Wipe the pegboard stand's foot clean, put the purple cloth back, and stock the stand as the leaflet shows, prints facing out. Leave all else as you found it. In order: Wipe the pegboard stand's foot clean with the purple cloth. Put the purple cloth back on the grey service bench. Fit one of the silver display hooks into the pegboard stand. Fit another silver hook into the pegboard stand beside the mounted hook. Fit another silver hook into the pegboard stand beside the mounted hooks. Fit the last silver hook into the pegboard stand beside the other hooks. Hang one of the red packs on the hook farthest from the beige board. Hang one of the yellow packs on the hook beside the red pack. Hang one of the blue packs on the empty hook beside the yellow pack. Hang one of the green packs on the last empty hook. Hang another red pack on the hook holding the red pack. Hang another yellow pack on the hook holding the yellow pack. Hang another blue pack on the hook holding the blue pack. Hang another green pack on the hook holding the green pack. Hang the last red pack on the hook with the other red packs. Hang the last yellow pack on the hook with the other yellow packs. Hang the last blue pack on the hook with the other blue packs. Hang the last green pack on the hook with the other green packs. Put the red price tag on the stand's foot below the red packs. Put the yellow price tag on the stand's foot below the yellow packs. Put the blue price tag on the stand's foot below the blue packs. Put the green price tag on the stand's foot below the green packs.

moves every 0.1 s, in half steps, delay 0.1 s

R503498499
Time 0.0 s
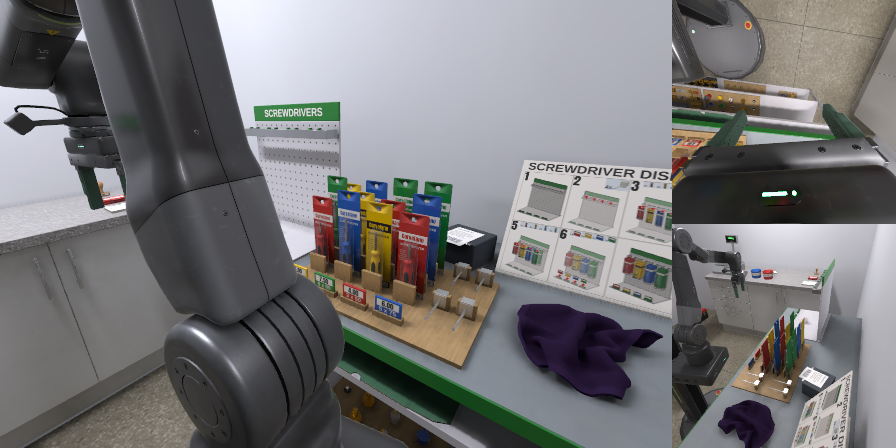C520 R396534382500600500410500544110e456440321

B500503498
B501513494
B503525488
B505538482
B507548477
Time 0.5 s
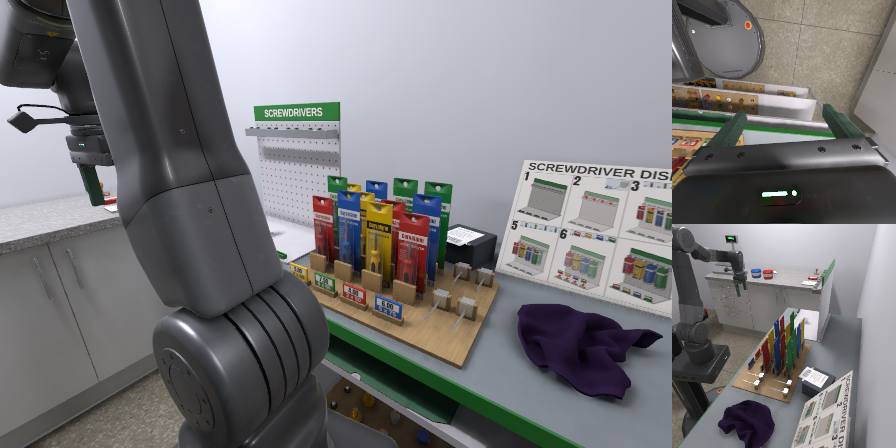C520 R392534388500600500411500546110e452440324

R498502504 B508555473
B508560471
B508564469
B509564469
B509562470
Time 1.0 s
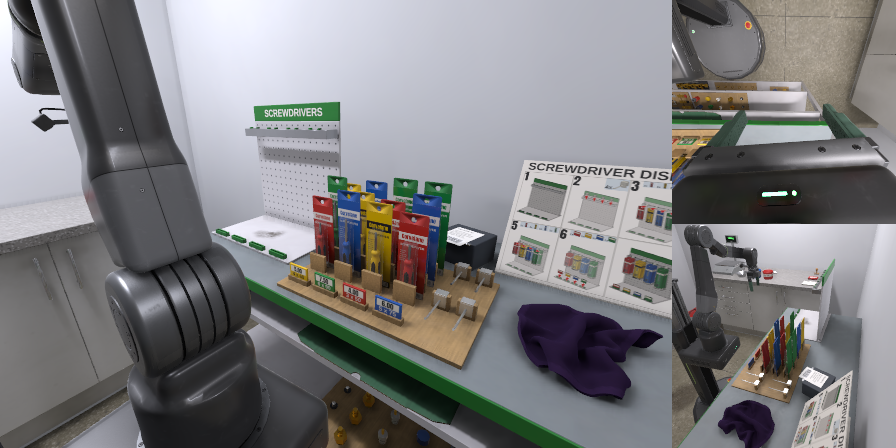C520 R377534414500600500417500555110e430440344

B508557472
B506549476
B505539481
B504528486
R503498497 B502516492
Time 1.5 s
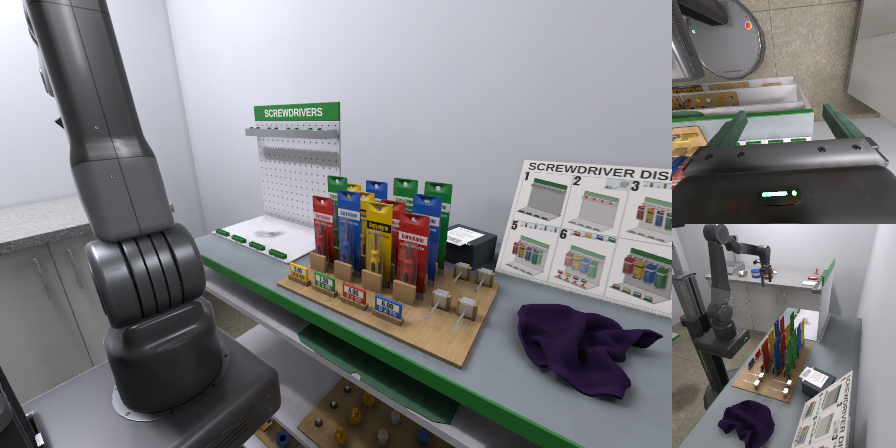C520 R366534438500600500422500563110e412440364

hold
hold
hold
hold
hold
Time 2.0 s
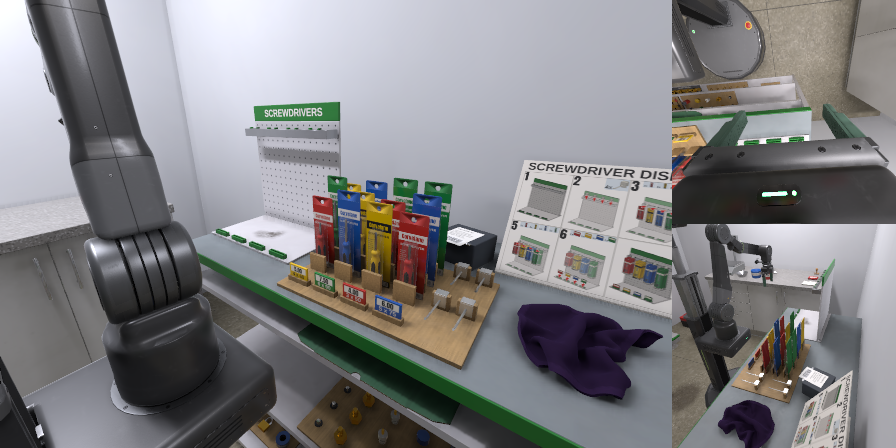C520 R365534440500600500423500563110e410440367

hold
hold
R520500494500500500480
R543502489
R572504482
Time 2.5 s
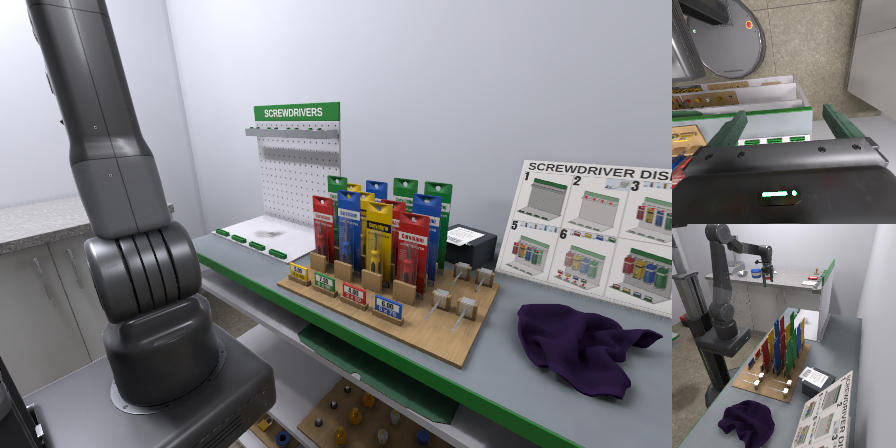C520 R368534439500600500422500563110e411440366

R591506478503500499500
R606506475
R610506475
R611506473502500496500
R611508473
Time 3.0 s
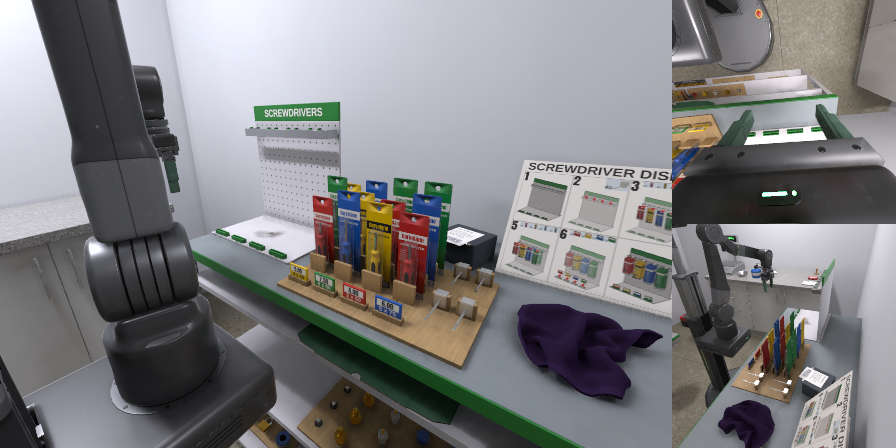C520 R393536433500600501422500563090e422437356

R611508473503500497500
R613508474503500497500
R614506472
R611506473502500495500
R611506473
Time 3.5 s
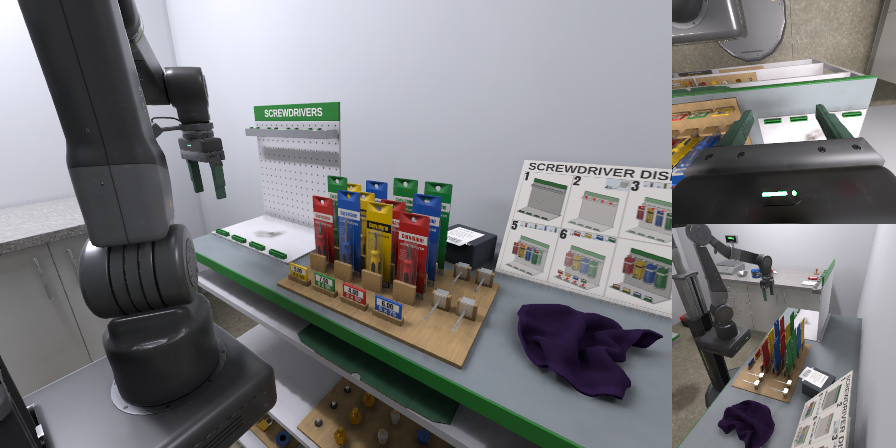C520 R423538426502600504422499563090e429437344

R611508473502500495500
R611508473504500495500
R612508472
R611506469502500496500
R610508466502500495500
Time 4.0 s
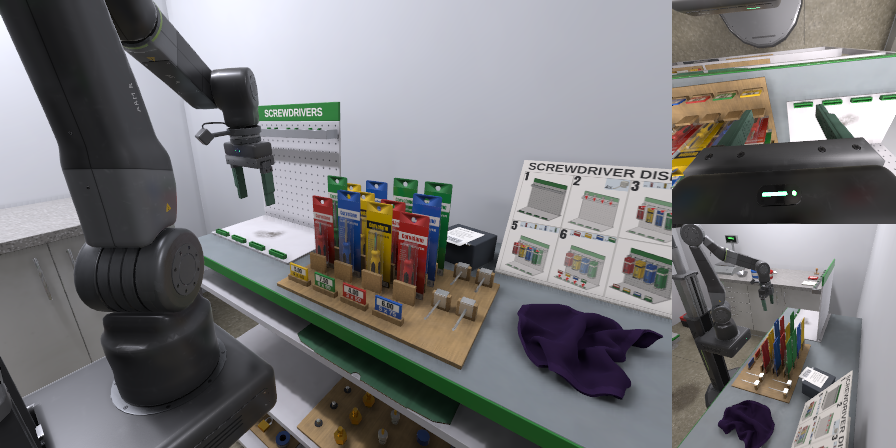C520 R452541419504600507422499563090e428437338

R606508460502500495500
R605506453502500495500
R602506450504500495500
R600508444502500495500
R600508444502500495500
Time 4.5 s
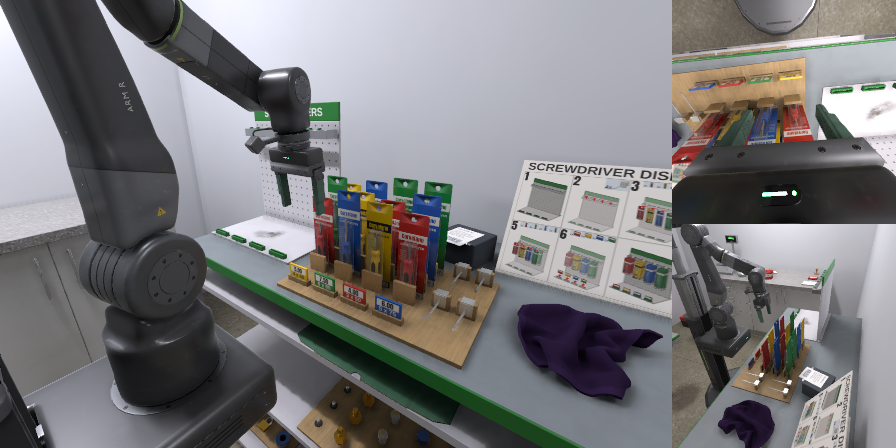C520 R480543406507599510422499563090e425437340

R600508444
R600506444502500496500
R600508444502500495500
R600508444502500495500
R601506443502500495500
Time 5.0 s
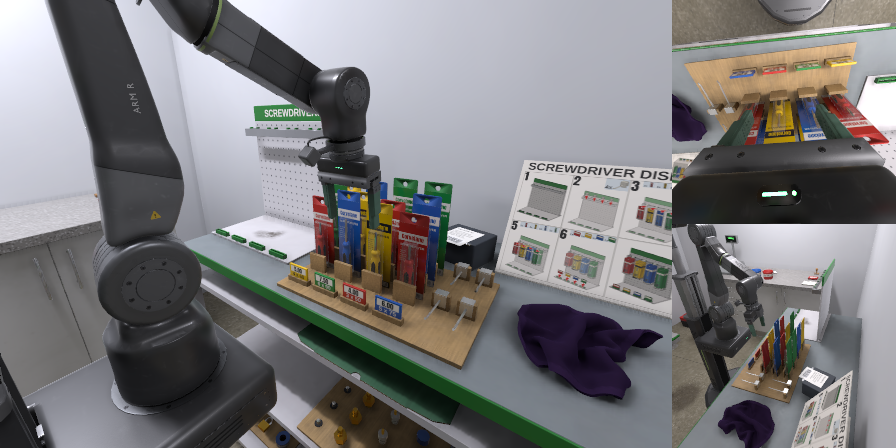C520 R506545391509599513422499562090e430436348

R601508443
R598508444502502496500
R600508444502502496500
R600508444502500496500
R599510446502500496500
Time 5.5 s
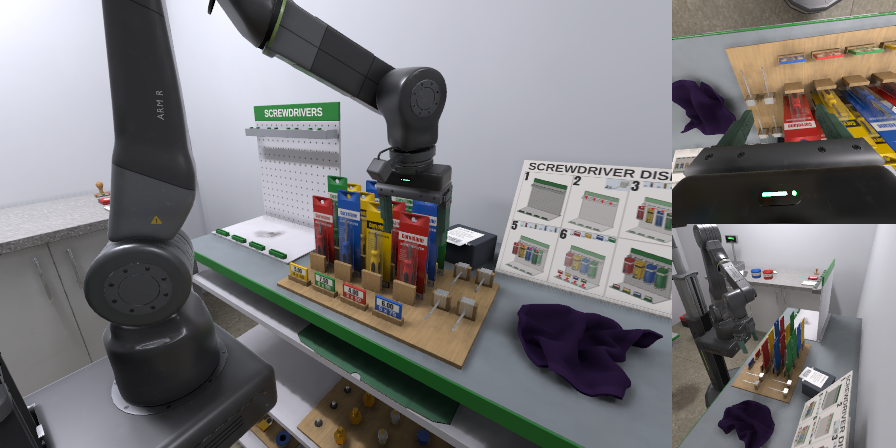C520 R533547376512598516422499563090e447438355

R601510447502500496500
R602510450502500496500
R602512454502500496500
R602514459502500496500
R602516459502500496500
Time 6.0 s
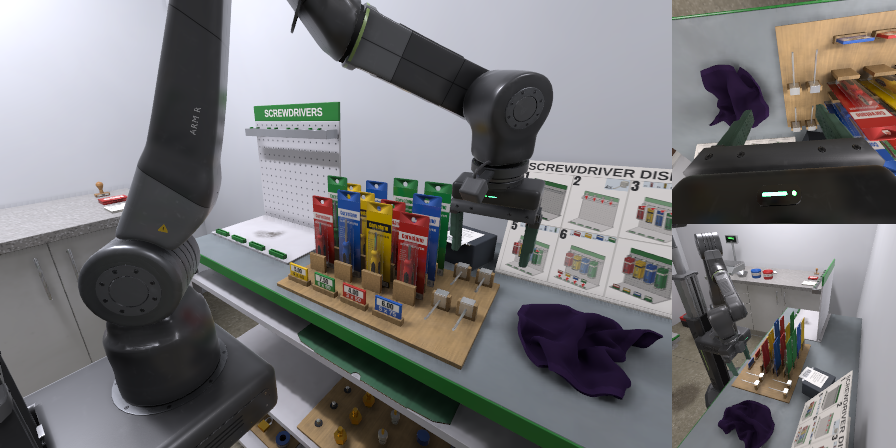C520 R560550362514597518422500562090e469445355

R601518460502500496500
R599520461
R587524467502500496500
R572526476
R548526487
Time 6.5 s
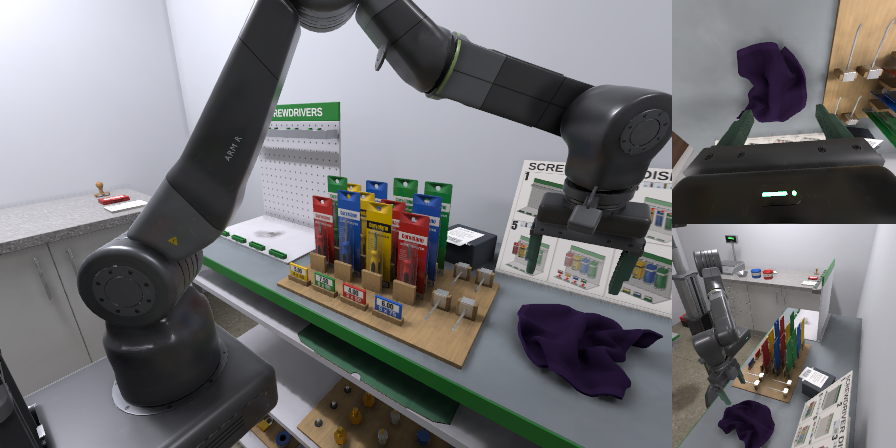C520 R586556352515597520422500562090e492458352

R527522495501500498500
R512512499
hold
R497500501
hold
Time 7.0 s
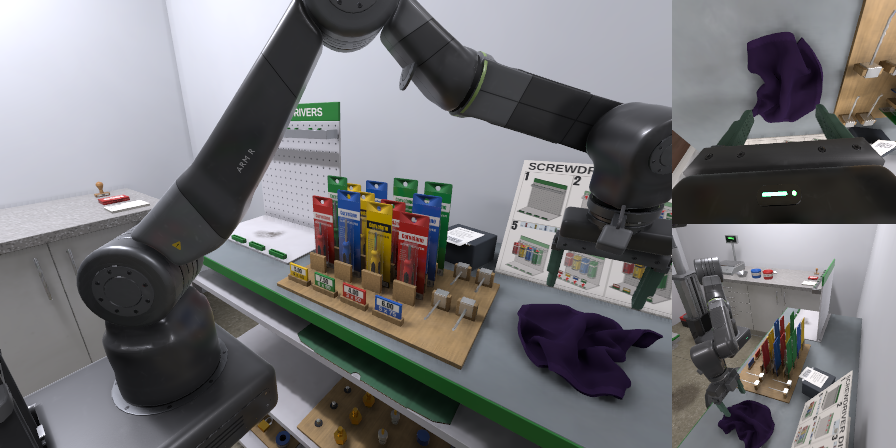C520 R592561351516597520422500562090e499463351

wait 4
R494496499
hold
R496496498
hold
hold
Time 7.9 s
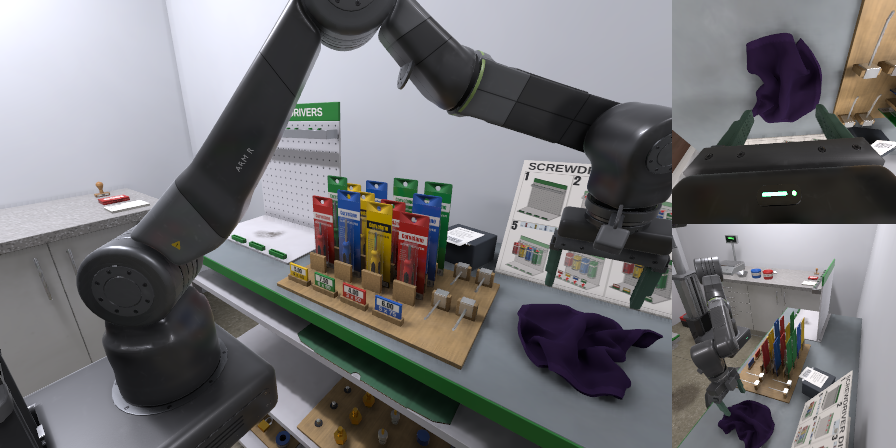C520 R592560351516597520422500562090e499463351

R500516504
R502538510
R507566514
R510582518
R511586520
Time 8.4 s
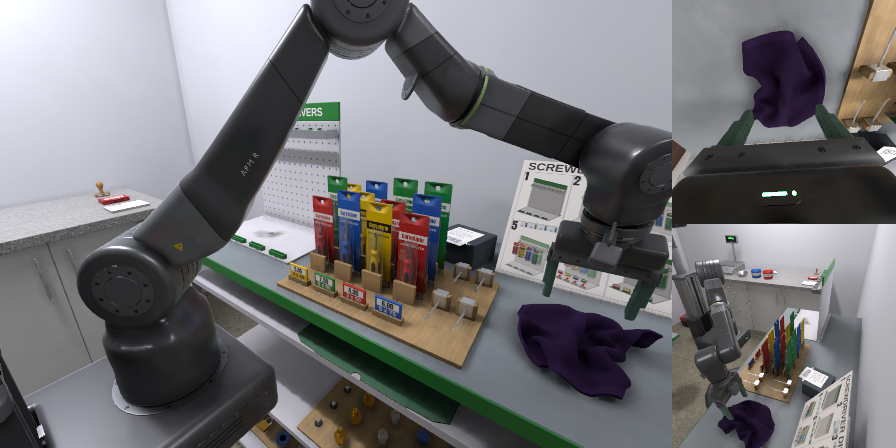C520 R593568353516597520422500562090e503466352

R510576518
R506554511
R504536506
R502526505
R502524505
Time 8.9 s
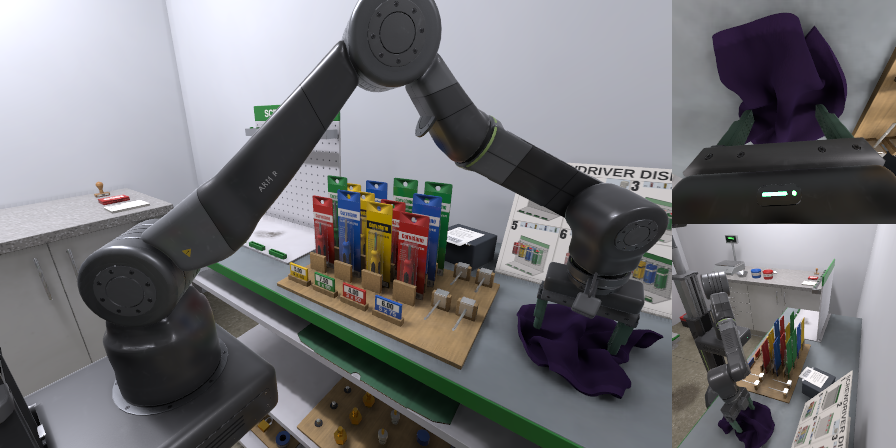C520 R596586357516597520422500562090e511475354

hold
R497502501
hold
hold
R497502501502500501490
R497502501502500501490
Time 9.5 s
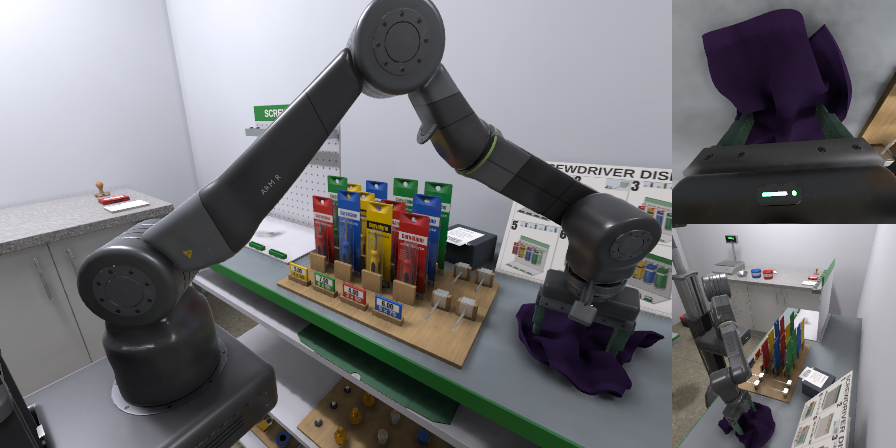C520 R596589357517597520422501562090e512477355

R497502501501500503490
hold
R496504500502500501490
R496502500502500501490
R496502500500500500490
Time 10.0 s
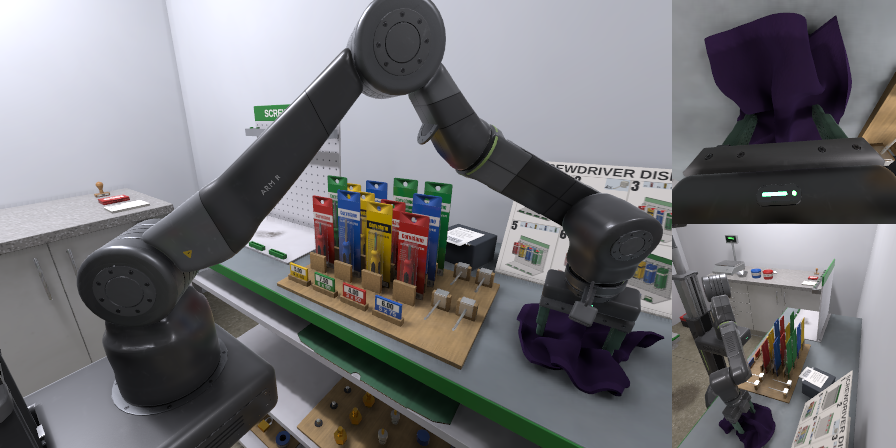C520 R596589357517596520422500562080e512477355

hold
R496502500501500503500
R497502501501500503490
R497502501502500501490
R495502502502500501490
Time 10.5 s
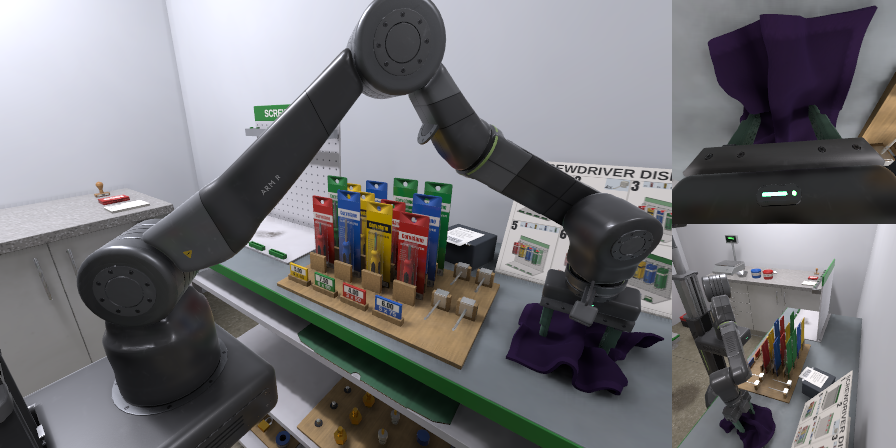C520 R596589357517597520422501562070e512477355

hold
hold
hold
hold
R497504501499500502490
R497504501499500502490
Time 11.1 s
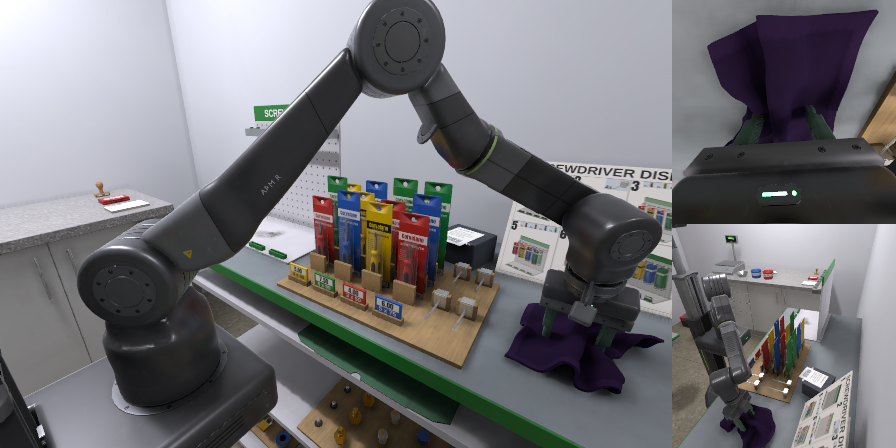C520 R596589357517596520422500562060e512477355

R496502500502500501490
R496502500502500501490
R496502500501500503490
R496504500501500503490
R496504500500500500490
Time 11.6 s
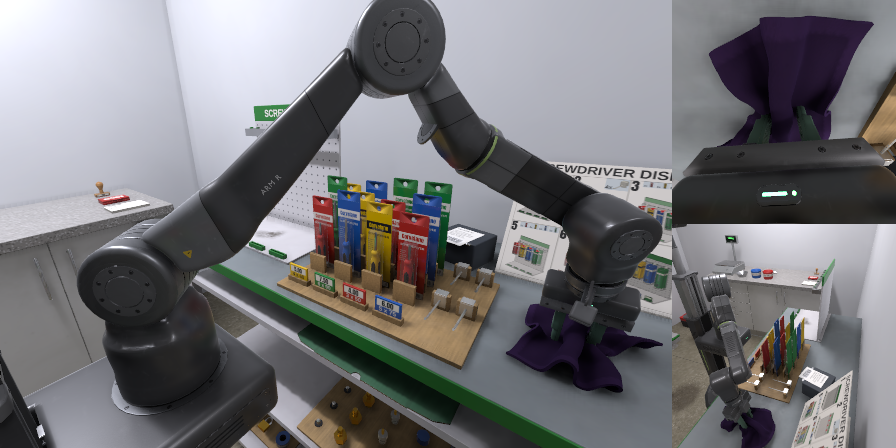C520 R596589357516597520422500562035e512477355

R496502500500500500490
R495502502501500503490
R497504501501500503490
R497504501500500500492
R496502500500500500494
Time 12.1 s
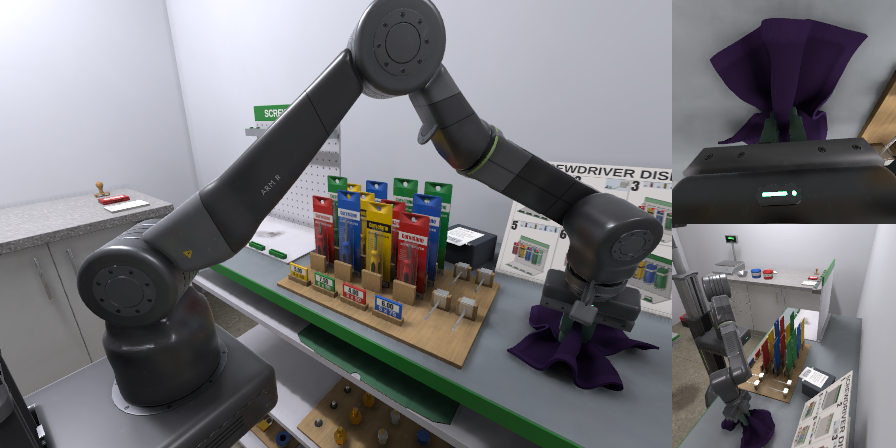C520 R596589357516597520422500562012e512477355

R496502500502500501495
R496504500502500501495
R496500500
R494484499
R493464497
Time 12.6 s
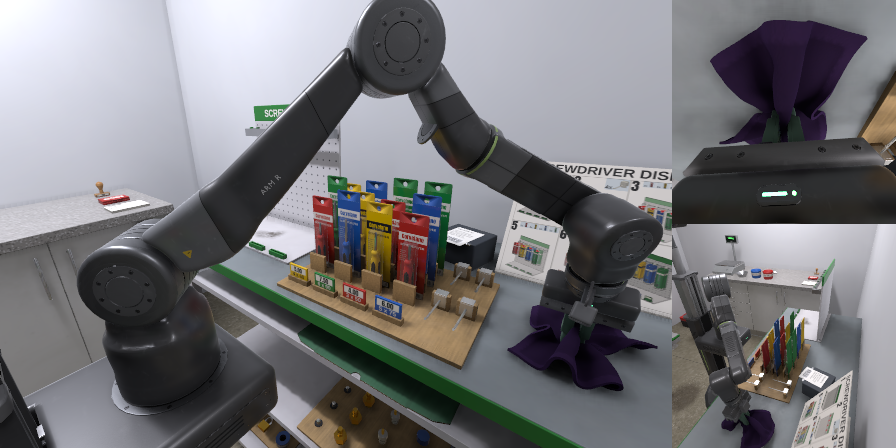C520 R596589357517596520422500562008e512477355

R493436492
R492416490
R491408491
R488408492
R474408499
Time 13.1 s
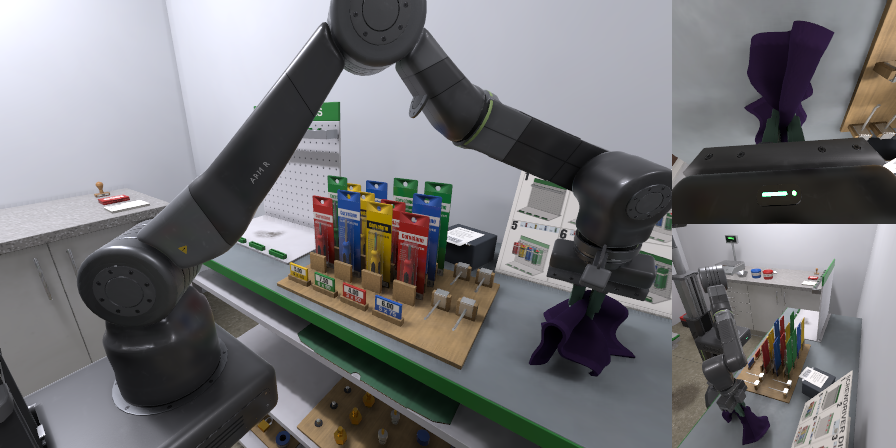C520 R595573356516596521422500562008e505469353

R455410508
R439412518
R429416525
R423420529
R423422529
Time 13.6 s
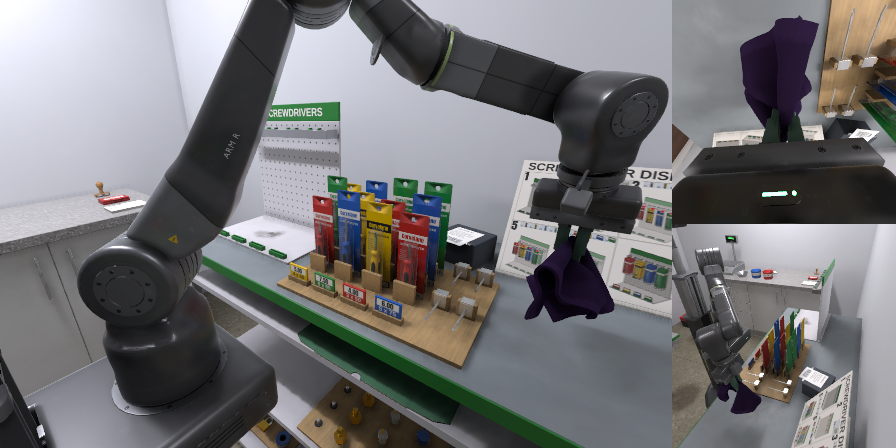C520 R583549359517596521422500563008e488455353

R423422529
R420424532
R420426532
R419428533
R418430535
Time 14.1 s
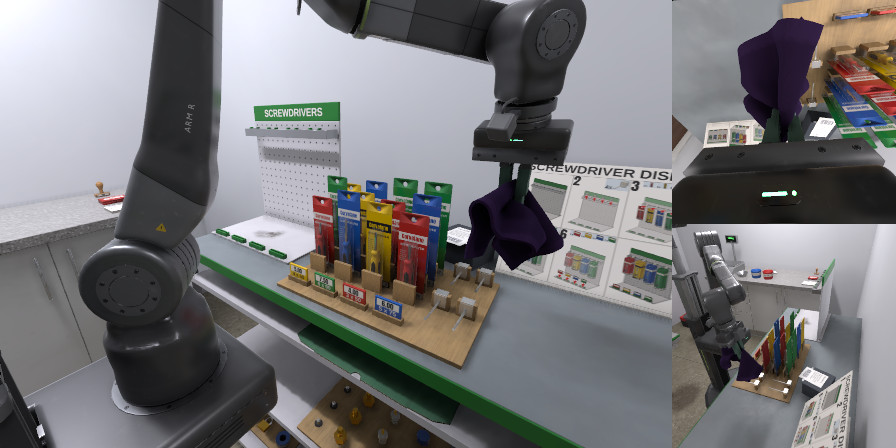C520 R562529367517596520422500563008e464443354

R416434539
R413446546
R412458554
R409470560
R410478562
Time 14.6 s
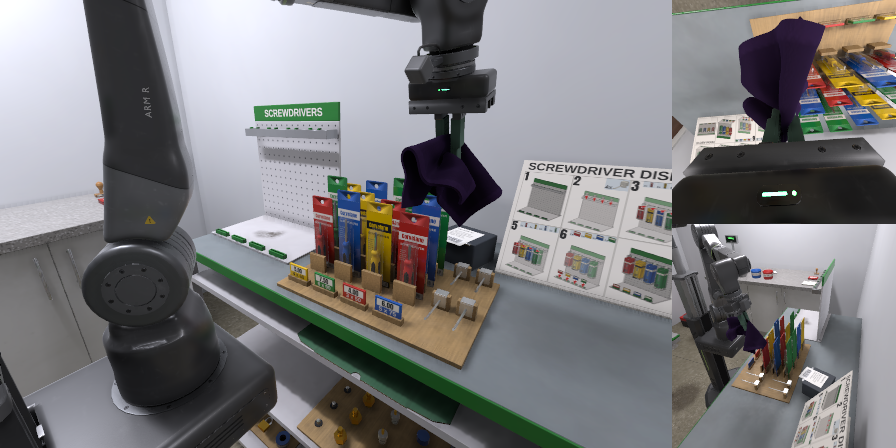C520 R540513378517597520422500563008e441437351

R411482565
R410486567
R410488567
R410490567
R412494568
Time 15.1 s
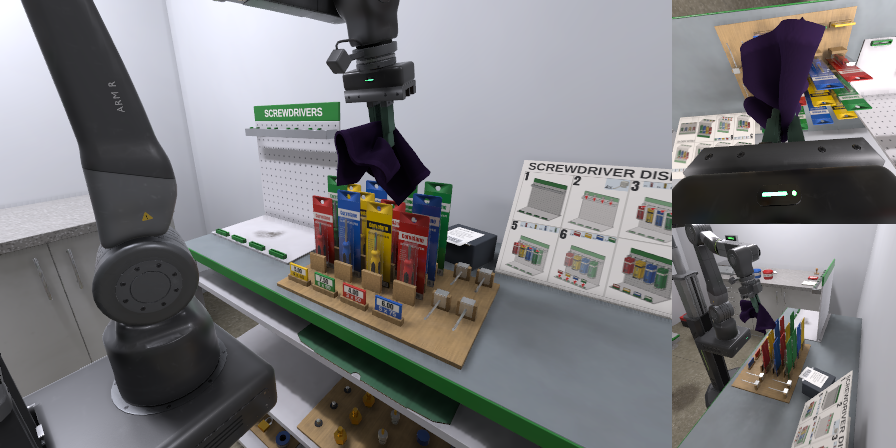C520 R516509396517597520422501563008e424437344

R411496570
R411498570
R411500570
R411502570
R411508570
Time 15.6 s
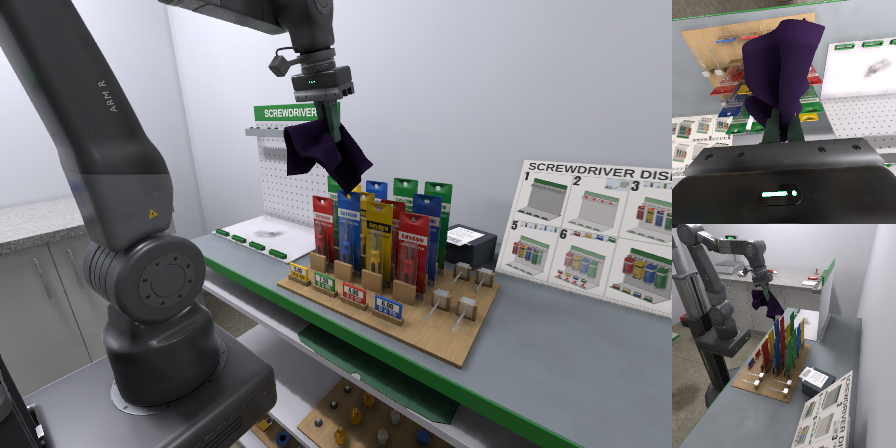C520 R492507414517596520422501563008e420437335

R414516569
R418526570
R425536574501500503500
R432546577
R443558577
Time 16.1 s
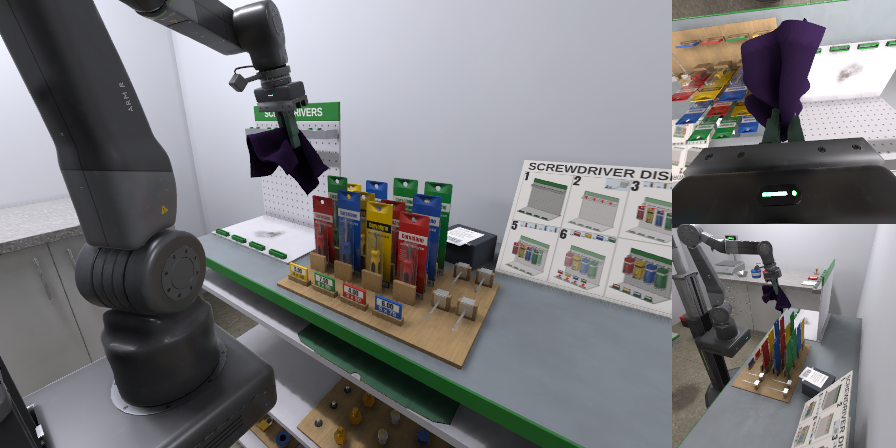C520 R470513432517597520422501563008e426437337

R454568578
R463576577
R467578577
R470578576
R472578575
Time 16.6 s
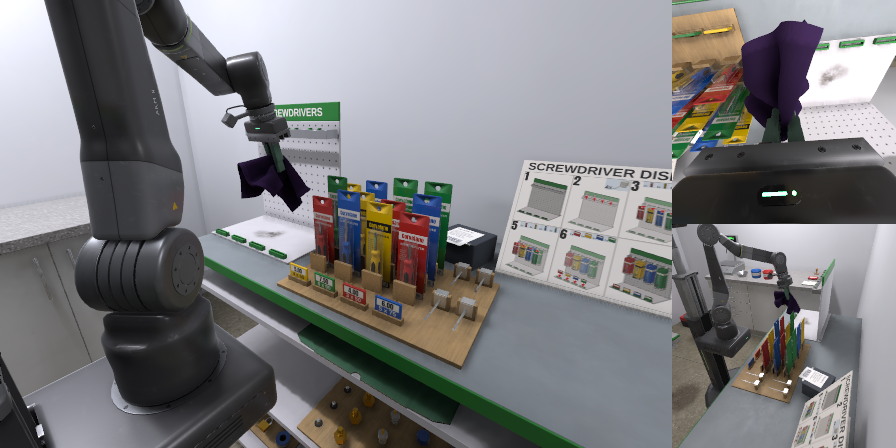C520 R457531452516597520422500563008e429437358

R474578576
R474576576
R476566573
R480554563
R486536546
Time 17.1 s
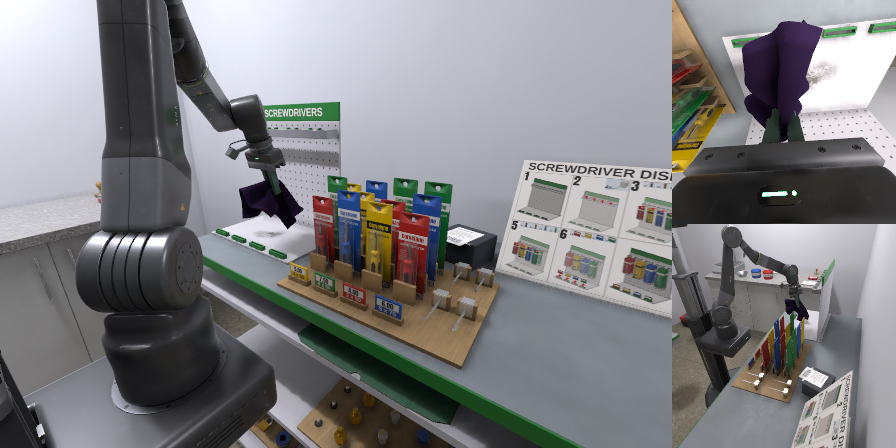C520 R450550472516597520422500563008e427443384

R492520532
R497508516
hold
hold
R501498498
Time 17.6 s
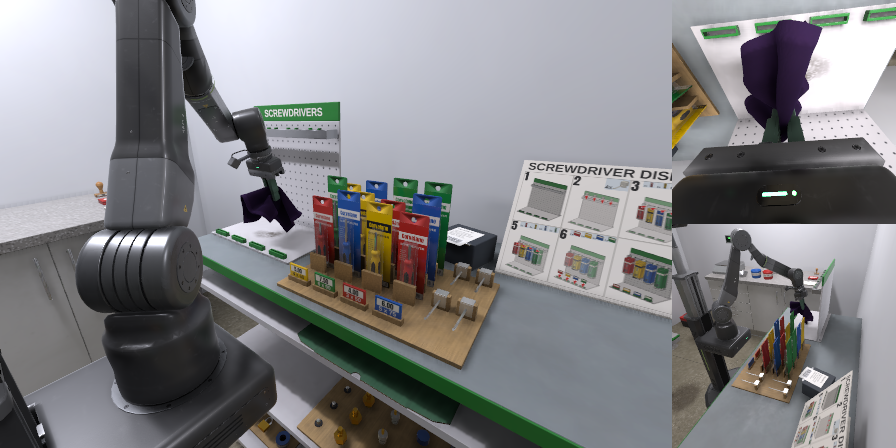C520 R447556480516597520422500563008e426447393

hold
hold
hold
hold
hold
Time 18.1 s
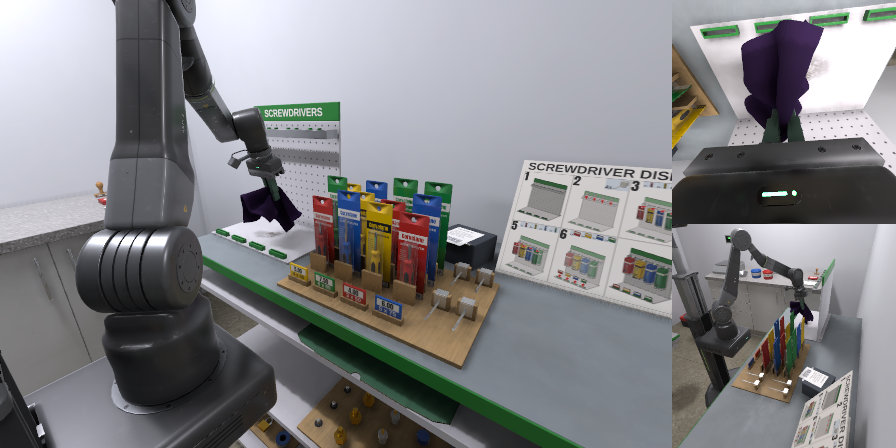C520 R447556480516597520422500563008e426447393

R504498495
hold
hold
hold
hold
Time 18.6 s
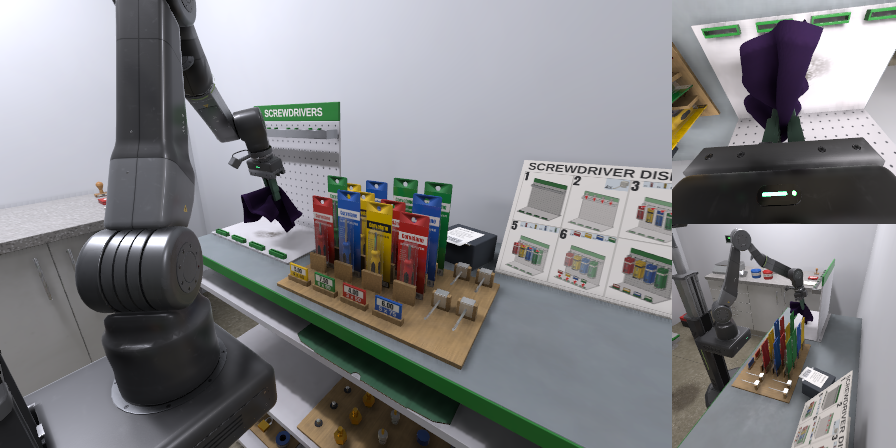C520 R448556480516597520422500563008e426447393

hold
hold
hold
hold
hold
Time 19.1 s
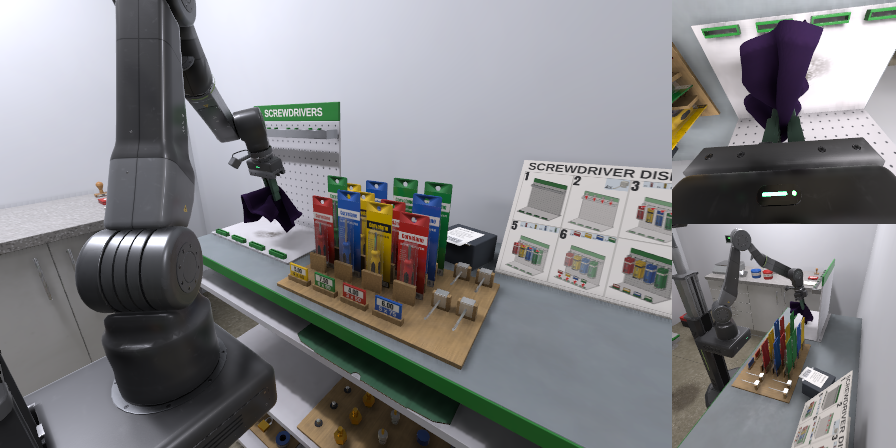C520 R448556480516597520422500563008e426447393

hold
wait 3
R503518499
R506538505
R510566511
R512584512
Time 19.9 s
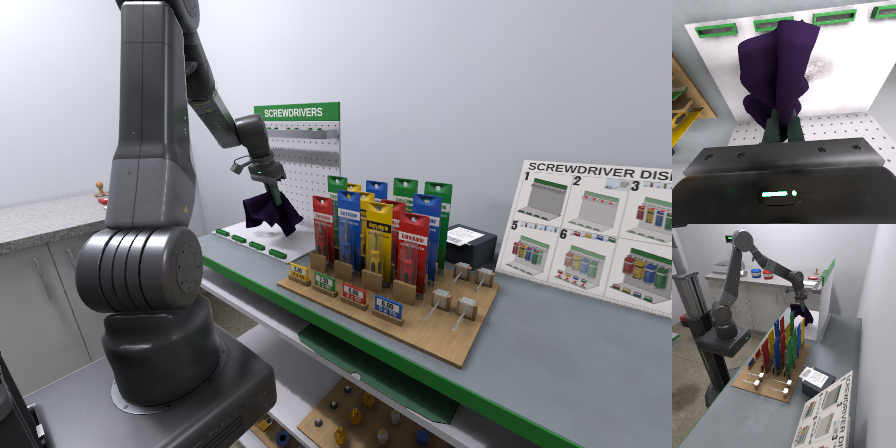C520 R449562481516597520422500563008e426448396

R512590512
R510582511
R508562506
R505544502
R500532500
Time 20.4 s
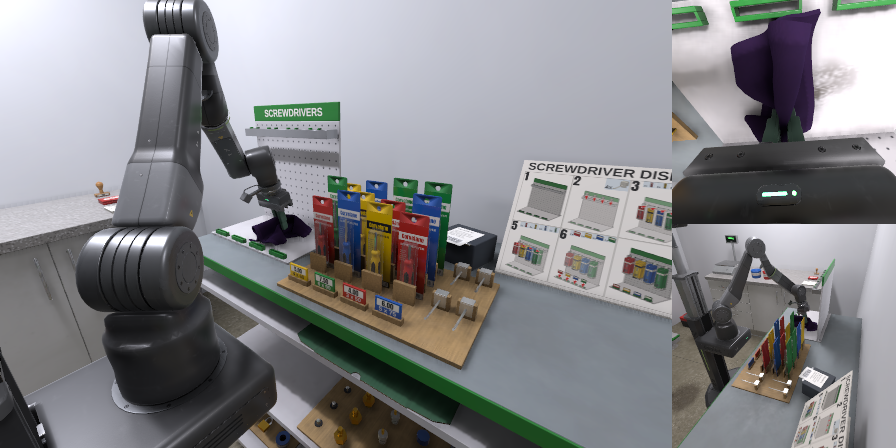C520 R451583484516597520422500563008e427458411

R493528501
R475516517
R457506531
R446508541
R443506544
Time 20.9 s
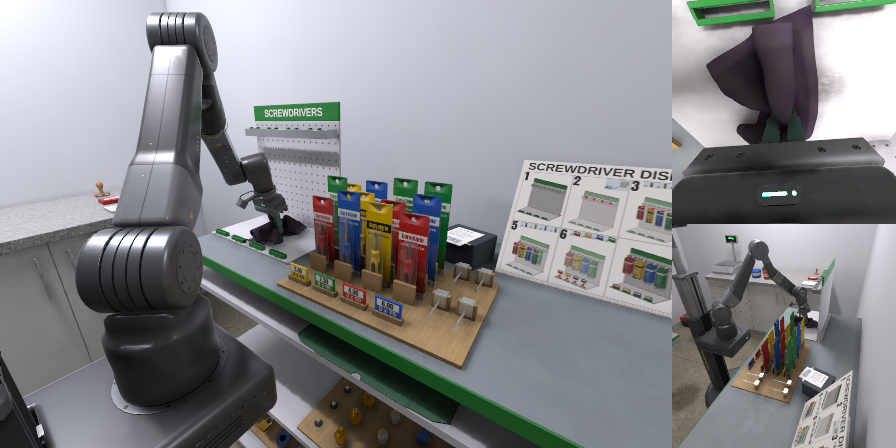C520 R445587489516596521422500563008e424462416

R441506543
R441506543
R442506542
R440506534
R445506506
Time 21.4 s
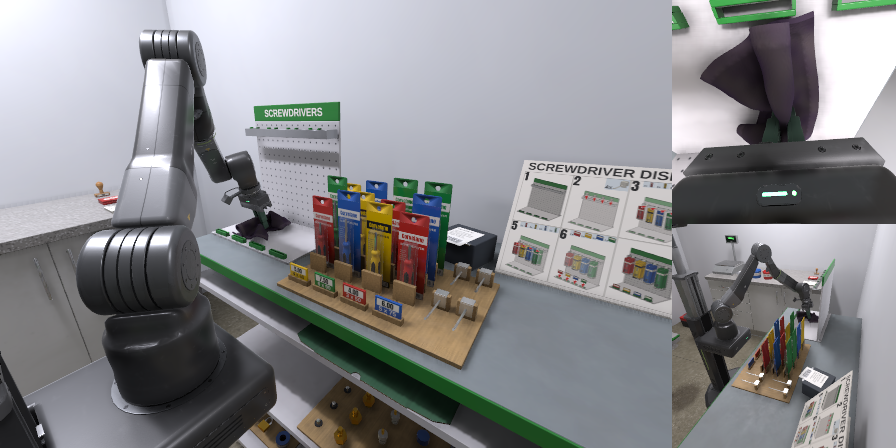C520 R430587501517596520422500563008e416467421

R455506473
R489506451
R523506445
R547506445
R557506447
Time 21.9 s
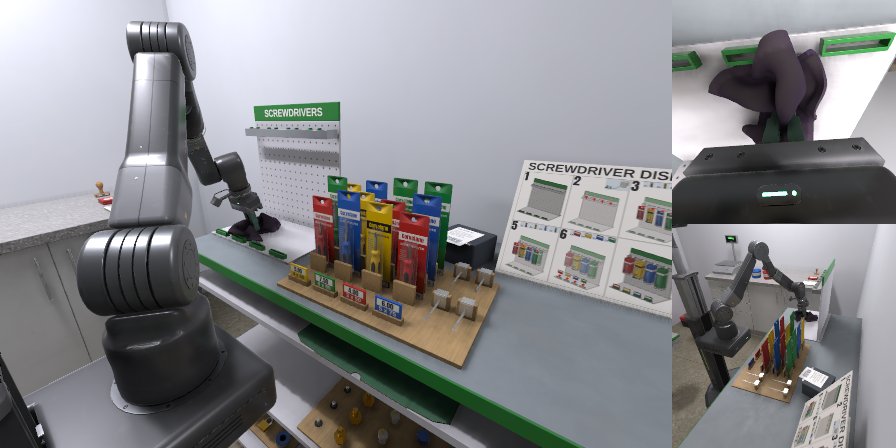C520 R426587494516596521422499562008e413464418

R558506449
R560506450
R561506448
R560506450
R554506454
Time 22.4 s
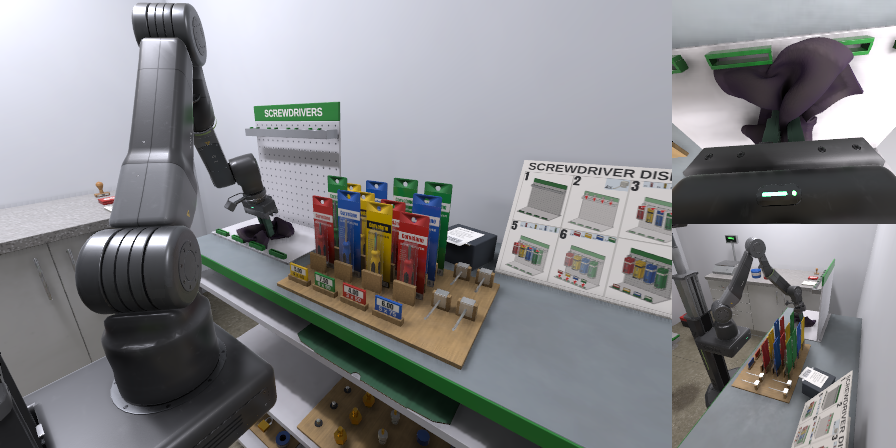C520 R441587481516596521422499563008e421459413

R544506461
R527506475
hold
hold
hold
hold
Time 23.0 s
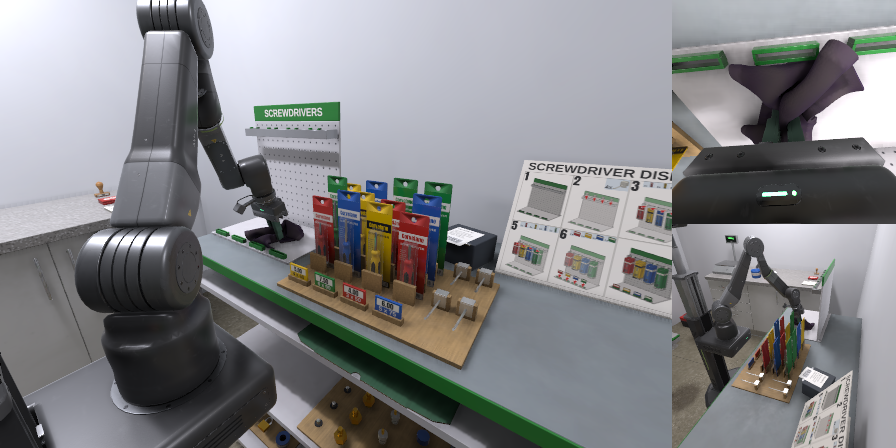C520 R448587476516596521422499563008e426457410

hold
R502488495
R502466495
R503438497
R502416496
R504404486
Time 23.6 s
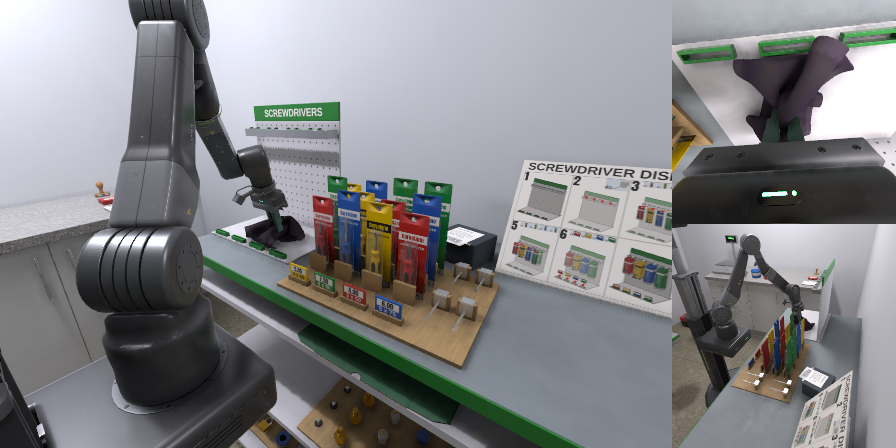C520 R449578475516597520422500563008e426453405

R509402475
R516402459
R520404446
R524408436
R526412433
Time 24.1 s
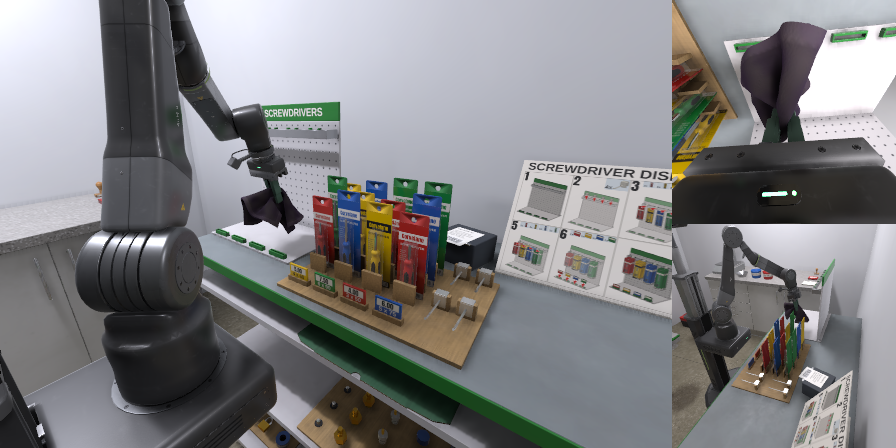C520 R452552466516597521422499563008e428443383

R526412433
R526412433498500499500
R527414431
R531416431
R537418429
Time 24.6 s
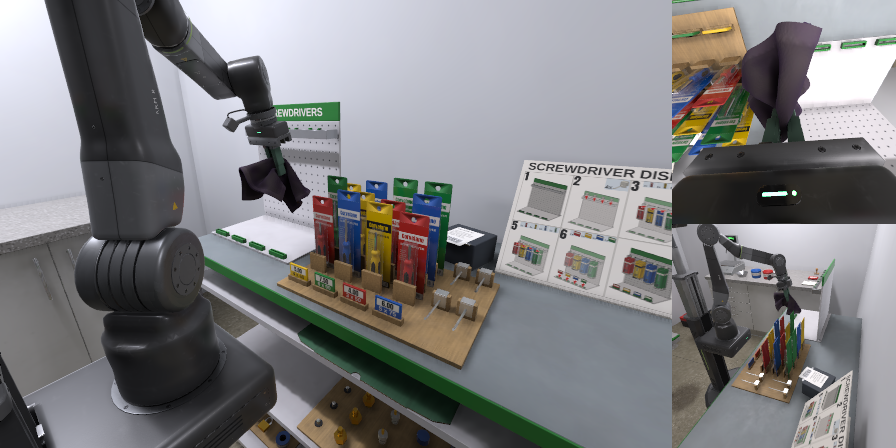C520 R459528448516597521422500562008e429437356

R543424429
R555436428
R567448429
R578460430
R584472431
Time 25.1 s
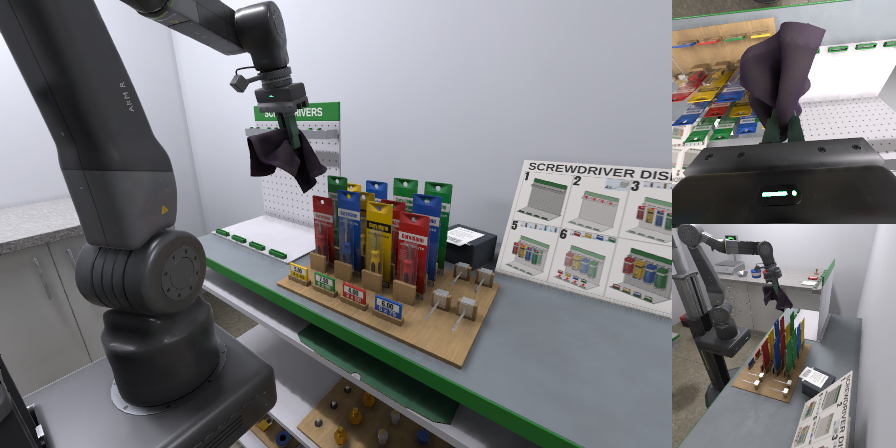C520 R473511429516597521422499562008e425437336

R588484432
R591492431
R592498432
R592500432
R592502432
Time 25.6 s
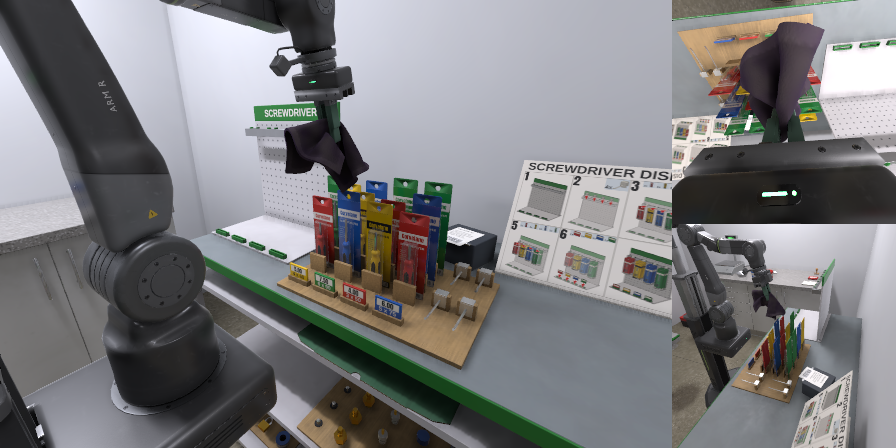C520 R497508410515597521422499562008e420437336

R592504432
R592508432
R593510430
R593512430
R592516432
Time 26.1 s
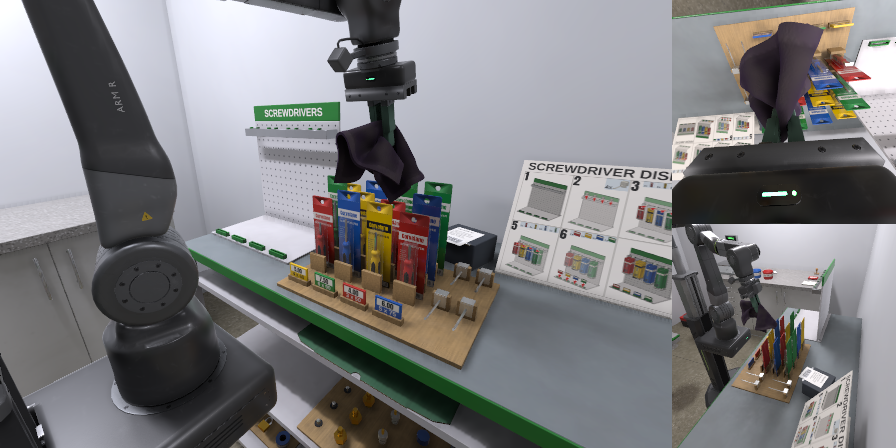C520 R521509392516597521422499562008e425437345

R593520435
R592524437
R593532441
R592542447
R590556457
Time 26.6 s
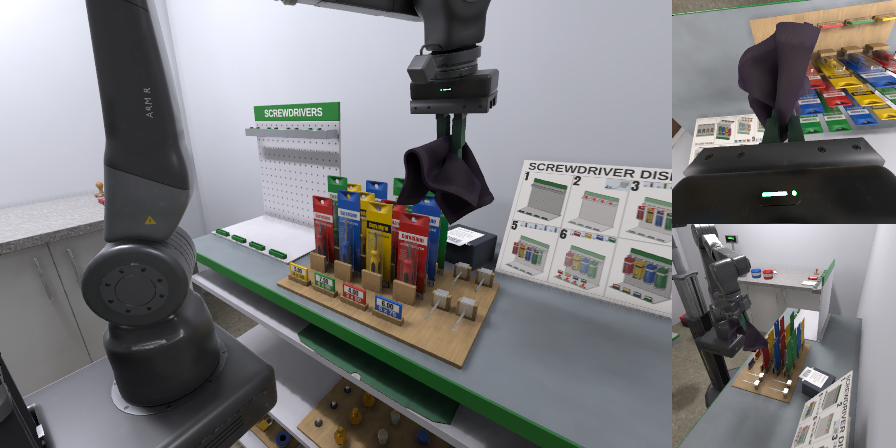C520 R545515375516597520422499562008e444438352

R586566465
R583570467
R581572471
R580574473
R578576474
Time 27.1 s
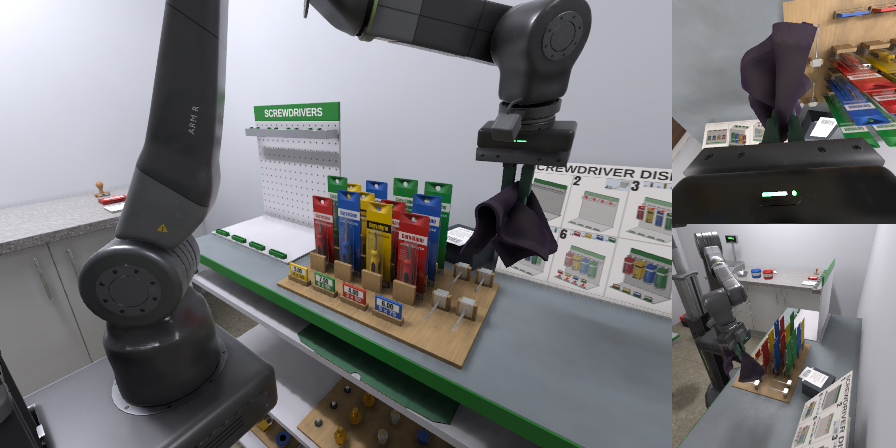C520 R568533366515597520422499562008e468445355

R578576474
R575576475
R572578476
R569580479
R555584481
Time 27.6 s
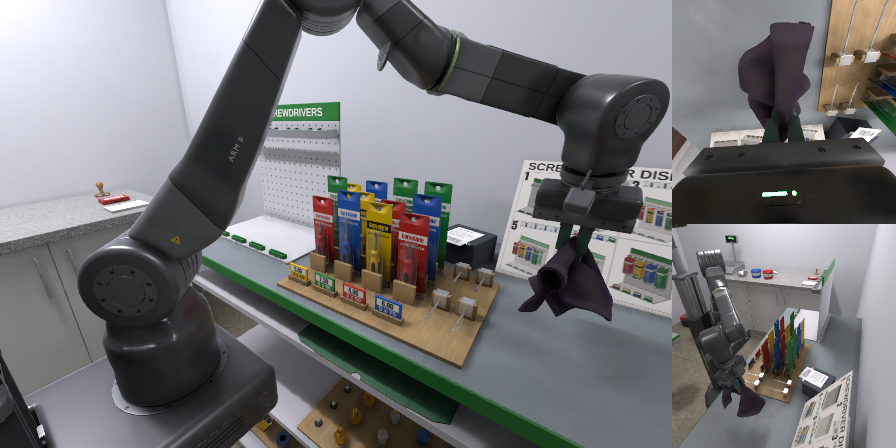C520 R589554359515597520422499562008e492458354

R540586485
R519586493
R503586497
R496574500
R496558500
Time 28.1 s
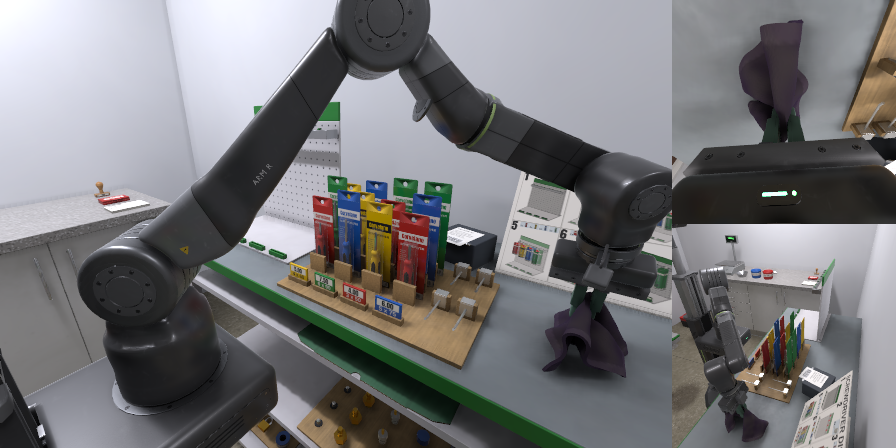C520 R596578357516597520422500562008e507471354

R497542501
R498534499
R498518499
hold
hold
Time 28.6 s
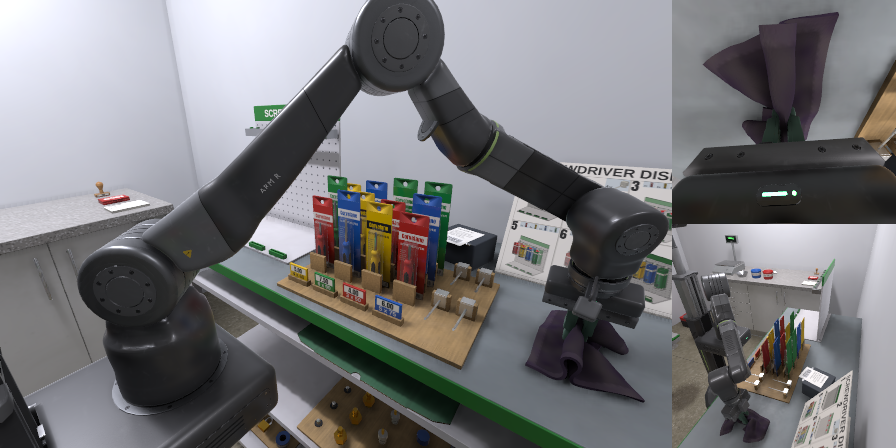C520 R596587357516597520422500563008e511476354

hold
hold
R495498502
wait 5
R497498501500500500537
hold
hold
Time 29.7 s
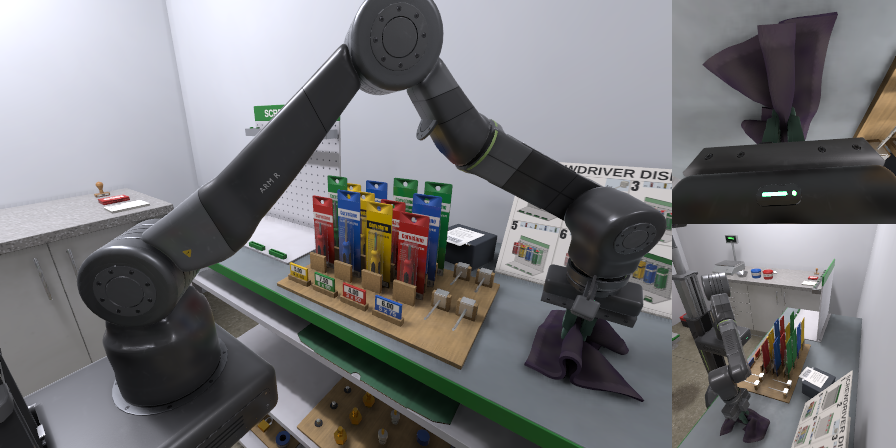C520 R596587357516597520422500563008e511476354

hold
hold
hold
R496494498
R496480498
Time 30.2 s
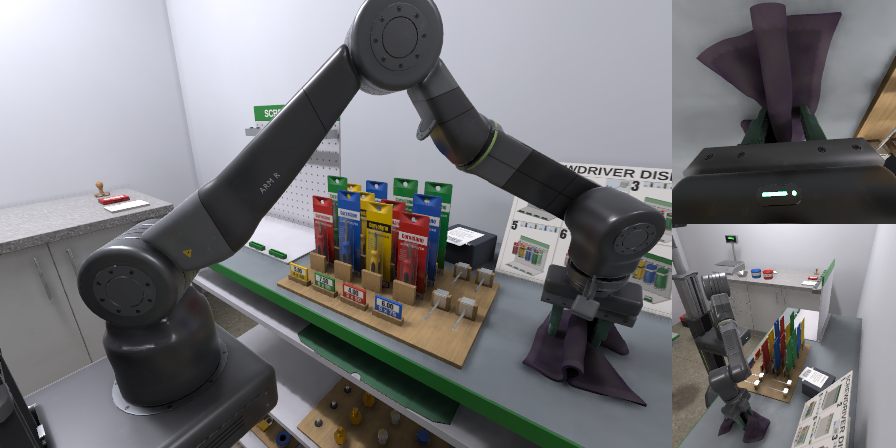C520 R596587357516597520422500563045e511476355

R498460499
R497438501
R494424504502500501500
R481428522507500503500
R464444545515500507500
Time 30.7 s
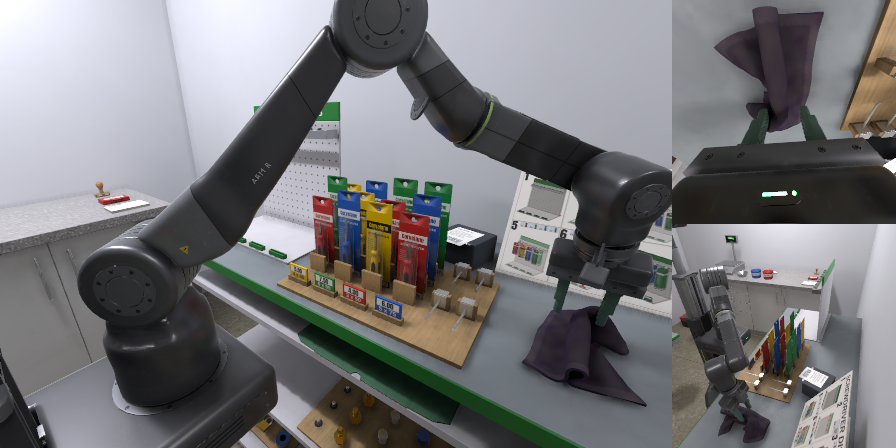C520 R595573358516596521422499563045e507471354

R446464570519500511500
R435482585523500513500
R432496592526502514500
R432506592527502512500
R433516590525500512500
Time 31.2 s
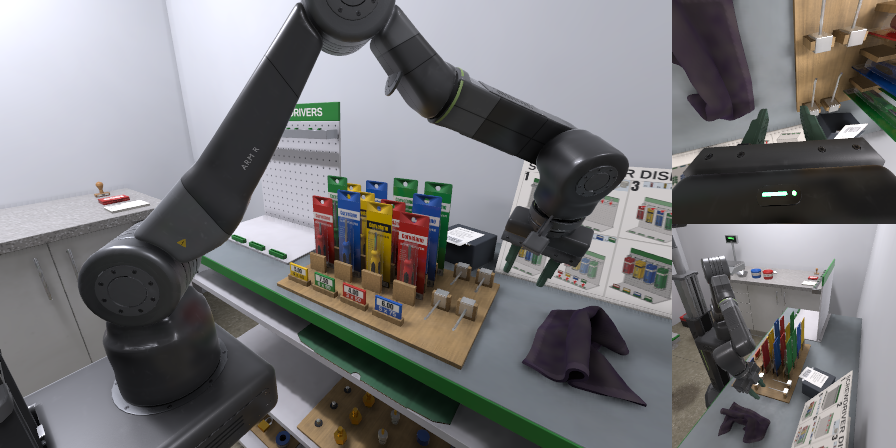C520 R581567378506592540424479561045e499463357

R435524589525500513500
R447528579521500512500
R460530563516500507500
R476528544511500505500
R485522528507500503500
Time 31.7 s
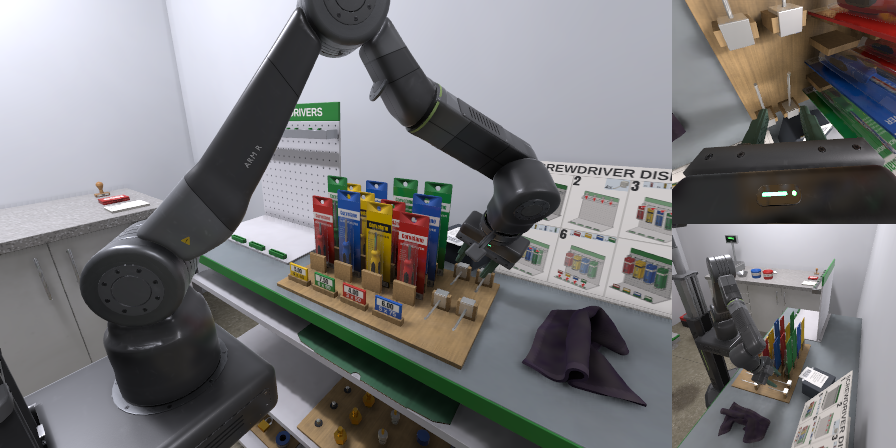C520 R567574399499583556427461556045e497463363

R492512514
R496504505
hold
R498498499
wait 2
R497508507500500500479
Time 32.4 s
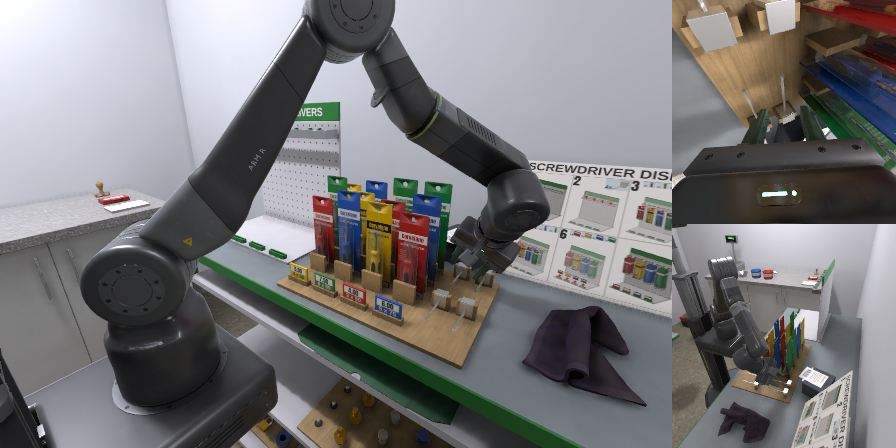C520 R566577402498582557427459555045e499465364

R497520516
R497526521
R495526520501500498500
R496522518
R496518514
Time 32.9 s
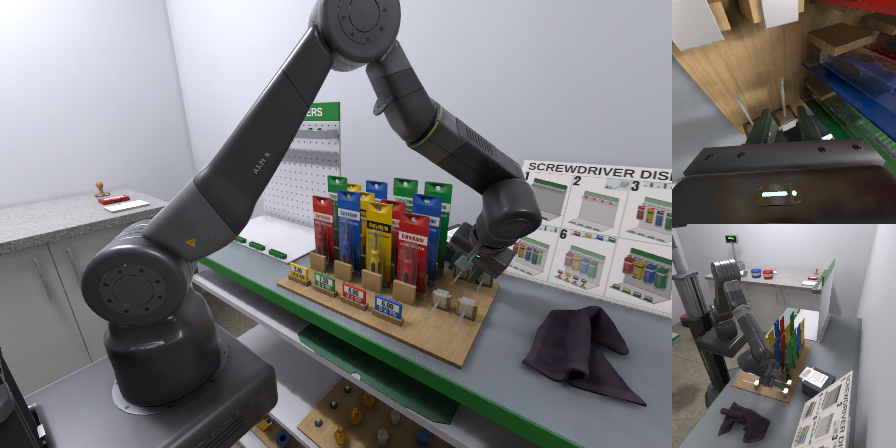C520 R566582406498582558427459555026e501467367

R497510507
hold
hold
R498498499500500500476
hold
hold
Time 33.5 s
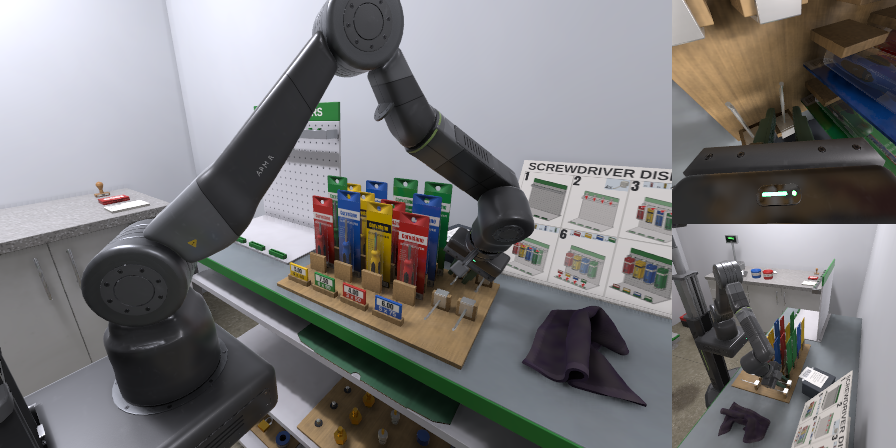C520 R566585407498582558427459555024e502469368

hold
hold
hold
R497494501
R497478501
R496460498
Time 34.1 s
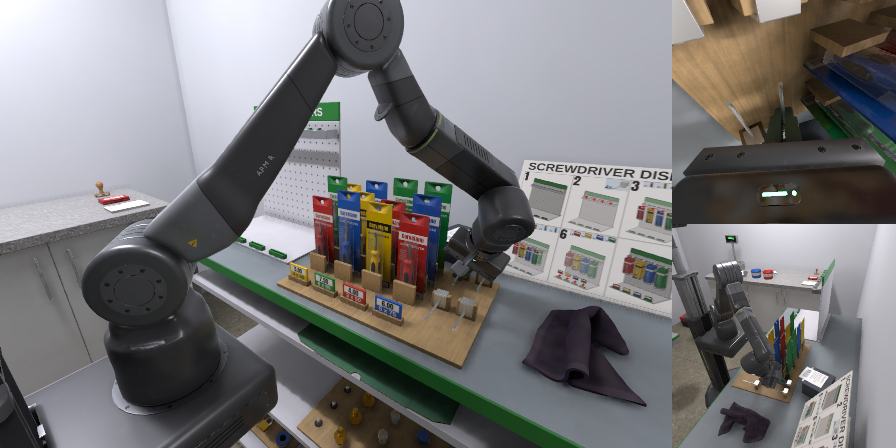C520 R566585407498582558427459555003e502469368

R497446497
R497434492
R496416485
R493400477
R488392473
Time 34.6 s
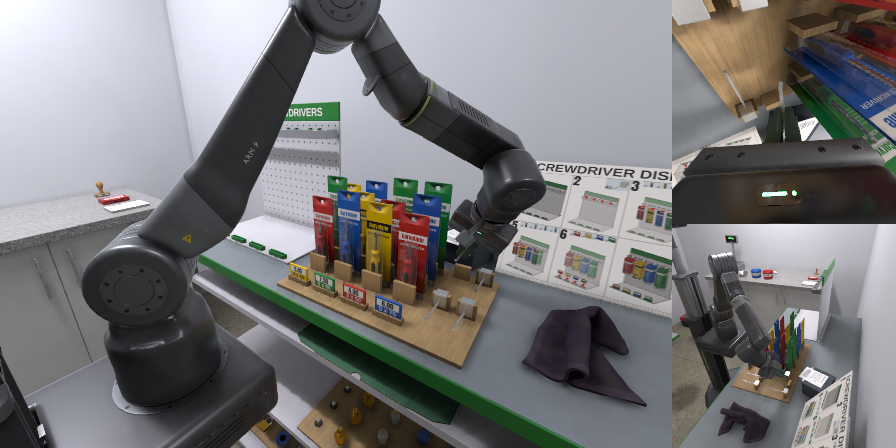C520 R566567405498582558427459555003e495461365

R484390473
R478392477
R468392483
R453398496
R441408513
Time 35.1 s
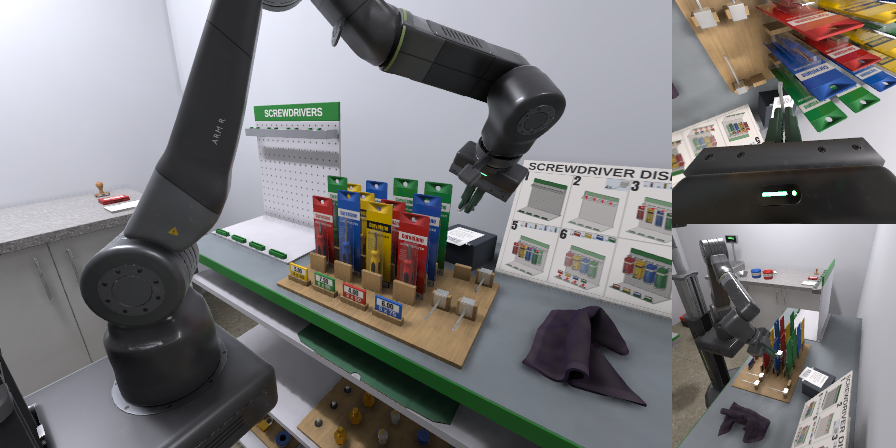C520 R560538399498582558427460555003e479450359

R427428535499500502500
R419448553
R414462564
R414470569
R413474570500500500500
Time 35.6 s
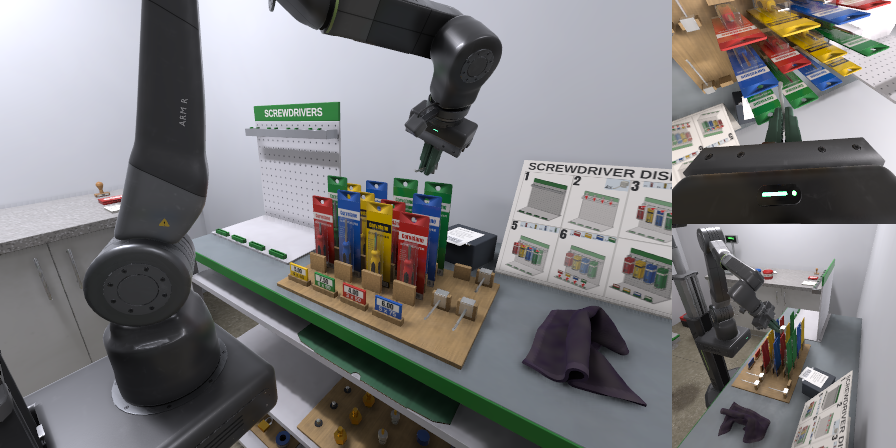C520 R540522411498582557427459556003e458441358

R412474572
R412474572
R413476570
R415478571
R415478571
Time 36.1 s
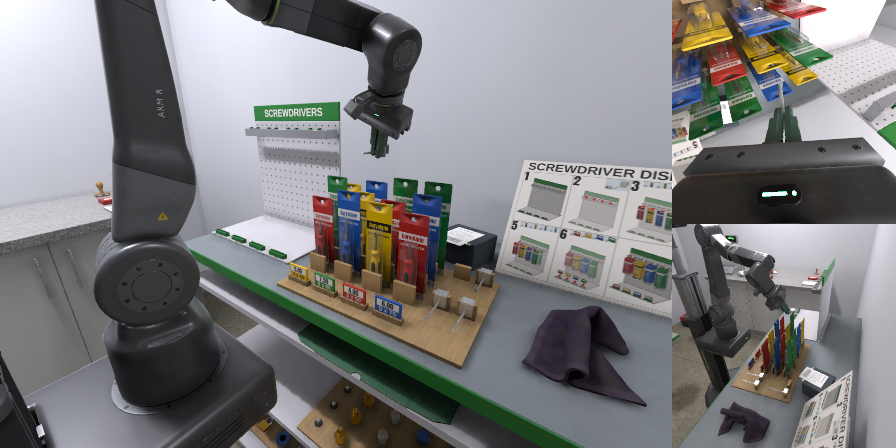C520 R517516431498582557427460556003e441438356

R415476571
R415476571501502503500
R416476569
R416478569500500500500
R415476571
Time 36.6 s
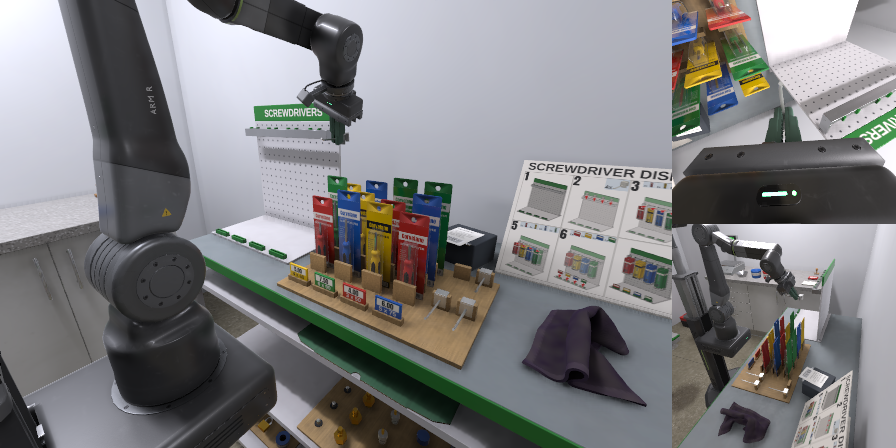C520 R494510450498582557428459557003e433437353

R415476571
R415478571
R415478571
R415476571
R415478571501500503500
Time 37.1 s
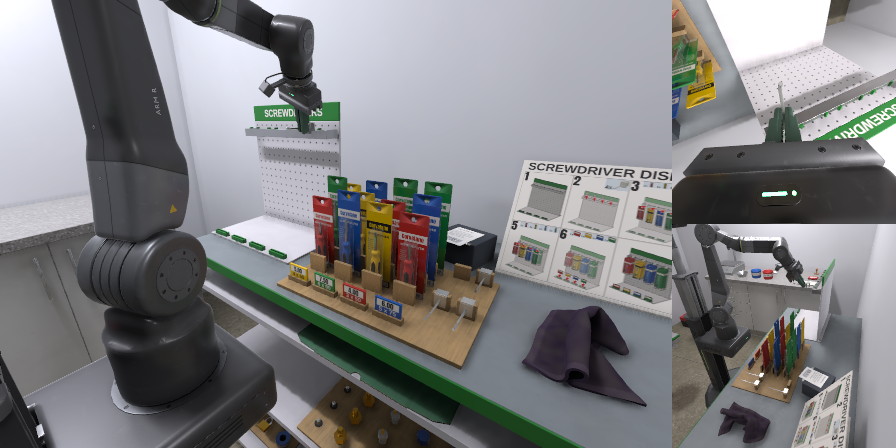C520 R471504470498583556428460557003e431437355

R417478572
R419478573
R419480573
R420482576
R422484579500500500500
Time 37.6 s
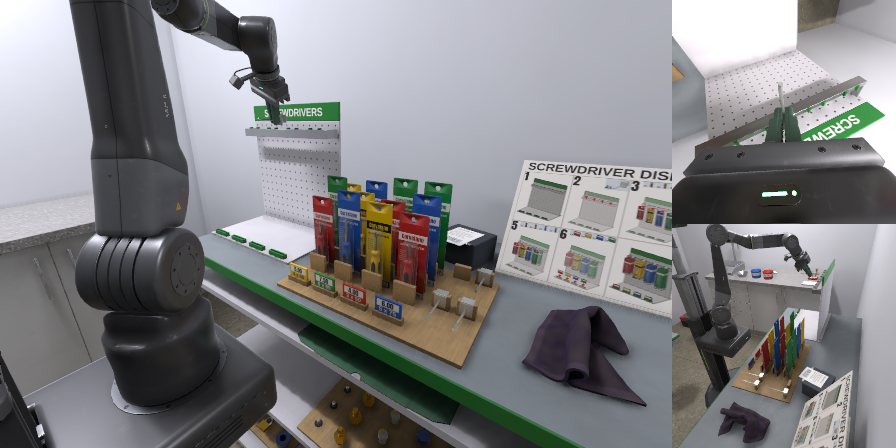C520 R449499490498583556429459557003e430438366

R424488580
R424494580
R427500579
R433504571
R442506559
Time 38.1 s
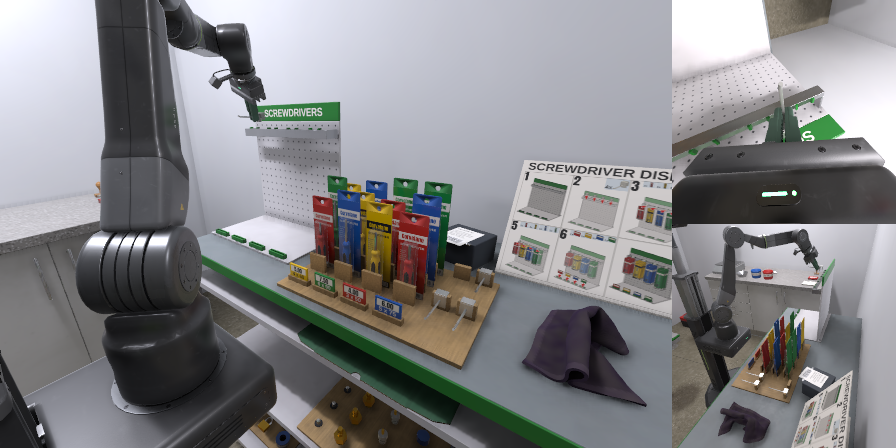C520 R429498512498583556429460558003e424443385

R458506540
R472506523
R487502509
hold
hold
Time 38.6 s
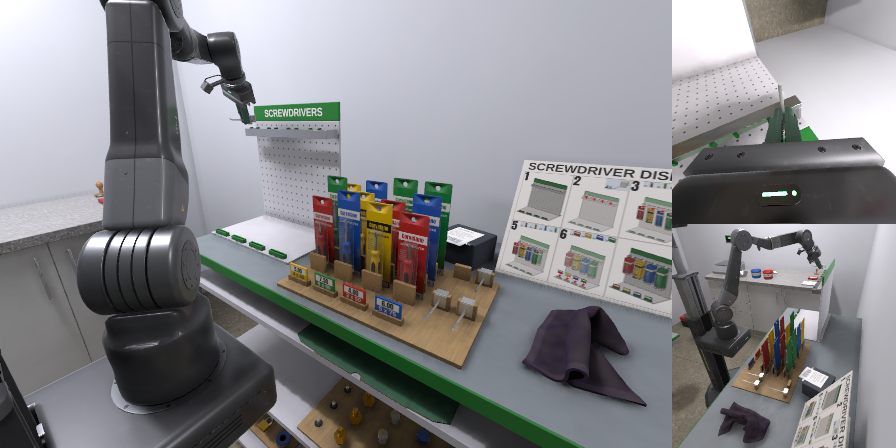C520 R420499520498583556429460557003e420448395

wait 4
R502500495
hold
hold
hold
R503508499
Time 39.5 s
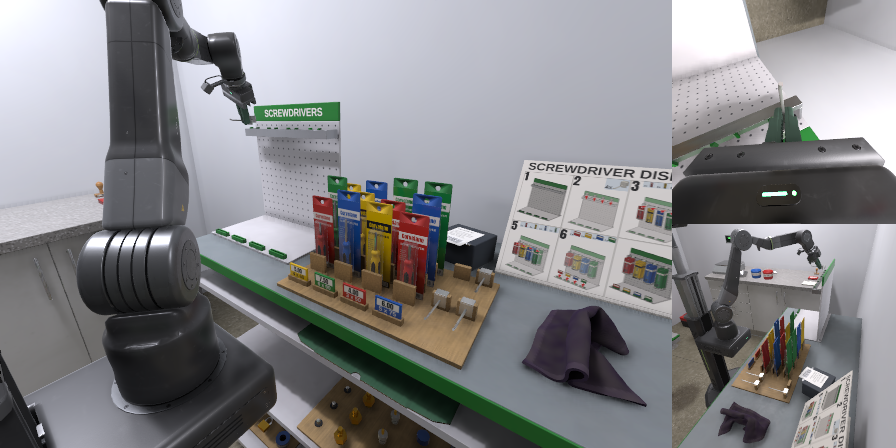C520 R420500520498583556429459557003e420448395

R506520501
R505522502
R505514502
R505506502
R505504502
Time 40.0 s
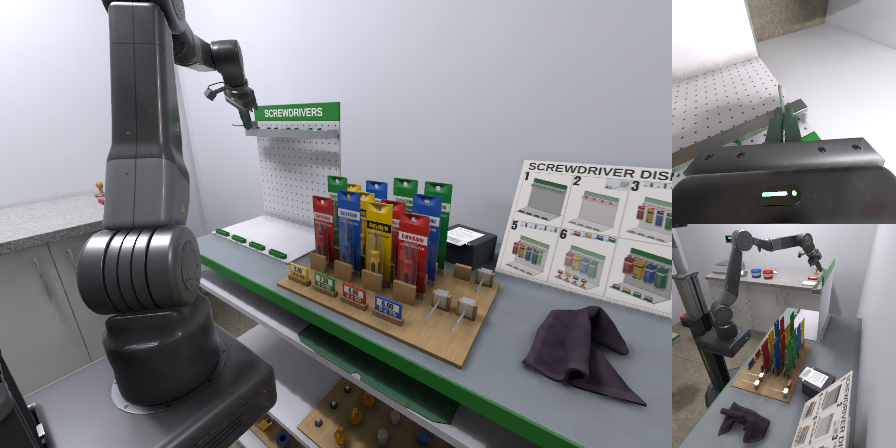C520 R421504521498583556429460557003e420448396

R504508500
R503514497
R502520496
R499522497
R499516497
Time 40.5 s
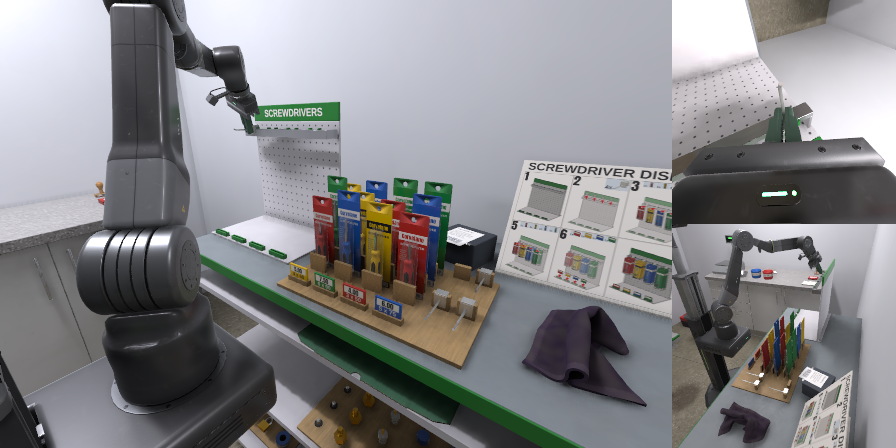C520 R422508522498583556429459557003e421449397

hold
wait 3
R502498496500500500521
hold
hold
hold
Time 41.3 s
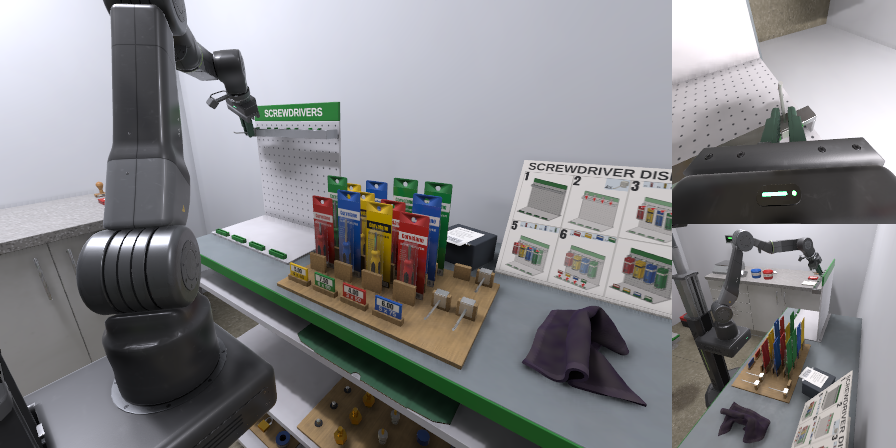C520 R422510522498583556429459557021e421449397

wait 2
R500490491
R501476483
R509462467
R520456452
R539466439498500499500
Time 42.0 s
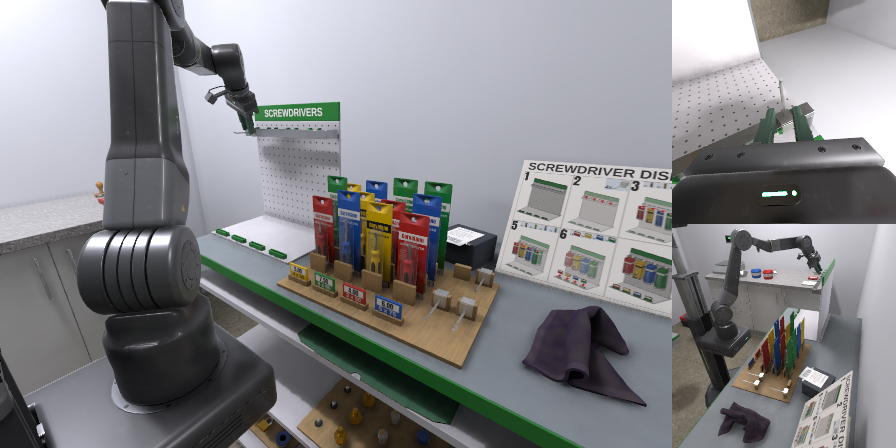C520 R422505518498583556429459557024e421447393

R561482429497500497500
R576498425497500497500
R583508423497500497500
R584512426497500497500
R585514429497500497500
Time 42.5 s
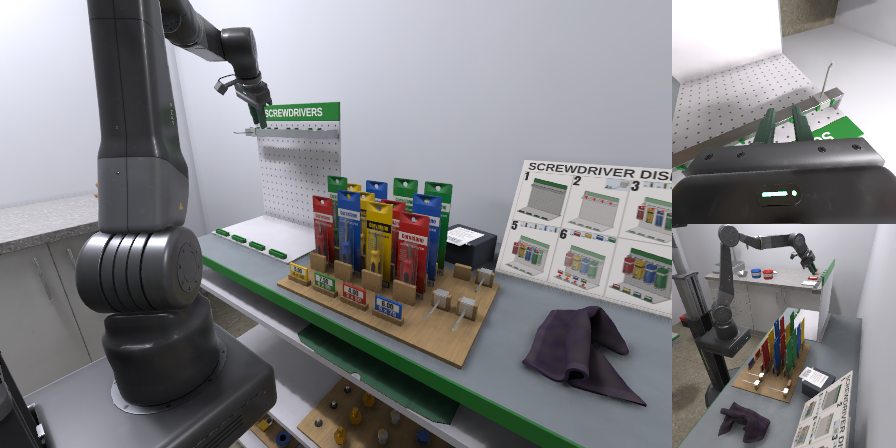C520 R439502500500584555428462558024e427441377

R585516429495500496500
R585518429496500494500
R585516429496500494500
R585516429496500494500
R585516429495500496500
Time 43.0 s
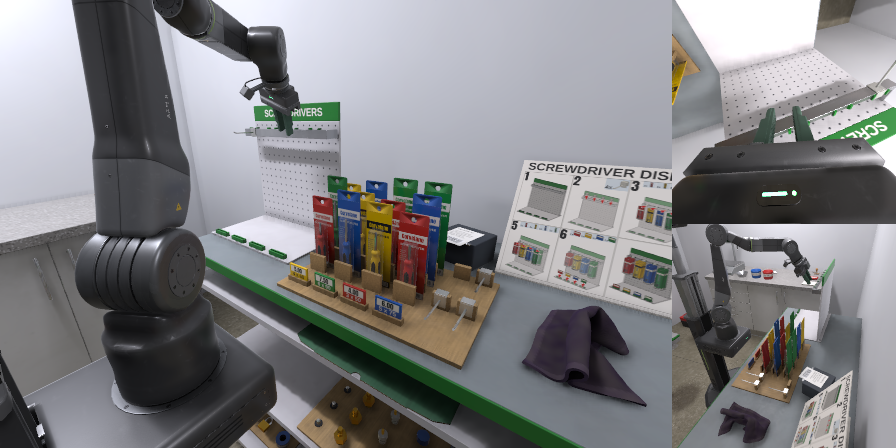C520 R461506482503585553426466558024e431438365

R585518429494500495500
R585518429494502493500
R585516429496502494500
R585516429496500494500
R584516431494500493500
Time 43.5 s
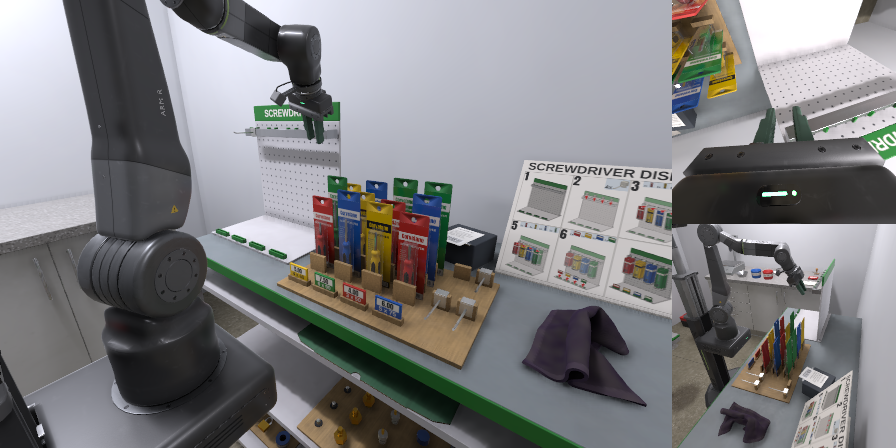C520 R484511463507587549425472560024e432437358

R584518431494500493500
R584518431494500493500
R585518429496500494500
R585516429496500494500
R584516431494500493500
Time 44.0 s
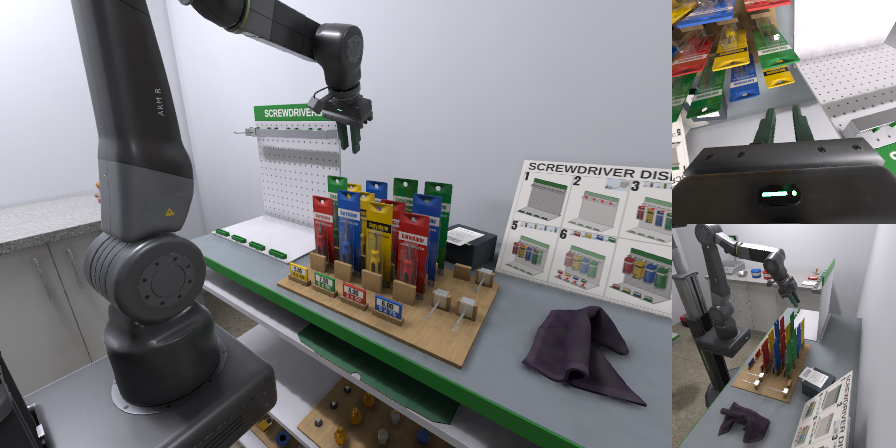C520 R507516444511588546423478560024e435437357

R584518431494502493500
R584518431494502493500
R584518431494500493500
R584518431496500494500
R584518431496500494500
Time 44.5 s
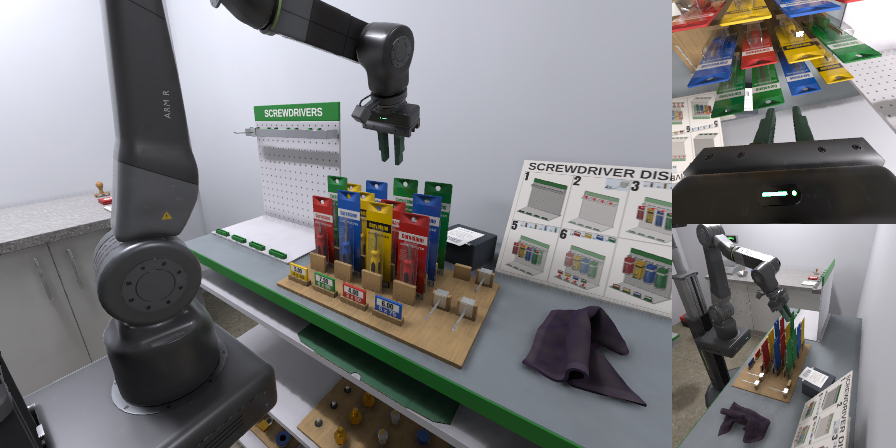C520 R530521425516589543422485561024e443438359

R583520432496500494500
R583524434494500493500
R582532436494500493500
R582540441496502494500
R573556450496502494500
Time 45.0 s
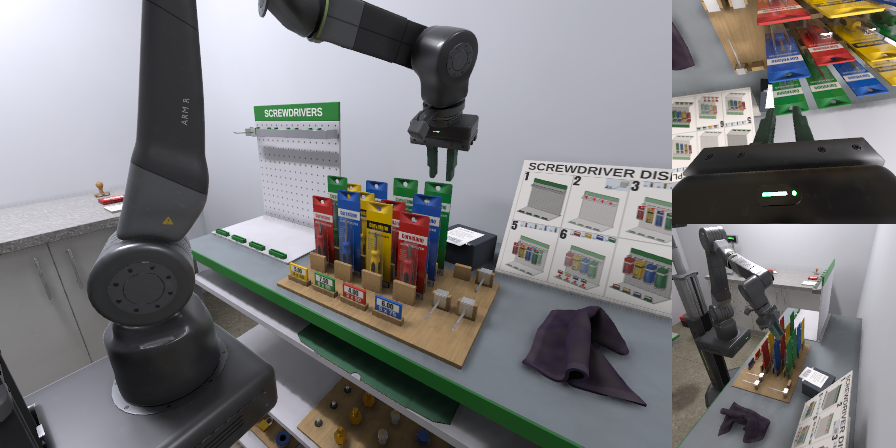C520 R553528407520590539421491561024e457441361

R560574459496500494500
R547588469496500494500
R536598474
R524602480497500497500
R517604486498500495500
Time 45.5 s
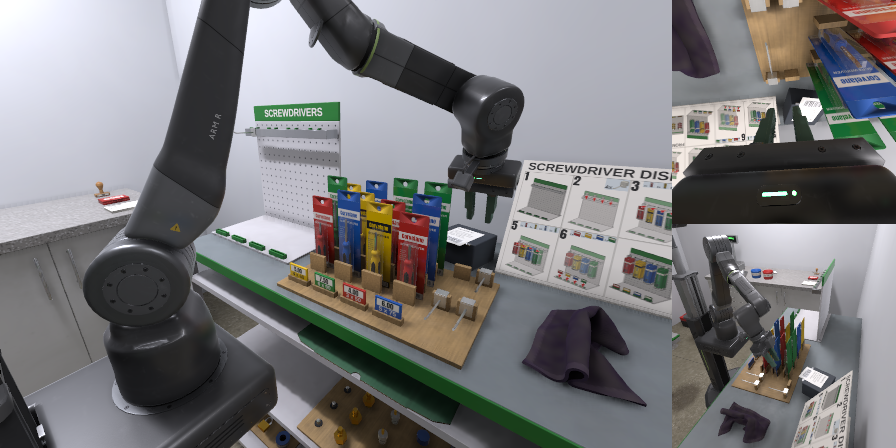C520 R569549397524590537421496561024e475449363

R514598493498500495500
R512584499
R508566501
R505546504499500497500
R503524503
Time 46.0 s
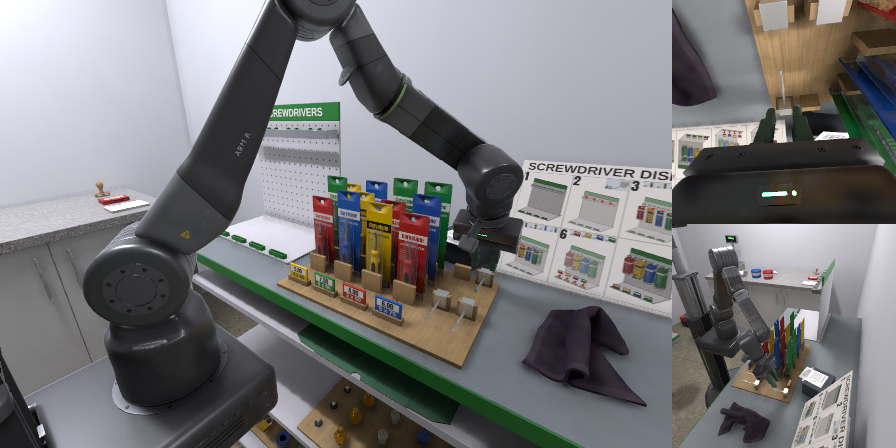C520 R574573395526590536421499561024e489458367

R499508502
hold
hold
R497498501
hold
hold
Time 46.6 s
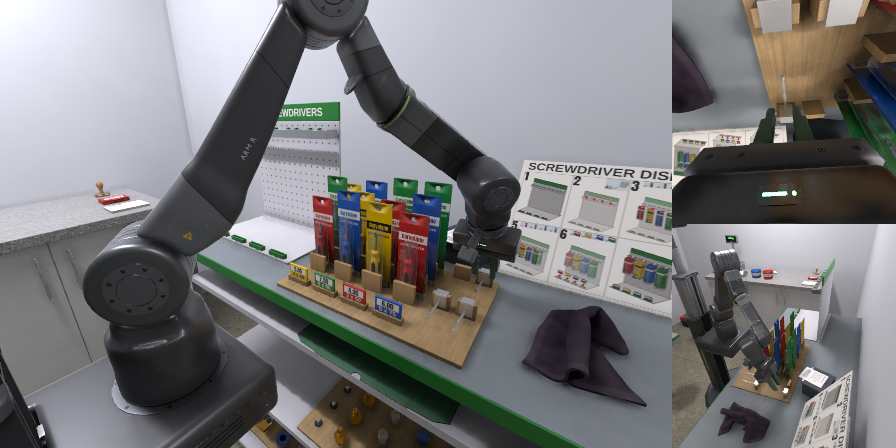C520 R575577396527589536420500561024e491459368

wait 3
R495498502
R493498501
hold
hold
R500508504
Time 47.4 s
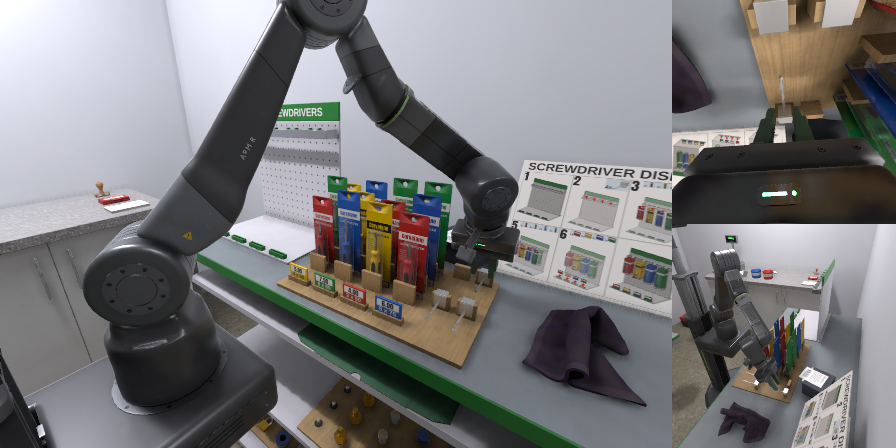C520 R574577396527589536420500561024e491459368

R504520511
R505528513
R505528513
R504526511
R503520508
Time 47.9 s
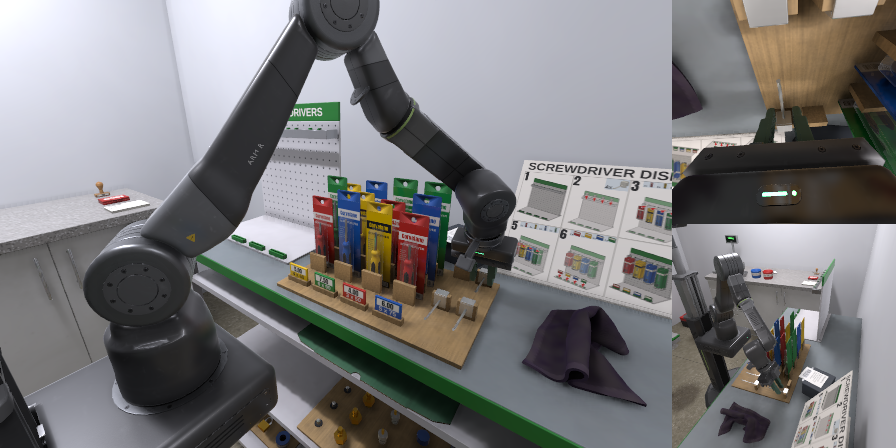C520 R576583399527590535420500561024e495463370

R502510505
hold
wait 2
R496498498500502500476
hold
R497498501
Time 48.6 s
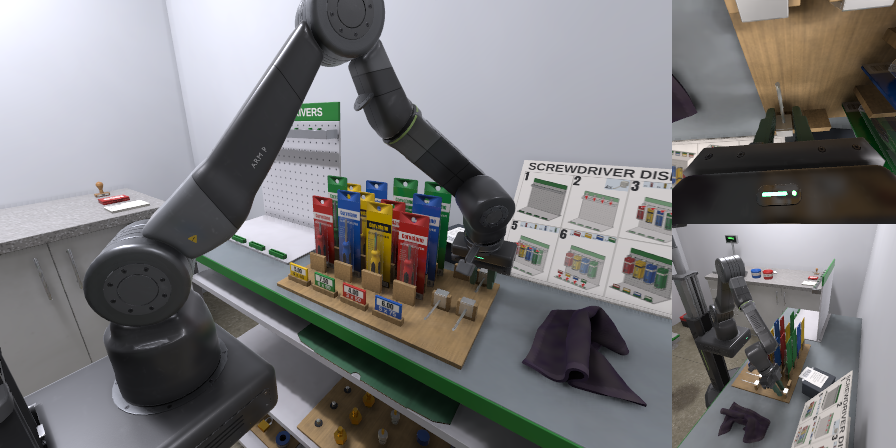C520 R576585400527590535421500561024e497465372

hold
hold
hold
R498490499
R496472498
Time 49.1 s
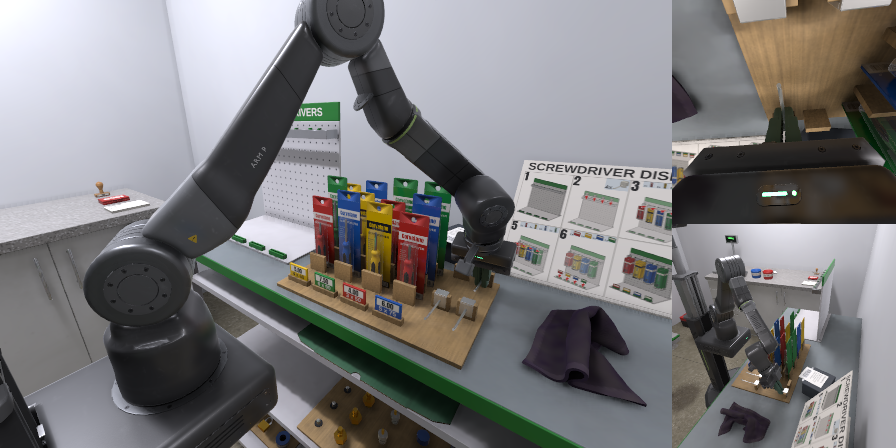C520 R576585400527590535421500561003e496465372

R496454498
R495442498
R492430494
R485412489
R476400485
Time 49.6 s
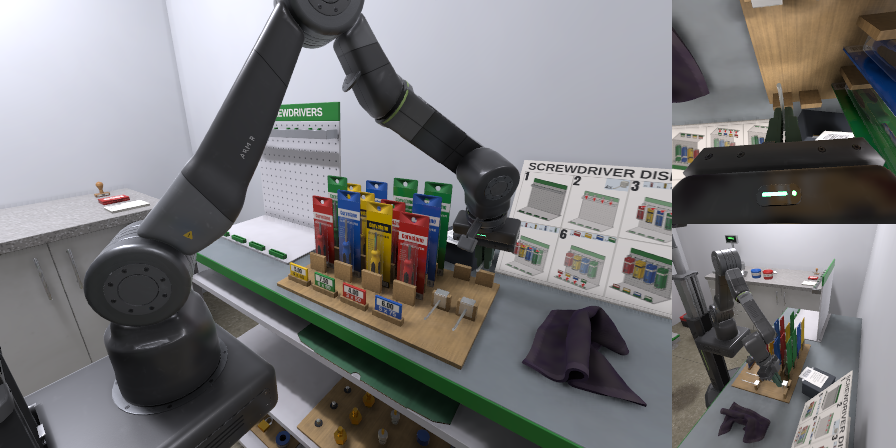C520 R575571399527590535421500561003e490459369

R469396486
R460398491
R452400498
R443406505
R435410512
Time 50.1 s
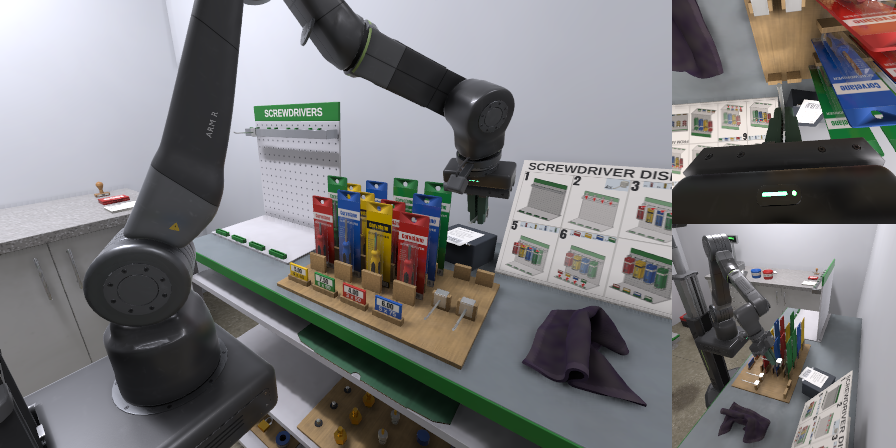C520 R566544397527589535421500561003e471447363

R430418523
R424430536499500502500
R421442548
R417454557
R416464563
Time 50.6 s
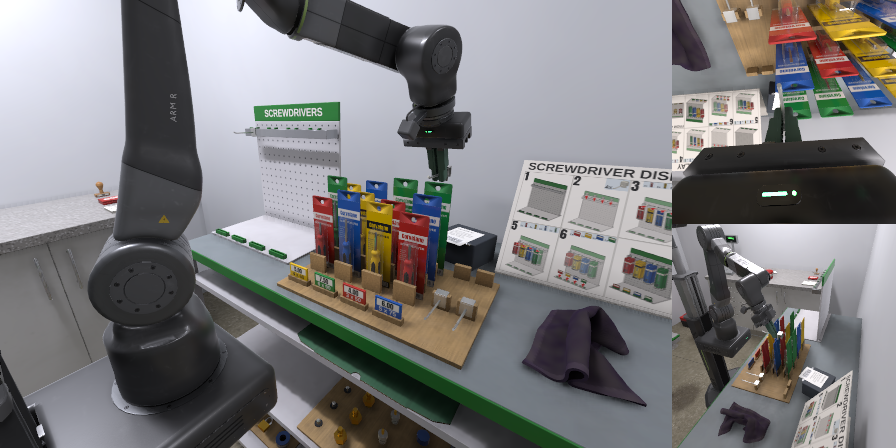C520 R546525406527590535421500562003e450439358

R417470566
R420472569
R420474569
R418474568500500500500
R418476570
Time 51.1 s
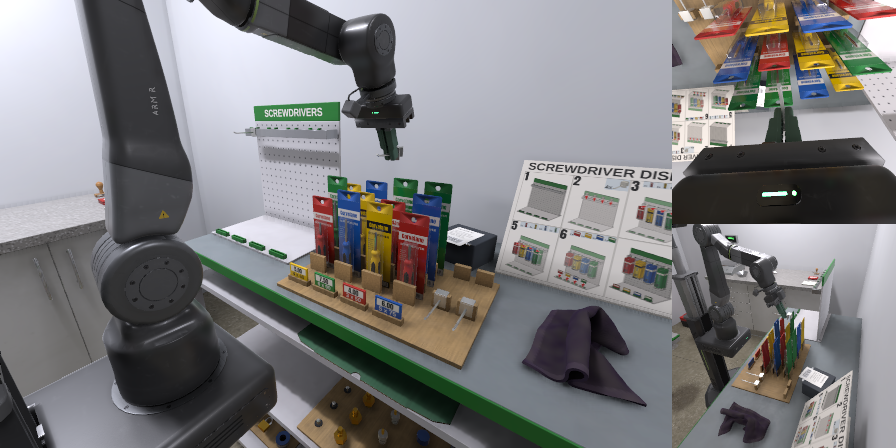C520 R525517424527590534421500562003e436437354

R419476571499500502500
R420474569
R420474569
R420476569
R419476571
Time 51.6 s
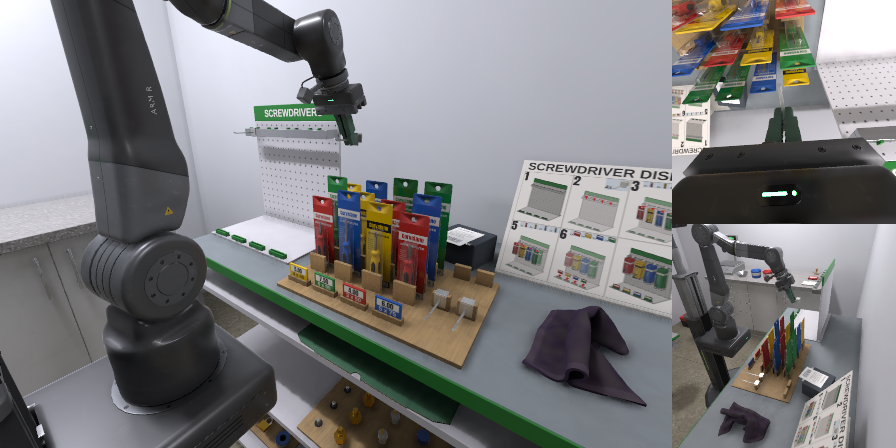C520 R503511443527590533422501562003e431437353

R419476571
R420474569
R420476569
R420476569501500503500
R422476570
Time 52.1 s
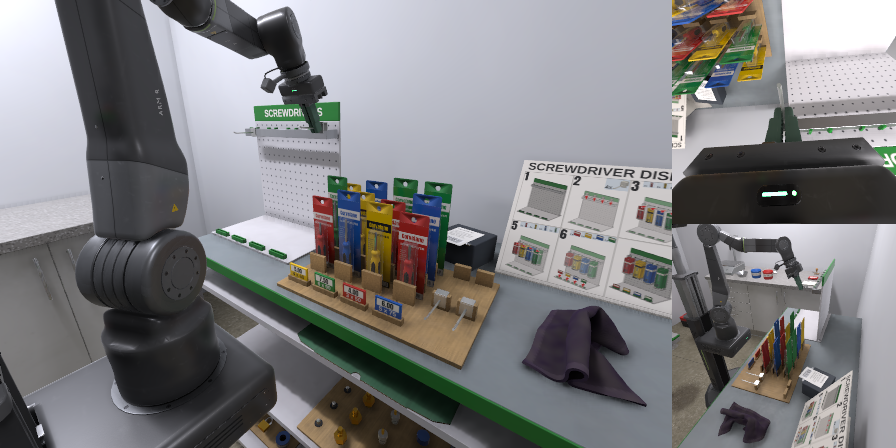C520 R481504462527590533422500562003e431437357

R422476570
R423478573500500500500
R424482575
R425486578
R427490579
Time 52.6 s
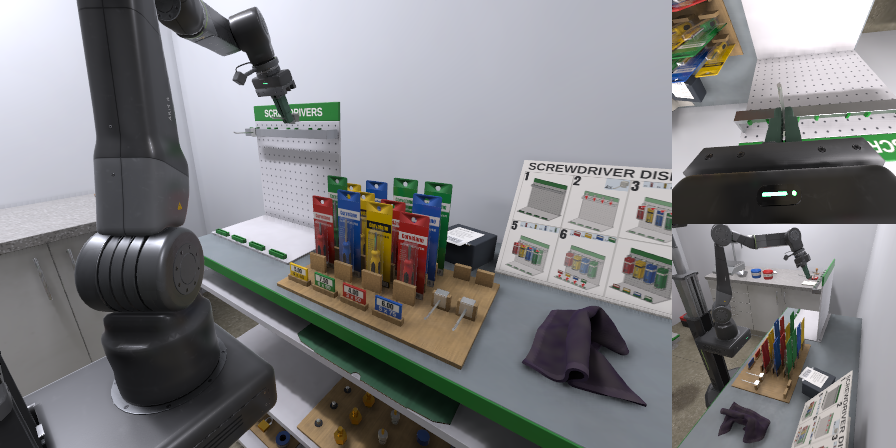C520 R460499482527591533422500563003e429439370

R429494580
R434500573
R442506564
R454508547
R469508530
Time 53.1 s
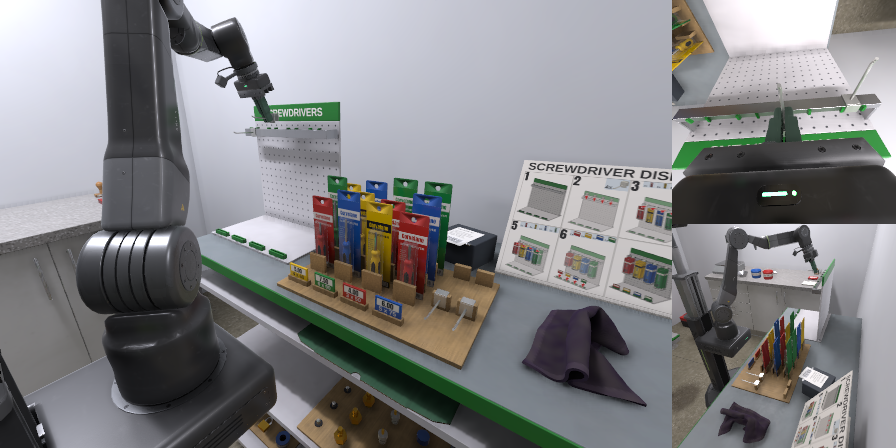C520 R442499502527591533422500563003e423445389

R483504514
R491500505
R498498499
hold
hold
hold
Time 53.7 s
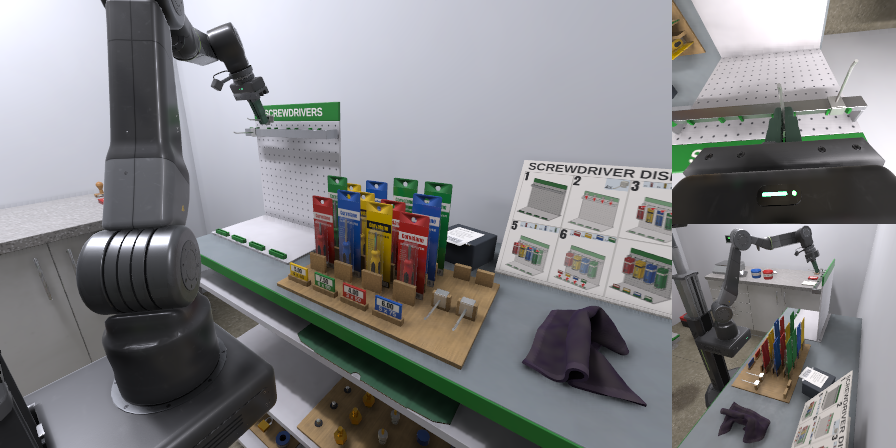C520 R439500505527590533422500562003e421447394

hold
hold
R504498495
R505498494
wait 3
R502510501
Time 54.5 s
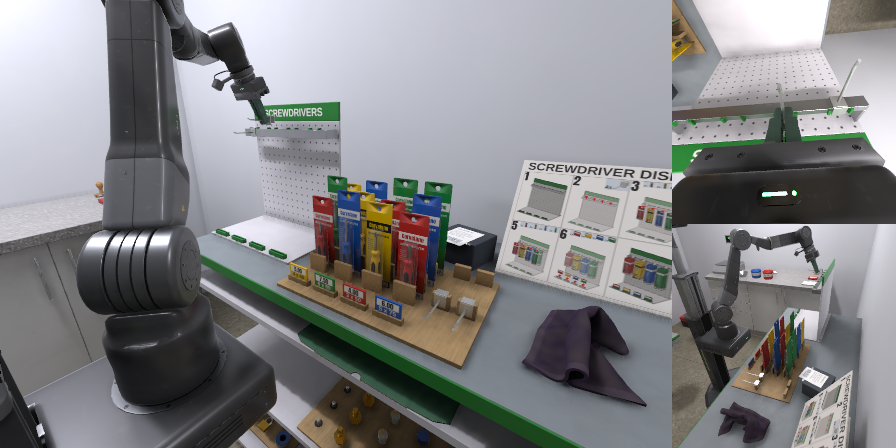C520 R439500505527590533422500562003e421447393

R504520502499500502500
R505520502
R505512502
R505508504
R505506504
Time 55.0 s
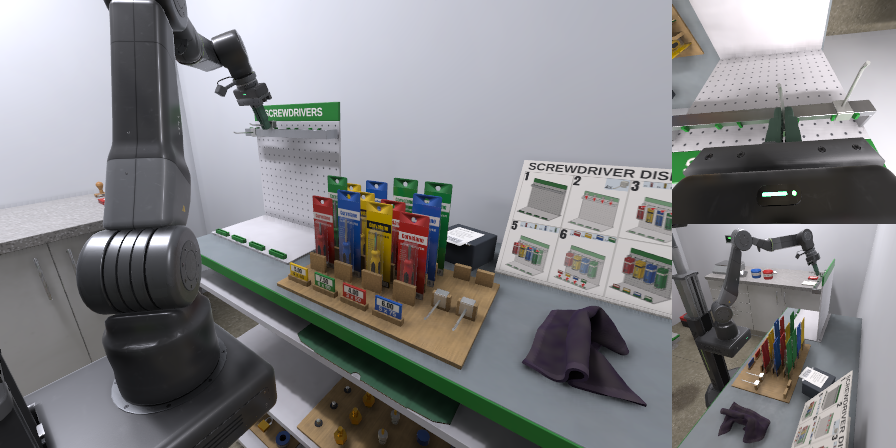C520 R441504506526591533422500562003e422448395

R502510501
R503514499
R502520496
R502522496
R501516498
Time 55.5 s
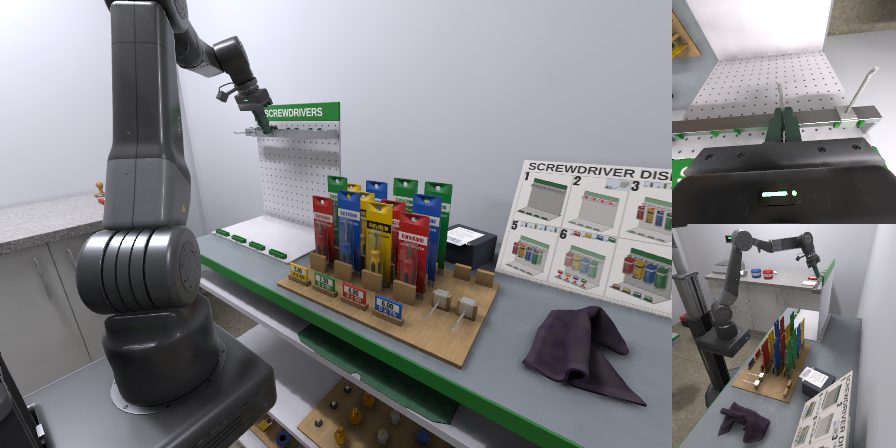C520 R441508507526591533422500562003e422448396

hold
R501500498
hold
hold
R501500498500500500521
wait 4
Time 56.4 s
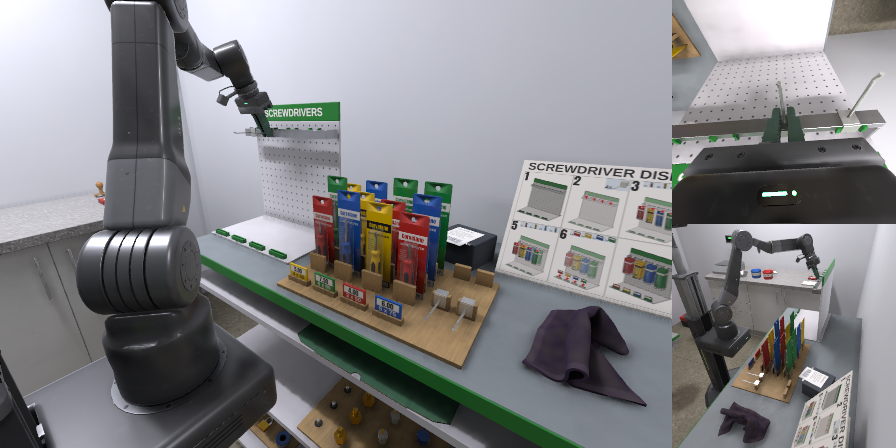C520 R441510507526591533422500563019e422448396

hold
R499488493
R493472486
R492458474
R498454460
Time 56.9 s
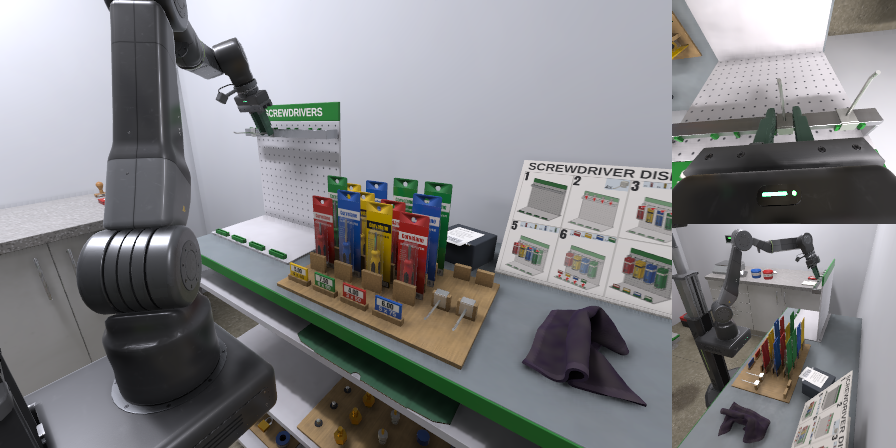C520 R440508506526591533422500563024e422448395

R517468439
R537492418
R554510406
R561520405
R562526407
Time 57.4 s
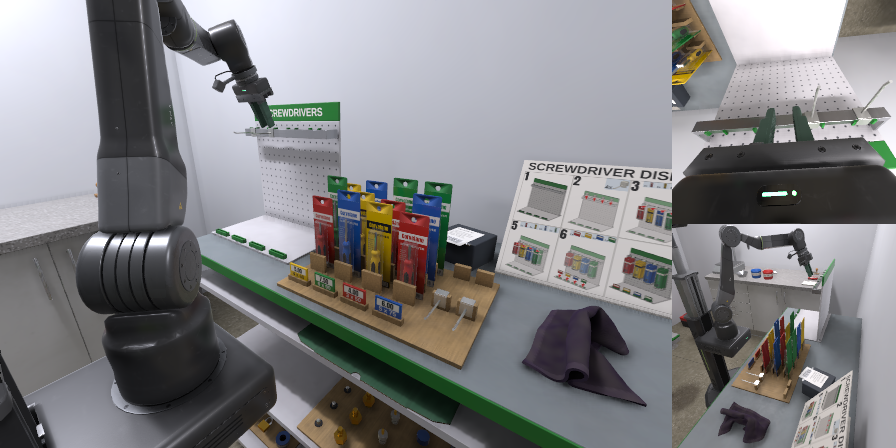C520 R446503489526591533422500562024e425441378

R561528409
R562528407
R562530407501500498500
R561530409
R561530409
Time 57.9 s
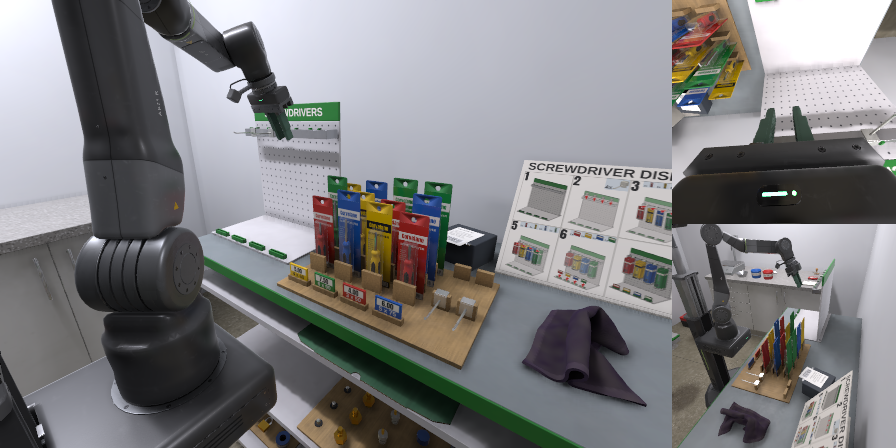C520 R463510464526590534422499562024e429437357

R561530409
R563530410
R562530412
R562532412
R560532411
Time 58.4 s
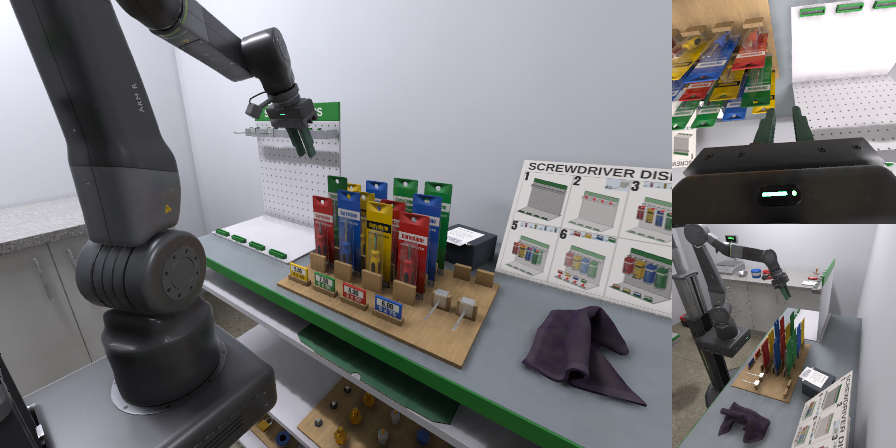C520 R480519440526590534422499562024e427437342

R560532411
R562532412
R562534412499500497500
R563536414
R564542417
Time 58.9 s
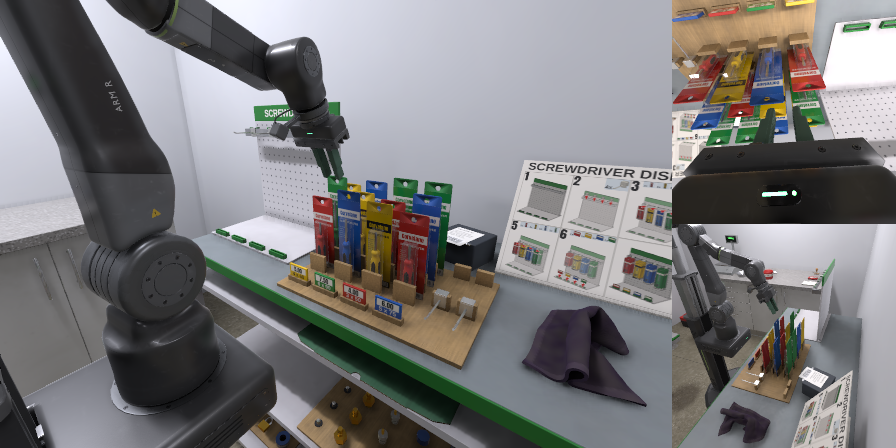C520 R496528416526590534421499562024e421437336

R566548422500500500500
R567552425
R568554428
R569558430498500499500
R570558433
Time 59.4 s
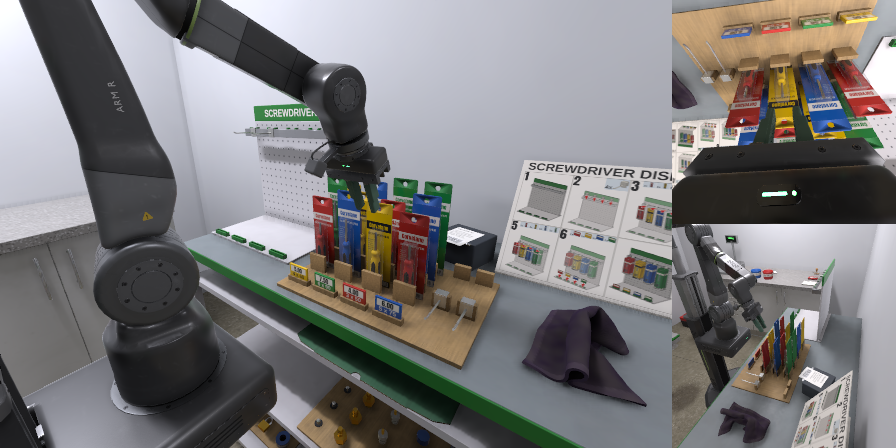C520 R513541395526590535421499562024e426436346

R572560434
R573560436
R574560439
R574562444
R576564449499500497500
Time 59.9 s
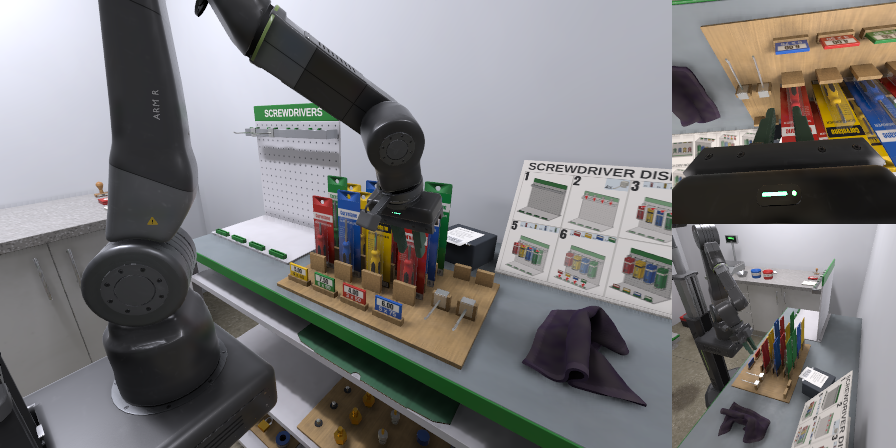C520 R532557378526590535421499561024e450439353

R571564455
R560560466
R544550480500500500500
R527538493
R513522499
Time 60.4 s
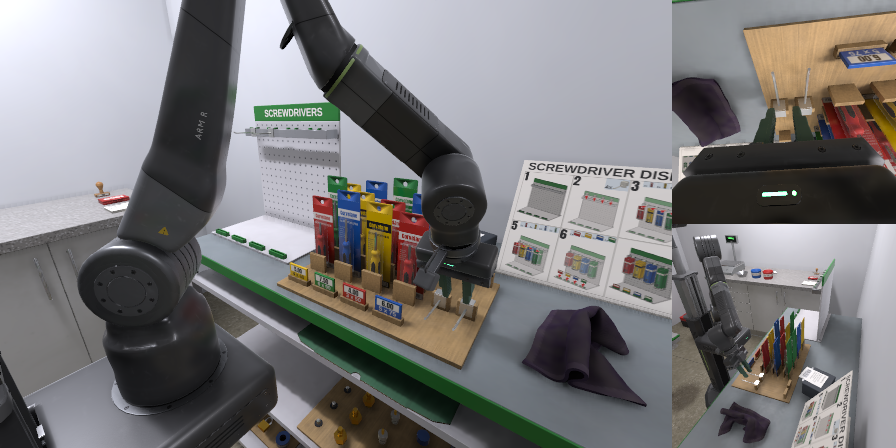C520 R550573367527590535421499561024e476448353

R504510502
hold
hold
R498498499
hold
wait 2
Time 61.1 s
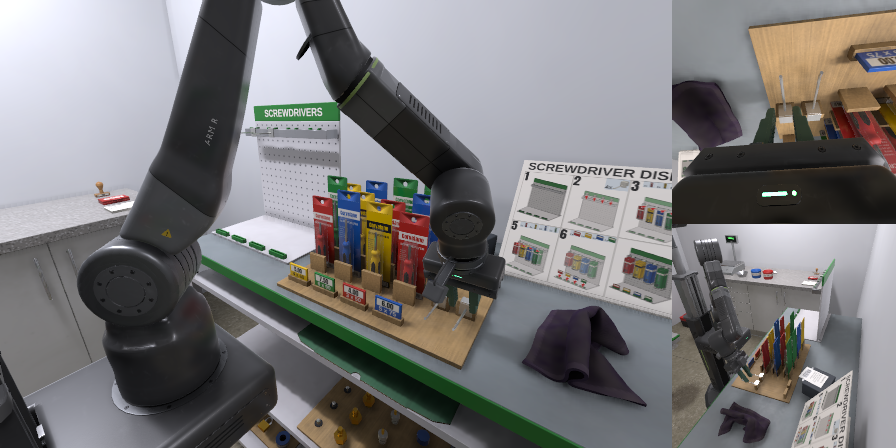C520 R552577367527590535421500561024e479450353

hold
R497498501
R496498505
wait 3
R500510504
R504524511
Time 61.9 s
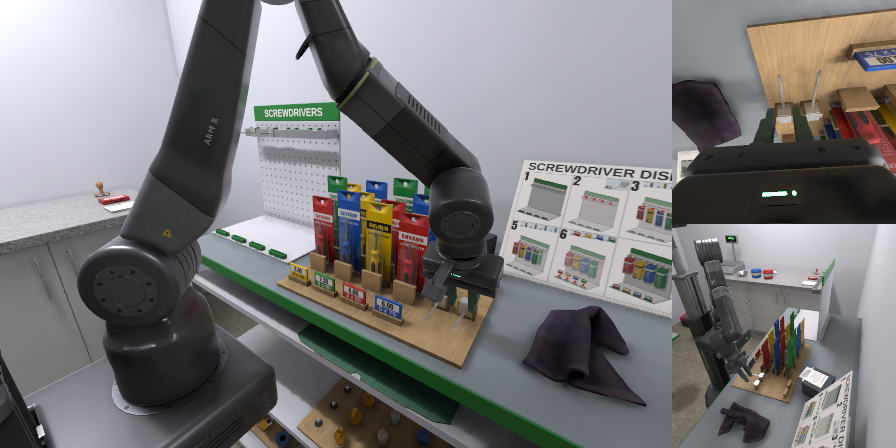C520 R552577368527590535421500561024e479450354

R507530514501498498500
R508528512
R506526511
R505520509
R500512504
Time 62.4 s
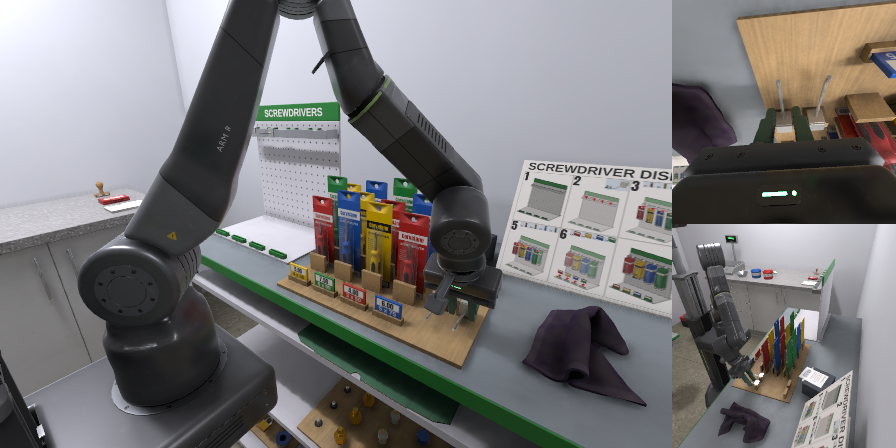C520 R554584371527589536420500560024e486454355

hold
hold
hold
R497498501500500500476
hold
hold
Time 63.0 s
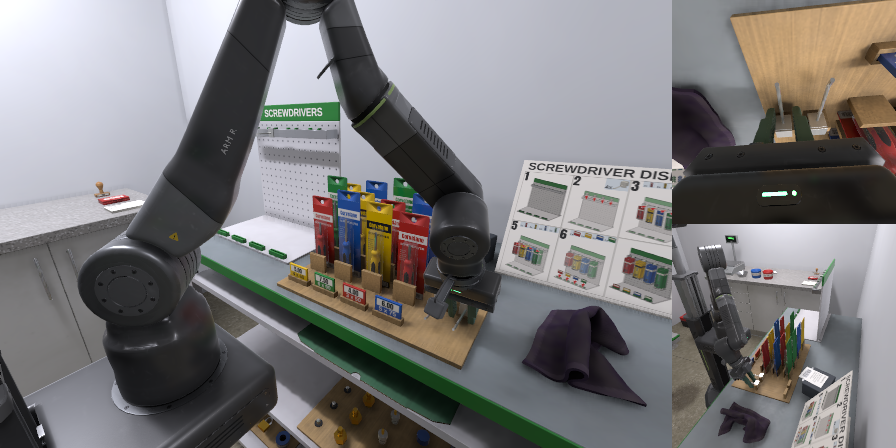C520 R554586371527589536420500560024e487454356

hold
hold
hold
R498488499
R498472499
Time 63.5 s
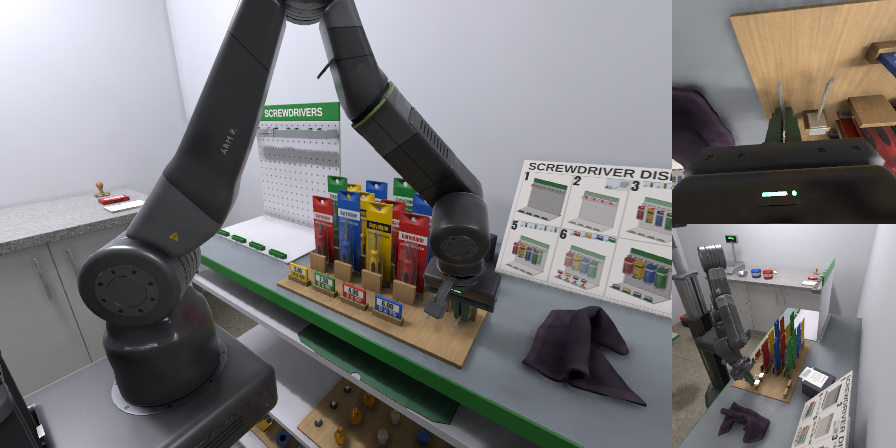C520 R554585371527589536420500560003e487454356

R496454500
R491442500
R477430503
R457420507
R440414512
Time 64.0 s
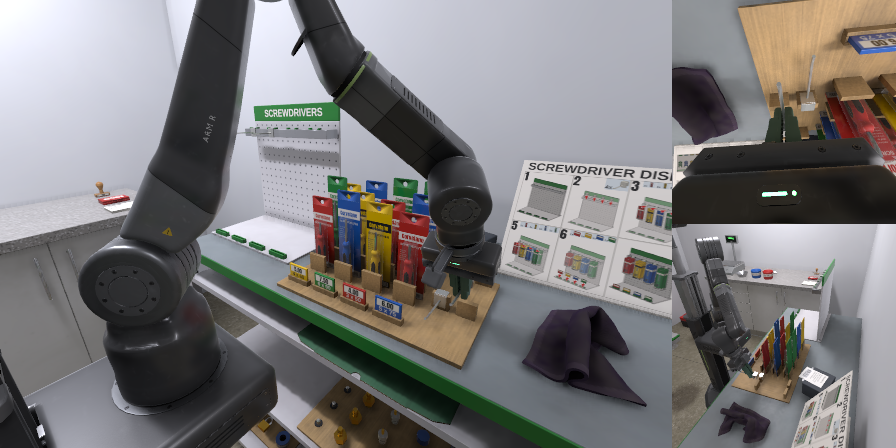C520 R551571372527589536420500561003e477448355

R430416514
R425420521
R422424531499500502500
R422430541
R422436550
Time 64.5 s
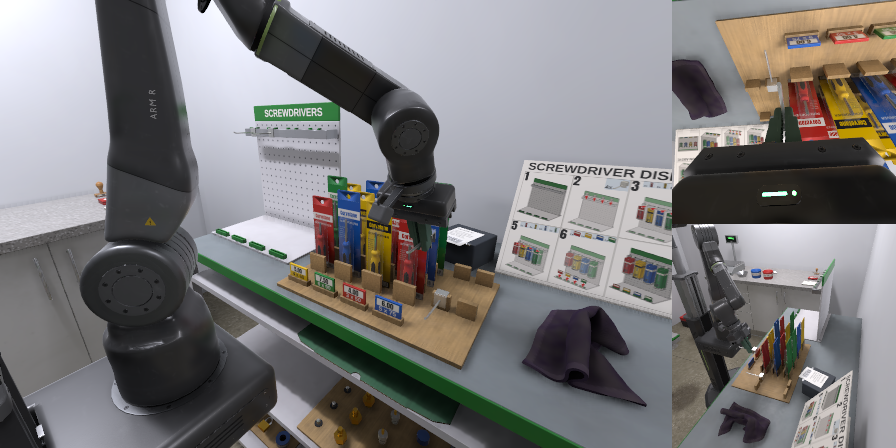C520 R532550377527590535421500561003e447438352

R423440557
R427444564
R432448572
R436452578499502502500
R441456585
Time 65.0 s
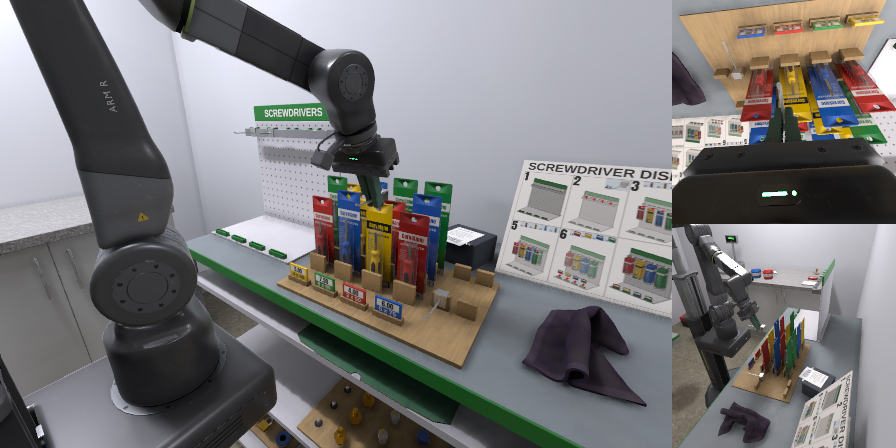C520 R513534394527590534421500561003e423437344

R446458590
R447460592
R449462593
R449462593
R449462593
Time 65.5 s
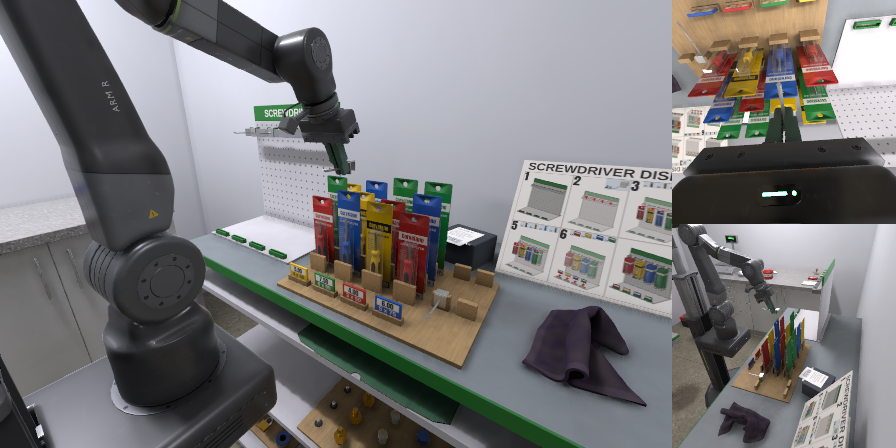C520 R498523418527590534422501562003e421437337

R448462595
R450464596501500503500
R450464596
R450464596
R449462593500500500500
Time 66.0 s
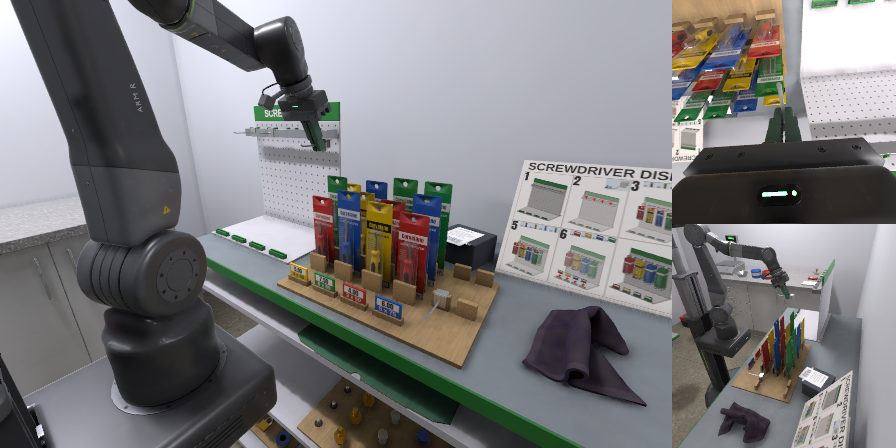C520 R484513443527590534422500562003e427437343

R449462593
R449464593
R449466593
R449466593
R447470592499500502500
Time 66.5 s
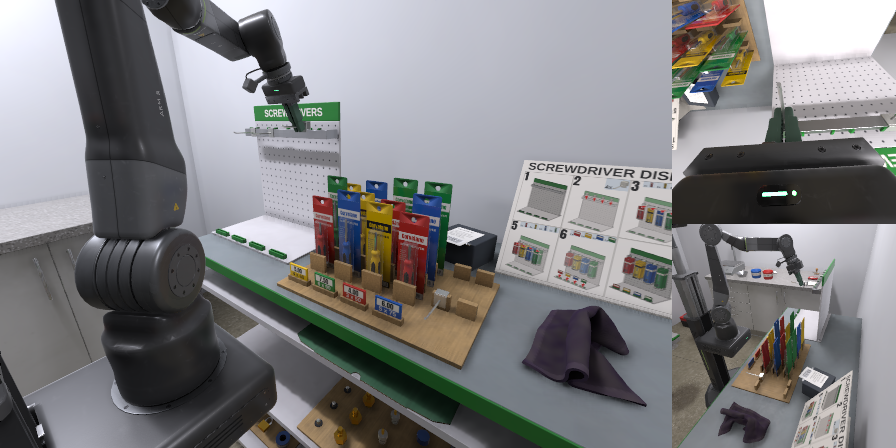C520 R470503468527590533422501562003e430437359

R450478587
R456488577
R466494559
R475500541
R484502521502500501500
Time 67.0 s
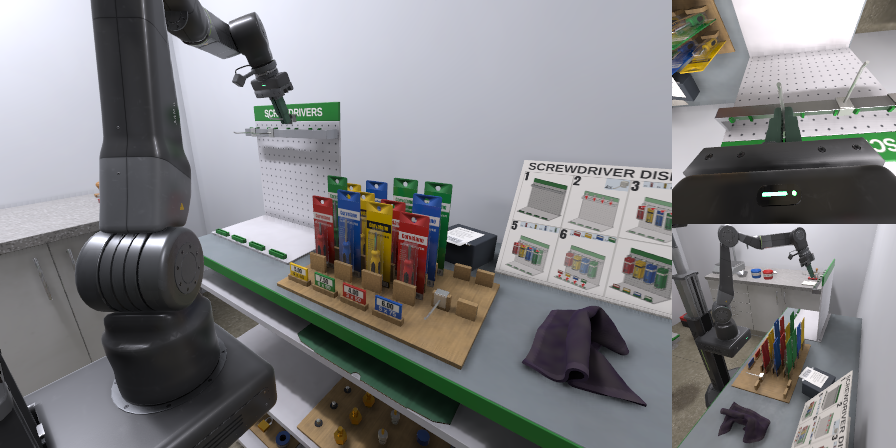C520 R459500489527591532422501563003e428441378

R492502507
hold
hold
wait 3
R502498496
R502498495
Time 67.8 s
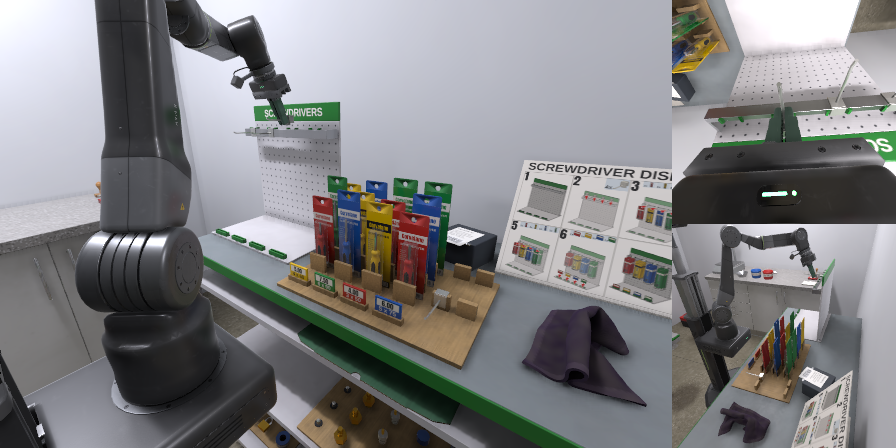C520 R457500491526591533422500563003e428442381

R503498493
R502498495
hold
hold
R503510499
R505520502
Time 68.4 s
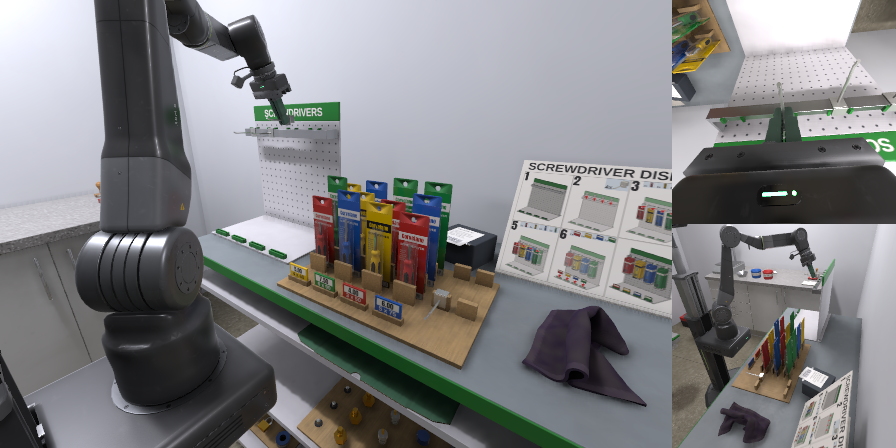C520 R458500490526591533422500563003e428442380

R506518505
R506512505
R505506502
R505506502
R502510501
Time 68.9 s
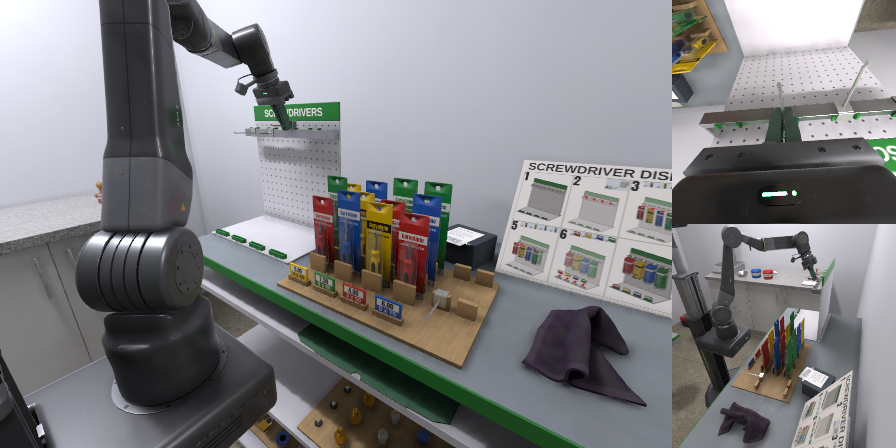C520 R459504492526591533422500563003e428442382

R501514498
R500520496
R500522496
R499514497
R499506497
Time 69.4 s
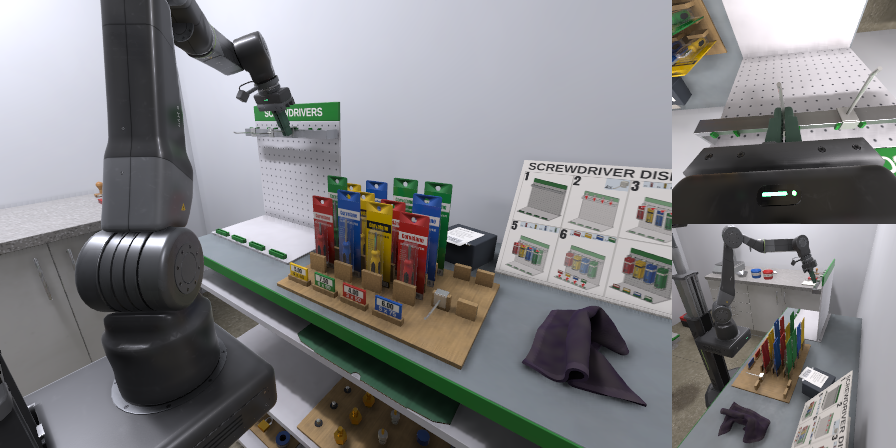C520 R459509492526591533422500563003e428443383

hold
R502498496
hold
hold
hold
R499498497500500500521
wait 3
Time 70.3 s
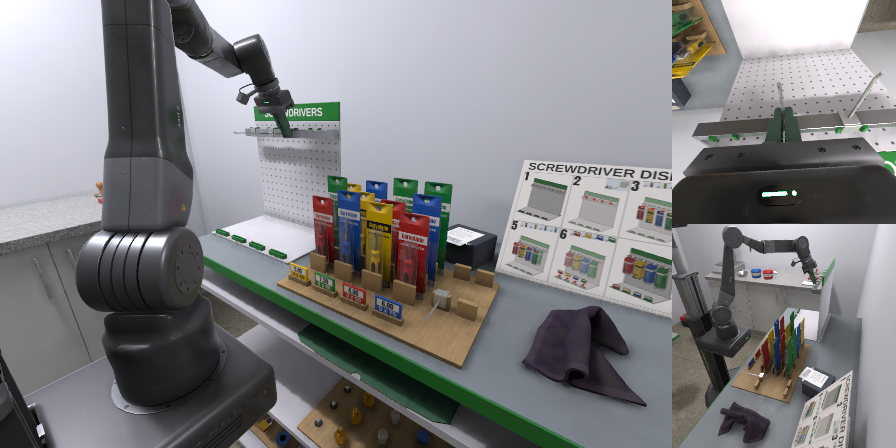C520 R459510492526591533422500563003e428443383

hold
hold
R499490493
R494474489
R493460477
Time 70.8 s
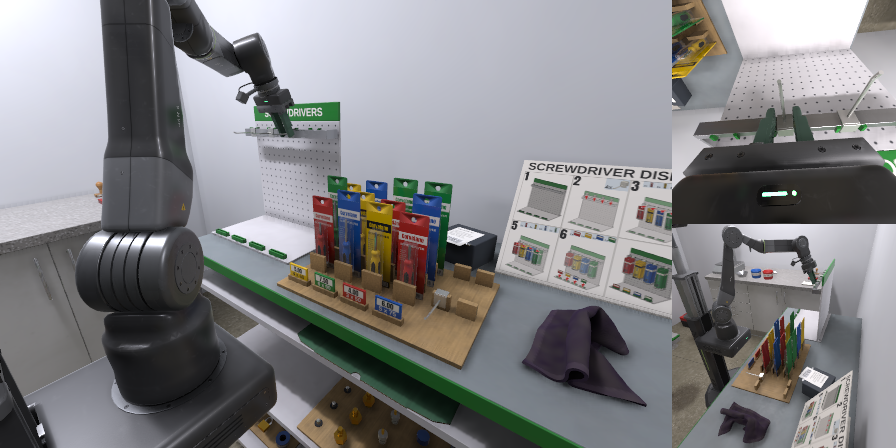C520 R459509491526591533422500563024e428443383

R496454461502500501500
R510466439
R529490417502500501500
R541514404503500503500
R546528402
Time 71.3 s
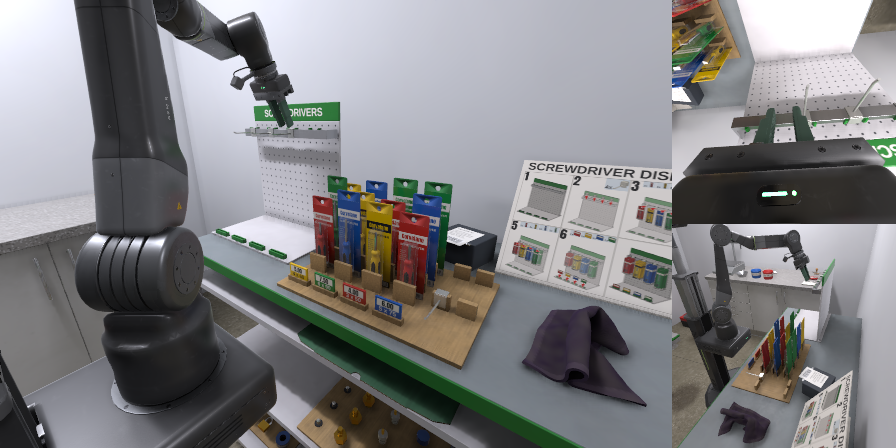C520 R462502477526590534422499562024e428439369

R549534406501500503500
R548536410501500503500
R548538410504500502500
R548538410504500502500
R548538408501500503500
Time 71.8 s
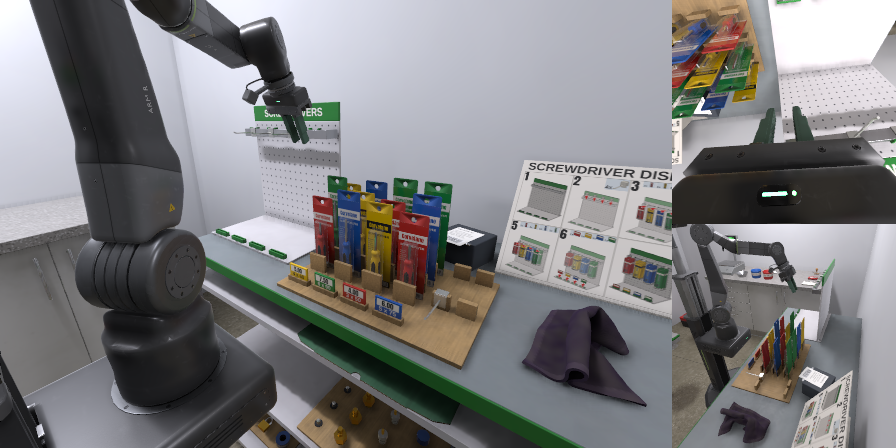C520 R475512452523590537422495562024e428436349

R549540410501500503500
R549540410503500503500
R549540410
R549540410501500503500
R549542412503500503500
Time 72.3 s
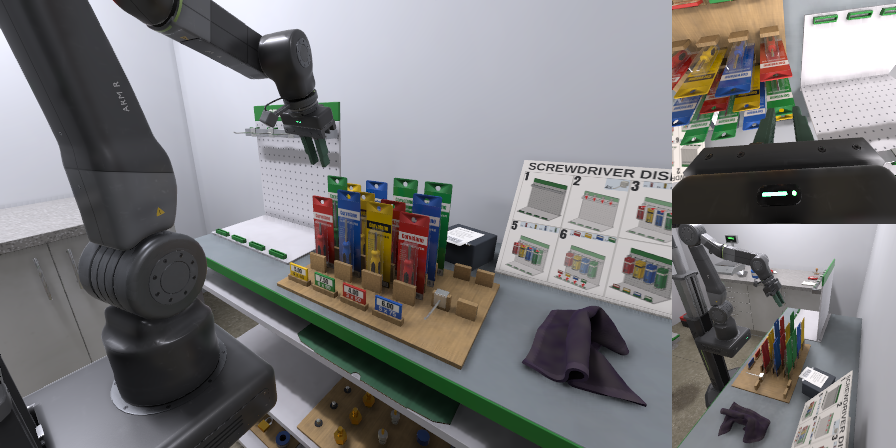C520 R488523428520590539422491561024e424437337

R551546416
R554548419501500503500
R557552423501500503500
R562554427501500503500
R562556431501500503500
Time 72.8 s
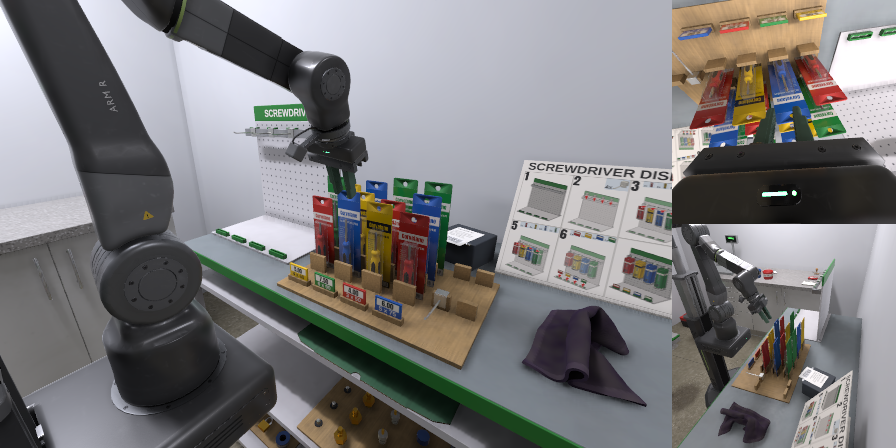C520 R502536406517589542422486561024e421437340

R564558432501500503500
R565560435501500503500
R567560436503500503500
R568560438
R568560441502500501500
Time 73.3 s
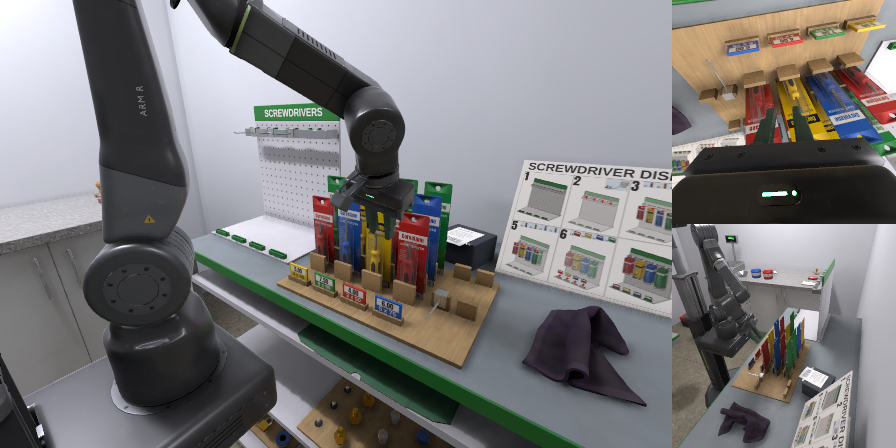C520 R519552388514588545422482560024e439437351

R569564446502500501500
R571566449501500503500
R566564457
R555560470500500500500
R540550485
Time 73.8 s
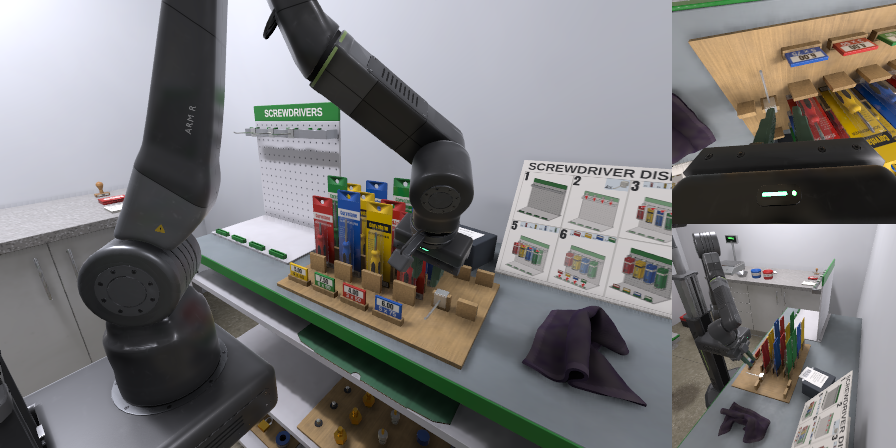C520 R538569375512588546422480559024e468444353

R523538497500500500500
R510522502
R504508502
hold
hold
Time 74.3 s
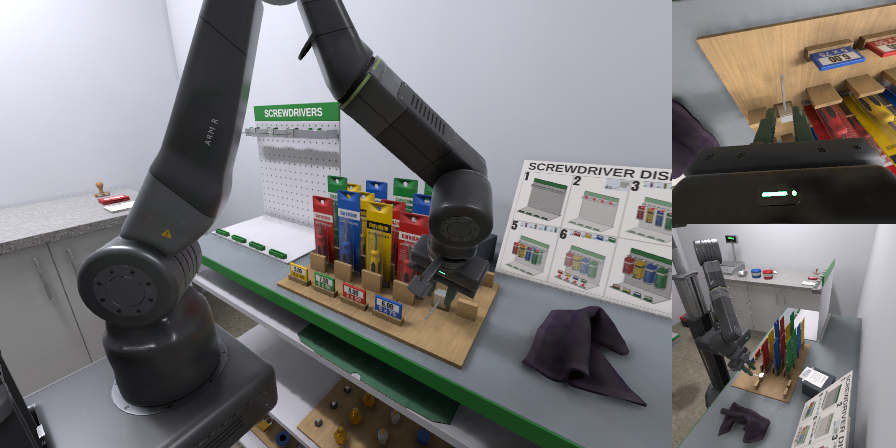C520 R543576374512588546422479559024e480450353

hold
R497500501
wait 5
R497498503
R494498504
hold
hold
hold
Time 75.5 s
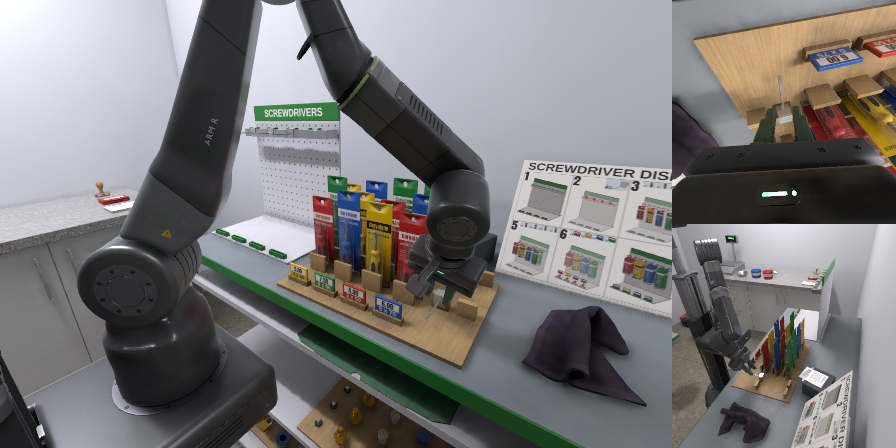C520 R543576374512588546422479559024e479450353

R502510505
R503522512
R501528516501500498500
R501528516
R501526513
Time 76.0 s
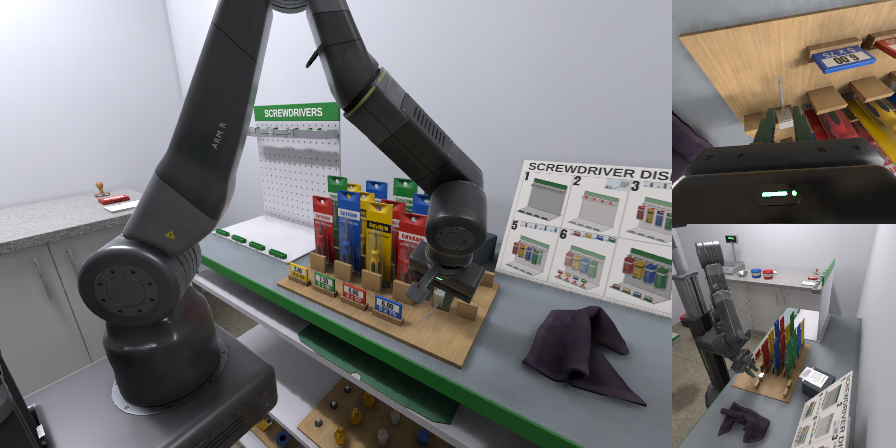C520 R543581377512588547422479559024e483452354

R501520512
R499512506
hold
hold
hold
R497498501500500500476
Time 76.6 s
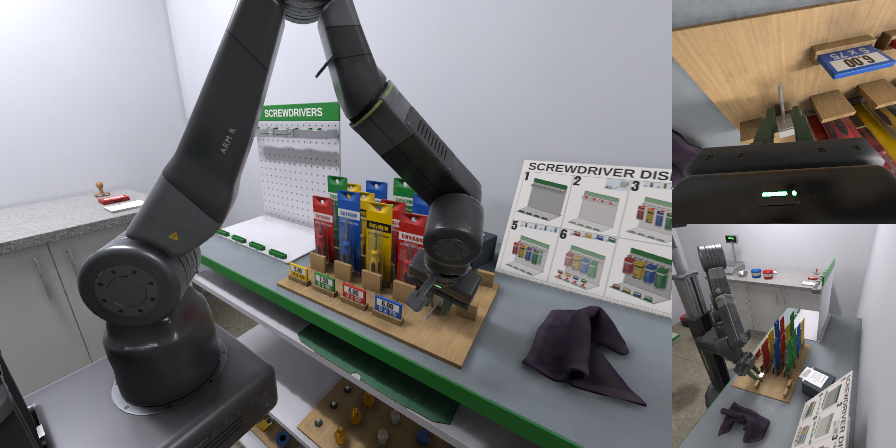C520 R544585379512588547422479559024e487454356

hold
hold
hold
hold
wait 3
R498488499
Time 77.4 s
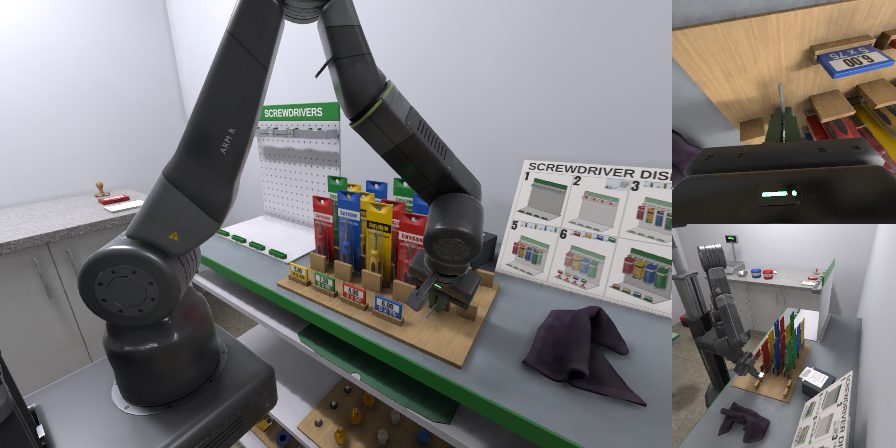C520 R544585379512588547422479559003e487454356

R498472499
R496454498
R495442496
R489428491
R478414486
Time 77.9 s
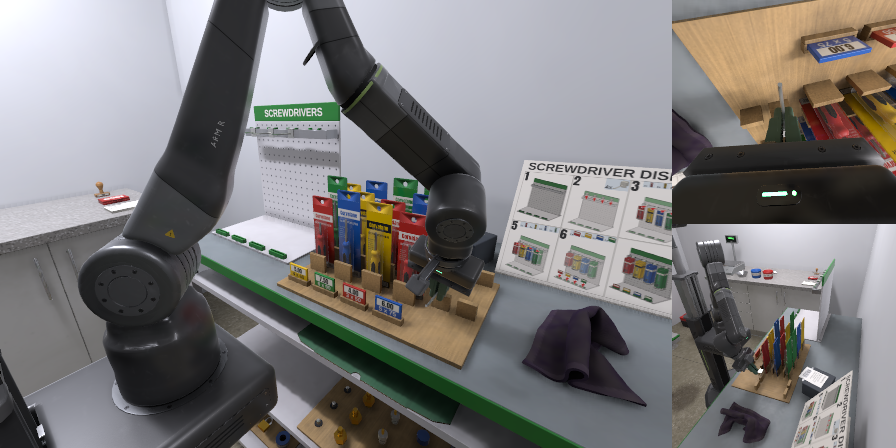C520 R544577378513588547422480559003e480450355

R465404486
R453402492
R445406506
R437412527499500502500
R436420544
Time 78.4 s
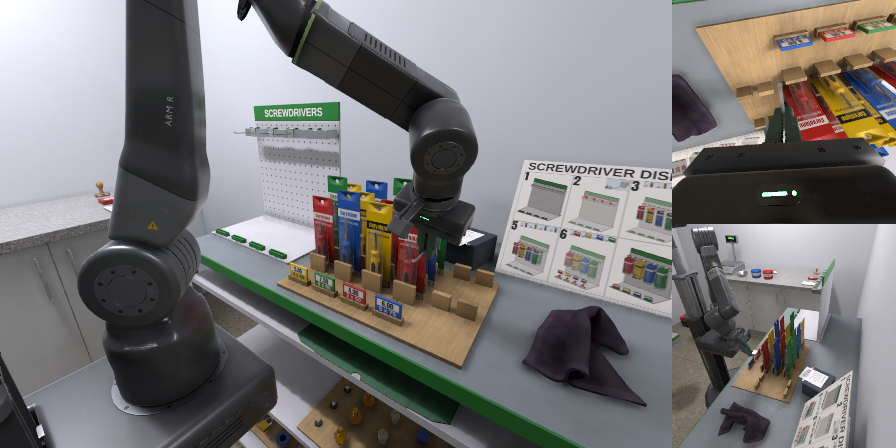C520 R534552376513587547422480559003e455440351

R438426555
R440432565
R443438573
R447444579
R450450587502502501500
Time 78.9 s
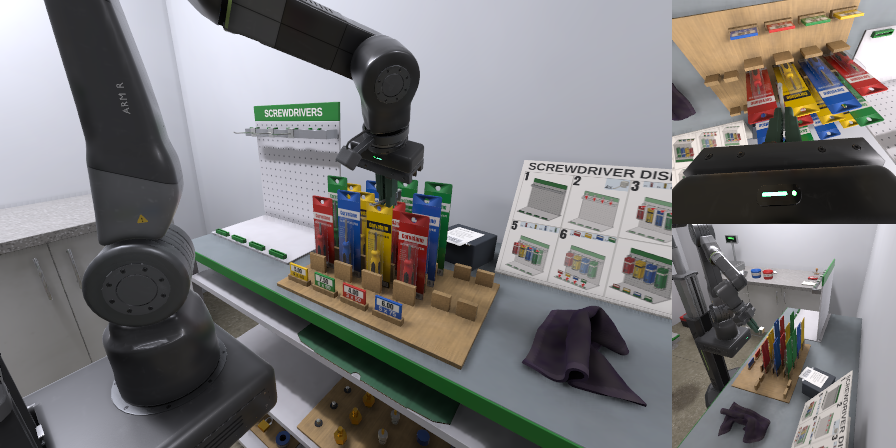C520 R518533391512588546422480560003e430436348

R452454590
R454456591499500502500
R455456594
R455458594
R455458594
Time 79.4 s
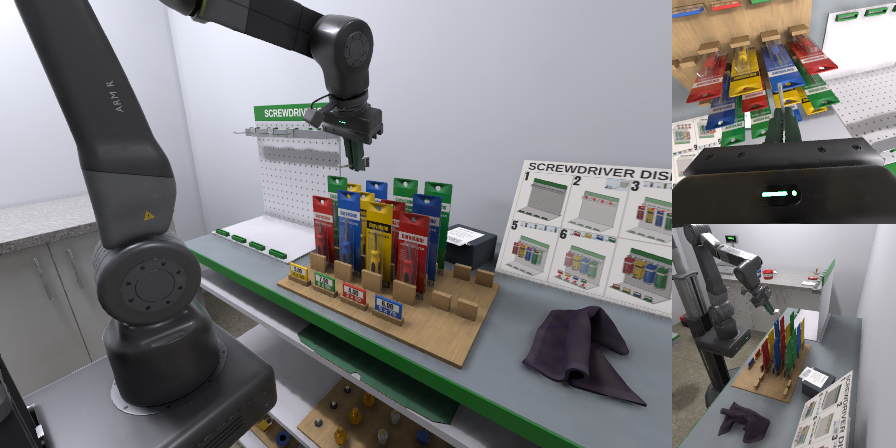C520 R505520415512589545423480561003e424437343

R455458594502500501500
R455458594
R455460594
R455460594
R455460594
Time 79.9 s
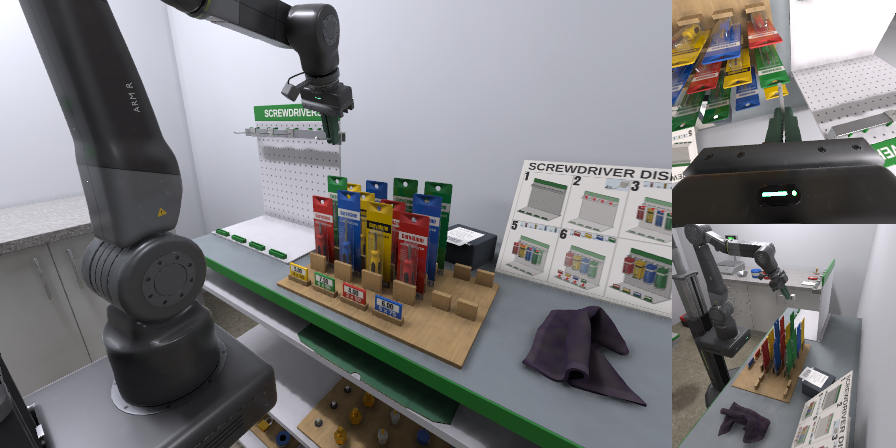C520 R493509440512589545423480561003e427436345

R455464594
R453466593
R456474588499502502500
R460484578
R467494562502500501500
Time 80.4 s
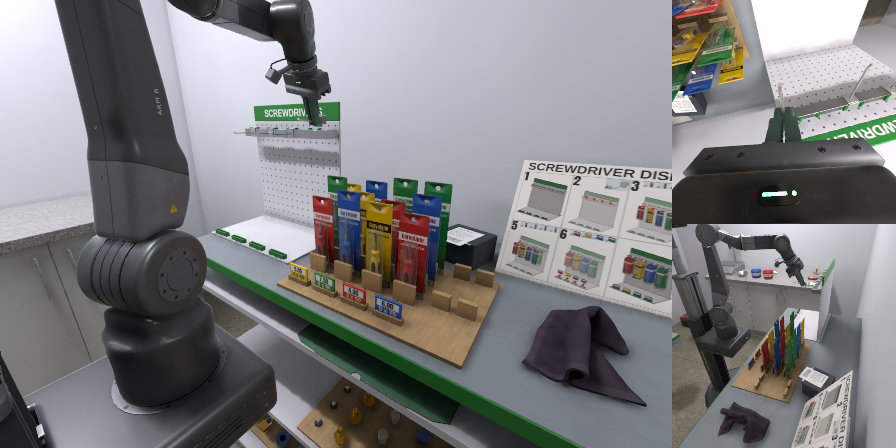C520 R481500465512589544424480561003e431437358

R475500541
R486502522
R494502508
hold
R499498497
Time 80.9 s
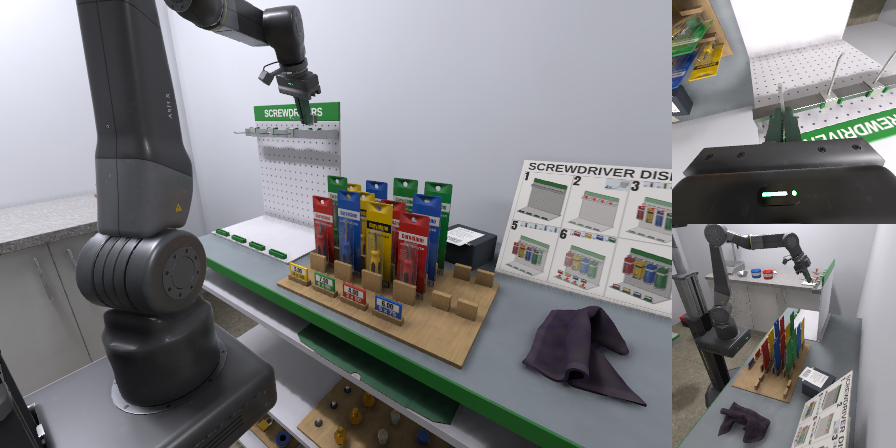C520 R475500476512589545424479561003e432438365

hold
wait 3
R502498495
hold
hold
R501500498
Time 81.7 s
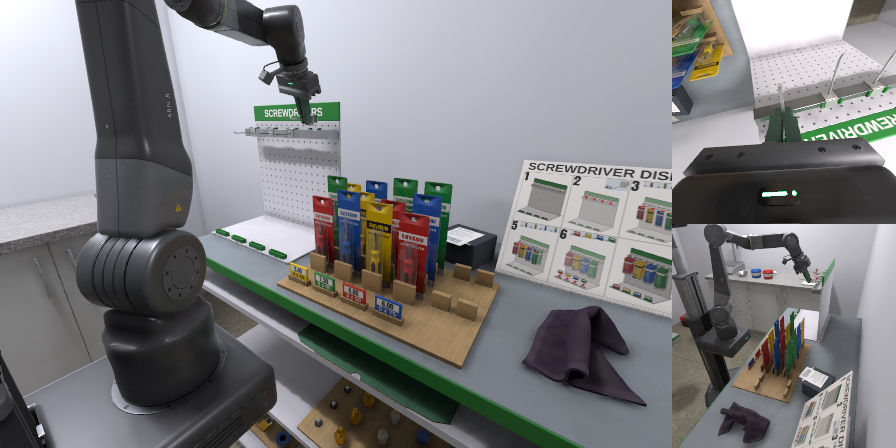C520 R476500476512589545424479561003e432438365

hold
R500500500
R501510503
R502520505
R505520504
R506514505
R506508505
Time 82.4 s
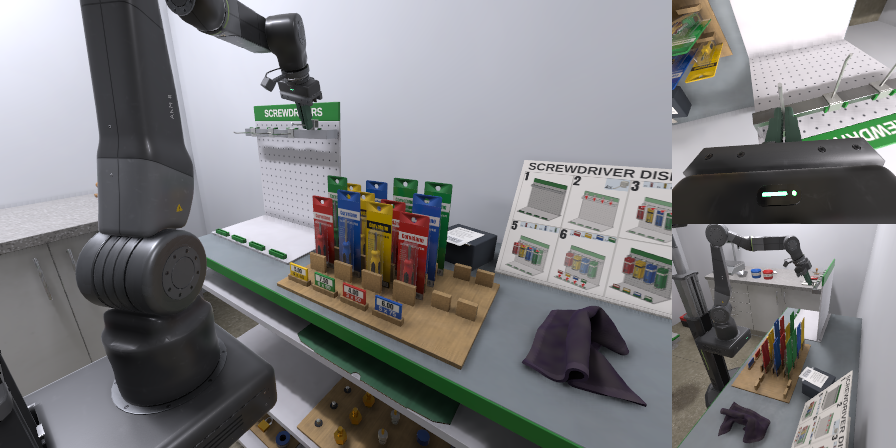C520 R476503477512589545424479561003e433438366

R505506504
R502508501
R502514501
R500522500
R501524498
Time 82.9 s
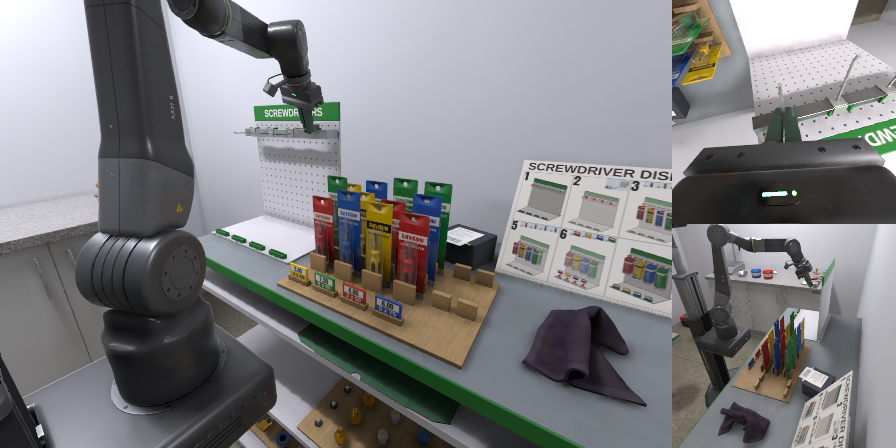C520 R477506478512589545424479561003e433439368

R501518498
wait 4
R500500500500500500540
R500500500500500500540
R500500500500500500540
R500500500500500500540
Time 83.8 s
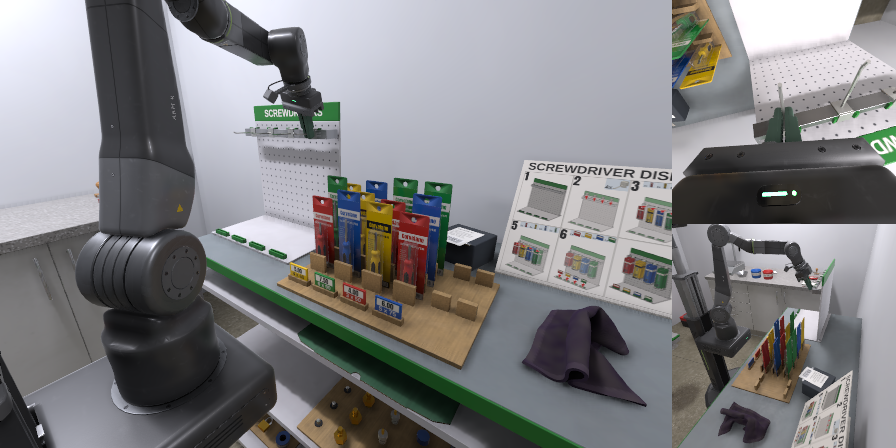C520 R477509478512589545424479561003e433439368

R501500498500500500540
R499498497500500500526
hold
hold
hold
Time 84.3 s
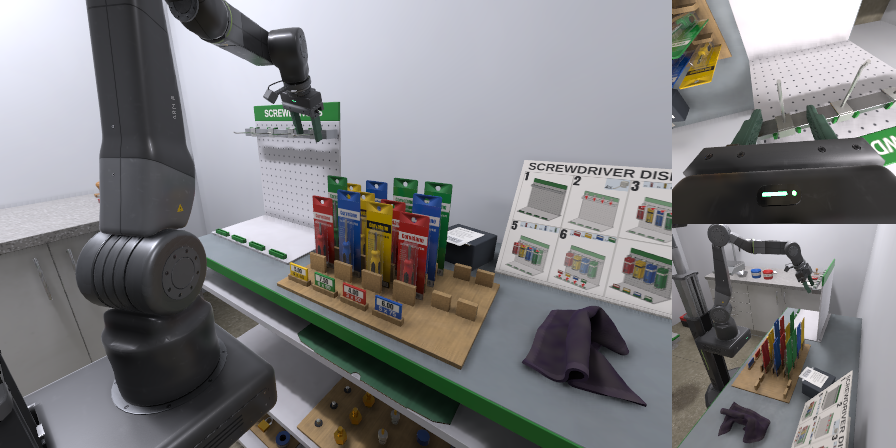C520 R477510478512589545424479561069e433439369

hold
R499490493
R498476486
R498460471
R500452452499500497500
R505468430496498494500
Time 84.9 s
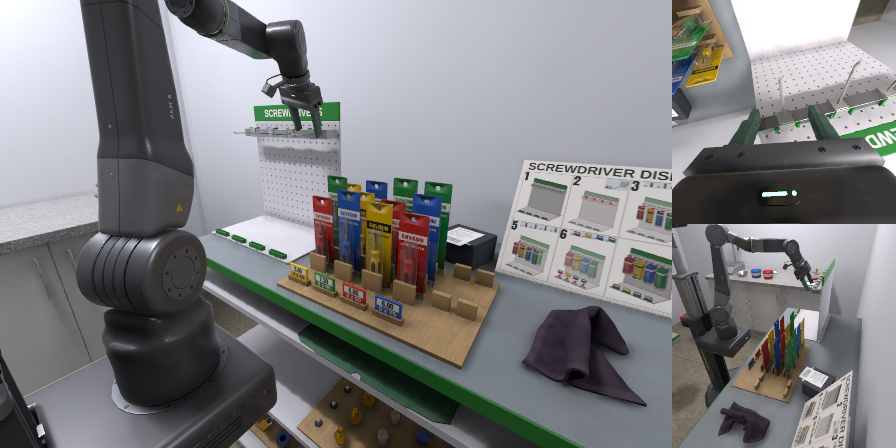C520 R476505475512589545424479561068e432438365

R513498409494498493500
R519528401493500490500
R518548403493500490500
R515562410493498490500
R512570415493498490500
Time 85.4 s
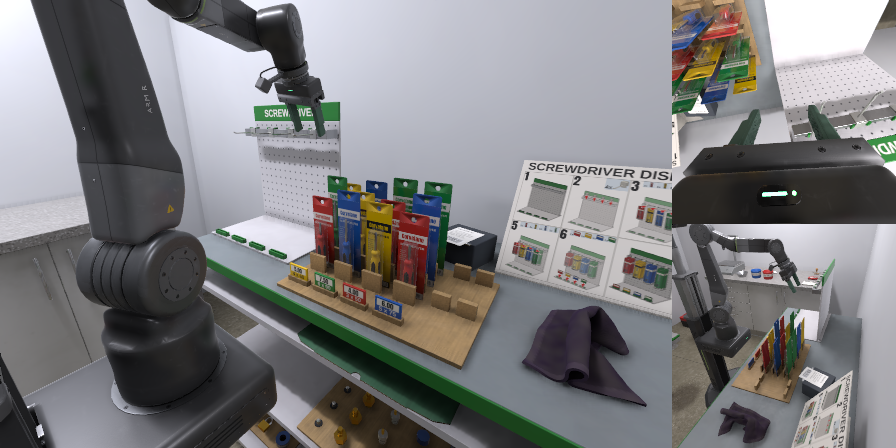C520 R480507452518589541422487561068e428436347

R510576419493500490500
R509580423493500490500
R509576432495500491500
R506568443496500494500
R506556459497500497500
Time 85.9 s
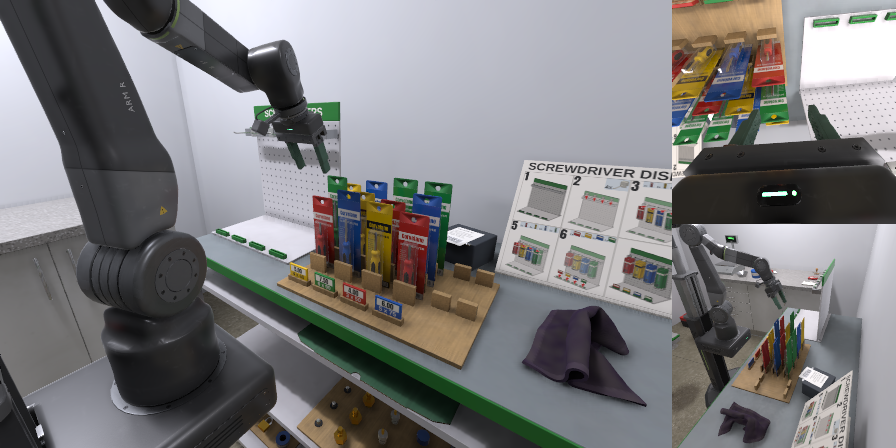C520 R483527431525590537421497561068e425437338

R504542476497500497500
R503526488
R500512496
hold
R500500500
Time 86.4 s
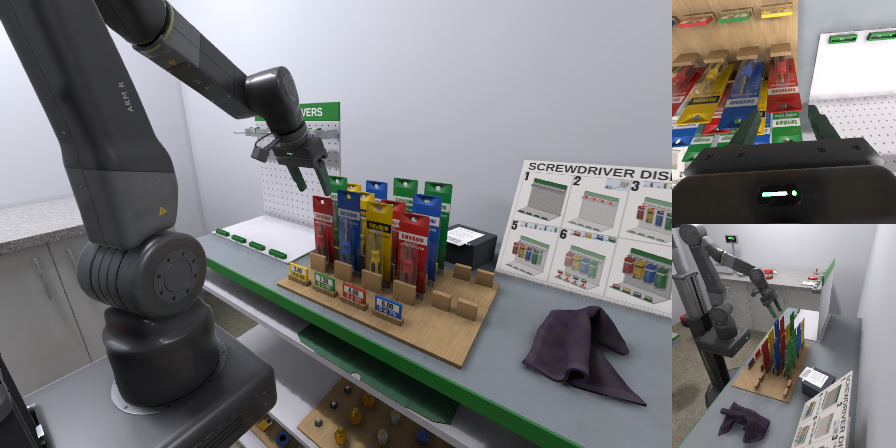C520 R483537425527589535421500561068e425437338

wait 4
R501500503
hold
hold
hold
R505512504
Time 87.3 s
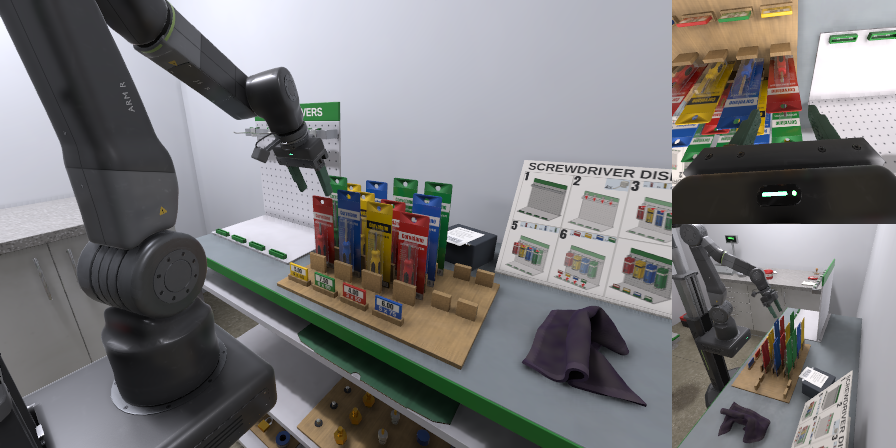C520 R484537425527590535421500561068e425437338

R510526511
R513534515499500502500
R513536515
R511536514
R509534513
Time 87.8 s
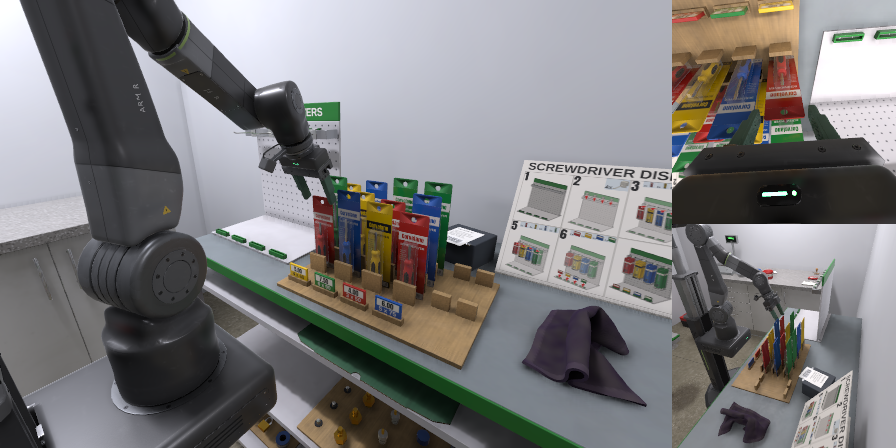C520 R486544428526590535421500561068e428436347

R506520507
hold
hold
hold
hold
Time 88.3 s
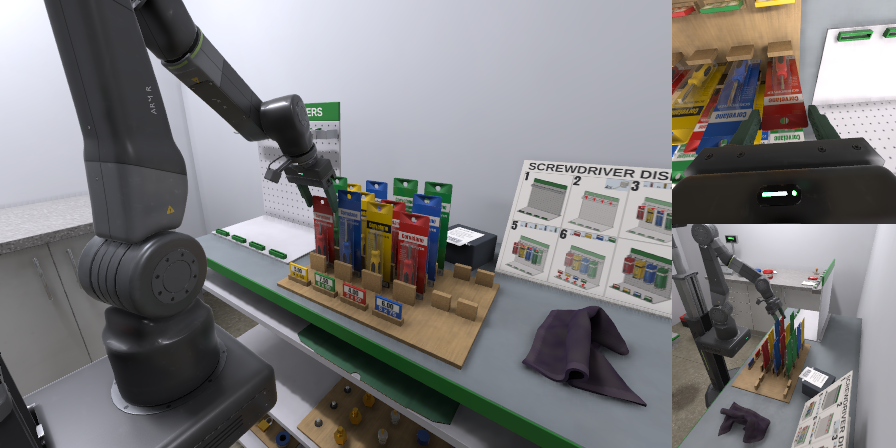C520 R487548430527590535421500561068e430437352

R500500500500500500482
hold
hold
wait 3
R500490500
R498474499
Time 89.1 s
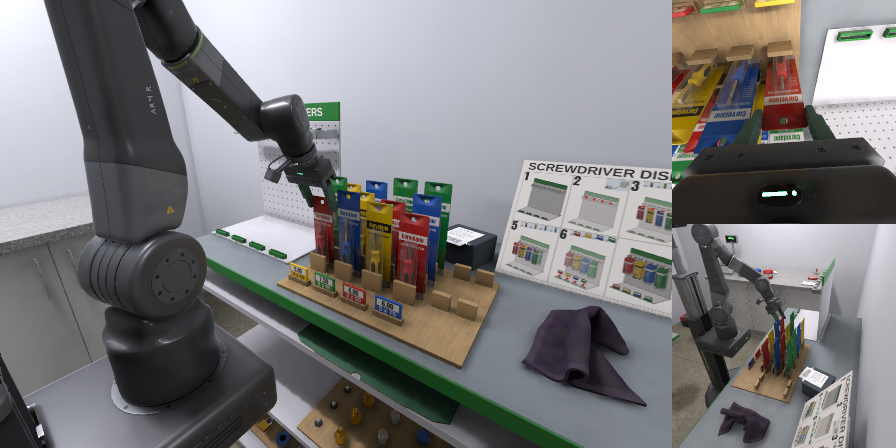C520 R487548430527590535421500561060e430437352

R498452499
R499432497
R487426509
R465434528
R445448548
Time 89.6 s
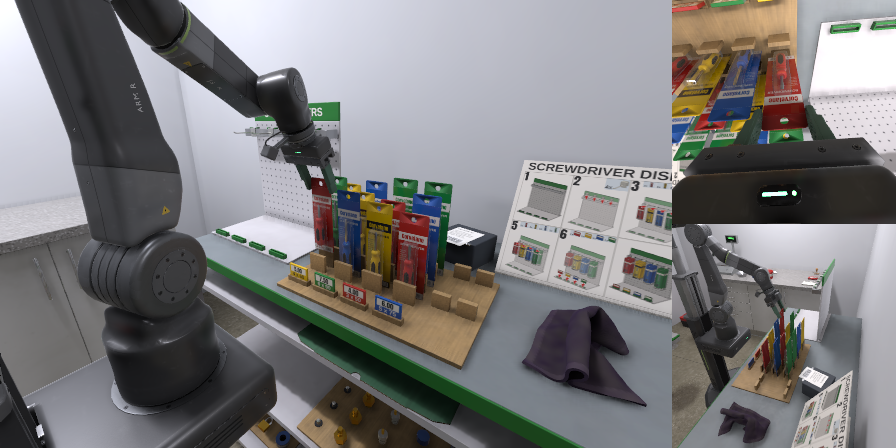C520 R486535430526590535421500561060e427437343

R432462559
R424472566500500500500
R420478569
R420480569
R421482567501500503500
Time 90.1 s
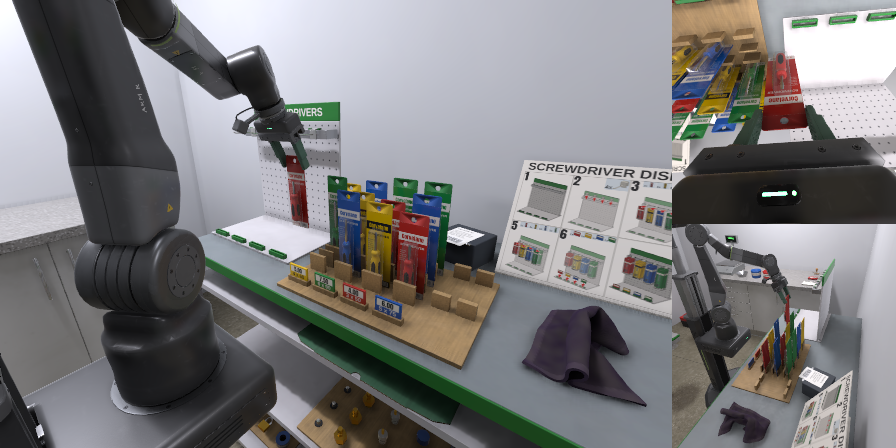C520 R468525446528590534421501561060e428436345

R423484568
R422484570499500502500
R420482569
R420482569
R421482567
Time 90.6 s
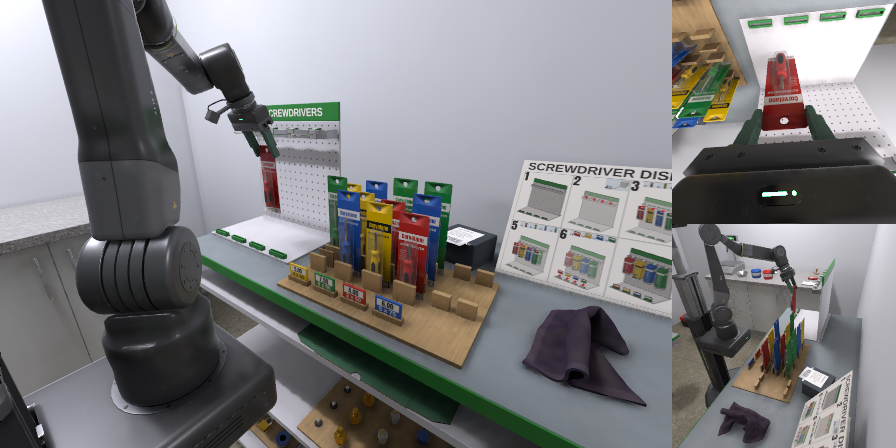C520 R447520464527590533421501562060e427437358

R423484568
R423484568501502503500
R423482568
R425482569500500500500
R428484571
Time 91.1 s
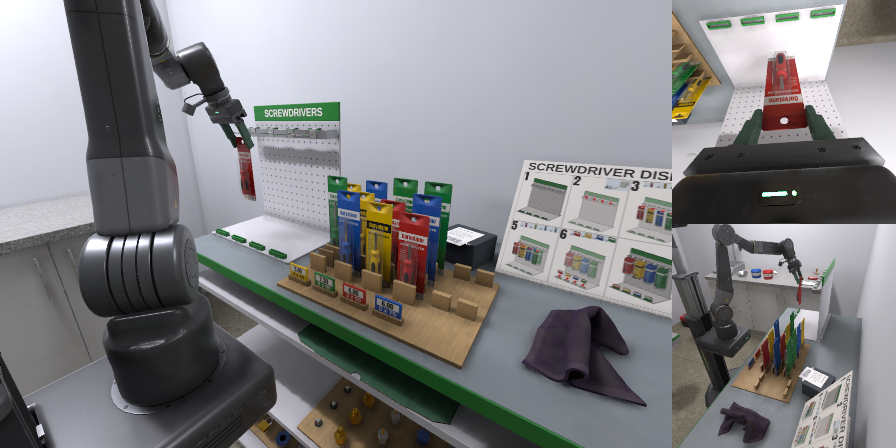C520 R425515483526591533422500563060e420441375

R436486568
R450488563
R466490551
R481494537
R490494522
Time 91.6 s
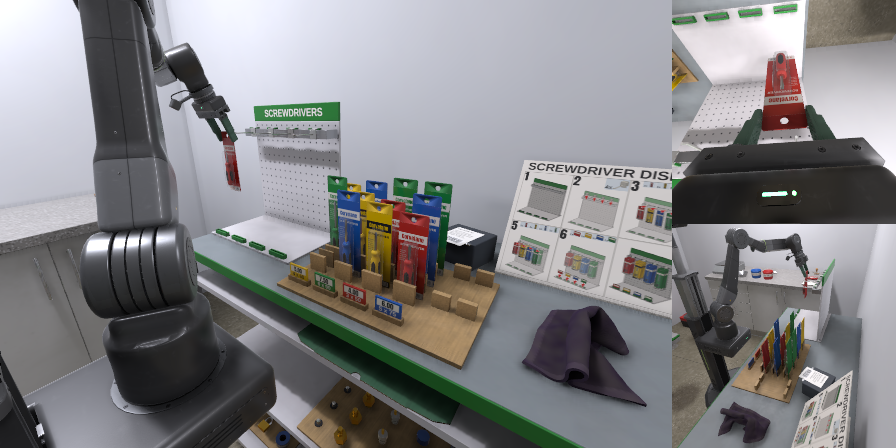C520 R410512501527591533422501562060e411448392

R498496510
hold
hold
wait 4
R502498495
hold
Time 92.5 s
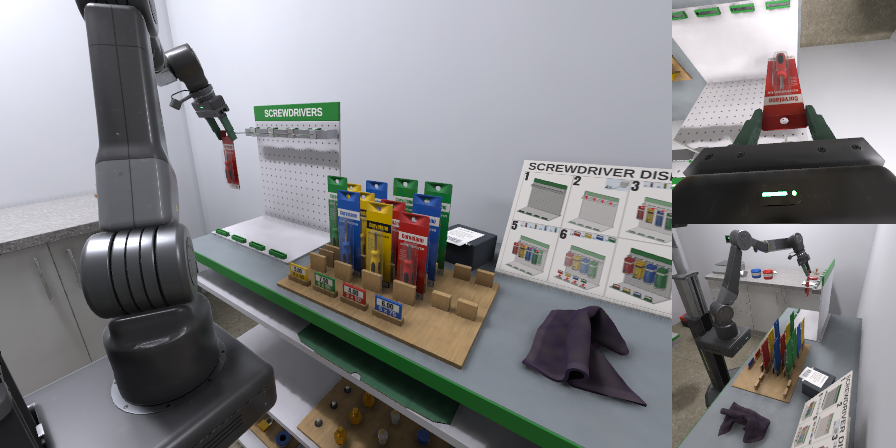C520 R408512504527591533422500562060e410449395

hold
hold
R508494506
R515492516
R518494519502500501500
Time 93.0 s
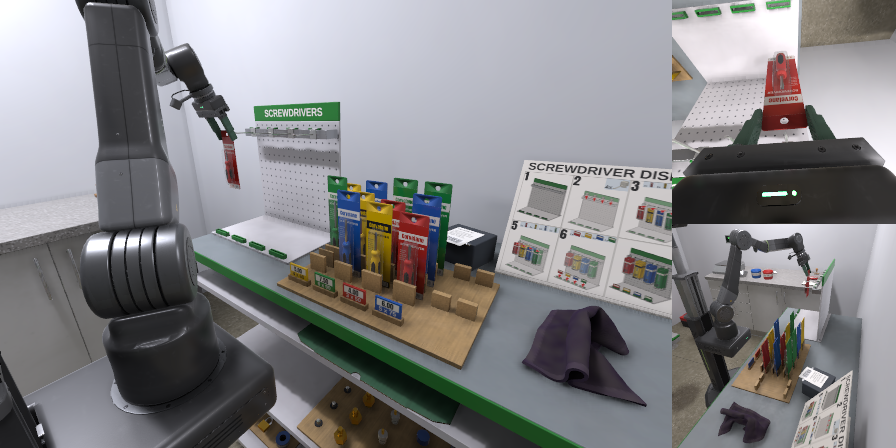C520 R409511505527590533422500562060e410449395

R517496516
R516496514
R514500513
R513502515
R516502518
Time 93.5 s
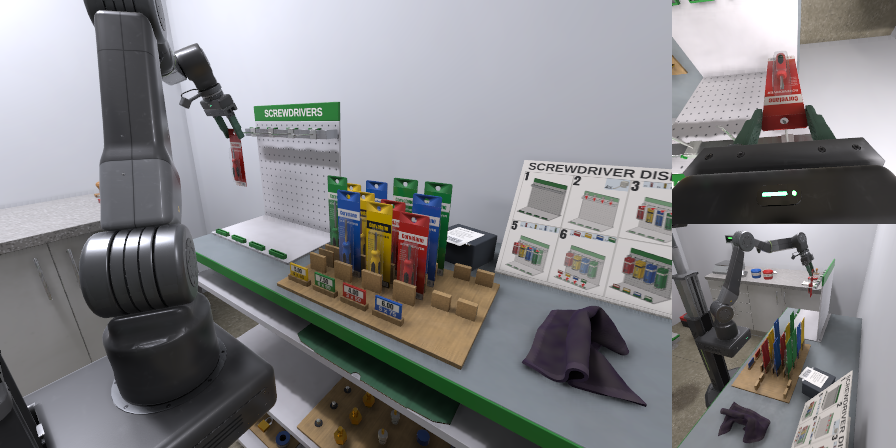C520 R413511510526590534422500562060e411451399

R522500523
R526500529
R529502533
R528500530
R524500524
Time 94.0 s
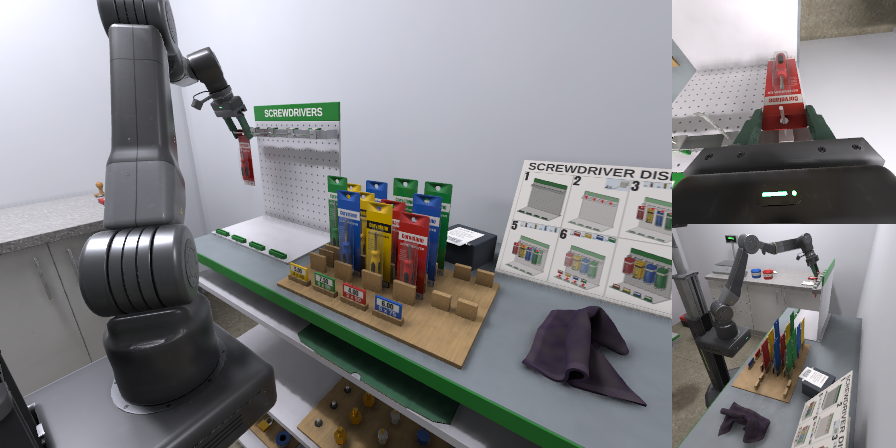C520 R419512517526590534422500562060e412455406

R518498519
R512498512
hold
hold
hold
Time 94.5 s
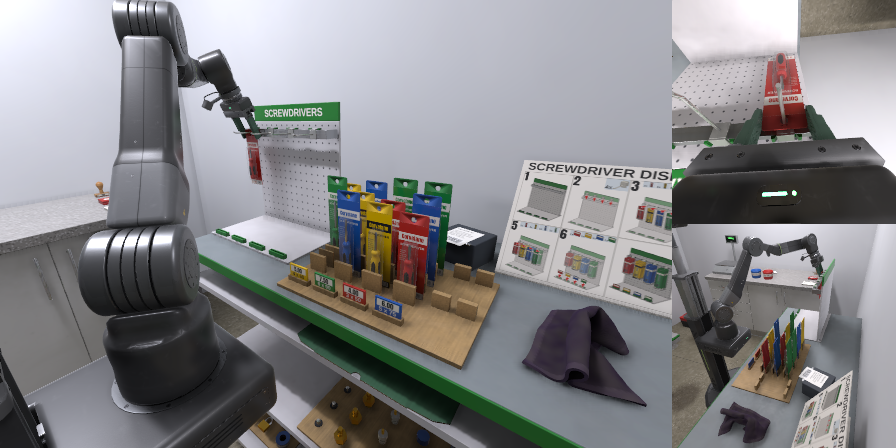C520 R423512522526590534422500562060e413458410

hold
hold
R499498497500500500510
R499498497500500500509
hold
R502498496
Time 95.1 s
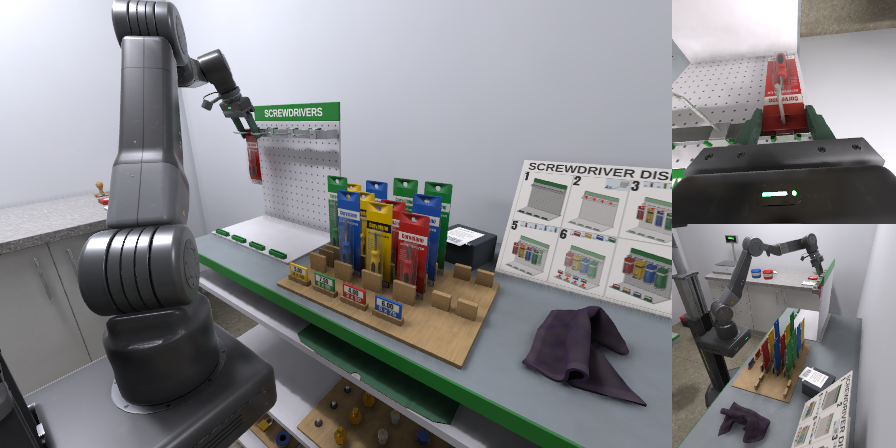C520 R423512522526590534422500562060e413458411

hold
hold
R499490493
R492474488
R492456474
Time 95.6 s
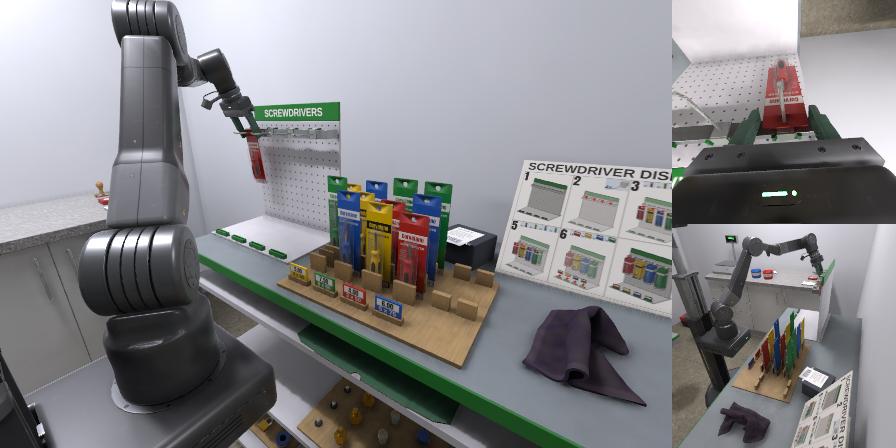C520 R423511522526590534422500562069e413458410

R497448459
R515454439
R535468417
R550482404
R555492402
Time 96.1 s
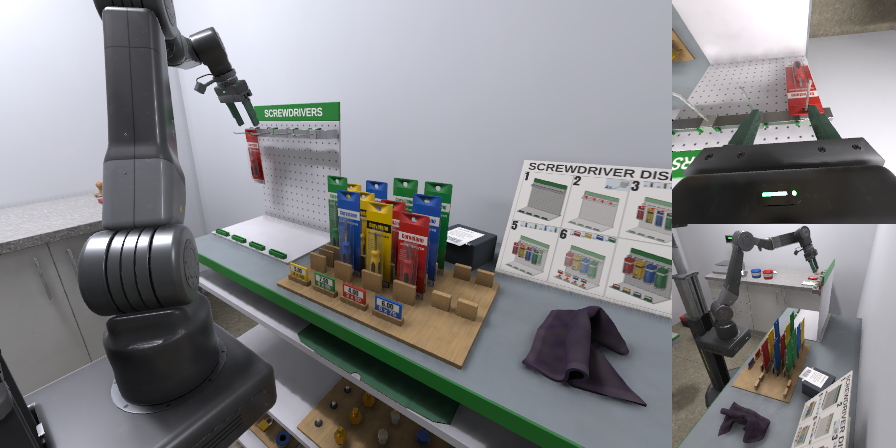C520 R427501507526590534422499562069e416450398

R556500405
R558504406
R559506404501500498500
R559510404
R560514406
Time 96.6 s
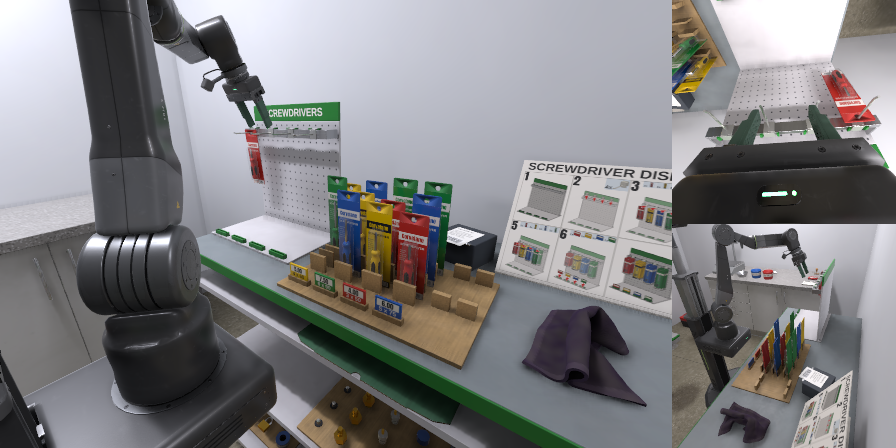C520 R442502482527590535422499562069e424440372

R563520410
R566522412
R567524414
R568524417
R569526420
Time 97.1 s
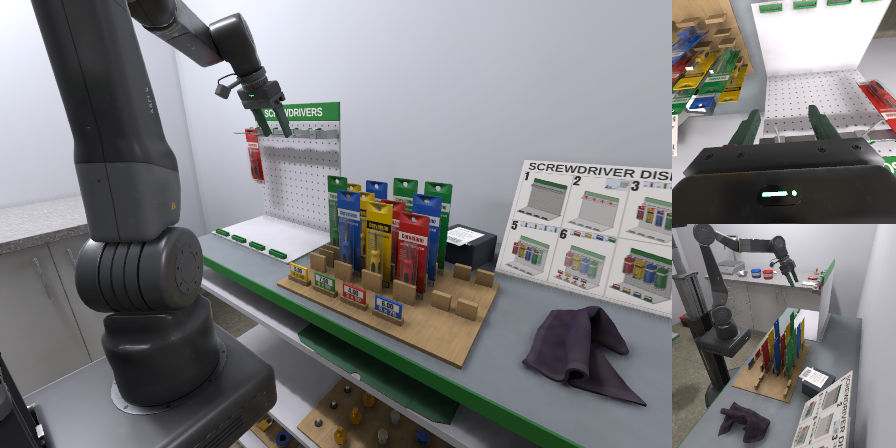C520 R459508458527590535422499562069e428437351

R571526420
R571526420498498499500
R571526420
R571526420
R573528421
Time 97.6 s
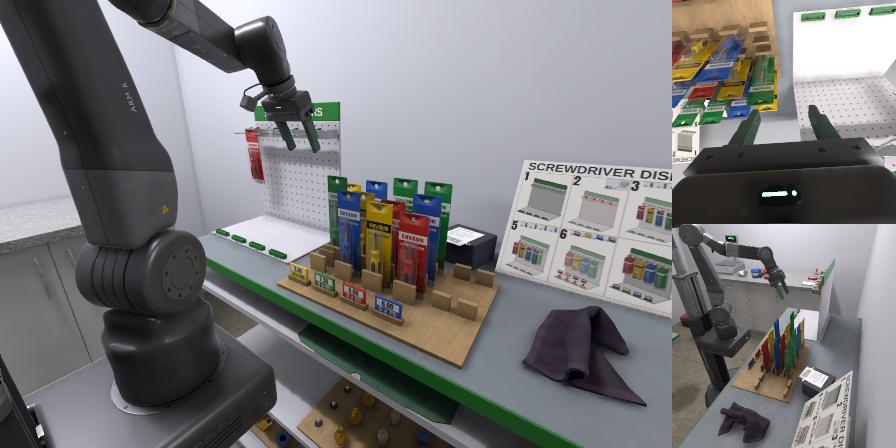C520 R479515437526590535421499561069e426437337

R573528421
R573528421
R572528423
R572530423
R573532426501500498500
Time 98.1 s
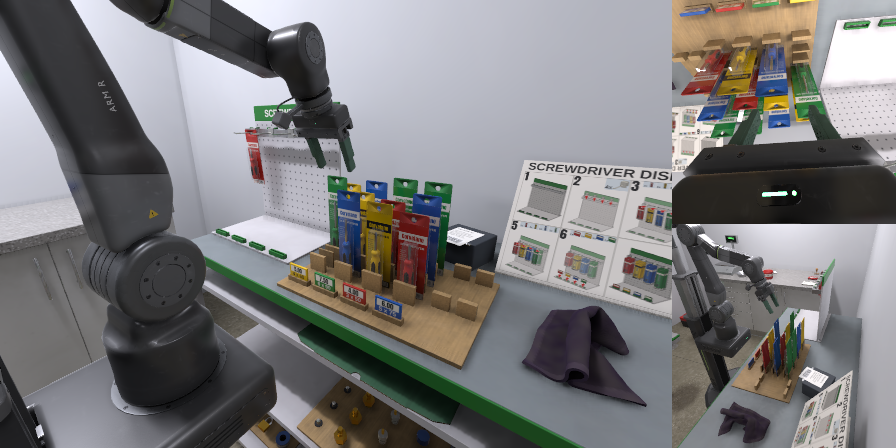C520 R498523415526590535421499561069e420437335

R570536433
R562538447
R547538464
R532532482
R518522495
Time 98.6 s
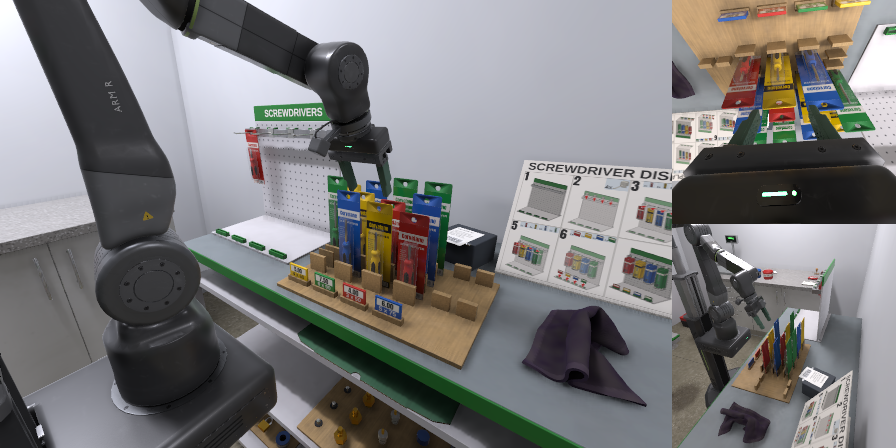C520 R513532401527589536421499561069e423437343

R507510499498500499500
hold
hold
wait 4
R498500504
hold
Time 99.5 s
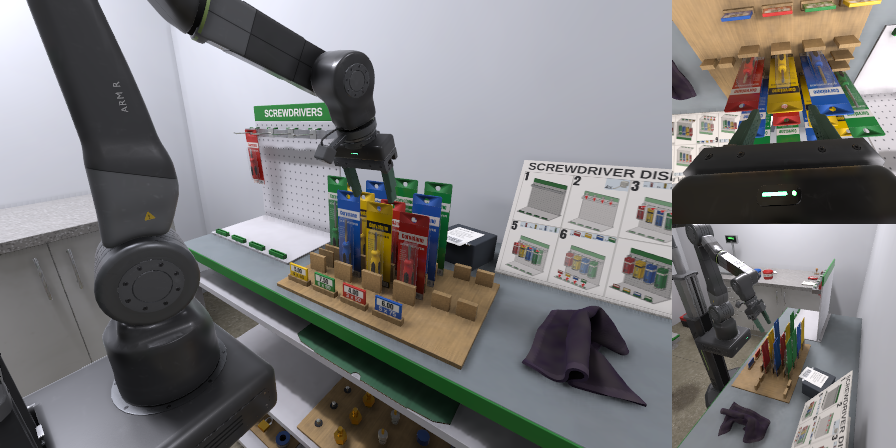C520 R515534401527590535421500561069e426436345

hold
hold
R503514503
R507528510
R510536516
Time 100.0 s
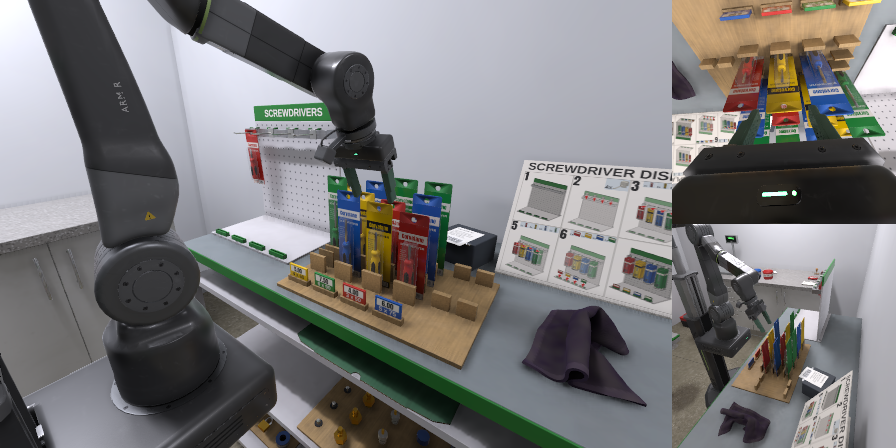C520 R515536401527590535421500561069e427436346

R510536516
R511536514
R509532513
R505520509
hold
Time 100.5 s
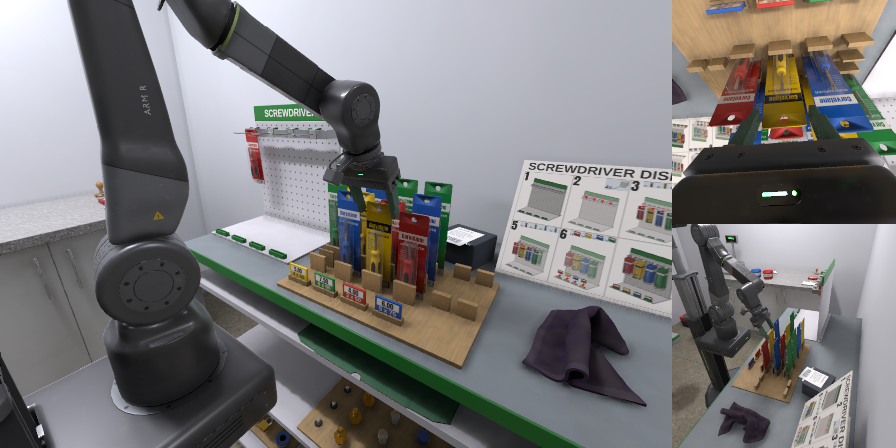C520 R518545405527590535421500561069e435437353

hold
hold
R498498499501502498481
hold
R500500500500500500500
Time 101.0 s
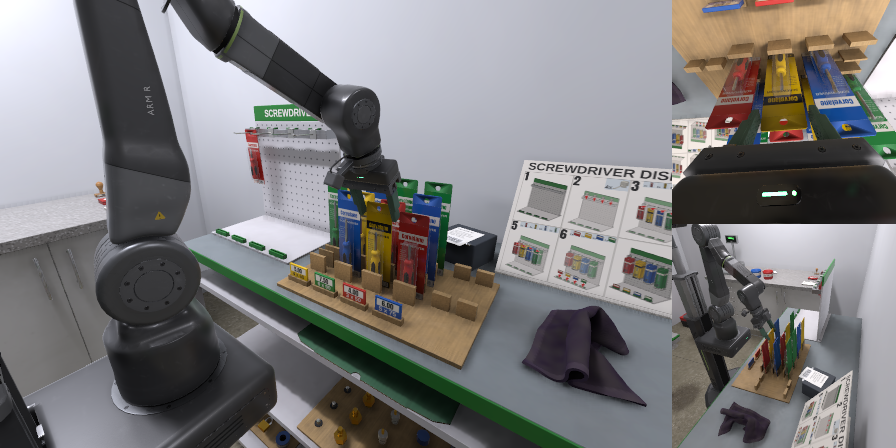C520 R518546406527589535421500561069e436437353

R500500500
hold
hold
R498496499
R498482499
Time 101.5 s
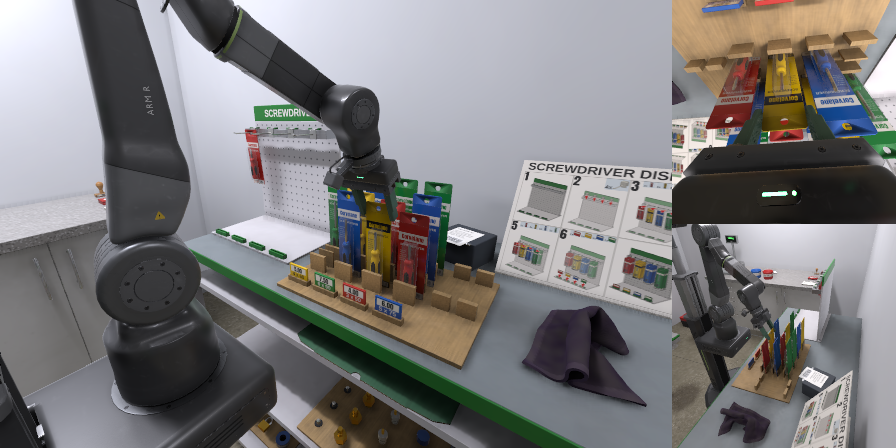C520 R518546406528589535421500561060e436437353

R498462499
R498438499
R498418499
R501404503
R504396506
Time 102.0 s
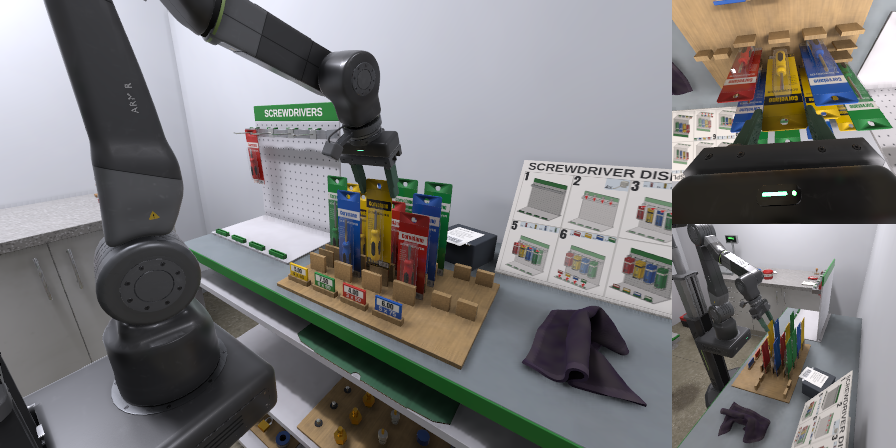C520 R518531405527590535421500561060e429436348

R506392511
R506392516
R502394519
R494396524
R476406533500500500500
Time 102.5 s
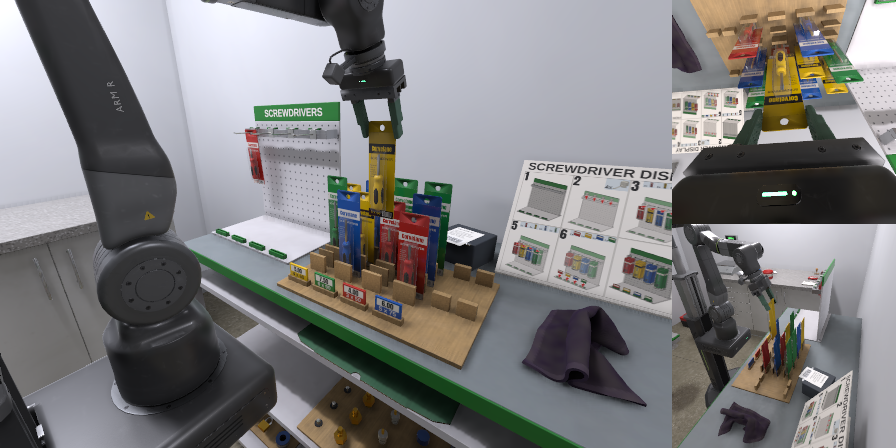C520 R519502409527590535421500561060e424437343

R458422545
R438452555500500500500
R423482564
R415502567499500502500
R415512567
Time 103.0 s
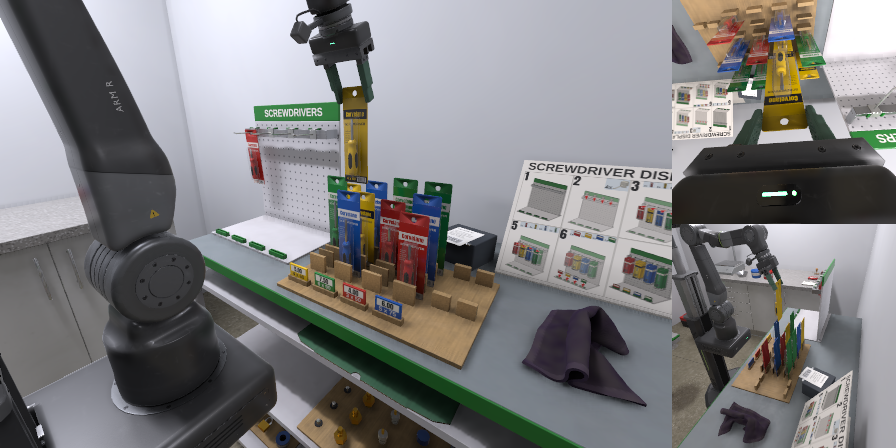C520 R504489423528590534421501562060e422437339

R417518568
R417524568
R416526565
R416528565
R416528565501500503500
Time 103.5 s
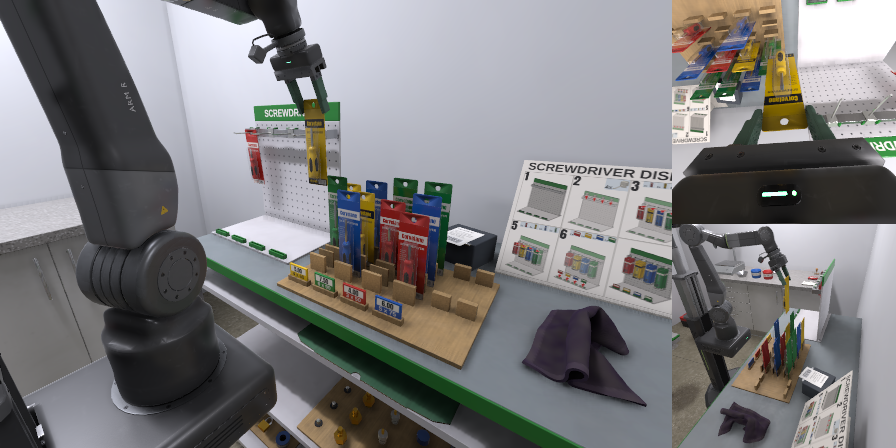C520 R481494441528590534422501562060e425437338

R416530565
R417530566
R418528564
R418528564
R417528566499500502500
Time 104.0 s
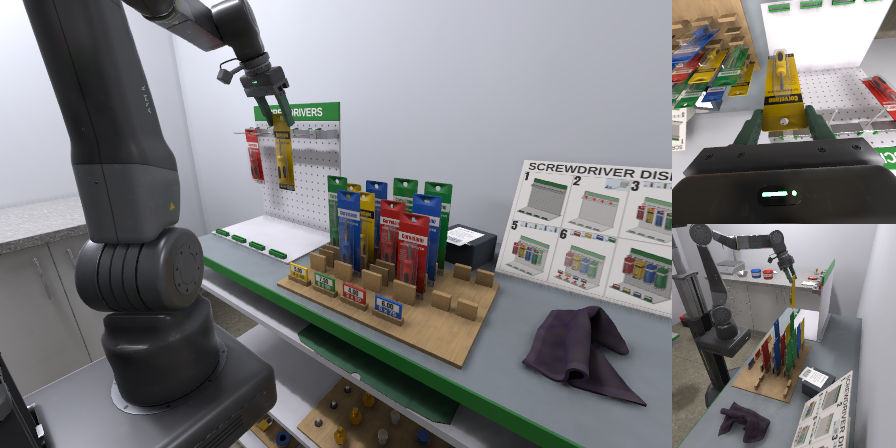C520 R459501458527590534422500562060e428436347

R417528566
R419528567
R421528567
R424526566
R436522563
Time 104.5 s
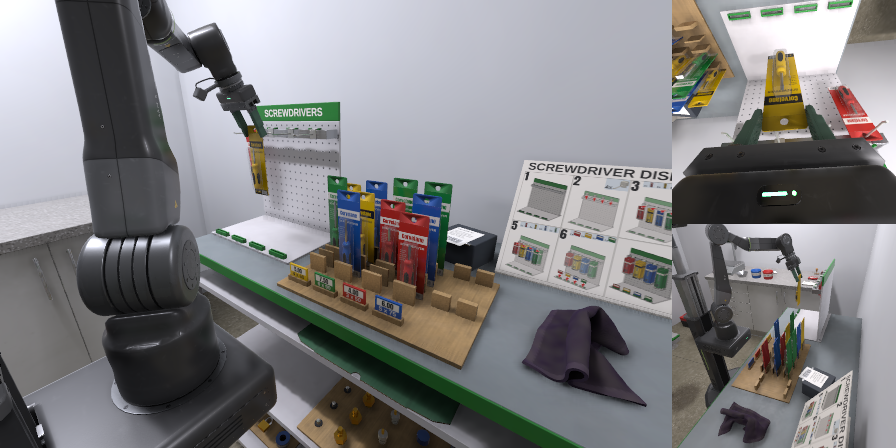C520 R437509477527591533422500563060e425438365

R452516557
R469508545
R483504532
R493500515
R498500504
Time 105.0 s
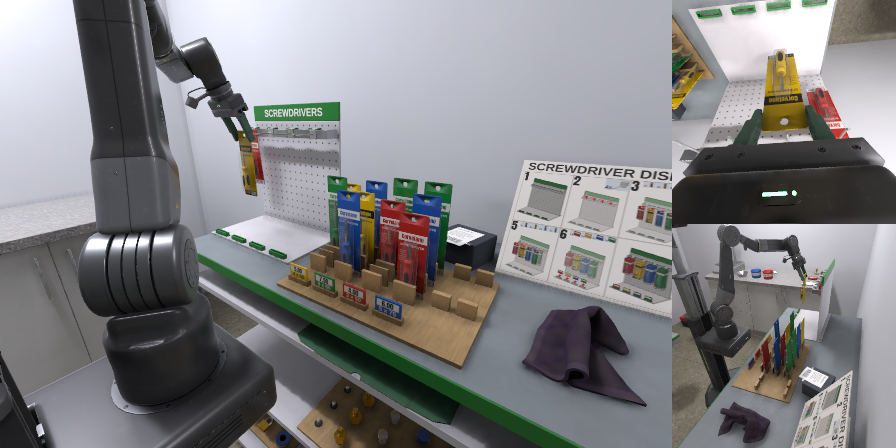C520 R427512489526591533422500562060e420442379

hold
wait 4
R504496495
hold
hold
hold
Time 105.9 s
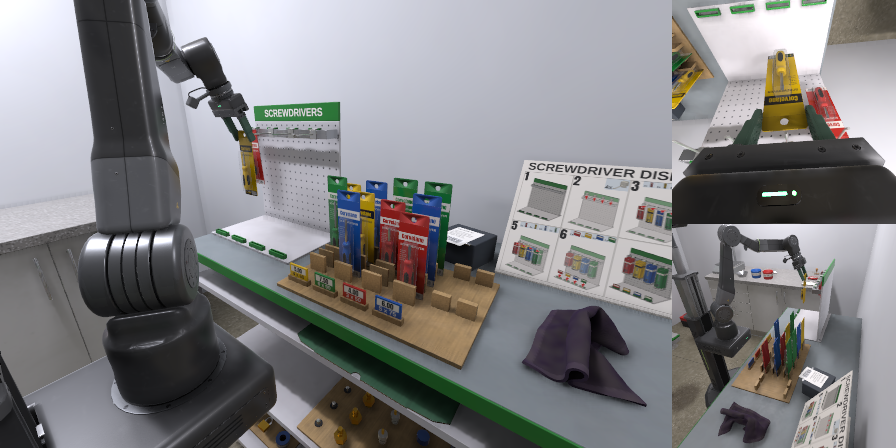C520 R427512489526591533422500562060e419442380

R508496506
R516492514502502501500
R519494517503502499500
R519496517
R516498514
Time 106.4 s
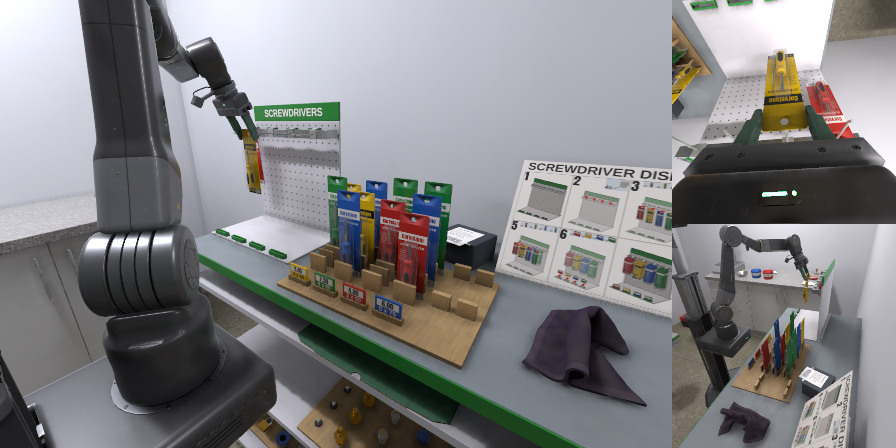C520 R430511493527590534422500563060e420443382

R514500513
R516500514
R518502519
R522502523
R526502529
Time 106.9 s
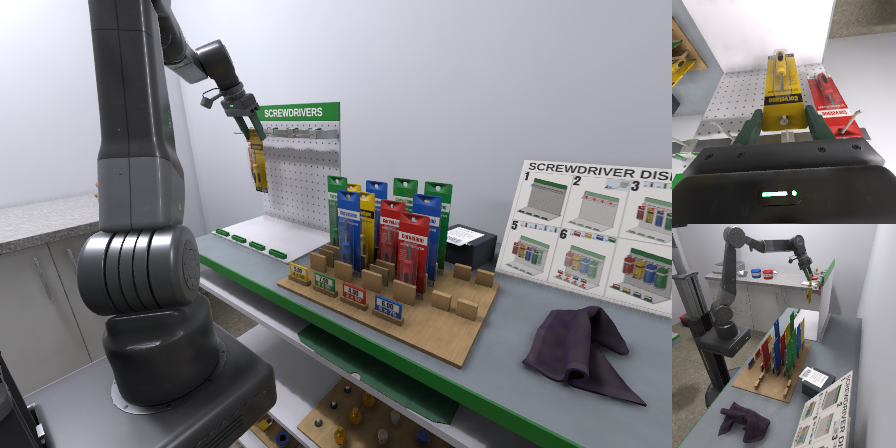C520 R434512498527590534422500563060e420444386

R527500532
R528500530502500501500
R523500526
R520500520
R511498509
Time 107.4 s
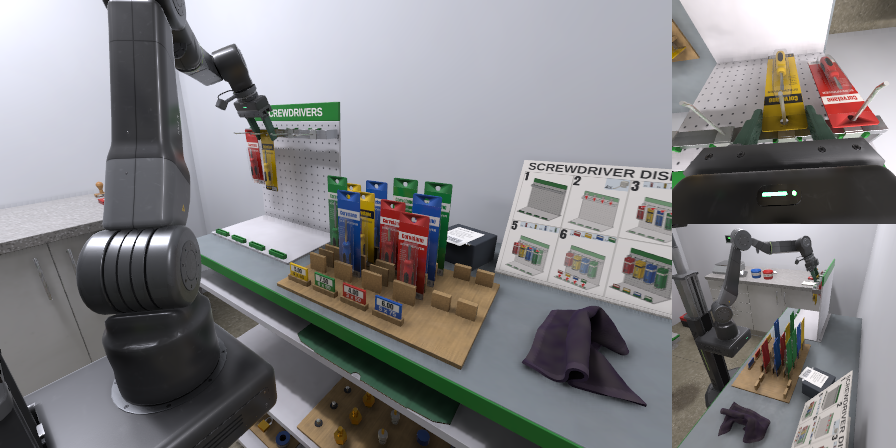C520 R441512506527590534422499563060e422448394

R504498502
R501496498
hold
hold
R500498496500500500510
R500498496500500500509
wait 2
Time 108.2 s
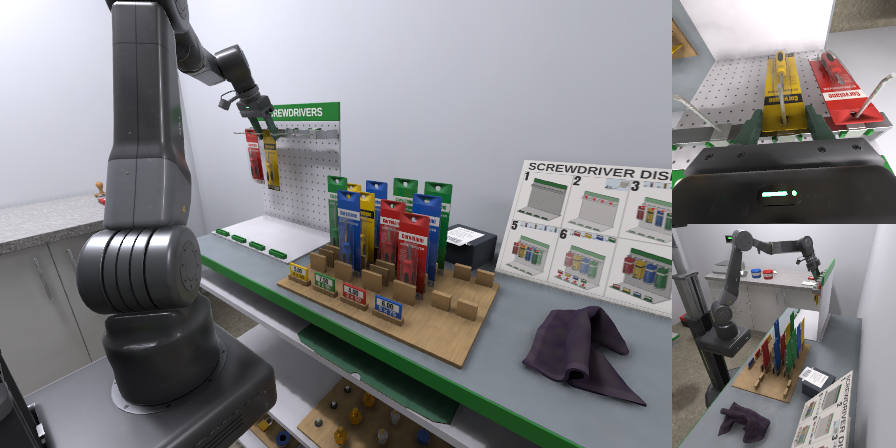C520 R442512507527590534422499563060e422448396

hold
hold
R498490495
R494474489
R493460477
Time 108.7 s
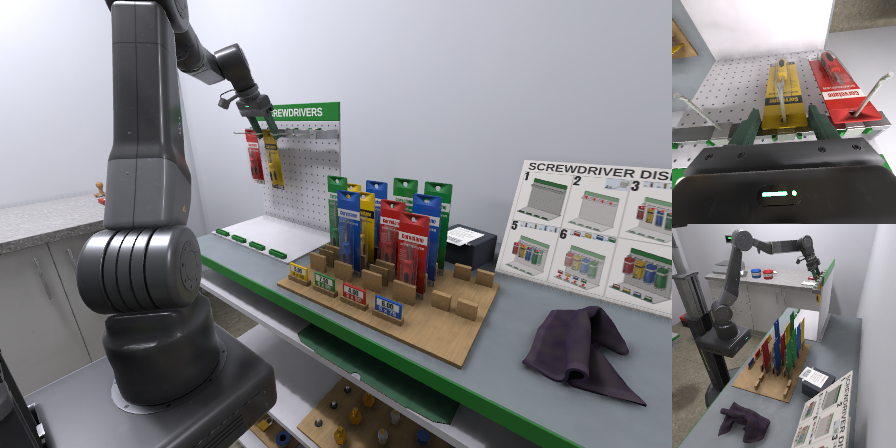C520 R441511507527590534422499563069e422448396

R495450463
R509452442
R531464422
R548480410
R554492406
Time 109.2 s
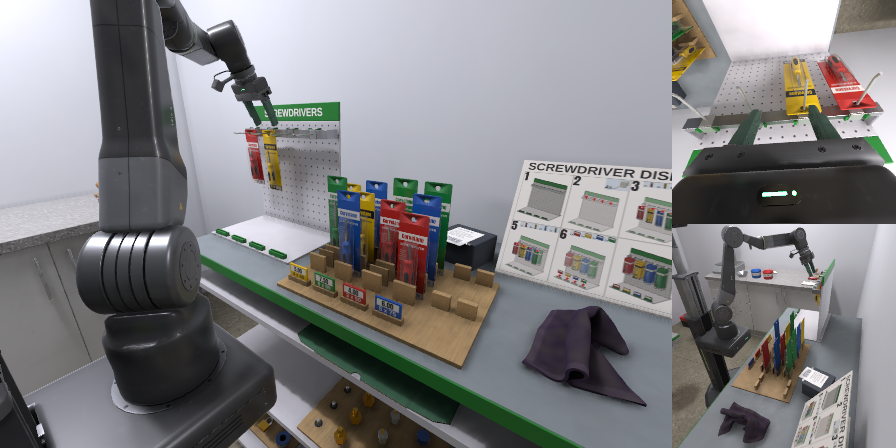C520 R444501493527590535422499563069e424443383

R556498407
R555502408498498499500
R557508409
R557514409
R556520411
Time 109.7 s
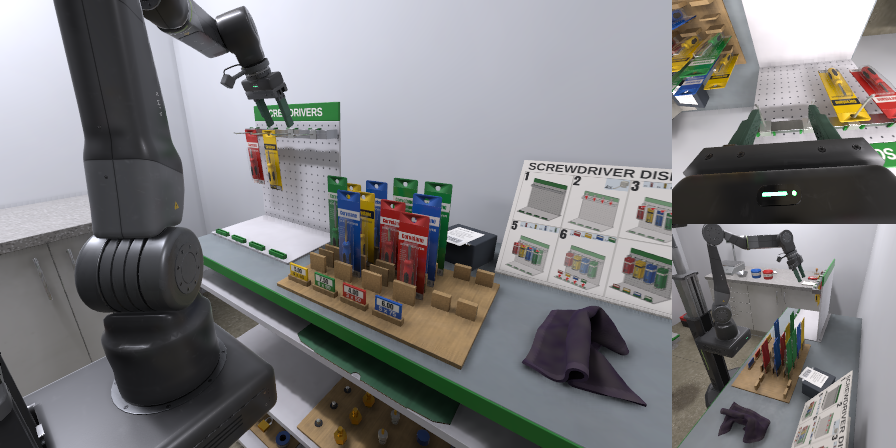C520 R459502469526590535422499562069e428437361

R557526414501500498500
R556530416
R558532416
R557534418
R559536419498500499500
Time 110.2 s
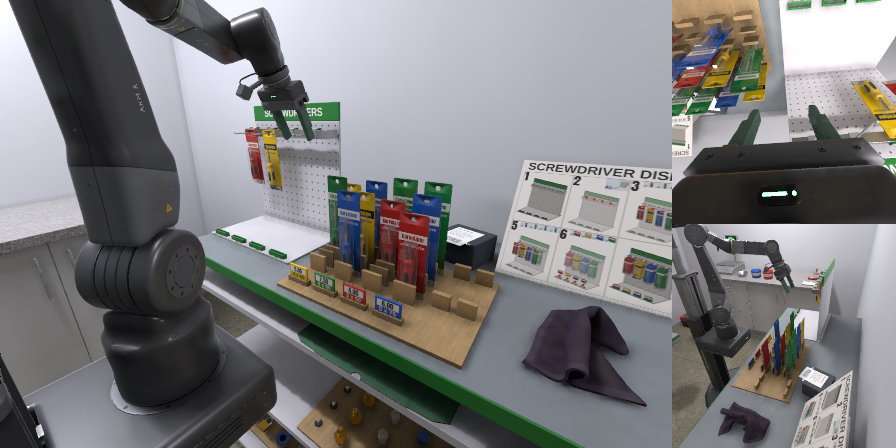C520 R475509446527590535421499562069e427437342

R559536419
R559536419
R558538421500500500500
R559542423
R553544432
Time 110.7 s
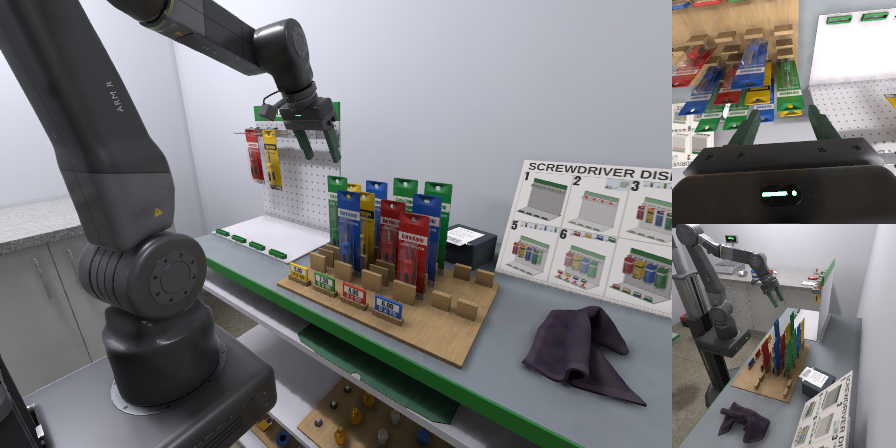C520 R490520424526590536421499561069e422437334

R544544443499500497500
R531540461
R519532478498500499500
R510522492
R503510497
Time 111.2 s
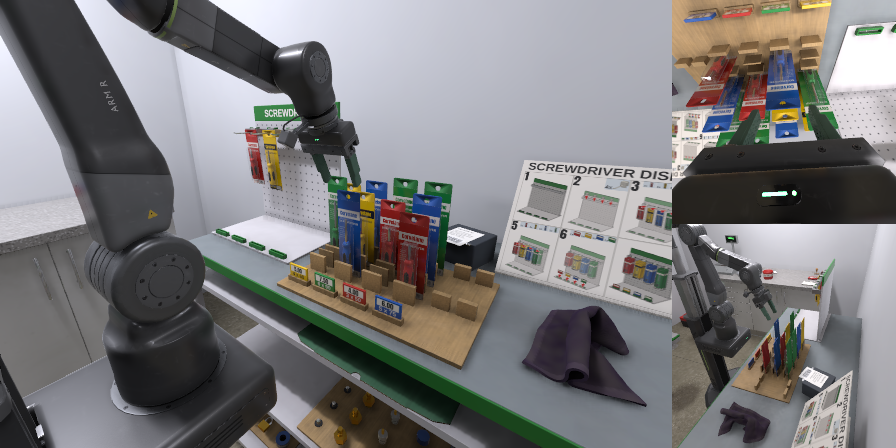C520 R499530413527590535421500561069e421437337

R500504500
hold
R500500500
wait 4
R499500502
R498500504
hold
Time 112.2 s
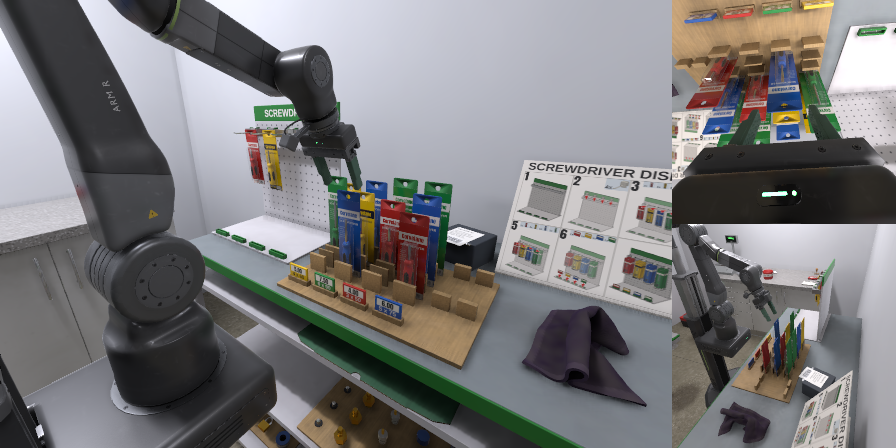C520 R499531413527590535421500561069e421437338

hold
hold
R503514503
R507528508
R509536513
R511536514
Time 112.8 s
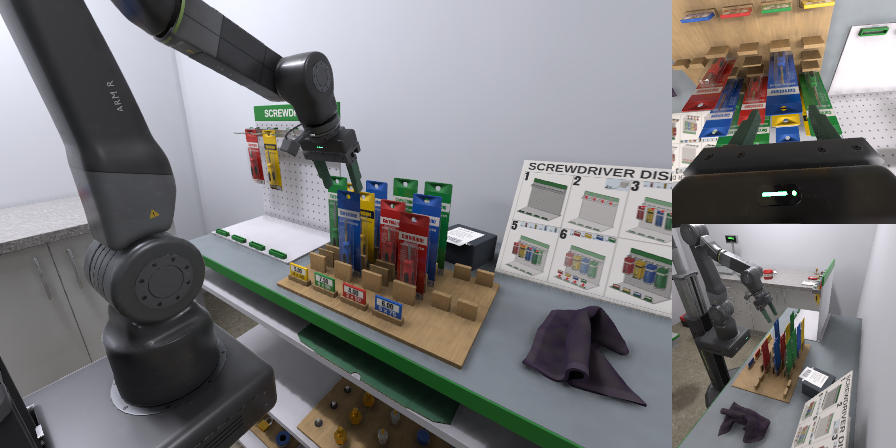C520 R500534414527590535421500561069e423437340

R511534514
R509532513
hold
R501506503
hold
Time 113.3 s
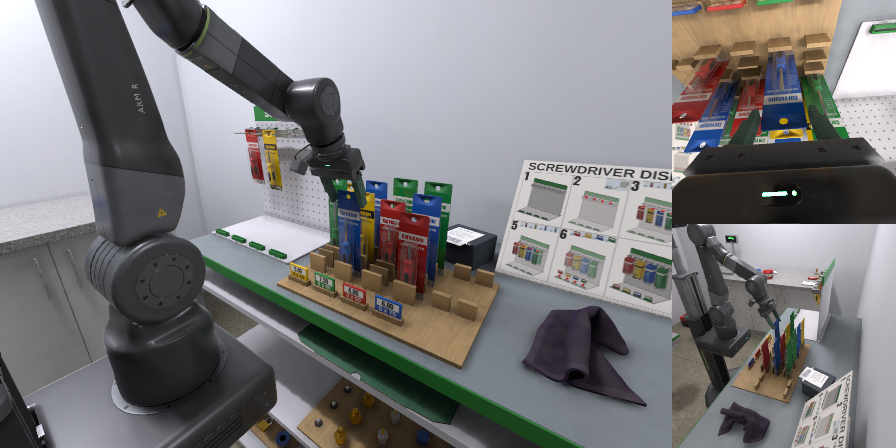C520 R502542417527590535421500561069e429436348

hold
R498500499500500500481
hold
hold
hold
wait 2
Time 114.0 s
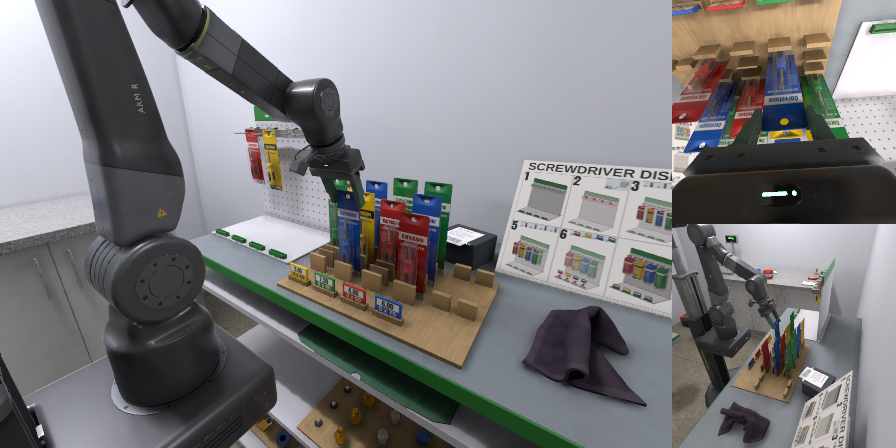C520 R502542417527590535421500561061e429436348

R501488498
R501470498
R498448499
R496430500
R483424514
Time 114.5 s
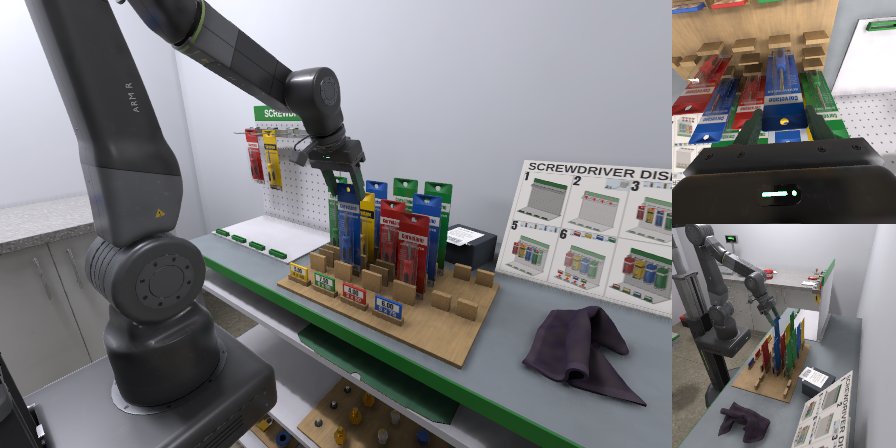C520 R502536417527590535421500561061e426437345

R459434536
R437450557
R424464566499500502500
R419476571
R418482575
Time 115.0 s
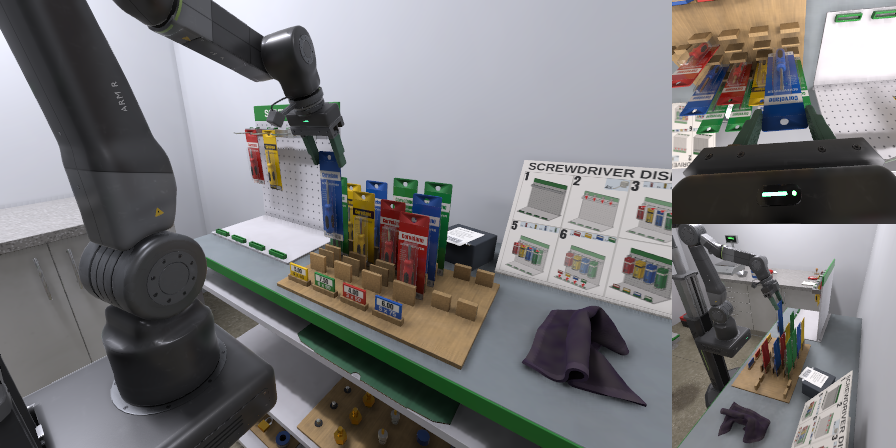C520 R490520428527590534421501561061e423437337

R417484577
R418484575499500502500
R417484577
R417486577501502503500
R419488577
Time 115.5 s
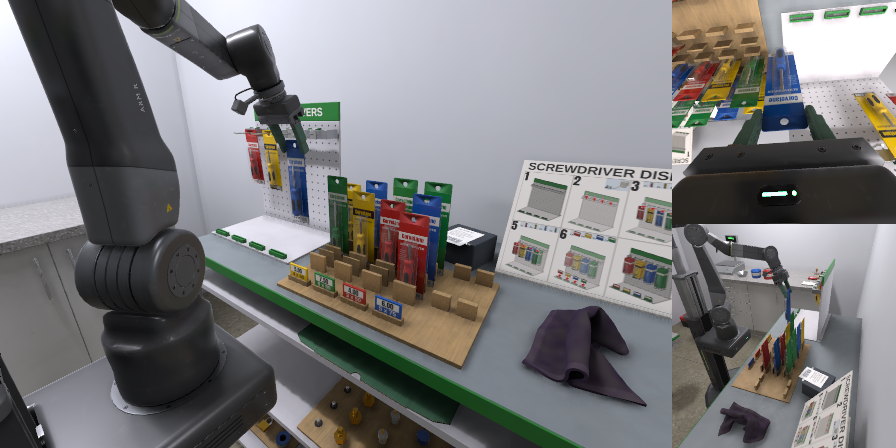C520 R468516448527590533421501562061e428437343

R421488578
R430488578499500502500
R444490571
R460494559
R476496544
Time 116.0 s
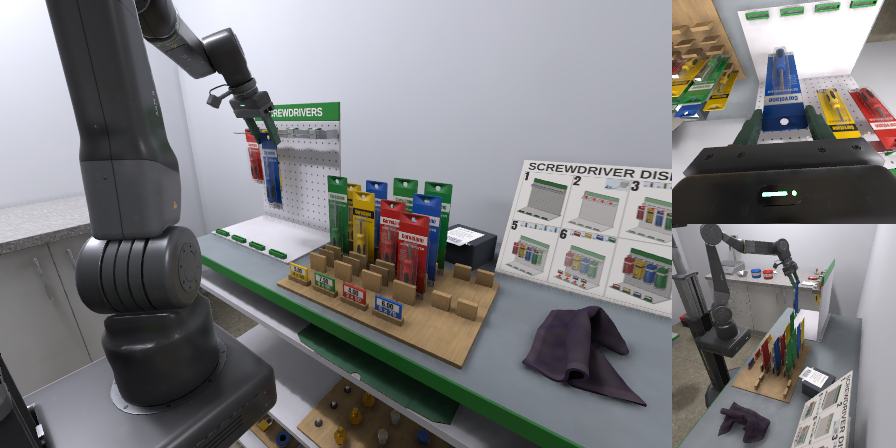C520 R449512468527591532422500563061e427437360

R490498526
R498498510
hold
R501498498
hold
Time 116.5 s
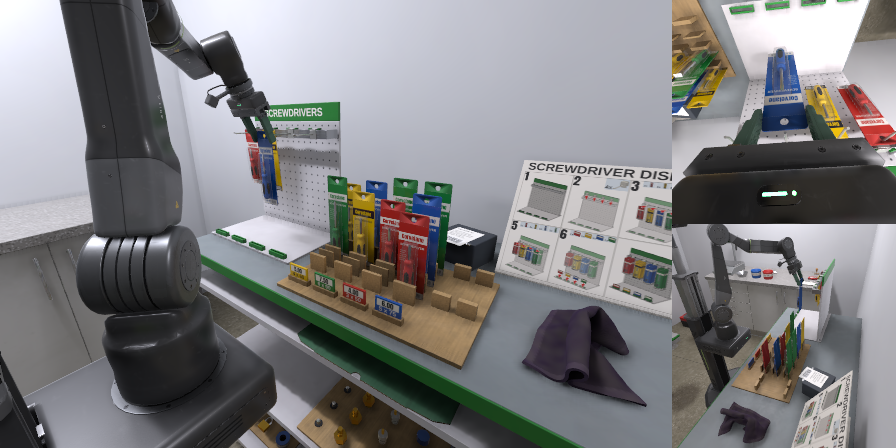C520 R445512475526591533422500563061e426438366

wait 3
R502500495
hold
R502498496
hold
hold
R507496508
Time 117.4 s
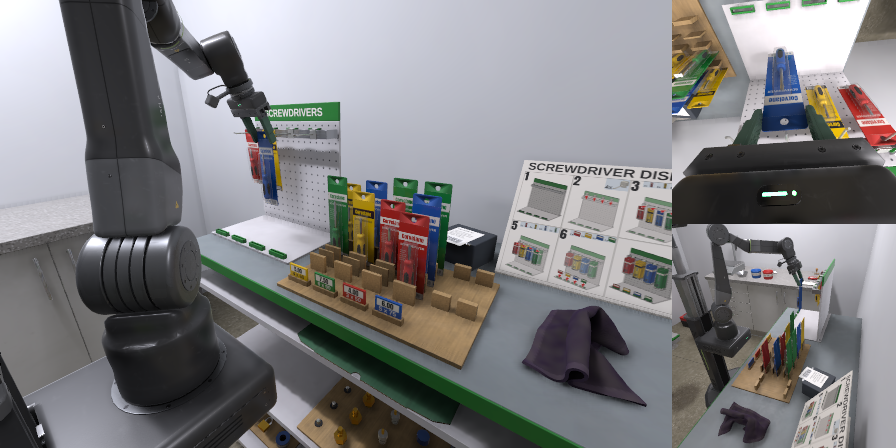C520 R445512475526591533422500563061e426438366

R514494517
R517494521502500501500
R516496518
R515498516
R513500515
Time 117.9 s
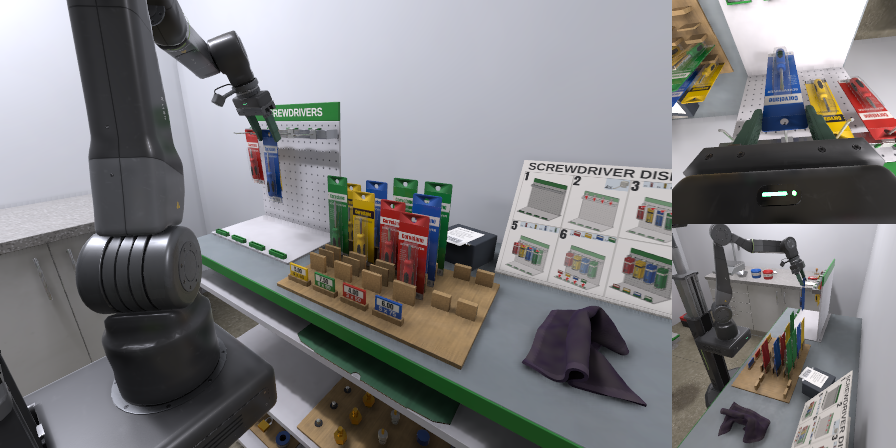C520 R448511479526591534422499563061e426439369

R515502516
R517502516
R521502523
R526502529
R529502533
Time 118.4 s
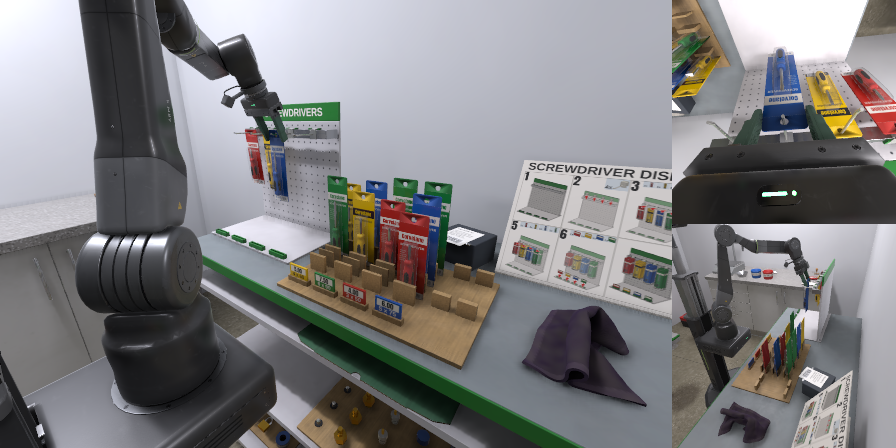C520 R452512484526591534422499563061e427440375

R527500532
R523498528501500498500
R520500520
R511500509
R504498502
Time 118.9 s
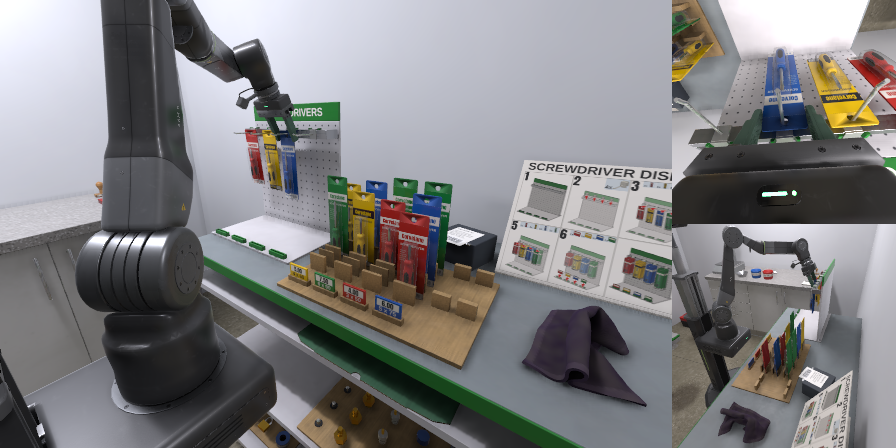C520 R459513492526590533422500563061e428443384

R501498498
hold
hold
R501498498500500500510
R501498498500500500508
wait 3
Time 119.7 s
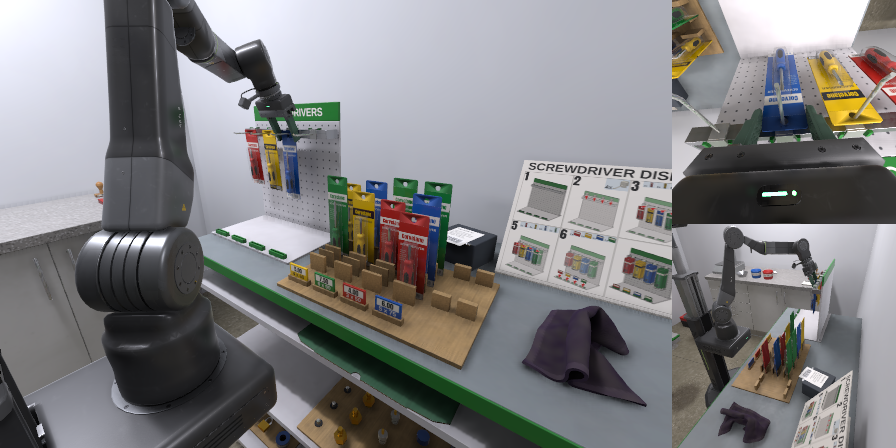C520 R460513493527590533422500563070e428443384

hold
R500496496
R496482489
R491464481
R490448465
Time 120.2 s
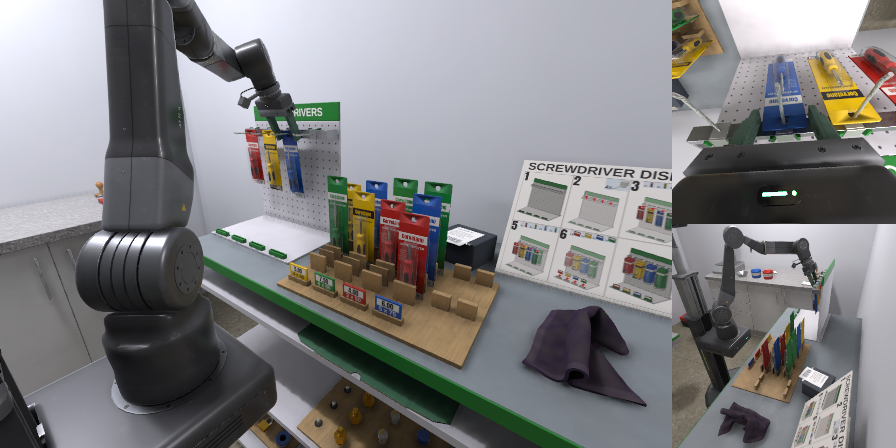C520 R459511493527590533422500563069e428443383

R495444447
R510458421
R523482401
R531504393
R536518398500498500500
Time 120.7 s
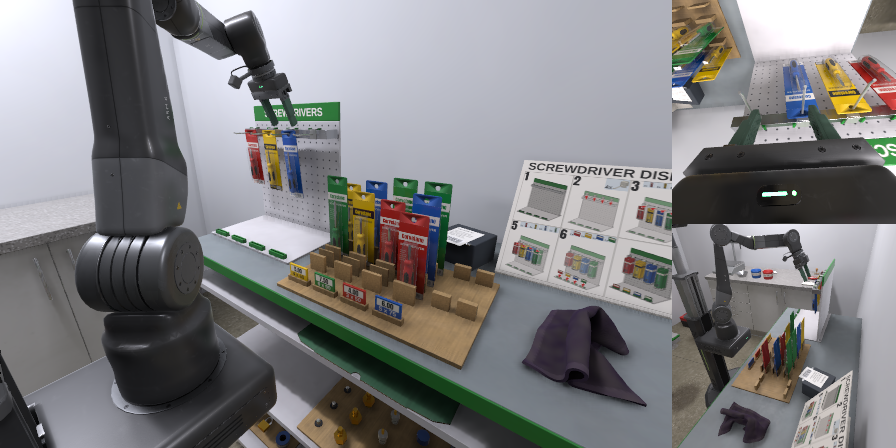C520 R460501476527590534422500563069e428438366

R542530403
R547536407501500498500
R556542416
R564546426
R573550436498498499500
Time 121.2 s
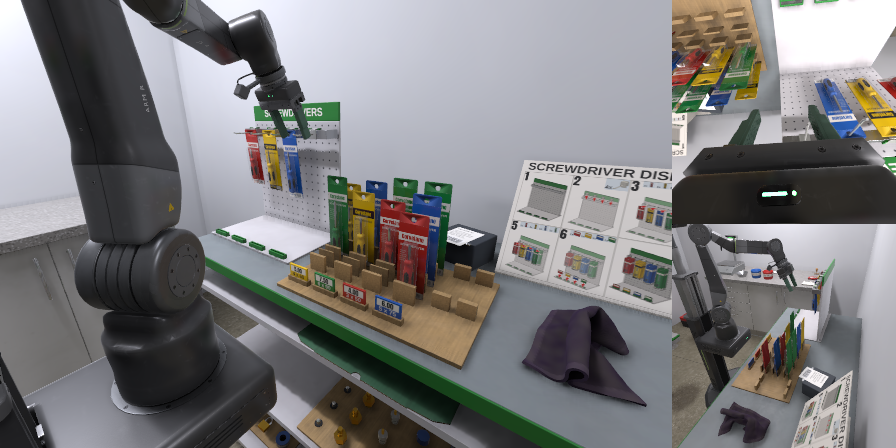C520 R472509451527590535421499562069e428436345

R576552444
R568552456
R555550470
R538540484501500498500
R522530495
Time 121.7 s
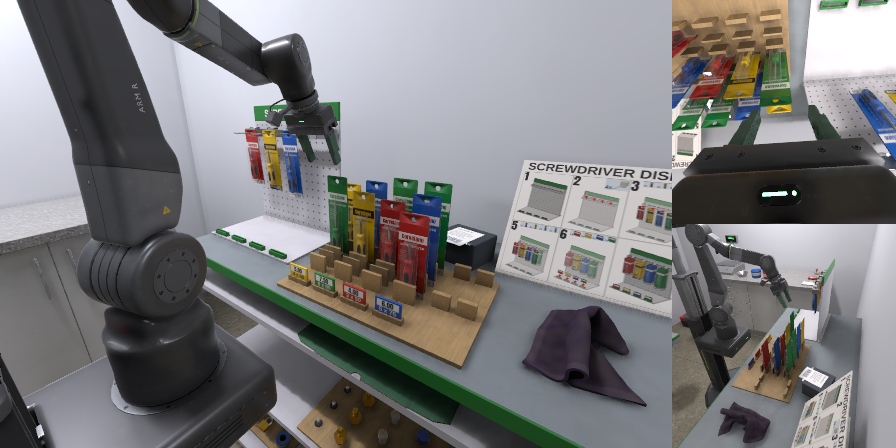C520 R490523438526590535421500561069e427436345

R511516500
hold
R500500500
hold
hold
hold
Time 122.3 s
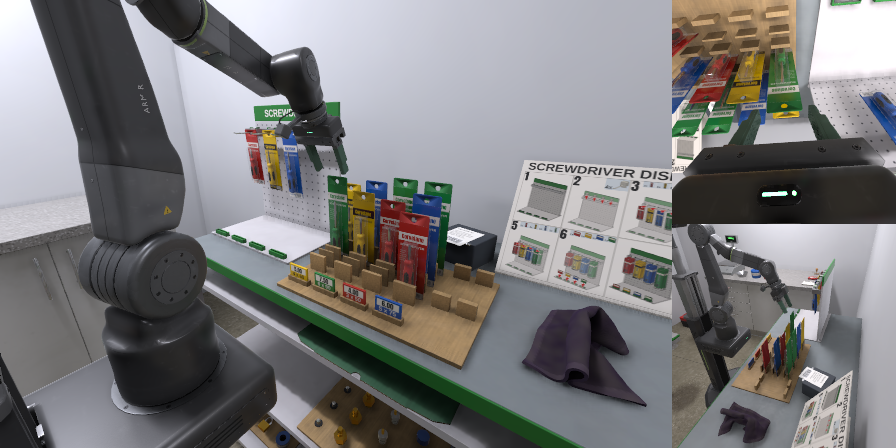C520 R493527437527590535421500561069e429436348

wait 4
R504512506
R508526510
R511536514
R511538514
R511536514
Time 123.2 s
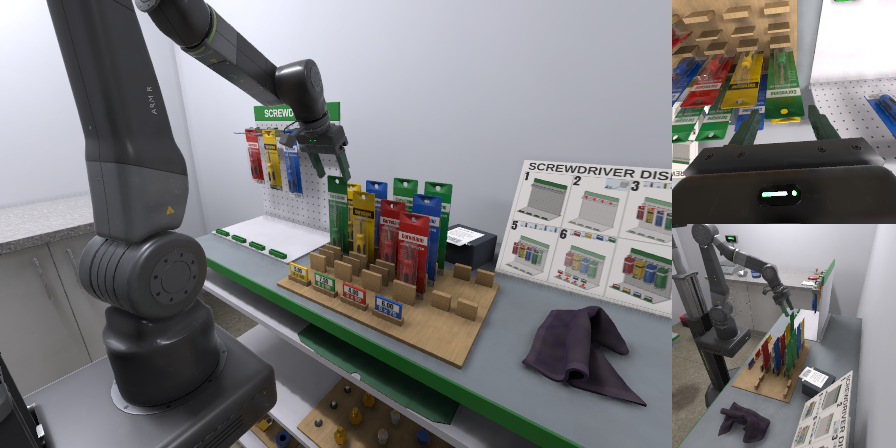C520 R495533440527590535421500561069e431437352

R510530511
R506518507
hold
hold
hold
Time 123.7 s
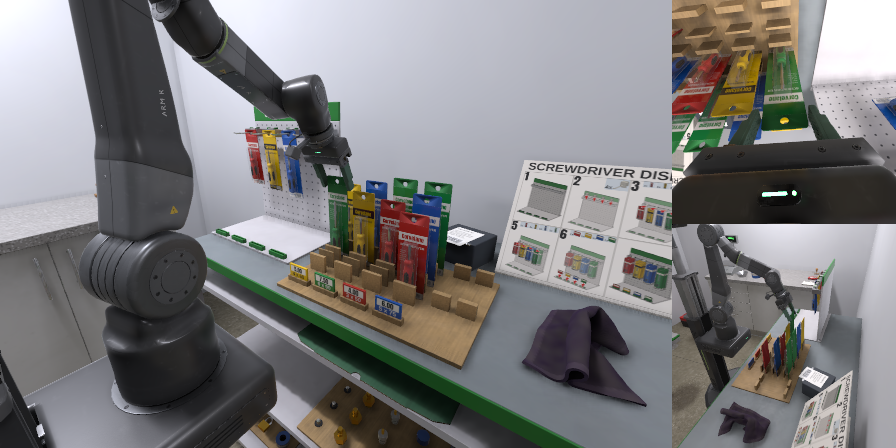C520 R497538442527590535421500561069e434437359

R498500499500500500481
hold
hold
hold
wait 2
R501490498
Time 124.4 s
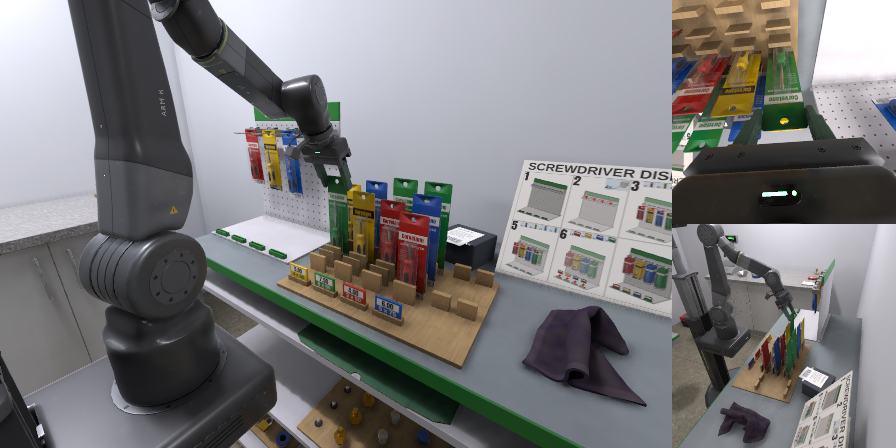C520 R496538442527590535421500561061e434437358

R501474498
R499452497
R496432498
R483426503
R462430511
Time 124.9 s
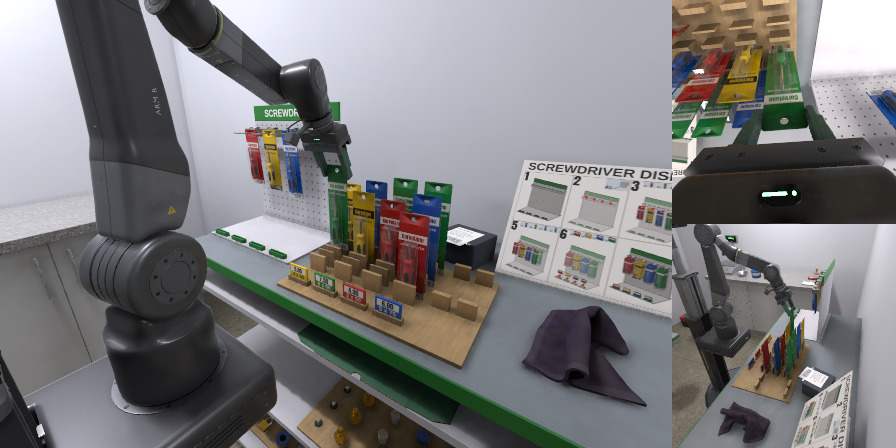C520 R496529442527590535421500561061e431437354

R440442521498502499500
R421456530499502502500
R413468537499502502500
R410474543499500502500
R418482544499500502500
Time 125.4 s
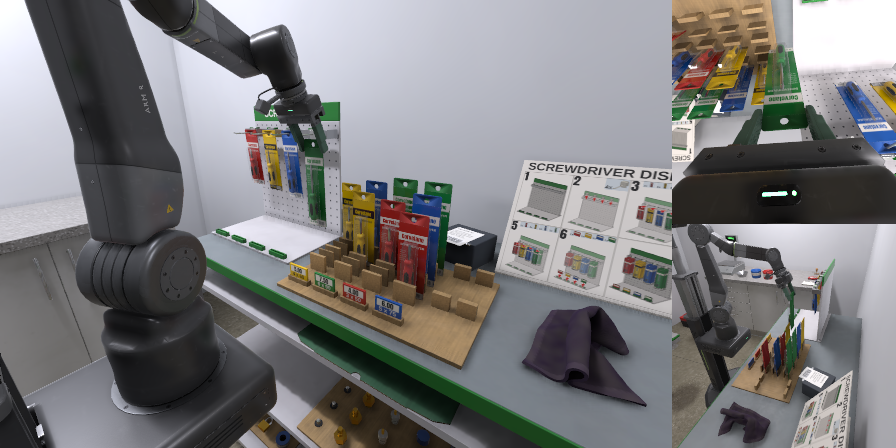C520 R480515448528590534422501562061e428436347

R434486545
R454490538499500502500
R473496531
R486498520
R495498511
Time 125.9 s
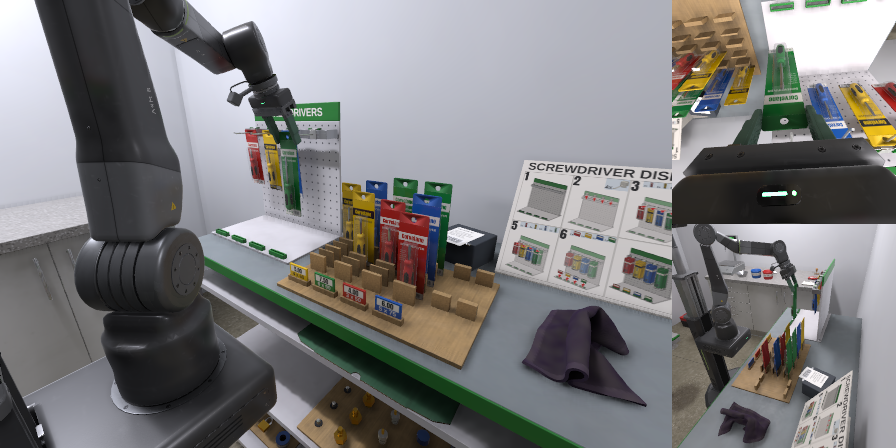C520 R464512459527591533422501562061e428437352

hold
hold
hold
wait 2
R507496508
R515494516499500502500
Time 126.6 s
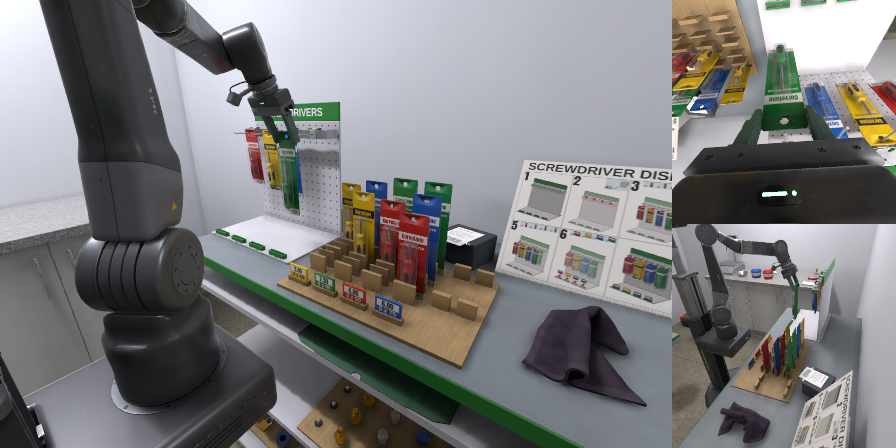C520 R463512460527591533422500562061e428437354

R518496519
R516496518
R512498517
R513500515
R515502516
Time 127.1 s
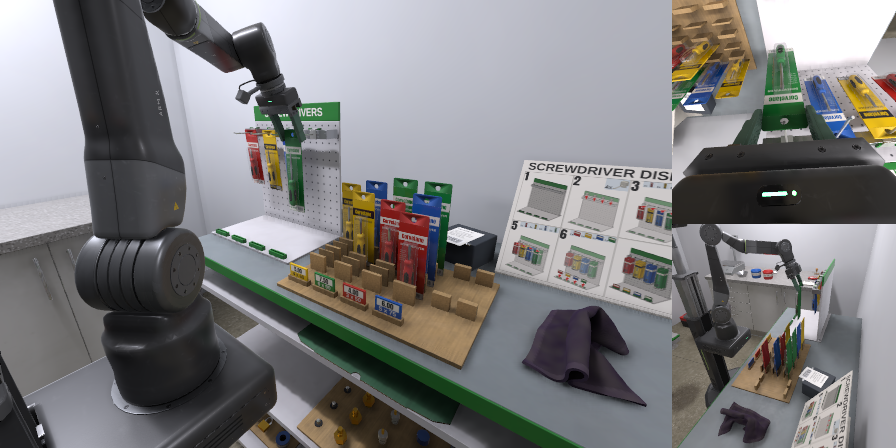C520 R467511465526591532422500562061e429437359

R516504518
R520502524
R526502529
R529502533
R527502532
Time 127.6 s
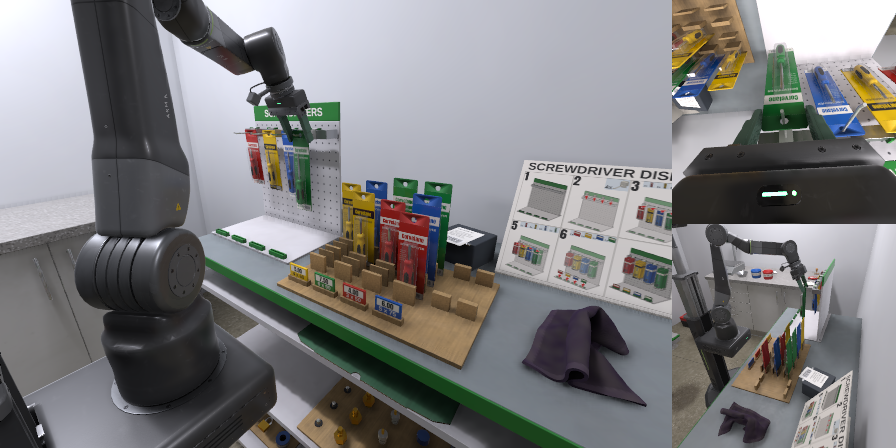C520 R472512471526591532422500562061e431438367

R523500526
R520500520
R510498511
R503498503
hold
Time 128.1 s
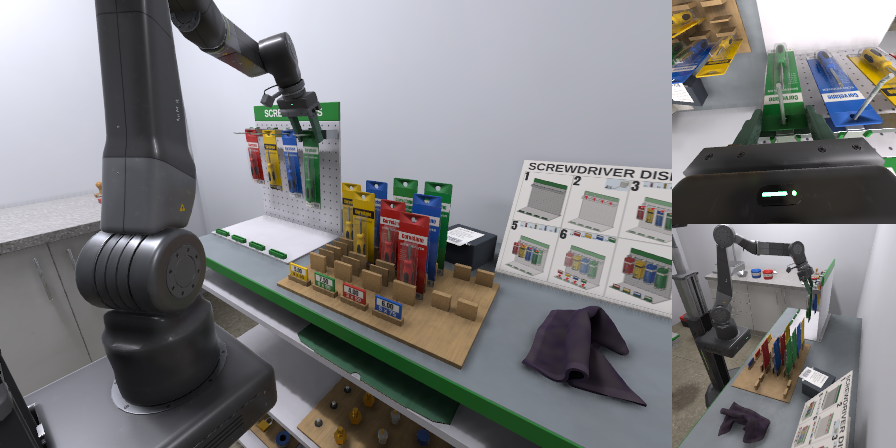C520 R478513478526591532422500562061e433440374

hold
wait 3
R500498496
hold
hold
hold
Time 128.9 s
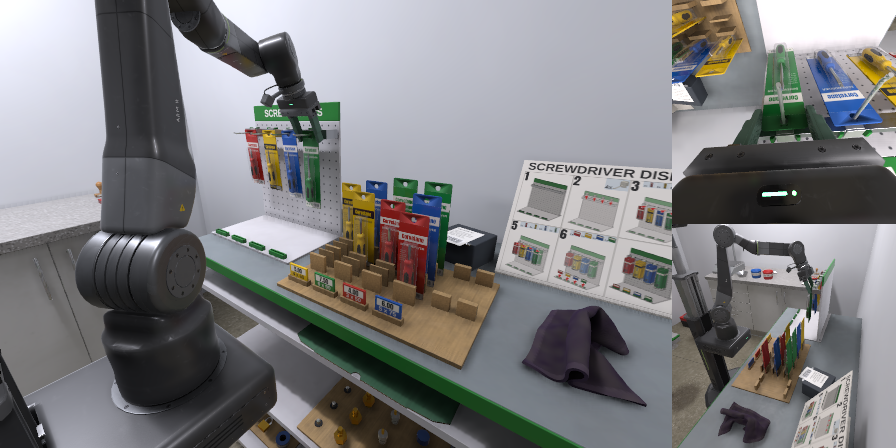C520 R478512478526591533422500562061e433440374

R501498498500502500510
R501498498500502500508
hold
hold
hold
hold
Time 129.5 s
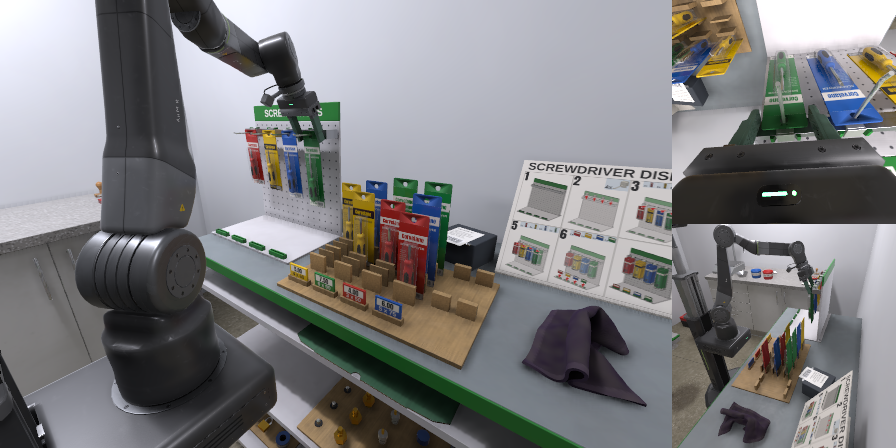C520 R478512478526591532422500563069e433440374

R498490495
R492474488
R492458474
R497448459
R512454440
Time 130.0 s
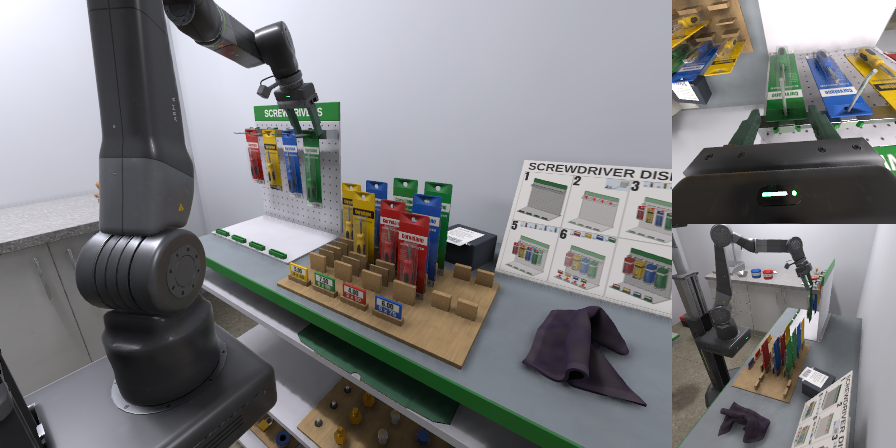C520 R477506475526591532422500563069e432439371

R531476417500498500500
R547500405
R553516403
R553526408500500500500
R554530410501500498500
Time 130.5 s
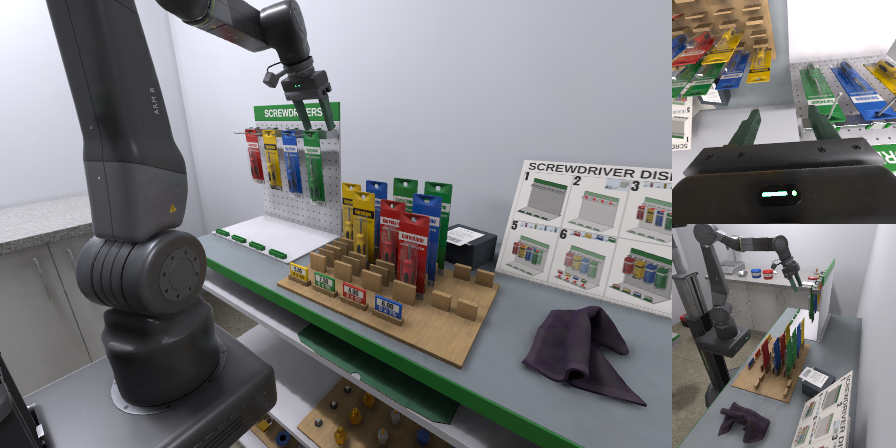C520 R487504452526591533422499562069e430437354

R556534411
R557534409
R556536411500500500500
R556536411
R555536413501500498500
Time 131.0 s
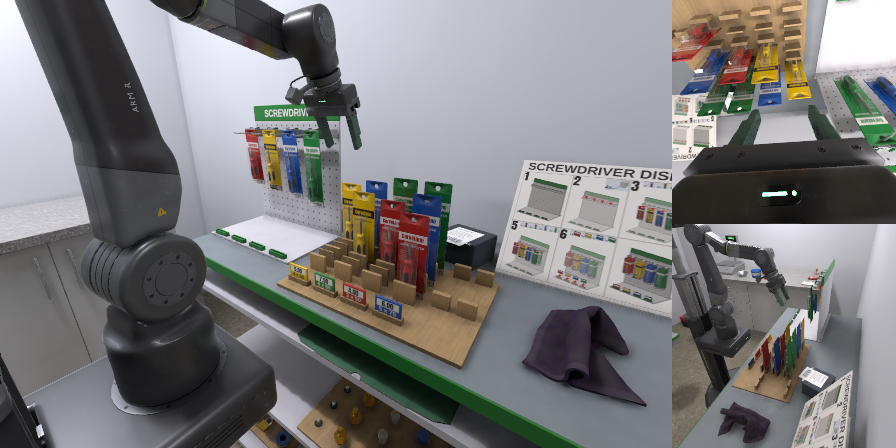C520 R502513429526590534421499562069e426437344

R555536413
R555536413499500497500
R557538414
R557540414
R559542415
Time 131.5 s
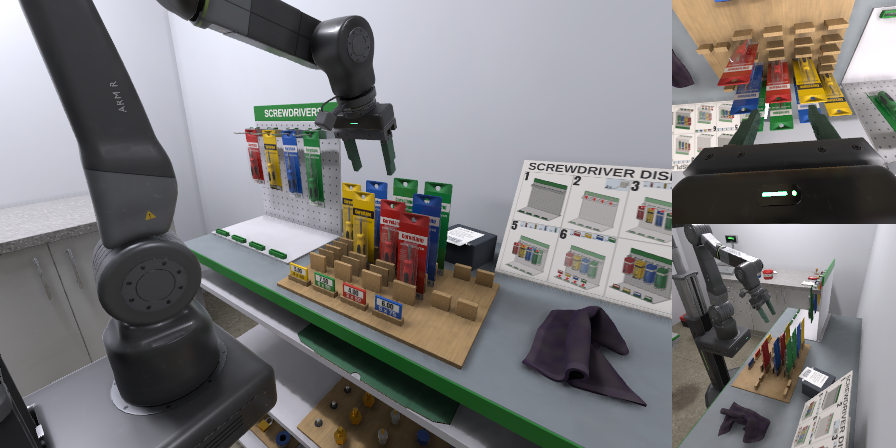C520 R517523405527590535421499561069e424437344

R554544424500500500500
R549544441
R538542460499500497500
R524534480
R511522494
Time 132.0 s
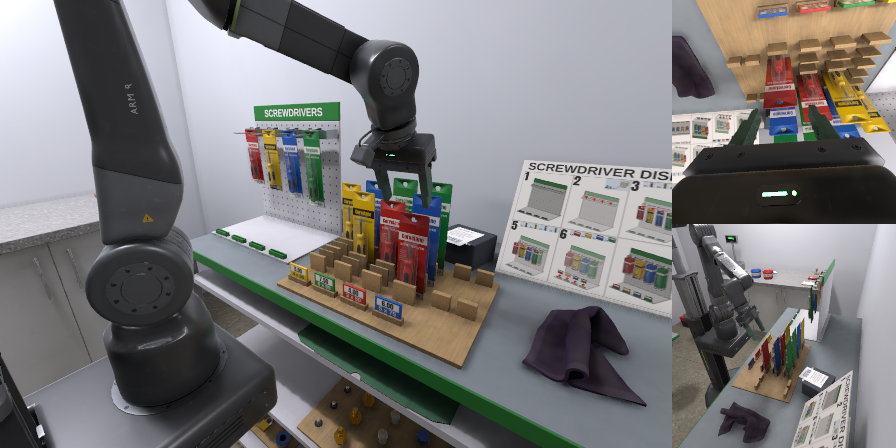C520 R529535389527589536421500561069e434437349

R504510500
hold
R500500500
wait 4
R497500501
R497500503
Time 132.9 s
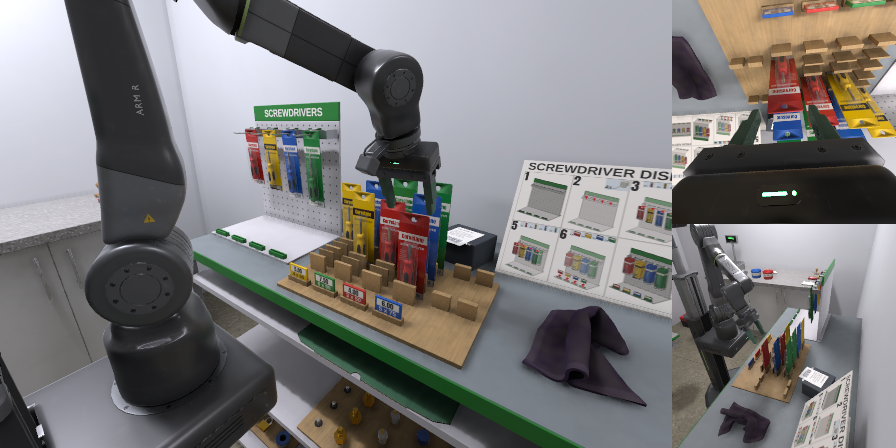C520 R531537389527589535421500561069e437437351

hold
hold
hold
R504512506
R508526512
R510534516499498502500
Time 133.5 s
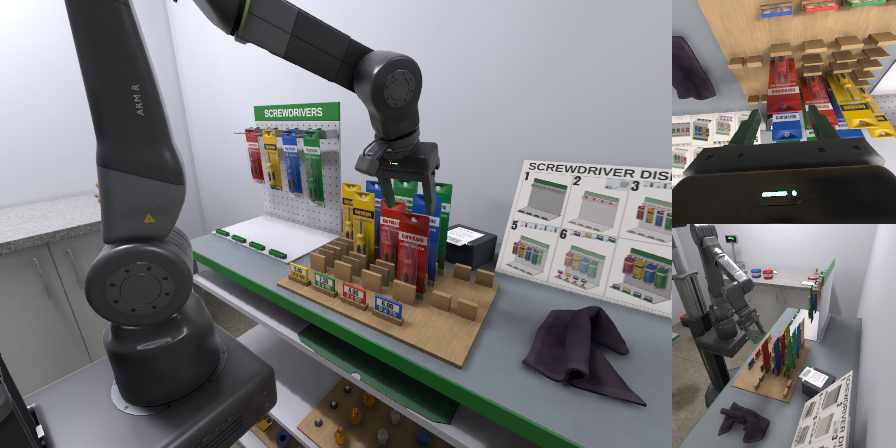C520 R531538389528589535421500561069e437437351

R510536516
R509536515500500500500
R508532512
R503518508
hold
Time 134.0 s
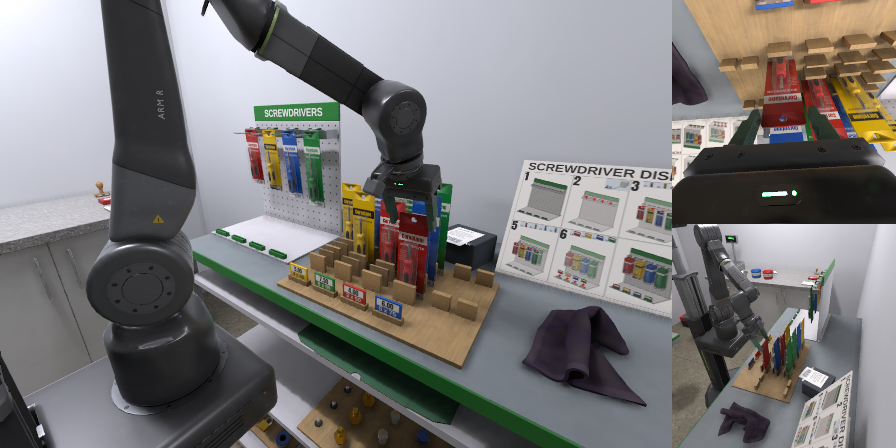C520 R534547393527590535421500561069e446438355

hold
hold
R500498500500500500481
hold
hold
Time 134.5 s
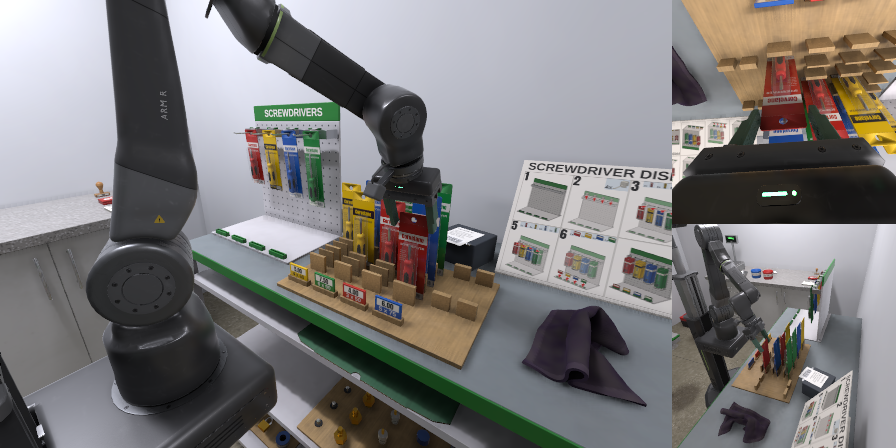C520 R534548394527590535421500561069e447438356

R498500499
R498498499
R498482499
R498460499
R496438500
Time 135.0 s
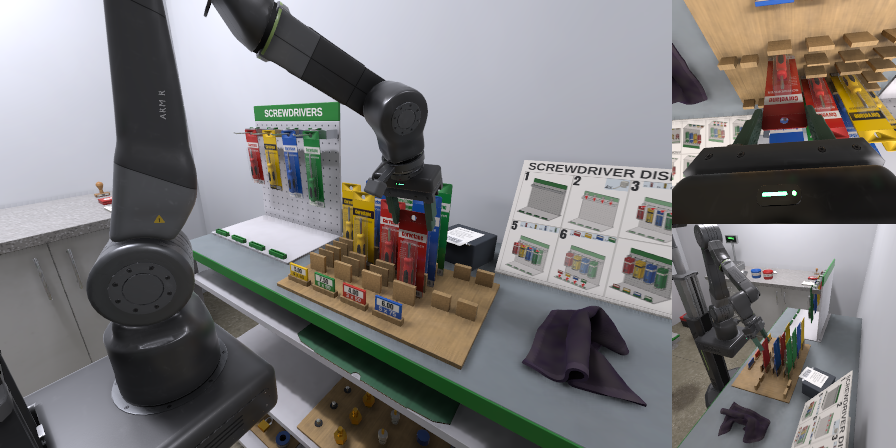C520 R534546394527590535421500561060e446438355

R489426504
R467430525
R442444546
R424462562
R417474568
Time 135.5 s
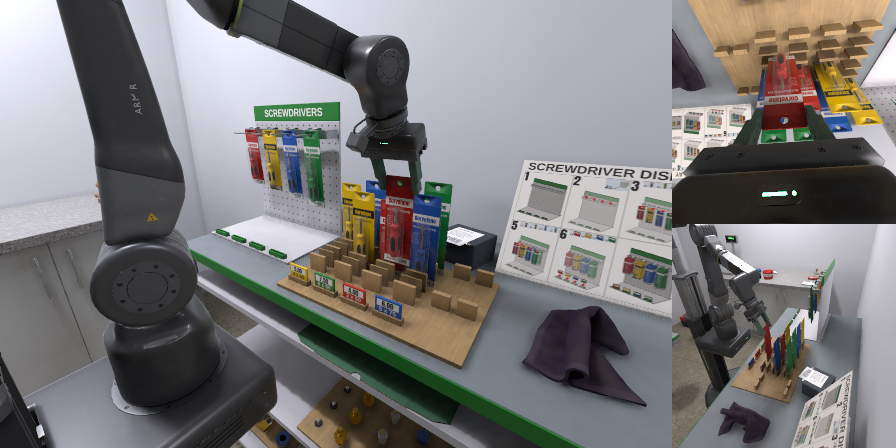C520 R525529400527590535421500561060e433437350

R415482571
R414484573
R412486572
R412486572
R414486573499500502500
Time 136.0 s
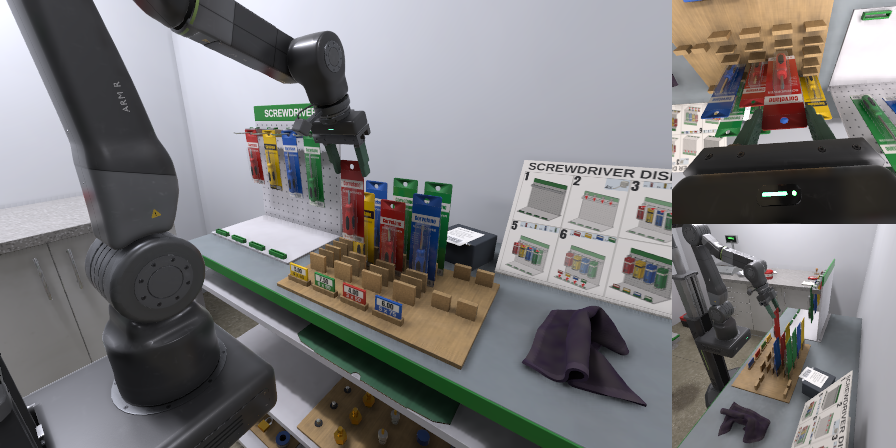C520 R502525419527590534421501561060e424437342

R414488573
R414490573
R412490572502500501500
R412488572
R414488573501500503500
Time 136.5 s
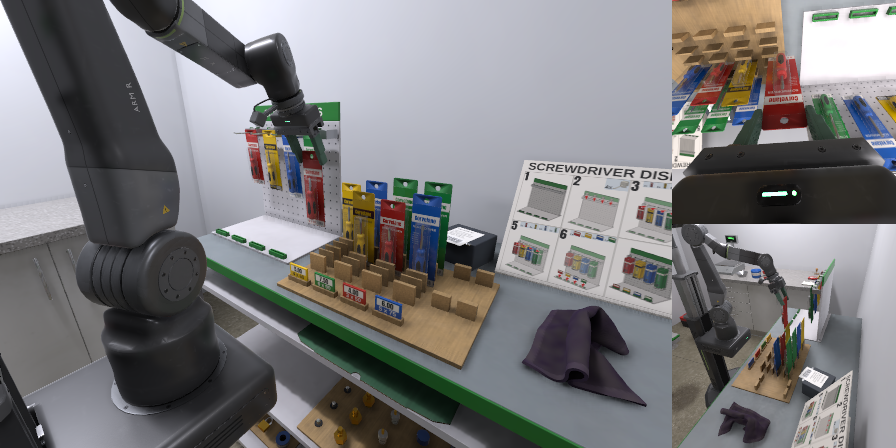C520 R479521439528590534421501562060e426437340

R414490573
R414490573
R414488573
R414488573499500502500
R414488573
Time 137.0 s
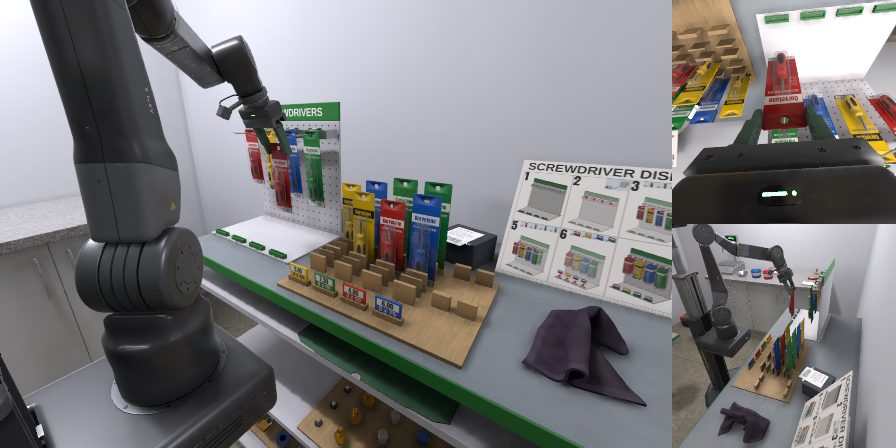C520 R456518458527590534422500562060e428437350

R414490573
R414490573
R414488573
R415488571
R417488572
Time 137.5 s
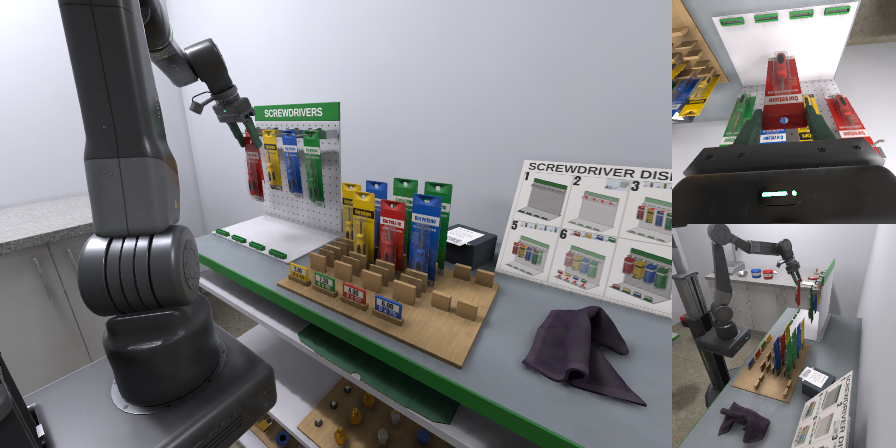C520 R433515478527590533422500562060e423439368

R419488573
R422488575500502500500
R433490571
R447492564
R470492548
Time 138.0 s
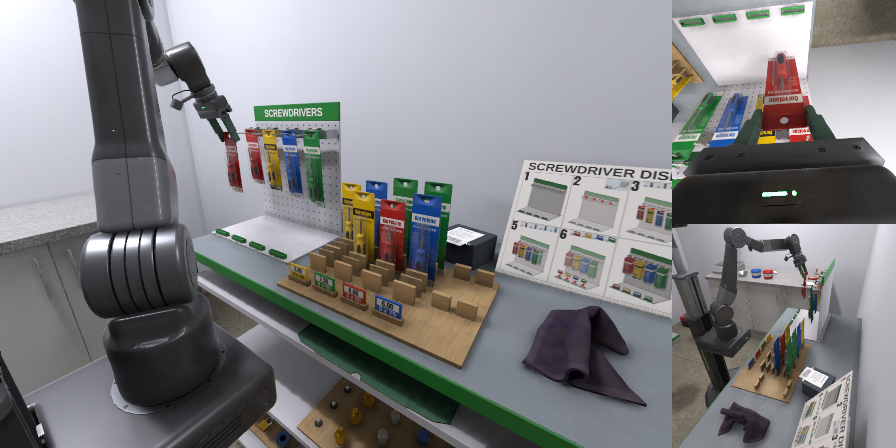C520 R412512498527591532422501563060e414445387

R483496532
R493498515
R498498505
hold
hold
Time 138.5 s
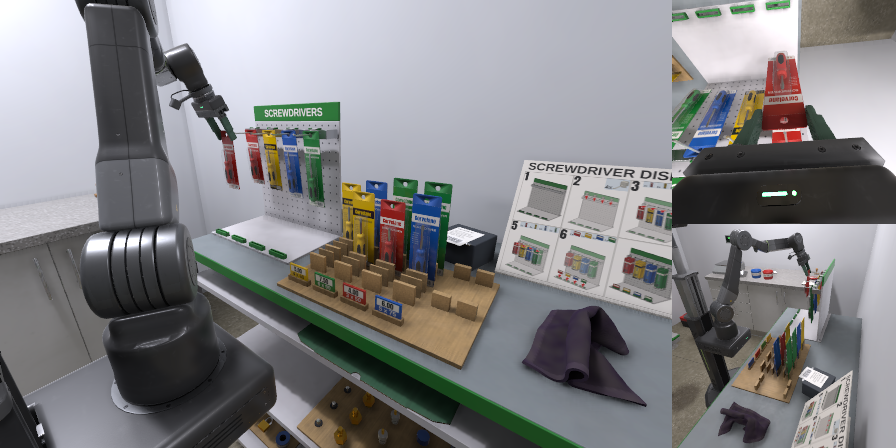C520 R408512504527591533422500563060e410449395

hold
hold
R502498496
R504496495
R504496495
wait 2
R508494506
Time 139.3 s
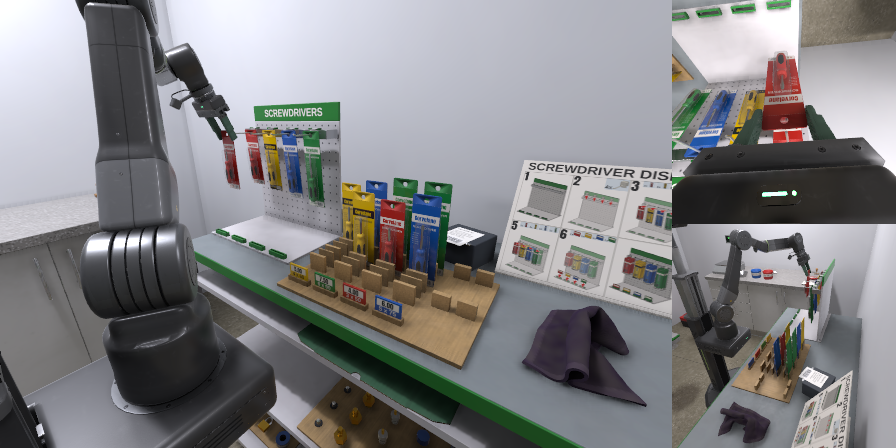C520 R409512504527591533422500563060e410449395

R517490516
R521492521503500499500
R518496519
R517500516
R517502516
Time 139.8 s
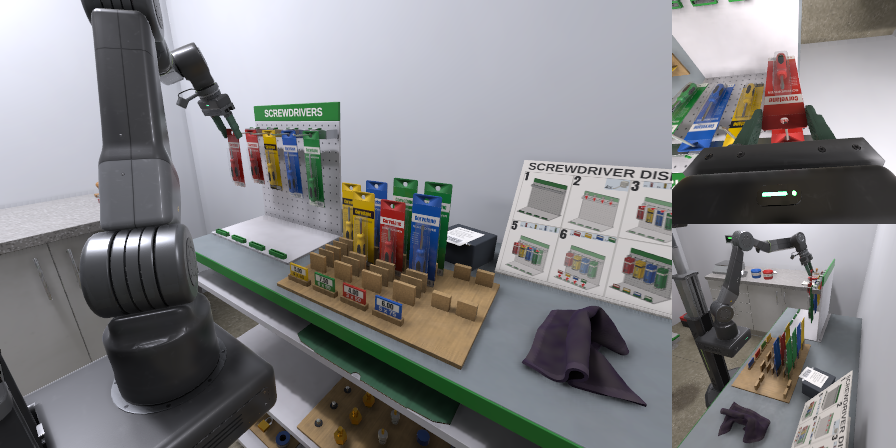C520 R412511508527590534422500563060e411451398

R521502523
R523502526
R525502527
R521502523
R514498513
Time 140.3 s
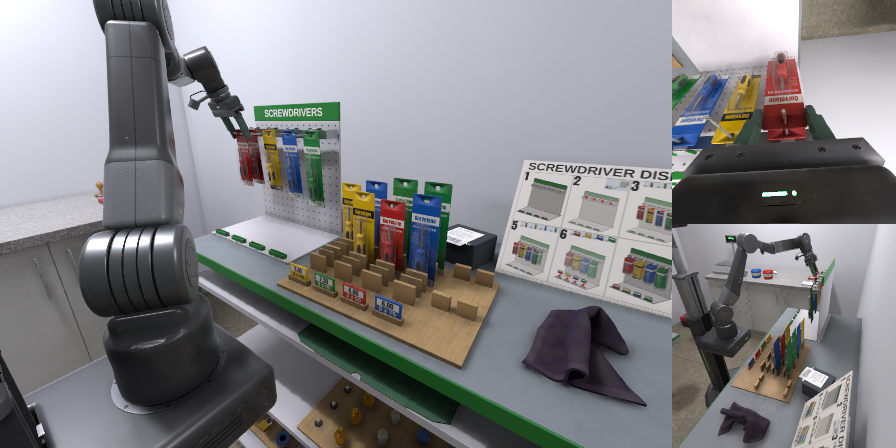C520 R418512515527590534422500563060e412454404

hold
hold
hold
hold
R501500498500500500510
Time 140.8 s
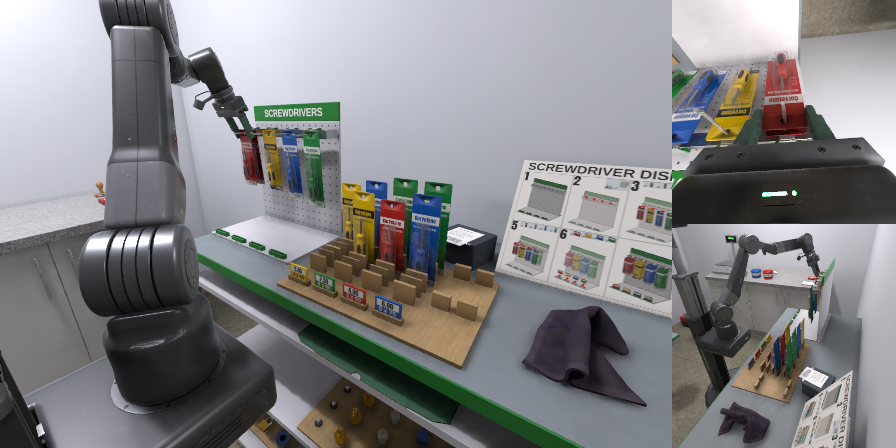C520 R420512517527590534422500563060e412455406

R501500498500500500509
hold
R500496496
R500494496
R495480491
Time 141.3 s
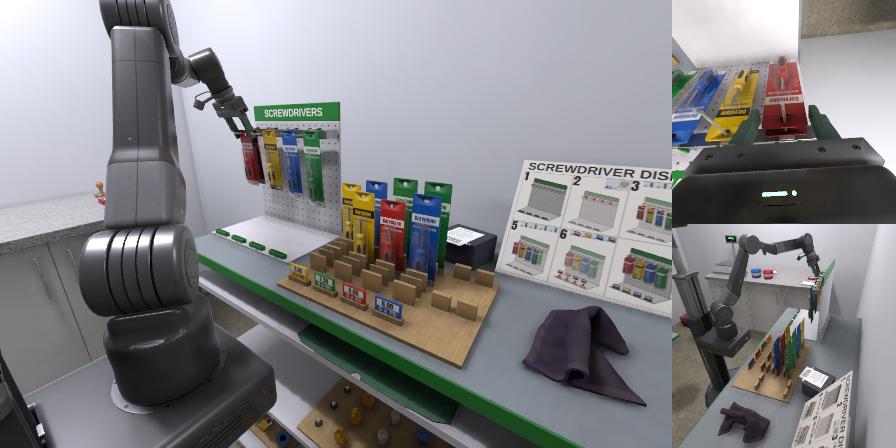C520 R419512517527590534422500563069e412455406

R490464482
R490450465
R498448446
R520460426
R545478411
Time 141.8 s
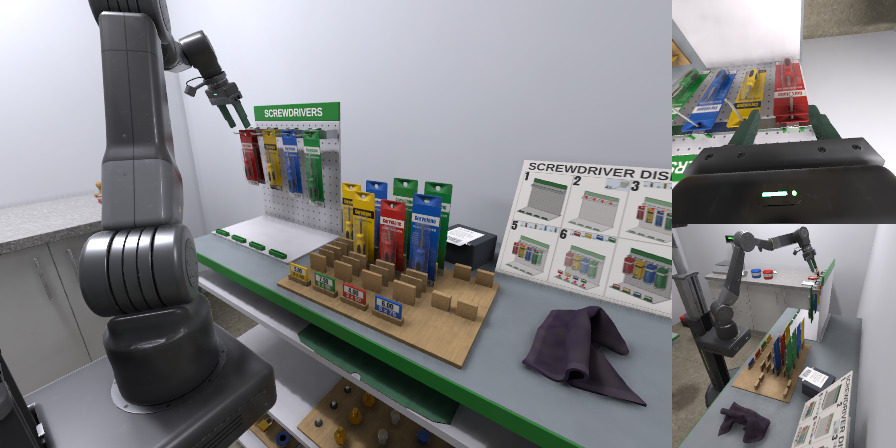C520 R418502509527590534422500563069e413451399

R561492405
R566500407
R569506411500498500500
R572512414
R576518416
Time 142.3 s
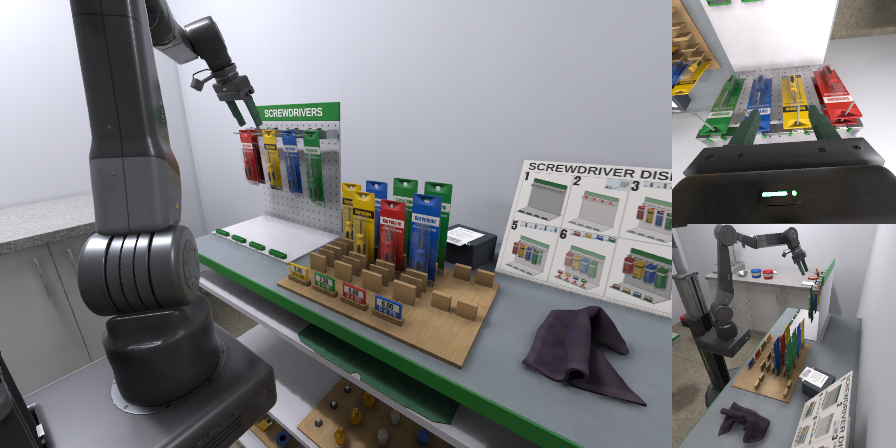C520 R435501485527590535421500562069e422440375

R578522421
R579526424
R580528426
R581530427
R582532430
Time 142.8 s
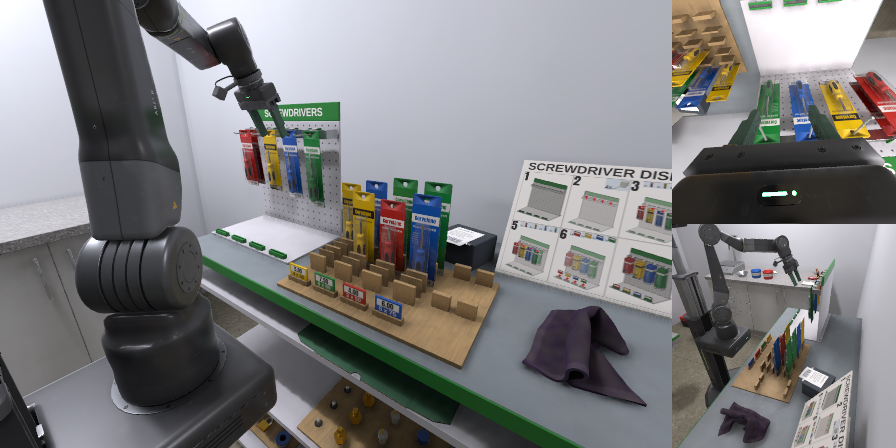C520 R456508464527590535421500562069e428437356

R582532430
R584530431
R583532432501500498500
R583532432
R583534432
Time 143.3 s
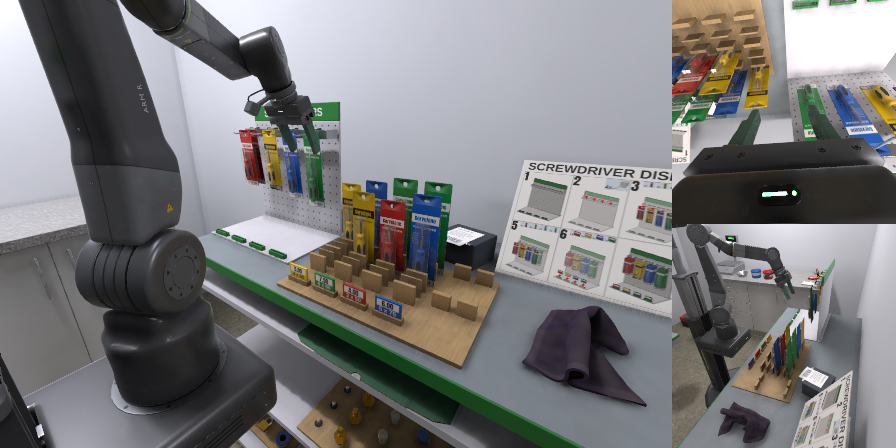C520 R478517446527590535421499561069e428436345

R583534434498500499500
R584536437
R583540439
R575540451
R563540463
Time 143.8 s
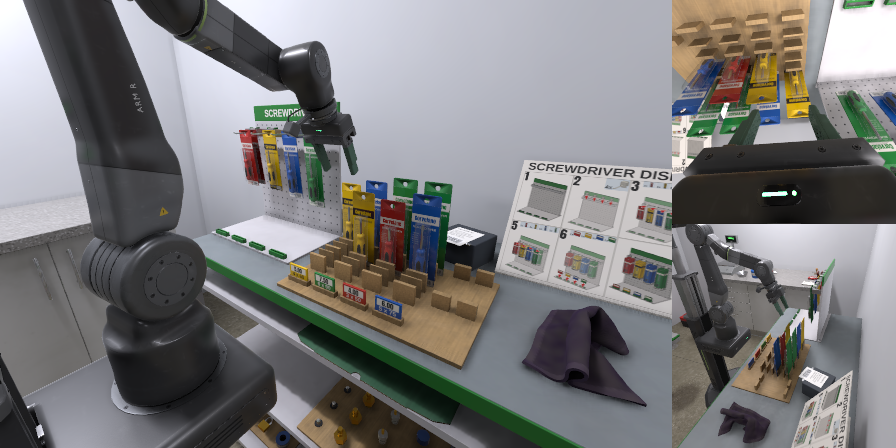C520 R500527429527590535421499561069e427436346

R544536480
R526528492
R512516499501500498500
hold
R500500500
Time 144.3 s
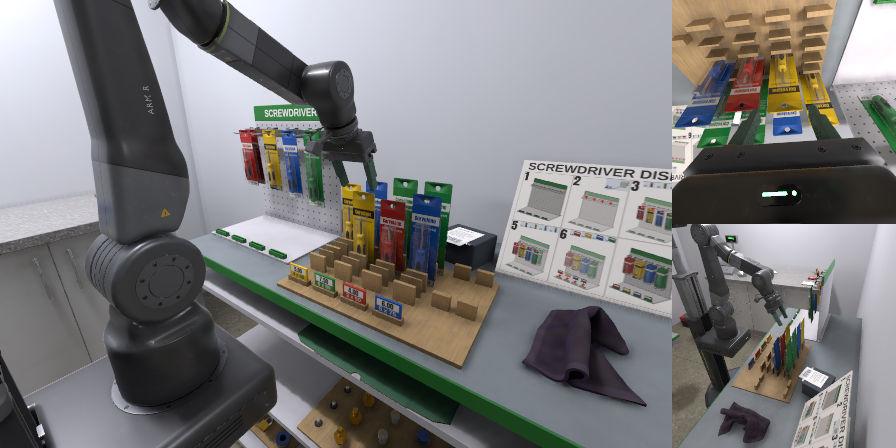C520 R509535425527589535421500561069e432437352

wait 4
R497500501
R497500503
hold
hold
hold
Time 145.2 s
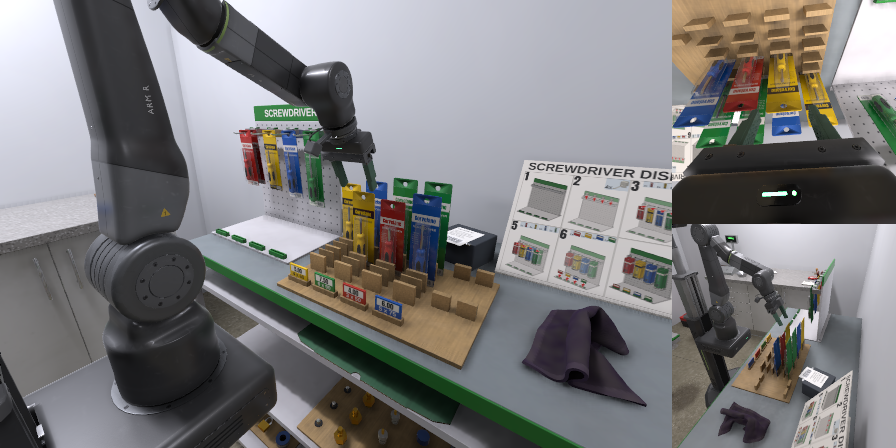C520 R509535426527589535421500561069e432437352

R503512503500498500500
R507526508
R510536511
R511538514
R511536514
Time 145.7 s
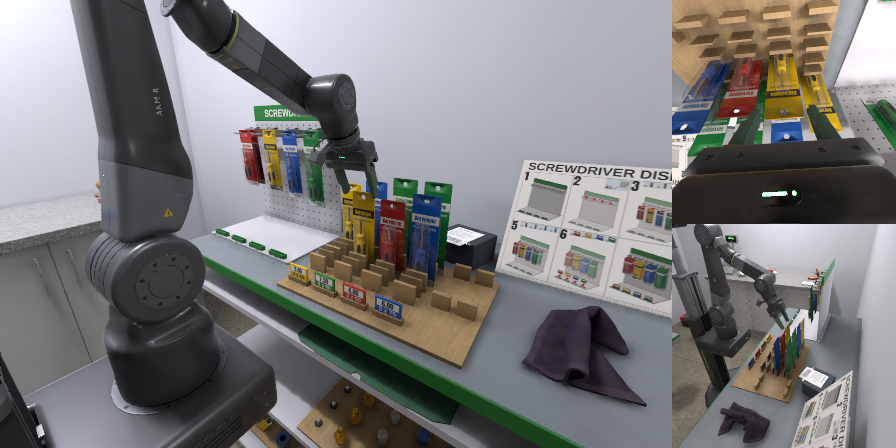C520 R510540427527589536420500561069e435437356

R508532512
R504518506
hold
hold
hold
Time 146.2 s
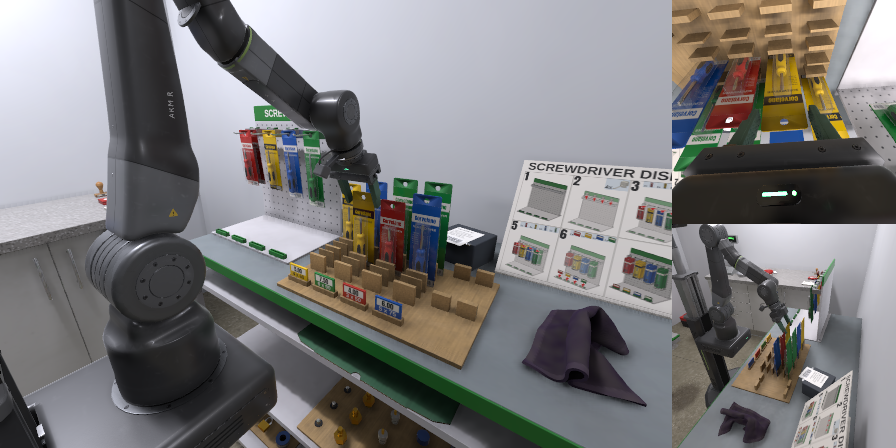C520 R512546430527589536420500561069e439438361

R500500500500500500481
hold
hold
hold
hold
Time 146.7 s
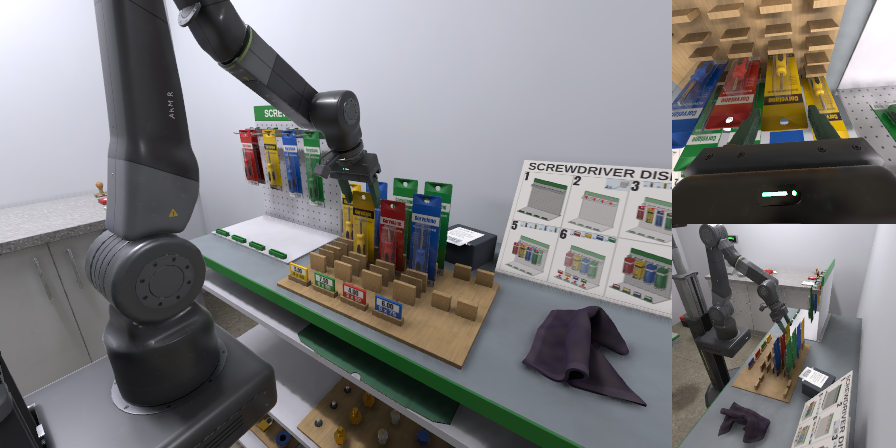C520 R512546430527589536420500561061e439438362

hold
R498496499
R498480499
R498460499
R496438498
R490426502
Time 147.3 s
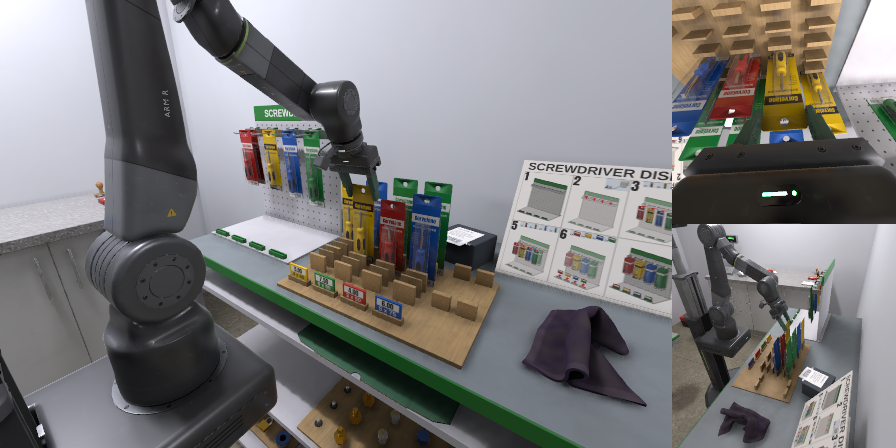C520 R512540430527590535420500561060e438438359

R466428517
R440440534
R420456550500500500500
R412470554
R408478557499500502500
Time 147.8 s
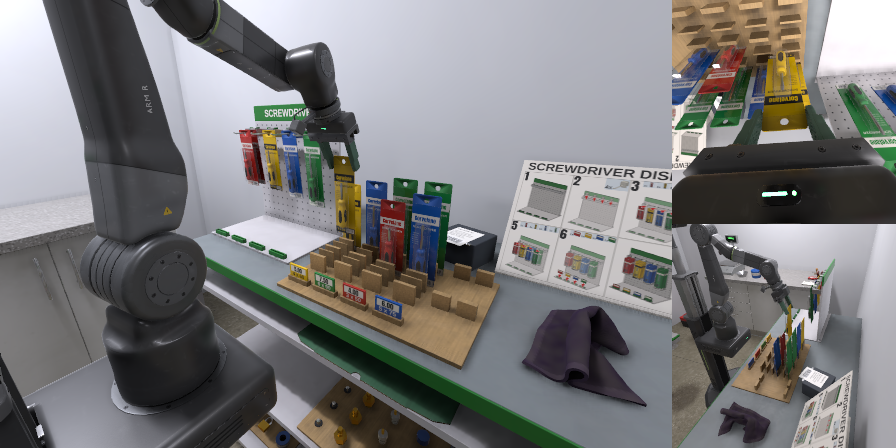C520 R498525438527590535421500561060e430437351

R407480559
R407482561
R406484558
R406484558499502502500
R407484559
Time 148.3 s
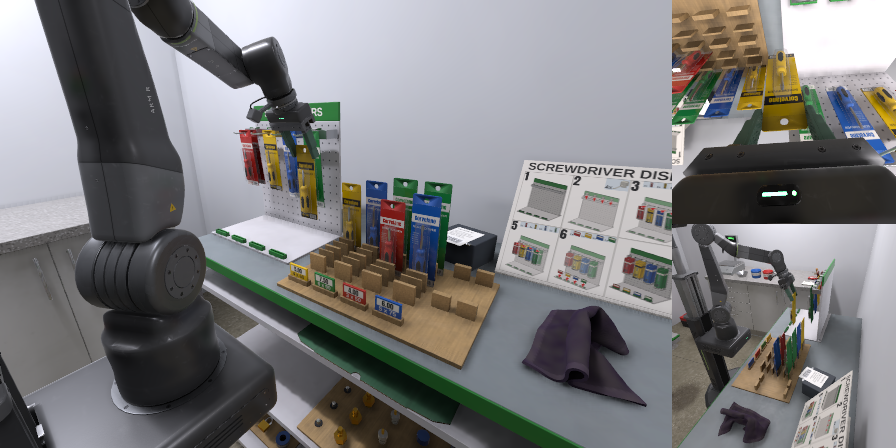C520 R473519453527590534421501561060e429437351

R407486561
R407486561
R407484559
R409484560499500502500
R410486562
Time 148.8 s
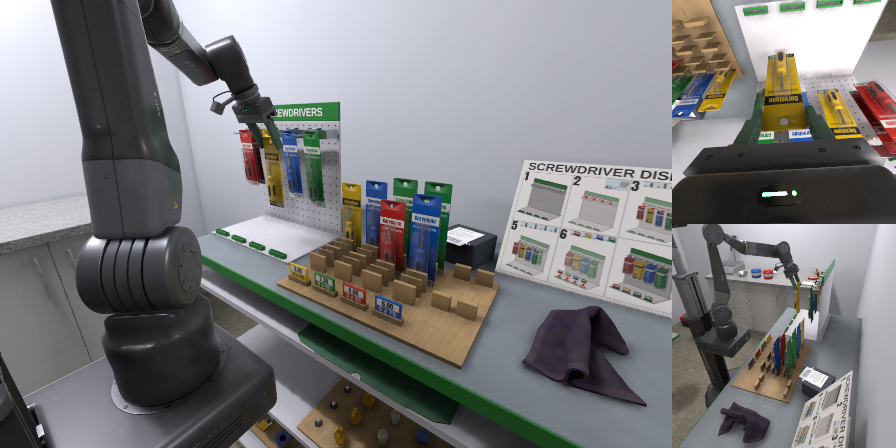C520 R448515470527590533422501562060e427437360

R414486564
R426488561
R443490558501500503500
R464492545
R481496531
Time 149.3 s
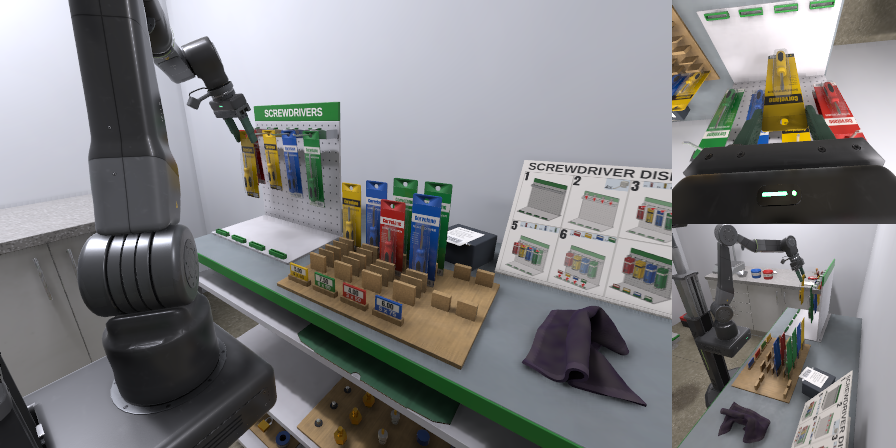C520 R429512486526591533422500563060e421441376

R491496516
hold
hold
hold
hold
hold
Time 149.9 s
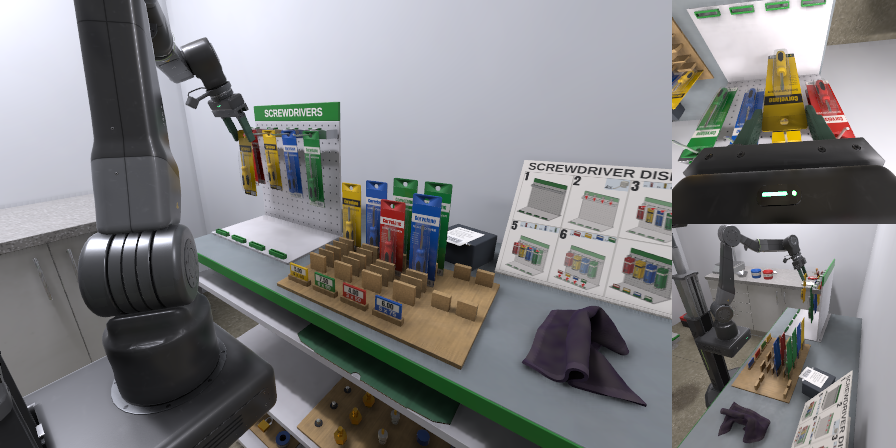C520 R427512490526591533422500562060e419442380

hold
R503498497
R504498495
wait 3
R509494509501500498500
R518492519
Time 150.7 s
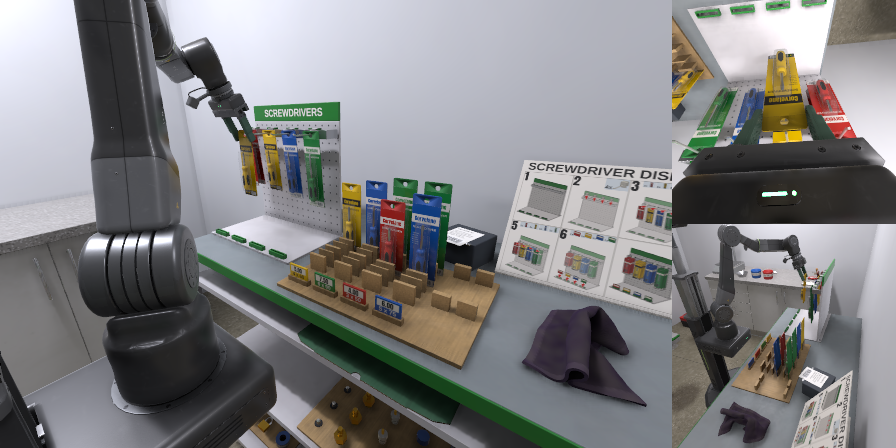C520 R427512489526591533422500562060e419442380

R520494520
R519496517503500499500
R518498515
R517502516
R521504523
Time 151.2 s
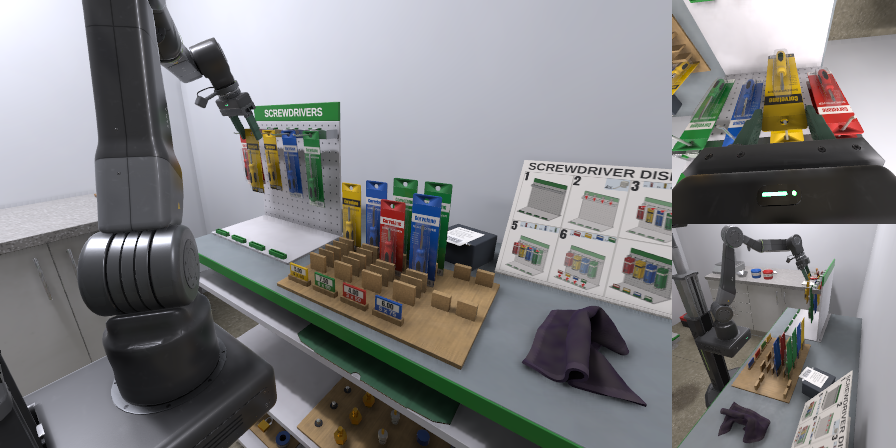C520 R431511495527590534422500562060e420443384

R525502527
R525502527
R521500523
R512500512
R505498502
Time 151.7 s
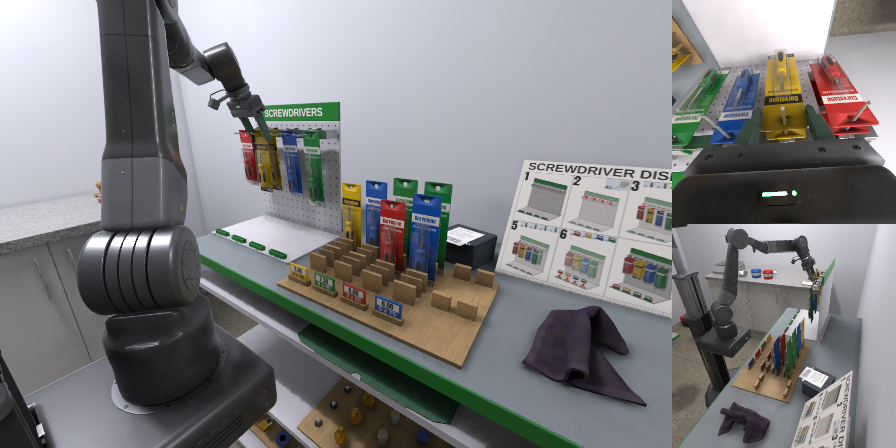C520 R437512502527590534422500562060e421446391

hold
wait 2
R499498497500500500510
R501498498500500500509
hold
hold
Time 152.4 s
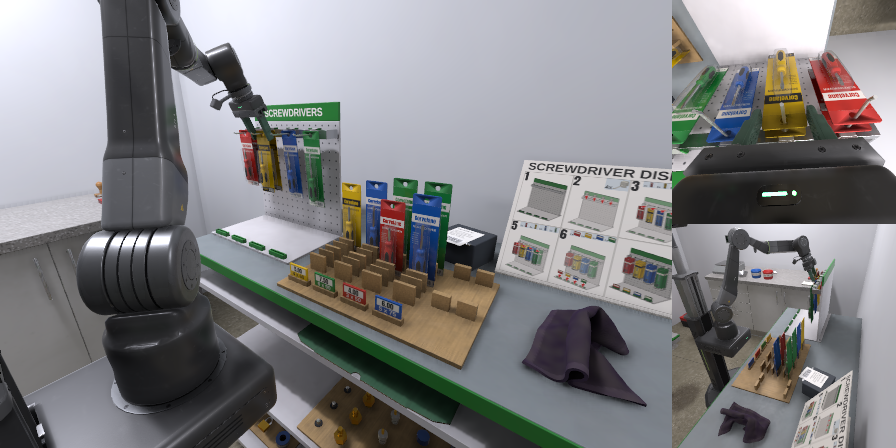C520 R438512503527590534422500562070e421446391

R497490492
R493472486
R490456474
R494446455
R512454435
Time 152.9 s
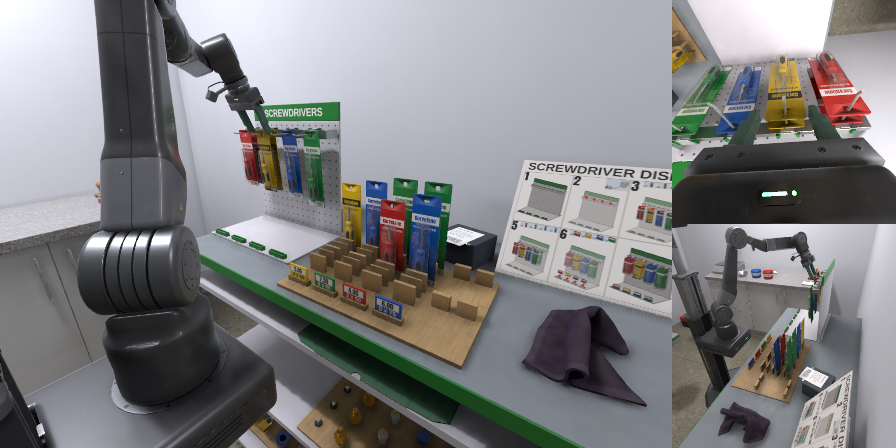C520 R436506499527590534422500562069e421445388

R538468416
R557486407
R566496407
R572502410
R574506410
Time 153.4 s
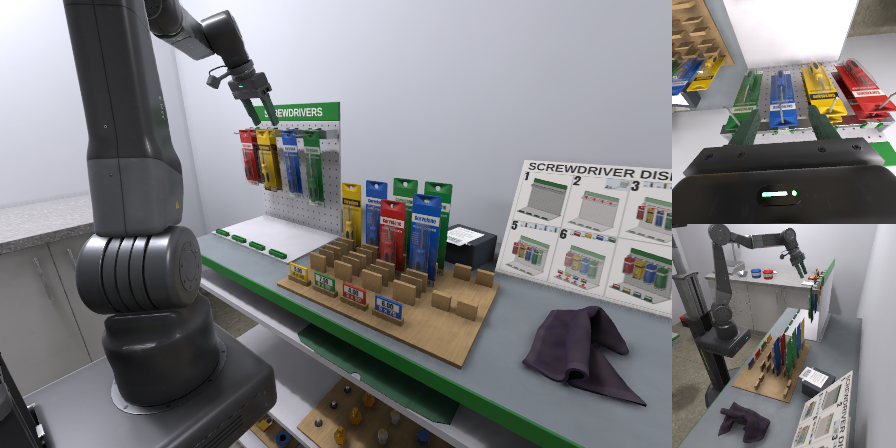C520 R448500477527590535422500562069e426438368

R575510413
R576514416
R578518419
R581522423
R582524425
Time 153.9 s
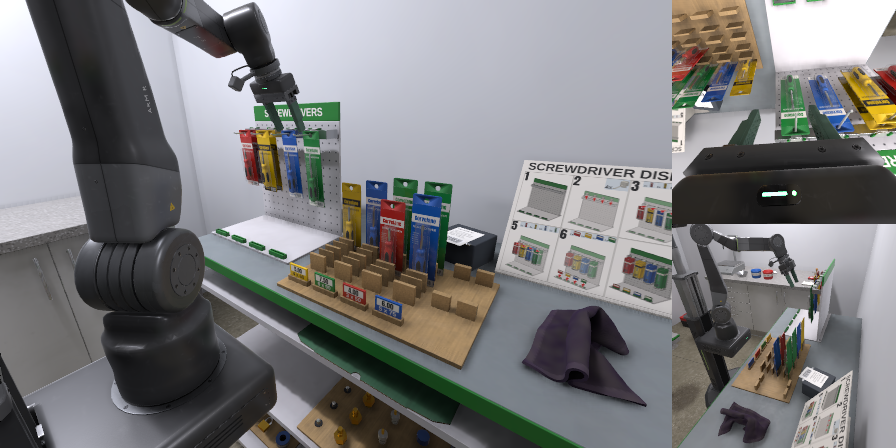C520 R469504454527590535422500562069e428436348

R583524428
R585524429501498498500
R586524431
R586524431
R588524432
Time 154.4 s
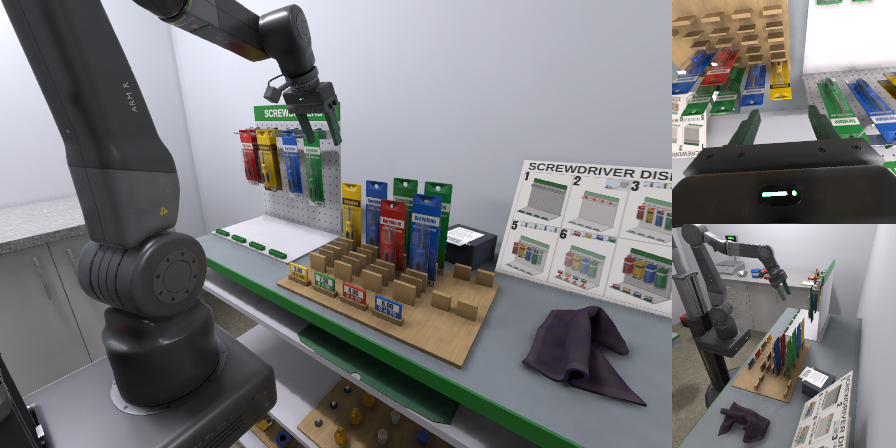C520 R492511435527590536421499561069e426437341

R588526432
R588526432
R588526432
R590524433
R589526435
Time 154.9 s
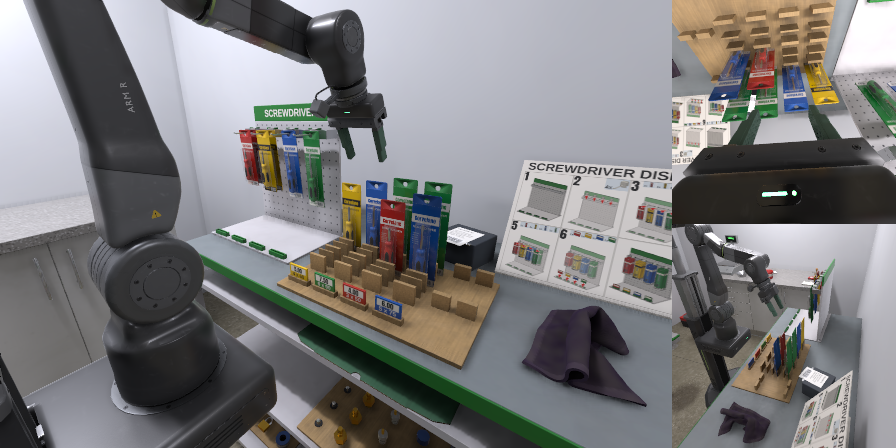C520 R515518417527590536421499561069e426436345

R589530435498500499500
R583534443
R573538454
R555536470
R537530486
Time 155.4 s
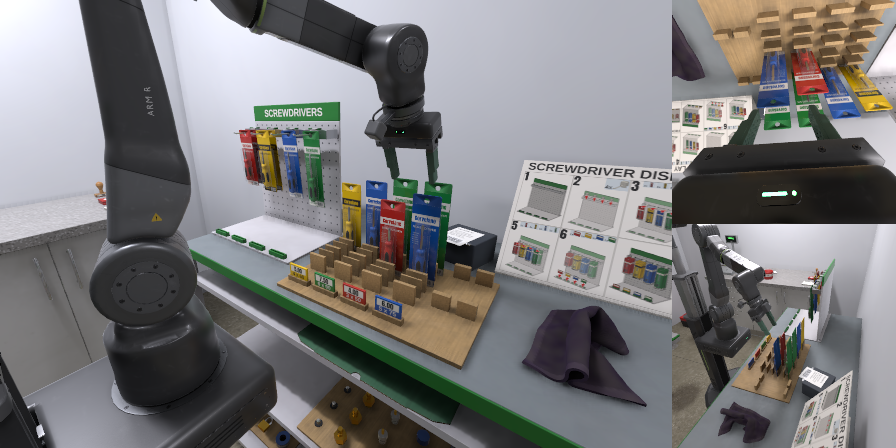C520 R536527402527590535421499561069e439437353

R520520496
hold
hold
hold
R500500500
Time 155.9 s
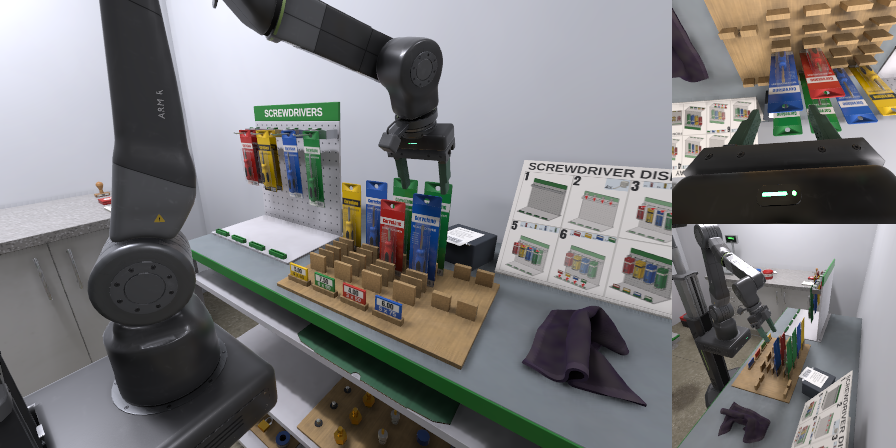C520 R540531401527590535421500561069e444438355

R500500500
hold
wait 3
R495500502
hold
R497498501
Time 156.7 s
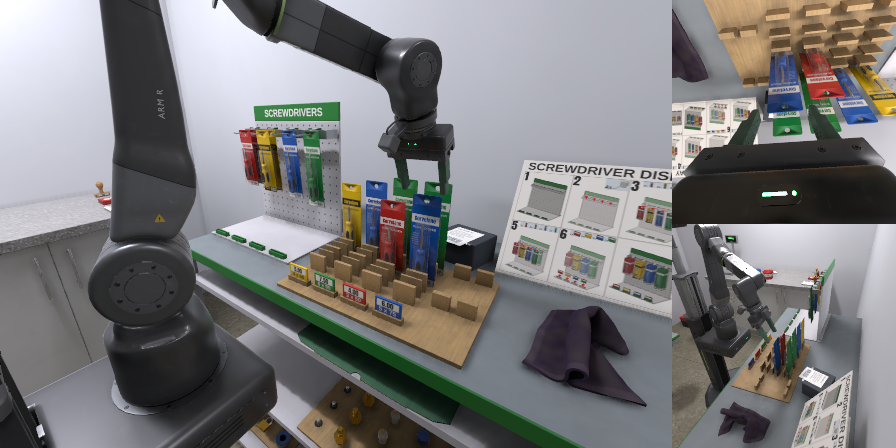C520 R540531401527590535421500561069e444438356

hold
hold
R503512503
R508526510500498500500
R511534514
R510536516
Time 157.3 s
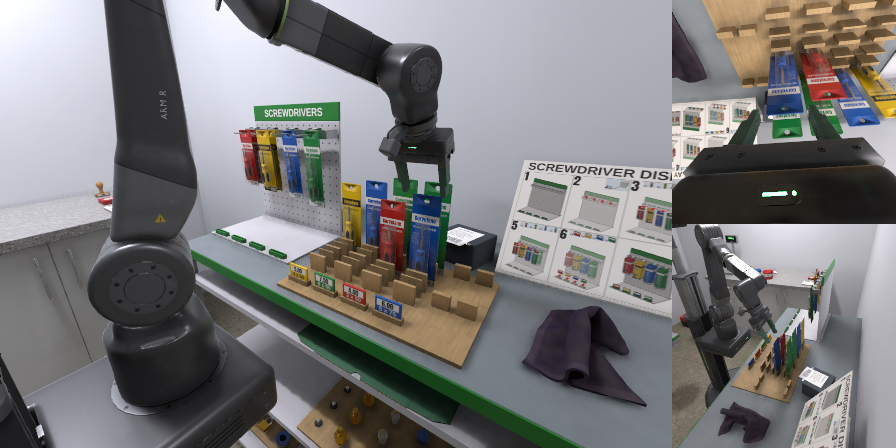C520 R541534402527590535421500561069e446438357

R509536515
R508532512
R504518506
R499506502
hold
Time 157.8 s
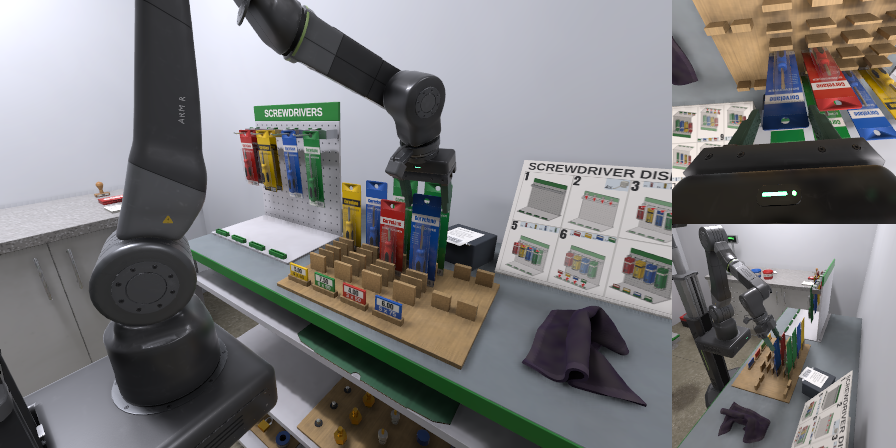C520 R544542405527590535420500560069e453440361

hold
R498498499500500500481
hold
hold
hold
hold
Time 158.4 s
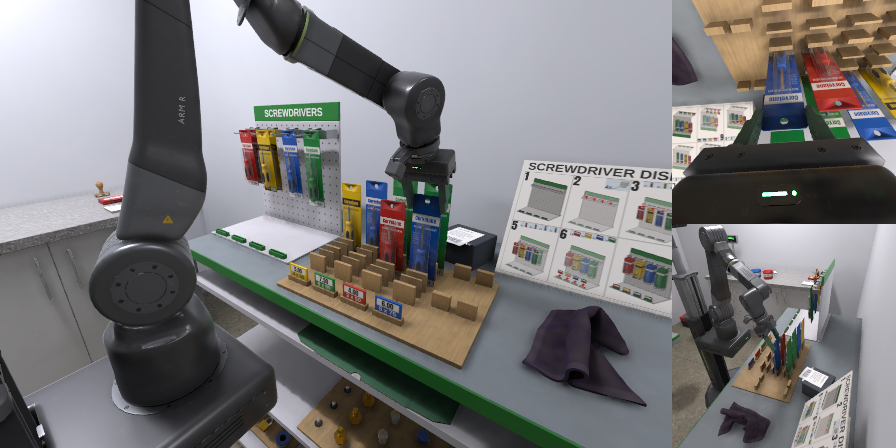C520 R544542405527590535420500560061e453440361

hold
R497496501
R498480499
R498460499
R497440497
R489428495
R465432486
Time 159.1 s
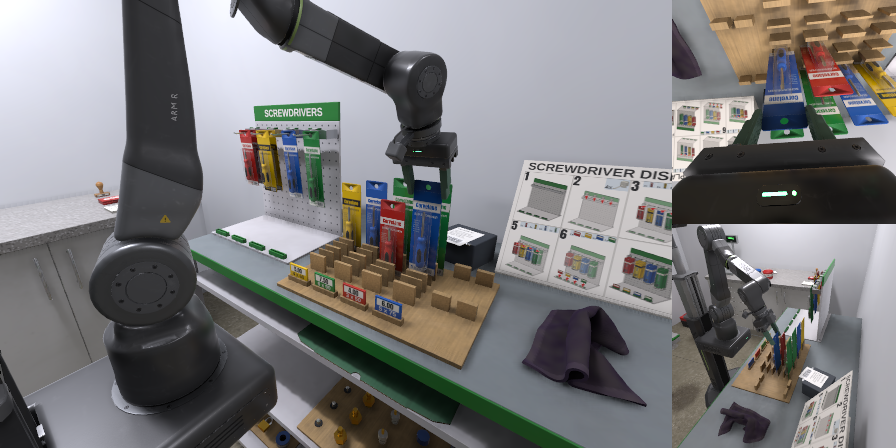C520 R543533405526590535420500561061e449439359

R437446480
R414462492
R402472513
R402482537
R405486554
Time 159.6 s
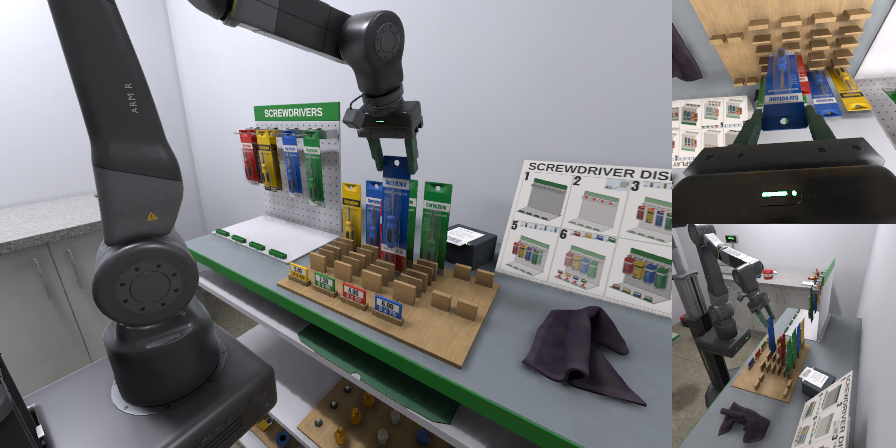C520 R524521405527590535421500561061e431437349

R410488562499502502500
R413488566
R415490571
R415490571
R417490572
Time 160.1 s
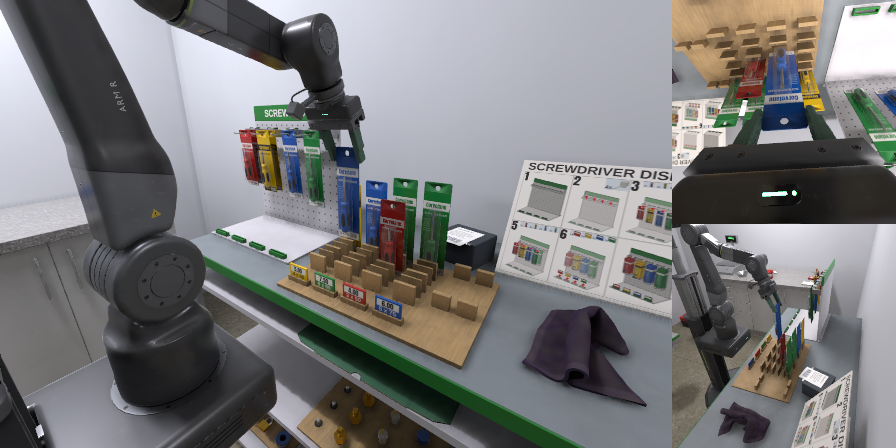C520 R500518422527590534421501562061e423437340

R415490571
R417490572499500502500
R417490572
R417490572
R417490572
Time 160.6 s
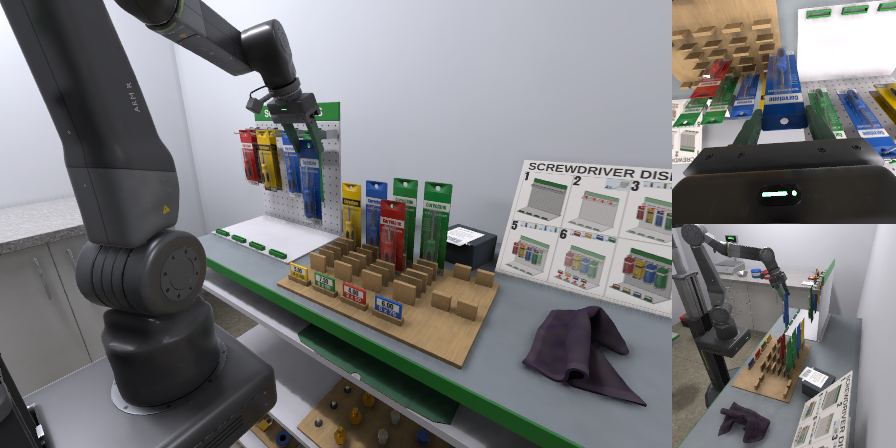C520 R477515441527590533422501562061e426437340

R417490572501500503500
R418490575
R420490576
R423492577500500500500
R435494571
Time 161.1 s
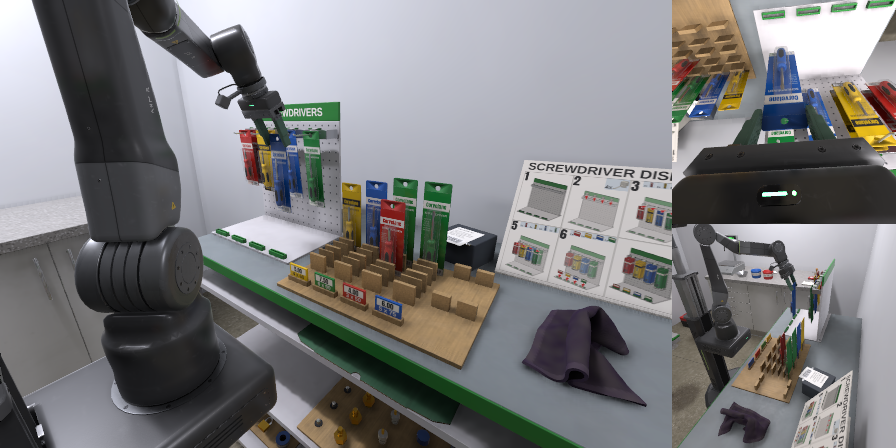C520 R455513461527590533422500562061e428437351

R449494565
R467496549501500503500
R482498534
R493498515
R498498504
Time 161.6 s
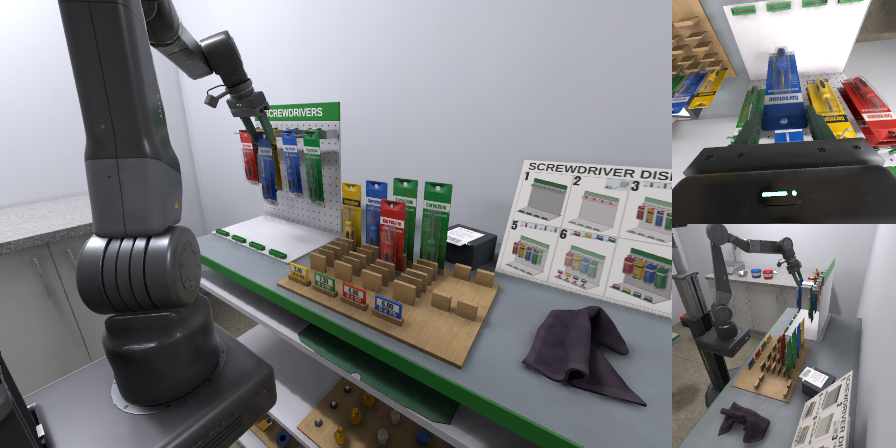C520 R445512474526591533422500563061e426438365

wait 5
R503498497
hold
hold
hold
R509496509501500498500
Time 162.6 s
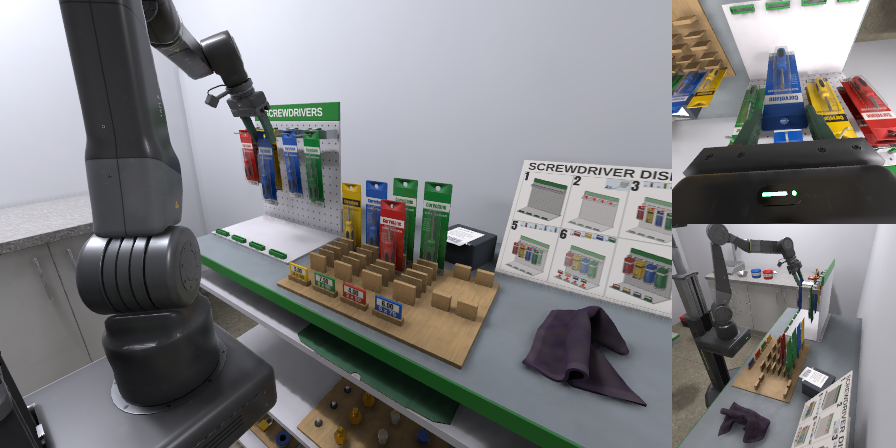C520 R445512475526591533422500562061e426438366

R519494517
R521494521501500498500
R520496520
R517500516
R516502518
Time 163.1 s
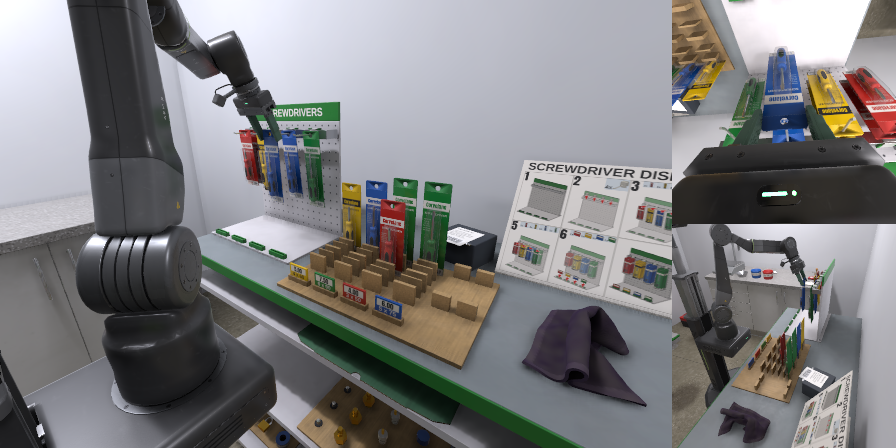C520 R449511479527590534422501562061e426439370

R519502522
R523502526
R525502527
R522502523
R513500515
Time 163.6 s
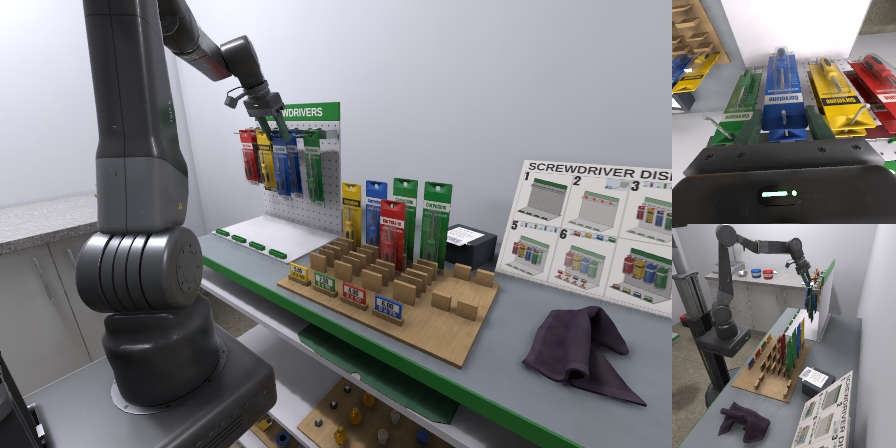C520 R454512486527590533422501562061e427441377

hold
hold
hold
hold
R501498498500500500510
R501498498500500500508
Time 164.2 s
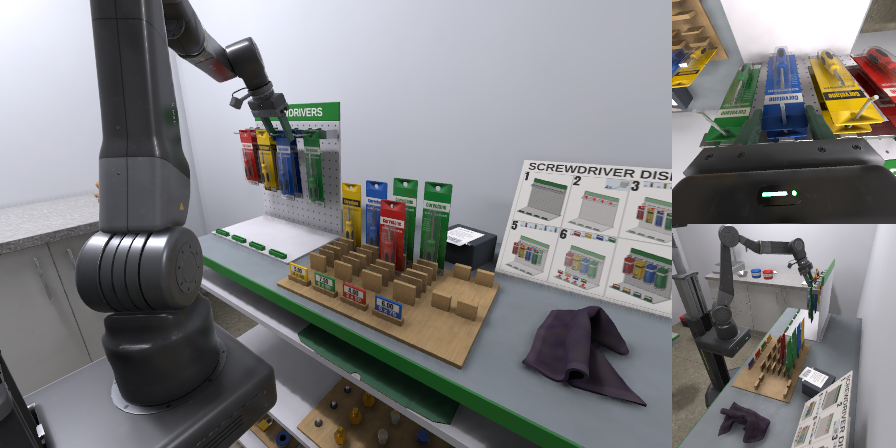C520 R456512488527590534422501562061e427441379

hold
hold
R500496496
R496482489
R490464482
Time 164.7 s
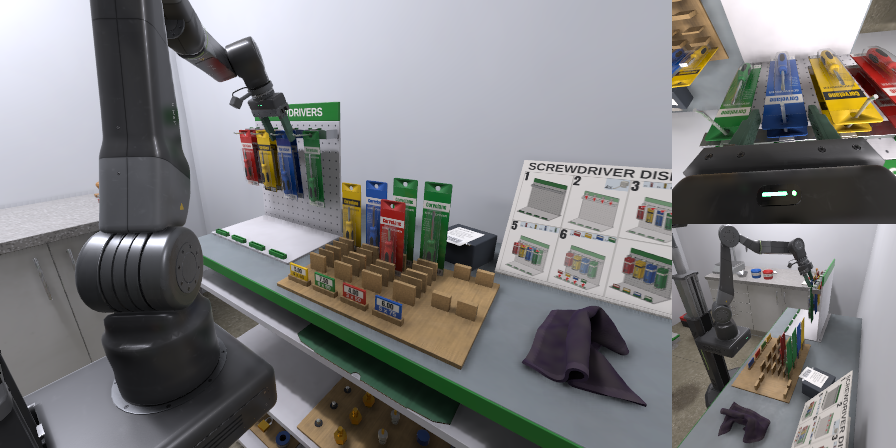C520 R456512488527590533422501562069e427441379

R493450468
R501448454
R533460438
R564476428
R584490426
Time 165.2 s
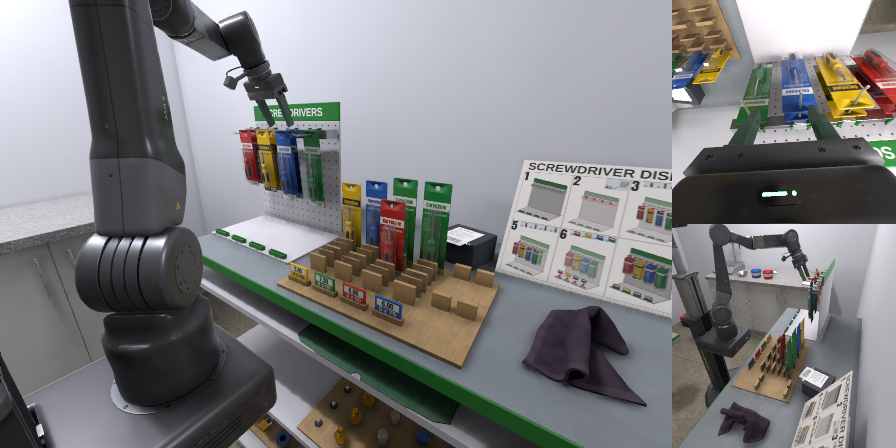C520 R459501476527590534422500562069e428439368

R590500429
R591508429501500498500
R591510431
R591514431
R590520433500500500500
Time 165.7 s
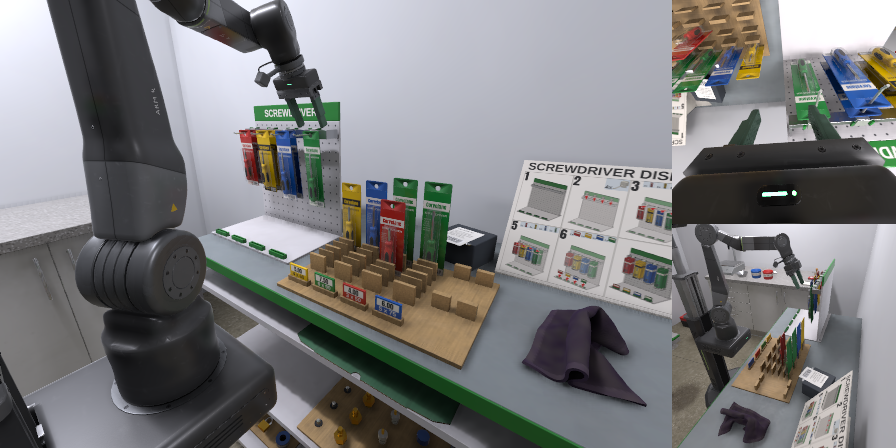C520 R483502458527590535421500562069e430437355

R590524433
R589524435
R589526435
R589526435
R589526435498498499500
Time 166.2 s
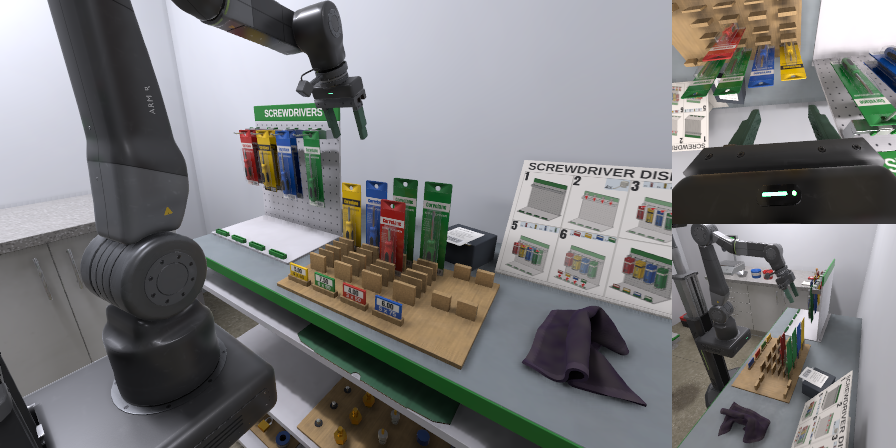C520 R507508440527590535421500562069e431437352

R589528435
R591528436
R590528438
R590530438
R586534440
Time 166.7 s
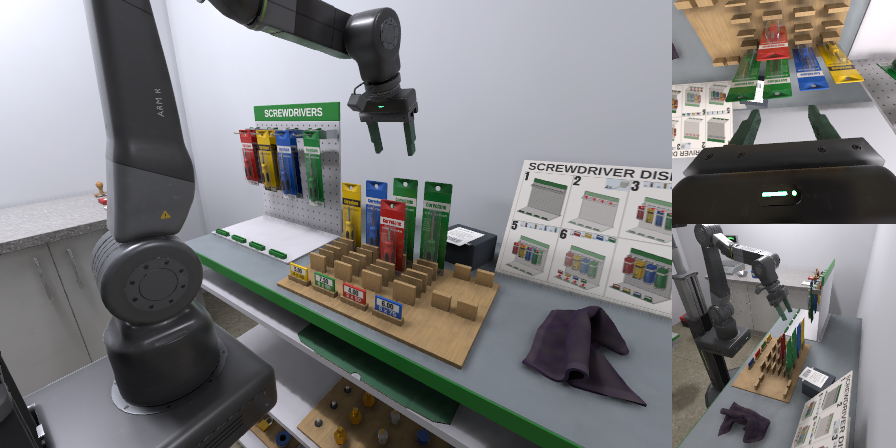C520 R531516423527590535421500561069e438437356

R578536450501500498500
R565538464
R545534479
R526526492
R512514499
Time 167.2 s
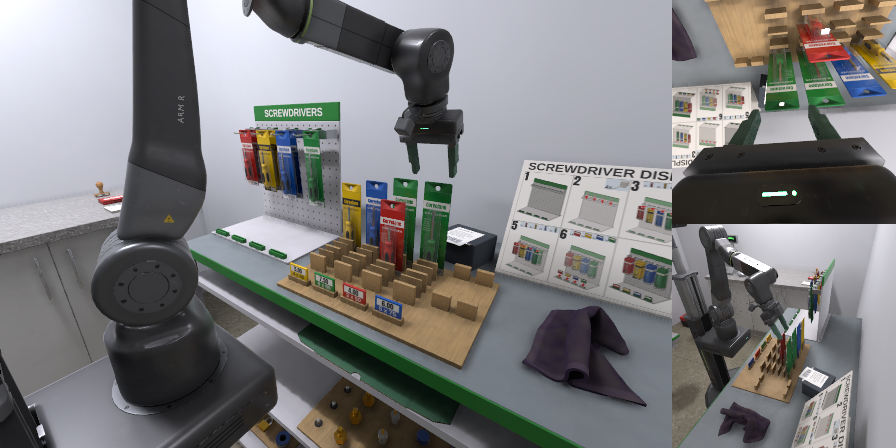C520 R549526413527590536420500560069e451440361

hold
hold
hold
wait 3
R495498502
hold
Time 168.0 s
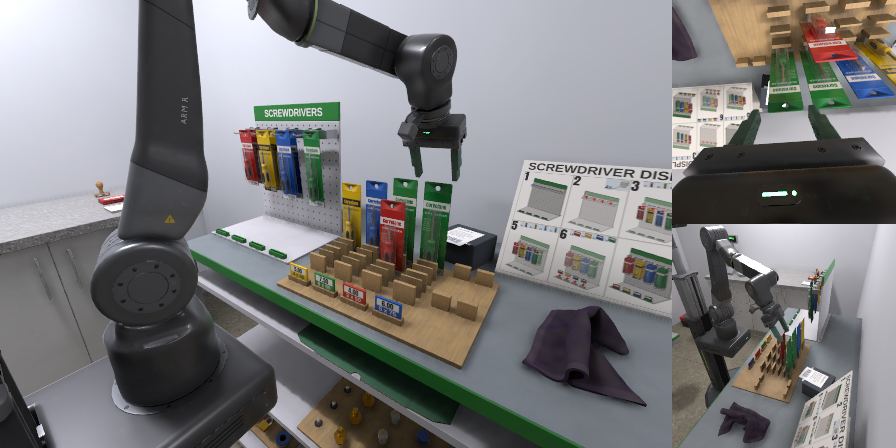C520 R550527413527590535421500561069e453440362

hold
hold
R500512504500502500500
R504526511
R509534515500502500500
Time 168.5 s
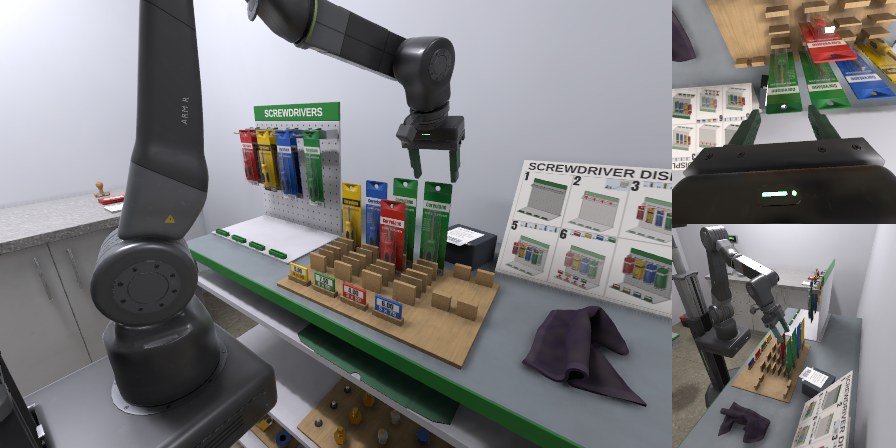C520 R550529414527590535421500561069e453441362

R510536516
R509534513
R508532512
R503518508
hold
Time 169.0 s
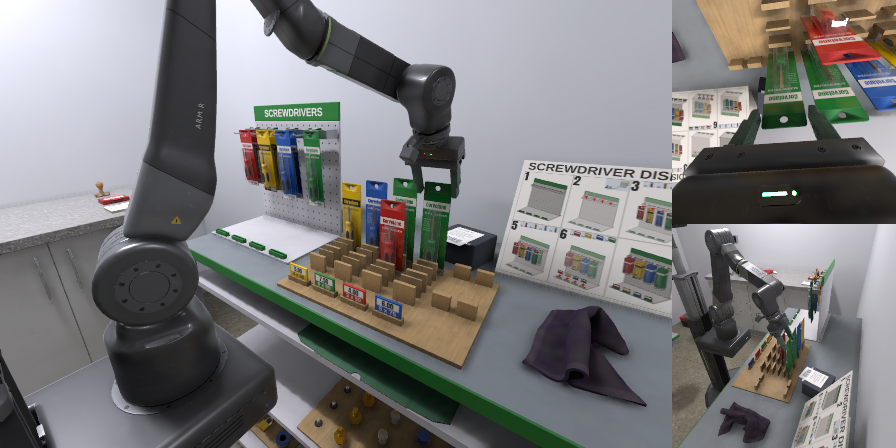C520 R553538418527590535421500562069e459443367

hold
hold
R498498499500500500481
hold
hold
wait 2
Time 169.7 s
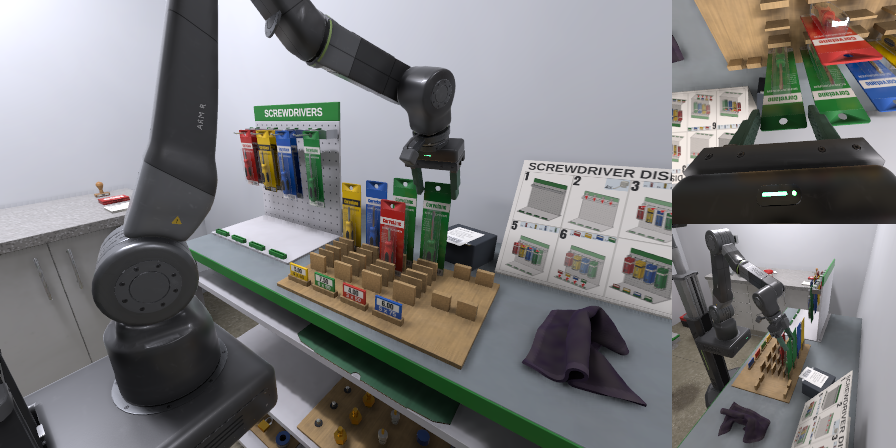C520 R553538418527590535421500562061e460443367

hold
R498496499
R498480499
R497460497
R495438496
R493424492
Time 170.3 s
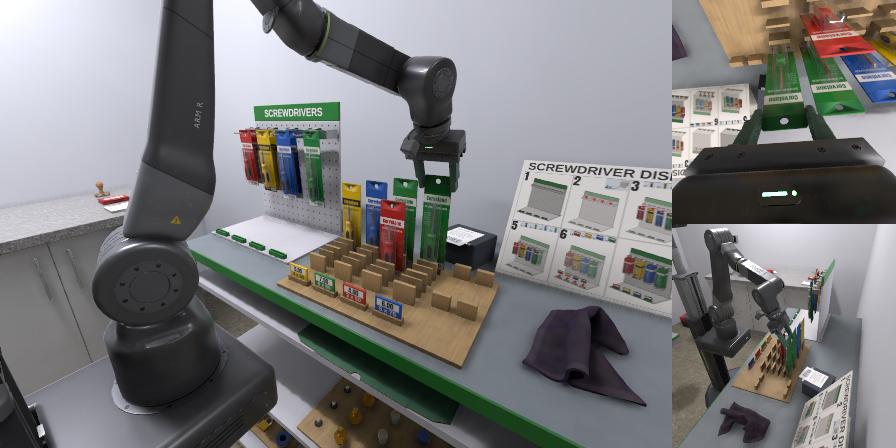C520 R553533418527590535421500562061e458442366

R482416477
R469416457
R456420443
R446428440
R434434457
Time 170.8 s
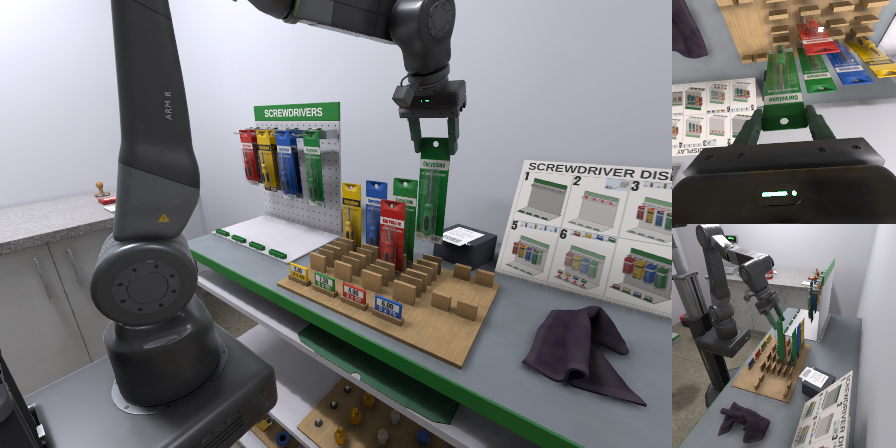C520 R545512408528590535421500562061e446438358

R424442479
R414462511499500502500
R408480537
R407496555499500502500
R411506561
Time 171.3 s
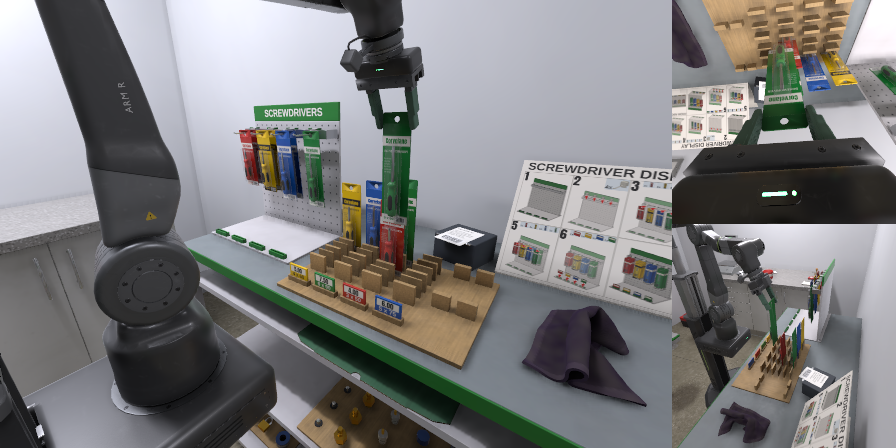C520 R524501409527590534422500562061e428436347

R413512561
R415514562
R414514564499500502500
R415516567
R416516565
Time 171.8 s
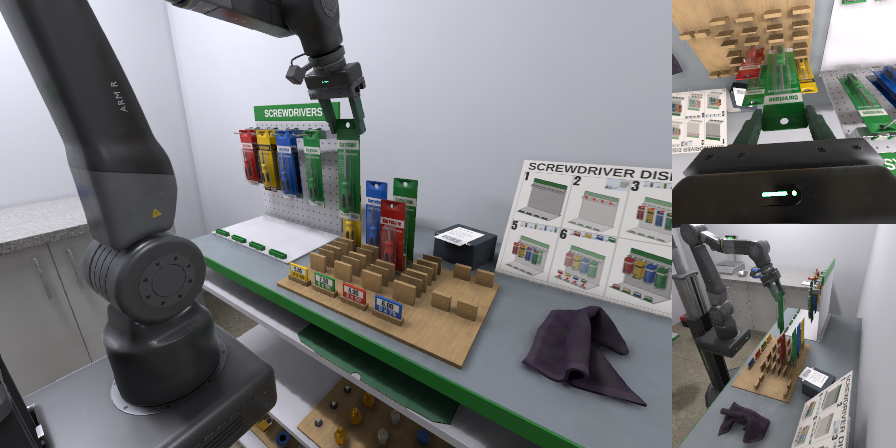C520 R500504426527590533422500563061e423437339

R416516565
R417516566
R417518568
R418516568
R423514568499500502500
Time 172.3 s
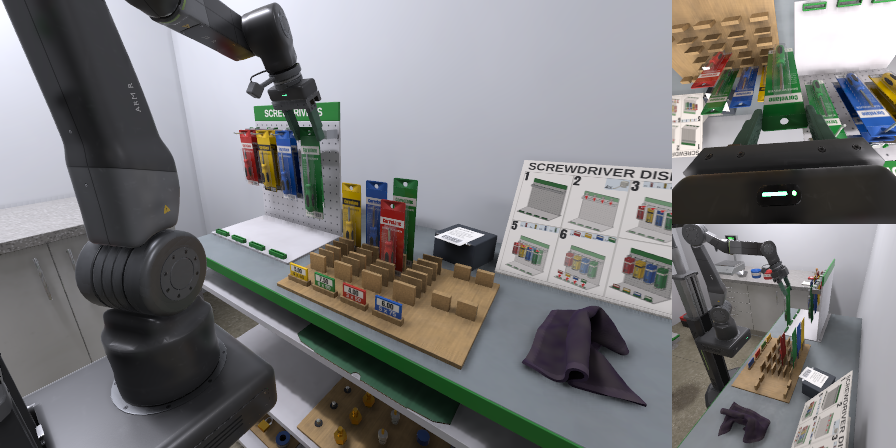C520 R478509444527590533422500563061e426437341

R435512565
R448510557
R467506544
R480502530
R491500516
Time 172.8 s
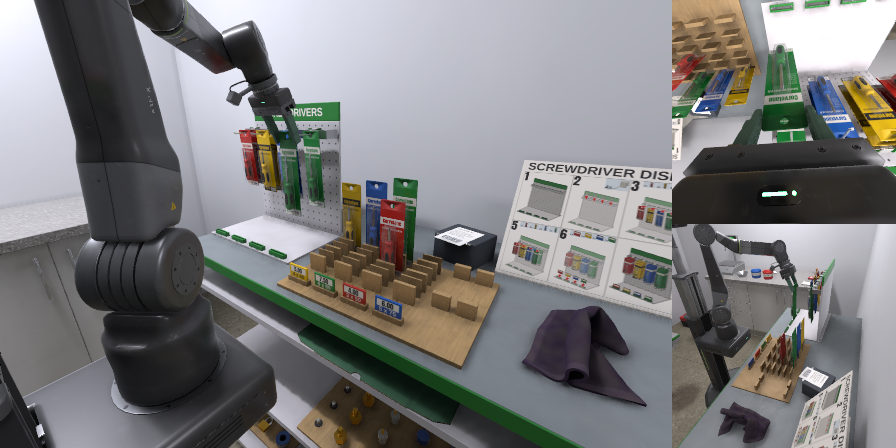C520 R464512459527591533422500563061e428437352

R498500505
hold
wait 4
R503498497
hold
hold
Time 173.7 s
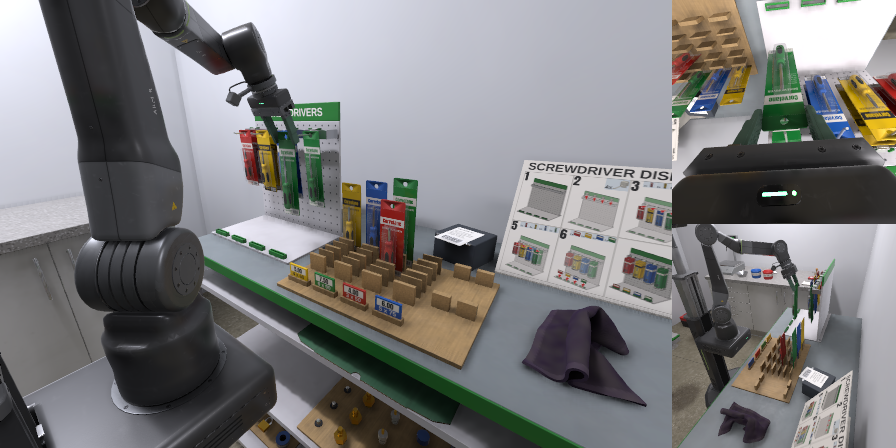C520 R463512460526591533422500563061e428437354

R501500498
hold
R502500501
R507496508
R513494515499500502500
R514494517
R514496517501502503500
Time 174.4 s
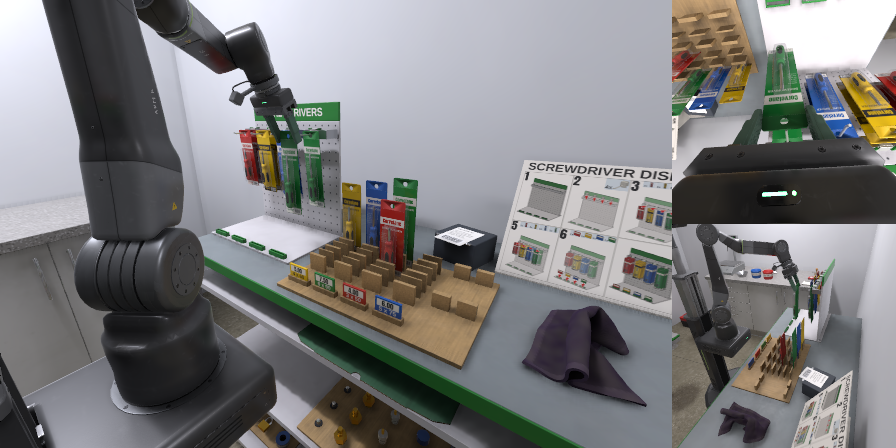C520 R465511462526591533422500563061e429437356

R515498516
R513500515500500500500
R511502514
R513502515
R519502522
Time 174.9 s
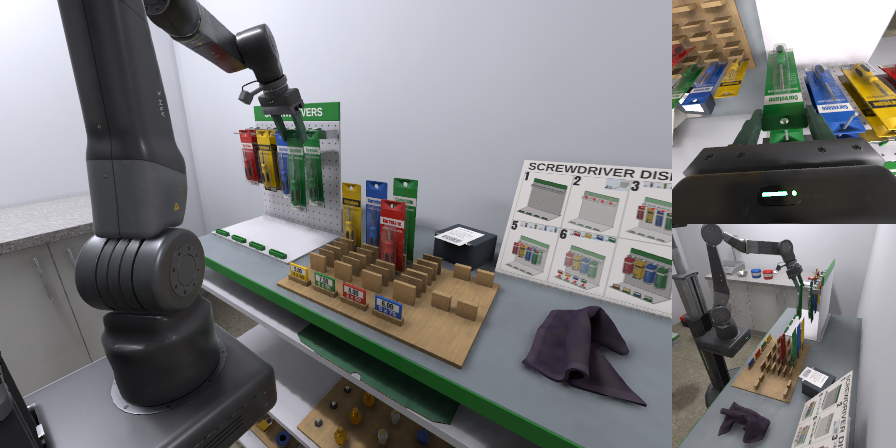C520 R468511466525591532422499563061e429437361

R523502526
R522502525
R516502518
R509500509
R505498502
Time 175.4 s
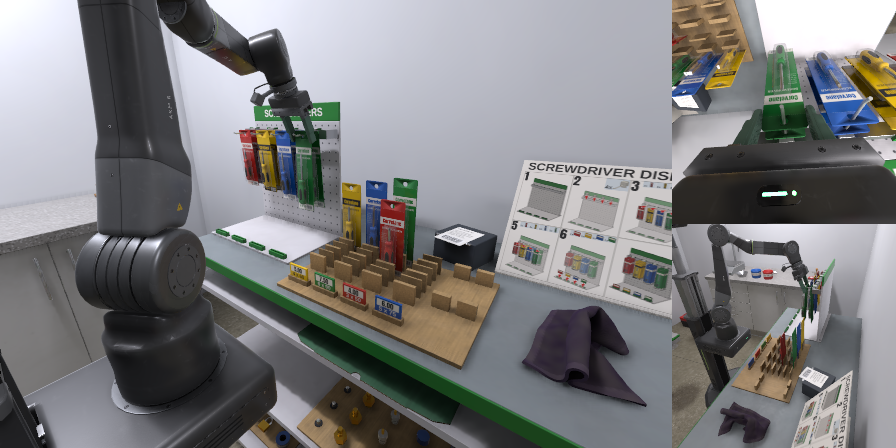C520 R473512473525591532422499563061e431439368

hold
hold
hold
R499498497500500500510
R499498497500500500508
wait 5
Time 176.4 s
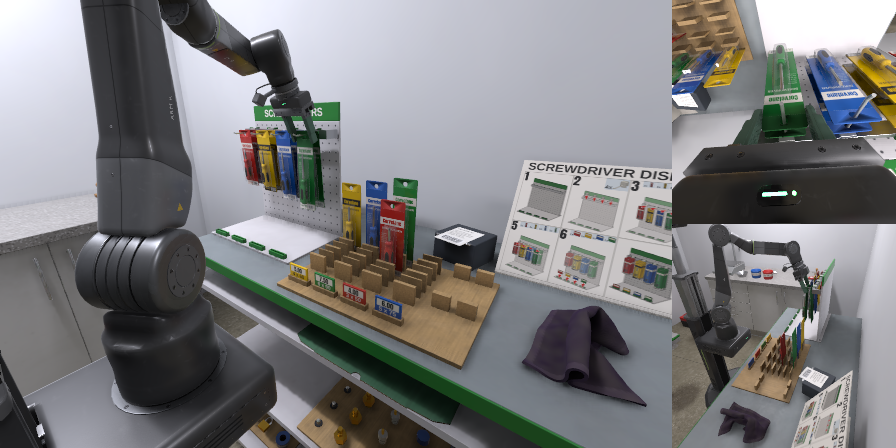C520 R474512473525591532422499563061e431439369

hold
R498490495
R494474489
R492458474
R495448458
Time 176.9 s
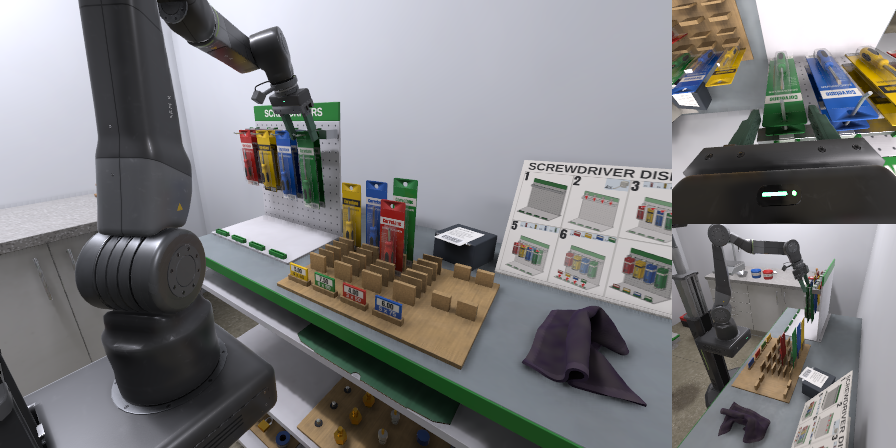C520 R473510472525591532422499563069e431438367

R511456437
R533480414
R551508407501500498500
R562526412
R568538419501498498500
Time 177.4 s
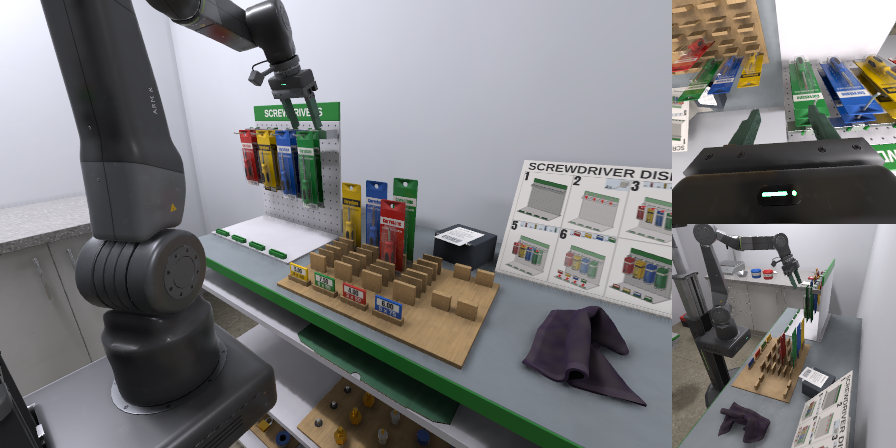C520 R479503455526591533422499563069e429437351

R570544424
R571546427
R573546430501500498500
R573548430
R573548430499500497500
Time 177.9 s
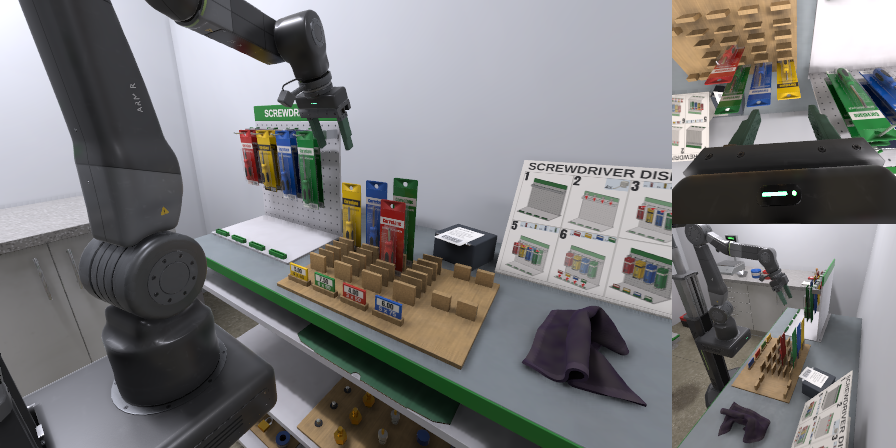C520 R498514434526590535421499562069e427436345

R574552433499500497500
R574554435
R569556444501500498500
R560554455
R546548472
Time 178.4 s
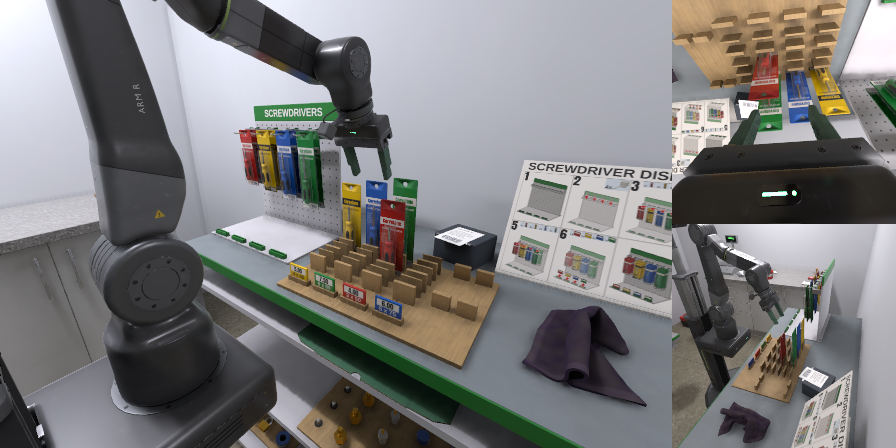C520 R517528417527590535421499561069e431437350

R530538487
R515524496
R504510500
R500502500
hold
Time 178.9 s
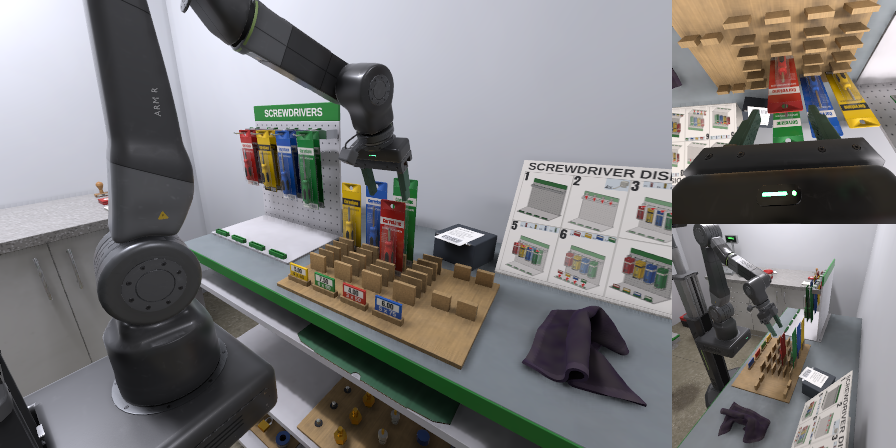C520 R525537413527590535421500561069e438437355

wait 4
R497500501
hold
R497498501
hold
hold
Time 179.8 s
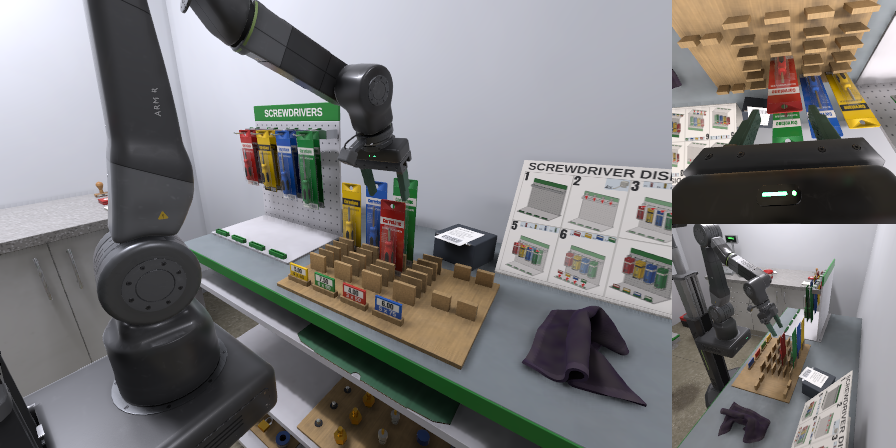C520 R524537413527590535421500561069e438437355

R503512503500498500500
R508526510
R511536514
R510536516
R511536514
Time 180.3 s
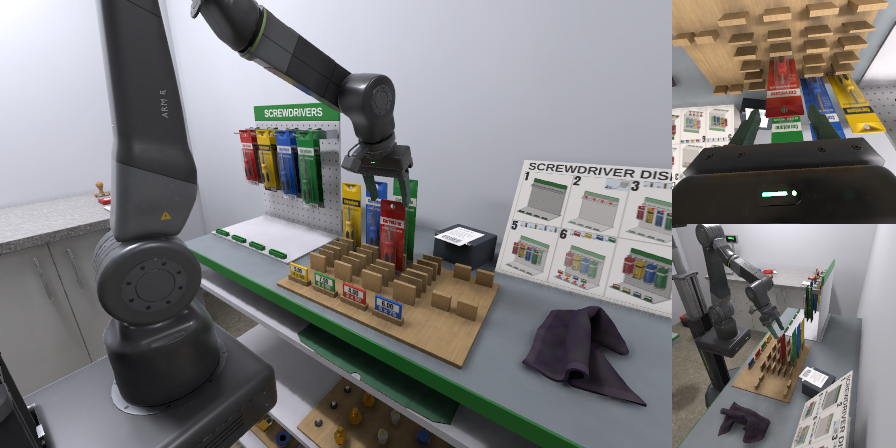C520 R526542415527590535420500561069e442438358

R509532513
R504518506501500498500
R499506502
hold
R498498499
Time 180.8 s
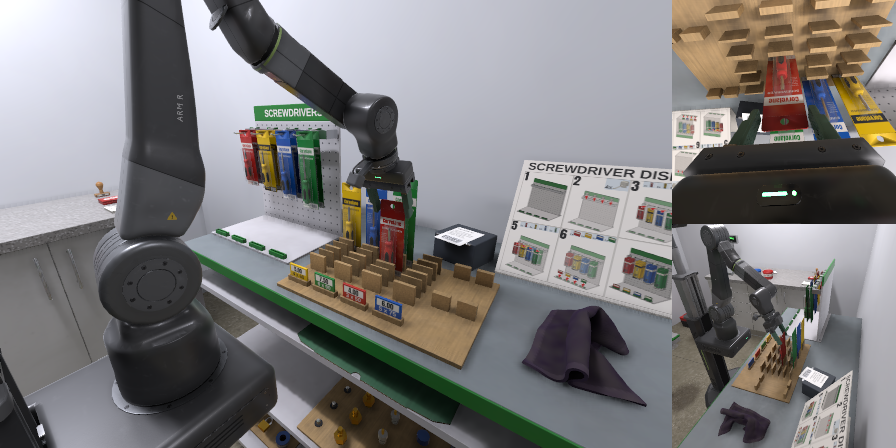C520 R528549418527589536420500561069e447439363

R498498499500500500481
hold
hold
hold
hold
hold
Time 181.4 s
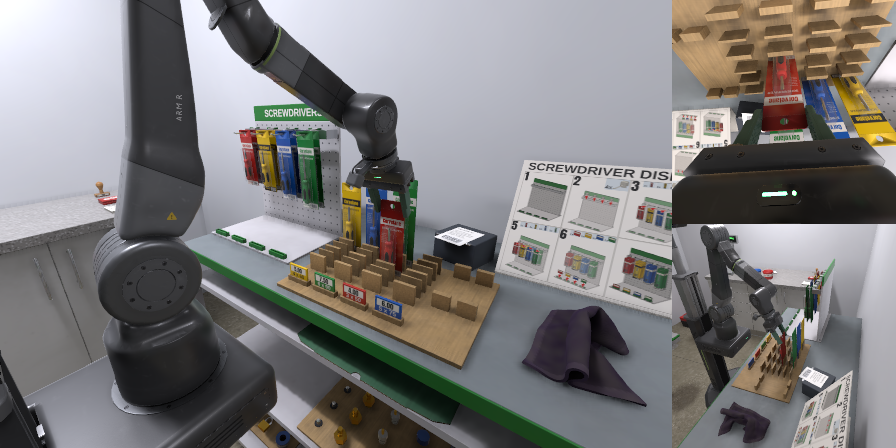C520 R528548418527589536420500561060e447439363

R500496500
R499480497
R499462497
R496440498
R490428502
R468430516
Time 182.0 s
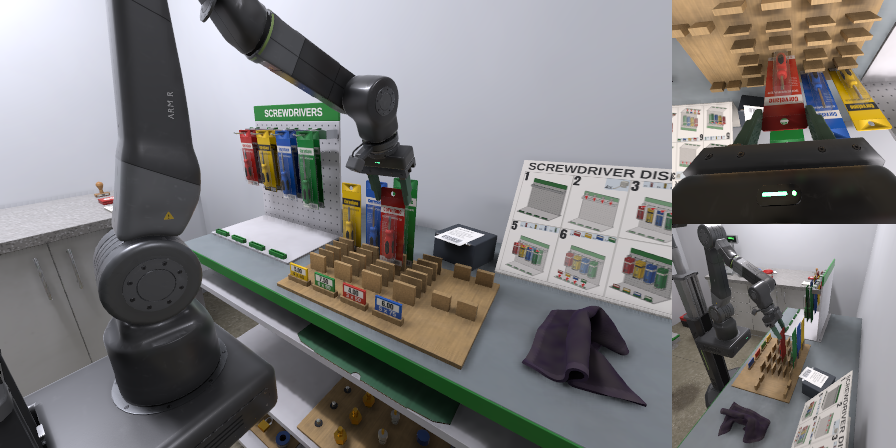C520 R528539418527589536420500561060e443438360

R445442534
R425458549
R415472556
R412480559499500502500
R411482561
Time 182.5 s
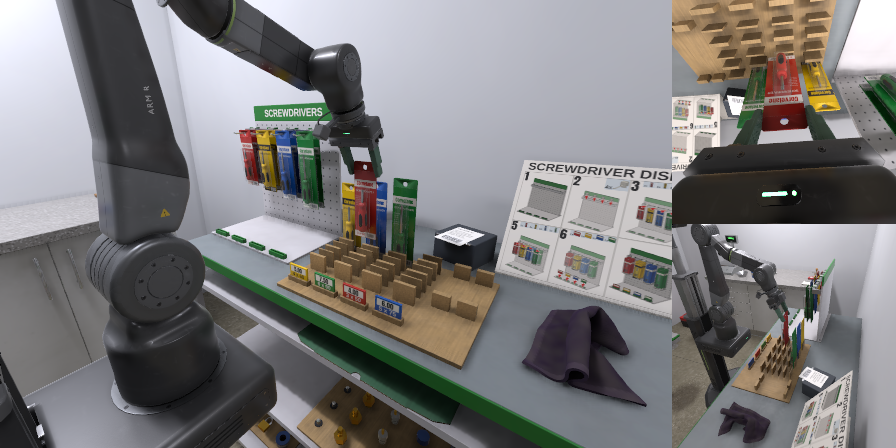C520 R510527429528589535421501561060e432437352

R411486561
R409486560
R409486560
R409486560
R411488561501500503500
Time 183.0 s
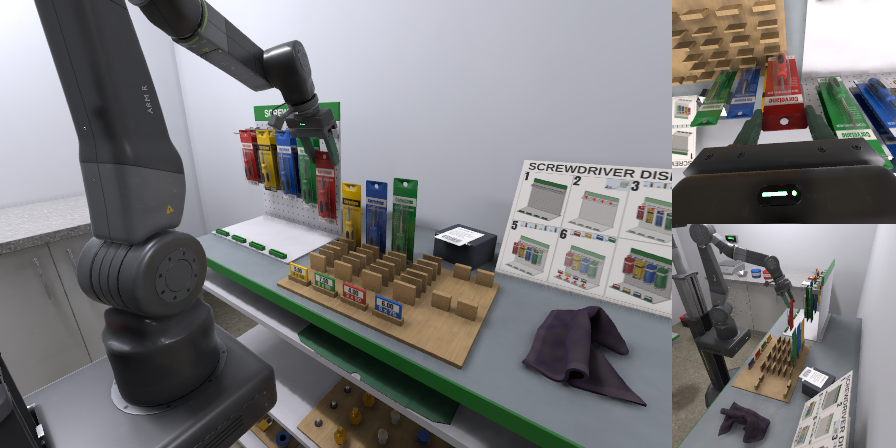C520 R486523445528590535421501561060e429436350

R411488561499502502500
R411488561
R411488561
R411488561
R411486561
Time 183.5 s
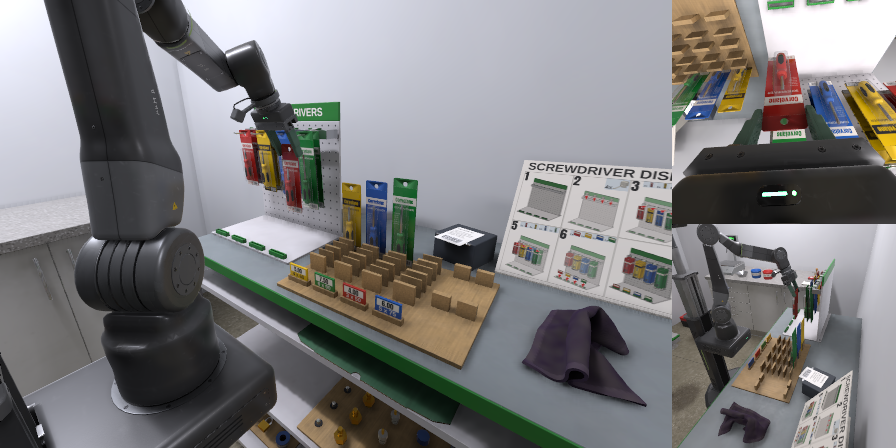C520 R462519461528590534422501562060e429437356

R411486561
R411488561501500503500
R411488561
R412486559499500502500
R414486560
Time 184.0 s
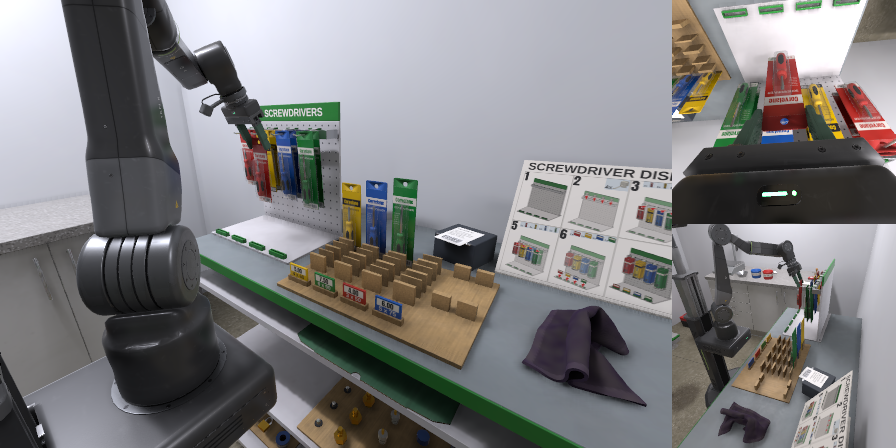C520 R438516478527590534422500562060e424439368

R413486561
R415488562
R419488562
R432488562
R447490555
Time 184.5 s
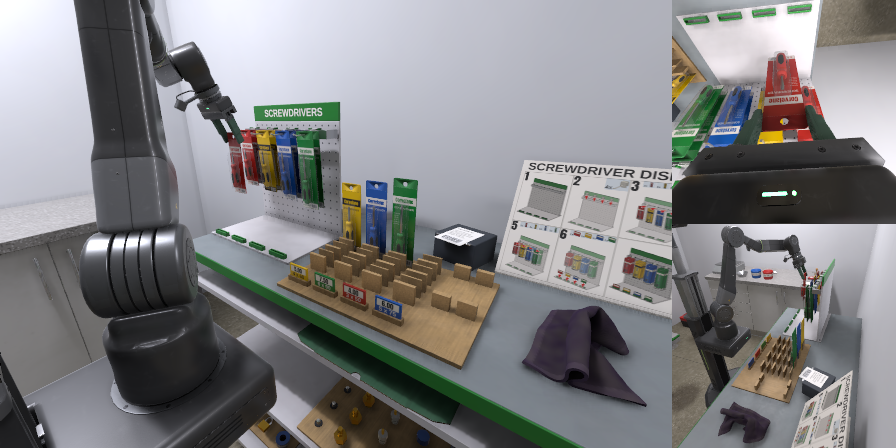C520 R415513495527591533422501562060e415444385

R468494542
R482496529
R493496515
R498498504500502500500
hold
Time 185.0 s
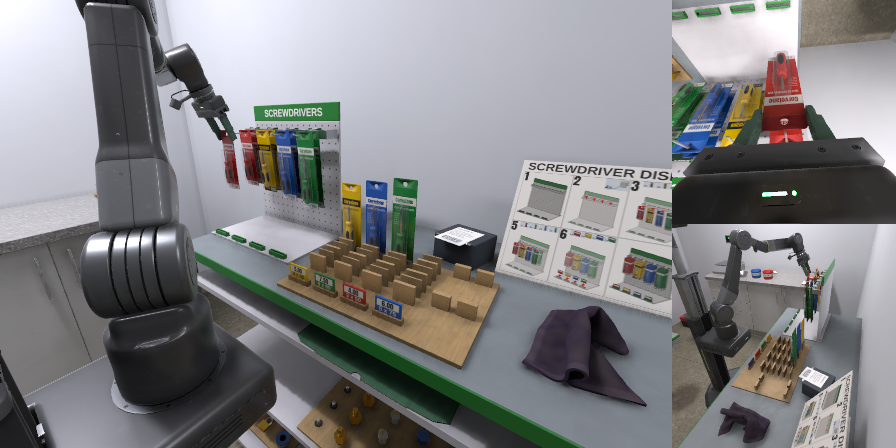C520 R408512504527590533422500562060e410449395

hold
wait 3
R502498495
hold
R503496497
hold
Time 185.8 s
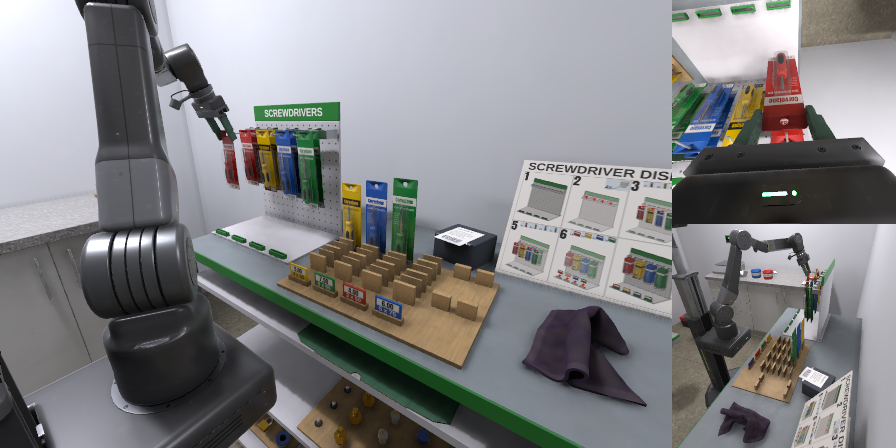C520 R409512504527591533422500563060e410449395

hold
R508496506
R515492516
R518492519
R516494518
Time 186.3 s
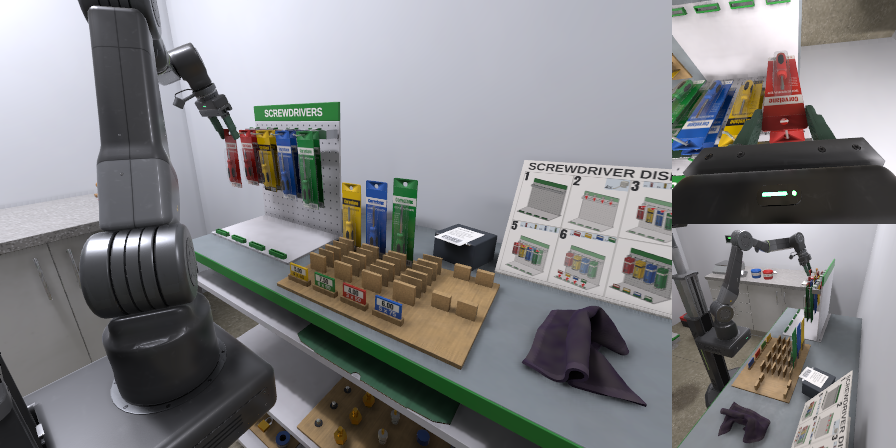C520 R411511507527591533422500563060e411450396

R515498516
R514502513
R514504513
R514504513
R509502509
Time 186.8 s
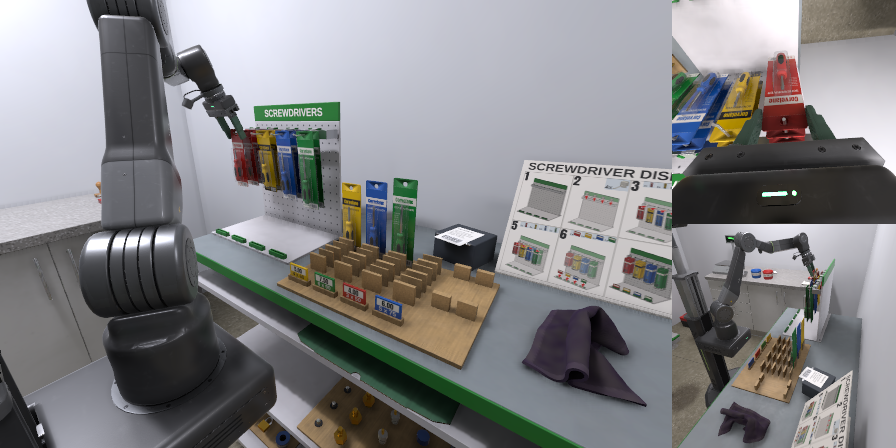C520 R414512511527591533422500563060e411452401

hold
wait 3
R501498498500500500510
R501498498500500500509
hold
hold
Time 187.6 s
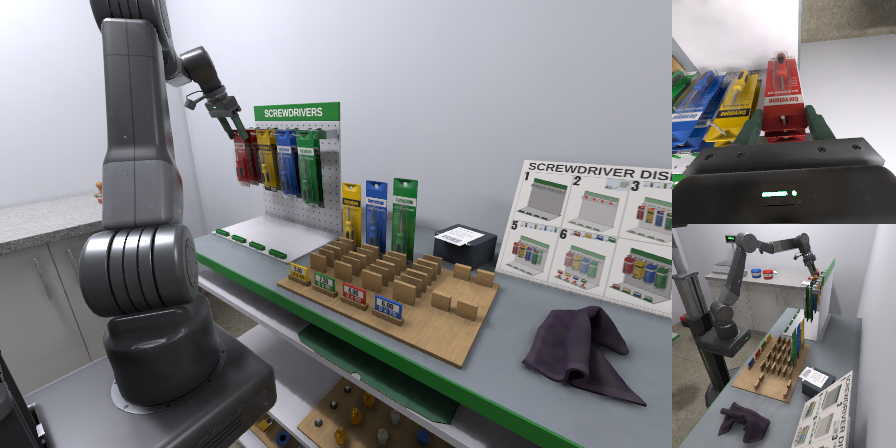C520 R415512512527591533422500563060e411453402

hold
hold
R499490493
R494474489
R491458476
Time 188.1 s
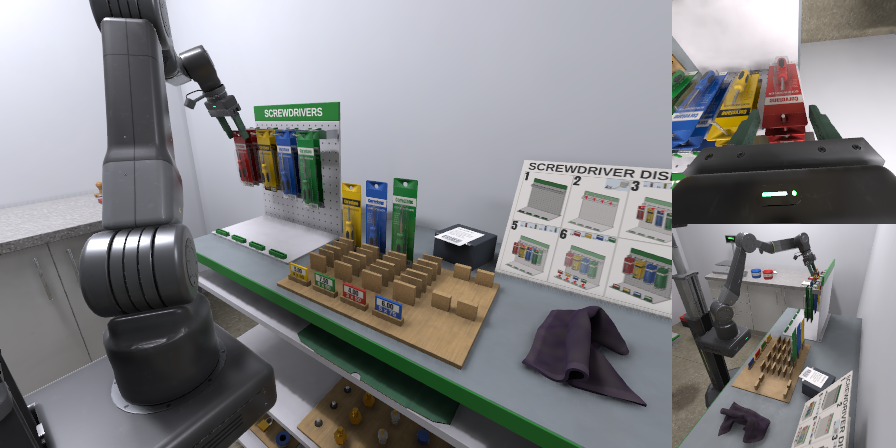C520 R415511512527591533422501563070e411453402

R493446462
R510450443
R536468426500498500500
R560488417
R571504416
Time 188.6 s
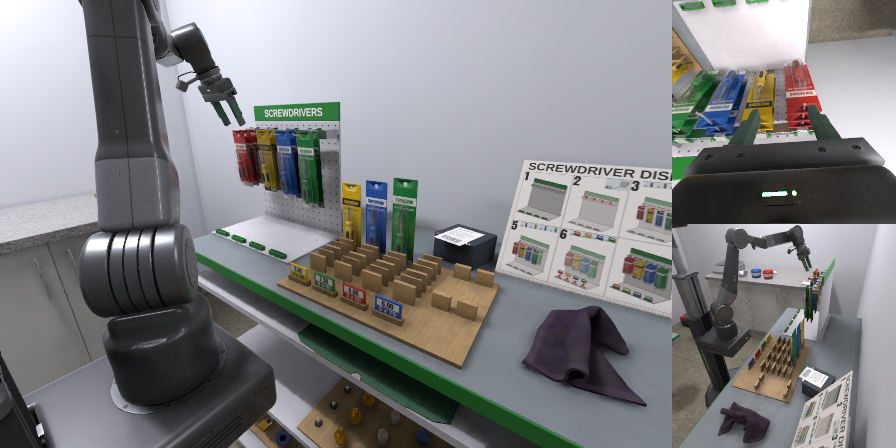C520 R419500498527590533422500562069e414446390

R574516419
R576522425
R577526427
R581530429501500498500
R582530432
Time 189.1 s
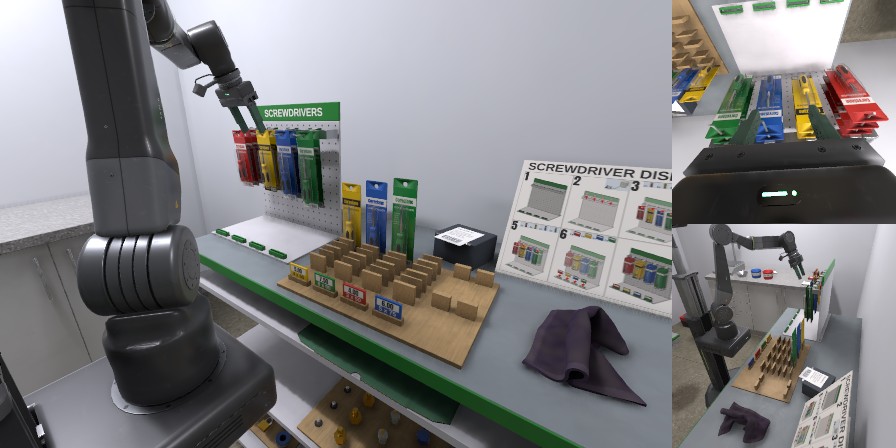C520 R439506478527590533422500562069e424439370

R582532432
R583532434500500500500
R585532440
R587532443
R590532446
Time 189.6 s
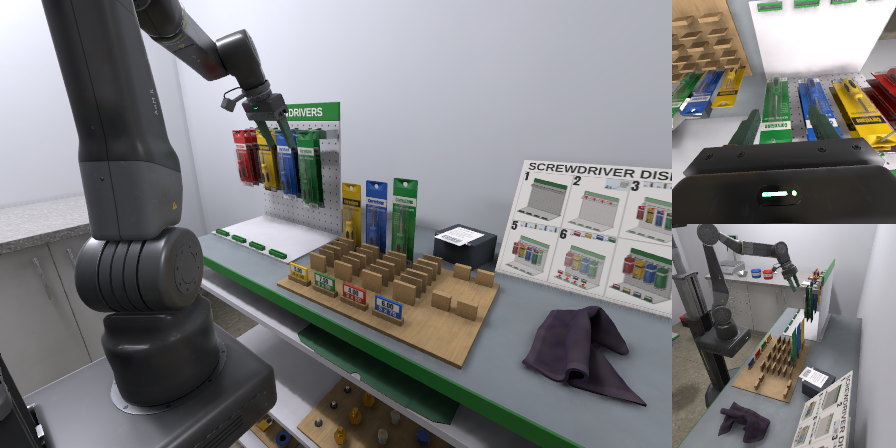C520 R461515461527590534421500562069e428437355

R593532450501500498500
R595532455
R595534464
R597536474
R590540486501500498500
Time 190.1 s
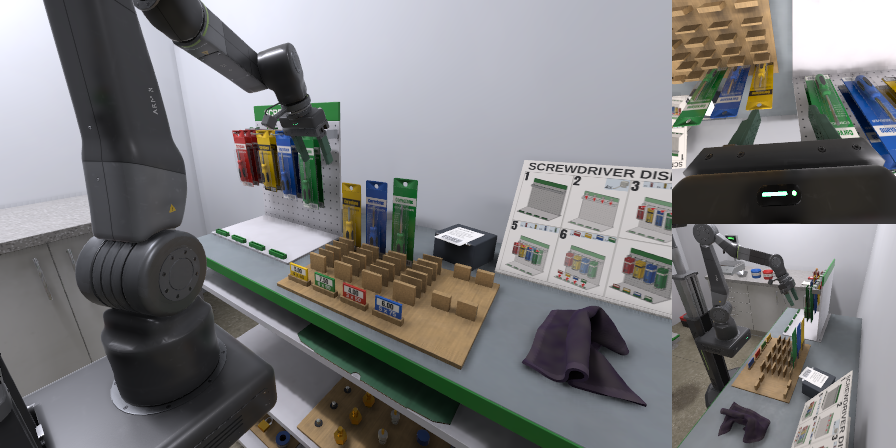C520 R486524449527590535421500561069e430437353

R579542496
R557538504
R534530507
R517520506
hold
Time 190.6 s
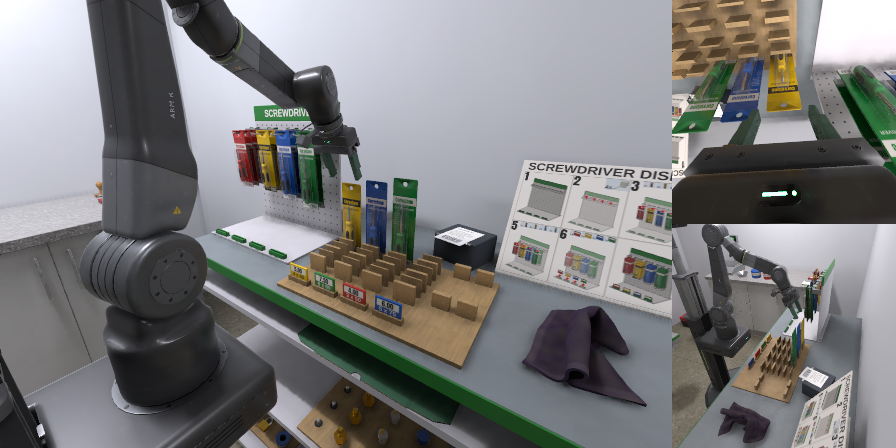C520 R502534449527590535421500561069e436438363

hold
hold
R500500500
hold
hold
hold
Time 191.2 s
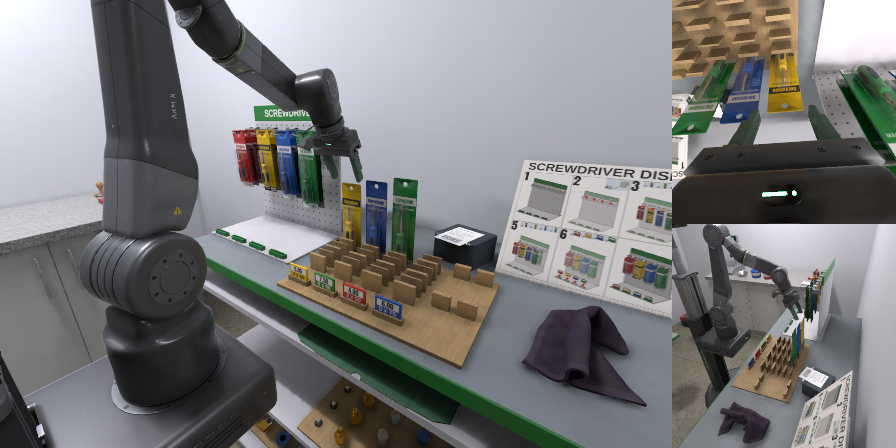C520 R503535450527590535421500561069e437438365

hold
hold
R498498499
hold
R498500499500498500500
R498500499
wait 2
R503512503
R506526507
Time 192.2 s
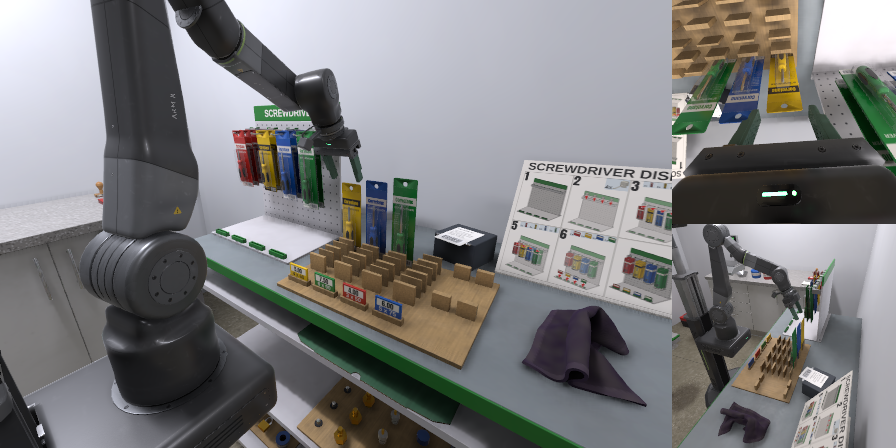C520 R503535450527590535421500561069e437438365

R508536510500498500500
R510538511
R510536511
R510532511
R506518507
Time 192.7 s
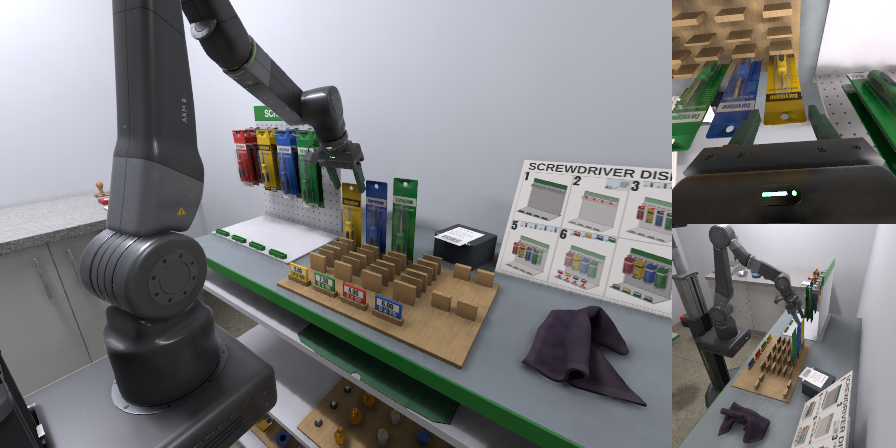C520 R505544453527590535420500560069e441440372

hold
hold
hold
hold
R498500499500500500481
hold
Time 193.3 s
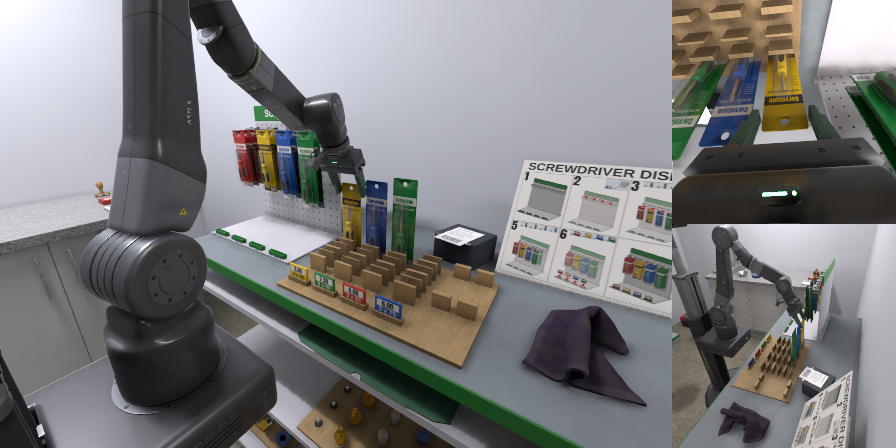C520 R506546454527590536420500560069e442441374

hold
hold
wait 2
R499488497
R499470497
R497448497
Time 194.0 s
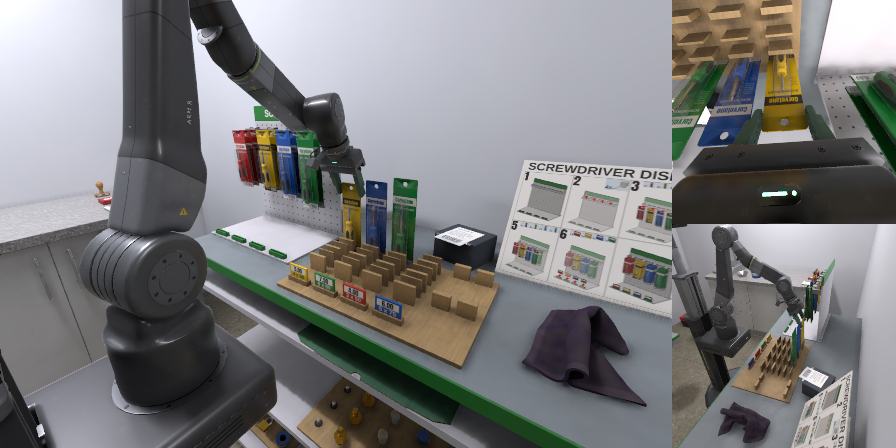C520 R506545454527590536420500560060e442441374

R495430496
R477424492
R448428489
R420442488500502500500
R402456488
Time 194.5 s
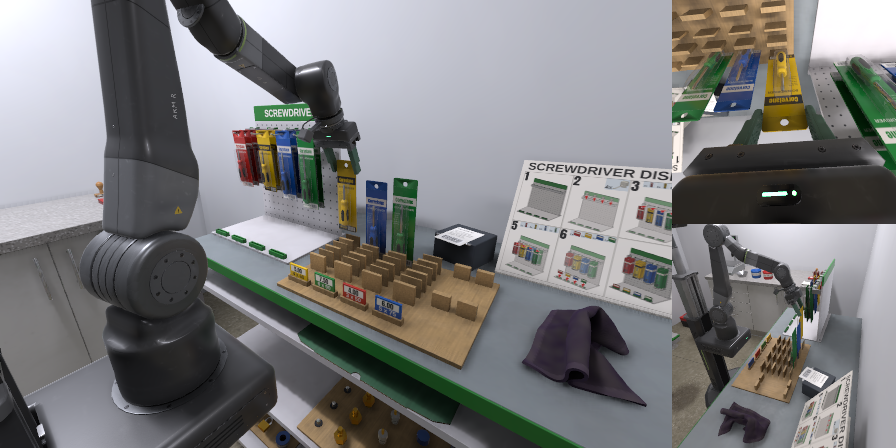C520 R501529453527590535420500560060e436438363

R395468499
R396474512499500502500
R399478529
R401482543499500502500
R403484555499502502500
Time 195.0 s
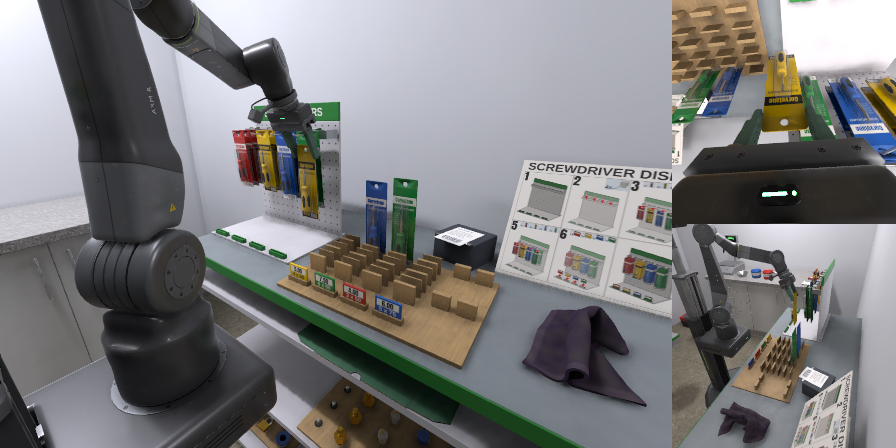C520 R474520454527590535421501561060e429437352

R405484560
R408484562
R408484562499500502500
R410486562
R413486566
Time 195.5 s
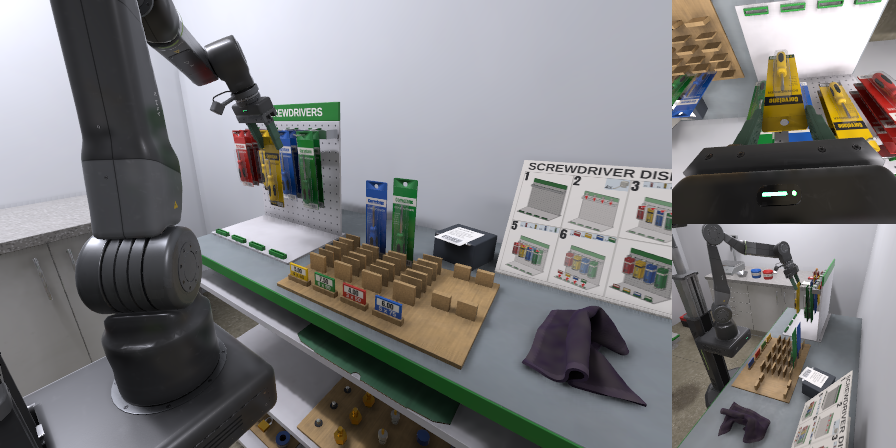C520 R448515469527590533422501562060e426437362

R422486566501500503500
R433488560
R454492549
R472494538500500500500
R487496523
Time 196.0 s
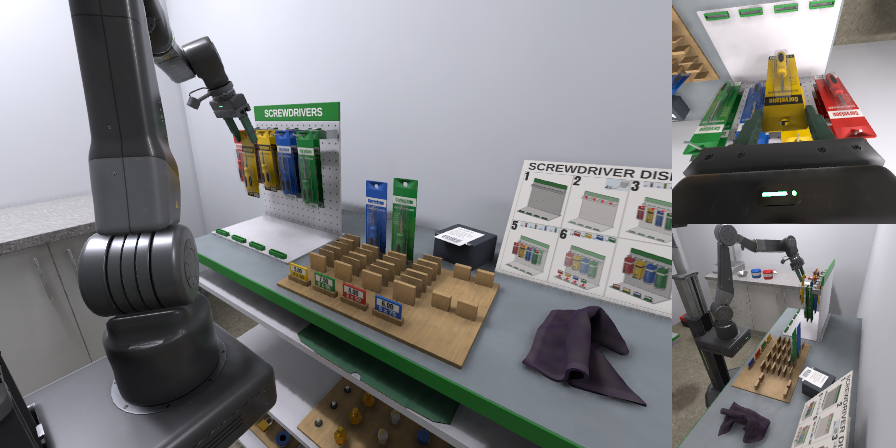C520 R429512486527591533422500562060e420441377

R496498509
hold
hold
hold
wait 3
R502498496
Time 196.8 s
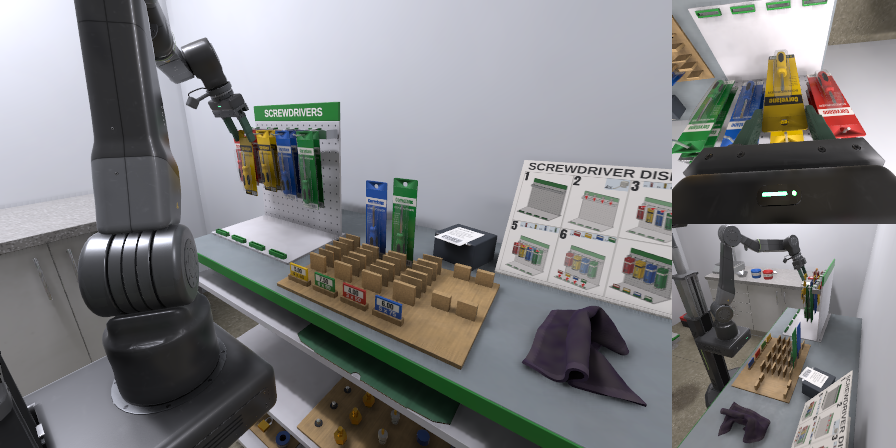C520 R427512489527591533422500562060e419442380

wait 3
R510496507
R517492516
R518494519501500498500
R517496516
R518500515
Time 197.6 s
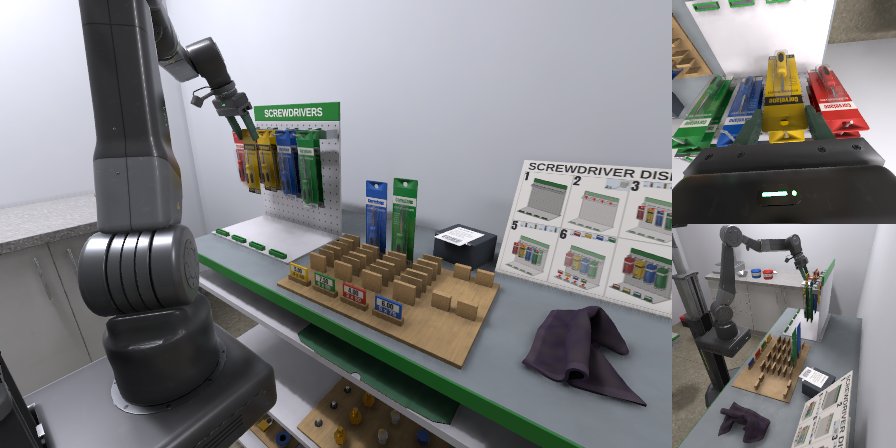C520 R429511492527591533422501562060e420443383

R516502514
R513502515
R512504512
R510504507
hold
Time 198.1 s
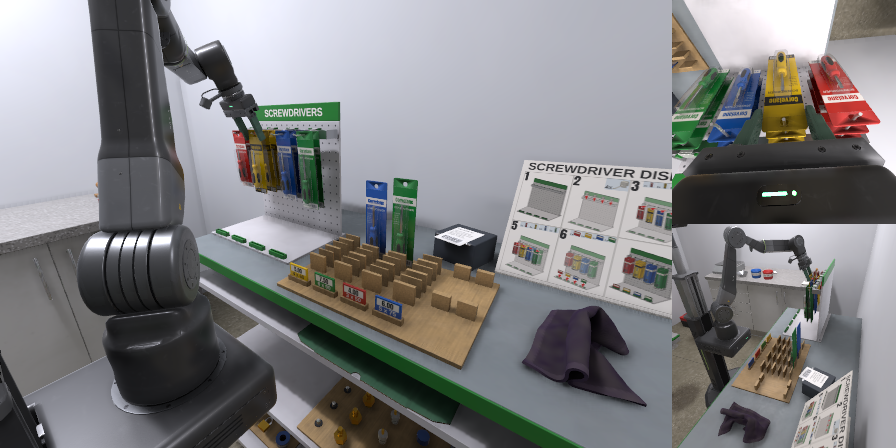C520 R433512497527590533422501563060e420444387

R501496498
hold
hold
hold
R501498498500500500510
R501498498500500500509
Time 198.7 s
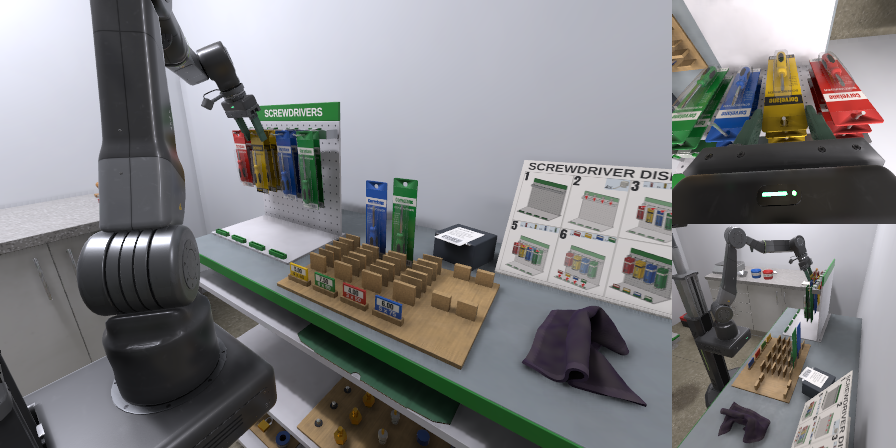C520 R434512497527590533422501562060e420445387

hold
hold
R499492493
R494476489
R490458478
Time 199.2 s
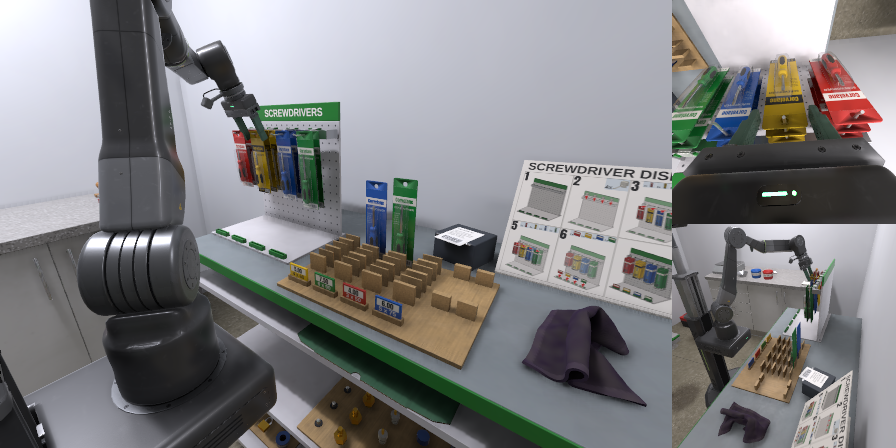C520 R433511497527590533422501563069e420445387

R492446465
R506452448
R531466431
R553484421
R567498421
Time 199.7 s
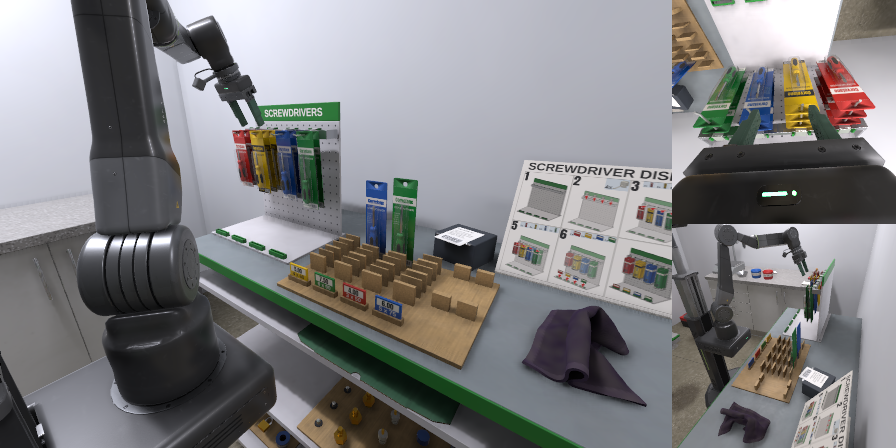C520 R436500485527590533422501562069e422440376

R570510422
R573518426500500500500
R574524428
R575526431
R578528434500498500500
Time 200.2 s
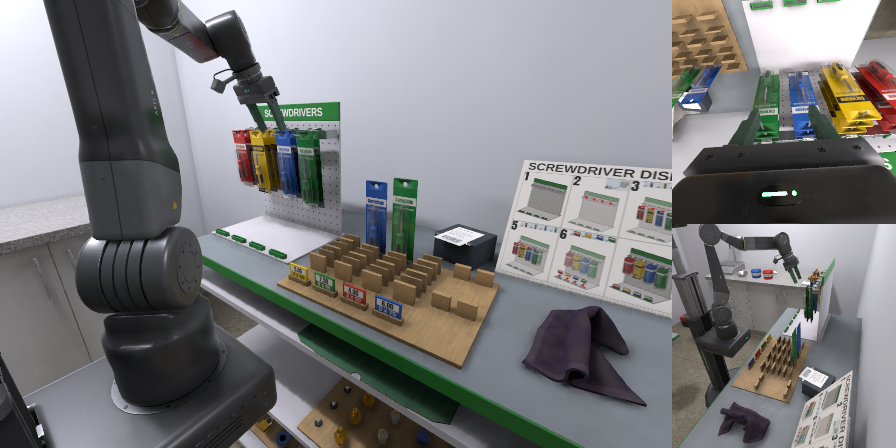C520 R455505465527590534422500562069e428437357

R580528435
R582528441501500498500
R586528447
R589530455
R593530461
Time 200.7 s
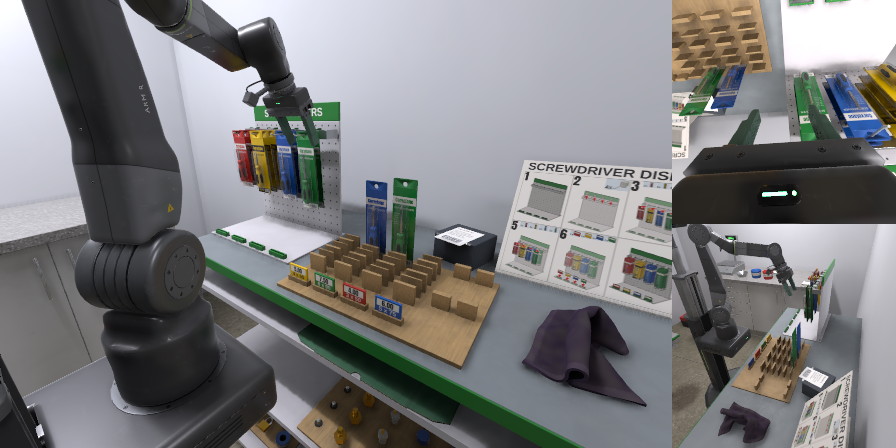C520 R478513449527590535421500561069e428436347

R595530464
R594530466501500498500
R594532468
R595534470
R588536476
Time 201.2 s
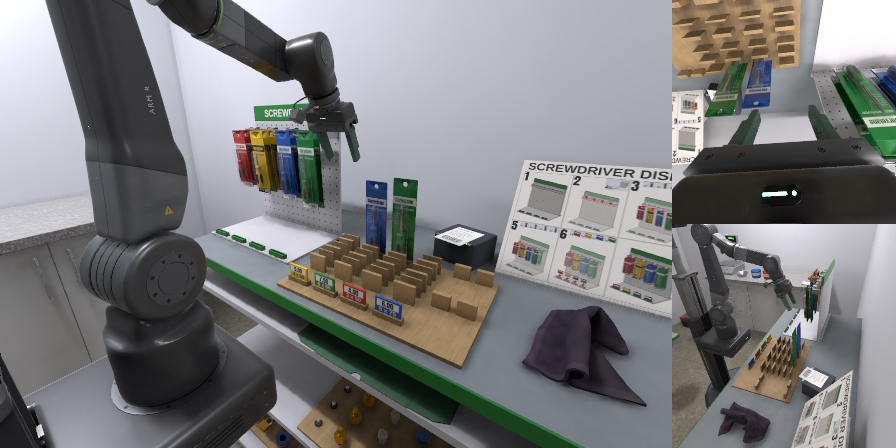C520 R503521440527590535421500561069e431437352

R573538485
R552534493
R531528499500500500500
R517518501
R506508501
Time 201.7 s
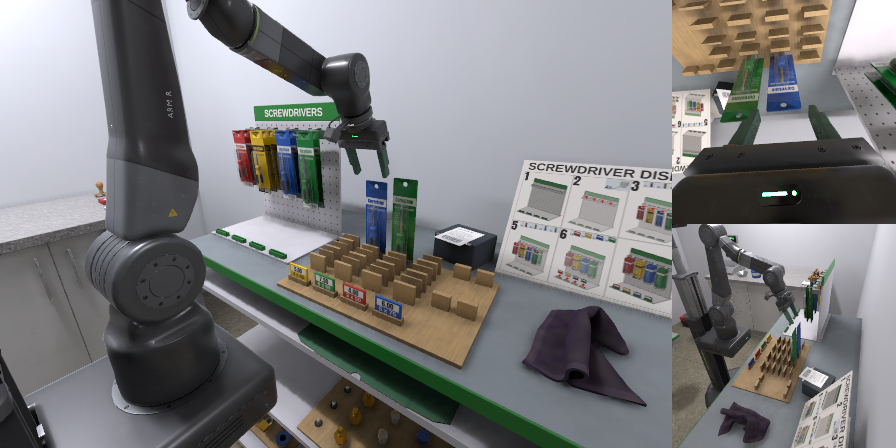C520 R518530437527590535421500561069e439438361

hold
hold
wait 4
R497500501
hold
hold
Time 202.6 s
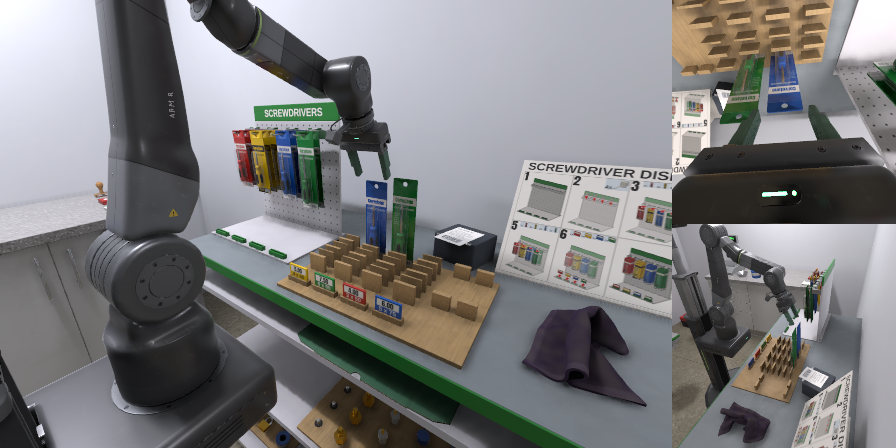C520 R518531437527590535421500561069e440438362

hold
R503512503
R505526509
R508536512
R509536515
R509536513
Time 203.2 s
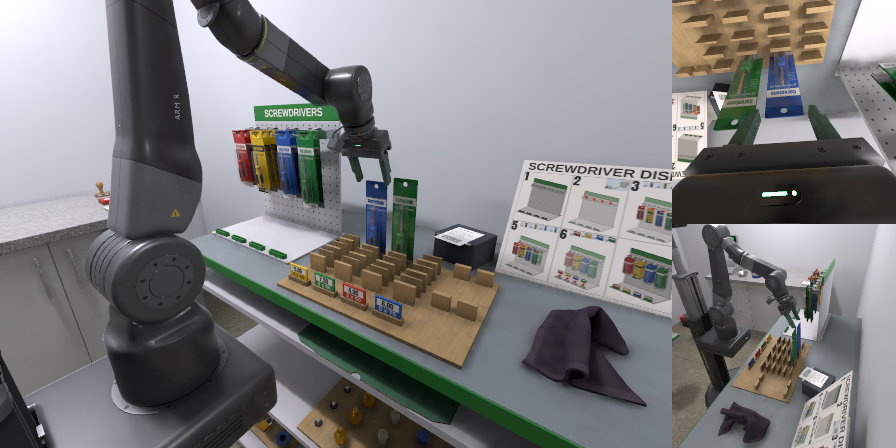C520 R519536439527590535421500561069e442439365

R510530511
R506518507
hold
hold
hold
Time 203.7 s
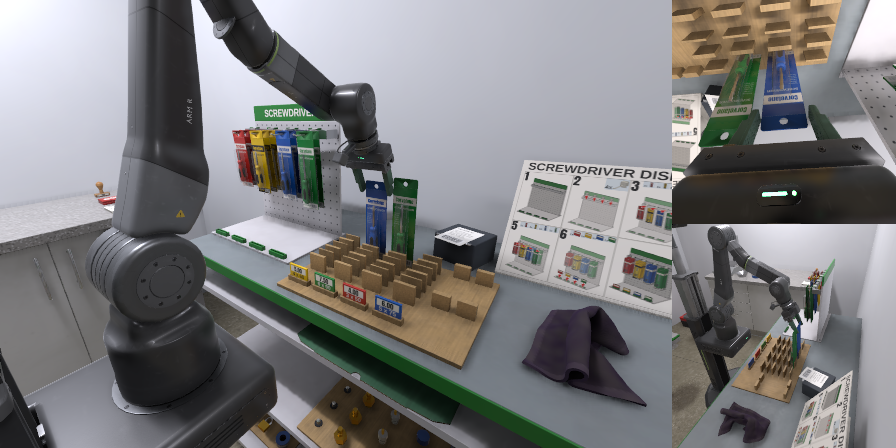C520 R521542442527590535421500561069e446441370

R499500497500500500481
hold
hold
hold
hold
hold
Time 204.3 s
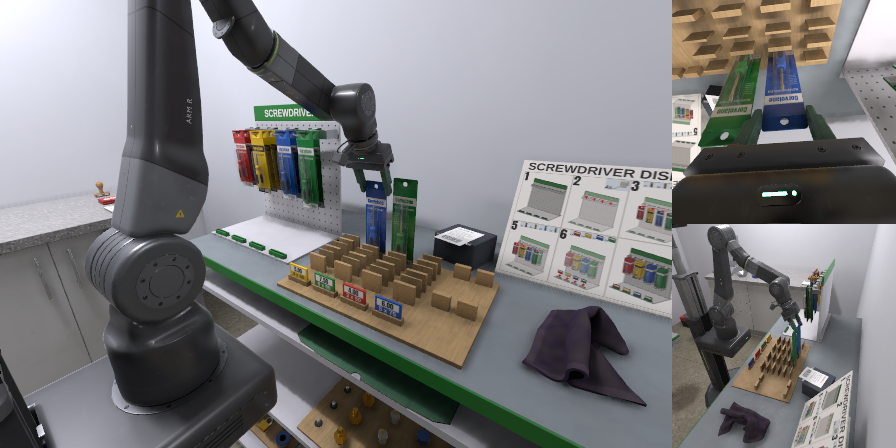C520 R521542442527590535421500561061e446440370

R498496499
R498482499
R498462499
R497442497
R493428497
R470430504
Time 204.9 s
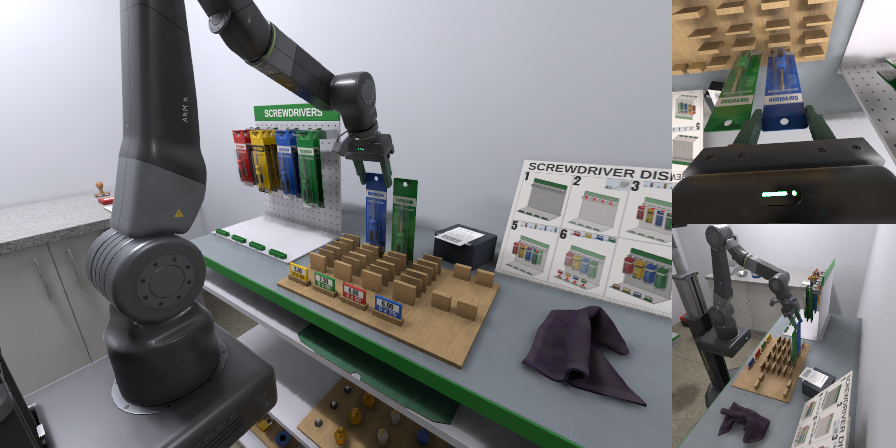C520 R521535442527590535421500561061e444440367

R442440511
R420456516
R406470519
R399480520499500502500
R398482522
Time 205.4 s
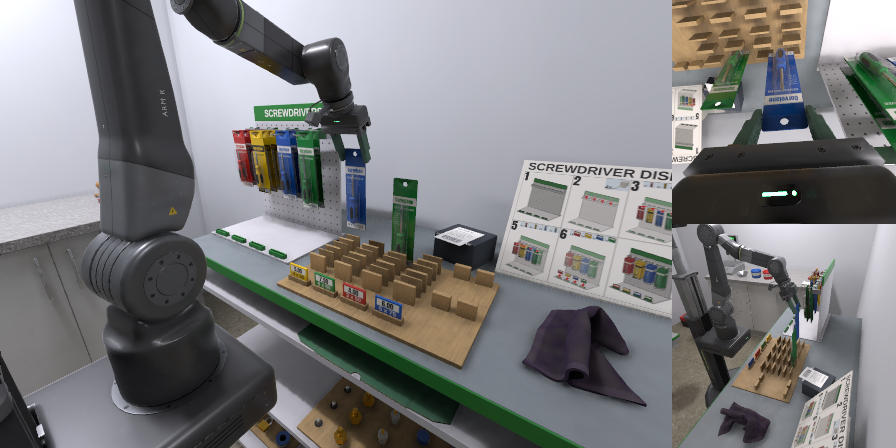C520 R505521445527590535421500561061e434437358

R399484524499500502500
R400486527
R401486530
R402486532499500502500
R405486540
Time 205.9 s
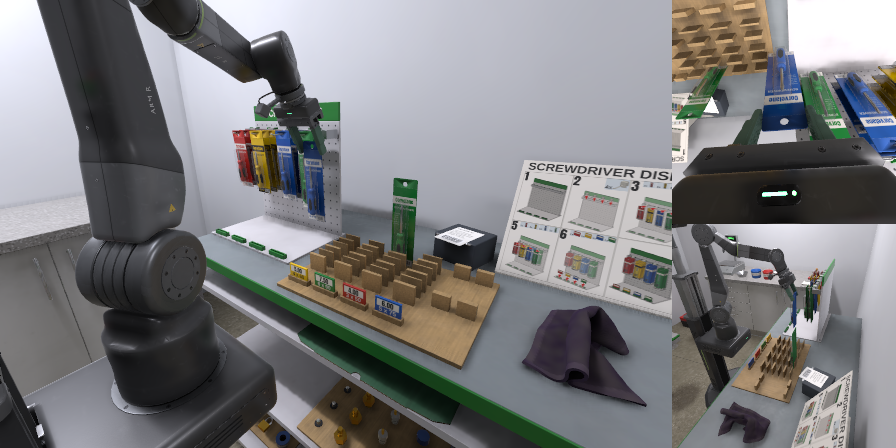C520 R478517452527590534421500562061e429437351

R410486549
R412484554499502502500
R417484557
R431488556
R449492549
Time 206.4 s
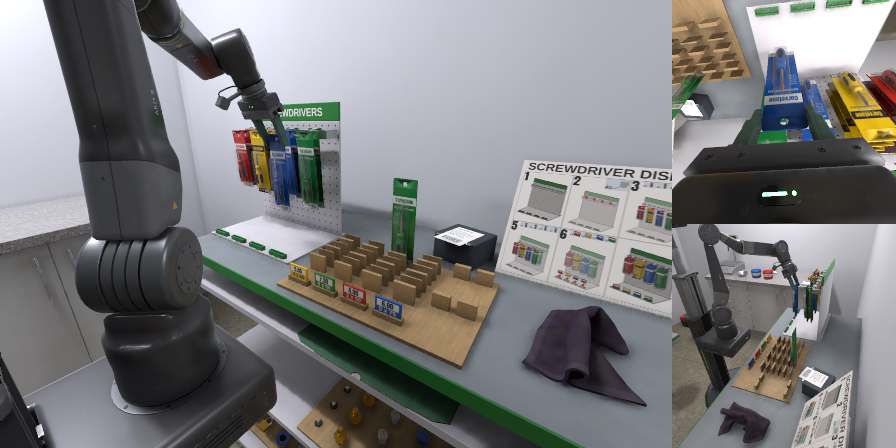C520 R454513465527591533422501563061e427437357

R467494538
R481496527
R492498514
R498498505
hold
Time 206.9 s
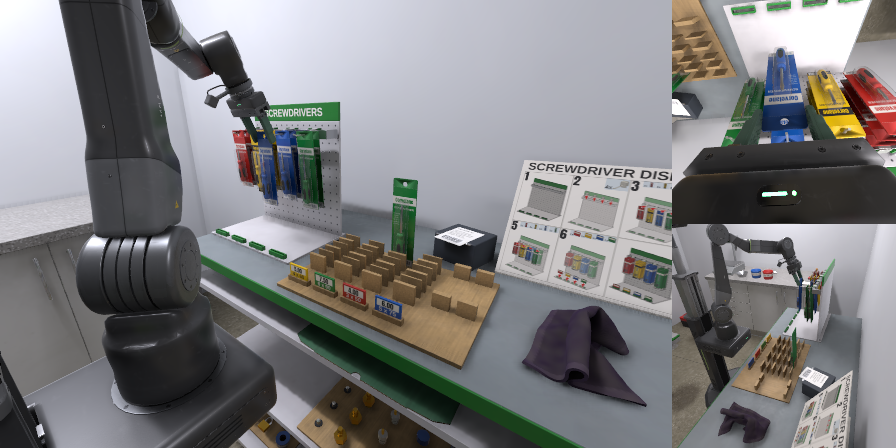C520 R445512475527591533422500563061e426438366

hold
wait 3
R503500497
hold
R502498496
hold
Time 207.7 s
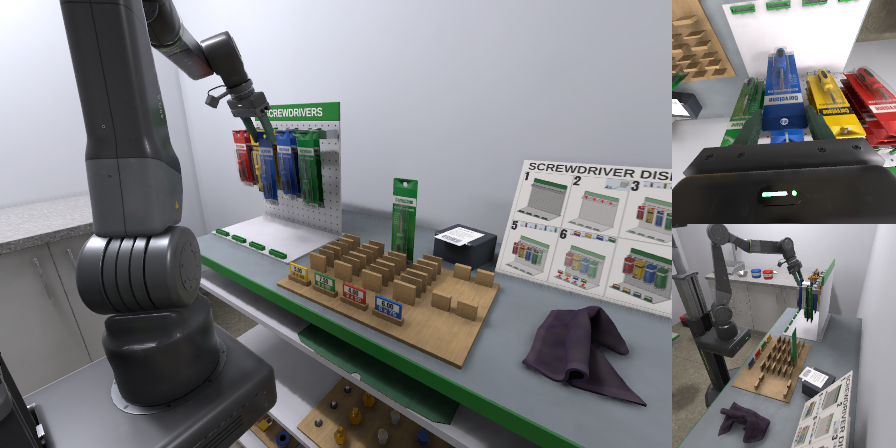C520 R445512475527591533422500563061e426438366

hold
R507496508
R516492518
R517494521
R516494518
R515498516
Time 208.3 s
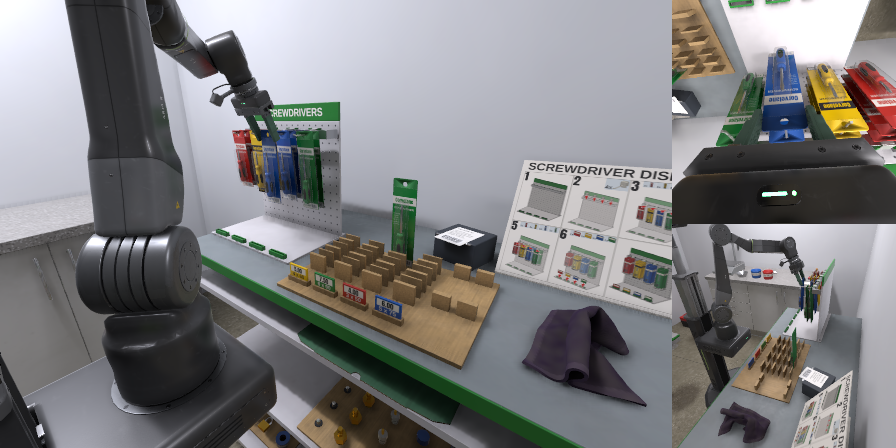C520 R448511478526591533422500563061e426439369

R516502514
R516504514
R514504513
R507502508
hold
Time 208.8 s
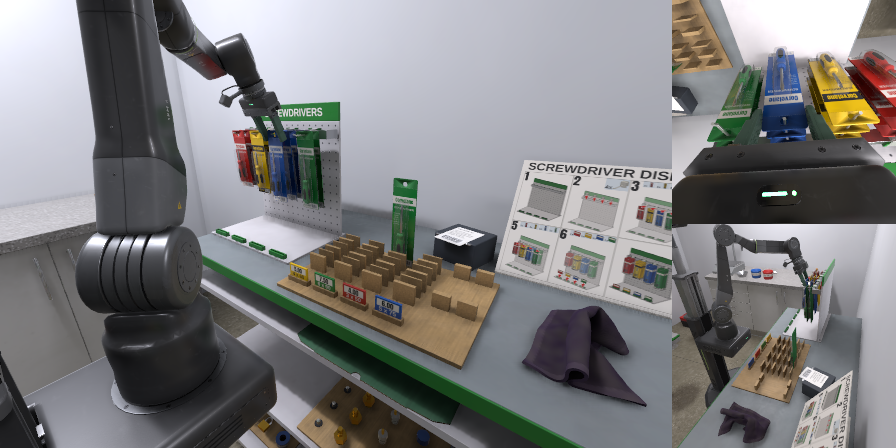C520 R451512482527591533422500563061e426440374

R501498498
hold
hold
R501498498500500500510
R499498497500500500508
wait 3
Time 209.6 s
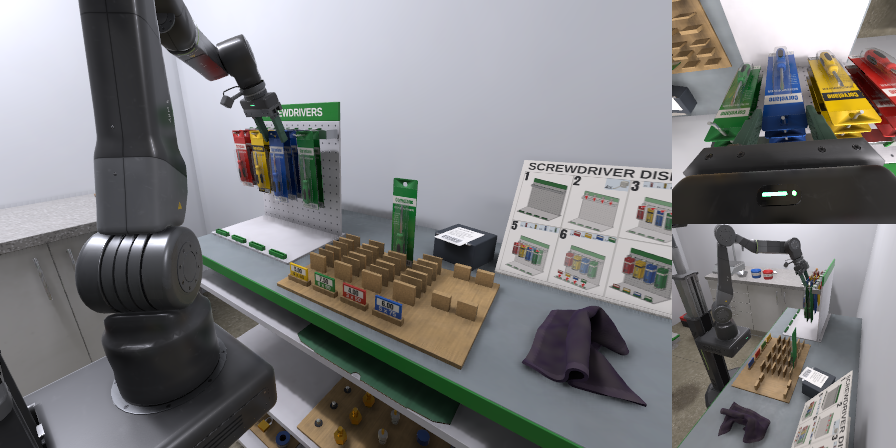C520 R452512483527591533422500563070e426440374

hold
R498490495
R494476489
R493458477
R494446464
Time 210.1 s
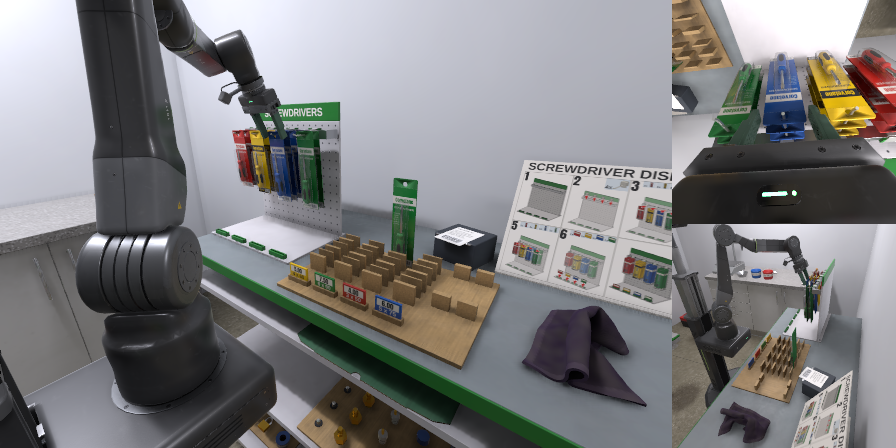C520 R451509482527591533422500563069e426440373

R514448449
R545466435
R571484427
R581496427
R584506431500500500500
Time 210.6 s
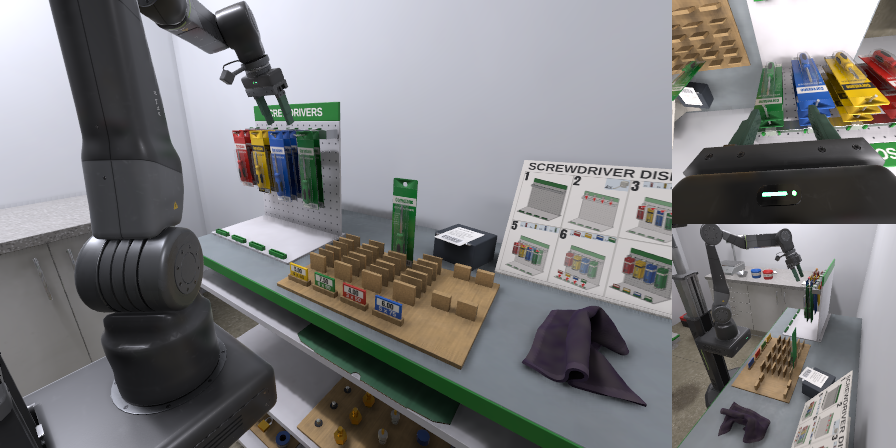C520 R461500466526591533422500562069e428437359

R585512433501500498500
R587516434501500498500
R590520438
R590526442
R590530446501500498500
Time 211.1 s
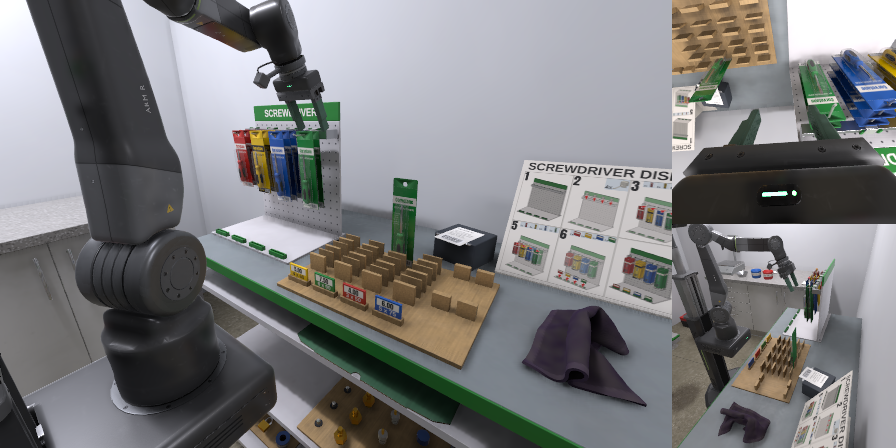C520 R484504449526590534422500562069e428436348

R589530448
R591532449
R592532452
R592534452499498497500
R591536454
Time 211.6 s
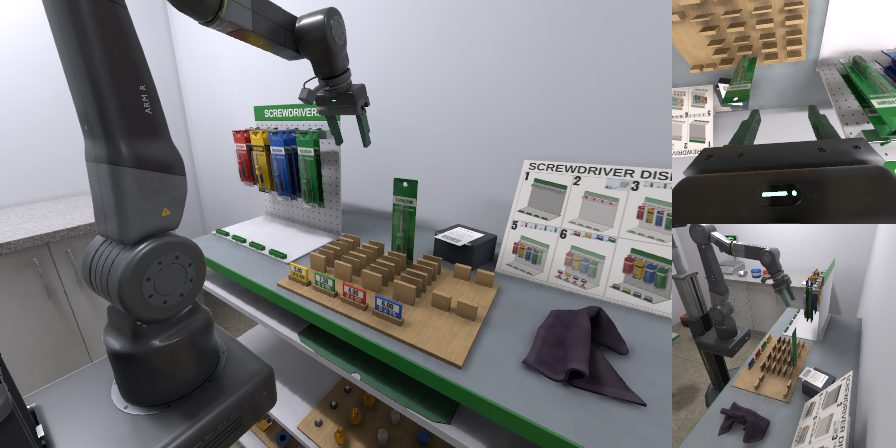C520 R509513435527590535421499562069e430437350

R591538455
R585540462
R572542471
R552538482
R534530493501500498500
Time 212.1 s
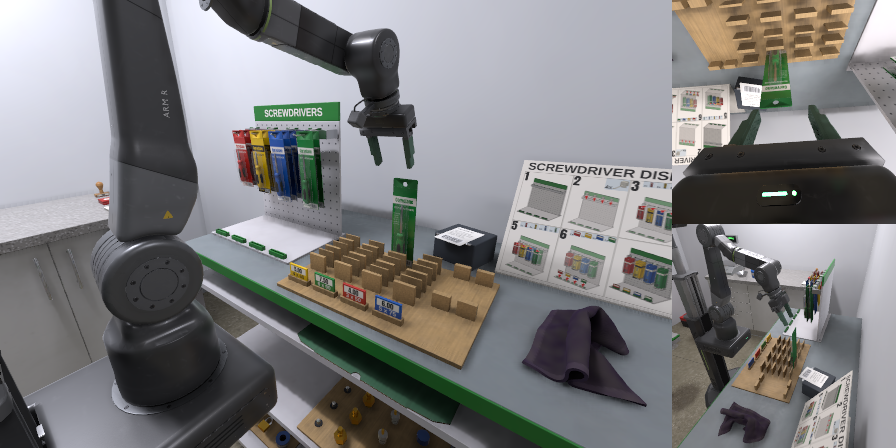C520 R531524425527590535421500561069e440438358

R516520499
R504510500
hold
R498498499
hold
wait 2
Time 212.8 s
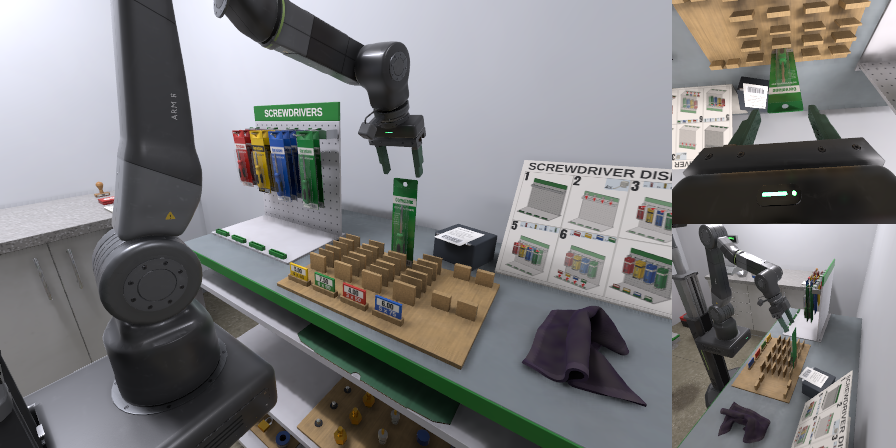C520 R534527425527590535421500561069e444439361

hold
R497498501
hold
R497498501
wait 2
R502512505500502500500
R507526510
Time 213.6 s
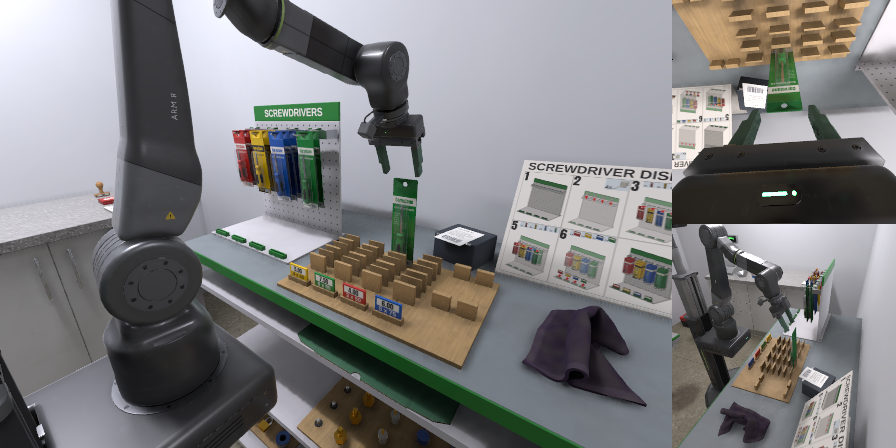C520 R534527425527590535421500561069e444439361

R509534513
R509536513
R509536513
R508532510
R504518506
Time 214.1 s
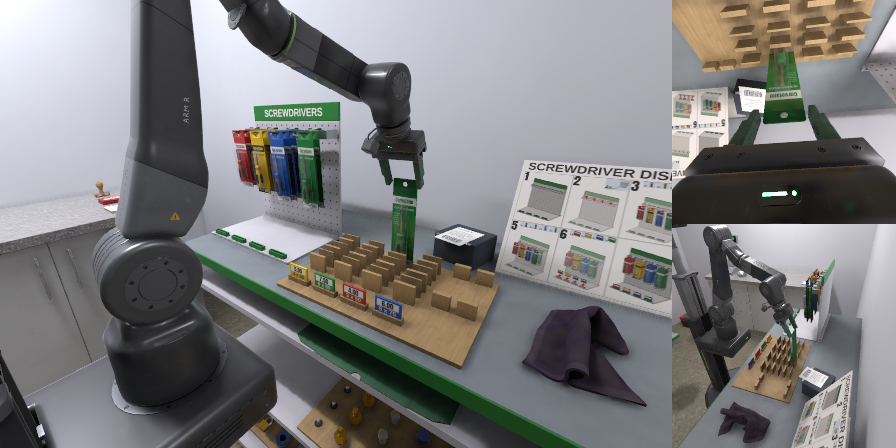C520 R536536429527590535421500561069e450440366

hold
hold
hold
R498498499500502500481
hold
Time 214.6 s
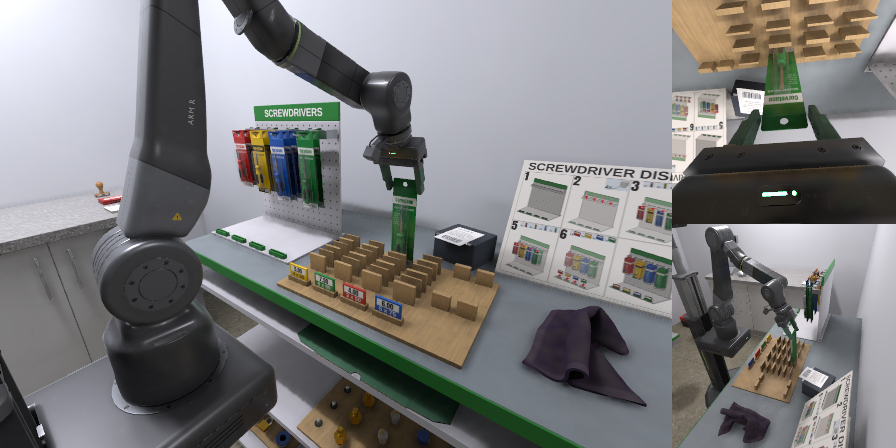C520 R537538430528590535421500562069e451441368

hold
hold
hold
hold
R498496499
R499480497
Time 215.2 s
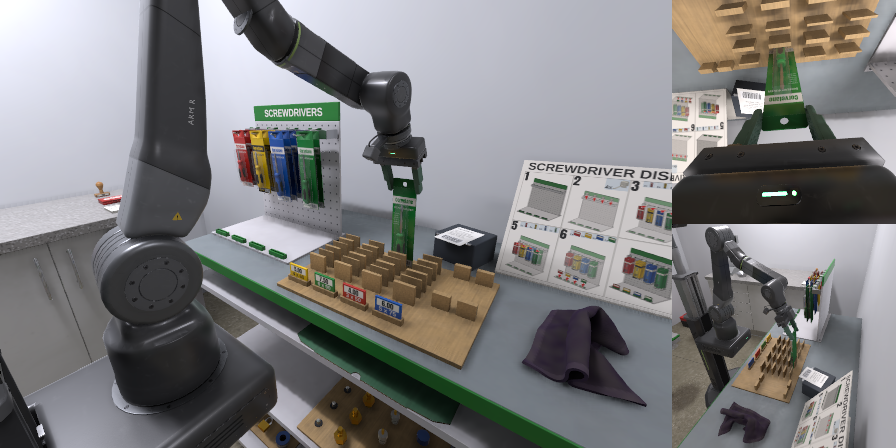C520 R537538430528590535422500562061e451441368

R499460497
R496438498
R488424501
R461428509
R433444518
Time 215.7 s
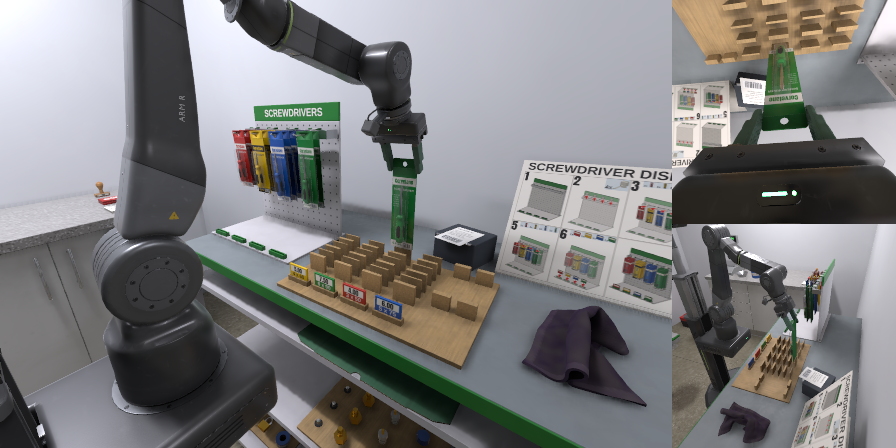C520 R536524430528590535422500562061e447439364

R409460527
R398474531499500502500
R395482533
R395486533
R395488533
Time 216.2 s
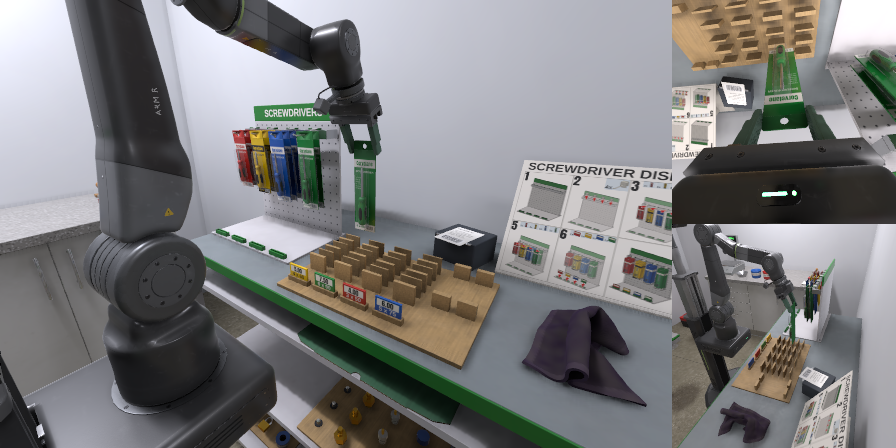C520 R510516438528590534422501563061e434437355

R395488533
R395490533499500502500
R394490535
R396490541
R401490543
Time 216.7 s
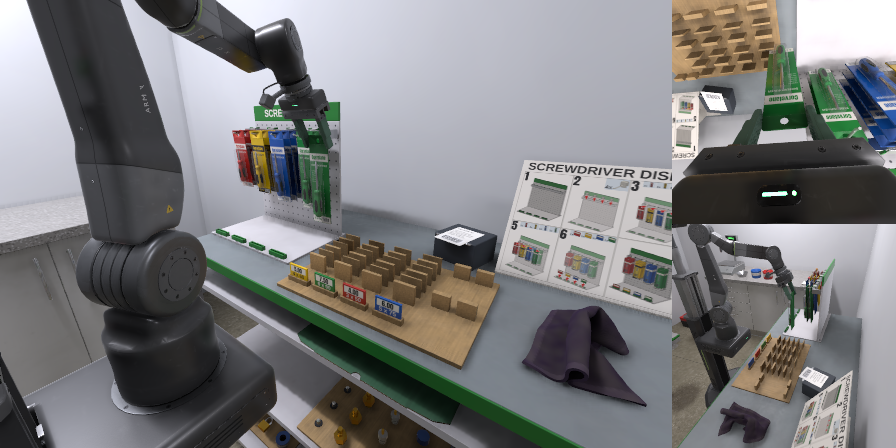C520 R482513447528590533422501563061e428436348

R416492545
R433496546499500502500
R455498541
R475498530
R489498515
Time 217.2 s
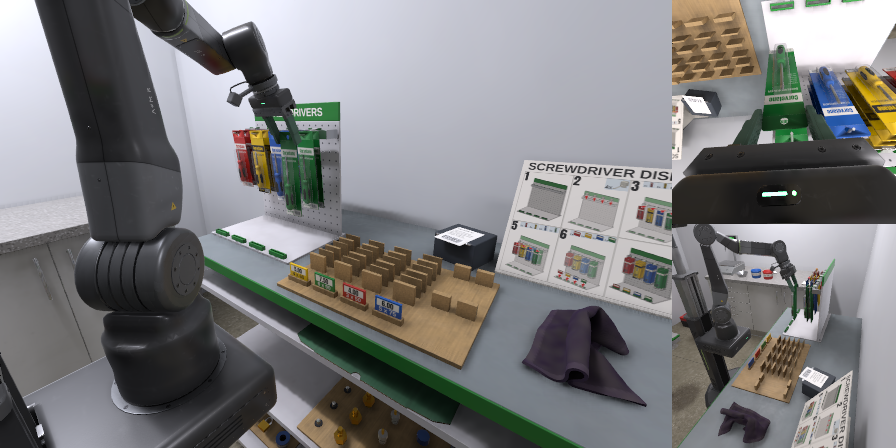C520 R464512459527591533422501563061e428437352

R498498505
hold
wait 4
R502500496
hold
hold
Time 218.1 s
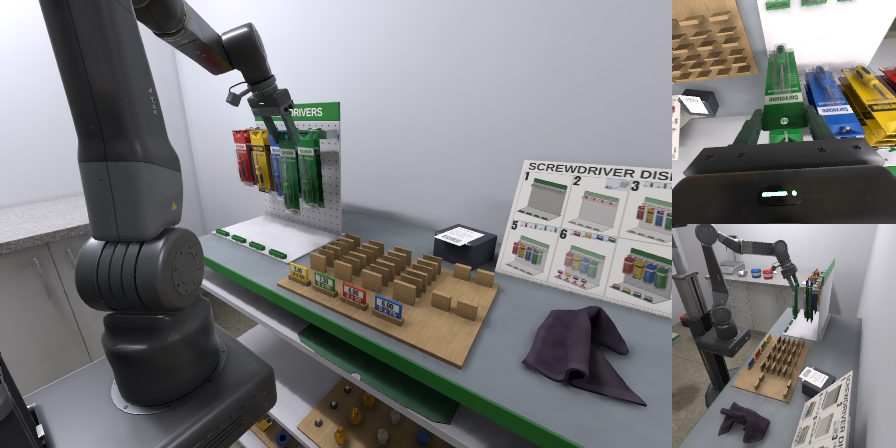C520 R463512460527590533422501563061e428437354

hold
R507494508498500504500
R514492517498500505500
R517494521
R516496518499500502500
R515498516
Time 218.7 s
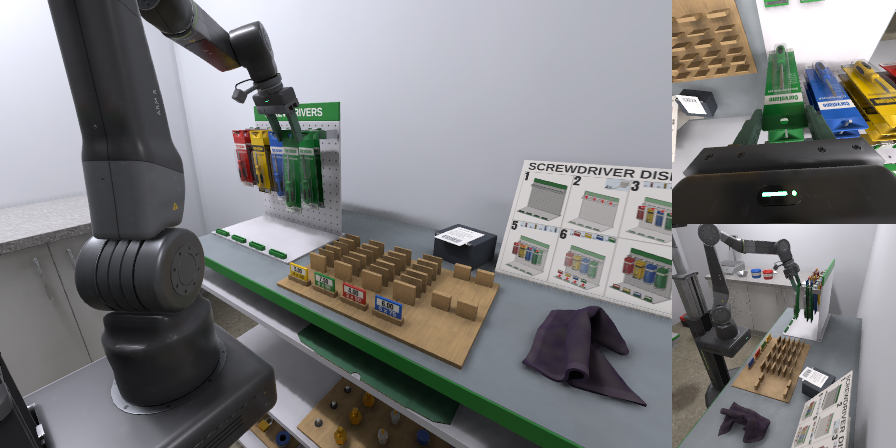C520 R466511463525592532422499563061e429437357

R515500516
R513504515
R513506515
R509502509
hold
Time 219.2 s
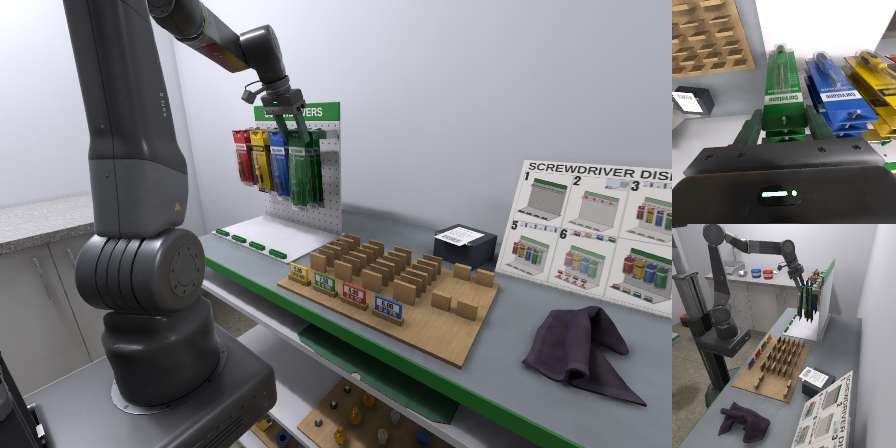C520 R469512468524592532422499563061e430438363

hold
hold
hold
R500500500500502500510
R500500500500502500508
hold
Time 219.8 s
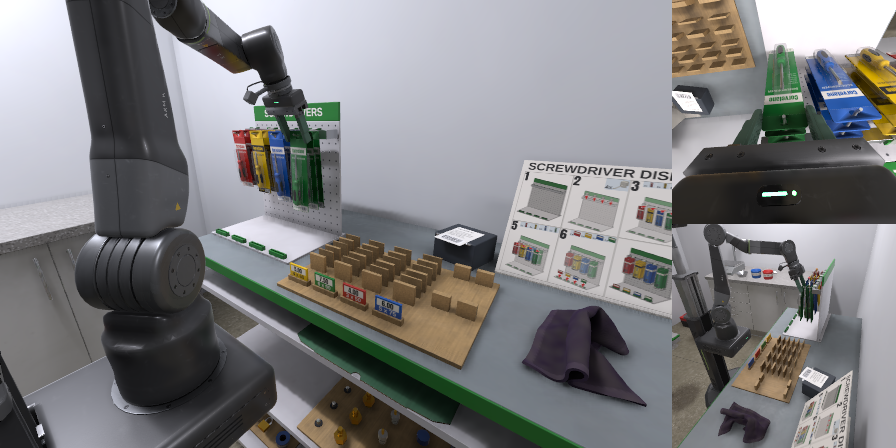C520 R470512468524592531423499563061e430438364

hold
hold
hold
R500496496
R497482492
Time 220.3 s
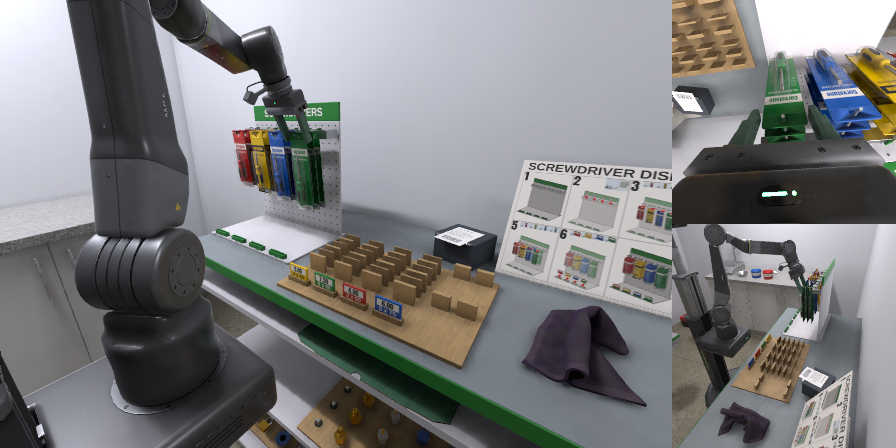C520 R470512468525592531423499564069e430438364

R491468485
R487458470497498501500
R488456455
R496480430497500503500
R507512413496500505500
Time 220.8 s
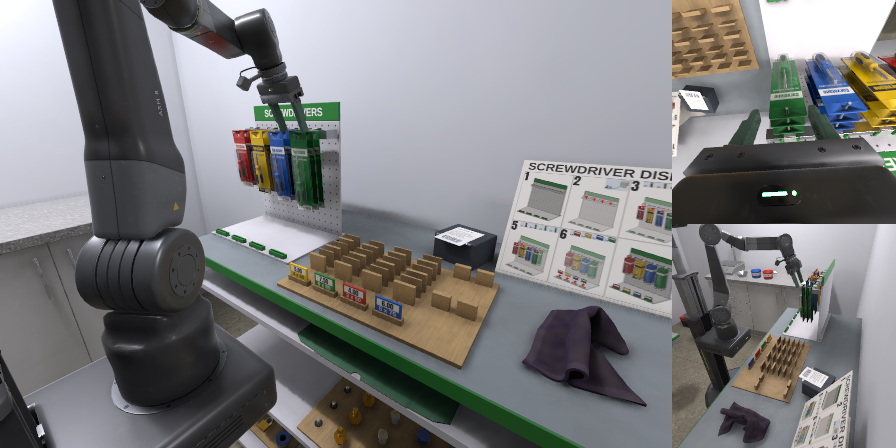C520 R468504463524592531422499563069e429437357

R521538411496500505500
R529554417494500504500
R536564422494500504500
R537568424494500504500
R538568427492500503500
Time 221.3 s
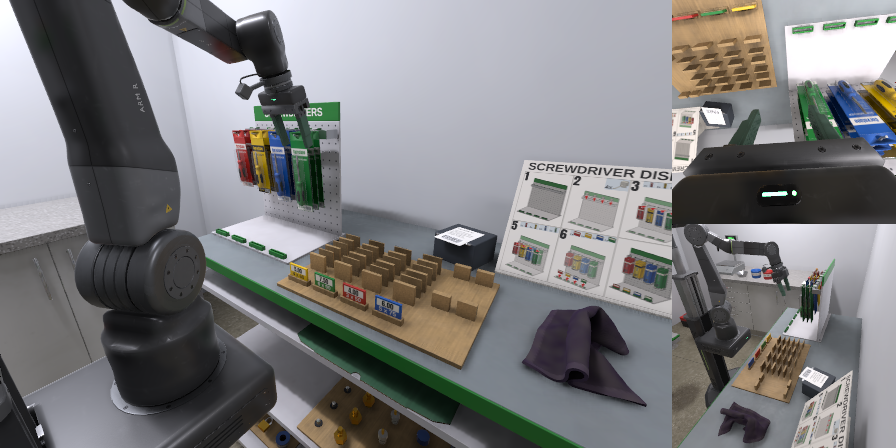C520 R473514440520594527422499563069e427437342

R538568427491498505500
R539570430493498506500
R539570430494500504500
R537570429492500503500
R538568427492500503500
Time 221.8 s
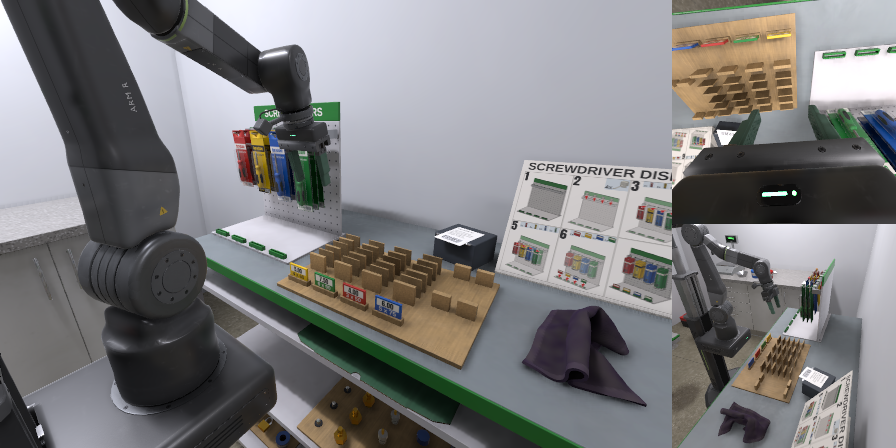C520 R483533421516596521421499562069e425437341

R539568430494500504500
R539570430494500504500
R539572430494500504500
R538572431494500504500
R537572433492498503500
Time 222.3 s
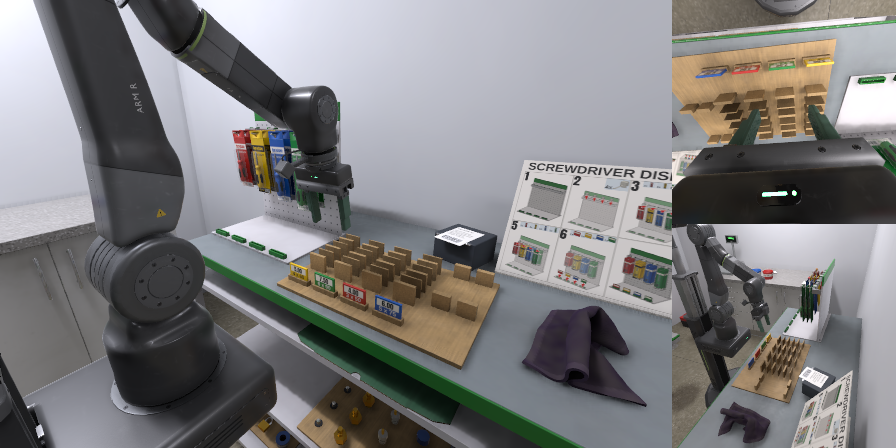C520 R494552402512598516421499562069e429436349

R535572437
R529568450495500502500
R524560462
R516548479497500501500
R509532489
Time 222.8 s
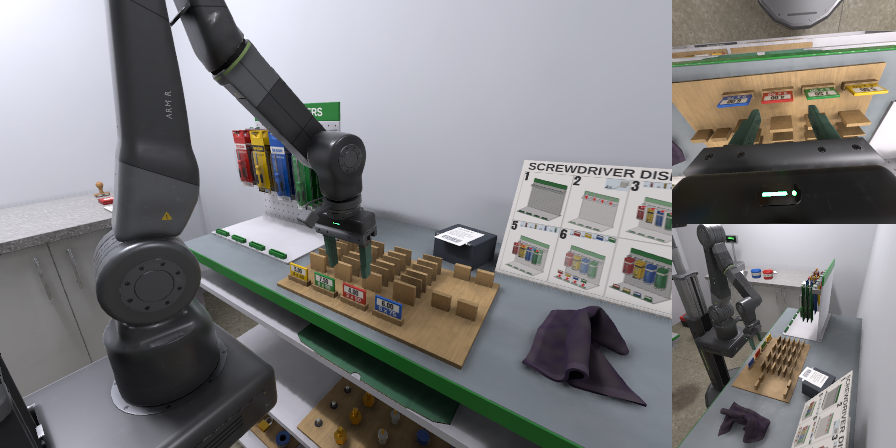C520 R502570387508599512421499561069e445439360

R504516495498500499500
R501506498
hold
hold
hold
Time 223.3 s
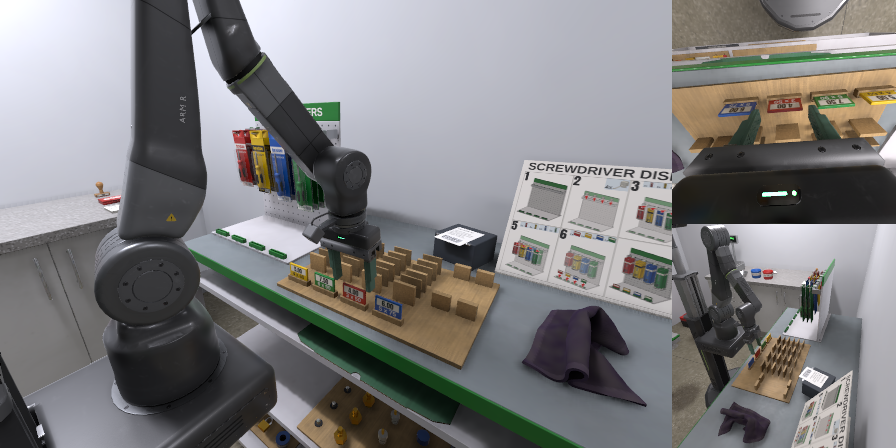C520 R504575385508599511421500561069e450440363

hold
hold
R497500501
R497500503
R497498501
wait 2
R502512501
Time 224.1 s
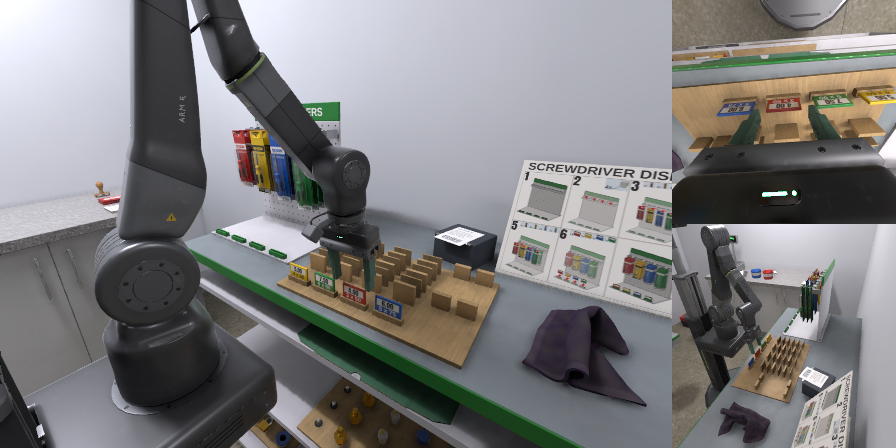C520 R503575386508599511421500561069e450440363

R501522503
R503528503
R501526503
R501526503
R501524503
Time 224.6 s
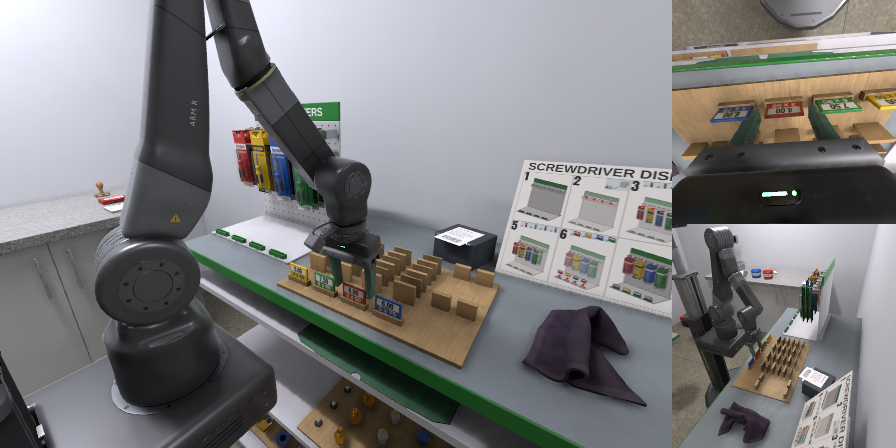C520 R504581386508599511421500561069e455442367

R500514500
R498504499
hold
hold
R500498500500500500475
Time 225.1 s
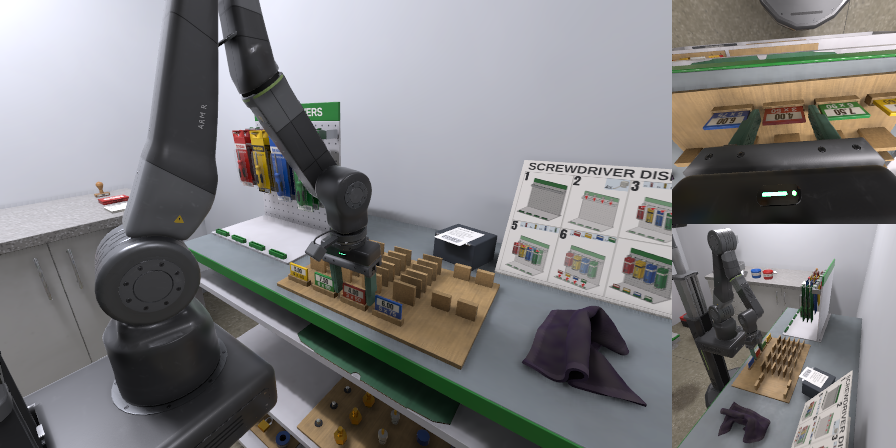C520 R504584387508599511421500561069e458443370

hold
hold
R498500499
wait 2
R498498499
R500484500
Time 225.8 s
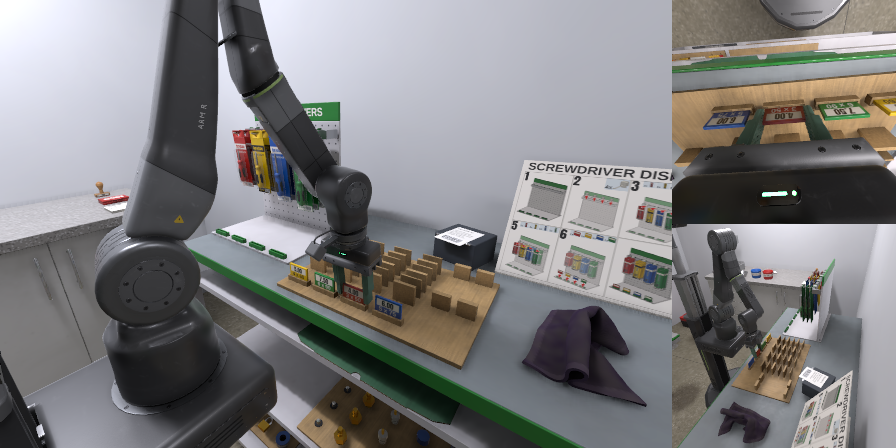C520 R504584387508599511421500561055e458443370

R501468503
R507454514
R509450533
R492458556
R468468575
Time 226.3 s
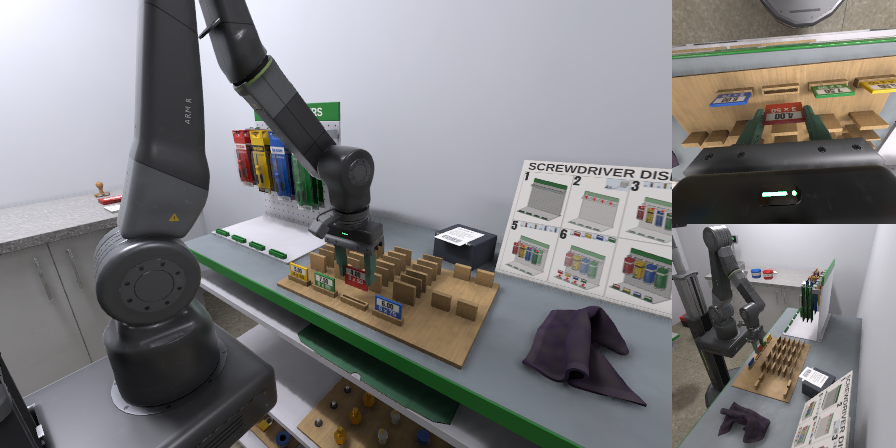C520 R505574392509599511421500561055e451441365

R443480582500500500500
R427486579
R418492575
R416494574
R414494573
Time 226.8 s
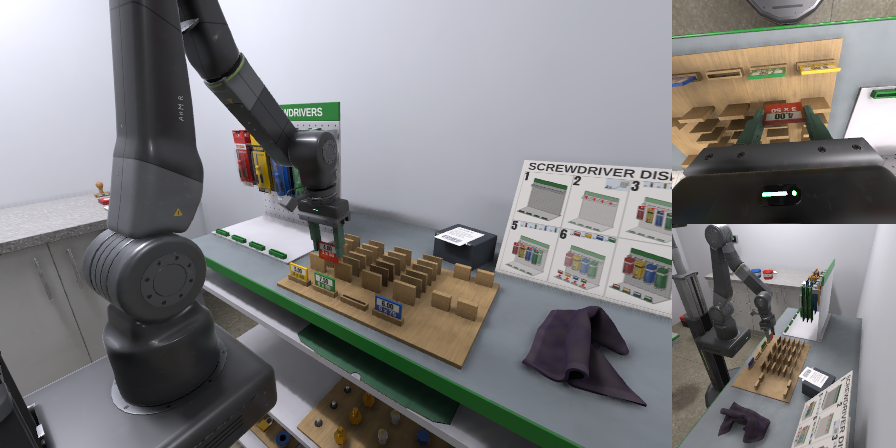C520 R488570412509599510421501561055e441439367

R414494573
R412496572
R414498573502502501500
R414496573
R415496571
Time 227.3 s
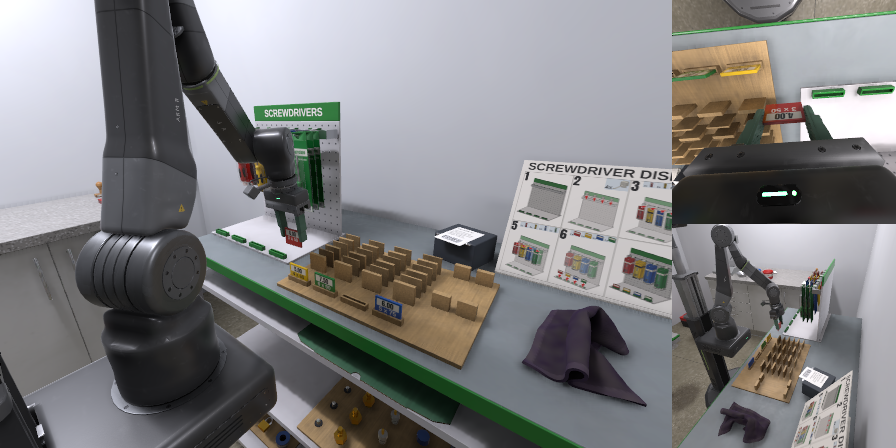C520 R466568432510599510422501562055e434440372

R415498571501500503500
R414498573
R416498574
R416496574
R417496572
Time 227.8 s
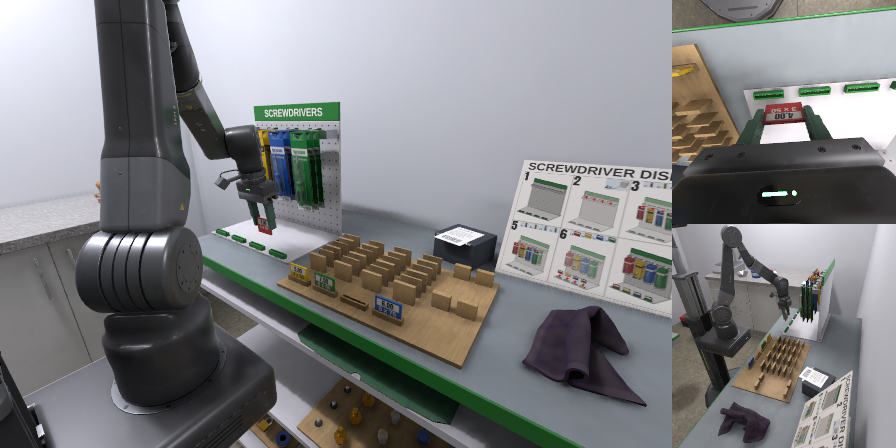C520 R443567452509599510422501562055e426442382

R415496571
R417498572
R417498572
R417498572
R417500572
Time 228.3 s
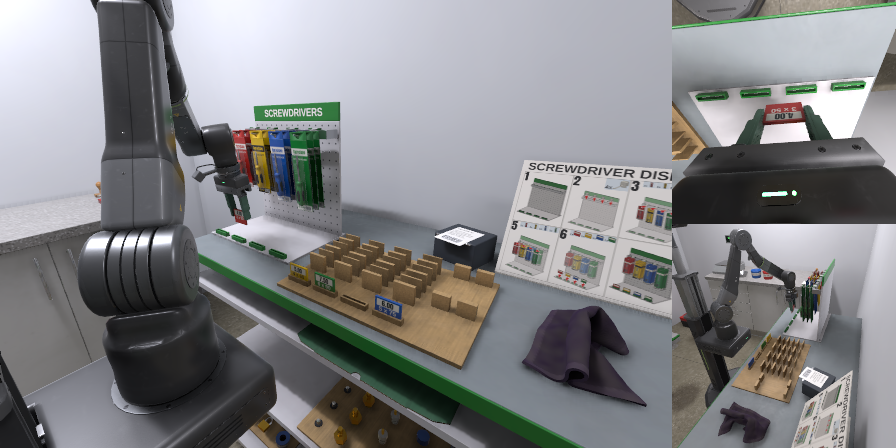C520 R420567472509599510422501562055e417448394

R418504570
R422508566502502501500
R436518554
R454526538
R476528520
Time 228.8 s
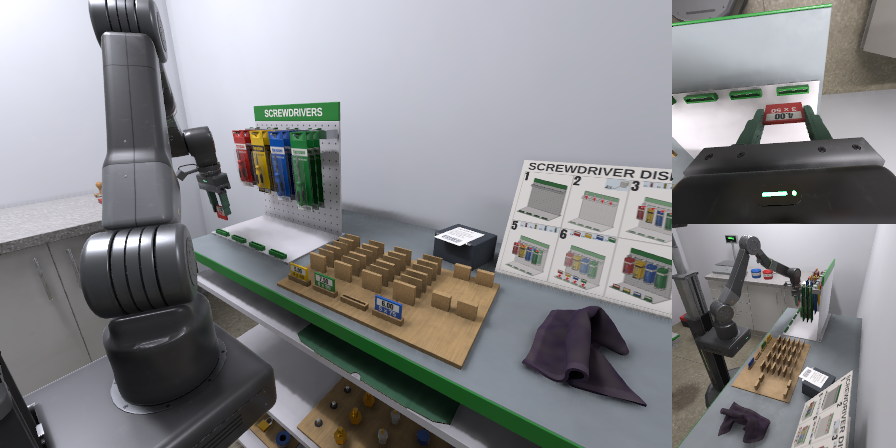C520 R400570489509599511422501563055e406458407

R492524507
R500514500
hold
hold
R501498498
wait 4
R502498496
hold
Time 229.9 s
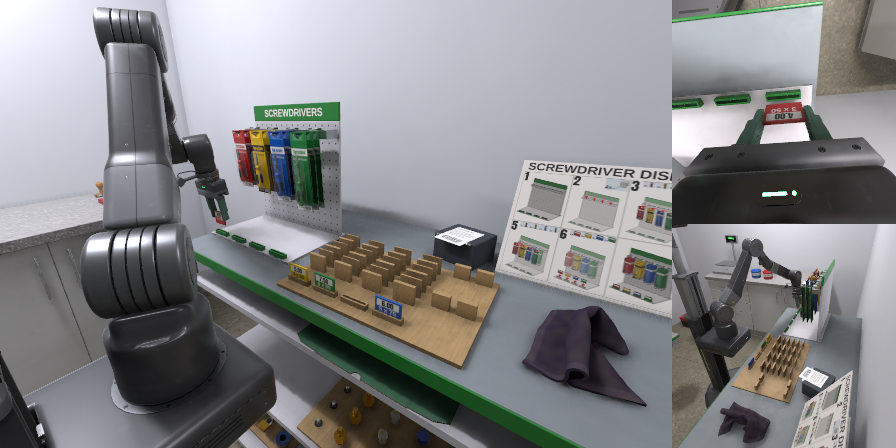C520 R398574491509599511422500563055e404461411

R502498496
hold
hold
R501512498
R500524500
R502526501
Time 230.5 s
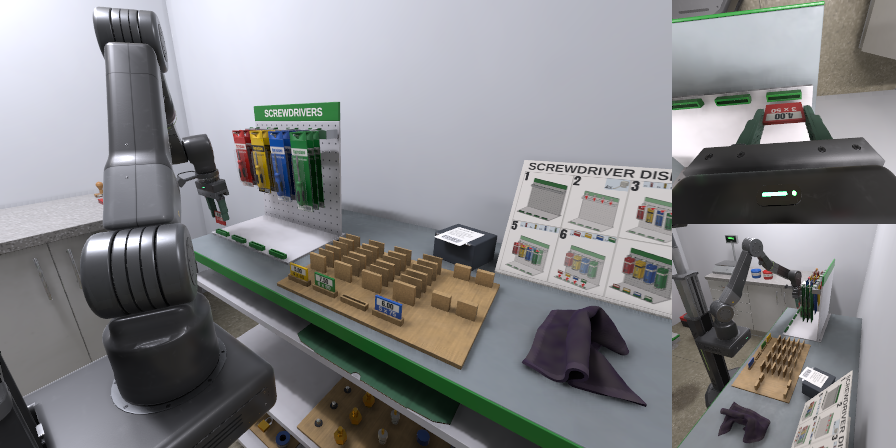C520 R398575491509599511422500563055e403461412

R501520498
R502516496
R501514498
R501516498
R501518498
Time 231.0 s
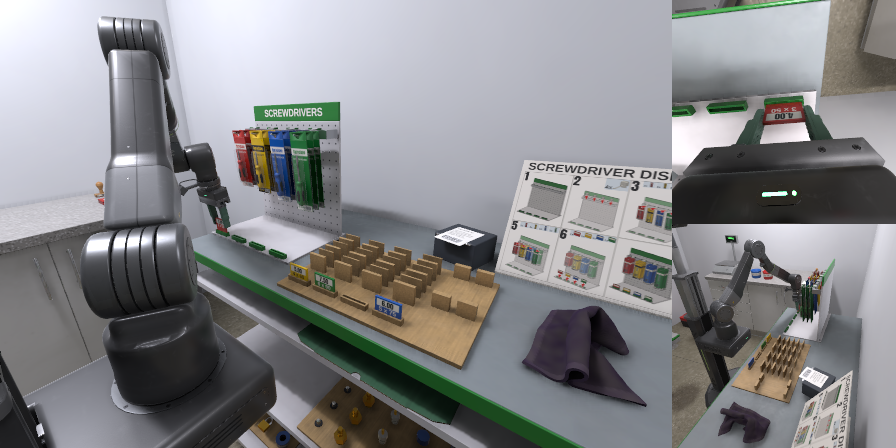C520 R398581491509599511422500563055e402464414

R501512498
R501504498
hold
hold
hold
R501500498500500500514
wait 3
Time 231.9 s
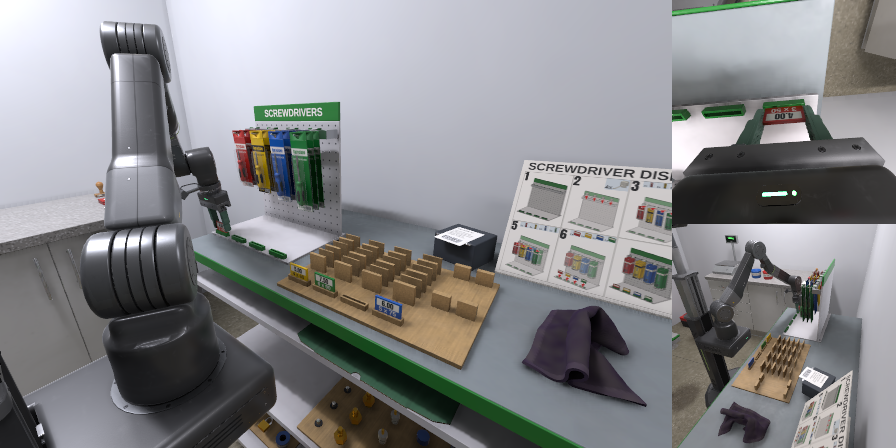C520 R398584491509599511422500563055e402465416

hold
hold
R500488496
R498470495
R502452486
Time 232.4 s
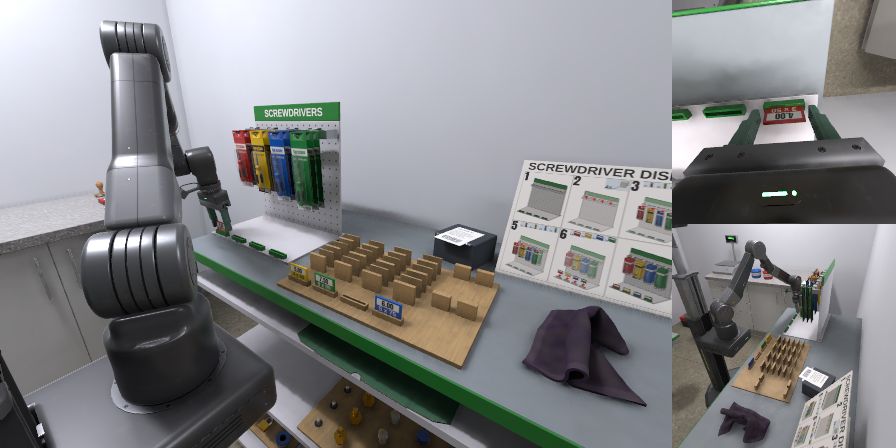C520 R398583491509599511422500563069e402465415

R512442475
R532446458
R557460438
R574476424500498500500
R578488419
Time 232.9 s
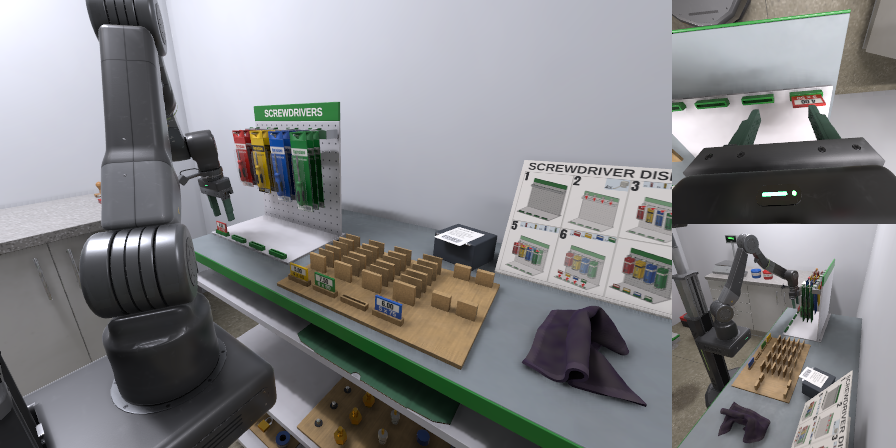C520 R407571480509599511422500563069e408455404

R580492420
R579494422
R580496420
R580498420
R580496420
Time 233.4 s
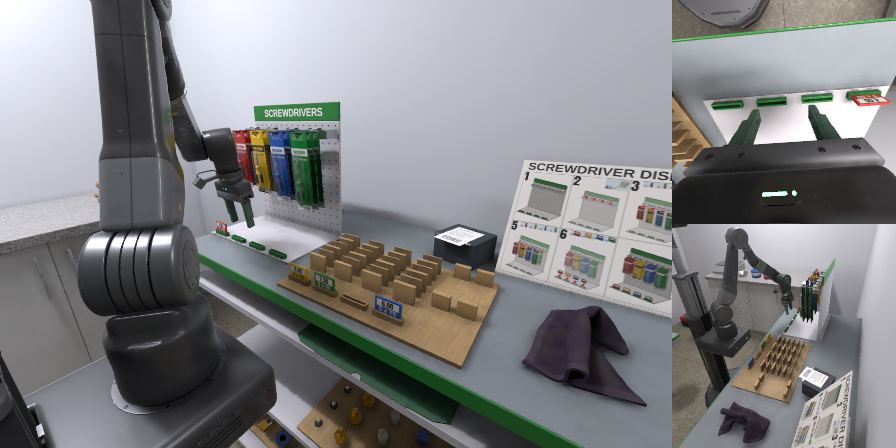C520 R428569459508599512422499562069e419446390

R579496422
R580498420
R580498420498498499500
R579498422
R578500421
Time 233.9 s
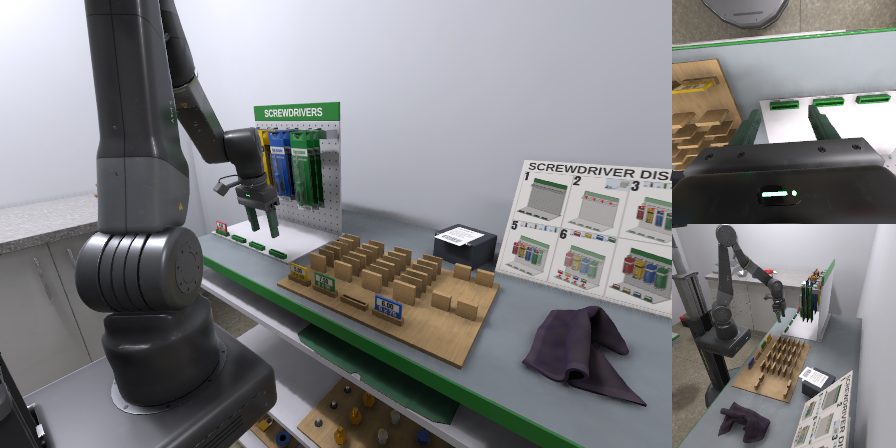C520 R449569438508599511421499561069e428440376

R578502419
R577504418
R569510421
R554518430
R535524443
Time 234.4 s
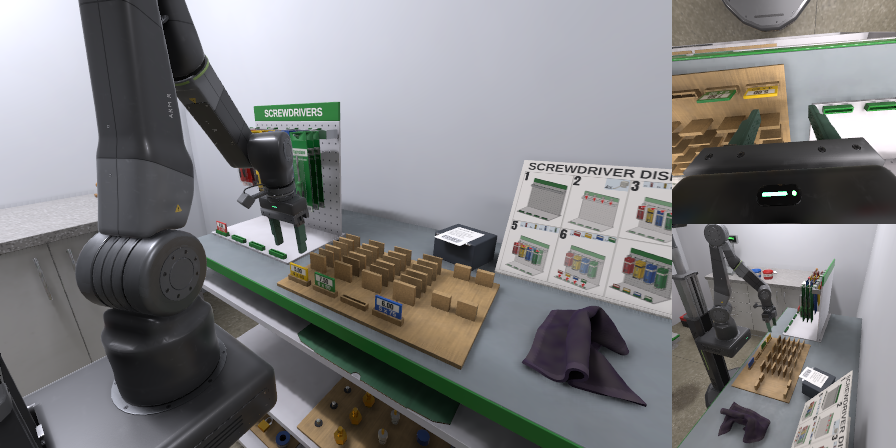C520 R469570417508599511421499561069e433438365

R517524462
R505518478
R501508492
R500502496
hold
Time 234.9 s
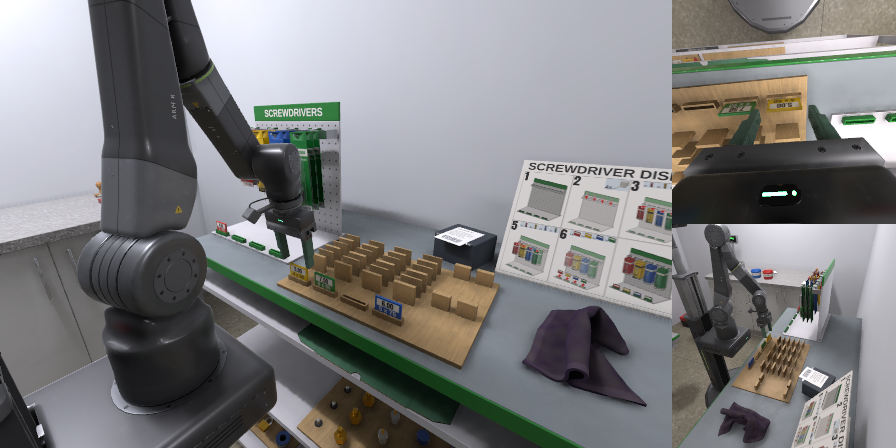C520 R472575410508599511421500561069e436438366

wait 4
R499500502
hold
hold
R500500500
hold
R500502500
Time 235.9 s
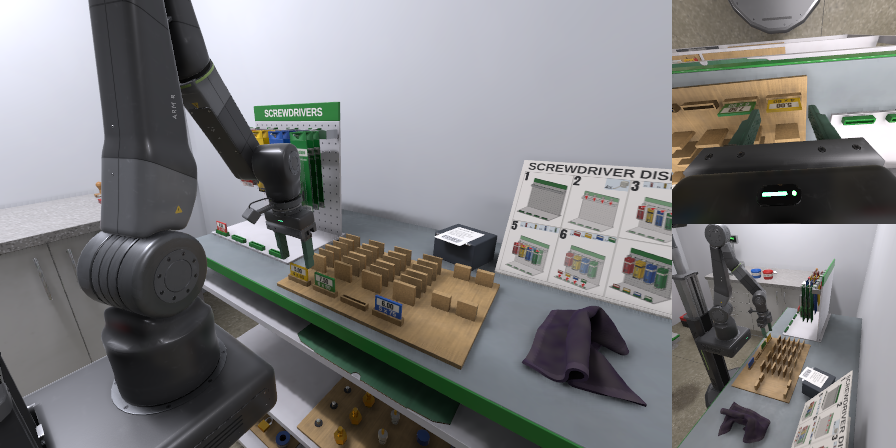C520 R472575410509599511421500561069e436439366

R500510500
R502520501
R502526501
R502528501
R502528501
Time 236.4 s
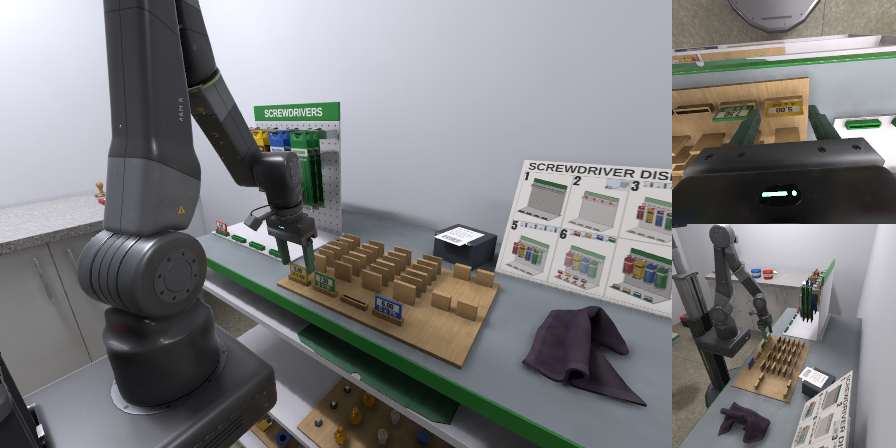C520 R472580410509599511421500561069e438440371

R503524503
R502514501
hold
hold
hold
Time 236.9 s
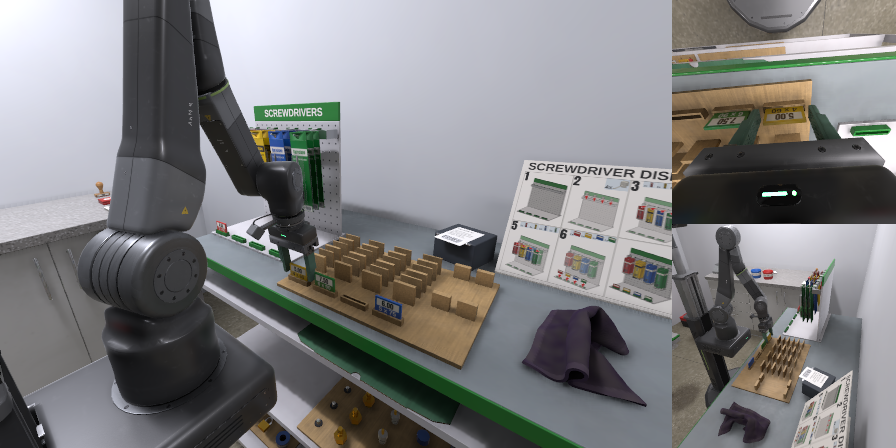C520 R473584411509599511421500561069e440442378

R500500500500500500475
hold
hold
hold
hold
hold
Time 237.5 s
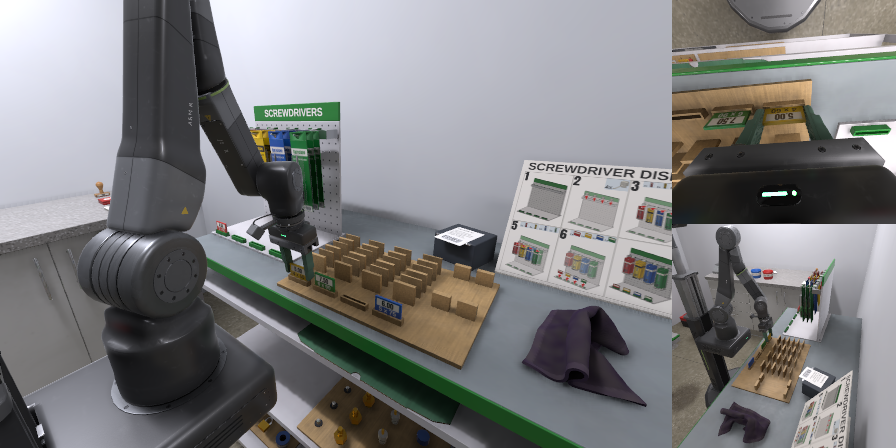C520 R473584411509599511421500561055e440442378

R498496499
R498484499
R499470502
R494460513
R485458528
R466462551
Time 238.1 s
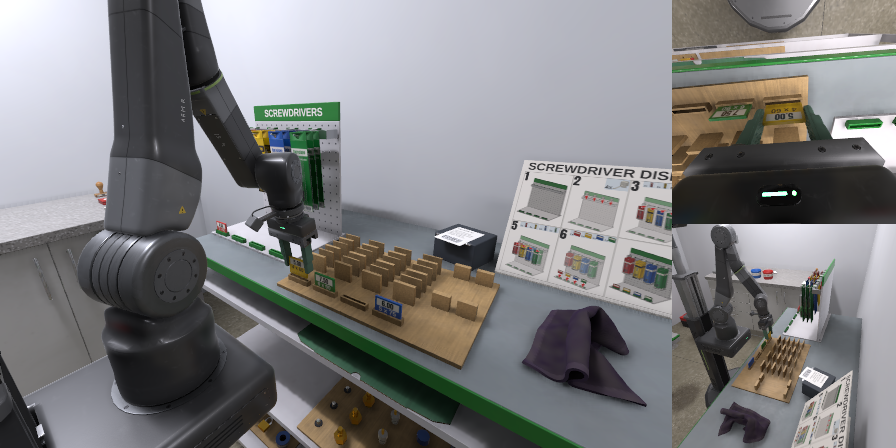C520 R472578412509599511421500561055e437440372

R449468569
R437476577
R431484579
R431488579
R431490579
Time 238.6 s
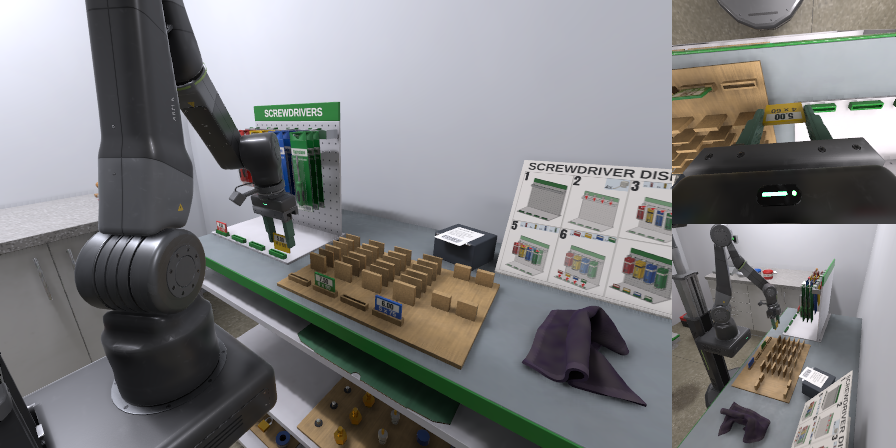C520 R459571429509599510421501561055e431439372

R430492578
R428492577
R430492578502502501500
R430492576
R430494576
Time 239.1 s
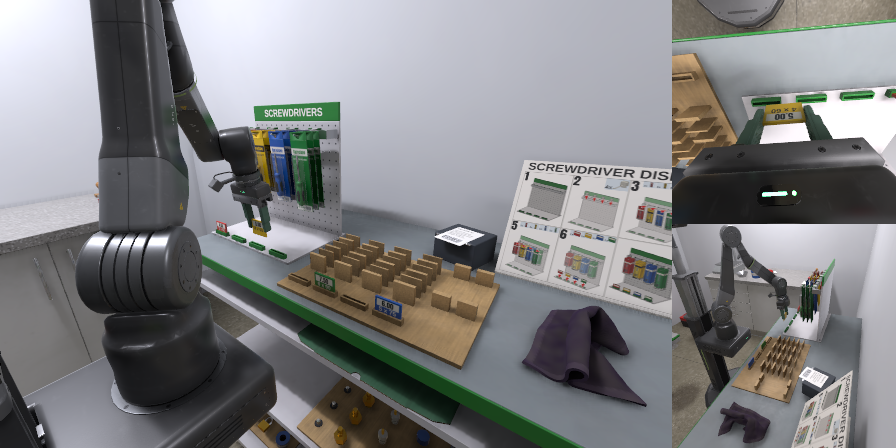C520 R440568451509599511421501562055e425442382

R430496576
R431500574
R435506570
R449518554
R466526537
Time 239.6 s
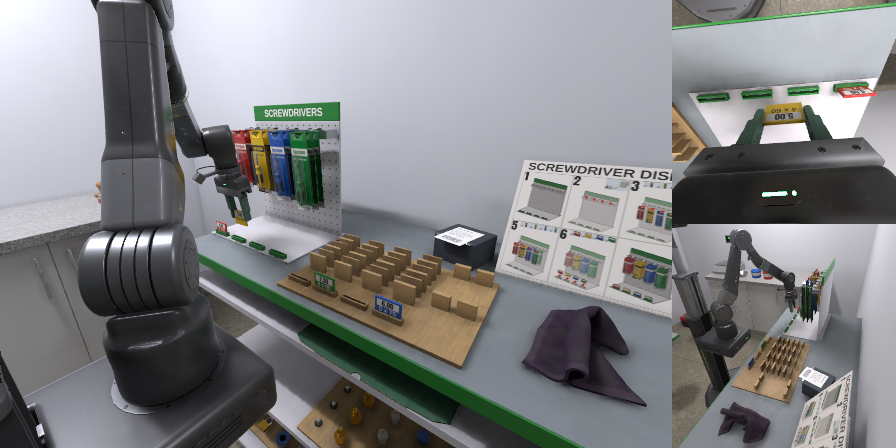C520 R421568471509599511422501562055e416449396

R483526519
R495522506
R501514498500502500500
hold
hold
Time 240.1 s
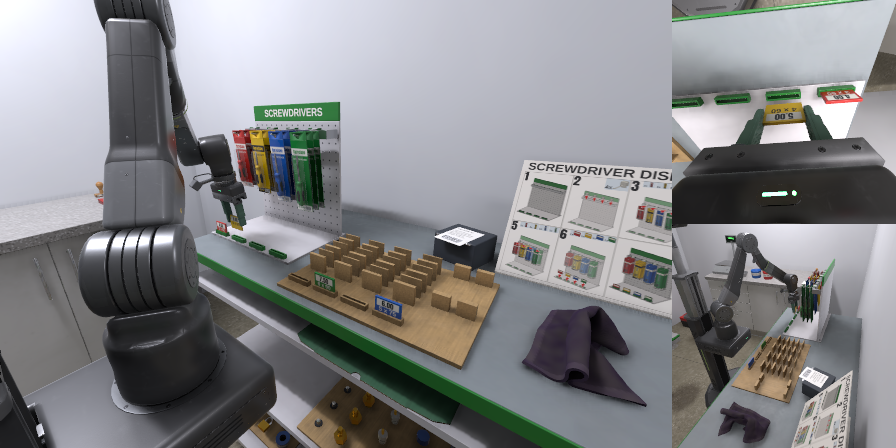C520 R416574477509599511422500563055e413453403

R501498498
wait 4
R502498496
hold
R502498496
hold
hold
R501512498502500501500
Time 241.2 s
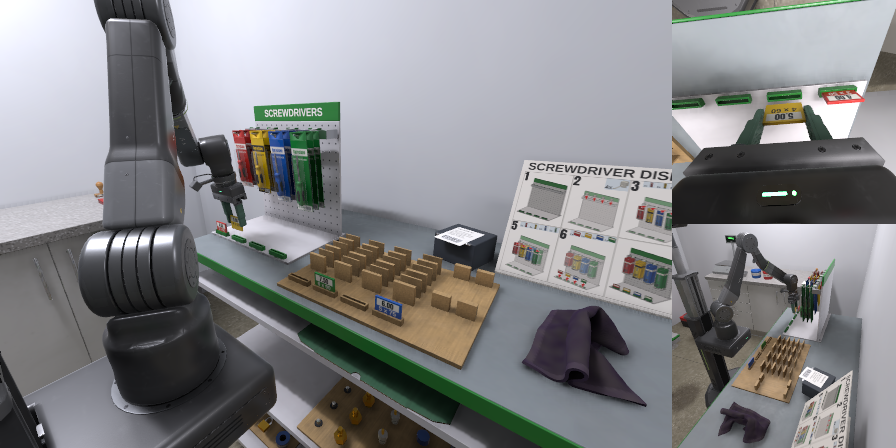C520 R416574476509599511422501563055e413453403

R501524498504498502500
R500526500
R500520500
R499516497
R500514496
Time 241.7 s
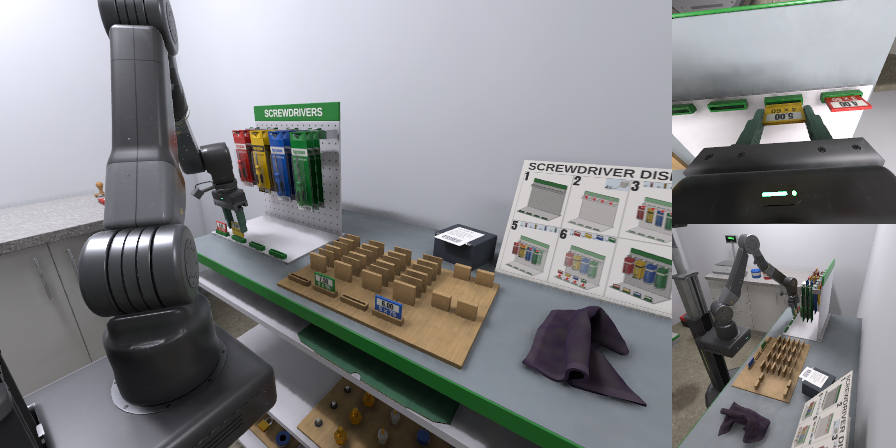C520 R416580476508599512422499562055e412455405

R502516496
R502520496
R499514497
R499506497
hold
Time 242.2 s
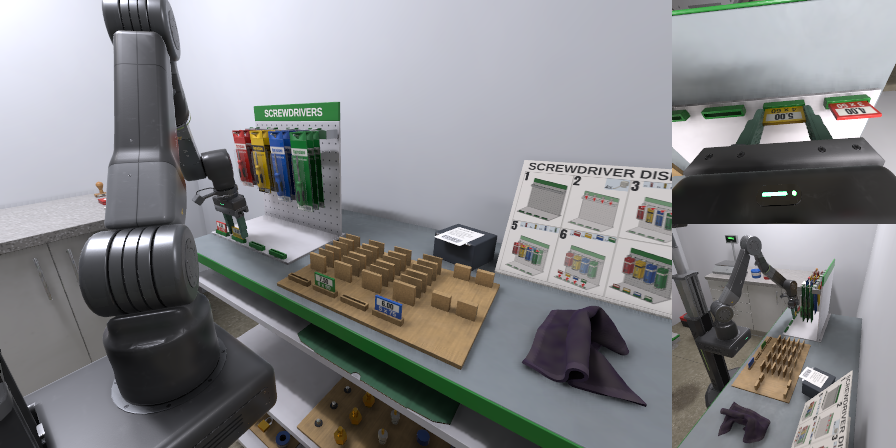C520 R416584476509599512422499562055e411457408

hold
hold
R501500498499500502514
hold
R501500498500500500500
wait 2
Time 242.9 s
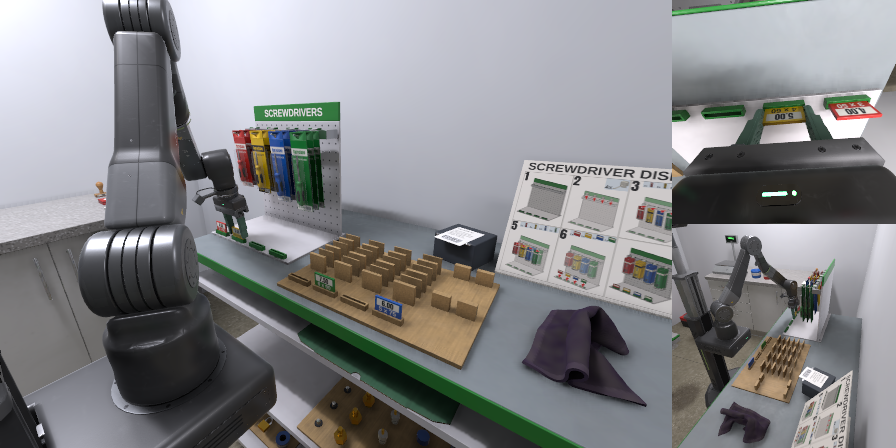C520 R416584476509599512422499562065e411457408

hold
R500488496
R498470495
R502454486
R512442475
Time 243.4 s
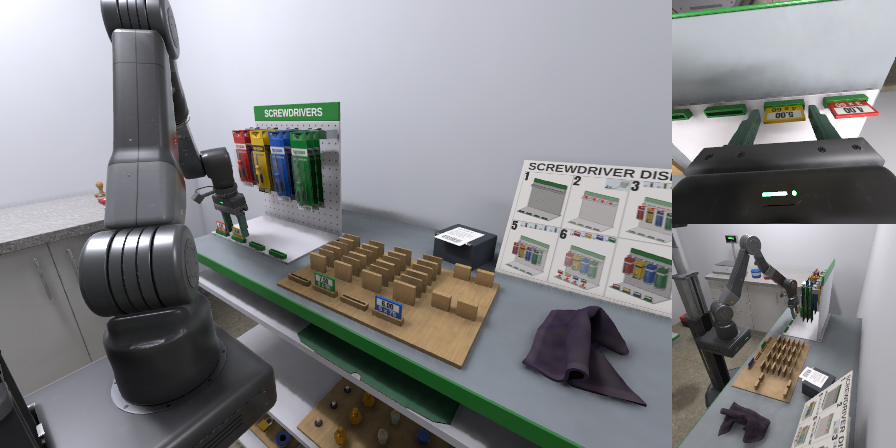C520 R416582476509599512422499562069e412456406

R532446458
R555462437
R571478425
R578488421
R578494419
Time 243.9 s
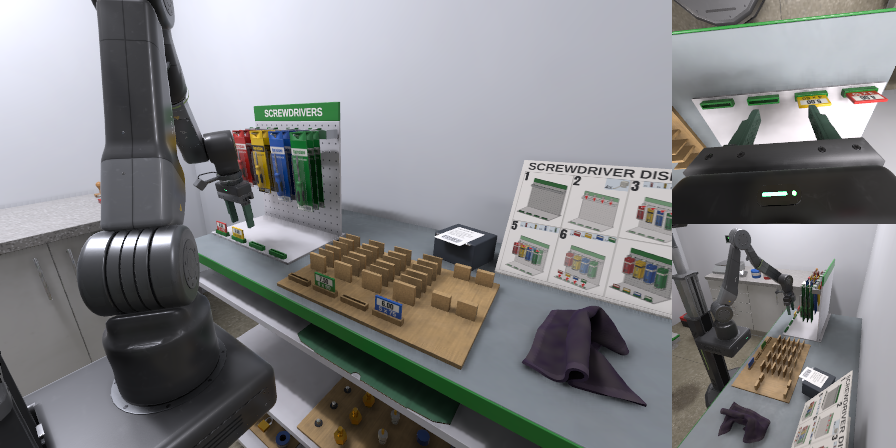C520 R427571463508599512422499562069e419447392

R578496419
R579496422
R579496422
R579496422498498499500
R580498420
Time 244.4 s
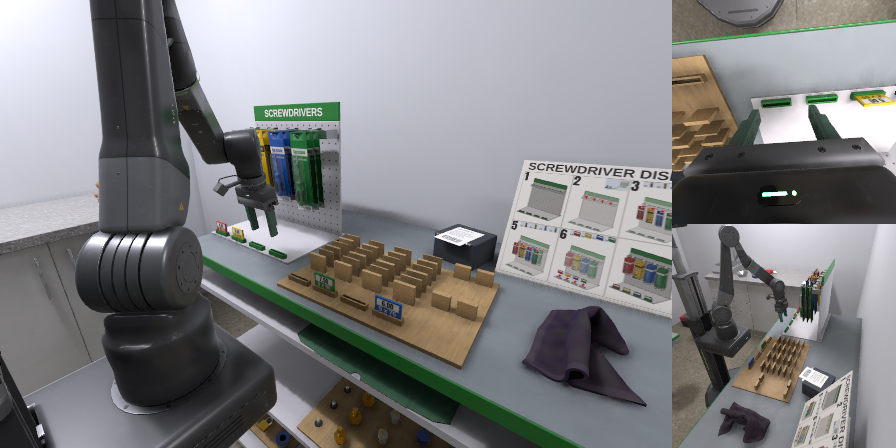C520 R448570442508599512422499562069e428441378

R579498422
R579498422
R579498422
R579498422
R581498423
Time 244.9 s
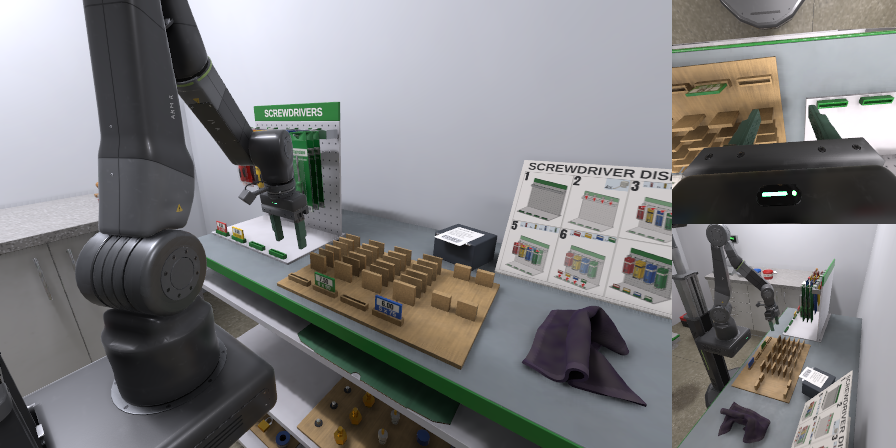C520 R469569421508599512421499561069e434438366

R579498422
R579498422
R581498423
R581500423
R581500423
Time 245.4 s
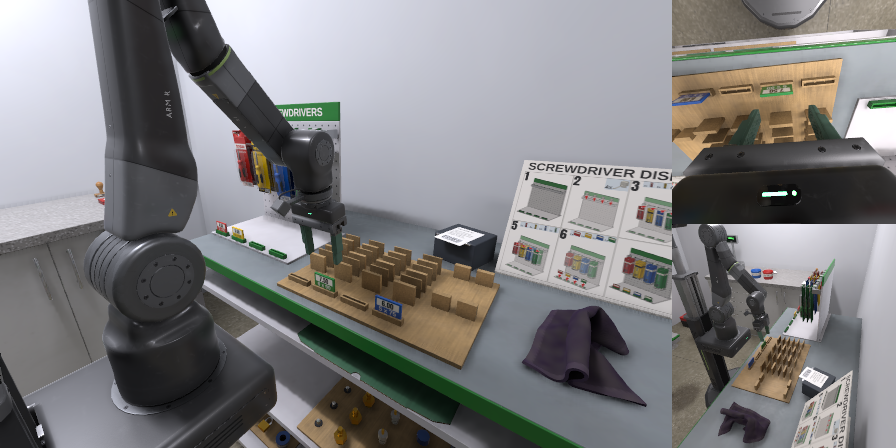C520 R490569400508599512421498561069e439438360

R581502423
R581504423496500498500
R576510429
R567518440
R550522457
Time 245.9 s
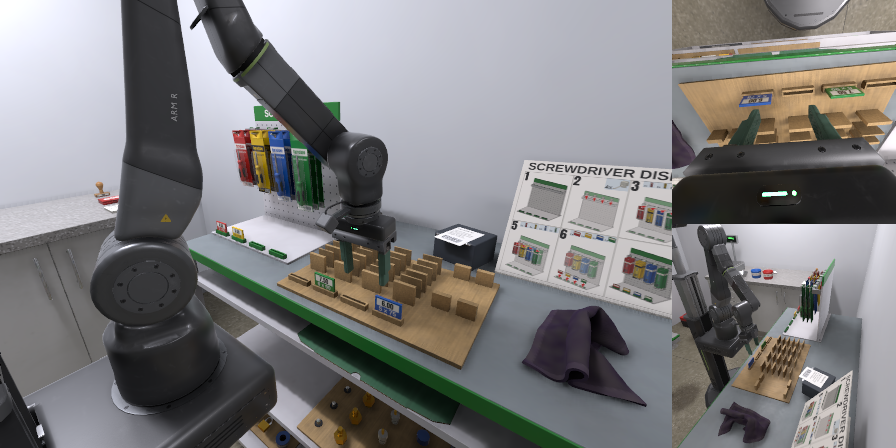C520 R511570380508599512421499561069e450439360

R533524475
R517520488
R506510496
hold
hold
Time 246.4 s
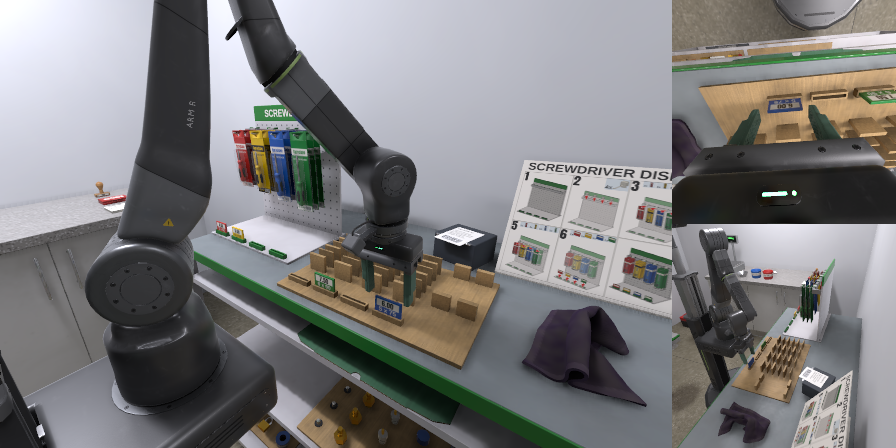C520 R519575373508599511421500561069e460442361

hold
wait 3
R497500501
R497500503
hold
hold
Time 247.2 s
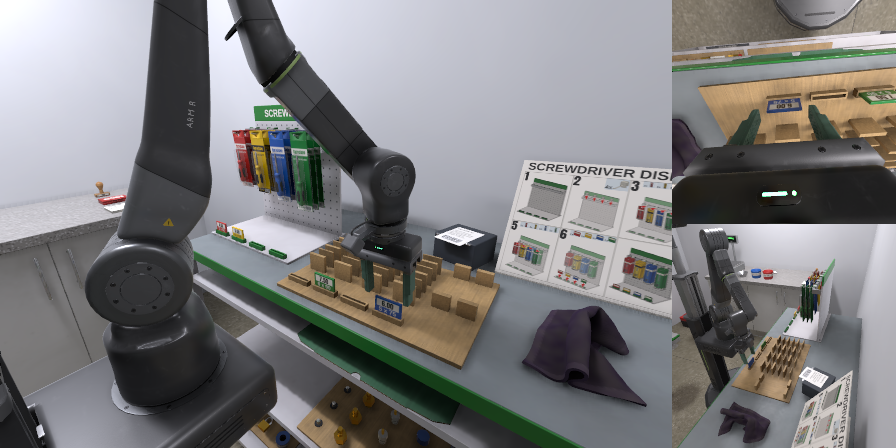C520 R519575374508599511421500561069e460442361

hold
R500510500500498500500
R501522503
R500528504
R500526504
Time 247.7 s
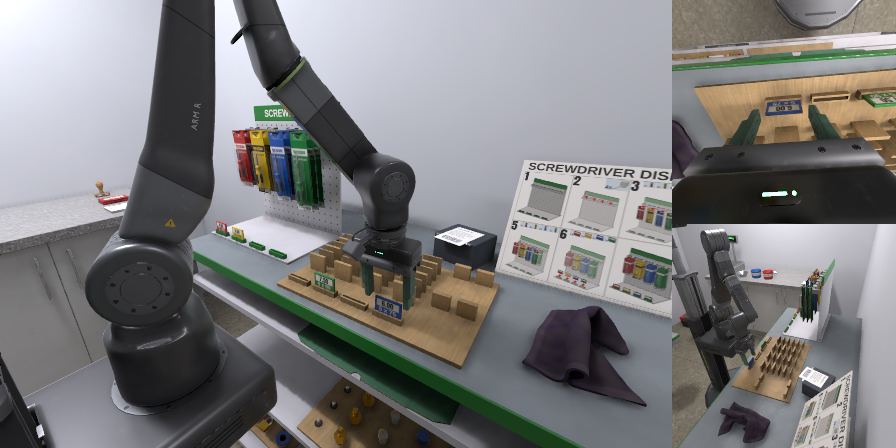C520 R519578374508599511421500561069e462443362

R501524503
R499524502
R499514502
hold
hold
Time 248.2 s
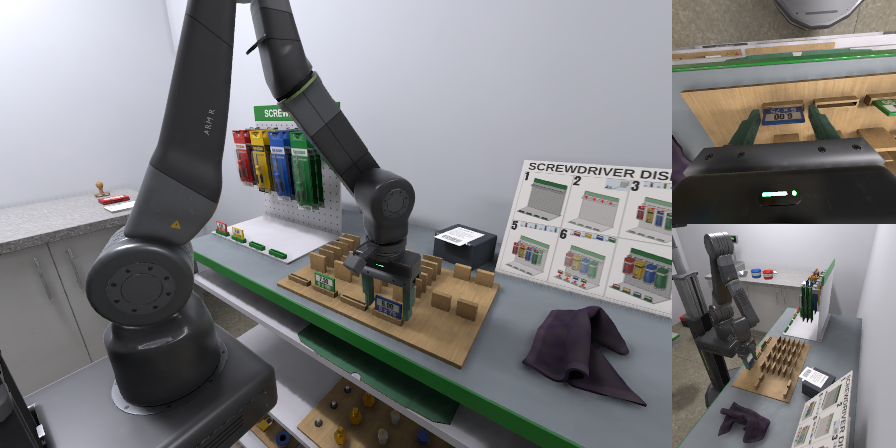C520 R520584375508599511421500561069e468446365

R498500499
R498500499500500500475
hold
hold
hold
hold
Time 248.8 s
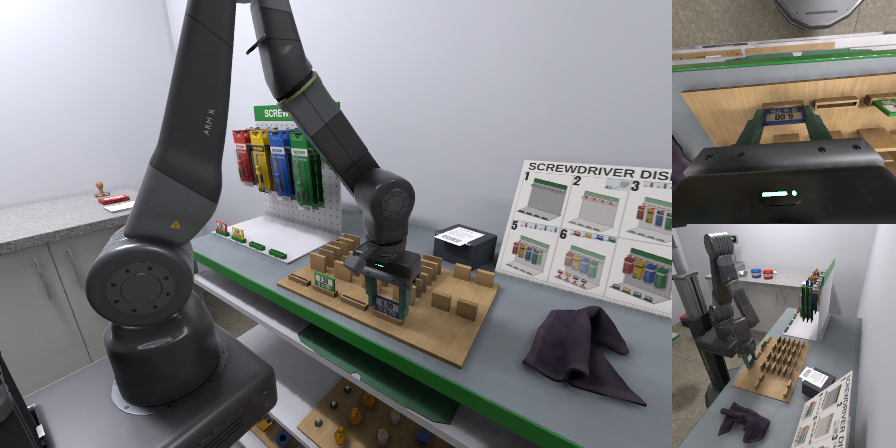C520 R520584375508599511421500561055e468446365

hold
R498496499
R500484500
R497470503
R488458512
R478452525
R461456546
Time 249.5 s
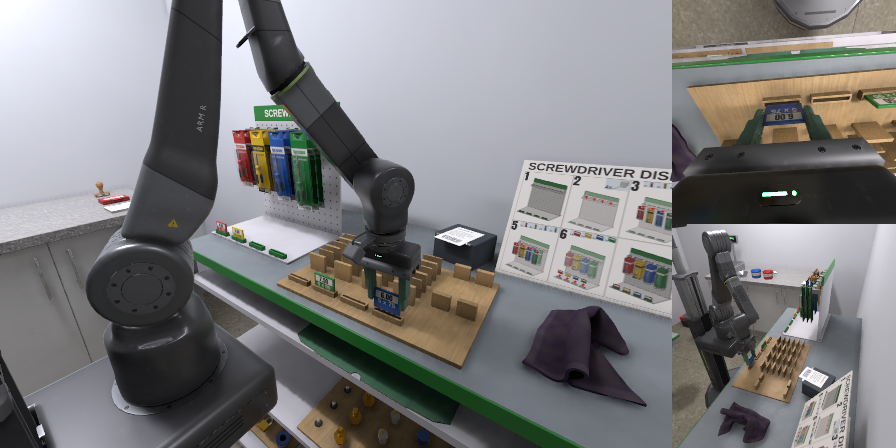C520 R519578376508599511421500561055e462443363

R444464565
R433474575
R430480578
R428486577502502501500
R426492576
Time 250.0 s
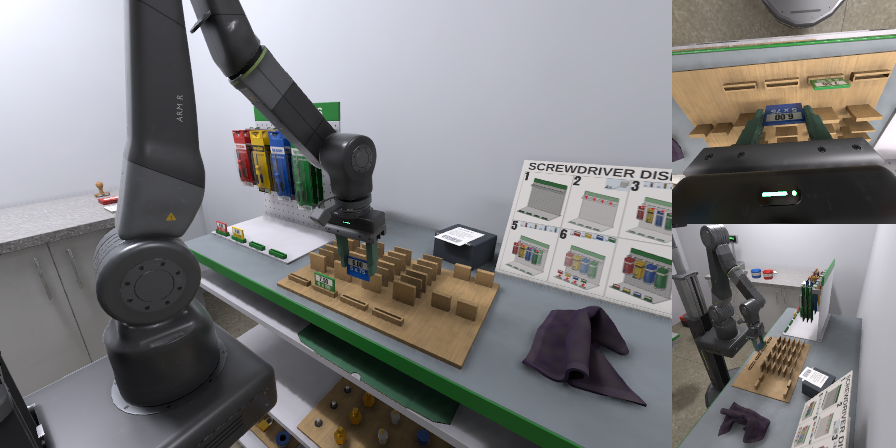C520 R505570392509599510421501561055e447439363

R424494575
R422496575
R422496575
R424496575502500501500
R424496575
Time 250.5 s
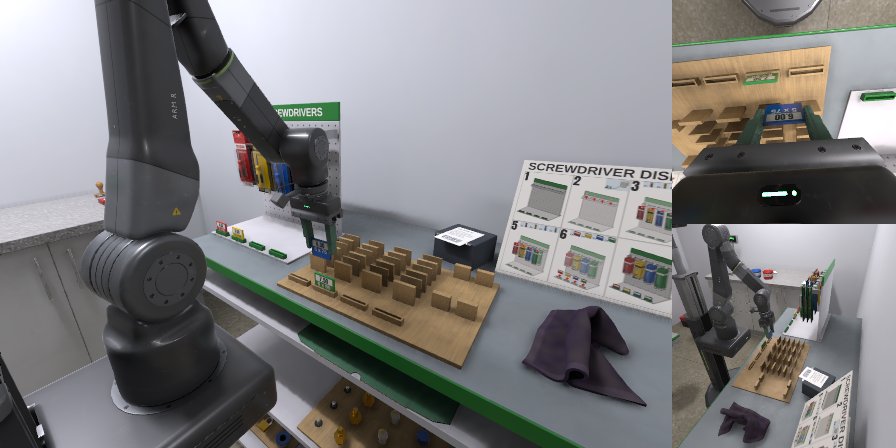C520 R484568413509599510421501562055e438438365

R424496575
R424496575
R422498575
R422498575
R424498575502502501500
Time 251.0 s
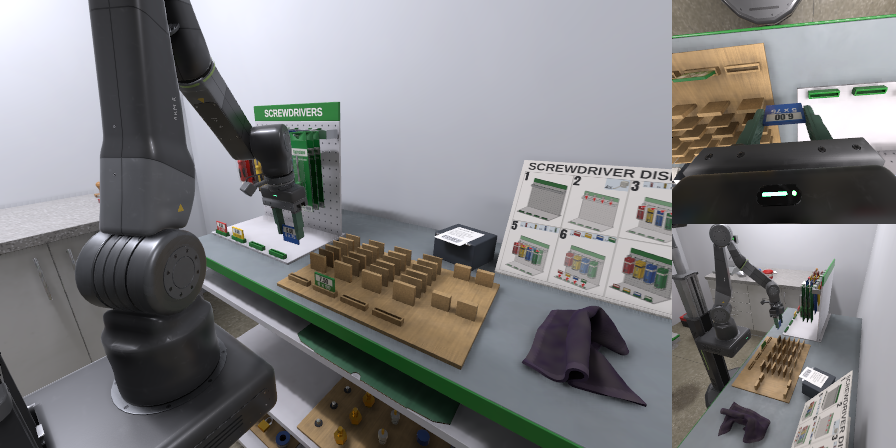C520 R464567433509599510421501562055e432439371

R424500575
R424502575
R426506572
R430512567
R445522554
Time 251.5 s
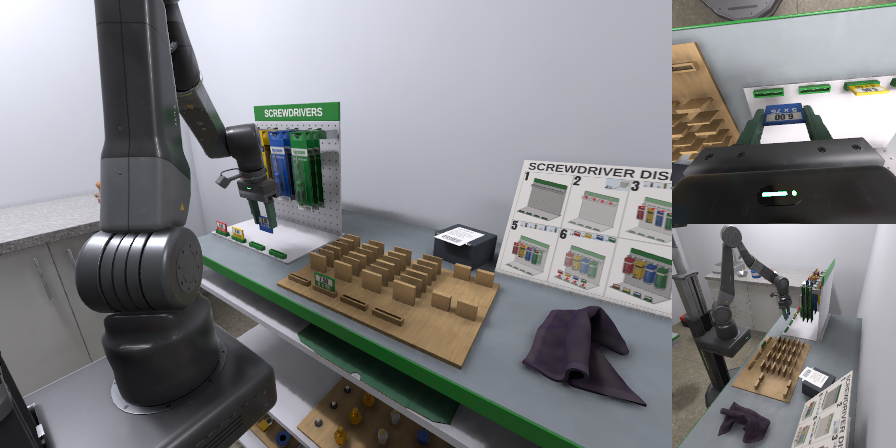C520 R444567453510599511422501563055e426443383

R461528537
R480528520
R493524506
R501514498
R503504499
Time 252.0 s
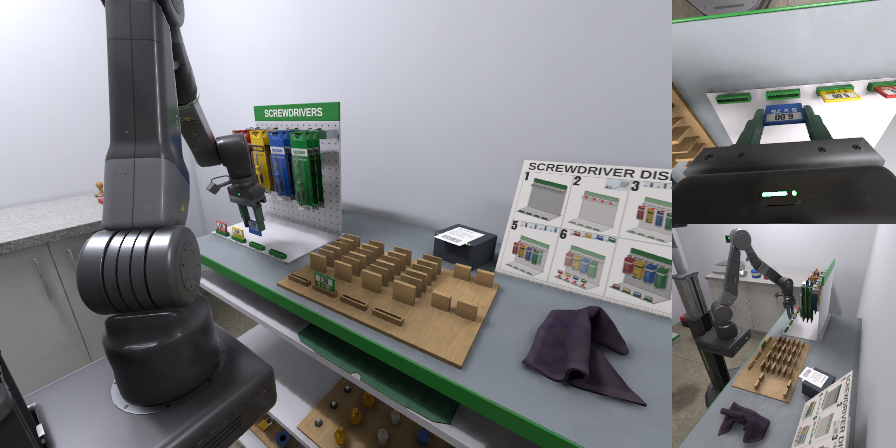C520 R434574462509599511422500562055e421447394

hold
hold
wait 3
R502498496
R502498495
hold
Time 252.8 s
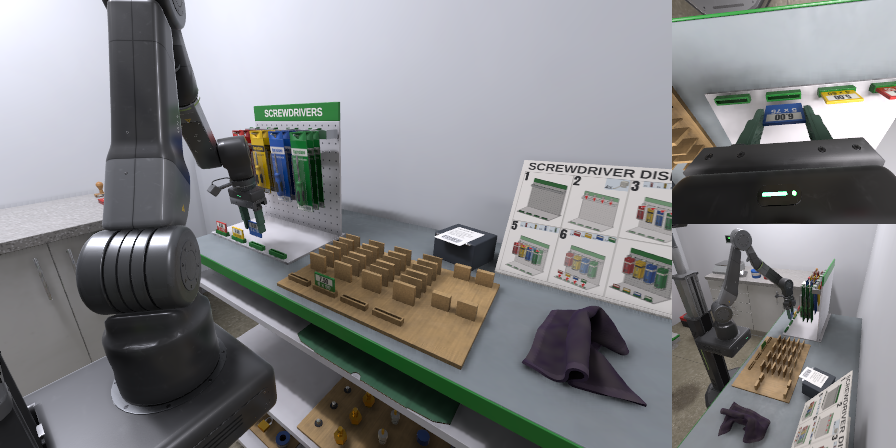C520 R435574462509599511422500562055e422448394

hold
hold
R501512498
R499526497
R499528497
R499522497
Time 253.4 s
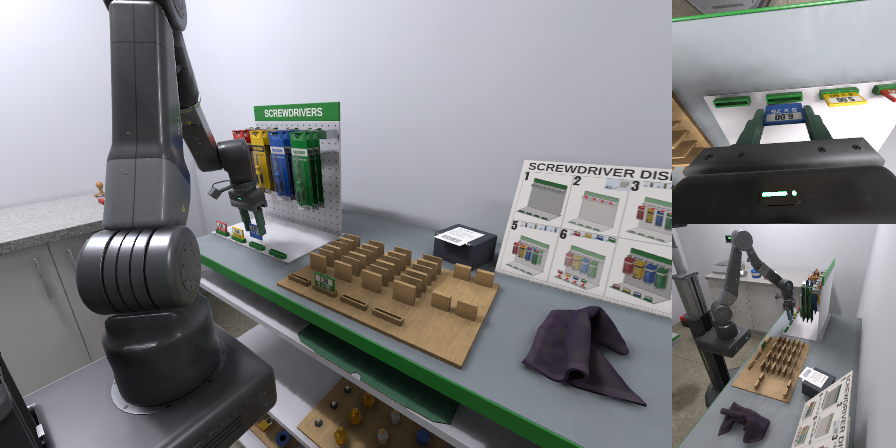C520 R435577461509599511422500562055e421449396

R501516498
R501514498
R501516498
R502518496
R501512498
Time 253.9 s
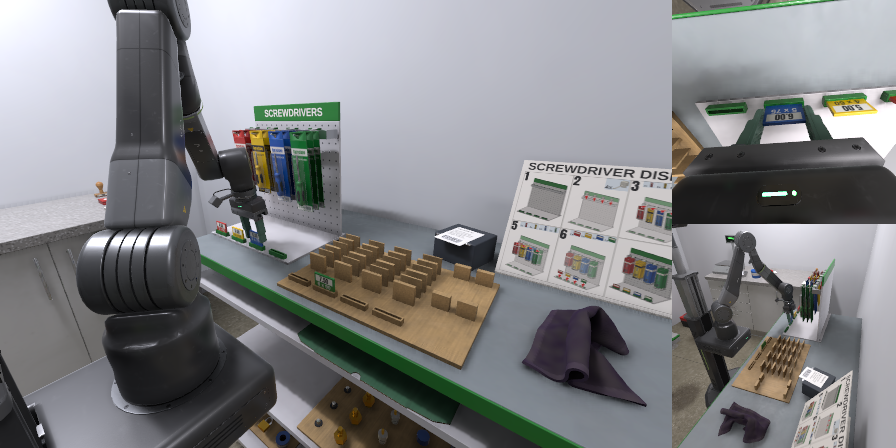C520 R435582461509599511422500562055e421451400

R501504498499500502500
R501500498
hold
hold
R501500498500500500514
hold
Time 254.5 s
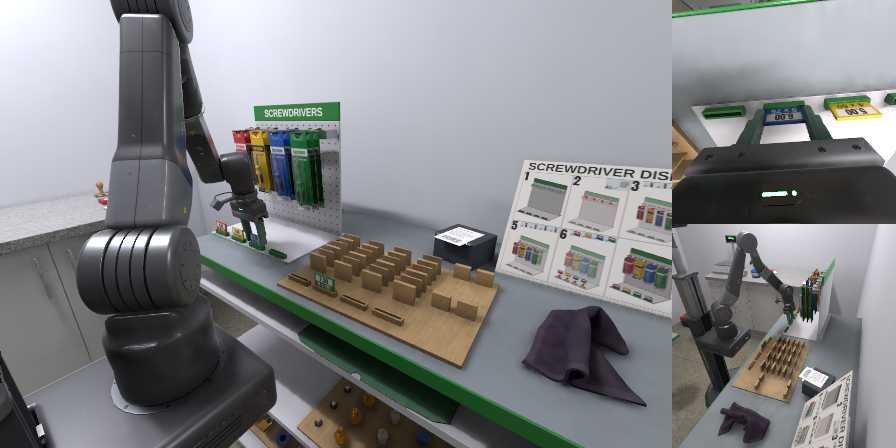C520 R435584462508599511422500562055e421452402

hold
hold
hold
hold
R500488496
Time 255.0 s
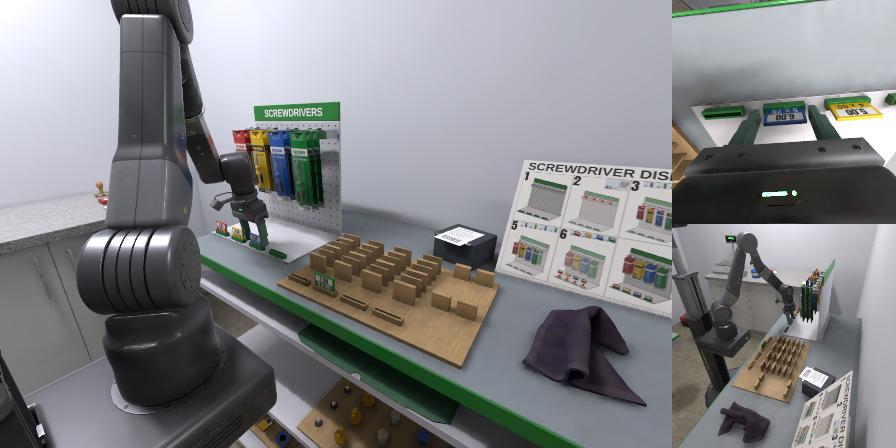C520 R435584462508599511422500562069e421452402

R498472495
R501454487
R511442476
R528446458
R549460436
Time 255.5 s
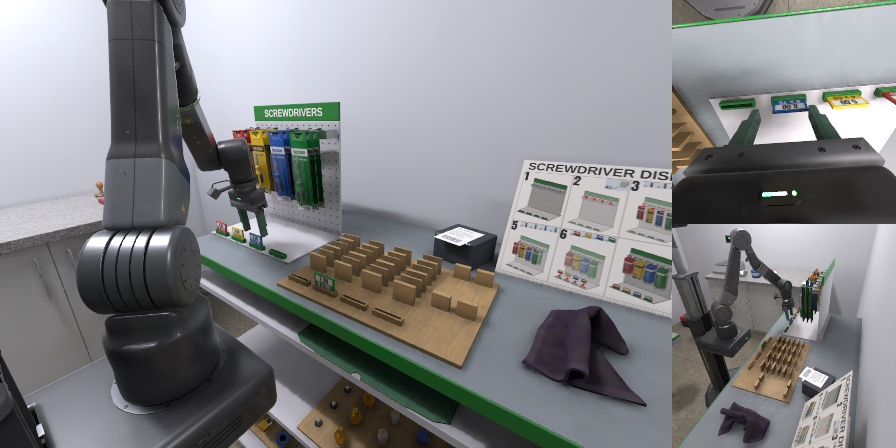C520 R436574458508599511422500562069e422447394

R566476422
R572486419
R574492419
R574494419
R575496418501498498500
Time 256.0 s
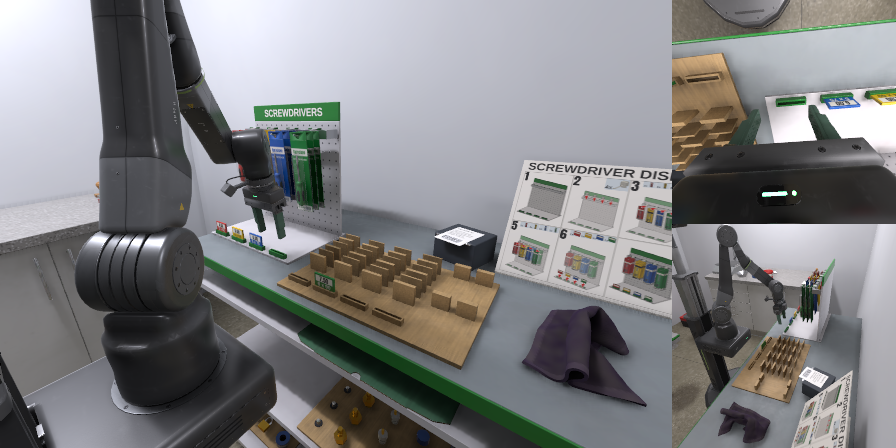C520 R454569438508599511422499562069e429441377

R574496419
R574498419
R574500419498500499500
R574502419
R574504419
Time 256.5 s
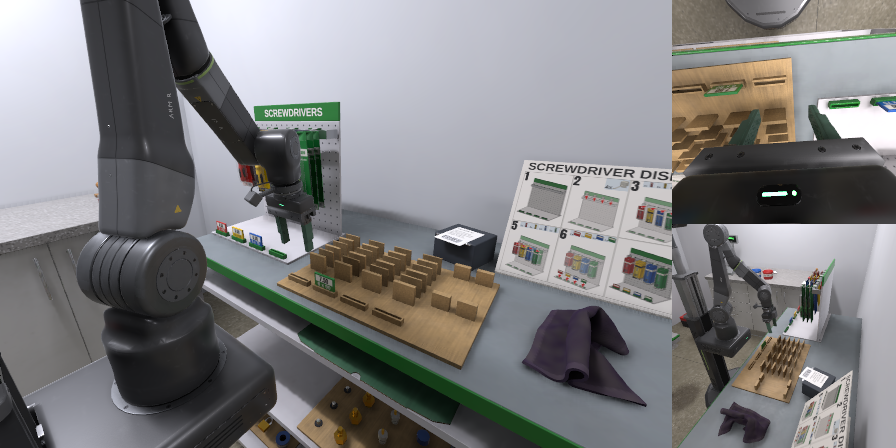C520 R473569416508599512421499561069e434438365

R568510423
R555518433
R537524449
R519524467
R507520484
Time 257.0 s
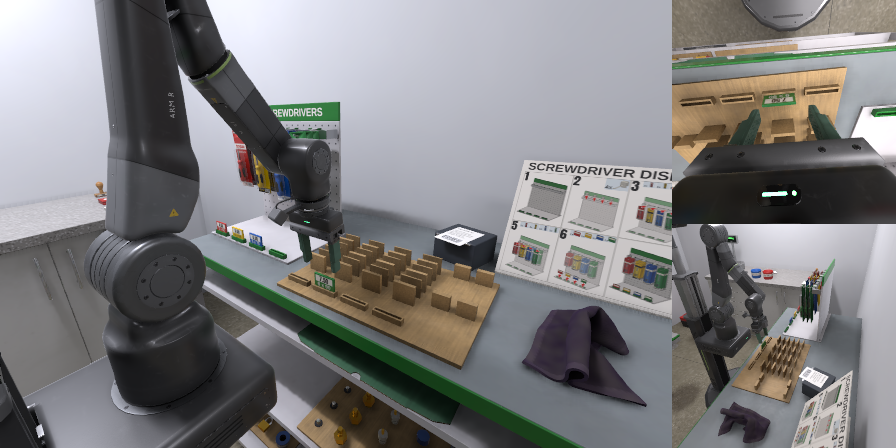C520 R487573399508599512421499561069e439438362

R502512495498498499500
R501504498
hold
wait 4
R497500501
hold
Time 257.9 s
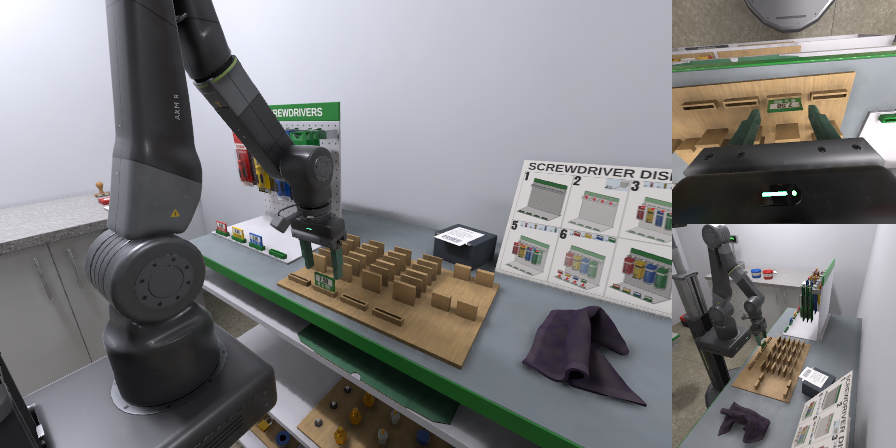C520 R488575398508599511421500561069e442439364

hold
hold
R499510502
R501522503
R501528503
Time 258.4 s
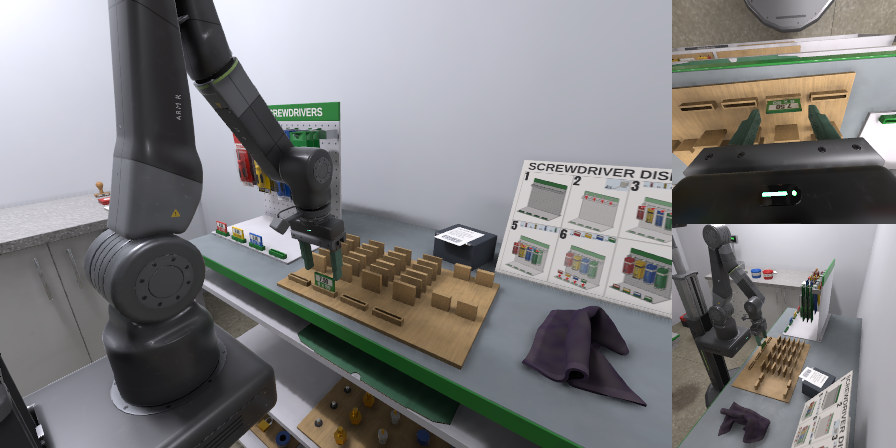C520 R488577398508599511421500561069e442439365

R503526503
R501526503
R501524503
R501514503
R500504500
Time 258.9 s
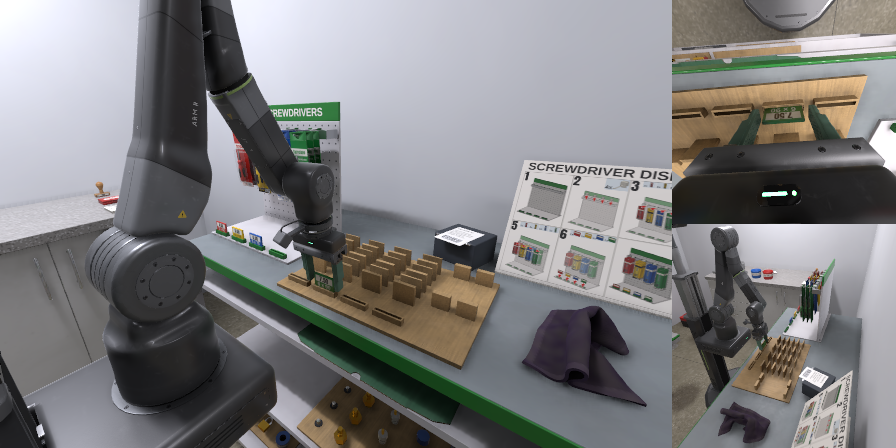C520 R488584399508599511421500561069e448442373

hold
hold
R500500500500502500475
hold
hold
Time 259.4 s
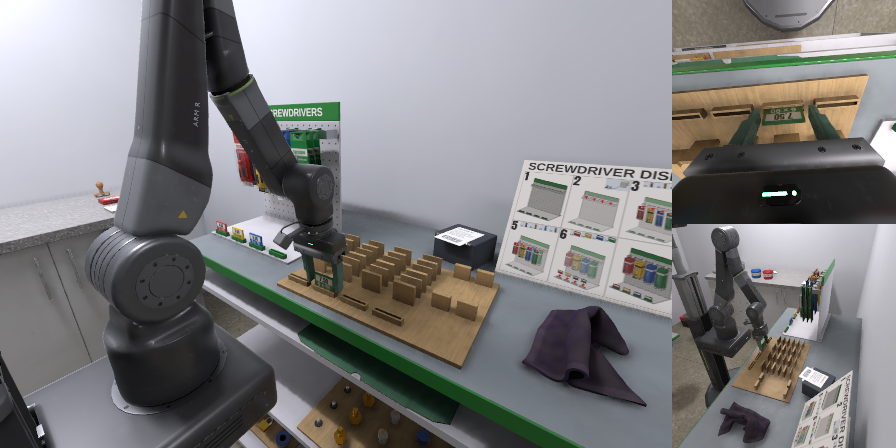C520 R488584399508599511421500561069e449442374

R498498499
hold
hold
R498498499
R498484499
R497468501
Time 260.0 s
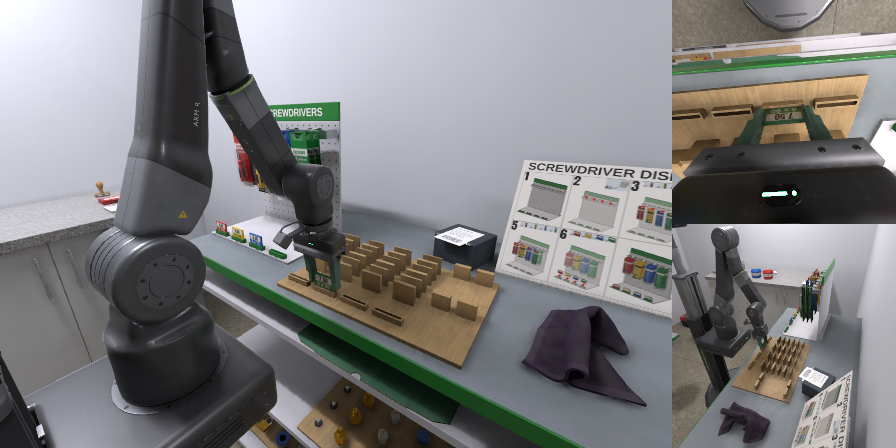C520 R488584399508599511421500561055e449442374

R489454515
R476450533
R456456557
R441466577
R435474589
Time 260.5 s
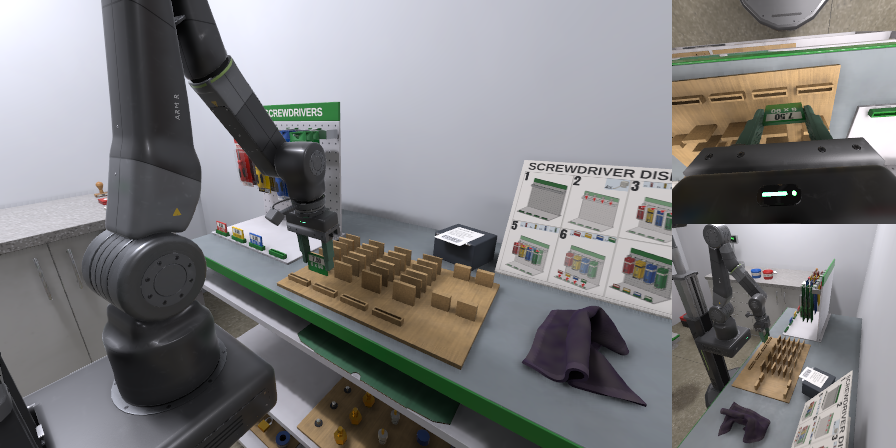C520 R483573406509599511421500562055e439439365

R433480590
R432486592502502501500
R432490592
R432496592
R436502587
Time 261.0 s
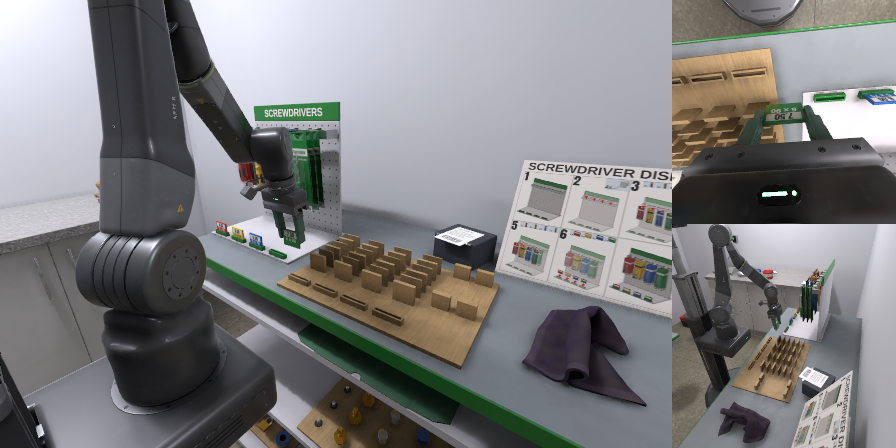C520 R465568430509599511422501562055e433439371

R447516573
R461526552
R480530528
R493526510
R500516500
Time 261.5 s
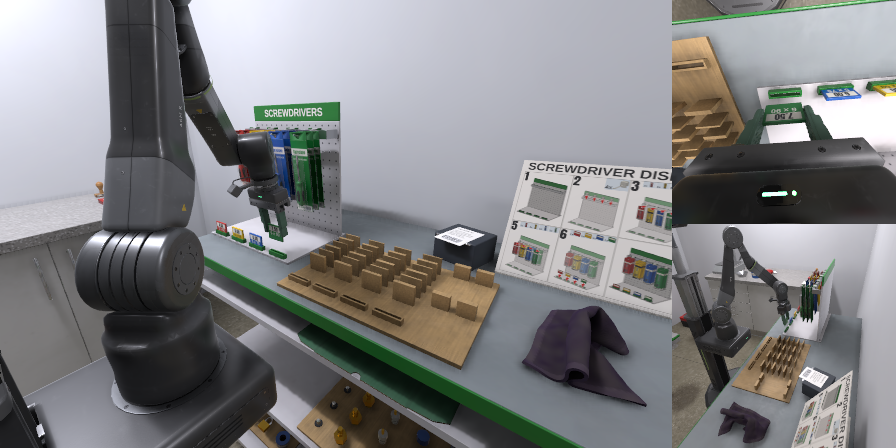C520 R453572447509599511422500562055e430443384

R501506498
R501502498500502500500
hold
hold
hold
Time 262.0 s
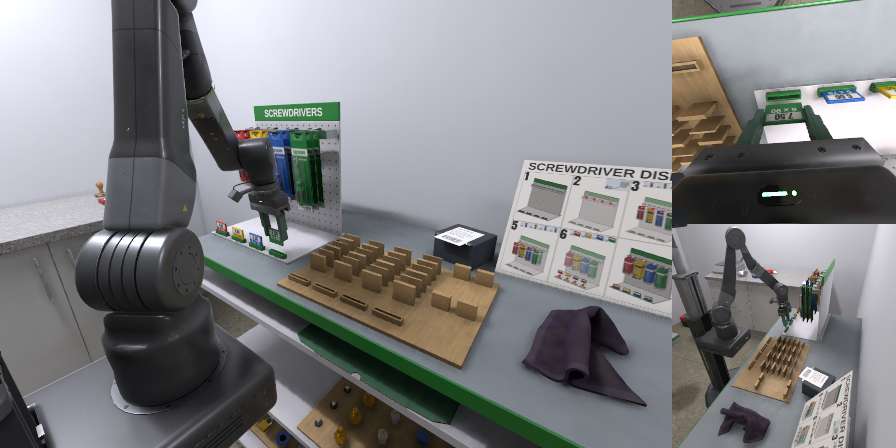C520 R453575447509599511422500563055e430444387

hold
hold
R502498496
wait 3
R499512497
R499524497
R500526500
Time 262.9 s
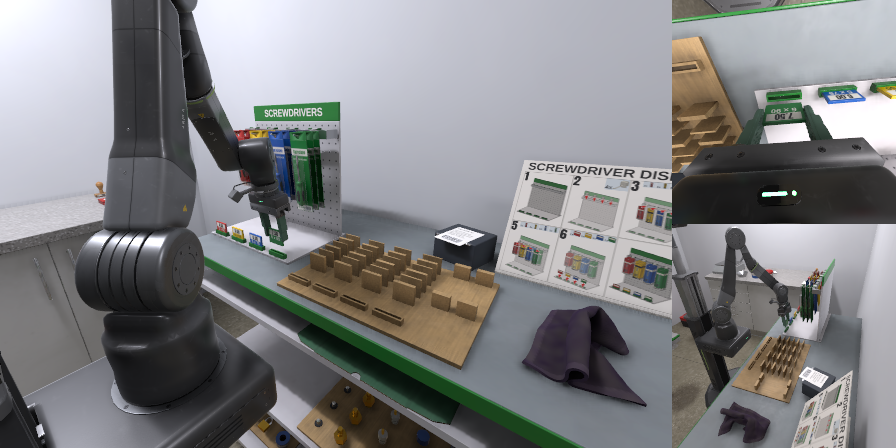C520 R453575447509599511422500563055e430444387

R500522500502500501500
R501516498
R501514498
R499516497
R499520497
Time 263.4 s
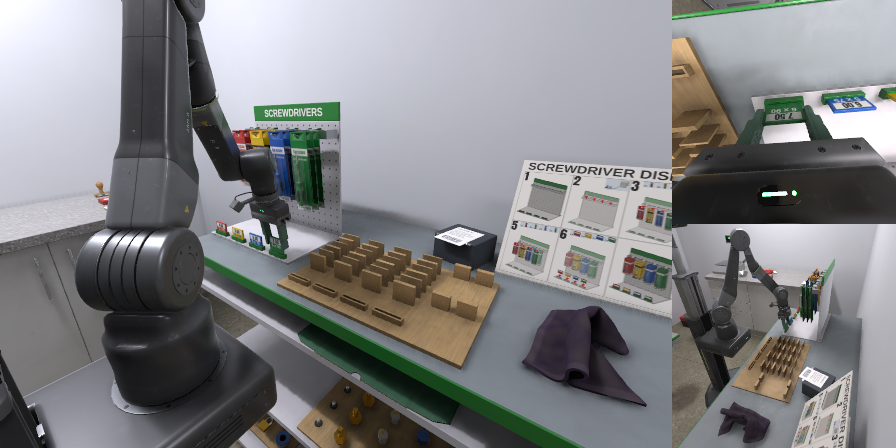C520 R453581447509599511422499563055e430446392

R499514497
hold
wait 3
R500500496500500500531
hold
hold
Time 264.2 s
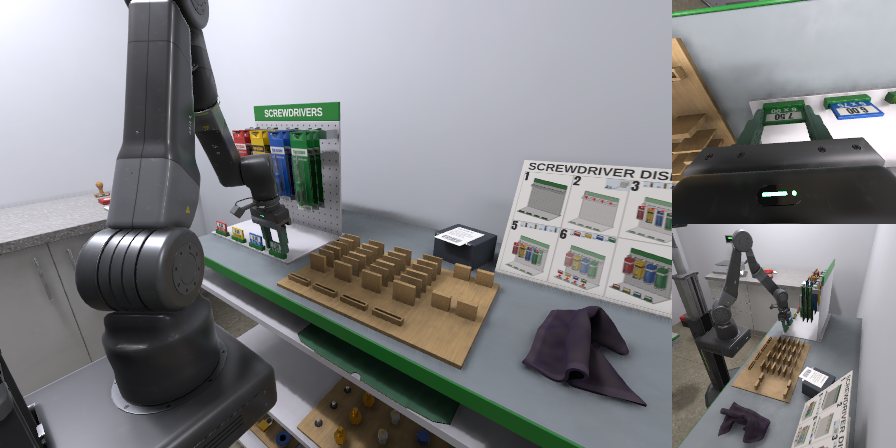C520 R453584447509599512422499563055e430448395

hold
R500498500
hold
R501488498
R498470495
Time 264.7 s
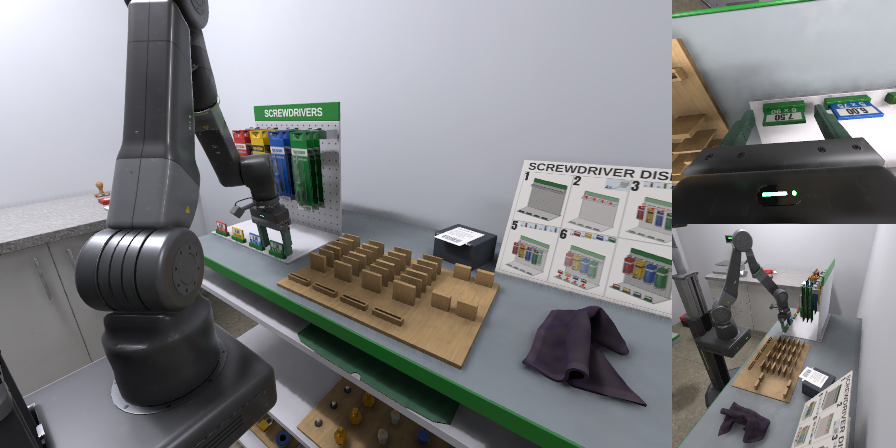C520 R453584447509599511422500563086e430448395

R491446485
R481426474
R468418459
R456424443
R455440440
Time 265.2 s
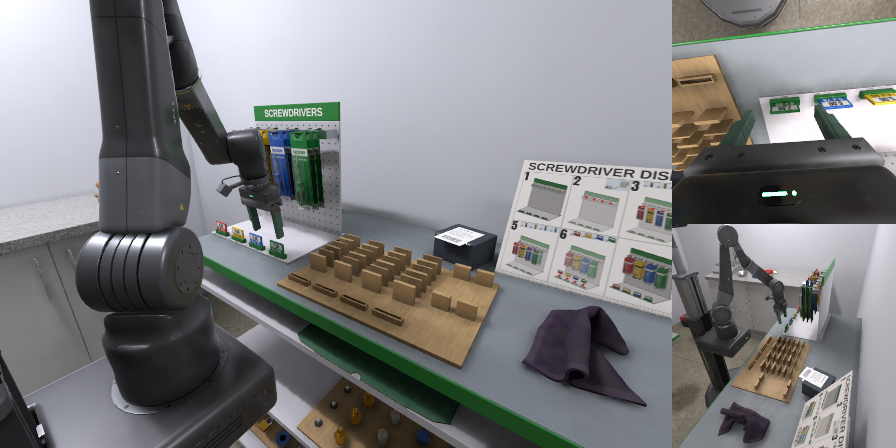C520 R448567440509599512422499563086e428441377

R461458450
R475476469
R491490487
hold
hold
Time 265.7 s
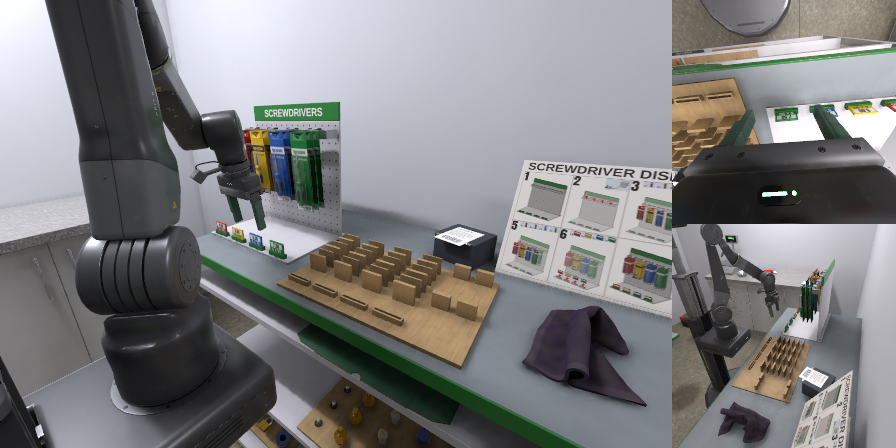C520 R441559431509599512422499563086e427437359

hold
hold
hold
R500500500
hold
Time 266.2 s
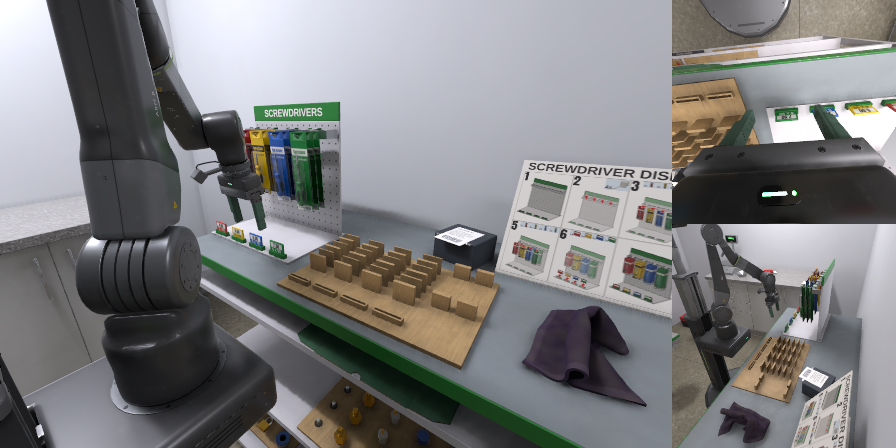C520 R441559431509599512422499563086e427437359

hold
hold
hold
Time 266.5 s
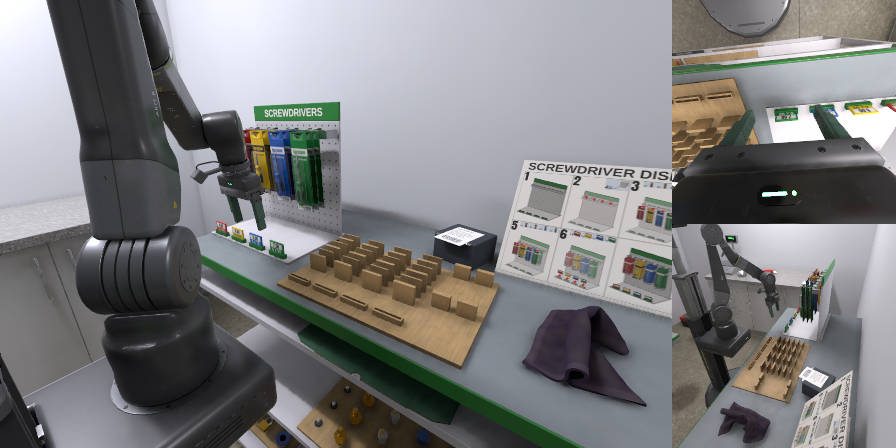C520 R441559431509599512422499563086e427437359

hold
hold
hold
hold
R500498500
done
